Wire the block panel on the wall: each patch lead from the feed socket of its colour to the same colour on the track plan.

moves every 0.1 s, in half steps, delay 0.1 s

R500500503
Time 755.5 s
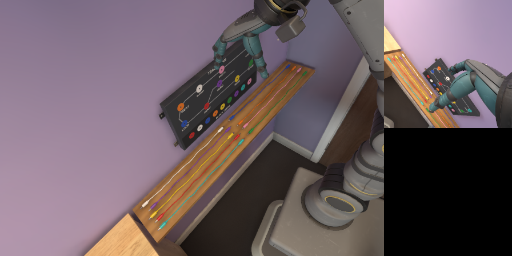C551 R508564335500600500417500556081t513490603i518589604m503590605e570581299

B497497494
B489489479
B479480461
B472473447
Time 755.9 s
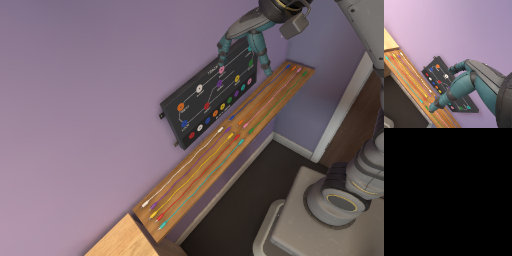C551 R512564338500600500419500559081t513490603i518589604m503590605e572581300

B470471442
B472473447
B480481461
B490491481
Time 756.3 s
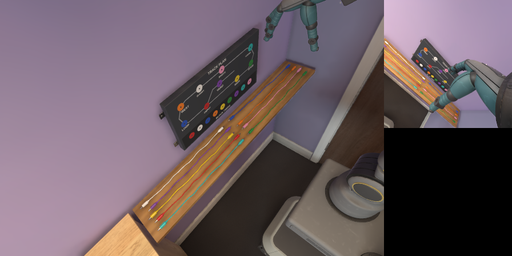C551 R538564351500600500430500571081t513490603i518589604m503590605e590581304

hold
hold
hold
hold
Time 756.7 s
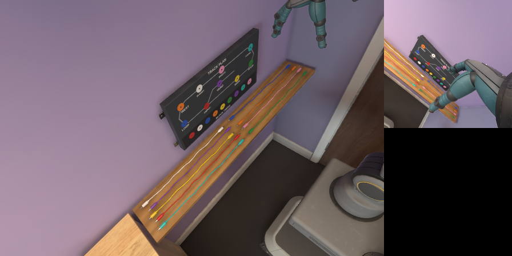C551 R540564351500600500431500572081t513490603i518589604m503590605e593581304

hold
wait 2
R500508503e500508500
R500524503e500524500
R500538503e500540500
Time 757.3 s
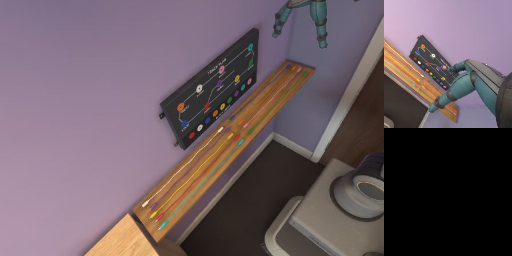C551 R541564351500600500431500572081t513490603i518589604m503590605e593581304

R500542503e499544501
R500534503e499536501
hold
hold
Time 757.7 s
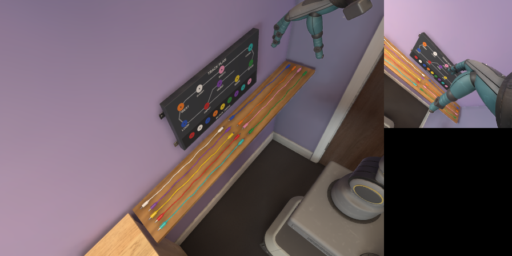C551 R541571352500600500431500572081t513490603i518589604m503590605e593588304

hold
hold
Rm500497500
Ri498500500m500480498
Ri496500500m500457483
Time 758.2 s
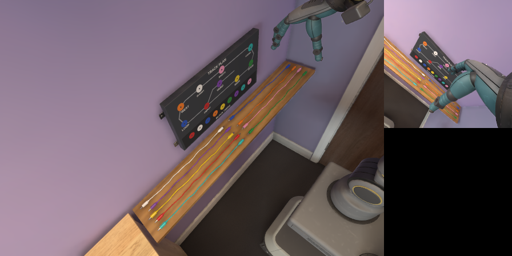C551 R541572352500600500431500572081t513490603i518589604m503589605e593589304

Ri496500500m502453463
Ri497500500m502470463
Rm502489477
hold
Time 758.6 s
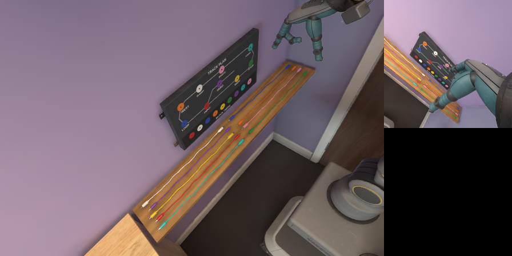C551 R541572352500600500431500572062t513490603i514589604m505539573e593589304

Rm500499495
R499500501t500501500i500499500
R493512507500498497500t500507501i500494501
R484530513500498492500t500512501i500488501
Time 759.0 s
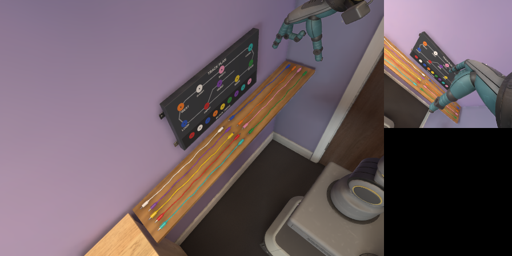C551 R541572352500600500431500572060t513490603i513588604m505537563e593589304

R472556522500494480500t500515501i500485501
R460578531500492469500t500513500i500487500
R453592535499490459500t500512500i500487500
R450596538498490455500t500513500i500488500
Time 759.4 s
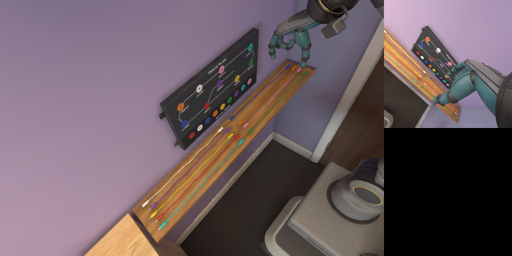C551 R537579354509600500429506570037t513505605i513573605m505537563e593589304

R449598539498490452500t500513500i500488500
R447600543499490453500i500490500
R444606546500492455500t500508500i500495500
R440612548503496458500t500503500i500496500
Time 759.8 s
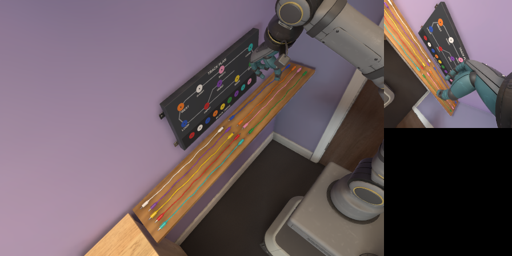C551 R529596361537593500430527566016t513519605i513559605m505537562e585589310

R439616546509502463500t500501500i499500500
R437620548516506473500t500503499i500495499m500500499
R440620545523510486500t500501500i500499500m501500500
R442620543530514496500t500504499i500496499m501500500
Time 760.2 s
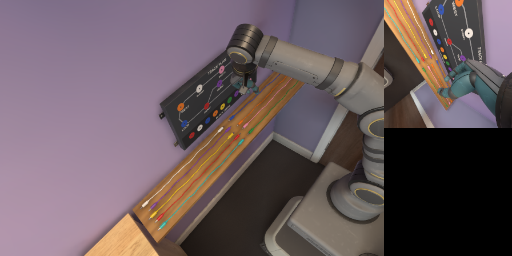C551 R519616369557582504438540567011t513522604i513555605m505537562e575592318

R446618536537514506500t499500500i500501500m500500501
R452616531541512513500
R457612522542506520500
R463610517544498522500t500499500
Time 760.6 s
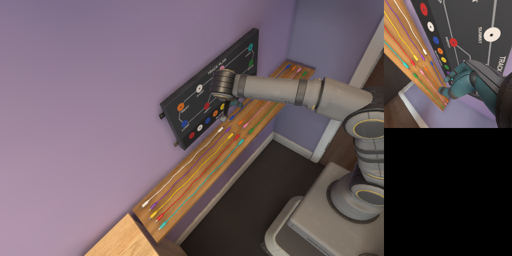C551 R510636376558580515444526579009t513524604i513554605m506537563e571594319

R467606512541488522500
R472604508539480520500
R477598505535470516500
R480594503531464512500
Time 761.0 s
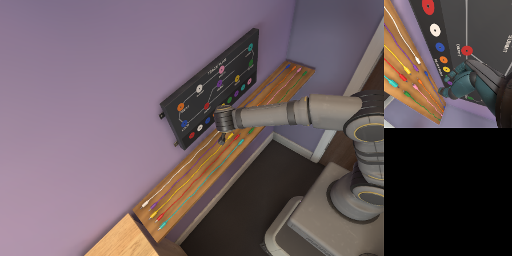C551 R503655379548580537439499579010t512523604i513555605m505537563e570594317

R480588503525460506500
R479586507523458503500
R473590515518456502500
R467596527514456503500
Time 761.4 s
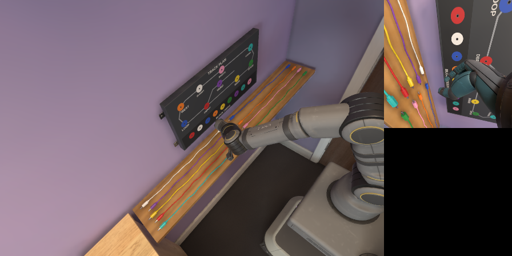C551 R499671381534573559424484563010t512523604i513555605m505537563e567595317

R463590536508466503500
R461578544503478503500
R469554539
R479534532
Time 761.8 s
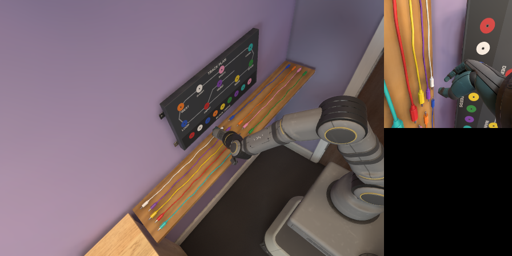C551 R493686386519569570413480544010t512523604i513555605m505537563e559601322

hold
R496504510
hold
hold
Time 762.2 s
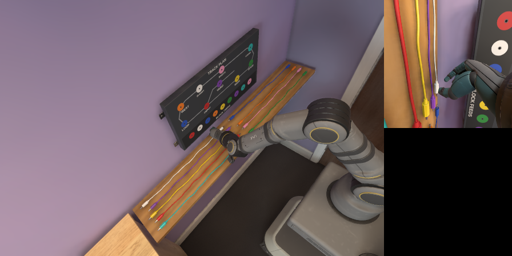C551 R490691390518569570412480543010t512523604i513555605m505537563e555605325

hold
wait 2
R504506518
R508512534
R507522544
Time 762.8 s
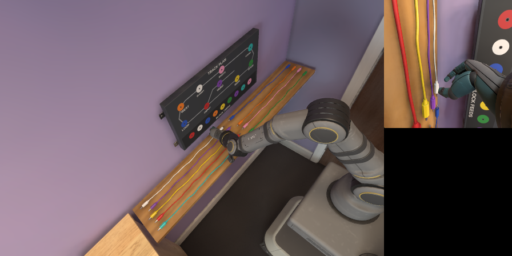C551 R490691391518569570412479543010t512523604i513555605m505537563e555605325

R504526538
R501526524500498500500
R500522511
R501514504
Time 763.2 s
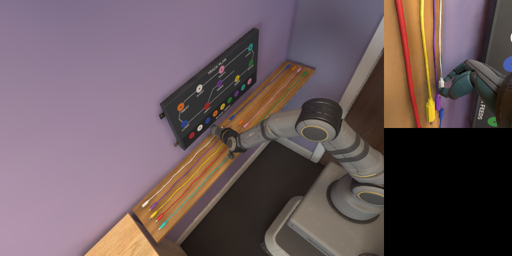C551 R491695397517569570412480542010t512523604i513555605m505537563e553608329

hold
Rt503499501
R501506504500500500500t504499501
Rt505499501
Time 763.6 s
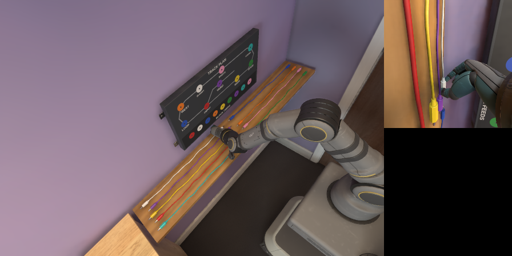C551 R490696397517569570412479542009t509524604i513555605m505537563e553609329

Rt506498501
Rt505501501i500499500
Rt504504501i500497501
Ri500497500
Rt503505500i500495500
Rt503506500i500494500
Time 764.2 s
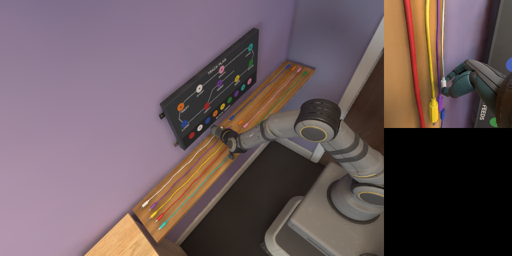C551 R491696397517569570412479542005t509527605i513553606m505537563e553609330

Rt504506500i500497500
Rt505506499i501495498m500500499
Rt505511496i502489495m500500497
R501504501500500500500t506516493i503484493
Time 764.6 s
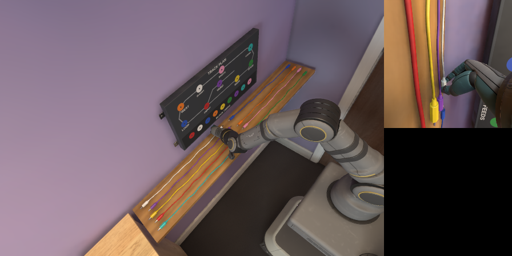C551 R491696397517569570412479542002t509529605i513551606m505537563e553609330

Rm500500497
R500502500t505516494m500500497
hold
R500502500i502485494m500500497
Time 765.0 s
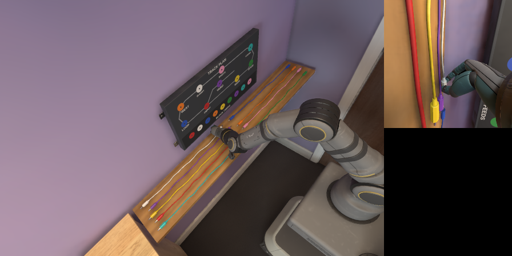C551 R491696398517569570412479542000t509531604i514549605m505537559e553609330

hold
R501500499
R509492489m500500498
R516480476
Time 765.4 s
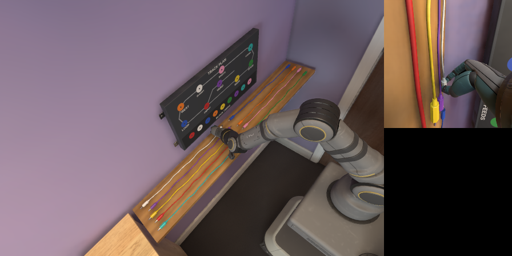C551 R491696397517569570412479542000t509531604i513549605m506537556e553609330

R530472456503496492500t505513496i502487496m500500498
R540470444504492482500t504509498i501492498m500500498
R540474441503490469500t504507498i501494498m500501498
R534478449502490462500t503509498i501493498
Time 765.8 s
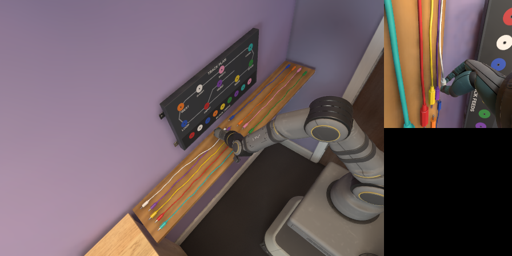C551 R496692390519567572409484539001t510529604i513549605m506537554e556604326

R524480462500492458500t503511497i502491497
R519482470499492459500t502509498i501493498
R513482476496492462500t502508498
R511482480495492466500
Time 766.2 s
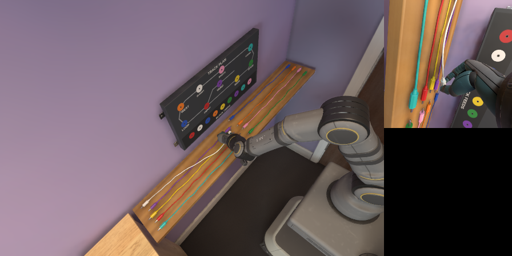C551 R500689383531561573406506534002t511530605i514549605m506538553e560600320

R510480482492490469500
R509480483489488472500
R504480484488488473500
R503480486485486476500
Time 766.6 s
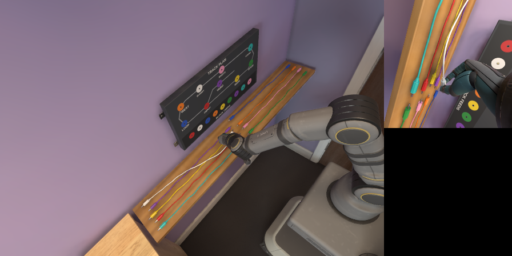C551 R502685379537558572407525528002t511529605i513549605m506538553e563598319

R503480489482486479500
R502480490480484483500
R501480493480484486500
R499480493480484489500t500508497m500500501
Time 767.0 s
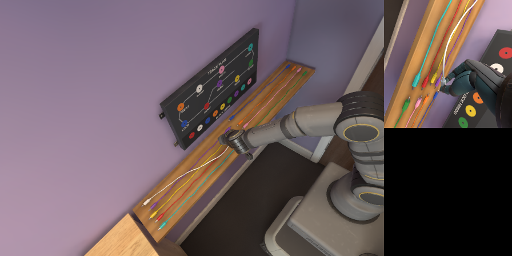C551 R502682377538561570409539516002t511529605i513549605m506538553e567596319

R499480493480484491500
R499482493479484493500
R499480493479482496500
R497482494480482497500
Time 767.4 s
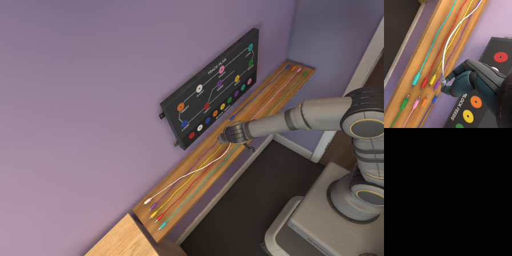C551 R502679375535567565410544503001t509530604i513549605m506538554e570595320

R497482494480482500500
R496482496479482501500
R496482496479480504500
R496482496479480507500
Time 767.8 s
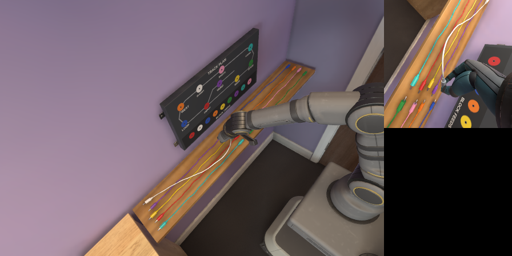C551 R501676374529575560411544488001t509530604i513549605m506538554e573594321

R494482494480480508500t503507498
R493482493482478513500
R492480494483476517500
R490480493484476521500
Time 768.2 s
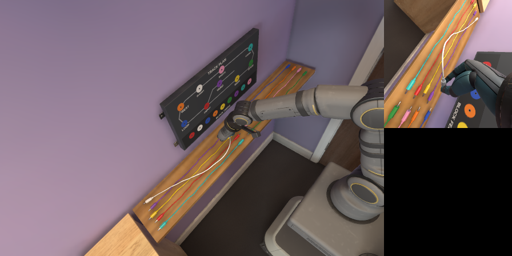C551 R499673373517582554411537472002t509530604i513549605m506538554e577593323

R490480493487476524500
R487480490491478528500
R486478491497480531500
R485480490501482533500
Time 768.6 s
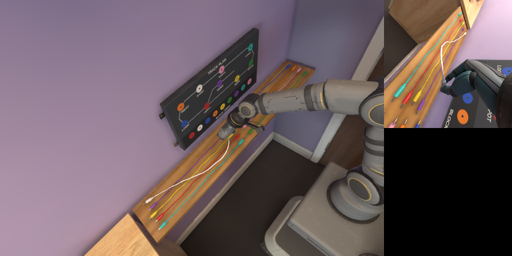C551 R497670371497587549412521458002t509530604i513549605m506538554e581593324

R485480490507484530500
R485482490510486530500
R483484491512488527500
R479486493515488527500
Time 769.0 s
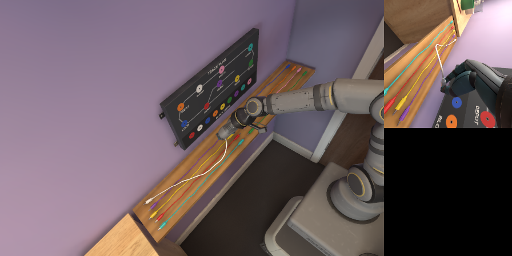C551 R493666369477583551414507450002t509529604i513549605m506538554e585592323

R470486495517488526500
R463486500518486524500
R449486508515482519500
R439488515511480511500
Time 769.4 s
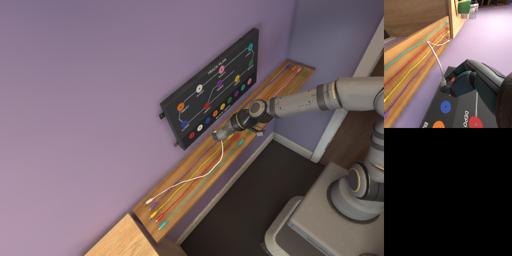C551 R488664368461573557417500444002t509529604i513549605m506538554e589593327

R446496516507484504500
R460502514t502509498i502491497m500500499
Rt501507498i501493497
hold
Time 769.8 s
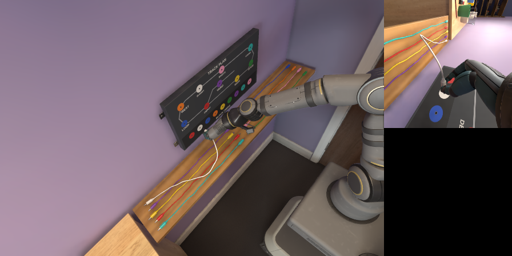C551 R479663371455569556422500437001t509529604i514549605m506538553e586597335

Rt502508498
R500500503i501494498
hold
hold
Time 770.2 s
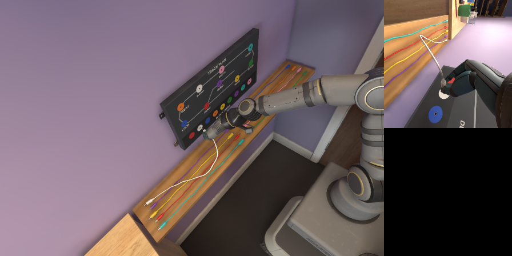C551 R478663371455569556422500437001t509529604i513549605m506538553e585597336

hold
R500498503499498499500
R501498504497494497500
R500498506496490496500
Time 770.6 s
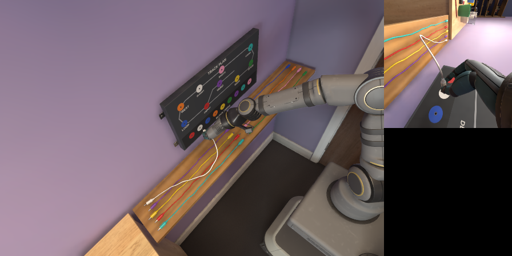C551 R478663371455569556422500437001t509529604i514549605m506538553e585597336

R500500506496490496500
R500500506496490496500
R500500506497490497500
R497498506497490497500
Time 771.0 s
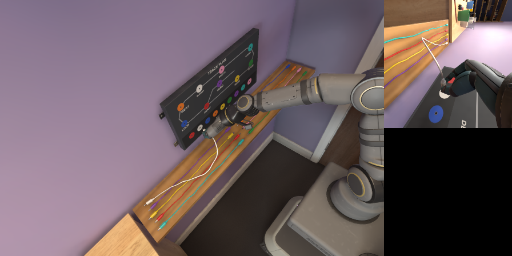C551 R478663372453572552426500432001t509529604i514549605m506538553e584598336

R497500508497492497500
R494498508
R491500508
R490498513
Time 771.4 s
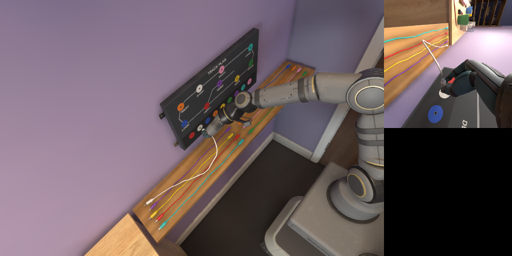C551 R477663373452573548429500429001t509529604i514549605m506538553e583599338

R490500513
R490498513
R490500513t503509497i501493498
Rt502511497i501492498
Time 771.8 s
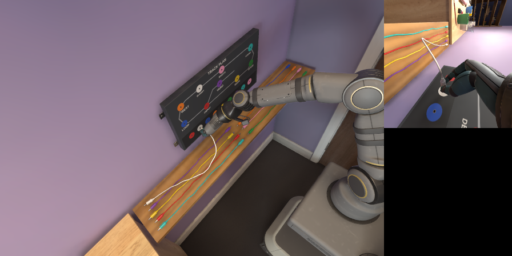C551 R476663374452573548429500429001t510530604i514549605m506538553e581600339

Rt501512496i501490497
Rt500512496i502488496
Rt499513495i502485494
Rt499515494i503484493
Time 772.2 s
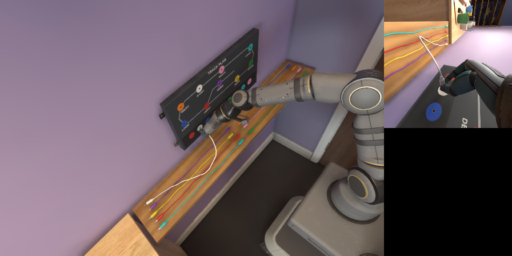C551 R475663375452573548429500429000t512531604i513549605m506538553e580600340

hold
hold
R497500508i502485494
R496498510
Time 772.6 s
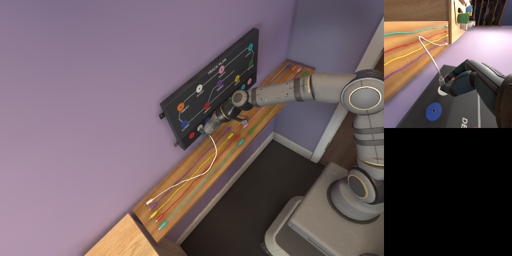C551 R475663375452573548429500429000t512531604i514548605m506538553e580600340

R494498511
R494500511
R496500510
Rt499514495
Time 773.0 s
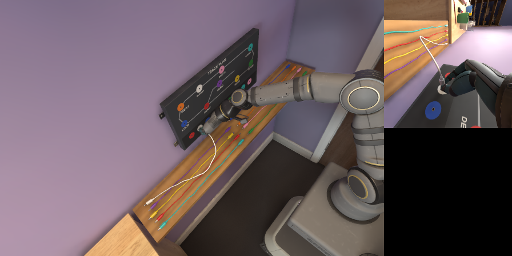C551 R475663376452573548430500429000t511532604i513548605m506538553e580600340

hold
hold
R494500508t500521490i504478489
R493500510t501526488i505474486
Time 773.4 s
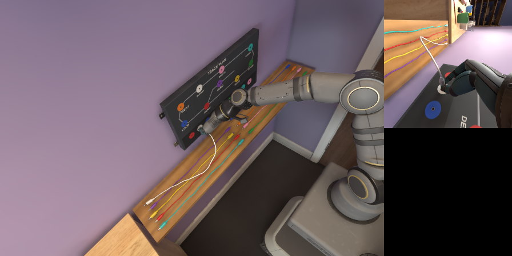C551 R475663376452573548430500429000t511532604i513548605m506538553e580600340

Rt502526487
Rt508516493i503483491
Rt507503500i501491496m500500501
R507502513t506497502i500497499m500499502
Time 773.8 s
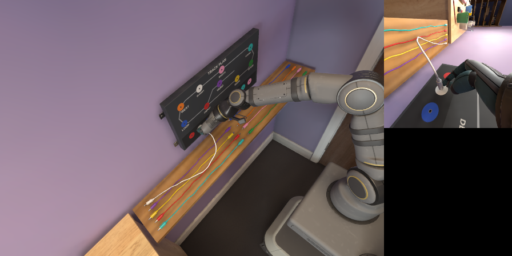C551 R473662375452573548430500429000t508546598i515539602m506538553e579601340

Rt505493504i499501501m500499503
Rt504492504i497502501m500499503
R504504510500500500500m500499503
Rm500499503
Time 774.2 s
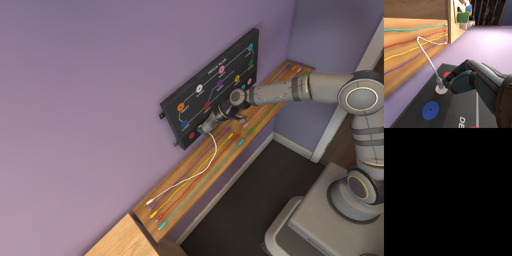C551 R474662376452573548430500429000t508543600i515542604m506537556e579601340

Rt505492503i500503501m500500501
Rt505491502i500504501m500500501
Rt504487503i499507502m500500502
Rt504484503i499511502m500500504
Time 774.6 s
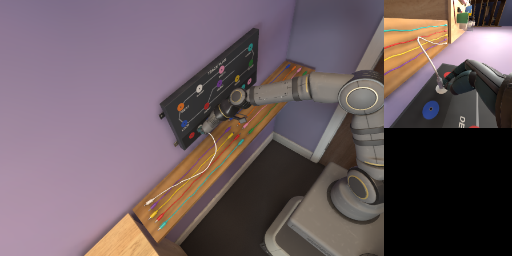C551 R474662376451573548430500429000t508540601i515545604m506537558e579601340

Rt504483503i499511501m500500504
Rt503488502i499508500
Rt501494501i499503500
Rt500498500
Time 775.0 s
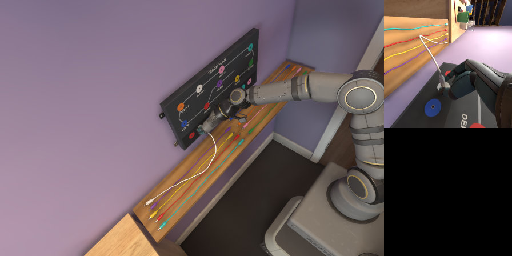C551 R474663377452573548430500429011t512523604i514556606m506537562e579601341

Rt500501501i499499500
R503500497
R509502489501502501500t501501500
R516504482503502503500
R520506475503502503500
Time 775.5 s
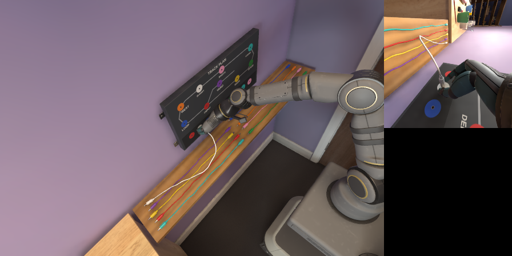C551 R474663376452573548429500429011t512523605i513556606m506537562e580601340

R520506475503502503500
R517504478
R513504485501502501500
hold
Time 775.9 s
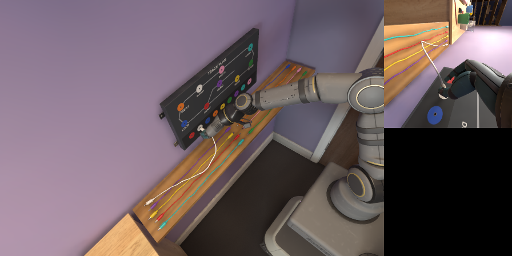C551 R478664372451571550428500430010t513523604i513556606m506537562e584599338

hold
hold
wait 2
Rt501509501i505493500m499496504
Rt501511500i504481494m499500507
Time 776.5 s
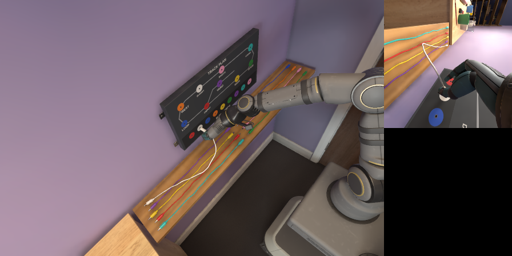C551 R478664371451571551428500430010t513523604i513556606m506536562e585598338

Rm499500508
Rt500508498i501488494m500501508
Rt500511497i500488493m500500507
Rt500515496i498485491m500499506
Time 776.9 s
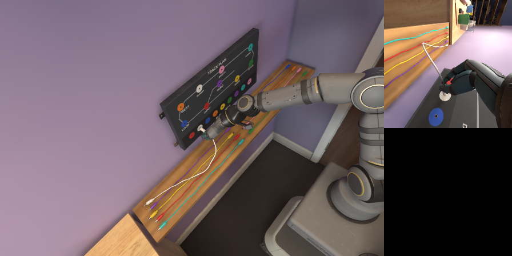C551 R478664371451571551428500431000t514530605i517543602m505535572e585598338

R501500499t500517494i497484489m500499506
Rt500519493i496485490m500499506
Rt501519491m500500506
Rt502520491m500500506
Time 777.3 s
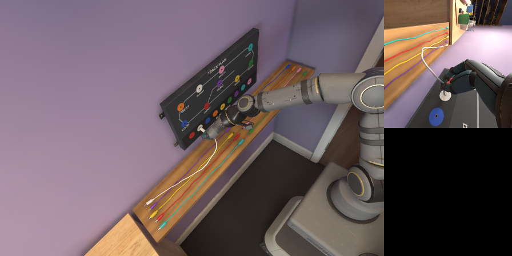C551 R479664371451571551428500431000t512533605i518537599m505534579e585598338

Rt502520490m500501506
Rt503521490m500501506
Rt503521489m500501507
Rt504522489i497489492
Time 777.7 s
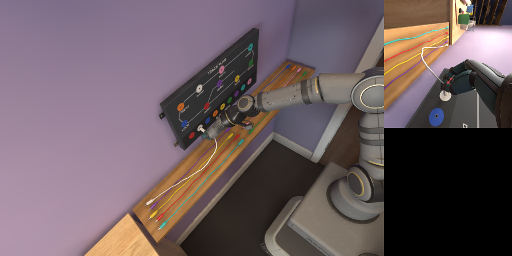C551 R478664371451571551428500431000t512534604i518536599m505534580e585598338

R500498500t504523488
R499498504t504525488m499502507
R499498507t505526488
R497500511t505527488
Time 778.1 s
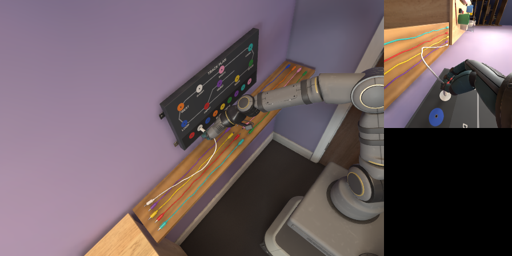C551 R478664371451571551428500431000t512534604i518537599m504533582e585598338

R494500514t506526488m500502507
R490500515t506527488m500502507
R489502517t506526487m500503507
R490502518t507525487m500503506
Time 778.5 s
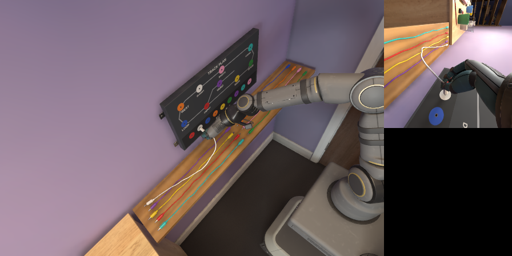C551 R478664372451571550428500430000t513535604i518538599m504534589e584599338

R489502520t506523488m500503506
Rt506521488m500503506
R489502517501502501500t506519489m500504506
Rt505517490m500504506
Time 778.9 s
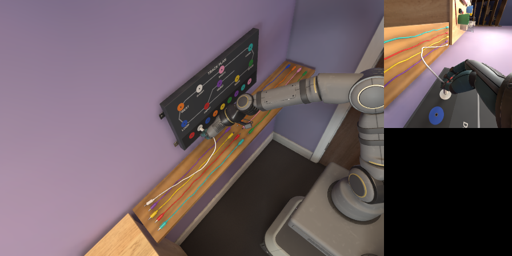C551 R478664372451571550429500430000t513535604i518538599m504536594e583599339

Rt503506498m500505506
Rt501502500m499506507
Rt501501500m499510508
Rm497515509
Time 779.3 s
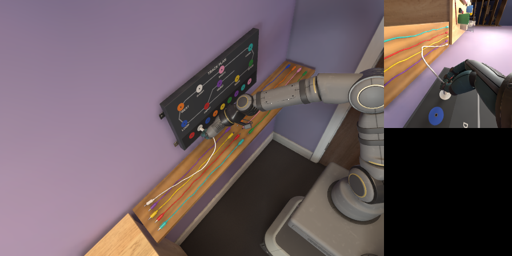C551 R478664372451571550428500430000t513532604i518536598m504534596e583599339

Rm497517510
R491502517
Rt501505499m499518509
Rt501505499m501518509
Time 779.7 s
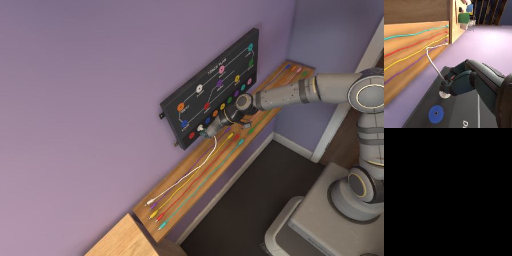C551 R477664373451571551428500430000t513530605i518536598m504537597e583599339

Rm502518509
Ri498492495m503518509
R493504513m503518509
R494506514m502517509
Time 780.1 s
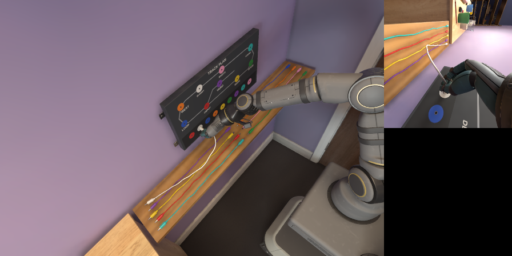C551 R478664373451571551428500430000t512530605i518536599m504539598e583599339

Rm499515508
R493508515m497513508
Rm497511507
Rm496509507
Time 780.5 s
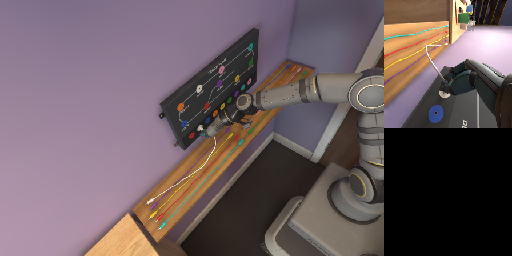C551 R478664373451571551428500430000t512530605i518536598m504540598e583599340

Rm497507506
R496506516t501499500i498493497m497509507
Rt500491499i503514505m498516506
Ri503516506m500517507
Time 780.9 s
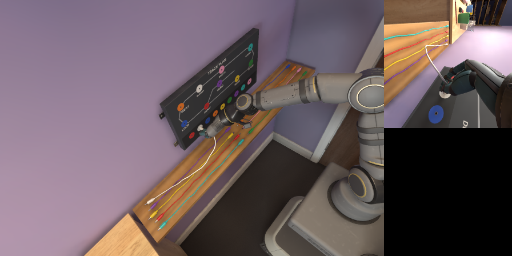C551 R477664373451571551428500430000t512528605i518536599m503540598e583600340

Ri501517506m501518508
Rt500497500i499520505m503518508
Ri498520504m503518507
R487508510i499520504m501518507
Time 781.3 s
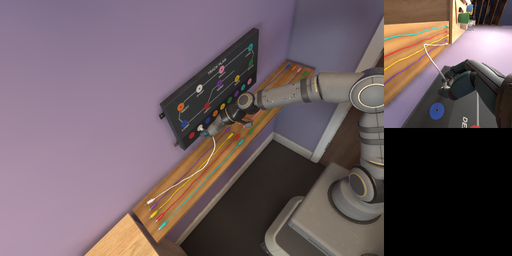C551 R479664374451570551428500430014t512521604i519547603m504548599e584599340

Ri500520503m497519506
Ri503520503m493518505
Ri505519503m492518505
Ri506513501m492517505
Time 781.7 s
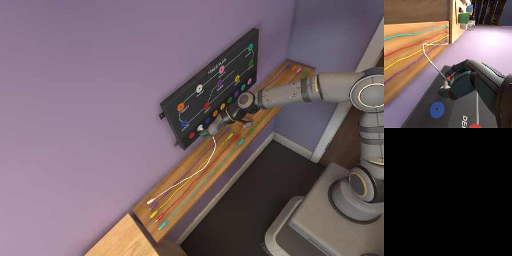C551 R478664374451570551428500430028t512521604i521563606m501560603e584600340

Ri499496500m501500501
Ri496491499m505493501
Ri495490499m506491500
Ri497494499m504493500
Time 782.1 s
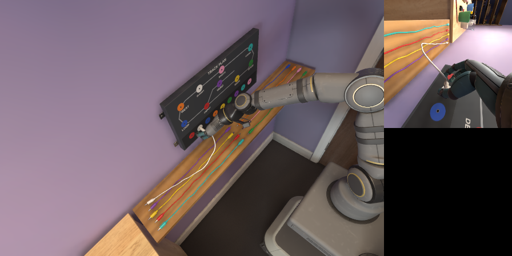C551 R477665375451571551428500431029t512521604i521562606m500563605e583600340

Ri498497500
hold
hold
R501498501
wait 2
R501500501
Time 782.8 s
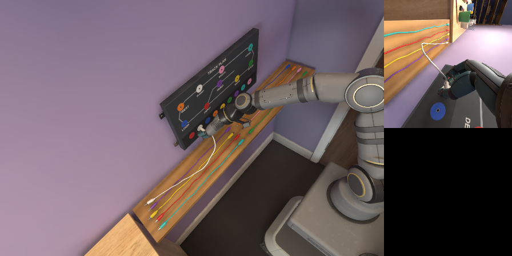C551 R477665375451571551428500431024t512521605i518558605m503558605e583600340

hold
R503498500
R509490492
R514476486
R520458480
R520450480
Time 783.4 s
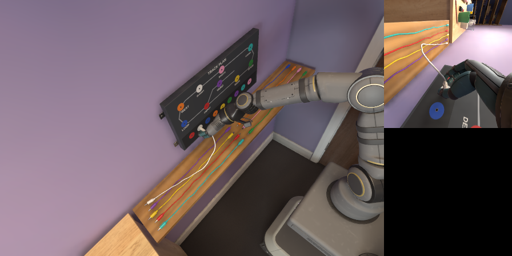C551 R478663374451571551428500431024t512521605i518558605m503558605e584599339

R516456485
R510472490
hold
hold
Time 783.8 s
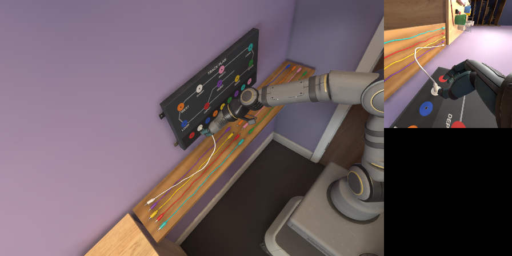C551 R481656371451571551428500431024t512521605i518558605m503558605e587595332

R501498501
hold
hold
R511502497497506497500t501502500i495498500m501482482
R521504496494514491500m502478457
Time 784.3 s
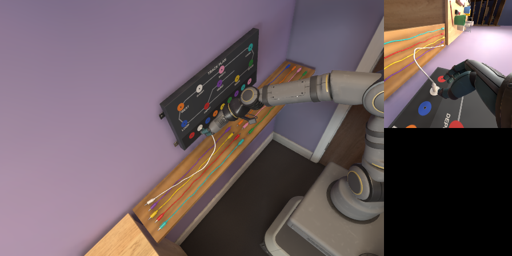C551 R481655371451571551428500431024t512521605i518558606m503557605e587595331

R531512497489520483500t500501500i496501500
R534518503485524476500t500506499i499496499
R531522512483526469500t500501500i500499500
R528520514482526467500t500505499i500494499m500500498
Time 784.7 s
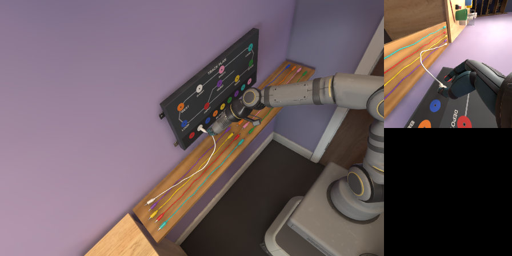C551 R487658370465578551421504439009t513525604i513555605m505536563e586593326

R524518516483530466500t500498500i500501500
R521518516486534469500
R517518514490538473500
R515518513492540477500i499501500m500500501
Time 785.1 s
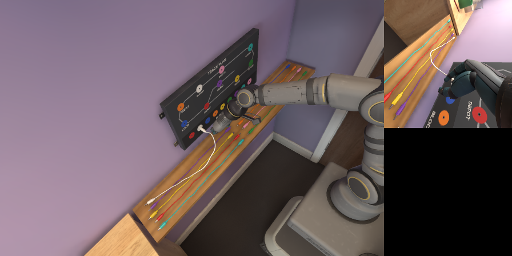C551 R491662373490588547413515453009t513524604i513555605m505536562e582593325

R514516511496542482500
R513516510499544484500
R513516507503546489500
R511518506504546493500
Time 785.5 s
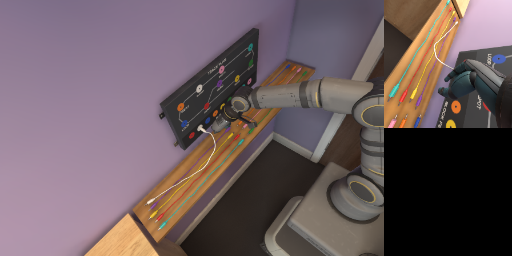C551 R495665374511589545406524476010t513523604i513555605m505536563e578593324

R510518504507546496500
R510518504509546497500
R510518504511544497500
R510520504513542499500
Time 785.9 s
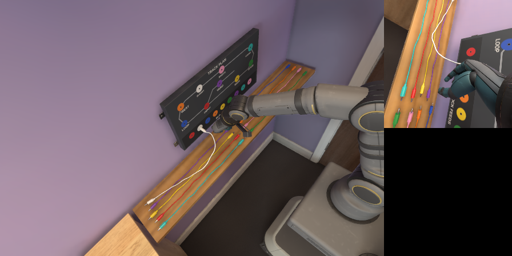C551 R497668375526586543404527503010t513523604i513555605m505536563e575593322

R508520503516540502500
R508522503518540504500
R510524502521540507500
R510526502524538507500
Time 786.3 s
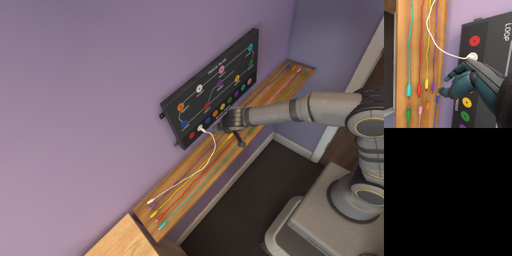C551 R499671375536582544407525528010t513523604i513555605m505536563e572594319

R510530502527536510500
R510532502530534510500
R510536502532532513500
R510538502534532514500
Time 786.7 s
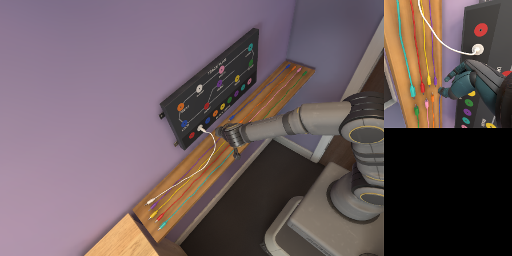C551 R501677376541577548415514551010t513523604i513555605m505536563e568595317

R510544507531532514500
R511548514527532513500
R511546520517528509500
R510542521510520504500
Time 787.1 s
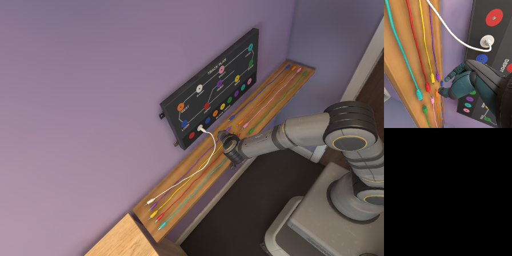C551 R503684377546571553426497567010t513523604i513555605m505536563e560599316

R508532520503512503500
R506524517500506500500
R504514513
hold
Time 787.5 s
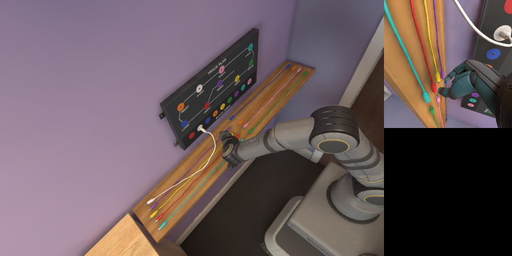C551 R504689380549571552431495572010t513523604i513555605m505536563e555602317

R501502501
hold
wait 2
R511508511
R521518519
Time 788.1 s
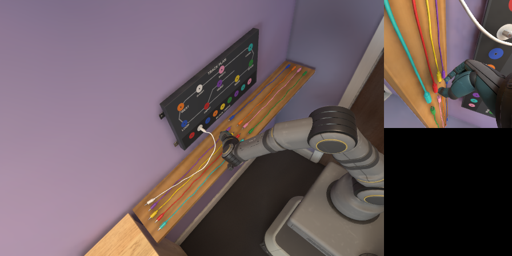C551 R504690380549571551431495572010t513523604i513555605m505536563e554603318

R524526521
R518528519501500501500
R511528511
R506522506
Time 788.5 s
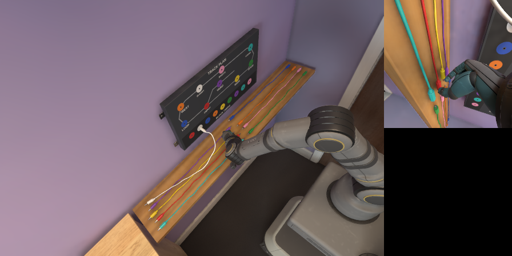C551 R507694383549571552431495572010t513523604i513555605m505536563e554604319

R501514501
hold
hold
hold
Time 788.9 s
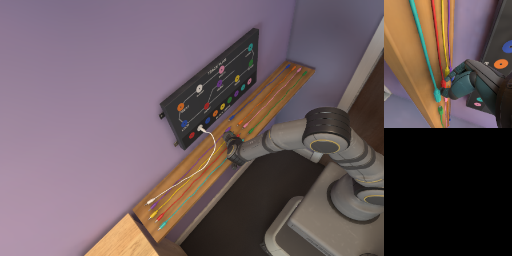C551 R508696383548570552431494572009t511524604i513555605m505536563e552605319

Rt502500501
Rt501503501i500497501
Rt502504501
Rt503505500i501495500
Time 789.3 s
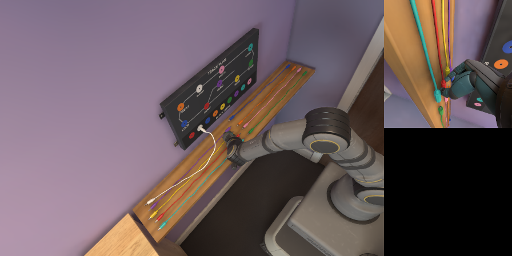C551 R507696383548571552431494572009t510524604i513555605m505536563e552605319

Rt503507500i501492500
Rt503507499
Rt502506500i501491499
Rt502503499i501492498
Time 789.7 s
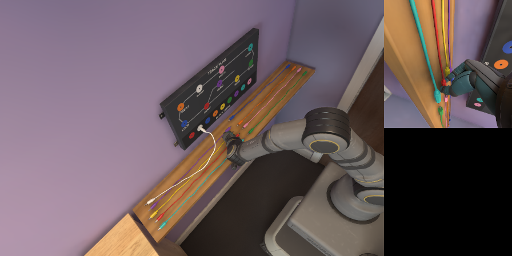C551 R507696384548570552431494572002t511529605i513551607m505536563e552605319

Rt502509497i502486495m500500498
Rt503515494i503481492m500500497
Rt504517493i504479491
Rm500500497
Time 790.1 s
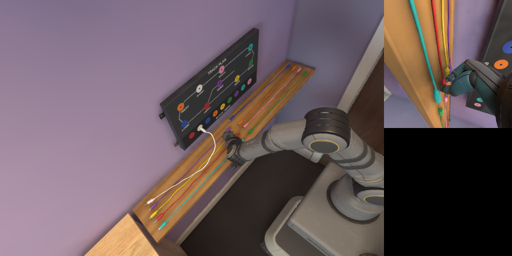C551 R507696384548570552431494572000t511530604i513550606m505536561e552605319

Rt503516494m500500497
hold
Rm500500497
hold
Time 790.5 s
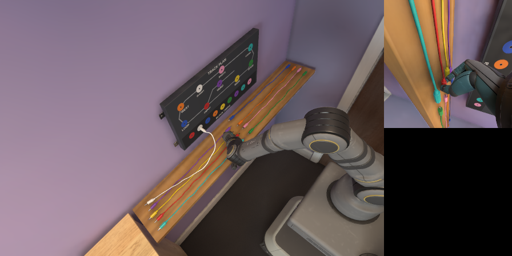C551 R507696384548570552431493572000t511531604i513549606m505537557e552605319

hold
R501488499m500500498
R497470494497498500500
R490448487497494497500
R482434479496490496500t502511497i503485495m500501498
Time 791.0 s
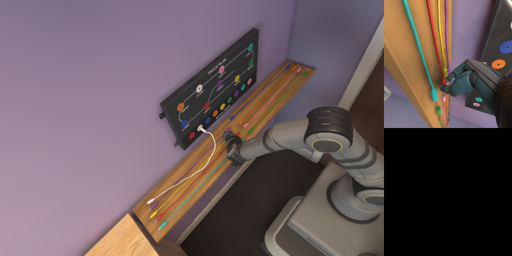C551 R507694383548571552431494572000t511530604i513549606m505537555e553604319

R473422470490482490500t501507498i502489496
R469414466485476484500
R469418469479472479500t502509498i501490497
R475430474475470477500t502510497
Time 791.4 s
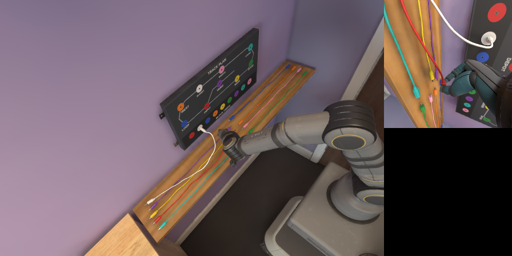C551 R503680378547571553423503564002t511529605i514548606m505538553e560599316

R478444480472468480500
R480454483472466483500
R483462486473464487500
R486468486475464488500
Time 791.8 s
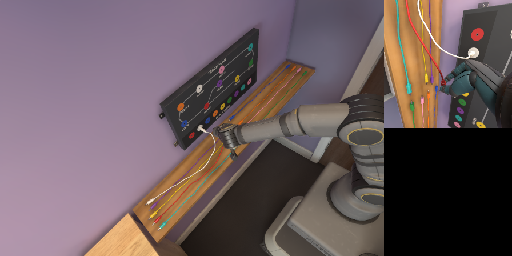C551 R499671374546574550414522546001t511529605i514549607m505538553e567595316

R489472489477462491500
R490476490479464493500
R490478490479464496500
R490480490480464497500
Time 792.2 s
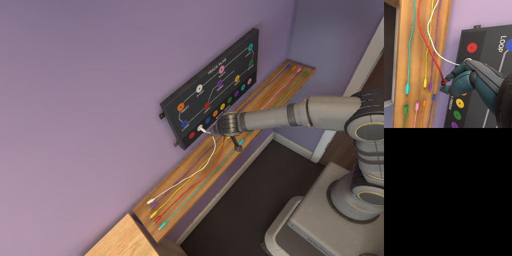C551 R496666372539578549408531523001t511529605i514549607m505538553e571594317

R492482491480464500500
R493484490482464501500
R493484490483464503500
R492484489484462504500t503509497
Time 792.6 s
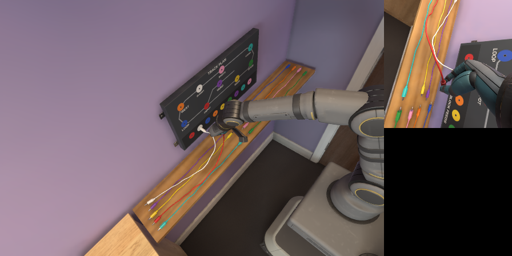C551 R494664369528584547405533499001t511529605i514549607m505538553e573593319

R490484487486460506500
R490486487486460508500
R487486484487458513500
R487486482490458515500
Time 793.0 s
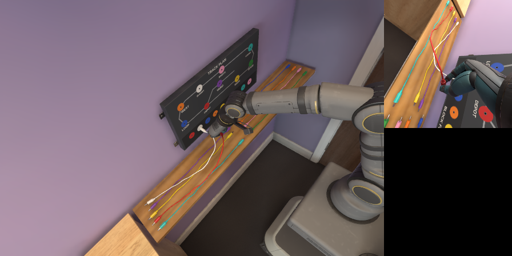C551 R492661367515588545407528475001t512529604i514549607m505538553e576593320

R486486480496460521500
R485488479501464527500
R480490477507468533500
R476494476511472534500
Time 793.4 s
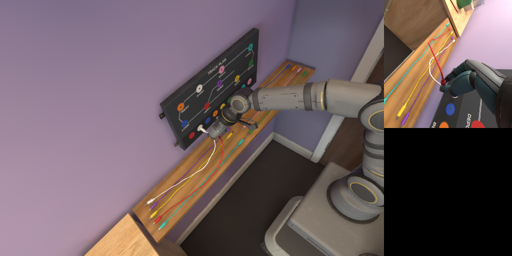C551 R488659363492590544413515453001t512529604i514549607m505538553e579592321

R470498479518476536500
R466504483521480536500
R458514494525482534500
R452522502524480530500
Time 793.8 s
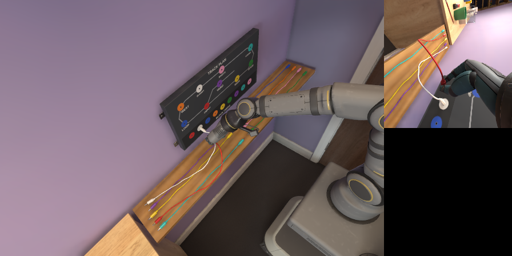C551 R482659360468581550419503442001t512529604i514549607m505538553e582591319

R448524512518478521500
R449520519510478513500t502511497i501488496
R457516519504484504500t502509498i500490497
R470512515501492501500
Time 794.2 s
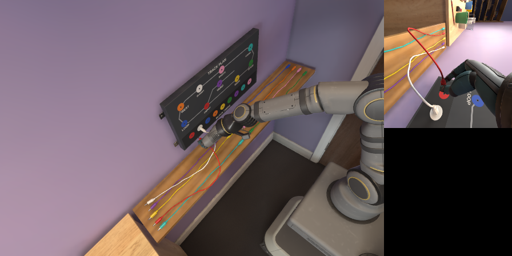C551 R473662362453571552426500433001t512529604i514548606m505538553e580594328

R483506508
hold
hold
hold
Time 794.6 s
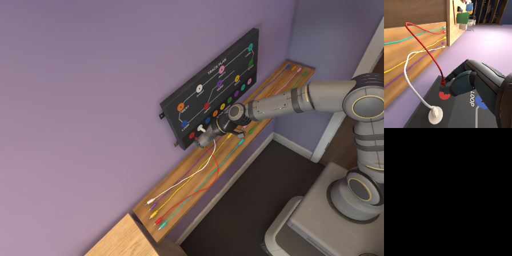C551 R470663363452571552427500431002t513529605i513549607m505538553e577597332

hold
hold
hold
hold
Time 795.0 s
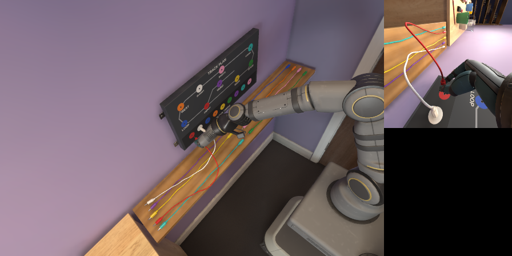C551 R470663363451571552427500431002t513529605i513549607m505538553e577597332

R499498504500496500500
R497496506500494500500t500510497
R496496510500492500500
R494498511499492499500
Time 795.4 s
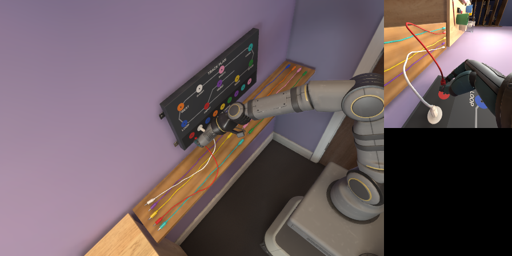C551 R470663363450571550429500430001t512529605i513549607m505538553e577597333

R491498511
R491500511
R490498510
R491498511
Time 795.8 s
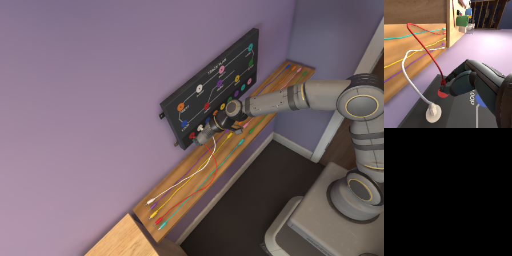C551 R468663365449571548431500428001t512529605i513549607m505538553e576598334

R490498513
R490500513i502489496
Rt499512496i502487495
Rt500514495i503486494
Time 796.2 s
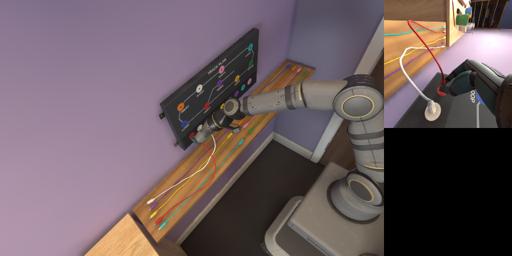C551 R467663366449571548431500428001t513529605i513548606m505538553e574599335

Rt500515494i503485494
Rt500517494i503483494
Rt500518493i502482492
Ri501481492
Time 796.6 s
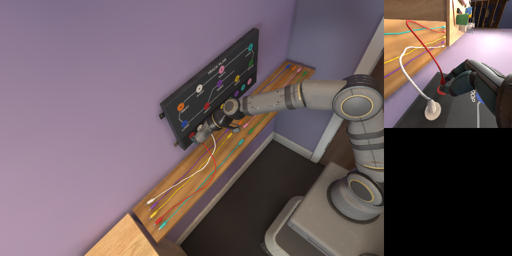C551 R467663367449571549431500428001t513530605i516548606m505538553e574600335

hold
hold
hold
hold
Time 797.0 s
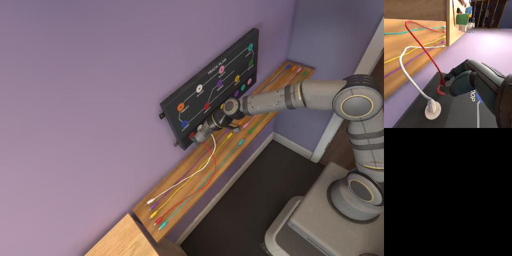C551 R467663367449571549431500428000t513530605i517548606m505538553e574600335

hold
hold
Rt501513496i499485494
Rt500505499i499495499
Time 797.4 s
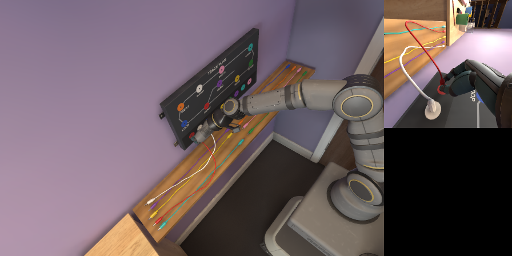C551 R467663367449571549431500428000t513530605i517548606m505538553e574600335

Rt500499500i500501500
Rt500499500
Rt500498499i501502499
Rt500498500
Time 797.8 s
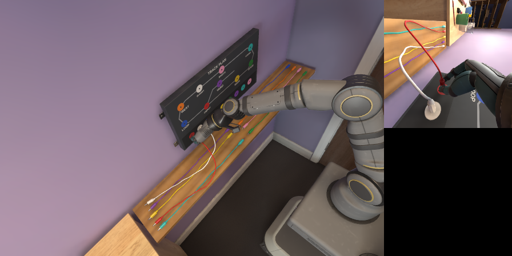C551 R466663367449571549431500428004t513527605i517549607m505538553e574600336

Rt500495500i500507500m500500501
Rt500494500i498507500m500499505
Rt500497500i498505500m500500505
Ri497501499m500500505
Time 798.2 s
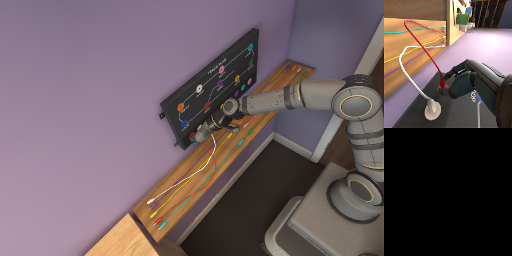C551 R466663367449571549431500428011t513522605i517556606m505537556e574600336

Rt500501500m500500505
R506500494501502501500i498500500
R511502489501504501500i498500500
R517502483m500500501
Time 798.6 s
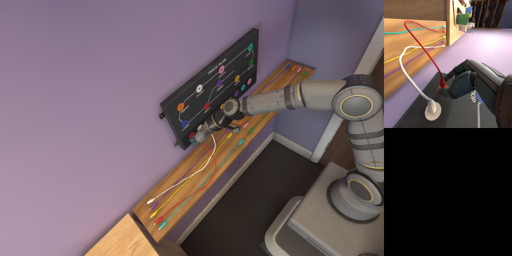C551 R467663366449571549431500428011t513523605i514556606m505537561e574600336

R517504483500506500500m500500501
R514504486
R511504489500504500500
R507502493
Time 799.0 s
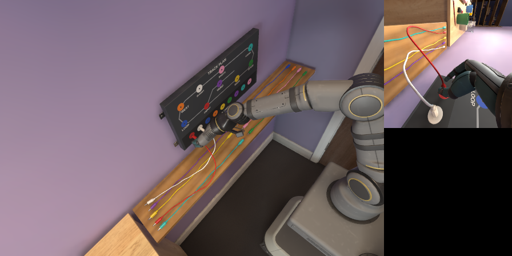C551 R469664364451571551429500430011t513523605i513556605m505537562e576598334

hold
hold
hold
Rt501512499i505489499m499497504
Ri504481493m499500507
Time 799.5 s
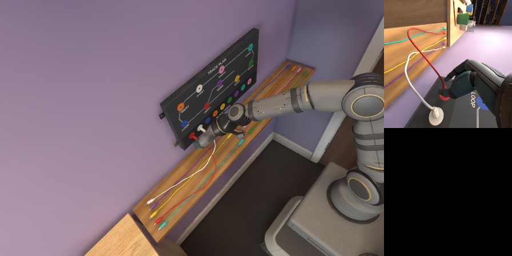C551 R470664363451571551428500430010t513523605i513556605m505537562e577597333

Ri503482493m500500507
Ri500489494m500500507
Rt500507499i499486491m500499506
Rt500511498i498484489m500499506
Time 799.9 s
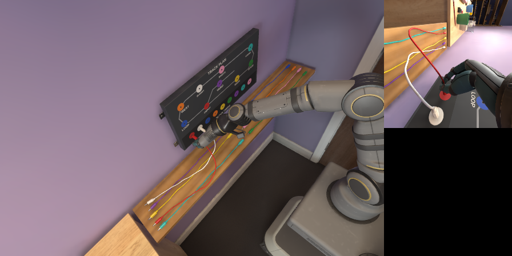C551 R470664363451571551428500430000t514530605i517541601m505535571e577597333

Rt500515497i498484489m500499506
Rt500518494i498486489m500500506
Rt500520492i499495496m500500506
Rt501510496i500498498m500500506
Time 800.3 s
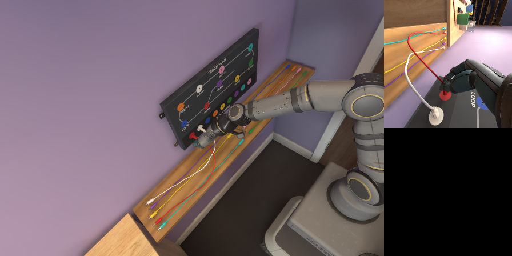C551 R470664363451571551428500430000t512532606i517535598m505534578e577597333

Rt501504498i499498499m500500506
Rm500501506
Rt501504498i499497499m499501506
Rt500506497m499502506
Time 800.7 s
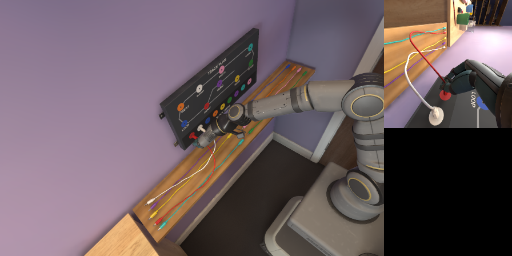C551 R470664363451571551428500430000t514532605i516538599m505534583e577597333

Rt500504499m500502506
Rt500503499m500502506
Rt500503500m500502506
Rm500502506
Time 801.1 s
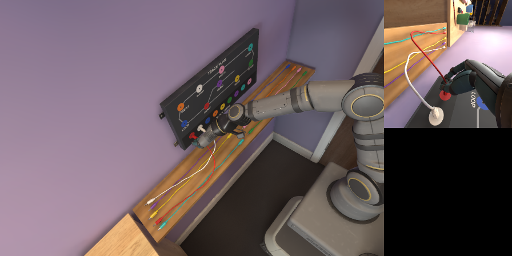C551 R470664363451571551428500430000t514532605i518538599m504536591e577597333

Rm500503506
Rm501503506
R500500503m500505506
R497502506t500505498m499507507
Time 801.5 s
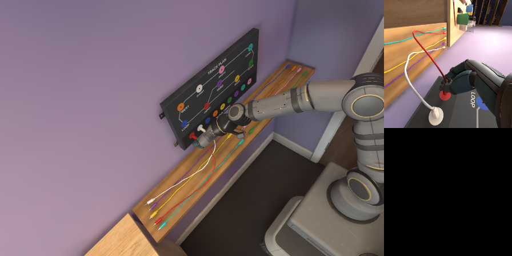C551 R470664363451571551428500430000t514531605i518538600m504537596e577597333

R496506507t500508497m498509507
R493506510t500510495i499495496m497510507
R491506514t500512495i499491493m496512508
R490504515t499512495i498487490m497513508
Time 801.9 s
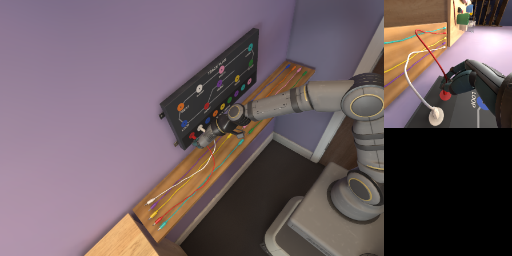C551 R469664363451570551428500430000t515534604i519540600m503539598e577598334

R489506517t498512496i499484489m499514508
R487506518t496501500m501505506
R486506517t496501501i499489494m501505506
Rt496503500i500490494m501506506
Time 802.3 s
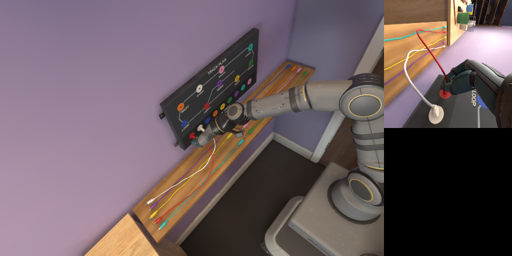C551 R469664364450570551428500430000t514532605i517538599m504536597e576598334

Rt497508499m502511508
R493506515t498513496m503516509
Rt499517493m502518510
hold
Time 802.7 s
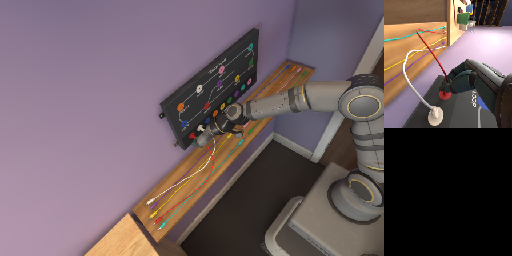C551 R468664364451571551429500430000t512530606i517537599m504536596e575599335

hold
Rt498506498m499506507
Rt496492499i499512505m501512508
Rt496485498i499514504m502516509
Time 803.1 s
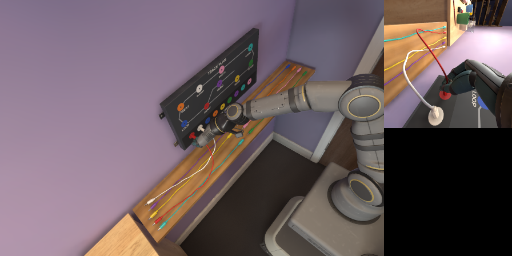C551 R468664364451571551429500430000t512530605i517537598m504536595e575599335

Rt497486498i498515505m504517510
Rt498488499i497516505m505517509
Rt499498501i495519506m506517508
Rt500502501i496519505m506517508
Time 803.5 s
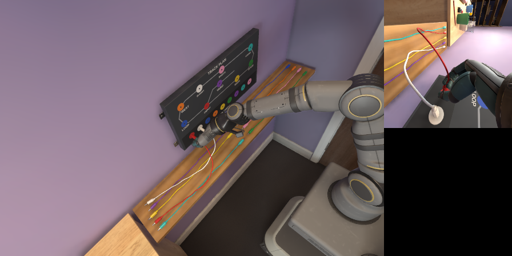C551 R469664364451571551429500430014t509515604i516542600m505541597e576599335

Rt500504501i495519505m505517508
Rt500503500i495519505m504517508
Rt500502500i495519505m502518508
Rm500518508
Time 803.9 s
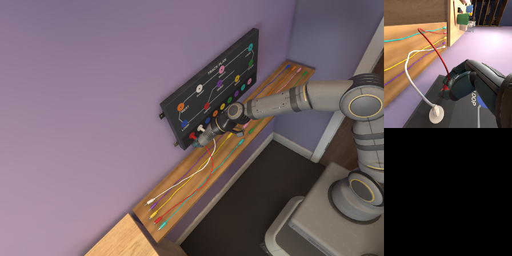C551 R469664364451571550429500430013t508518605i516544601m506544597e576598335

Ri495519504m499518508
Ri496519504m499518507
Rm500518507
Ri496519504m503518507
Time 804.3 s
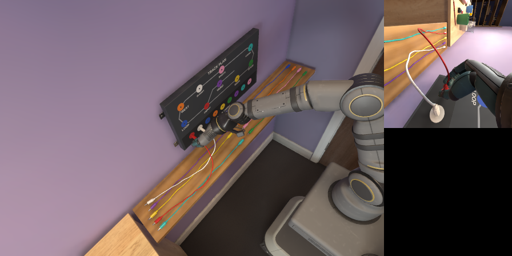C551 R470664364451571550429500430016t509519605i515546601m504549598e576598335

Rt500501500i499514502m503510504
R506496494i503501501m501498502
R511498492t500502499i503496500m499494501
R513500490i503494500m498492500
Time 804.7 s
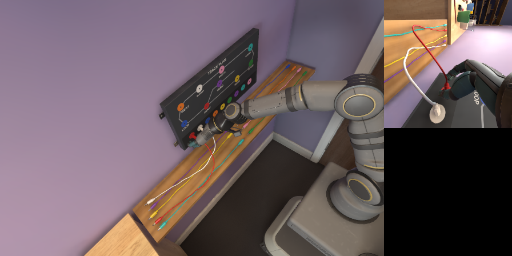C551 R468665366451571551428500430031t509520605i515562605m505564606e575599335

R513500490t500501500
R511500492
R509498492
hold
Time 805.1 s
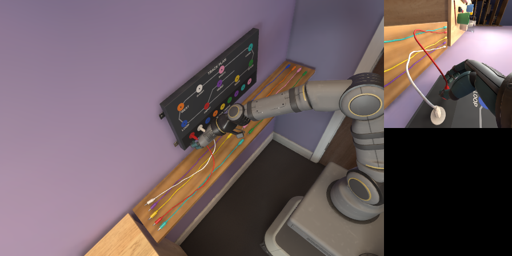C551 R470665364451570551428500430024t509521604i518558605m504558606e577598334

hold
hold
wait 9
R507486496
R513470490
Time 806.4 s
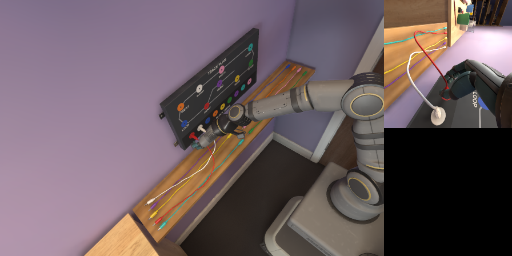C551 R470665363451571551428500430024t509521604i518558605m504558606e577598334

R516456485
R516454485
R513462487
R510472493
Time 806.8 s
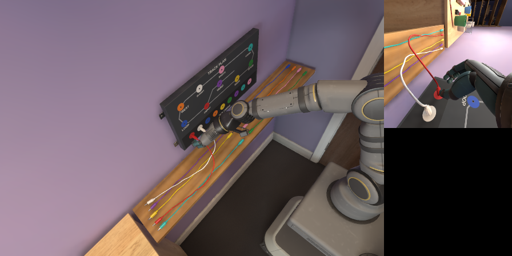C551 R472658361451570551428500430024t509521604i518558605m504558606e579595329

hold
hold
hold
hold
R513498504492504500500t504502500i495498500m501479477
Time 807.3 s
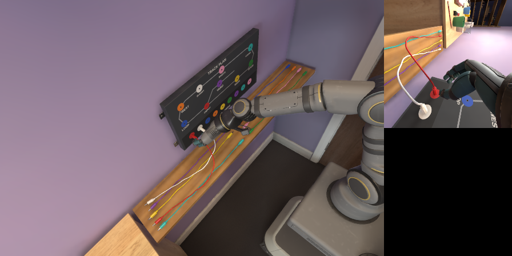C551 R473656360451571551428500430024t509521604i518558605m504558606e581593326

R527498510483508500500m502479457
R542502520473512498500t503500500i496500500
R548508529466514500500t502506499i500497499m501498479
R549512536460516500500t501501500i500499500
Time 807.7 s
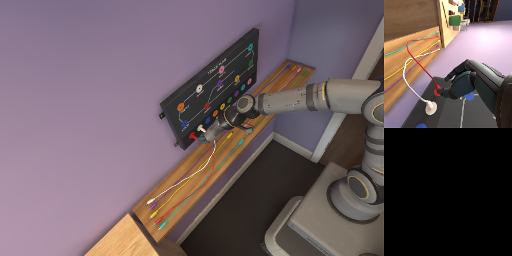C551 R478656362453576546425494434011t512523604i513556605m505537565e582593325

R546514539458518500500t501505499i501494499m500500498
R542516537456518498500t501509497i501489497m500500497
R539516537456518498500t500498500i499501500m499500500
R536516534455518497500m500500501
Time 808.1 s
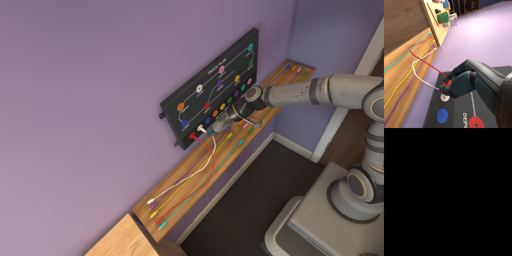C551 R486659367457585530419479446000t513530603i514548604m505537561e584593327

R535516536456518498500t499494502
R534518534456520498500
R532520536456520498500
R532522536456520498500
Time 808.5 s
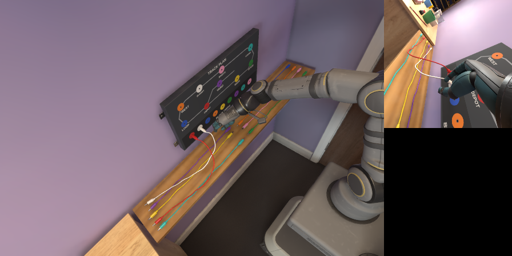C551 R492662372461591511413467463009t513524604i513555605m505537563e586595331

R531524537458520500500
R531524537458520500500
R531524534459522501500
R531524534459522501500
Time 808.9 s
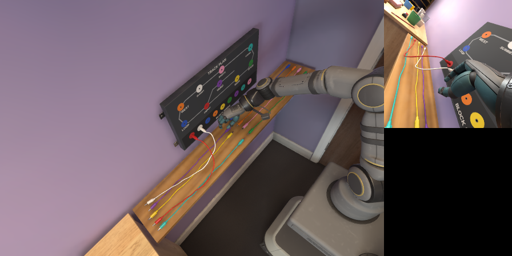C551 R498666378461592492410460483009t513524605i513555605m506537563e587598338

R531526534458522502500
R532526536458522502500
R531526534458522502500
R532526533459524501500
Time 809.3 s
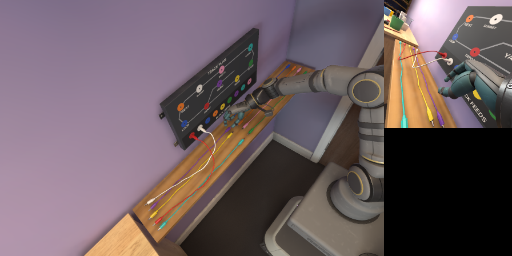C551 R503670383458587475410457506009t513524605i513555605m506537563e589601343

R532526533459524501500
R532526533459524501500
R532528533459522501500
R532528533459522501500
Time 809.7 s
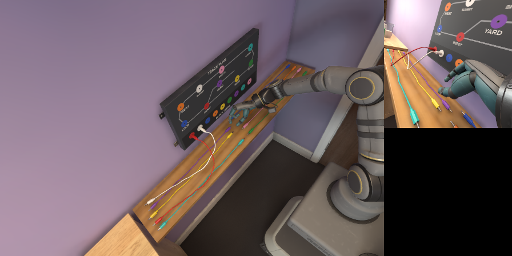C551 R508675388452578461412461529009t513524605i513555605m506537563e591605348

R531528531459522501500
R532528533458524500500
R534530531458522500500
R535532533458522500500
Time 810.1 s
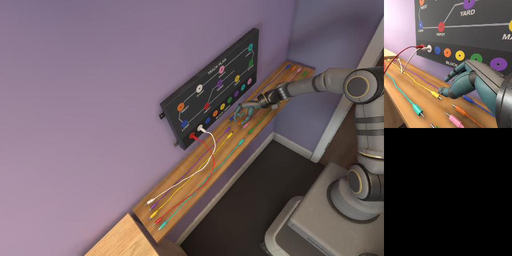C551 R514679393446567449418470549009t513524605i513555605m506537563e593610353

R535532536459522498500
R539536540459522498500
R541538541460520500500
R541538541466518500500
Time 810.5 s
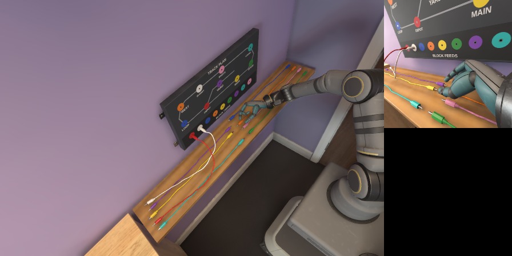C551 R520684399439553442425485565009t513524605i513555605m506537563e595615357

R538534536473514501500
R531528529
R522520520
hold
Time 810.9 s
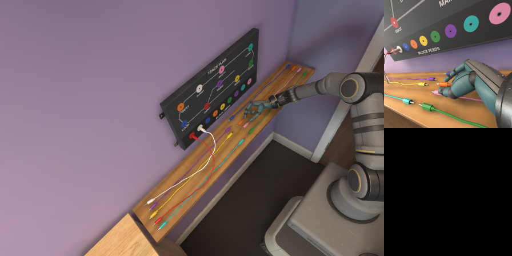C551 R526690405434544439430495572009t513524605i513555605m506537563e597621361

hold
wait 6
R497500500
hold
hold
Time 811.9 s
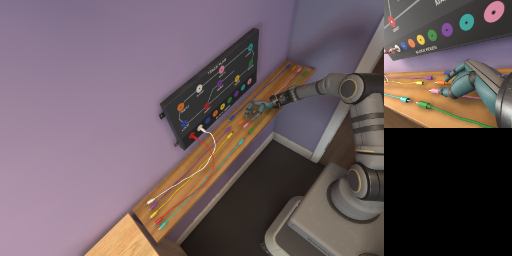C551 R527691406434544439430495572009t513524605i513555605m506537563e598622362

hold
R487506487
R478512474
R472522469
R476528473
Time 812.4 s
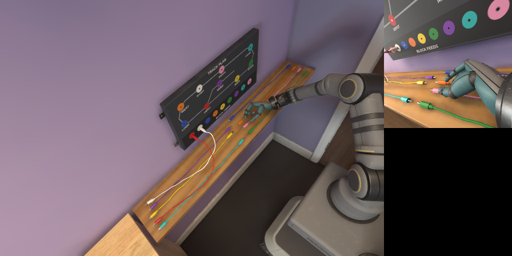C551 R525692404434544439431495572009t513524605i513555605m506537563e597622362

R485530484
R493524493
R497516500
hold
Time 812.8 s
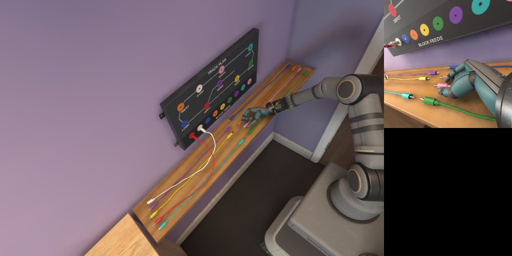C551 R522696400434544439430494572009t513524605i513554605m506537563e597624363

hold
Rt497499500i500502501
R499504499t496499500
hold
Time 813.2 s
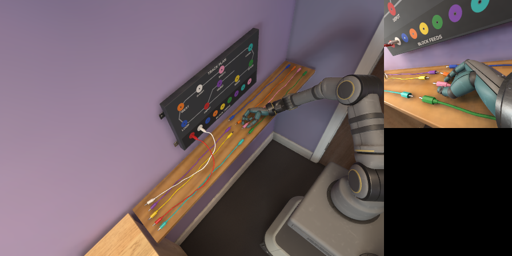C551 R522697401434544439430494572009t515524605i513554605m505537563e597624363

Rt495499500i499502501m499500500
Rt495501500i499499500
Rt497504500i500494500
Rt497505500i500493500
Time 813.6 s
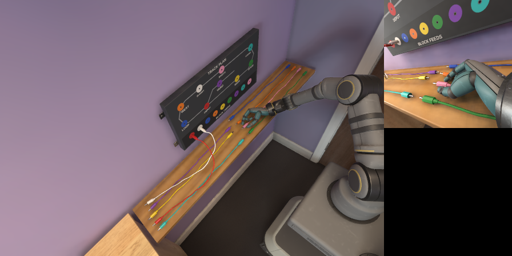C551 R522697401434544439430494572009t515524605i513555606m505537563e597624363

Rt498505500i501492500m501500500
Rt498505500i501491499
Rt498506499i501490498
Rt498506498i501490497
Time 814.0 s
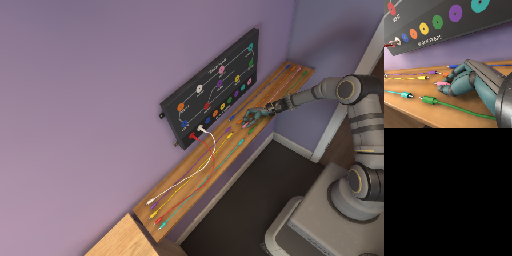C551 R522697401434544439431494572003t515528605i514550607m505537563e597624363

Rt498513496i502484495m500500497
Rt499519493i503479491
Ri504479491
Ri503479491m500500497
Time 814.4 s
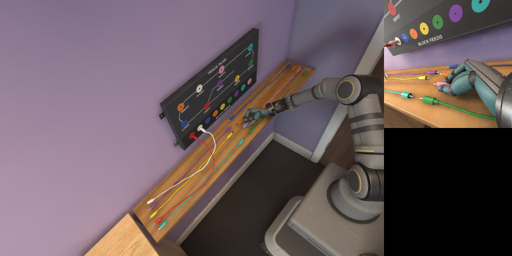C551 R522697400434544439430494572001t515528605i514547607m505537560e597624363

Rt499519493i503479491
Rm500500497
hold
Rm500500497
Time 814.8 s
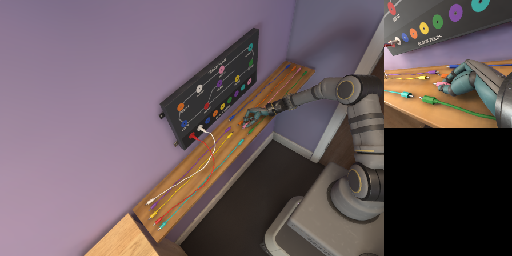C551 R522697400434544439430494572001t515529605i514547606m505537558e597624363

hold
R503496503
R506480506m500500498
R511464511499502499500
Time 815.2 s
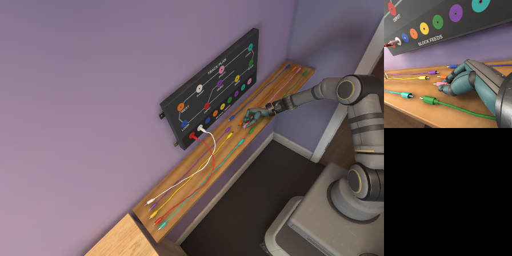C551 R522697400434544439430494572001t515529605i513547606m505537555e597624363

R518454516499506499500t499514495i503484494m500501498
R527450524496514496500t499510497i502488496
R532446536493522493500
R534444543487530487500
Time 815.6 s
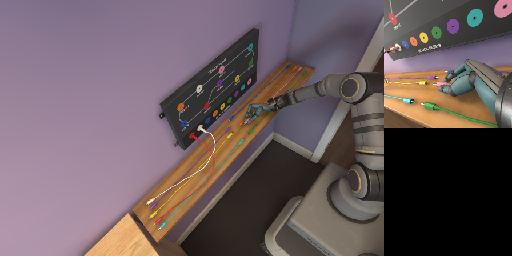C551 R524690403432544441433496574002t513528605i515547607m505538553e598620360

R534444546483534483500m500500501
R529450541482538481500
R525458537482538479500
R518464530483540480500
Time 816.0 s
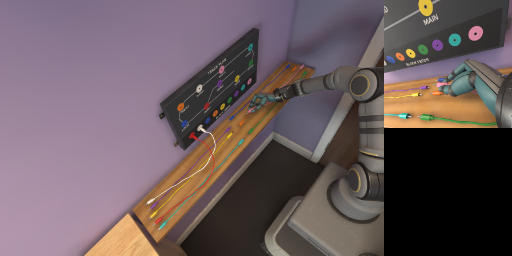C551 R530681411426546451448508585002t513528605i513547606m505538553e598611354

R517470526482540481500
R514472520483540483500
R513476518485542484500
R510478516487542484500
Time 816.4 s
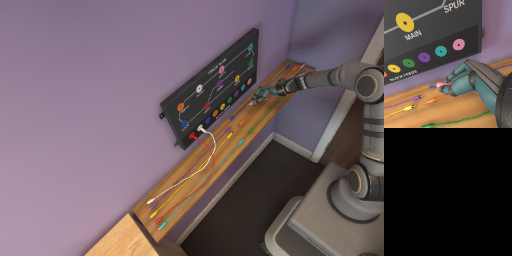C551 R533675416421550464471522593002t513528605i513547606m505538554e595604346

R510480513487542484500
R510482510489542483500
R507484507490544484500
R507486507493544484500
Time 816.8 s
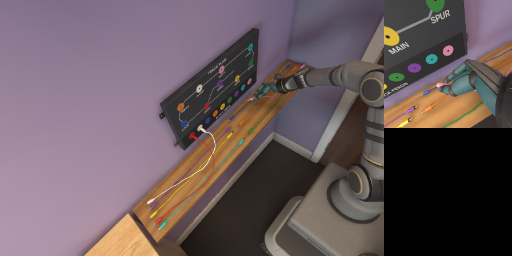C551 R535672419419555480498531595002t513528605i513547606m505538554e592598339

R506486506494542486500
R507488504496540487500
R506488503499540487500
R504490501503538489500t500511497i503487496
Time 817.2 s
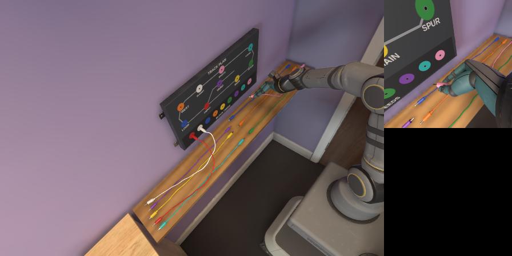C551 R536670420421561498524534591002t513528605i513547606m505538554e588595331

R503490500507536490500i502487496
R503492500511534494500t500513496i502485495
R503492500516532496500t501511497i501489496
R503494500521528499500
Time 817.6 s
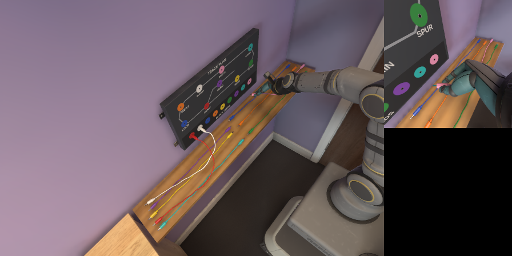C551 R537668421426566517545529584002t511527605i514546606m505538554e584593325

R500494500527524502500t503513496
R501496501532520505500t504516495i501489496m500500499
R503496503540518506500t504515496i500492497
R506496509541516507500t504514496e456512490
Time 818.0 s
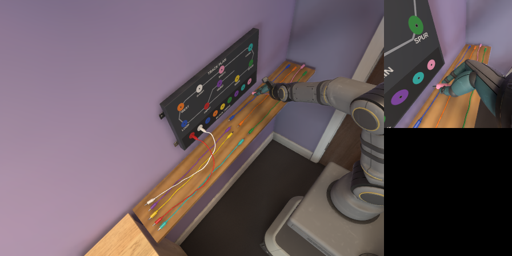C551 R538667421430561537558518580003t511526605i515544606m505538553e576593320

R506494514541518510500e453518498
R505490523534520509500i501493498m500500501
R508488528520522506500t504516495i501492497
R505488531510518502500t504515496i501493498
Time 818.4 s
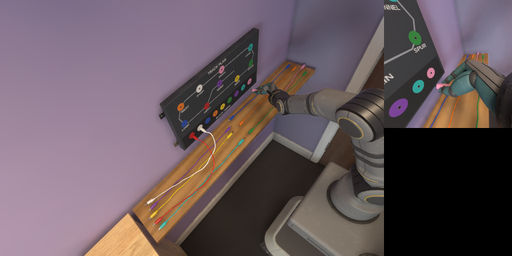C551 R539666424432547557565502576003t511526605i514544606m505538553e569595319

R504492530t504513496i502491497
R500494523t503511497i502489496
hold
hold
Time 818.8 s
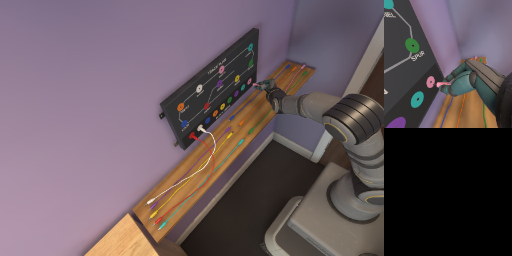C551 R540664429437544564571500570002t514528605i514548607m505538554e564598319

R501500501
hold
hold
Rt500511497i502488496
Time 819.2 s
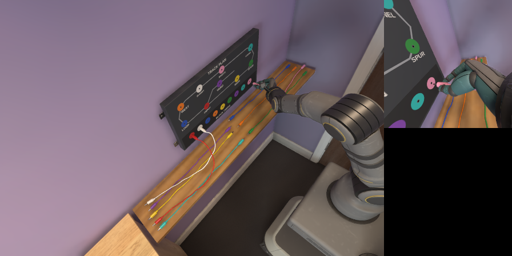C551 R540664429437544564571500570002t514528605i514547606m505538554e563598320

hold
R500500503499502499500
R499500504497504497500
R497498506496506496500
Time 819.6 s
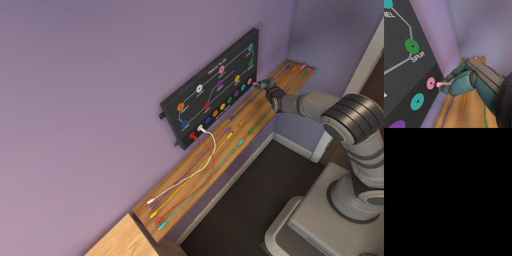C551 R540664430437544564572500570002t513528605i514548606m505538554e563598320

R496498507494508494500
R496498507
R496498507496506496500
R494498508
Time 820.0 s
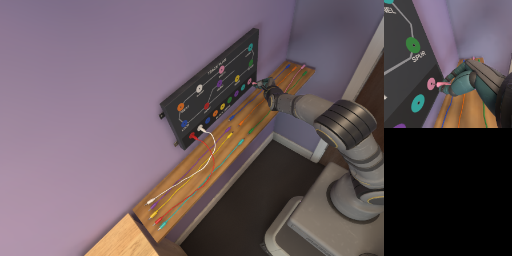C551 R539664431441548565574500567002t513528605i514548606m505538554e559600318

R491500508
R490500510
R491500511
R491500511
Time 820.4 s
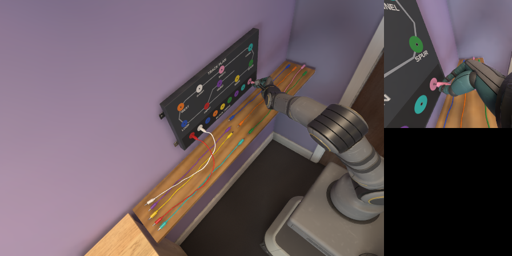C551 R538664432442549566575499566002t513528605i514548606m505538554e556602317

R491500511
R491500508t502512496i502486495
Rt502514496i502484495m500500499
Rt502515495i502483494
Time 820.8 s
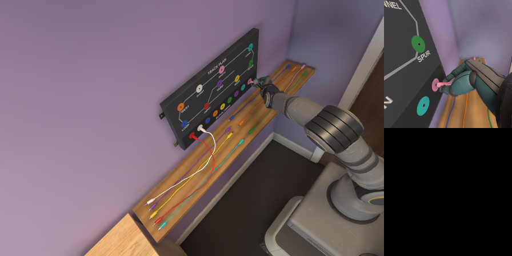C551 R537664433443549566575499566002t512529605i514548606m505538554e555603318

Rt503517494i503481492
Rt504518494i504480492
Rt504519493i504479491
hold
Rt503515495i503484494
Rt501505499i501495499
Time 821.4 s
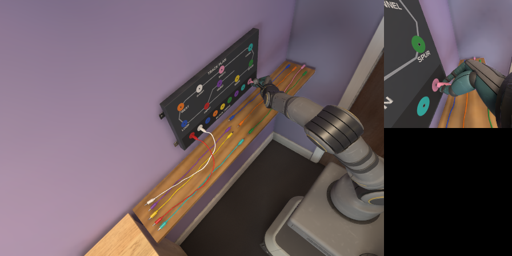C551 R537664433443549566575499566001t512529605i513547606m505538553e555603318

Rt500499500i499500500
Rt500498500i499501500
Rt500498500i499501500
Rt501498500i500502500
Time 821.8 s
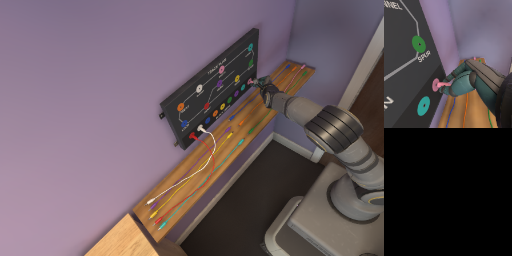C551 R537664433443549566575499566004t511527605i513549607m505538553e555603318

Rt501495500i499508499m500500502
Rt501493499i499514498m500499505
Rt501496499i500509497m500500504
Rt501500500i500503499m500500504
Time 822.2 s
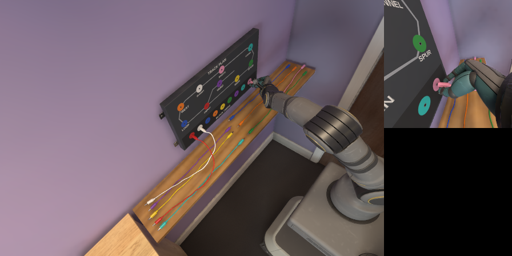C551 R536664433442549566575499566011t512522605i513554606m506538555e555603318

R503500500t500502500i500498500m500501503
R507502496500498503500t500502500m500499503
R513502490503496503500i500498500m500499503
R517502486504494504500m500499503
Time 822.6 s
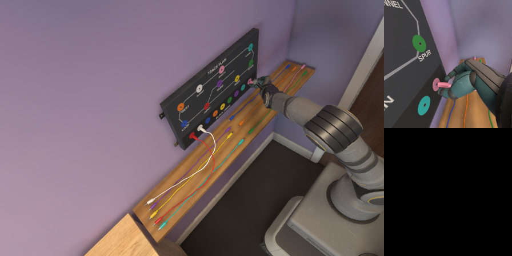C551 R537664433442548566575500566012t513522604i513557605m506538559e555603318

R516500485506494506500
R514500486
R510502487504496504500
hold
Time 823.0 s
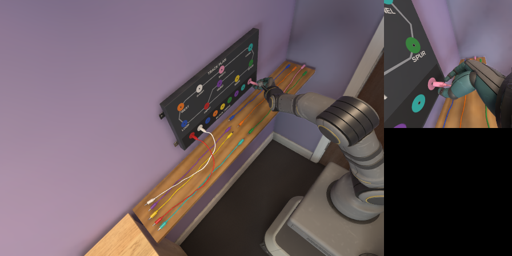C551 R539664431439545565573500569011t513523604i513556605m506537562e562599320

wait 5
R501500501
hold
hold
R501500501
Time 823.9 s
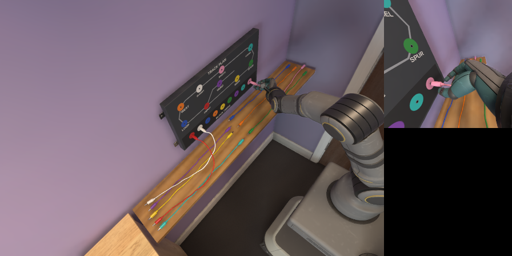C551 R540664430438544565572500569011t513523604i513556605m506537562e563598320

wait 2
Rt500506500i503497500m499495502
Rt501510500i505491500m499499506
Rm499500507
Ri502493500m500501508
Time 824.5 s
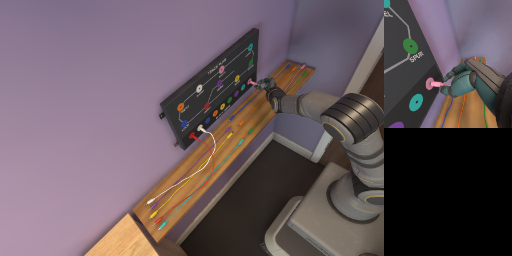C551 R540664430438544565572500569001t513529605i517551605m505534566e563598320

Rm500500507
Rt499503500m500499506
Rt499505500i500498500m500499506
Rt499506499i500497500m500499506
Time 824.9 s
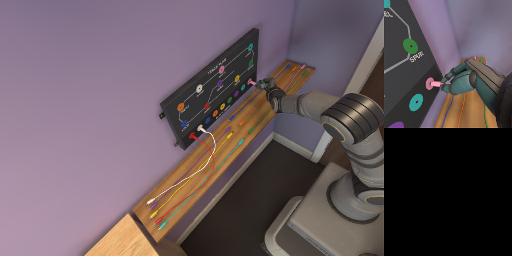C551 R540664430438544565572500569000t513532605i518547606m505534575e563598320

Rt499506498i500496499m500499506
Rt499506497i500495498m500500506
Rm500500506
Rt499506496i500496497m500501506
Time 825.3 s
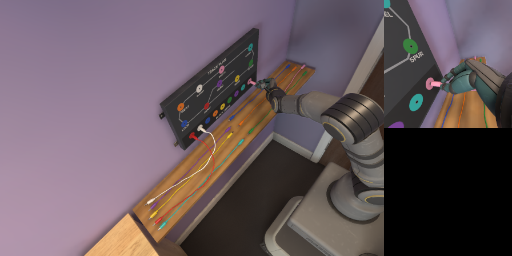C551 R540664430438544565572500569000t513533605i518545605m505533580e563598320

Ri499496497m500501507
hold
Rt499499501i500500501m500499505
Rt499499502i501501501m499502507
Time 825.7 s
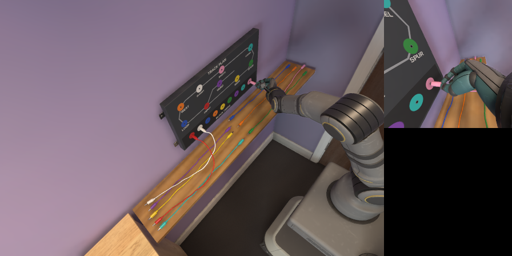C551 R540664430438544565572500569000t514534603i518544604m505533586e563598320

Rt498498503i502502501m499503507
Rt499500501m500504507
Rt499502500m500504507
Rt500502499i499500500m500504506
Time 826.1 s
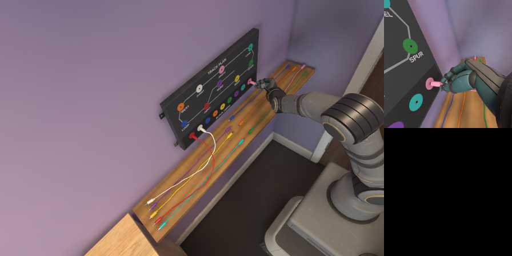C551 R540664430438544565572500569000t513531606i519546605m504535593e563598320

Rm500504505
hold
Ri499499500
hold
Ri499498500
Ri499497499
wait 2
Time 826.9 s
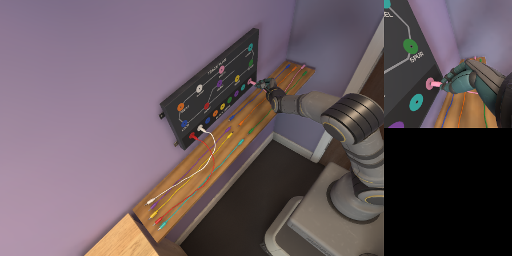C551 R540664430438544565572500569000t513532605i517545605m504536597e563598320

R494500503t500502498i501498499
R491500503t499502498
R489498506t499503497i502499499
R486498508
R486500511t498502499
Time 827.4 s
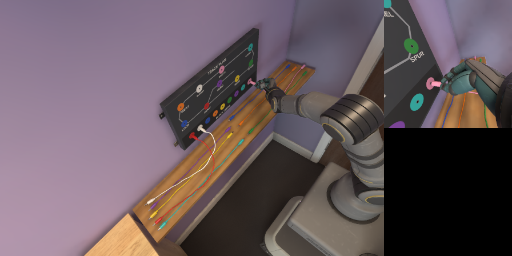C551 R540664430438544565572500569000t514533604i519545605m504537597e563598320

R484500513t498502500i499499500
R484502513
R483502511t499500501i499500500
R483502511t499500502i498500501m499504504
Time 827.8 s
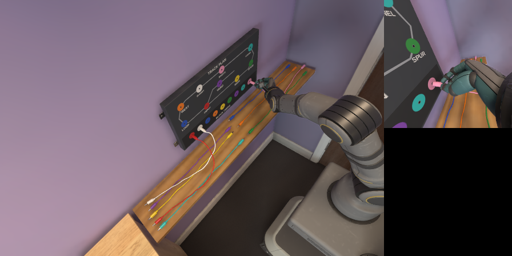C551 R539664430438544565572500569000t513533603i519545605m504537597e562599320

Ri497500501m499506506
Rm499508507
Rm499510507
Ri501499500m500512508
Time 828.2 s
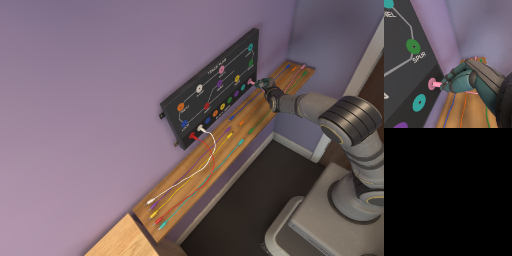C551 R539664430438544565573500569000t513533605i516545606m504537598e562599320

Rt498500499i502499499m501514508
hold
hold
R484502513500498500500m500501501
R484502513m499502501
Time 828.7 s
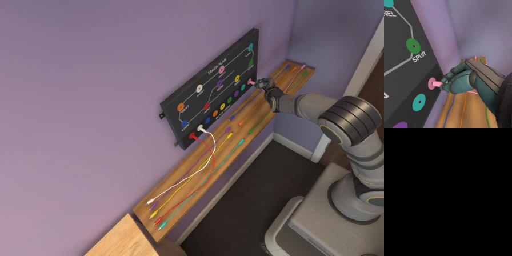C551 R539664430438544565573500569000t513533605i518546605m504538598e561599320

Ri499498500m499504502
Rt498502499m498506505
Rt499503499m498509507
R484502510t499504498i499497499m499510508
R482502510i500497499m501512508
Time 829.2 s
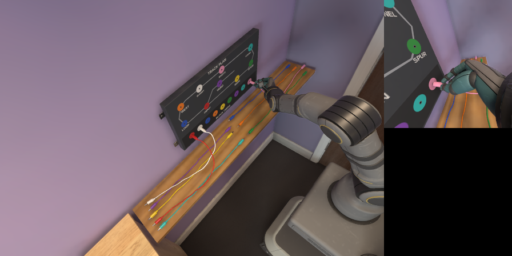C551 R539664430438544565572500569000t512532605i518546605m504537597e561599320

Rt499504498i500497498m501513508
R482502510t499502499i501496498m502514508
Rt498501500m503515508
Rt498501501i500494498m502515508
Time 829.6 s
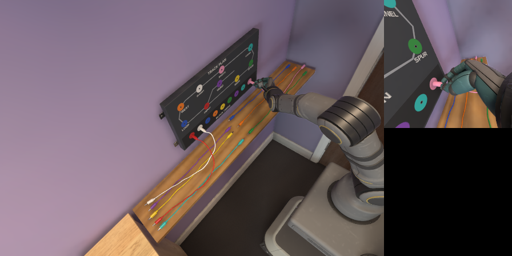C551 R538663430438544565572500569000t513534604i518546605m504538598e561599320

Rt498500501m500514508
Rt498500500i498492497m497514508
R487500510i497491497m497513508
R486500511i497490496m496512507
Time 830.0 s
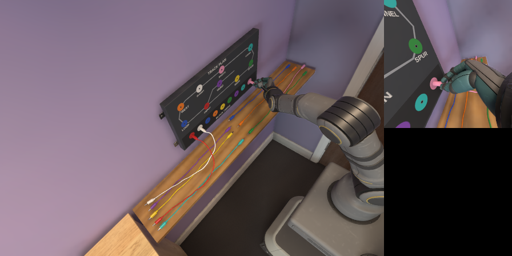C551 R538663430438544565572500569000t513533605i519546605m504539599e561599320

Ri498488496m496512507
Ri500487495m497513508
Rm500514508
Ri500487494m501514508
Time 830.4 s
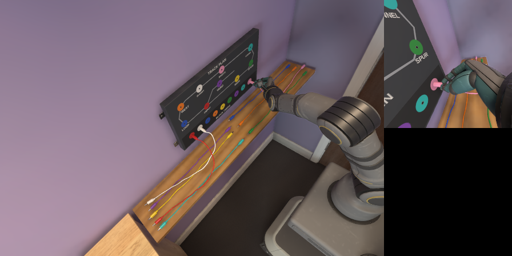C551 R538663431438544565573500569000t512533605i516546606m503538599e561599320

Ri500489495m502515508
Ri500491495m503516508
Rt499502499i501492496m503517508
Rt498503499m502517509
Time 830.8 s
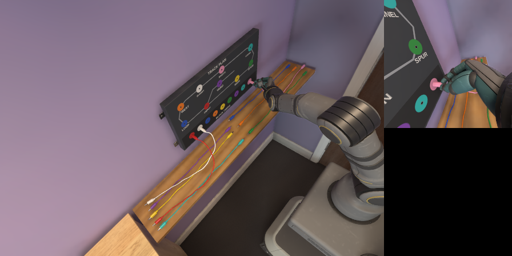C551 R538663431438544565573500569000t513532605i519544605m504538598e561599320

Rt498504499i498493497m499517509
Rt498493499i501505499m502518509
Rt497486498i500509500m502516506
Rt498485499i500509500m505516507
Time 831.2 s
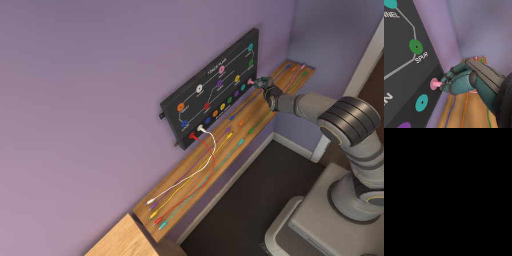C551 R538663430438544565572500569000t512530604i520546604m504539599e561599320

Rt498487500i500509500m506517508
Rt499495501i502509500m506517508
Rt500499501i502505500
Rt500502500m504518508
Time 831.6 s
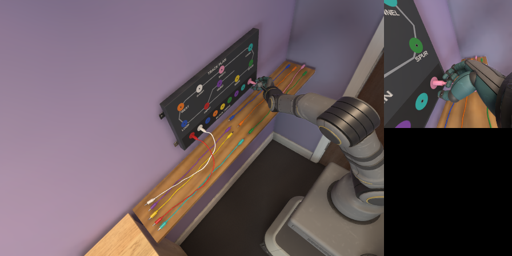C551 R538664430438544565572500569020t510517604i521558604m506541598e561599320

Rm501518508
Rt500501500m499518508
Rm498518508
Rm497518508
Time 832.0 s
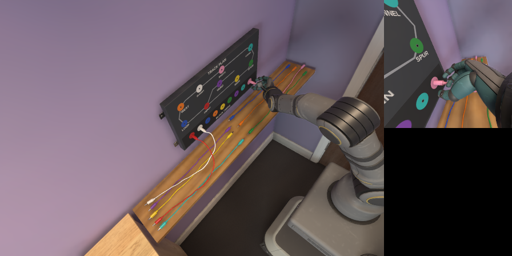C551 R537663430438544565572500569020t510518604i522559604m505543598e561599320

Rm499518508
Rm503518508
Rm505518508
R493500510m506518507
R499500504m507517507
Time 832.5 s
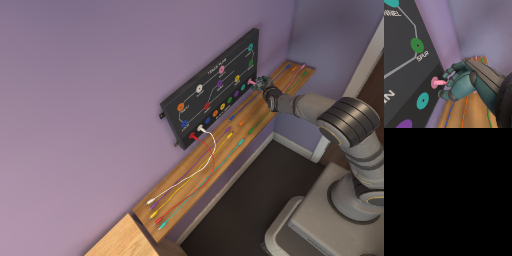C551 R537663430438544565572500569020t510518604i522559604m505544597e561599320

R504498499m506517507
R510498496m506517507
R516496493m504518506
R520490492i499500501m500519506
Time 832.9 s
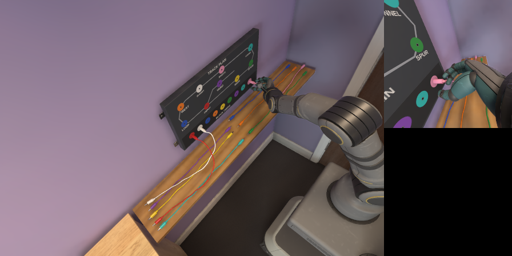C551 R537664429438544564572500570023t510518604i522559604m508548600e562598319

R524478490i498501501m497514505
R528458489i497501501m496510504
R531444489t500501500i497500500m497508502
R516452487i498500500
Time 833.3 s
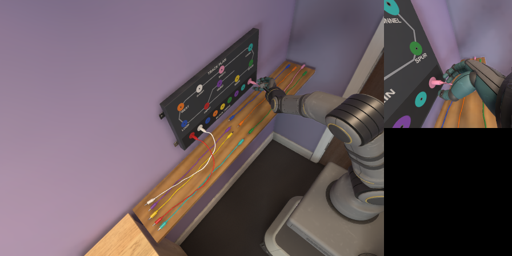C551 R540661427438544565572500569029t510518604i520560605m506559605e567596317

R507468493
R503484497
R503492500
hold
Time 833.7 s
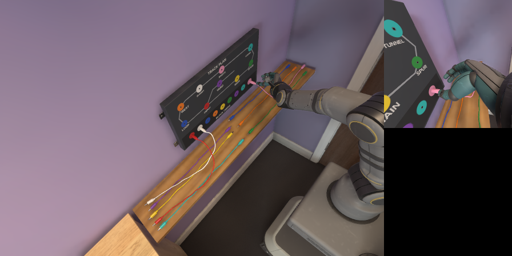C551 R542654425438544565572500569028t510519604i518560605m504560605e573593314

hold
hold
hold
hold
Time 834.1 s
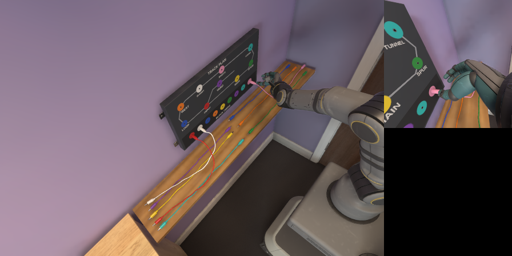C551 R542654425438544565572500569028t510519604i518560605m504560605e573593314

R503506492497494497500t502502500i496501500m500488493
R506512483492486494500t503504500i495499500m501475466
R507520479483478489500t502504500m501479459
R504526479478474483500i498497500
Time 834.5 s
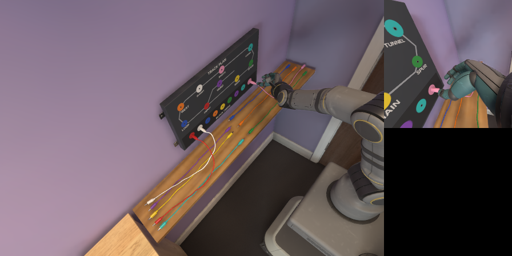C551 R543655424436546562570500572020t512521604i515560605m504546594e575592314

R500532483470474479500i499496500
R497532486468474479500t501500500i499500500
R496530490466472480500t500505499i500496499m500500498
R497530491466472483500t500501500i500498500m501500500
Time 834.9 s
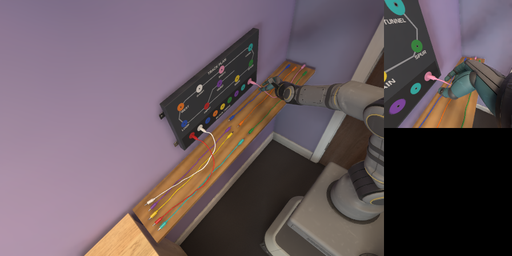C551 R543660420434561544559505581011t513523604i513557605m505537563e580591314

R497530491468470484500t500504499i500495499m500500499
R497530491468466487500t501508498i501491498m500500498
R496530490470462493500t500498501i500501501m500500501
R494530491476460498500m500500501
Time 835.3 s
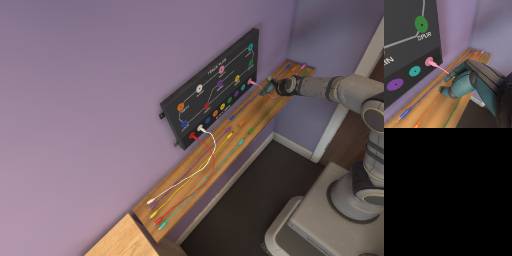C551 R542666417435574519545516588004t513528603i513552604m505537561e580591318

R494530491482458504500i499505501
R493528493487456510500
R493526493491456514500t500499500
R494524491496456518500
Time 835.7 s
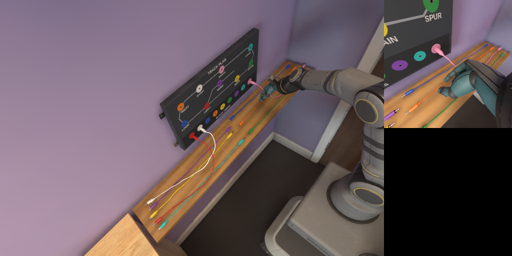C551 R541671415433574493522528593009t513524605i513555605m505537562e580593325

R496522493501456521500
R497520491507458524500
R497520491508460526500
R496520490511462526500
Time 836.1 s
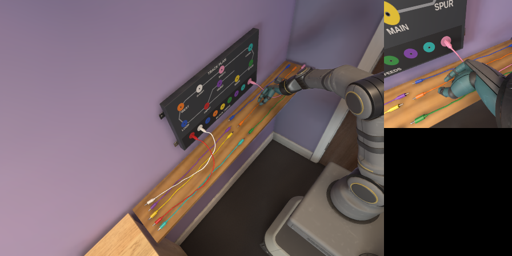C551 R540675413429566475494530595009t513524605i513555605m505537562e580597333

R497520489511462526500
R496518487512462527500
R496520484514464528500
R494520483515466530500
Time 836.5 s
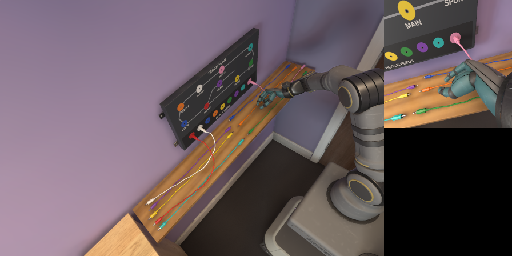C551 R539678410427557462468521593010t513524605i513555605m505537562e581601341

R493522479517468531500
R490526473515468530500
R483534463512464527500
R478542460510464521500
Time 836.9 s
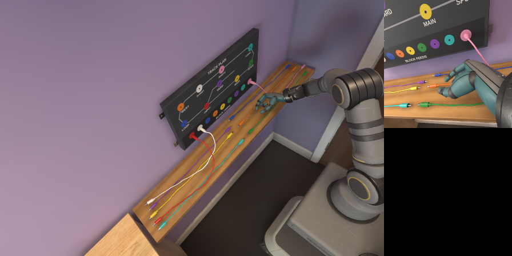C551 R538682406426548453448504585010t513524605i513555605m505537562e582608350

R476542462507468513500
R475536469503476506500
R479526476
R482518481500494500500
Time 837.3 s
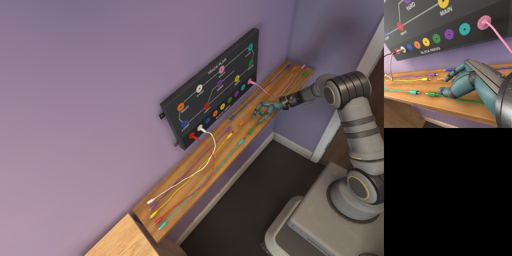C551 R534688399432544441433495574010t513524605i513555605m505537562e582615356

hold
hold
hold
R500500500
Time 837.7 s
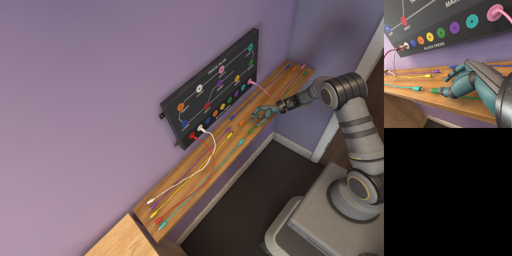C551 R532691397434544439431495572010t513524605i513555605m505537562e581616356

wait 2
R487506487
R476514473
R471522467
R475528474
R485528484
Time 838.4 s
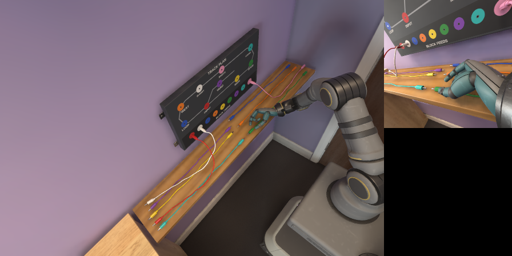C551 R529693394434544440431495572010t513524605i513555605m505537562e580615356

R493526493
R499516499
hold
Rt497499500
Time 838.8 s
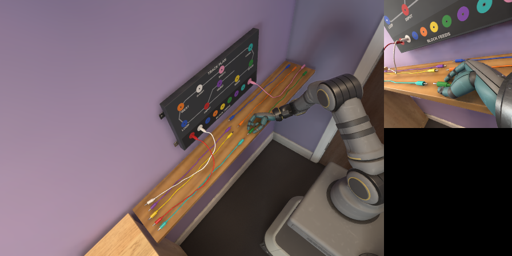C551 R527697392434544439431495572009t515524605i513555605m505537562e579617357

hold
Rt496499500
Rt495499500
Rt496502500i500499500
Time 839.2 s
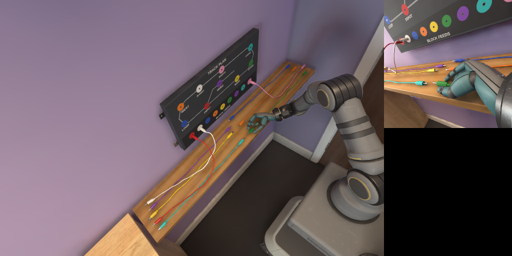C551 R527697392433544439431495572009t515524605i513555605m505537562e579617357

Rt497504500i500496500
Rt497505500
Rt497506500i500496500
Rt497506500i500495500
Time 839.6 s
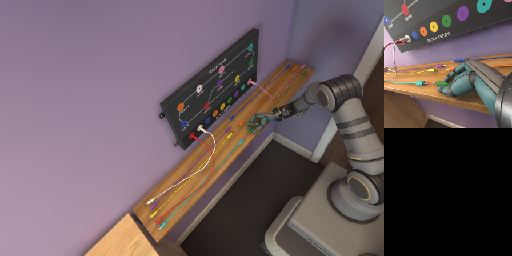C551 R527697392433544439431495572006t515527605i513553605m505537562e579617357

Rt497506500i500495500
Rt497506499i500494499
hold
Rt498512496i501488496m500500498
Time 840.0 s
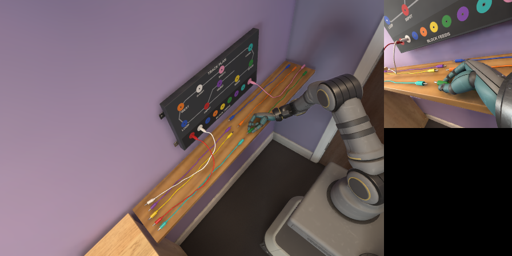C551 R527697392433544440431494572001t515530606i513552606m505537562e579617357

Rt499517493i503482493m500500497
Rt499519492i503480492
Rt500518493m500500497
hold
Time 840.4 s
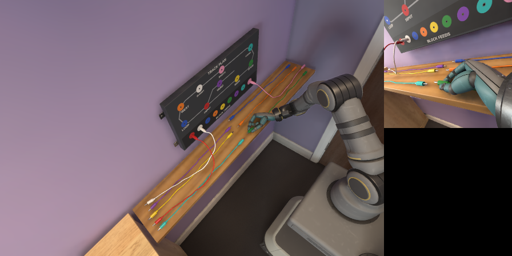C551 R527697392433544440431494572000t515532605i513551606m505537560e579617357

Rm500500497
hold
hold
R499488499m500500498
R497470500
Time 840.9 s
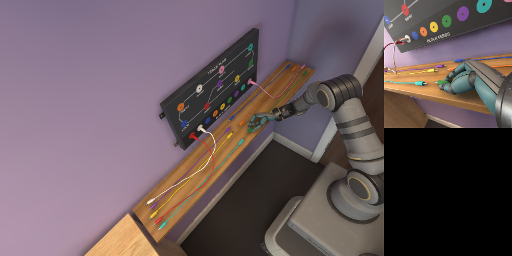C551 R527697392433544440431494572000t515532605i513551606m505537556e579617357

R494456503499502499500
R494454506499506496500t499513495i502486495m500500498
R496460507496512490500t499509497i501490497
R494466508495518480500m500501498
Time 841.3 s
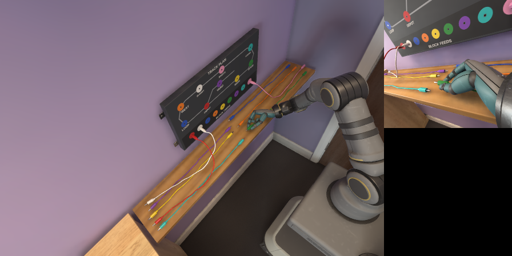C551 R526690392433544441432496573000t514532605i513551606m505537554e579613354

R494472508492520472500
R493474510490522465500
R494476511489522460500
R494476511490522459500
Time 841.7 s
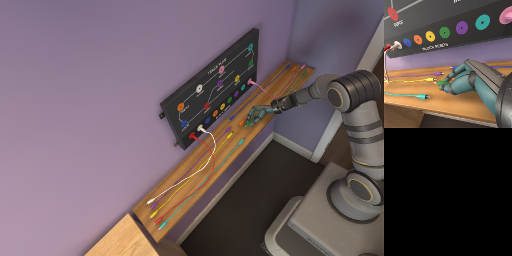C551 R525686394434553446442511581000t513532605i513551606m505538553e578605346

R494478511492520460500
R494478511493518462500
R494480511496518465500
R494482511497518466500
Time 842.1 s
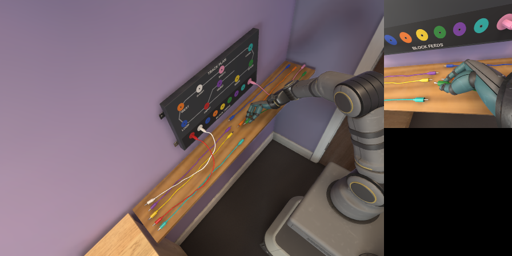C551 R525683396442565450457527586000t513532605i513551606m505538553e577600337

R494484511497518469500
R494484511499518470500t502509497
R494482511500518472500
R496482510503520472500
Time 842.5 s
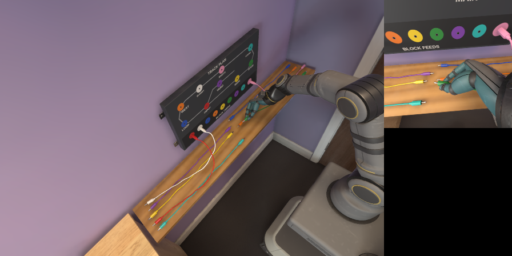C551 R524680398450574455472535589000t514532605i513551606m505538553e576597332

R493480510504522473500
R493480510507524473500
R493480510510528476500
R494478511516532479500
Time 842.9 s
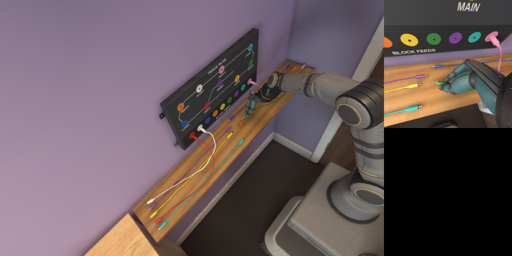C551 R523677400458583463490536593000t514531605i513551606m505538553e573596327

R494478508521536487500
R496478507524538496500t501511497i502489497
R496480504527536504500t501510497i502490497
R497484503527534510500
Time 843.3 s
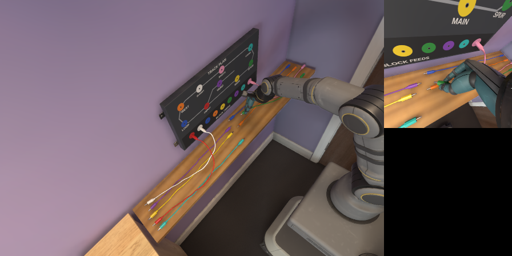C551 R522673402458589483512524596000t514532605i513551606m505538553e572594320

R497488503528532514500
R499490501525528517500
R497492500524526519500
R499494499522524520500
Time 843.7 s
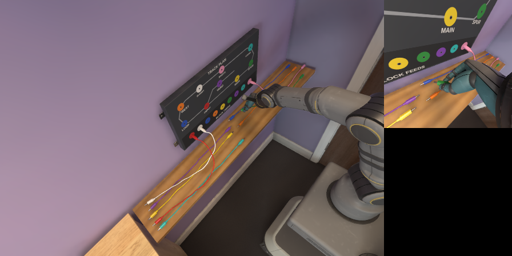C551 R522671403449586505528510595000t514532605i514551606m505538553e572593313

R497496497522524523500
R499494496524524524500
R497494494524526527500
R497494494525526529500
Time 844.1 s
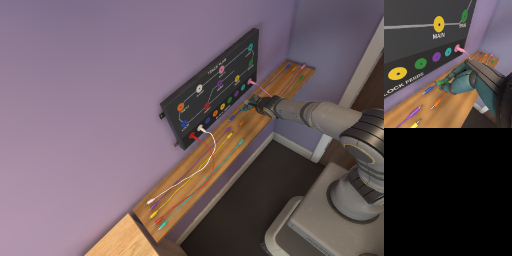C551 R521670403441577524541502591000t514532605i514551606m505538553e566595305

R497494494525526531500
R497494494524524533500
R496494490522524534500
R493494490521524533500
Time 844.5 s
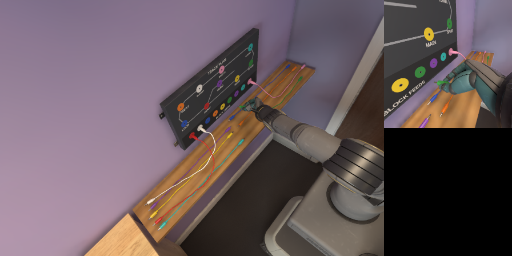C551 R520668402433560544554498584000t514532605i514551606m505538553e556601295

R486490491517530526500
R477482497511532517500
R474480505507530510500
R476484513503522506500
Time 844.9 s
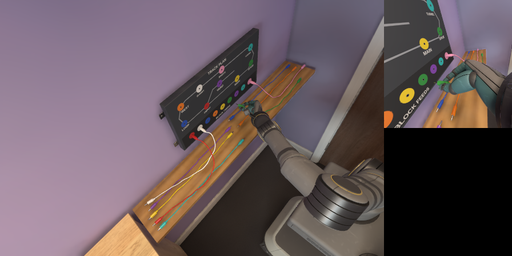C551 R518666401435545561568499573000t514532605i514551606m505538553e546615283

R481492518500514503500t502512496i501488496
R486494520t502510497i501490497
R491496514
R497498508
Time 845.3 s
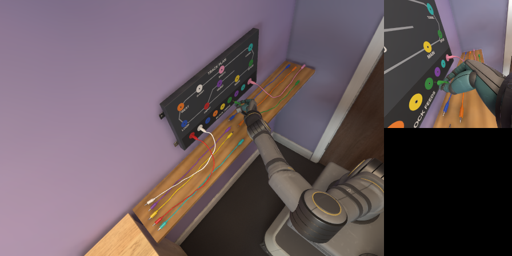C551 R514664404439543566574500568000t515532605i513551606m505538553e539627280

Rt500510497
hold
hold
R499500501497498497500
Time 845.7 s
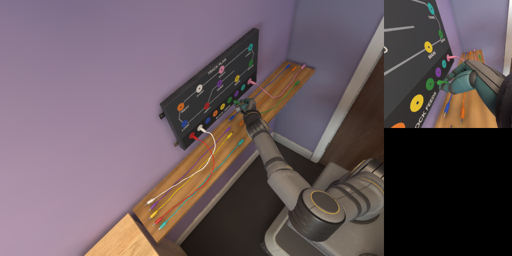C551 R514664404439544566574500568000t515532605i513551606m505538553e539627280

R497498503494496494500
R497498503493494493500
R497498503493494493500
R497498503493494493500
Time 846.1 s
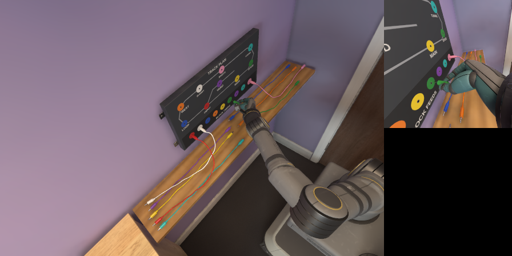C551 R513664404439547563572500569000t515532605i513551606m505538553e540624281

R496498504493494493500
R497498506494496494500
R499498504496496496500
hold
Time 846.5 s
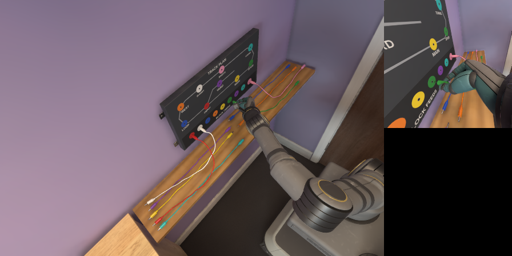C551 R513664405439552560570500572000t515532605i513551606m505538553e541621284

hold
hold
R499500504
R496500507500498500500
R493500510
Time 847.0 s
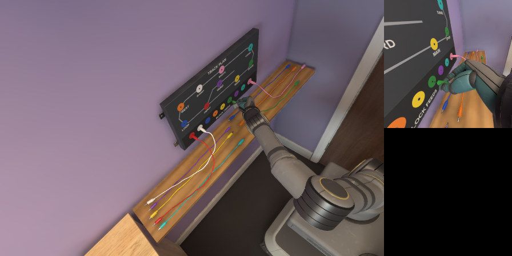C551 R513664405439553559569500572000t515532605i513551606m505538553e542619284

R493500510
R491500511
R490500510
R490500510
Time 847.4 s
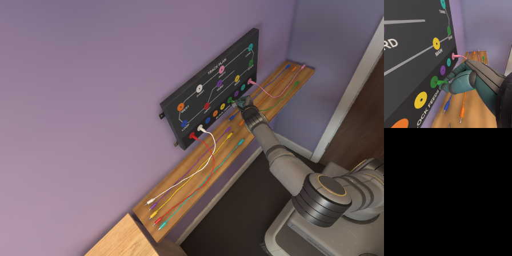C551 R511664406438553558569500573000t515532605i513551606m505538553e541619286

R493500510t501511496i502489497
R493502510t501512495i502488496
Rt501514495i502486495
Rt502515494i503483494
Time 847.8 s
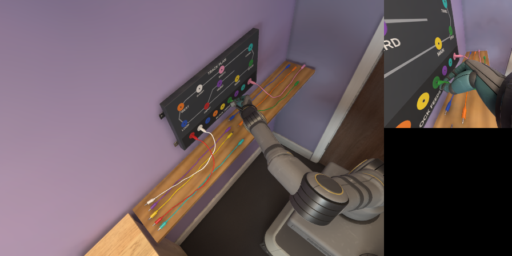C551 R510664407438553558569500573000t514532605i513551606m505538553e540620287

Rt502516494i503482494
Rt502518493i503481493
hold
hold
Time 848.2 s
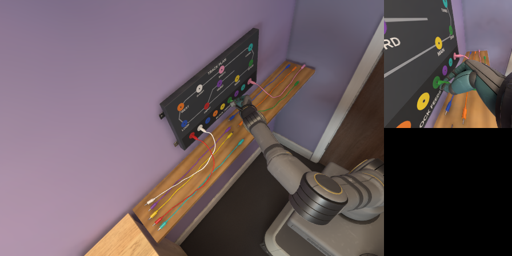C551 R510664407438553558569500573000t514532605i513551606m505538553e540620287

Rt501509497i502490497
Rt500499500i500499500
Ri500501500
Rt500498500i500501500
Ri500502500
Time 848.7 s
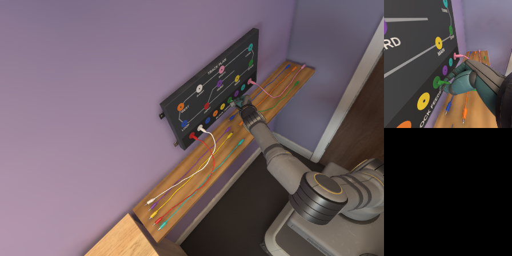C551 R510664408438553558569500573002t514531605i513553607m505538553e540620287

Rt500497500i499502500
Rt500493500i500506499m500499503
Rt499493500i500503499
Ri500501499m500499506
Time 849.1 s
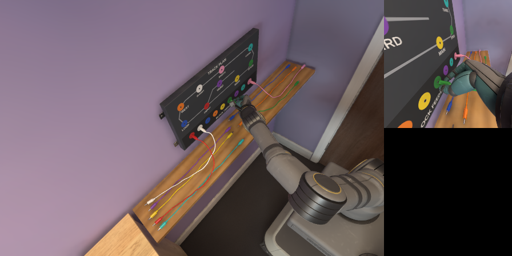C551 R510664408438553558569500573006t514528605i512555606m505538553e540620287

Rm500500504
R504500499501502501500i500499500
R507500496504502504500i500499500m500500502
R513500493506504506500
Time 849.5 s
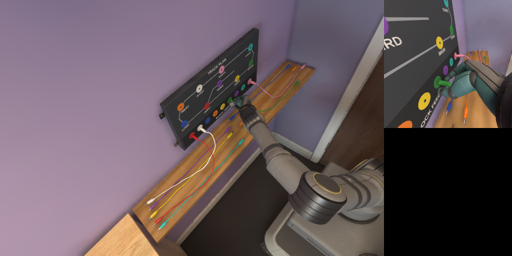C551 R510664408438553559569500573011t513523605i512557606m505537559e540620287

R514500492507504507500m500500502
R517502492507504507500m500500502
R516502490507504507500
R514502492504504507500m500500502
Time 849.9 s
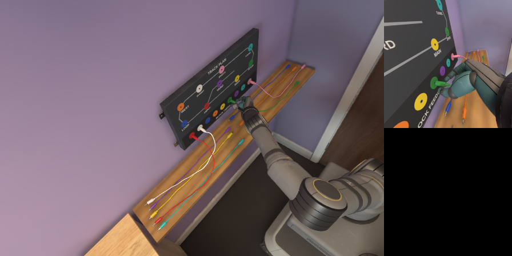C551 R512664406438548562570499571011t513523605i513556606m506537561e540622284

R510502493503504506500
R507502496503502503500
hold
hold
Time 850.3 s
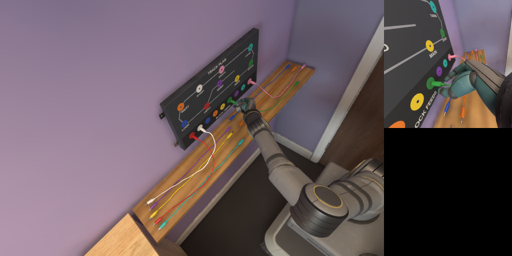C551 R514664405437544564572500570011t513523605i513556606m506536562e540624282

hold
Rt501508500i504497500m499495503
Rt501510500i505490500m499499507
Rt500509500m499500507
Rm500501508
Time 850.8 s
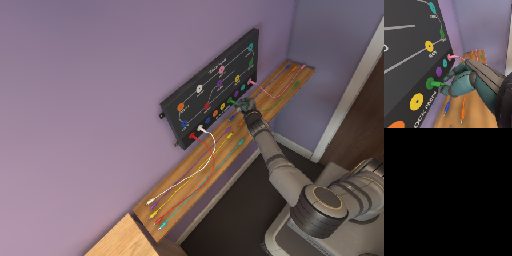C551 R514664405437544565572500570003t514528605i516553606m505533566e540624282

Ri501497499m500499507
Rt500502499i500497499m500499506
Rt499503498i500496499m500499506
Rt500504498i500495499m500500506
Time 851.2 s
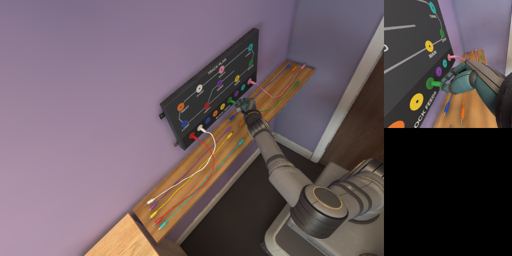C551 R514664405437544565572500570000t513532605i518547605m505534575e540624282

Rt499505498m500500506
Rt499506498i499495499m500500506
Rm500501506
Rt499507498i499496498m500501506
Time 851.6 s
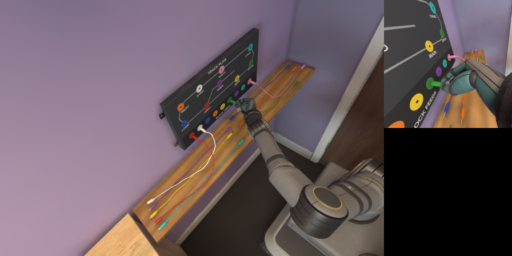C551 R514664405438544565572500570000t513532604i518545606m505533582e540624282

hold
hold
Rt498501500i500501500m500500505
Rm500501506
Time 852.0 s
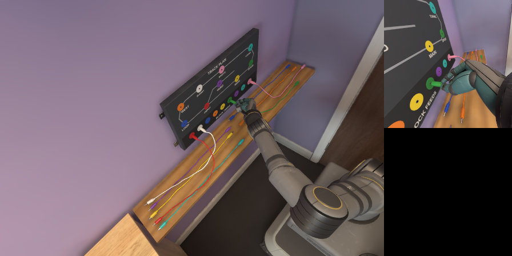C551 R514664405438544565572500570000t513533604i517545605m505534587e540624282

Ri501502500m499502506
Ri501501500m499503506
Ri501500500m499503506
Ri500499500m499504506
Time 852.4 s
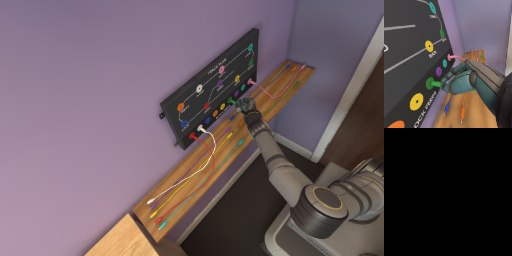C551 R514664404438544565572500570000t513532605i518547605m505535593e540624281

Rm500503505
hold
hold
Ri499499500
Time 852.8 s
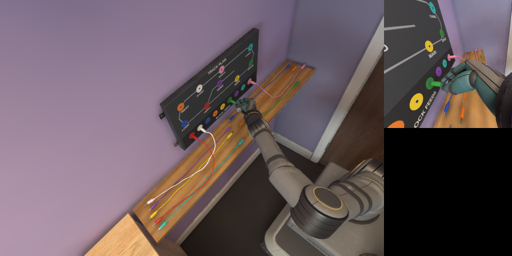C551 R514664404438544565572500570000t513532605i518546605m504537597e540624281

Ri499498500
hold
Ri499497499
hold
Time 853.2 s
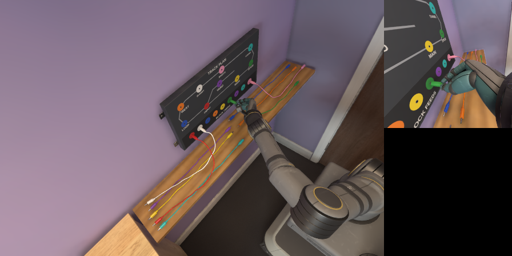C551 R514664404438544565572500570000t513532605i517546606m504537598e540624281

Ri500498498
R496500504
R491500506i501499498
R489500508i502500500
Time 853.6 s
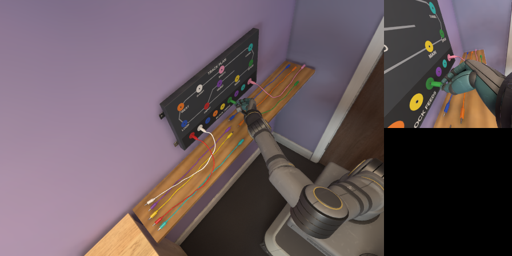C551 R514664404438544565572500570000t513532605i517545605m504537598e540624281

R487500510
R486500511i501499501
R484500513t498502499i499496500
R483502514t499503499i498495500
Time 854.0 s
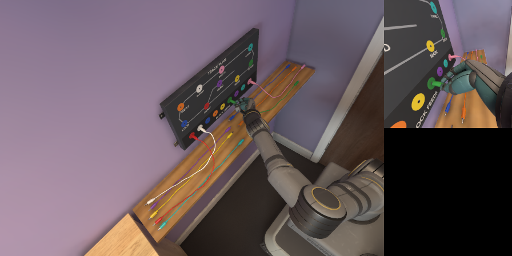C551 R513664405438544565572500569000t513532605i519545605m504537598e539625282

R481502515t499504499i497497500
Rt499506498i497500500
Rt499508498i497502500
hold
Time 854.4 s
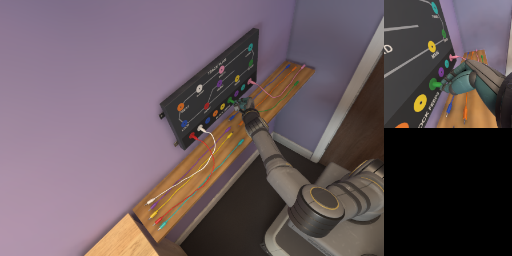C551 R512663406438544565572500569000t512531605i516544606m504536597e538626283

hold
hold
hold
Rt498501499i503499499m500503503
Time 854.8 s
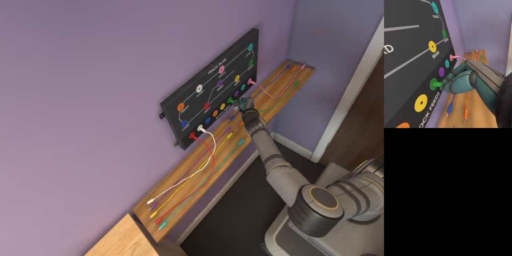C551 R512663406438544565572500569000t513533605i515546606m504537598e538626283

Ri503500499m499504504
R487504510i504500499m499506505
R486502511i503499499m498508506
Rt498503498i503498499m498510507
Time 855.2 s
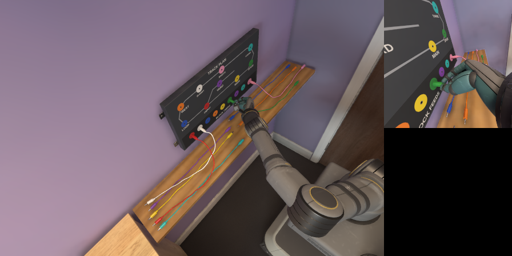C551 R512664406438544565572500569000t512532605i518547605m504537598e538626283

R487502510t498504498i501496500m499511508
Rt499502500i497497500m501502502
Rt499501500i496494499m501503502
Ri496494499m501504503
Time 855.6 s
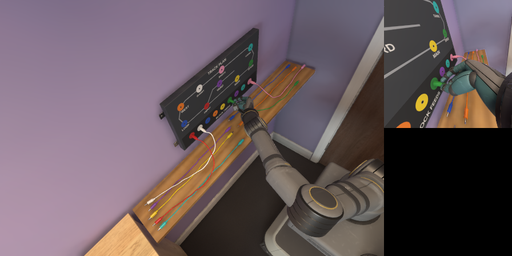C551 R512663406438544565572500569000t512532604i520546606m504538598e538626283

Rm501506504
Rt498503500i497490497m501508505
Rt497492500i497505500m502514508
Rt497484499i498509501m501515506
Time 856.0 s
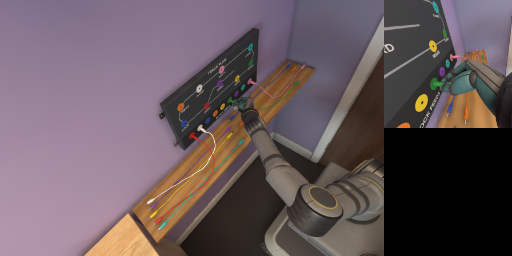C551 R512664406438544565572500569000t512531605i516549607m504537598e538626283

Rt498487498i502509501m501516507
Rt498488498i506509500m500518508
Rt499497500i504505500m500518509
Rt499500501i501501500m500518508
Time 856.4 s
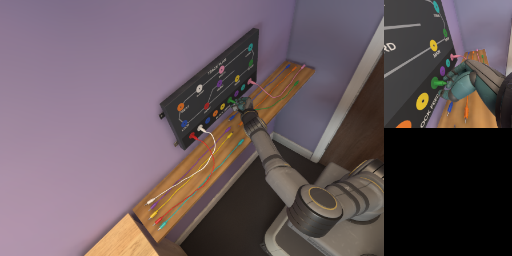C551 R511664406438544565572500569018t510518603i517558608m504540598e538626283

Rt500503501i499498500m500518508
Rm501518508
Rm502518508
Rm503518508
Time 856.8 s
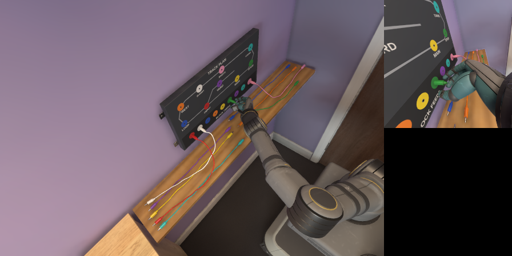C551 R511664406438544565572500569019t509518604i518558608m504542598e538626283

Rm503518508
hold
Rm502518508
Rm501518508
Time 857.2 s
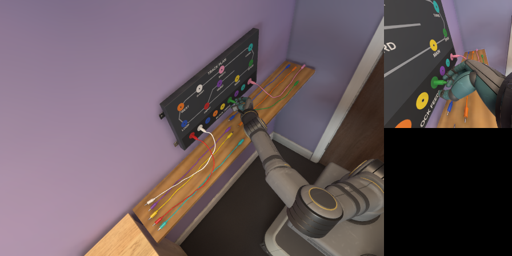C551 R511664405438544565572500569019t509519604i518558607m505543598e538627283

R494500511m499518508
R501500504m498518508
R510500499
R514502494m499518507
R518500493m501519507
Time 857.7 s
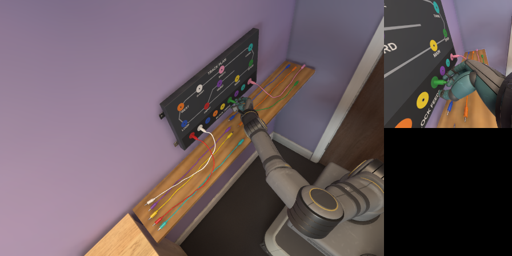C551 R511664405437544565572500570020t509519604i518558607m504546600e539626282

R523494492i500500499m500518506
R526482489i500501499m500513504
R524462487i500502499m499507502
R519450485i500502499
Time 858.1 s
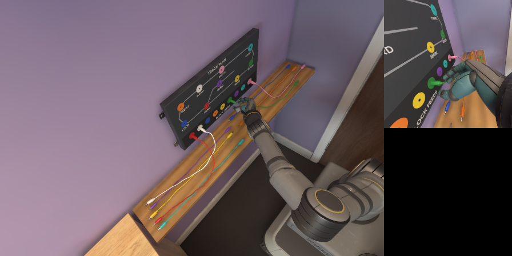C551 R514662403437544565572500570027t509519604i518558607m504560606e541624280

R513454487
R510468493
R504484499
hold
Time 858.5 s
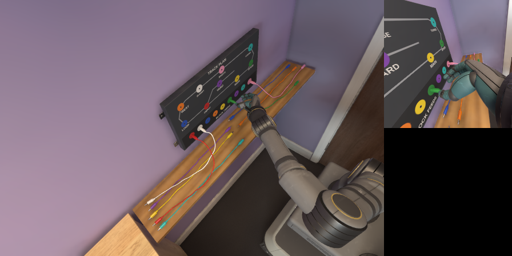C551 R517655400437544564572500570028t509519604i518559606m504560606e545621276

hold
hold
R509502497494496497500t503504500i494498499m501482484
R517506492487492493500m502476458
R523514492477486488500t503504500i496497500m501481460
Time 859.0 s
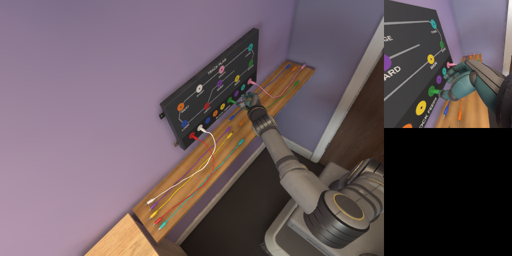C551 R517654400437545564571500570025t510520604i517559606m504555603e545620276

R524522496468486484500t501500500i499499500
R520526503462486481500t501504499i500497499
R515526507459486481500t500501500i500498500m500500498
R513526510458484483500t501504499i501496499m500500499
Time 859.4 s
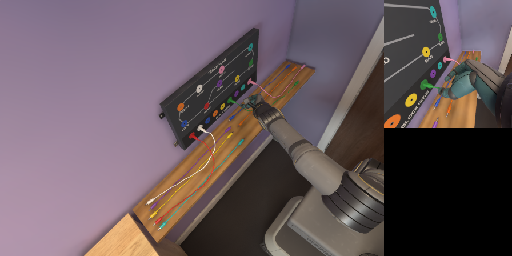C551 R521658398437559551566506575011t512523604i513556605m505536563e554608282

R511526511459482484500t501509498i501491498m500500497
R510528513459478487500t500499501i500501501m500500499
R508532514462474490500t500502500i500499500
R506532514465470495500t499495501i499505501m500500501
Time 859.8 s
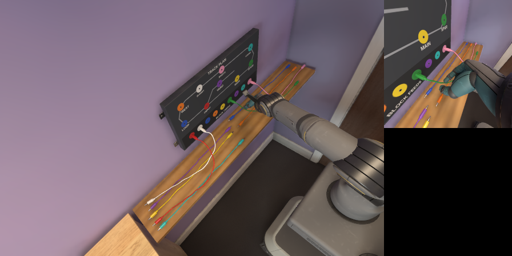C551 R523663399440575528559519578002t513529603i514550604m505536561e561599295

R504530513470466501500m500500501
R503526511477466505500
R503522509486466508500
R503520506491468511500
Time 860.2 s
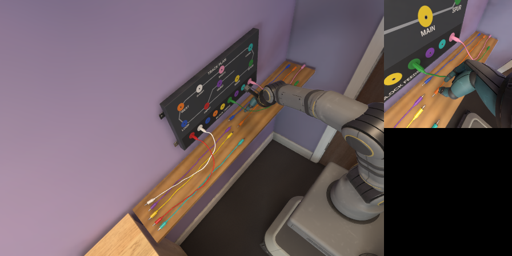C551 R523669400438579501544533583008t512524604i513555605m505536562e569594310

R501518504497470514500
R503516503500474514500
R503514503503476514500
R504512501504480513500
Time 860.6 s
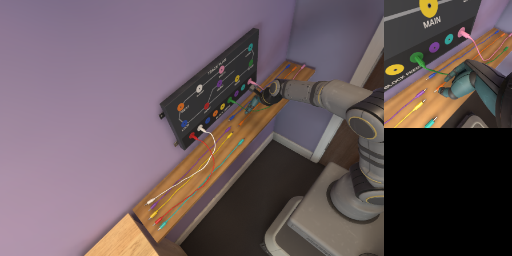C551 R523672401434574487526539588009t512524604i513555605m505536562e574593317

R503512500504480513500
R501512499506482511500
R500510500507482513500
R501510499507484513500
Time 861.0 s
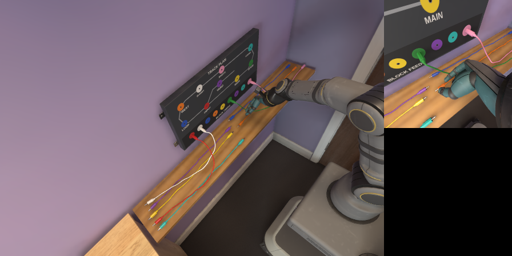C551 R523674400430569481512538592009t512524604i513555605m505536562e576593321

R503510500508486514500
R501510499510486516500
R501510499513486516500
R501512496514486517500
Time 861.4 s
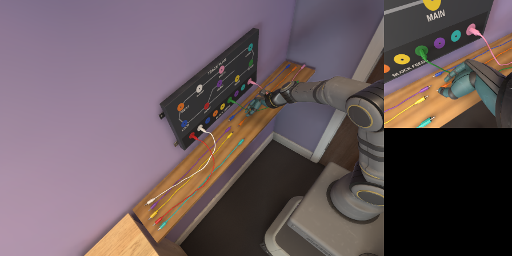C551 R523676400426564478501534594009t512524604i513555605m505536562e576594323

R501512496515486519500
R501514493517486520500
R501516493521486521500
R502520490525488526500
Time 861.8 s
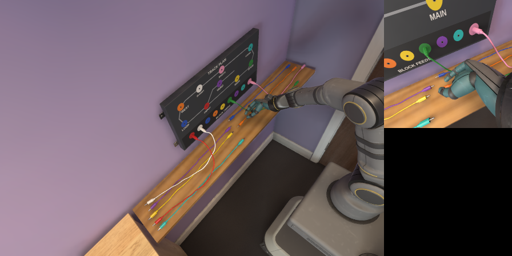C551 R523678399422558477490525596009t512524604i513555605m505536562e576595326

R500526489529490527500
R499534490531488529500
R497542491532488527500
R494548500522486520500
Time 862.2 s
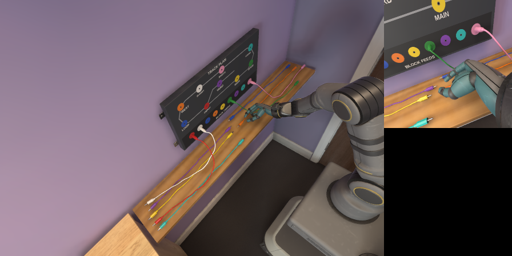C551 R523682397415549480480507598009t512524604i513555605m505536562e572599332

R490550507513484510500
R489542511
R490530510
R494516506
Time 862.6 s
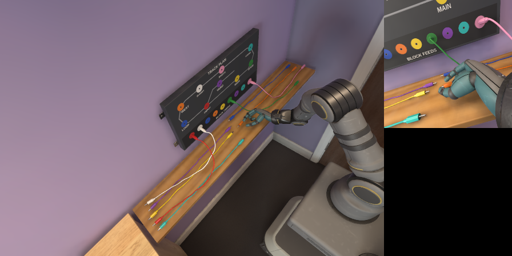C551 R522690397413544477472495596009t512524604i513555605m505536562e567607342

hold
hold
hold
hold
R491504517500498500500
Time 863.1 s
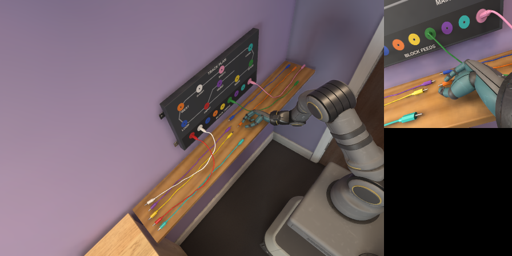C551 R521692398413544477472495596009t512524604i513555605m505536562e566609343

R486510531501496501500
R483520537
R484526530500496500500
R490526518
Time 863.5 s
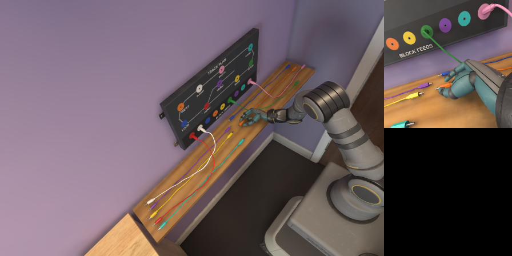C551 R519694403414544475470494595009t512524604i513555605m505536562e564612346

R496522510
R500514503
hold
hold
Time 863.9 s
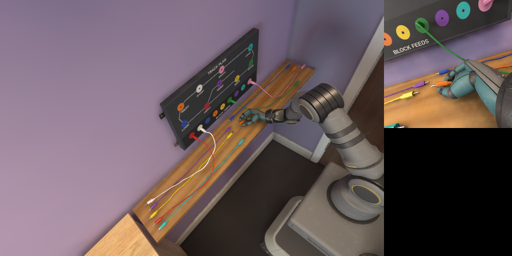C551 R518697404414544474469494595009t515524604i513555605m505536562e563616349

Rt497503499i500497499
Rt498509498i501492498m500500498
Rt499515496i502486496m500500497
Rt499514496
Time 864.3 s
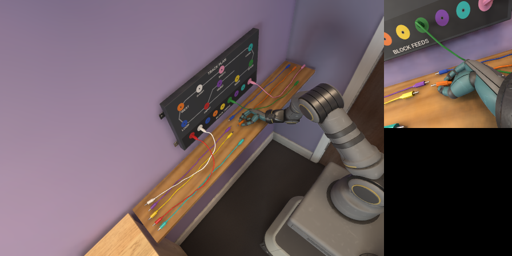C551 R518697404414544474469494595004t516528603i514552604m505536561e563616349

Ri501489496m500500497
Rt498511496i501488496
Rm500500497
Rt499511496
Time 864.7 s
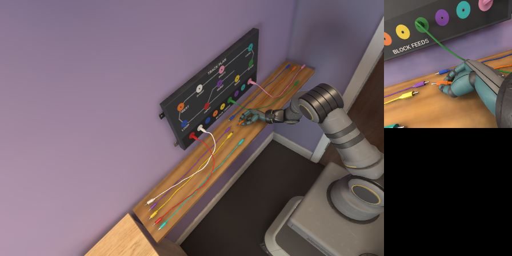C551 R518697404414544474469494595001t516530603i514550604m505536558e563616349

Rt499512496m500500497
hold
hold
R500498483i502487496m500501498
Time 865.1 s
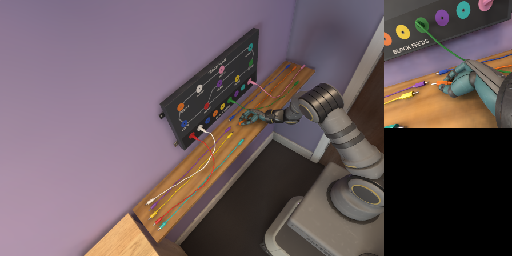C551 R518697404414544474469494595001t515530603i514550604m505537555e563616349

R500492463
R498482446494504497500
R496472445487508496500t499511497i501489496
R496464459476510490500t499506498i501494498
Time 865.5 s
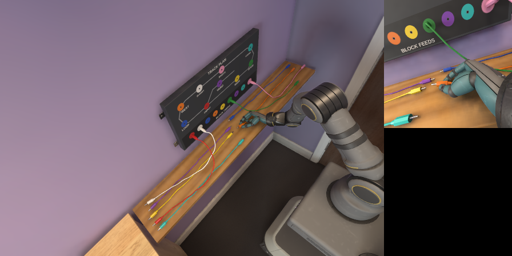C551 R518695398414544475470496595001t515530603i514550605m505538553e564613346

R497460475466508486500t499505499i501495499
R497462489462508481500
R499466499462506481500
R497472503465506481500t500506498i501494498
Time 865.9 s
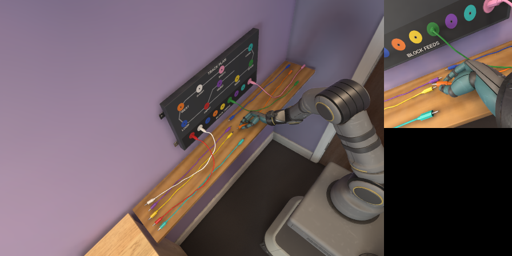C551 R517689394416546471476517596002t514529604i514550605m505538553e567604337

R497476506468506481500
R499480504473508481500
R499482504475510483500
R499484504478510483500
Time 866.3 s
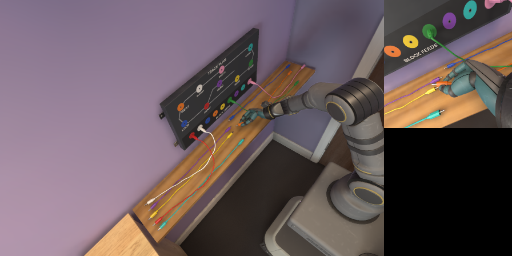C551 R517685394420549465483536591002t514529604i514550605m505538553e571599333

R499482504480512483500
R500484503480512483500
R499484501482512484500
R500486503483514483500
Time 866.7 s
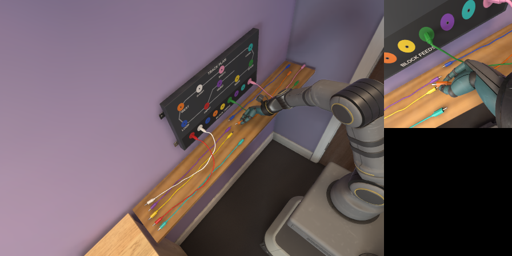C551 R517683394423552464493549587002t514529604i514550605m505538553e572598329

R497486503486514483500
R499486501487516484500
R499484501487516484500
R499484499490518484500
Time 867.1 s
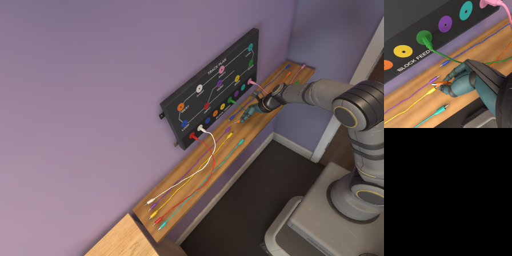C551 R517680395425557466505556583002t514529604i514550605m505538553e571596326

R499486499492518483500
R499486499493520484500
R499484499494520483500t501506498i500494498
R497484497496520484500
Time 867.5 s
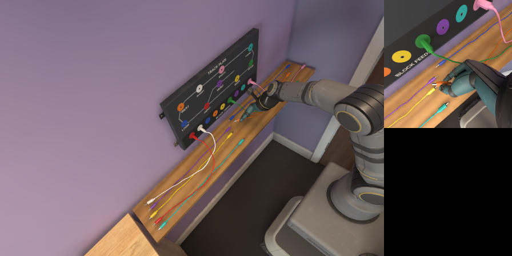C551 R516678394427562471520559578002t514529604i514550605m505538553e571595323

R497484497499520484500e488498473
R497486497500522486500
R497486494502522484500
R497484494503524486500
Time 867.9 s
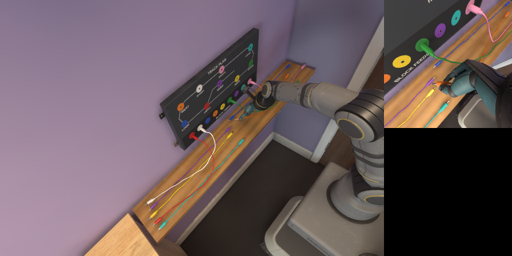C551 R516676394430568480534558574002t514529604i513550605m505538553e569595318

R497484494503522486500
R496484493506522486500
R497484491509524486500
R496484490511524486500
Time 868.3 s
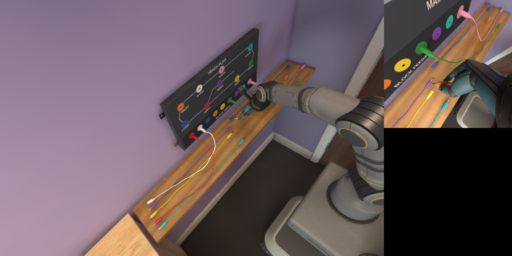C551 R516673393434575490549552570002t514529604i513550605m505538553e568595314

R496482490513524487500
R496482487517524489500
R494480486521526490500
R493478479527526490500
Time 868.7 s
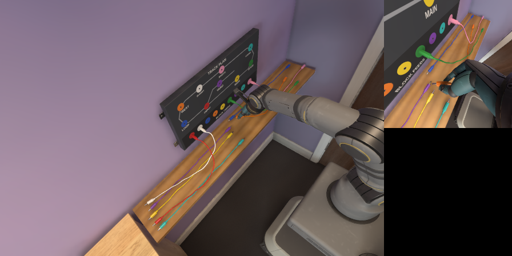C551 R515670392440579506562542566002t514529604i513550605m505538553e565595307

R492476477531526492500
R489474472537522495500
R488474470542518498500
R485476467547514502500
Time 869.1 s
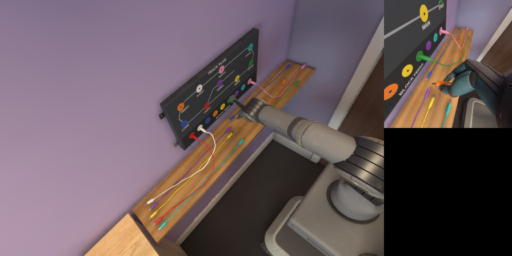C551 R514666388446579530573527563002t514530604i513550605m505538553e560599294

R482482467547510505500
R476490470547504507500
R471498476547500510500
R465504487547500513500
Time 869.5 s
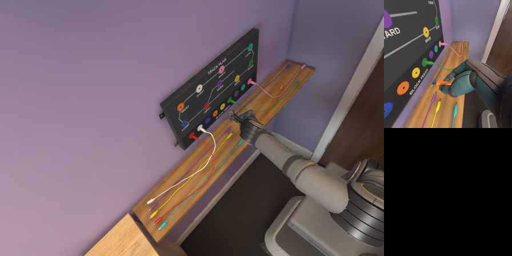C551 R510663383446565553576511564002t514530604i513550605m505538553e554610276

R456506498544500513500
R448508515534508512500
R442508526521514507500
R450508529
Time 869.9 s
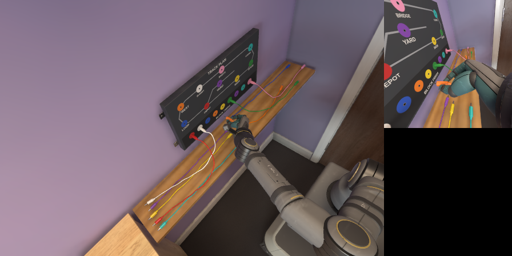C551 R502663383443547568577501564002t514530604i513550605m505538553e547629266

R466504525
R484500515501502501500
hold
R500500503500500500500
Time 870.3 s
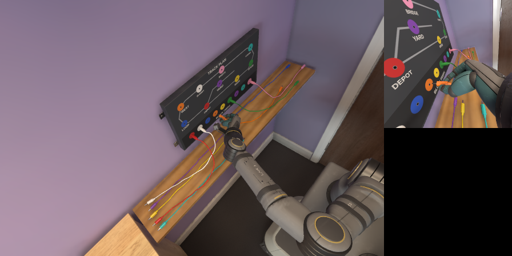C551 R497664387446544571580500560002t514530604i513550605m505538553e541636270

hold
hold
R500500503497502497500
R499498504494504494500
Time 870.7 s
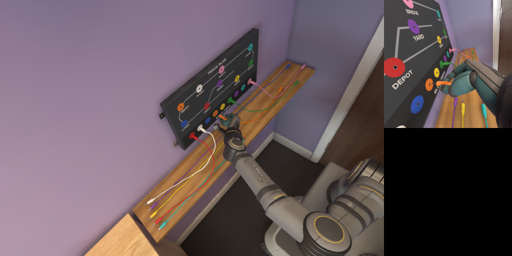C551 R497664387446544571580500561002t514530604i513550605m505538553e541636270

R497498503492506491500
R499498504492506491500
R497498503490506493500
R497498506489506491500
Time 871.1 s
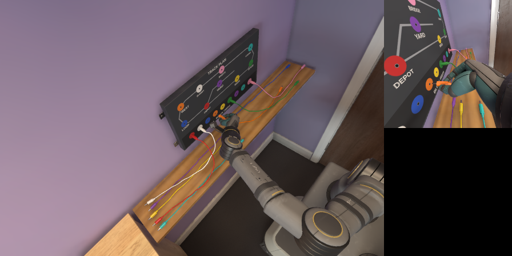C551 R496664388450550571582499558002t514530604i513550605m505538553e540634272

R497498506490506490500
R497498506490504490500
R499498504493504493500
R499498504493504496500
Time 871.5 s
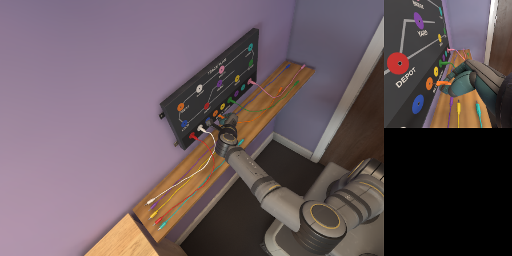C551 R495664388455557569583498556002t514530604i513550605m505538553e539632275

R500500503
hold
hold
hold
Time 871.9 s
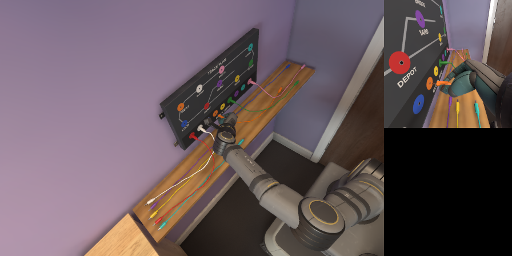C551 R495664388457559569584498554002t514530604i513550605m505538553e539631277

hold
R497500506
R493498510
R490500513
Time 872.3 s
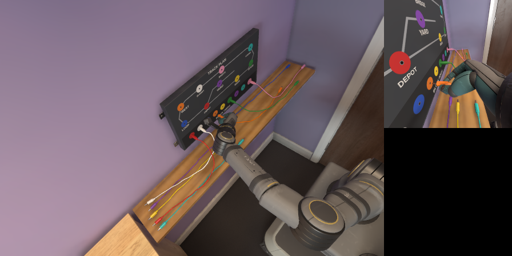C551 R495664388457559569584498554002t514530604i513550605m505538553e539631277

R489500514
R490500513
R493498513
R493498510t501505499i501493498
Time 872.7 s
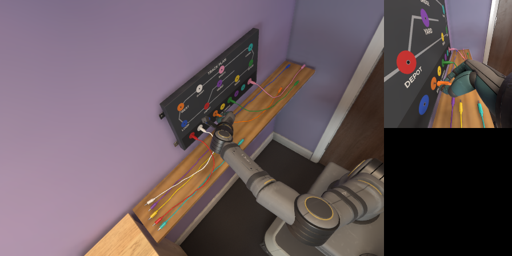C551 R493664390457559569584498554001t514530604i513550605m505538553e537632279

Rt502507499i501492498
Rt503509498i502490497
Rt503510497i502489496
Rt503512496i502487495
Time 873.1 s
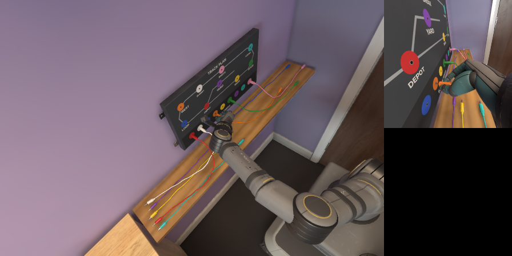C551 R493664391457559569584498554001t513530604i513550605m505537553e537632280

Rt503513495i502485494
Rt503514495
R501500504
hold
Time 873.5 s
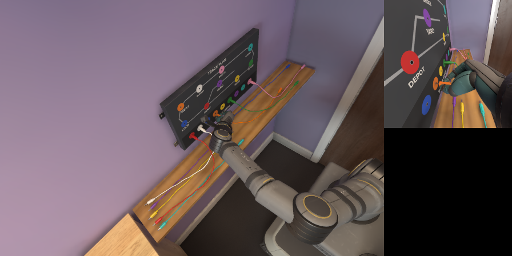C551 R493664391457559569584498554000t513531604i513550605m505537553e537632280

R499500507
R496498510
R494498511
hold
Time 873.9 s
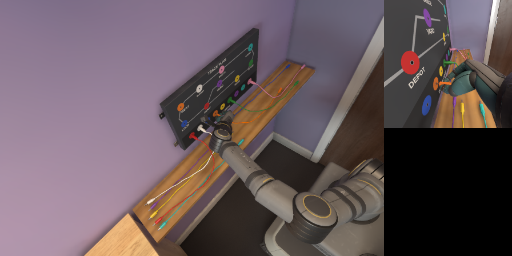C551 R493664391457559569584498554000t513531604i513550605m505537553e537632280

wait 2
R500500506
Rt505513495
Rt502506498i501493498
Rt500499500i500501500
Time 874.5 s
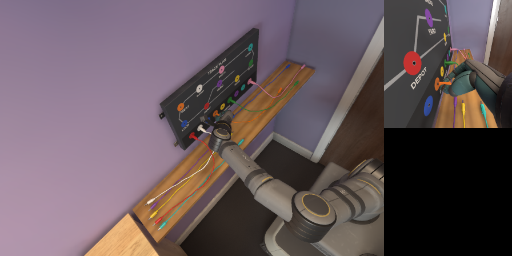C551 R492664392457559569584498554000t513531604i513550605m505537553e537632281

hold
Rt500499500i500502500
Rt501498500i500502500
Rt501497500i500503500
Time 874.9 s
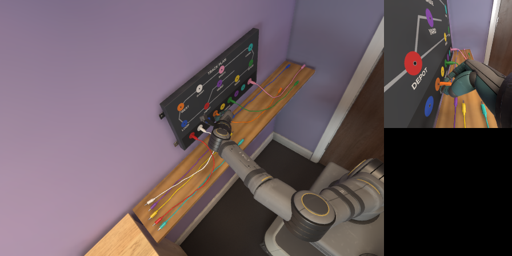C551 R492664392457559569584498554003t512529604i513552605m505537553e536632281

Rt501497500
R501500501t500497500i500501500m500500501
Rt500497500i500501500m500499504
Rm500500505
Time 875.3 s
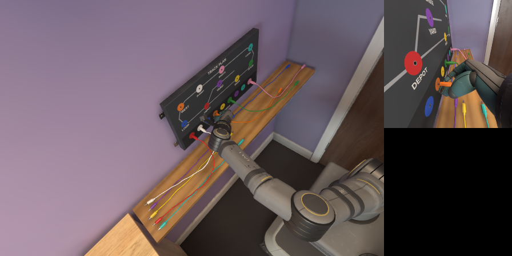C551 R492664392457559569584498554008t513525604i513554605m505537554e536632281

R503500500501498501500m500500506
R506500497503496503500m500500504
R510500496504492504500m500500504
R511500494506490506500
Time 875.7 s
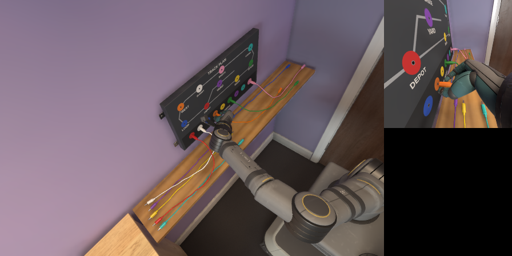C551 R492664392456558569583498555010t513524604i513555605m505537560e537632280

R511502494506490506500
R511502494507490507500m500500501
R510502496507490507500
R511500494507490507500
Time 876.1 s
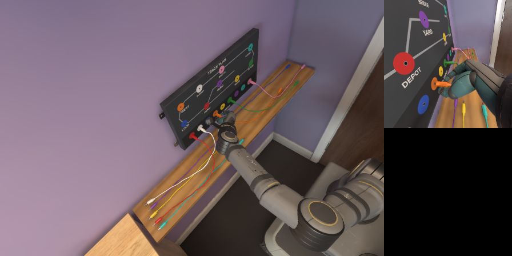C551 R494664390450553568580499560010t513524604i513555605m505537562e539632276

R511500494506490506500
R511502494506490506500
R510502496506490506500
R510502496507490507500
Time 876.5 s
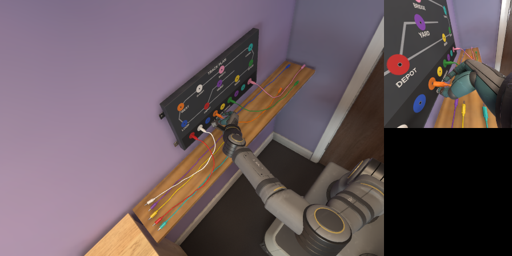C551 R495664389444549567576499565010t513524604i513555605m505537562e541632273

R510502496504492507500
R509502497504492507500
R506500497
hold
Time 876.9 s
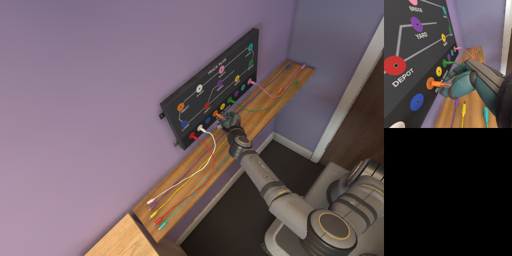C551 R496664388438544565572500569010t513524604i513555605m505537562e542632270

hold
hold
Rt500506500i503496500m499495503
Rt500509500i504491500m499499507
Ri504491500m499500507
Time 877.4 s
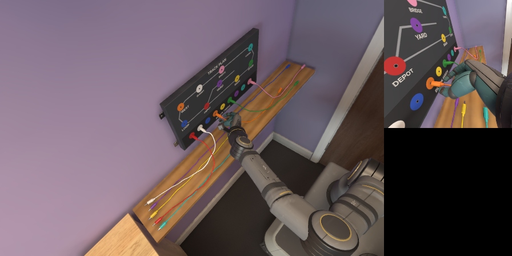C551 R497664388438544565572500569005t513526604i515553605m505534564e542632270

Rm500501508
Rm500499506
Rm500499506
Rt500503501i500498500m500499506
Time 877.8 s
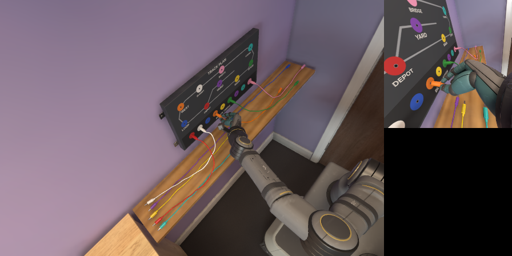C551 R497664388438544565572500569000t513532604i518546605m505534573e542632270

Rt500504500i500497499m500499506
Rt500505500m500500506
Ri499497499m500500506
Rt499505498m500500506
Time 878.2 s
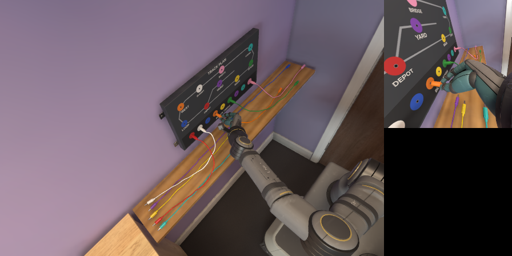C551 R497664388438544565572500569000t513533605i518545605m505533580e543632270

Rt499504497m500501506
Rt497499498i499499500m500501506
Rt497498498m500502507
hold
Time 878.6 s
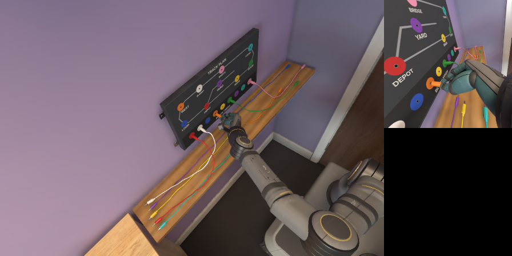C551 R497664388438544565572500569000t514533604i517545605m505533585e543632270

R501502504t498501501i502501500m500502506
Ri503502499m499502506
Ri504504500m499503506
Ri502503500m499503506
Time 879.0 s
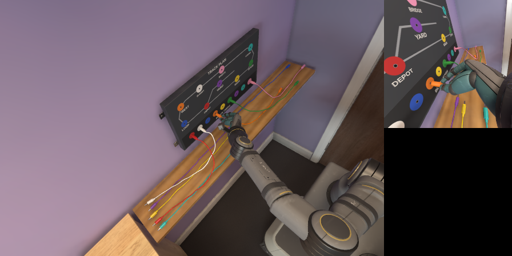C551 R497664388438544565572500569000t513532605i519546605m505535592e542632270

Ri499500500m499503506
Ri498498500m500503505
Rt498502498
hold
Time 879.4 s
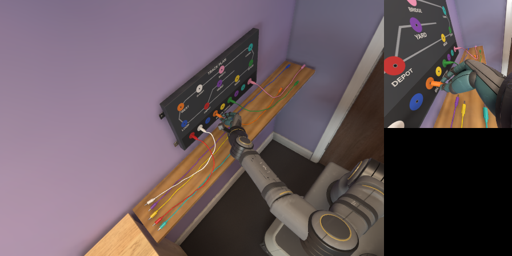C551 R497664388438544565572500569000t513532605i519547605m504537597e542632270

Rt498503497m500502502
Rt498502499
Rt498501500i499499500
hold
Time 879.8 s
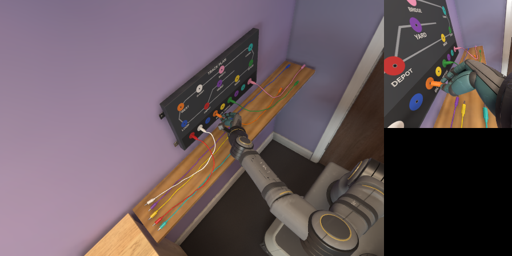C551 R497664388438544565572500569000t513533604i518546605m504537597e542632270

R499500504i499498500
R494500506
R490498507t499501500
R487498510
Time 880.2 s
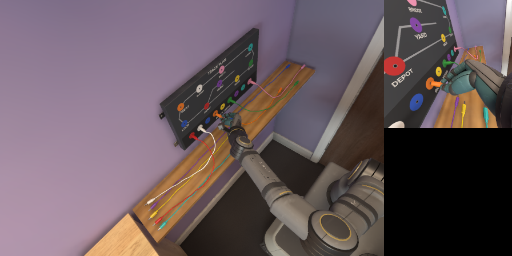C551 R497664388438544565572500569000t513532604i517545606m504537598e542633270

R486500511i501499500
R484502513t499502500i501500499
R483502514t499504499i502501499
R481502515t499505499i502503499
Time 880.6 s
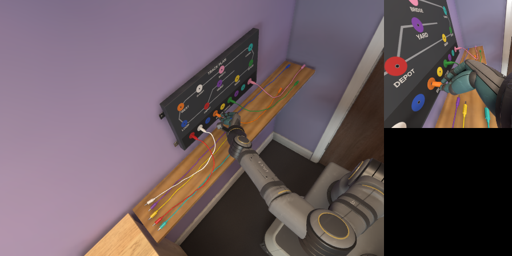C551 R496664389438544565572500569000t513532605i518545605m504537598e542633271

R481502515t499505499i501502500
R483502514t499506498i499502501m500502502
hold
hold
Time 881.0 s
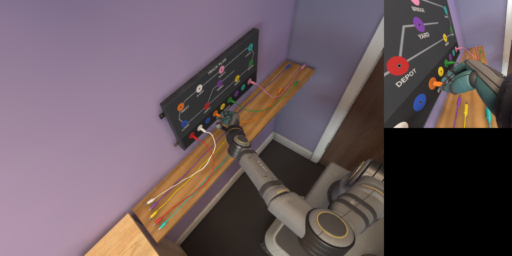C551 R495664389438544565572500569000t512533605i519547605m504537597e541633272

Rt499500500i499497501
R489504511i499494500m499504505
Ri499492499m499505506
Rt498502499i499490497m499507506
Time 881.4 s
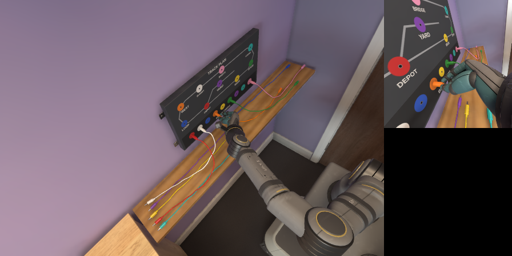C551 R495664389438544565572500569000t512532605i518548607m504536597e541633272

Ri499490496m499510507
Rt499505498m500513508
R484504510
R483502511
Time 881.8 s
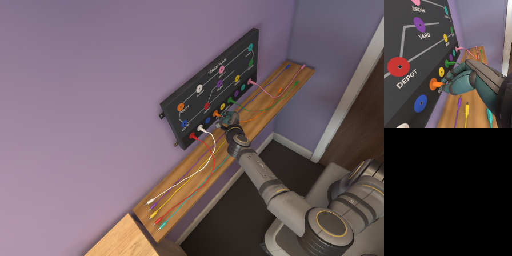C551 R495664389438544565572500569000t512532605i517547606m504536597e541633272

hold
Rt499503500m500504503
Rt499504500m499507504
Rt499505499m499509505
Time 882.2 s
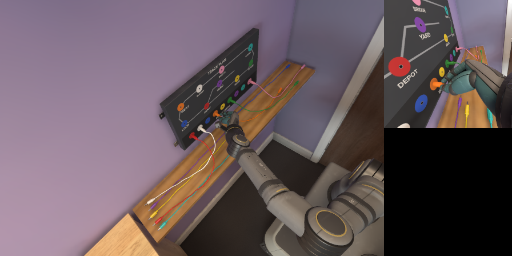C551 R495663390438544565573500569000t512531605i517546606m504536597e541633272

Rt499507498m498512507
Rt500508497m498514508
Rt500509497m499514508
Rt499497500i500497499m500503504
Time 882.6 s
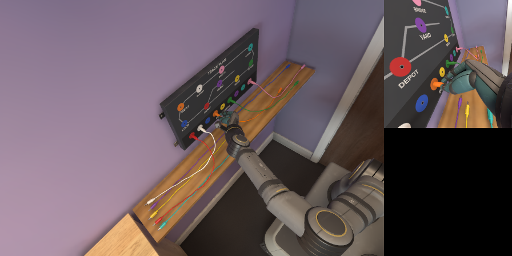C551 R494663389438544565572500569000t512533605i517547606m504538597e541633272

Rt497482500i500509501m498516507
Rt498483499i499509500m498517508
Rt499482499i498509500m497518509
Rt499492499i499509500m497517509
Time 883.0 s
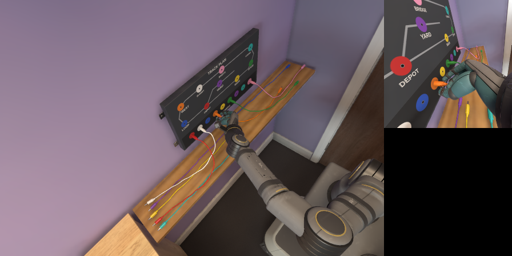C551 R494663389438544565572500569015t510519604i517554607m504540596e541633272

Rt499500500i500503500m497518509
Rt499504501i501500501m498518508
Rt500504501m499518508
Rt500503500i501498500m500518508
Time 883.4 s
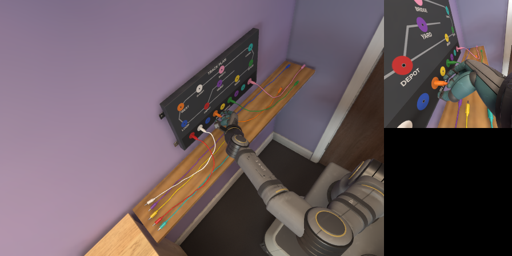C551 R494663389438544565572500569021t509516605i517559607m503542596e541633272

Rt500502500
hold
Rm499517508
Rm498517508
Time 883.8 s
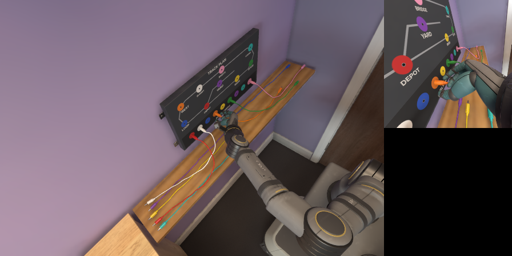C551 R494664389438544565572500569019t509519605i518557607m504543596e541633272

Rm497517508
Rm496517508
Rm496517508
R498502510
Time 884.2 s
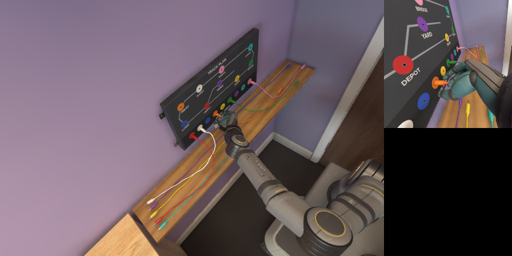C551 R493663389438544565572500569019t509519605i518557607m503545595e541633272

R507504501m498517508
R516504496m499518508
R518504493m501518507
R521500493m499515507
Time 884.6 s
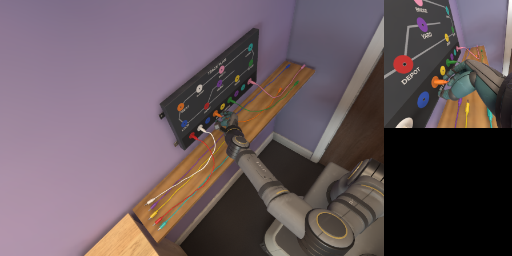C551 R494663388437544564572500570022t509519605i518558607m503548598e541633271

R524492490m498512506
R528476489i500501500m499511505
R524456485i500502499m500506503
R517450486
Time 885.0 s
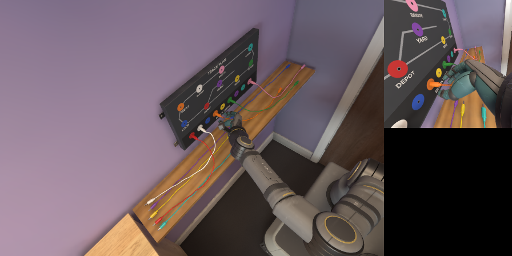C551 R498661386438544565572500569027t509519605i518558607m502560605e544632268

R510458490
R507474496i500501499
hold
hold
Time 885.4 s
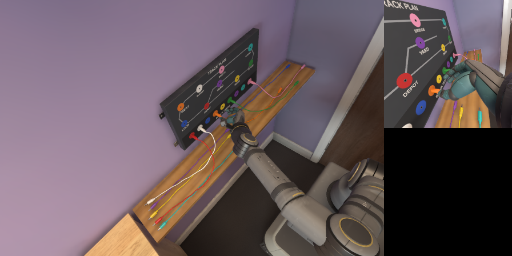C551 R499655384438544565572500569028t509519605i518559606m503560605e547628266

R501498501
hold
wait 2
R516506504501494499500t503505500i496501500m501486490
R530514507500488497500i495499500m502476463
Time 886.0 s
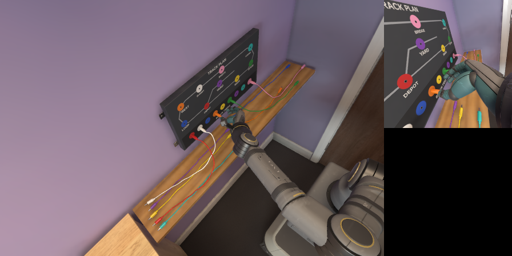C551 R499654384438544565572500569028t509519605i518560605m503560605e548627266

R538524516497482494500i496498500m502480459
R539532523494480491500i498497500
R535540530485480487500i499500500
R534544531475478483500t501506498i500496499
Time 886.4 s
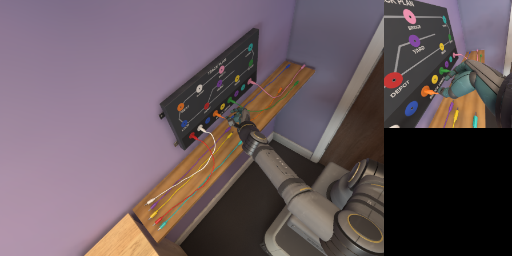C551 R504658385434546559566499575011t512523605i513558605m505537565e550622267

R527544530465480484500t501500500i500498500
R520542528459484487500t501504499i501496499
R510542527455484491500t501508498i501492498m500500498
R504544530456484495500t500498500i500500501m500501500
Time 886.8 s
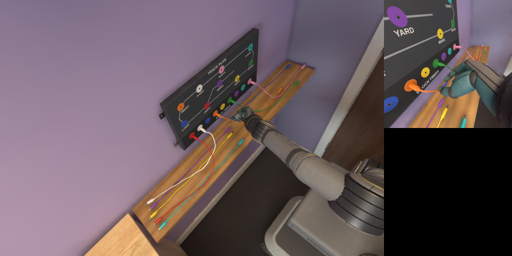C551 R509666390433561541557507582008t513526604i513555605m505536562e556606282

R497544531466478503500i499502501m500500501
R491544531477474511500m500500501
R487536527491474514500
R487528524501474516500
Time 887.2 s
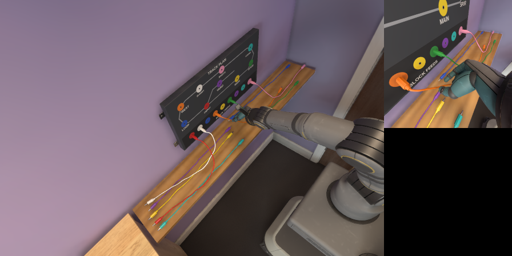C551 R509675394429568519547525585008t513525604i513555605m505537562e564596305

R489524517508476514500
R490522515511478514500
R490522513514480514500
R490524513517480514500e484514535
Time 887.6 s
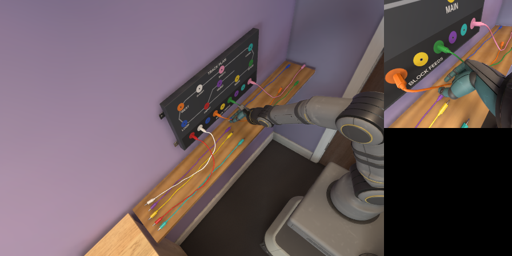C551 R506679397422561510532526591009t513524604i513555605m505537562e569595318

R489526511518478513500
R487526513521476513500
R489526514521476513500
R490526515523476514500
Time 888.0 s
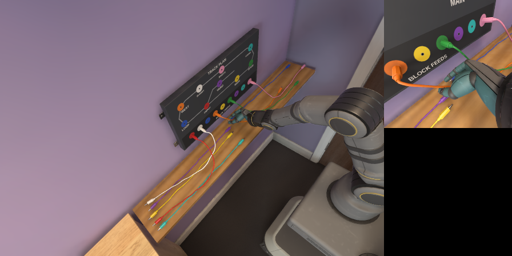C551 R504683399416554506518517597009t513524604i513555605m505537562e566598324

R491526517523476512500
R493526515523476512500
R500524514520478509500
R510522513517480509500
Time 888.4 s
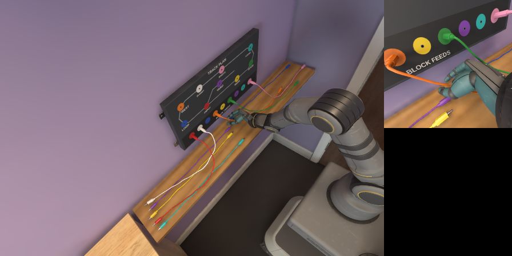C551 R502687401412548500503505600009t513524604i513555605m505537562e560604331

R528516517513480507500
R546514524510480504500
R549510527506484503500
R537508526
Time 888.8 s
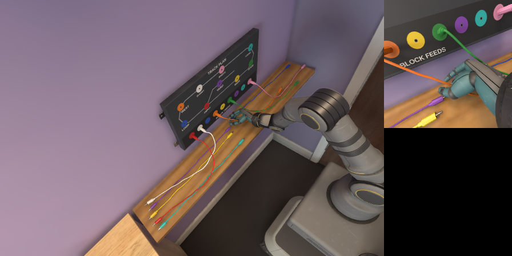C551 R506690404411544493491496599009t513524604i513555605m505537562e559609338

R518504519
hold
R501500504
hold
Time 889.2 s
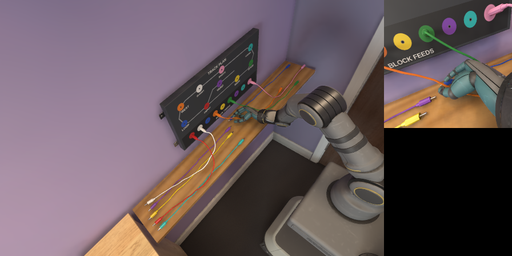C551 R510691407411544490487495599009t513524604i513555605m505537562e560611341

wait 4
R500498500
hold
hold
hold
R513498487e499494493
R524494476e504488487
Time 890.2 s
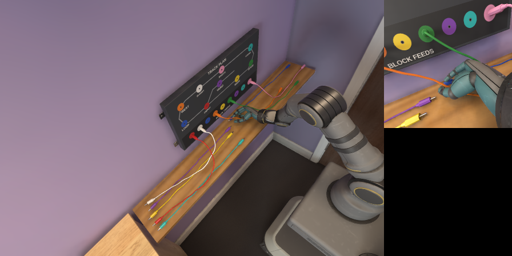C551 R510691407411544490487495599009t513524604i513555605m505537562e560611341

R533484476
R535470488
R527460507
R513456524
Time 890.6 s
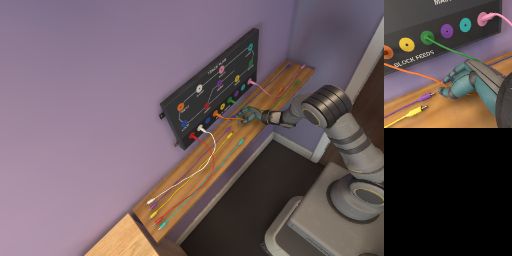C551 R515689404411544491487494599009t513524604i513555605m505537562e562608339

R490470538
R471488545
R466514539
R470530529
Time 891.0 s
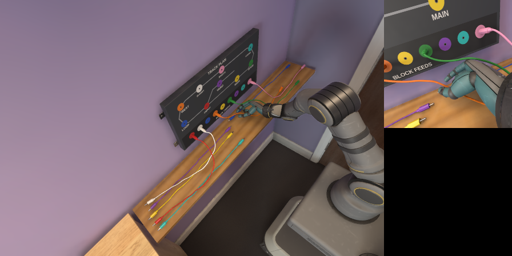C551 R515684409411544490487495599009t513524604i513555605m505537562e564607339

R481536518
R490530510
R496518504
R499508501
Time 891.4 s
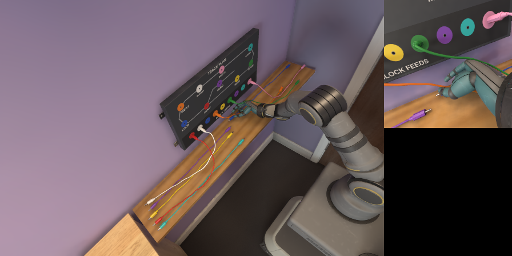C551 R511689413411544490487495599009t513524604i513555605m505537562e561612343

hold
hold
hold
R506500486
R510500470
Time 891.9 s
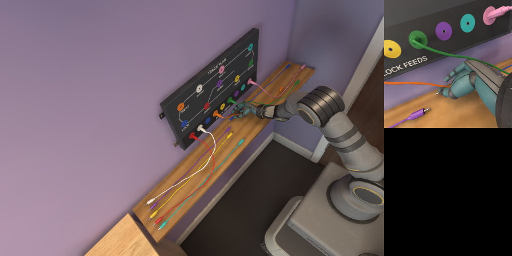C551 R510690413411544490487495599009t513524604i513555605m505537562e560613343

R515502455
R517502449e502482479
R523500449e503480477
R527498451
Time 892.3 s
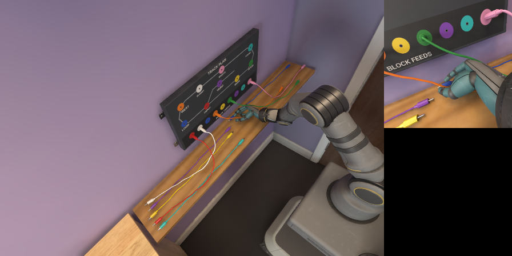C551 R512690407411544491487495599009t513524604i513555605m505537562e561610341

R529496455
R529496461
R524496471
R519496479
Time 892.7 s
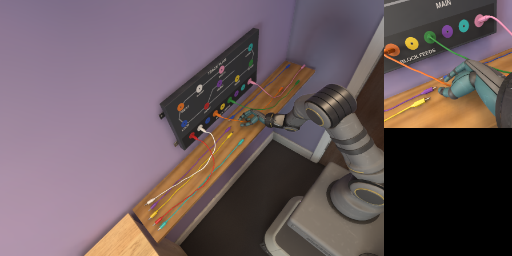C551 R517690399411544491487494599009t513524604i513555605m505537562e562606337

hold
hold
hold
hold
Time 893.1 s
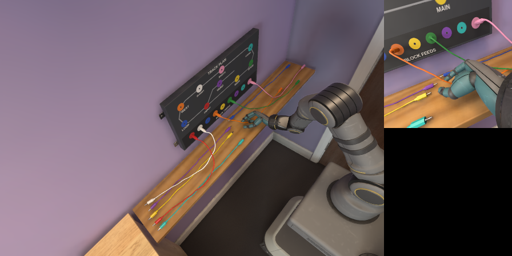C551 R519689396411544490487495599009t513524604i513555605m505537562e564605336

hold
R508486509
R515474519
R514466531
R505468537
R487478544
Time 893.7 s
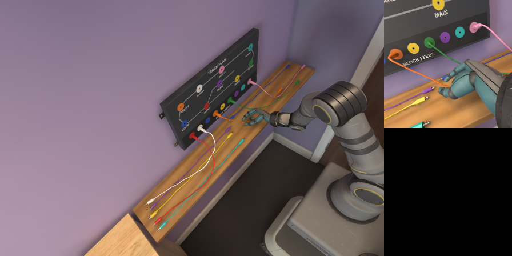C551 R521686398411544490487495599009t513524604i513555605m505537562e566603336

R470492546
R459508546
R459520543
R464532535
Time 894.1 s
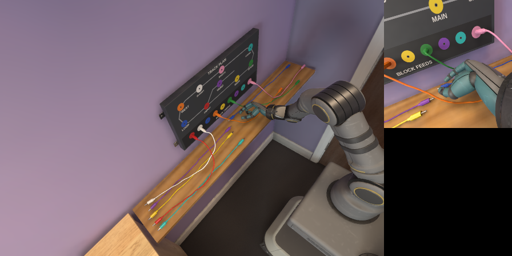C551 R517684406411544490486495599009t513524604i513555605m505537562e565605338

R473538527
R479536518e474534520
R484528513e479528513
R491516508
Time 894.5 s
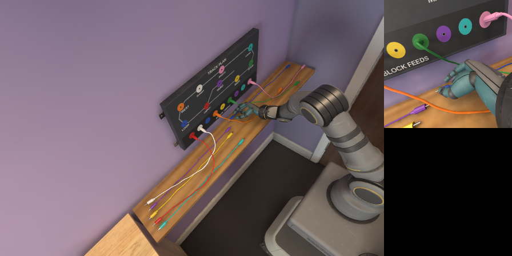C551 R512690411411544490486495599009t513524604i513555605m505537562e561611342

hold
hold
hold
hold
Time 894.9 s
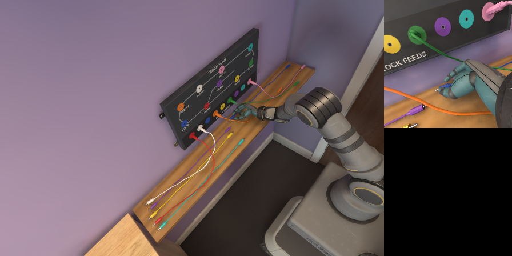C551 R511692412411544490487495599009t513524604i513555605m505537562e559614343

R491506508
R486514517
R484522518
R490526513
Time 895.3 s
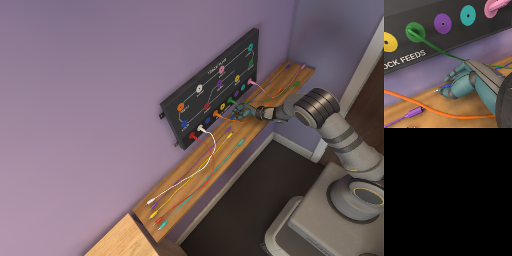C551 R509693414411544490487495599009t513524604i513555605m505537562e559615344

R496524504
R499518501
R500510500
hold
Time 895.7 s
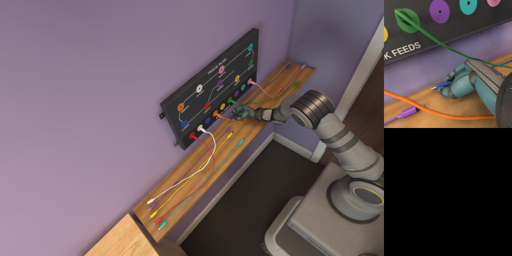C551 R509697415411544490487494599009t515524604i513555605m505537562e557618346

Rt497499500
hold
Rt496499500
Rt496499501
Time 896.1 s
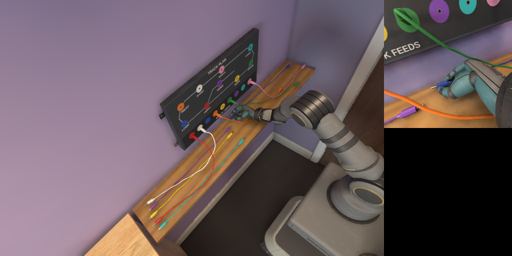C551 R509697415410543490487494599009t515524604i513555605m505537562e557619346

Ri500499500
Rt497503500i500496500
Rt497505500
Ri500495500
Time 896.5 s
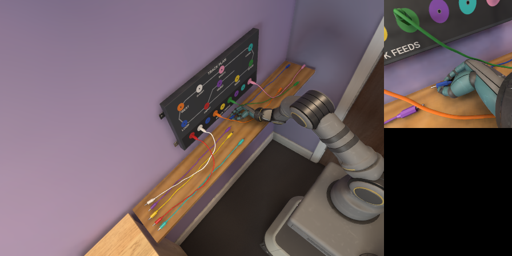C551 R509697415410543490487494599008t515525605i513553605m505537562e557619346

Rt497505500i500495500
Rt498504499
Rt499511496i502489496m500500498
Rt499518494i503483494m500500497
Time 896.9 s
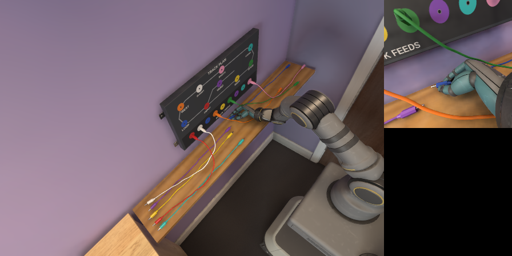C551 R509697415410543491487494599004t515528605i513552606m505537562e557619346

Rt500518494i503482493
R500504500t499517494m500500497
hold
Rm500500497
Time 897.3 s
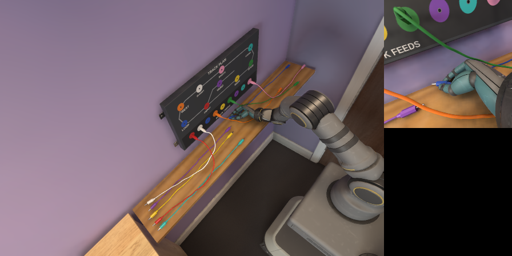C551 R509697415410543490487494599000t516531604i514550606m505537559e557619346

hold
hold
Rm500500498
hold
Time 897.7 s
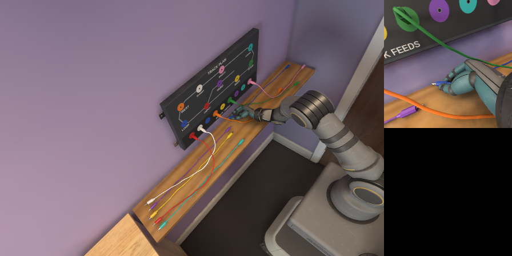C551 R509697415410543490487494599000t516531604i514550606m505537556e557619346

hold
Rm500500498
hold
hold
R503492494
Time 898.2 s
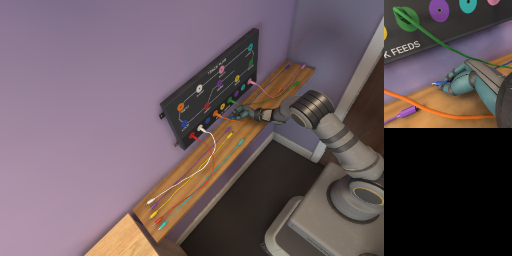C551 R509697415410543490487494599000t516531604i514550606m505537554e557619346

R506476486m500501499
R512452475499508499500t499514495i502484494
R519434465497516497500t499509497i500489496
R523432461494528494500t500508498i500491497
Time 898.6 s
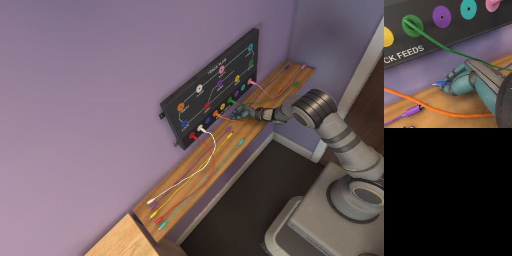C551 R509694413411544491488495599000t514531604i515550606m505538553e558615344

R523442463493538493500t500510497i500489496
R521456468492542491500t501512496i502488496
R517466472493542490500t501514495i502487495
R514472475494540491500t502516494i503485494
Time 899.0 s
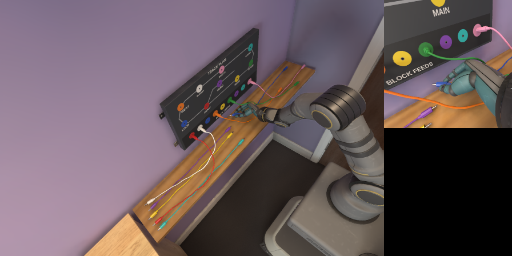C551 R513683407412547508508498600001t513530605i513549605m505538552e564602331

R512476477496536493500t502517493i503483493
R509480480496532496500e503482449
R507482482497530497500e499486453
R506484483499528496500e498490458
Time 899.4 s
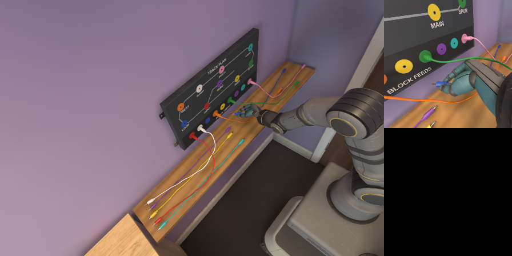C551 R516679403418551525529500596000t513530604i513549605m505538552e567597321

R504484482500528497500
R502484482501528499500
R500482477503528500500
R497480472506530503500
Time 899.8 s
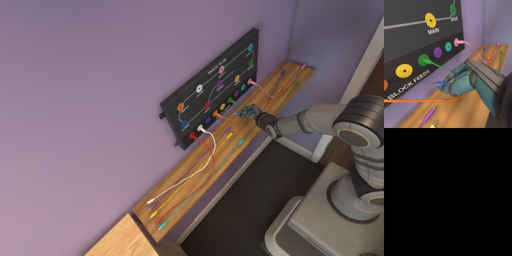C551 R516676400424553538545500590000t513530604i513549605m505538552e567595314

R495476463507532504500
R484470446513534510500
R470464426517534514500
R454458410514530514500
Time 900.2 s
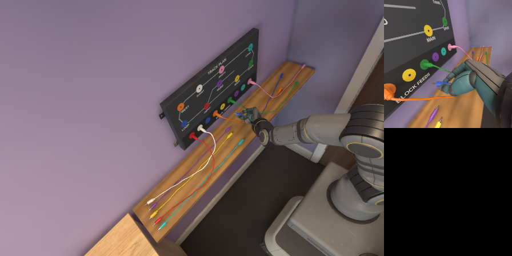C551 R515672395431549553560498580001t513530604i513549605m505538552e567594307

R440454405506524511500
R426456424497522506500
R411464453493520501500
R405484481493520499500
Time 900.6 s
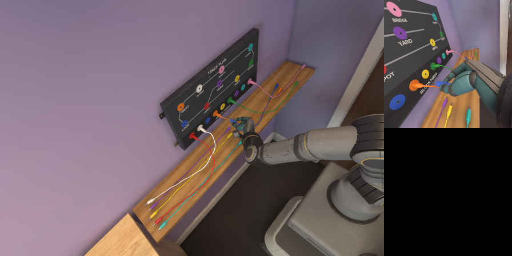C551 R506664380437541566572498569001t513530604i513549605m505538552e567594302

R407502499494520497500
R428512509496516499500
R453512512
R479506510
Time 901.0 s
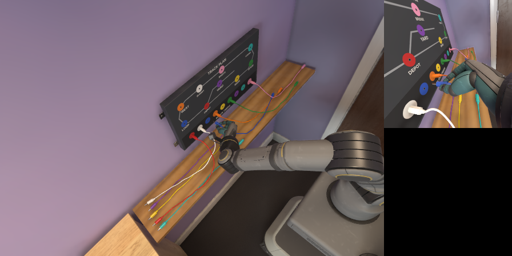C551 R491663378446544572580499560001t514530604i513549605m505538552e554602300

hold
hold
hold
hold
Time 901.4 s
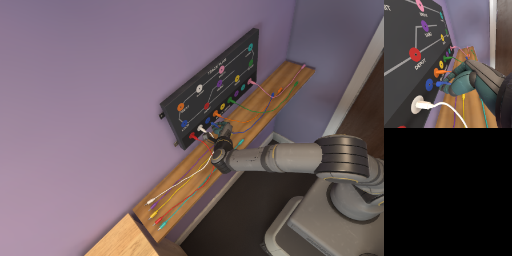C551 R488664379447544572581500559001t514530604i513549605m505538552e552604300

hold
hold
hold
hold
hold
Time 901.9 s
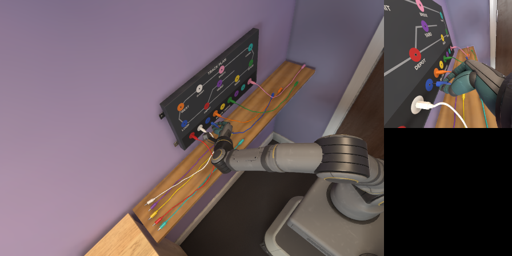C551 R488664379447544572580500559001t514530604i513549605m505538552e552604300

hold
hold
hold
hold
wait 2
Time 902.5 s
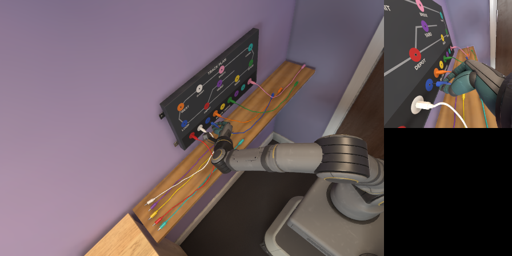C551 R488664379447544572580500559001t514530604i513549605m505538552e552604300

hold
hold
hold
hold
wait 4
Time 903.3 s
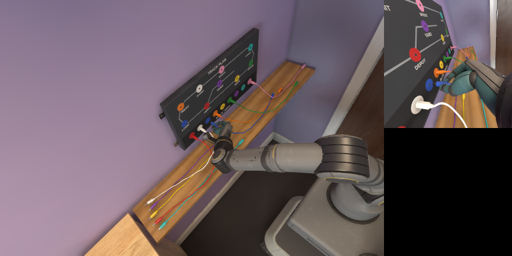C551 R488664379447544572580500559001t514530604i513549605m505538552e552604300

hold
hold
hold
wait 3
Rt500516494
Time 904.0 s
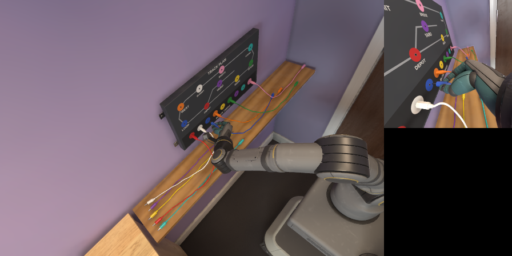C551 R488664379447544572580500559001t514530604i513549605m505538552e552604300

hold
hold
hold
hold
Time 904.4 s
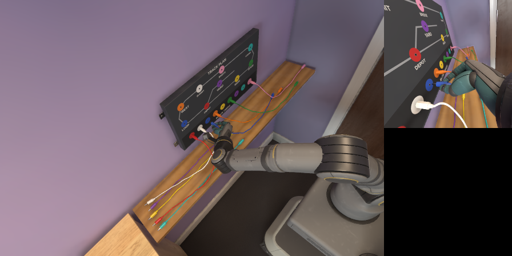C551 R488664379447544572580500559001t513530604i513549605m505538552e552604300

hold
hold
hold
hold
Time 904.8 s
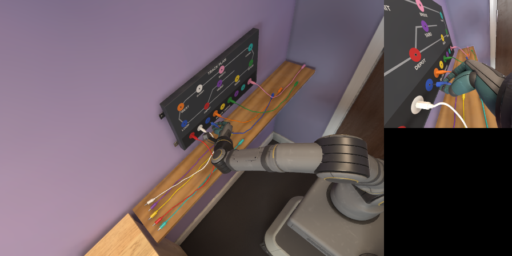C551 R488664379447544572580500559001t512530604i513549605m505538552e552604300

hold
hold
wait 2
Rt503516494
hold
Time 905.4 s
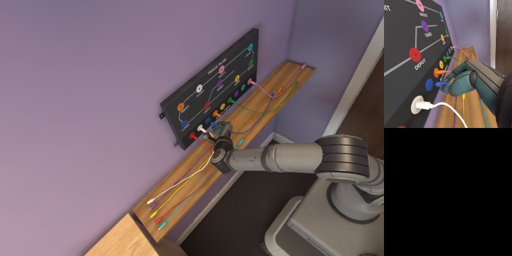C551 R488664379447544572580500559001t512530604i513549605m505538552e552604300

hold
hold
hold
hold
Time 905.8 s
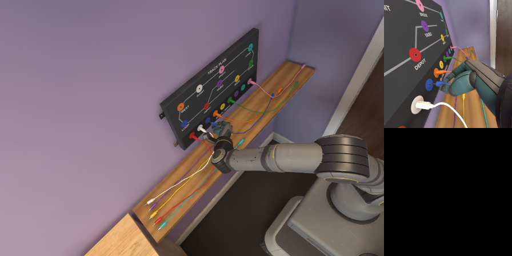C551 R488664379447544572580500559001t514530604i513549605m505538552e552604300

hold
hold
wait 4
R499500501497500497500
R497498503494502494500
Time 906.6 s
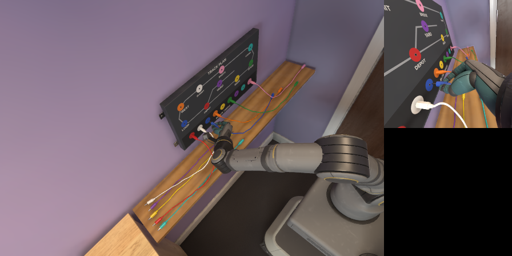C551 R488664379447544572580500559001t514530604i513549605m505538552e552604300

R497498506493502493500
R499498507492504491500
R497498506490502493500
R497498503490502493500
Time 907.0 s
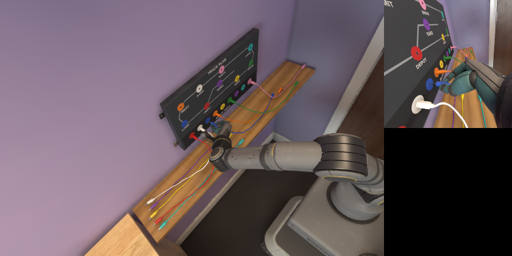C551 R487664379449549571581499558001t514530604i513549605m505538552e552604301

R499498504492502494500
R499498504493502493500
R496498507494502494500
R493498510
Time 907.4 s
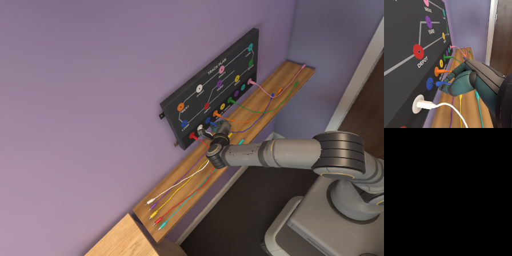C551 R487664380452554569582498557001t514530604i513549605m505538552e551604303

R491500514
R489500514t500517494
R490500513
R491498511
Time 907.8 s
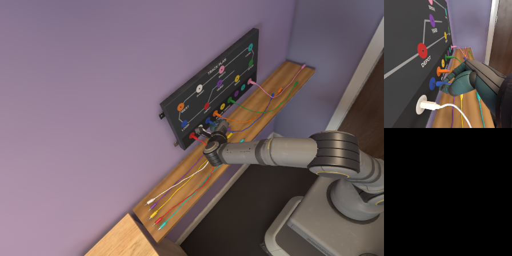C551 R486664381454556569582498557001t514530604i513549605m505538552e550605304

R493500510
hold
hold
hold
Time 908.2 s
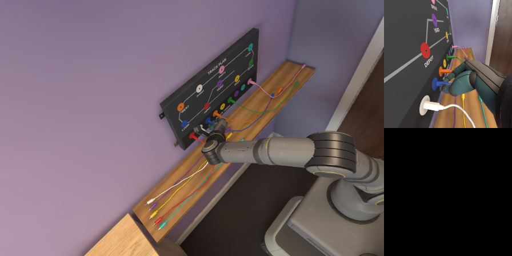C551 R485664382454556569582498557001t513530605i513549605m505538552e549606304

hold
hold
hold
hold
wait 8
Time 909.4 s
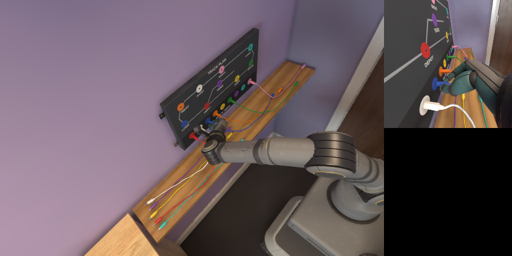C551 R485664383454556569582498557001t513530605i513549605m505538552e549606304

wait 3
Rt501509497i501491497
Rt500501500i500499500
Rt500499500i500501500
Rt500498500i500501500
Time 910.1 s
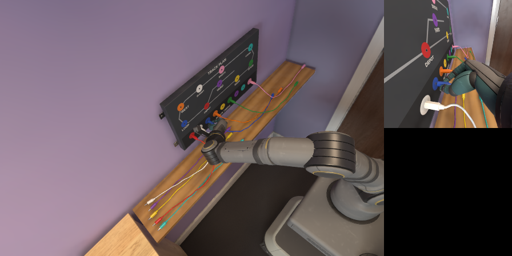C551 R484664383454556569582498557001t513530605i513550606m505538552e549606304

Rt500498500i500502500
Rt501497500i500502500
Rt501495500i500505500m500500502
Rt500496500i499503500m500499506
Ri500502500m500499504
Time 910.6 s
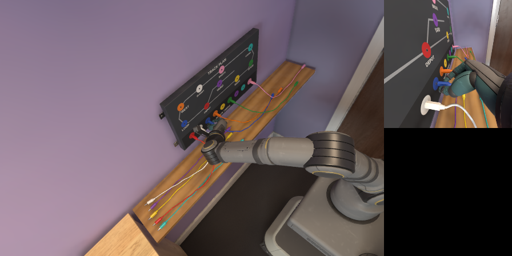C551 R484664383454556569582498557007t513526605i513553606m505538553e549606305

Rm500498504
Rm500499504
Rm500499503
R501500501501500501500m500500502
R504500499503496503500m500500502
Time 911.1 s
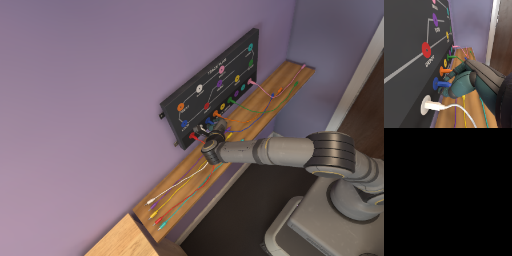C551 R484664383454556569582498557009t513523605i513556606m505535560e549606305

R509500497504492504500
R510500496506490506500m500501501
R510500496506490506500m500501501e513490485
R509500494506490506500
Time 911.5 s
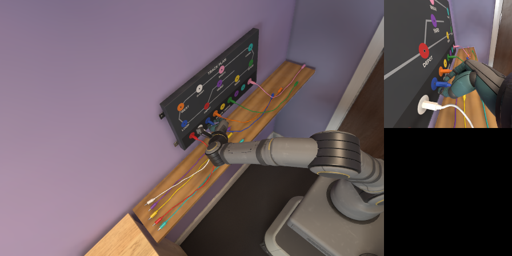C551 R485664382449553568580499560010t513523605i513556606m506536561e550605304

R510500496506490506500
R510502496504490507500
R510502496504492507500
R510502496506492506500
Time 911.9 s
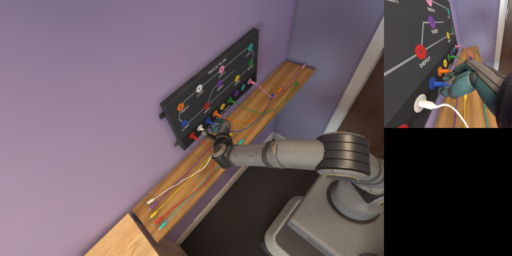C551 R486664381443549566576499565010t513523605i513556606m506536562e553603301

R510502496506492506500
R507500496506492506500
R506500497504494504500
hold
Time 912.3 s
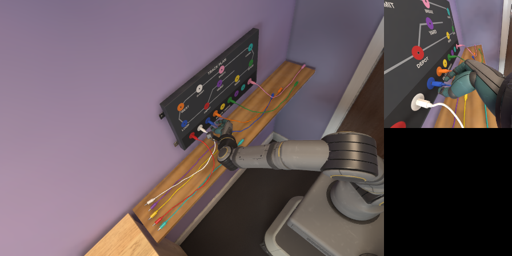C551 R488664380439545565573500569010t513523605i513556606m506536562e555602300

hold
R501500501
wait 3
Rt501505500i503499500m499495502
Rt501510500i505490500m499499506
Rm499500508
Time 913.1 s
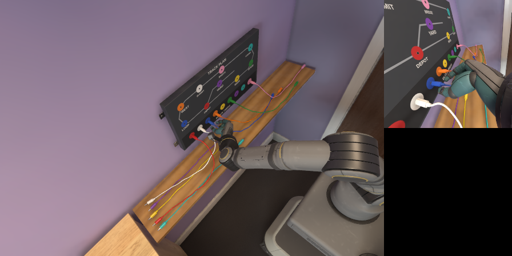C551 R488664380438544565572500569009t513524605i514555606m505535563e555601300

Ri502492499m500501508
Rm500500507
Rt500503499i500497499m500499506
Rt499504498i499496498m500499506
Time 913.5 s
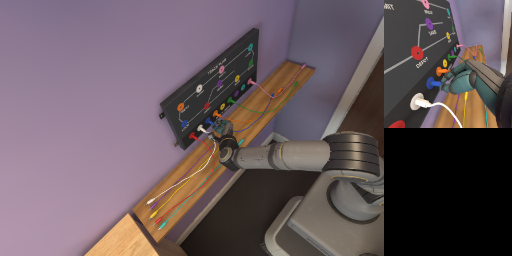C551 R488664380438544565572500569000t514532605i518547606m505534572e555601300

Rt499504497i499495498m500499506
Rt499505497m500500506
Ri499495499m500500506
Rt499506499i500496499m500501506
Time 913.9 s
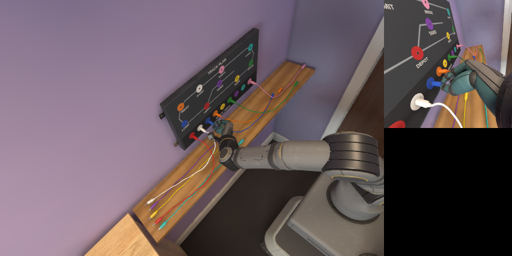C551 R488664380438544565572500569000t513532604i517545605m505533580e555601300

hold
hold
Rt498501500i500501500m500500506
Ri500503500m500501506
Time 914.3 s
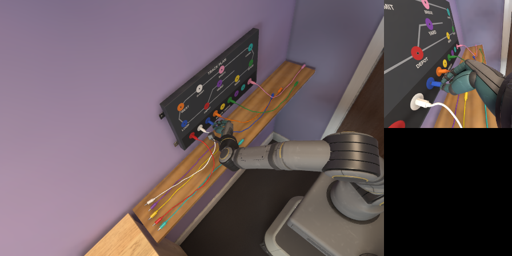C551 R488664379438544565572500569000t513533604i518544605m505534584e555601300

Rt498502500m500501506
Rt498502500i500503501m500502506
Rt498501500i500500501m499502506
Rt498501499i500499500m499503506
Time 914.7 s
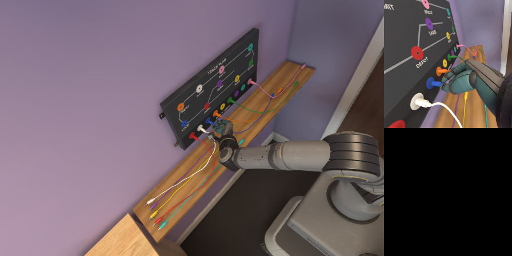C551 R488664379438544565572500569000t513532605i518548606m505535591e555601300

Ri500497499m499503506
Rm500504506
hold
Ri500498500
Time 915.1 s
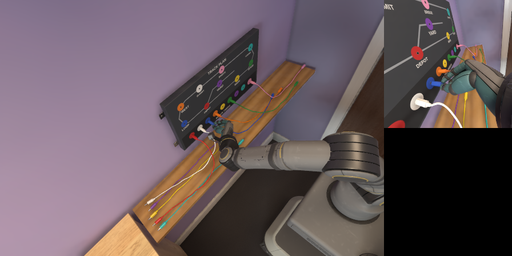C551 R488664379438544565572500569000t513532605i518546605m504537597e555601300

Ri500497500m500502502
hold
Ri500497499
Ri500498498
R494498506i500501499
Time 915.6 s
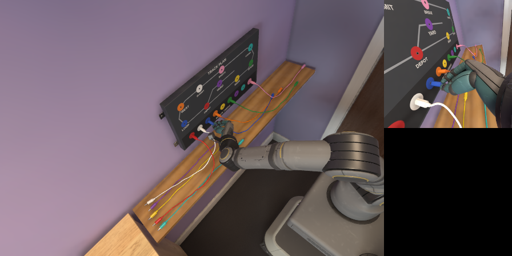C551 R488664379438544565572500569000t513532605i518545606m504537598e555601300

R491498508i499502499
R489498511
R487500513i499502501
R486500514
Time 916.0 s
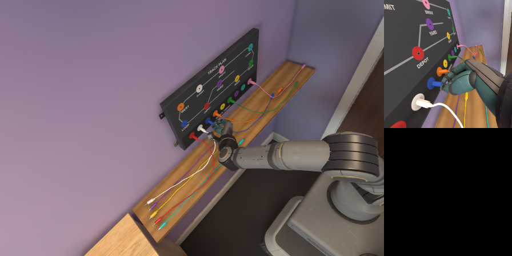C551 R487664380438544565572499569000t513532604i517546604m504537598e555602300

R483500514i500497501
R483502517i501495500
R483502517
R483504517t499503500i502497500
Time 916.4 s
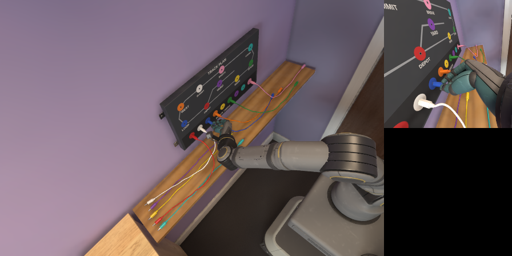C551 R487663380438544565573499569000t513532605i517544605m504536597e554602300

Rt499505499i502499499
Rt499507499i502504500
Rt499508498i500509501
Rt500508497i497510500m500504504
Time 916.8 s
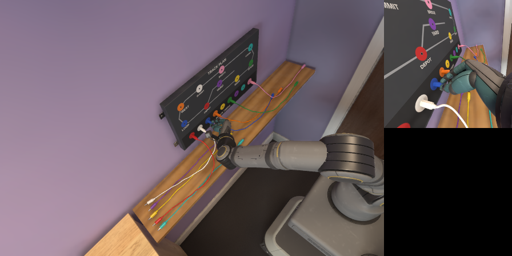C551 R486663381438544565573500569000t512532605i520545606m504536597e553603301

hold
Rt499499499i498493499
Rt498497500i500492500m499503504
Rt497496500i500490499m499504505
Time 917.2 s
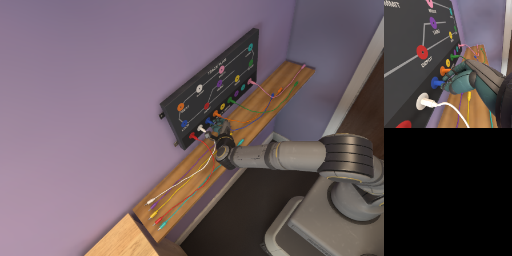C551 R485664381438544565572500569000t513535604i517553606m504538598e553603301

Rt497496501i500487497m499507506
Rt497498501i499486495m499510507
Rt497489500i500503500m498514509
Rt497484498i499509500m498517508
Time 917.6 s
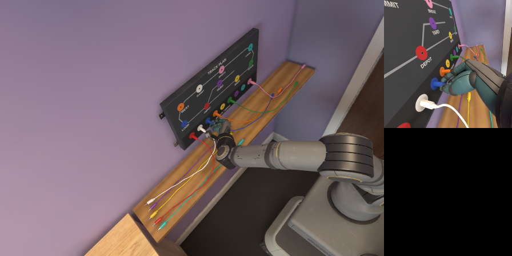C551 R486664381438544565572500569000t512531605i518548607m504535597e553603301

Rt498486498i498509500m499518509
Rt499492499i497509499m499519509
Rt500500501i499506500m500519509
Rt500503501i501501501m500519508
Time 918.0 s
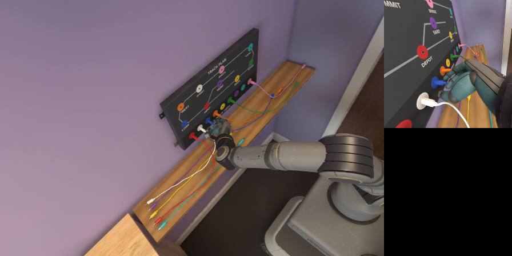C551 R485664381438544565572500569020t510516603i516559606m504540599e553603300

Ri502498501
Ri501496501m499519508
Rm497519508
Rt500501500m496519508
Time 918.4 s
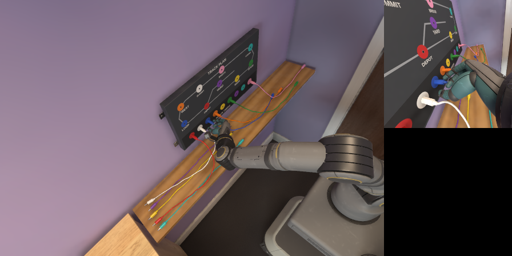C551 R485664380438544565572500569018t510519604i518558608m504542599e553603300

Rm495519507
Ri501499499m496519507
Ri501501499m497519507
Ri502503499m500519507
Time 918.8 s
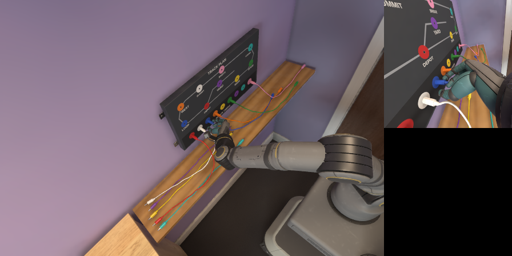C551 R485664381438544565572500569018t510520604i518557607m502544600e553603301

R501504513i501501499m502519507
R508504506i500499500m504519507
R514502500m504519507
R518502496m502519507
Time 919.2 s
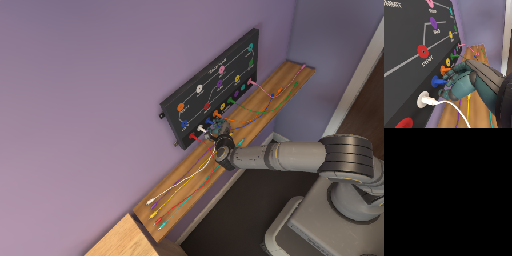C551 R485664380438544565572500569019t510520604i519558607m505546602e553603300

R520498495i498498501m497520506
R524492493i498498501m494520505
R524480490i499500500m495515503
R520462486t500499500i500505499m499502499
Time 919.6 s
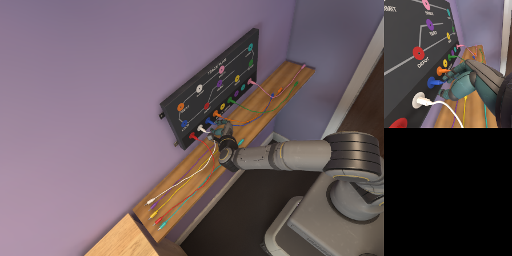C551 R488663378438544565572500569027t510520604i517557608m502563608e555601300

R516450485i501507499m502496498
R513454490i500504499m502496498
R509466494i500499498
hold
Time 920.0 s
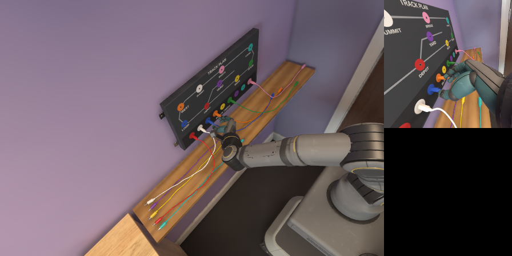C551 R490656376438544565572500569029t510519604i518562607m503561606e562597300

Ri500499499
hold
hold
R506502497500494494500t503503500i495500500m501482485
R510504496500488489500t503504500i495499500m502476458
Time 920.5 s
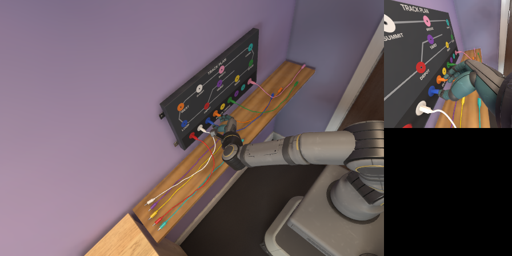C551 R491655375438544565572499569028t510519604i517560605m503560605e563596301

R514510494502478482500i496498500m502481460
R516516496502470476500i499496500
R514524497503464475500i500498500
R513526499503462475500t501506499i501493499m500500497
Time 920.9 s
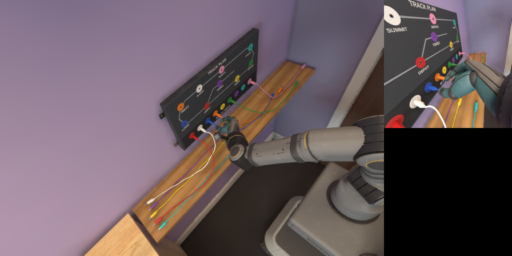C551 R493657374435550557562491578011t513523604i513557605m505537563e567594302

R513528499504460476500t500501500i500499500m500500499
R511528500504460476500t501506499i501494499m500500499
R510530502504460476500t499498501i499502501m500500501
R508530503506460477500
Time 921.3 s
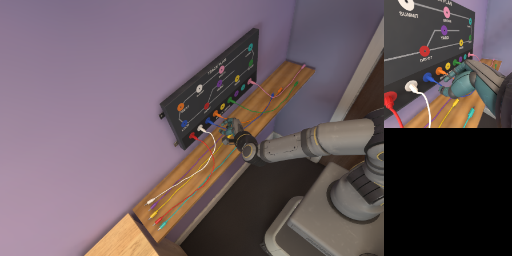C551 R494662373431559542540481590005t513527604i514552605m505537562e573592304

R508530503504460479500t499496501
R508530503503460477500t500498500i500501500
R508532503502460479500
R507534501500458477500
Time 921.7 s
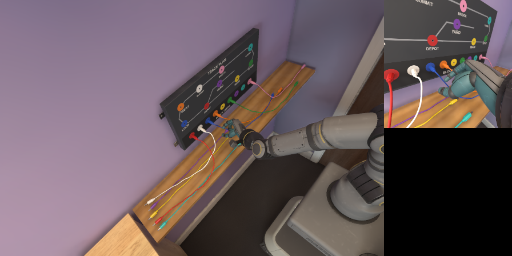C551 R496667373432567528514475596010t512524604i513555606m505537563e575591306

R507536501499458476500
R507540501496460476500
R506544503490464473500
R506548503485468473500
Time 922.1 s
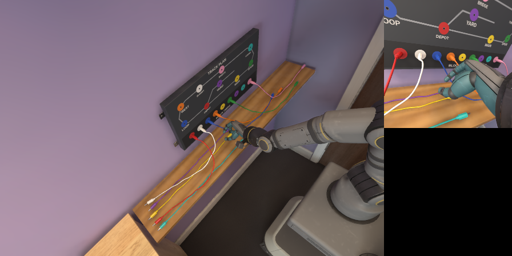C551 R497674372437577511488476596010t513524604i513555606m505537563e576591308

R507546504478476469500
R508544503472486469500
R508536506468496467500
R508530506468504467500
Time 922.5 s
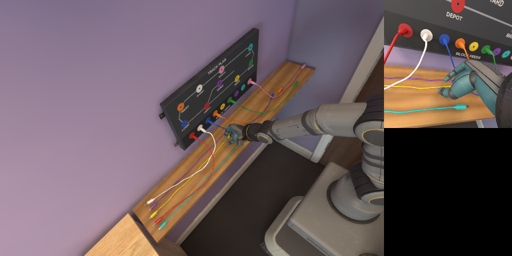C551 R498683372451587492472493596010t513524604i513555606m505537563e574592312

R507520504473506464500
R506512500482506462500
R506504497493500459500e477508497
R506498497507496459500
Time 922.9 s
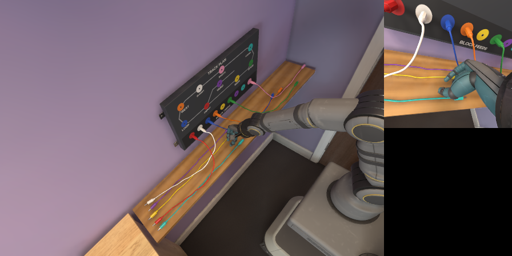C551 R500687372470593480476513596010t513524604i513555606m505537563e571593316

R504492499517490461500
R503490497526486463500
R501490496529482466500
R501492496530480468500
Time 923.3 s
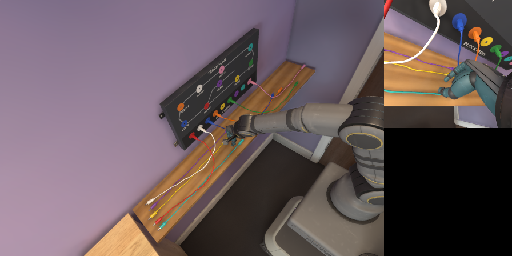C551 R502686372493599488473509596010t513524604i513555606m505537563e568595313

R500492497529480469500
R500494497529480469500
R500496497529480469500
R501498496530480471500
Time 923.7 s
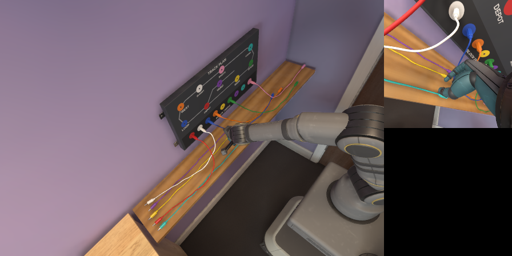C551 R502685371512599506463499593010t513524604i513555606m505537563e565596309

R501498496530480471500
R503498497529480469500
R503498497529480469500
R503500497529480469500
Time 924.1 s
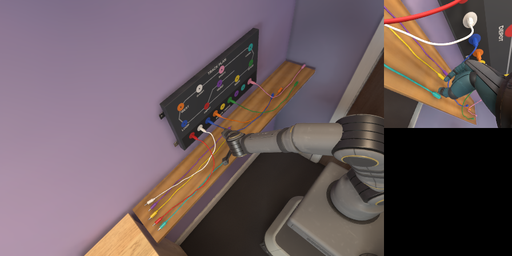C551 R503684371528593525451491587010t513524604i513555606m505537563e561597306

R503504497527478468500
R503508497524480468500
R504512499520480466500
R507516501516482468500
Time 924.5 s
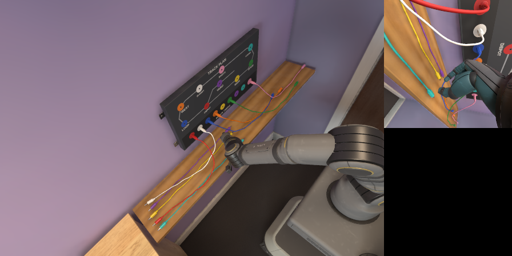C551 R504684371541580543439489578010t513524604i513555606m505537563e558599302

R510520502510486473500
R513524504506490483500
R514524506502494490500
R514520509
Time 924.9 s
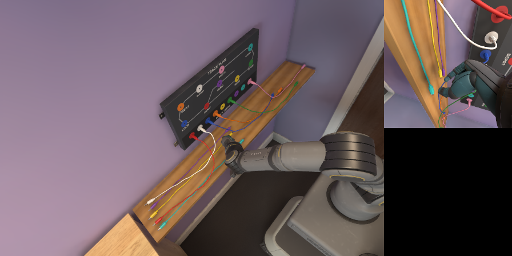C551 R506688372548571551431494572010t513524604i513555606m505537563e554602300

R510512507
R507506504
hold
R501500501
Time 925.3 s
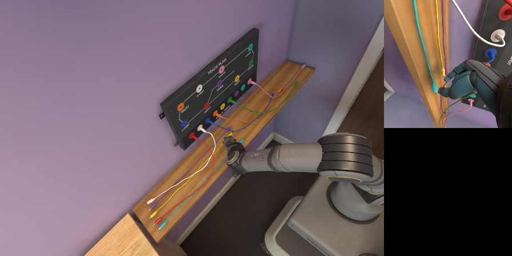C551 R507690372549570552431495572010t513524604i513555606m505537563e553603300

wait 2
R511508511501502501500
R521516521500504503500
R525526526
R521530521
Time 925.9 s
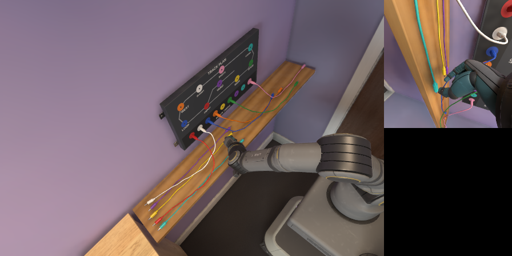C551 R509691374549570552431494572010t513524604i513555606m505537563e553603300

R513528513
R506524506
hold
hold
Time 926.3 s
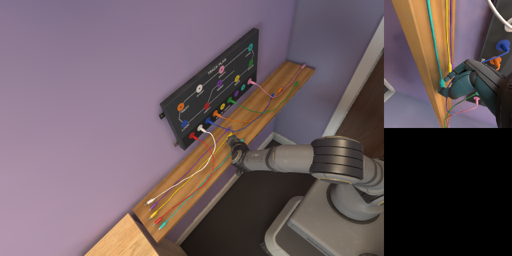C551 R511696376549571551432494573010t513524604i513555606m505537563e550605301

hold
Rt503499501
hold
Rt503502501i500496500
Rt502505500i500494500
Ri500494500
R501504504500500500500t502506500i501493500
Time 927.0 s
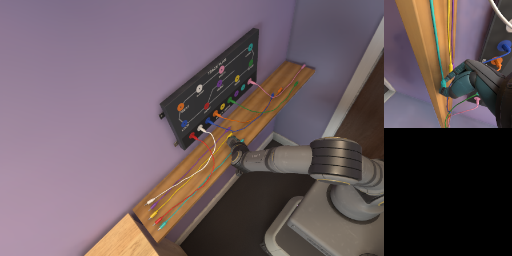C551 R511696376549571551432494573007t511525605i513553606m505537563e550605300

Rt502506500i501493500
Rt502504500i501492499
Rt502505498i501493497
Rt503511496i502487495m500500497
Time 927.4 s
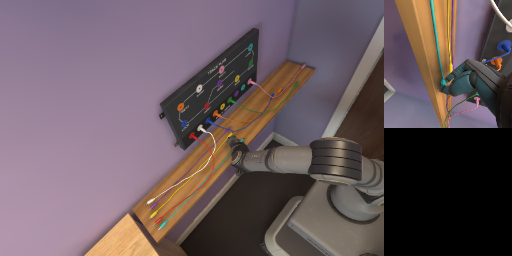C551 R511696376549571551432494573002t511528605i513549607m505537563e550606300

Rt504517494i504482492
Rt503516494i504481492
Rt503516494i502480492m500500497
Ri498481492
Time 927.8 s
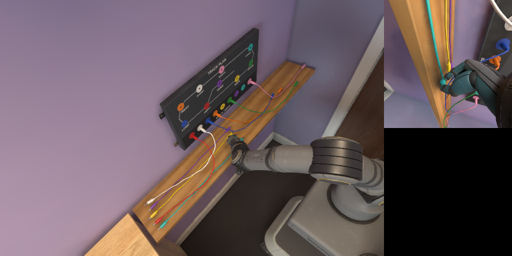C551 R512695377549571552432493573000t511531604i518548606m505537560e550605301

Rt504514496i503484494m500500497
Rt504516495i504482493m500500497
Rt504517494i503481492
Rt503517494m500500498
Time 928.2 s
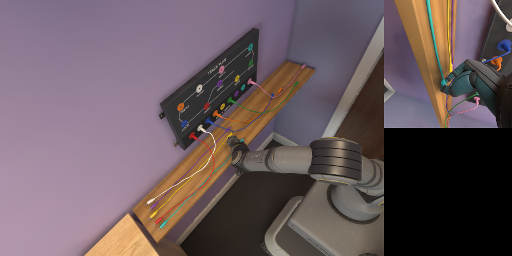C551 R511696376549571551432494573001t510529604i513548606m505537557e549606300

R501500501m500500498
R499486501
R499466504
R501434516497502500500t503514495i503484493m500501498
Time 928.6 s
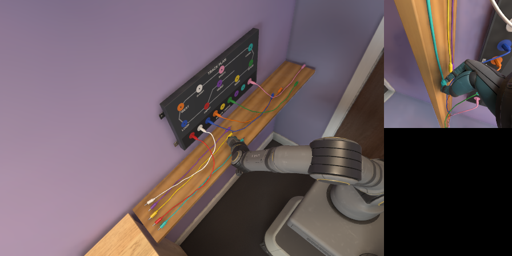C551 R511696376549571551432494573000t509529604i513547606m505537554e550605301

R508410531496506499500t502509497i502489496
R515394550492512497500t501508498i502491497
R522390562489516497500t502510497i502491497
R526392572484520496500t502512496i502489496
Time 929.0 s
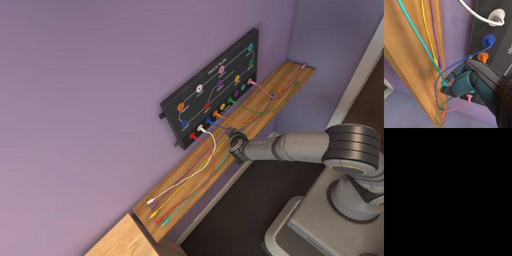C551 R512683380551572548434496575002t509528604i514547606m505538552e558599304

R529400575483520494500t502514495i501488495
R528420565485514493500t503515495i501486494
R522440554486506494500t504516495i502484494
R521458547483492494500t505517494i503482492
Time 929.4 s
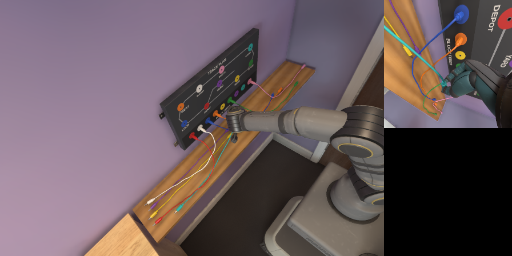C551 R517665392557574535443505582001t507529604i513547606m505538552e563596311

R522470548479480493500t505514495i502485494
R524478547477470491500t506508498i498493497
R522484545477464491500t507506499i497495498
R518490541479460493500t508506499m500500501
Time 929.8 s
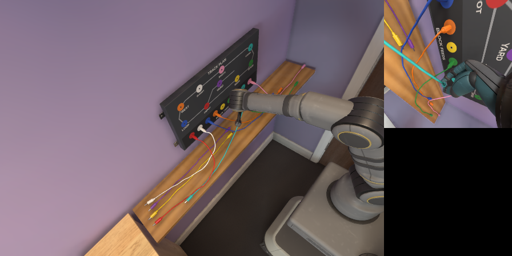C551 R521659400558575531437517576000t505532603i518545606m505538552e566596315

R515494538480458494500t507506499i499491497
R512496533482456496500t505507498
R511496528484456496500
R510498524486454497500
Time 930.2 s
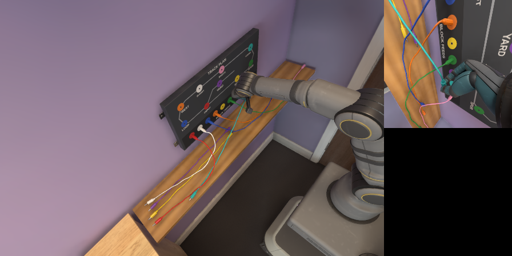C551 R523658406553577535422528556001t510529604i514548606m505538553e570595320

R508498520487454498500t501509498
R508500517490454501500
R508498517491454503500
R508500514491454506500
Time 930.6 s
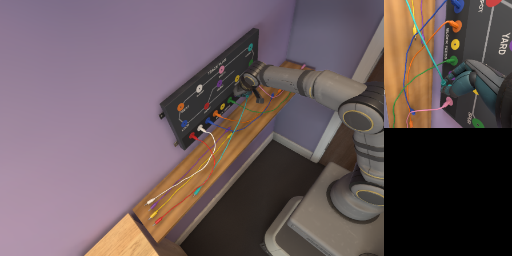C551 R525658410543580542410532530001t509529604i514548606m505538553e573595323

R507500513493454507500
R507500510496454510500
R507500510498454513500
R508500509501456516500
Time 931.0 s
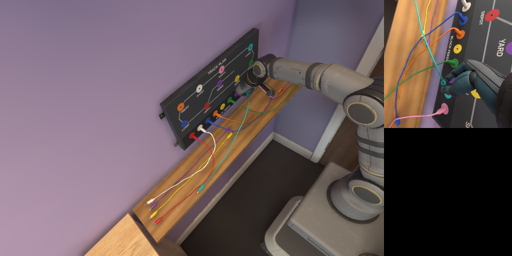C551 R525658412528583548405529504001t508529604i514548606m505538553e577595326

R508502509503456520500
R508502506504458521500
R510504504507460524500
R510504504510460524500
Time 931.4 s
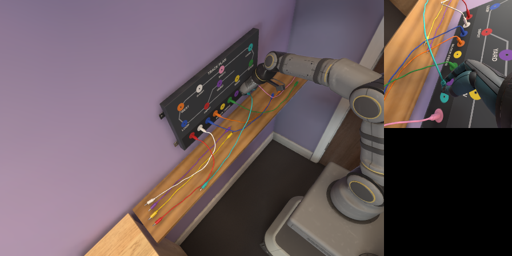C551 R526658414505584554404520479001t508529604i514548606m505538553e582594329

R511506506511462526500
R513508507511462526500
R514510509511462526500
R518512513511460523500
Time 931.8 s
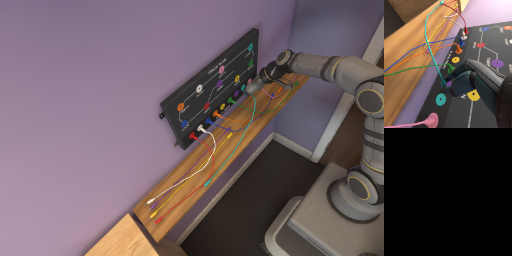C551 R527659415481580557409508458001t508529604i514548606m505538553e585595332

R522512517511462520500
R521514521507466513500
R520514526504472507500
R514512526
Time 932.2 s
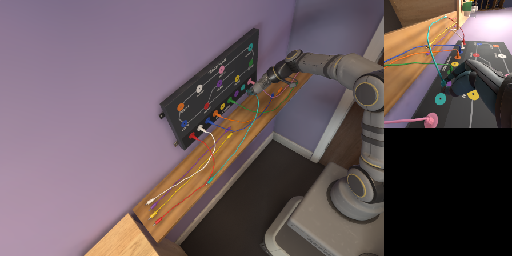C551 R529661417459573555420500439001t508529604i514548606m505538553e588598338

R505508523500492500500
R501502516
hold
R500500503
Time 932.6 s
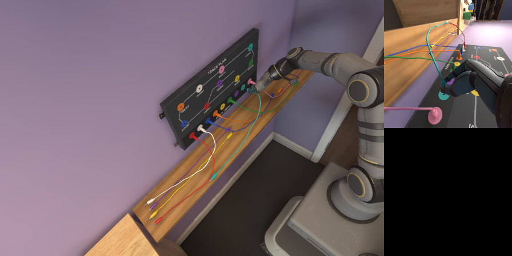C551 R531663421454572552425500433001t508529604i514548606m505538553e588602344

hold
hold
hold
R499500501500504500500
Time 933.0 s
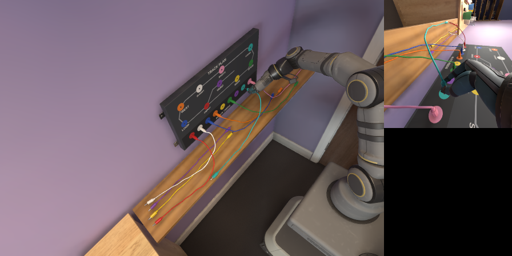C551 R531663421454572552425500434001t508529604i514548606m505538553e588602344

R496500501500508500500
R496500501499510499500
R494500503499510499500
R496502504499510499500
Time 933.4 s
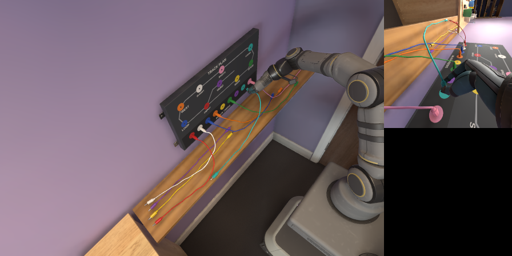C551 R531663421456572553423500436001t508529604i514548606m505538553e588601343

R496502504499510499500
R494502503499510499500
R494500503500508500500
R493500507500506500500
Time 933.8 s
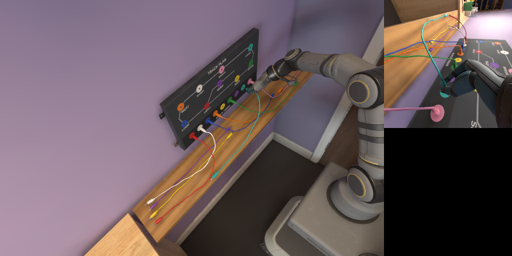C551 R530663422460573555419500441001t508529604i514548606m505538553e588601342

R490500510
R489500511
R489500511
R490500510
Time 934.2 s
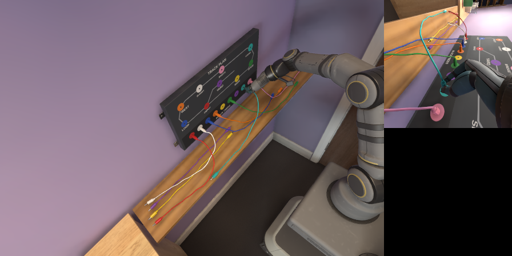C551 R528663423461573556418500443001t508529604i514548606m505538553e587601343

R490500510t502510497i501490496
R491500508t502511496i502488495
Rt502513496i502487495
Rt502515495i502486495
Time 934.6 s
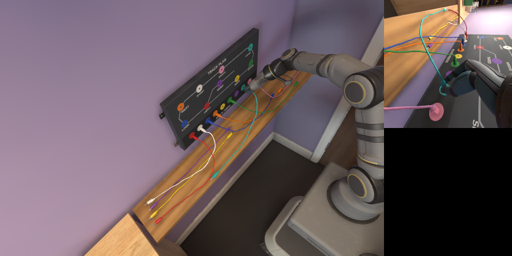C551 R527663424461573556418500443001t509529604i514547606m505538553e586602344

Rt502517494i501485494
Rt502518493i501484493m500500499
hold
Rt503517494i502484493
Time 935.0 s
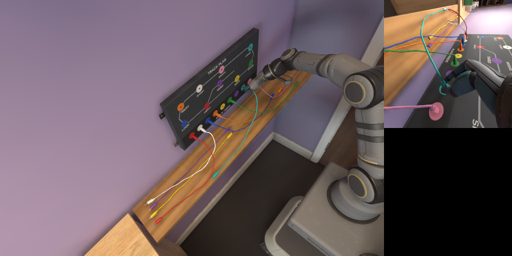C551 R527663425461573556418500443001t508529604i514546606m505538553e586602344

Rt504517494
hold
hold
hold
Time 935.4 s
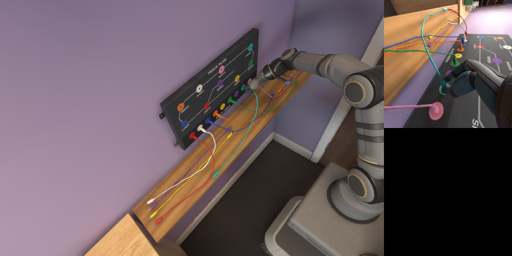C551 R527663425462573556418500443000t507529604i516546606m505538552e586602344

hold
Rt503512497i500489496
Rt501504499i500497499
Rt500499500i500501500
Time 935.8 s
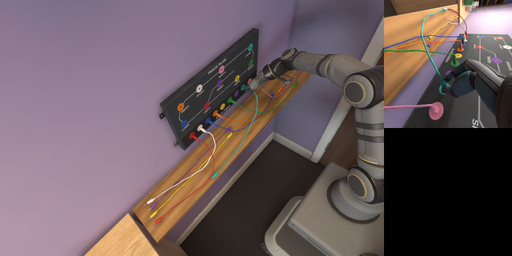C551 R527663425462573556418500443000t507529604i516546606m505538552e586602344

Rt500499500i500501500
Rt500498500i500502500
R499500501t500498500i500502500
Rt501494500i499508500m500499502
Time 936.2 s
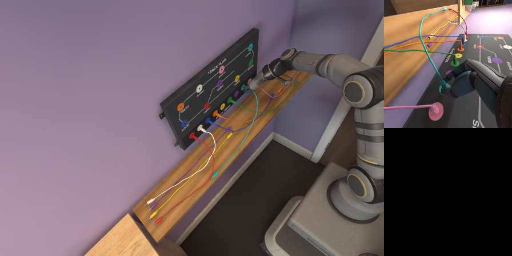C551 R527663425461573556418500443004t507527604i516548606m505538552e586602344

Rt503495500i498507499m500499505
Rt504497500
Rt504500500i498502499m500500505
R501500499500498500500i499501500m500500505
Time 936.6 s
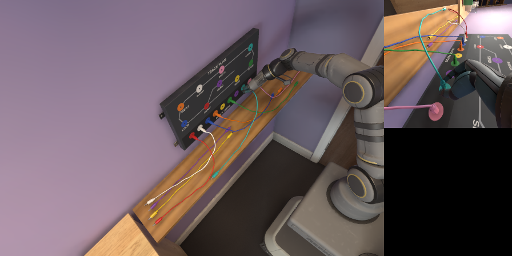C551 R527663425461573556418500443011t510522604i514555605m505537556e586602344

R503500497500496500500i499500500
R509500494501492501500m500499503
R510500493501490501500m500500502
R511500492503488503500
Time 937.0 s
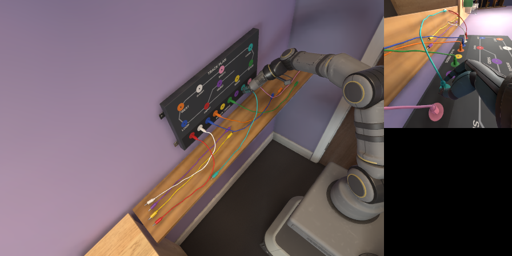C551 R527663424460573555419500441011t512523604i513556605m505537561e587603345

R510500490501488501500
R510500490501488501500
R510500490501488501500
R509500492503488503500
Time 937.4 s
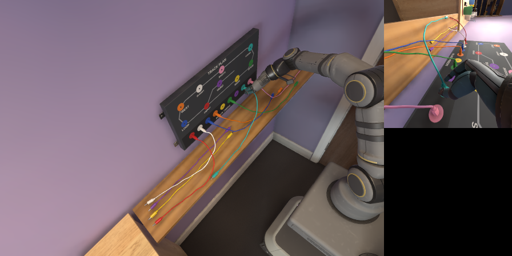C551 R529663423455572553423500436011t512523604i513556605m505537562e588603345

R507500493501490501500
R507500496501494501500
R506500497500496500500
hold
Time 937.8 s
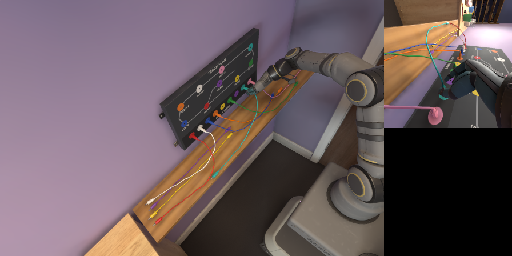C551 R530664421452571551427500431011t512523604i513556605m505537562e589603345

R500500500
hold
hold
Rt501507500i504496500m499495503
Rt502512500i504482494m499499507
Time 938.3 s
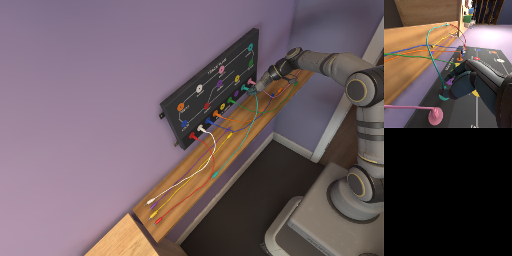C551 R531664421451571551428500431011t512523604i513555605m505537562e589603345

Ri503481493m500500508
Ri501485493m500501508
Rt501507499i500489494m500500507
Rt500511497i498486491m500500506
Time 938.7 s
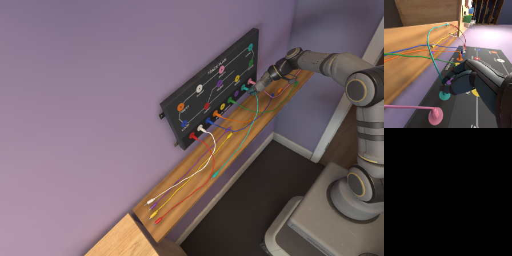C551 R530664421451571551428500431000t514530605i518542602m505535572e589603345

Rt500515495i497491494m500500506
Rt500519493i496494496m500500506
Rt501523491m500500506
Rt502524489i499489494m500500506
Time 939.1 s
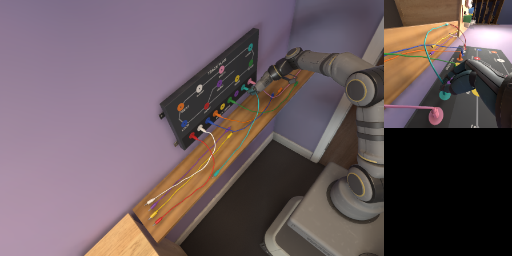C551 R531664421451571551428500431000t513532605i517542601m505535580e589603345

Rt502525488i499485491m500500506
Ri498484490m500500506
Rt501525487i497484489m500501506
Ri497484489m499501506
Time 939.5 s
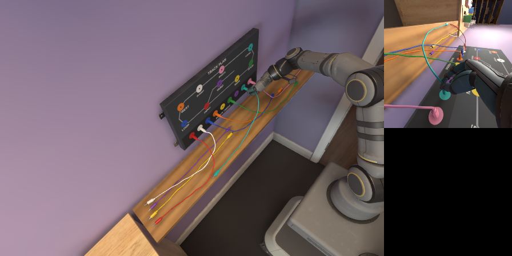C551 R530664421451571551428500431000t514534604i519542601m505535587e589603345

Rt501525486i498484489m499502506
Rt500525486m500502506
Rm500503506
Rm500503506
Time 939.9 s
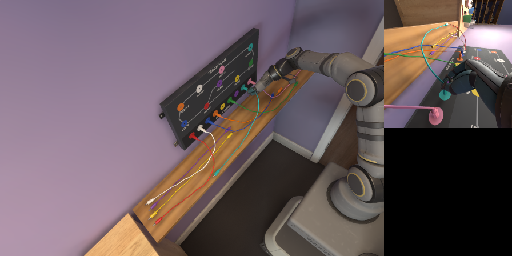C551 R531664421451571551428500431000t513535604i517543601m504536593e589603345

Rt501525487m500504506
R499498504t500524488m500504506
R497500508
R494500511t496501500i500489495m499506506
R491502514t496500500i500487494m498510507
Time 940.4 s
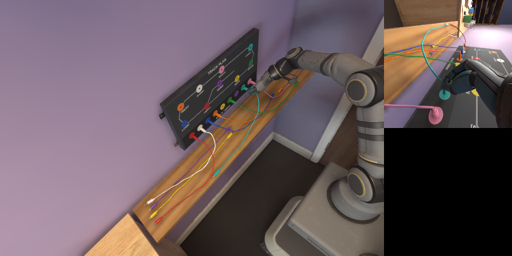C551 R531664421451571551428500431000t513535604i517543601m504537598e589603346

R489502514i499487494m497514508
R487504515t497505498i499486492m497517508
R486504517t498509497m498519508
R487504518t499513496i497487492m500519508
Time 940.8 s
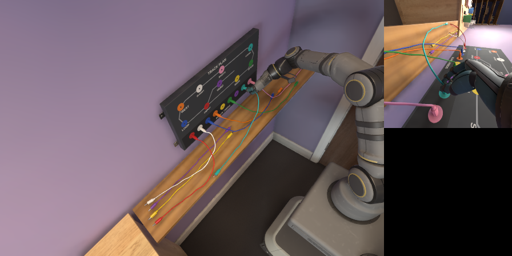C551 R530663422451571551428500430000t511530605i518540601m503540600e588604347

hold
hold
Rt500506498m500500503
Rt500508497i496486492m500498503
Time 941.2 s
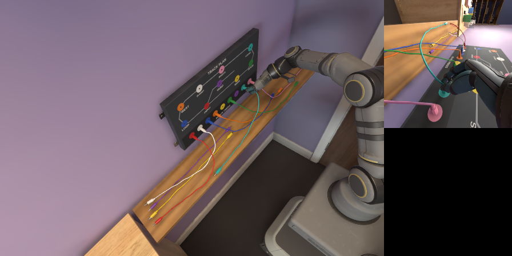C551 R530663423451571551428500431000t511532605i519541601m504542601e588605347

Rt501511496m500497502
Rt502515494m500499503
Rt503518492m499505505
Rt504521491i495487492m499510507
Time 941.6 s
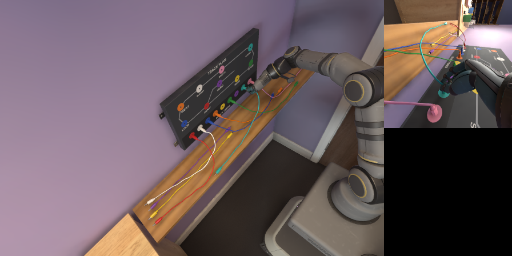C551 R529663423451571551428500431000t512531605i520540601m504537600e588605347

hold
hold
Rt500505499m500507502
Rt501508499i494487492m500511503
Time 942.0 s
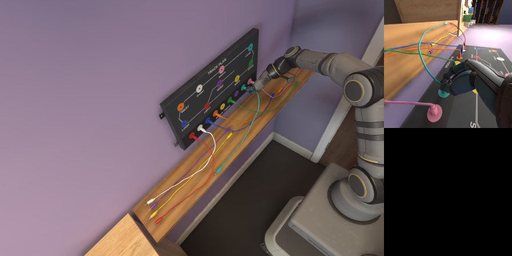C551 R529663423451571551428500431000t512531604i520540601m504537601e588605347

Rt502511498m500513504
Rt501504499i500499501m500514507
Rt498487498i501512502m500515505
R491508511t499492497i500510501m500517506
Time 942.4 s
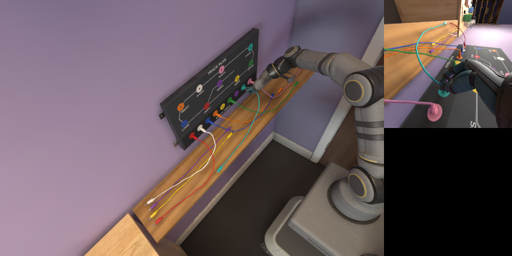C551 R530663423451571551428500431000t513531605i521541602m504542600e588605348

Rt499490497i499510500m499518507
Rt498492500i497510500m498519507
Rt499496501i499512501m499512503
Rt499499502i499506502m500501499
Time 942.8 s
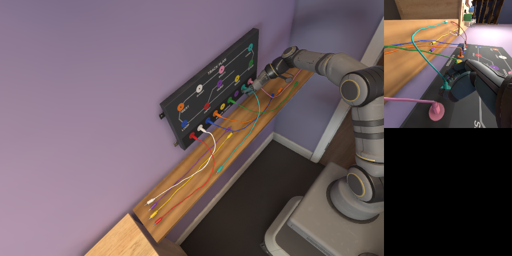C551 R528664425451571551428500431026t511520603i520555603m503561607e588606348

Rt500502501i499501502m501496499
Rm501494498
Ri498498501
hold
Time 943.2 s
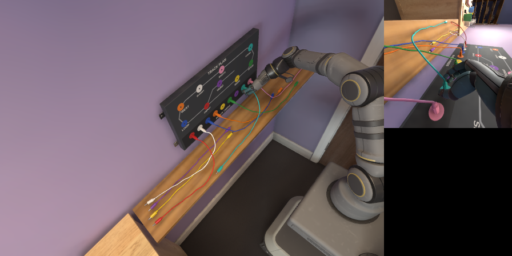C551 R528664424451571551428500431025t511521604i519559605m504559605e588606348

Ri499499500
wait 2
R507492493
R514482486
R520462480
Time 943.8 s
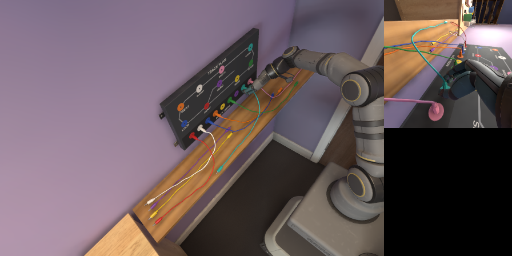C551 R529664424451571551428500431024t511521604i518558605m504558605e588605348

R520450480
R516452485
R511466489
R506482494
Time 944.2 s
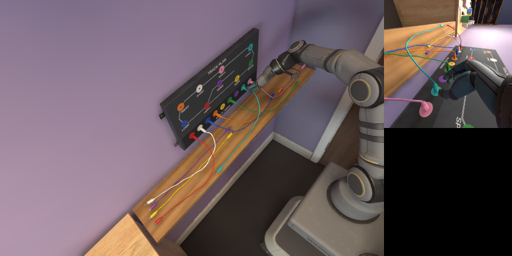C551 R532656421451571551428500431024t511521604i518558605m504558605e589601343

hold
R500498500
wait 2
R500498483496504496500t502503500i495498500m501480477
R500496463493508490500m501479457
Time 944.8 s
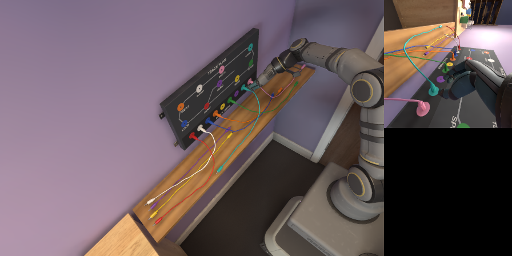C551 R533654420451571551428500431024t511521604i518558605m504558605e589601342

R496498445487516482500t502500500i496500500m502485462
R489502438485520473500t501505499i499497499
R485504439482524467500t501500500i499500500
R481506440482524464500t501506499i501494499m500500498
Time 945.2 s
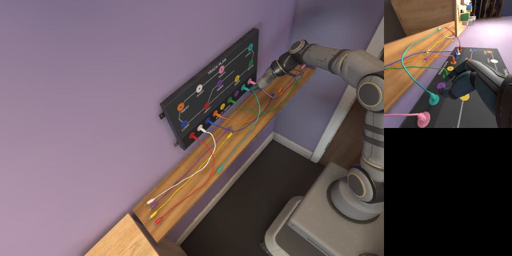C551 R532655412462578550423503436010t513523604i513556605m505537564e589596335

R481506446486524463500t501510497i502489497m500500497
R482506450490524465500t500499500i500501500m499500500
R481506455495522466500t499495501m500500501
R482508456497522469500
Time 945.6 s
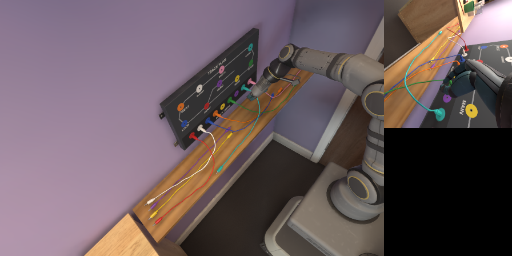C551 R530656402486588546416515447000t514530603i514548603m505537561e586593327

R481508460502522470500
R482510462506522472500
R481512463507520473500
R479514464512518475500
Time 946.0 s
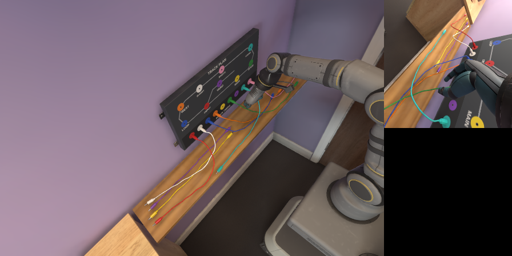C551 R527658395509588547414530459010t513524604i513555605m505537563e585592322

R479516467513518476500
R479518470516516479500
R480520472517516480500
R479520473519516482500
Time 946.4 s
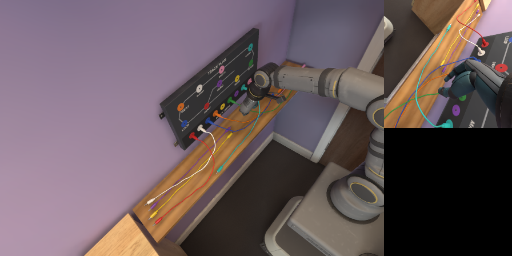C551 R524660389526582551416545471010t513523604i513555605m505537563e583591319

R479522473520514483500
R478524474521514487500
R478526477523514489500
R478528477524512490500
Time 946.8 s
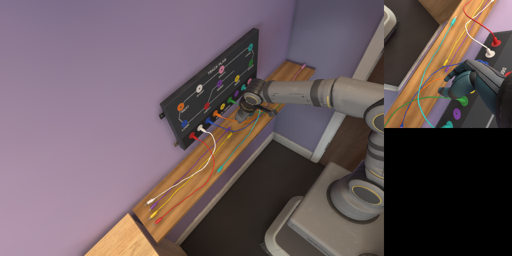C551 R521664385539572557419557484010t513523604i513555605m505537563e581591317

R478528477526512495500
R479530476527510496500
R479532476527510502500
R478536477528510506500
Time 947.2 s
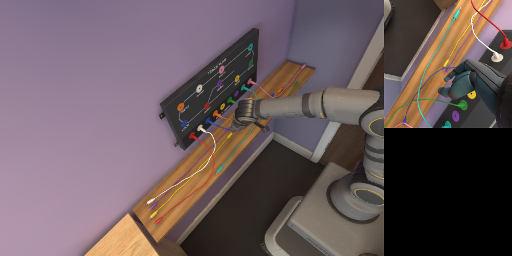C551 R517668381546561564421561498010t513523604i513555605m505537563e577592317

R476536479528510512500
R476536479525508517500
R476538479521506521500
R478536480518504524500
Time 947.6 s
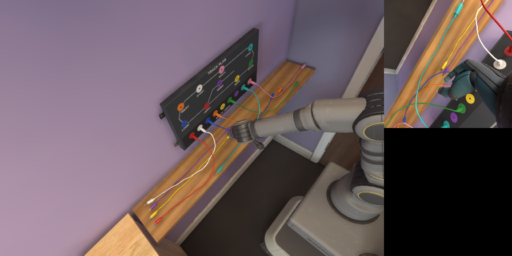C551 R513674377548552571419557513010t513523604i513555605m505537563e573593316

R478536483512502527500
R479532487510502530500
R479530490505500531500
R480528494504500530500
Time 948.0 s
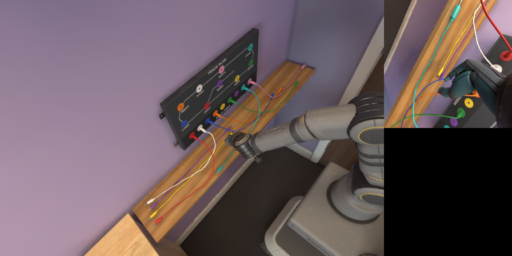C551 R509680374541552575411542519010t513523604i513555605m505537563e570594315

R479526498500498528500
R480522503498498530500
R480518505495498530500
R479516507494498528500
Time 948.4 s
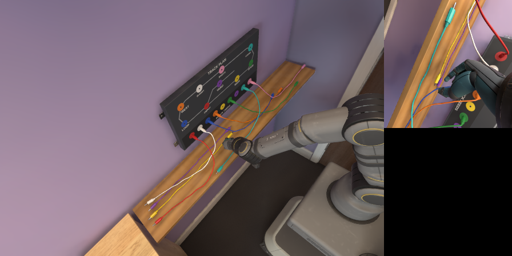C551 R505685373531557576405526519010t513523604i513555605m505537563e568595315

R479514513494498528500
R477512520491498528500
R474510528491500531500
R469510536490500530500
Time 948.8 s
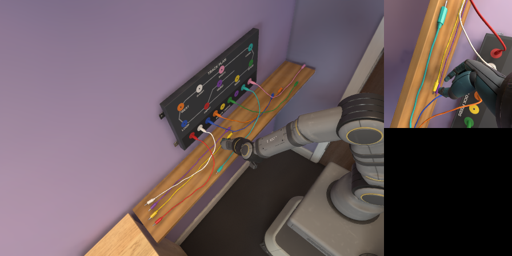C551 R501688375520564574402510518010t513523604i513555605m505537563e567596317

R463510551493502524500
R458508560494504517500
R468506556
R481504541
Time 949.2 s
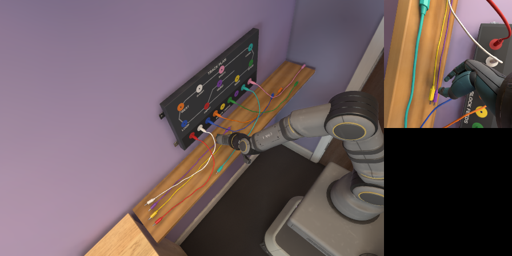C551 R495690382511570571402497519010t513523604i513555605m505537563e563599322

R496502521
hold
hold
hold
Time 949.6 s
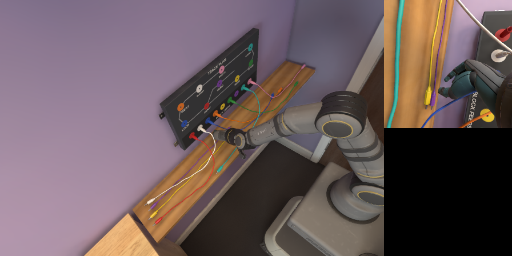C551 R492691388510571570402495519010t513523604i513555605m505537563e562601325

hold
R510502513499502501500
R520506526
R529510538
R532514538500502500500
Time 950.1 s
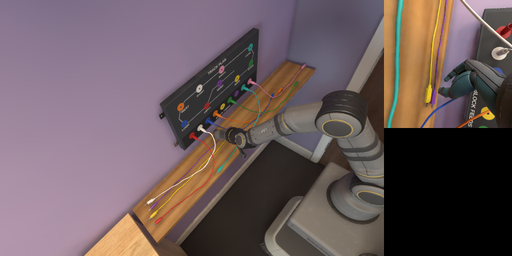C551 R494691389511571570402495520010t513523604i513555605m505537563e562601326

R528518534
R520522523
R511522514e491510511
R506520506
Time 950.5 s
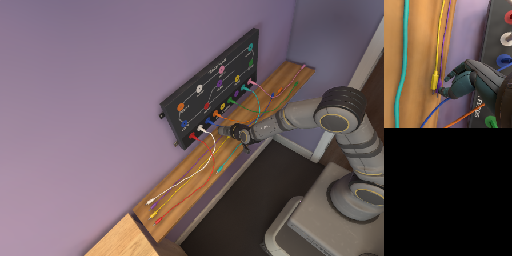C551 R499694395511571570402495521010t513523604i513555605m505537563e563602330

hold
R501506501
hold
hold
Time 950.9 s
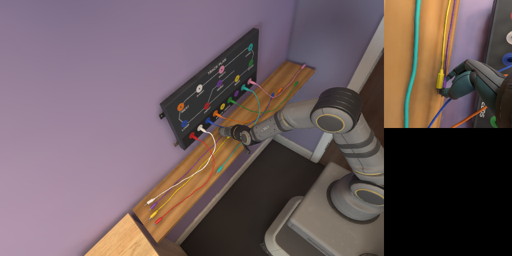C551 R499696395511571570402495521009t511524604i513555605m505537563e562603330

Rt502504500i500497500
hold
Ri500496500
Rt502504500i500496500
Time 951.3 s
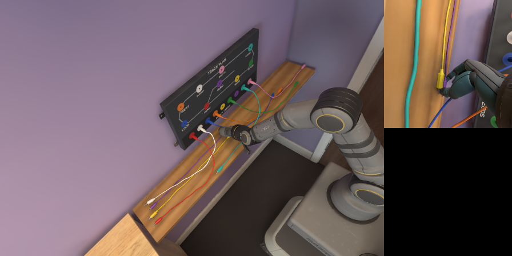C551 R499696396511571570402495521007t511525604i513554605m505537563e562603330

Rt502504500i500496500
Rt502505500i501495500
Ri501496499
Rt503510497i502490496m500500498
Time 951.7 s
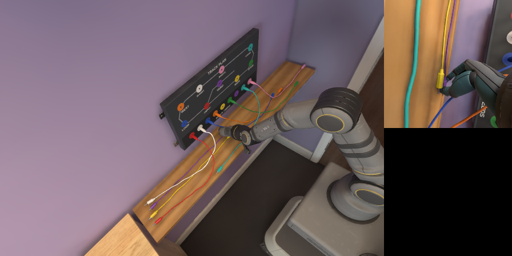C551 R499696396511571570402495521005t511527605i513552606m505537563e562603330

Rt504515494i503484493m500500497
Rt503515494
Rt503516495i502486495m500500497
Rt503515495m500500497
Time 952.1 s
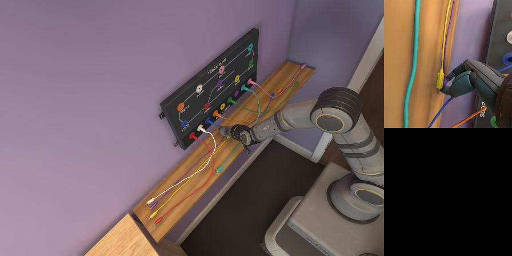C551 R499696396511571570402494521001t511529604i514549604m505537560e562603331

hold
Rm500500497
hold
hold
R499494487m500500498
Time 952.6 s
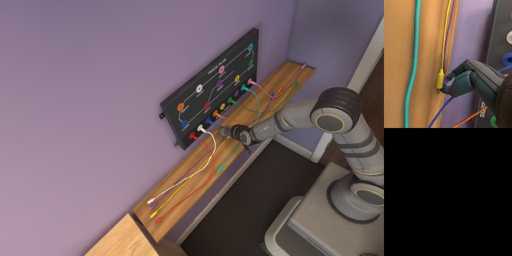C551 R499696396511571570402494521001t511529604i513549605m506537556e562603331

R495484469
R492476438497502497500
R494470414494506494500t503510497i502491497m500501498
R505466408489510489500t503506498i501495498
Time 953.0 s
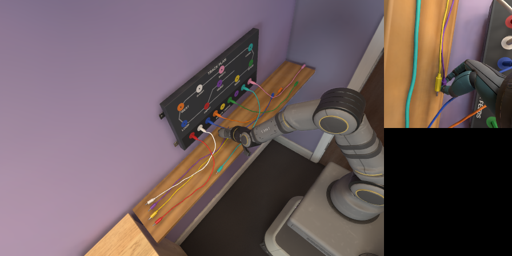C551 R498694391511571570402495521001t511529604i513549605m506537554e562601327

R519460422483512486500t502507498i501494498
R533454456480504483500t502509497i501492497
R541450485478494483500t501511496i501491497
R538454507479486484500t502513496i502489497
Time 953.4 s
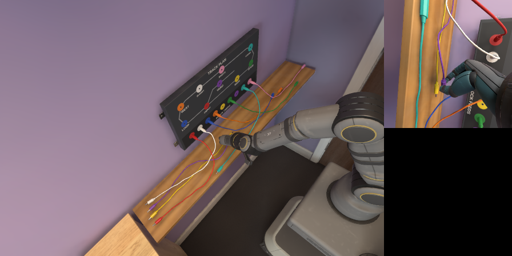C551 R501688377520575563404504526002t512529604i514549605m506538553e567595318

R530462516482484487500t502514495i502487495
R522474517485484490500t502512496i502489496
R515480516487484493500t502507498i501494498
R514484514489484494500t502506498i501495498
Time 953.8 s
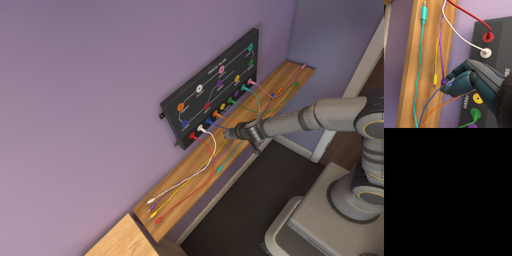C551 R506681378522580556403515517001t511529604i514549605m506538553e576592316

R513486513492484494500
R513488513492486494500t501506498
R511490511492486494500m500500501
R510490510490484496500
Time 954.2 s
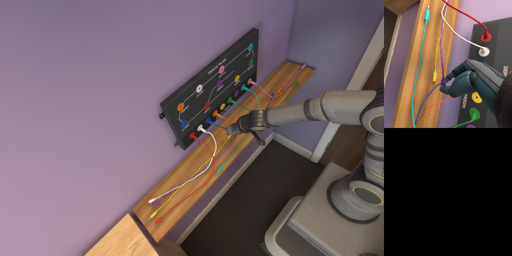C551 R509679380520582553402518507002t512529604i514549605m506538553e579592318

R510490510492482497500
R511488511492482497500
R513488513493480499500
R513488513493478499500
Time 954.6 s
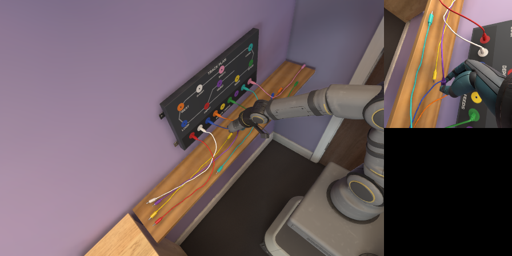C551 R510677382516585551402521497002t512529604i514549605m506538554e582592320

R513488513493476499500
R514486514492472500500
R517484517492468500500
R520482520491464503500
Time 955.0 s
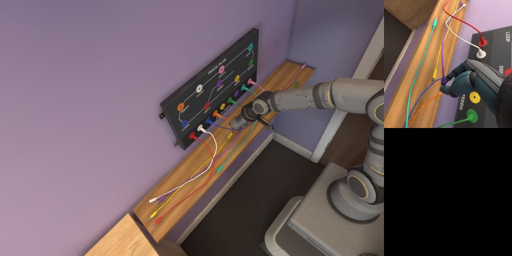C551 R512675384510587549404521483002t512529604i514549605m506538554e585592323

R521482521494460506500
R522480523496456510500
R527478524498454513500
R529478527500454517500
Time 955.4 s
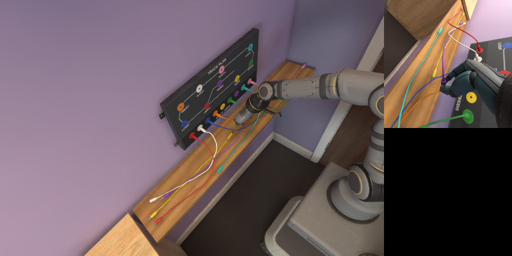C551 R516672387497589546410518461002t512529604i514549605m506538554e589593327

R531478529503456520500
R534478531505460523500
R535476536510462527500
R539474540514466531500
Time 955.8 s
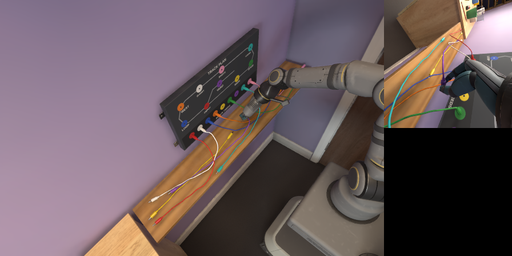C551 R520668391476587544422509439002t512529604i514549605m506538554e595595332

R541474547515470533500
R532478555515474530500
R519484565513478524500
R498492572510486516500
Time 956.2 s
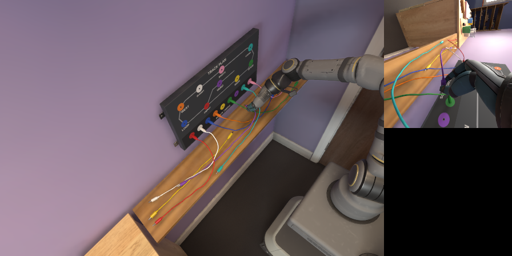C551 R526664399452576544434501425002t512529604i514549605m506538554e602598338

R481498572
R474504556
R477504537t501508498i501492498
R486502517t500506498i500494498m500500499
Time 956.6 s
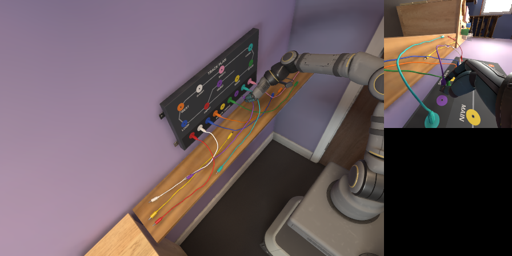C551 R524663411445571543439500421002t512529604i514549605m506538554e603606348

hold
hold
R500500500t501507498
hold
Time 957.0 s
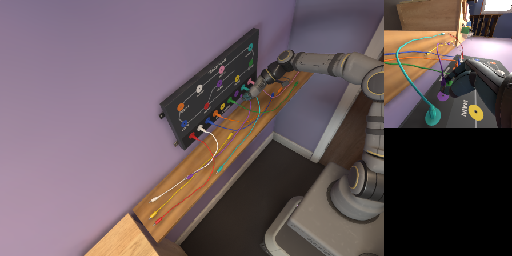C551 R522663413445571544438500421002t511529604i513549605m506538553e602608350

hold
R496500504499498499500
R493500507497498497500
R490502510496498496500
R491500511
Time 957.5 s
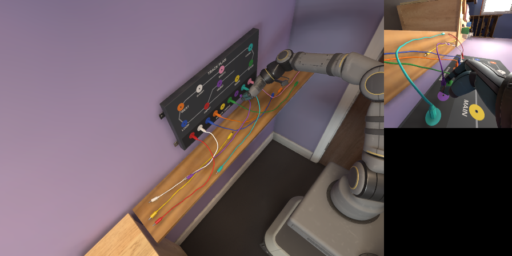C551 R522663414445572543439500421002t511529604i513549605m506538553e601608351

R490500510
R491500511499500499500
R490500510
R490500510
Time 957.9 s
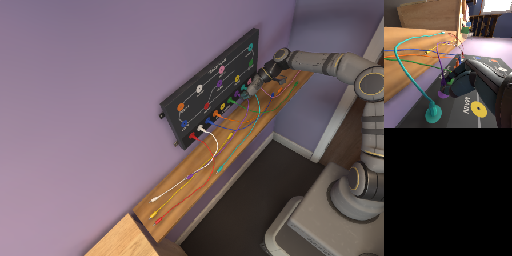C551 R520663415446573541439500421002t511529604i513549605m506538553e600610353

R490498510
R490498510t501508498i501493498
R491500508t500509497i502491497
Rt499511497i502489497
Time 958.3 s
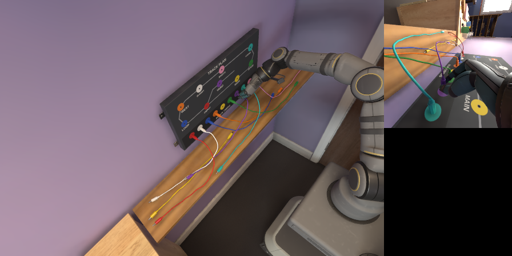C551 R519663416446573541439500421001t514530604i513549605m506538553e598611354

Rt498511496i502487495
Rt498512495i502485494
Rt498513495
hold
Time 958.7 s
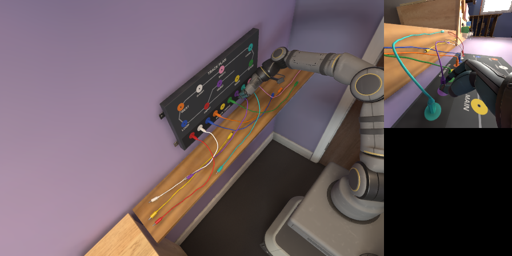C551 R519663416446573541439500421000t514530604i513549605m506538553e598611354

hold
R494502508
R491502511
hold
hold
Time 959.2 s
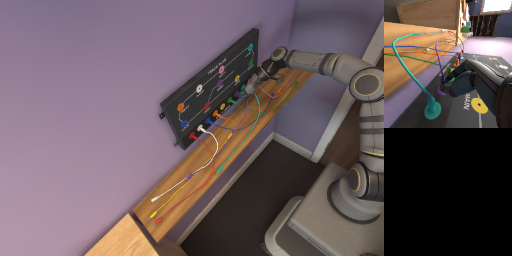C551 R518663417446573541439500421000t513531603i513549605m506538553e598612355

Rt497513495i503485494
R494502506
hold
hold
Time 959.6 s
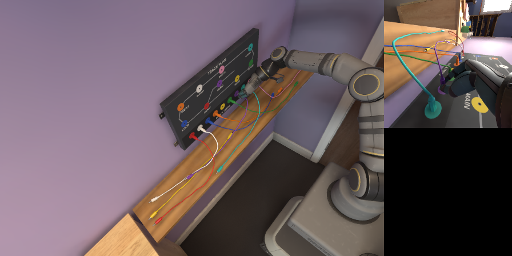C551 R518663417446573541439500421000t513531603i515549605m506538553e597612355

Rt498510497i500489496
Rt499503499i500496499
Rt500499500i500501500
Rt500499500
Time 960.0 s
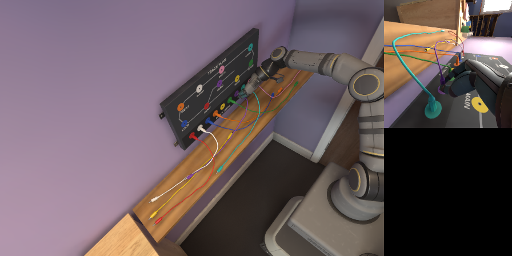C551 R518663417446573541439500421001t513530604i515550605m506538553e597612355

Rt500498500i500502500
Rt500498500i500502500
Rt500497500i500503500
hold
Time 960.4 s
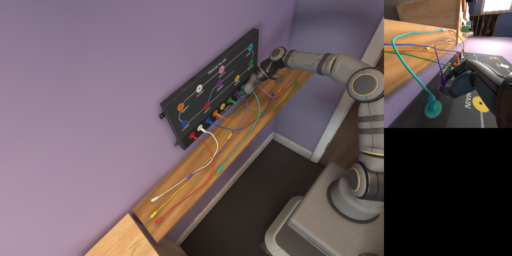C551 R518663418446573541439500421005t513527604i515552605m506538553e597612355

Rm500500501
Rt500498500i499501500m500499505
Ri498501500
R504498496501504501500t500498501i498501500m500500505
R506500492501508501500m500500505
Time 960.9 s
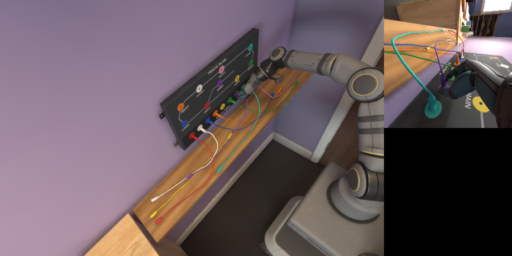C551 R518663418446573541439500421008t513525604i514554605m506537556e597612355

R510500487501510501500i499501500
R510500487501510501500m500499503
R511500486501510501500
R510500485503510503500
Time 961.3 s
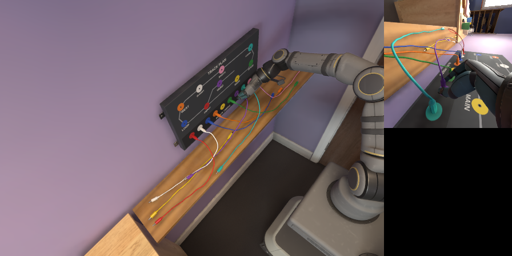C551 R519663416448572545435500424010t513523605i513555605m506537561e599609352

R510500485503512503500
R510500487501512501500
R509500489501510501500
R507502490
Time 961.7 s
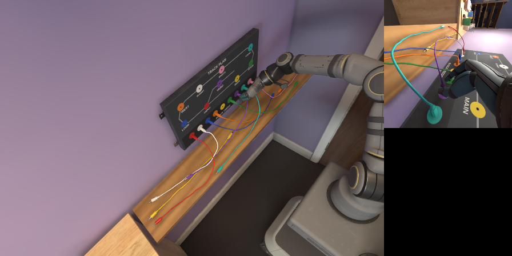C551 R521663414450571549430500428010t513523605i513556605m506536562e602606348

R506500494500504500500
R501500499500502500500
hold
hold
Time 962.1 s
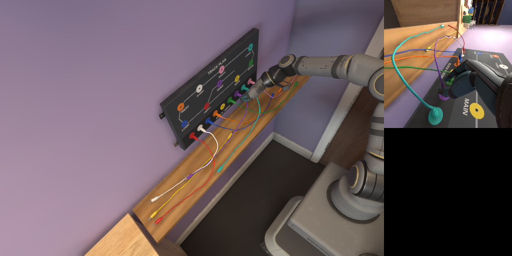C551 R522664413451571551428500431010t513523605i513556605m506536562e603604346

hold
Rt501507500i504497500m499495503
Rt501511499i504481493m499499507
Rm499501508
Ri501485493m500502509
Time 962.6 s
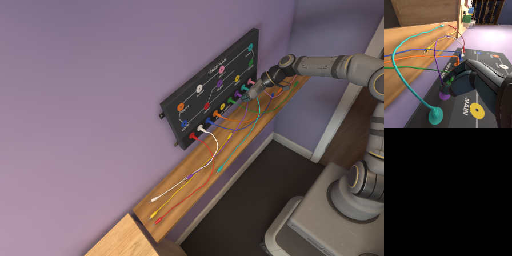C551 R522664413451571551428500431000t514530605i516545602m505534567e603604346

Rt500507499i500487492m500500507
Rt500511498i498484490m500499506
Rt500515496i498484489m500499506
Rt500519494m500500506
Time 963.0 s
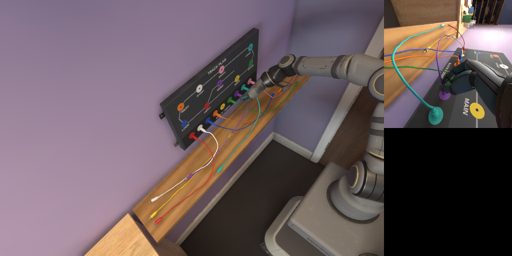C551 R522664413451571551428500431000t514530606i518540601m505534576e603604346

Rt501522491i498488492m500500506
Rt501526489i498485490m500501506
Rt501526488i499484489m500501506
Rt501526487i500484489m500501506
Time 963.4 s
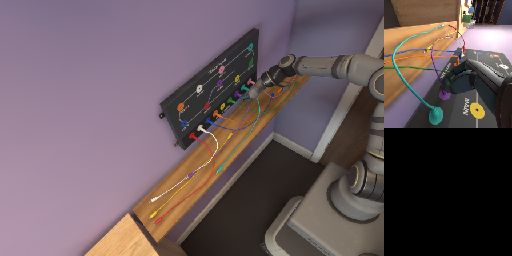C551 R522664413451571551428500431000t513532605i517541601m505535583e603604346

Rt502527487m499501506
Rt502527486m499501506
hold
hold
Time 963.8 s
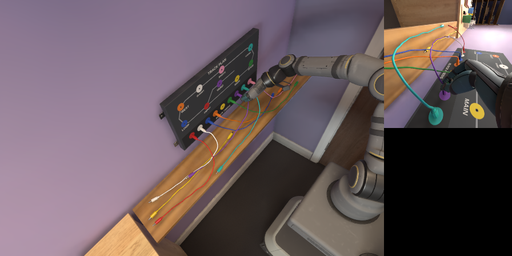C551 R522664413451571551428500431000t512533605i516543601m504536590e603604346

hold
R497500506
R494500508
R493500513
R489500514
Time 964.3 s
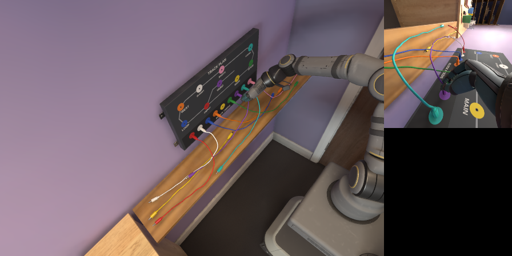C551 R522664413451571551428500431000t512533604i517542601m504537591e603604346

R487500515t499504499i500487492m500502505
R486502517t499506498i499484489
R484502518t500508498i498484489m500502505
R486504517t501513496i497485489m500503505
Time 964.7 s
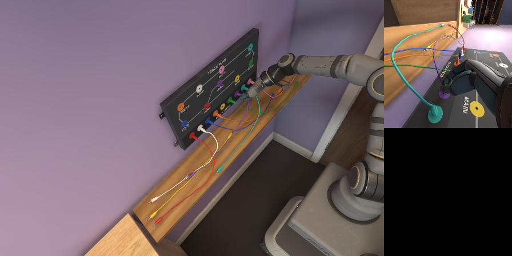C551 R521663414451571550428500430000t512528605i518540599m504538595e602605348

R489504517t502519494m500503505
Rt502524492i497486491m500503505
Rt499509497m499503505
Rt500514495i497489493m499504505
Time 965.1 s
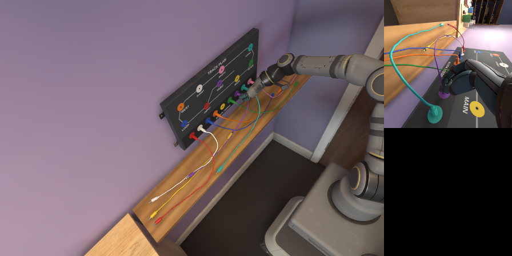C551 R521663414451571551428500431000t513529606i519539599m504539599e602606348

R489504517t501519493m498505506
Rt502525490m498508507
Rt503530487m498511507
R489506517t503533484m499515508
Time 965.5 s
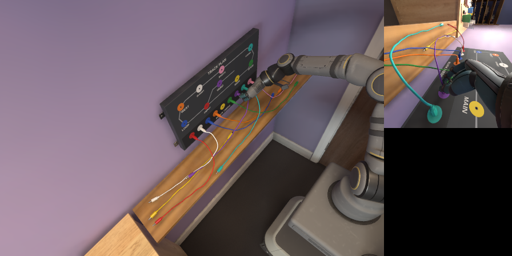C551 R521663414451571551428500431000t513529605i519540599m504538599e602606348

R486508514
R483508511
R484508507t499498501m501501503
Rt500495502
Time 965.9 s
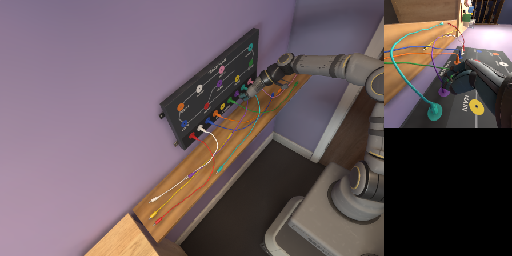C551 R521663415451571551428500431000t511537603i520544601m504542601e602606348

Rt501494502m501501504
Ri497487492m500505505
Rt502503499i497489493m499510506
Rt502508498m497515507
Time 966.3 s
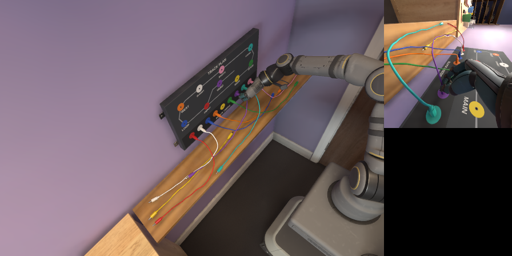C551 R520663414451571551428500431000t512529605i518540600m504537601e601606348

hold
hold
hold
Rt501506499m501496497
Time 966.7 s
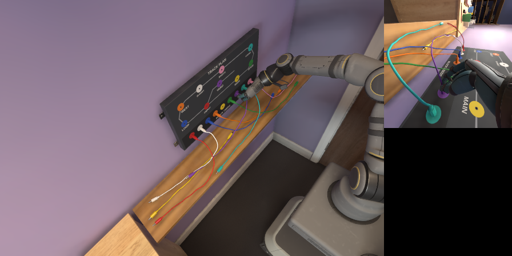C551 R520663414451571551428500431002t512530605i519540600m502549607e601606348

Rt501504499i499497499m502497497
Rt499487499i502512503m502508499
Rt500487498i501511502
Rt501487497i501511501
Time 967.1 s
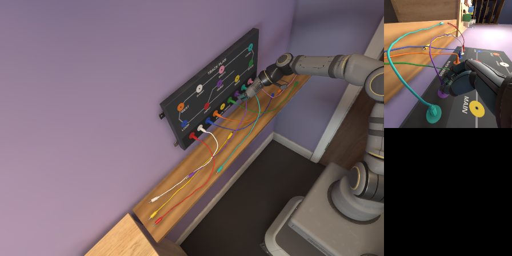C551 R520663415451571551428500431010t512526605i520545601m503552605e601606348

Rt499489498i500514501
Rt499498501i499509503
Rt499503502i498504503
hold
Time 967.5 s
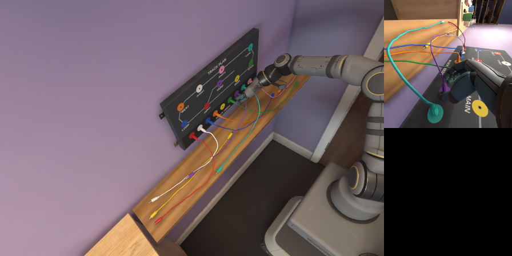C551 R519664416451571551428500431031t511515603i520559604m504557606e601607349

Rt500505501
Ri499499501
hold
hold
hold
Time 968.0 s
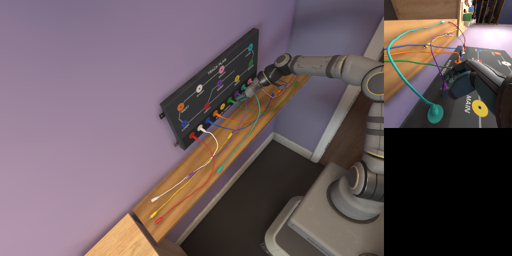C551 R519664415451571551428500431024t512521605i518558606m504557606e601606349

hold
R506492494
R513484487
R520466480e503472466
R521452479
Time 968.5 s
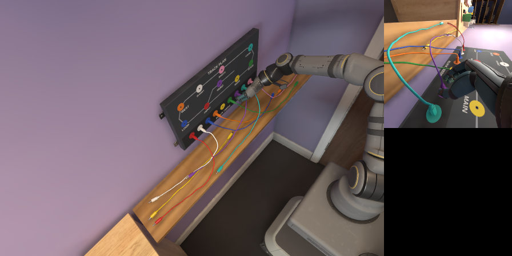C551 R520662414451571551428500431024t512521605i518558606m504557606e601605348

R516452482
R510464487
R506480494
hold
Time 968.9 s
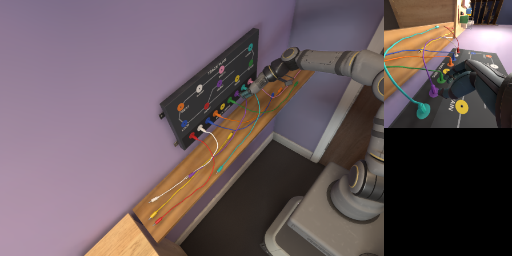C551 R523655411451571551428500431024t512521605i518558606m504557606e601601342

hold
R500500500
hold
R500500497t501502500i496500500m500487489
R503494480496506496500t501503499i495500499m501478463
R506490463492512491500t502509498i497494498m501482459
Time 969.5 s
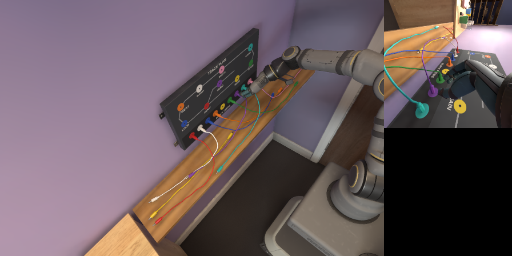C551 R523655411451571551428500431022t512521605i517558606m504554603e602600341

R500490446485518484500t501501500i498499500
R492498441479520476500t501505499i500496499
R482504445476522470500t500497501i499502501
R476508450475524466500i500500501
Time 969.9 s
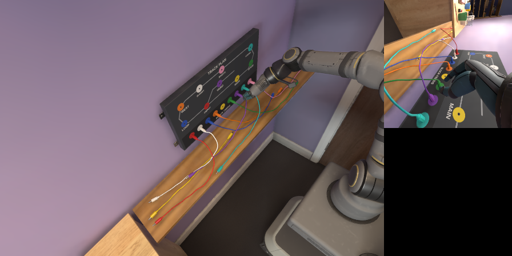C551 R524654403461578549422501437007t513526604i513555605m505536563e598595333

R473512459478524466500i499501501
R472514463480526466500
R472514469488526467500
R472514471492528469500
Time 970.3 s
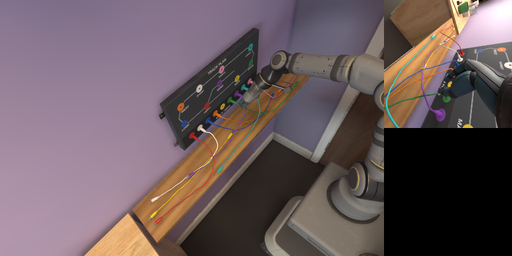C551 R520656395485590542415509448009t513524605i513555606m505536563e592593329

R473514473496530470500
R473516476499532473500
R476518476503532475500
R476520476506532477500
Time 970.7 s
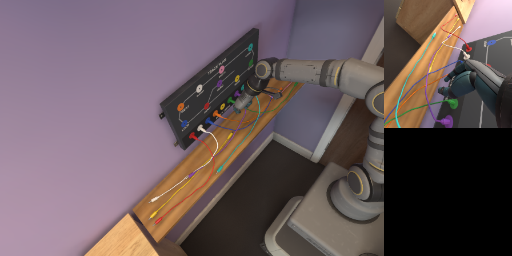C551 R516659390508592539410524463009t513524605i513555606m505536563e587593328

R478520477510532482500
R479520479513532485500
R482520481516532487500
R483520480518532490500
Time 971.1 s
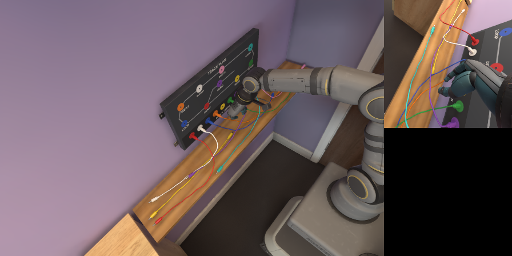C551 R513662386527588540409536482009t513524605i513555606m505536563e583593327

R483522483521530493500
R485522481523530495500
R483524483523528497500
R485526481524526502500
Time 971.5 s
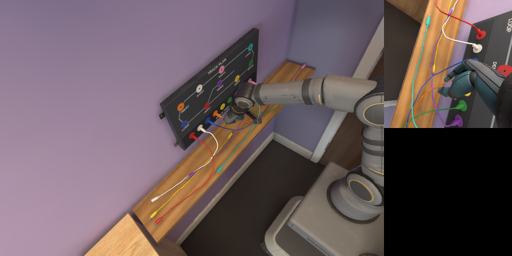C551 R511666383539581544409542503009t513524605i513555606m505536563e579593324

R486528483525524506500
R486528483527522510500
R486530483527520513500
R486532483527516519500
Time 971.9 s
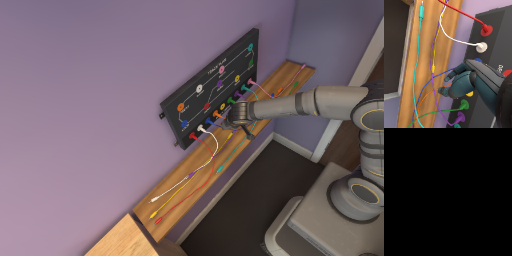C551 R508670380545575549410538523009t513524605i513555606m505536563e576593322

R486534483527512521500
R486536483524510524500
R483538486522506526500
R480542489521504530500
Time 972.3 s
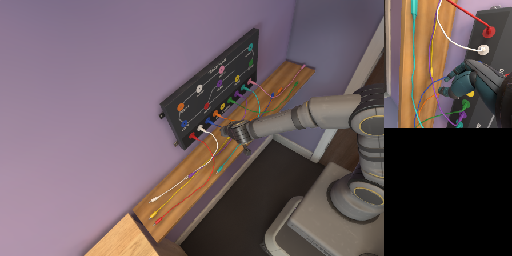C551 R505676377541571557409523535009t513524605i513555606m505536563e573594320

R469550497520504534500
R458556508517506534500
R456552529511510526500
R463542548507514516500
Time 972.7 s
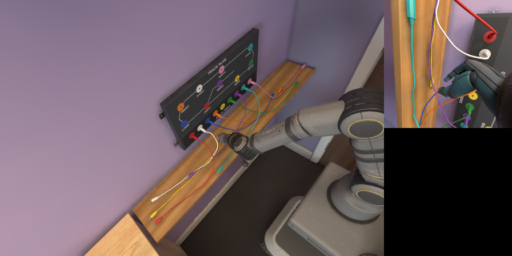C551 R500684376530570564408503540009t513524605i513555606m505536563e567596321

R480526548
R494514537
R504506521
hold
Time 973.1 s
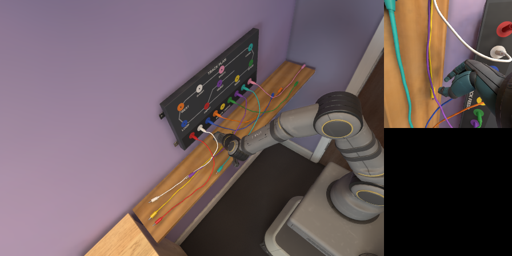C551 R496690383529570565411495545009t513524605i513555606m505536563e560602326

R503500503
hold
hold
R513508507499502501500
R525516512
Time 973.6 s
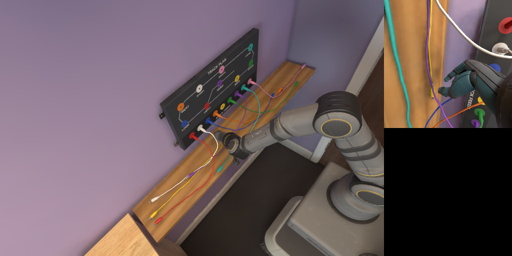C551 R496690384529570565411495545009t513524605i513555606m505536563e560602326

R530526516
R524528513
R514528509
R507522504
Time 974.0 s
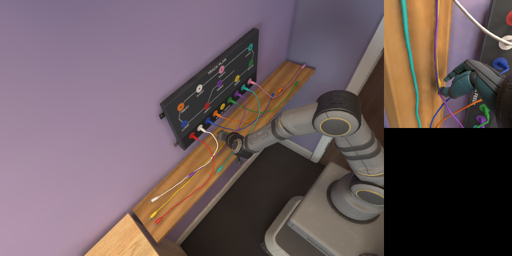C551 R500694386529571564411495546009t513524605i513555606m505536563e561602328

hold
hold
R501504501
hold
Rt503498500
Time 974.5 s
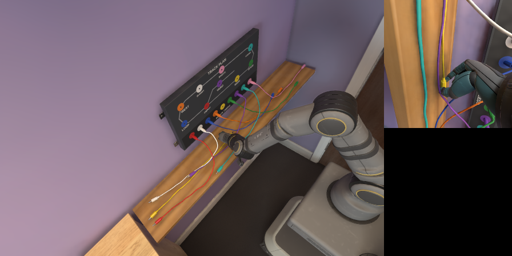C551 R501696387529571564411495546008t511525604i513555606m505536563e560603329

Rt502503500i500496500
Rt502505500i501494500
Ri501494500
Rt502505500i501493499
Rt502505500i501492499
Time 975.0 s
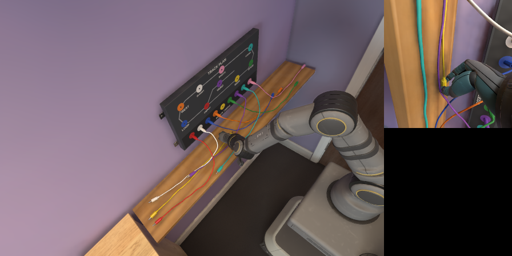C551 R501696387529571564411495546004t511528604i513552606m505536562e560603329

Rt502501500i501495499
Rt502508498i501490497m500500499
Rt503514495i503484494m500500497
Rt503518493i503480492
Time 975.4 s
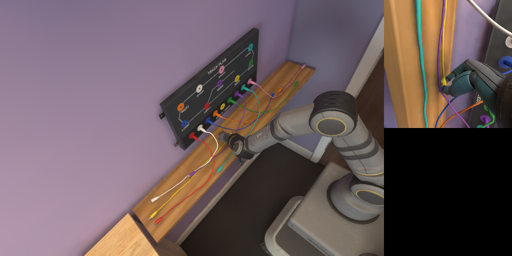C551 R501696387529571564411495546001t511529605i513549606m505536562e560603329

Rm500500497
Ri502481492m501500497
hold
Rt506515495m500500497
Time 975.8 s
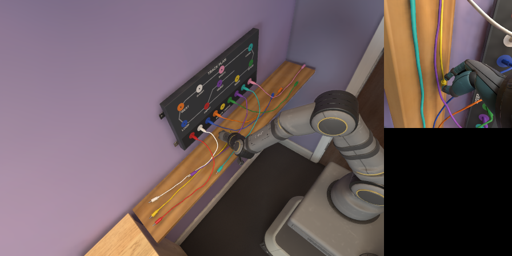C551 R501696387529571565412494546000t508531603i516548606m505536558e560603328

R501506501
hold
Rm500500498
hold
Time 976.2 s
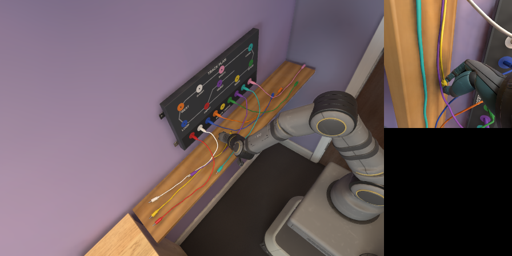C551 R501696387529571565411494546000t508530604i513547606m505536556e560603329

hold
R494490497t505517494m500501498
R489474489
R486460472497500500500
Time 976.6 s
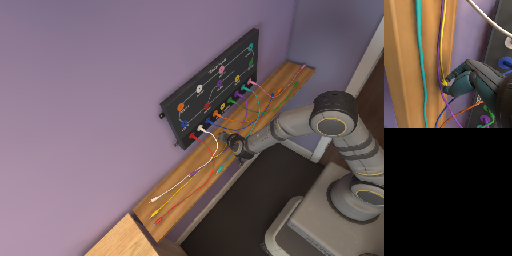C551 R500696386529571564411495546000t508530604i514547606m505537554e560603328

R491452453494498500500t505512496i502487495
R508448439486498497500t505508498i501492497
R523442435477496494500
R529430455472496491500t505510498i502491497
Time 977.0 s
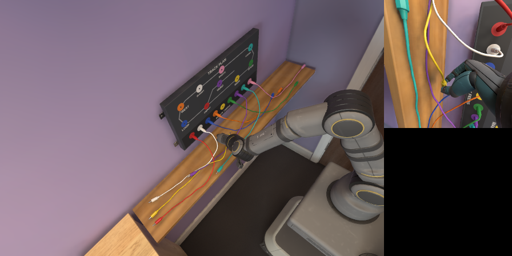C551 R499688378529574561411498545001t508529604i513548606m505537553e564599324

R523422480469496491500t504512496i502489496
R511420506469496491500t503514496i502488496
R503424520470494493500t503515495i502486495
R498438524473492493500t502510497i501490497
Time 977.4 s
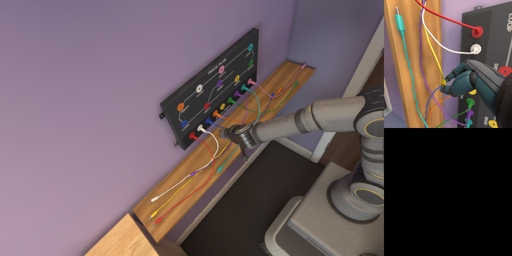C551 R503675374532582548410510543001t510529604i514548606m505537553e575593318

R498450521477490494500t502509498i501491497
R500466517479486496500i500491497
R501474513479480496500
R501480513477474497500t502509497
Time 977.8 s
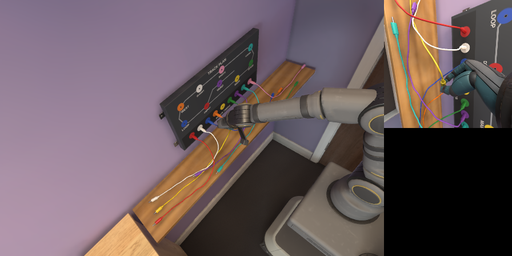C551 R503667377532587539408518535001t510529605i514548606m505537553e578592319

R503482514477470497500
R504480516477464500500
R504480516479460501500
R506478517484456504500
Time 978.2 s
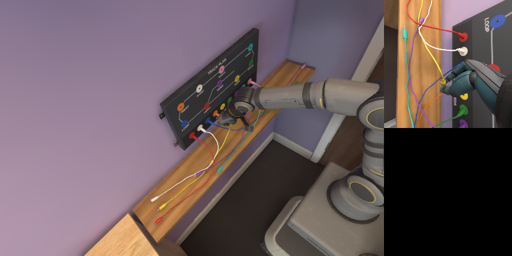C551 R503664379526591532404523515001t510529604i513548606m505537553e579593322

R504480518493456507500
R507482518503456511500t501509498m500500501
R508484520513458516500
R511488520520462520500
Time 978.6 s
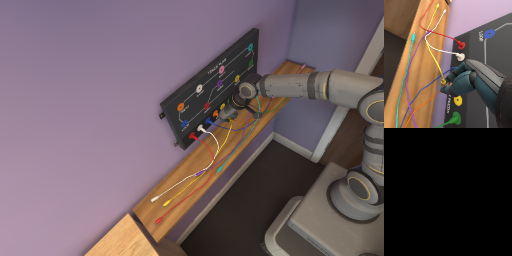C551 R503660382514593534402518489001t509529605i513548606m505537553e582593325

R511494520522466523500
R510498518522468523500e530494493
R511500517524470521500e528496497
R511502517524472521500
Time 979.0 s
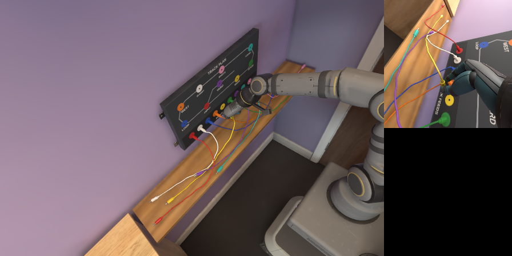C551 R504659385493588547405508471001t509529605i513548606m505537554e586592323

R510504516524474521500
R508504517522474520500
R508506520522472520500
R510508524521468519500
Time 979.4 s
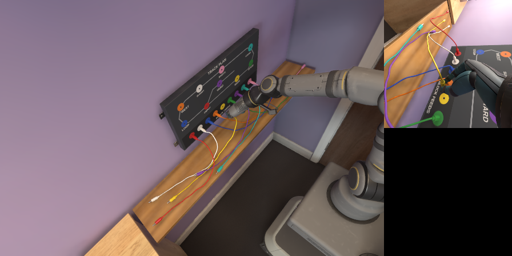C551 R506660388475579556410502457001t509529605i513548606m505537554e591592324

R510510527518466516500
R504510530514470511500
R498512530508478506500
R494514525
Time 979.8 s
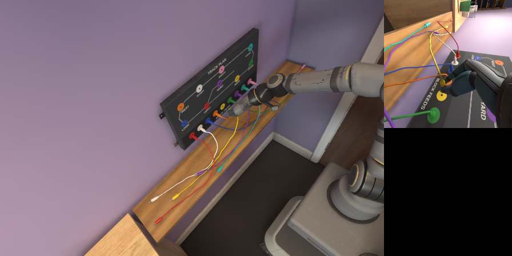C551 R506661393458570557419500441001t509529605i513548606m505537554e598595333

R491512520500494500500
R491508511
hold
R499500501
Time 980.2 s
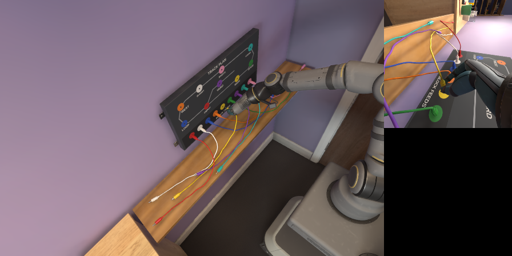C551 R505663396455570556422500438001t509529605i513548606m505537554e598598339

hold
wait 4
R497500503497498497500
R497500506494498494500
R496500507493496493500
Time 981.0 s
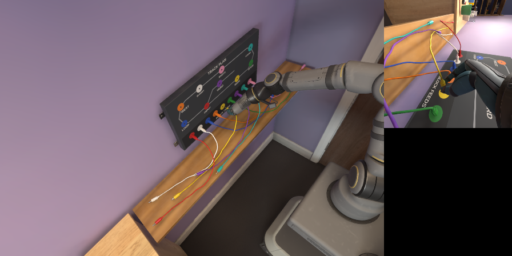C551 R505663396456570556422500438001t509529605i513548606m505537554e598598339

R496498507493496493500
R494498506493496493500
R494500508493498493500
R493500510
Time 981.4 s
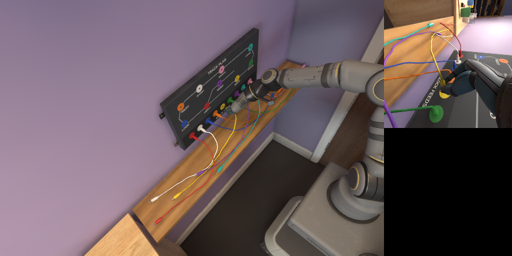C551 R504663397457574552423500436001t509529605i513548606m505537554e595599340

R490500510
R489500511
R487498513
R490500513
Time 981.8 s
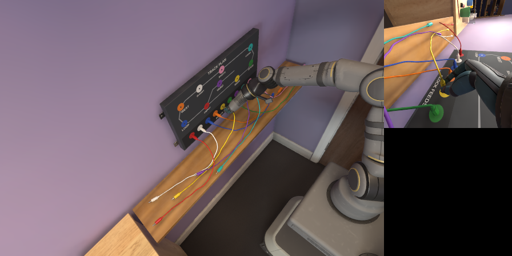C551 R502663398459576550423501436001t509529605i513548606m505537554e593600342

R491500511
R494500508t501511496i502489496
Rt500513495i502488495m500500499
Rt501514495i503486495
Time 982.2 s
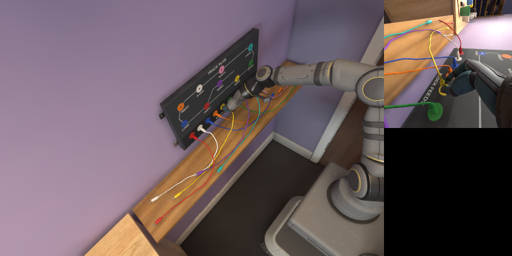C551 R501663400459576550423501436001t509529605i513547606m505537554e592601343

Rt501516494i502485494
R497500503t502517494i502484494
Rt502518494i502484493
Rt503518494i503483493
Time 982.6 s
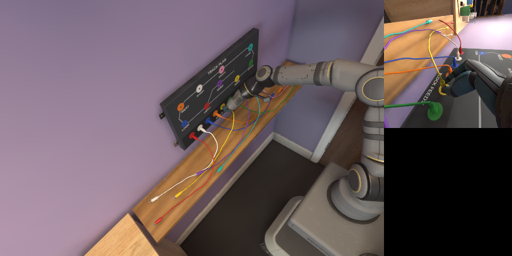C551 R501663400459576550423501436000t508530604i513547606m505537553e592601344

hold
hold
hold
hold
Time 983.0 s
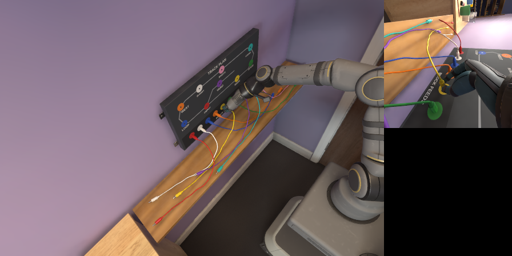C551 R501663400459576550423501436000t508531604i517547606m505537553e592601344

hold
hold
Rt503513495i498486494
Rt501505498i499495498
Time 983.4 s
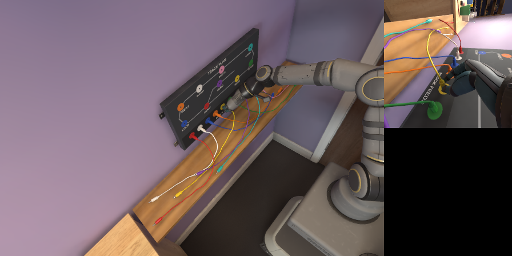C551 R501663400459576550423501436000t508531604i518547606m505537553e592601344

R496500501500498500500t500499500i501500500
Ri503501500
Rt500499500i501502500
Rt500498500i501502500
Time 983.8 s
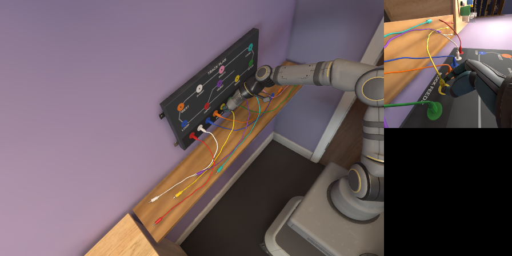C551 R501663400459576550424501436001t507529604i517548606m505537553e592601344

Rt501495500i501506500m500500501
Rt503492500i498507499m500499505
Rt504495500i497505499m500498506
Rt504498500m500499506
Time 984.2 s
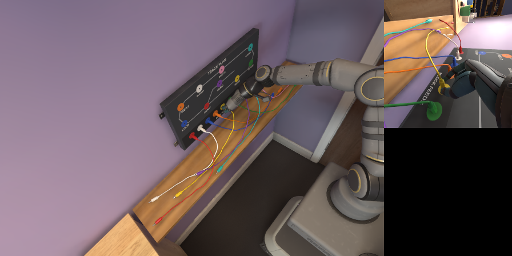C551 R501663400458576550424501435008t508525604i517553606m505537554e592602344

R501500499i497501500m500500505
R506500494501498501500i498500500
R511502489504496504500m500501502
R516502485507492507500
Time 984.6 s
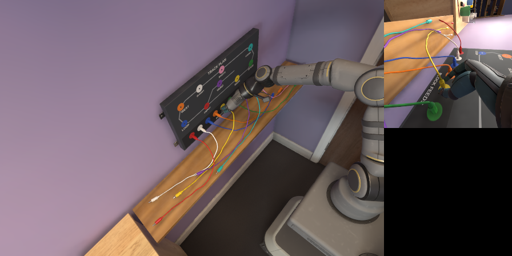C551 R501663400458576550424501435011t512522604i513556605m505536561e592601344

R519502482507492507500
R517502483507492507500
R513502487506494506500
R509500492
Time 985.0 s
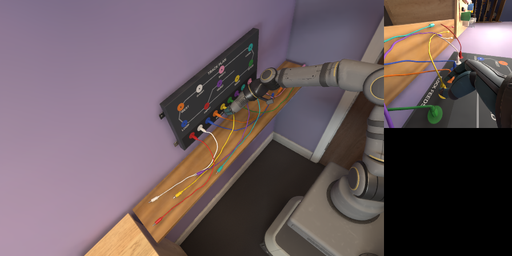C551 R503663397453572551427500432011t512522604i513556605m505537562e597600342

hold
hold
hold
hold
Rt501509500i504491500m499496504
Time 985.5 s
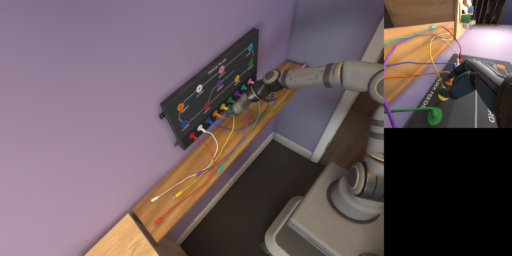C551 R504663396451571551428500431011t512522604i513556605m505537562e598600342

Rt501512500i504481493m499500507
Ri503482493m500500508
Rm500501508
Rt501508499i500492496m500499507
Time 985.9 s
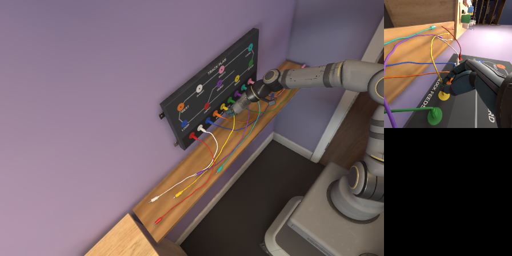C551 R504663396451571551428500431000t513530605i517542602m505535569e598600342

Rt501511497i500492495m500499506
Rt500514495m500499506
Rt500516494m500500506
Rt499518493m500500506
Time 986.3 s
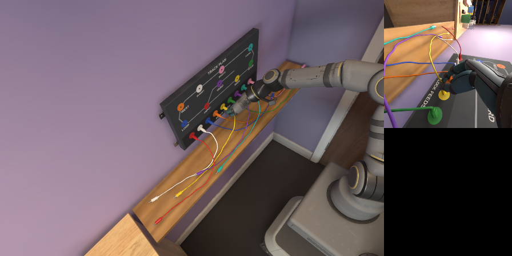C551 R505663396451571551428500431000t515533605i520543602m505534578e598600342

R500500500t499518492i497491495m500500506
Rt498519491m500501506
Rm500501506
Rt498519490m500501506
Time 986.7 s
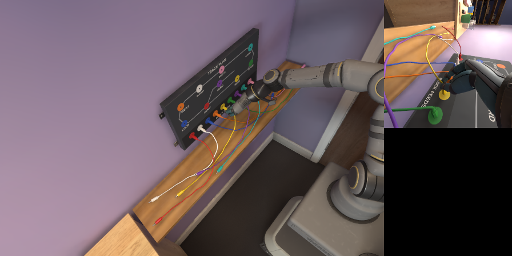C551 R505663396451571551428500431000t514534604i518544602m505534584e598600342

Rt498520490m499501506
Rm499502506
Rm500502506
Rt498521490m500503506
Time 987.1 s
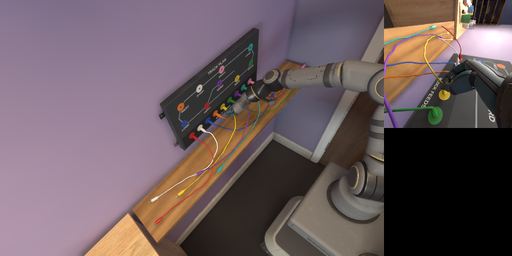C551 R505663396451571551428500431000t513534604i518544602m504536591e598600342

Rm500503506
R499498504m500504506
R497498508m500504506
R494498511m500504506
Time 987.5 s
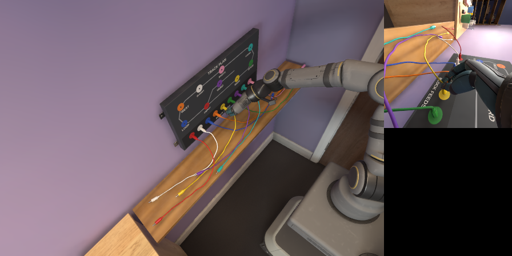C551 R505663396451571551428500431000t513536603i518545602m504537596e598600342

R491500514t498518492i499484491m499504506
R490502515t497515494
R487502518t497513495
R486504520t497510496
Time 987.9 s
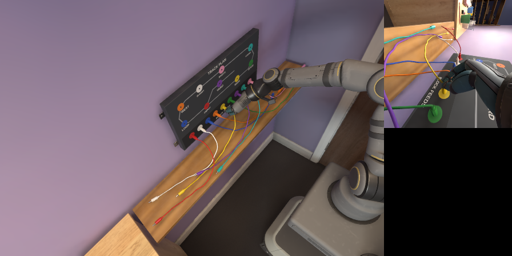C551 R504663397451571551428500431000t512537603i517545602m504538600e598601343

Rt497508497m500504502
R489504517t497506497
hold
hold
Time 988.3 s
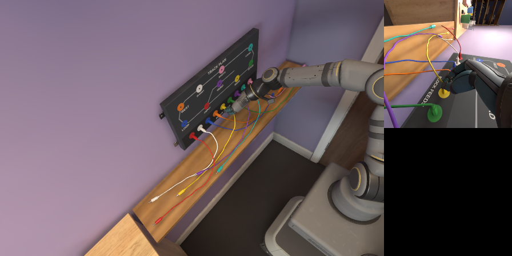C551 R504663397451571551428500430000t512536604i517544602m504538600e597601344

hold
hold
hold
Rt499503499
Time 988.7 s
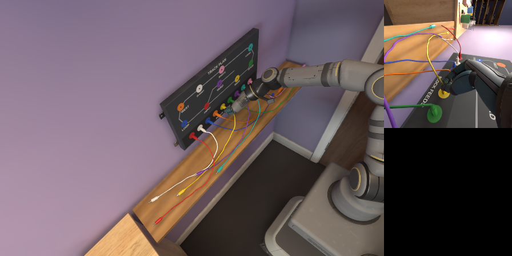C551 R504663397451571550428500430000t511533604i517543601m504541601e597602344

Rt499505499
Rt498494499i500505501m500511504
Rt497486498i499510500m500514504
hold
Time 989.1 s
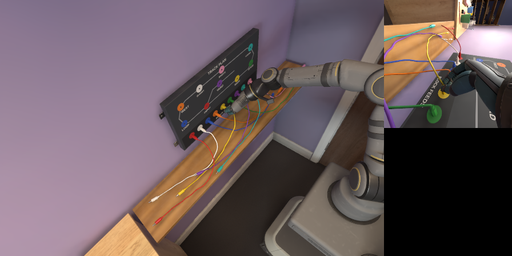C551 R503663398451571551428500430000t510530604i517543600m504542601e597602344

Rt498487499i498509499m500516505
Rt499498500i497510499m500515502
Rt499503501i497513501m500507501
Rt500505501i501507503m499500500
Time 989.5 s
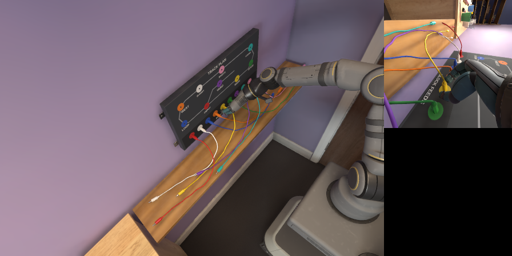C551 R503664400451571551428500431028t507518603i514556600m504561606e596602345

Ri503498503m500496500
Ri503495502m500496499
Ri502497502
Ri501500502m500499500
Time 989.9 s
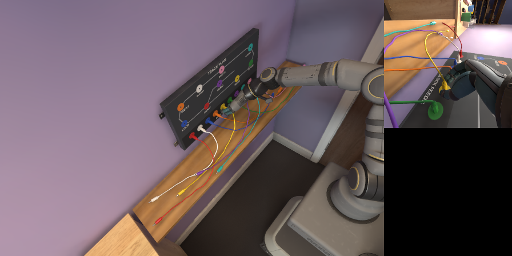C551 R503664400451571551428500431023t507522604i517557603m503559605e596602345

R500500500
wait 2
R507492493
R514480486
R520462480
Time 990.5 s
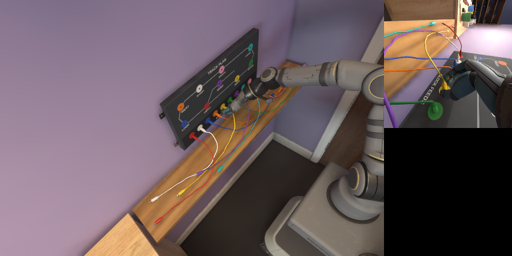C551 R503663399451571551428500431023t507522604i517558605m503558606e597602344

R520452480
R514454483
R511466489
R506482494
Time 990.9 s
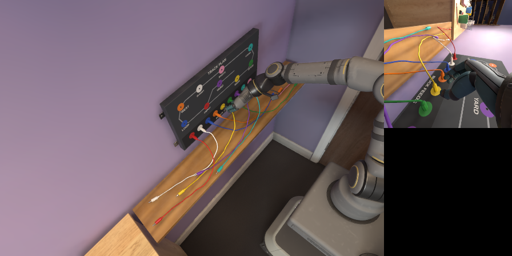C551 R506656396451571551428500431023t507522604i517558605m503558606e598598338

hold
hold
hold
R492496483494502500500t505501501i495499500m501479477
R481494463487506498500m502479457
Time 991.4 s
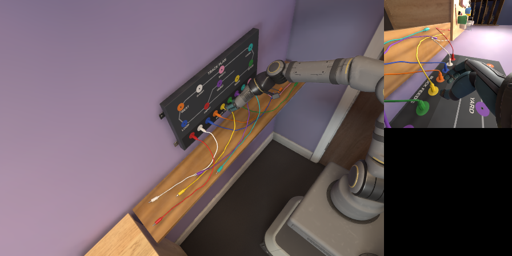C551 R507654395451571551428500431023t507522604i517558605m503557605e598597336

R461494435477512497500i496498500
R444496417468516495500t502502500i499500500m501498479
R434496413462520493500t502508498i501494499
R434496416461522488500t501502500i500499500
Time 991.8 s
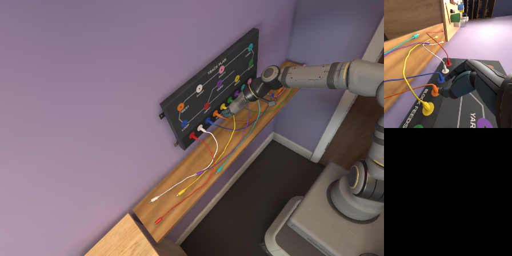C551 R500653384456578544423492437011t512524605i513557605m505537563e595594332

R437494424462524487500t500499500i500499500
R443494430463526486500
R447494437465530487500
R450494443466534488500
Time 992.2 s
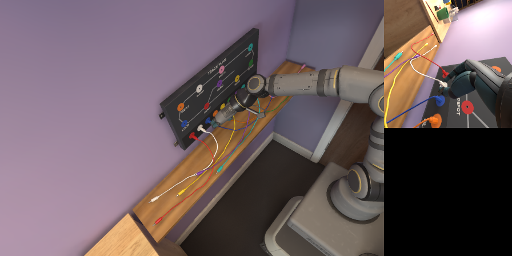C551 R490653370468590530414486451008t513525604i513555605m505537563e589593328

R452496449469536491500t500499500
R455498452470536493500
R458502457472538494500
R461504460470538495500
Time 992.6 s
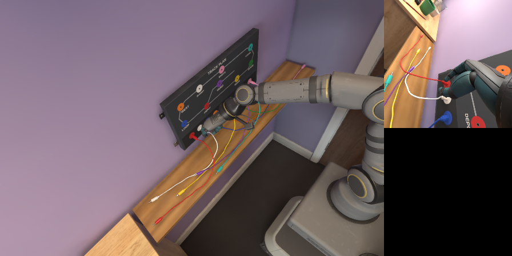C551 R482653361478596519405484473009t512524604i513555605m505537563e583593326

R462506461472540497500
R465508464473540498500
R466510466475542500500
R466512466476542501500
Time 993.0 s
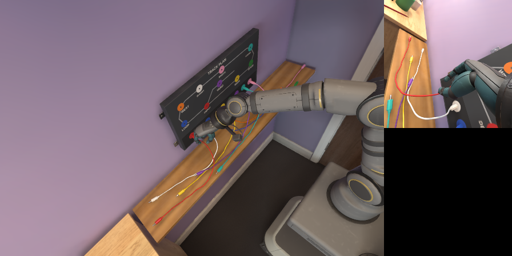C551 R475654354483598507401483499010t512523604i513555605m505537563e579593324

R468514467476542504500
R468516467476542507500
R468518467474540508500
R468520467474540511500
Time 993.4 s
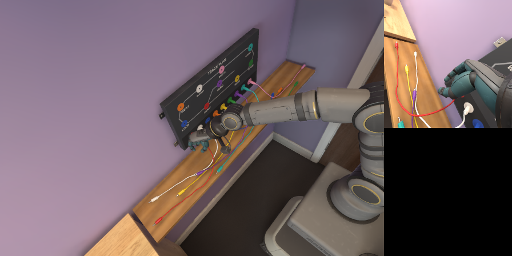C551 R469657348482598497405483526010t512523604i513555605m505537563e575593321

R469522466474538514500
R469526463474538517500
R468528462473536518500
R466530460470532521500
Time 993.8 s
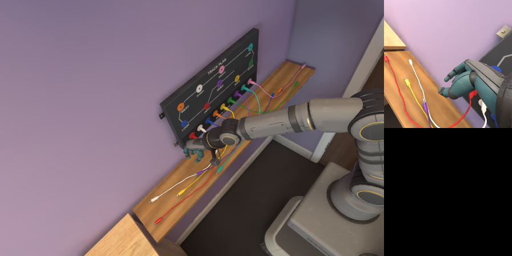C551 R463661341472595488415481549010t512523604i513555605m505537563e571594317

R465536459470528524500
R465538456469524528500
R462542453467520529500
R461544452467514532500
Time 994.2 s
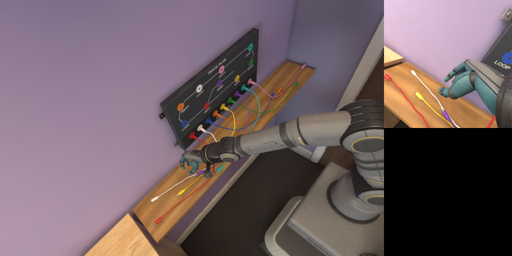C551 R457667333456587477427480566010t512523604i513555605m505537563e566595312

R457548450466508531500
R454550447464502532500
R450552446463500531500
R445556442462498529500e435556528
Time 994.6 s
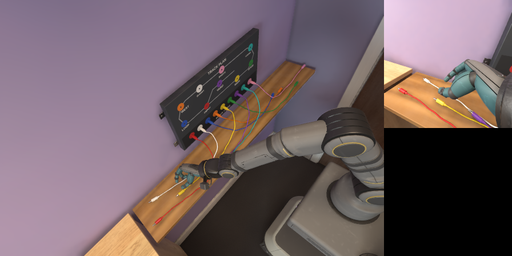C551 R448675324440571463434481573010t512523604i513555605m505537563e558600313

R437562436459498527500e426570519
R433564432460500522500e425580512
R434558436465504515500e432578499
R441548446473506510500
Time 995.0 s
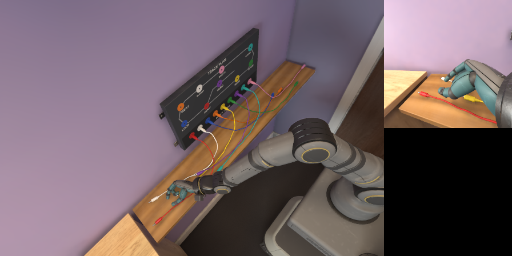C551 R437685312431551449436489576010t512523604i513555605m505537563e546611317

R457532459484506504500
R473520476
R487508490
hold
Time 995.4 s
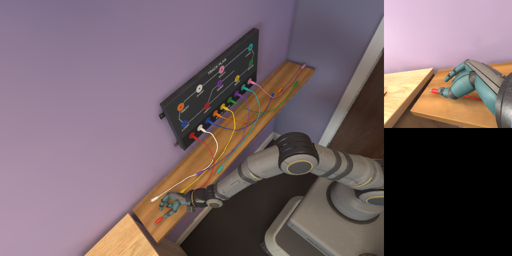C551 R429690305428544446438495579010t512523604i513555605m505537563e538620315

R500500500
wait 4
R503496503
hold
hold
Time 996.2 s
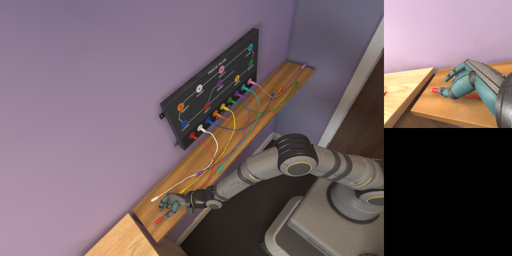C551 R429691305428544447438495579010t512523604i513555605m505537563e537621315

hold
R486506491
R473512481
R468522476
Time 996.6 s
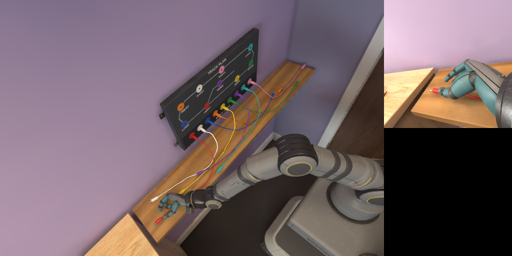C551 R428691304428544447438494579010t512523604i513555605m505537563e537621314

R475528480
R485528490
R493524496
hold
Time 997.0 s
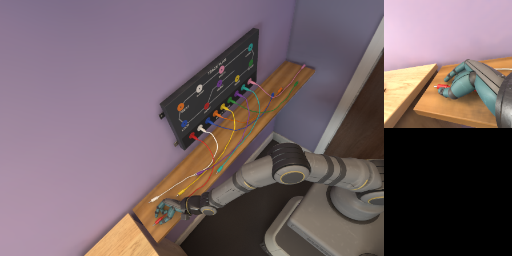C551 R423695301428544446438495579010t512523604i513555605m505537563e534627312

R501506501
hold
hold
Rt498502500i500499500
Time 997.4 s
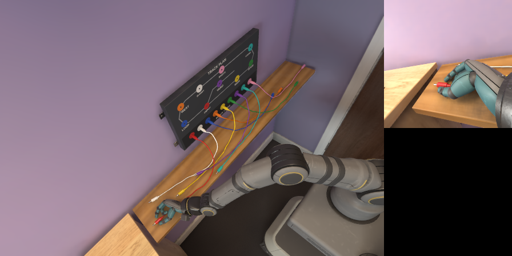C551 R423697301428544446438495579009t515524604i513555605m505537563e533629312

Rt498504500i500497500
hold
Rt498504500i500496500
Rt498504500i500496500
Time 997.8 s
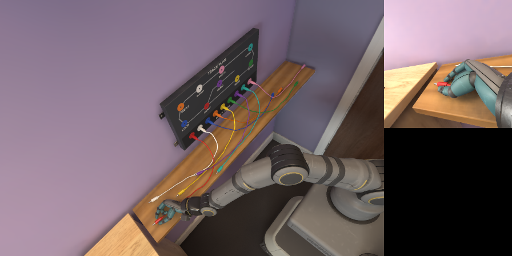C551 R423697301428544446438495579006t515526605i513552605m505537563e533629312

Rt498504500i500496500
Rt498505500i501496500
Rt498505499i501496499
Rt499512496i502489496m500500498
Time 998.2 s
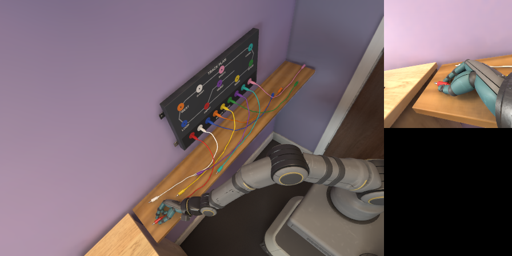C551 R423697301428544446438495579002t515528605i513550606m505537563e533629312

Rt500518493i503483493m500500497
Rt500519493i503483493
Rt499518493m500500497
Rt499516494i499485494m500500497
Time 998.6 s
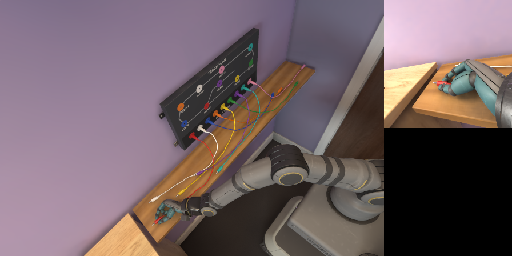C551 R423697301428544446438495579000t515530605i518548605m505537560e533629312

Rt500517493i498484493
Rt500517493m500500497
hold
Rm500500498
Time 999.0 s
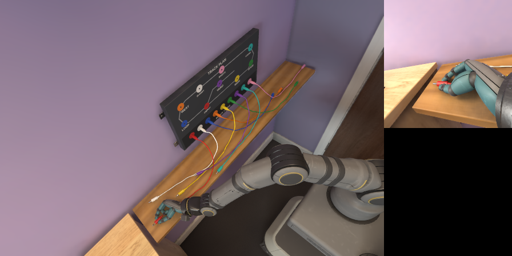C551 R423697301428544446438495579000t515531604i518549606m505537556e533629312

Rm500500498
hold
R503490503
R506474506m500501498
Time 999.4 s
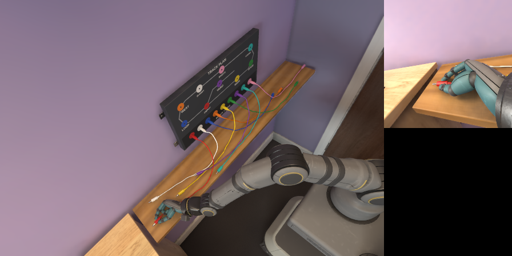C551 R423697301428544446438495579000t515531604i519549606m505537554e533629312

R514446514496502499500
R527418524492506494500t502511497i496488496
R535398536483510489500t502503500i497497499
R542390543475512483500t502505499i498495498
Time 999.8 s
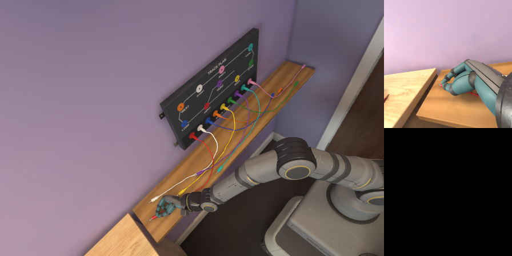C551 R426687303428544447440498580000t511537602i516543604m505538552e536623313

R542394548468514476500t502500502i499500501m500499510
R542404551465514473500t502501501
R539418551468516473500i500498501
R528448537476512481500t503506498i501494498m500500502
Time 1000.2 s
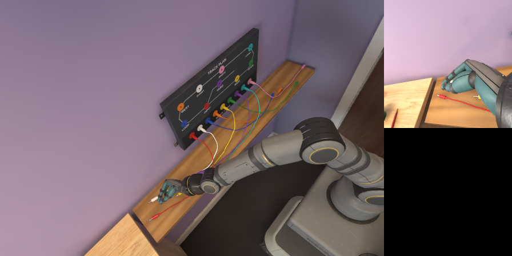C551 R433670311429543445448521583000t511535604i514545606m505536561e548608315

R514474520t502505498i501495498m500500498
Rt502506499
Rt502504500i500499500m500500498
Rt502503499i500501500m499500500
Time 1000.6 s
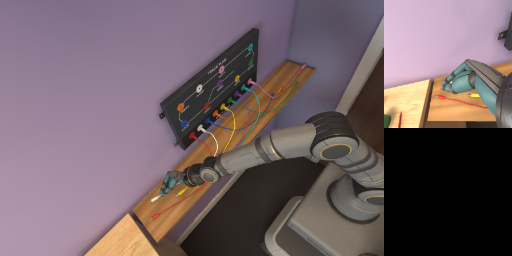C551 R436665315429543444453531583000t511534605i515542605m505537560e552604315

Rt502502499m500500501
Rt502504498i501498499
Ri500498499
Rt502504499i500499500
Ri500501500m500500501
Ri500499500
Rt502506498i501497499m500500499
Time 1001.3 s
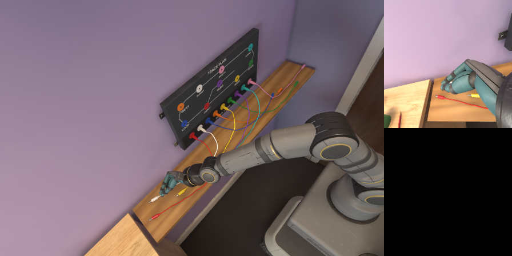C551 R436665315429543444453530583000t511534605i515542605m505537561e552604314

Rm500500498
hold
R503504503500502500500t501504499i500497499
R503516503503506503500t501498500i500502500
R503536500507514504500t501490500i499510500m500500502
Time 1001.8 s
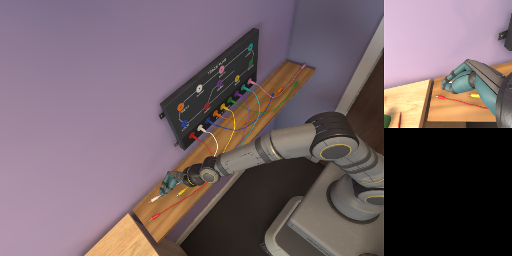C551 R436665315429543444453530583000t511535604i515543606m505537560e552604314

R497558494511526503500t501487500i499513500m500500503
R492570489517534503500i498511500
R487568484523538503500t500494500
R486556483530536507500t500498500
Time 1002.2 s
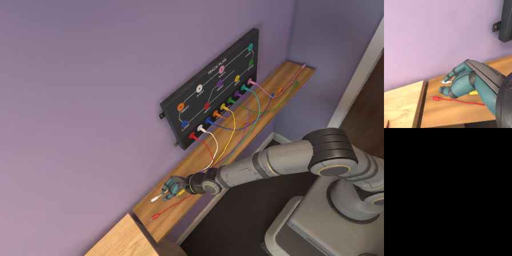C551 R435674314422545456464525590008t512524604i514554606m505536562e548607303

R485544479535530513500
R482538473537524517500i499500500e488616366
R475542469532520516500t500501500e484606418
R472546469525518512500e478588463
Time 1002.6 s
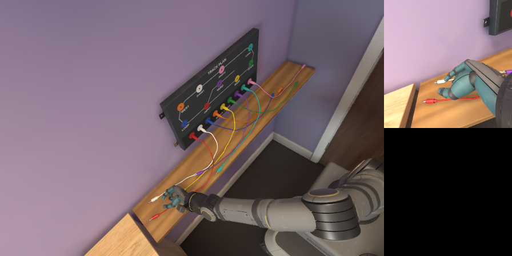C551 R432684312414547480480506598012t512522604i513556606m505537562e543623276

R476540479
R483528489
hold
hold
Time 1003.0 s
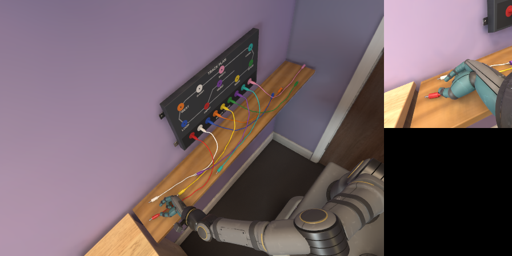C551 R427690307411544491488494599011t512523604i513556606m505537562e540635272

hold
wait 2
R485506493
R470512484
R465522481497502500500
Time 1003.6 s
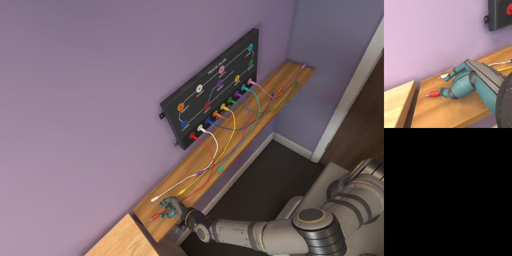C551 R426691307411544492488494599011t512523604i513556606m505537562e539635273

R470528487
R482528493
R492524497
hold
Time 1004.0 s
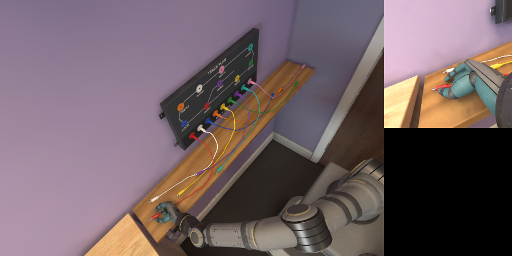C551 R421696304411544492489495599011t512523604i513556606m505537562e535641277

R500508500
hold
Ri500499500
Ri500498500
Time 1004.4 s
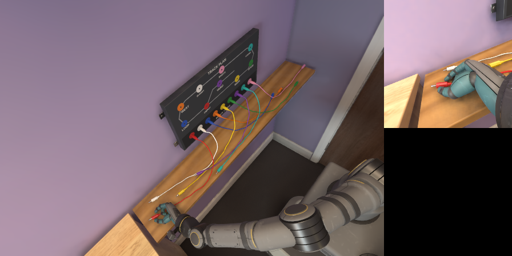C551 R420697304410543492489495599010t514524604i513556606m505537562e535642277

Rt497501501i500496500
Rt498503500i500493499
Rt498504500i500493499
Rt498505500i501493500
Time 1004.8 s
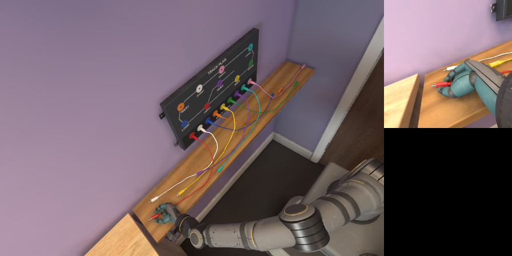C551 R420697304410543492489495599008t515525605i513554606m505537562e535642277

Rt498505500
R501506501t498501500i500497500
Rt498509498i501491497m500500499
Rt499515495i502484494m500500497
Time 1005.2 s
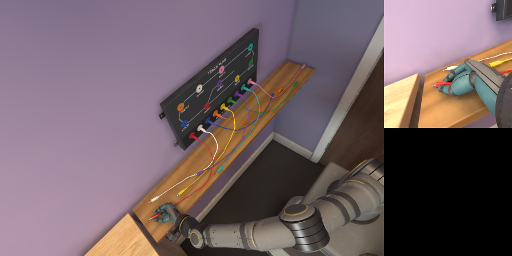C551 R420697304410543492489495599003t515527605i514550606m505537562e535642277

Rt499520493i503480492
Ri503481492m500500497
Rm500500497
hold
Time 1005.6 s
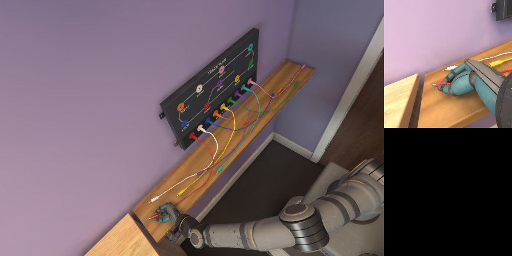C551 R420697304410543492489495599001t516529605i515548606m505537559e535642277

hold
R501486501m500500497
R504464504
R514430511499498504500
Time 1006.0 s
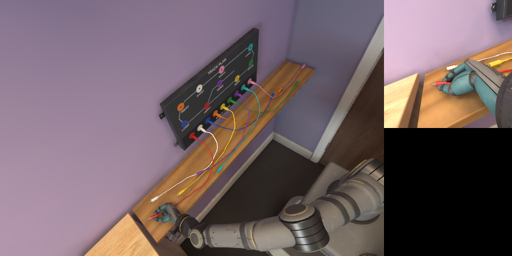C551 R420697304410544492489496599001t516529605i516548606m505537557e535642277

R525406520497496508500t501513496i500486495m500500498e534438472
R538398533493494515500t501509498i499490497e547444454
R546402541489494520500m500501499e550454451
R549418547486494520500e543450472
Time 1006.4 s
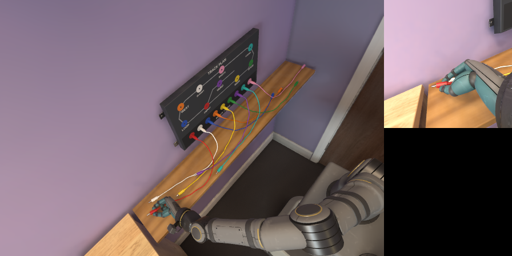C551 R424683306409540489487496599001t512529605i515548606m505537554e540633273

R548432549483494517500t502510497
R549436553477494514500
R553434557469492511500
R560428561462492504500
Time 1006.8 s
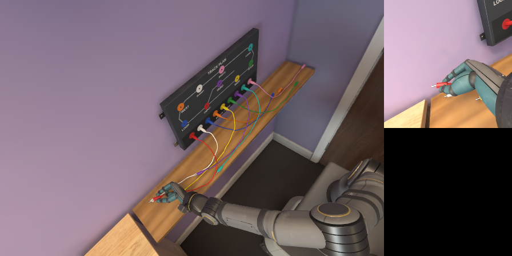C551 R432670314406529483483504598002t512528605i514548606m505538553e546621273

R564428566456492495500t501511496i501489496
R564434566458496485500t501513496i501488495
R562442566461498477500t501514495i502486494
R562450563465502470500t502516494i503485494m500500499
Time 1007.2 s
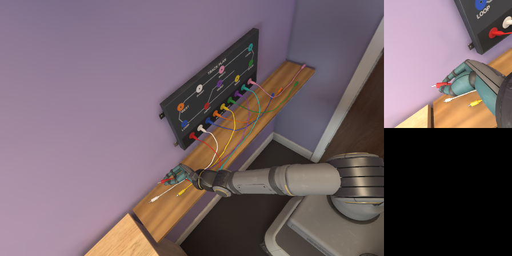C551 R443658324407524473480528594002t512528605i513547606m505538553e556602292

R560456561468504464500t502518494i503484494
R559462560475508460500t502519493i502483493
R556466557479512459500i501482492e530488507
R555470556488518459500
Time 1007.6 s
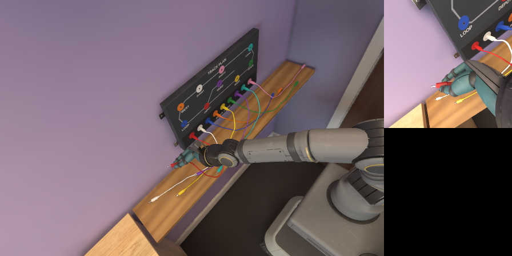C551 R453651335412535469490549587001t511529605i517547606m505538553e567594300

R557474556495522458500
R556476554503526460500
R553480551509530463500
R549484547517534469500
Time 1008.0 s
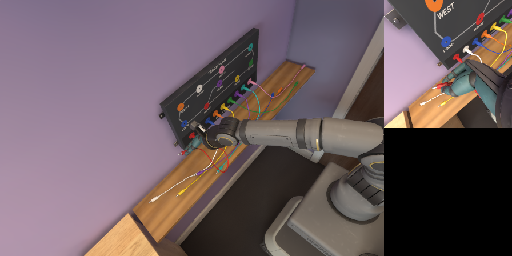C551 R463647344419555477512553584001t509529604i515547606m505538553e569594300

R545488543521536473500
R542490540526536478500
R541492539528536483500
R538494536531536486500
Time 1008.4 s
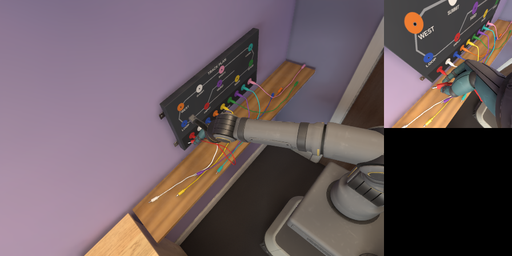C551 R472645352428569500538540584001t509529604i515547606m505538553e568595295

R535496536533536490500
R534496537533536493500
R535498538533536496500t506517494i502484493
R534498540533536496500t505512497i501489496
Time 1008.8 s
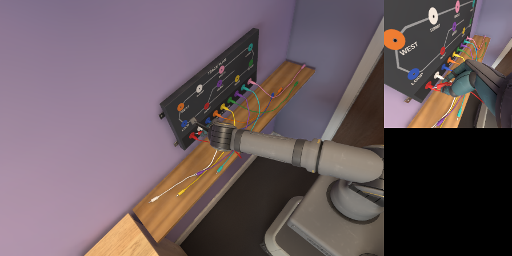C551 R478644359435571528557522579001t509529604i515547606m505538553e564598288

R534500543534536497500t504509498i500491497
R536500548533536499500
R538502555531534500500m500500501
R536500565524528502500
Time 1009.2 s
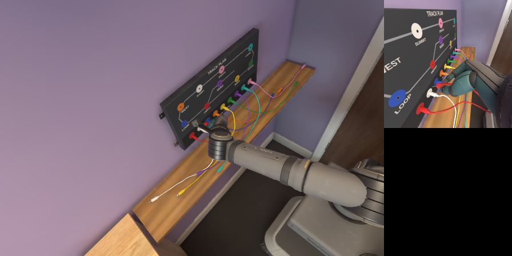C551 R484644367445564554573506568002t511528605i513547606m505538553e557605280

R532500572516520502500
R521500561508510500500t501511497
R510502544
R500502523
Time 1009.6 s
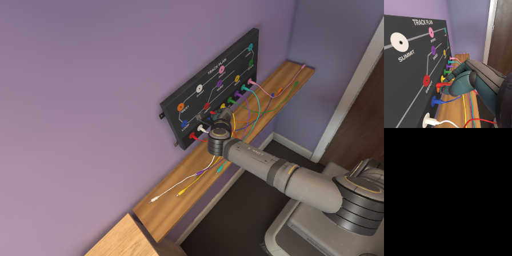C551 R490644379453557568582499557002t511528605i513547606m505538553e551611280

Rt500510497
hold
hold
R501498501
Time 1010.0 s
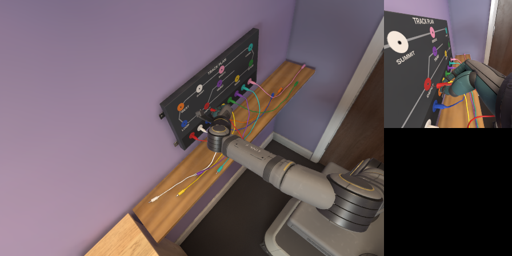C551 R490644381454557568582498557002t510528605i513548606m505538553e550611282

hold
hold
hold
hold
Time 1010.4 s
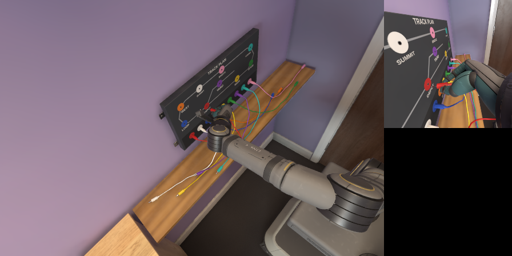C551 R490644381453556568582498557002t510528605i513548606m505538553e550611282

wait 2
R500500503501504501500
R499500504501506501500
R497500503503508503500
R499500504503510503500
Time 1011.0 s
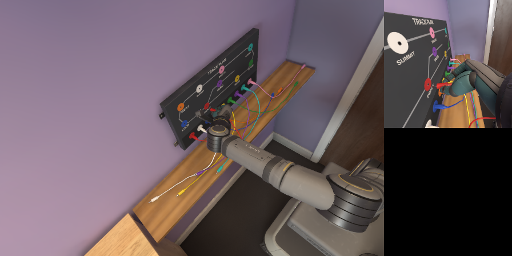C551 R490644381454556569583499556002t510528605i513548606m505538553e549612282

R499498504504510504500
R499498504504510504500
R497498503504508504500
R496500504501508504500
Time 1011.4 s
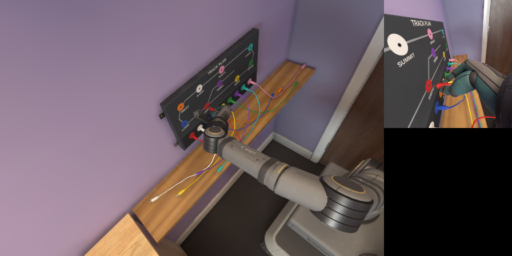C551 R490644382457553573586499551002t510528605i513548606m505538553e547614282

R497500506501508504500
R497500506503508503500
R496500507
R493498510
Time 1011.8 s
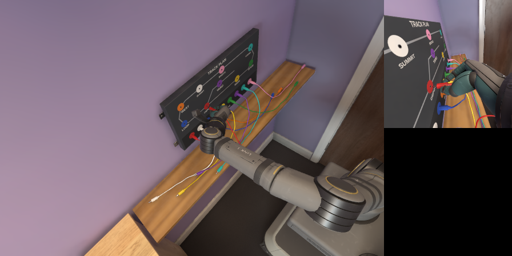C551 R489643382459551576588500547002t510528605i513548606m505538553e545616283

R490498513
R490498513
R493500513
R491500511t500511497i502489496
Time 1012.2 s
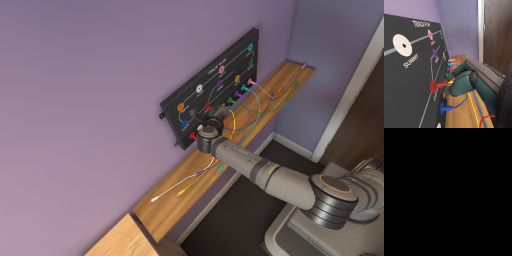C551 R487643384460551577589500546002t509528605i513548606m505538553e543617285

Rt502512496i503487495
Rt503513496i503485494
Rt504514496i502484494m500500499
Rt505515495i501483493
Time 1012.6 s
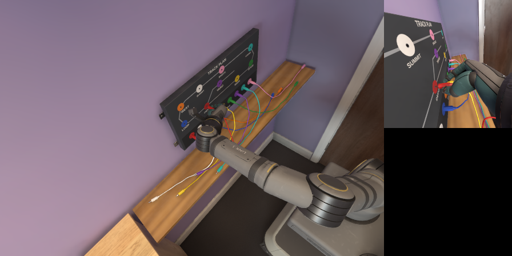C551 R487643385461551577589500546000t506530604i515547606m505538553e542618286

Rt506516495i502482492
hold
Rt507515495
hold
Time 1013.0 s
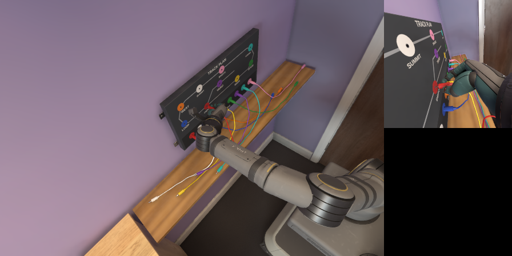C551 R487643385461551577589500546000t505531604i516546606m505538553e542618286

hold
hold
Rt509516495
hold
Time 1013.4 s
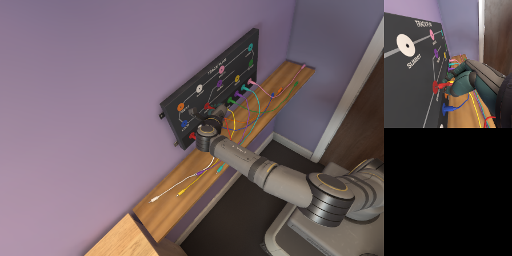C551 R487643385461551577589500546000t505531604i516546606m505538553e542618286

hold
hold
hold
Rt510517494
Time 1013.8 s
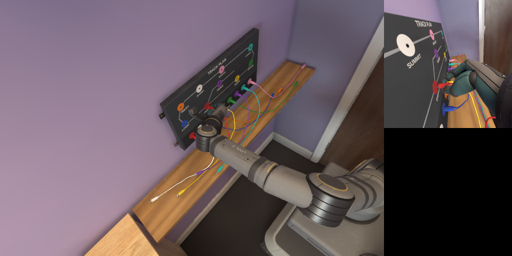C551 R487643385461551577589500546000t506531604i516546606m505538553e542618286

hold
hold
Rt508513496i500486494
Rt503505499i500495498
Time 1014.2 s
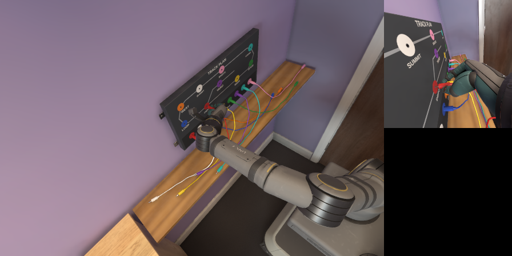C551 R487643385461551577589500546000t506531604i516546606m505538553e542618286

Rt500499500i501500500
Ri501500500
Rt501498500i501501500
Rt501498500i501502500
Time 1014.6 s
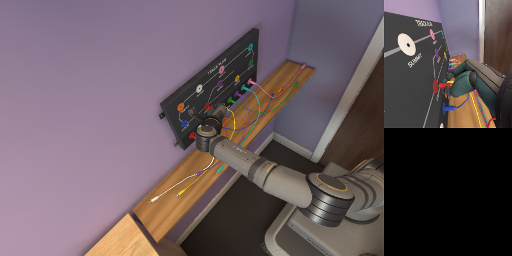C551 R486643385460551577589500546001t505529604i515548606m505538553e542618286

Rt501495500i500505500m500500501
Rt504494500i499507499m500499505
Rt505496500i498506499
Rt505498501i498504500m500500505
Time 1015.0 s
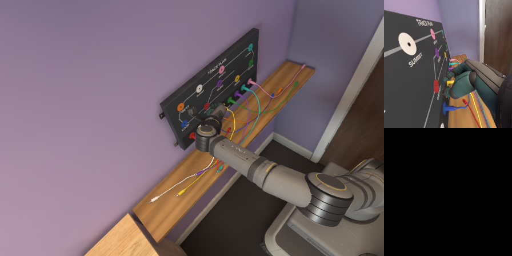C551 R486643385460551577589500546007t507525604i515552606m505537554e542618286

Rm500500505
R504500501500496500500t502500500i499500500m500500505
R506500500501492501500m500499503
R509500497503490503500m500500502
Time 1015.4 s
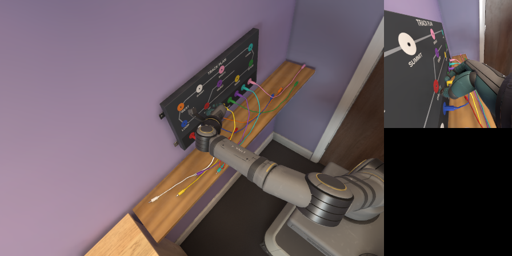C551 R486643385460551576589500546011t512523605i513556606m506537561e542618286

R510500496503488503500
R510502496503488503500
R510502496501486501500
R510502496501488501500
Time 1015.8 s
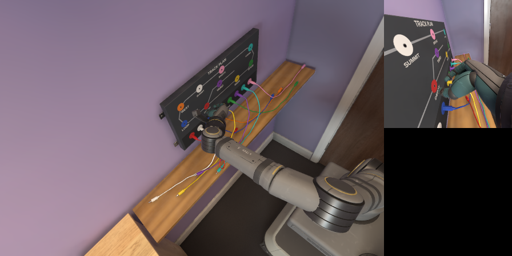C551 R487643384454549574585501552010t512523604i513555605m506536562e545616282

R510500496501488501500
R510502496503488503500
R510502496503488503500
R510502496504486501500
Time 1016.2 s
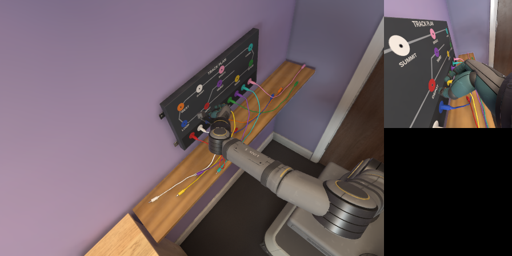C551 R489644383448547571581501559010t512523604i513555605m506537563e548614279

R510502496503486500500
R509502497501488501500e512504477
R509502497503488503500
R507500496503490503500
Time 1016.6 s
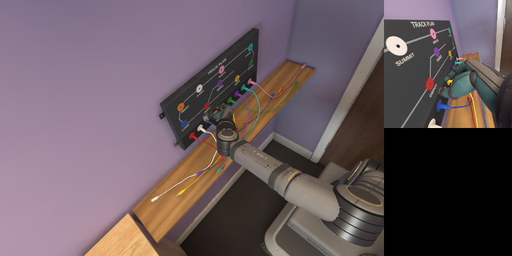C551 R490644382442546568576500565010t512523604i513555605m506537563e551614276

R507500499501490501500
R506500500
hold
hold
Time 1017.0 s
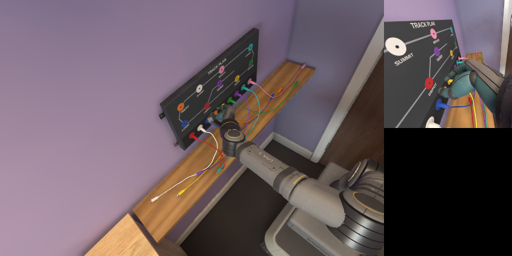C551 R491644381438544565572500569010t512523604i513555605m506537563e552614273

hold
R509498497501498493500i500499500
R517498492499498484500t501505499i500495499m500500499
R521500490493504473500t500501500i499498500m499500500
R520502497486510466500t501504499i500496499
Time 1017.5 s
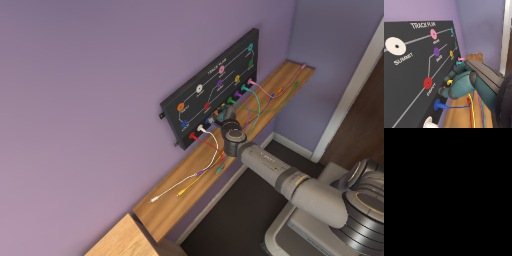C551 R492644380439546564571497570009t512524604i513554605m506537562e554613273

R514504506479510462500t501509498i501492498m500500498
R510504513473508462500t500500501i500499500m501500500
R507504516469500466500t500504499i500496499m500500499
R506504517466490469500t499495501i499506501m500500501
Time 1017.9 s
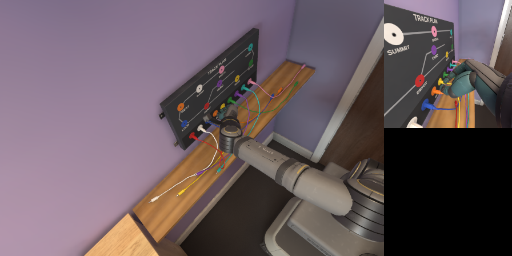C551 R495645380454564561573489567000t513530603i514548604m505536561e554608279

R504504518468480473500
R506504517469472477500
R503504514472466483500t500498501
R503504511473462487500
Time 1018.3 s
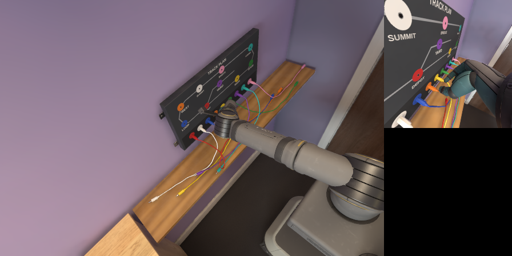C551 R496647382462582543565491575006t512526604i513553605m505537562e557602289

R503506511475460491500
R504506510476458493500
R503508509477456497500
R501508507479456498500
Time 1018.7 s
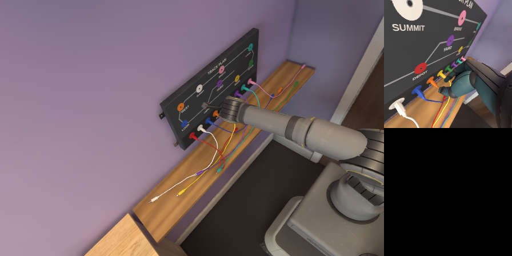C551 R496648383460589521546500589007t512525605i513554605m505537562e564596298

R503508506482458498500
R503508506484460498500
R501508504486460500500
R501508504487462501500
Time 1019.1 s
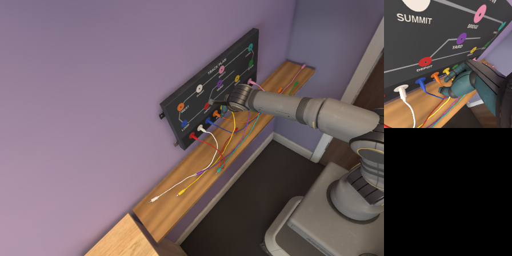C551 R496650383459591500522510597007t512525605i513554605m505537562e570593305

R503506503490466504500
R501506501490468504500
R501506501493470504500
R500506500493470504500
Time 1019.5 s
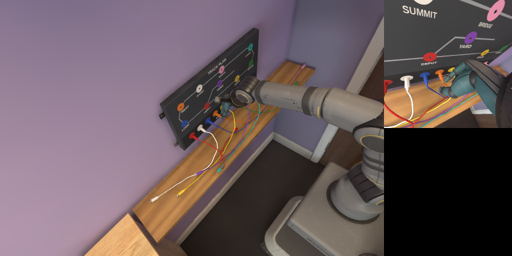C551 R497651383459590485501516599007t512525605i513554605m505537562e573592309

R500508500493470504500
R500508500493470504500
R500510500494470506500
R501510499494470506500
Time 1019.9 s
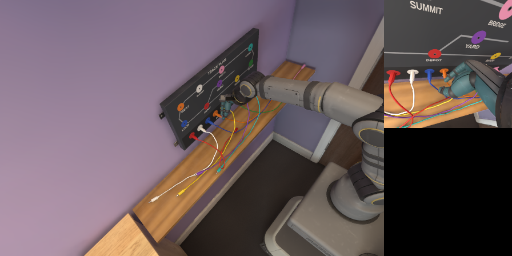C551 R497653382461588475483520596007t512525605i513554605m505537562e574592312

R503510497496468507500
R503512497497468508500
R503512497498466510500
R501514496500466511500
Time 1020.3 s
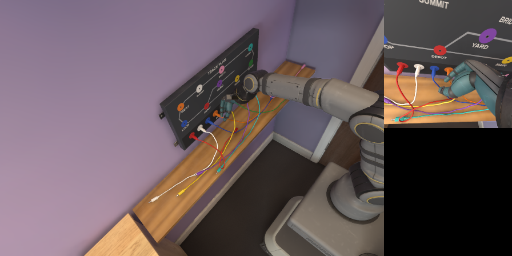C551 R497654381463586465465522591007t512525605i513554605m505537562e574593315

R501518493503462511500
R502522490506462514500
R502524487511462517500
R503524486515464521500
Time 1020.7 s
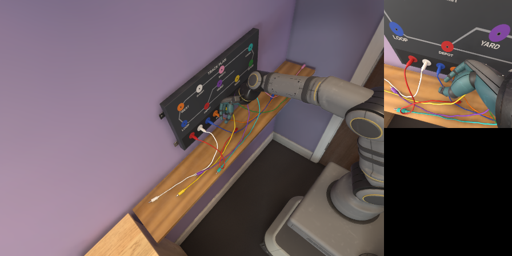C551 R497657380466584459445518581007t512525605i513554605m505537562e573593318

R504528482522466523500
R504530479527470524500
R504532476531476526500
R504532476532482524500
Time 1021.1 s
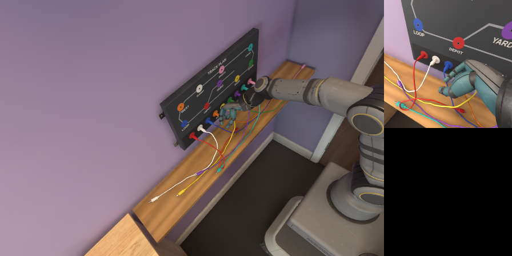C551 R497662377463584461428500569007t512525605i513554605m505537562e575593319

R506534477535488522500
R506536477537490517500
R504540479537488514500
R502544479535484510500
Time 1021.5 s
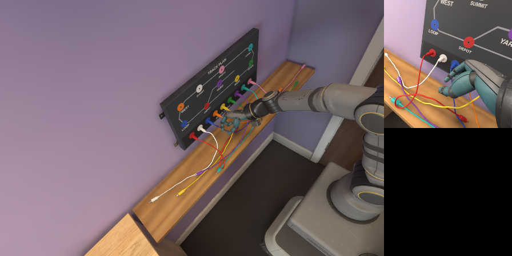C551 R498668373455585475424477560007t512525605i513554605m505537562e578592318

R502544484525484503500
R500538489516486499500
R499532493507490496500
R497526497
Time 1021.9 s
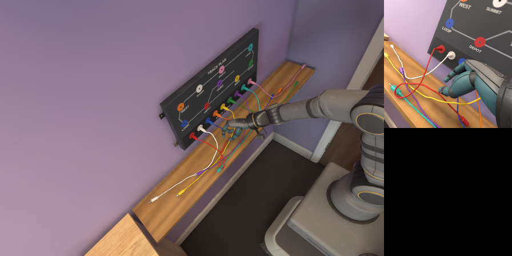C551 R498675370453587485420466549007t512525605i513554605m505537562e576593319

R499516499
hold
R500502500
hold
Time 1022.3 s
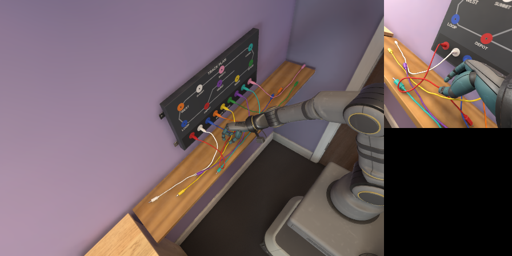C551 R498679369455588485418466547007t512525605i513554605m505537562e574594320

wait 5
R500500500
hold
hold
R494510500
R489518497
R484526496
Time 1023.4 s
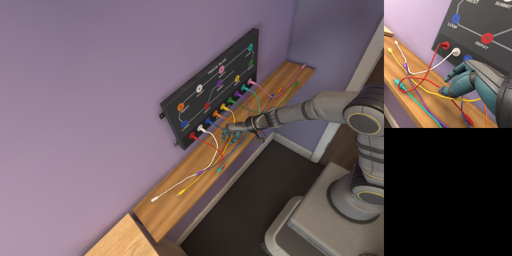C551 R498679369455588485418466547007t512525605i513554605m505537562e574594321

R484526496
R487522498
R490516498
hold
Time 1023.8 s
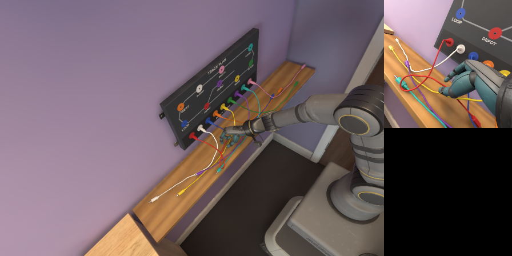C551 R495684368455588485418466547007t512525605i513554605m505537562e570596322

hold
hold
Rt500504500i500499501
Rt500506500i500497501
Rt500506500i500496500
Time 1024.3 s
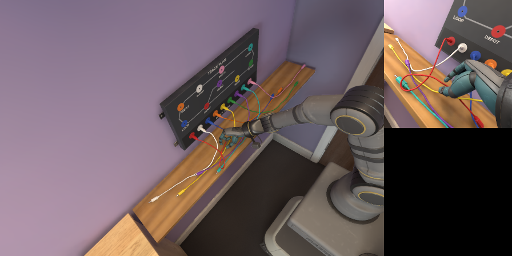C551 R494685368455588485418466547007t512526605i513554605m505537562e569596323

Rt500505500i501493500
Rt500505500i501493500
Rt500505500i501494500
Rt500505500i501493499
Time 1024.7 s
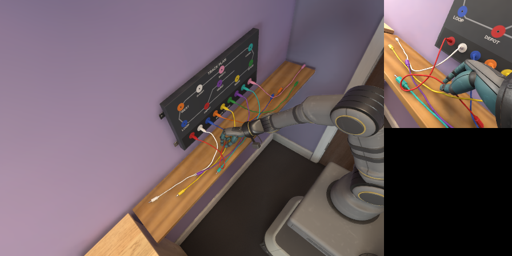C551 R494685368455588485418466547000t513532605i513548606m505537562e569596323

Rt500506500i501492498
Rt500508499
Rt501509497i502490497
Rt501517494i503483493m500500497
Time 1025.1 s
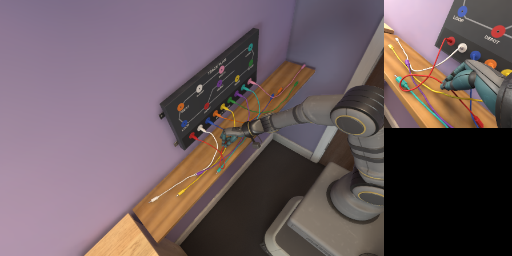C551 R494685368455588485418466547000t513535606i514545606m505537562e569596323

Rt502521492i504479491
hold
Rm500500497
hold
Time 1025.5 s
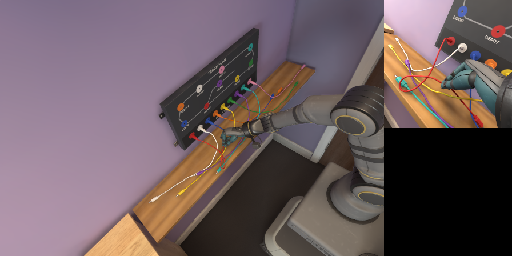C551 R494685368455588485418466547000t512536605i514543605m505537559e569596323

R500498500m500500497
R499492496m500500497
R499484490
R499476484m500500498
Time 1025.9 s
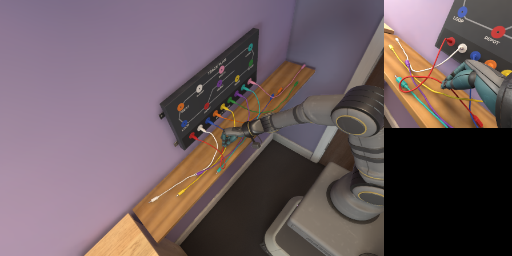C551 R494684368455588485418466547000t512536605i514543605m505537556e569596322

R500472483m500500498
R499470482
R502470482m500501498
R503468480
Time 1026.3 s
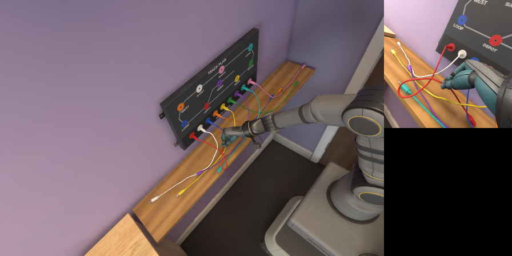C551 R494680365455588485418466547000t512536605i514543605m505537554e573594320

R506466480
R507464479
R507462479
R509460477
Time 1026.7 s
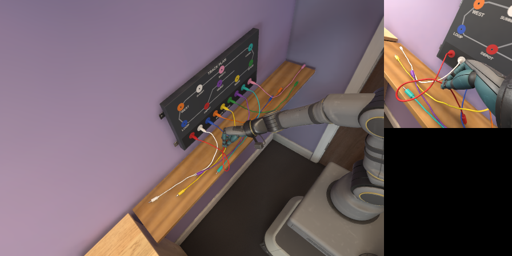C551 R495674361455588485418466547000t512536605i514543605m505538553e578592316

R510462479
R509468483
R507476487
R504486493
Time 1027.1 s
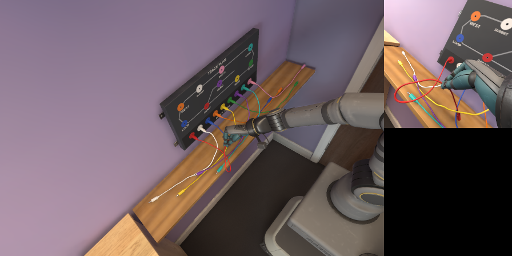C551 R496668357455588485418466547000t512536605i514543605m505538553e585590312

hold
hold
hold
hold
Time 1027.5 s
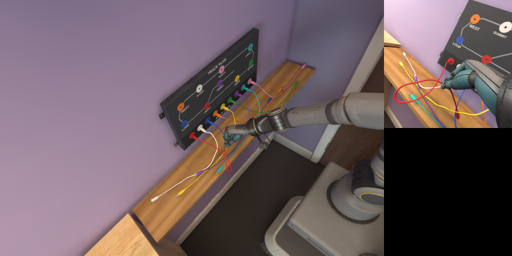C551 R497666357455588485418466547000t512536605i514543605m505538553e587590311

R501488499496504499500
R504476496493508496500
R507466493490510493500
R509464492490512490500
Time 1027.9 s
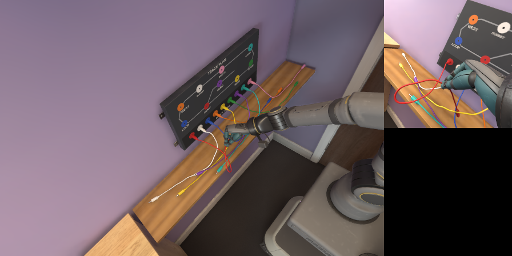C551 R497664356456588484419468550000t512536605i514543605m505538553e588589310

R509462494490514490500
R507460493490514490500
R507460493489514491500
R507462493489514491500
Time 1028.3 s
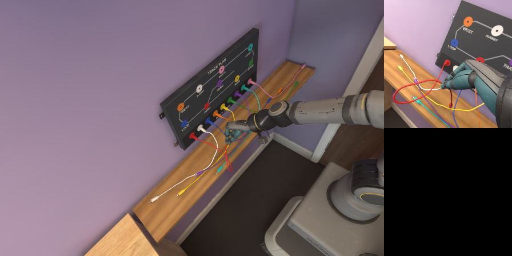C551 R498658354459590482422476557000t512536605i514543605m505538553e594589307

R507464493489514491500
R506464492487514490500
R506468489489516489500
R504470487487516487500
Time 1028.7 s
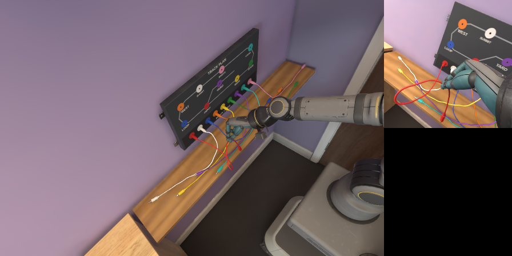C551 R500651352463590479426484565000t512536605i514543605m505538553e597589303

R500474483486518489500
R497478480485518487500
R496484476485520487500
R495486474485520487500
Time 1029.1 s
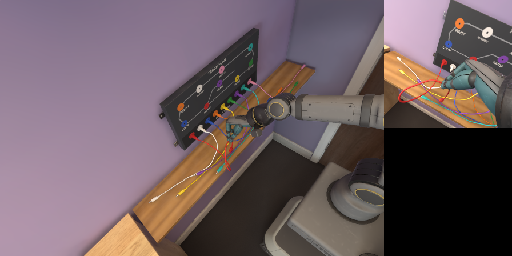C551 R500647349467591475432495573000t512536605i514543605m505538553e598589300

R493490473485520487500
R492490472483520486500
R492490472483520486500
R490490470483520486500
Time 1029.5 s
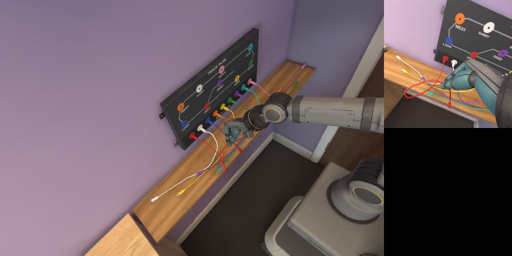C551 R499645344471591471441507581000t512536605i514543605m505538553e596589298

R492490472483520486500
R493490470483520486500
R493490470483520486500
R492490472485520487500
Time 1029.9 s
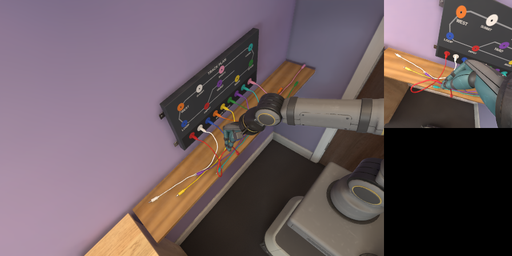C551 R497644338475590465452520586000t512536605i514543605m505538553e594589298

R492490472485520487500
R490490470485520487500
R486492469486522489500
R479494464487524490500
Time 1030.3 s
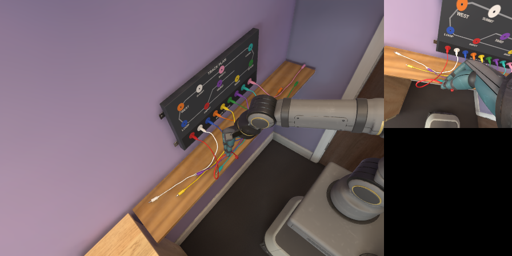C551 R496642333477589460465531588000t512536605i514543605m505538553e592589300

R469498463493524496500
R459502461497526503500
R452508463504524507500
R448512464508524511500
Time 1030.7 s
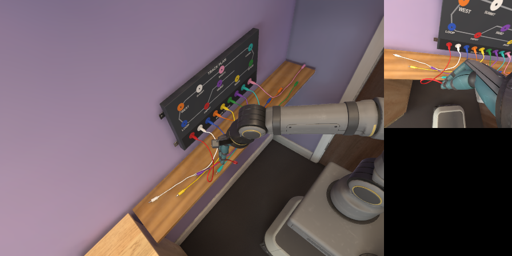C551 R490642326473587460479535591000t512536605i514543605m505538553e588589303

R447514468513522516500
R447514471514520517500
R447514471514518517500
R445516473515518516500
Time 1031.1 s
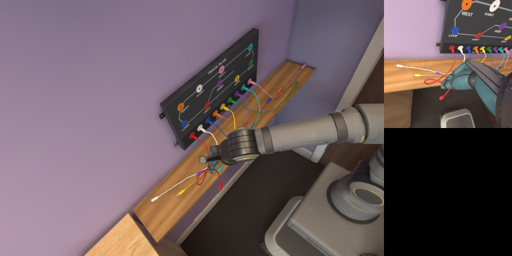C551 R481644321461587471489527596000t512536605i514543605m505538553e583590307

R445516473515518516500
R445516475515520516500
R444516477514518517500
R441516483514518517500
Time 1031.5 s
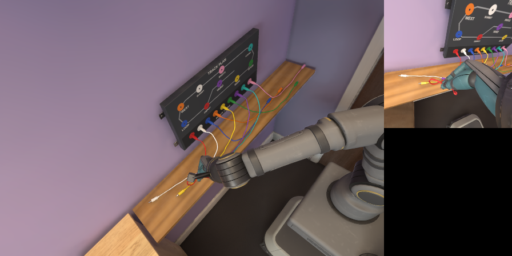C551 R471647316451586483497518598000t512536605i514543605m505538553e575592311

R439516487513516516500
R438516491511516514500
R441516497513514513500
R441516499511512511500
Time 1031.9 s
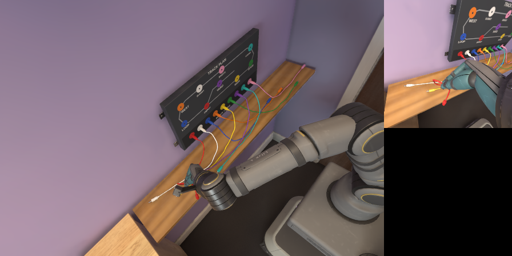C551 R460650314443582495506510599000t512536605i514543605m505538553e563597313

R443516505510512510500
R445514507508510509500
R446512508508510509500
R449512508508508509500
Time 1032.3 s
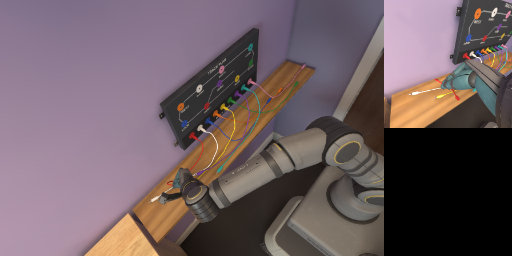C551 R449652315439579504512505599000t512536605i514543605m505538553e552604311

R449512508507508510500
R452512508507508510500
R459510507506508509500
R469506505
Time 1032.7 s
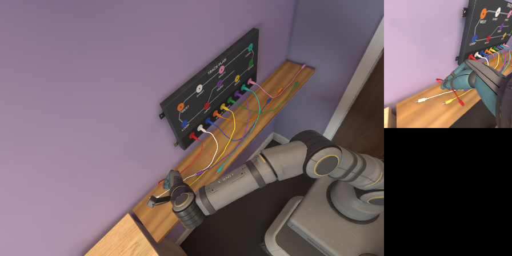C551 R440655316435575510517501599000t512536605i514543605m505538553e544611309

R484504504503504503500
R494500503
hold
hold
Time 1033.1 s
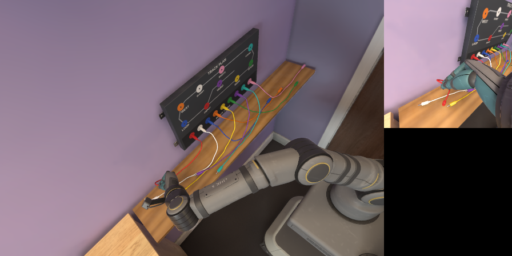C551 R437655317434574513520500598000t512536605i514543605m505538553e540616307

hold
hold
hold
hold
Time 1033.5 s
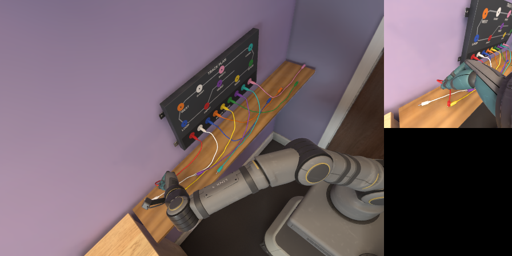C551 R437655317434574513520500598000t512536605i514543605m505538553e540616307

hold
hold
hold
hold
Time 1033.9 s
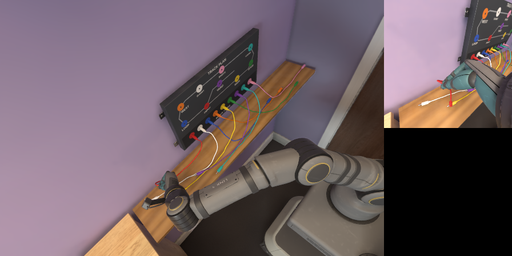C551 R437655317434574513520500598000t512536605i514543605m505538553e540616307

hold
hold
hold
hold
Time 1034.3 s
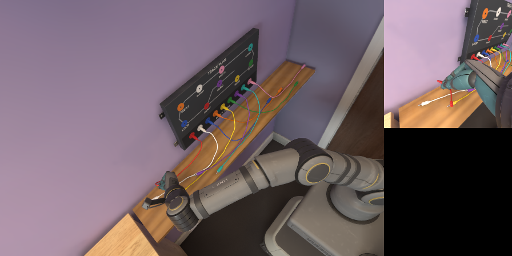C551 R437655317434574513520500598000t512536605i514543605m505538553e540616307

R499504490
R496510476
R495514463
R496516462
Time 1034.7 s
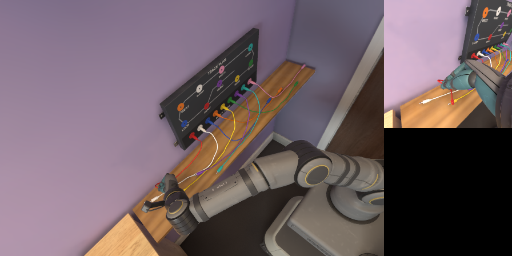C551 R437657314434574513519500598000t512536605i514543605m505538553e540617306

R502516470
R507520482499502499500
R516520499499504496500
R521520513497508494500
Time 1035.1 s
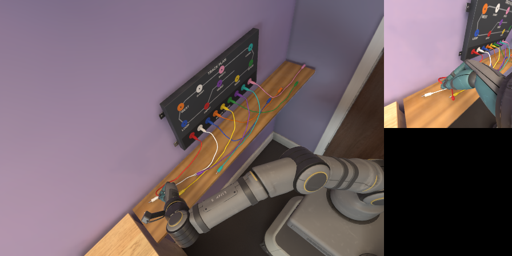C551 R437660309434574514520500598000t512536605i514543605m505538553e538619303

R524518521497508494500
R525518526496508493500
R525520526496508493500
R524522527496510493500
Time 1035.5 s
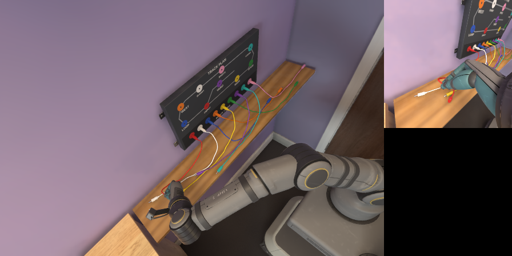C551 R441663312438577515524501597000t512536605i514543605m505538553e539618305

R522522528496512490500
R521522527496512490500
R520522526496514490500
R520520526496514490500
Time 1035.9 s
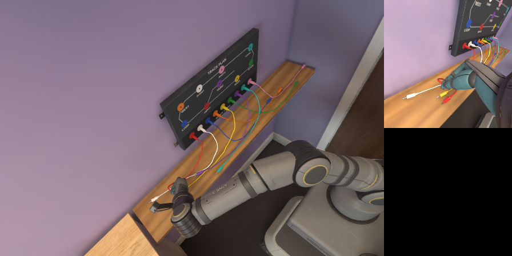C551 R445667317443580517531502595000t512536605i514543605m505538553e539617306

R520520526496514490500
R520522526494514489500
R518522524494514491500
R517522526494514491500
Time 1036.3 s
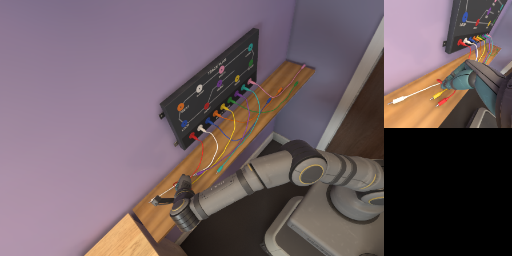C551 R448671321450584519539502592000t512536605i514543605m505538553e538619308

R518520527496514490500
R518522527494512489500
R520524526494512489500
R520524526494514491500e491516517
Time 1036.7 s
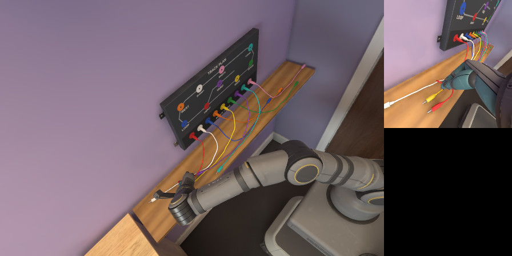C551 R451675325456588521546502589000t512536605i514543605m505538553e537621309

R521524527496514490500
R520524528496514490500
R520526528496514490500
R520528528496514490500
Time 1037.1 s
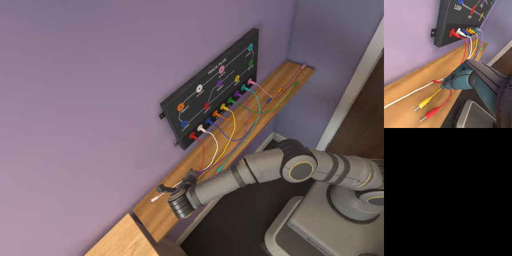C551 R455680329463590521554502584000t512536605i514543605m505538553e536623312

R521526530496514490500
R522526528493512490500
R521526527493512490500
R521526527494512491500
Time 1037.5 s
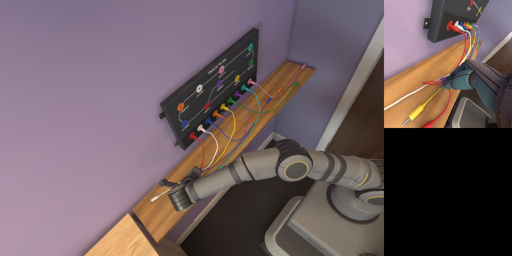C551 R459685334470593521560501580000t512536605i514543605m505538553e535626314

R517522523497512491500
R513516518497510494500
R508508511
R506504506499502499500
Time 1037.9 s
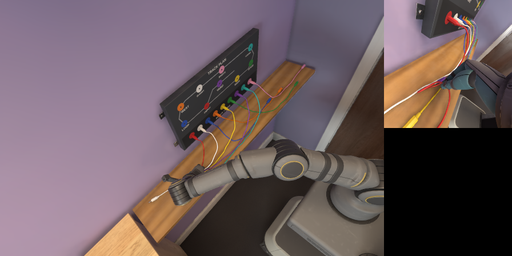C551 R461689338476595521565500576000t512536605i514543605m505538553e534629315

R503500503
hold
hold
hold
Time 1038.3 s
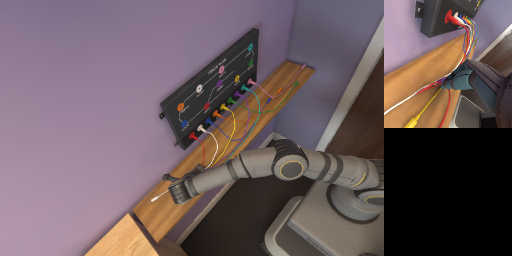C551 R462689338476595521566500575000t512536605i514543605m505538553e534629316

R500504506
R498508510
R496512513
R497510511
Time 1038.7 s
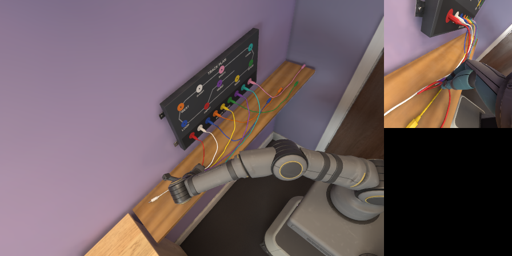C551 R461690339476595521566500575000t512536605i514543605m505538553e534629316

hold
hold
R500500503
hold
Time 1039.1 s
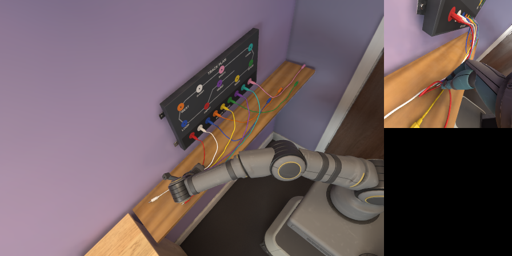C551 R461691340476595521566500575000t512536605i514543605m505538553e533631316

hold
Rt503520492
Rt502512495i502488495m500500502
R501498501t501498499i500502499m500499504
Rt501489499i499513500m500500507
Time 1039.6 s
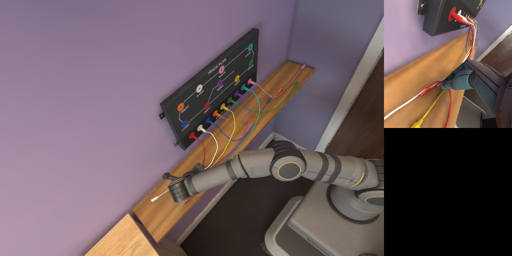C551 R461691340476595521566500575000t512536605i514543605m505538553e533631316

Rt501487499m500498507
Rt501488499i499513500m500499504
Rt500494500i499505500m500499503
Rt500499500i500501500m500500502
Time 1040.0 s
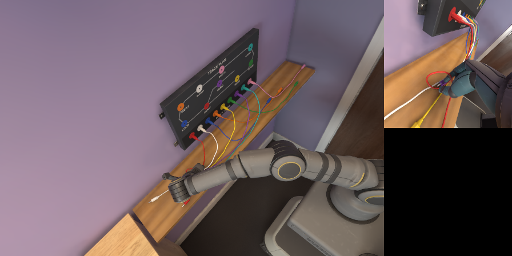C551 R461691340476595521566500575008t513525604i513555605m505536561e533631316

hold
Ri500498500
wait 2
R501496501
R503484500
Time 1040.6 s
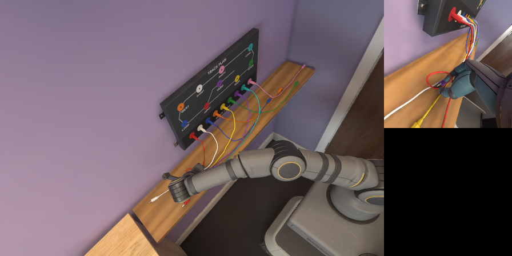C551 R461691340476595521566500575009t513524604i513555605m505536562e533631316

R504470499
R506462494501496501500
R506458492503490503500
R507464487504484507500
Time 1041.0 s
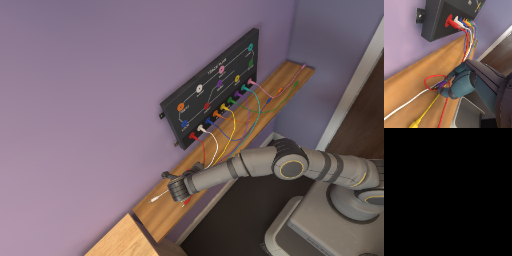C551 R461686339476595521565500576009t513524604i513555605m505536562e534629316

R509470486506480509500
R510476485506476511500
R510478485506476511500
R509478483506476511500
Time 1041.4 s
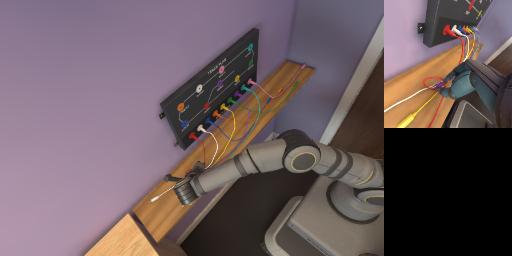C551 R462681337468593521555500584009t513524604i513555605m505536562e539620316

R509478483506476509500e531460506
R507478485506476509500
R509480486506478509500
R506486489504484507500
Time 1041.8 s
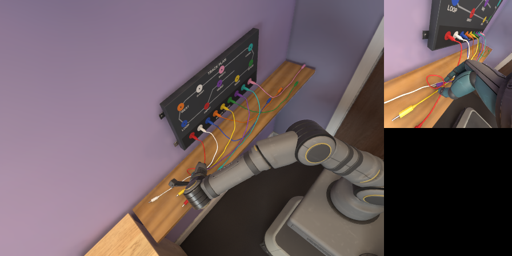C551 R463678334460590519542500591009t513524604i513555605m505536562e544612317

R504490493503488506500
R503494497
hold
hold
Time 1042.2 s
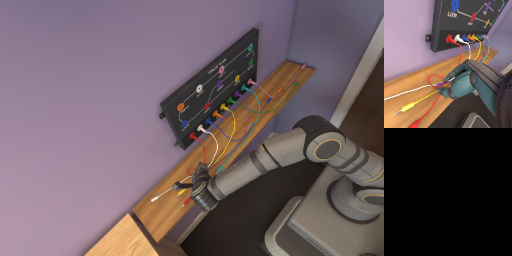C551 R464676332456588517536500593009t513524604i513555605m505536562e548608317

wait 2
R506494500497494503500
R511490497494486506500
R518490496490474507500
R523494497486466506500
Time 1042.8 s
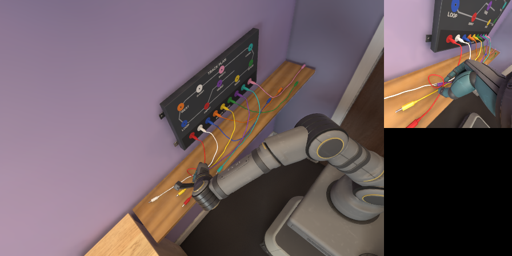C551 R464675332454588515533501594009t513524604i513555605m505536562e550606317

R524498499482462507500
R523498500479462507500
R521496502476462510500
R518496502474460511500
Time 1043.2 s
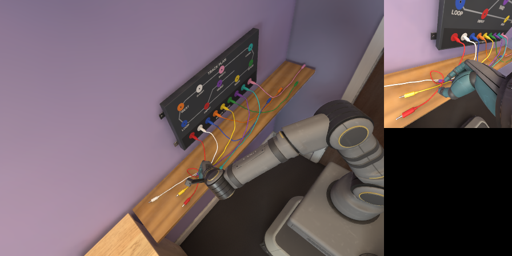C551 R468675330449586496513511599009t513524604i513555605m505536562e560599319

R517498503474460514500
R514500503477462517500
R511502503477464520500
R507504501477466522500
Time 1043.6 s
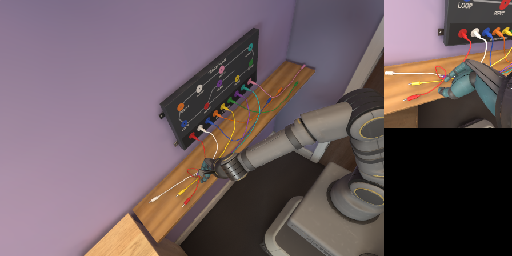C551 R470675330447580472488525596009t513524604i513555605m505536562e570595320

R504506501479466527500
R499510501481468530500
R496516499486472534500
R490520496488478534500
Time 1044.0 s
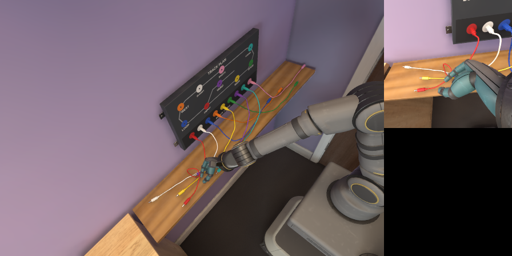C551 R471675329444567452465533588009t513524604i513555605m505536562e574594323

R487520490494486534500
R483518491500494531500
R477520491510502530500
R473524493515510527500
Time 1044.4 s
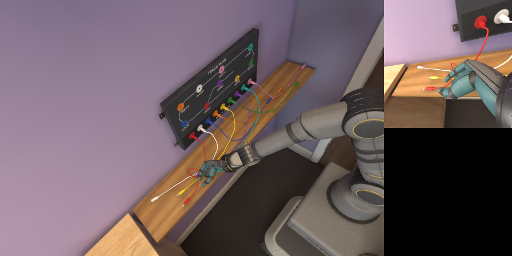C551 R469679327438553443450529582009t513524604i513555605m505536562e569595319

R472528488522516526500
R472530488525522523500
R469534486528520523500
R469536486525516523500
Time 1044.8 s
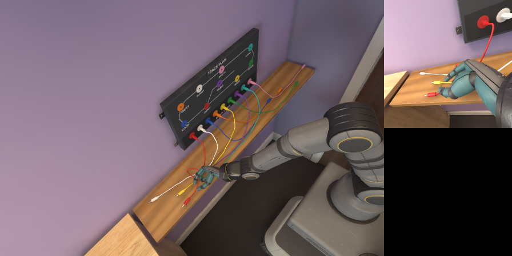C551 R464683325426548453452512587009t513524604i513555605m505536562e560599313

R473534487518506519500
R479528490510500513500
R483522491503496509500
R487518490
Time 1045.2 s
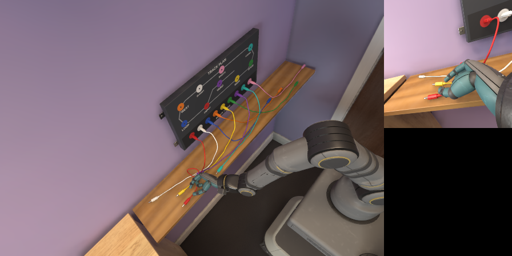C551 R458689323418545464457495590009t513524604i513555605m505536562e550605310

R492512494
hold
hold
hold
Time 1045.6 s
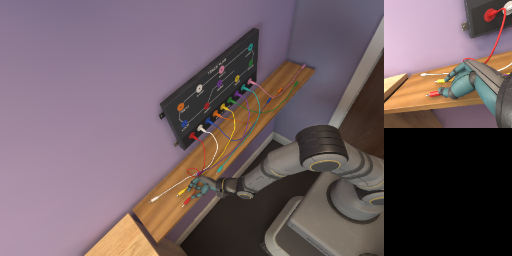C551 R456691322418543462456495590009t513524604i513555605m505536562e547608310

R501498501
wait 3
R489504489
R478512477e483516480
R472522471501500499500
R478528477
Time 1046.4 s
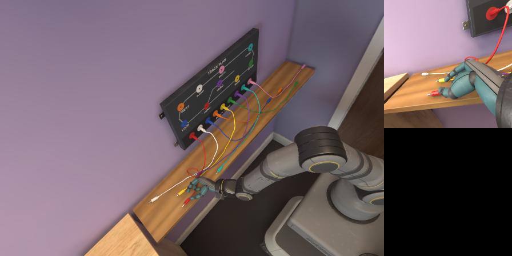C551 R455692320418543462456495590009t513524604i513555605m505536562e546609309

R487528487
R494524494
hold
hold
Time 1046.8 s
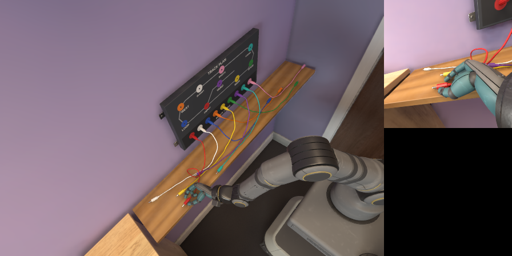C551 R452696317418544463456494590009t514524604i513555605m505536562e542613306

Rt497499500
hold
Rt496499500
Rt497501500i500498500
Rt497503500i500496500
hold
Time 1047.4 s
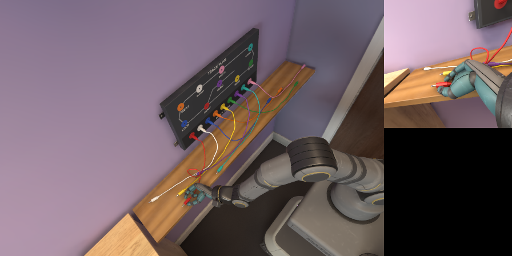C551 R452697317418544463456494590009t515524604i513555605m505536562e542613306

Rt497504500i500495500
Rt497504500i500494500
Rt497504500i500494500
R501504501499500499500t498505500i501493500
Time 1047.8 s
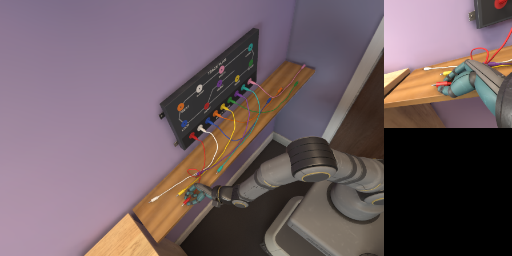C551 R452697317418544463456494590004t515527605i513551606m505536563e542613306

Rt498504499i501493498
Rt499512496i502486495m500500498
Rt499519493i503480492m500500497
Rt499520493i503480492
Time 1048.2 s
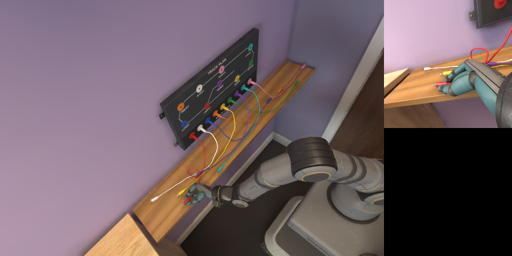C551 R452697317418543463456495590002t515528605i514548606m505536562e542613306

Rm500500497
Rm500500497
hold
Rm500500497
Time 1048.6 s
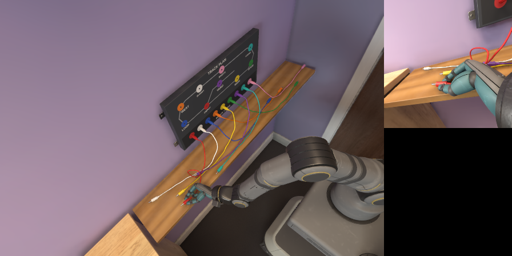C551 R452697317418544463456495590000t516529605i515548606m505536558e542613307

hold
R501500501
R501486501m500500498
R504466504500502500500
R514432511500510500500t499516494i501482493m500501498
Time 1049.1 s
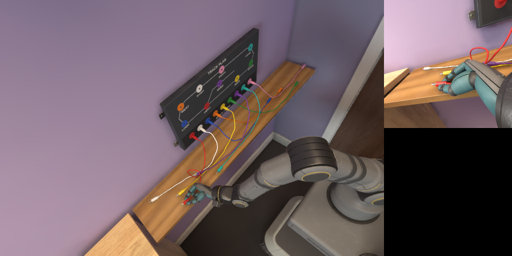C551 R452697317418544463456495590000t515529605i515548606m505536555e542613307

R527408519499518501500t501511496i500487495
R538398527497530503500t501509497i499489496m500501499
R544402536497540503500
R543414541497546503500t502512497i500488496
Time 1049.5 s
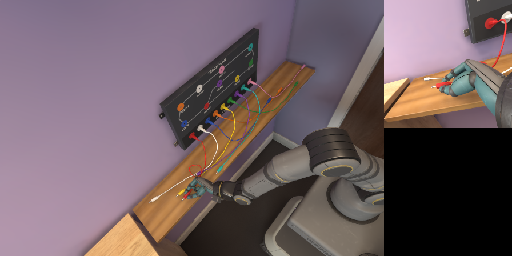C551 R455683319415543470465495593002t511528605i515547606m505537553e551604305

R543426544496548501500t502514496i501486495
R542436546496548501500t502516495i501484494
R541442547497548500500t503517494i503483493
R541448547499548499500t503519493i504481492
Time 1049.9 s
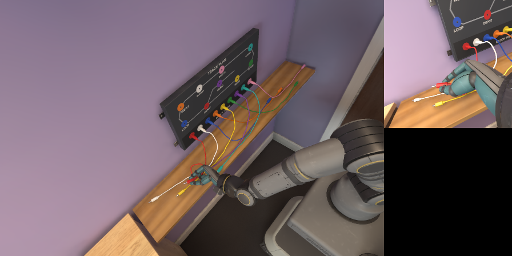C551 R462670327409541493491497600002t512528605i513547606m505537553e562597302

R539452548499548496500t503520493
R539454548499548493500t502520493
R539456548499548490500
R541458550499548490500
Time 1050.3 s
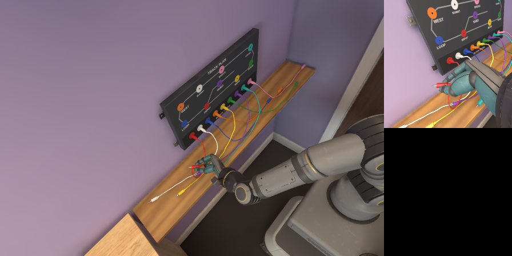C551 R469661336412543518519498598001t512528605i513547606m505537553e567594302

R542460554500548489500
R545458560499548490500t502517494i503483493
R547458568497548489500t502516495i503485494
R550458580494548491500t502511497i502490496
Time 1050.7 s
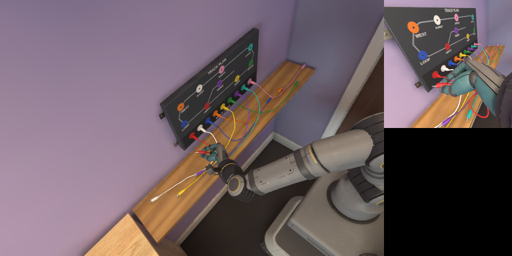C551 R477654345423548542546496589001t511528605i514547606m505537553e569594302

R549462592492546494500
R544466608492546497500i499490497
R540472618490544498500
R530478613493538499500
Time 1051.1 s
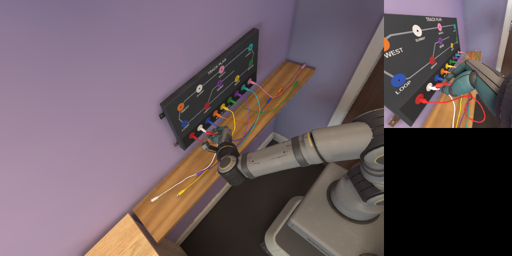C551 R486647361439554559568497573002t511528605i515547606m505537553e568594305

R522482599496528499500
R511488571499516499500
R504492547
R498496524
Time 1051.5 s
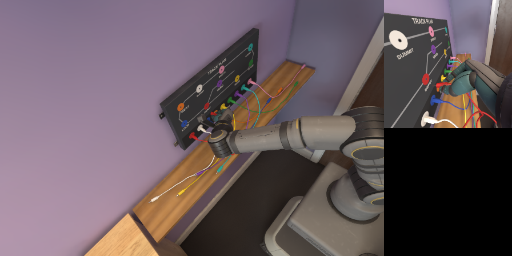C551 R490644378452556567581499559002t512528605i513548607m505537553e564596309

R500498511
hold
hold
hold
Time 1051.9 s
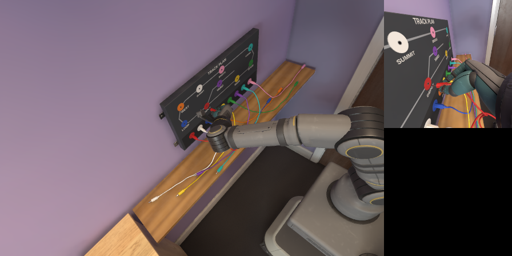C551 R490644381452556567581499558002t512528605i513548607m505537553e563596309

hold
R499500501501504501500
R497498503503506503500
R496498504504510504500
R496498507504510504500t500510497i502488496
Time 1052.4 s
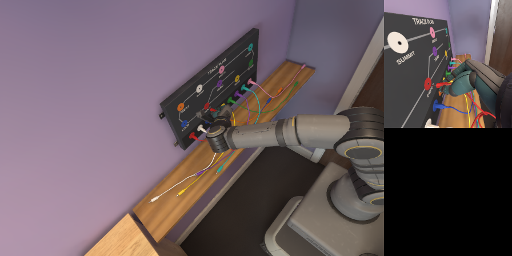C551 R490644381453555569582499557002t512528605i513548607m505537553e562597309

R496498507504510504500
R497500506503508503500
R493498507503506503500
R493498510
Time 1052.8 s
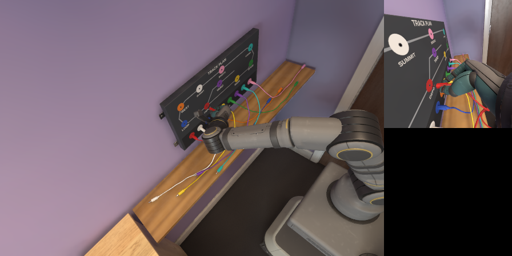C551 R489644382456553573585499552002t511527605i513547606m505537553e559598310

R490498513
R491500514e486510497
R490500513
R490500510
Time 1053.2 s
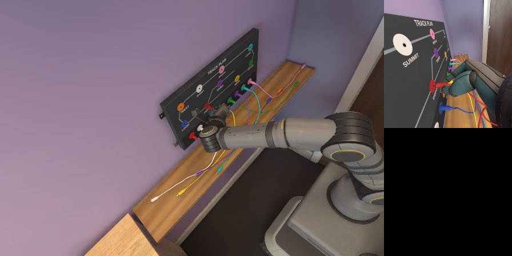C551 R488643384457552574586499551002t511528605i513547606m505537553e557600310

Rt502513496i502488495
Rt503514496i502486495
R497500506t504515495i503484494
Rt505517495i503483493
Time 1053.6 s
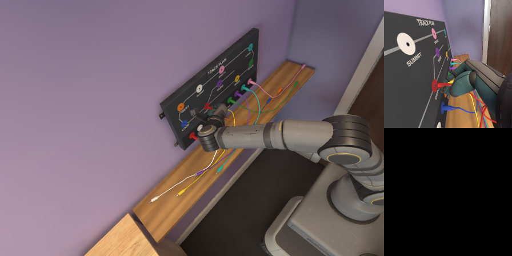C551 R487643384457552574586499551001t509528605i513547606m505537553e556601310

Rt505518494i503481492
Ri501480491
hold
Rt506517494
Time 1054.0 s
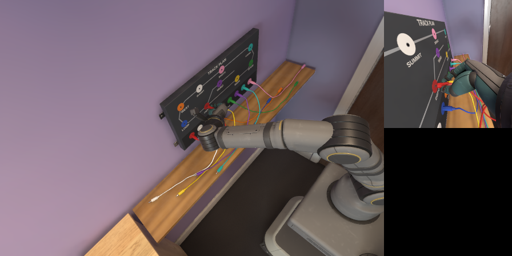C551 R487643385457552574586500551000t509530604i517547606m505537553e556601310

hold
hold
R496500504t508518494
R494500503
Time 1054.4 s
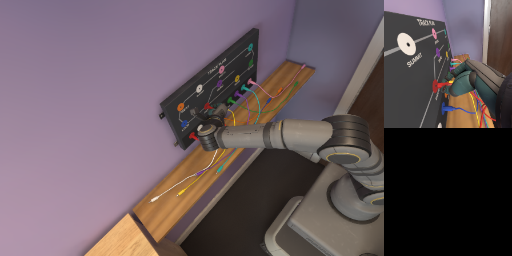C551 R487643385457552574586499551000t508530604i516546606m505537553e556601310

R494502503
R494502503
hold
Rt509518493
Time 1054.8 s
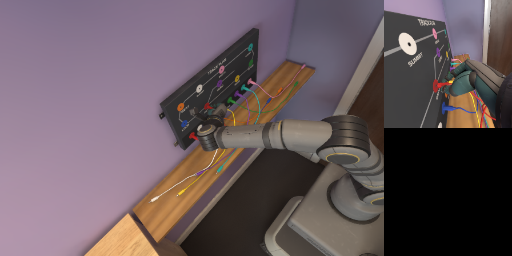C551 R486643385457552574586499551000t509530605i516547606m505537553e555601310

hold
Rt507516495i500484493
Rt503507498i500493497
Rt499500500i501500500
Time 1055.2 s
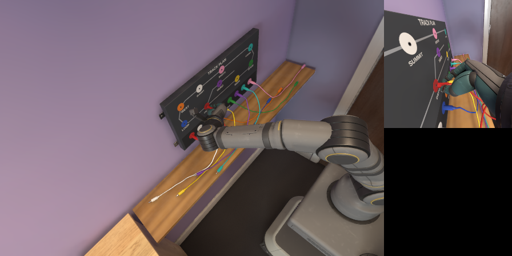C551 R486643385457552574586499551000t510530605i515547606m505537553e555601310

Rt500499500i502500500
Rt500498500i501501500
Rt500498500i500501500
Rt501496500i500504500
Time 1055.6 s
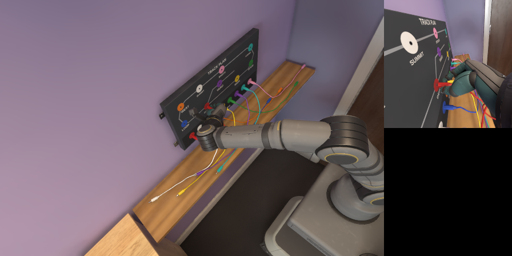C551 R486643385457552574586499551003t509528605i516549607m505537553e555601310

Rt502493500i498509499m500499504
Rt503496500i498506499m500500505
Ri497503499m500500506
Rt502501500m500500505
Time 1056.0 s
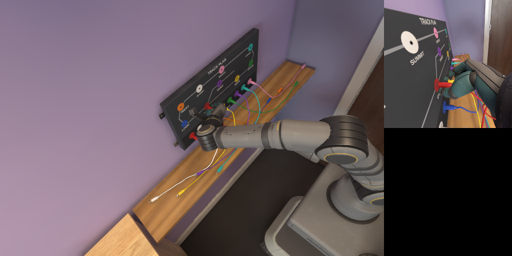C551 R486643385457552574586499551011t511522605i515556606m505537556e555601310

R503500500500498500500m500500504
R506500497501494501500
R509500497503490503500
R510502496504488504500m500500501
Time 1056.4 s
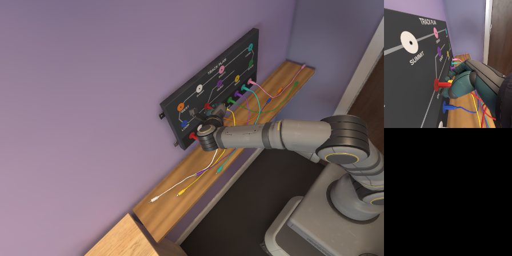C551 R486644385456552573585500552011t513523605i513556605m505537561e556601310

R510502496504488504500
R510502496503488503500
R510502496503488503500
R510502496503488503500
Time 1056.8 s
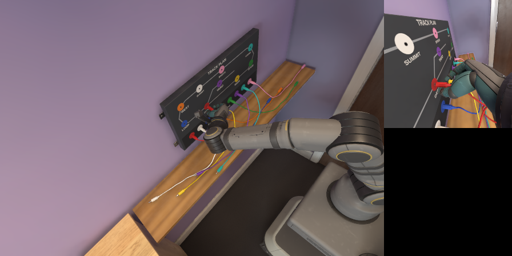C551 R487644384449549571581500558011t513523605i513556605m506537562e560598309

R510502496504488504500
R510502496504488504500
R510502496504488501500
R509502494503490503500
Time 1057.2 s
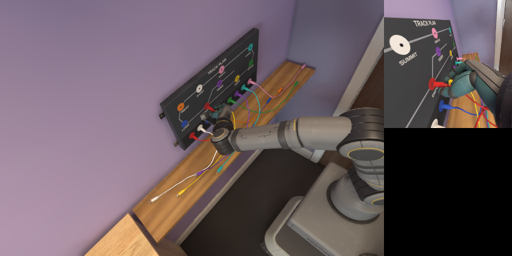C551 R489644383443546568577500564011t513523605i513556605m506537562e564596308

R507502496503490503500
R507500496503492503500
hold
R503500500
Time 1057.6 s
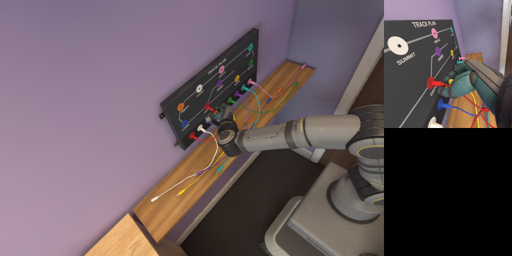C551 R490644381438544566573500568011t513523605i513556605m506537562e567594308

hold
hold
Rt501510500i505492500m499496504
Ri505490500m499499507
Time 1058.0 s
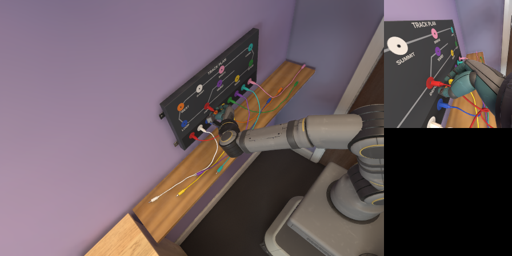C551 R490644381438543565572500569010t513523605i513556606m505537562e568594308

Rm499499507
Rm500500507
Rm500499506
Rt500503499i500496499m500499506
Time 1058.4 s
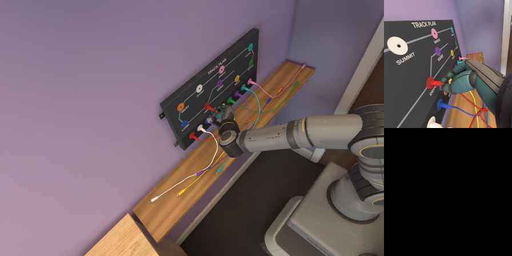C551 R490644381438543565572500569000t513531605i518547606m505534571e568594308

Rt499505498i499495498m500499506
Rt499506497i499494498m500500506
Ri499494497m500500506
Rt499507496i499494497m500500506
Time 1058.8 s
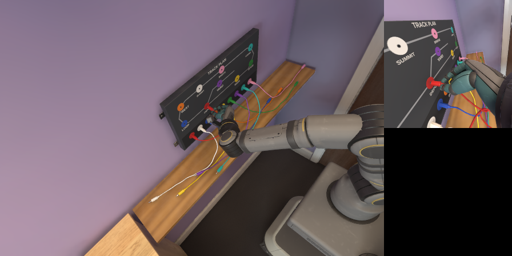C551 R490644381438543565572500569000t513532604i518546605m505533579e568594308

Rt499508497i499494497m500500506
hold
hold
hold
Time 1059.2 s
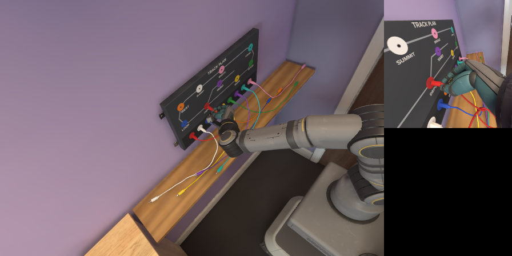C551 R490644381438543565572500569000t513532604i517545605m505533583e568594308

Rt499502500i502500501m500502506
Rt499503500i503500501
Rt499505501i503498501m500502506
Rt498504500i501498500m499502506
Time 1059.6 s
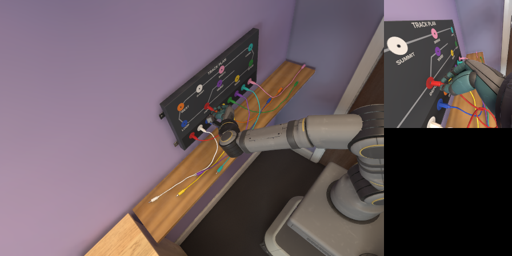C551 R490644381438543565572500569000t513532605i519547606m505534588e568594308

Rt498502499i499497499m499502506
Ri497498498m500502506
Ri497501499m500503506
Ri497502499m500503506
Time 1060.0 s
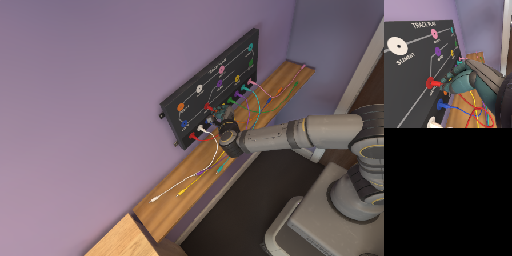C551 R490644381438543565572500569000t513532605i518545605m504535593e568594308

Ri497501499m500503505
Ri498500499m500503504
Ri500498500
Ri503497501
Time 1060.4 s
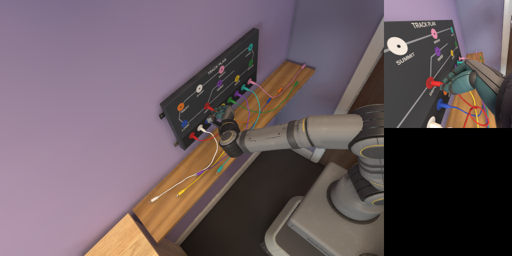C551 R490644381438543565572500569000t513532605i515547604m504536596e568594308

Ri502493499
Ri502493499
Ri502494499
R496500507
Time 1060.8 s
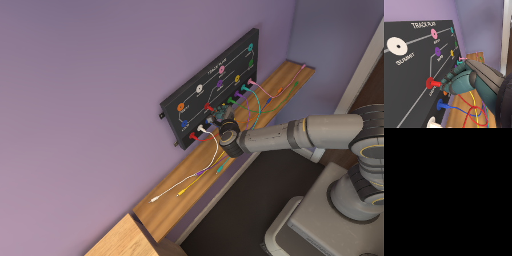C551 R490644381438543565572500569000t513532605i518543605m504536597e568594308

R491498508i500499499
R489498511i499509502
R486500514i498510501
R484502515500498500500i497509501
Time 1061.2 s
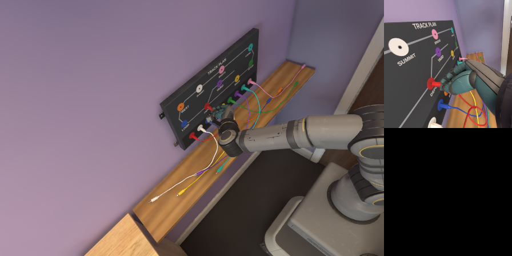C551 R489644382438543565572500569000t513532605i519545606m504537598e567594308

R487504515i496509500
R484502515i496503499m499505504
R483502517t498504499i500496499m499507507
Rt499505499i503493500m498508507
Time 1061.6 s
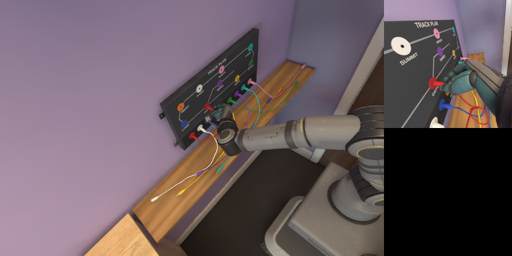C551 R488644382438543565572500569001t512531605i514553606m504536596e566595308

Rt499507498i503494500m498510508
R486504517t499508497i502493499m499511508
Rt499509497i501491498m500512509
hold
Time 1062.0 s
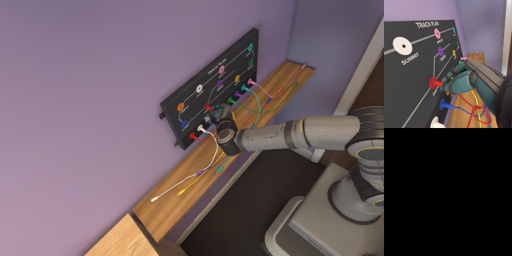C551 R488644382438544565572500569000t512533605i518548606m504536596e566595308

hold
Rt498501499i497498498m500505506
Ri496501499
Ri496502499m499507507
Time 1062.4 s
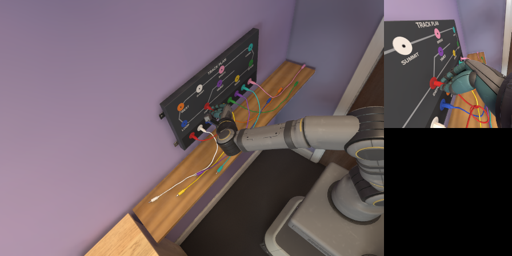C551 R488644382438544565572500569000t512532605i518547606m504535595e566595308

Rt498505499i497498498m499509508
Rt499507499i500495498m498512509
Rt499509499i502492498m498514509
R489504517
R490502518
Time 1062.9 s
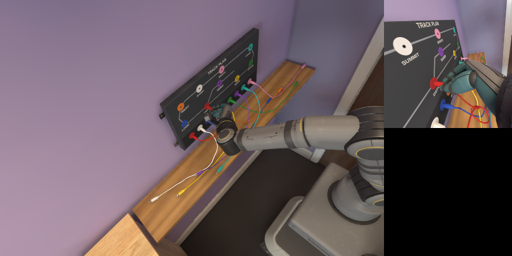C551 R488644382438543565572500569000t512532605i516549605m504536596e566595308

hold
R490504518
Rt499500498i500497500m500501504
Rt498498497i499496500m501500504
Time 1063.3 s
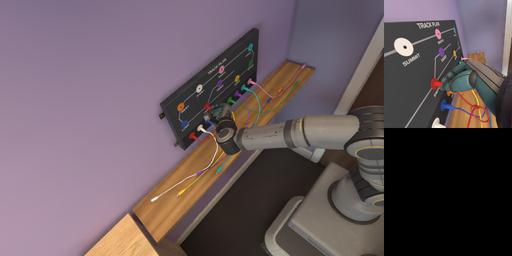C551 R488643383438543565572500569000t512533605i518547605m504538596e566595308

Rt498495497i499495499m501500504
Rt498500495i499495498m501503505
Rt498505497m501508508
Rt499506500i500499498m500514510
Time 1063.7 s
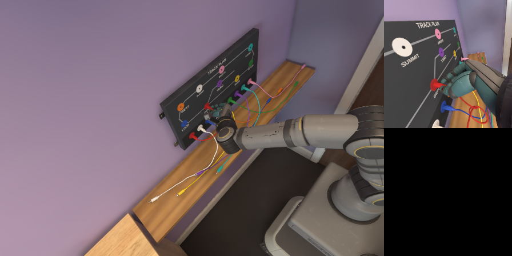C551 R488643384438543565572499569000t512528603i517544605m504533595e566595309

Rt498506502i500502499m499517511
Rt497491501i500509500m501517510
Ri499509500m502517510
Ri498509500m504517510
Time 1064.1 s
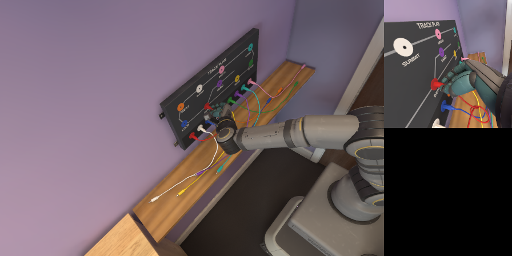C551 R488643383437543565572500570000t512529604i518548605m504535596e566595308

Ri499510500m505517509
Ri500506501m506517509
Ri501502501m505517509
Rm505517509
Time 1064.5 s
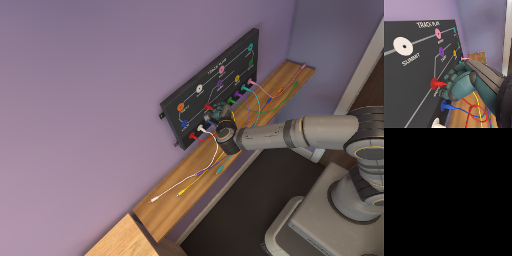C551 R488643383438544565572500569016t509520604i517559605m505538596e565595308

hold
Rm503518509
Rm501518509
Rm499518509
hold
Rm499518509
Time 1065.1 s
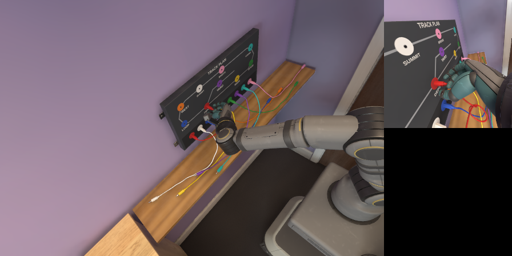C551 R487643383438543565572500569017t509520604i517558606m504539596e565595308

Rm502518509
Rm505517509
R497504514m505517509
R503504506m506517508
R510502499
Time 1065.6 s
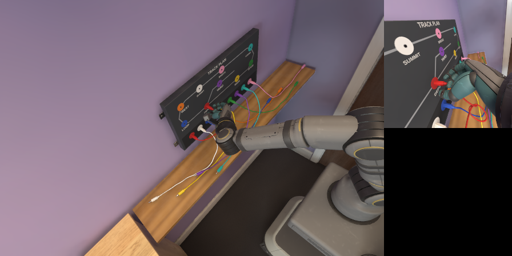C551 R488644383438544565572500569017t509519604i517558606m505540596e565595308

R514502494m505517508
R518500493m505518507
R523494492i499500500m500519507
R526482492m498516506
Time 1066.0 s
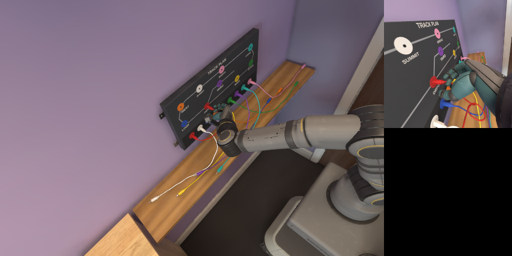C551 R488644381437543564571500570021t509519604i518559606m507546600e567594308

R531462489i499500500m497513505
R530446488m498510503
R516452487m498502500
R507468493
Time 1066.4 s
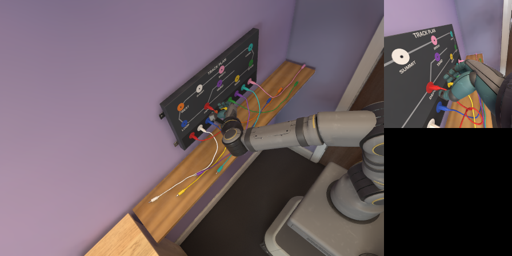C551 R492639379437543565572500570028t509519604i517560606m505560606e573592307

R504484499
hold
hold
hold
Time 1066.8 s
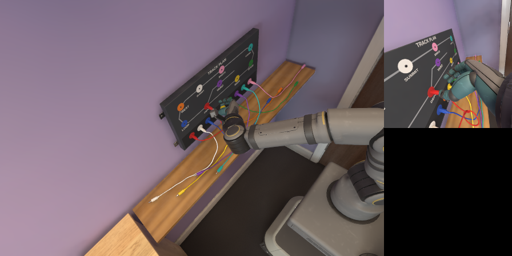C551 R493634378438543565572500569028t509519604i517560606m503560605e575591307

hold
R492506489t503503501i495498500m501483485
R480516474501498499500t503504501i495497500m502477458
R459536459504492499500t503504501i496496500m501482460
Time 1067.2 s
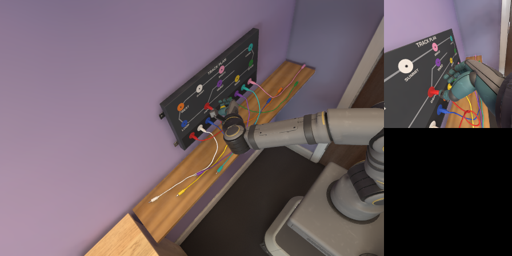C551 R493635377438543565572500569025t510520604i516560606m504555602e575592307

R440552450507484496500t502504499i499495498
R424566443509476494500t501501500i500498500
R416572440509470494500
R413574440506464494500
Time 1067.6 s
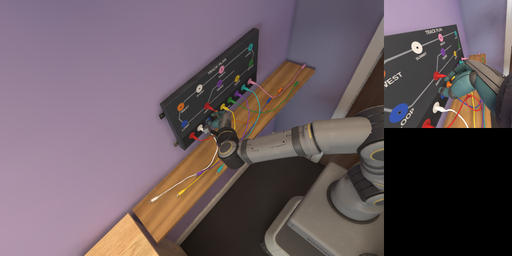C551 R484642369434542562566496575008t513524604i513554605m505537563e568594306

R414574441503460494500
R413572440499458496500
R416572440496456496500e456528484
R416572440493454499500
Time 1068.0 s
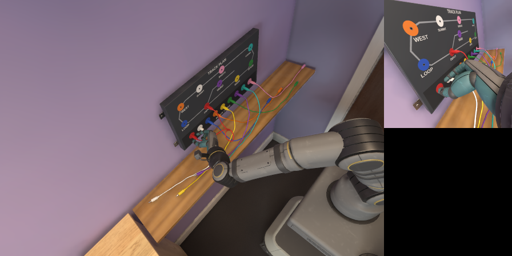C551 R468655358423543547548491587010t513524605i513555606m505537563e559599304

R416572440493454499500
R416572440492454500500
R414572438493454501500
R416570437496456504500
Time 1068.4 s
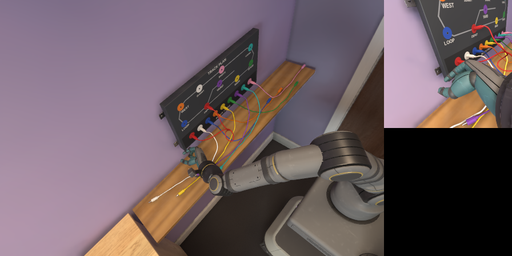C551 R453668347414546523523494597010t513524605i513555606m505537563e551605302

R416570437499458504500
R414570436501462504500
R416568437503466503500
R424560443503472503500
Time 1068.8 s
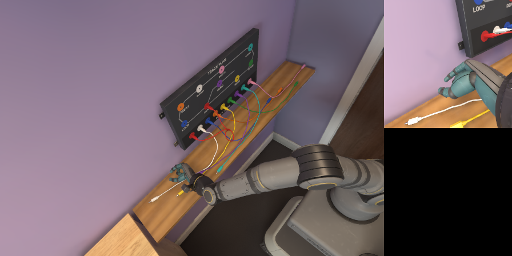C551 R437680335410544501499496600010t513524605i513555606m505537563e542614301

R435548454501480501500
R455532468
R470520481
hold
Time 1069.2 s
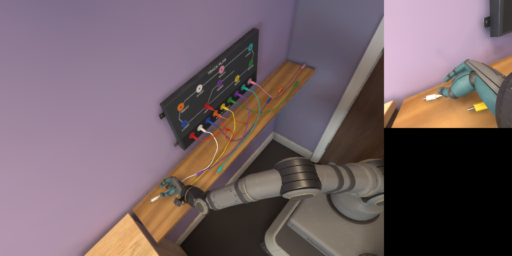C551 R426690326411544490486494599010t513524605i513555606m505537563e534626300

R496502499
hold
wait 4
R501496501
hold
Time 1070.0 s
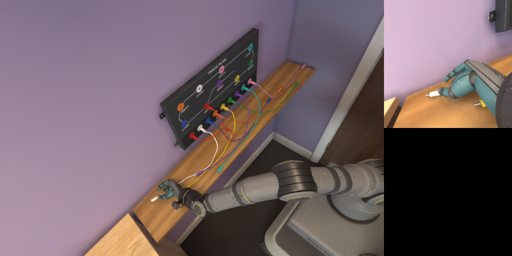C551 R424691324411544489485494599010t513524605i513555606m505537563e533628300

hold
hold
R486506494
R470514487
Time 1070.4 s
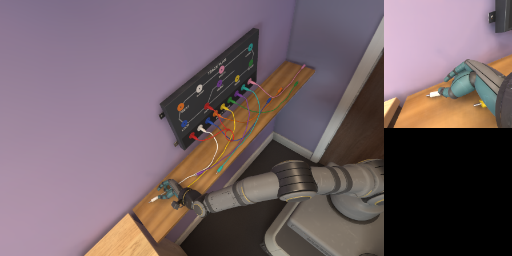C551 R424691324411544489485494599010t513524605i513555606m505537563e533628300

R466524483
R472528486
R485526493
R492522497
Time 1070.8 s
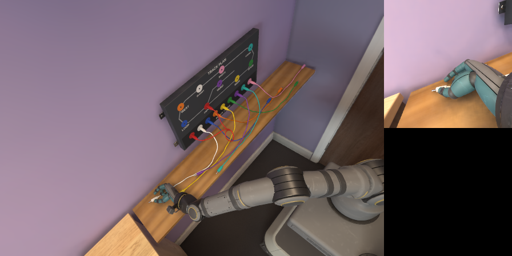C551 R418695322411544489486494599010t513524605i513555606m505537563e531634300

R497514500
hold
hold
R501504501t497499500
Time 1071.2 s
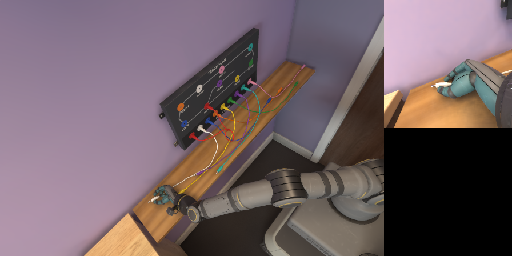C551 R418697321410543489486494599009t515524605i513555606m505537562e530638300

hold
Rt496499500i500500499
Rt497502500i500495499
Rt497504500i500494500
Rt497504500i500496500
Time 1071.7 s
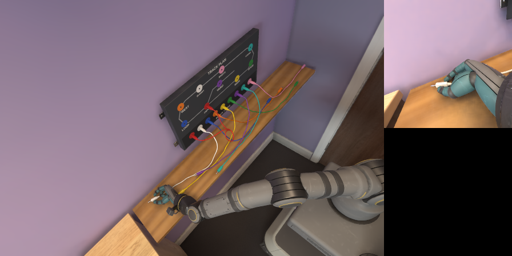C551 R418697321410543489485494599008t515525605i513553605m505537562e530638300

R501504501499500499500t497505500i500495500
Rt498506500i501494500
Rt497502499i500497499
Rt498510497i501490497m500499499
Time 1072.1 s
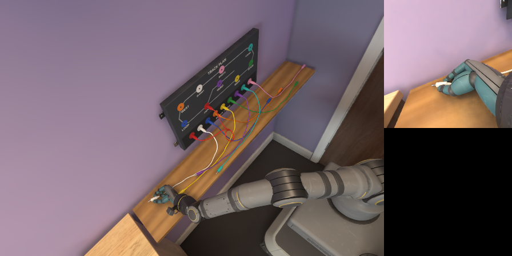C551 R418697321410543489486495599003t515527605i513550606m505537562e530637300

Rt499517495i502484494m500500497
R501504501t499520493i503481492
Rt500519493m500500497
Rm500500497
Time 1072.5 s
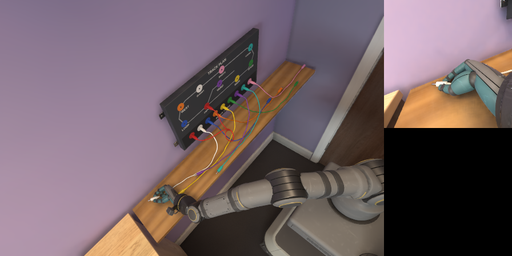C551 R418697321411543489486495599001t516529605i516548606m505537560e530637300

hold
Ri497482492m500500497
hold
R501500501
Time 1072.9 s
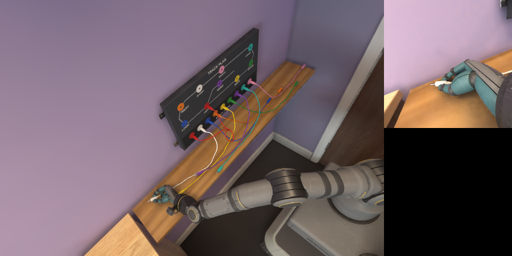C551 R418697321411543489486495599000t515530605i517548606m505537557e530637300

R504486501m500500498
R510466502
R528436506500506500500t500516494i503484494m500500498
R545414512499512499500t499511496i502489496m500501498
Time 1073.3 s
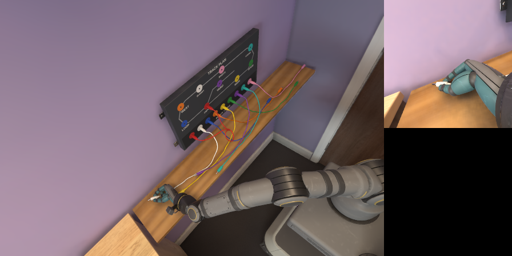C551 R418694321411544489486495599001t515529605i513548606m505537554e531635300

R565400518497524497500t499509497i501490497
R573394523496534499500t500511497i500488496
R579390526494542497500t501513496i501487495
R580390528494546497500t502515495i502485494
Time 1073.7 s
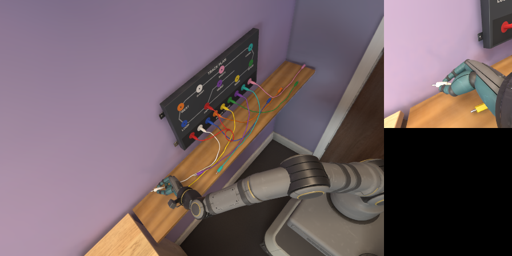C551 R429677325410544501500497600002t513529605i514548606m505538553e538620299

R583392528494548494500t502517494i502484494e555436496
R582394529494548494500t502519493i503483493e552446496
R582394529493548493500i503482493
R583394530493548493500t502519493
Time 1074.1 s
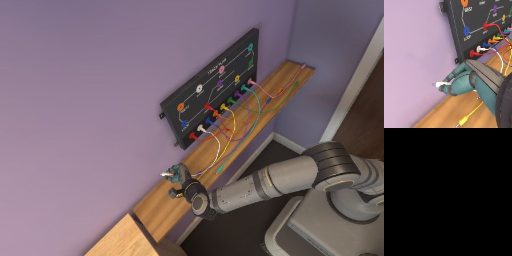C551 R443659330415546524527500596001t514529605i513548606m505538553e547608299

R586396533494548491500
R589398536494546491500
R592404542497546491500t503519493
R593410549499548493500
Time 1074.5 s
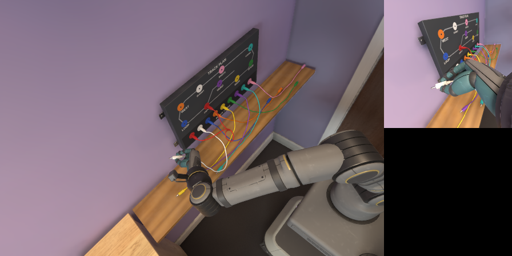C551 R458641336426551544552501586000t510530605i520546606m505538553e555601300

R590422563499548493500
R584432577499550493500
R574442595500550494500
R564450608501548496500
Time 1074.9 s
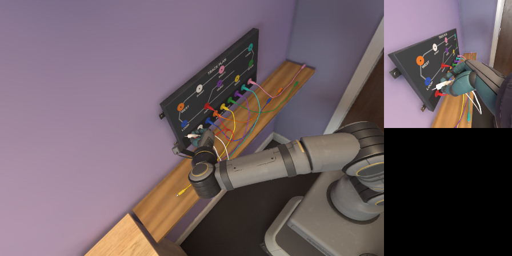C551 R474628347443554562573499568000t508531604i520546606m505538553e560598302

R556456616500544497500
R548460621500540497500t506513496i496488495
R540464609500532497500t505509498i495492497
R530472594500524497500
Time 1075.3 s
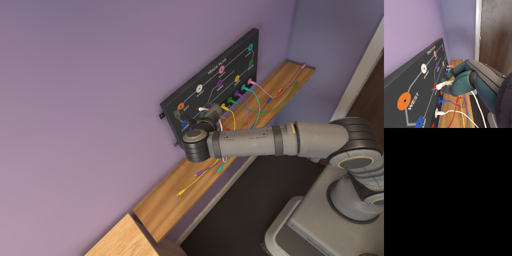C551 R484621366462555574588498547000t508530604i518547606m505538553e557600306

R518480567t505512497i499489496
R510490544500506500500t505512497i501489496
R505496523t503511497i501490497
hold
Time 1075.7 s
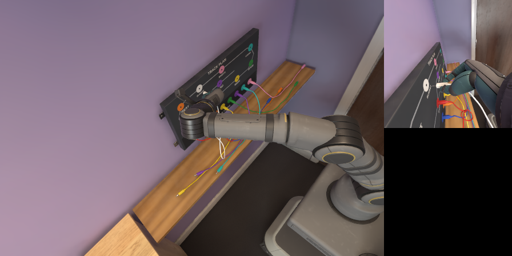C551 R487618377469556577592497540002t511528605i514548606m505538553e554602311

hold
hold
hold
hold
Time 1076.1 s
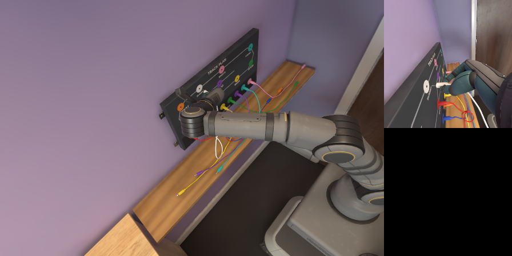C551 R487618378469556577592497540002t511528605i513548606m505538553e554602311

hold
hold
R500498503501496501500
R500498503501494501500
R500498506501490501500t500511497i502489496m500500501
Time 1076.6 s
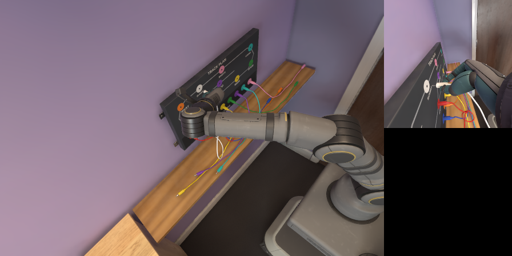C551 R487618378468555577591497541002t511528605i513548606m505538553e554602311

R500498506501490501500
R500498506501490501500
R500498506501490501500
R500498506501490501500
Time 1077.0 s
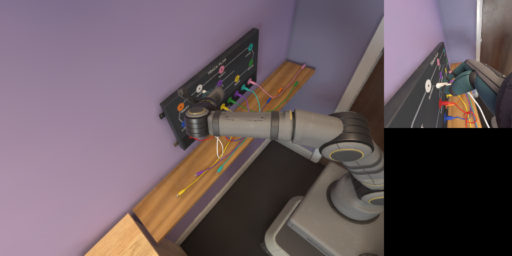C551 R487617379463554575589497546002t510528605i514547606m505538554e557600311

R501498507501490501500
R500498506501490501500
R500498506500492503500
R497500508
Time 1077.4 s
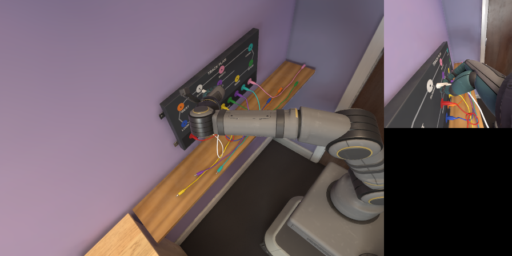C551 R486617379458553573586498551002t510528605i514547606m505538554e560598311

R494498511
R491500514500498500500
R491500514
R491500511
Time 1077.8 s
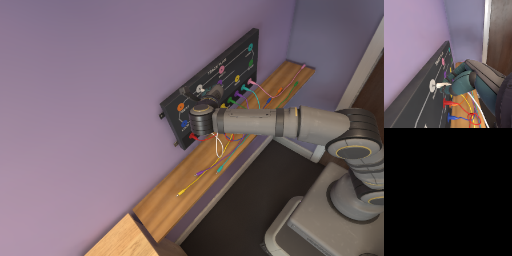C551 R485617381456553573585498552002t510528605i514547606m505538554e559599311

R490500510t502512496
R491500508t503514495i502487495m500500499
Rt503515495i502485494
Rt505515495i503483493
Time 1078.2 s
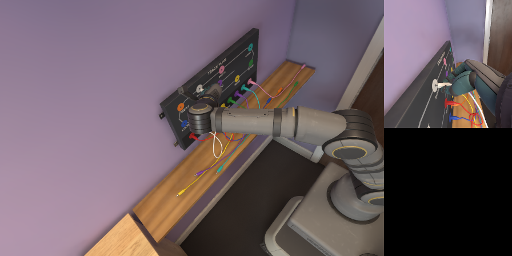C551 R484617382456553573585498553001t508530604i513548606m505538553e558599312

Rt505517495i503482493
Rt506518494i504481492
hold
hold
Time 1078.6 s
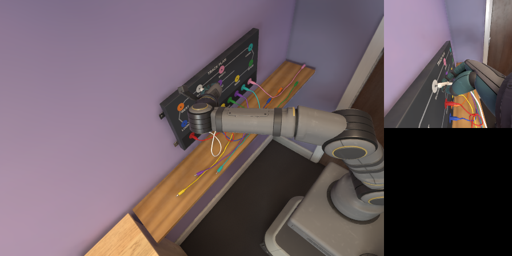C551 R484617382456553573585498553000t507531604i515547606m505538553e558599312

Rt508518494
hold
hold
hold
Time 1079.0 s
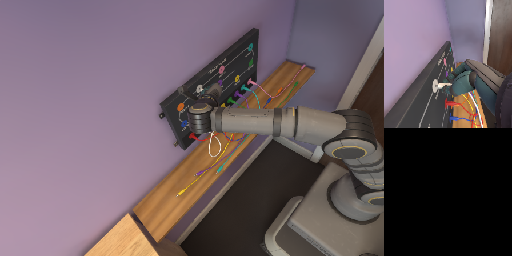C551 R484617382456553573585498553000t507530604i513547606m505538553e558600312

R494500506
R491500508
hold
hold
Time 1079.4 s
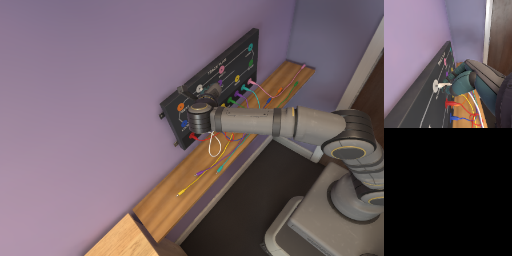C551 R484617382456553573585498553000t508530605i513547606m505538553e558600312

hold
hold
Rt509518493
hold
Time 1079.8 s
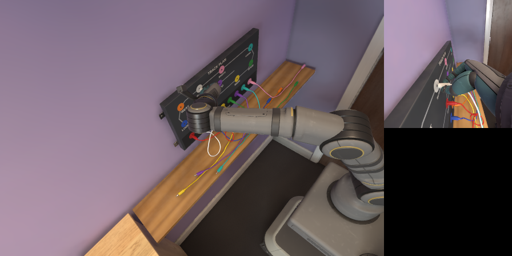C551 R483617382456553573585498553000t508530605i513547606m505538553e557600312

Rt505509498i502490497
Rt499500500i500500501
R497502506t499499500i500501500
Rt500499500i500501499
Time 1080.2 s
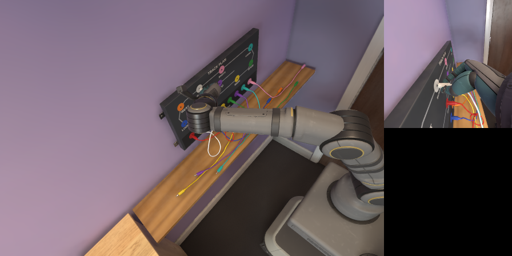C551 R483617382456553573585498553002t507529605i513549607m505538553e557600312

Rt501498500i500501499
Rt501498500i499503499
Rt503493500i499510498m500499503
Rt505494500i499512497m500498506
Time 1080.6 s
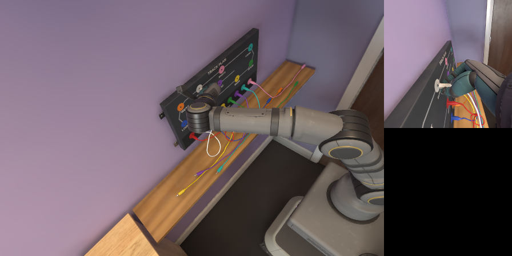C551 R483617383456553573585498553005t507526605i513549607m505538553e557600312

Rt504497500i500509497m500500505
Ri500503500m500500502
Rt501501500i500498501m500500502
R506500500501496501500t501501500m500500502
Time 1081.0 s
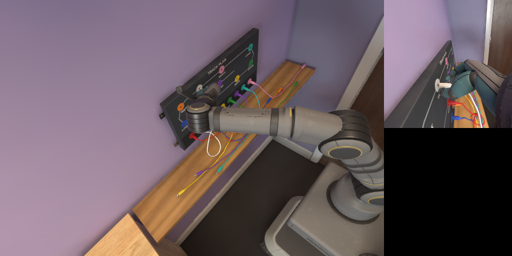C551 R483617383456553573585498553013t512522605i513558605m505537558e557600312

R509500497503492503500m500501503
R511502494504490504500m500500502
R511502494504488504500m500500502
R511502494504488504500
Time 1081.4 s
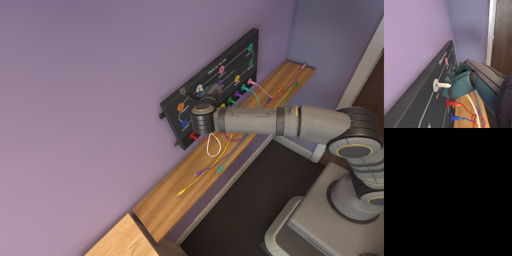C551 R484617382452551572583499556011t512523605i513556605m505537561e560598311

R510502496504488504500m500500501
R510502496504490504500m500500501
R510502496504490504500
R511502494501490504500
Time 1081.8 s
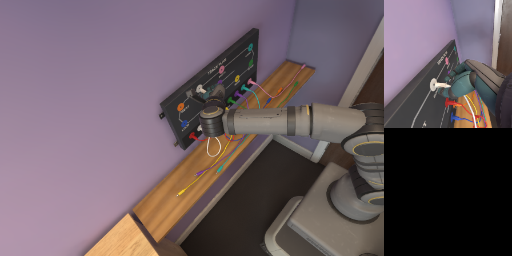C551 R485618381446548569579499562011t512523605i513556605m505537562e565595310

R511502494501488504500
R510502496503490503500
R509502497504490504500
R506502497503492503500
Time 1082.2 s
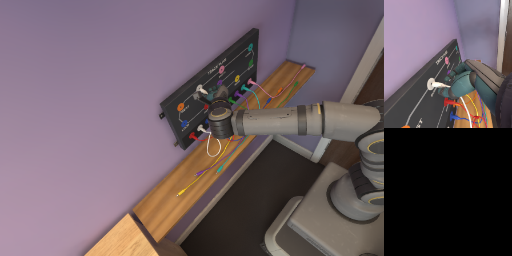C551 R487618379441545567574499567011t512523605i513556605m505537562e571593309

R506502497
R504502499501496501500
hold
hold
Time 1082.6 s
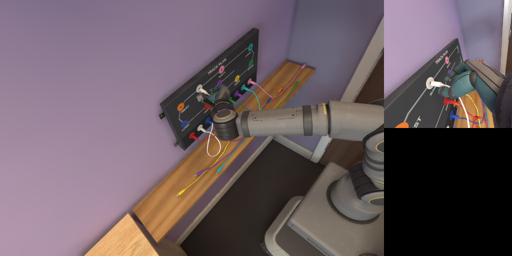C551 R487618379438543565572500569011t512523605i513556605m505537562e573592309

hold
Rt501508500i503497500m500495502
Rt501510500i505491500m500499506
Ri504491500m499500507
Ri502493500m499501508
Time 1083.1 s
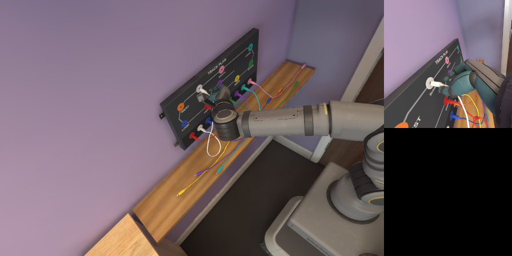C551 R487618379437543565572499570003t513528605i516553605m505534565e574592309

Rm500499507
Rt500502499m500499506
Rt500504498i500497499m500499506
Rt499505498i500496499m500499506
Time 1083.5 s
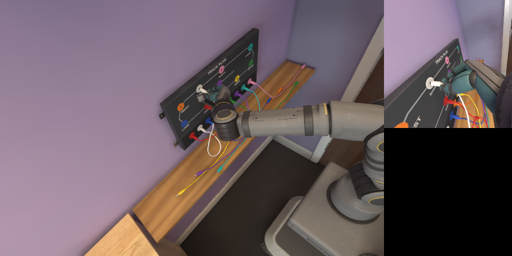C551 R487618379437543565572499570000t513532605i518547606m505534574e574592309

Rt499505498i500495498m500500506
Rt499505499i500495498m500500506
Rt499506499i500495498m500500506
Rt499507498m500501506
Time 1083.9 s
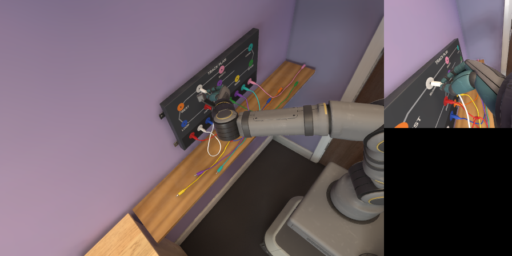C551 R487618379437543565572499569000t513532604i518545605m505533581e574592309

hold
hold
hold
R500500503
hold
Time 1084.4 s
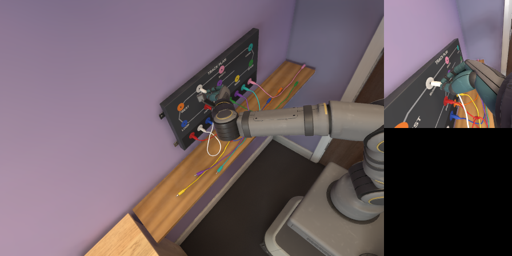C551 R487618379437543565572499570000t513533604i518544605m505534586e574592309

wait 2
Rt499500500i500499500m500501506
Ri500499500
Ri500499500m499501506
Rt499501500m499502506
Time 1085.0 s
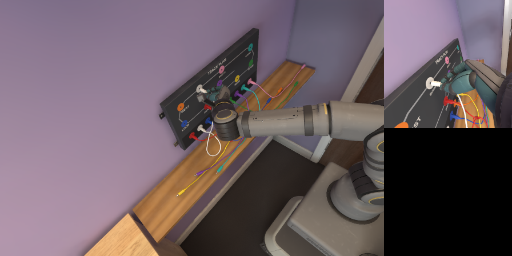C551 R487618379437543565572499569000t513532605i519545605m505535590e574592309

Ri499499499m500503506
Rt500502499m500504506
Ri500499498m500504505
Ri500498498
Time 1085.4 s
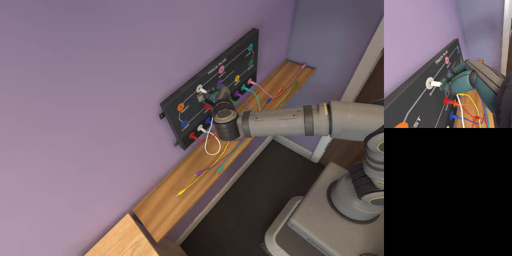C551 R487618379437543565572499569000t513532605i518545605m504536595e574592309

Ri500497498
Ri500498500
Rt499500500i500497500
Ri500494499
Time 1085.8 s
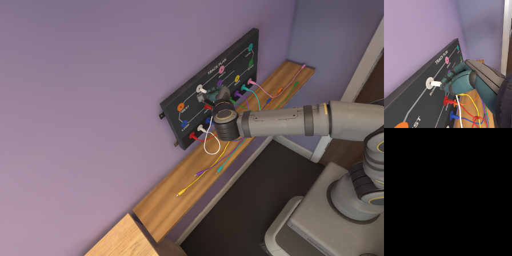C551 R487618379437543565572499569000t514533604i518544603m504537597e574592309

Ri499495499
Ri499497500
Rt499501500i499500501
Ri499503501
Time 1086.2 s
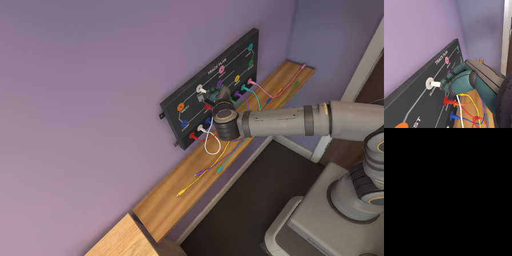C551 R488618379437543565572499569000t513532604i518542604m504537597e574592309

R497502506i500505501
R494500508i501508501
R490500510i502509501
R487500513i503508500
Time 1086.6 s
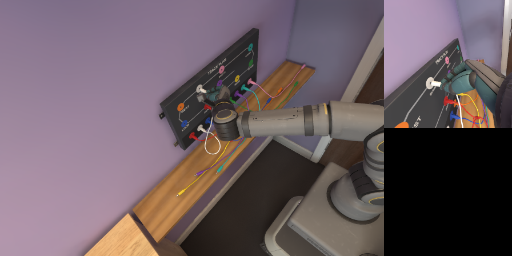C551 R487618379437543565572499570000t513533605i518545605m504537598e573592309

R487500513i502502499
R486500514t499500500i500496499
R486500517i499493500m499503503
R484502518i498494500m499505505
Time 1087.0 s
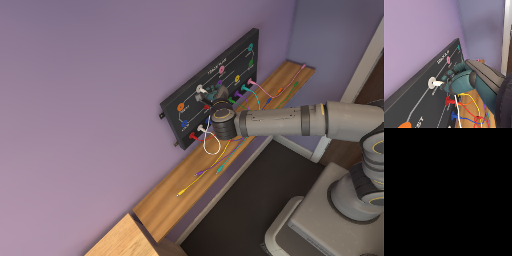C551 R486618379438543565572499569000t513533605i520551605m504537597e572593309

R486502520t498501500i498493499m499506506
Ri498491498m499508507
Rt499502499i498489496m500510508
R486504517t499504499i498487495m501513509
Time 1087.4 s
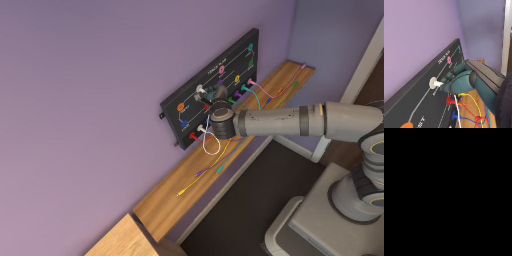C551 R486618380438543565572500569000t512532605i519546606m504536596e571593309

hold
Rt499502500i500499499m500504503
Rt499504499i500500499m499507505
Rt499505498i500502499m498510507
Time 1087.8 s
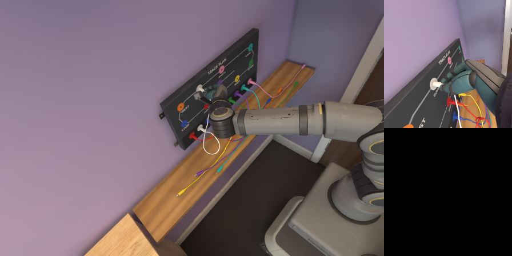C551 R485617380438543565572500569000t513531605i519546606m504536597e570593310

Rt499506497i500499498m497512508
R489504517t499506497i499496498m497513508
Rt499506497i499492497m498514509
hold
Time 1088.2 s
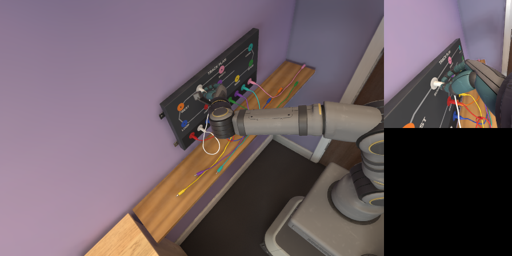C551 R485617380438543565572500569000t513533604i519548605m504537596e570593310

hold
R489502517500500500500t498499501i499496500m501503504
R490500518t498498502i498491499m501503505
hold
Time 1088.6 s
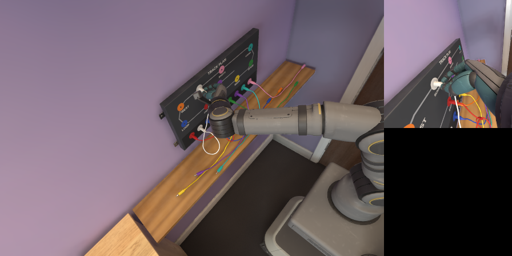C551 R485617380438543565572500569000t513533604i519547605m504537596e570593310

Rt498501501i498490497m501506506
Rt499504500i499491496m501511508
Rt499507499i500498499m499515509
hold
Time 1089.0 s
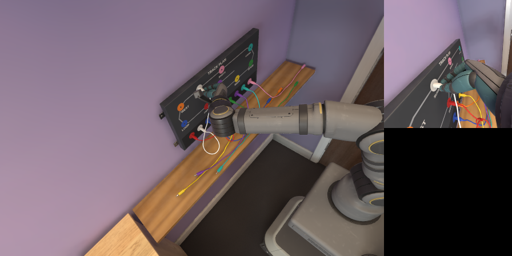C551 R486617381438543565572499569000t512530606i518543606m504535597e570593310

Rt498492500i500506500m501508507
R487506518t497486500i499509501m502516507
Rt499487499i498509500m504518509
Rt498483499i499509500m505517509
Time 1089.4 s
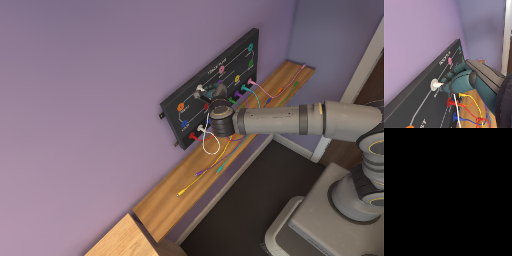C551 R485617381438544565572499569003t511527606i518549606m504535596e570593310

Rt499491499i501507500m505517509
Rt498497500i501504500m505517509
Rt499502501m503517509
Rm500517509
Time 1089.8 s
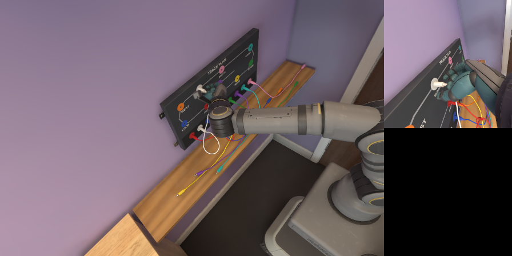C551 R485617381438544565572499569021t509514605i518558606m505538594e570593310

hold
Rt500501500m498517509
Rt500501500m498517509
Rm499517509
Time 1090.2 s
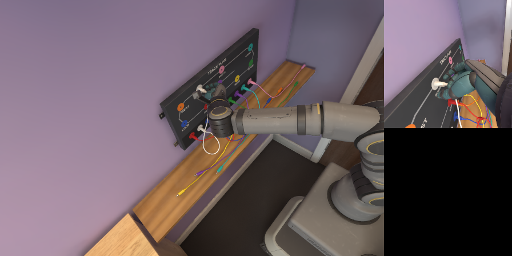C551 R485617381438544565572500569020t509516606i518558606m504539594e570593310

Rm501517509
Rm503517509
R494502517m504517509
R500502511m505516508
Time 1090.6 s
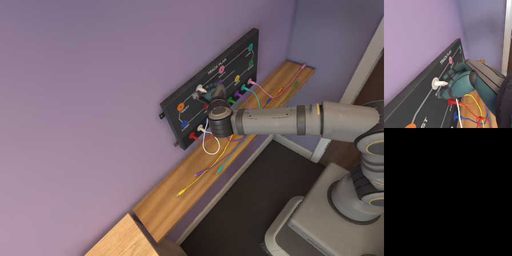C551 R484617381438544565572500569021t509517606i518558606m504541594e570593310

R506500503m506516508
R513500499
R517500494m503517508
R520498495m500518508
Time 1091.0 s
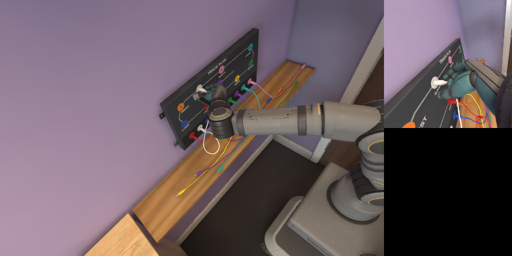C551 R485618380438544565572500570023t509517606i519559606m506545596e571593309

R521496496t500502499i499500500m498514507
R526486495m498512506
R528472492t500502498m498512506
R531458489i500501499
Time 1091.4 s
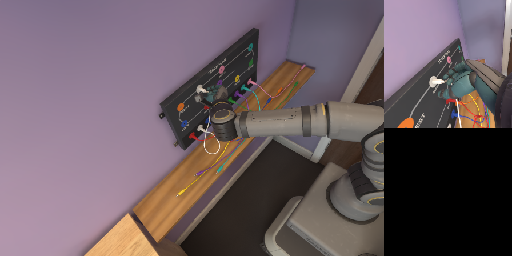C551 R486617378437543564571500570023t509518606i518559606m505548601e573592309

R534446489
R534444489
R535448490
R537454492
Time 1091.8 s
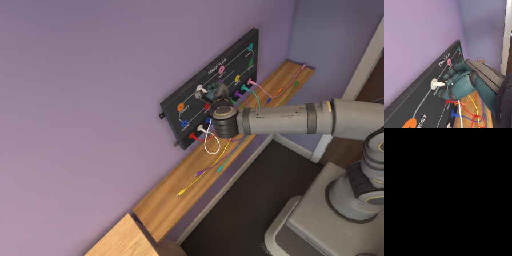C551 R486614376436545563570500571024t509519604i518560605m503551605e576591308

hold
R513494496501500501500
R511494497
hold
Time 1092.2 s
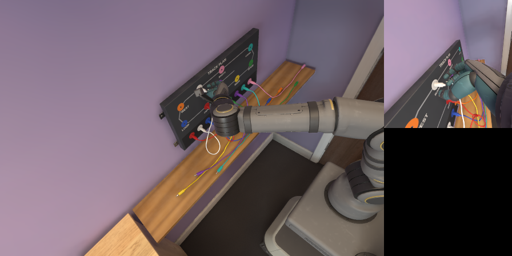C551 R486613376435545562570502572024t509519604i518560605m502553606e576591308

R520484497501504499500
R520482497
R520482497
R518484499
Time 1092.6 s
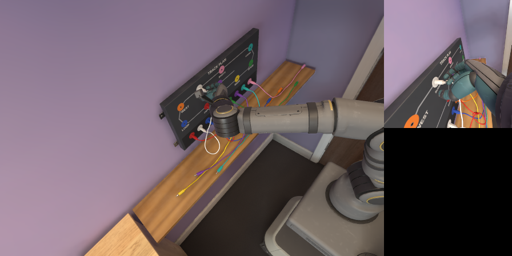C551 R485614376434545561569503572025t509519604i518560605m503554606e576591308

R518484499
R517486500
R517488503504504499500
R518492510504506499500
R518496516507508499500
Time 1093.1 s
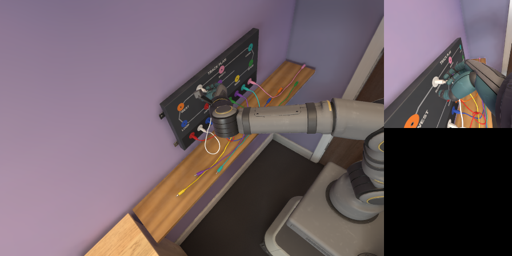C551 R485614376435545561569503572025t509519604i518560605m503554605e575592308

R520500520507510499500
R518500521507508499500m500508501
R517502523506508497500
R517500520
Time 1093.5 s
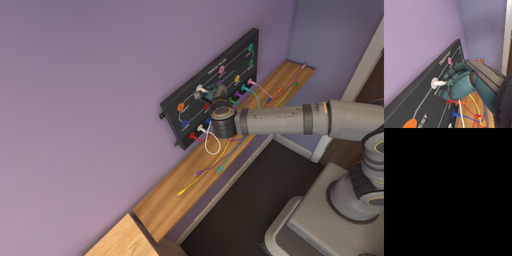C551 R485616378437544564571500570022t509519604i518560605m504548602e573592309

hold
R513496513
hold
hold
hold
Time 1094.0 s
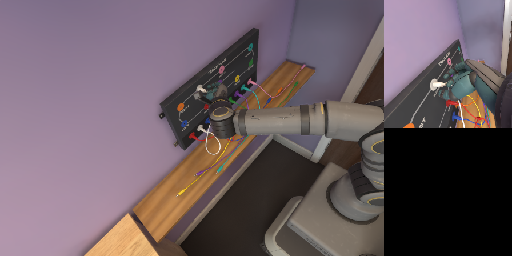C551 R486616379438543565572499569020t509519604i518560605m504544600e572592309

Rt499493500i500508500m500512506
Rm500517506
Rm500519507
Rm500519507
hold
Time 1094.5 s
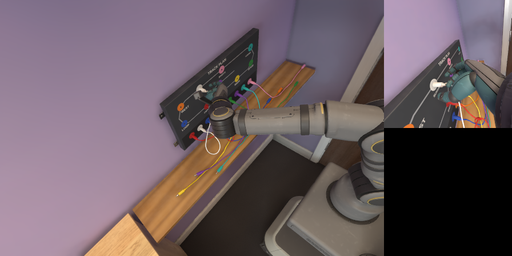C551 R486616379438544566572499569030t508513604i518568605m504544600e572593309

Rt500499500m500519507
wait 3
R514498514m500519507
R515502516
R517504517
R517504517
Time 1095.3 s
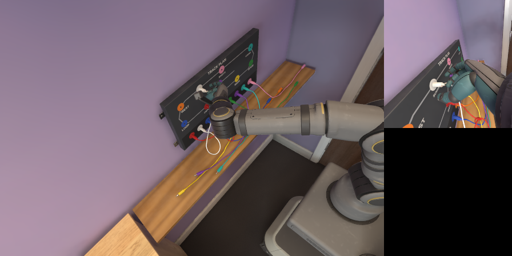C551 R486617380438543565572499569031t508512604i518568605m504543600e572592309

R515504516m499519507
hold
Rm499519508
hold
Rm500519508
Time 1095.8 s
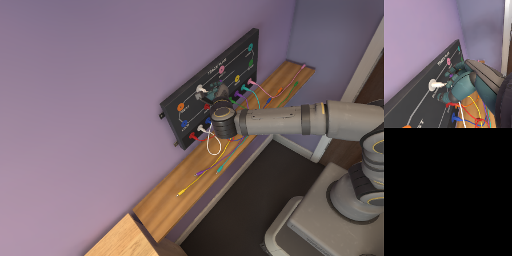C551 R487617380438543566572499569030t508512604i518568605m504541600e573592309

Rm499508505
Rm499515504
Rm500515505
Rm500519509
Rm500518509
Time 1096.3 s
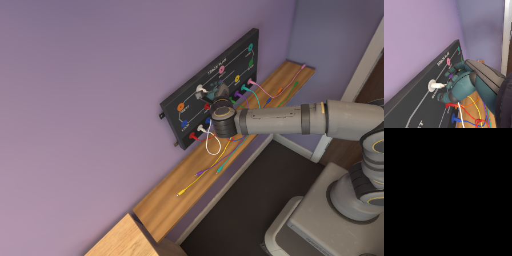C551 R487617381438543566572499569029t508512604i518568605m504539598e573592309

Rm500518508
Rm500519508
hold
hold
hold
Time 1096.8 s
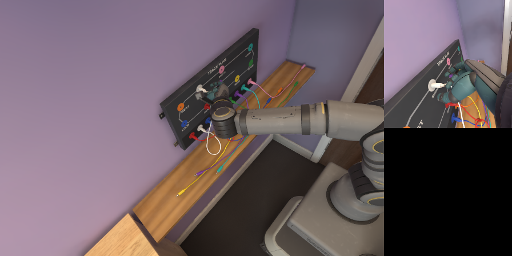C551 R487617380438543566572499569029t508512604i518568605m504540600e573592309

hold
R514504514
R515508516
R517510517
R517510517
hold
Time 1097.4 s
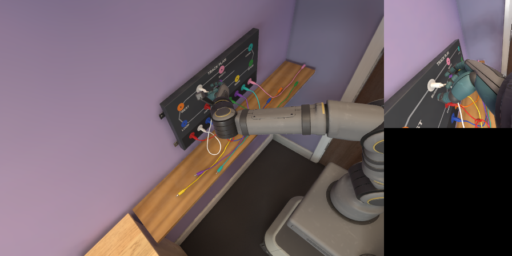C551 R487618380438543566572499569029t508512604i518568605m504540600e573592309

Rm499519508
hold
hold
Rm500519509
Rm499516506
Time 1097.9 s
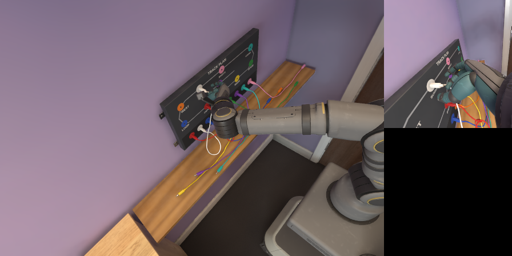C551 R487618381438543566572499569028t508512604i518568605m504538599e573592309

Rm500514505
Rm500516506
Rm500518509
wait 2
Rm500518509
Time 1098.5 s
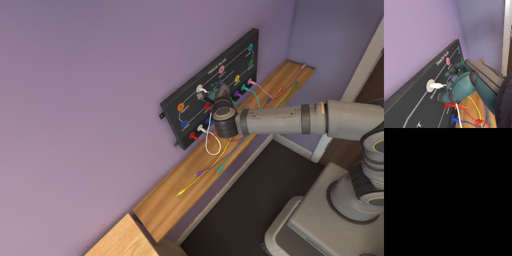C551 R487618381438543566572499569028t508512604i518568605m504537598e573592309

Rm500519509
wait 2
R517508514
R518512516
R520514517
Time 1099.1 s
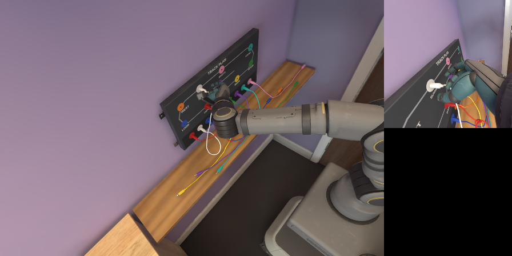C551 R488618381438543566572499569028t508512604i518568605m504537599e573592309

R520514517
Rm500519509
Rm499519509
Rm499517504
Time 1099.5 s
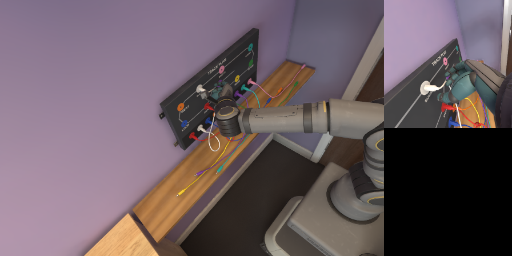C551 R490620383439543566573499568035t508512604i518568605m504552606e574592309

R497500500m499516502
Rm500515500
Rm500515499
Rm500515498
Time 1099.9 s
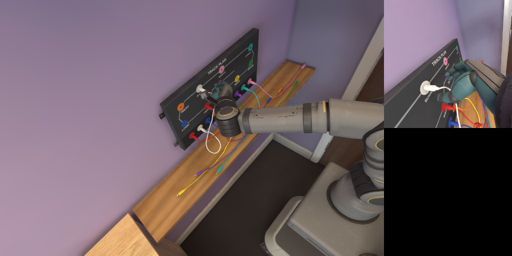C551 R490620383439543566573498568044t508512604i518568605m503570609e574592310

Rm500515497
Rm500509497
Rm500508498
hold
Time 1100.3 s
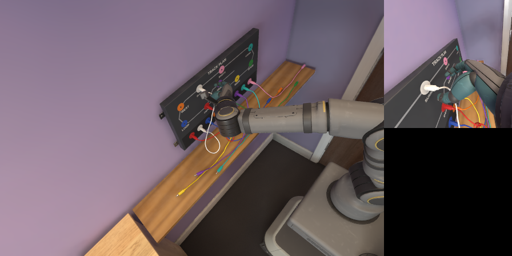C551 R490620383439543566573498568052t508512604i518568605m503586606e574592310

hold
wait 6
R504500499
R509500494
R511500492
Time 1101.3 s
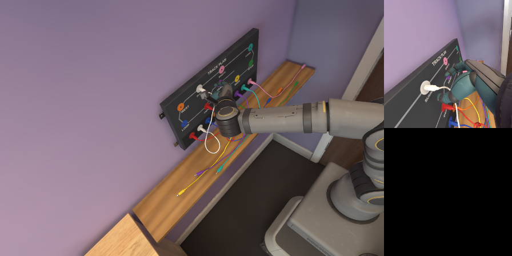C551 R490620383439543566573498568054t508512604i518568605m503590605e574592309

R513500490
R511500492
R510498493
hold
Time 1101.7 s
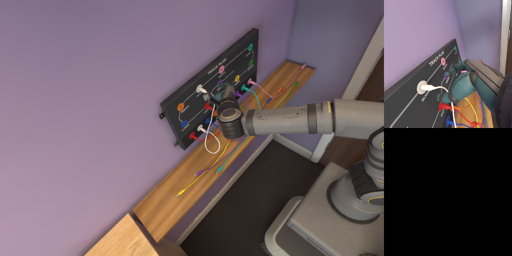C551 R492620381439543566573498568054t508512604i518568605m503590605e576591309

hold
R500500500
hold
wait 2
Rm500509499
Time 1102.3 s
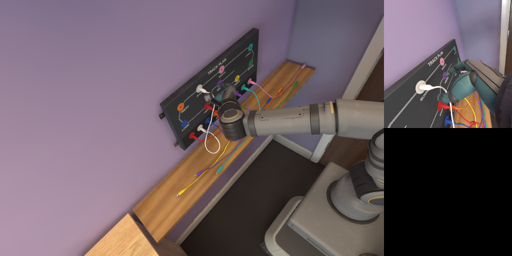C551 R492620380439543566573498568054t508512604i518568605m503590605e577591309

Rm500518494
Rm500520492
Rm500520490
Rm500515491
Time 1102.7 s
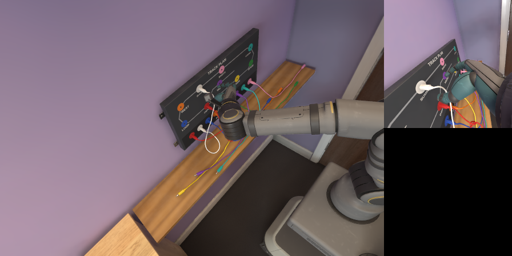C551 R492620380439543566573498568064t508512604i518568605m503608599e577591309

Rm500511493
Rm500508494
Rm501506496
Rm501505496
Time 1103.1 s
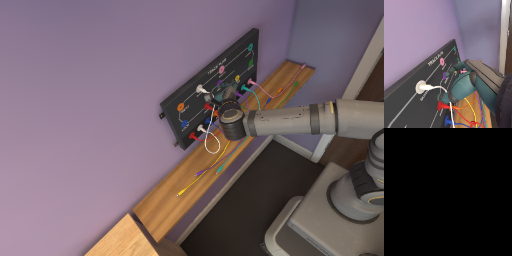C551 R492620380439543566573498568071t508512604i518568605m503623590e577591309

Rm500505496
hold
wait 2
R511498497
R523494492
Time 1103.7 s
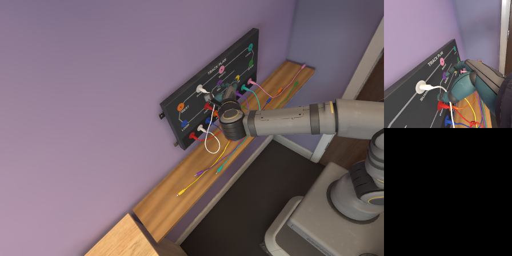C551 R492620380439543566573498568074t508512604i518568605m503629585e577591309

R533492488
R535490485
R534490486
R534490486
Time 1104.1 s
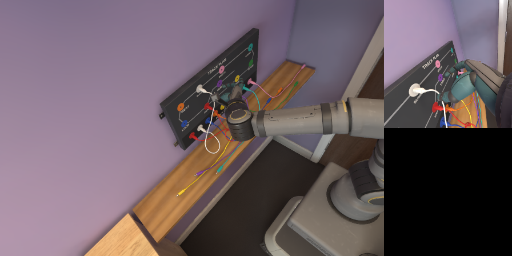C551 R498619378439543566573498568074t508512604i518568605m503629585e582590308

R534490486
R534492486
R534492486
R535492488
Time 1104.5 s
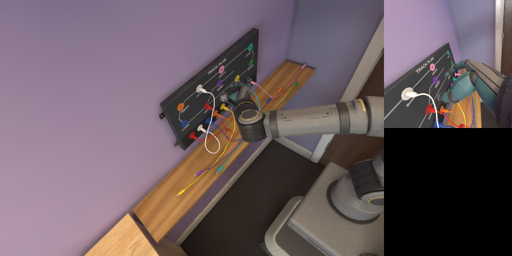C551 R503617375439543566573498568074t508512604i518568605m503629585e588589307

R535490488
R534490486
R530492488
R524494490
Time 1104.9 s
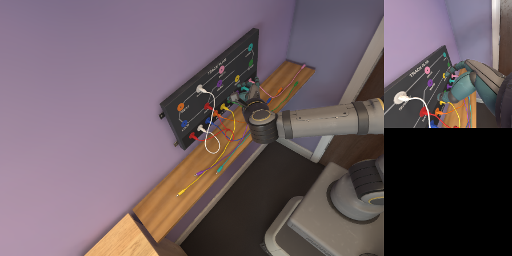C551 R509616372439543566573498568074t508512604i518568605m503629585e595589306

hold
hold
R501500501
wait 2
R513508510500500494500t505511500i495496500m499458520
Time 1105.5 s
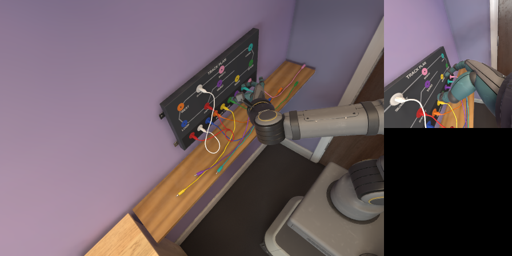C551 R512615371439543566573498568074t508512604i518568605m503629585e598589305

R525518517502502487500i495490500m500419507
R539532531504506476500t504510500i496489500m502415470
R545544540505512468500t502506500i499500500
R542550546506516460500t501509499i500496499m502485469
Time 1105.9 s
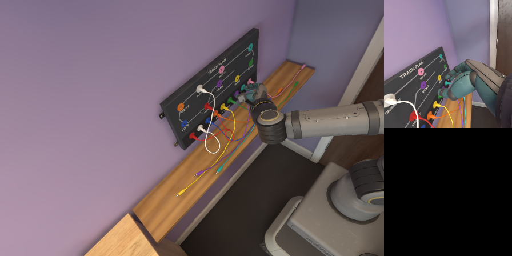C551 R515618373442546567573493568021t512522604i513560605m503552593e599589305

R538550544505520459500t500501500i500496500
R532548541505522459500t500505499i500493499
R529544538502524459500t501509497i501490497m500500497
R528542537502526459500t500497500i499500500m499500500
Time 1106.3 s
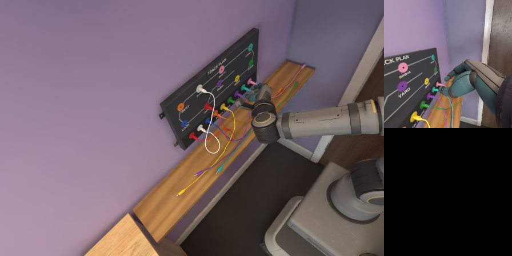C551 R523627381462556574576473559007t513527604i513555605m505537562e594589306

R527542536500526460500m500500501
R524542536500526460500t499492502i499504502
R524544536498526460500
R524544536498526460500
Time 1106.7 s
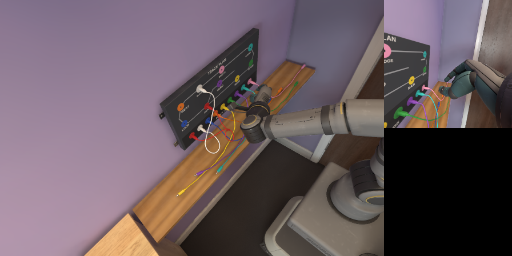C551 R528634387488561578576455547008t513525604i513555605m505537562e583590309

R525546537495526460500
R528548540493524459500
R532550544490520459500
R536554548486514457500
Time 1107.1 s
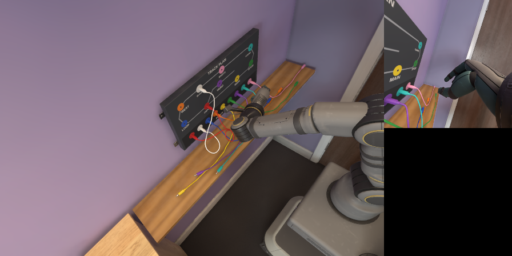C551 R534642393515563576569438537010t513523605i513555605m505537563e571593313

R541558553482508459500
R543558553479496462500
R546556553478486466500
R546550550476476470500
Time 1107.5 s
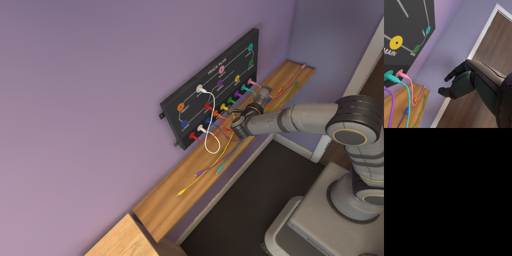C551 R541652401535564569554426540010t513523605i513555605m505537563e564598318

R542544546476470473500
R539536543478464477500
R538532539478462480500
R535528536479460481500
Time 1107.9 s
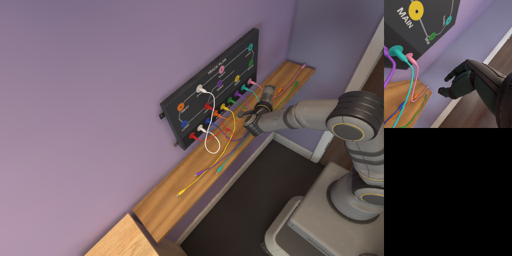C551 R548660409536566565534425557010t513523605i513555605m505537563e566597320

R535526536480460483500
R534524534480460483500
R534522534482460481500
R534520534482460481500
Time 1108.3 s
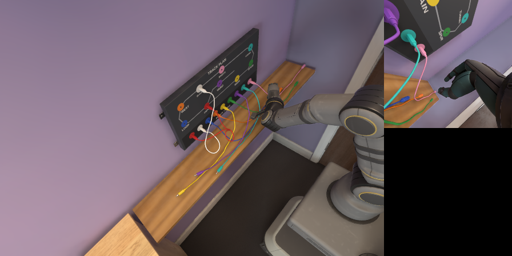C551 R554665415528571565510431571010t513523605i513555605m505537563e573594320

R534520534483460480500
R536520534482462479500
R538520536483464477500
R536520537483464474500
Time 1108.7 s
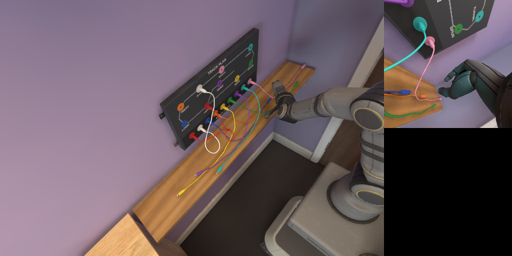C551 R560669421522575563485439578010t513523605i513555605m505537563e578593321

R536520540483466472500
R538522541483466469500
R542524543485468467500
R545526546483470466500
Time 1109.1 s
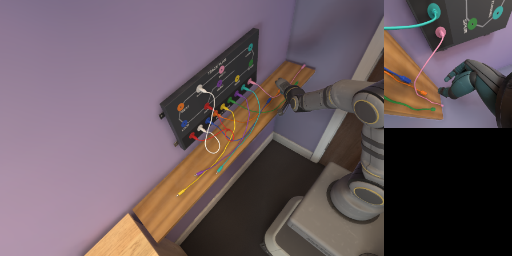C551 R566672427522577559460452578010t513523605i513555605m505537563e580593325

R546528547485472465500
R548530551485474462500
R552536553489476460500
R557542558490478459500
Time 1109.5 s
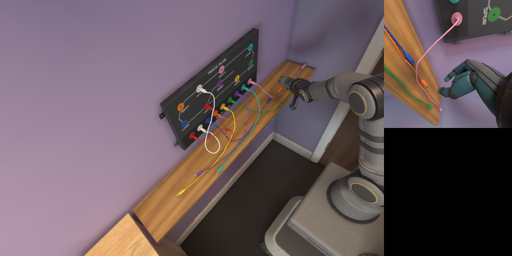C551 R574677435528578556438470573010t513523605i513555605m505537563e581596332

R560550561492478460500
R559550560495482466500
R553548551497486475500
R539534537
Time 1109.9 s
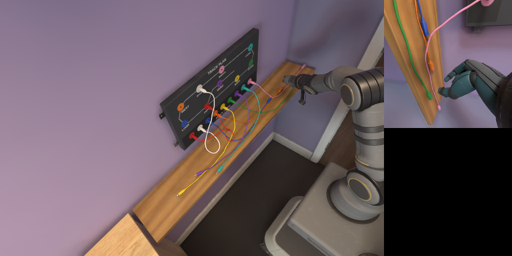C551 R585685445539573556425490565010t513523605i513555605m505537563e583602343

R525522526
R513510513
hold
hold
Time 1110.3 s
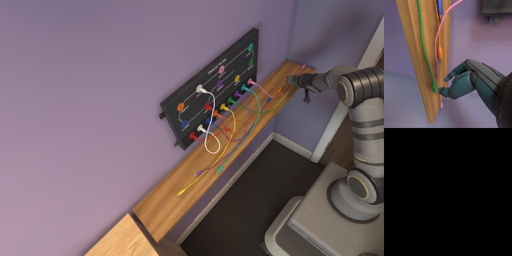C551 R591690451541571557422495563010t513523605i513555605m505537563e585606349

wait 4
R497498500
hold
hold
hold
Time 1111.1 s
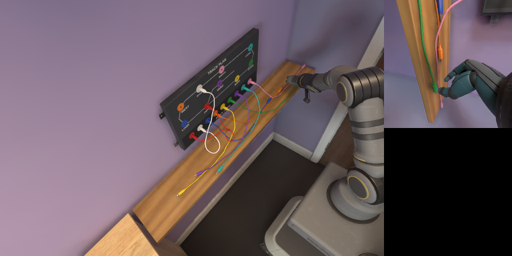C551 R591690451541571558422494563010t513523605i513555605m505537563e585607349

R508508511500502500500
R515518521500504500500
R518526524
R514530520500504500500
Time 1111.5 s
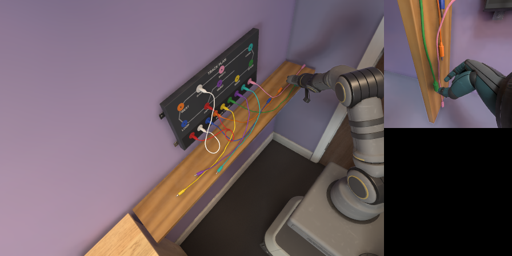C551 R592692453542571557423494564010t513523605i513555605m505537563e585608350

R508526511
R504522504
hold
R500506500
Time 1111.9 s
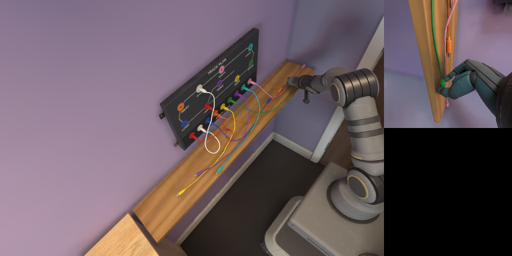C551 R594696455543571556424494565010t512523604i513555605m505537563e585612354

hold
Rt502500500
hold
Rt502503500i500497500
Rt502504500i501495500
Rt502504500i501495500
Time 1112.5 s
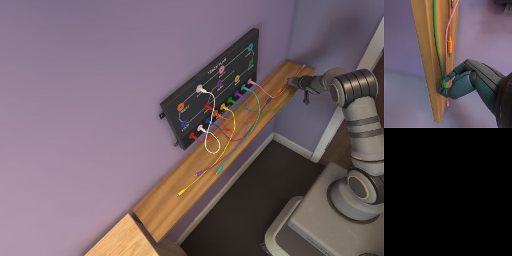C551 R594696455543570556424495565008t511524604i513554606m505537563e585612354

Rt502505500i501494500
Ri501494500
Rt501504500i500493499
Rt501501500i500496499
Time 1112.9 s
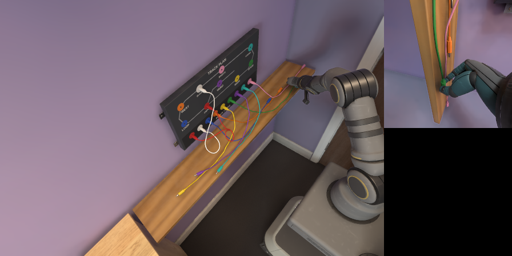C551 R594696455543570557424494565003t511528605i513550606m505537563e585612354

Rt502507498i502491497m500500499
Rt503513495i503486494m500500497
Rt503517494i503482493
Rt502515494m500500497
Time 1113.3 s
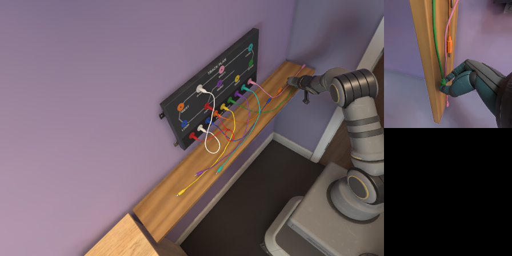C551 R594696455543570557424494565001t512529604i514549606m505537561e585612354

Rt502515495i503482493m500500497
hold
Rm500500497
hold
hold
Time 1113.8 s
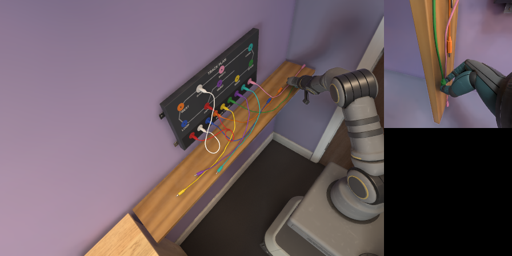C551 R594696455543570557424494565000t511529604i513548606m505537557e585612354

Rm500500498
R499494499
R494478497
R485454490500494500500m500501498
R469430480501486499500t503511496i502488495
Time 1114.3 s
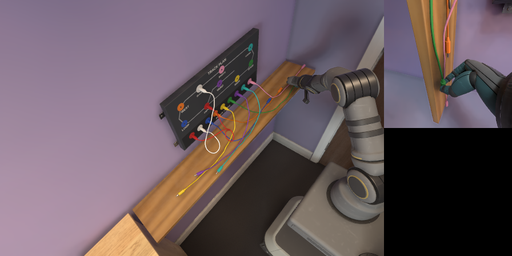C551 R593694454543571556424494565001t511529604i514547606m506537555e585611354

R461422471503474497500t502507498i501492497
R455424468504464496500
R456434470506456494500t502510497i502491497
R459442470506454494500t502511496i502489496
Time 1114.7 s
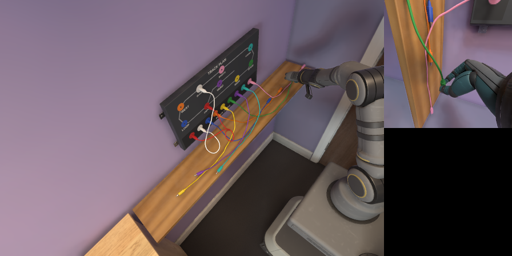C551 R586682450535569564415495552002t512528604i513548606m506538553e589604346

R461448471506452494500t502513496i502487495
R462450473504452496500t502514495i502485494
R463450474501452496500t502516495i503484494
R465450476500452497500t502516494i503483493
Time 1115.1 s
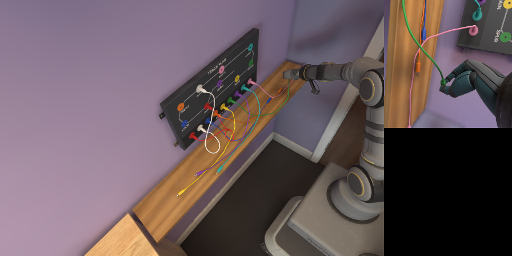C551 R579672446517565574403496526001t512529604i513548606m506538553e592599340

R465450476497452497500t502514495i502486494
R463448477496452499500t503512496i499487495
R461448477493454499500t504510497i498489495
R458448477492454500500t504507498i499492497
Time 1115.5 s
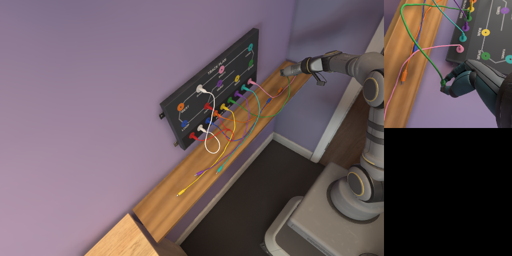C551 R572663441497566575400498498001t510529604i514548606m506538553e593598338

R454448476492454500500i501492497
R452448477494452500500t503509498i502490497
R448448478496452499500t501508498i501492498
R444448480497452497500
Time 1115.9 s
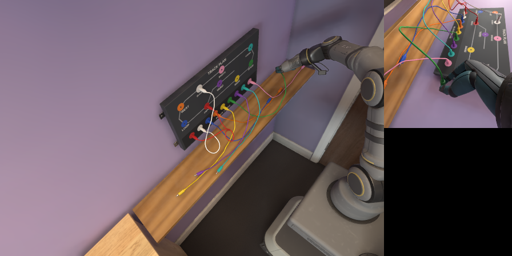C551 R563654437477569568405498470002t513528604i514548606m506538553e593599340

R438446480497452497500i501492497
R432446480499452496500
R429446480500456497500
R429452482500464497500
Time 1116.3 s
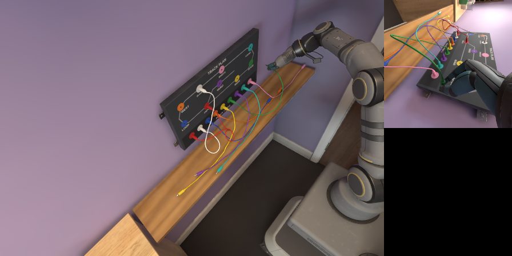C551 R552645433460571558417499444002t512529604i513548606m506538553e591602344

R439462487500474500500i502491497
R453476493
R472486497i501492497
hold
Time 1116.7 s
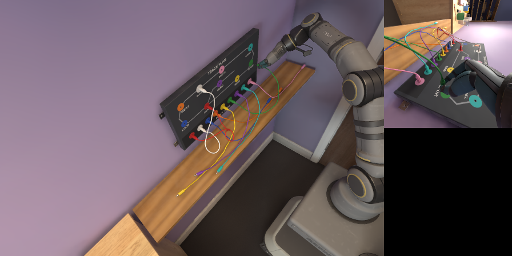C551 R542639431453571552426500433002t512529604i514548606m506538553e588605348

hold
hold
R500500500
hold
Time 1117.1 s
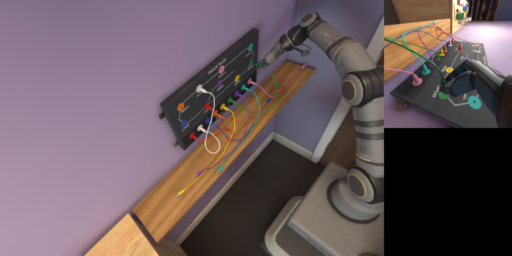C551 R541639431453571552426500433002t512529604i513548606m506538553e588605348

hold
R497500503499496499500
R496500507497494497500
R493500510497492497500
R493500510497492497500
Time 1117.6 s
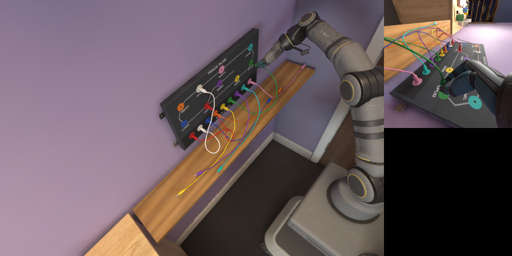C551 R540639431452572550427500431002t512529604i513548606m506538553e587606349

R490500510499494499500
R490500510
R489500511t500508498
R489500511
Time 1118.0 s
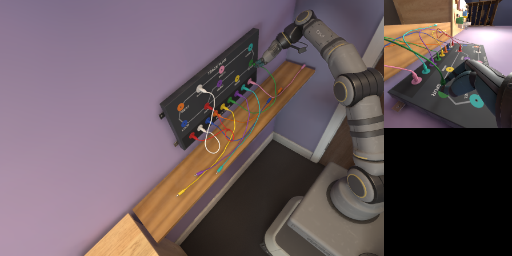C551 R539639433451573548430500429002t512529604i513548606m506538553e587610353

R489500511
R489500511t500509497i502491497
Rt500511497i502490497
Rt499512496i502488496
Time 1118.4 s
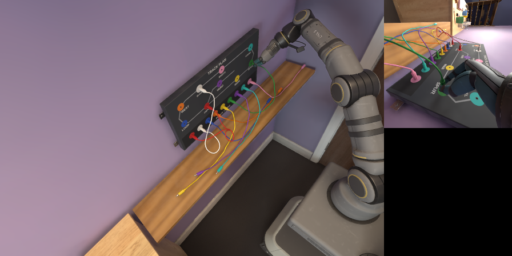C551 R538639434451573548430500429002t513529605i514548605m506538553e586613355

Rt499514495i501486495
Rt499515494i502485494
Rt500516494i503483493
hold
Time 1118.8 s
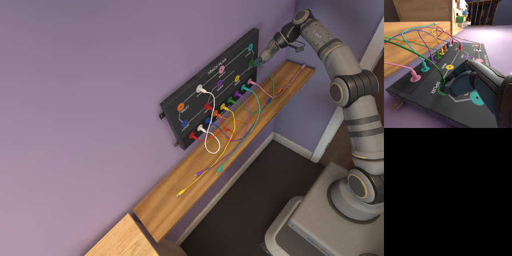C551 R537639434451573548430500429001t512529604i513548606m506538553e586614356

hold
hold
Rt500508497i501491497
Rt500501500i500499500
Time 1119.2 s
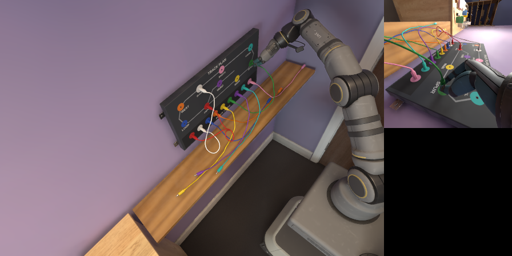C551 R537639434451573548430500429001t512529604i514548606m506538553e586614356

Rt500499500i500501500
Rt500499500i500502500
Rt500498500i500502500
Rt500498500i500503500
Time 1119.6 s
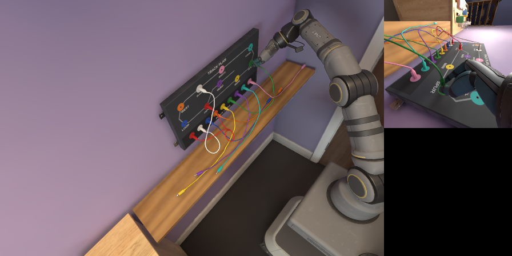C551 R537639435451573548430500429004t513527604i513550606m506538553e586614356

Rt500494500i500506500m500499503
Rt500495500i499505499
Rt500498500m500499506
Rm500500504
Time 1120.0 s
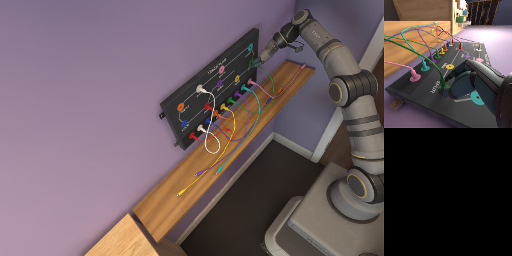C551 R537639435451573548430500429011t513522604i513555605m506537556e586614356

R503498497m500500504
R509500492501502501500m500501503
R514500483503502503500m500500502
R519502479503504503500m500500502
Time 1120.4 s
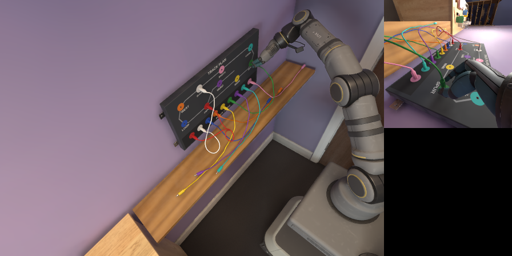C551 R538639434451572549429500429011t513523604i512556605m506537560e586613355

R517502480
R514502483501502501500
R509502489
hold
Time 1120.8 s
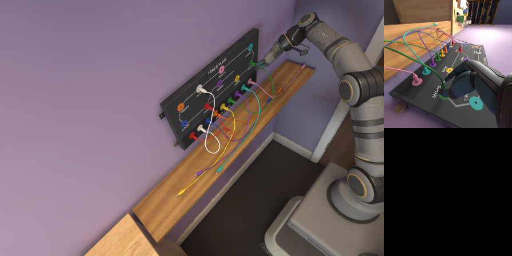C551 R540639431451571551428500430011t513523604i512556605m506537562e587607350

R501500499
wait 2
Rt501512500i505488499m499497504
Ri504481494m499500507
Ri503481493m499500508
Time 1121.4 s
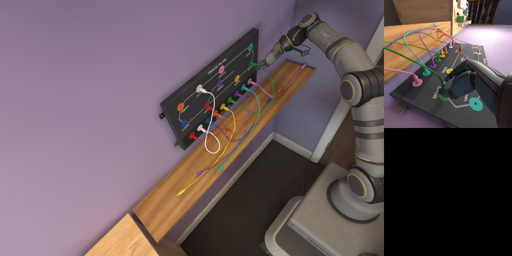C551 R541639430451571551428500430008t513525605i514554605m505536563e588606349

Rm500500508
Rt501508497i500486491m500499506
Rt501513495i498483489m500499506
Rt501516493m500499506
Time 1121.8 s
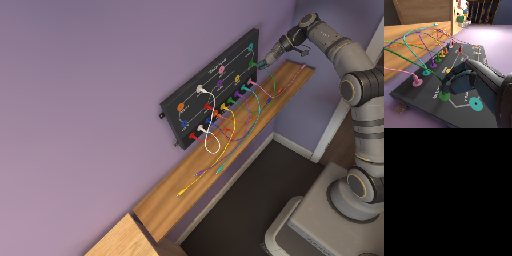C551 R541639430451571551428500430000t513530606i517542602m505535573e588606349

Rt501520491i497484489m500500506
Rt501524490m500500506
Rt501527488i497484489m500500506
Rt501529488i497484489m500501506
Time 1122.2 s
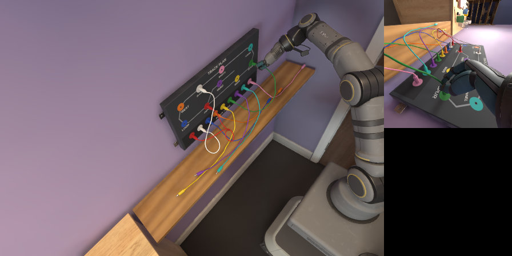C551 R541640431451571551428500431000t514531604i519540601m505534580e588606349

Rt500528488m500501506
Rt500528488i499484489m500501506
Rt501530485m499501506
Rt501531484m499502506
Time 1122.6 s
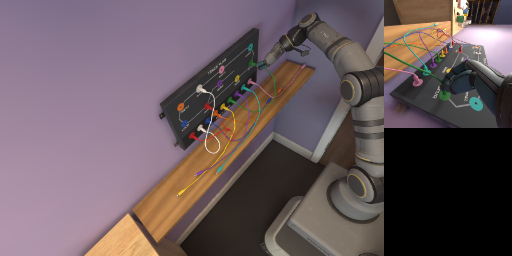C551 R541640431451571551428500431000t513532605i517543602m505535588e588606349

Rt502532482i501483489m500502506
Rt503532481m500502506
hold
hold
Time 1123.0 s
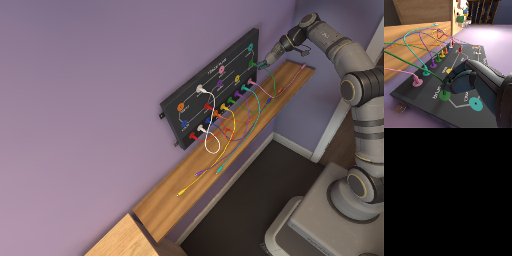C551 R541639430451571551428500431000t512534604i516544601m504536593e588606349

R497500506
R494498511t497501499m500505506
R491500514t498501499
R489500514m500506506
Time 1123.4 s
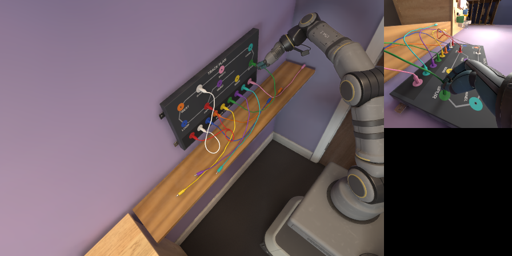C551 R541639431451571550428500430000t512533604i516544601m504536595e588607349

R487504515t499508498m499505505
R486504517t501514496m499508507
R486504520t502520493m498510507
R486506520
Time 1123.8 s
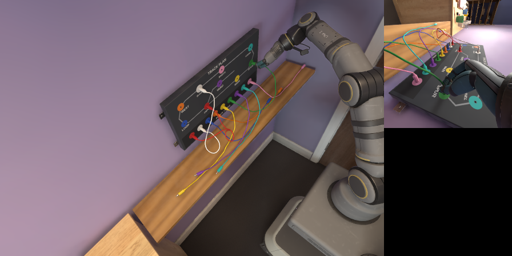C551 R540639431451571550428500430000t512527605i516539599m504537598e587608351

R486506520
Rt499509498m500506505
Rt499514496m501509507
Rt500519494m502512507
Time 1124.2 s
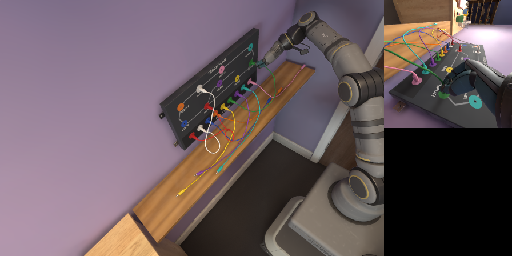C551 R540639432451571550428500430000t513528605i516540600m504538599e587609352

Rt500525491m503515508
Rt500529489m502518509
Rt500530487i501488493m499519509
hold
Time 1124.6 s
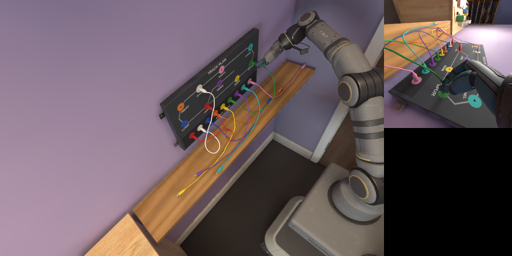C551 R540638432451571551428500431000t515530606i516542600m505540599e587609352

hold
Rt496502499m499491496
Rt496501499
Rt496502498
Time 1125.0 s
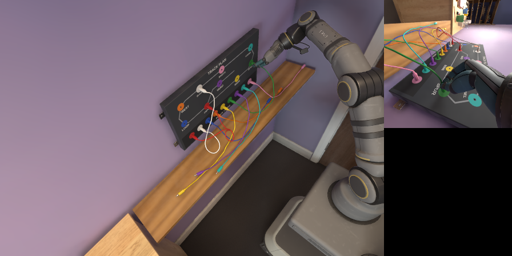C551 R540638432451571551428500431002t513534605i516544601m503554607e587609352

R487510513t496506496
R484512513t496511495
Rt496515494
hold
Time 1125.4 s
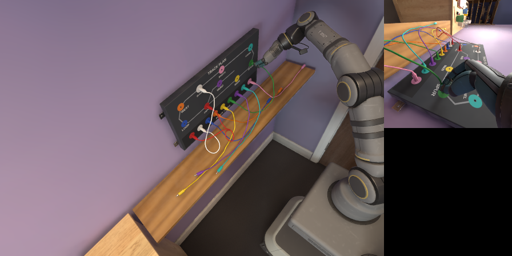C551 R540639432451571550428500431000t514529604i516540599m503542602e587609352

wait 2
R483510511
R482508510
R480508511
R480506511
R479506513
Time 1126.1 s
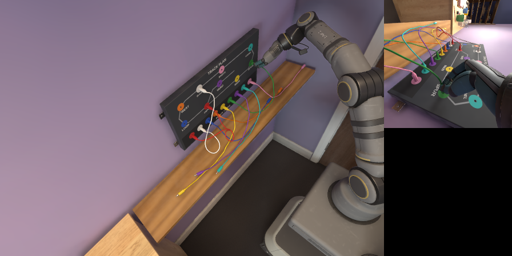C551 R539639432451571551428500431000t514530604i516540599m503542602e587609351

hold
hold
R480508511
hold
hold
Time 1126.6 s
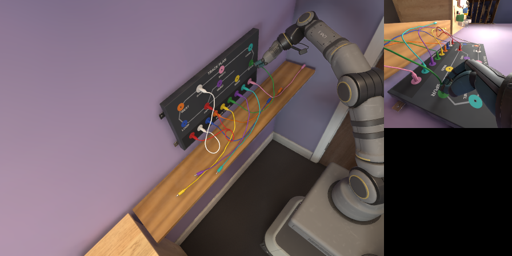C551 R539639432452571551428500431000t514530604i516540599m503542602e586609352

R477506511
R474504508
hold
hold
hold
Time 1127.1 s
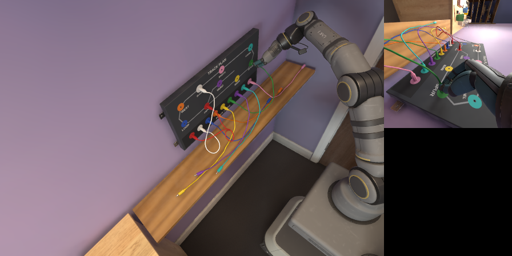C551 R539638432452571551427500431000t516530604i516539599m503542602e586609351

Ri501492495
hold
hold
R486506503
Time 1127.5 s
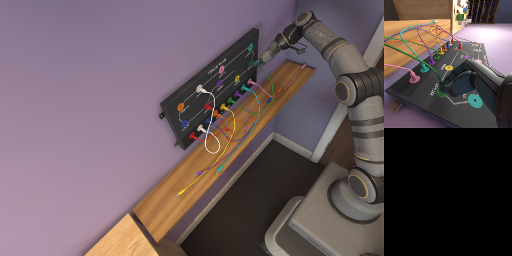C551 R538638433451571551428500431000t513529604i516535596m503542602e586609352

Ri501495497
R486502506t497516494
R487500507i501494496
R487500507t496515495
hold
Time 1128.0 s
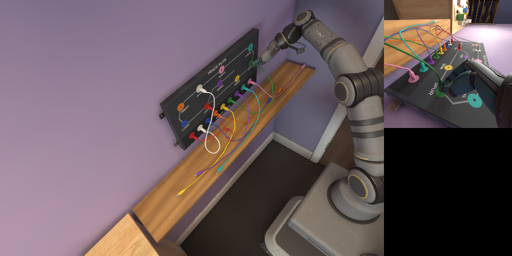C551 R537638433451571551428500431000t513528604i516535596m503542602e586610352

hold
Rt497514495
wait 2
Rt496495499i501515507m500513503
Ri501518508
Rt497496500i503518508
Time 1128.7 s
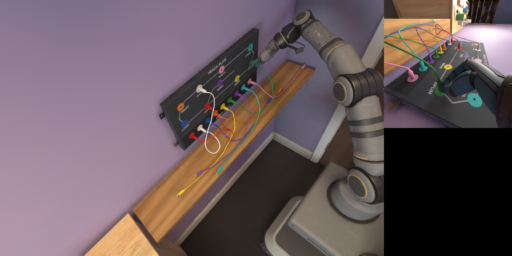C551 R536638434451571551428500431000t511528604i516535596m503545603e586610353

Ri505518507
Ri504519504
Ri500508502
Ri498501501
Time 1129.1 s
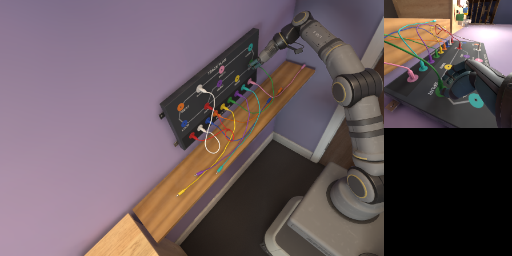C551 R536638434451571551428500430019t508524604i521556605m503555605e586610353

Ri497495500
hold
hold
hold
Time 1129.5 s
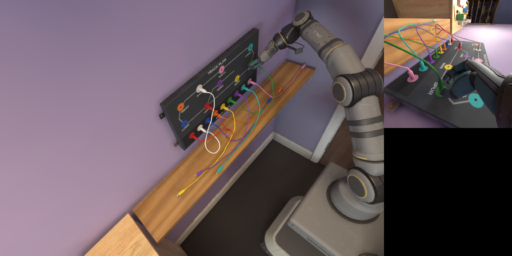C551 R536638434451571551428500430019t508524604i518556606m503555605e586610353

R507502496
R514504492
R518506487
R520504486
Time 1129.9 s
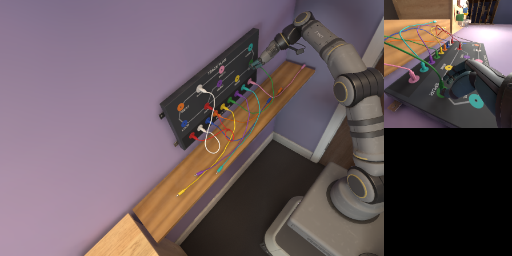C551 R537639433451571551428500430019t508524604i518556606m503555605e586609352

R517504489
R514504492
hold
hold
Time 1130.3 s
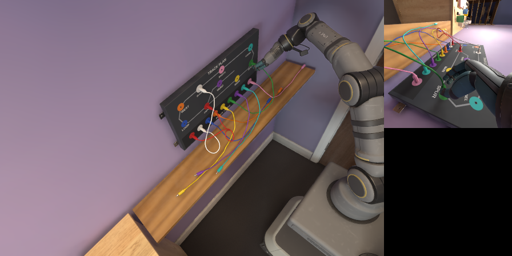C551 R540640431451571551428500430019t508524604i518556606m503555605e587607350

hold
hold
Rt501511499i500488498m500487497
Ri499481493
Ri499482492
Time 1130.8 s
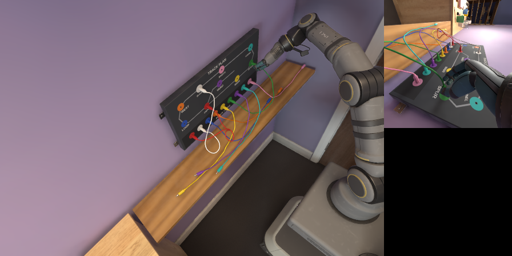C551 R540640431451571551428500430008t508529604i518550605m503549604e587607349

Rt501506500i499489494m501495499
R500500500t503511498i499488492m501493498
R500500500t505516496i500492495m501491497
Rt506520494i500494497m500490495
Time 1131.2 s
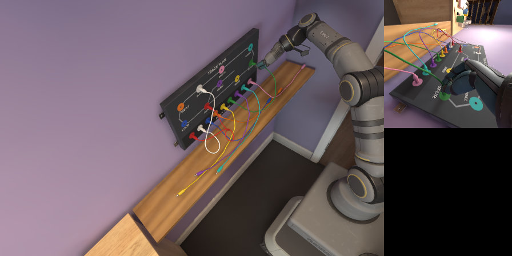C551 R541639431451571551428500430000t508530605i518540600m504544604e587606349

Rt508524491m500489493
Rt508525489m501488491
Rt508522489m502489491
Rt503498500i498492495m500501500
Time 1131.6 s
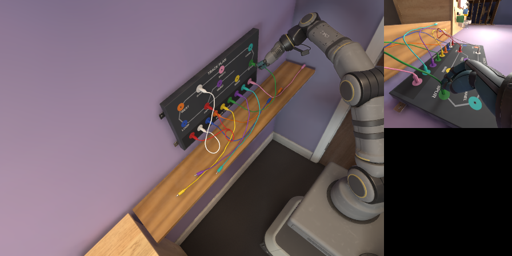C551 R541639431451571551428500431000t511536604i518541601m504541602e587606349

Rt502496500i498487491
Rt503496500
Rt504501500i501494496
Rt504504500i500497498
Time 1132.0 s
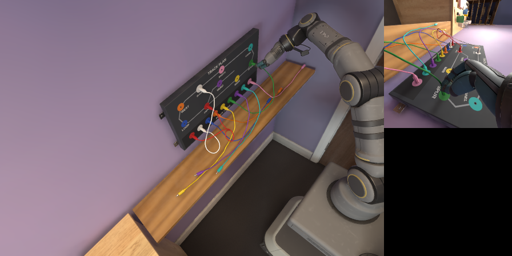C551 R540639431451571551428500430000t510531604i517536598m504542602e587606349

Rt506509500i500498499
Rt507512499i499498499
Rt509514497
Rt510514495
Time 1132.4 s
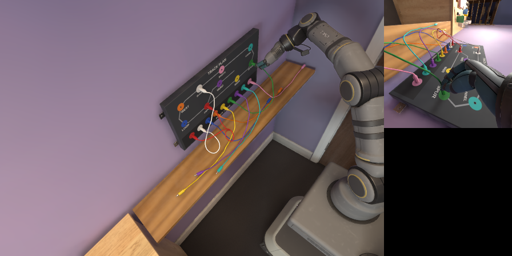C551 R541639431451571551428500431000t510534605i517538600m504542602e587606349

R494502503t510514493
R491500506t510512492
R489500508t510509492
R486502511t508509493i500494496
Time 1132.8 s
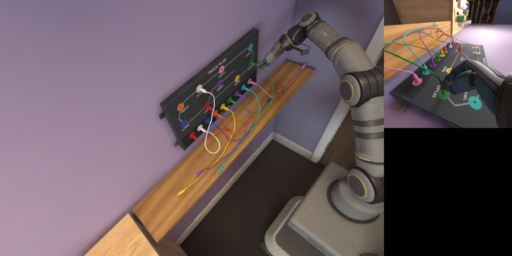C551 R541639431451571551428500431000t512534604i517539600m504542602e587607349

R487504513t503505499i500495498
R486506514t500504501
R487506513t500504501
R487508513
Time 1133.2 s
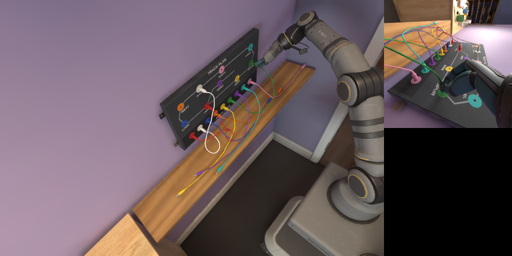C551 R539638433451571551428500431000t512530605i517536598m504542602e587608351

Ri500498499
Ri500498499
Rt502506499i500498499
Ri500497499
hold
Ri500497499
hold
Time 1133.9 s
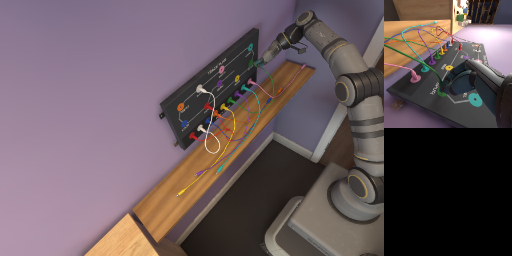C551 R539638433451571551428500431000t511528606i517534597m504542602e586610352

Rt501501499i500504504m500506503
Rt501495499i501518508m499513503
Ri503518508
Rt501497499i504519508m499513501
Ri504519507m500507501
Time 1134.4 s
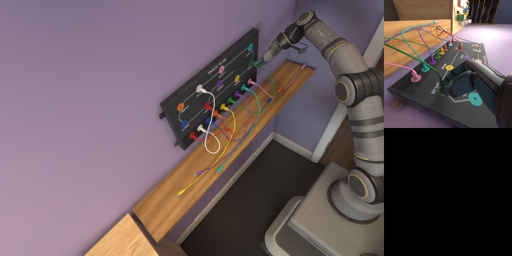C551 R539638434451571551428500431006t512525605i517535599m503552605e586610352

Ri503519507m500502500
Ri501519507m500498500
Ri499519507
Ri497519507
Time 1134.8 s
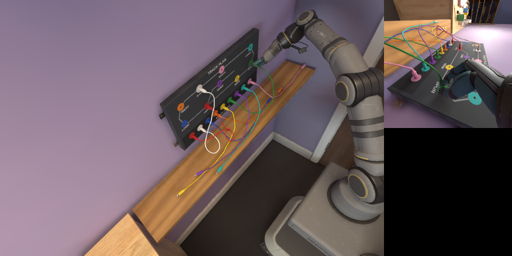C551 R539638434451571551428500431011t512524604i517537599m503557605e587610353

Ri496519506
Ri497519506
Ri500519506
Ri504519507
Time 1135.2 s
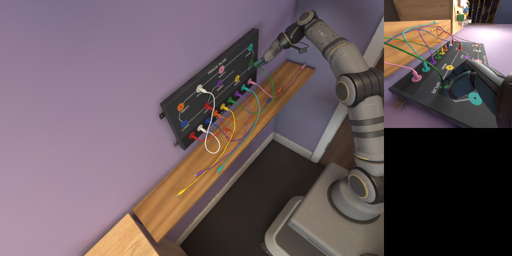C551 R540638434451571551428500431011t512524604i516538600m503556605e587610352

hold
Ri505519506
Ri507518506
Ri505519506
Ri503519506
Ri499519506
hold
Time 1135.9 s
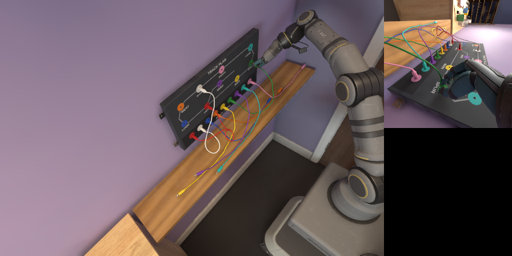C551 R540638434451571551428500431011t512524604i518539599m503556605e587610353

R490510498i497519506
R496510490i496519506
R500510483
R502510479i499519506
R502510482i504519506
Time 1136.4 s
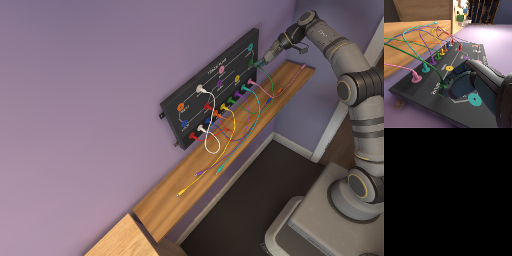C551 R540638432451571551428500431012t512524604i515542600m503556605e587608351

Ri504519506
Ri506509502
Ri501499500
Ri499495499
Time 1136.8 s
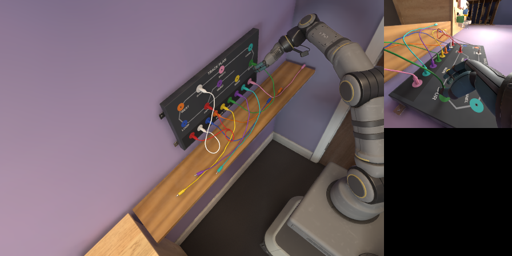C551 R540640430451571551428500430022t512523604i519561606m503556605e587606349

hold
hold
Rt500507500i499494500m500492500
Rt501511500i499482494m501487497
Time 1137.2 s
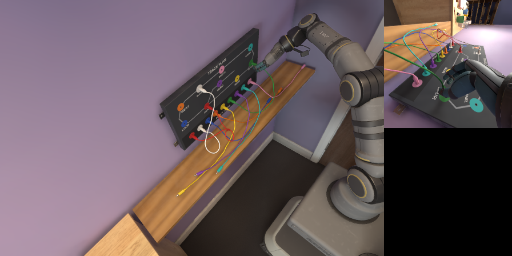C551 R540640430451571551428500430020t512523604i518557605m503556605e587606349

Ri499482493m501488497
Rt501508499i499485493
Rt501510498m500496499
Rt501515496m500495498
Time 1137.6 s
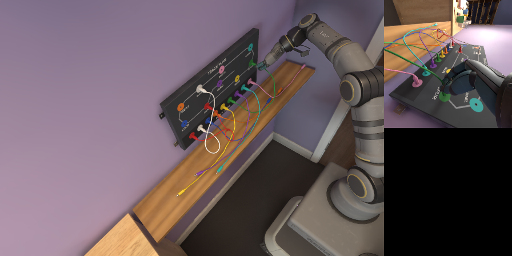C551 R540640430451571551428500430001t513530605i518542601m504544603e587606349

Rt502519494m500493497
Rt502521492m500491495
Rt502523490m501489494
Rm502487493
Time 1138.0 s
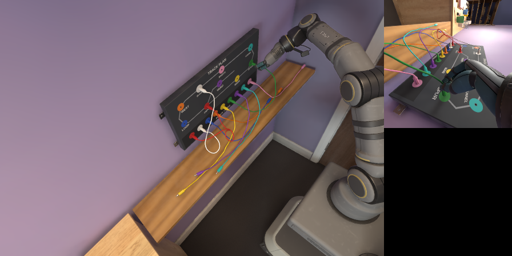C551 R541640430451571551428500430000t513532605i517543602m503544603e587606349

Rt502522489m501495497
Rm500503502
Rt502522488m500506503
Rt502523487
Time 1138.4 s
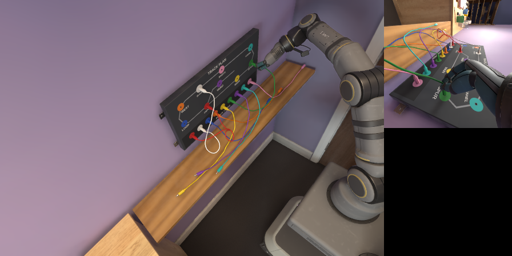C551 R541640430451571551428500431000t513533605i518544601m504536600e587606349

Rt502523487m500504502
R499500499500500500500m500507503
Rt502524488m500510505
Rt502523490m500513506
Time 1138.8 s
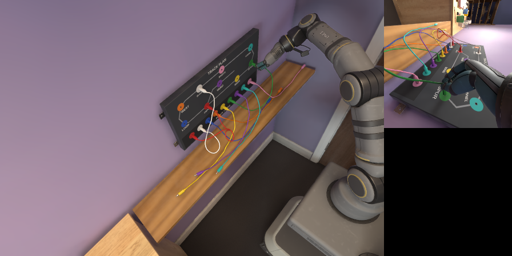C551 R541640430451571551428500431000t513534603i518544601m504539600e587606349

Rt501522491i499488494m499515507
R497500503t501520493i499485492m499515507
R494498508
R493500513
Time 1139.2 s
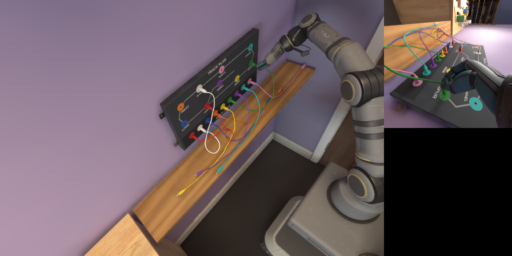C551 R541639430451571551428500431000t513535604i519545602m504543602e587606349

R489502517
R484504518t497499498m500496500
R481506521t497497497m500493500
R480508522t497497496m500491499
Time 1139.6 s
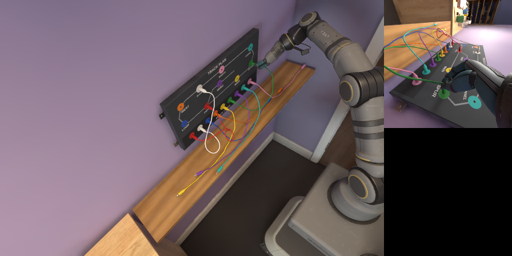C551 R541639431451571551428500431000t513535605i518545602m504544602e587608350

R481508521t498503495m500495501
Rt500510496i499492496m500503504
Rt500512497m501511506
hold
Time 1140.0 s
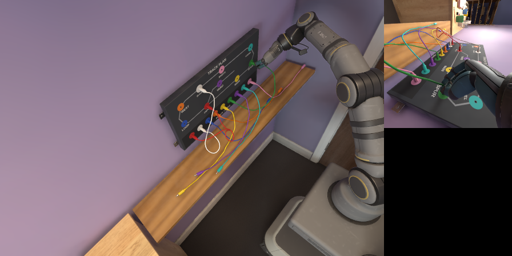C551 R539639432451571550428500430000t511528602i518539599m504534600e586609352

Rm500512503
Rm499512503
Rm497513504
Rm495515506
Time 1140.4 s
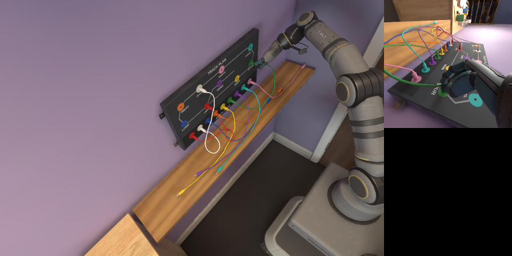C551 R539639433451571551428500431000t512533602i522540600m504540600e586610352

Ri495492496m495513507
Rm499502503
hold
Rm504488496
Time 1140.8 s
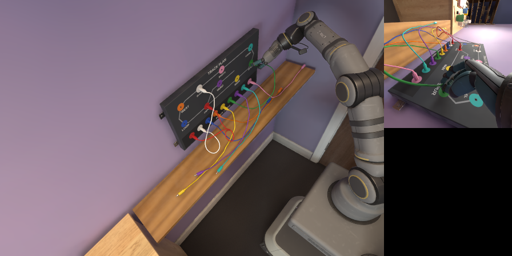C551 R539639433451571550428500431001t510533602i520541600m500554607e586610352

hold
hold
Rt499493500i502509503m499507500
Rt499487500i502512502m499510499
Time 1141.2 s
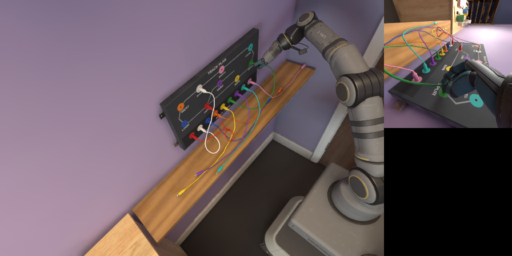C551 R539639433451571550428500431000t510533602i519541600m503547605e586610352

Rt498484499i500511502m498510499
Rt499492500i500514503m499509500
Rt500501500i499517503m500504501
Rt501504502i500510503m501501501
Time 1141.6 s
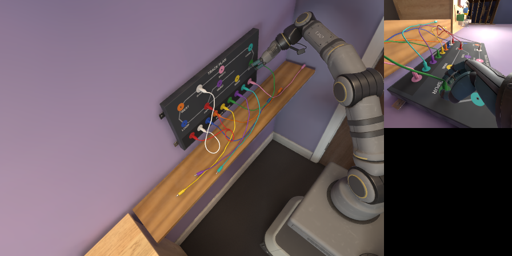C551 R538640434451571551428500431022t508520601i520552602m501557604e586611353

Rt501502502i499502502m502499501
Ri499496501
Rt500499501i498496500
hold
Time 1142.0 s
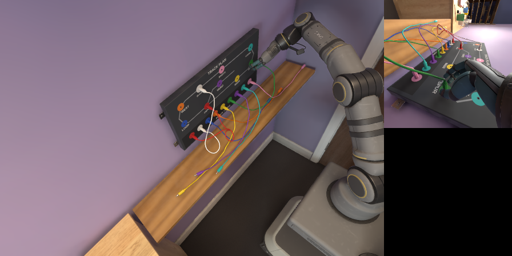C551 R538640434451571551428500431024t509523603i519560605m503558605e586611353

Ri499499500
hold
hold
hold
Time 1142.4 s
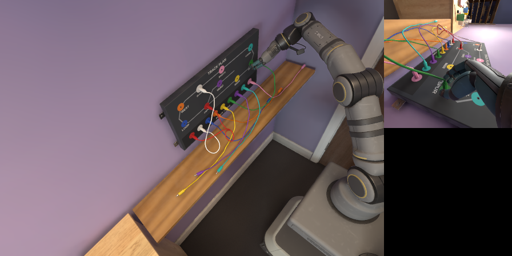C551 R538640434451571551428500431024t509522604i518558605m503558605e586611353

R506498494
R511496489
R516482485
R517468483
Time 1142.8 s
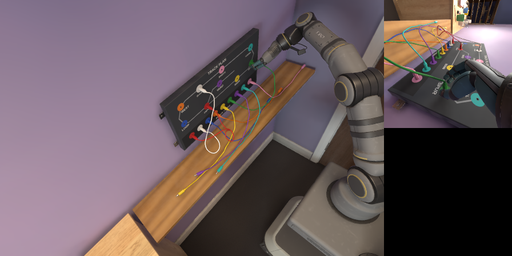C551 R539639433451571551428500431024t509522604i518558605m503558605e586610352

R517458483
R516456485
R513464487
R509474492
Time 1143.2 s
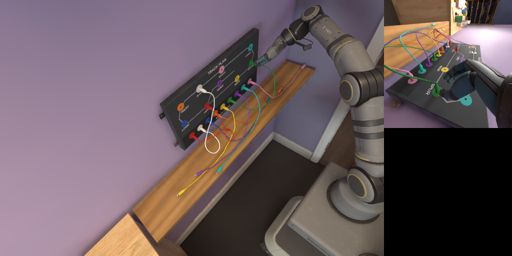C551 R542633430451571551428500431024t509522604i518558605m503558605e587607349

R504486496
hold
hold
hold
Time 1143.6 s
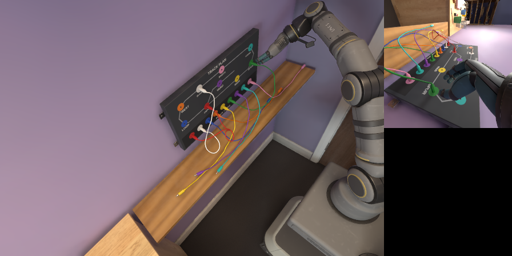C551 R543630430451571551428500431024t509522604i518558605m503558605e588606349

R497506486494504500500t504502500i496501500m500487490
R493512470487508501500i495499500m502477464
R488524453477512503500m502482459
R482536442469516503500i498497500
R478542440462520504500t501503499i500497499
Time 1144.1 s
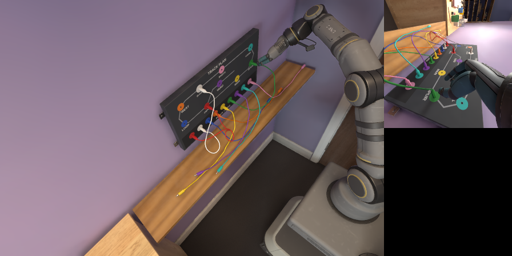C551 R542632425452573548425495434011t512523604i513558605m505536574e588602345

R476544442458522502500t501500500i500499500
R478542449458522502500t500503500i500497500
R479540453458522502500t501508498i501491498m500500497
R479538456458522502500t500499501i499500500m500499500
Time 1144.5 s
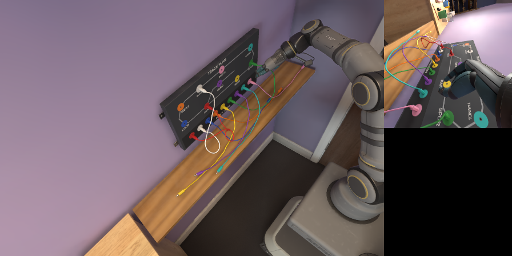C551 R538640415456582536418479447009t513525604i513555605m505537562e587598338

R479538456456520501500m500500501
R481538457458520502500i499505501
R481538457458520502500
R482538456456520504500
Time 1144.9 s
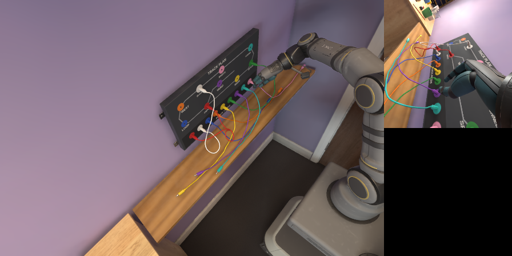C551 R535647407458589519413466464008t513525604i513554605m505537562e587596335

R481538455456518504500
R482540453456516507500
R481542452456516507500
R481544449456516507500
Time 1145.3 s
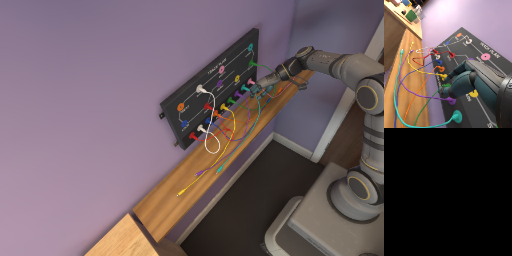C551 R531654398457590501411457484009t513524605i513555605m505537563e586596333

R479544447456516507500
R478546446456518507500
R475546446456518507500
R474546445456520507500
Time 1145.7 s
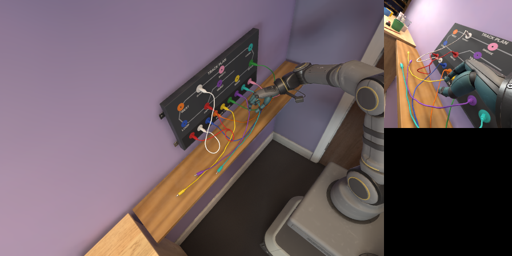C551 R527661389452586482413452506009t513524605i513555605m505537563e586595332

R474544445458522505500
R475544446459524504500
R476542447460526502500
R475542449462526504500
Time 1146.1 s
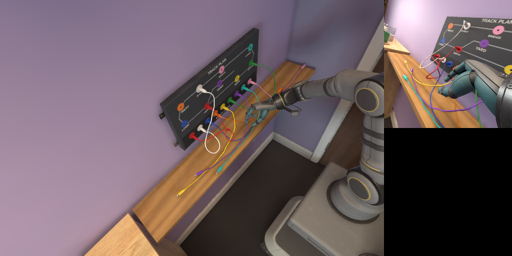C551 R523669379445577468417453529009t513524605i513555605m505537563e585595332

R474540450463528503500
R474540450463528503500
R474538450462530501500
R471538450462530501500
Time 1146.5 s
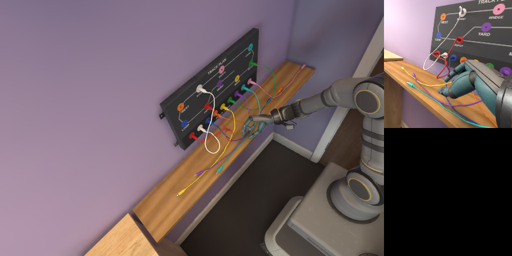C551 R518676370438568461424461552009t513524605i513555605m505537563e584595331

R466536452463530503500
R461536454463530503500
R454536456463530503500
R444538454463530503500
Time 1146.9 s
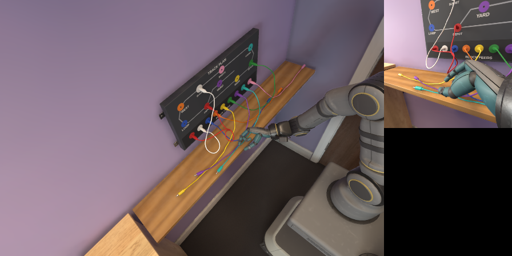C551 R512682361429557459436474572009t513524605i513555605m505537563e581595331

R438540454463528503500
R435538457469522503500
R438536463475516503500
R451526473486510503500e470524521
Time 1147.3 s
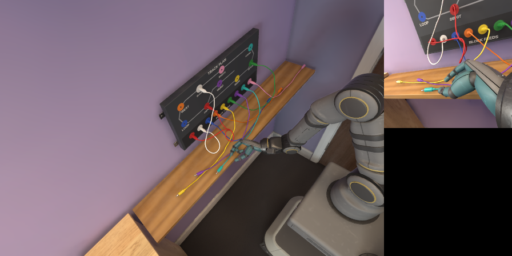C551 R501688353422547459449490586009t513524605i513555605m505537563e575598334

R468518484
R485508493
hold
R497498500500500500500
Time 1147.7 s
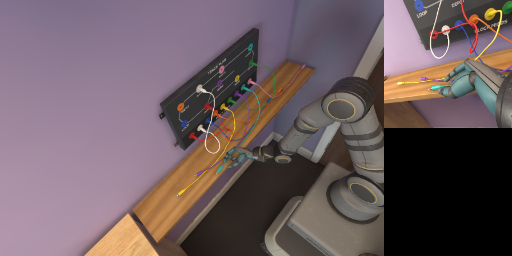C551 R494692349419544460453495588009t513524605i513555605m505537563e570602337

hold
hold
R501500501
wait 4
R501500501
hold
hold
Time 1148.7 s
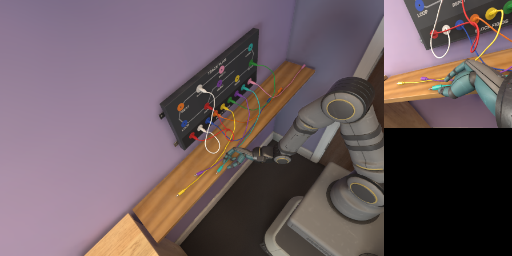C551 R494692349419544460453495588009t513524605i513555605m505537563e570602337

R483504497
R466508494
R459518493
R466524494
R480526497
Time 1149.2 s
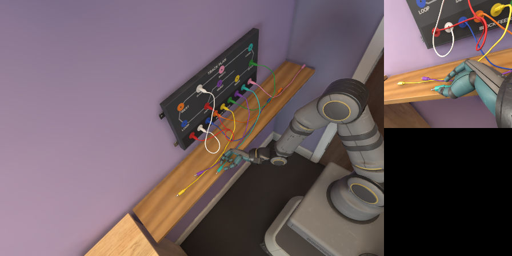C551 R490693349419544460453495588009t513524605i513555605m505537563e568604338

R490522498
hold
R501506501
hold
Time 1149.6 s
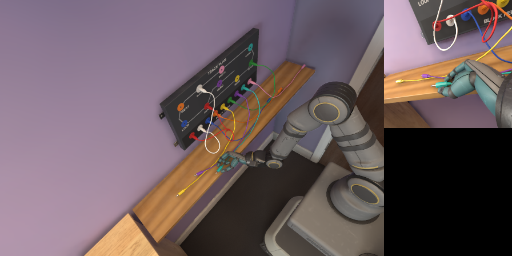C551 R487697348419544460453495588009t514524605i513555605m505537563e565607340

Rt498499500
hold
Rt498503500i499499501
Rt499505500i500497501
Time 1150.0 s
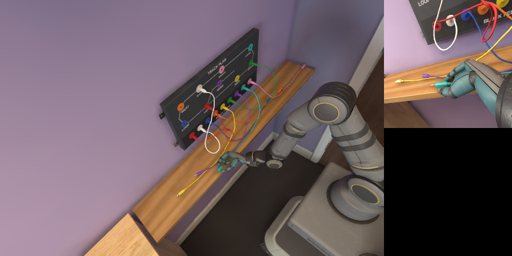C551 R487697348419543460453494588009t514524605i513555605m505537563e565607340

R500504500t499501500i500496500
Ri500493499
Ri500492499
hold
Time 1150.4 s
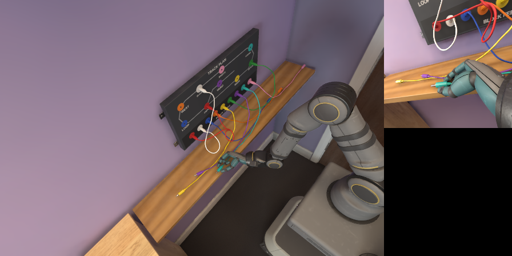C551 R487697348419543460453494588008t514524605i513552606m505537563e565607340

Ri501493499
Ri501493499
hold
Rt499509498i501493497m500500499
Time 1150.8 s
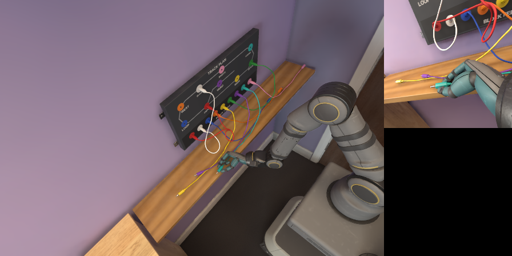C551 R487697348419543460453494588006t514524605i514547606m505537563e565607340

Rt500515496i502487495m500500497
Rt500520493i503483492
Rt500519494m500500497
Rm500500497
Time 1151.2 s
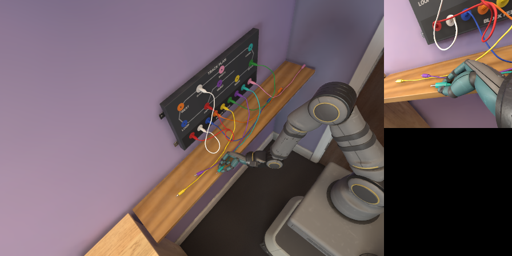C551 R487697348419543460453494588003t514525605i514545605m505537560e565607340

hold
Rm500500497
hold
hold
R499488501m500500498
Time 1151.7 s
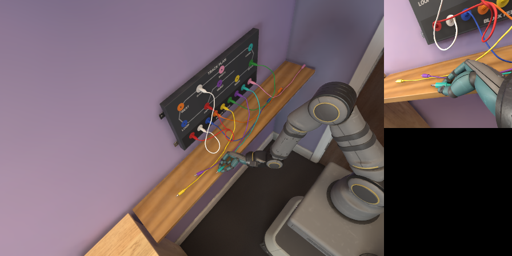C551 R487697348419543460453494588003t514525605i514544605m505537556e565607340

R500472503
R503448503500508497500
R507434501500516492500t500513496i502490496m500501498
R510430502500528486500t500509498i501494498
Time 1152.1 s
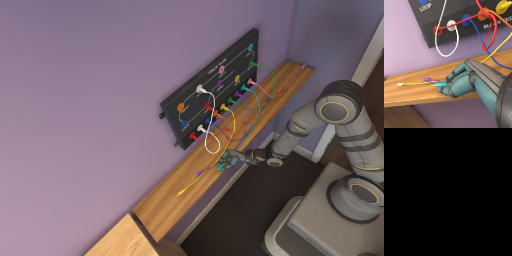C551 R488692348419544462455495589003t514525605i514544605m505537554e567604337

R513432502502536482500
R514436503500542480500
R516436504502544479500t501511497i502491497
R516436504500544480500t501512496i502489496
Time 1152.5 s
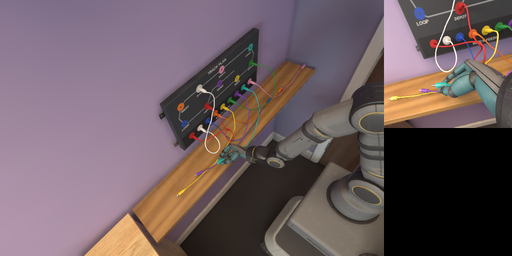C551 R489680349418553479475498597004t513525605i514545605m505538553e575594321

R514436506500544480500t501514496i502487495
R515436510499544484500t501515495i502486494
R518436513497546489500t501517494i503484493
R522440520497546491500
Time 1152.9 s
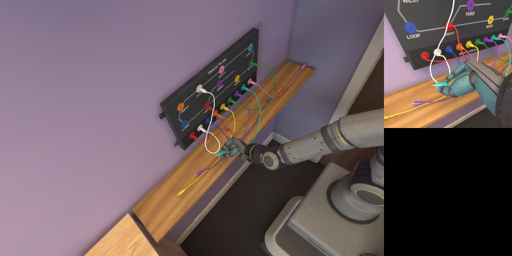C551 R492669351421562501500499600003t514526605i514545605m505538553e584590308

R525440526497548494500t501516495i503485494
R528442531499548496500t501514496i502487495
R529442533499548499500t501509498i502491497
R528442534499548499500t501511497i502490496
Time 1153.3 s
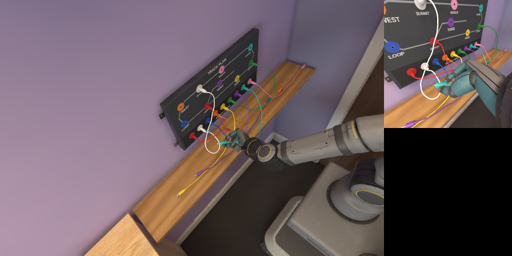C551 R496659356426564522528500596003t514526605i514545605m505538553e589589304

R527442533500550500500t501513496i502488495
R527440533500550500500t501515495i502487494
R527440533500548500500t502516495i503486494
R528440537500548500500t502518494i503484493
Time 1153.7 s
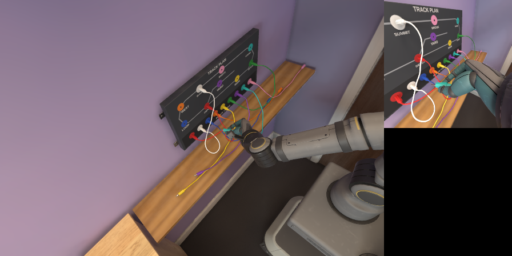C551 R501649362435564542554500584003t514526605i514545605m505538553e589589303

R529440541500548500500t501515495i500486494
R539438557501546501500t503510497i496491496
R550436574503542503500t504509498i500492497
R563440590506534503500t503509498i501493498
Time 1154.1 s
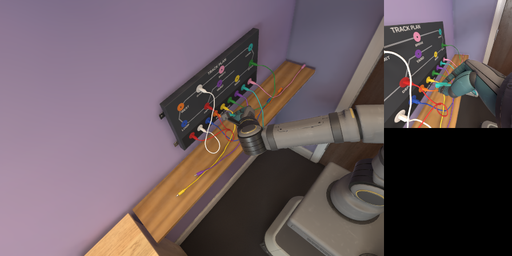C551 R508638370449564558575500566003t514525605i514545605m505538553e586590306

R570450600507524504500
R574458607508514503500t500509498i501492497
R577464610508506506500
R578468611510504504500
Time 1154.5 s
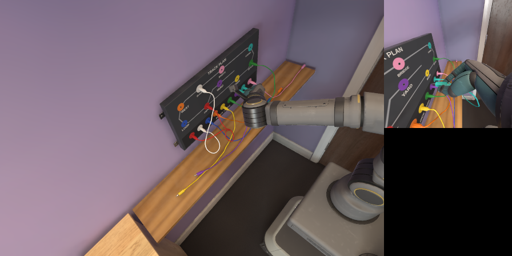C551 R520629387456561567584500555003t515526605i514545606m505538553e588589306

R580470610510502504500t500510497i502491496
R580470610510502504500t500512496i502489495
R577470610508502506500t500514496i502488495
R567472608507502504500t500515495i502486494
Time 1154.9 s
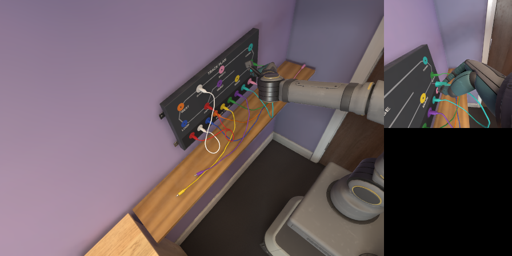C551 R533624406456556570584499554003t515526605i514545605m505538553e590589306

R553478605507502504500t500517494i503485493
R530486594i503484493
R511492579
R498496558
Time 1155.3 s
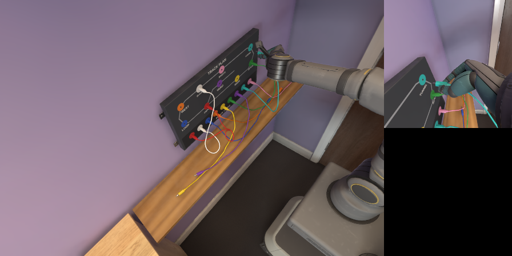C551 R542620423455552572585500553002t515527605i514545605m505538553e588590311

R493498538
R497500520t500514496i502486494
Rt499509497i501490496
R500500503t499507498i501492497
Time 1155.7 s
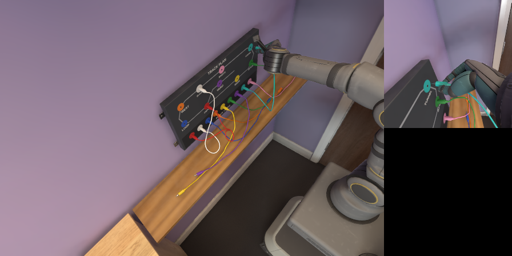C551 R541620430455552573585499553002t515526605i514545605m505538553e585591316

hold
Rt500508498
hold
hold
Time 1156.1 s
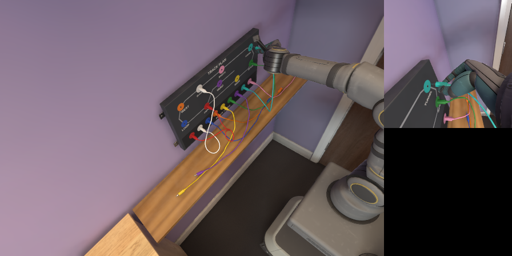C551 R541620430455552573585499553004t514525605i514545605m505538553e585591317

hold
R499500504499496499500
R497500506496492496500
R497502508493488493500
R497502508493488493500
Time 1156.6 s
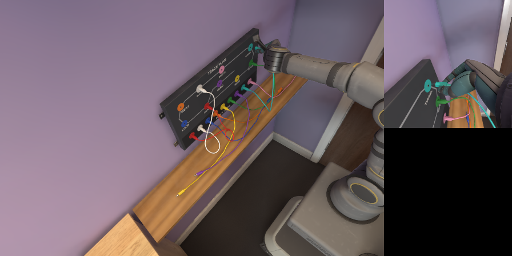C551 R541620430454554571583499555004t514525605i514545605m505538553e585591317

R499502507494490494500
R497502506494492494500
hold
hold
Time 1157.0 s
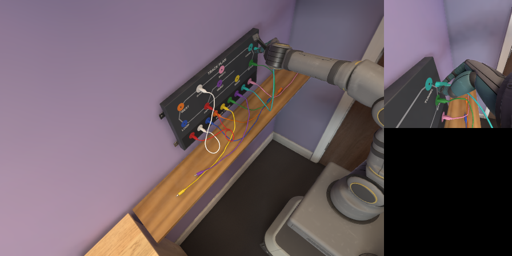C551 R540621431452558566580498560004t514525605i514545605m505538553e585591317

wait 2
R499500504500498500500
R494500506
R493500510
R490500510
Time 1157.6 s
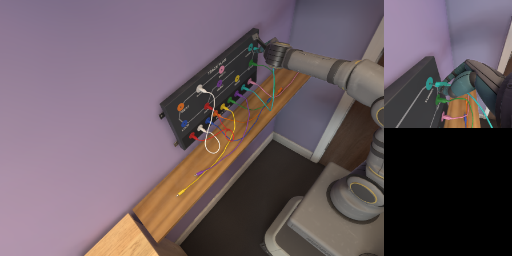C551 R540621431452559565579498561004t514525605i514545605m505538553e585591318

R490502510
R490500510
R491500508
R490500510t500510497i502490496
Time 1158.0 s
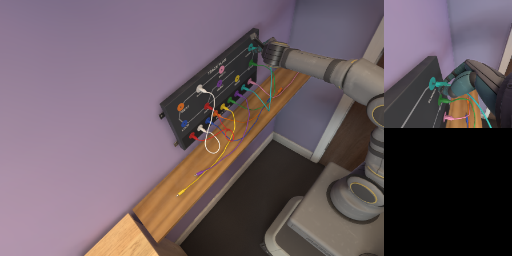C551 R539621433452559565579498561003t514525605i514545605m505538553e584591320

Rt501511497i502489496
Rt502513497i502487495
Rt503514496i503485494
Rt503516495i503484493
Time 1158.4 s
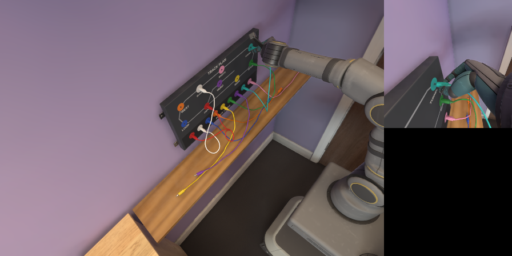C551 R538621433452559565579498561003t513526605i514545605m505538553e583592320

Ri503483492
hold
hold
hold
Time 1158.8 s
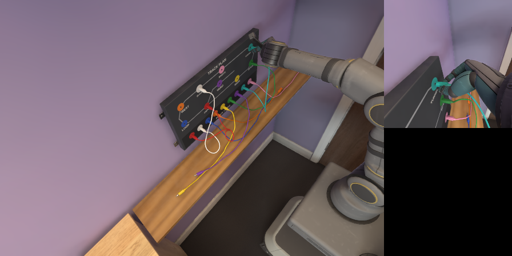C551 R538621434452559565579498561002t513526605i515544605m505538553e583592321

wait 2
Rt503514496i501486494
Rt501506499i500494498
Rt500499500i500501500
Rt500499500
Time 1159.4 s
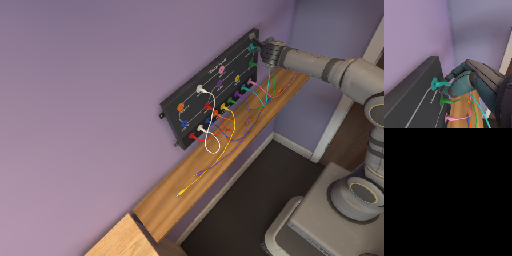C551 R538621434452559565579498561003t514526605i515545605m505538553e583592321

Rt500498500i500501500
Rt500498500i500502500
Rt500496500i500505500
Ri499509499m500499504
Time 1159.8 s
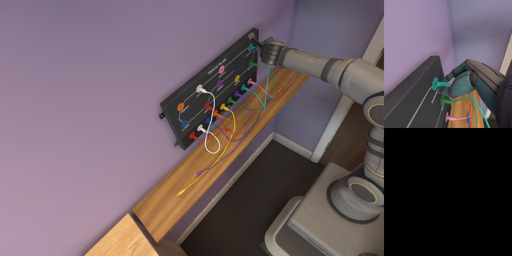C551 R537621434451559565579498561006t513524605i515547606m505538553e583592321

R501500501t500499500i498507500m500500505
Rt500501500m500500505
Rm500500505
R503500500501498501500m500499504
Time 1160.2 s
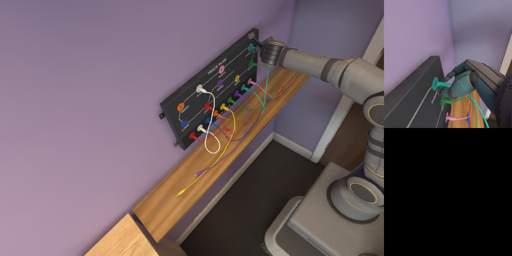C551 R537621434451559565579498561012t513521605i514555605m505538557e583592321

R504500496504496504500m500499503
R509500494506494506500m500500502
R507500493506494509500
R507500493506494509500
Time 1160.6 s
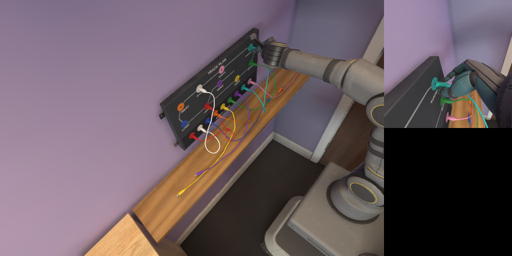C551 R538621433449556565578498563011t513522605i513555606m506537561e584591319

R507502493506494509500
R509502492507494507500
R509502492508494509500
R507502493508494509500
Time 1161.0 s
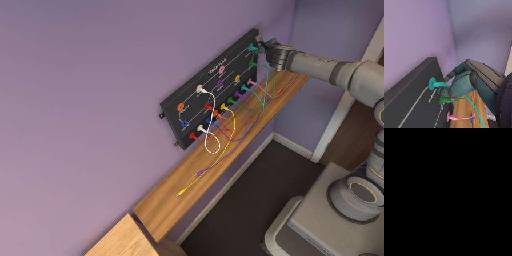C551 R539621432444551565576499565011t513522605i513555606m506537562e586591316

R507500493507494507500
R506502494506494506500
R506502494503494506500
hold
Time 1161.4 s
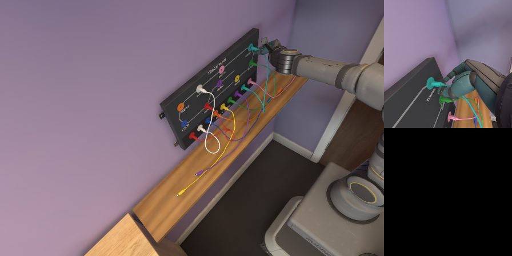C551 R540621430440546565573500568011t513522605i513555606m506537562e588590314

R503500500500498503500
R501500501501500501500
hold
hold
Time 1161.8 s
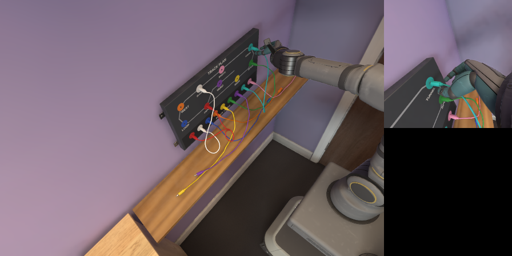C551 R541621430438544565572501569011t513522605i513555606m506537562e589590313

hold
Rt500505500i502500500m499494501
Rt500511500i504490500m499498506
Ri504490500m499500507
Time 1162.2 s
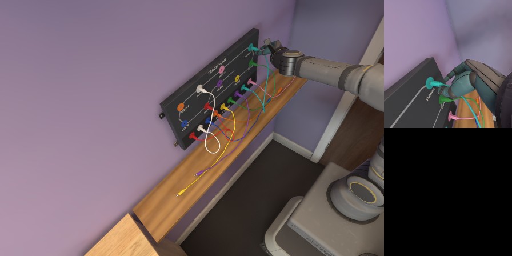C551 R541621430438544565572500569008t513524605i514555606m505534563e589590313

Rt500507499m500501509
Rm500500507
Rt500503499i500497499m500499506
Rt500504498i500496498m500499506
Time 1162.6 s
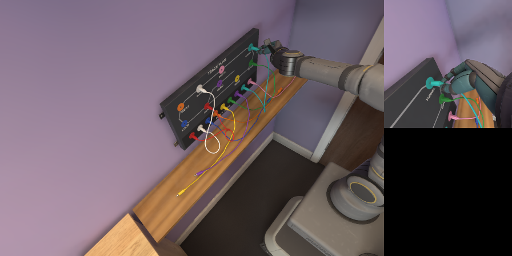C551 R541621430438544565572500569000t513531605i518547606m505534573e589590313

Rt500506498m500499506
Rt500507498i500496498m500500506
Rt500507498i500495497m500500506
Rt500508498i500494497m500501506
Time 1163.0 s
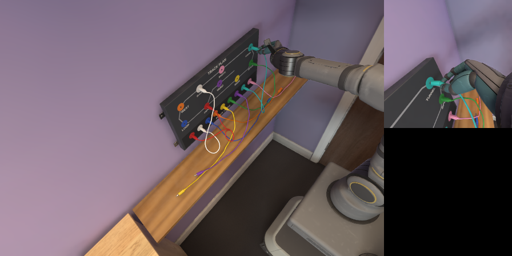C551 R541621430438544565572500569000t513532604i518547605m505533580e589590313

hold
hold
hold
Rt498501500i498498501m500501506
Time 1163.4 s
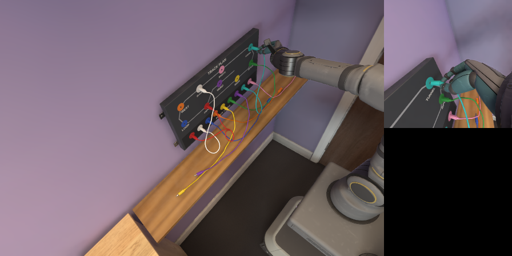C551 R541621430438544565572500569000t513533605i519546605m505534583e589590313

Ri497494499
Rt497502499i497492499m500501506
Rm499501506
Rt498506497i500493498m499502506
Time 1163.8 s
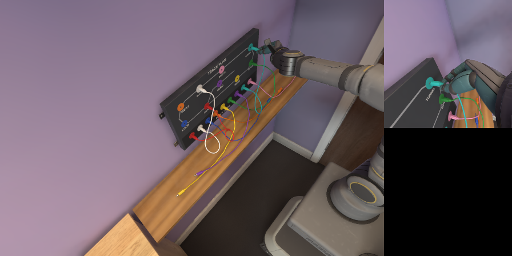C551 R541621430438544565572500569000t512531605i516545606m505534589e589590313

Rt500508496i503504501m500503506
hold
Rt499503500i504509502m500504506
Rt499501501i504509501m500503505
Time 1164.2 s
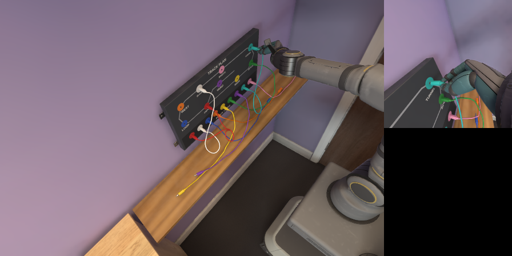C551 R541621430438544565572500569000t512534603i518549607m504536594e589590313

Rt499500501i503509500
Rt498500500i499501500
Ri498499500
Ri498498500
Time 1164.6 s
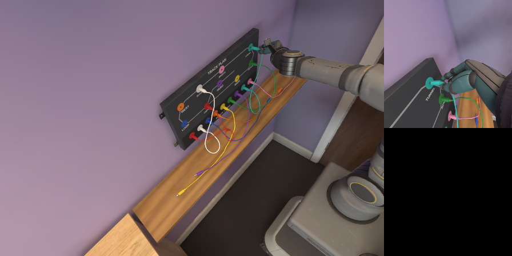C551 R541621430438544565572500569000t513534604i519553608m504537597e589590313

R497500503i499499500
R493500504i499498499
R489500506
R486500508i500497499
R486500511i500494498
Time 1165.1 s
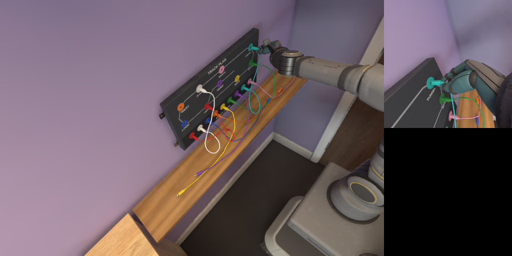C551 R540621430438544565572500569000t513533604i518551607m504537597e589590313

R484502513t498500500i500491497
R483502514i499490496
R480502514i499489495
R480502514t499503499i499487495
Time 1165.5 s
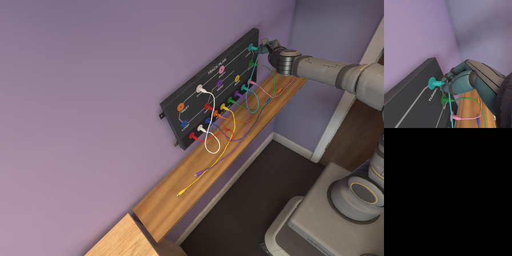C551 R539621431438544565573500569000t512531605i518548606m504536596e588590315

R480504514t500505498i499486494
R482504513t500508497i498485494
Rt502511496i498485494
hold
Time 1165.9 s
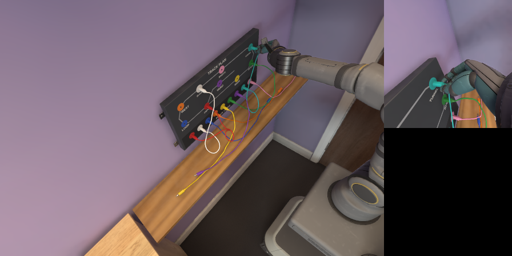C551 R539621431438544565573500569000t511530605i516546605m504535596e587590316

hold
hold
hold
hold
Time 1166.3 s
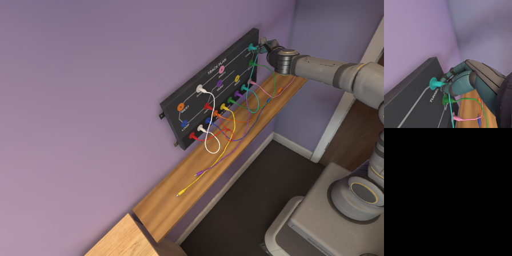C551 R539621432438544565573500568000t511531604i521545606m504536597e587590316

hold
Rt500498500i499502500m500506506
Rt498483499i501509500m499516508
Ri500509500m499515507
Rt499484498i501509500m499515505
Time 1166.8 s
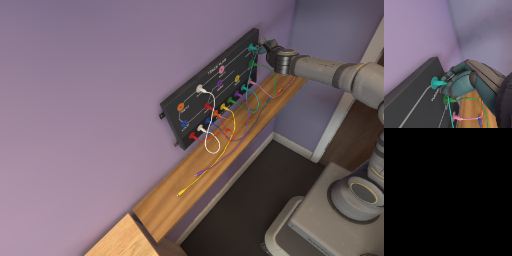C551 R537621432438544565573500569011t510523604i521552606m504541600e587590316

Rt499495500i501509499m499516505
Rt500502500i502508499m500518506
Rt500505501i501502500m501519506
Ri501499501m501518504
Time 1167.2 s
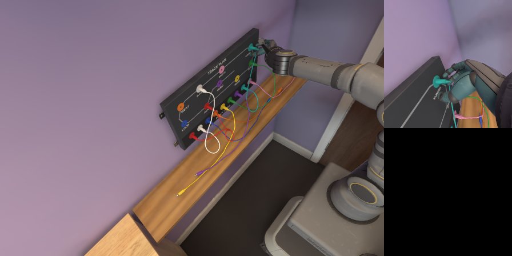C551 R536621432438544565572500569029t509515604i522562605m503552603e587590316

Ri499497501m500512502
Ri497499500m499506501
Rt501501500m499504501
Ri497500499
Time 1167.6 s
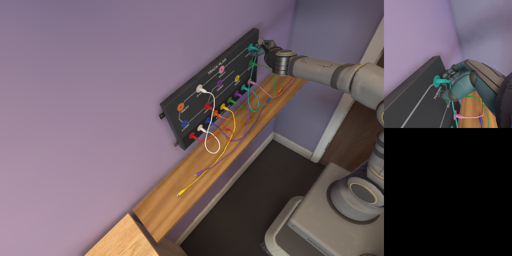C551 R536621432438544565572500569026t510518604i521559606m504555604e587590316

hold
hold
R510502499
R517502492i499501500
R521502487
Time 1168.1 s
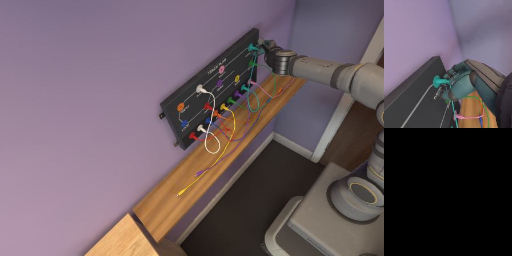C551 R536621432438544565572500569025t510519604i518559605m503554604e587590316

R521502487
R521496487m500505501
R524486487
R521466485
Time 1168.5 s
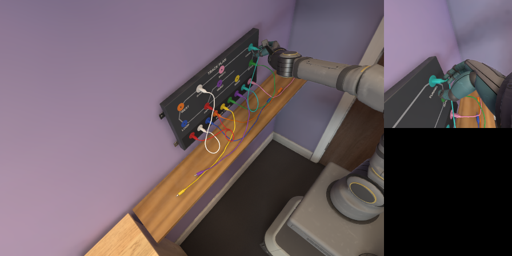C551 R539621429438544565572500569027t510519604i518560605m503557605e589590313

R519450485
R514452486
R509464492
R504480496
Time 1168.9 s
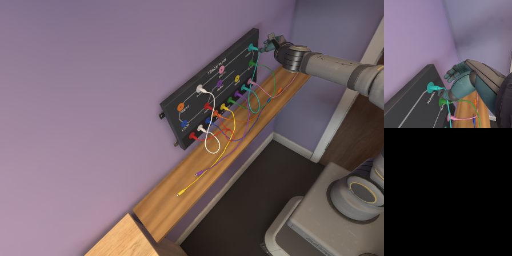C551 R543614426438544565572500569028t510519604i518560605m503560605e591589309

hold
hold
hold
R489506480497500497500t502503500i496501500m500486490
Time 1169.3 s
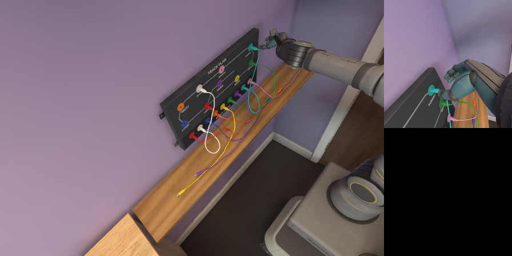C551 R543611426438544565572500569028t510519604i518560605m503560605e592589308

R476514456496498496500t502505500i495498500m502476463
R460524425493496493500m502480459
R449532405490494490500i498497500
R442536392489494489500i500496500
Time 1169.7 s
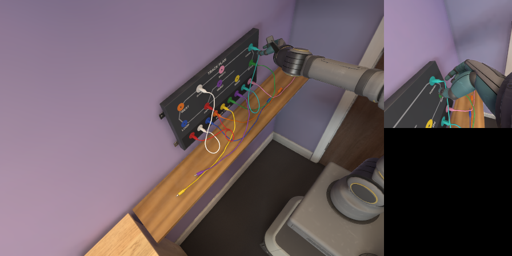C551 R539614417438547563571500570012t512523604i513559605m505536568e593589305

R439538386489494489500t501502500i500498500
R437538385489494489500t501507498i501493498m500500498
R437538385489494489500t501500500i500499500m499500500
R436542386489492489500t501505499i501495499m500500499
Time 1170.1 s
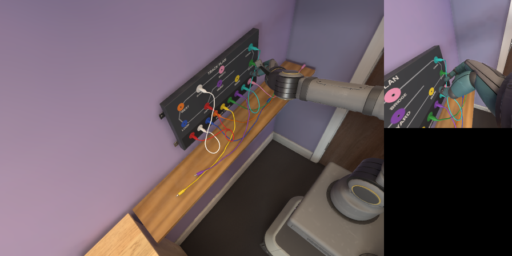C551 R528621397439555558569500573005t513527603i513554604m505537562e597590298

R434546391489490489500t501509498i501491498m500500497
R433554395492486491500t499497501i499502501m500500501
R433562400493484493500
R433568406496480496500t499492502m500500502
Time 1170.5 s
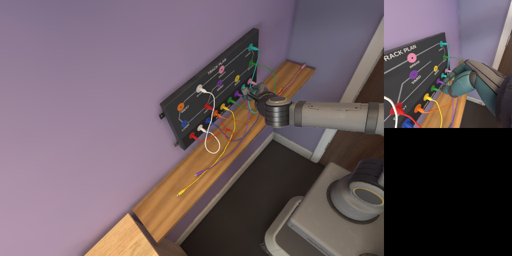C551 R517629378439561551564500577002t513529603i513551604m505536561e598590297

R433574412497476500500
R430582417500472503500
R431586422501470504500
R431590424501468504500
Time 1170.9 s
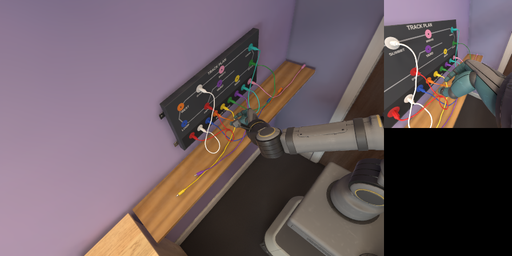C551 R504643362433562542553500585009t512524605i513555605m505536562e595589299

R431590424501468504500
R430590426500468506500
R429588427500468506500
R430588437501468507500
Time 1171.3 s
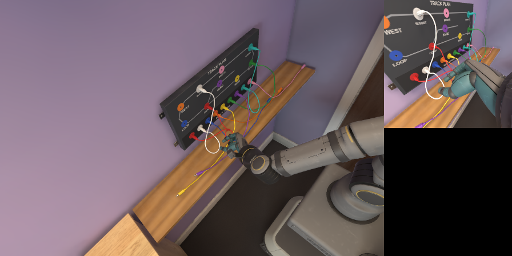C551 R492658349425559529536500593009t512524605i513555605m505536562e586590305

R431588450503468509500
R432586471504468510500
R434584487504470513500e410544563
R438578505506472514500
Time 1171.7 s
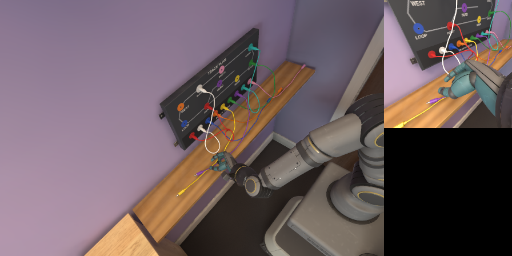C551 R480673340418555516518499598009t512524605i513555605m505536562e571593313

R442574515506474514500
R447566524506476514500
R455560525506478514500
R466546522504484513500
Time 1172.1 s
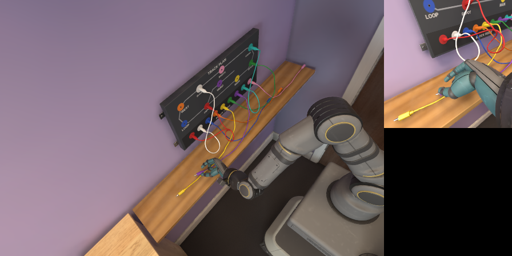C551 R469686341412548504503497600009t512524605i513555605m505536562e558603324

R477532517503490509500
R489514511
R496506507501498501500
hold
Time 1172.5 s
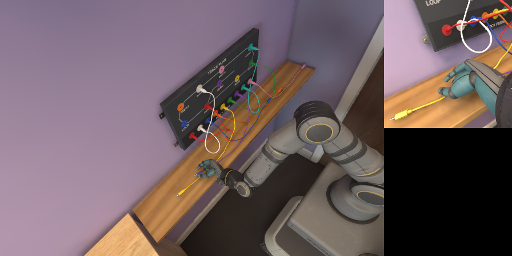C551 R465691344410544500497495600009t512524605i513555605m505536562e552609329

R500498503
hold
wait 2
R496508504
R491518508
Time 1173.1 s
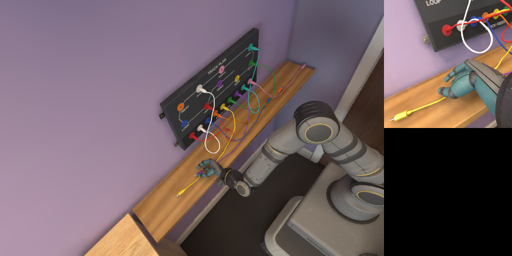C551 R465691344410544500497495600009t512524605i513555605m505536562e552610329

R491528508500498500500
R496528507
R503524503
R510518502
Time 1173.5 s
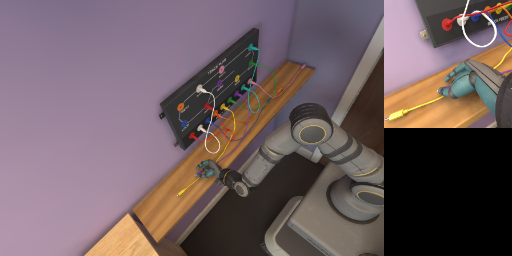C551 R463695345410544499497495600009t512524605i513555605m505536562e549613330

R516512502
R516508502
hold
R507504501t496500500
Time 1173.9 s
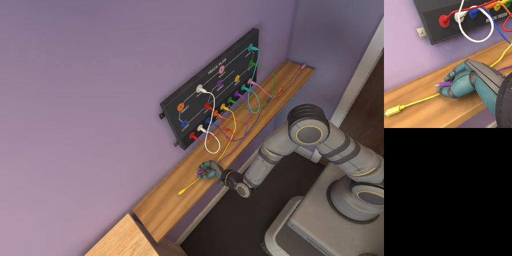C551 R465697345410543499496495600009t516524605i513555605m505536562e549614331

Rt495499500
hold
Rt494499500
Rt494499499
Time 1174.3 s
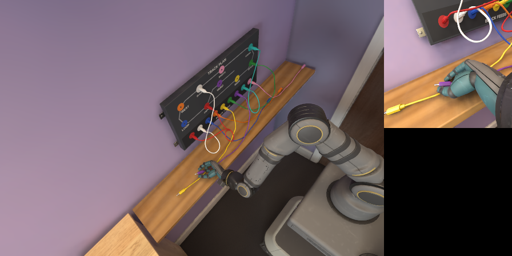C551 R465697345410543499496495600009t516524605i513555606m505536562e549614331

Rt493499499
hold
Rt492499500
hold
Rt492499500
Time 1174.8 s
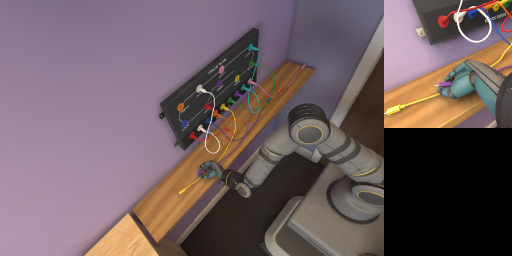C551 R465697345410543499496495600010t515523604i513555605m505537562e549614331

Rt491500500
Rt491499499m500500501
Rt490499499
Rt496505500i501494500
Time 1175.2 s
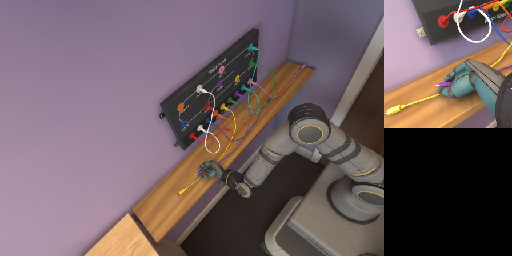C551 R465697345410543499497495600010t515524605i513555605m505537562e549614331

Rt498504500
Rt498505500i501494500m500500499
Rt497507499i500494500m500500499
Ri500494500
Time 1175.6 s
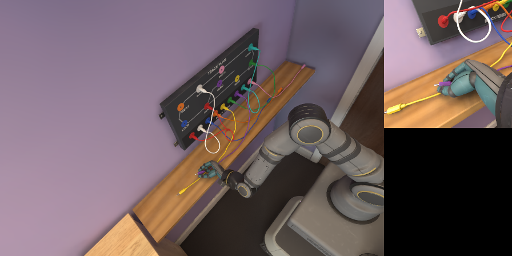C551 R466697345410543499496495600006t516525605i514550606m505537562e549614331

Rt497504499i500497499
Rt498511497i502490497
Rt499517495i503484494m500500497
Rt499521493i503481492
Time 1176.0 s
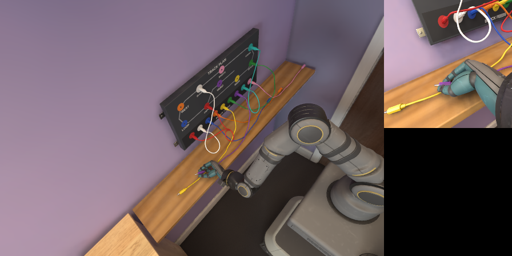C551 R466697345410543499496495600003t516526605i514547606m505537562e549614331

hold
Rm500500497
hold
Rm500500497
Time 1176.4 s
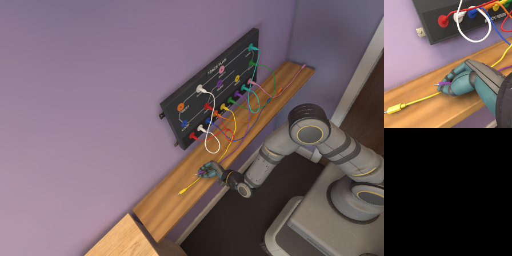C551 R466697345410544499496495600002t516527605i516546606m505537558e549614331

hold
Rm500500497
hold
hold
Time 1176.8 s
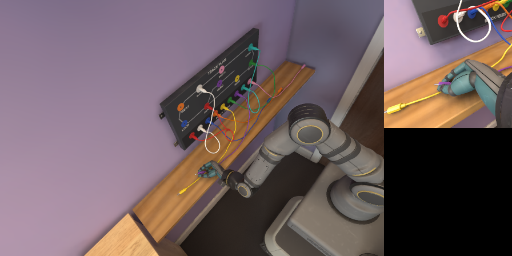C551 R466697345410543499496495600002t516527605i516546606m505537556e549614331

R503492500m500500498
R503480497
R504464493500502497500
R509454489499506496500t499515495i500487495m500501499
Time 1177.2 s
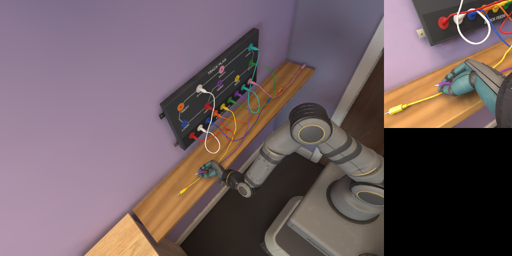C551 R466695344410544499496495600002t514527605i516546606m505537553e550613330

R520448483496514490500t500511497i499491497
R534448478494522483500
R543448472493528479500
R547450471492532474500t501513496i502488496
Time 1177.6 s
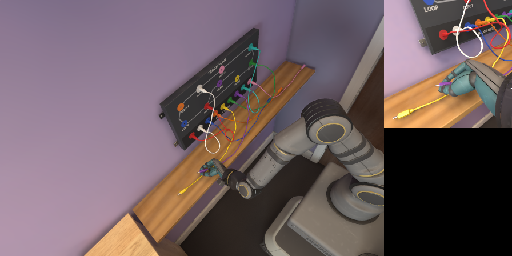C551 R470687342413550506505497600003t513527605i514547606m505538553e555605325

R548450472492534474500t501514496i502487495
R548450472490534473500t501516495i502485494
R551446481492536474500t501518494i502484493
R554438492492538477500t501520493i503483493
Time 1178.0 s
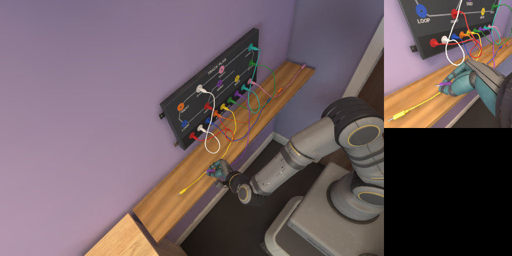C551 R478679337424562519524500597002t513527605i513547606m505538553e563598318

R559428515493540482500i504482492
R560416536494542489500t502520493
R563410556497542494500
R563406567500542497500
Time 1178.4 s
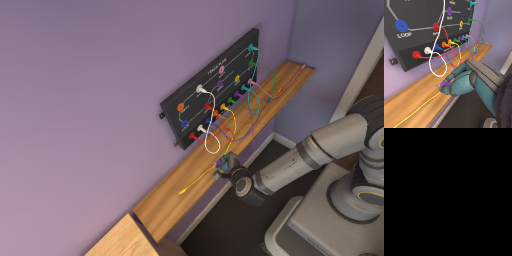C551 R489666340437570533546500589002t512528605i513546606m505538553e571593313

R563406573499542499500
R560406575500540500500
R559408580501538501500
R554414587506534503500t503518494i503485494
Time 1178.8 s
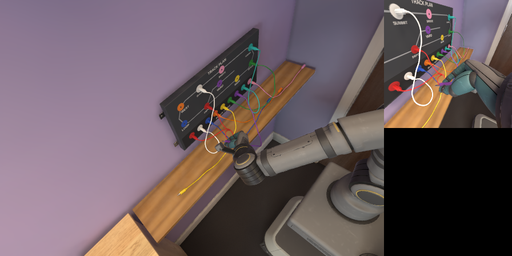C551 R500650352446571546566501575002t512528605i513546606m505538553e581590308

R550424597511528509500t502516495i502486495
R542434605517522514500t502514496i502488496
R534446615521514519500t502516495i503486495
R526458620525508520500t502517494i503483493
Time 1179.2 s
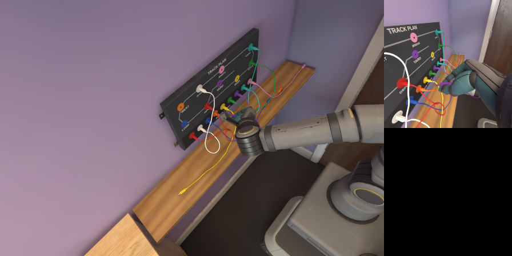C551 R508637369451564559577500564002t513528605i513547606m505538553e585589306

R510470616524504519500t502518493i503481492
R495480603520502514500t502519493i500481491
R479488585513500510500t502520493
R473494569
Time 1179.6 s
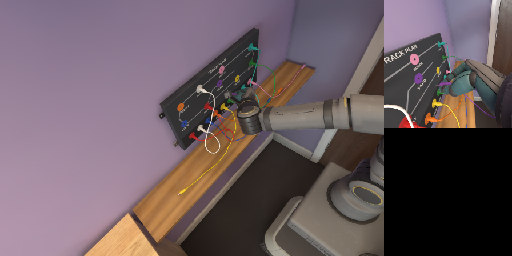C551 R510631388447551568579500561002t513528605i513547606m505538553e585590309

R474496548
R481500532
R489500517t502518494i503484494
Rt501513496i502488496
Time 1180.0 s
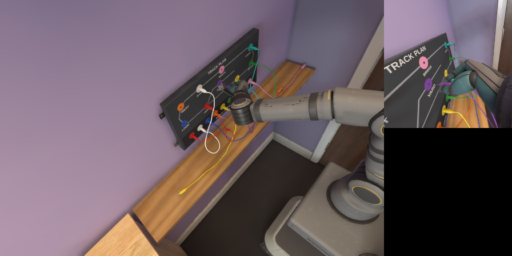C551 R506631396446549569579500561002t513528605i514547606m505538553e580591315

Rt501511497i501490497
Ri500489496
Rm500500501
hold
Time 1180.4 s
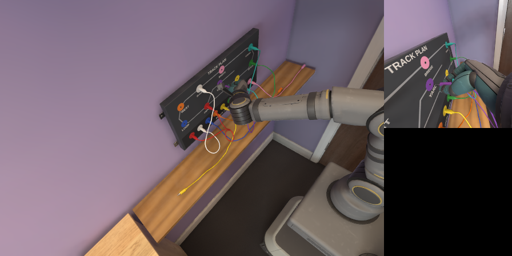C551 R505631397446549569579500562002t512528605i513547606m505538553e579591316

hold
R497498503499504499500
R496498504499508499500
R493498504497512497500
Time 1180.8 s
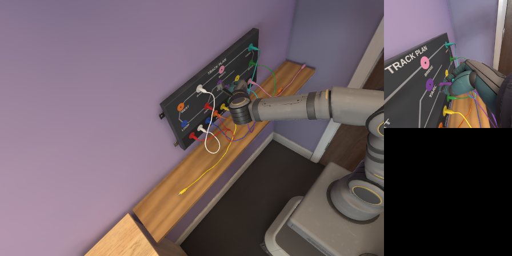C551 R505631397447549569579500561002t512527605i513547606m505538553e579591316

R493498504497512497500
R491498506497512497500
R493498507497512497500
R494498506497512497500
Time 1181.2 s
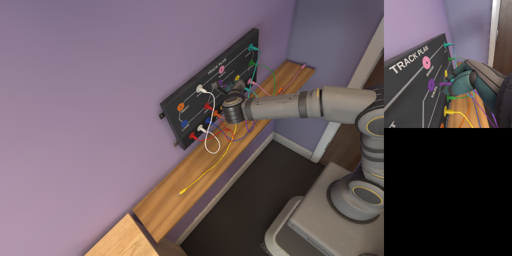C551 R504631398453551572584499555002t512527605i513547606m505538553e576593319

hold
R499500501499506499500
hold
hold
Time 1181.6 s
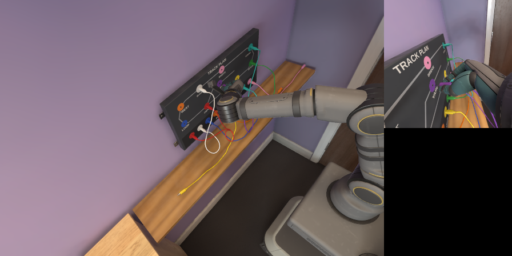C551 R503631398457553574586499551002t512527605i513547606m505538553e573594321

hold
R499498507
R496498510500498500500
R491498514
R491500514
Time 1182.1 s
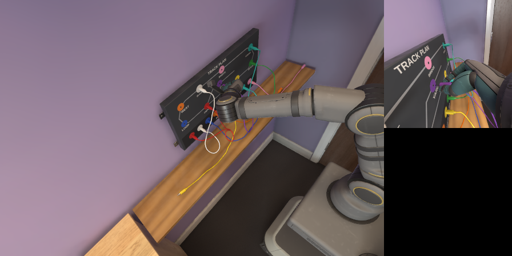C551 R503631399458553574586499550002t512527605i513547606m505538553e572595321

R490500513
R491500511
Rt502512496
Rt502514496i502487495
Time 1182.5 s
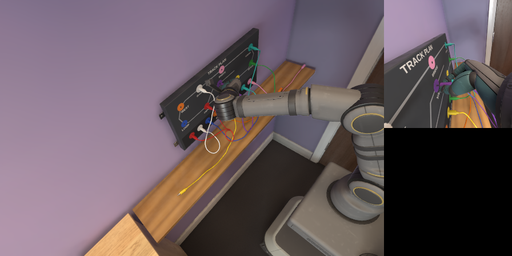C551 R501630400457553573586499551002t512528605i513547606m505538554e571595323

Rt504515495i503485494m500500499
Rt504516495i503483493
Rt504517494i503481492
Rt504519493i503480491
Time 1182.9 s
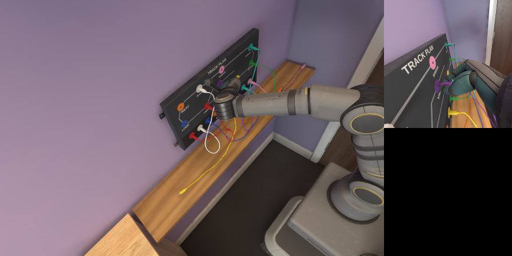C551 R501630400457553573586499551001t511529605i514547606m505538553e571596323

hold
Rt503519493i502480492
hold
hold
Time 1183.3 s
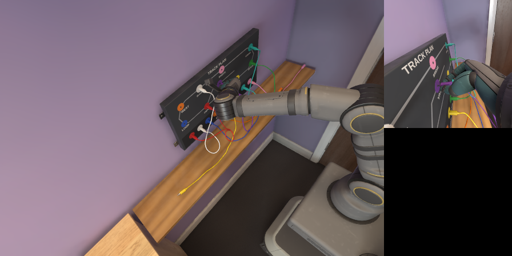C551 R501630401457553573586499551001t510529605i514547606m505538553e571596323

hold
hold
R496504504
R494504506
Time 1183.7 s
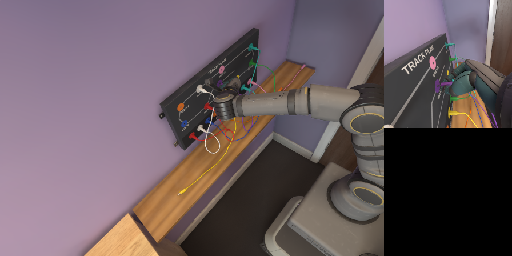C551 R501630401457553573586499551001t510529605i514547606m505538553e571596323

hold
R494504506
hold
hold
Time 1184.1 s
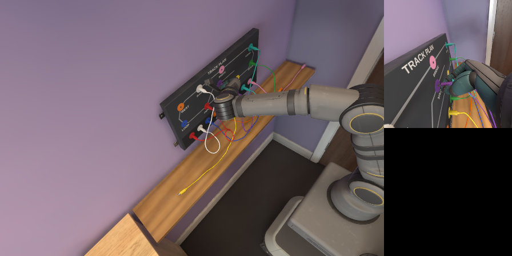C551 R501631401457553574586499551001t510530604i514548607m505538553e571596323

hold
hold
R494502503
hold
R493502501
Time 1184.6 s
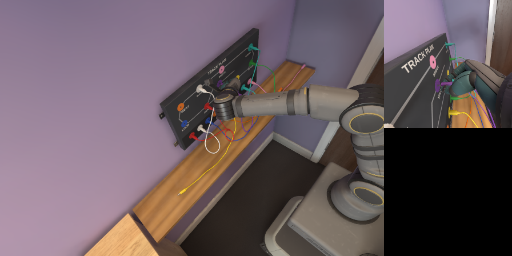C551 R501631401457553574586499551001t510530604i514548607m505538553e570596323

R491502503
hold
hold
hold
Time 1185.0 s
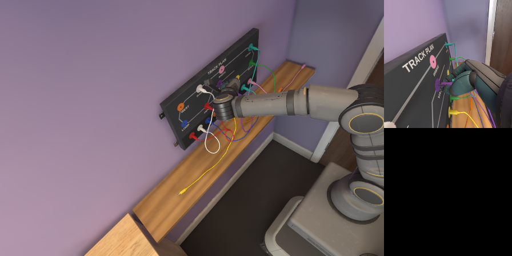C551 R501631401457553574586499551000t510530604i514548607m505538553e570596323

R497500503
R499500501500500500500
R499500501499502499500
R499500501497504497500
R497500500497504497500
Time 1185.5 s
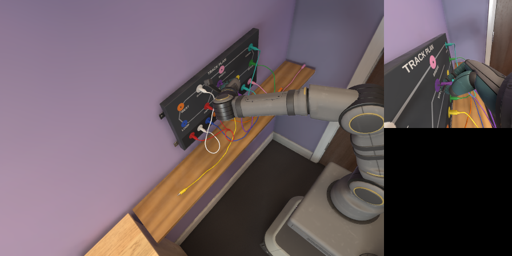C551 R501631400458553574586499550001t510530604i514548607m505538553e570596323

R497498500497504497500
R497500500497504497500
R497500500497504497500
R500500500497504497500
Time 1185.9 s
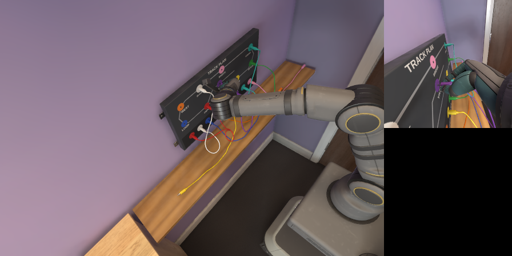C551 R501630400461555574588498548001t510530604i514548607m505538553e569597324

R500500500497504497500
R500498500499504499500t503515495i503482493
R500498500499504499500t502510497i501487495
R500498500499504499500t502509498i502488496
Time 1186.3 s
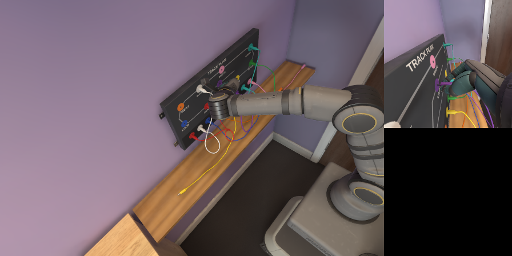C551 R501630400464556574589498546001t511529605i513548607m505538553e568597325

R499500501496504499500
Rt501511497i502489496m500500501
hold
Rt501512496i502488496
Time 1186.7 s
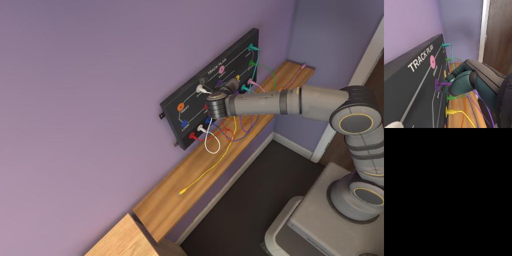C551 R501630400466558574590498544002t511528605i513548606m505538553e567598325

Rt501511497i502489497
hold
Rt501510497i502488496
Rt501512496i502486495
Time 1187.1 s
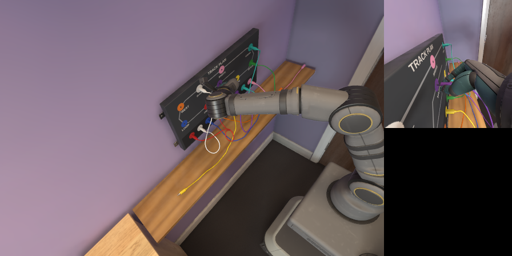C551 R501630400466558574590498543002t511529605i514548607m505538554e567598325

Rt501514495i502484494m500500499
R500500503500498500500t501516494i502483493
R501500501501496501500t502518494i503482492
R503500503t501513496i502487495
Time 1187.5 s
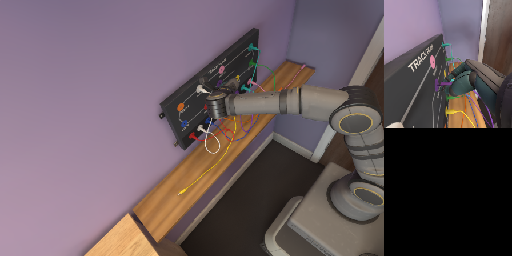C551 R501630400466558574590498544001t511529605i514547606m505538553e567598325

R503500503501494501500t501510497i502489496
Rt501511497
R499500504501496501500
R496500507m500500501
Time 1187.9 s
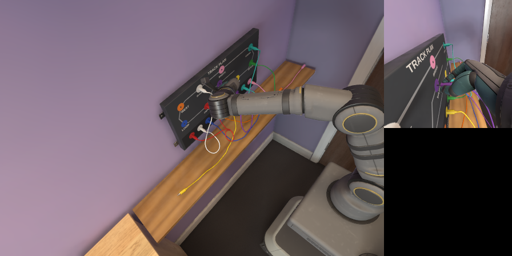C551 R501630400463557573589498546002t510528605i513547606m505538553e568597324

R494502508500498500500
Rt502513496i502488496
Rt503514496i503486495
Rt503515495i503484494m500500499
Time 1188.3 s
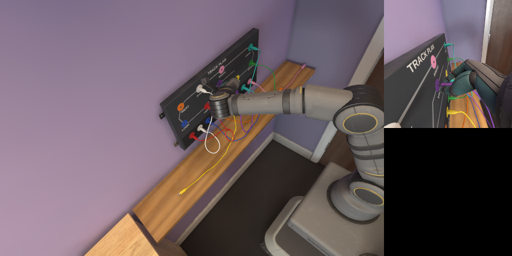C551 R501630400462557573588498547002t509529605i513548606m505538554e568597325

Rt503516495i503482493
Rt504517494i502480492
Ri503479491
Rt505518494
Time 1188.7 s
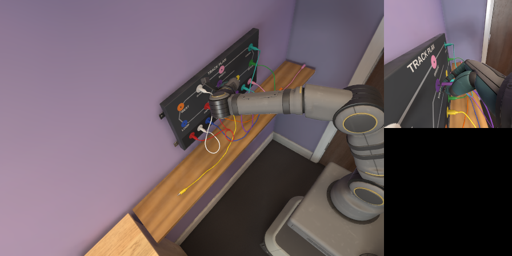C551 R501630401462557573588498547001t509530604i513548606m505538553e568597325

hold
hold
R497500503
hold
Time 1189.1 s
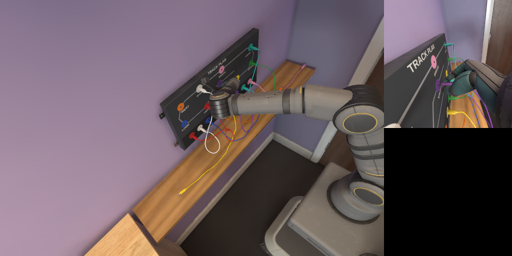C551 R501630401462557573588498547000t509530605i513548606m505538553e568597325

hold
R499500504
hold
hold
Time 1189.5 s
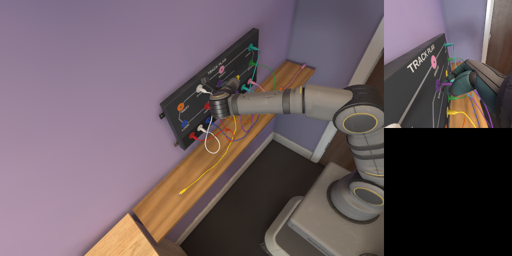C551 R501630401462557573588498547001t509530605i513547606m505538553e568597325

R499500504
hold
R496498504
hold
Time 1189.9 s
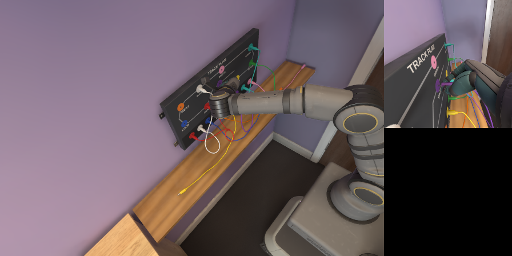C551 R501630401462557573588498547001t508530605i513547606m505538553e568597325

R496500504
hold
hold
R497504506
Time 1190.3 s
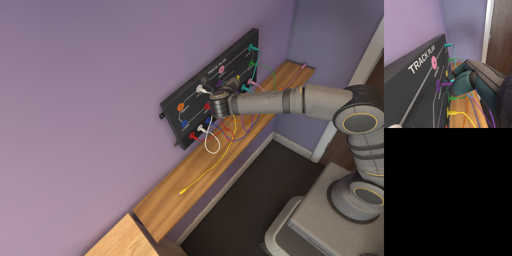C551 R501630401462557573588498547000t508530605i513547606m505538553e568597325

Rt507518493i504480492
hold
hold
hold
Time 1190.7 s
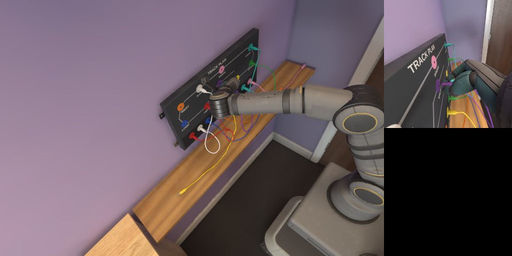C551 R501630401462557573588498547000t509530604i513548606m505538553e568597325

R496500504500502500500t507521492i505477489
R496500504500504500500t507526488i506471485
R496500504500506500500t508527487i506471484
R496502504500506500500t508528487
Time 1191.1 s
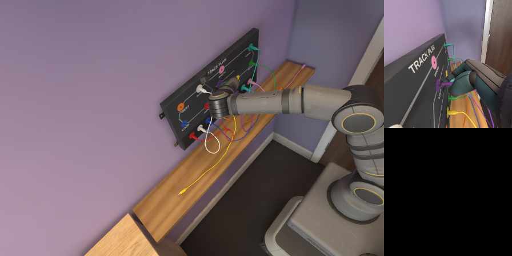C551 R501630401463557574589498546000t508530604i513547606m505538553e568597325

R494502503500506500500
R494502503500506500500
R494502506500506500500
R494502506
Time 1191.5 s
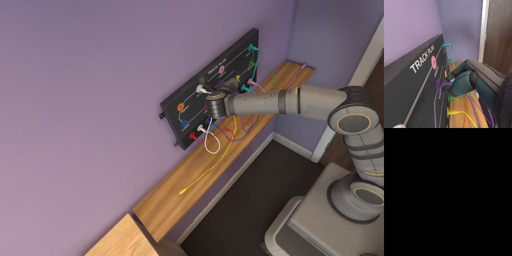C551 R500630401466557575590498543000t508530604i514547606m505538553e566598326

R494502506
hold
hold
R494502506500502500500
R494502506500504500500
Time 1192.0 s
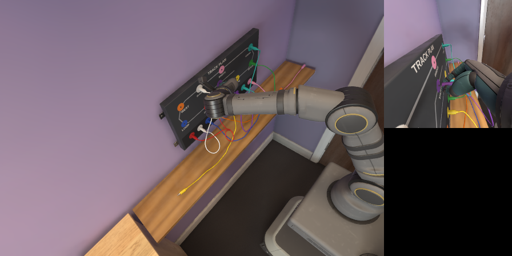C551 R500630401467557575591498541000t508531604i514547606m505538553e565599326

R494502503500506500500t510527488
hold
R494504503500504500500
hold
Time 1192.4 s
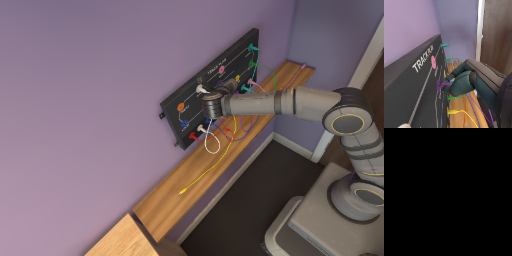C551 R500630400469557576592498539000t508531604i514548606m505538553e564600327

R497502503500502500500
hold
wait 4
R499502504
hold
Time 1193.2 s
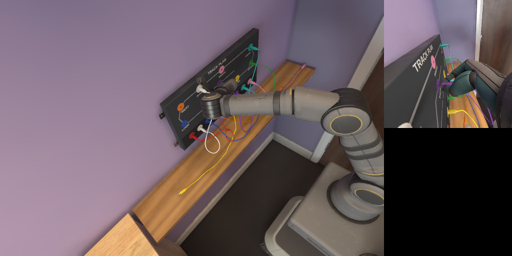C551 R500630400470557577593498537000t509531604i514548606m505538553e564600327

R497502506
hold
R496502507
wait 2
R496502507t510527487i506471485
hold
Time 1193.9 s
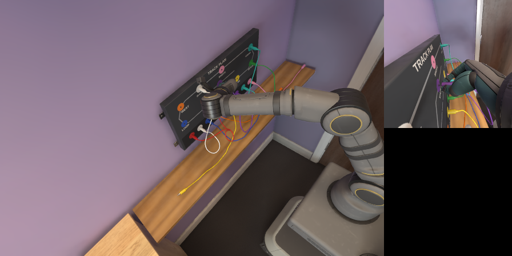C551 R500630400470557577593498537000t509531604i514548606m505538553e563600327

hold
hold
R496502510500498500500
hold
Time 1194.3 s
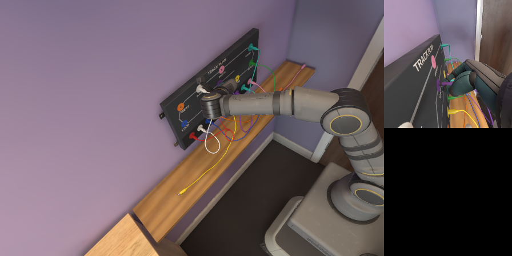C551 R500630400470557577593498537000t509531604i513548606m505538553e563600327

R496502510500496500500
hold
hold
hold
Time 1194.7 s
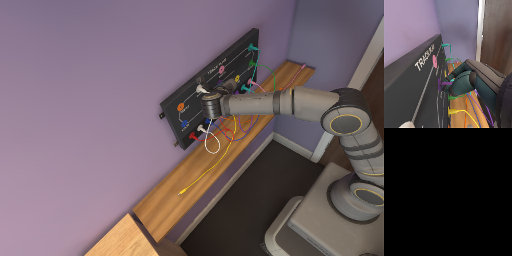C551 R500630401469557576592498539000t510531604i513548606m505538553e564600327

hold
R499500504t507520492i504477490
R500500503t502507498i501492498
Rt500499500i500501500
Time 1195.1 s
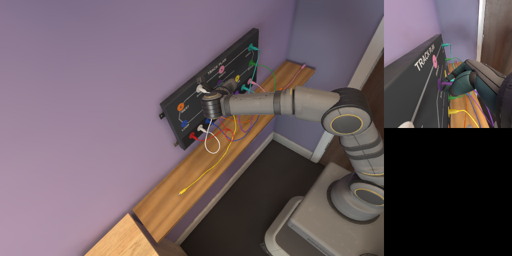C551 R500630401469557576592498539000t510531604i513548607m505538553e564600327

hold
Rt500498500i500501499
Rt501498500i500501500
Rt501494500i499506499m500500501
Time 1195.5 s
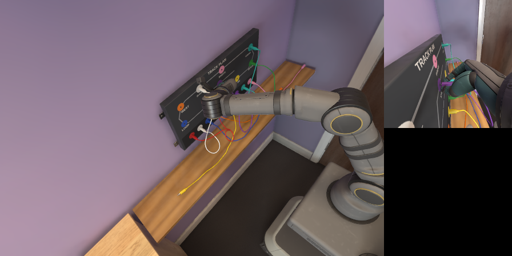C551 R500630401469557576592498539003t509529604i513551607m505538553e564600327

Rt502492500i499508499m500501503
Rt503492500i499505499m500500504
Rt504492500i500501499m500499506
Rt504493501m500499504
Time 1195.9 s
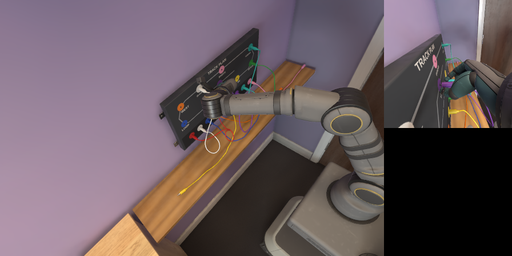C551 R500631401469557576592498539011t510524604i512557606m505538555e564600327

Rt505494501m500500503
R499500501501498501500i500499500m500500502
R503500500501494501500t506494501
R504500499503490503500m500500502
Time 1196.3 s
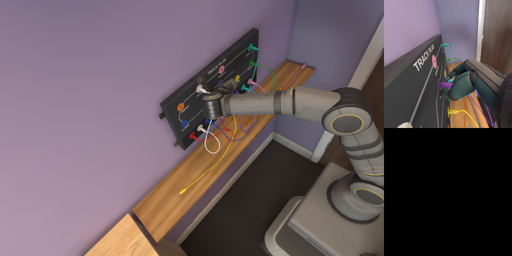C551 R500631401469557576592498539012t511522603i513556605m505537560e564600327

R507502499503488503500t505495502
R507502496504488504500t504496502
R507502496504488504500m500500501
R509502494504488504500t501499500
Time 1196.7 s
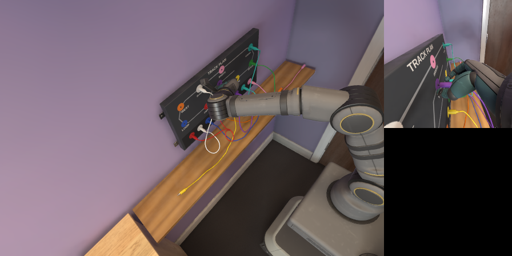C551 R501631400463554575589498545015t515518605i513556605m505537561e568597325

R510500496503488503500t498504499m500499501
R510500496503488503500t497506499
R510500496503488503500t497505499
R510502496504488504500t498503500
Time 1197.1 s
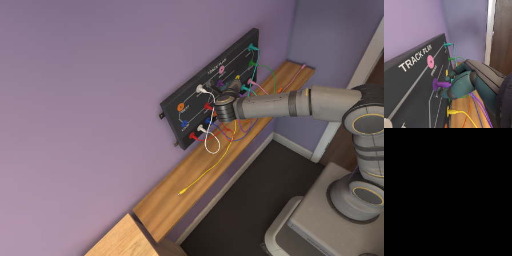C551 R502631399456552574586499551013t515520605i513556605m506536562e572595322

R510502496504488504500
R510502496504488504500
R510500496503486503500
R510500496503486503500
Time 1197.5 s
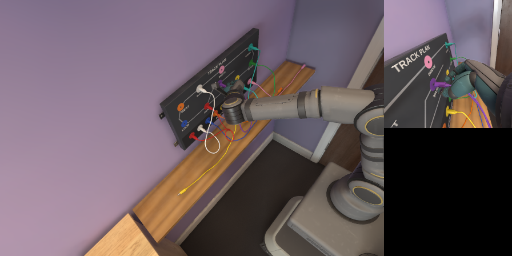C551 R503631398450549571582500558011t513523605i513556605m506536562e576593319

R510500496503488503500
R510502496504488504500
R509502497504488504500
R509502497503488503500
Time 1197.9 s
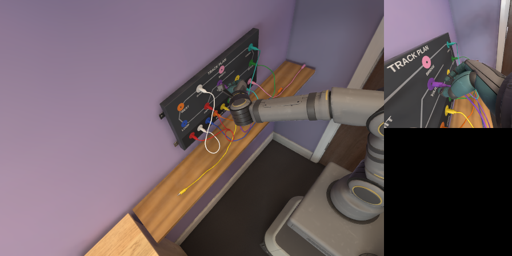C551 R504631397444546568577500564010t513523605i513556605m506536562e580591315

R509500497503490503500
R506500497
R503500500501496501500
hold
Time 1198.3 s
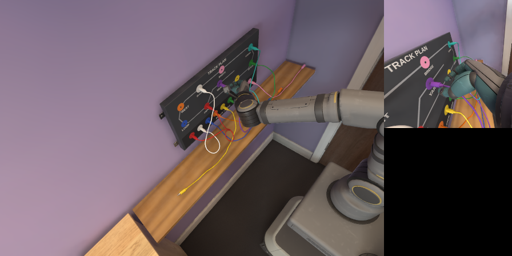C551 R506631396438544566573500568010t513523605i513556605m506536562e583590312

hold
hold
R500500500t501510500i505491500m499497504
Rm499499507
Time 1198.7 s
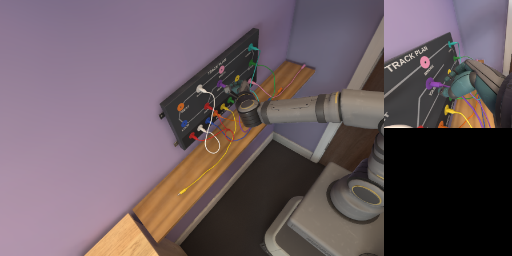C551 R506631396438543565572500569010t513523605i513555605m505536563e583590312

Ri504491500m499500507
Ri501496500m500500507
Rm500499506
Rt499503499i500498499m500499506
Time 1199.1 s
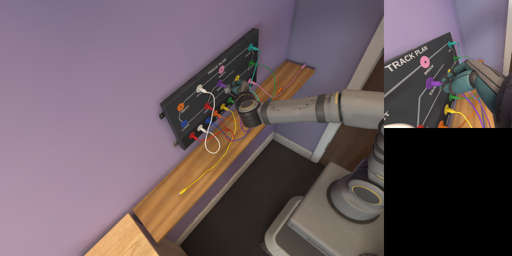C551 R506631396438544565572500569000t514532605i518547606m505535572e583590312

Rt499504499i500497499m500499506
Rt499505498i500496498m500500506
Rt499505498i499495499m500500506
Rt499505497i499495498m500500506
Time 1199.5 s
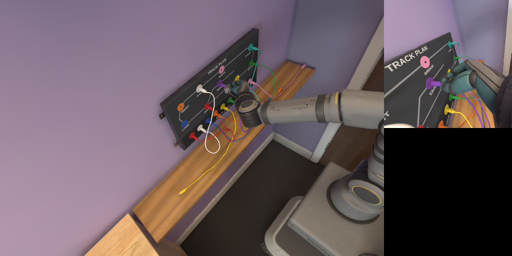C551 R506631396438543565572500569000t513533605i518546605m505533579e583590312

Rm500500506
hold
hold
hold
Rt498500501i500501501m500500505
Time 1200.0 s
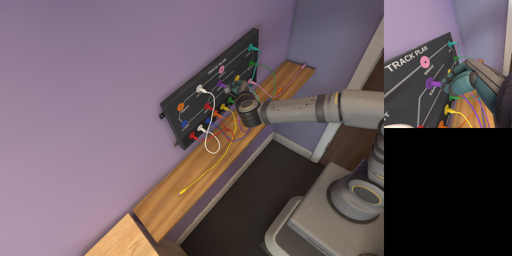C551 R506631396438543565572500569000t513532604i517545605m505533583e583590312

Rt498502501i501502501m500502507
Rt498503501i501502501m500502507
Rm500503507
Rt498502499i500499500m499503506
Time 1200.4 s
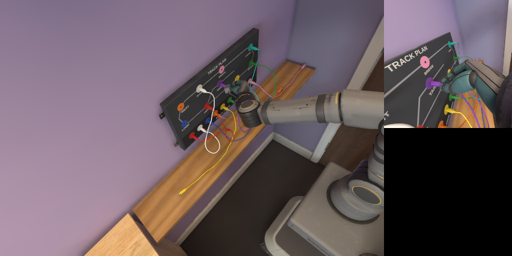C551 R506631396438544565572500569000t513532605i518547606m505534589e583590312

Rm500503506
Rt499501499m500504506
Ri499499499m500504506
Ri499499498
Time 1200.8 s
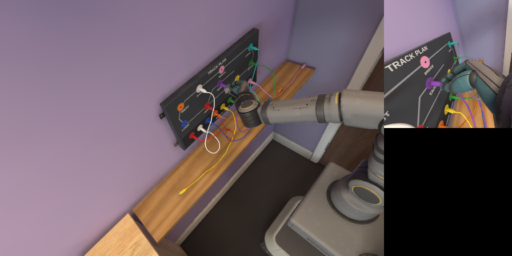C551 R506631396438544565572500569000t513533605i518546606m504536595e583590312

hold
Ri499499498
Ri500499500
hold
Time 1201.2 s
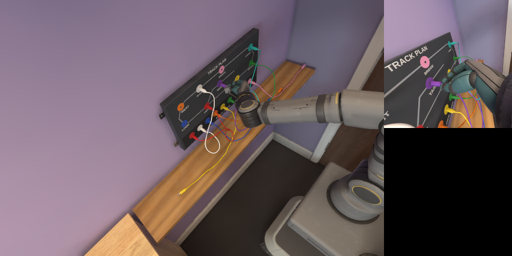C551 R506631396438544565572500569000t513533605i517546604m504537597e583590312

Ri500494500
Ri500493499
Ri501494499
R494500506i501498500
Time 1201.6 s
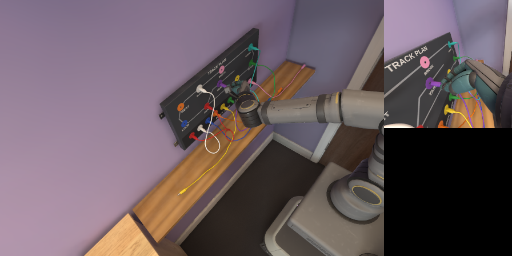C551 R506631396438543565572500569000t513533605i517543605m504537598e583590312

R490500507i501503501
R487500510i500507501
R484500513i499509501
R483502514i497509501
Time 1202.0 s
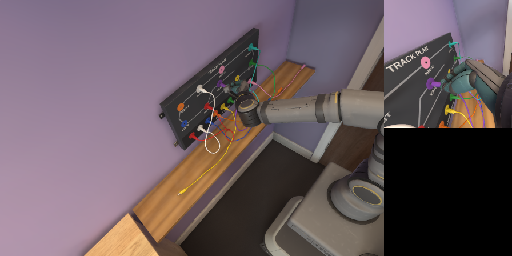C551 R505631396438543565573500569000t513533605i519544605m504537598e582590313

R484502515i497508500
R483502517i497503500m499504504
R481502518t498501499i501496499m499507506
Rt498502499i502494500m498509507
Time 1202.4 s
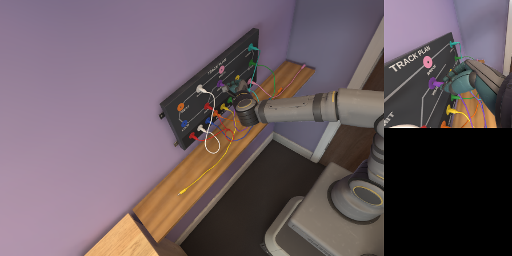C551 R504631397438544565573500569000t513532605i515553606m504536596e581591314

R483504517t498503499i502494500m498511508
Ri501495500m499513509
Rt498504499i501493499m500515509
hold
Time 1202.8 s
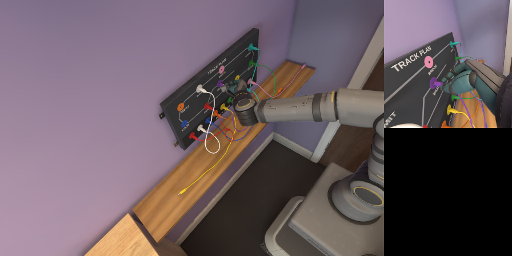C551 R504631397438544565573500569000t513533604i518548606m504536596e581591315

Rt498501500m500504504
Rt498500500m500505506
Rm500506506
R487502518t498502499m499508507
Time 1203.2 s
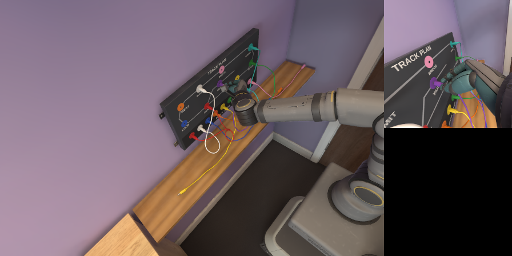C551 R503631397438544565573500569000t512532605i519546606m504535595e580591315

Rt498504499m499511508
R487502518t498505499m499513509
R487502518
hold
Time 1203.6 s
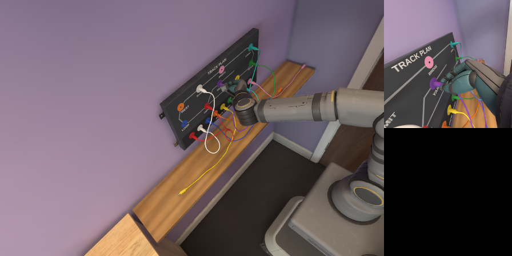C551 R503630397438544565572500569000t512532605i519546606m504535596e581591315

hold
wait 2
R489504517
R487502518
hold
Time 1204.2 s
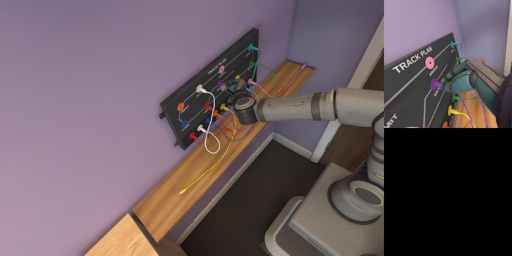C551 R503630398438544565572500569000t512533605i519546606m504537596e580591315

hold
R489504517
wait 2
Rt497486500i501510501m499516508
Rt498486499i499509501
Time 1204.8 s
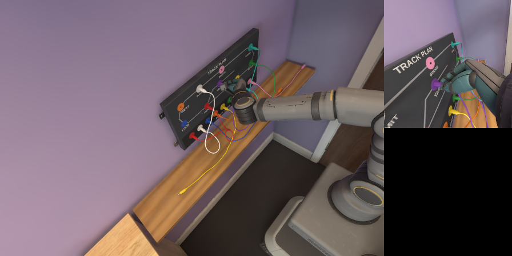C551 R503630398438544565572500569000t512533605i519546606m504536596e580591315

Rt498486498i498509500m500518509
Rt498489499i499509500m500517510
Rt499496500i501504500m501517509
Rt499500501i502501501m500517509
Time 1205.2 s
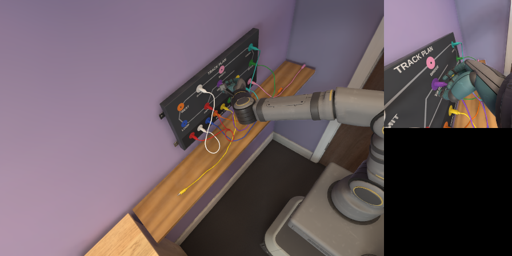C551 R503630398438544565572500569018t510517604i518557607m504538595e580591315

Rm500517509
Rm499517509
Rm498517509
Rt500501500m497517509
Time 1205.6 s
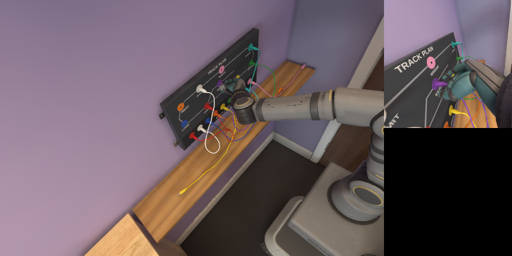C551 R502630398438544565572500569017t509518605i520557608m504540594e580591315

hold
Rm497517509
Rm499517509
R496504516m501517509
R501504510m503517509
R507504504m504517508
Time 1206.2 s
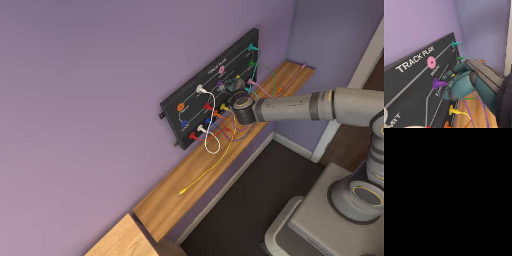C551 R502630398438544565572500569018t509519605i520557608m504542594e580591315

R513504499
R518502496m501517508
R523502495m498518507
R524498496i499500499m497515507
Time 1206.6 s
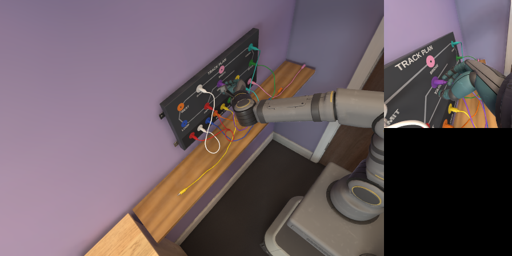C551 R503630396437543565572500570020t509519605i520557608m506547597e581591314

R528490495i499501499m498512506
R531476492i499503499m499511506
R535460490i499503499
R519450485i499502499
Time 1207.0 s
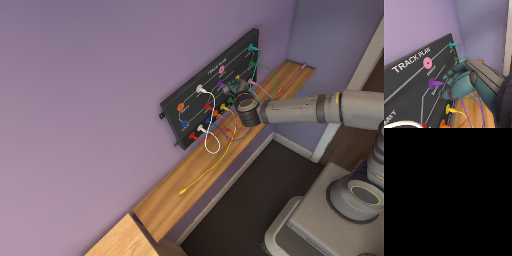C551 R506629395438543565572500569025t509519604i519558607m504556604e584590311

R509458489
R507470493
hold
hold
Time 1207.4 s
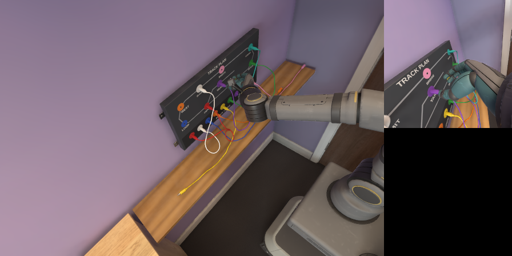C551 R509622393438544565572500569028t509519604i518559606m504560605e587589307

hold
hold
R497506480496498496500t504504500i495497500m501478477
R493512453493496493500m501477457
R488522419487492487500t503504500i496496500
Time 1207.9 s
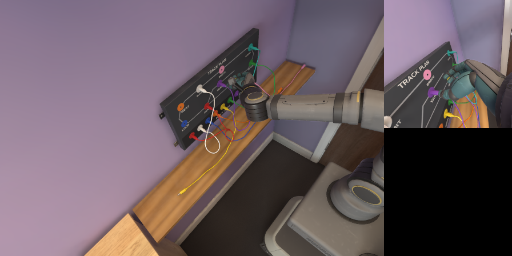C551 R509621392438544565572500569024t510520605i517559606m503553601e588589306

R484530398485490484500t501506499i499496499
R477540388485486484500t500501500i500498500m500501495
R471550388486482486500m500500499
R461562395490476490500
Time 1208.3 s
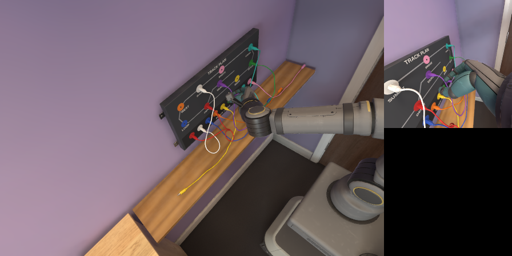C551 R506626375438554558568500573008t513525604i513554605m505537563e590589302

R451572405493472493500
R444580417496466499500
R437586427499464501500
R436590434500462506500
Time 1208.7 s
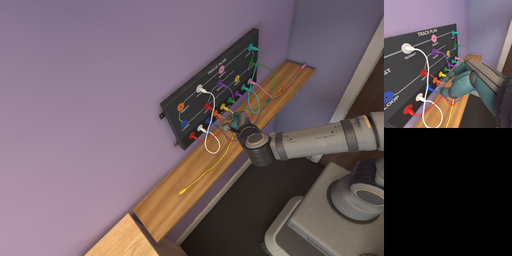C551 R498638358433559545556500583009t513524604i513555606m505537563e589589302

R433594434500462506500
R433594437501462507500
R433594437503460506500
R433590443503460506500e427524552
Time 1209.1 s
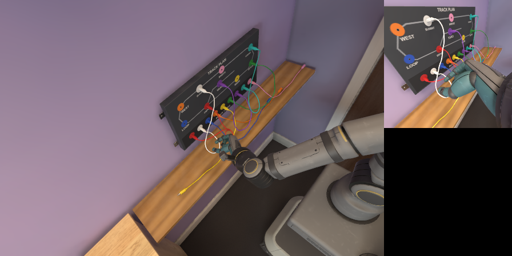C551 R486654346423557530536501593009t513524605i513555606m505537563e581590307

R433588448501460507500
R434582461503462509500
R435578468503464509500
R439572478503466509500
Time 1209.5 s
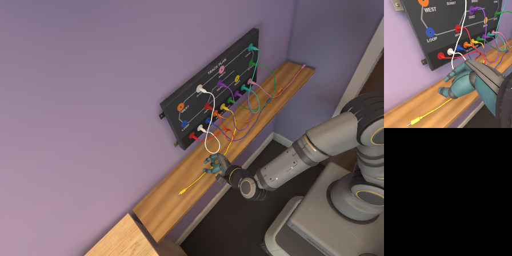C551 R474669336416553512514500599009t513524605i513555606m505537563e568595316

R444566485503466509500
R446558494504468510500
R448554498504470510500
R450550501504472510500
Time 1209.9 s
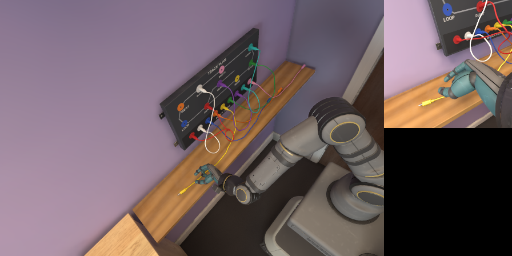C551 R463681331413549496494498600009t513524605i513555606m505537563e557603323

R453546501503476509500
R466536503501480507500
R476524501501486504500
hold
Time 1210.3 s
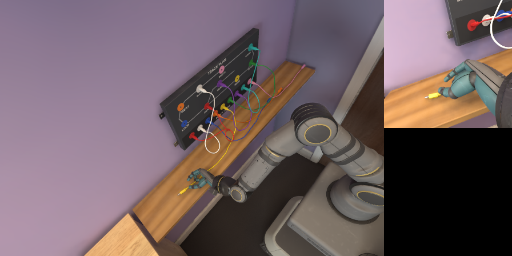C551 R455689331412545483479495598009t513524605i513555606m505537563e550612329

hold
R500500503
hold
hold
R486506491
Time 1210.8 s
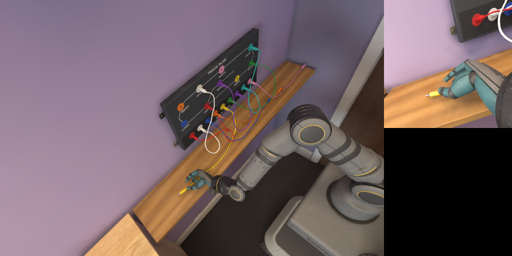C551 R453691331412544481476495597009t513524605i513555606m505537563e549613330

R472514483
R466522480
R473528484499500501500
R485528490
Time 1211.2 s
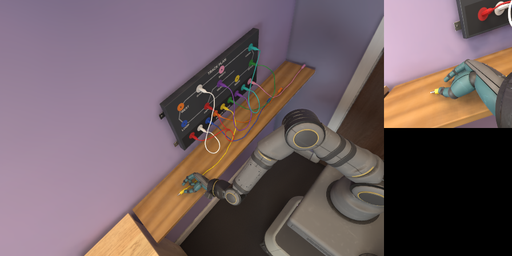C551 R449694328412544481476495597009t513524605i513555606m505537563e546616329

R493524496
R499514499
hold
hold
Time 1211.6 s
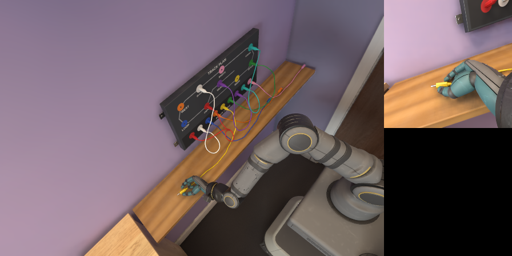C551 R448697327412543480476495597009t515524604i513555606m505537563e543620329

Rt497499500i499500499
Rt497500500i500497499
Rt497504500i500494500
Ri500495500
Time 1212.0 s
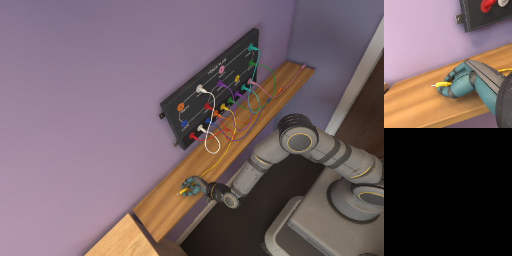C551 R448697327412543480476495597008t515525604i513554605m505537563e543620329

Rt497504500i500495500
Rt497505500i500493500
Rt497505500
Rt498504499i501495498
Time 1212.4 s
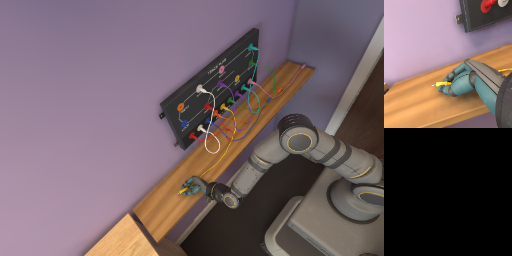C551 R448697327412543480476495597003t515527605i513550607m505537563e543620329

Rt499512496i502486495m500500498
Rt499519494i503480493m500500497
Rt499521493i503479492
Rm500500497
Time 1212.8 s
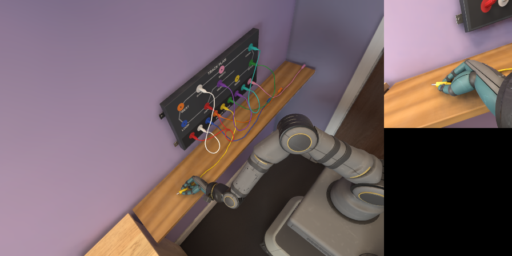C551 R448697327412543480476495597001t516529605i515548607m505537561e543620329

Ri502479491
Rm500500497
hold
hold
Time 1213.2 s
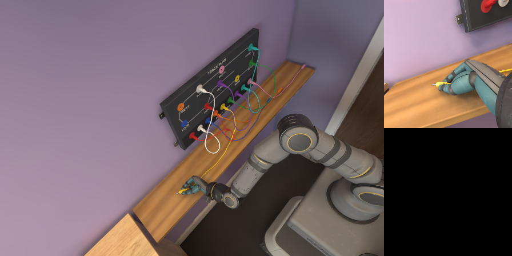C551 R447697327412543480476495597001t515529605i513548606m505537557e543620329

R504492501m500500498
R508478503
R520460503499508496500
R534450500499516493500t500515495i503484494m500500498
R551454498497526489500t499511496i502488496
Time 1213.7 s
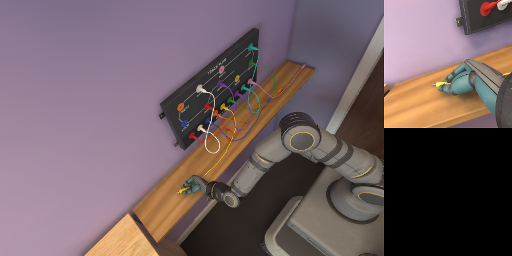C551 R449694327412544481477495597001t514529605i513547606m505537555e545618329

R565462498496534484500t499512496m500501498
R572470499495540480500t500515495i502486495
R576472498495542477500t501517494i503484494
R576472498495544477500t501518494i503483494
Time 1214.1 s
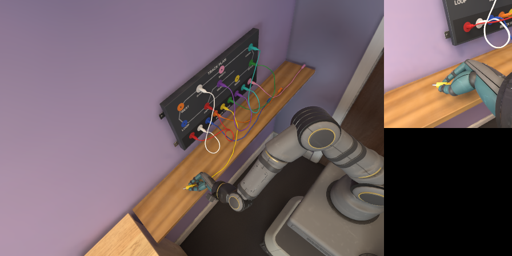C551 R458687327414550496494499600002t514528605i513547606m505538553e550609324

R576472498496544479500t501520493i503481492
R575474496495544480500t502521492i503479491
R575474499496544479500
R576468509493544479500
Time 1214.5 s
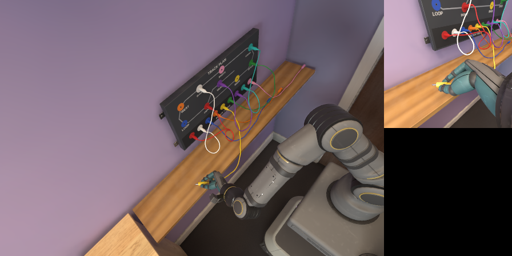C551 R472683327422561515520501598001t514529605i513547606m505538553e556602319

R580460522495546480500
R584450543492546483500
R586442562493544484500
R584436577494542489500
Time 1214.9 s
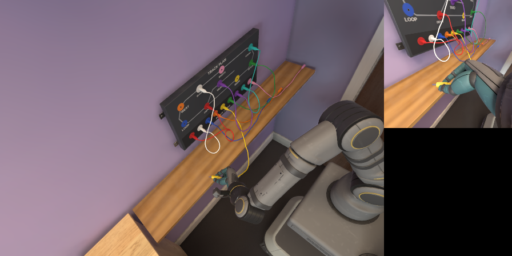C551 R486677330436570531544501590001t514529605i513547606m505538553e562598316

R584432586494540491500
R581430588494538491500
R581430591493536493500
R578434594497534494500
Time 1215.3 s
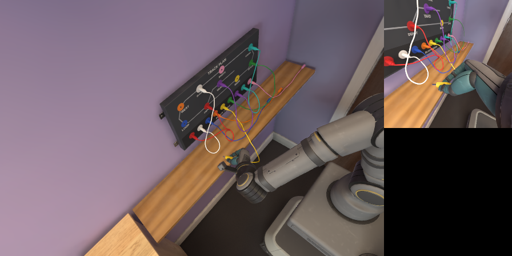C551 R500666344448575542564501577001t514529605i513547606m505538553e576592312

R576438597500532497500t502518494i503482493
R573444602503526500500t501513496i502487496
R567448608507522504500t501512496i501489496
R564456614513514507500i499488496
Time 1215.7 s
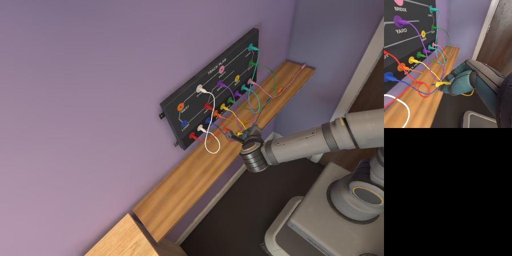C551 R514655360459576550577500563002t514529605i516548607m505538553e585590306

R558462619517510511500
R556468622521506513500t501514496i502486495
R551470623523504514500t502515495i503484494
R541474619523502514500t501517494i503482493
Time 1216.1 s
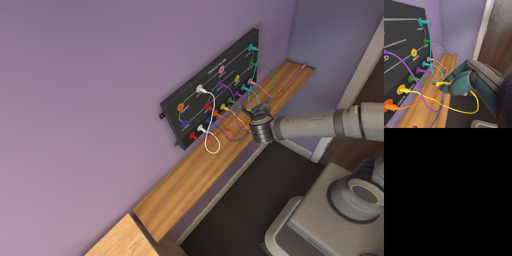C551 R525648381459569559582500557002t515529605i513548607m505538553e589589304

R529478615521502513500t501519493i503481493
R508486605517502511500t501521492i503480491
R489492592514502509500i501479491
R477498576510500507500
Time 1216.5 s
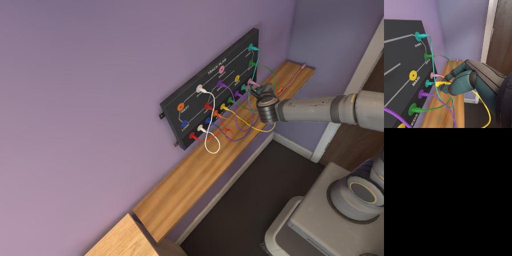C551 R530643401455558567583499556001t515529605i516547607m505538553e588589308

R471502559508500506500i504480492
R476502544
R480502531t501518494i503482493
Rt500513496i502487495
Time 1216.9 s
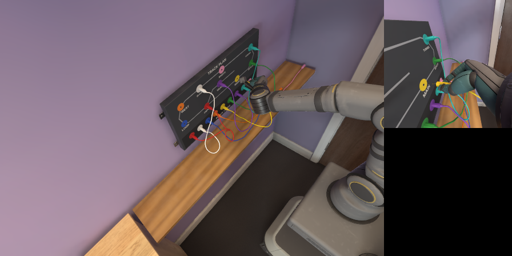C551 R526643412453554570583500556001t515529605i513547606m505538553e583591317

R494500508501500501500t500511497i501489496
Ri500488496
Rt501512497
R500500500i502488496
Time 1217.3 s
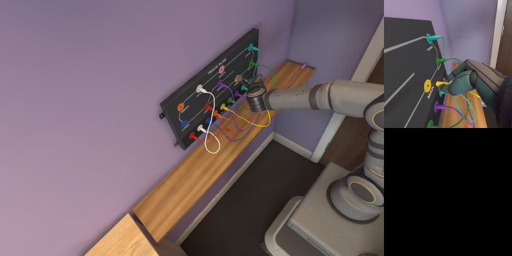C551 R525643414453553571583500555002t515529605i513548606m505538553e582592319

hold
hold
hold
hold
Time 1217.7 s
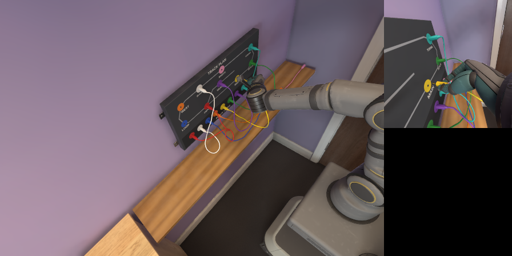C551 R525643414453552571583500556002t516528606i513548606m505538553e582592319

hold
R500500503500494500500
R499500504499490499500
R499500504499486499500
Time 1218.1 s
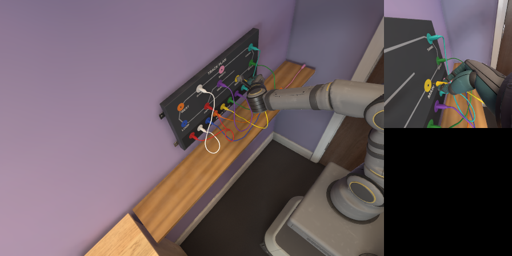C551 R525643414452552570582500557002t516528606i513548606m505538553e582592319

R499502504499484499500
R499502504499484499500
R499502504499484499500
R499500504499486499500t499512496
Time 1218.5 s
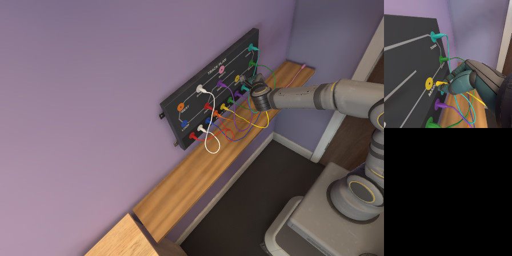C551 R524644415446554565577499564002t516528606i513548606m505538553e583591318

R500500503499490499500
R500500503500494500500
hold
hold
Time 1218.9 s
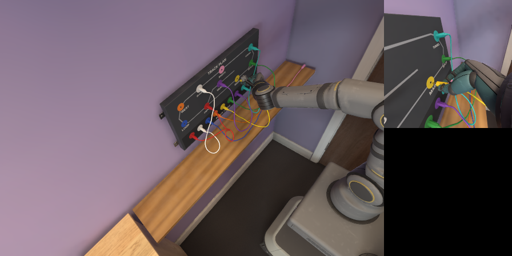C551 R524644415443554562573499568002t516528606i513548606m505538553e584591317

R501500501
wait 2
R499500504
R496500507500502500500
R493500510
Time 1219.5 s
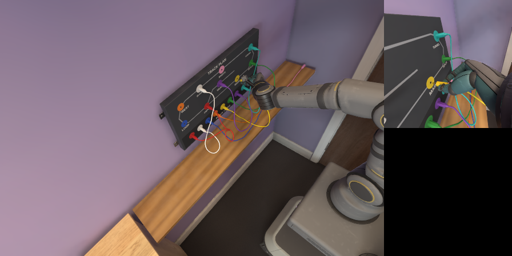C551 R524644415443554562573499569002t516528606i513548606m505538553e584591317

R490500513
R490500513
R490498513
R490500510
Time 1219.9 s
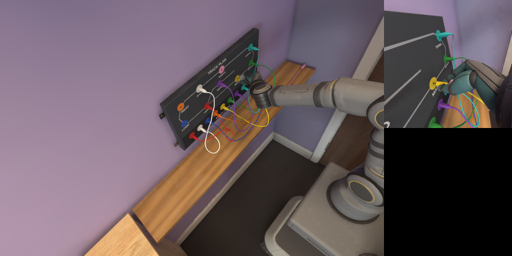C551 R522644417443554562573499568002t515528606i513548606m505538553e583591319

R490500510t499513496i502488496
Rt500514495i503486495
R496500507t500516494i503484494
Rt501517494i503482493
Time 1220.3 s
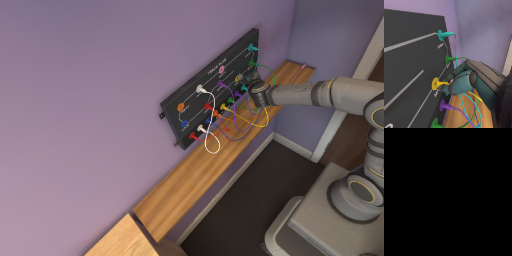C551 R521644418443554562574499568001t514529605i514548607m505538553e582592320

Rt501518493i502480492
Rt502520492i503479491
hold
Rt502520493
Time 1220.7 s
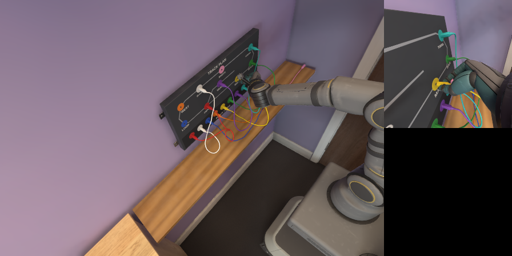C551 R521644418443554562573499568001t514530605i513548607m505538553e582592320

Rt502515495i503484494
Rt501505499i501495499
Rt500499500i499501500
Ri499501500
Rt500498500i499501500
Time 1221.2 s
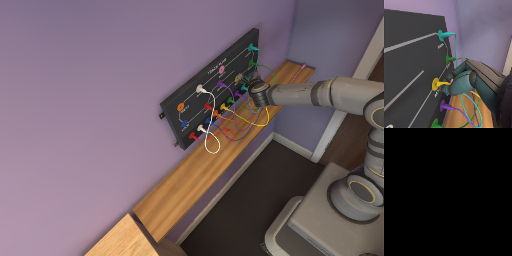C551 R521644418443554562573499568002t514528605i514549607m505538553e582592320

Rt501498500i500503500
R499500501t501496499i499508499m500500501
Rt500493499i499512498m500499504
Rt499496499i499508497m500499506
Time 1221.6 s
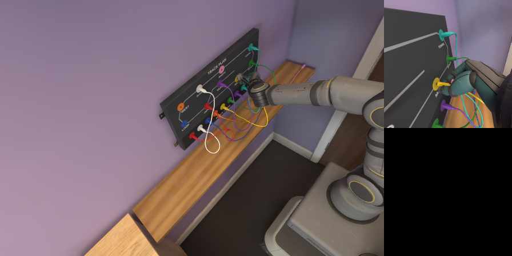C551 R521644418443554562573499568006t514525605i514550607m505538553e582592321

Rt499499500i499503499m500500504
Rm500501503
R504502496501500501500i500498501m500500502
R509502492504500504500i500498500m500500502
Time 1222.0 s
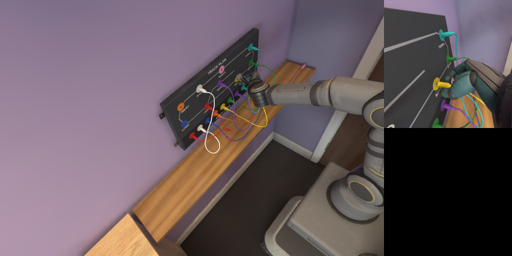C551 R521644418443554562573499568013t513522605i513558605m505537558e582592321

R511502489507500507500m500500502
R513502487507498510500t500501500m500500502
R513504487507498510500
R511504489506498509500
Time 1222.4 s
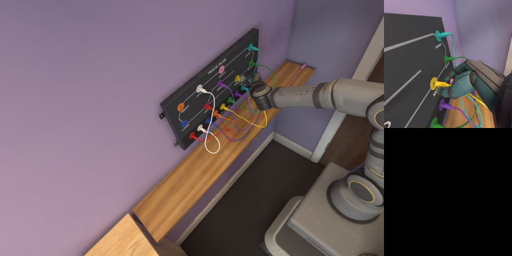C551 R522644417441550564573499568012t513522605i513556605m505537561e583591319

R510502490506498506500m500500501
R509502494504498504500
R506500497503500503500
R503500500
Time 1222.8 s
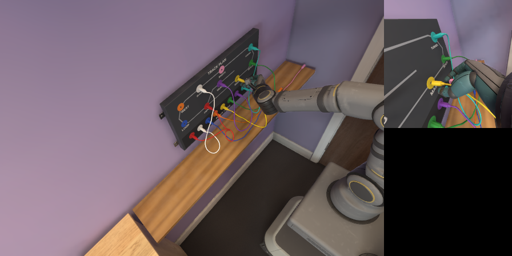C551 R524644415438545564572500569011t513523605i513556605m505537562e584591316

hold
hold
Rt500507500i503497500m500495502
Rt500510500i505491501m500499506
Ri504491500m500499507
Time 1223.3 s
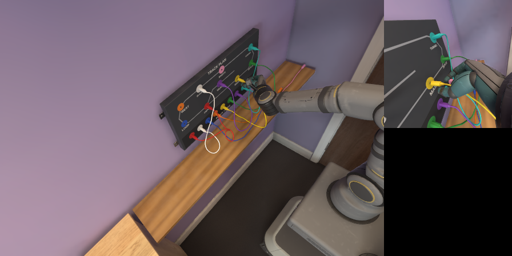C551 R524644414438544565572500569009t513524605i513555605m505536563e585591316

Ri502492500m500500508
Ri501496499m500499507
Rt500502499i501497499m500499506
Rt500504499i501496498m499500506
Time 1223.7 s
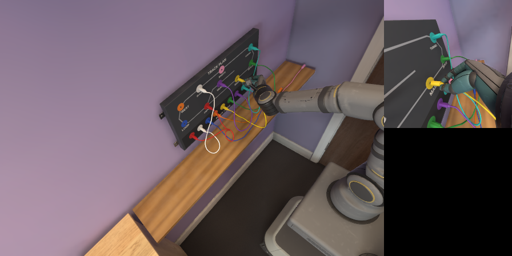C551 R524644414438544565572500569000t513531605i518547606m505534572e585591316

Rt500505498i500495498m499500506
Rt499506497i499494497m500500506
Rm500500506
Rt499507498i498494498m500500506
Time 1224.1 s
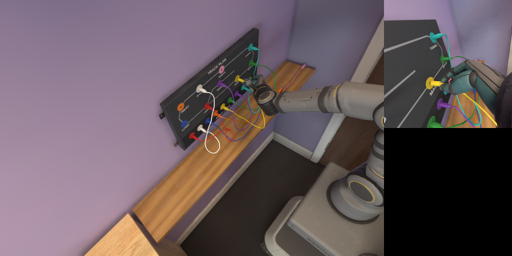C551 R524644414438544565572500569000t513532604i519546605m504533579e585591316

hold
hold
hold
Rt499502499i501500500m500499505
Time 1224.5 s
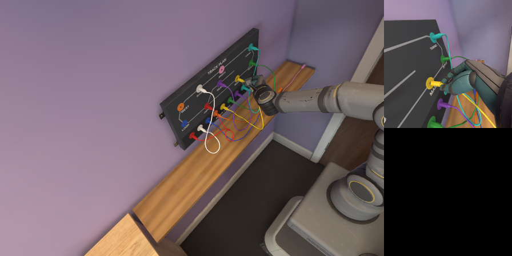C551 R524644414438544565572500569000t513532605i517545605m504533583e585591316

Rt499503499i502501500m500501506
Rt499505499m500502507
Rt499506499i502500500m500503507
Rt498503499i500498500m500503507
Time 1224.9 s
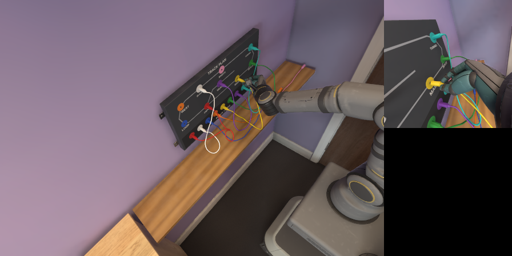C551 R524644414438544565572500569000t513532605i519547605m505533588e585591316

Rt498501500i499497500m499503506
Ri497495499m500504506
Rt498501499i497494498m500504506
Rt498501499i497494498
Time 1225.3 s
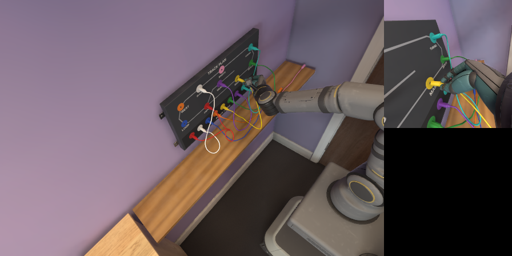C551 R524644414438544565572500569000t513533605i518546606m504535594e585591316

Ri499494497
Rt498502499i500496498
Rt498504499i503499499
Rt498505498i503499498
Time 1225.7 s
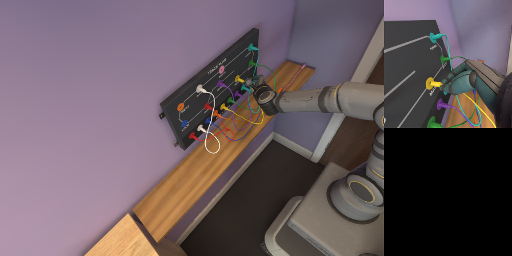C551 R524644414438544565573500569000t513532605i516545605m504536597e585591316

Rt498506498i503499498
Ri502499499
Ri501499501
Rt498504499i499496500
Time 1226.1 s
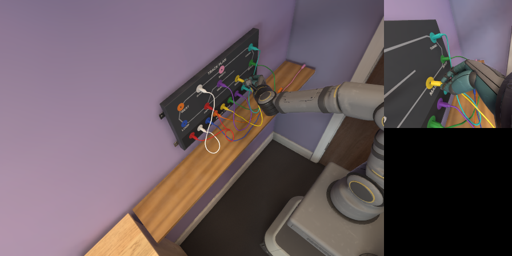C551 R524644414438544565572500569000t513534604i520545604m504537597e585591316

Rt497502500i496494499
Ri497495499
Rt497501500i497497500
Rt497501499i498500500
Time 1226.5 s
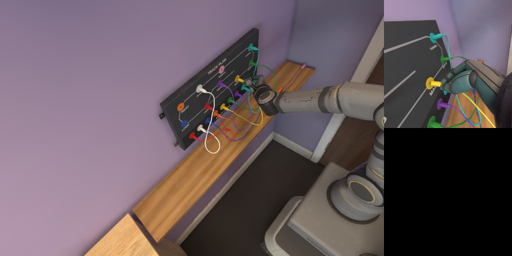C551 R524644414438544565572500569000t512533605i517543605m504537598e585591316

R497502503i499503501
R493502504t498500499i501505500
R490502507i504508501
R487502510i505509501
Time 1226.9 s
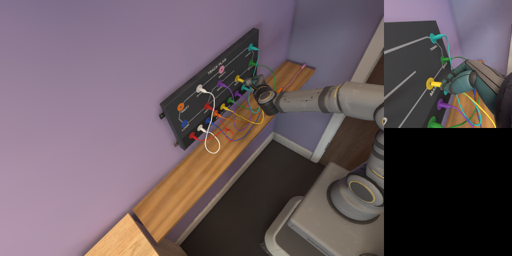C551 R524644414438544565573500569000t513533604i516545605m504537598e585591316

R484500513t498500500i505505500
R484500513i500497499
R484502513i498494499m500502502
R483502514m499504504
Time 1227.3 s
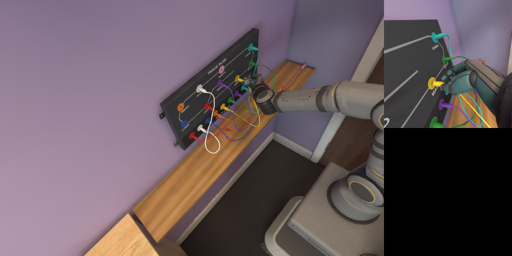C551 R523644415438544565573500569000t512533604i521551606m504537597e584591318

R483502514i498496500m499506505
Rt498502500i497493499m499509507
R486504511t498503500i497491498m499511508
Rt498504500i498488497m500512508
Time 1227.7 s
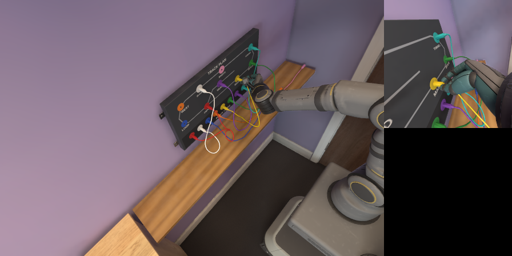C551 R522644416438544565573500569000t512532605i518549606m504537598e583591319

Ri499487496m501514508
hold
hold
R487506510500498500500t498500499m500502500
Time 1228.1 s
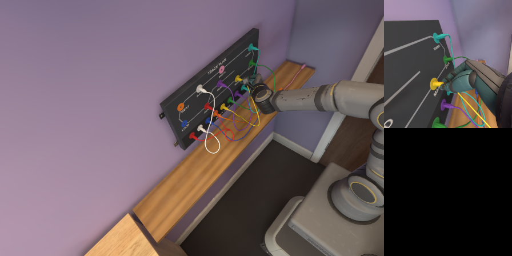C551 R522643416439544566573500568000t512533605i515549607m504538599e583591319

Rt497500497m499503500
Rt496496497m499504500
Rt496498496m499506502
R487506507t497501497m499509505
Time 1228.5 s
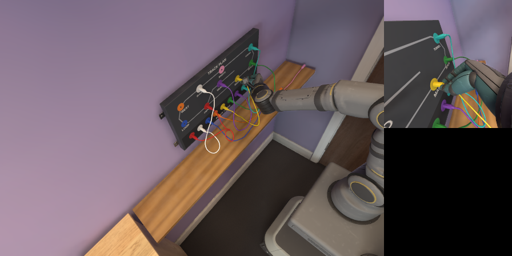C551 R522643416439544566573500568000t512531604i515548607m504536597e583591319

Rt497504499m499513508
Rt496490501i499510501m497517510
Rt496489502i499509501m498517509
Rt497490502i501509501m499518509
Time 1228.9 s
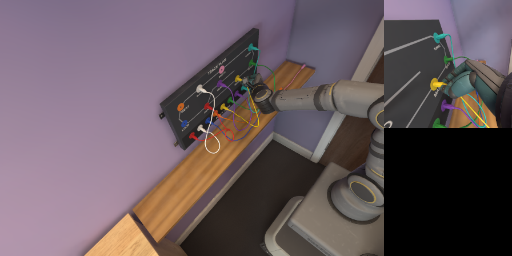C551 R522644416438544566573500568001t511529603i515550607m504537596e583591319

Ri502509500m500518509
Rt500498500i501504499m501518508
Ri500500499m501518508
Ri500497500m500518508
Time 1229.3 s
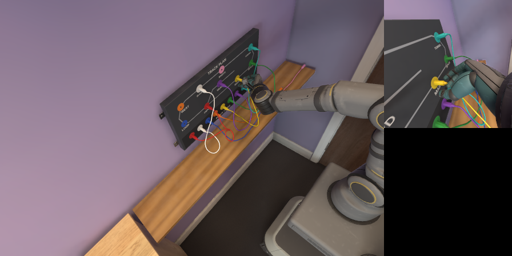C551 R522644416438544565573500569019t508520604i516560607m504541598e583591319

Rm498518508
Rm496518508
Rm494518508
hold
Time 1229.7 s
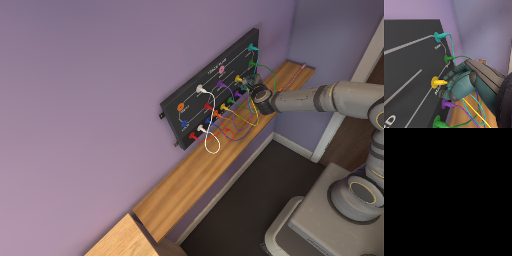C551 R521644415438544565573500569018t509519604i516558607m504543598e583591319

hold
Rm498518508
Rm501519508
R500506511m502518508
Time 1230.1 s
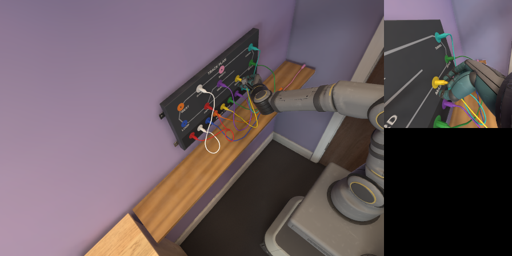C551 R521644415438544565572500569019t508519604i516557607m502543598e583591319

R507504504m503518507
R513504499m504518507
R516504493m502518507
R520500492m498519507
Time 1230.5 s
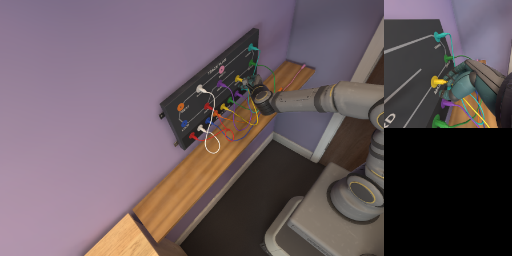C551 R522644415438544565572500569020t508519604i516558607m505546600e583591318

R524494490i500500499m497519506
R527482490i501502499m498513504
R527462488i501503499m499509502
R520448486i501502499
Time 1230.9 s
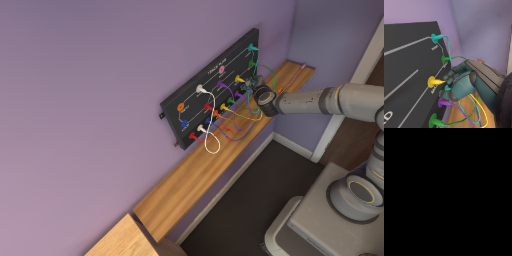C551 R524643413438544565572500569026t508519604i516558607m504558605e585590314

R513452487m500499500
R507468493
hold
hold
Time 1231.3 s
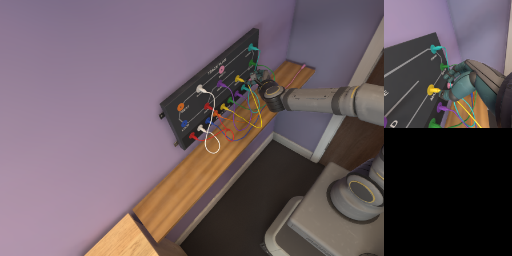C551 R527635410438544565572500569028t508519604i517560606m503560605e589589308

hold
hold
hold
hold
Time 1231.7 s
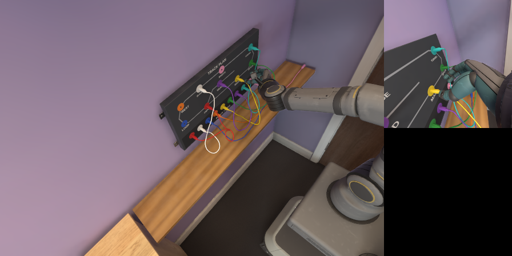C551 R527635410438544565572500569028t508519604i517560606m503560606e589589308

hold
hold
R520496500503500494500t504502501i496500500m500486490
R541496502506502486500t504505501i495497500m502476463
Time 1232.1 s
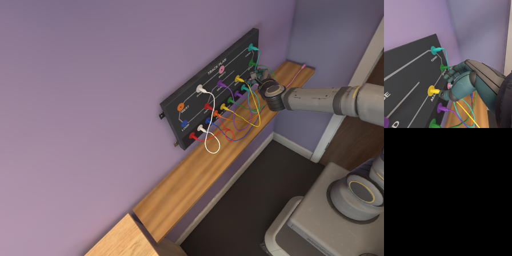C551 R527635410438544565572500569028t508519604i517560606m503560606e589589308

R561496508513506476500i496496499m502480459
R568498512520512469500t502503499i499497499
R565500515523516466500t501508498i501492498
R559502515524520465500t501500500i500499500m500500498
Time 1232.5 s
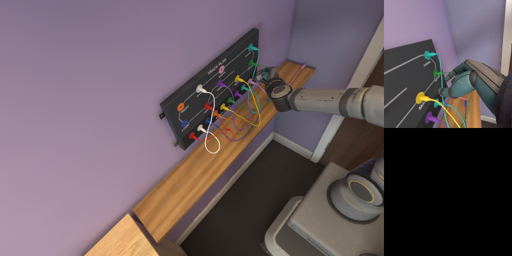C551 R536634411445546570574487566010t512523605i513556605m505537565e590589305

R552502513526522466500m500500499
R547502513526524466500t500497501
R544502513524524468500
R541506516523526469500
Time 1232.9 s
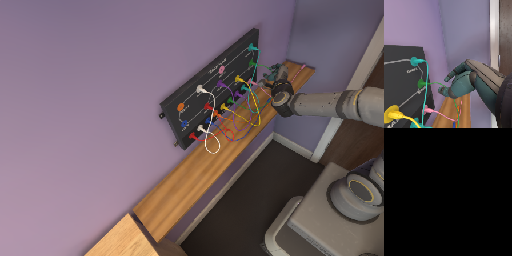C551 R546634413464544582576463553009t513524604i513555605m505537563e589589308

R538510519521526468500
R537514523521528468500
R534518529520528466500
R534520531519526465500e475522578
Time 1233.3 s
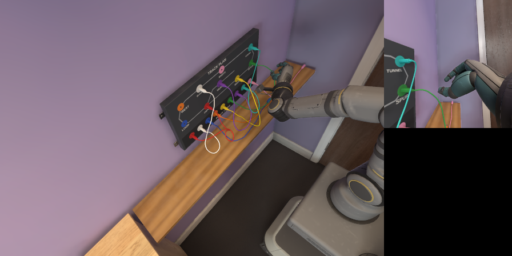C551 R554636416486538591573442536009t513524605i513555605m505537562e586590316

R534526537514524461500
R536528540510520459500
R538534544503514458500
R538534547496506456500
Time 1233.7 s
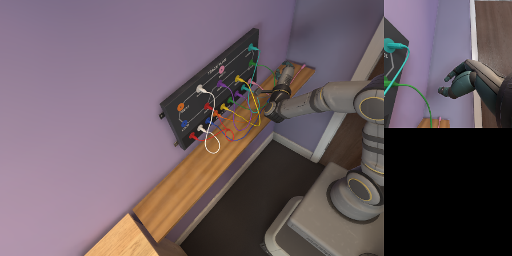C551 R561639422507530595562424519009t513524605i513555605m505537562e582595329

R538534547489496457500
R535532544483488460500
R534530540481482463500
R531526537478478466500
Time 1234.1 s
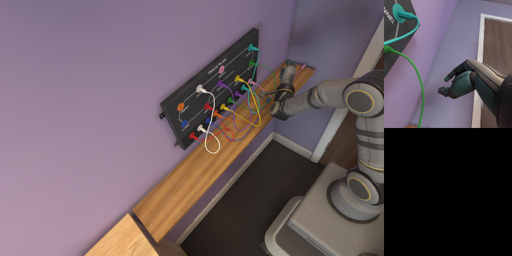C551 R567645430515531594541412523009t513524605i513555605m505537562e581598335

R531524534476476467500
R528522534475474469500
R527522533475472469500
R525522531475472471500
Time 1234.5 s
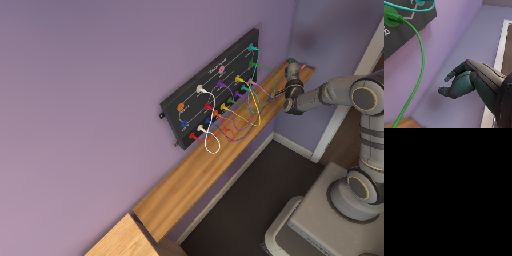C551 R572650436510541590519410539009t513524605i513555605m505537562e585597335

R525522531476472470500
R525522531476472470500
R527524533476470470500
R527524533476472470500
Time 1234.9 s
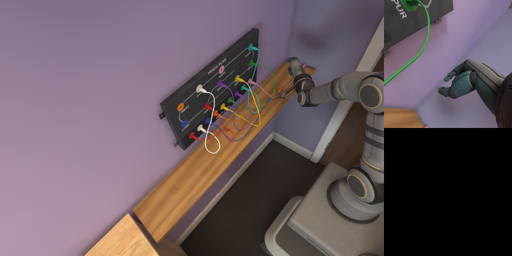C551 R576654442504553585495415553009t513524605i513555605m505537562e589596334

R528524534478472469500
R528526537479474464500
R529528538481476463500
R531532540482478462500
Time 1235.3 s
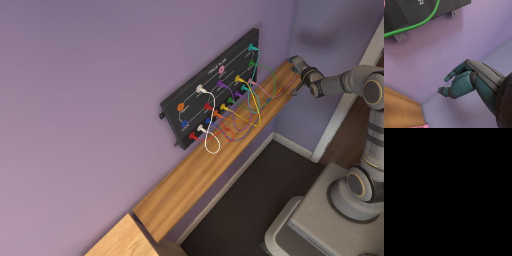C551 R581659447501564577471427561009t513524605i513555605m505537562e592597336

R534534543483482460500
R536536546483486457500
R535540547485492456500
R535542550489496455500
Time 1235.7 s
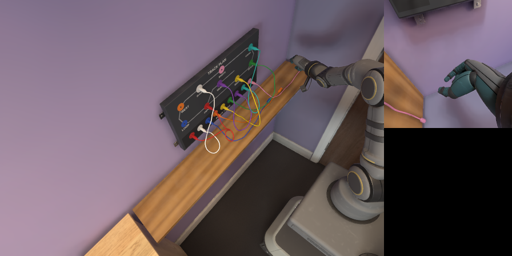C551 R587665454509570570448443564009t513524605i513555605m505537562e594600342

R533544551491500453500
R536546554493502453500
R538548555493504453500
R539552557496506453500
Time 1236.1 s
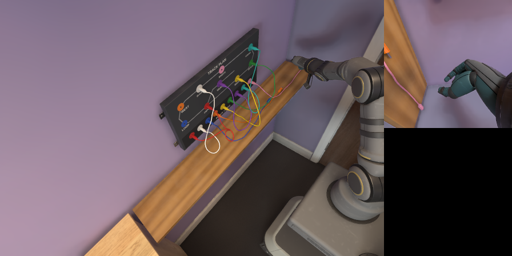C551 R594673463528570566434464566009t513524605i513555605m505537562e594606349

R543556561496504453500
R546560567498502455500
R546558564499498462500
R542554557502496470500
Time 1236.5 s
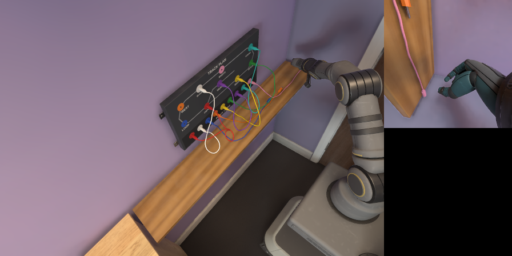C551 R602682473547561563429485568009t513524605i513555605m505537562e590617359

R532540541
R521526527501498493500
hold
hold
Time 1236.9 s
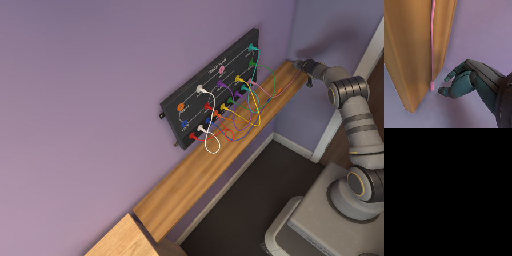C551 R609690481554555564426494567009t513524605i513555605m505537562e592629365

hold
R499500501
hold
hold
hold
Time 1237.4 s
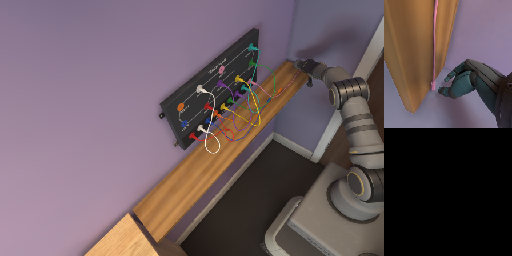C551 R609690482554554564426494567009t513524605i513555605m505537562e593630366

hold
hold
hold
R499498499
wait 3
R508508511500502500500
R517516520499504499500
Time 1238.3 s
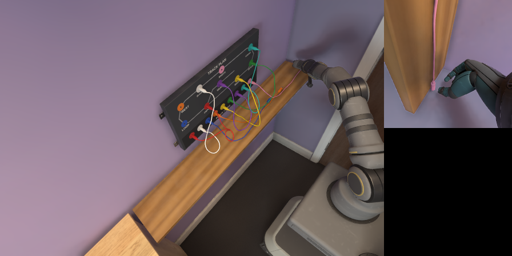C551 R609690482554555564426494567009t513524605i513555605m505537562e593629366

R520526523
R517528517
R510526510
R503520506
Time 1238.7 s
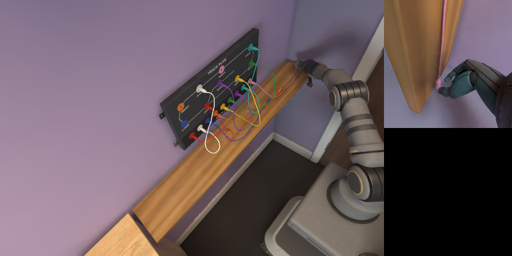C551 R612694485555555563427495568009t513524605i513555605m505537562e596635368

R501512501
R500506500
hold
hold
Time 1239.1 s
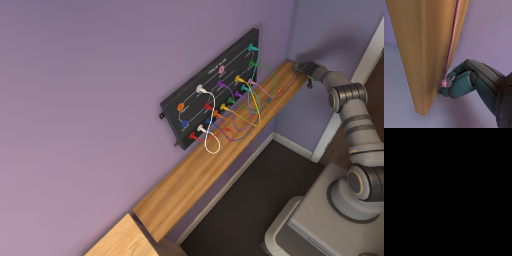C551 R612696486555555563427495568009t512524605i513555605m505537562e596638368

Rt501499500
Rt501503500i500499500
Rt501505500i500496500
hold
Rt501505500i500496500
Rt501505500i500496500
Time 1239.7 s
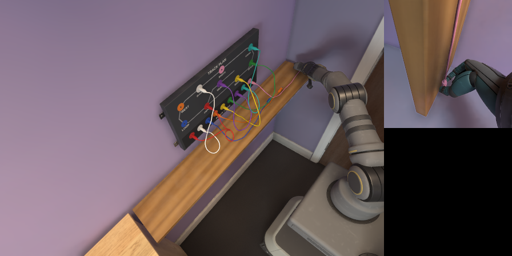C551 R613697486555555563427495568004t512527605i513552605m505537562e596638368

Rt501505500i500496500
Rt501504499i500497499
Rt502509497i501492497m500500498
Rm500500497
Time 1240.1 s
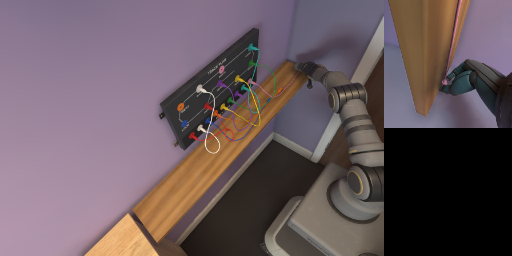C551 R612696486555555563427495568002t511529605i513550605m505537562e596638368

Rt502507497i501494498
Rm500500497
hold
Rm500500497
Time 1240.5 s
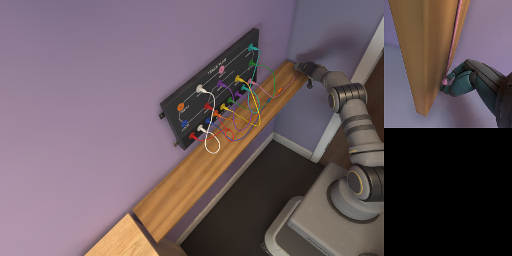C551 R612697486555555563427495568001t512530604i513550605m505537559e596638368

hold
R499496499
R496486493m500500498
R490470484
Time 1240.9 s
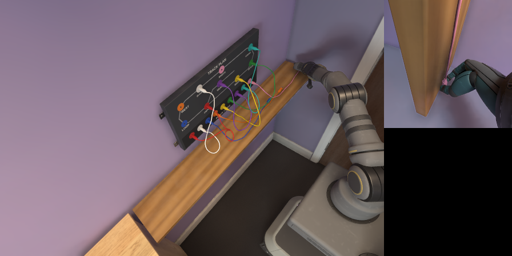C551 R612696485555555563427495568001t512530604i513550605m506537557e596638368

R479448467500498497500
R471430450496498493500m500501498
R464416432489498486500i501493498
R461410423482498476500t501509497i502492497
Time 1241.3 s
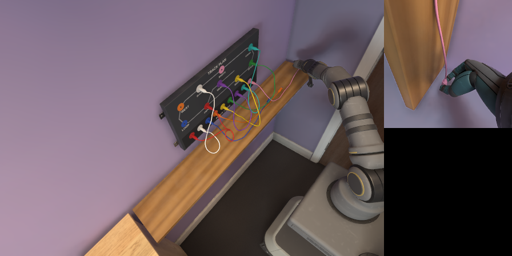C551 R609688480556554563426497567001t512530604i513550605m506538554e592628365

R460408419476498470500t501511497i502490496m500500499
R460410419471496467500t501512496i502488495
R461410418468492467500t501514495i501487495
R463408416466486469500t502515495i502486495
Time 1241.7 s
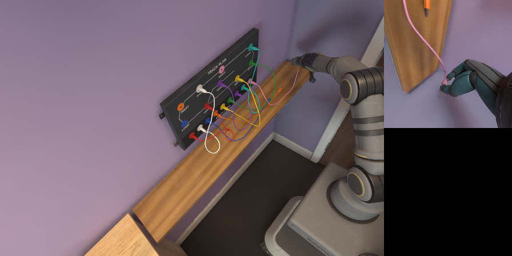C551 R602673466564553556427519565001t512530604i514549605m506538553e591611354

R460410416469478474500
R461414418469472480500
R461420420472466488500
R460426425473462496500
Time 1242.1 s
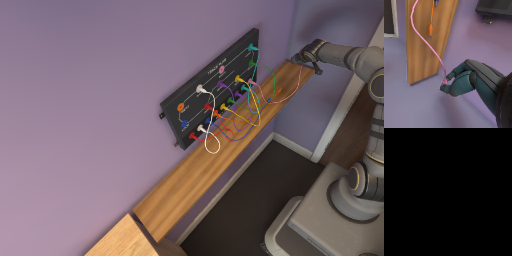C551 R596658452564553555424541550000t512531604i514550605m506538553e600601342

R455432429476458501500
R452438435480456505500
R451442439483456508500
R448448442486456511500
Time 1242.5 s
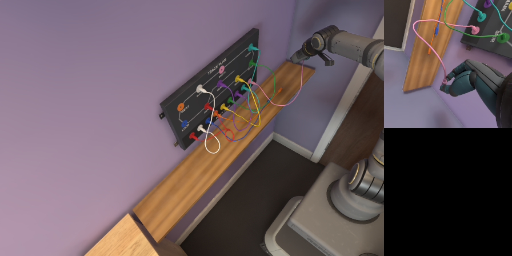C551 R588647440550561562414545525000t512531604i514550605m506538553e603596332

R448452444489456514500
R445454447491456517500
R444456449493456518500
R441458449494456520500
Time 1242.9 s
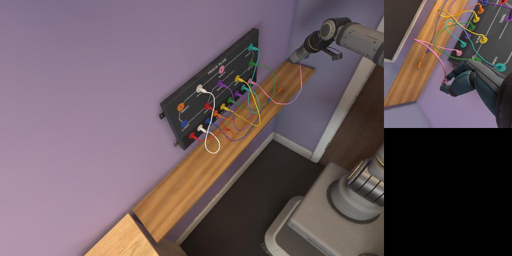C551 R578639430528568568408539499000t512531604i514550605m506538553e605593325

R438458449496458521500
R435458449497458523500
R431460447497458523500e504498484
R427460446498458524500
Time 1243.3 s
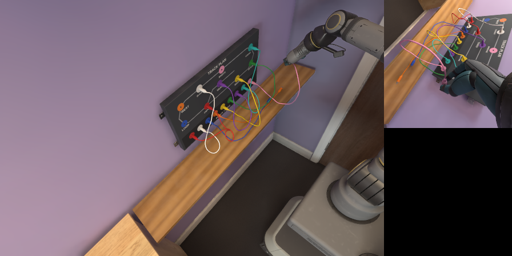C551 R566632421502571570407528475000t512531604i514550605m506538553e606592321

R421460443500460525500
R414458441503462528500
R407460440504464527500
R400460441505466528500
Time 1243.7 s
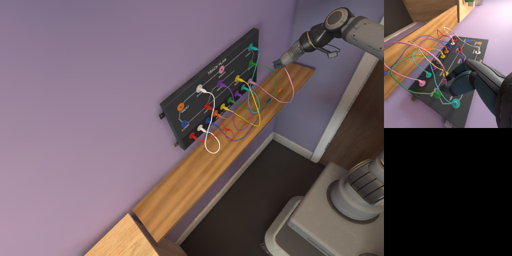C551 R551625411475569568413514454000t512531604i514550605m506538553e607592319

R392466444505470526500
R386470450505474526500t502512496i501487495
R380476461505476523500t502511496i501488495
R379482471504478518500t502509497i501490496
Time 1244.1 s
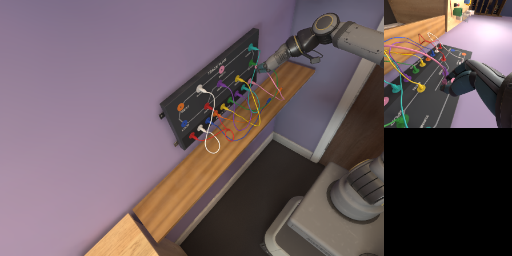C551 R532619402454561564421504439001t512530604i513549605m506538553e609593320

R387488485503482511500t502511496i502488495
R401494493503486506500t502513495i502487495
R431498501t502515494i502486494
R456500504
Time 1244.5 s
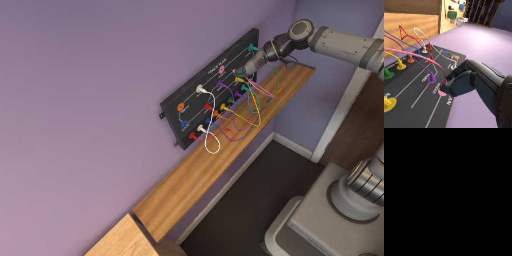C551 R513617399443557560427500431001t512530604i513549605m506538553e605594328

R479500504t502512496i502488496
R491500503t501507498i501493498m500500499
Rt501506498i501495498
Ri501494498m499500500
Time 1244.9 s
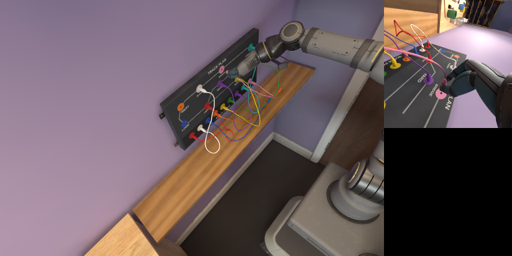C551 R509617399443556559428500431001t512530604i513550605m506538553e603595331

Rm500500501
hold
hold
R496500510496498499500
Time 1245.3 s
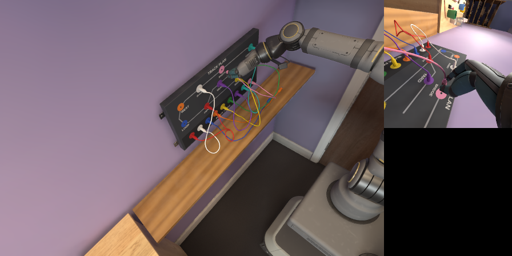C551 R509617399443556560428500431002t512530604i513550605m506538553e603595331

R491502517494498497500
R487502521496498496500
R486502517
R487500513
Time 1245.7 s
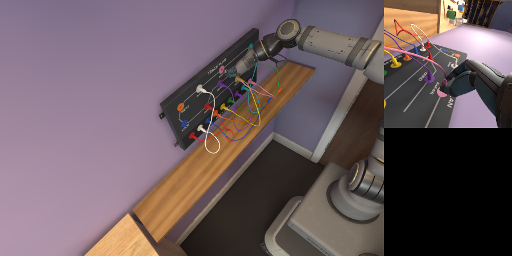C551 R507618402443559558429500430002t512530604i513550605m506538553e602597334

R489500511
R490500513
R490500513
Rt500507498i501492497
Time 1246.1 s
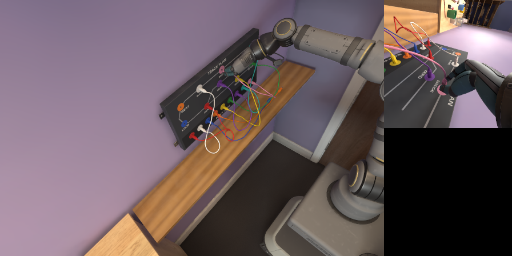C551 R506617403443559558429500430001t513530604i513550605m506538553e600598337

Rt500509498i502490497
Rt500511497i502489496
Rt500513496i502488496m500500499
Rt500514495i502486495
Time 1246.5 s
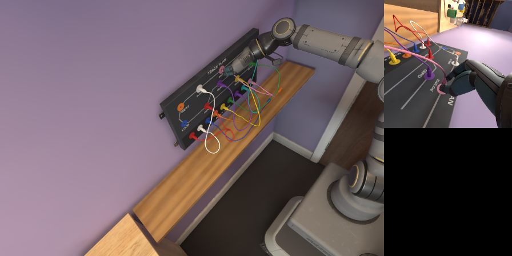C551 R505617404443559558429500430001t513530604i514549605m506538553e600598338

Rt500515494i502486494
R496502504
Rt500511496i501489496
Rt500504499i500496499
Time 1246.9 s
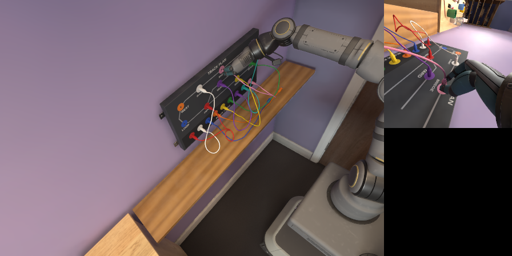C551 R505617404443559558429500430001t513530604i514549604m506538552e600598338

Rt500499500i500501500
Rt500499500i500501500
Rt500498500i500502500
Rt500498500i500502500
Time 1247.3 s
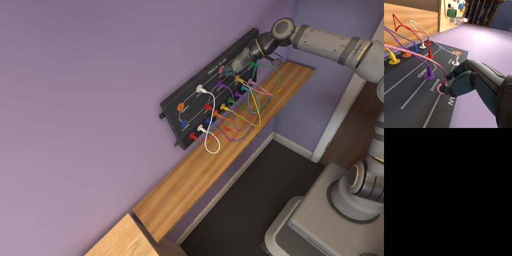C551 R505617404443559558429500430004t513528604i514551605m506538552e599599338

Rt500497500i500504500
Rt500497500i500502500m500500501
Rt500497500i500502500m500499504
Rm500500505
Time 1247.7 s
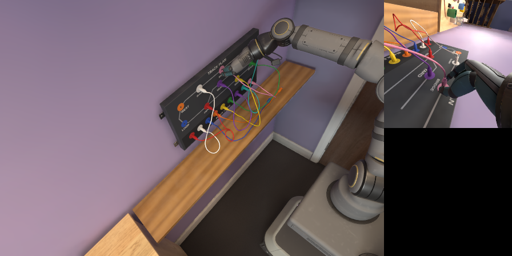C551 R505618404443559558429500430008t513525604i514554605m506538553e599599339

Ri499501500m500500505
R503498497497500497500t500499500m500500505
R507498493494500494500i499501500m500500502
R507498490493500493500m500500502
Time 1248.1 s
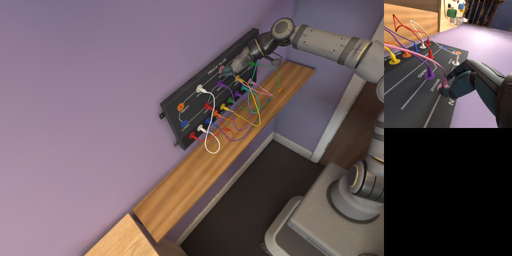C551 R505618404444560557429500430010t513524604i513555605m506537559e599599338

R509500489492500491500m499500502
R509500489492500491500
R509498489490502493500
R507498487490502493500m500500501
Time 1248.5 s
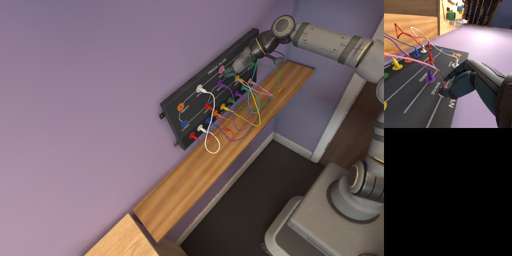C551 R507618402447565554429500430010t513523604i513556605m505537561e598598337

R507500487492502491500
R507500490493500493500m500500501
R504500493494500494500
hold
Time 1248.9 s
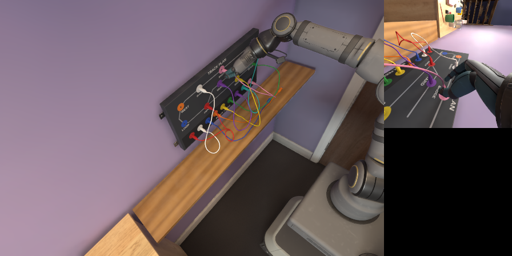C551 R508618399450570551428500431010t513523604i513556605m505537562e598597336

R501500499
hold
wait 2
Rt501506500i504497500m500495502
Rt501511500i504482494m500499506
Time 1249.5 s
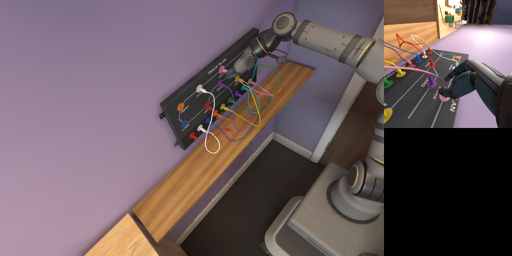C551 R508618399451571551428499431010t513523604i513556605m505537562e598597336

Rm500500508
Ri501484493m500501509
Rt500507499m500500507
Rt500511497m500500506
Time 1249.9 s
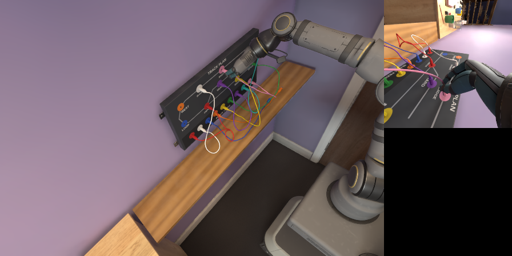C551 R508618399451571551428499431000t514530605i517542601m505535572e598597336

Rt500515495m500500506
Rt500518493m500500506
Rt500520491m499500506
Rt500520491m499500506
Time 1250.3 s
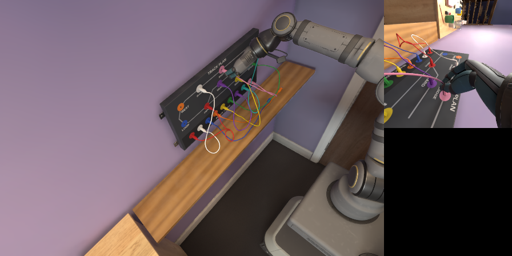C551 R508618399451571551428499431000t514532605i517543601m505535579e598597336

Rt501521490m500500506
Rm500500506
Ri499488493m500501506
R499498499t500517492i499489494m500501506
R499498501t500515494i499492496m500502506
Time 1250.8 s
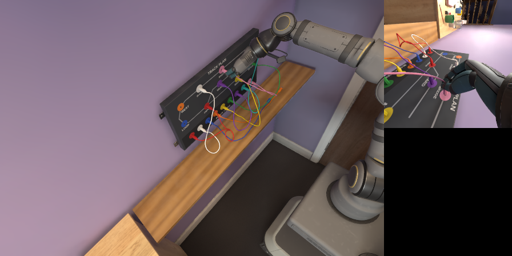C551 R508618399451571551428499431000t513536603i518542601m504534584e598597336

R497498506t499512495i498494497m500502506
R493500510t500506498i498495497m500502506
R490500513t501500500m500502506
R489502514t501498501m500503506
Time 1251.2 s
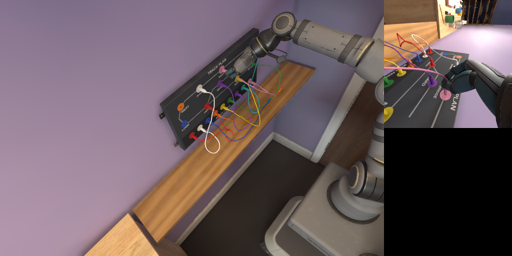C551 R508618400451571551428500431000t513538603i518541601m504535590e597598337

R490502515t501498501m500504507
R489502517m500505506
R487502515i498493496m499507507
Ri498489494m497510508
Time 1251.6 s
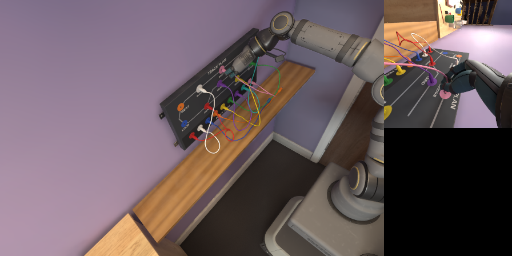C551 R507618401451571550428500430000t513533605i519540600m504535594e596599339

R489504514i499486492m496513509
Rm496516510
Ri500490494m498517510
Rm499517510
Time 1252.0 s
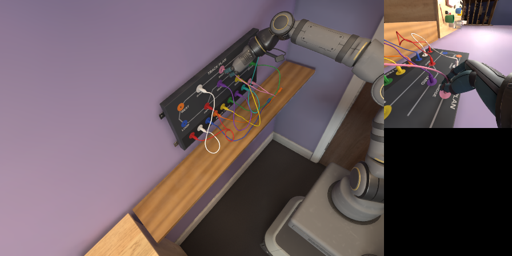C551 R507618401450571551428500430000t513531605i517538600m505534593e596599339

R487504515m500517510
Rm502517510
Rm503517510
Ri500496498
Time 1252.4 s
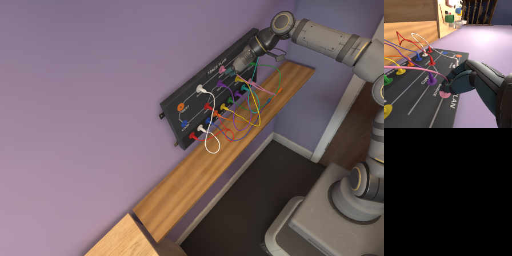C551 R508618401450571551428499430000t512530605i517536598m504537595e596599340

Rm501515509
Ri500497498m498514509
Rm498512508
R489506508m497511508
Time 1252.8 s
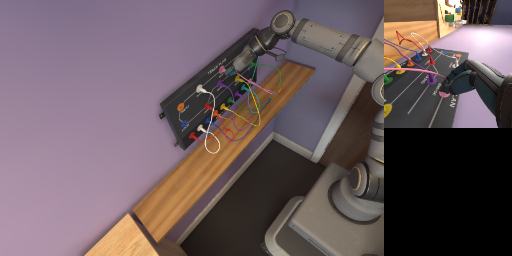C551 R508617401450570551428499431000t512529606i516535598m504539595e596599340

R493504504m497509507
R494502500m497507507
R497502497i500496498m498506506
Rm500505506
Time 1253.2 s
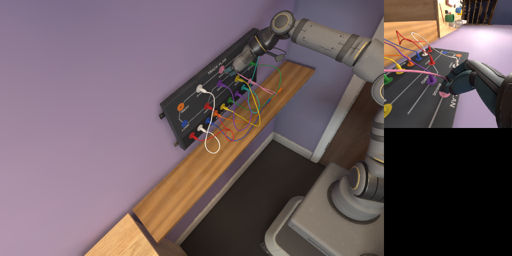C551 R508618401451571551428500431000t512529606i517536598m504538595e596599339

Ri500495497
Rm501505506
Rm501505506
Rm502506506
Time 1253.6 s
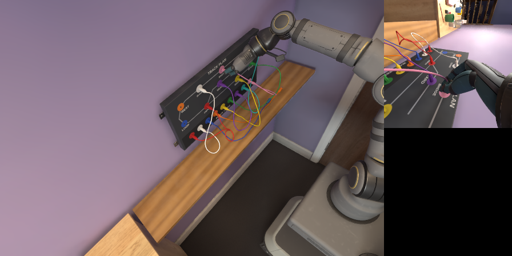C551 R508617401451570551428499431000t512529606i517535598m504538597e597598338

Rm502508507
Rt501503499i500494497m501510507
Rt501493499i499514506m502517509
Ri497517507m501518509
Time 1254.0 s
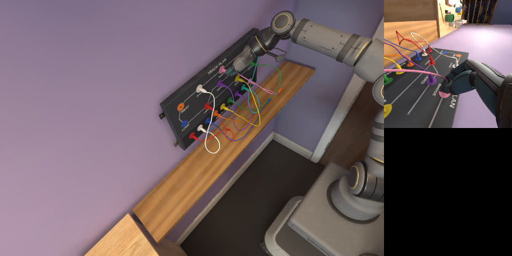C551 R508617401451570551428500431000t512529606i517536598m504537597e597598338

Ri497518507m500518509
Ri497519506m500519508
Rt500499500i498519505m500519508
Ri500518505m502519508
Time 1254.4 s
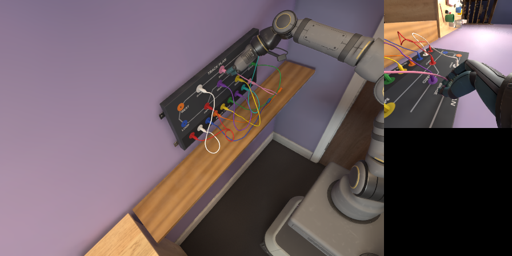C551 R509618402451571551427500431007t513522605i516542602m504542600e597598338

Ri502517504m504519507
Ri503516504m505519507
Ri503514503m506519507
Ri501514502
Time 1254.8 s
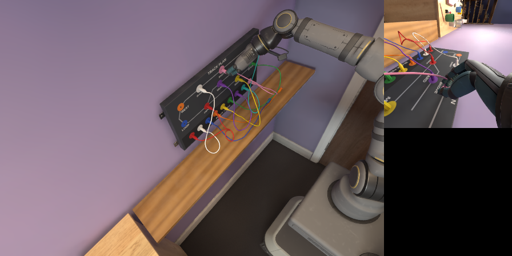C551 R510617402451570551427500431011t513522605i517546603m505545601e597598338

Ri498513502m503519507
Ri496514502m500520507
Ri495516502m497520507
Ri494517502m496519507
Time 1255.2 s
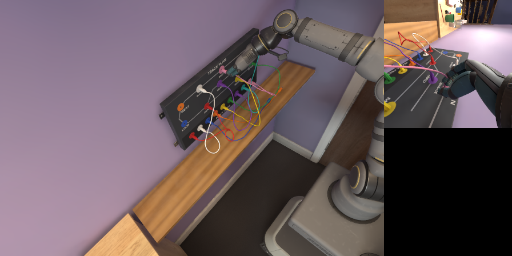C551 R510617402451571551428500431012t513522605i518548603m506546601e597598338

Ri494519503m495519506
Ri495520503m498519506
Ri495520503m502519507
R477498494i497520503m505519506
R483498494i498520503m505519506
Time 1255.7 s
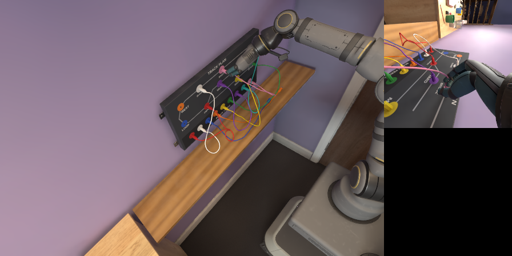C551 R510618402451571551428500431014t513522605i515550603m503546601e597598338

R489498494i499520503m506519506
R493498490i499520503m508519506
R496496487i499520502m508519505
R497496486i497519501m507519505
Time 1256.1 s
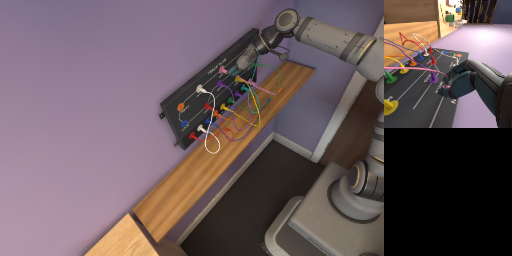C551 R511617402451571551427500431017t513522605i517554605m506550603e598598337

R499496484i496516500m504520505
R496496482i495514499m500520504
Ri495510499m497520504
R493496482i496505499m496520504
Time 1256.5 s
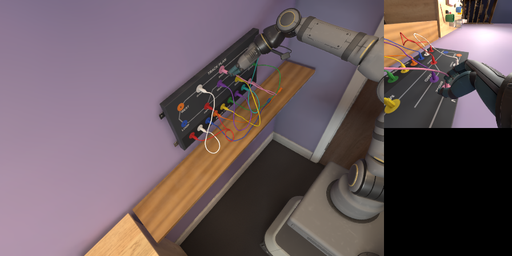C551 R512617402452571552427500432022t513522605i516560606m507554604e598597336

Ri499501499m496520504
Ri502496499m499520504
Ri504492498m503520504
Ri505490498m507519504
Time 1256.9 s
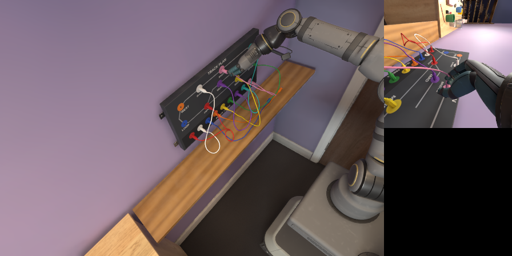C551 R512617402452571552427500432022t513522605i514559605m503554603e599597336

Ri502495500m508519504
Ri499499501m509518503
Ri498501501m507516503
Ri498501500m504515503
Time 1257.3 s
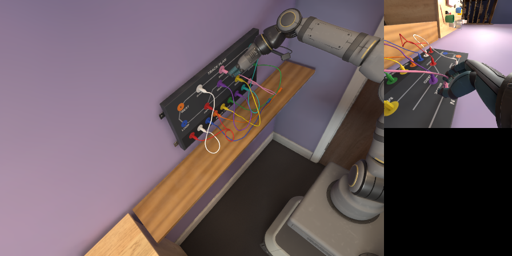C551 R512617401451571551427500431021t513522605i519554605m508556604e599597335

Rm501515504
Rm499514504
R494500494i498500500m497513504
R496500499m496512504
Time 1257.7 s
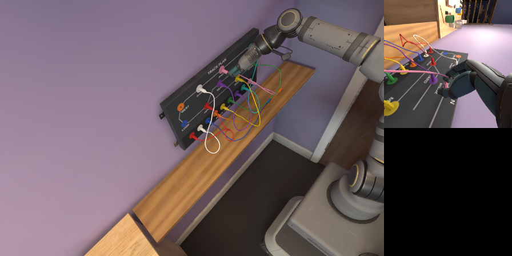C551 R512617401451571551427500431021t513522605i518555605m506557605e599597335

R497502503m497512504
R497502508m499511504
Rm502510503
Rm505508502
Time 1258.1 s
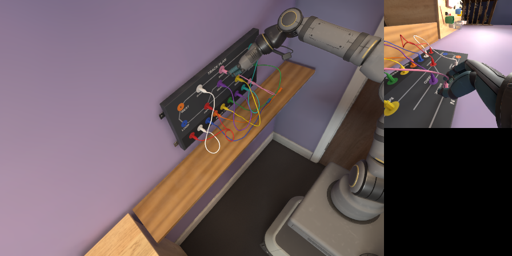C551 R513617401451571551428500431022t513522605i517556605m504558606e599597336

Rm506505500
Rm506502499
Rm505499498
Rm502497498
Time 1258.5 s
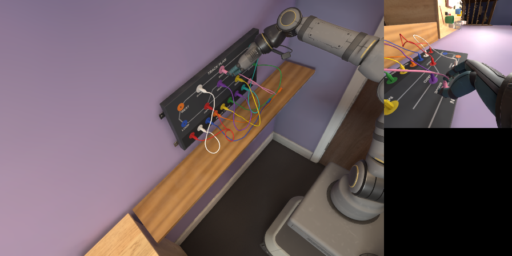C551 R512617401450571551428499431022t513522605i518555605m508559605e599597337

Rm499495498
R500502503t499495500i500502501m495489500
Rm496489499
Rm497490499
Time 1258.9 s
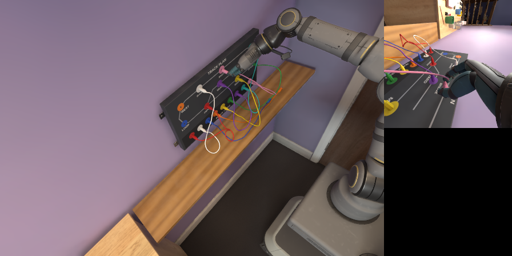C551 R512617401451571551428499430020t513521605i518553605m507556605e599597337

Rm499495499
Ri500502500
hold
hold
hold
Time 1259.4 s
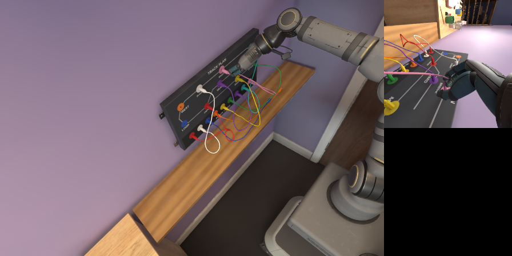C551 R512617401451571551428499431020t512517605i518555605m504546604e599597337

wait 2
R499498501
R499496499
R500494497
R500494497
R500494497
R499496499
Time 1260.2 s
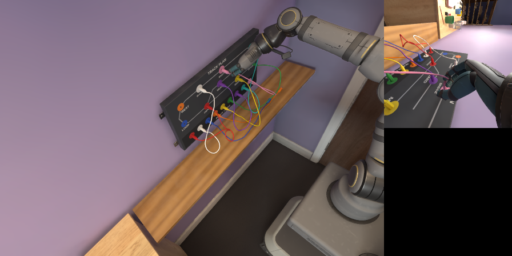C551 R512616401451571551428499431021t512517605i518555605m504546604e599597336

hold
hold
R500496497
R501492496
R500492494
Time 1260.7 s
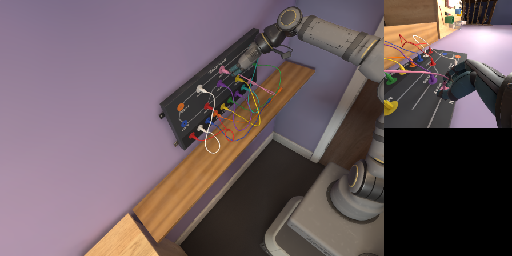C551 R512616401451571551428500431021t512517605i518555605m504546604e599597336

R500492494
hold
hold
hold
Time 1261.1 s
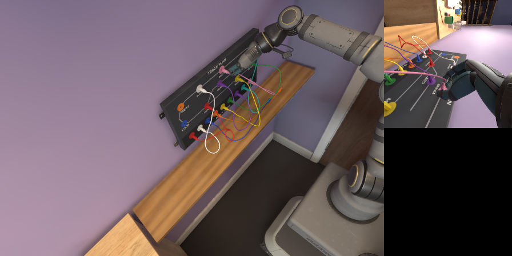C551 R512615400451571551428500431021t512517605i518556605m504546604e598597335

hold
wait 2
R501500504
hold
hold
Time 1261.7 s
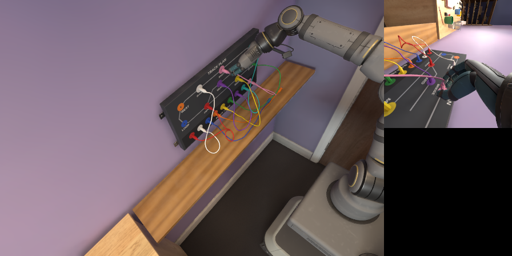C551 R512615400451571551428499431021t512517605i518556605m504546604e598597335

hold
R500500500
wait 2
R500496500
R500494497
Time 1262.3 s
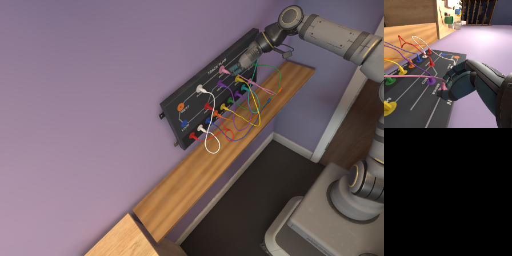C551 R512615400451571551428499431021t512517605i518556605m504546604e599597335

R501492496
R501494496
R500496497
R500498500
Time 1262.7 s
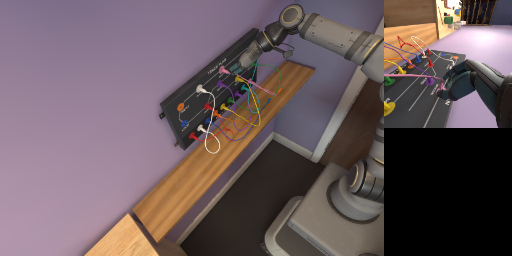C551 R513614399451571551428499431021t512517605i518556605m504546604e598596334

hold
hold
R490498498
R480494497
R476494496501500499500
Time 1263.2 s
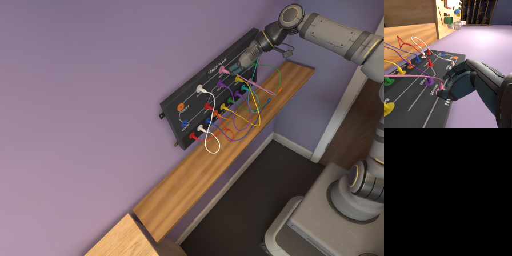C551 R512613399451571551428499431021t512517605i518556605m504546604e598596334

R479494496
hold
hold
R499500501
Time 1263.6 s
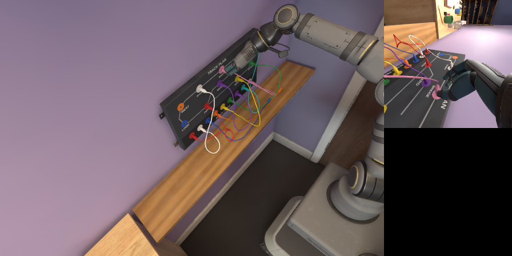C551 R509612398451571551428500431021t512517605i518556605m504546604e596597335

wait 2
Rt501506500i500489499m500510501
Ri500487498
Ri499486497
Ri499491497
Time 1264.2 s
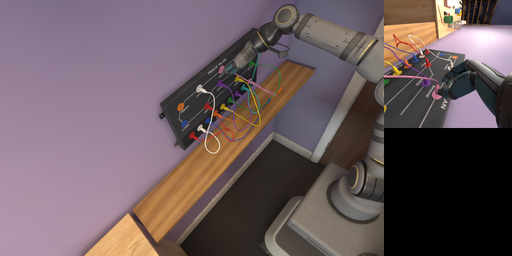C551 R509612398451571551428500431016t513522605i518546604m504554605e596597335

hold
hold
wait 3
R500508503
R500514503
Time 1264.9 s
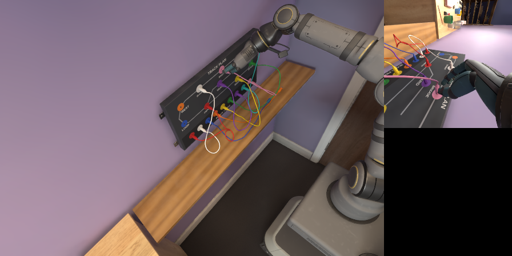C551 R509612398451571551428500431012t513523605i517540602m504556605e596597335

R500520503
R501520501
R501518501
R501514501
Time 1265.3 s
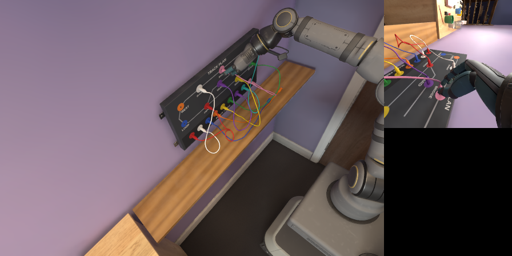C551 R509615398451571551428500431012t513523605i517539602m504556605e597597335

R499510501
hold
R500504503499500501500
hold
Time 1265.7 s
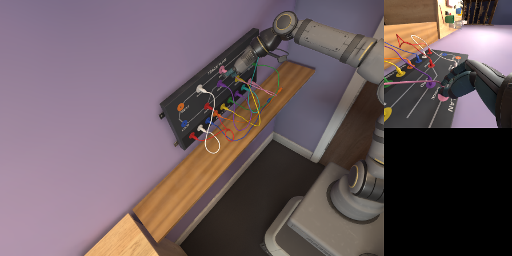C551 R509617398451571551428500431012t513523605i517538601m504556605e597597335

hold
hold
R500506503
R499508504
R497510506
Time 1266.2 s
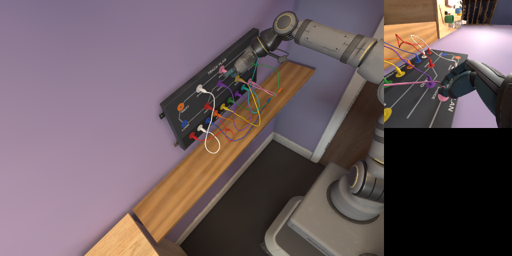C551 R509617399451570551428499431012t513523605i517539601m504556605e598597335

R497510506
R497508506
hold
hold
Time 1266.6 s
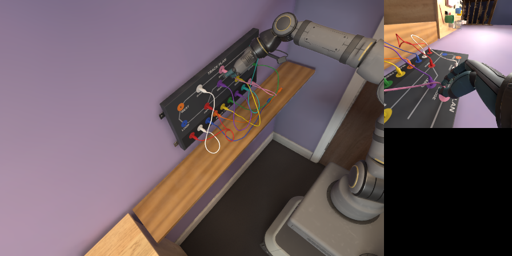C551 R508618399451570551428499431011t513523605i517538601m504556605e598597336

hold
Rt500507500m500494500
Rt501512499m500487497
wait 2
Rm500497499
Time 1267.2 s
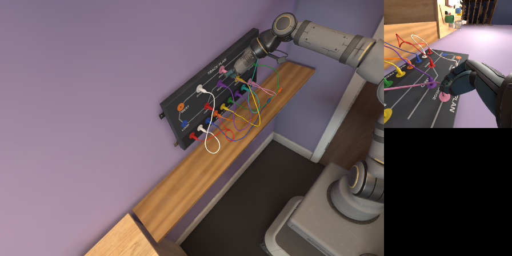C551 R508618399451571551428499431000t513530605i517539601m504545603e598597336

Rt500506499
Rt500509498
Rt500512497
Rt501513496
Rt501513495m500499500
Rt501513494m500498499
Rt501512493m501497499
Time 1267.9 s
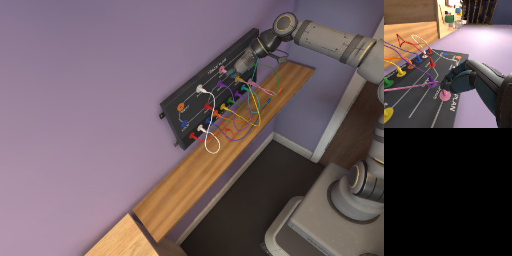C551 R509618399451570551428499431000t513535605i517541602m504543603e598597336

Rt501507496
Rt501502499m500499500
Rt501500500m500501500
Rt501500501
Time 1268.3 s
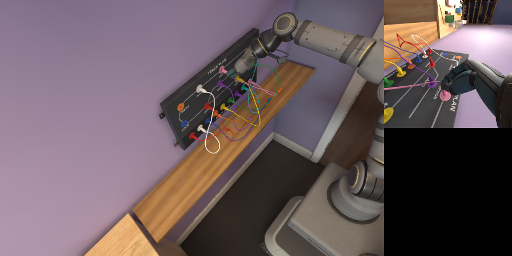C551 R509618399451571551428499431000t513534603i517541602m504541602e598597336

hold
Rt501502501m499502501
Rt501504500
Rt502506499m499502501
Rt502507497m500500501
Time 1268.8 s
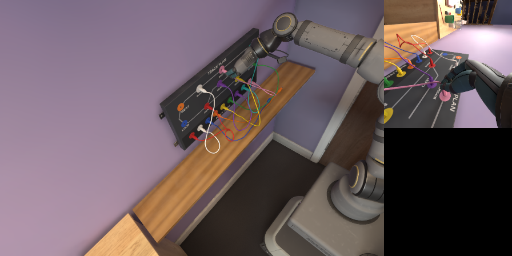C551 R509618399451571551428499431000t513534605i517541603m503543602e598597336

R493506507t502507496m500499500
R489506508t501507495
R487506513t501508495m501498499
R489506514m501498499
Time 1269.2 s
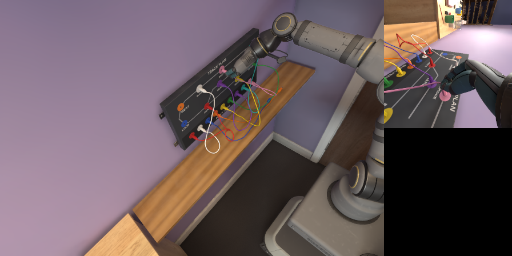C551 R508618399451571551428499431000t514534603i517541602m503543603e597597336

R489506514t501509497
Rt501510498m501497498
Rt500511499i500498500m500497498
hold
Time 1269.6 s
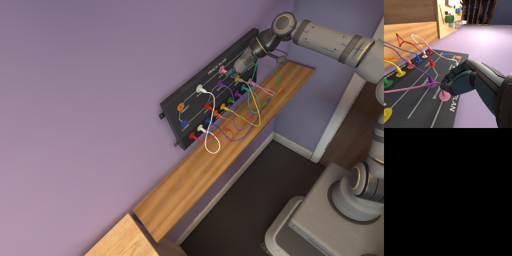C551 R508618399451571551428499431000t514534604i518541602m505542602e597598337

Rt498501500m499501501
R487508510i499495497
Rt497500498i499493496
Rt497503497i499493495
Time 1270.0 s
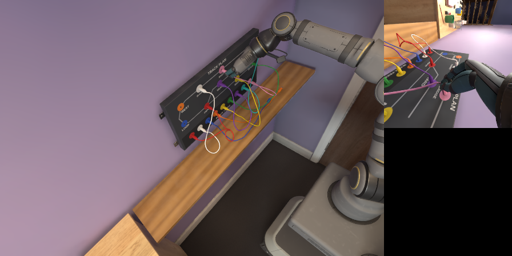C551 R508618399451571551428499431000t513532605i518541602m504540601e597598337

R490504513t498506497i499492496m500504503
R491500514t498510496m500507504
R489500517
R487500518
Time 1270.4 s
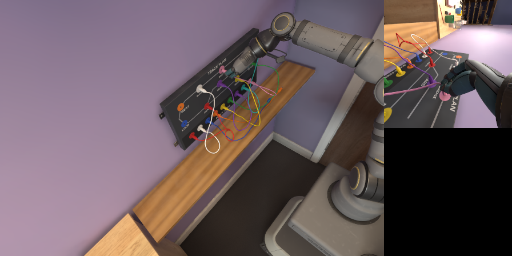C551 R508618400451571550428499431000t513532604i518540602m504540601e597598338

hold
hold
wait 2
R494502508
R496500504
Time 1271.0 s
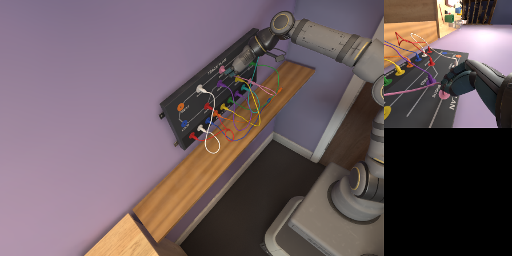C551 R507617400451571551428499431000t512532603i518540602m504541601e596598339

R499498501
R499498499
R500498500
Rt501503501i500501500m500497498
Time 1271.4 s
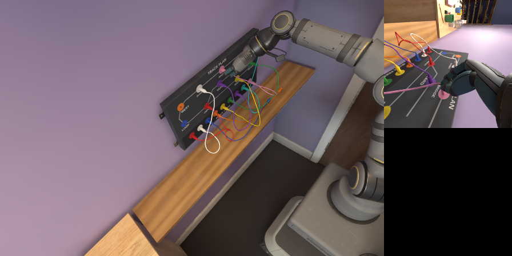C551 R508617400451571551428499431000t511533603i518539601m504545604e597598337

R499500501t503504502m500496498
Rt504505502
Rt505505500
Rt506505499
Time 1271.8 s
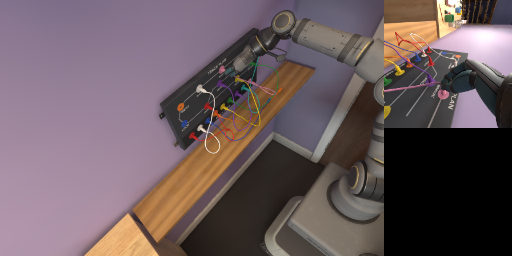C551 R508617400451571551428499431000t510535605i518541602m504543603e597598337

Rt503497500i500509503m500508502
Rt499483501i500514503m500513502
Rt500480501i500514503m500513502
Rt499475500i500509501
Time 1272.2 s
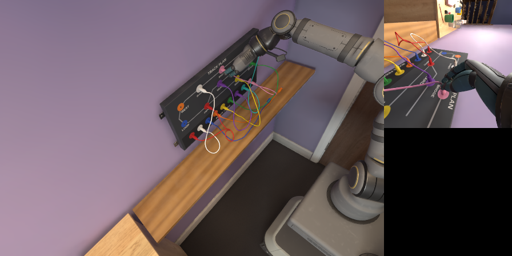C551 R508617400451570551428500431005t511531606i518548604m504550604e597598337

Rt498492499
Rt499503499
Rt499509499
Rt500507499
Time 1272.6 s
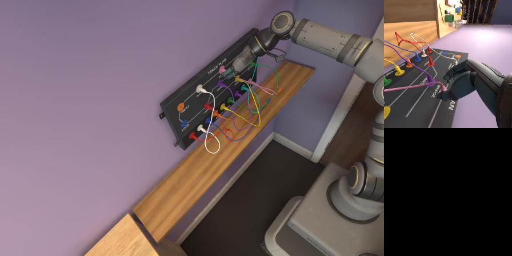C551 R507617400451571551428499431030t509515606i518557605m504558605e597598337

hold
hold
R506484494
R511470489
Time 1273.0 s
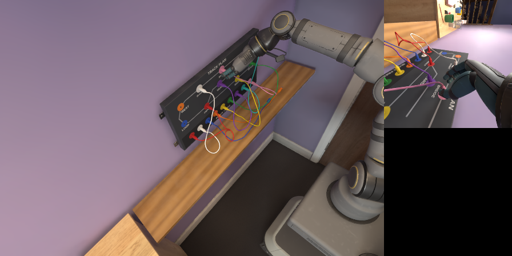C551 R507617400451571551428499431023t510521605i518557605m504558605e597598337

R516456485
R516454485
R514462489
R510472493
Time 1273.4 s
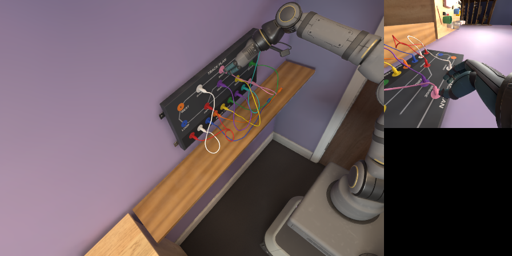C551 R510610397451571551428499431023t510522605i518557605m504558605e597596335

hold
hold
hold
hold
R520508506501506501500t503502500i495499500m501480477
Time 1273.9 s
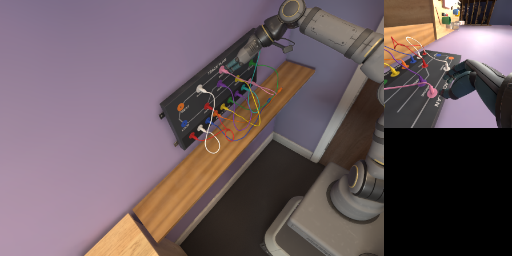C551 R511608397451571551428499431023t510522605i518557605m504558605e597596334

R544520510503510503500m501479457
R575540516501508504500i496498500
R593560518500498506500t502505499i499498499m501498479
R602578515499484504500t501500500i499499500
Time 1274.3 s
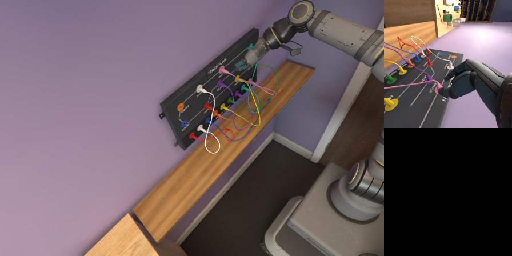C551 R519612398452569554425499434010t512523605i513556605m505537565e599594328

R600588511497476503500
R592598508493478499500
R583604508489488494500
R571606506485504487500
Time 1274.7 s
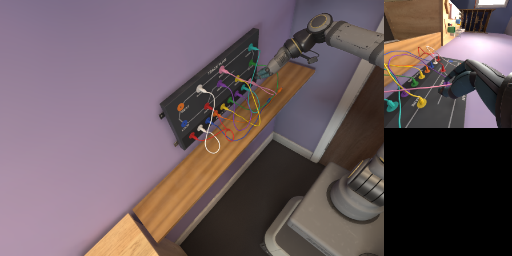C551 R536627400445569546433496426010t513524605i513555605m505537562e608595328

R559602506482518481500
R547590507482530479500
R535576507485538479500
R528562509489540477500
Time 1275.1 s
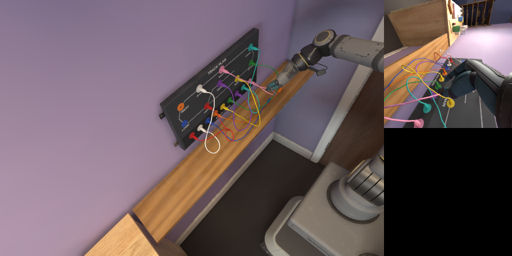C551 R546644401456579544425496434010t513523605i513555605m505537562e611596328

R524554507490542479500
R520548509493542479500
R518546510495542480500
R517542511495542480500
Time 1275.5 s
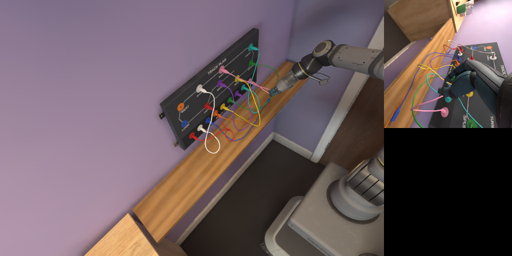C551 R551654402478585547411503454010t513523605i513555605m505537562e606593323

R517540511496542482500
R518536513496544482500
R518536513499544482500
R517534514500544483500
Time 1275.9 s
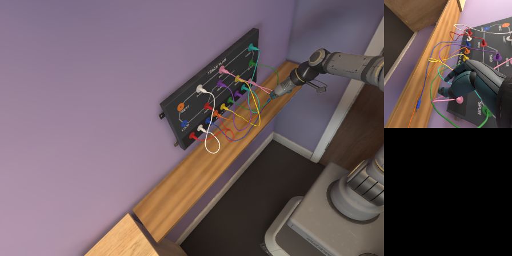C551 R555661404500588548403512478010t513523605i513555605m505537562e600591319

R518532516503542483500
R520530517504540484500
R520528517506538486500
R521528519509536489500
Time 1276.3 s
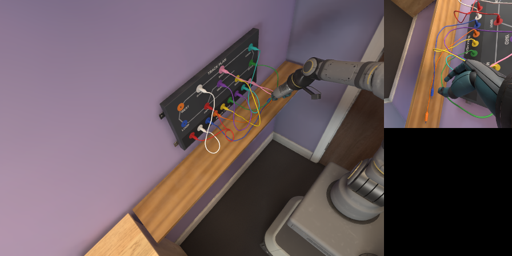C551 R559667407520586546402522503010t513523605i513555605m505537562e596590318

R521528519510534490500
R524530521514534494500
R522534523517532497500
R522540526523530503500
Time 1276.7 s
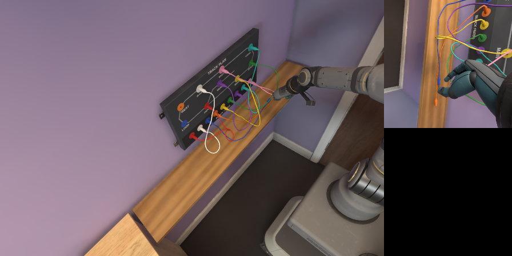C551 R563672410534582546406526524010t513523605i513555605m505537562e595591318

R521544527530526507500
R517546526535516516500
R513544521537508520500
R510542518537500523500
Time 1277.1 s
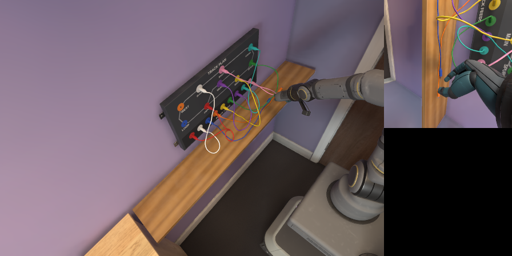C551 R567679415537575555410515541010t513523605i513555605m505537562e594591321

R507540518534496523500
R498536518531492523500
R490532521528490523500
R479526527527488521500
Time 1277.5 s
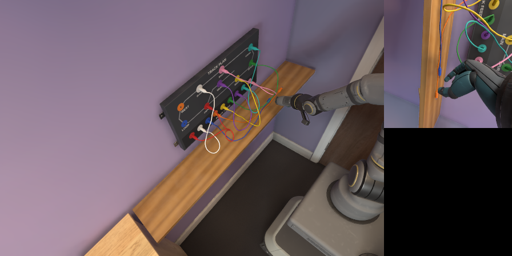C551 R567686418526567569408494539010t513523605i513555605m505537562e599594329

R470522529522488520500
R460518534517490514500
R454514534511494509500
R460510528
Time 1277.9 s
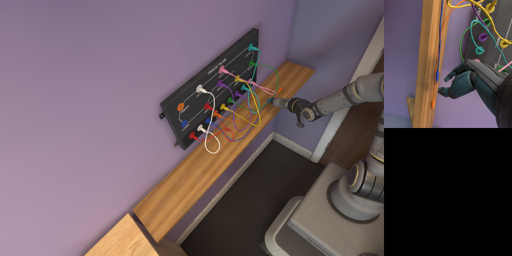C551 R562689424514560579407480532010t513523605i513555605m505537562e604600340

R469506520
hold
hold
hold
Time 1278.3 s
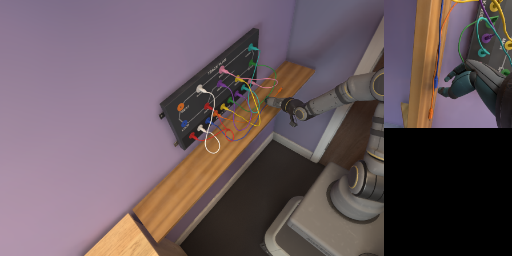C551 R557691427513559580407479531010t513523605i513555605m505537562e603603345

R499500501
hold
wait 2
R497502508497502494500
R491504517494504491500
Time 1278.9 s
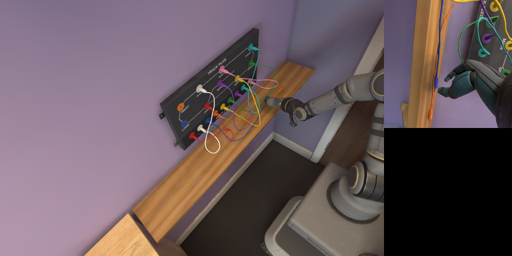C551 R557691427513559580407479531010t513523605i513555605m505537562e603604345

R488506523493508487500
R486508523492508486500
R486512520493508487500
R486516517494504489500
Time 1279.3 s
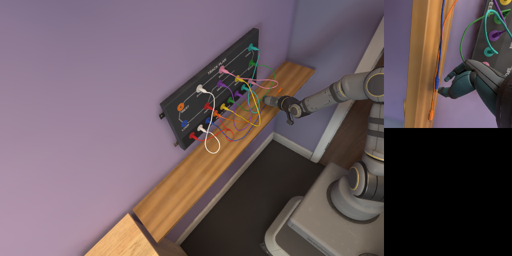C551 R555692430520560577407486535010t513523605i513555605m505537562e599604346

R487518513496502493500
R489518508
R493516504
R496514501e504512513
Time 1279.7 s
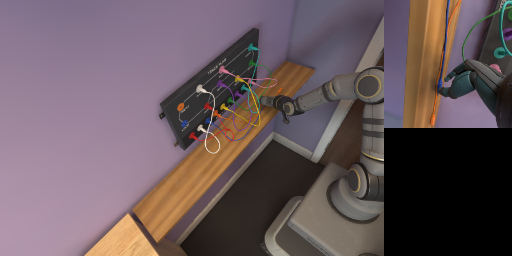C551 R553695432524562575407492537010t513523605i513555605m505537562e596605348

R499512501
Rt501501500
hold
R500504503t503501500
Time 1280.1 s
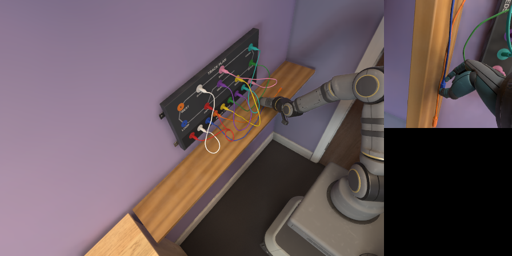C551 R553696432524561575407492537011t510523604i513555605m505537562e596607350

Rt504501500
hold
Rt505501500
hold
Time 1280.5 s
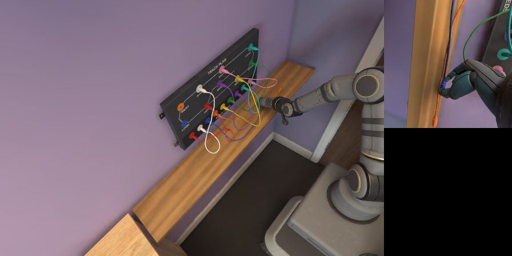C551 R553696432525561575407492537011t510523604i513555605m505537562e596607350

R497500503500502503500t505502500
R494498503t506502500
R494502503
R494506503
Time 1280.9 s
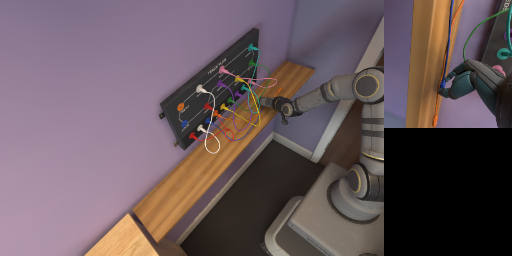C551 R553696433525561575408491538011t511522605i513555605m505537562e596607350

hold
R496506501t505504499
Rt506504499
Rt506505499
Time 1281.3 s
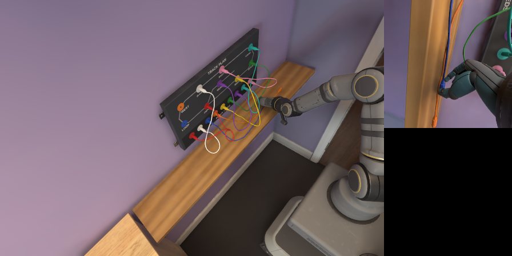C551 R552696433525561575408491538012t511522605i513555605m505537562e596607350

Rt507505499
Rt507506499
hold
hold
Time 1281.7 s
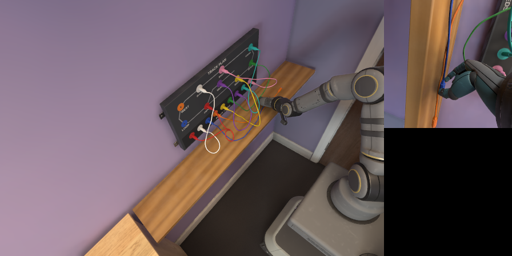C551 R552696433525561575408491538012t511522604i513555605m505537562e596607350

R494502503t508507499
R490500504
R490502504
R494506503
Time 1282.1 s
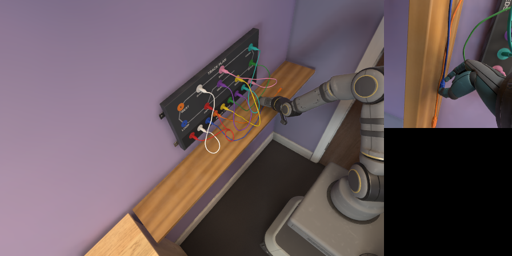C551 R552696433525561575408491538010t513523604i513555605m505537562e595607350

hold
hold
hold
R504504499t506505500
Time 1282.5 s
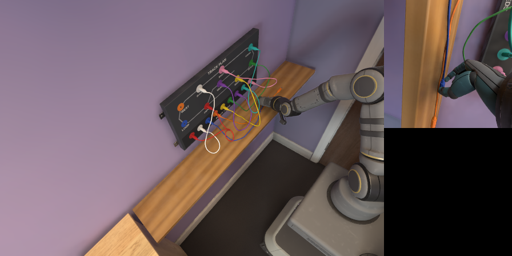C551 R551696433525561575408491538009t513524604i513555605m505537562e595607350

R511502494
R517498494t506504500
R516496496t505501500
R506492500500500500500t504498500
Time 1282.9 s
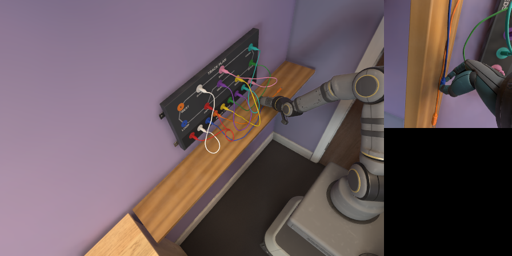C551 R553695433525561575408491538003t515530604i513555605m505537562e596606349

R497492506t503495501
R489498508t501494501
R486504508t498495501
R489512506t496497500
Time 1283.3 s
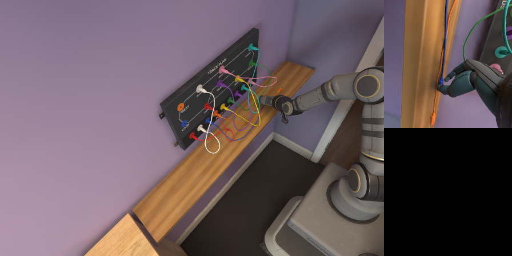C551 R553695433525561575408491538008t518526605i513555605m505537562e596606349

R494514503t496498500
Rt497499500
Rt499500500
hold
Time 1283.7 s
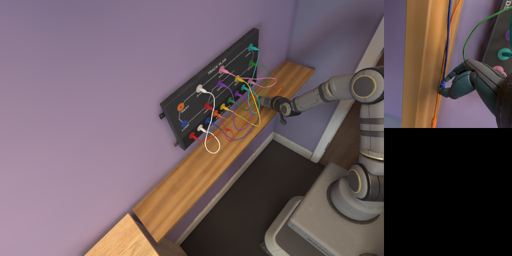C551 R551696434525561575408491538010t511523604i513555605m505537562e595607350

Rt502500500
hold
Rt503499500
hold
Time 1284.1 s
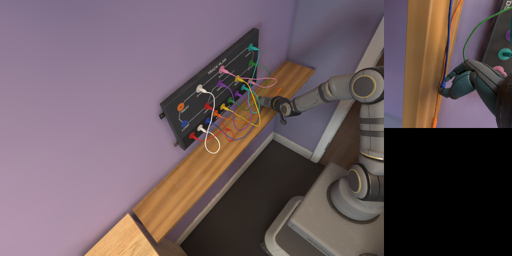C551 R552696434525561575408491538010t511524604i513555605m505537562e595607350

R503502503499500499500t504499500
R503500503497498491500
R503498503494498483500
R504498501495498477500t504499501
R504502501495498477500
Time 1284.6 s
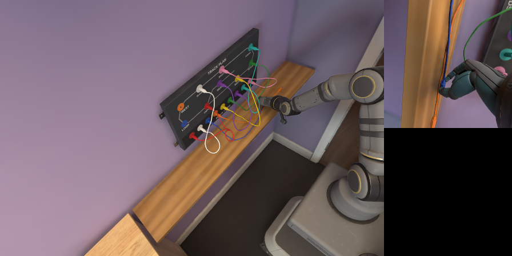C551 R552696434527561575407495537009t512524604i513555605m505537562e594607350

R504502501496498484500
Rt501498501
hold
hold
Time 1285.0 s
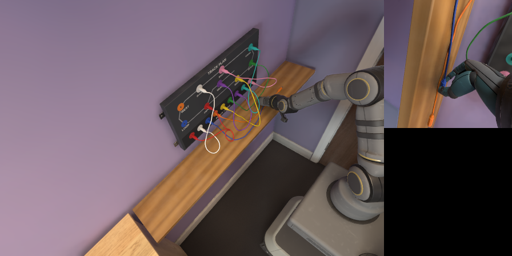C551 R553696434532560573407506536009t514524605i513555605m505537562e590605348

hold
Rt500498500
Rt499504500i500497500
Rt499506500i500495500
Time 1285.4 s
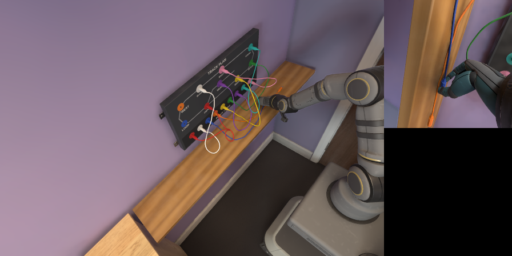C551 R553696434532560573407506536010t514523605i513555605m505537562e590605348

Rt499506500
Rt500507499i501495500
Rt500506499i501495500
Ri501496499
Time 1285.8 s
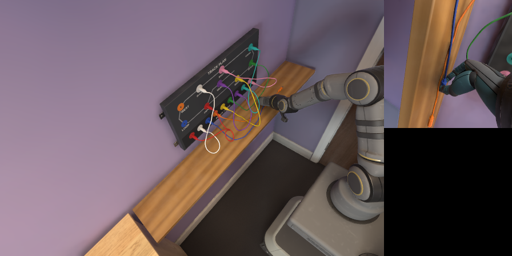C551 R553696434532560573407506536003t513529605i513551606m505537562e590605348

Rt501511496i502489496m500500498
Rt502518493i503483493m500500497
Rt502519493i503482493
Rm500500497
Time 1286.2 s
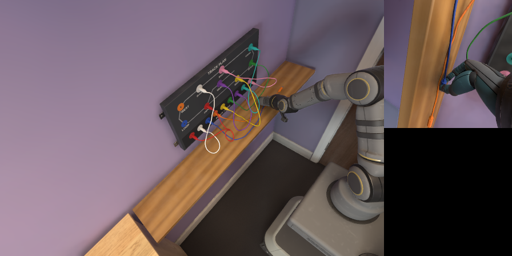C551 R553696434532560573407506536000t513531605i514550606m505537561e590605348

hold
Rm500500497
hold
hold
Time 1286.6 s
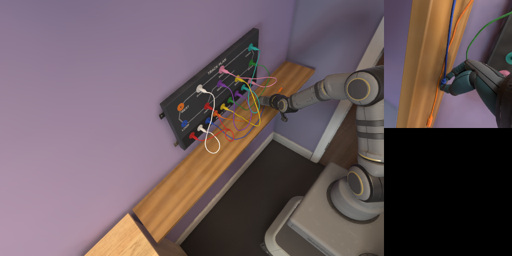C551 R553696434532560573407506536000t512532604i515550606m505537558e590605348

R499504499500500506500t503515494i501484493m500500499
R497504500501500513500t502507497i500491496m500500502
R497506503503500517500t502497500i499500499m500500505
R496506504504500518500t501494500i498504500m500500505
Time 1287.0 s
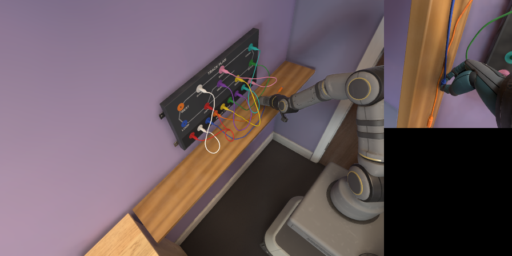C551 R553696434531560574407503536000t511531604i516549605m505537556e591606348

R497506503503500514500t501495500i498505501m500500504
Rt501496500i498506501
Ri498504500
Rt502498500i499501500
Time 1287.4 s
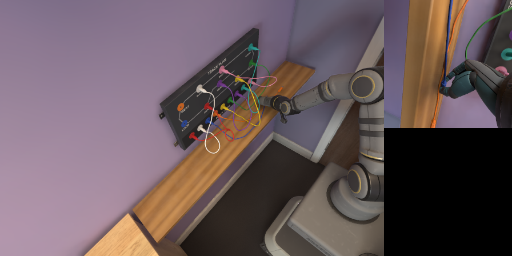C551 R552696435526561575407494537007t511525604i513554606m505537562e595607350

Ri500499500
hold
Rt503498501
Rt502500501i500496500
Rt502503501i501494500
Rt502504500i501494500
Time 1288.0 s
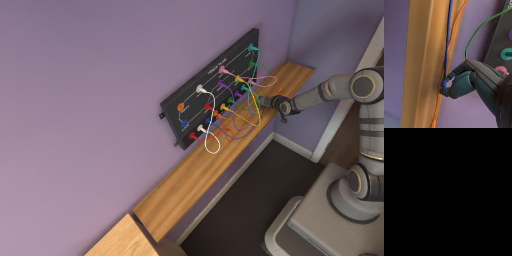C551 R552696434525561575407494536007t511525604i513552606m505537562e595607350

R500502503t502506500i501493500
Rt502506500i501493500
Rt502506499i501493498
Rt502514496i502485495m500500498
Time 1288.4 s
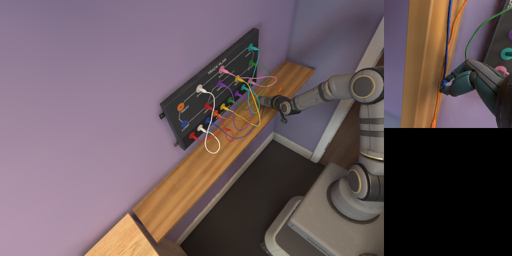C551 R552696435525561575407494536002t511527605i514548607m505537562e595607350

Rt503521493i503480492m500500497
Rt504523492i504480491
Rm500500497
Rt504522492
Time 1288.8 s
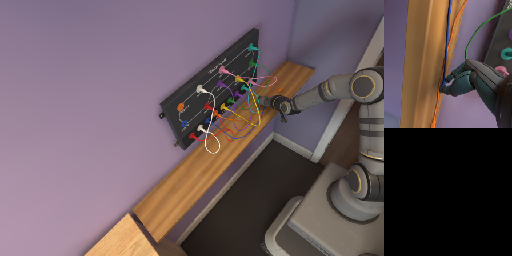C551 R552696435525561575407494536001t511528605i514546606m505537559e595607350

Rm500500497
hold
hold
R500494500m500500498
R503486497
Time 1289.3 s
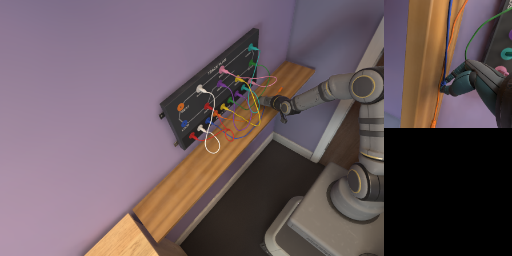C551 R552696435525561575407494536001t510528605i513546606m506537556e595607350

R510474490t504519494i503482493m500500498
R519468479499498499500t503514496i502487496m500500498
R531472458494494497500t503512497i502489496m500501498e527466456
R543480438493490493500i501488496m500501499
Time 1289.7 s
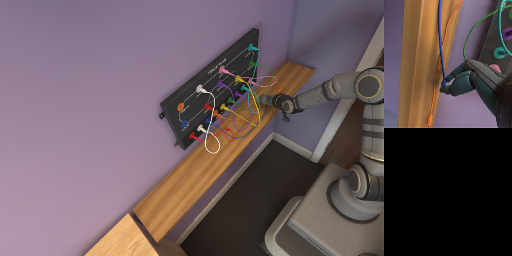C551 R554692432525562575407495536001t510528605i514547606m506537554e595605347

R549488424489486489500
R546494416486482480500t503514496i502487495
R529496413480480474500t503515496i502485495
R511498411479480470500t503517495i502484494
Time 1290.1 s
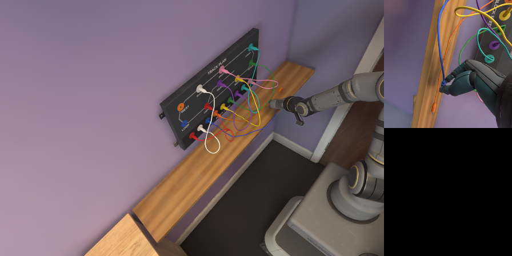C551 R562690419524565573404504528002t511528605i514547606m506538553e600598337

R485498414476480467500t503518494i503482493
R461500418476478464500t504520493i504481492
R443500419473478464500t504522492i504479491
R429500419471476467500
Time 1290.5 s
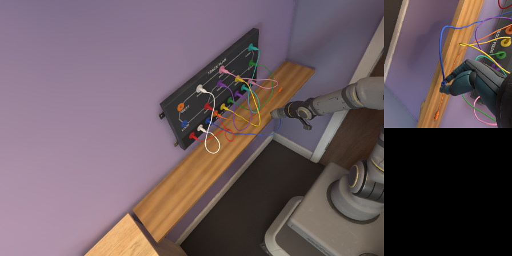C551 R559690404528569567404526513001t511528605i513546606m506538553e596592325

R423496416466478474500
R417494413462476481500
R414490413460478491500
R413488414458478502500
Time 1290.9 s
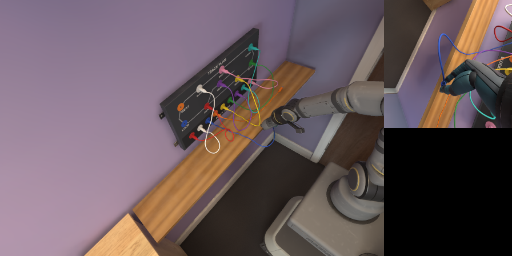C551 R546690389530577556409541494001t510528605i514546606m506538553e590591319

R417484421460480514500
R421482429460480522500
R427480434464482529500
R430476440467486535500e524508524
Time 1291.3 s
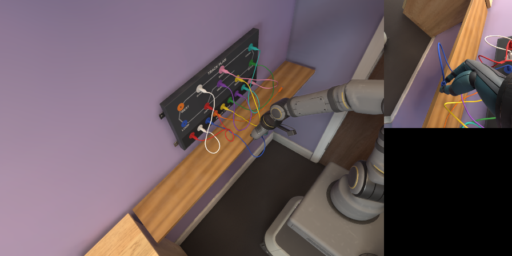C551 R531688375519590540408531474001t510528605i514546606m506538553e591591321

R433472443471488539500
R434468444476488544500
R435464449483486545500
R435458449488486545500
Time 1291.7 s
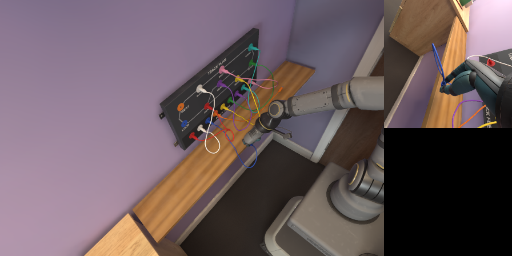C551 R519683364495597525407504464001t510528605i514546606m506538553e596592325

R434452450495484547500
R431444450504484547500
R427436448512484544500t505520493i503481492
R423428447521482538500t505521492i503480491
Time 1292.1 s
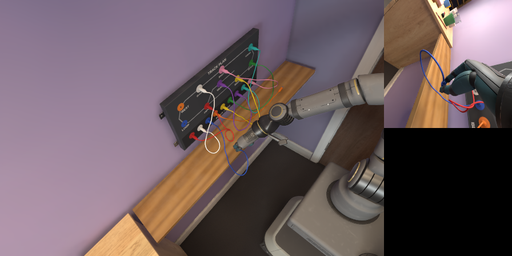C551 R506675355467592522413479455001t510528605i514546606m506538553e607598334

R417420450529480527500
R413416457535480519500
R417414475541484510500
R424416494542488506500
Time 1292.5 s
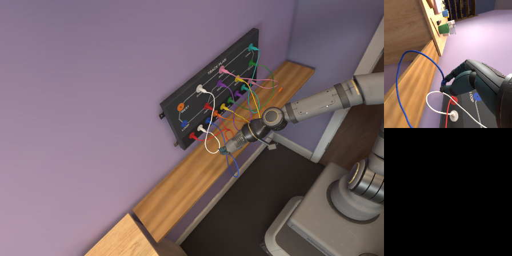C551 R491661347450580533422476442001t510529605i515546606m506538553e607600338

R433422515542492503500
R439428529541494502500
R443436539537494500500e442480456
R443442545533494502500t506520493i502479491e444490471
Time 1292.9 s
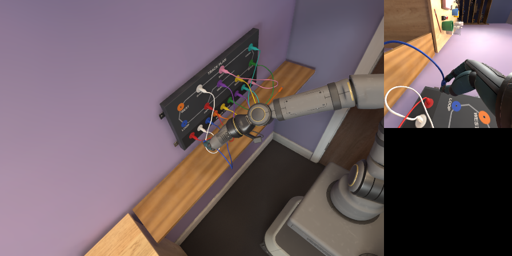C551 R479647350447570549426491433001t510529605i515546606m506538553e596594329

R447458546523496500500e449500494
R453474546513498502500e456510515
R464488538
R474498528
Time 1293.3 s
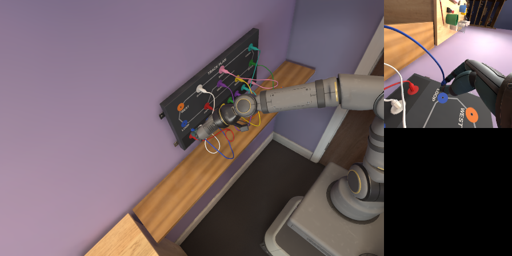C551 R470640358446563556428499431001t512529605i513547606m506538553e587593327

R487500515501500501500
Rt504516495i503484494
Rt503512497i502488496
hold
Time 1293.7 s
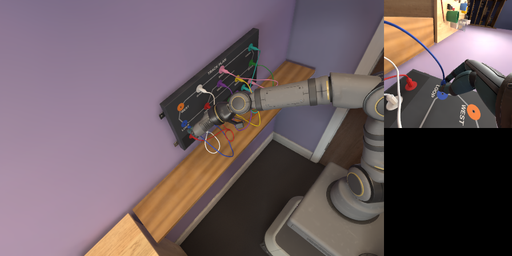C551 R468640360445562556428499431001t513528605i515547607m506538553e584595330

Rt502512497
hold
hold
hold
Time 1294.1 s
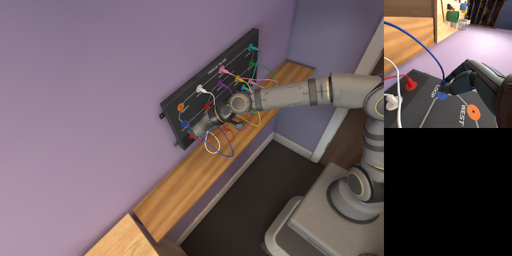C551 R468640360445562556428499431002t513528606i513547606m506538553e584595330

hold
R497498506500498500500
R494498508501496501500t500513496
R491500511501494501500
R491500511501496501500
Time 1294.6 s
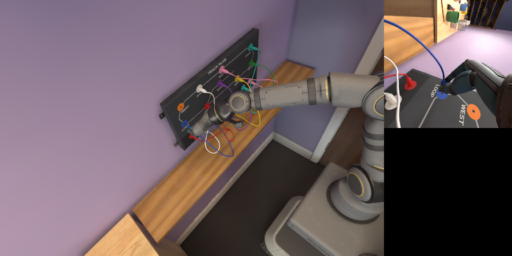C551 R467640361445562556429499430002t513528606i513547606m506538553e584595330

R491500511
R491500511
R491500511
R491498511
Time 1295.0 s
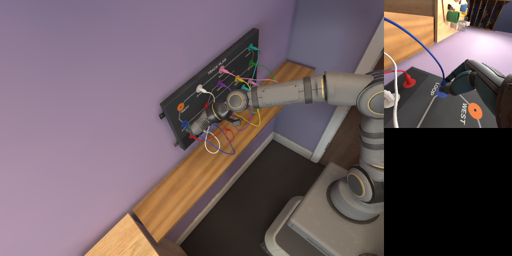C551 R466640362444561555430500429002t512528606i513547606m506538553e583596333

R491498511
R491500511t501514496i503486495
Rt501516495i503484494
R496500507t500517494i502482493
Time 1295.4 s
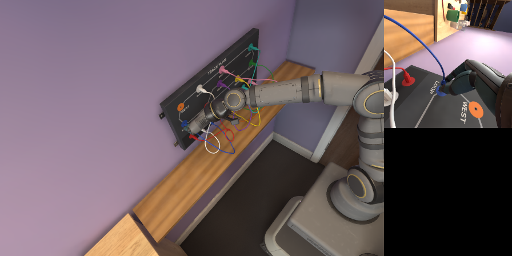C551 R465640364443561555430500429002t513528606i515547607m506538553e582597334

Rt500519493i501481492
Rt500521492i500480491
Rt502521492i499479490
Ri501479491
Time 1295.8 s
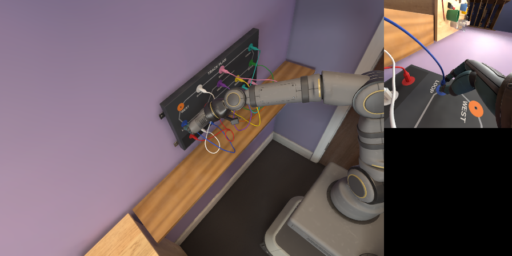C551 R465640364444561555430500429001t511528605i516546606m506538553e581597334

hold
hold
hold
hold
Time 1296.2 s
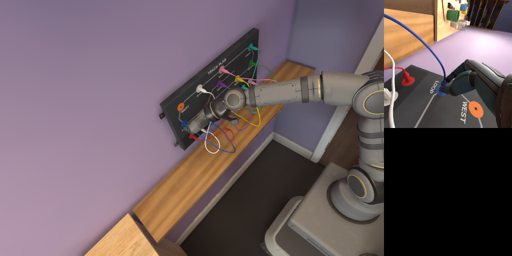C551 R464640364444561555430500429001t512528605i513546606m506538553e581597334

hold
R494502508
R493502510t504529487i506471485
R490500513t504535483i507466480
R491500514t504535482i508465479
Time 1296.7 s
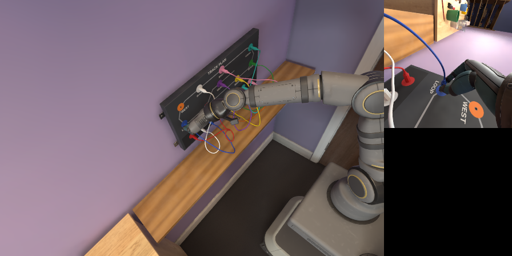C551 R464640364444561555430500429001t513528605i513546606m506538553e581597334

hold
hold
R494500508
hold
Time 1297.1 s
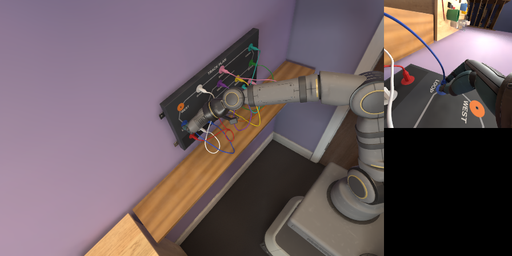C551 R464640365444561555430500429001t513529605i514546606m506538553e580598335

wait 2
R494500508
R493500510
hold
Rt502535482
R496500507
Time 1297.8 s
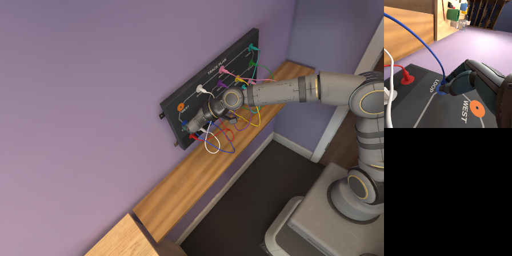C551 R463640365444561555430500429001t513529605i514546606m506538553e580598335

R499500504
R500500500
R501498499
R501498499
hold
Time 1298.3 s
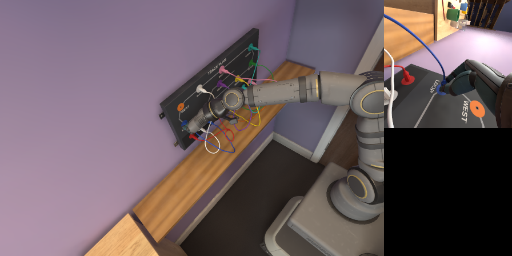C551 R464640364444561555430500429001t511529605i513546606m506538553e581598334

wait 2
Rt502519493i504481492
Rt500501500i500499500
Rt500499500i500501500
Rt500499500i500501500
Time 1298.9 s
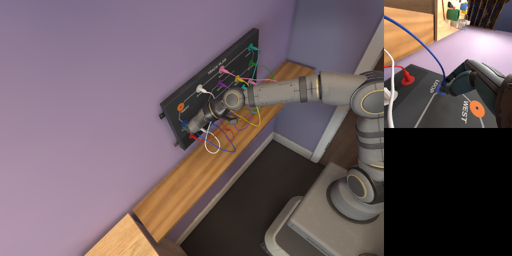C551 R464640364444561555430499429002t511527605i513547606m506538553e581597334

Rt500499499i500502500
Rt500499499i500503500
Rt500494499i499509499m500499503
Rt501494499i499508499m500498504
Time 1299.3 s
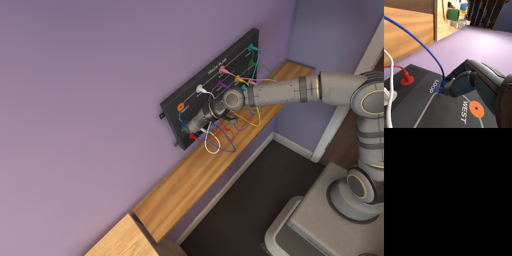C551 R464640364443561555430500429006t511525605i513549606m506538553e581597334

Rt501497499i499505499m500499506
Rt501502500m500500505
R503494500
R504486499i500499500m500501503
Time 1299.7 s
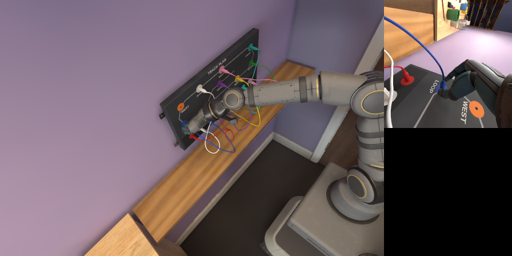C551 R464640364443561555430500429012t512521604i512556605m506536559e581597334

R510474493m500500502
R516464485
R534458480497502500500m500500501
R558458476491504503500
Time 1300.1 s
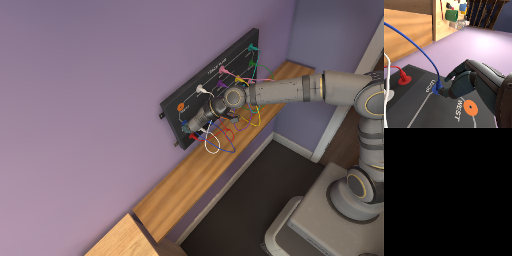C551 R465636363443561555430500429010t512523605i512555605m506536561e582596332

R574468481487508501500
R576482487483508500500
R572494494480508497500e553488462
R575498499476510498500
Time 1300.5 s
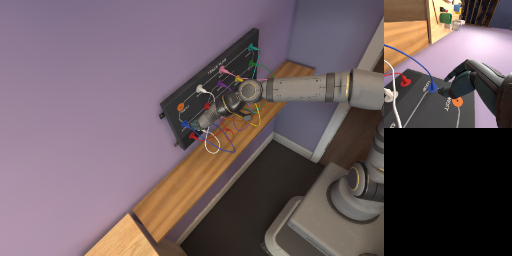C551 R476630359445564554427495432010t512523605i512555605m506537562e590591322

R585496506473510498500
R600500519470514495500
R611508534466516491500
R616518552466518488500e565512495
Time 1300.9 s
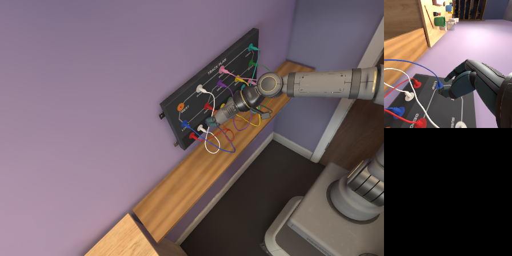C551 R490631359449572547423486438010t512523605i512555605m506537562e603592321

R613526563470520484500e548508489
R610532569479522481500e533504482
R605536570486524480500e526502478
R603540570496526479500e519502473
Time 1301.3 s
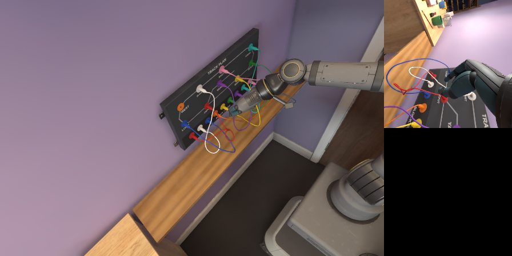C551 R510635368460583538415482450010t512523605i512555605m506537562e613594320

R600544570503530477500e513500470
R596548572512532477500e510498468
R591552573517534480500e507496468
R584554571523536483500e503496469
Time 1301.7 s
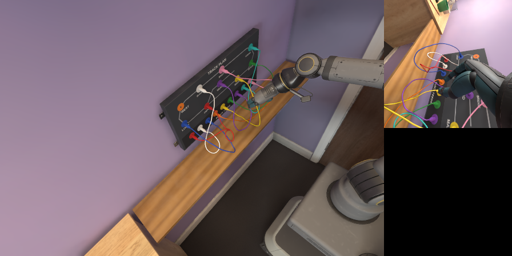C551 R528642380477587544407493465010t512523605i512555605m506537562e616594315

R579556571524538487500e499496473
R574558570526538492500e496496479
R573558569526538495500
R573558569525538497500
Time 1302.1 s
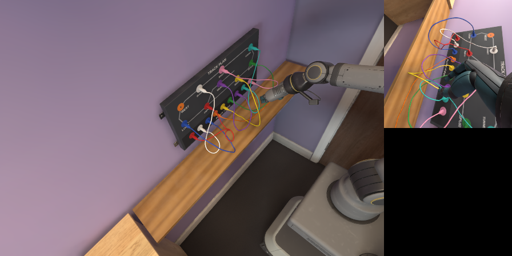C551 R543652393495581558401504486010t512523605i512555605m506537562e616593311

R574558567524540502500
R574560570523540506500
R574562573521540510500
R570564580518540513500
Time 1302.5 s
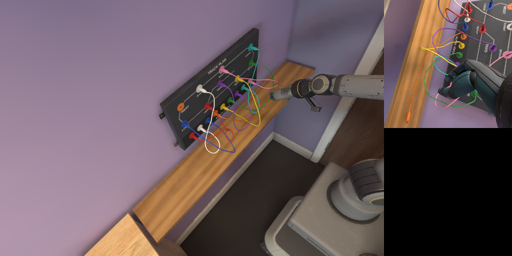C551 R556662405509572569401503510010t512523605i512555605m506537562e616593311

R564568585515540516500
R553572591513536516500
R540574595510530516500e536562608
R526576595506524514500e530572608
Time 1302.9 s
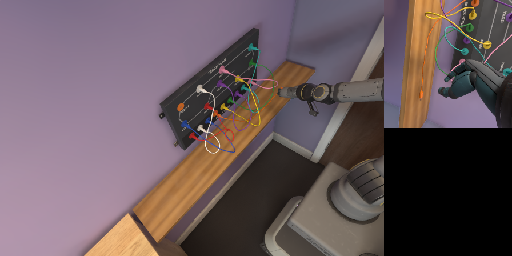C551 R568672419520566572406493532010t512523605i512555605m506537562e621598324

R513574591503520511500e522576602
R498566578500514508500
R487554561500508506500
R483538542500504503500
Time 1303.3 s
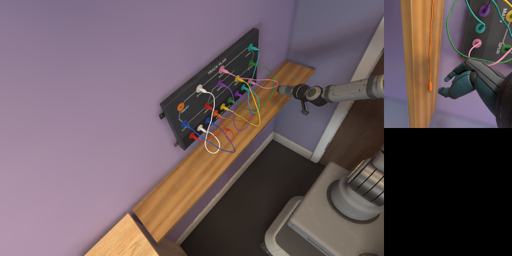C551 R572685434524566571411485544010t512523605i512555605m506537562e625610341

R486524525
R490512513
hold
hold
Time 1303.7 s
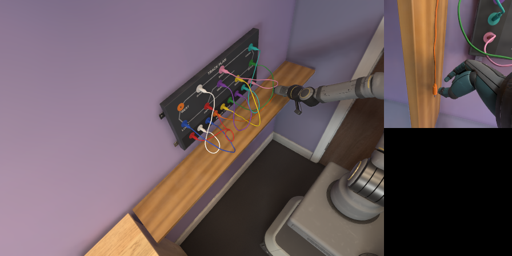C551 R570690440524566571412484545010t512523605i512555605m506537562e624616348

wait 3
R500500503
R501502510500504494500
R504506518502506490500
R504508524502510487500
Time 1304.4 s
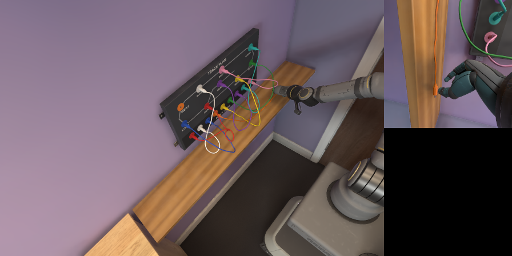C551 R570690440525566571412484546010t512523605i512555605m506537562e624616348

R507508527500510486500
R508510528500512486500
R508512531502510484500
R505518526
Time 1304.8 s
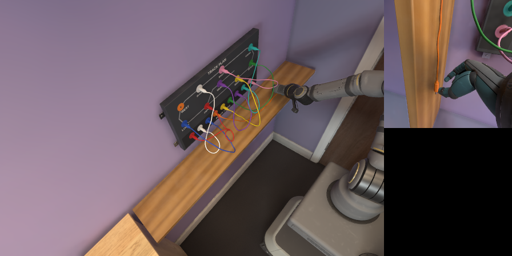C551 R572692445534563569414491550010t512523605i512555605m506537562e617614351

R504522518
R501524510500502497500
R501520504
R500512503
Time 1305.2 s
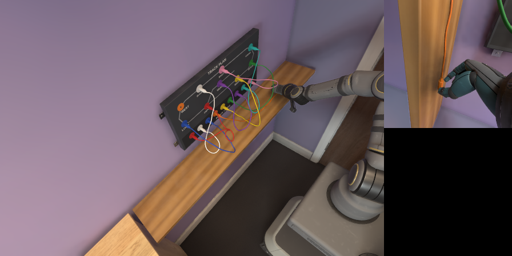C551 R573695448539561569415495553010t512523605i512555605m506537562e614617354

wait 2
Rt502500500
hold
Rt502503500i500497500
Rt502505500i501495500
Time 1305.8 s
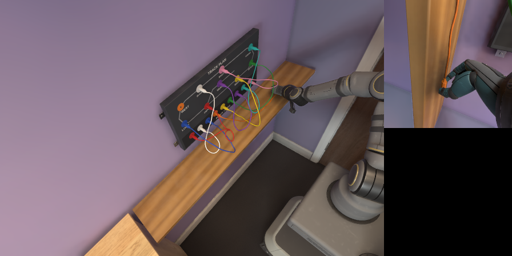C551 R573696449540561569416495553010t511523604i512555605m506537562e613617355

Ri501495500
Rt502506500i501494500
Rt502505500i501494500
Ri500494500
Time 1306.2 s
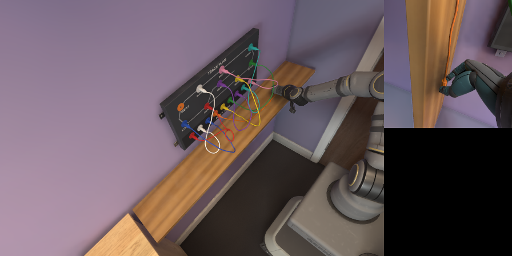C551 R573696449540561569416495553003t511527605i513550606m506537562e613617355

R500502500t502505499i501495498
Rt502511496i502489495m500500498
Rt503517493i503484492m500500497
Ri503484493
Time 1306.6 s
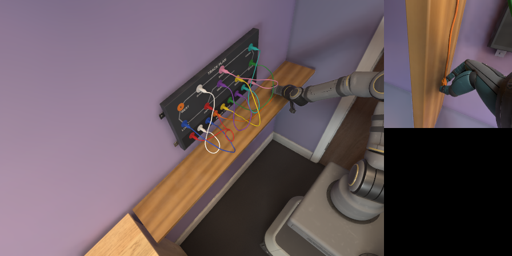C551 R573696449540561569416495553001t511529605i513548605m506537561e613617355

Rt503517494i503484493m500500497
Rt503516494
Rm500500497
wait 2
R501490496m500500498
R503478489499498501500
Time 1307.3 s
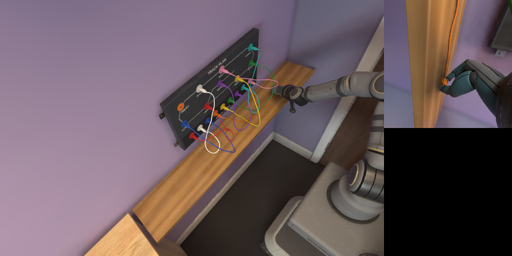C551 R573696449540561569416495553001t512529604i513548605m506537556e614617355

R506466469497494503500t502514496i502486495m500500498
R509464446494490503500t502509497i501491497m500500498e529462452
R508468419490480504500t502507498i501493498m500501498
R504474404484472507500t502509497i502492497
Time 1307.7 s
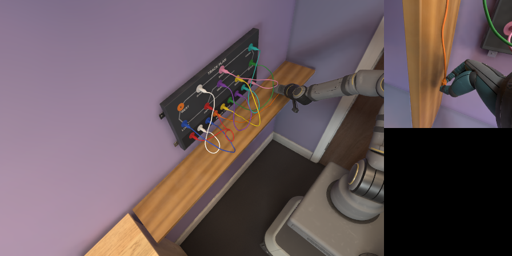C551 R574692444537562569414495551001t511529604i513548605m506537554e615613350

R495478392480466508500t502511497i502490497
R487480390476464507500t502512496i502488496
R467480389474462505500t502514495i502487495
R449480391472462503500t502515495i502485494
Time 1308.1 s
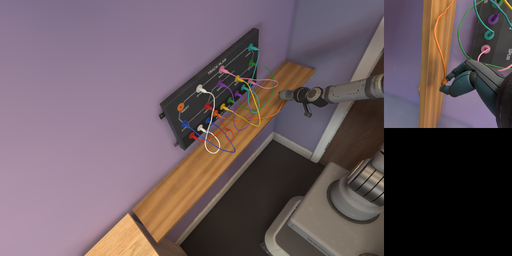C551 R573688427522571567407495535002t512529604i514548606m506538553e624607337

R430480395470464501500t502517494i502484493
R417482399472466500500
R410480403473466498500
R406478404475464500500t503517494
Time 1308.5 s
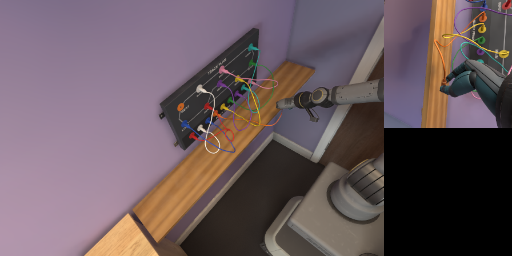C551 R562685408508581558401499515001t511529604i513548605m506538553e624601328

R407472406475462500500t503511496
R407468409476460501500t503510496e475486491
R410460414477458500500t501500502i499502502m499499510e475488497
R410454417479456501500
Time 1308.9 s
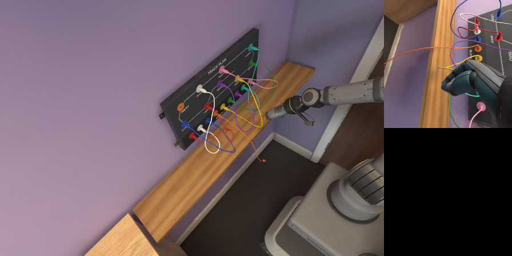C551 R546681391497589546400500494000t512535603i514542603m506538553e619598325

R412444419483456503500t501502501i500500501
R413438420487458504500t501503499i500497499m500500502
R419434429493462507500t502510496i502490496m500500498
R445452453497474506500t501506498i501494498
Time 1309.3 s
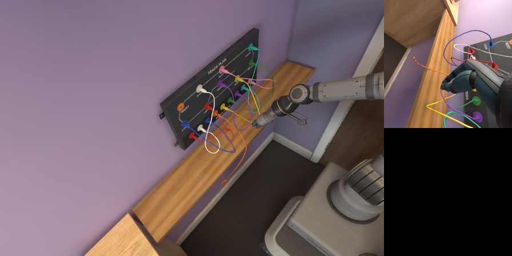C551 R530672377486593535405497469000t512534605i514544605m505537562e616597326

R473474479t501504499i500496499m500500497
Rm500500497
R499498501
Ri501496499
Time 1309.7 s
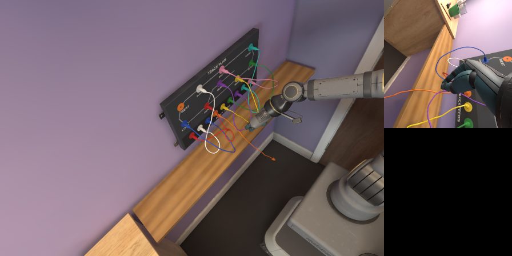C551 R523666371480593532409495459000t512535604i514544605m505537559e615597327

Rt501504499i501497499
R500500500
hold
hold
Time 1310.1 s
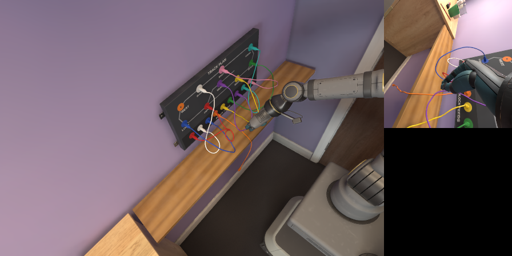C551 R523666371480593532409495459000t512535605i514544605m505537558e615597327

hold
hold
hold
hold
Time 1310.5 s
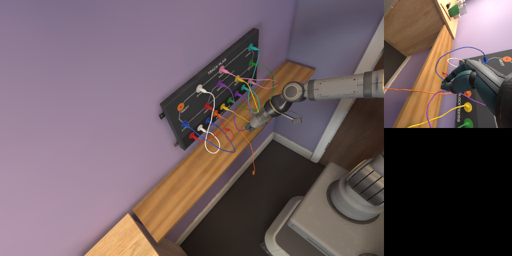C551 R523666370480593532409495459000t512535604i514544605m505537558e615597327

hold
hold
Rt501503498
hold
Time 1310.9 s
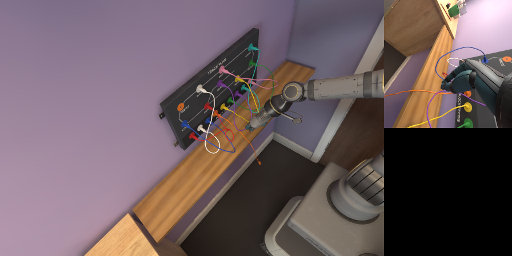C551 R523666370480593532409495459000t512535604i514544605m505537558e615597327

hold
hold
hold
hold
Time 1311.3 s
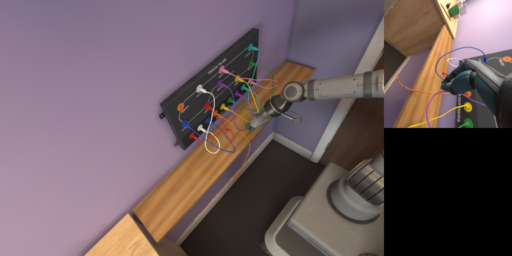C551 R523666370480593532409495459000t512535604i515544605m505537558e615597327

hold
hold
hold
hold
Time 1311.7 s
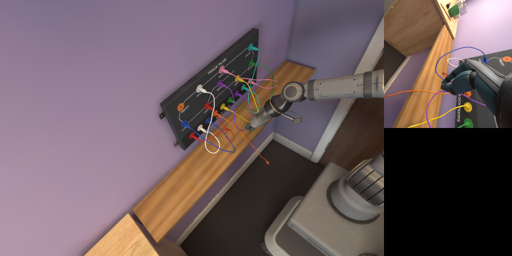C551 R523666370480593532409495459000t512535604i515543605m505537558e615597327

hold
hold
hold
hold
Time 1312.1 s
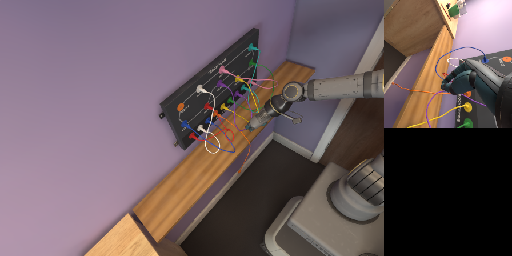C551 R523666370480593532409495459000t512535604i515543605m505537558e615597327

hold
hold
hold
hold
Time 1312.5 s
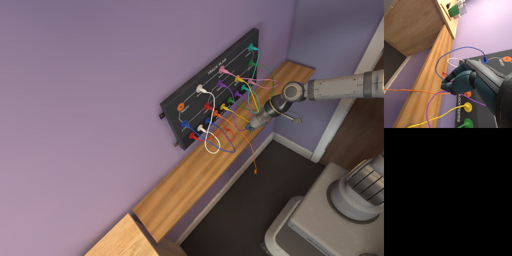C551 R523666370480593532409495459000t512535604i515543605m505537558e615597327

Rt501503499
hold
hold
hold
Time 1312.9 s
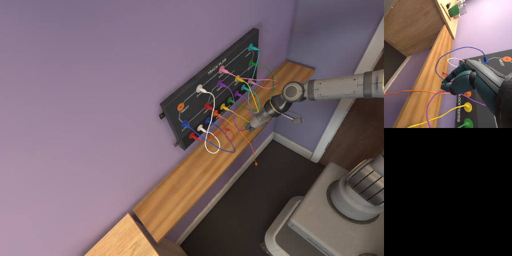C551 R523666371480593532409495459000t512534604i515543605m505537558e615597327

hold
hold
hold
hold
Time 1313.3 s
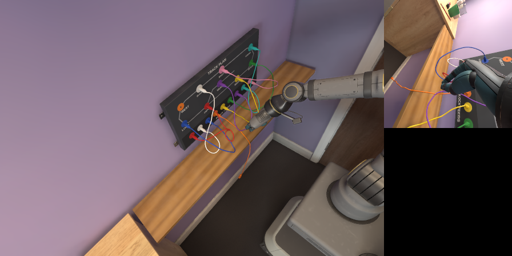C551 R523666371480593532409495459000t512534604i515543605m505537558e615597327

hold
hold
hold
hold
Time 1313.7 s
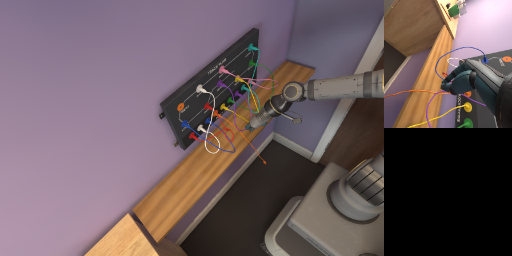C551 R523666371480593532409495459000t512534604i515543605m505537558e615597327

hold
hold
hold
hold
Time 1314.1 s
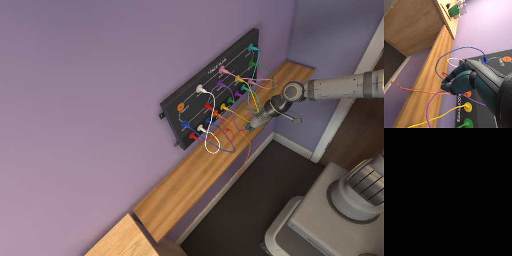C551 R523666370480593532409495459000t512534604i515543605m505537558e615597327

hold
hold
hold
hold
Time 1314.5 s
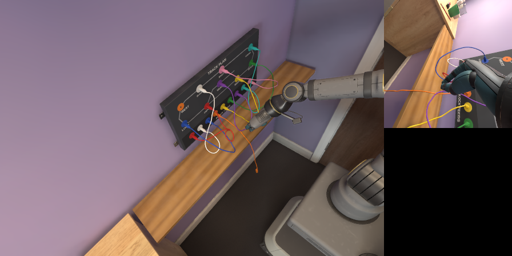C551 R523666370480593532409495459000t512534604i515543605m505537558e615597327

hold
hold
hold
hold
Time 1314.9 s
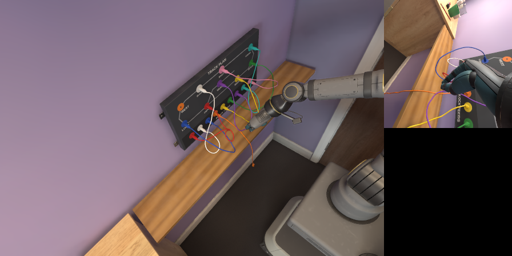C551 R523666370480593532409495459000t512534604i515543605m505537558e615597327

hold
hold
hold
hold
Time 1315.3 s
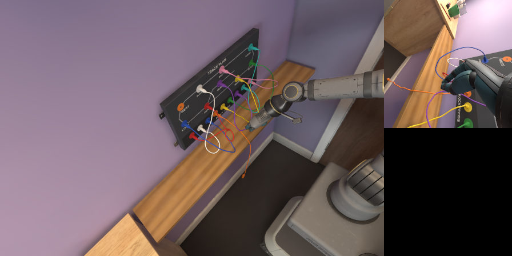C551 R523666370480593532409495459000t512534604i515543605m505537558e615597327

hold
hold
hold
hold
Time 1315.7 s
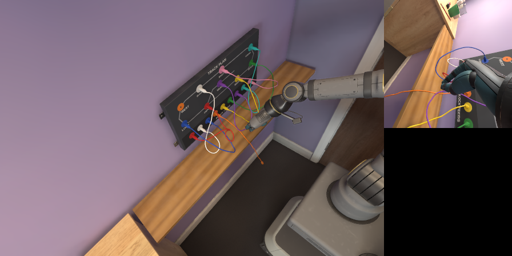C551 R523666370480593532409495459000t512534604i515543605m505537558e615597327

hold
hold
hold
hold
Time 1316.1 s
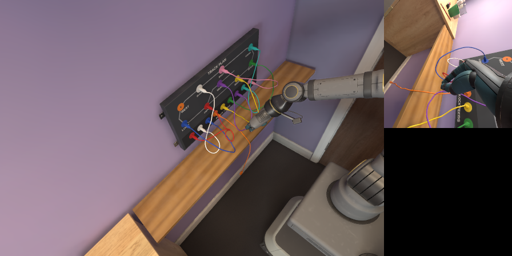C551 R523666370480593532409495459000t512534604i515543605m505537558e615597327

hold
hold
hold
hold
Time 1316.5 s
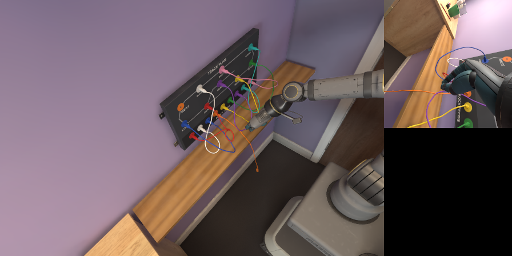C551 R523666370480593532409495459000t512534604i515543605m505537558e615597327

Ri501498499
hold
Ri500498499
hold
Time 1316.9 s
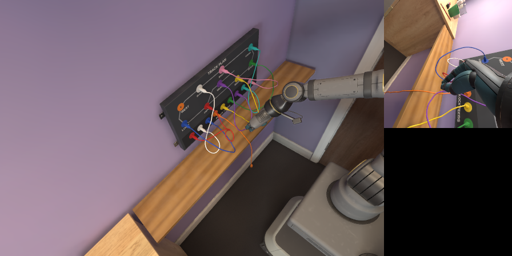C551 R523666370480593532409495459000t512534604i515544605m505537558e615597327

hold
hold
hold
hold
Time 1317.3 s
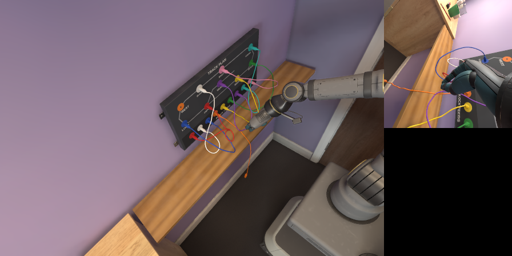C551 R523666370480593532409495459000t512534604i514544605m505537558e615597327

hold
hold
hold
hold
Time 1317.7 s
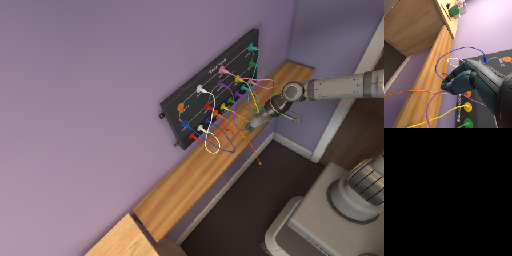C551 R523666370480593532409495459000t512534604i514544605m505537558e615597327

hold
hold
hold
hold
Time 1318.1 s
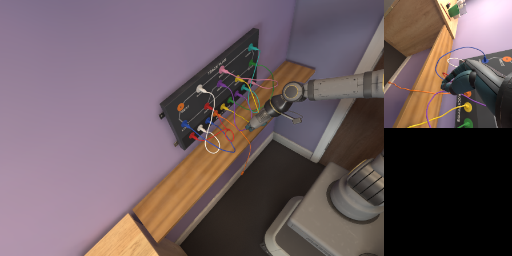C551 R523666370480593532409495459000t512534604i514544605m505537558e615597327

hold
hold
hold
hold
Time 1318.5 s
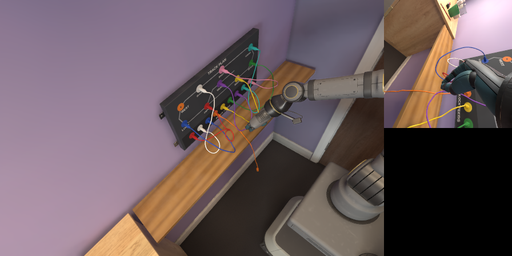C551 R523666370480593532409495459000t512534604i514544605m505537558e615597327

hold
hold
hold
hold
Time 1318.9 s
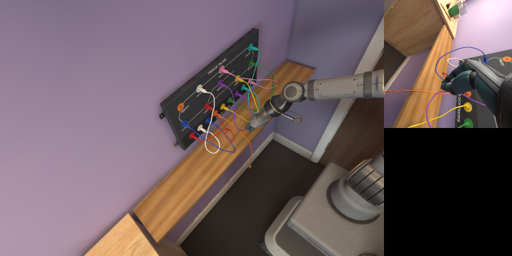C551 R523666370480593532409495459000t512534604i514544605m505537558e615597327

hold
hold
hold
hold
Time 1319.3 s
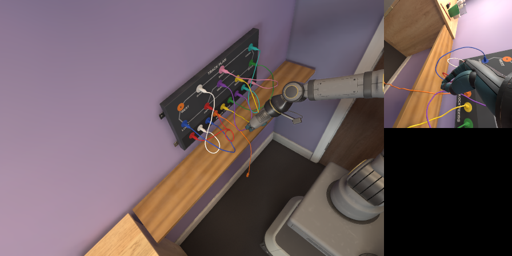C551 R523666371480593532409495459000t512534604i514544605m505537558e615597327

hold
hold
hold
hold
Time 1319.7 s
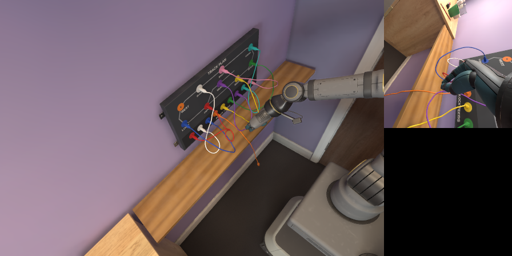C551 R523666370480593532409495459000t512534604i514544605m505537558e615597327

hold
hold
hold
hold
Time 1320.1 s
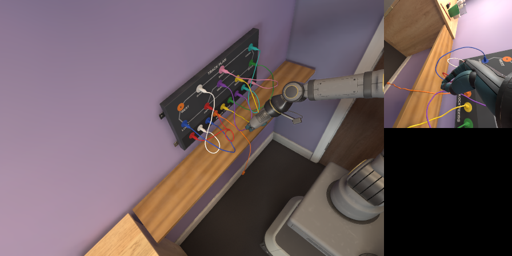C551 R523666370480593532409495459000t512534604i514544605m505537558e615597327

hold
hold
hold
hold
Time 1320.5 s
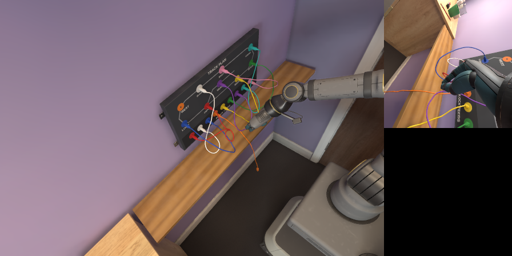C551 R523666370480593532409495459000t512534604i514544605m505537558e615597327

R508514503494506500500t500502499i500498499
R520528503486512500500t500492501i499509502m500500501
R531548503476518504500t500475502i498526503m500500503
R537560503467522507500t501466501i499534501m500500505
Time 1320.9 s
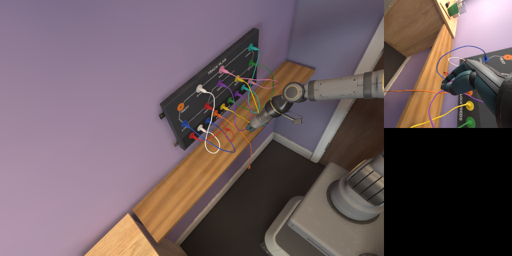C551 R524668371481594530408493462000t512533604i514545605m505537558e616597327

R541570505465526510500i499527498m500499503
R542576506463528511500m500500502
R538586507463528511500t500494499
R535596510463530511500
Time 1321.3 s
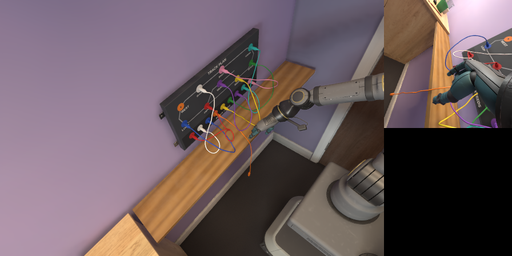C551 R531680371479597513404482478043t513501605i513578606m505536562e622603333

R528610514465530510500i501500500
R524622519466532505500i500499500
R522630523466532503500t500501500
R524632521467534498500
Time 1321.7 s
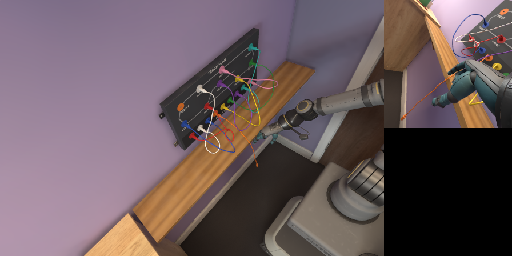C551 R536698372473596497404473500046t513499605i513580605m505537562e629615344

R527626521466534497500
R525618520465532495500
R520614523462530495500
R511612526462528495500
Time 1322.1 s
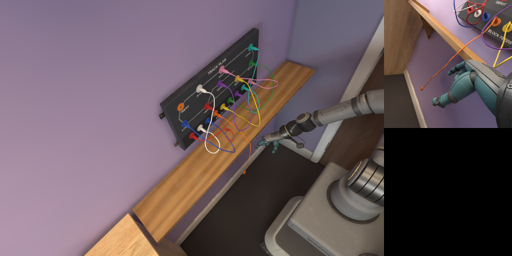C551 R540720375472594482406476524045t513500605i512579605m505537562e631631353

R498612527462526495500
R488610528463522497500
R480610528465520498500e447582541
R476608529465520498500
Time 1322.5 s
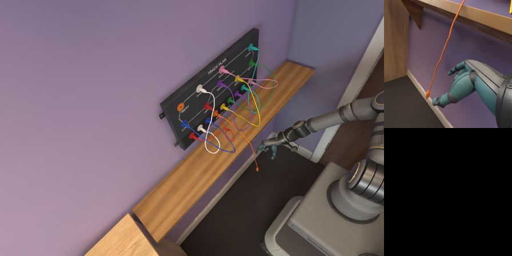C551 R541739379469589465411486543045t513500605i512579605m505537562e627646361

R471608528467518498500
R469606525472518500500
R462596510479514498500
R458580491486512500500
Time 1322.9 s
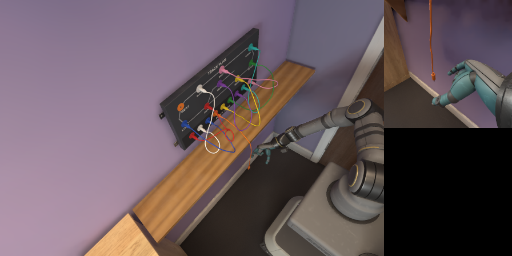C551 R536758384465580451416496554045t513500605i512579605m505537562e616662366

R455556471493508499500
R457534459
R462516453500502500500
R466508454
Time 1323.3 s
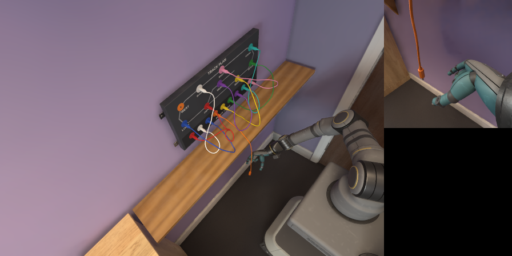C551 R529769380462577448419500559045t513500605i512579605m505537562e609673366

R472502463
R476500467
R480500472
R480498472
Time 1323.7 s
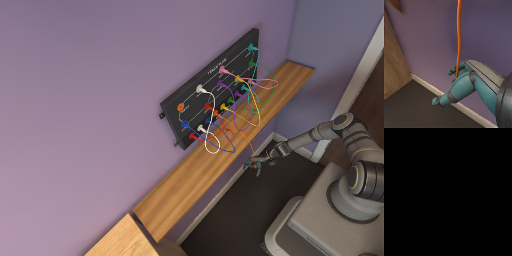C551 R523770373462577448419500559045t513500605i512579605m505537562e610675365

R479500473
R479500473
R482500476
R486498480
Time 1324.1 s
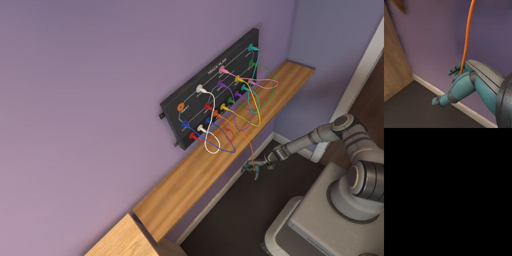C551 R520770368462577448419500559045t513500605i512579605m505537562e610677364

R490498487
hold
R497500497
hold
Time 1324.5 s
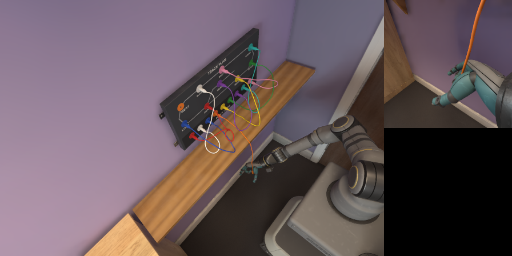C551 R518770366462577448419500559045t513500605i512579605m505537562e610678364

hold
hold
hold
R500500503t500502500i500497500
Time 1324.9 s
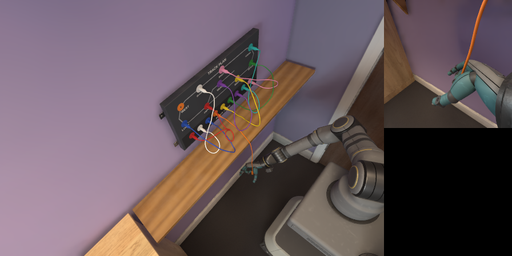C551 R518770366462577448419500559045t513500605i512579605m505537562e610678364

R497498506t500508500i500492500
R496498507t500512500i500488500
R494498508t500511500i500488500
R496498507t500510500i500495500
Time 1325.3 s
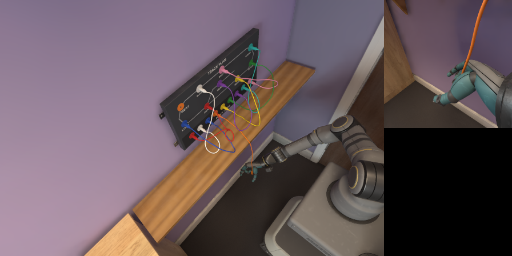C551 R517770366462577448419500559035t513506605i512572605m505537562e609678364

R496498507t500501500i500495500
R496498507t500501500
R497498508t500502500
R500496511t500504499i500495499
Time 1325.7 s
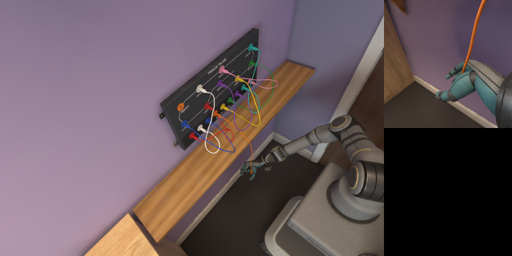C551 R517770367462577448419500559025t513513605i513564605m505537562e608678365

R506494511t500501500i500499500
R511490514t500504499i500495499
R517488514t500500501i500501500
R520486514
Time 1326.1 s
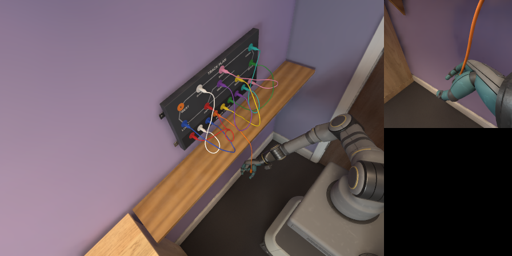C551 R517769369462577448419500559020t513516604i513561605m505537562e608676365

R521486513t500499500
R523484514
R523486514
R521486513
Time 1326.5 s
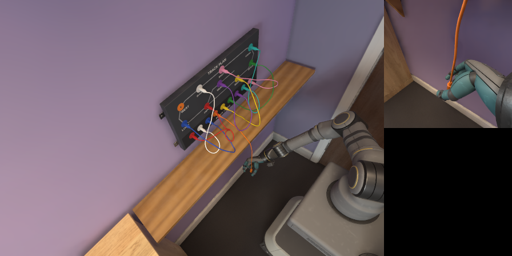C551 R521766372462577448419500559020t513516604i513562605m505537562e610673366

R518490510
R511492506
hold
hold
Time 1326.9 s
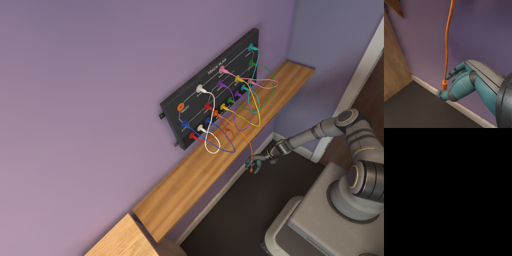C551 R524764373462577448419500559021t513516604i513562605m505537562e612671366

R500500500
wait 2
R500500503t500505500i500496500
R499500504
Ri500496500
Rt500504500i500496500
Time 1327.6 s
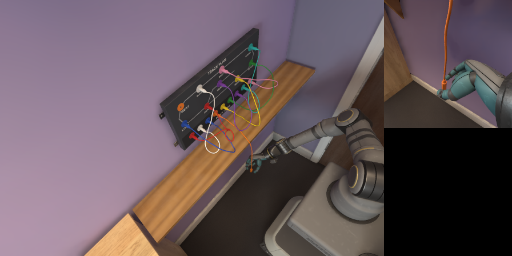C551 R524764374462577448419500559016t513519604i513560605m505536562e612671366

Rt500503500i500496500
Rt500503500i500496500
Rt500504500i500496500
Ri500496500
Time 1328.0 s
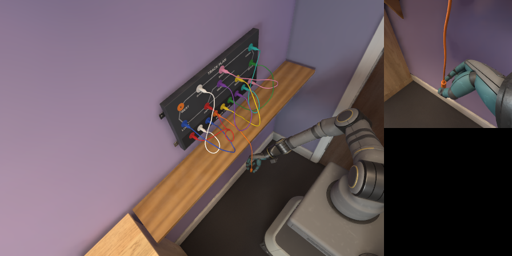C551 R524764374462577448419500559011t513523604i513555605m505537562e612671366

Rt500504500i500496500
Rt500504500i500496500
Rt500504500i501496500
Rt500504500i501495500
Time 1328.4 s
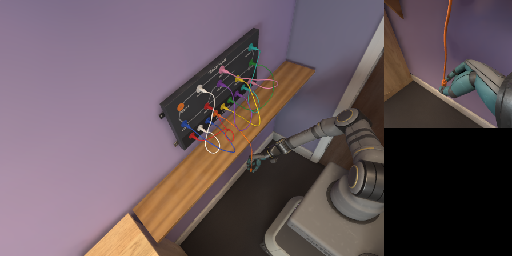C551 R524764374462577448419500559004t513527604i513551605m505537562e612671366

Rt500503499i501496499
Rt501510497i502489496m500500498
Rt502518493i503483492m500500497
Rt502519492i503482492
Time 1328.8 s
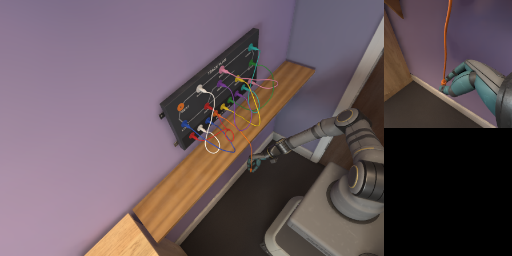C551 R524764374462577448419500559002t513528604i514549605m505537562e612671366

Rt502520492i502482492m500500497
Rm500500497
hold
Rm500500497
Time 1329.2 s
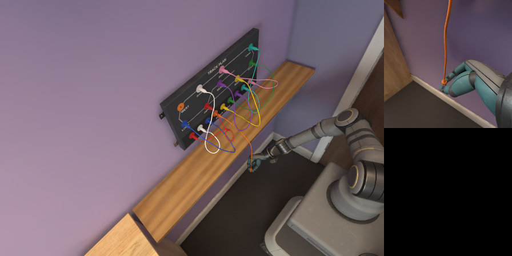C551 R524764374462577448419500559000t513529604i513548605m505537557e612671366

R501498501501500499500
R510492504506500494500
R518484507513502490500m500500498
R528476509518502487500
R532470510521502485500
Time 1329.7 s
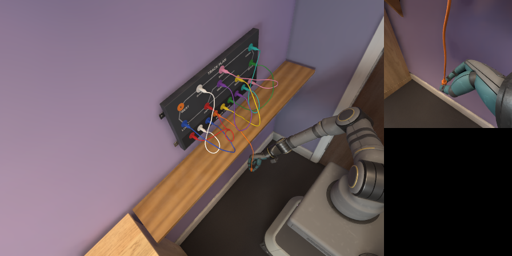C551 R526763375464579451419500559000t513529604i513548605m505537555e613669366

R537468512524502482500t503519492m500501498
R537464512526500480500
R538456513528498480500
R538446513528494480500
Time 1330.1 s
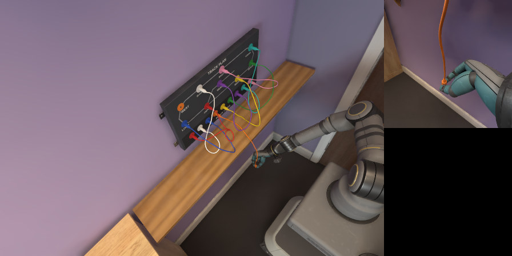C551 R532758377472588463420500560001t513530604i513548605m505538553e618661365

R538434510528488478500
R537424509530484476500
R535418507531482475500
R534414509531482475500
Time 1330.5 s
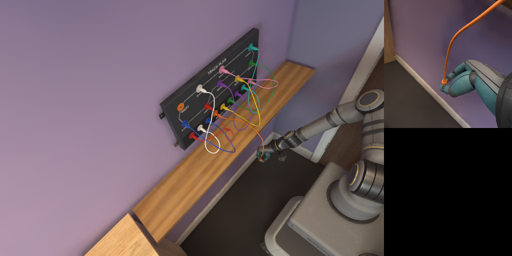C551 R539748379485596478417500556001t513530604i513548605m505538553e620645364

R531412506530480476500
R527408504529476475500
R518404499526472478500
R509398494523468478500
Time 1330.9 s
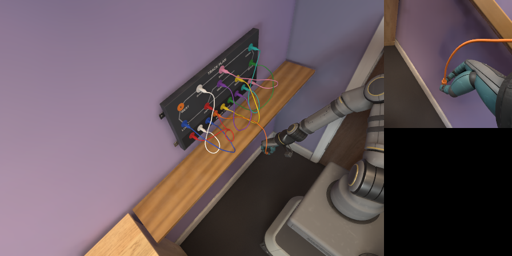C551 R545733381501600495411503546001t513530604i513548605m505538553e615624359

R499394490520464480500
R490392487517462480500
R485390484514460483500e435412388
R478390483511460483500e440428385
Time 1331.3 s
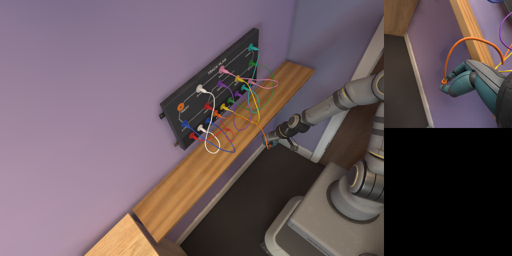C551 R546715380513599510404510528001t513530604i513548605m505538553e604603344

R472390480509458489500e451446391
R465394478509456492500
R456398476504454496500
R451402473503454500500
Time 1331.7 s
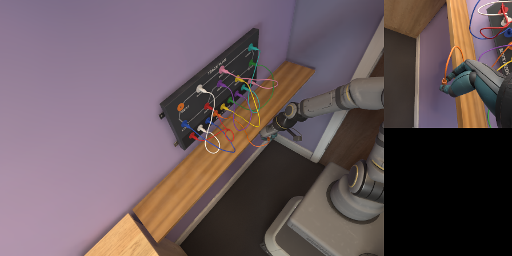C551 R542696377517596520401516504001t513530604i513548605m505538553e595592325

R445406473500454503500
R444408471499454504500
R441406471497454506500
R438404468499454507500
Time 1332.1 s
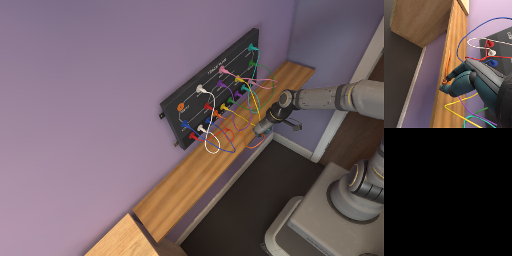C551 R533679372510596526404516477001t513530604i513548605m505538553e589590313

R432404465503458509500
R428402464507462513500
R425404461510466516500
R423404461513470518500
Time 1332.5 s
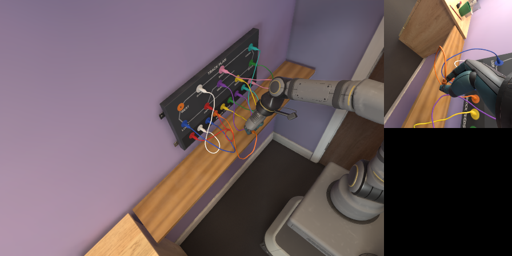C551 R521663366499596528412513454001t513530604i513548605m505538553e586590308

R420406458517474520500
R418408460518476521500e488504470
R418412463518478524500e490502479
R418416471520482526500
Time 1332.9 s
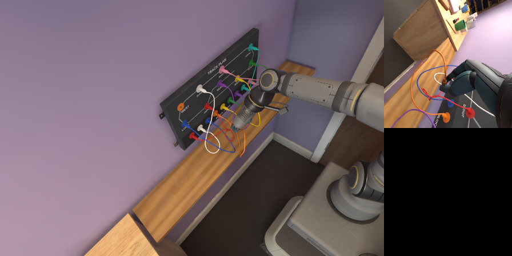C551 R506646359483592536420509440001t513530604i513548605m505538553e584590302

R417420481521486527500
R418426488524490530500
R421434496522494531500
R424442502522496531500
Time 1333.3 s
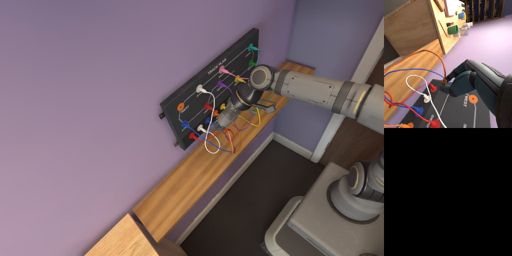C551 R492632355466583545425505434001t513530604i514548605m505538553e584590302

R426450511522498528500
R429456519520498526500
R436468529514498520500
R446480533t504518493
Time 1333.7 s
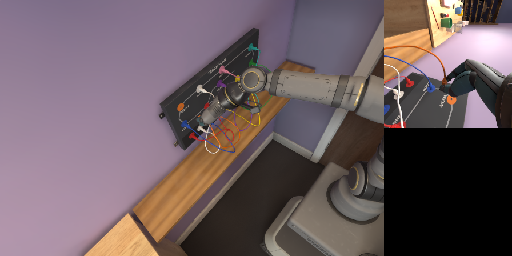C551 R479622357453570554426502433001t513530604i514548605m505538553e587590312

R459494532
R473500524
R486502514
hold
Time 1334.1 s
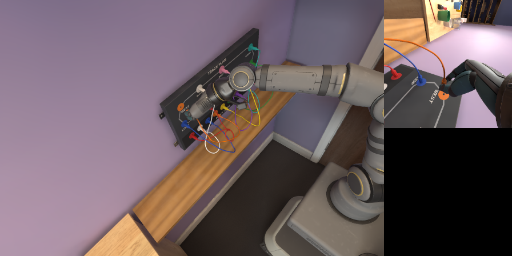C551 R470620362449566556426500432001t515530604i514548605m505538553e585593326

hold
hold
hold
R500498506501496501500
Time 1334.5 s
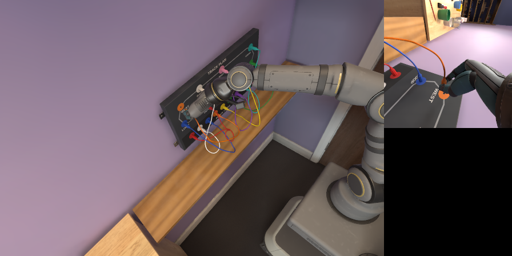C551 R470620362449565556426500432001t515530604i514548605m505538553e584593327

R499498507501494501500
R496498510500490500500t500518493
R496498510500490500500
R496498510500490500500
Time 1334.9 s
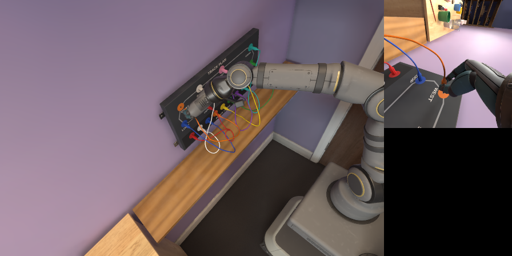C551 R469620363447565554429500430001t515530604i514548605m505538553e584594328

R496498510501492501500
R493498510500494500500
R491500511
R490500513
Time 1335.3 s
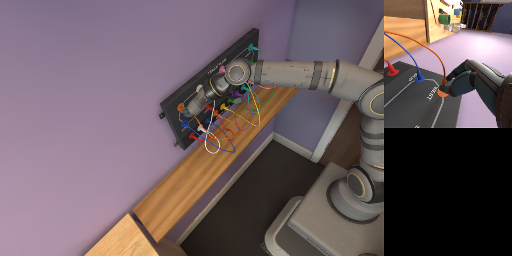C551 R468620365444565552432500426001t514530604i514548605m505538553e583596332

R490500513
R490498513
R489500514
hold
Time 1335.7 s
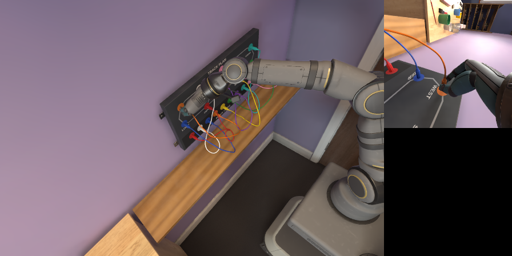C551 R467620366444565551433500426001t515530604i514548605m505538553e581597334

hold
hold
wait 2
R494500511t500522491i504477489
R491500514t501529485i506470482
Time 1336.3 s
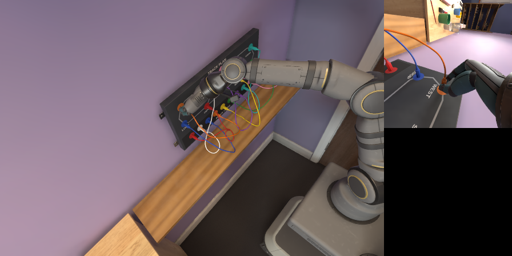C551 R466620366444565551433500426001t515530604i514548605m505538553e580598335

R490502515t501530484i506469481
R489502517t501530484
Rt500530484
hold
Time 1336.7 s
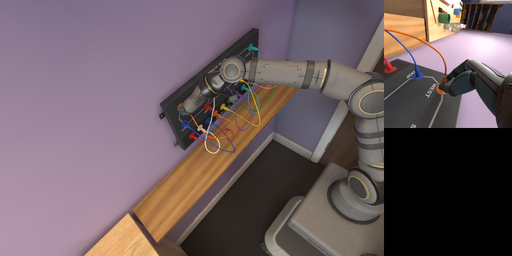C551 R465619367444565551433500426000t517531604i514548605m505538553e579598335

hold
R491504517t499533481i507466477
R491504520t502535478i508465475
Rt502536478i508464475
R491506520
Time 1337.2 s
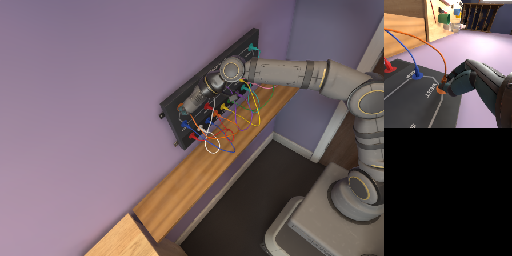C551 R465619367444565551433500426000t519531603i514548605m505538553e579599336

R491506520
Rt499535478
hold
hold
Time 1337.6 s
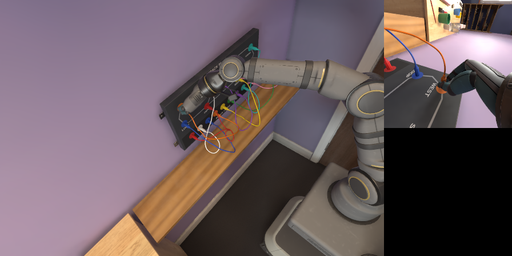C551 R465619367444565551433500426000t521532603i513548605m505538553e578599336

R497504511t498528485i506471483
R499502504t499510496i502489496
R503500500t500499500i500501500
R506498497t500499500i500501500
R511492492497504497500t500499500i500501500
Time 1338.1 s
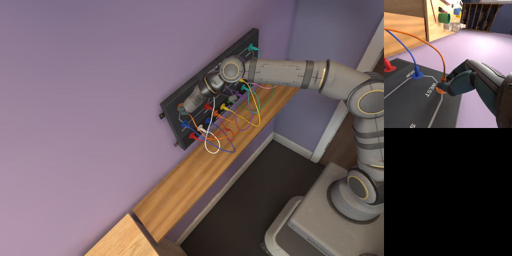C551 R465619367444565551433500426001t521530604i513550605m505538553e579598335

R517488483494506494500t500498500i500501500
R521482476493508493500t498495500i499504500m500500501
R521482476493510493500t495494501i500505500m500500502
R519484482494508494500t494495501m500499506
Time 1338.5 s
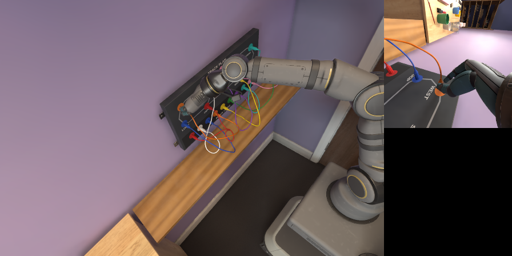C551 R468617364448568551430500428006t520527604i513553605m505538553e580596332

R514488489496506496500t494497501i500502500m500497505
R509494494t496499500m500499506
Rm500501503
Rm500501503
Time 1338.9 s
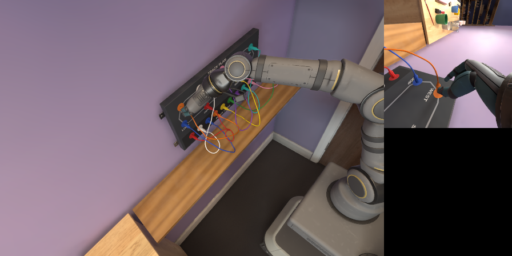C551 R470616362451570551428500431010t514523605i513556605m505536559e582594328

Rt499500500
Rm500500502
Ri503497500m499495502
Ri504485497m499499506
Rm499505511
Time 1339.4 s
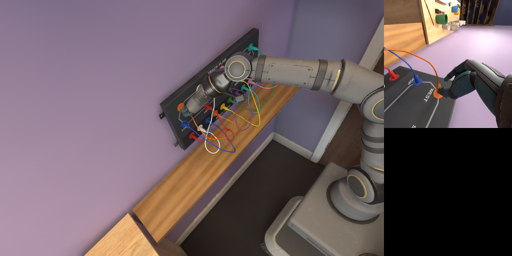C551 R470616362451570551428500431008t513523604i515554605m505534563e582594328

Ri502488497m500505512
Rm500507512
Ri500498499m500506510
Rm499505509
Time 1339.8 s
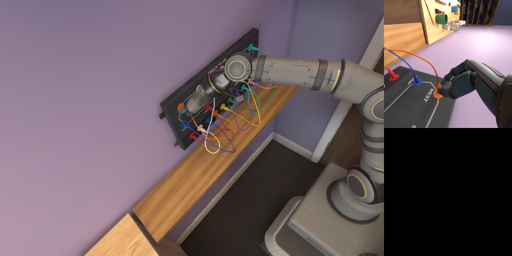C551 R470616362451570551428500431004t513523605i518540602m505540577e582594328

Rm500503507
Rm500502506
Rm500502506
Rm500502506
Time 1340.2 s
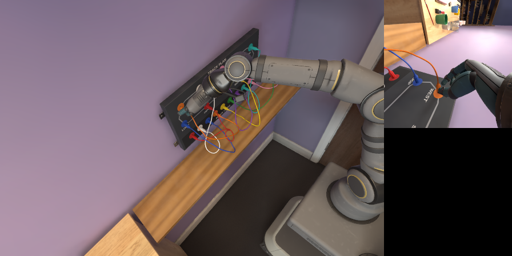C551 R470616362451570551428500431006t513523604i517540602m504545587e582594328

Rm500502506
Rm500502506
Rm500503505
R501500501m500503505
R501506501499500499500m500504505
R501512501m499503505
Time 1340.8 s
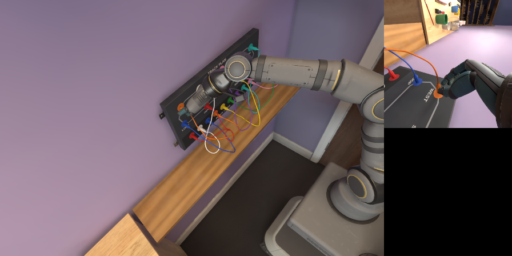C551 R470616362451570551428500431009t513523604i517540602m504549598e582594328

R501516501m499504505
R501518501m500504504
R501516501m500503503
R500514503
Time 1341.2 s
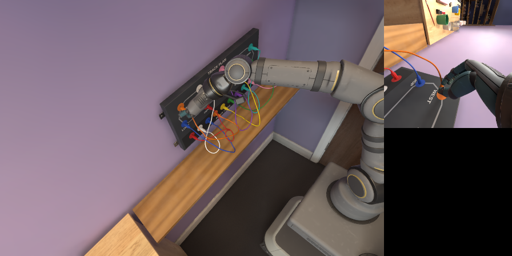C551 R470619362451571551428500431011t513523604i517540602m504554604e582594328

hold
hold
hold
hold
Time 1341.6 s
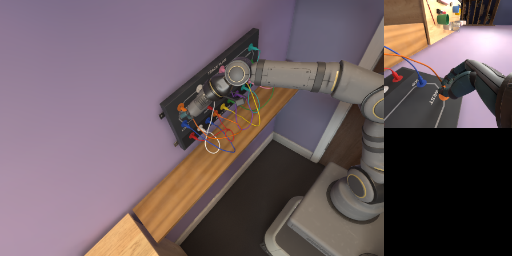C551 R470620362451571551428500431011t513523604i517539601m503555605e582594328

hold
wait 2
R499504501
R496506501
R494508503
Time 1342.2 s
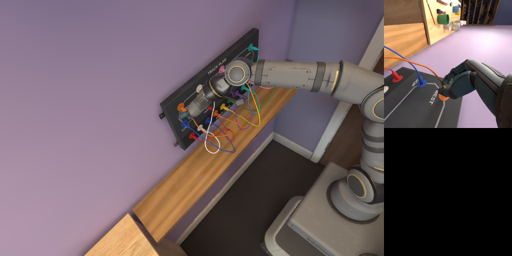C551 R470620362451571551428500431011t513523604i517539601m503555605e582594328

R496508504
R497506506
hold
hold
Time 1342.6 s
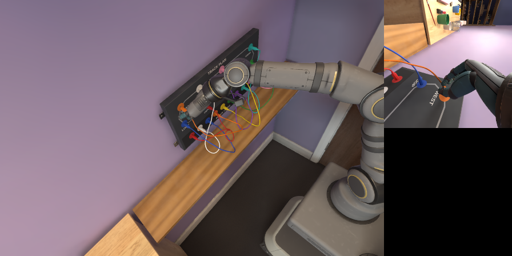C551 R469620362451571551428500431011t513523604i517537601m503555605e582595329

hold
hold
hold
hold
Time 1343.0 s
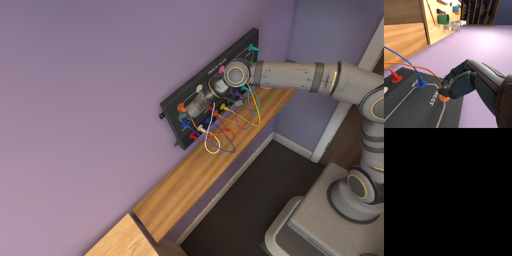C551 R469620362451571551428500431011t513523604i517538601m503555605e582595329

hold
Rt500503500m500497500
Rt501511499m500487497
hold
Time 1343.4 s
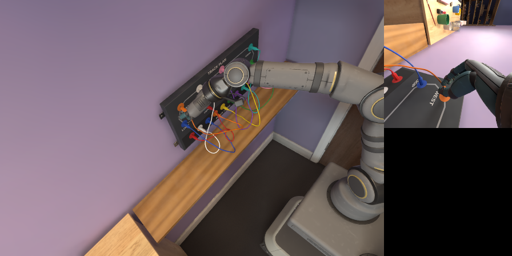C551 R469620362451571551428500431008t513525604i517538601m503554605e582595329

Rt501508500
hold
hold
Rm501498500
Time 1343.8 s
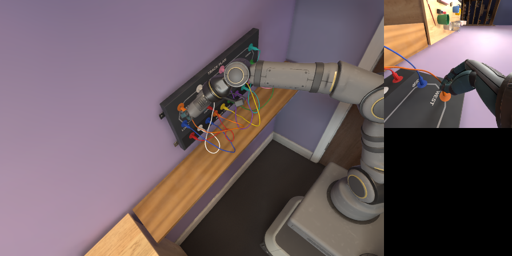C551 R470620362451571551428500431000t513531605i517539601m503543602e582595329

Rm501497500
Rm501496500
Rm500496499
Rm500495498
Rm499496497
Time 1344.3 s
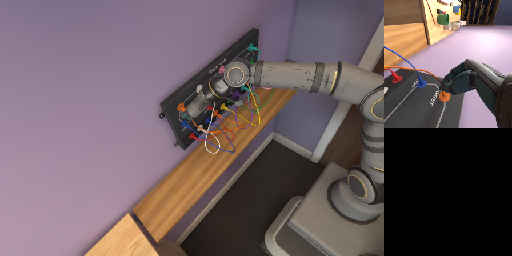C551 R470620361451571551428500431000t513531605i517538601m504542603e582595329

Rm499496496
Rm499496495
Rm500500498
Rm500503502
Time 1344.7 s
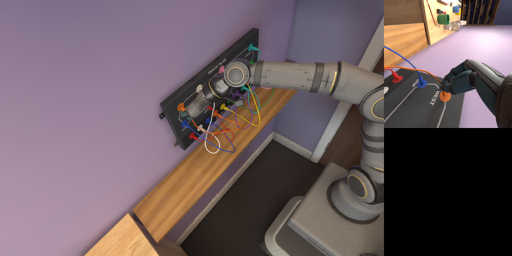C551 R470620362451571551428500431000t513531605i517539601m503538600e582595329

hold
Rm501502503
hold
Rm500501501
R493506510m500502501
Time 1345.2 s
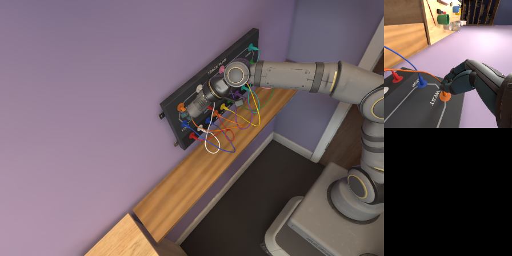C551 R470620362451571551428500431000t513531605i517539601m504541602e582595329

R490508513m500503501
R487508515m500504502
R487506515m500505503
Rt500506498m499506504
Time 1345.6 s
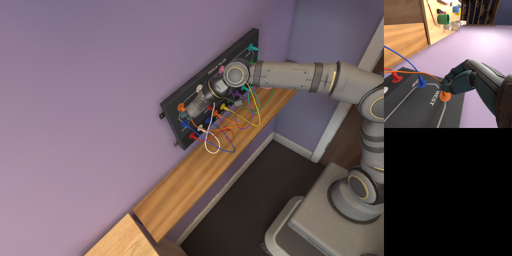C551 R469621362451571551428500431000t514531605i517538601m504541601e581595330

Rt500509496i500503502m499507505
Rt501512495i500504503
R490508515t501515493i500506503m499506505
Rt501517493i500507504m500505504
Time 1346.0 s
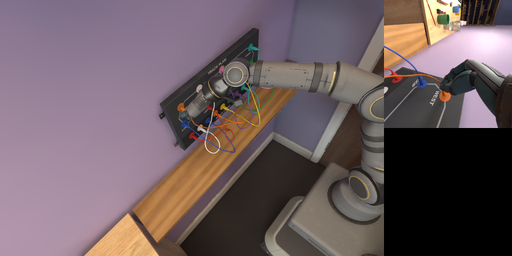C551 R469620362451571551428500431000t514532604i517539602m503543603e581595330

R487508515t501518493m500503504
Rt500510497i500502501m500502503
Rt501504500i500500499m500500501
Rt502502500m500499500
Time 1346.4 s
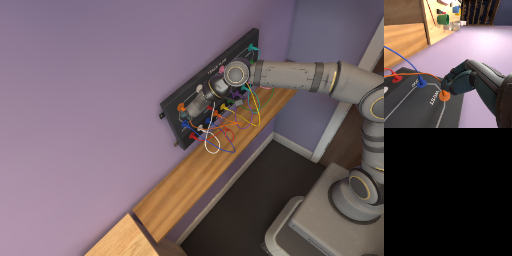C551 R469620362451571551428500430000t512534604i517540602m504543604e581595330

Rm500499499
Rt502507498m500500498
Rt502510497i500502502
Rt502513496i499504503
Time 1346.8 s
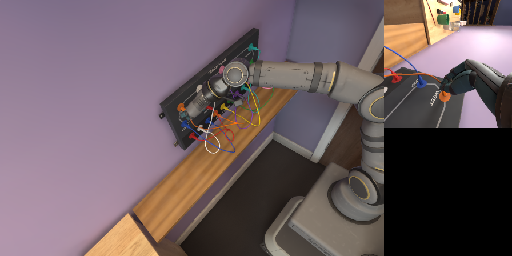C551 R469620362451571551428500431000t513531605i517539601m504542602e580596330

Rt503515494
Rt503517493i499506503m500500501
R486506517
R486504520t500501500i501500500
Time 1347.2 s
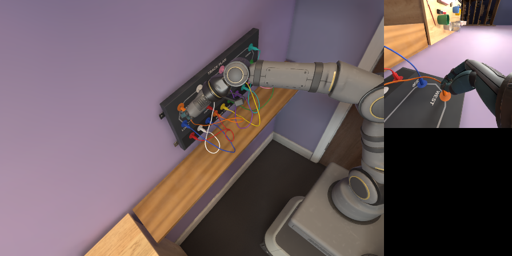C551 R470620362452571551428500431000t513534604i517540602m504542602e580596330

R484502521t500501500m500500502
R484502521t501503500
Rt501507498m500501503
Rt501510497m500503503
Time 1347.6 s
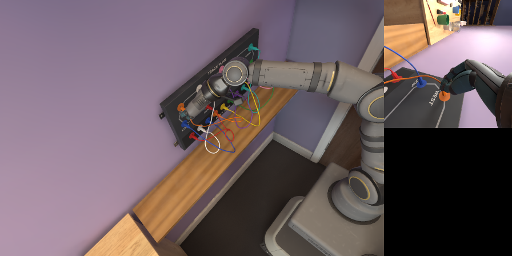C551 R469620362452572550428500430000t513531605i518539601m504541602e580596331

Rt501512495m500505502
Rt502514494m500507502
hold
Rt500501500m500501500
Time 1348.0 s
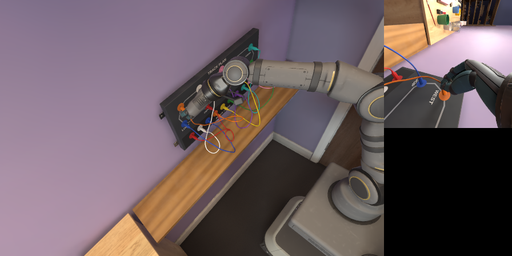C551 R469620362452571550428500430000t513534604i518540602m504543603e580596331

Rm500498499
Rt500502500m500495498
Rt501505499m500495499
Rt501509498m500499500
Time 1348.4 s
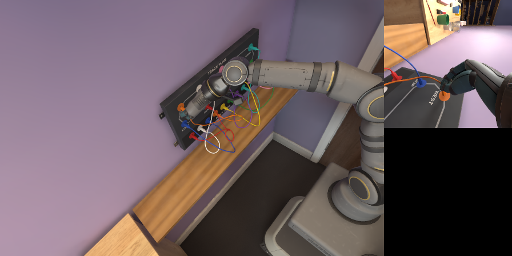C551 R469620362452572550428500430000t512531605i518539601m504541602e580596331

Rt502511497m500502501
Rt503514496
hold
R486506520
R486504523
hold
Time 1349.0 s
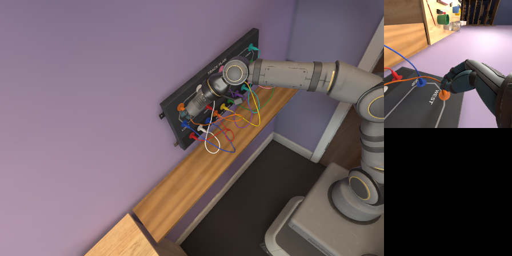C551 R469620362452572550428500430000t513533605i518540602m504542602e580596331

hold
hold
hold
hold
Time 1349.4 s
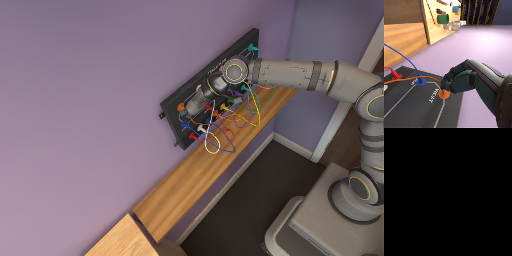C551 R469619363452571550428500430000t513534605i518540602m504542602e580596331

R486506517
R486506520
hold
R487504518
R493502510
R499500504
R499500501
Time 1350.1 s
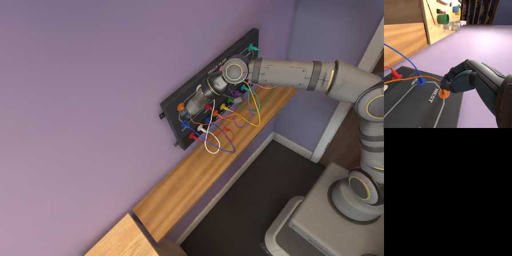C551 R469619363452571550428500431000t513535605i519541602m504542602e580596331

Rt500499499
R497500503t500498498
Rt500498497
Rt501501499
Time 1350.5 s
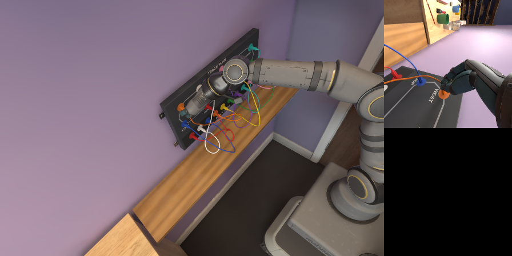C551 R469619363452571551428500431000t512533604i518540602m504542603e581595330

Rt501502500
Rt501503501
hold
R494500508
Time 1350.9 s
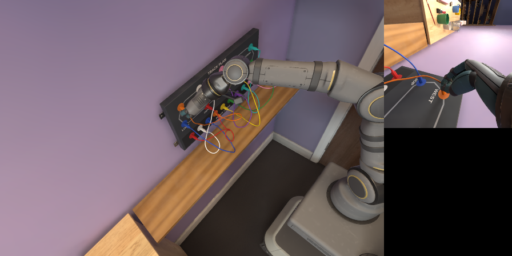C551 R469619363451571551428500431000t512532604i518539602m504542603e581595330

R491502511
R489502514
R489502517
hold
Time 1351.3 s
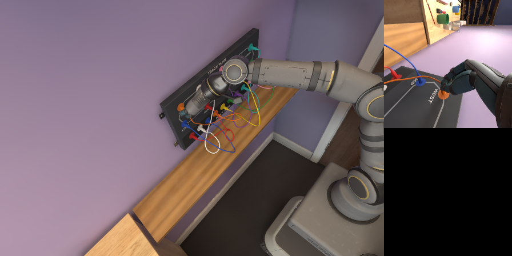C551 R469619363451571551428500431000t512532605i518539602m504542603e580596331

R491504517t502505499
Rt503507498
Rt504509497
Rt504511496
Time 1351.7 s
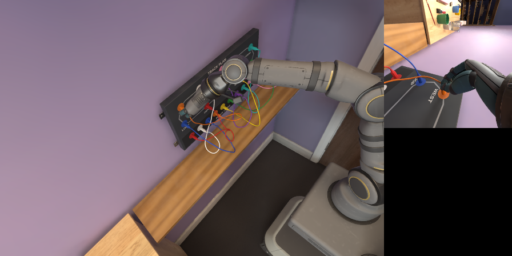C551 R469619363451571550428500430000t513533604i518539602m504542603e580596331

Rt504512495
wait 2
R493502510
R497502506
R499500501
R501498499t501499501
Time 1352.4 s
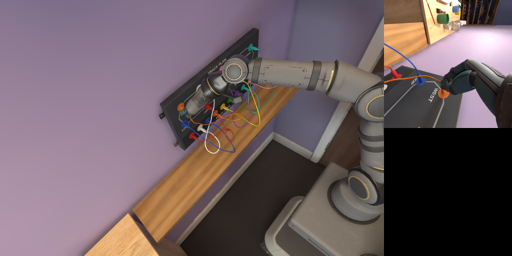C551 R469619363452571551428500431000t513535603i518540602m504542603e580596331

hold
hold
hold
Rt501493500i500510503m500509503
Rt500485500i499512502m500512502
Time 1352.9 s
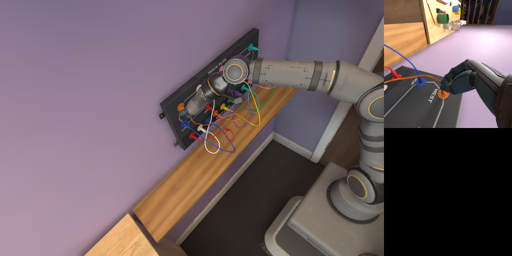C551 R469619363452571551428500431000t512532605i518540602m504542603e581595330

Ri499512502m500512501
Ri500514503m500512501
Ri500516503
Ri500516504
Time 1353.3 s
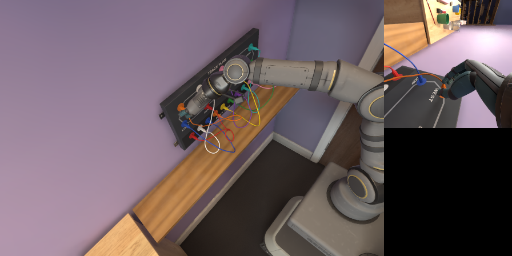C551 R470619363452571551428500431019t512519605i517545602m504556605e581595330

hold
hold
hold
R500496497
R506494494
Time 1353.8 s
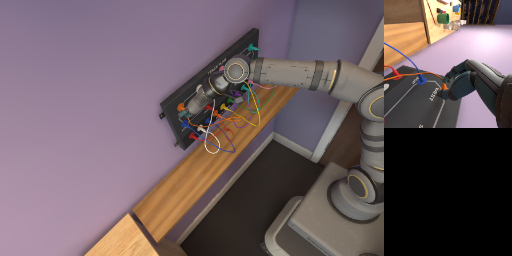C551 R470619364452571551428501431024t512518605i517547602m504561605e581595330

R510488490
R511484483
R516480487
R514478486
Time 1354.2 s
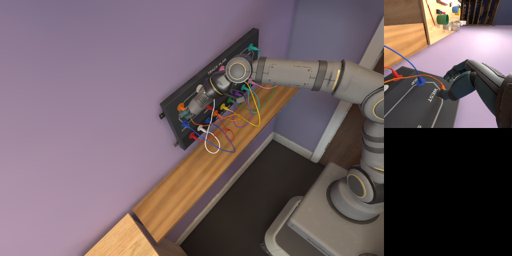C551 R471618362451571551428500431030t512517605i517560606m504561605e583594328

R510480490
R506482492
R504488496
hold
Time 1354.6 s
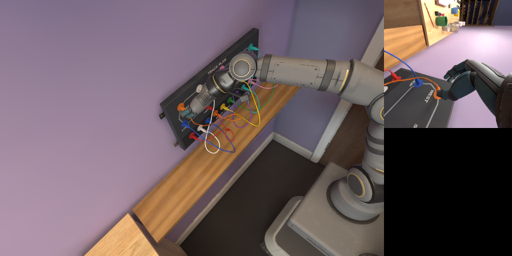C551 R473614360451571551428500431031t512517605i517560606m504561605e584593325

hold
hold
R509484494
R520468486
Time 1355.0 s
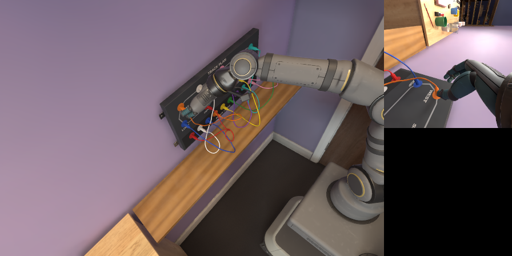C551 R473614359451571551428500431031t512517605i517560606m504561605e584593324

R541454485
R558452491
R574456503
R580462513
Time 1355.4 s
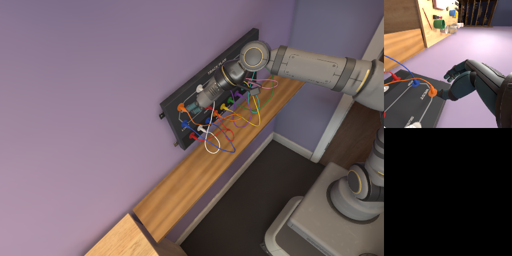C551 R481606357451571551428500431031t512517605i517560606m504561605e586591317

R586466519
R588464521
R580466519
R569470516
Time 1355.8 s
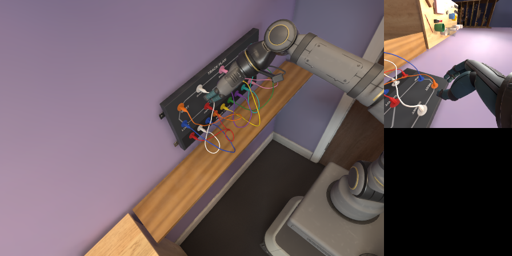C551 R495600359451571551428500431031t512517605i517560606m504561605e584590301

R551480512
R534488509
hold
hold
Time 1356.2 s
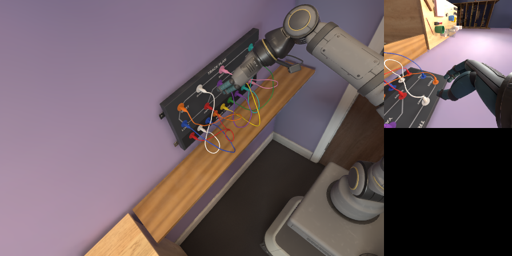C551 R504597361451571551428500431031t512517605i517560606m504561605e584590297

hold
hold
hold
hold
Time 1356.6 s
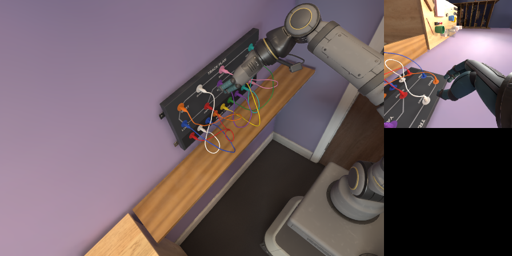C551 R504597361451571551428500431031t512517605i517560606m504561605e584590297

hold
hold
hold
hold
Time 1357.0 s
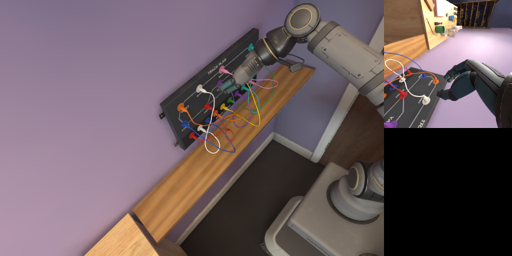C551 R504597361451571551428500431031t512517605i517560606m504561605e584590297

done
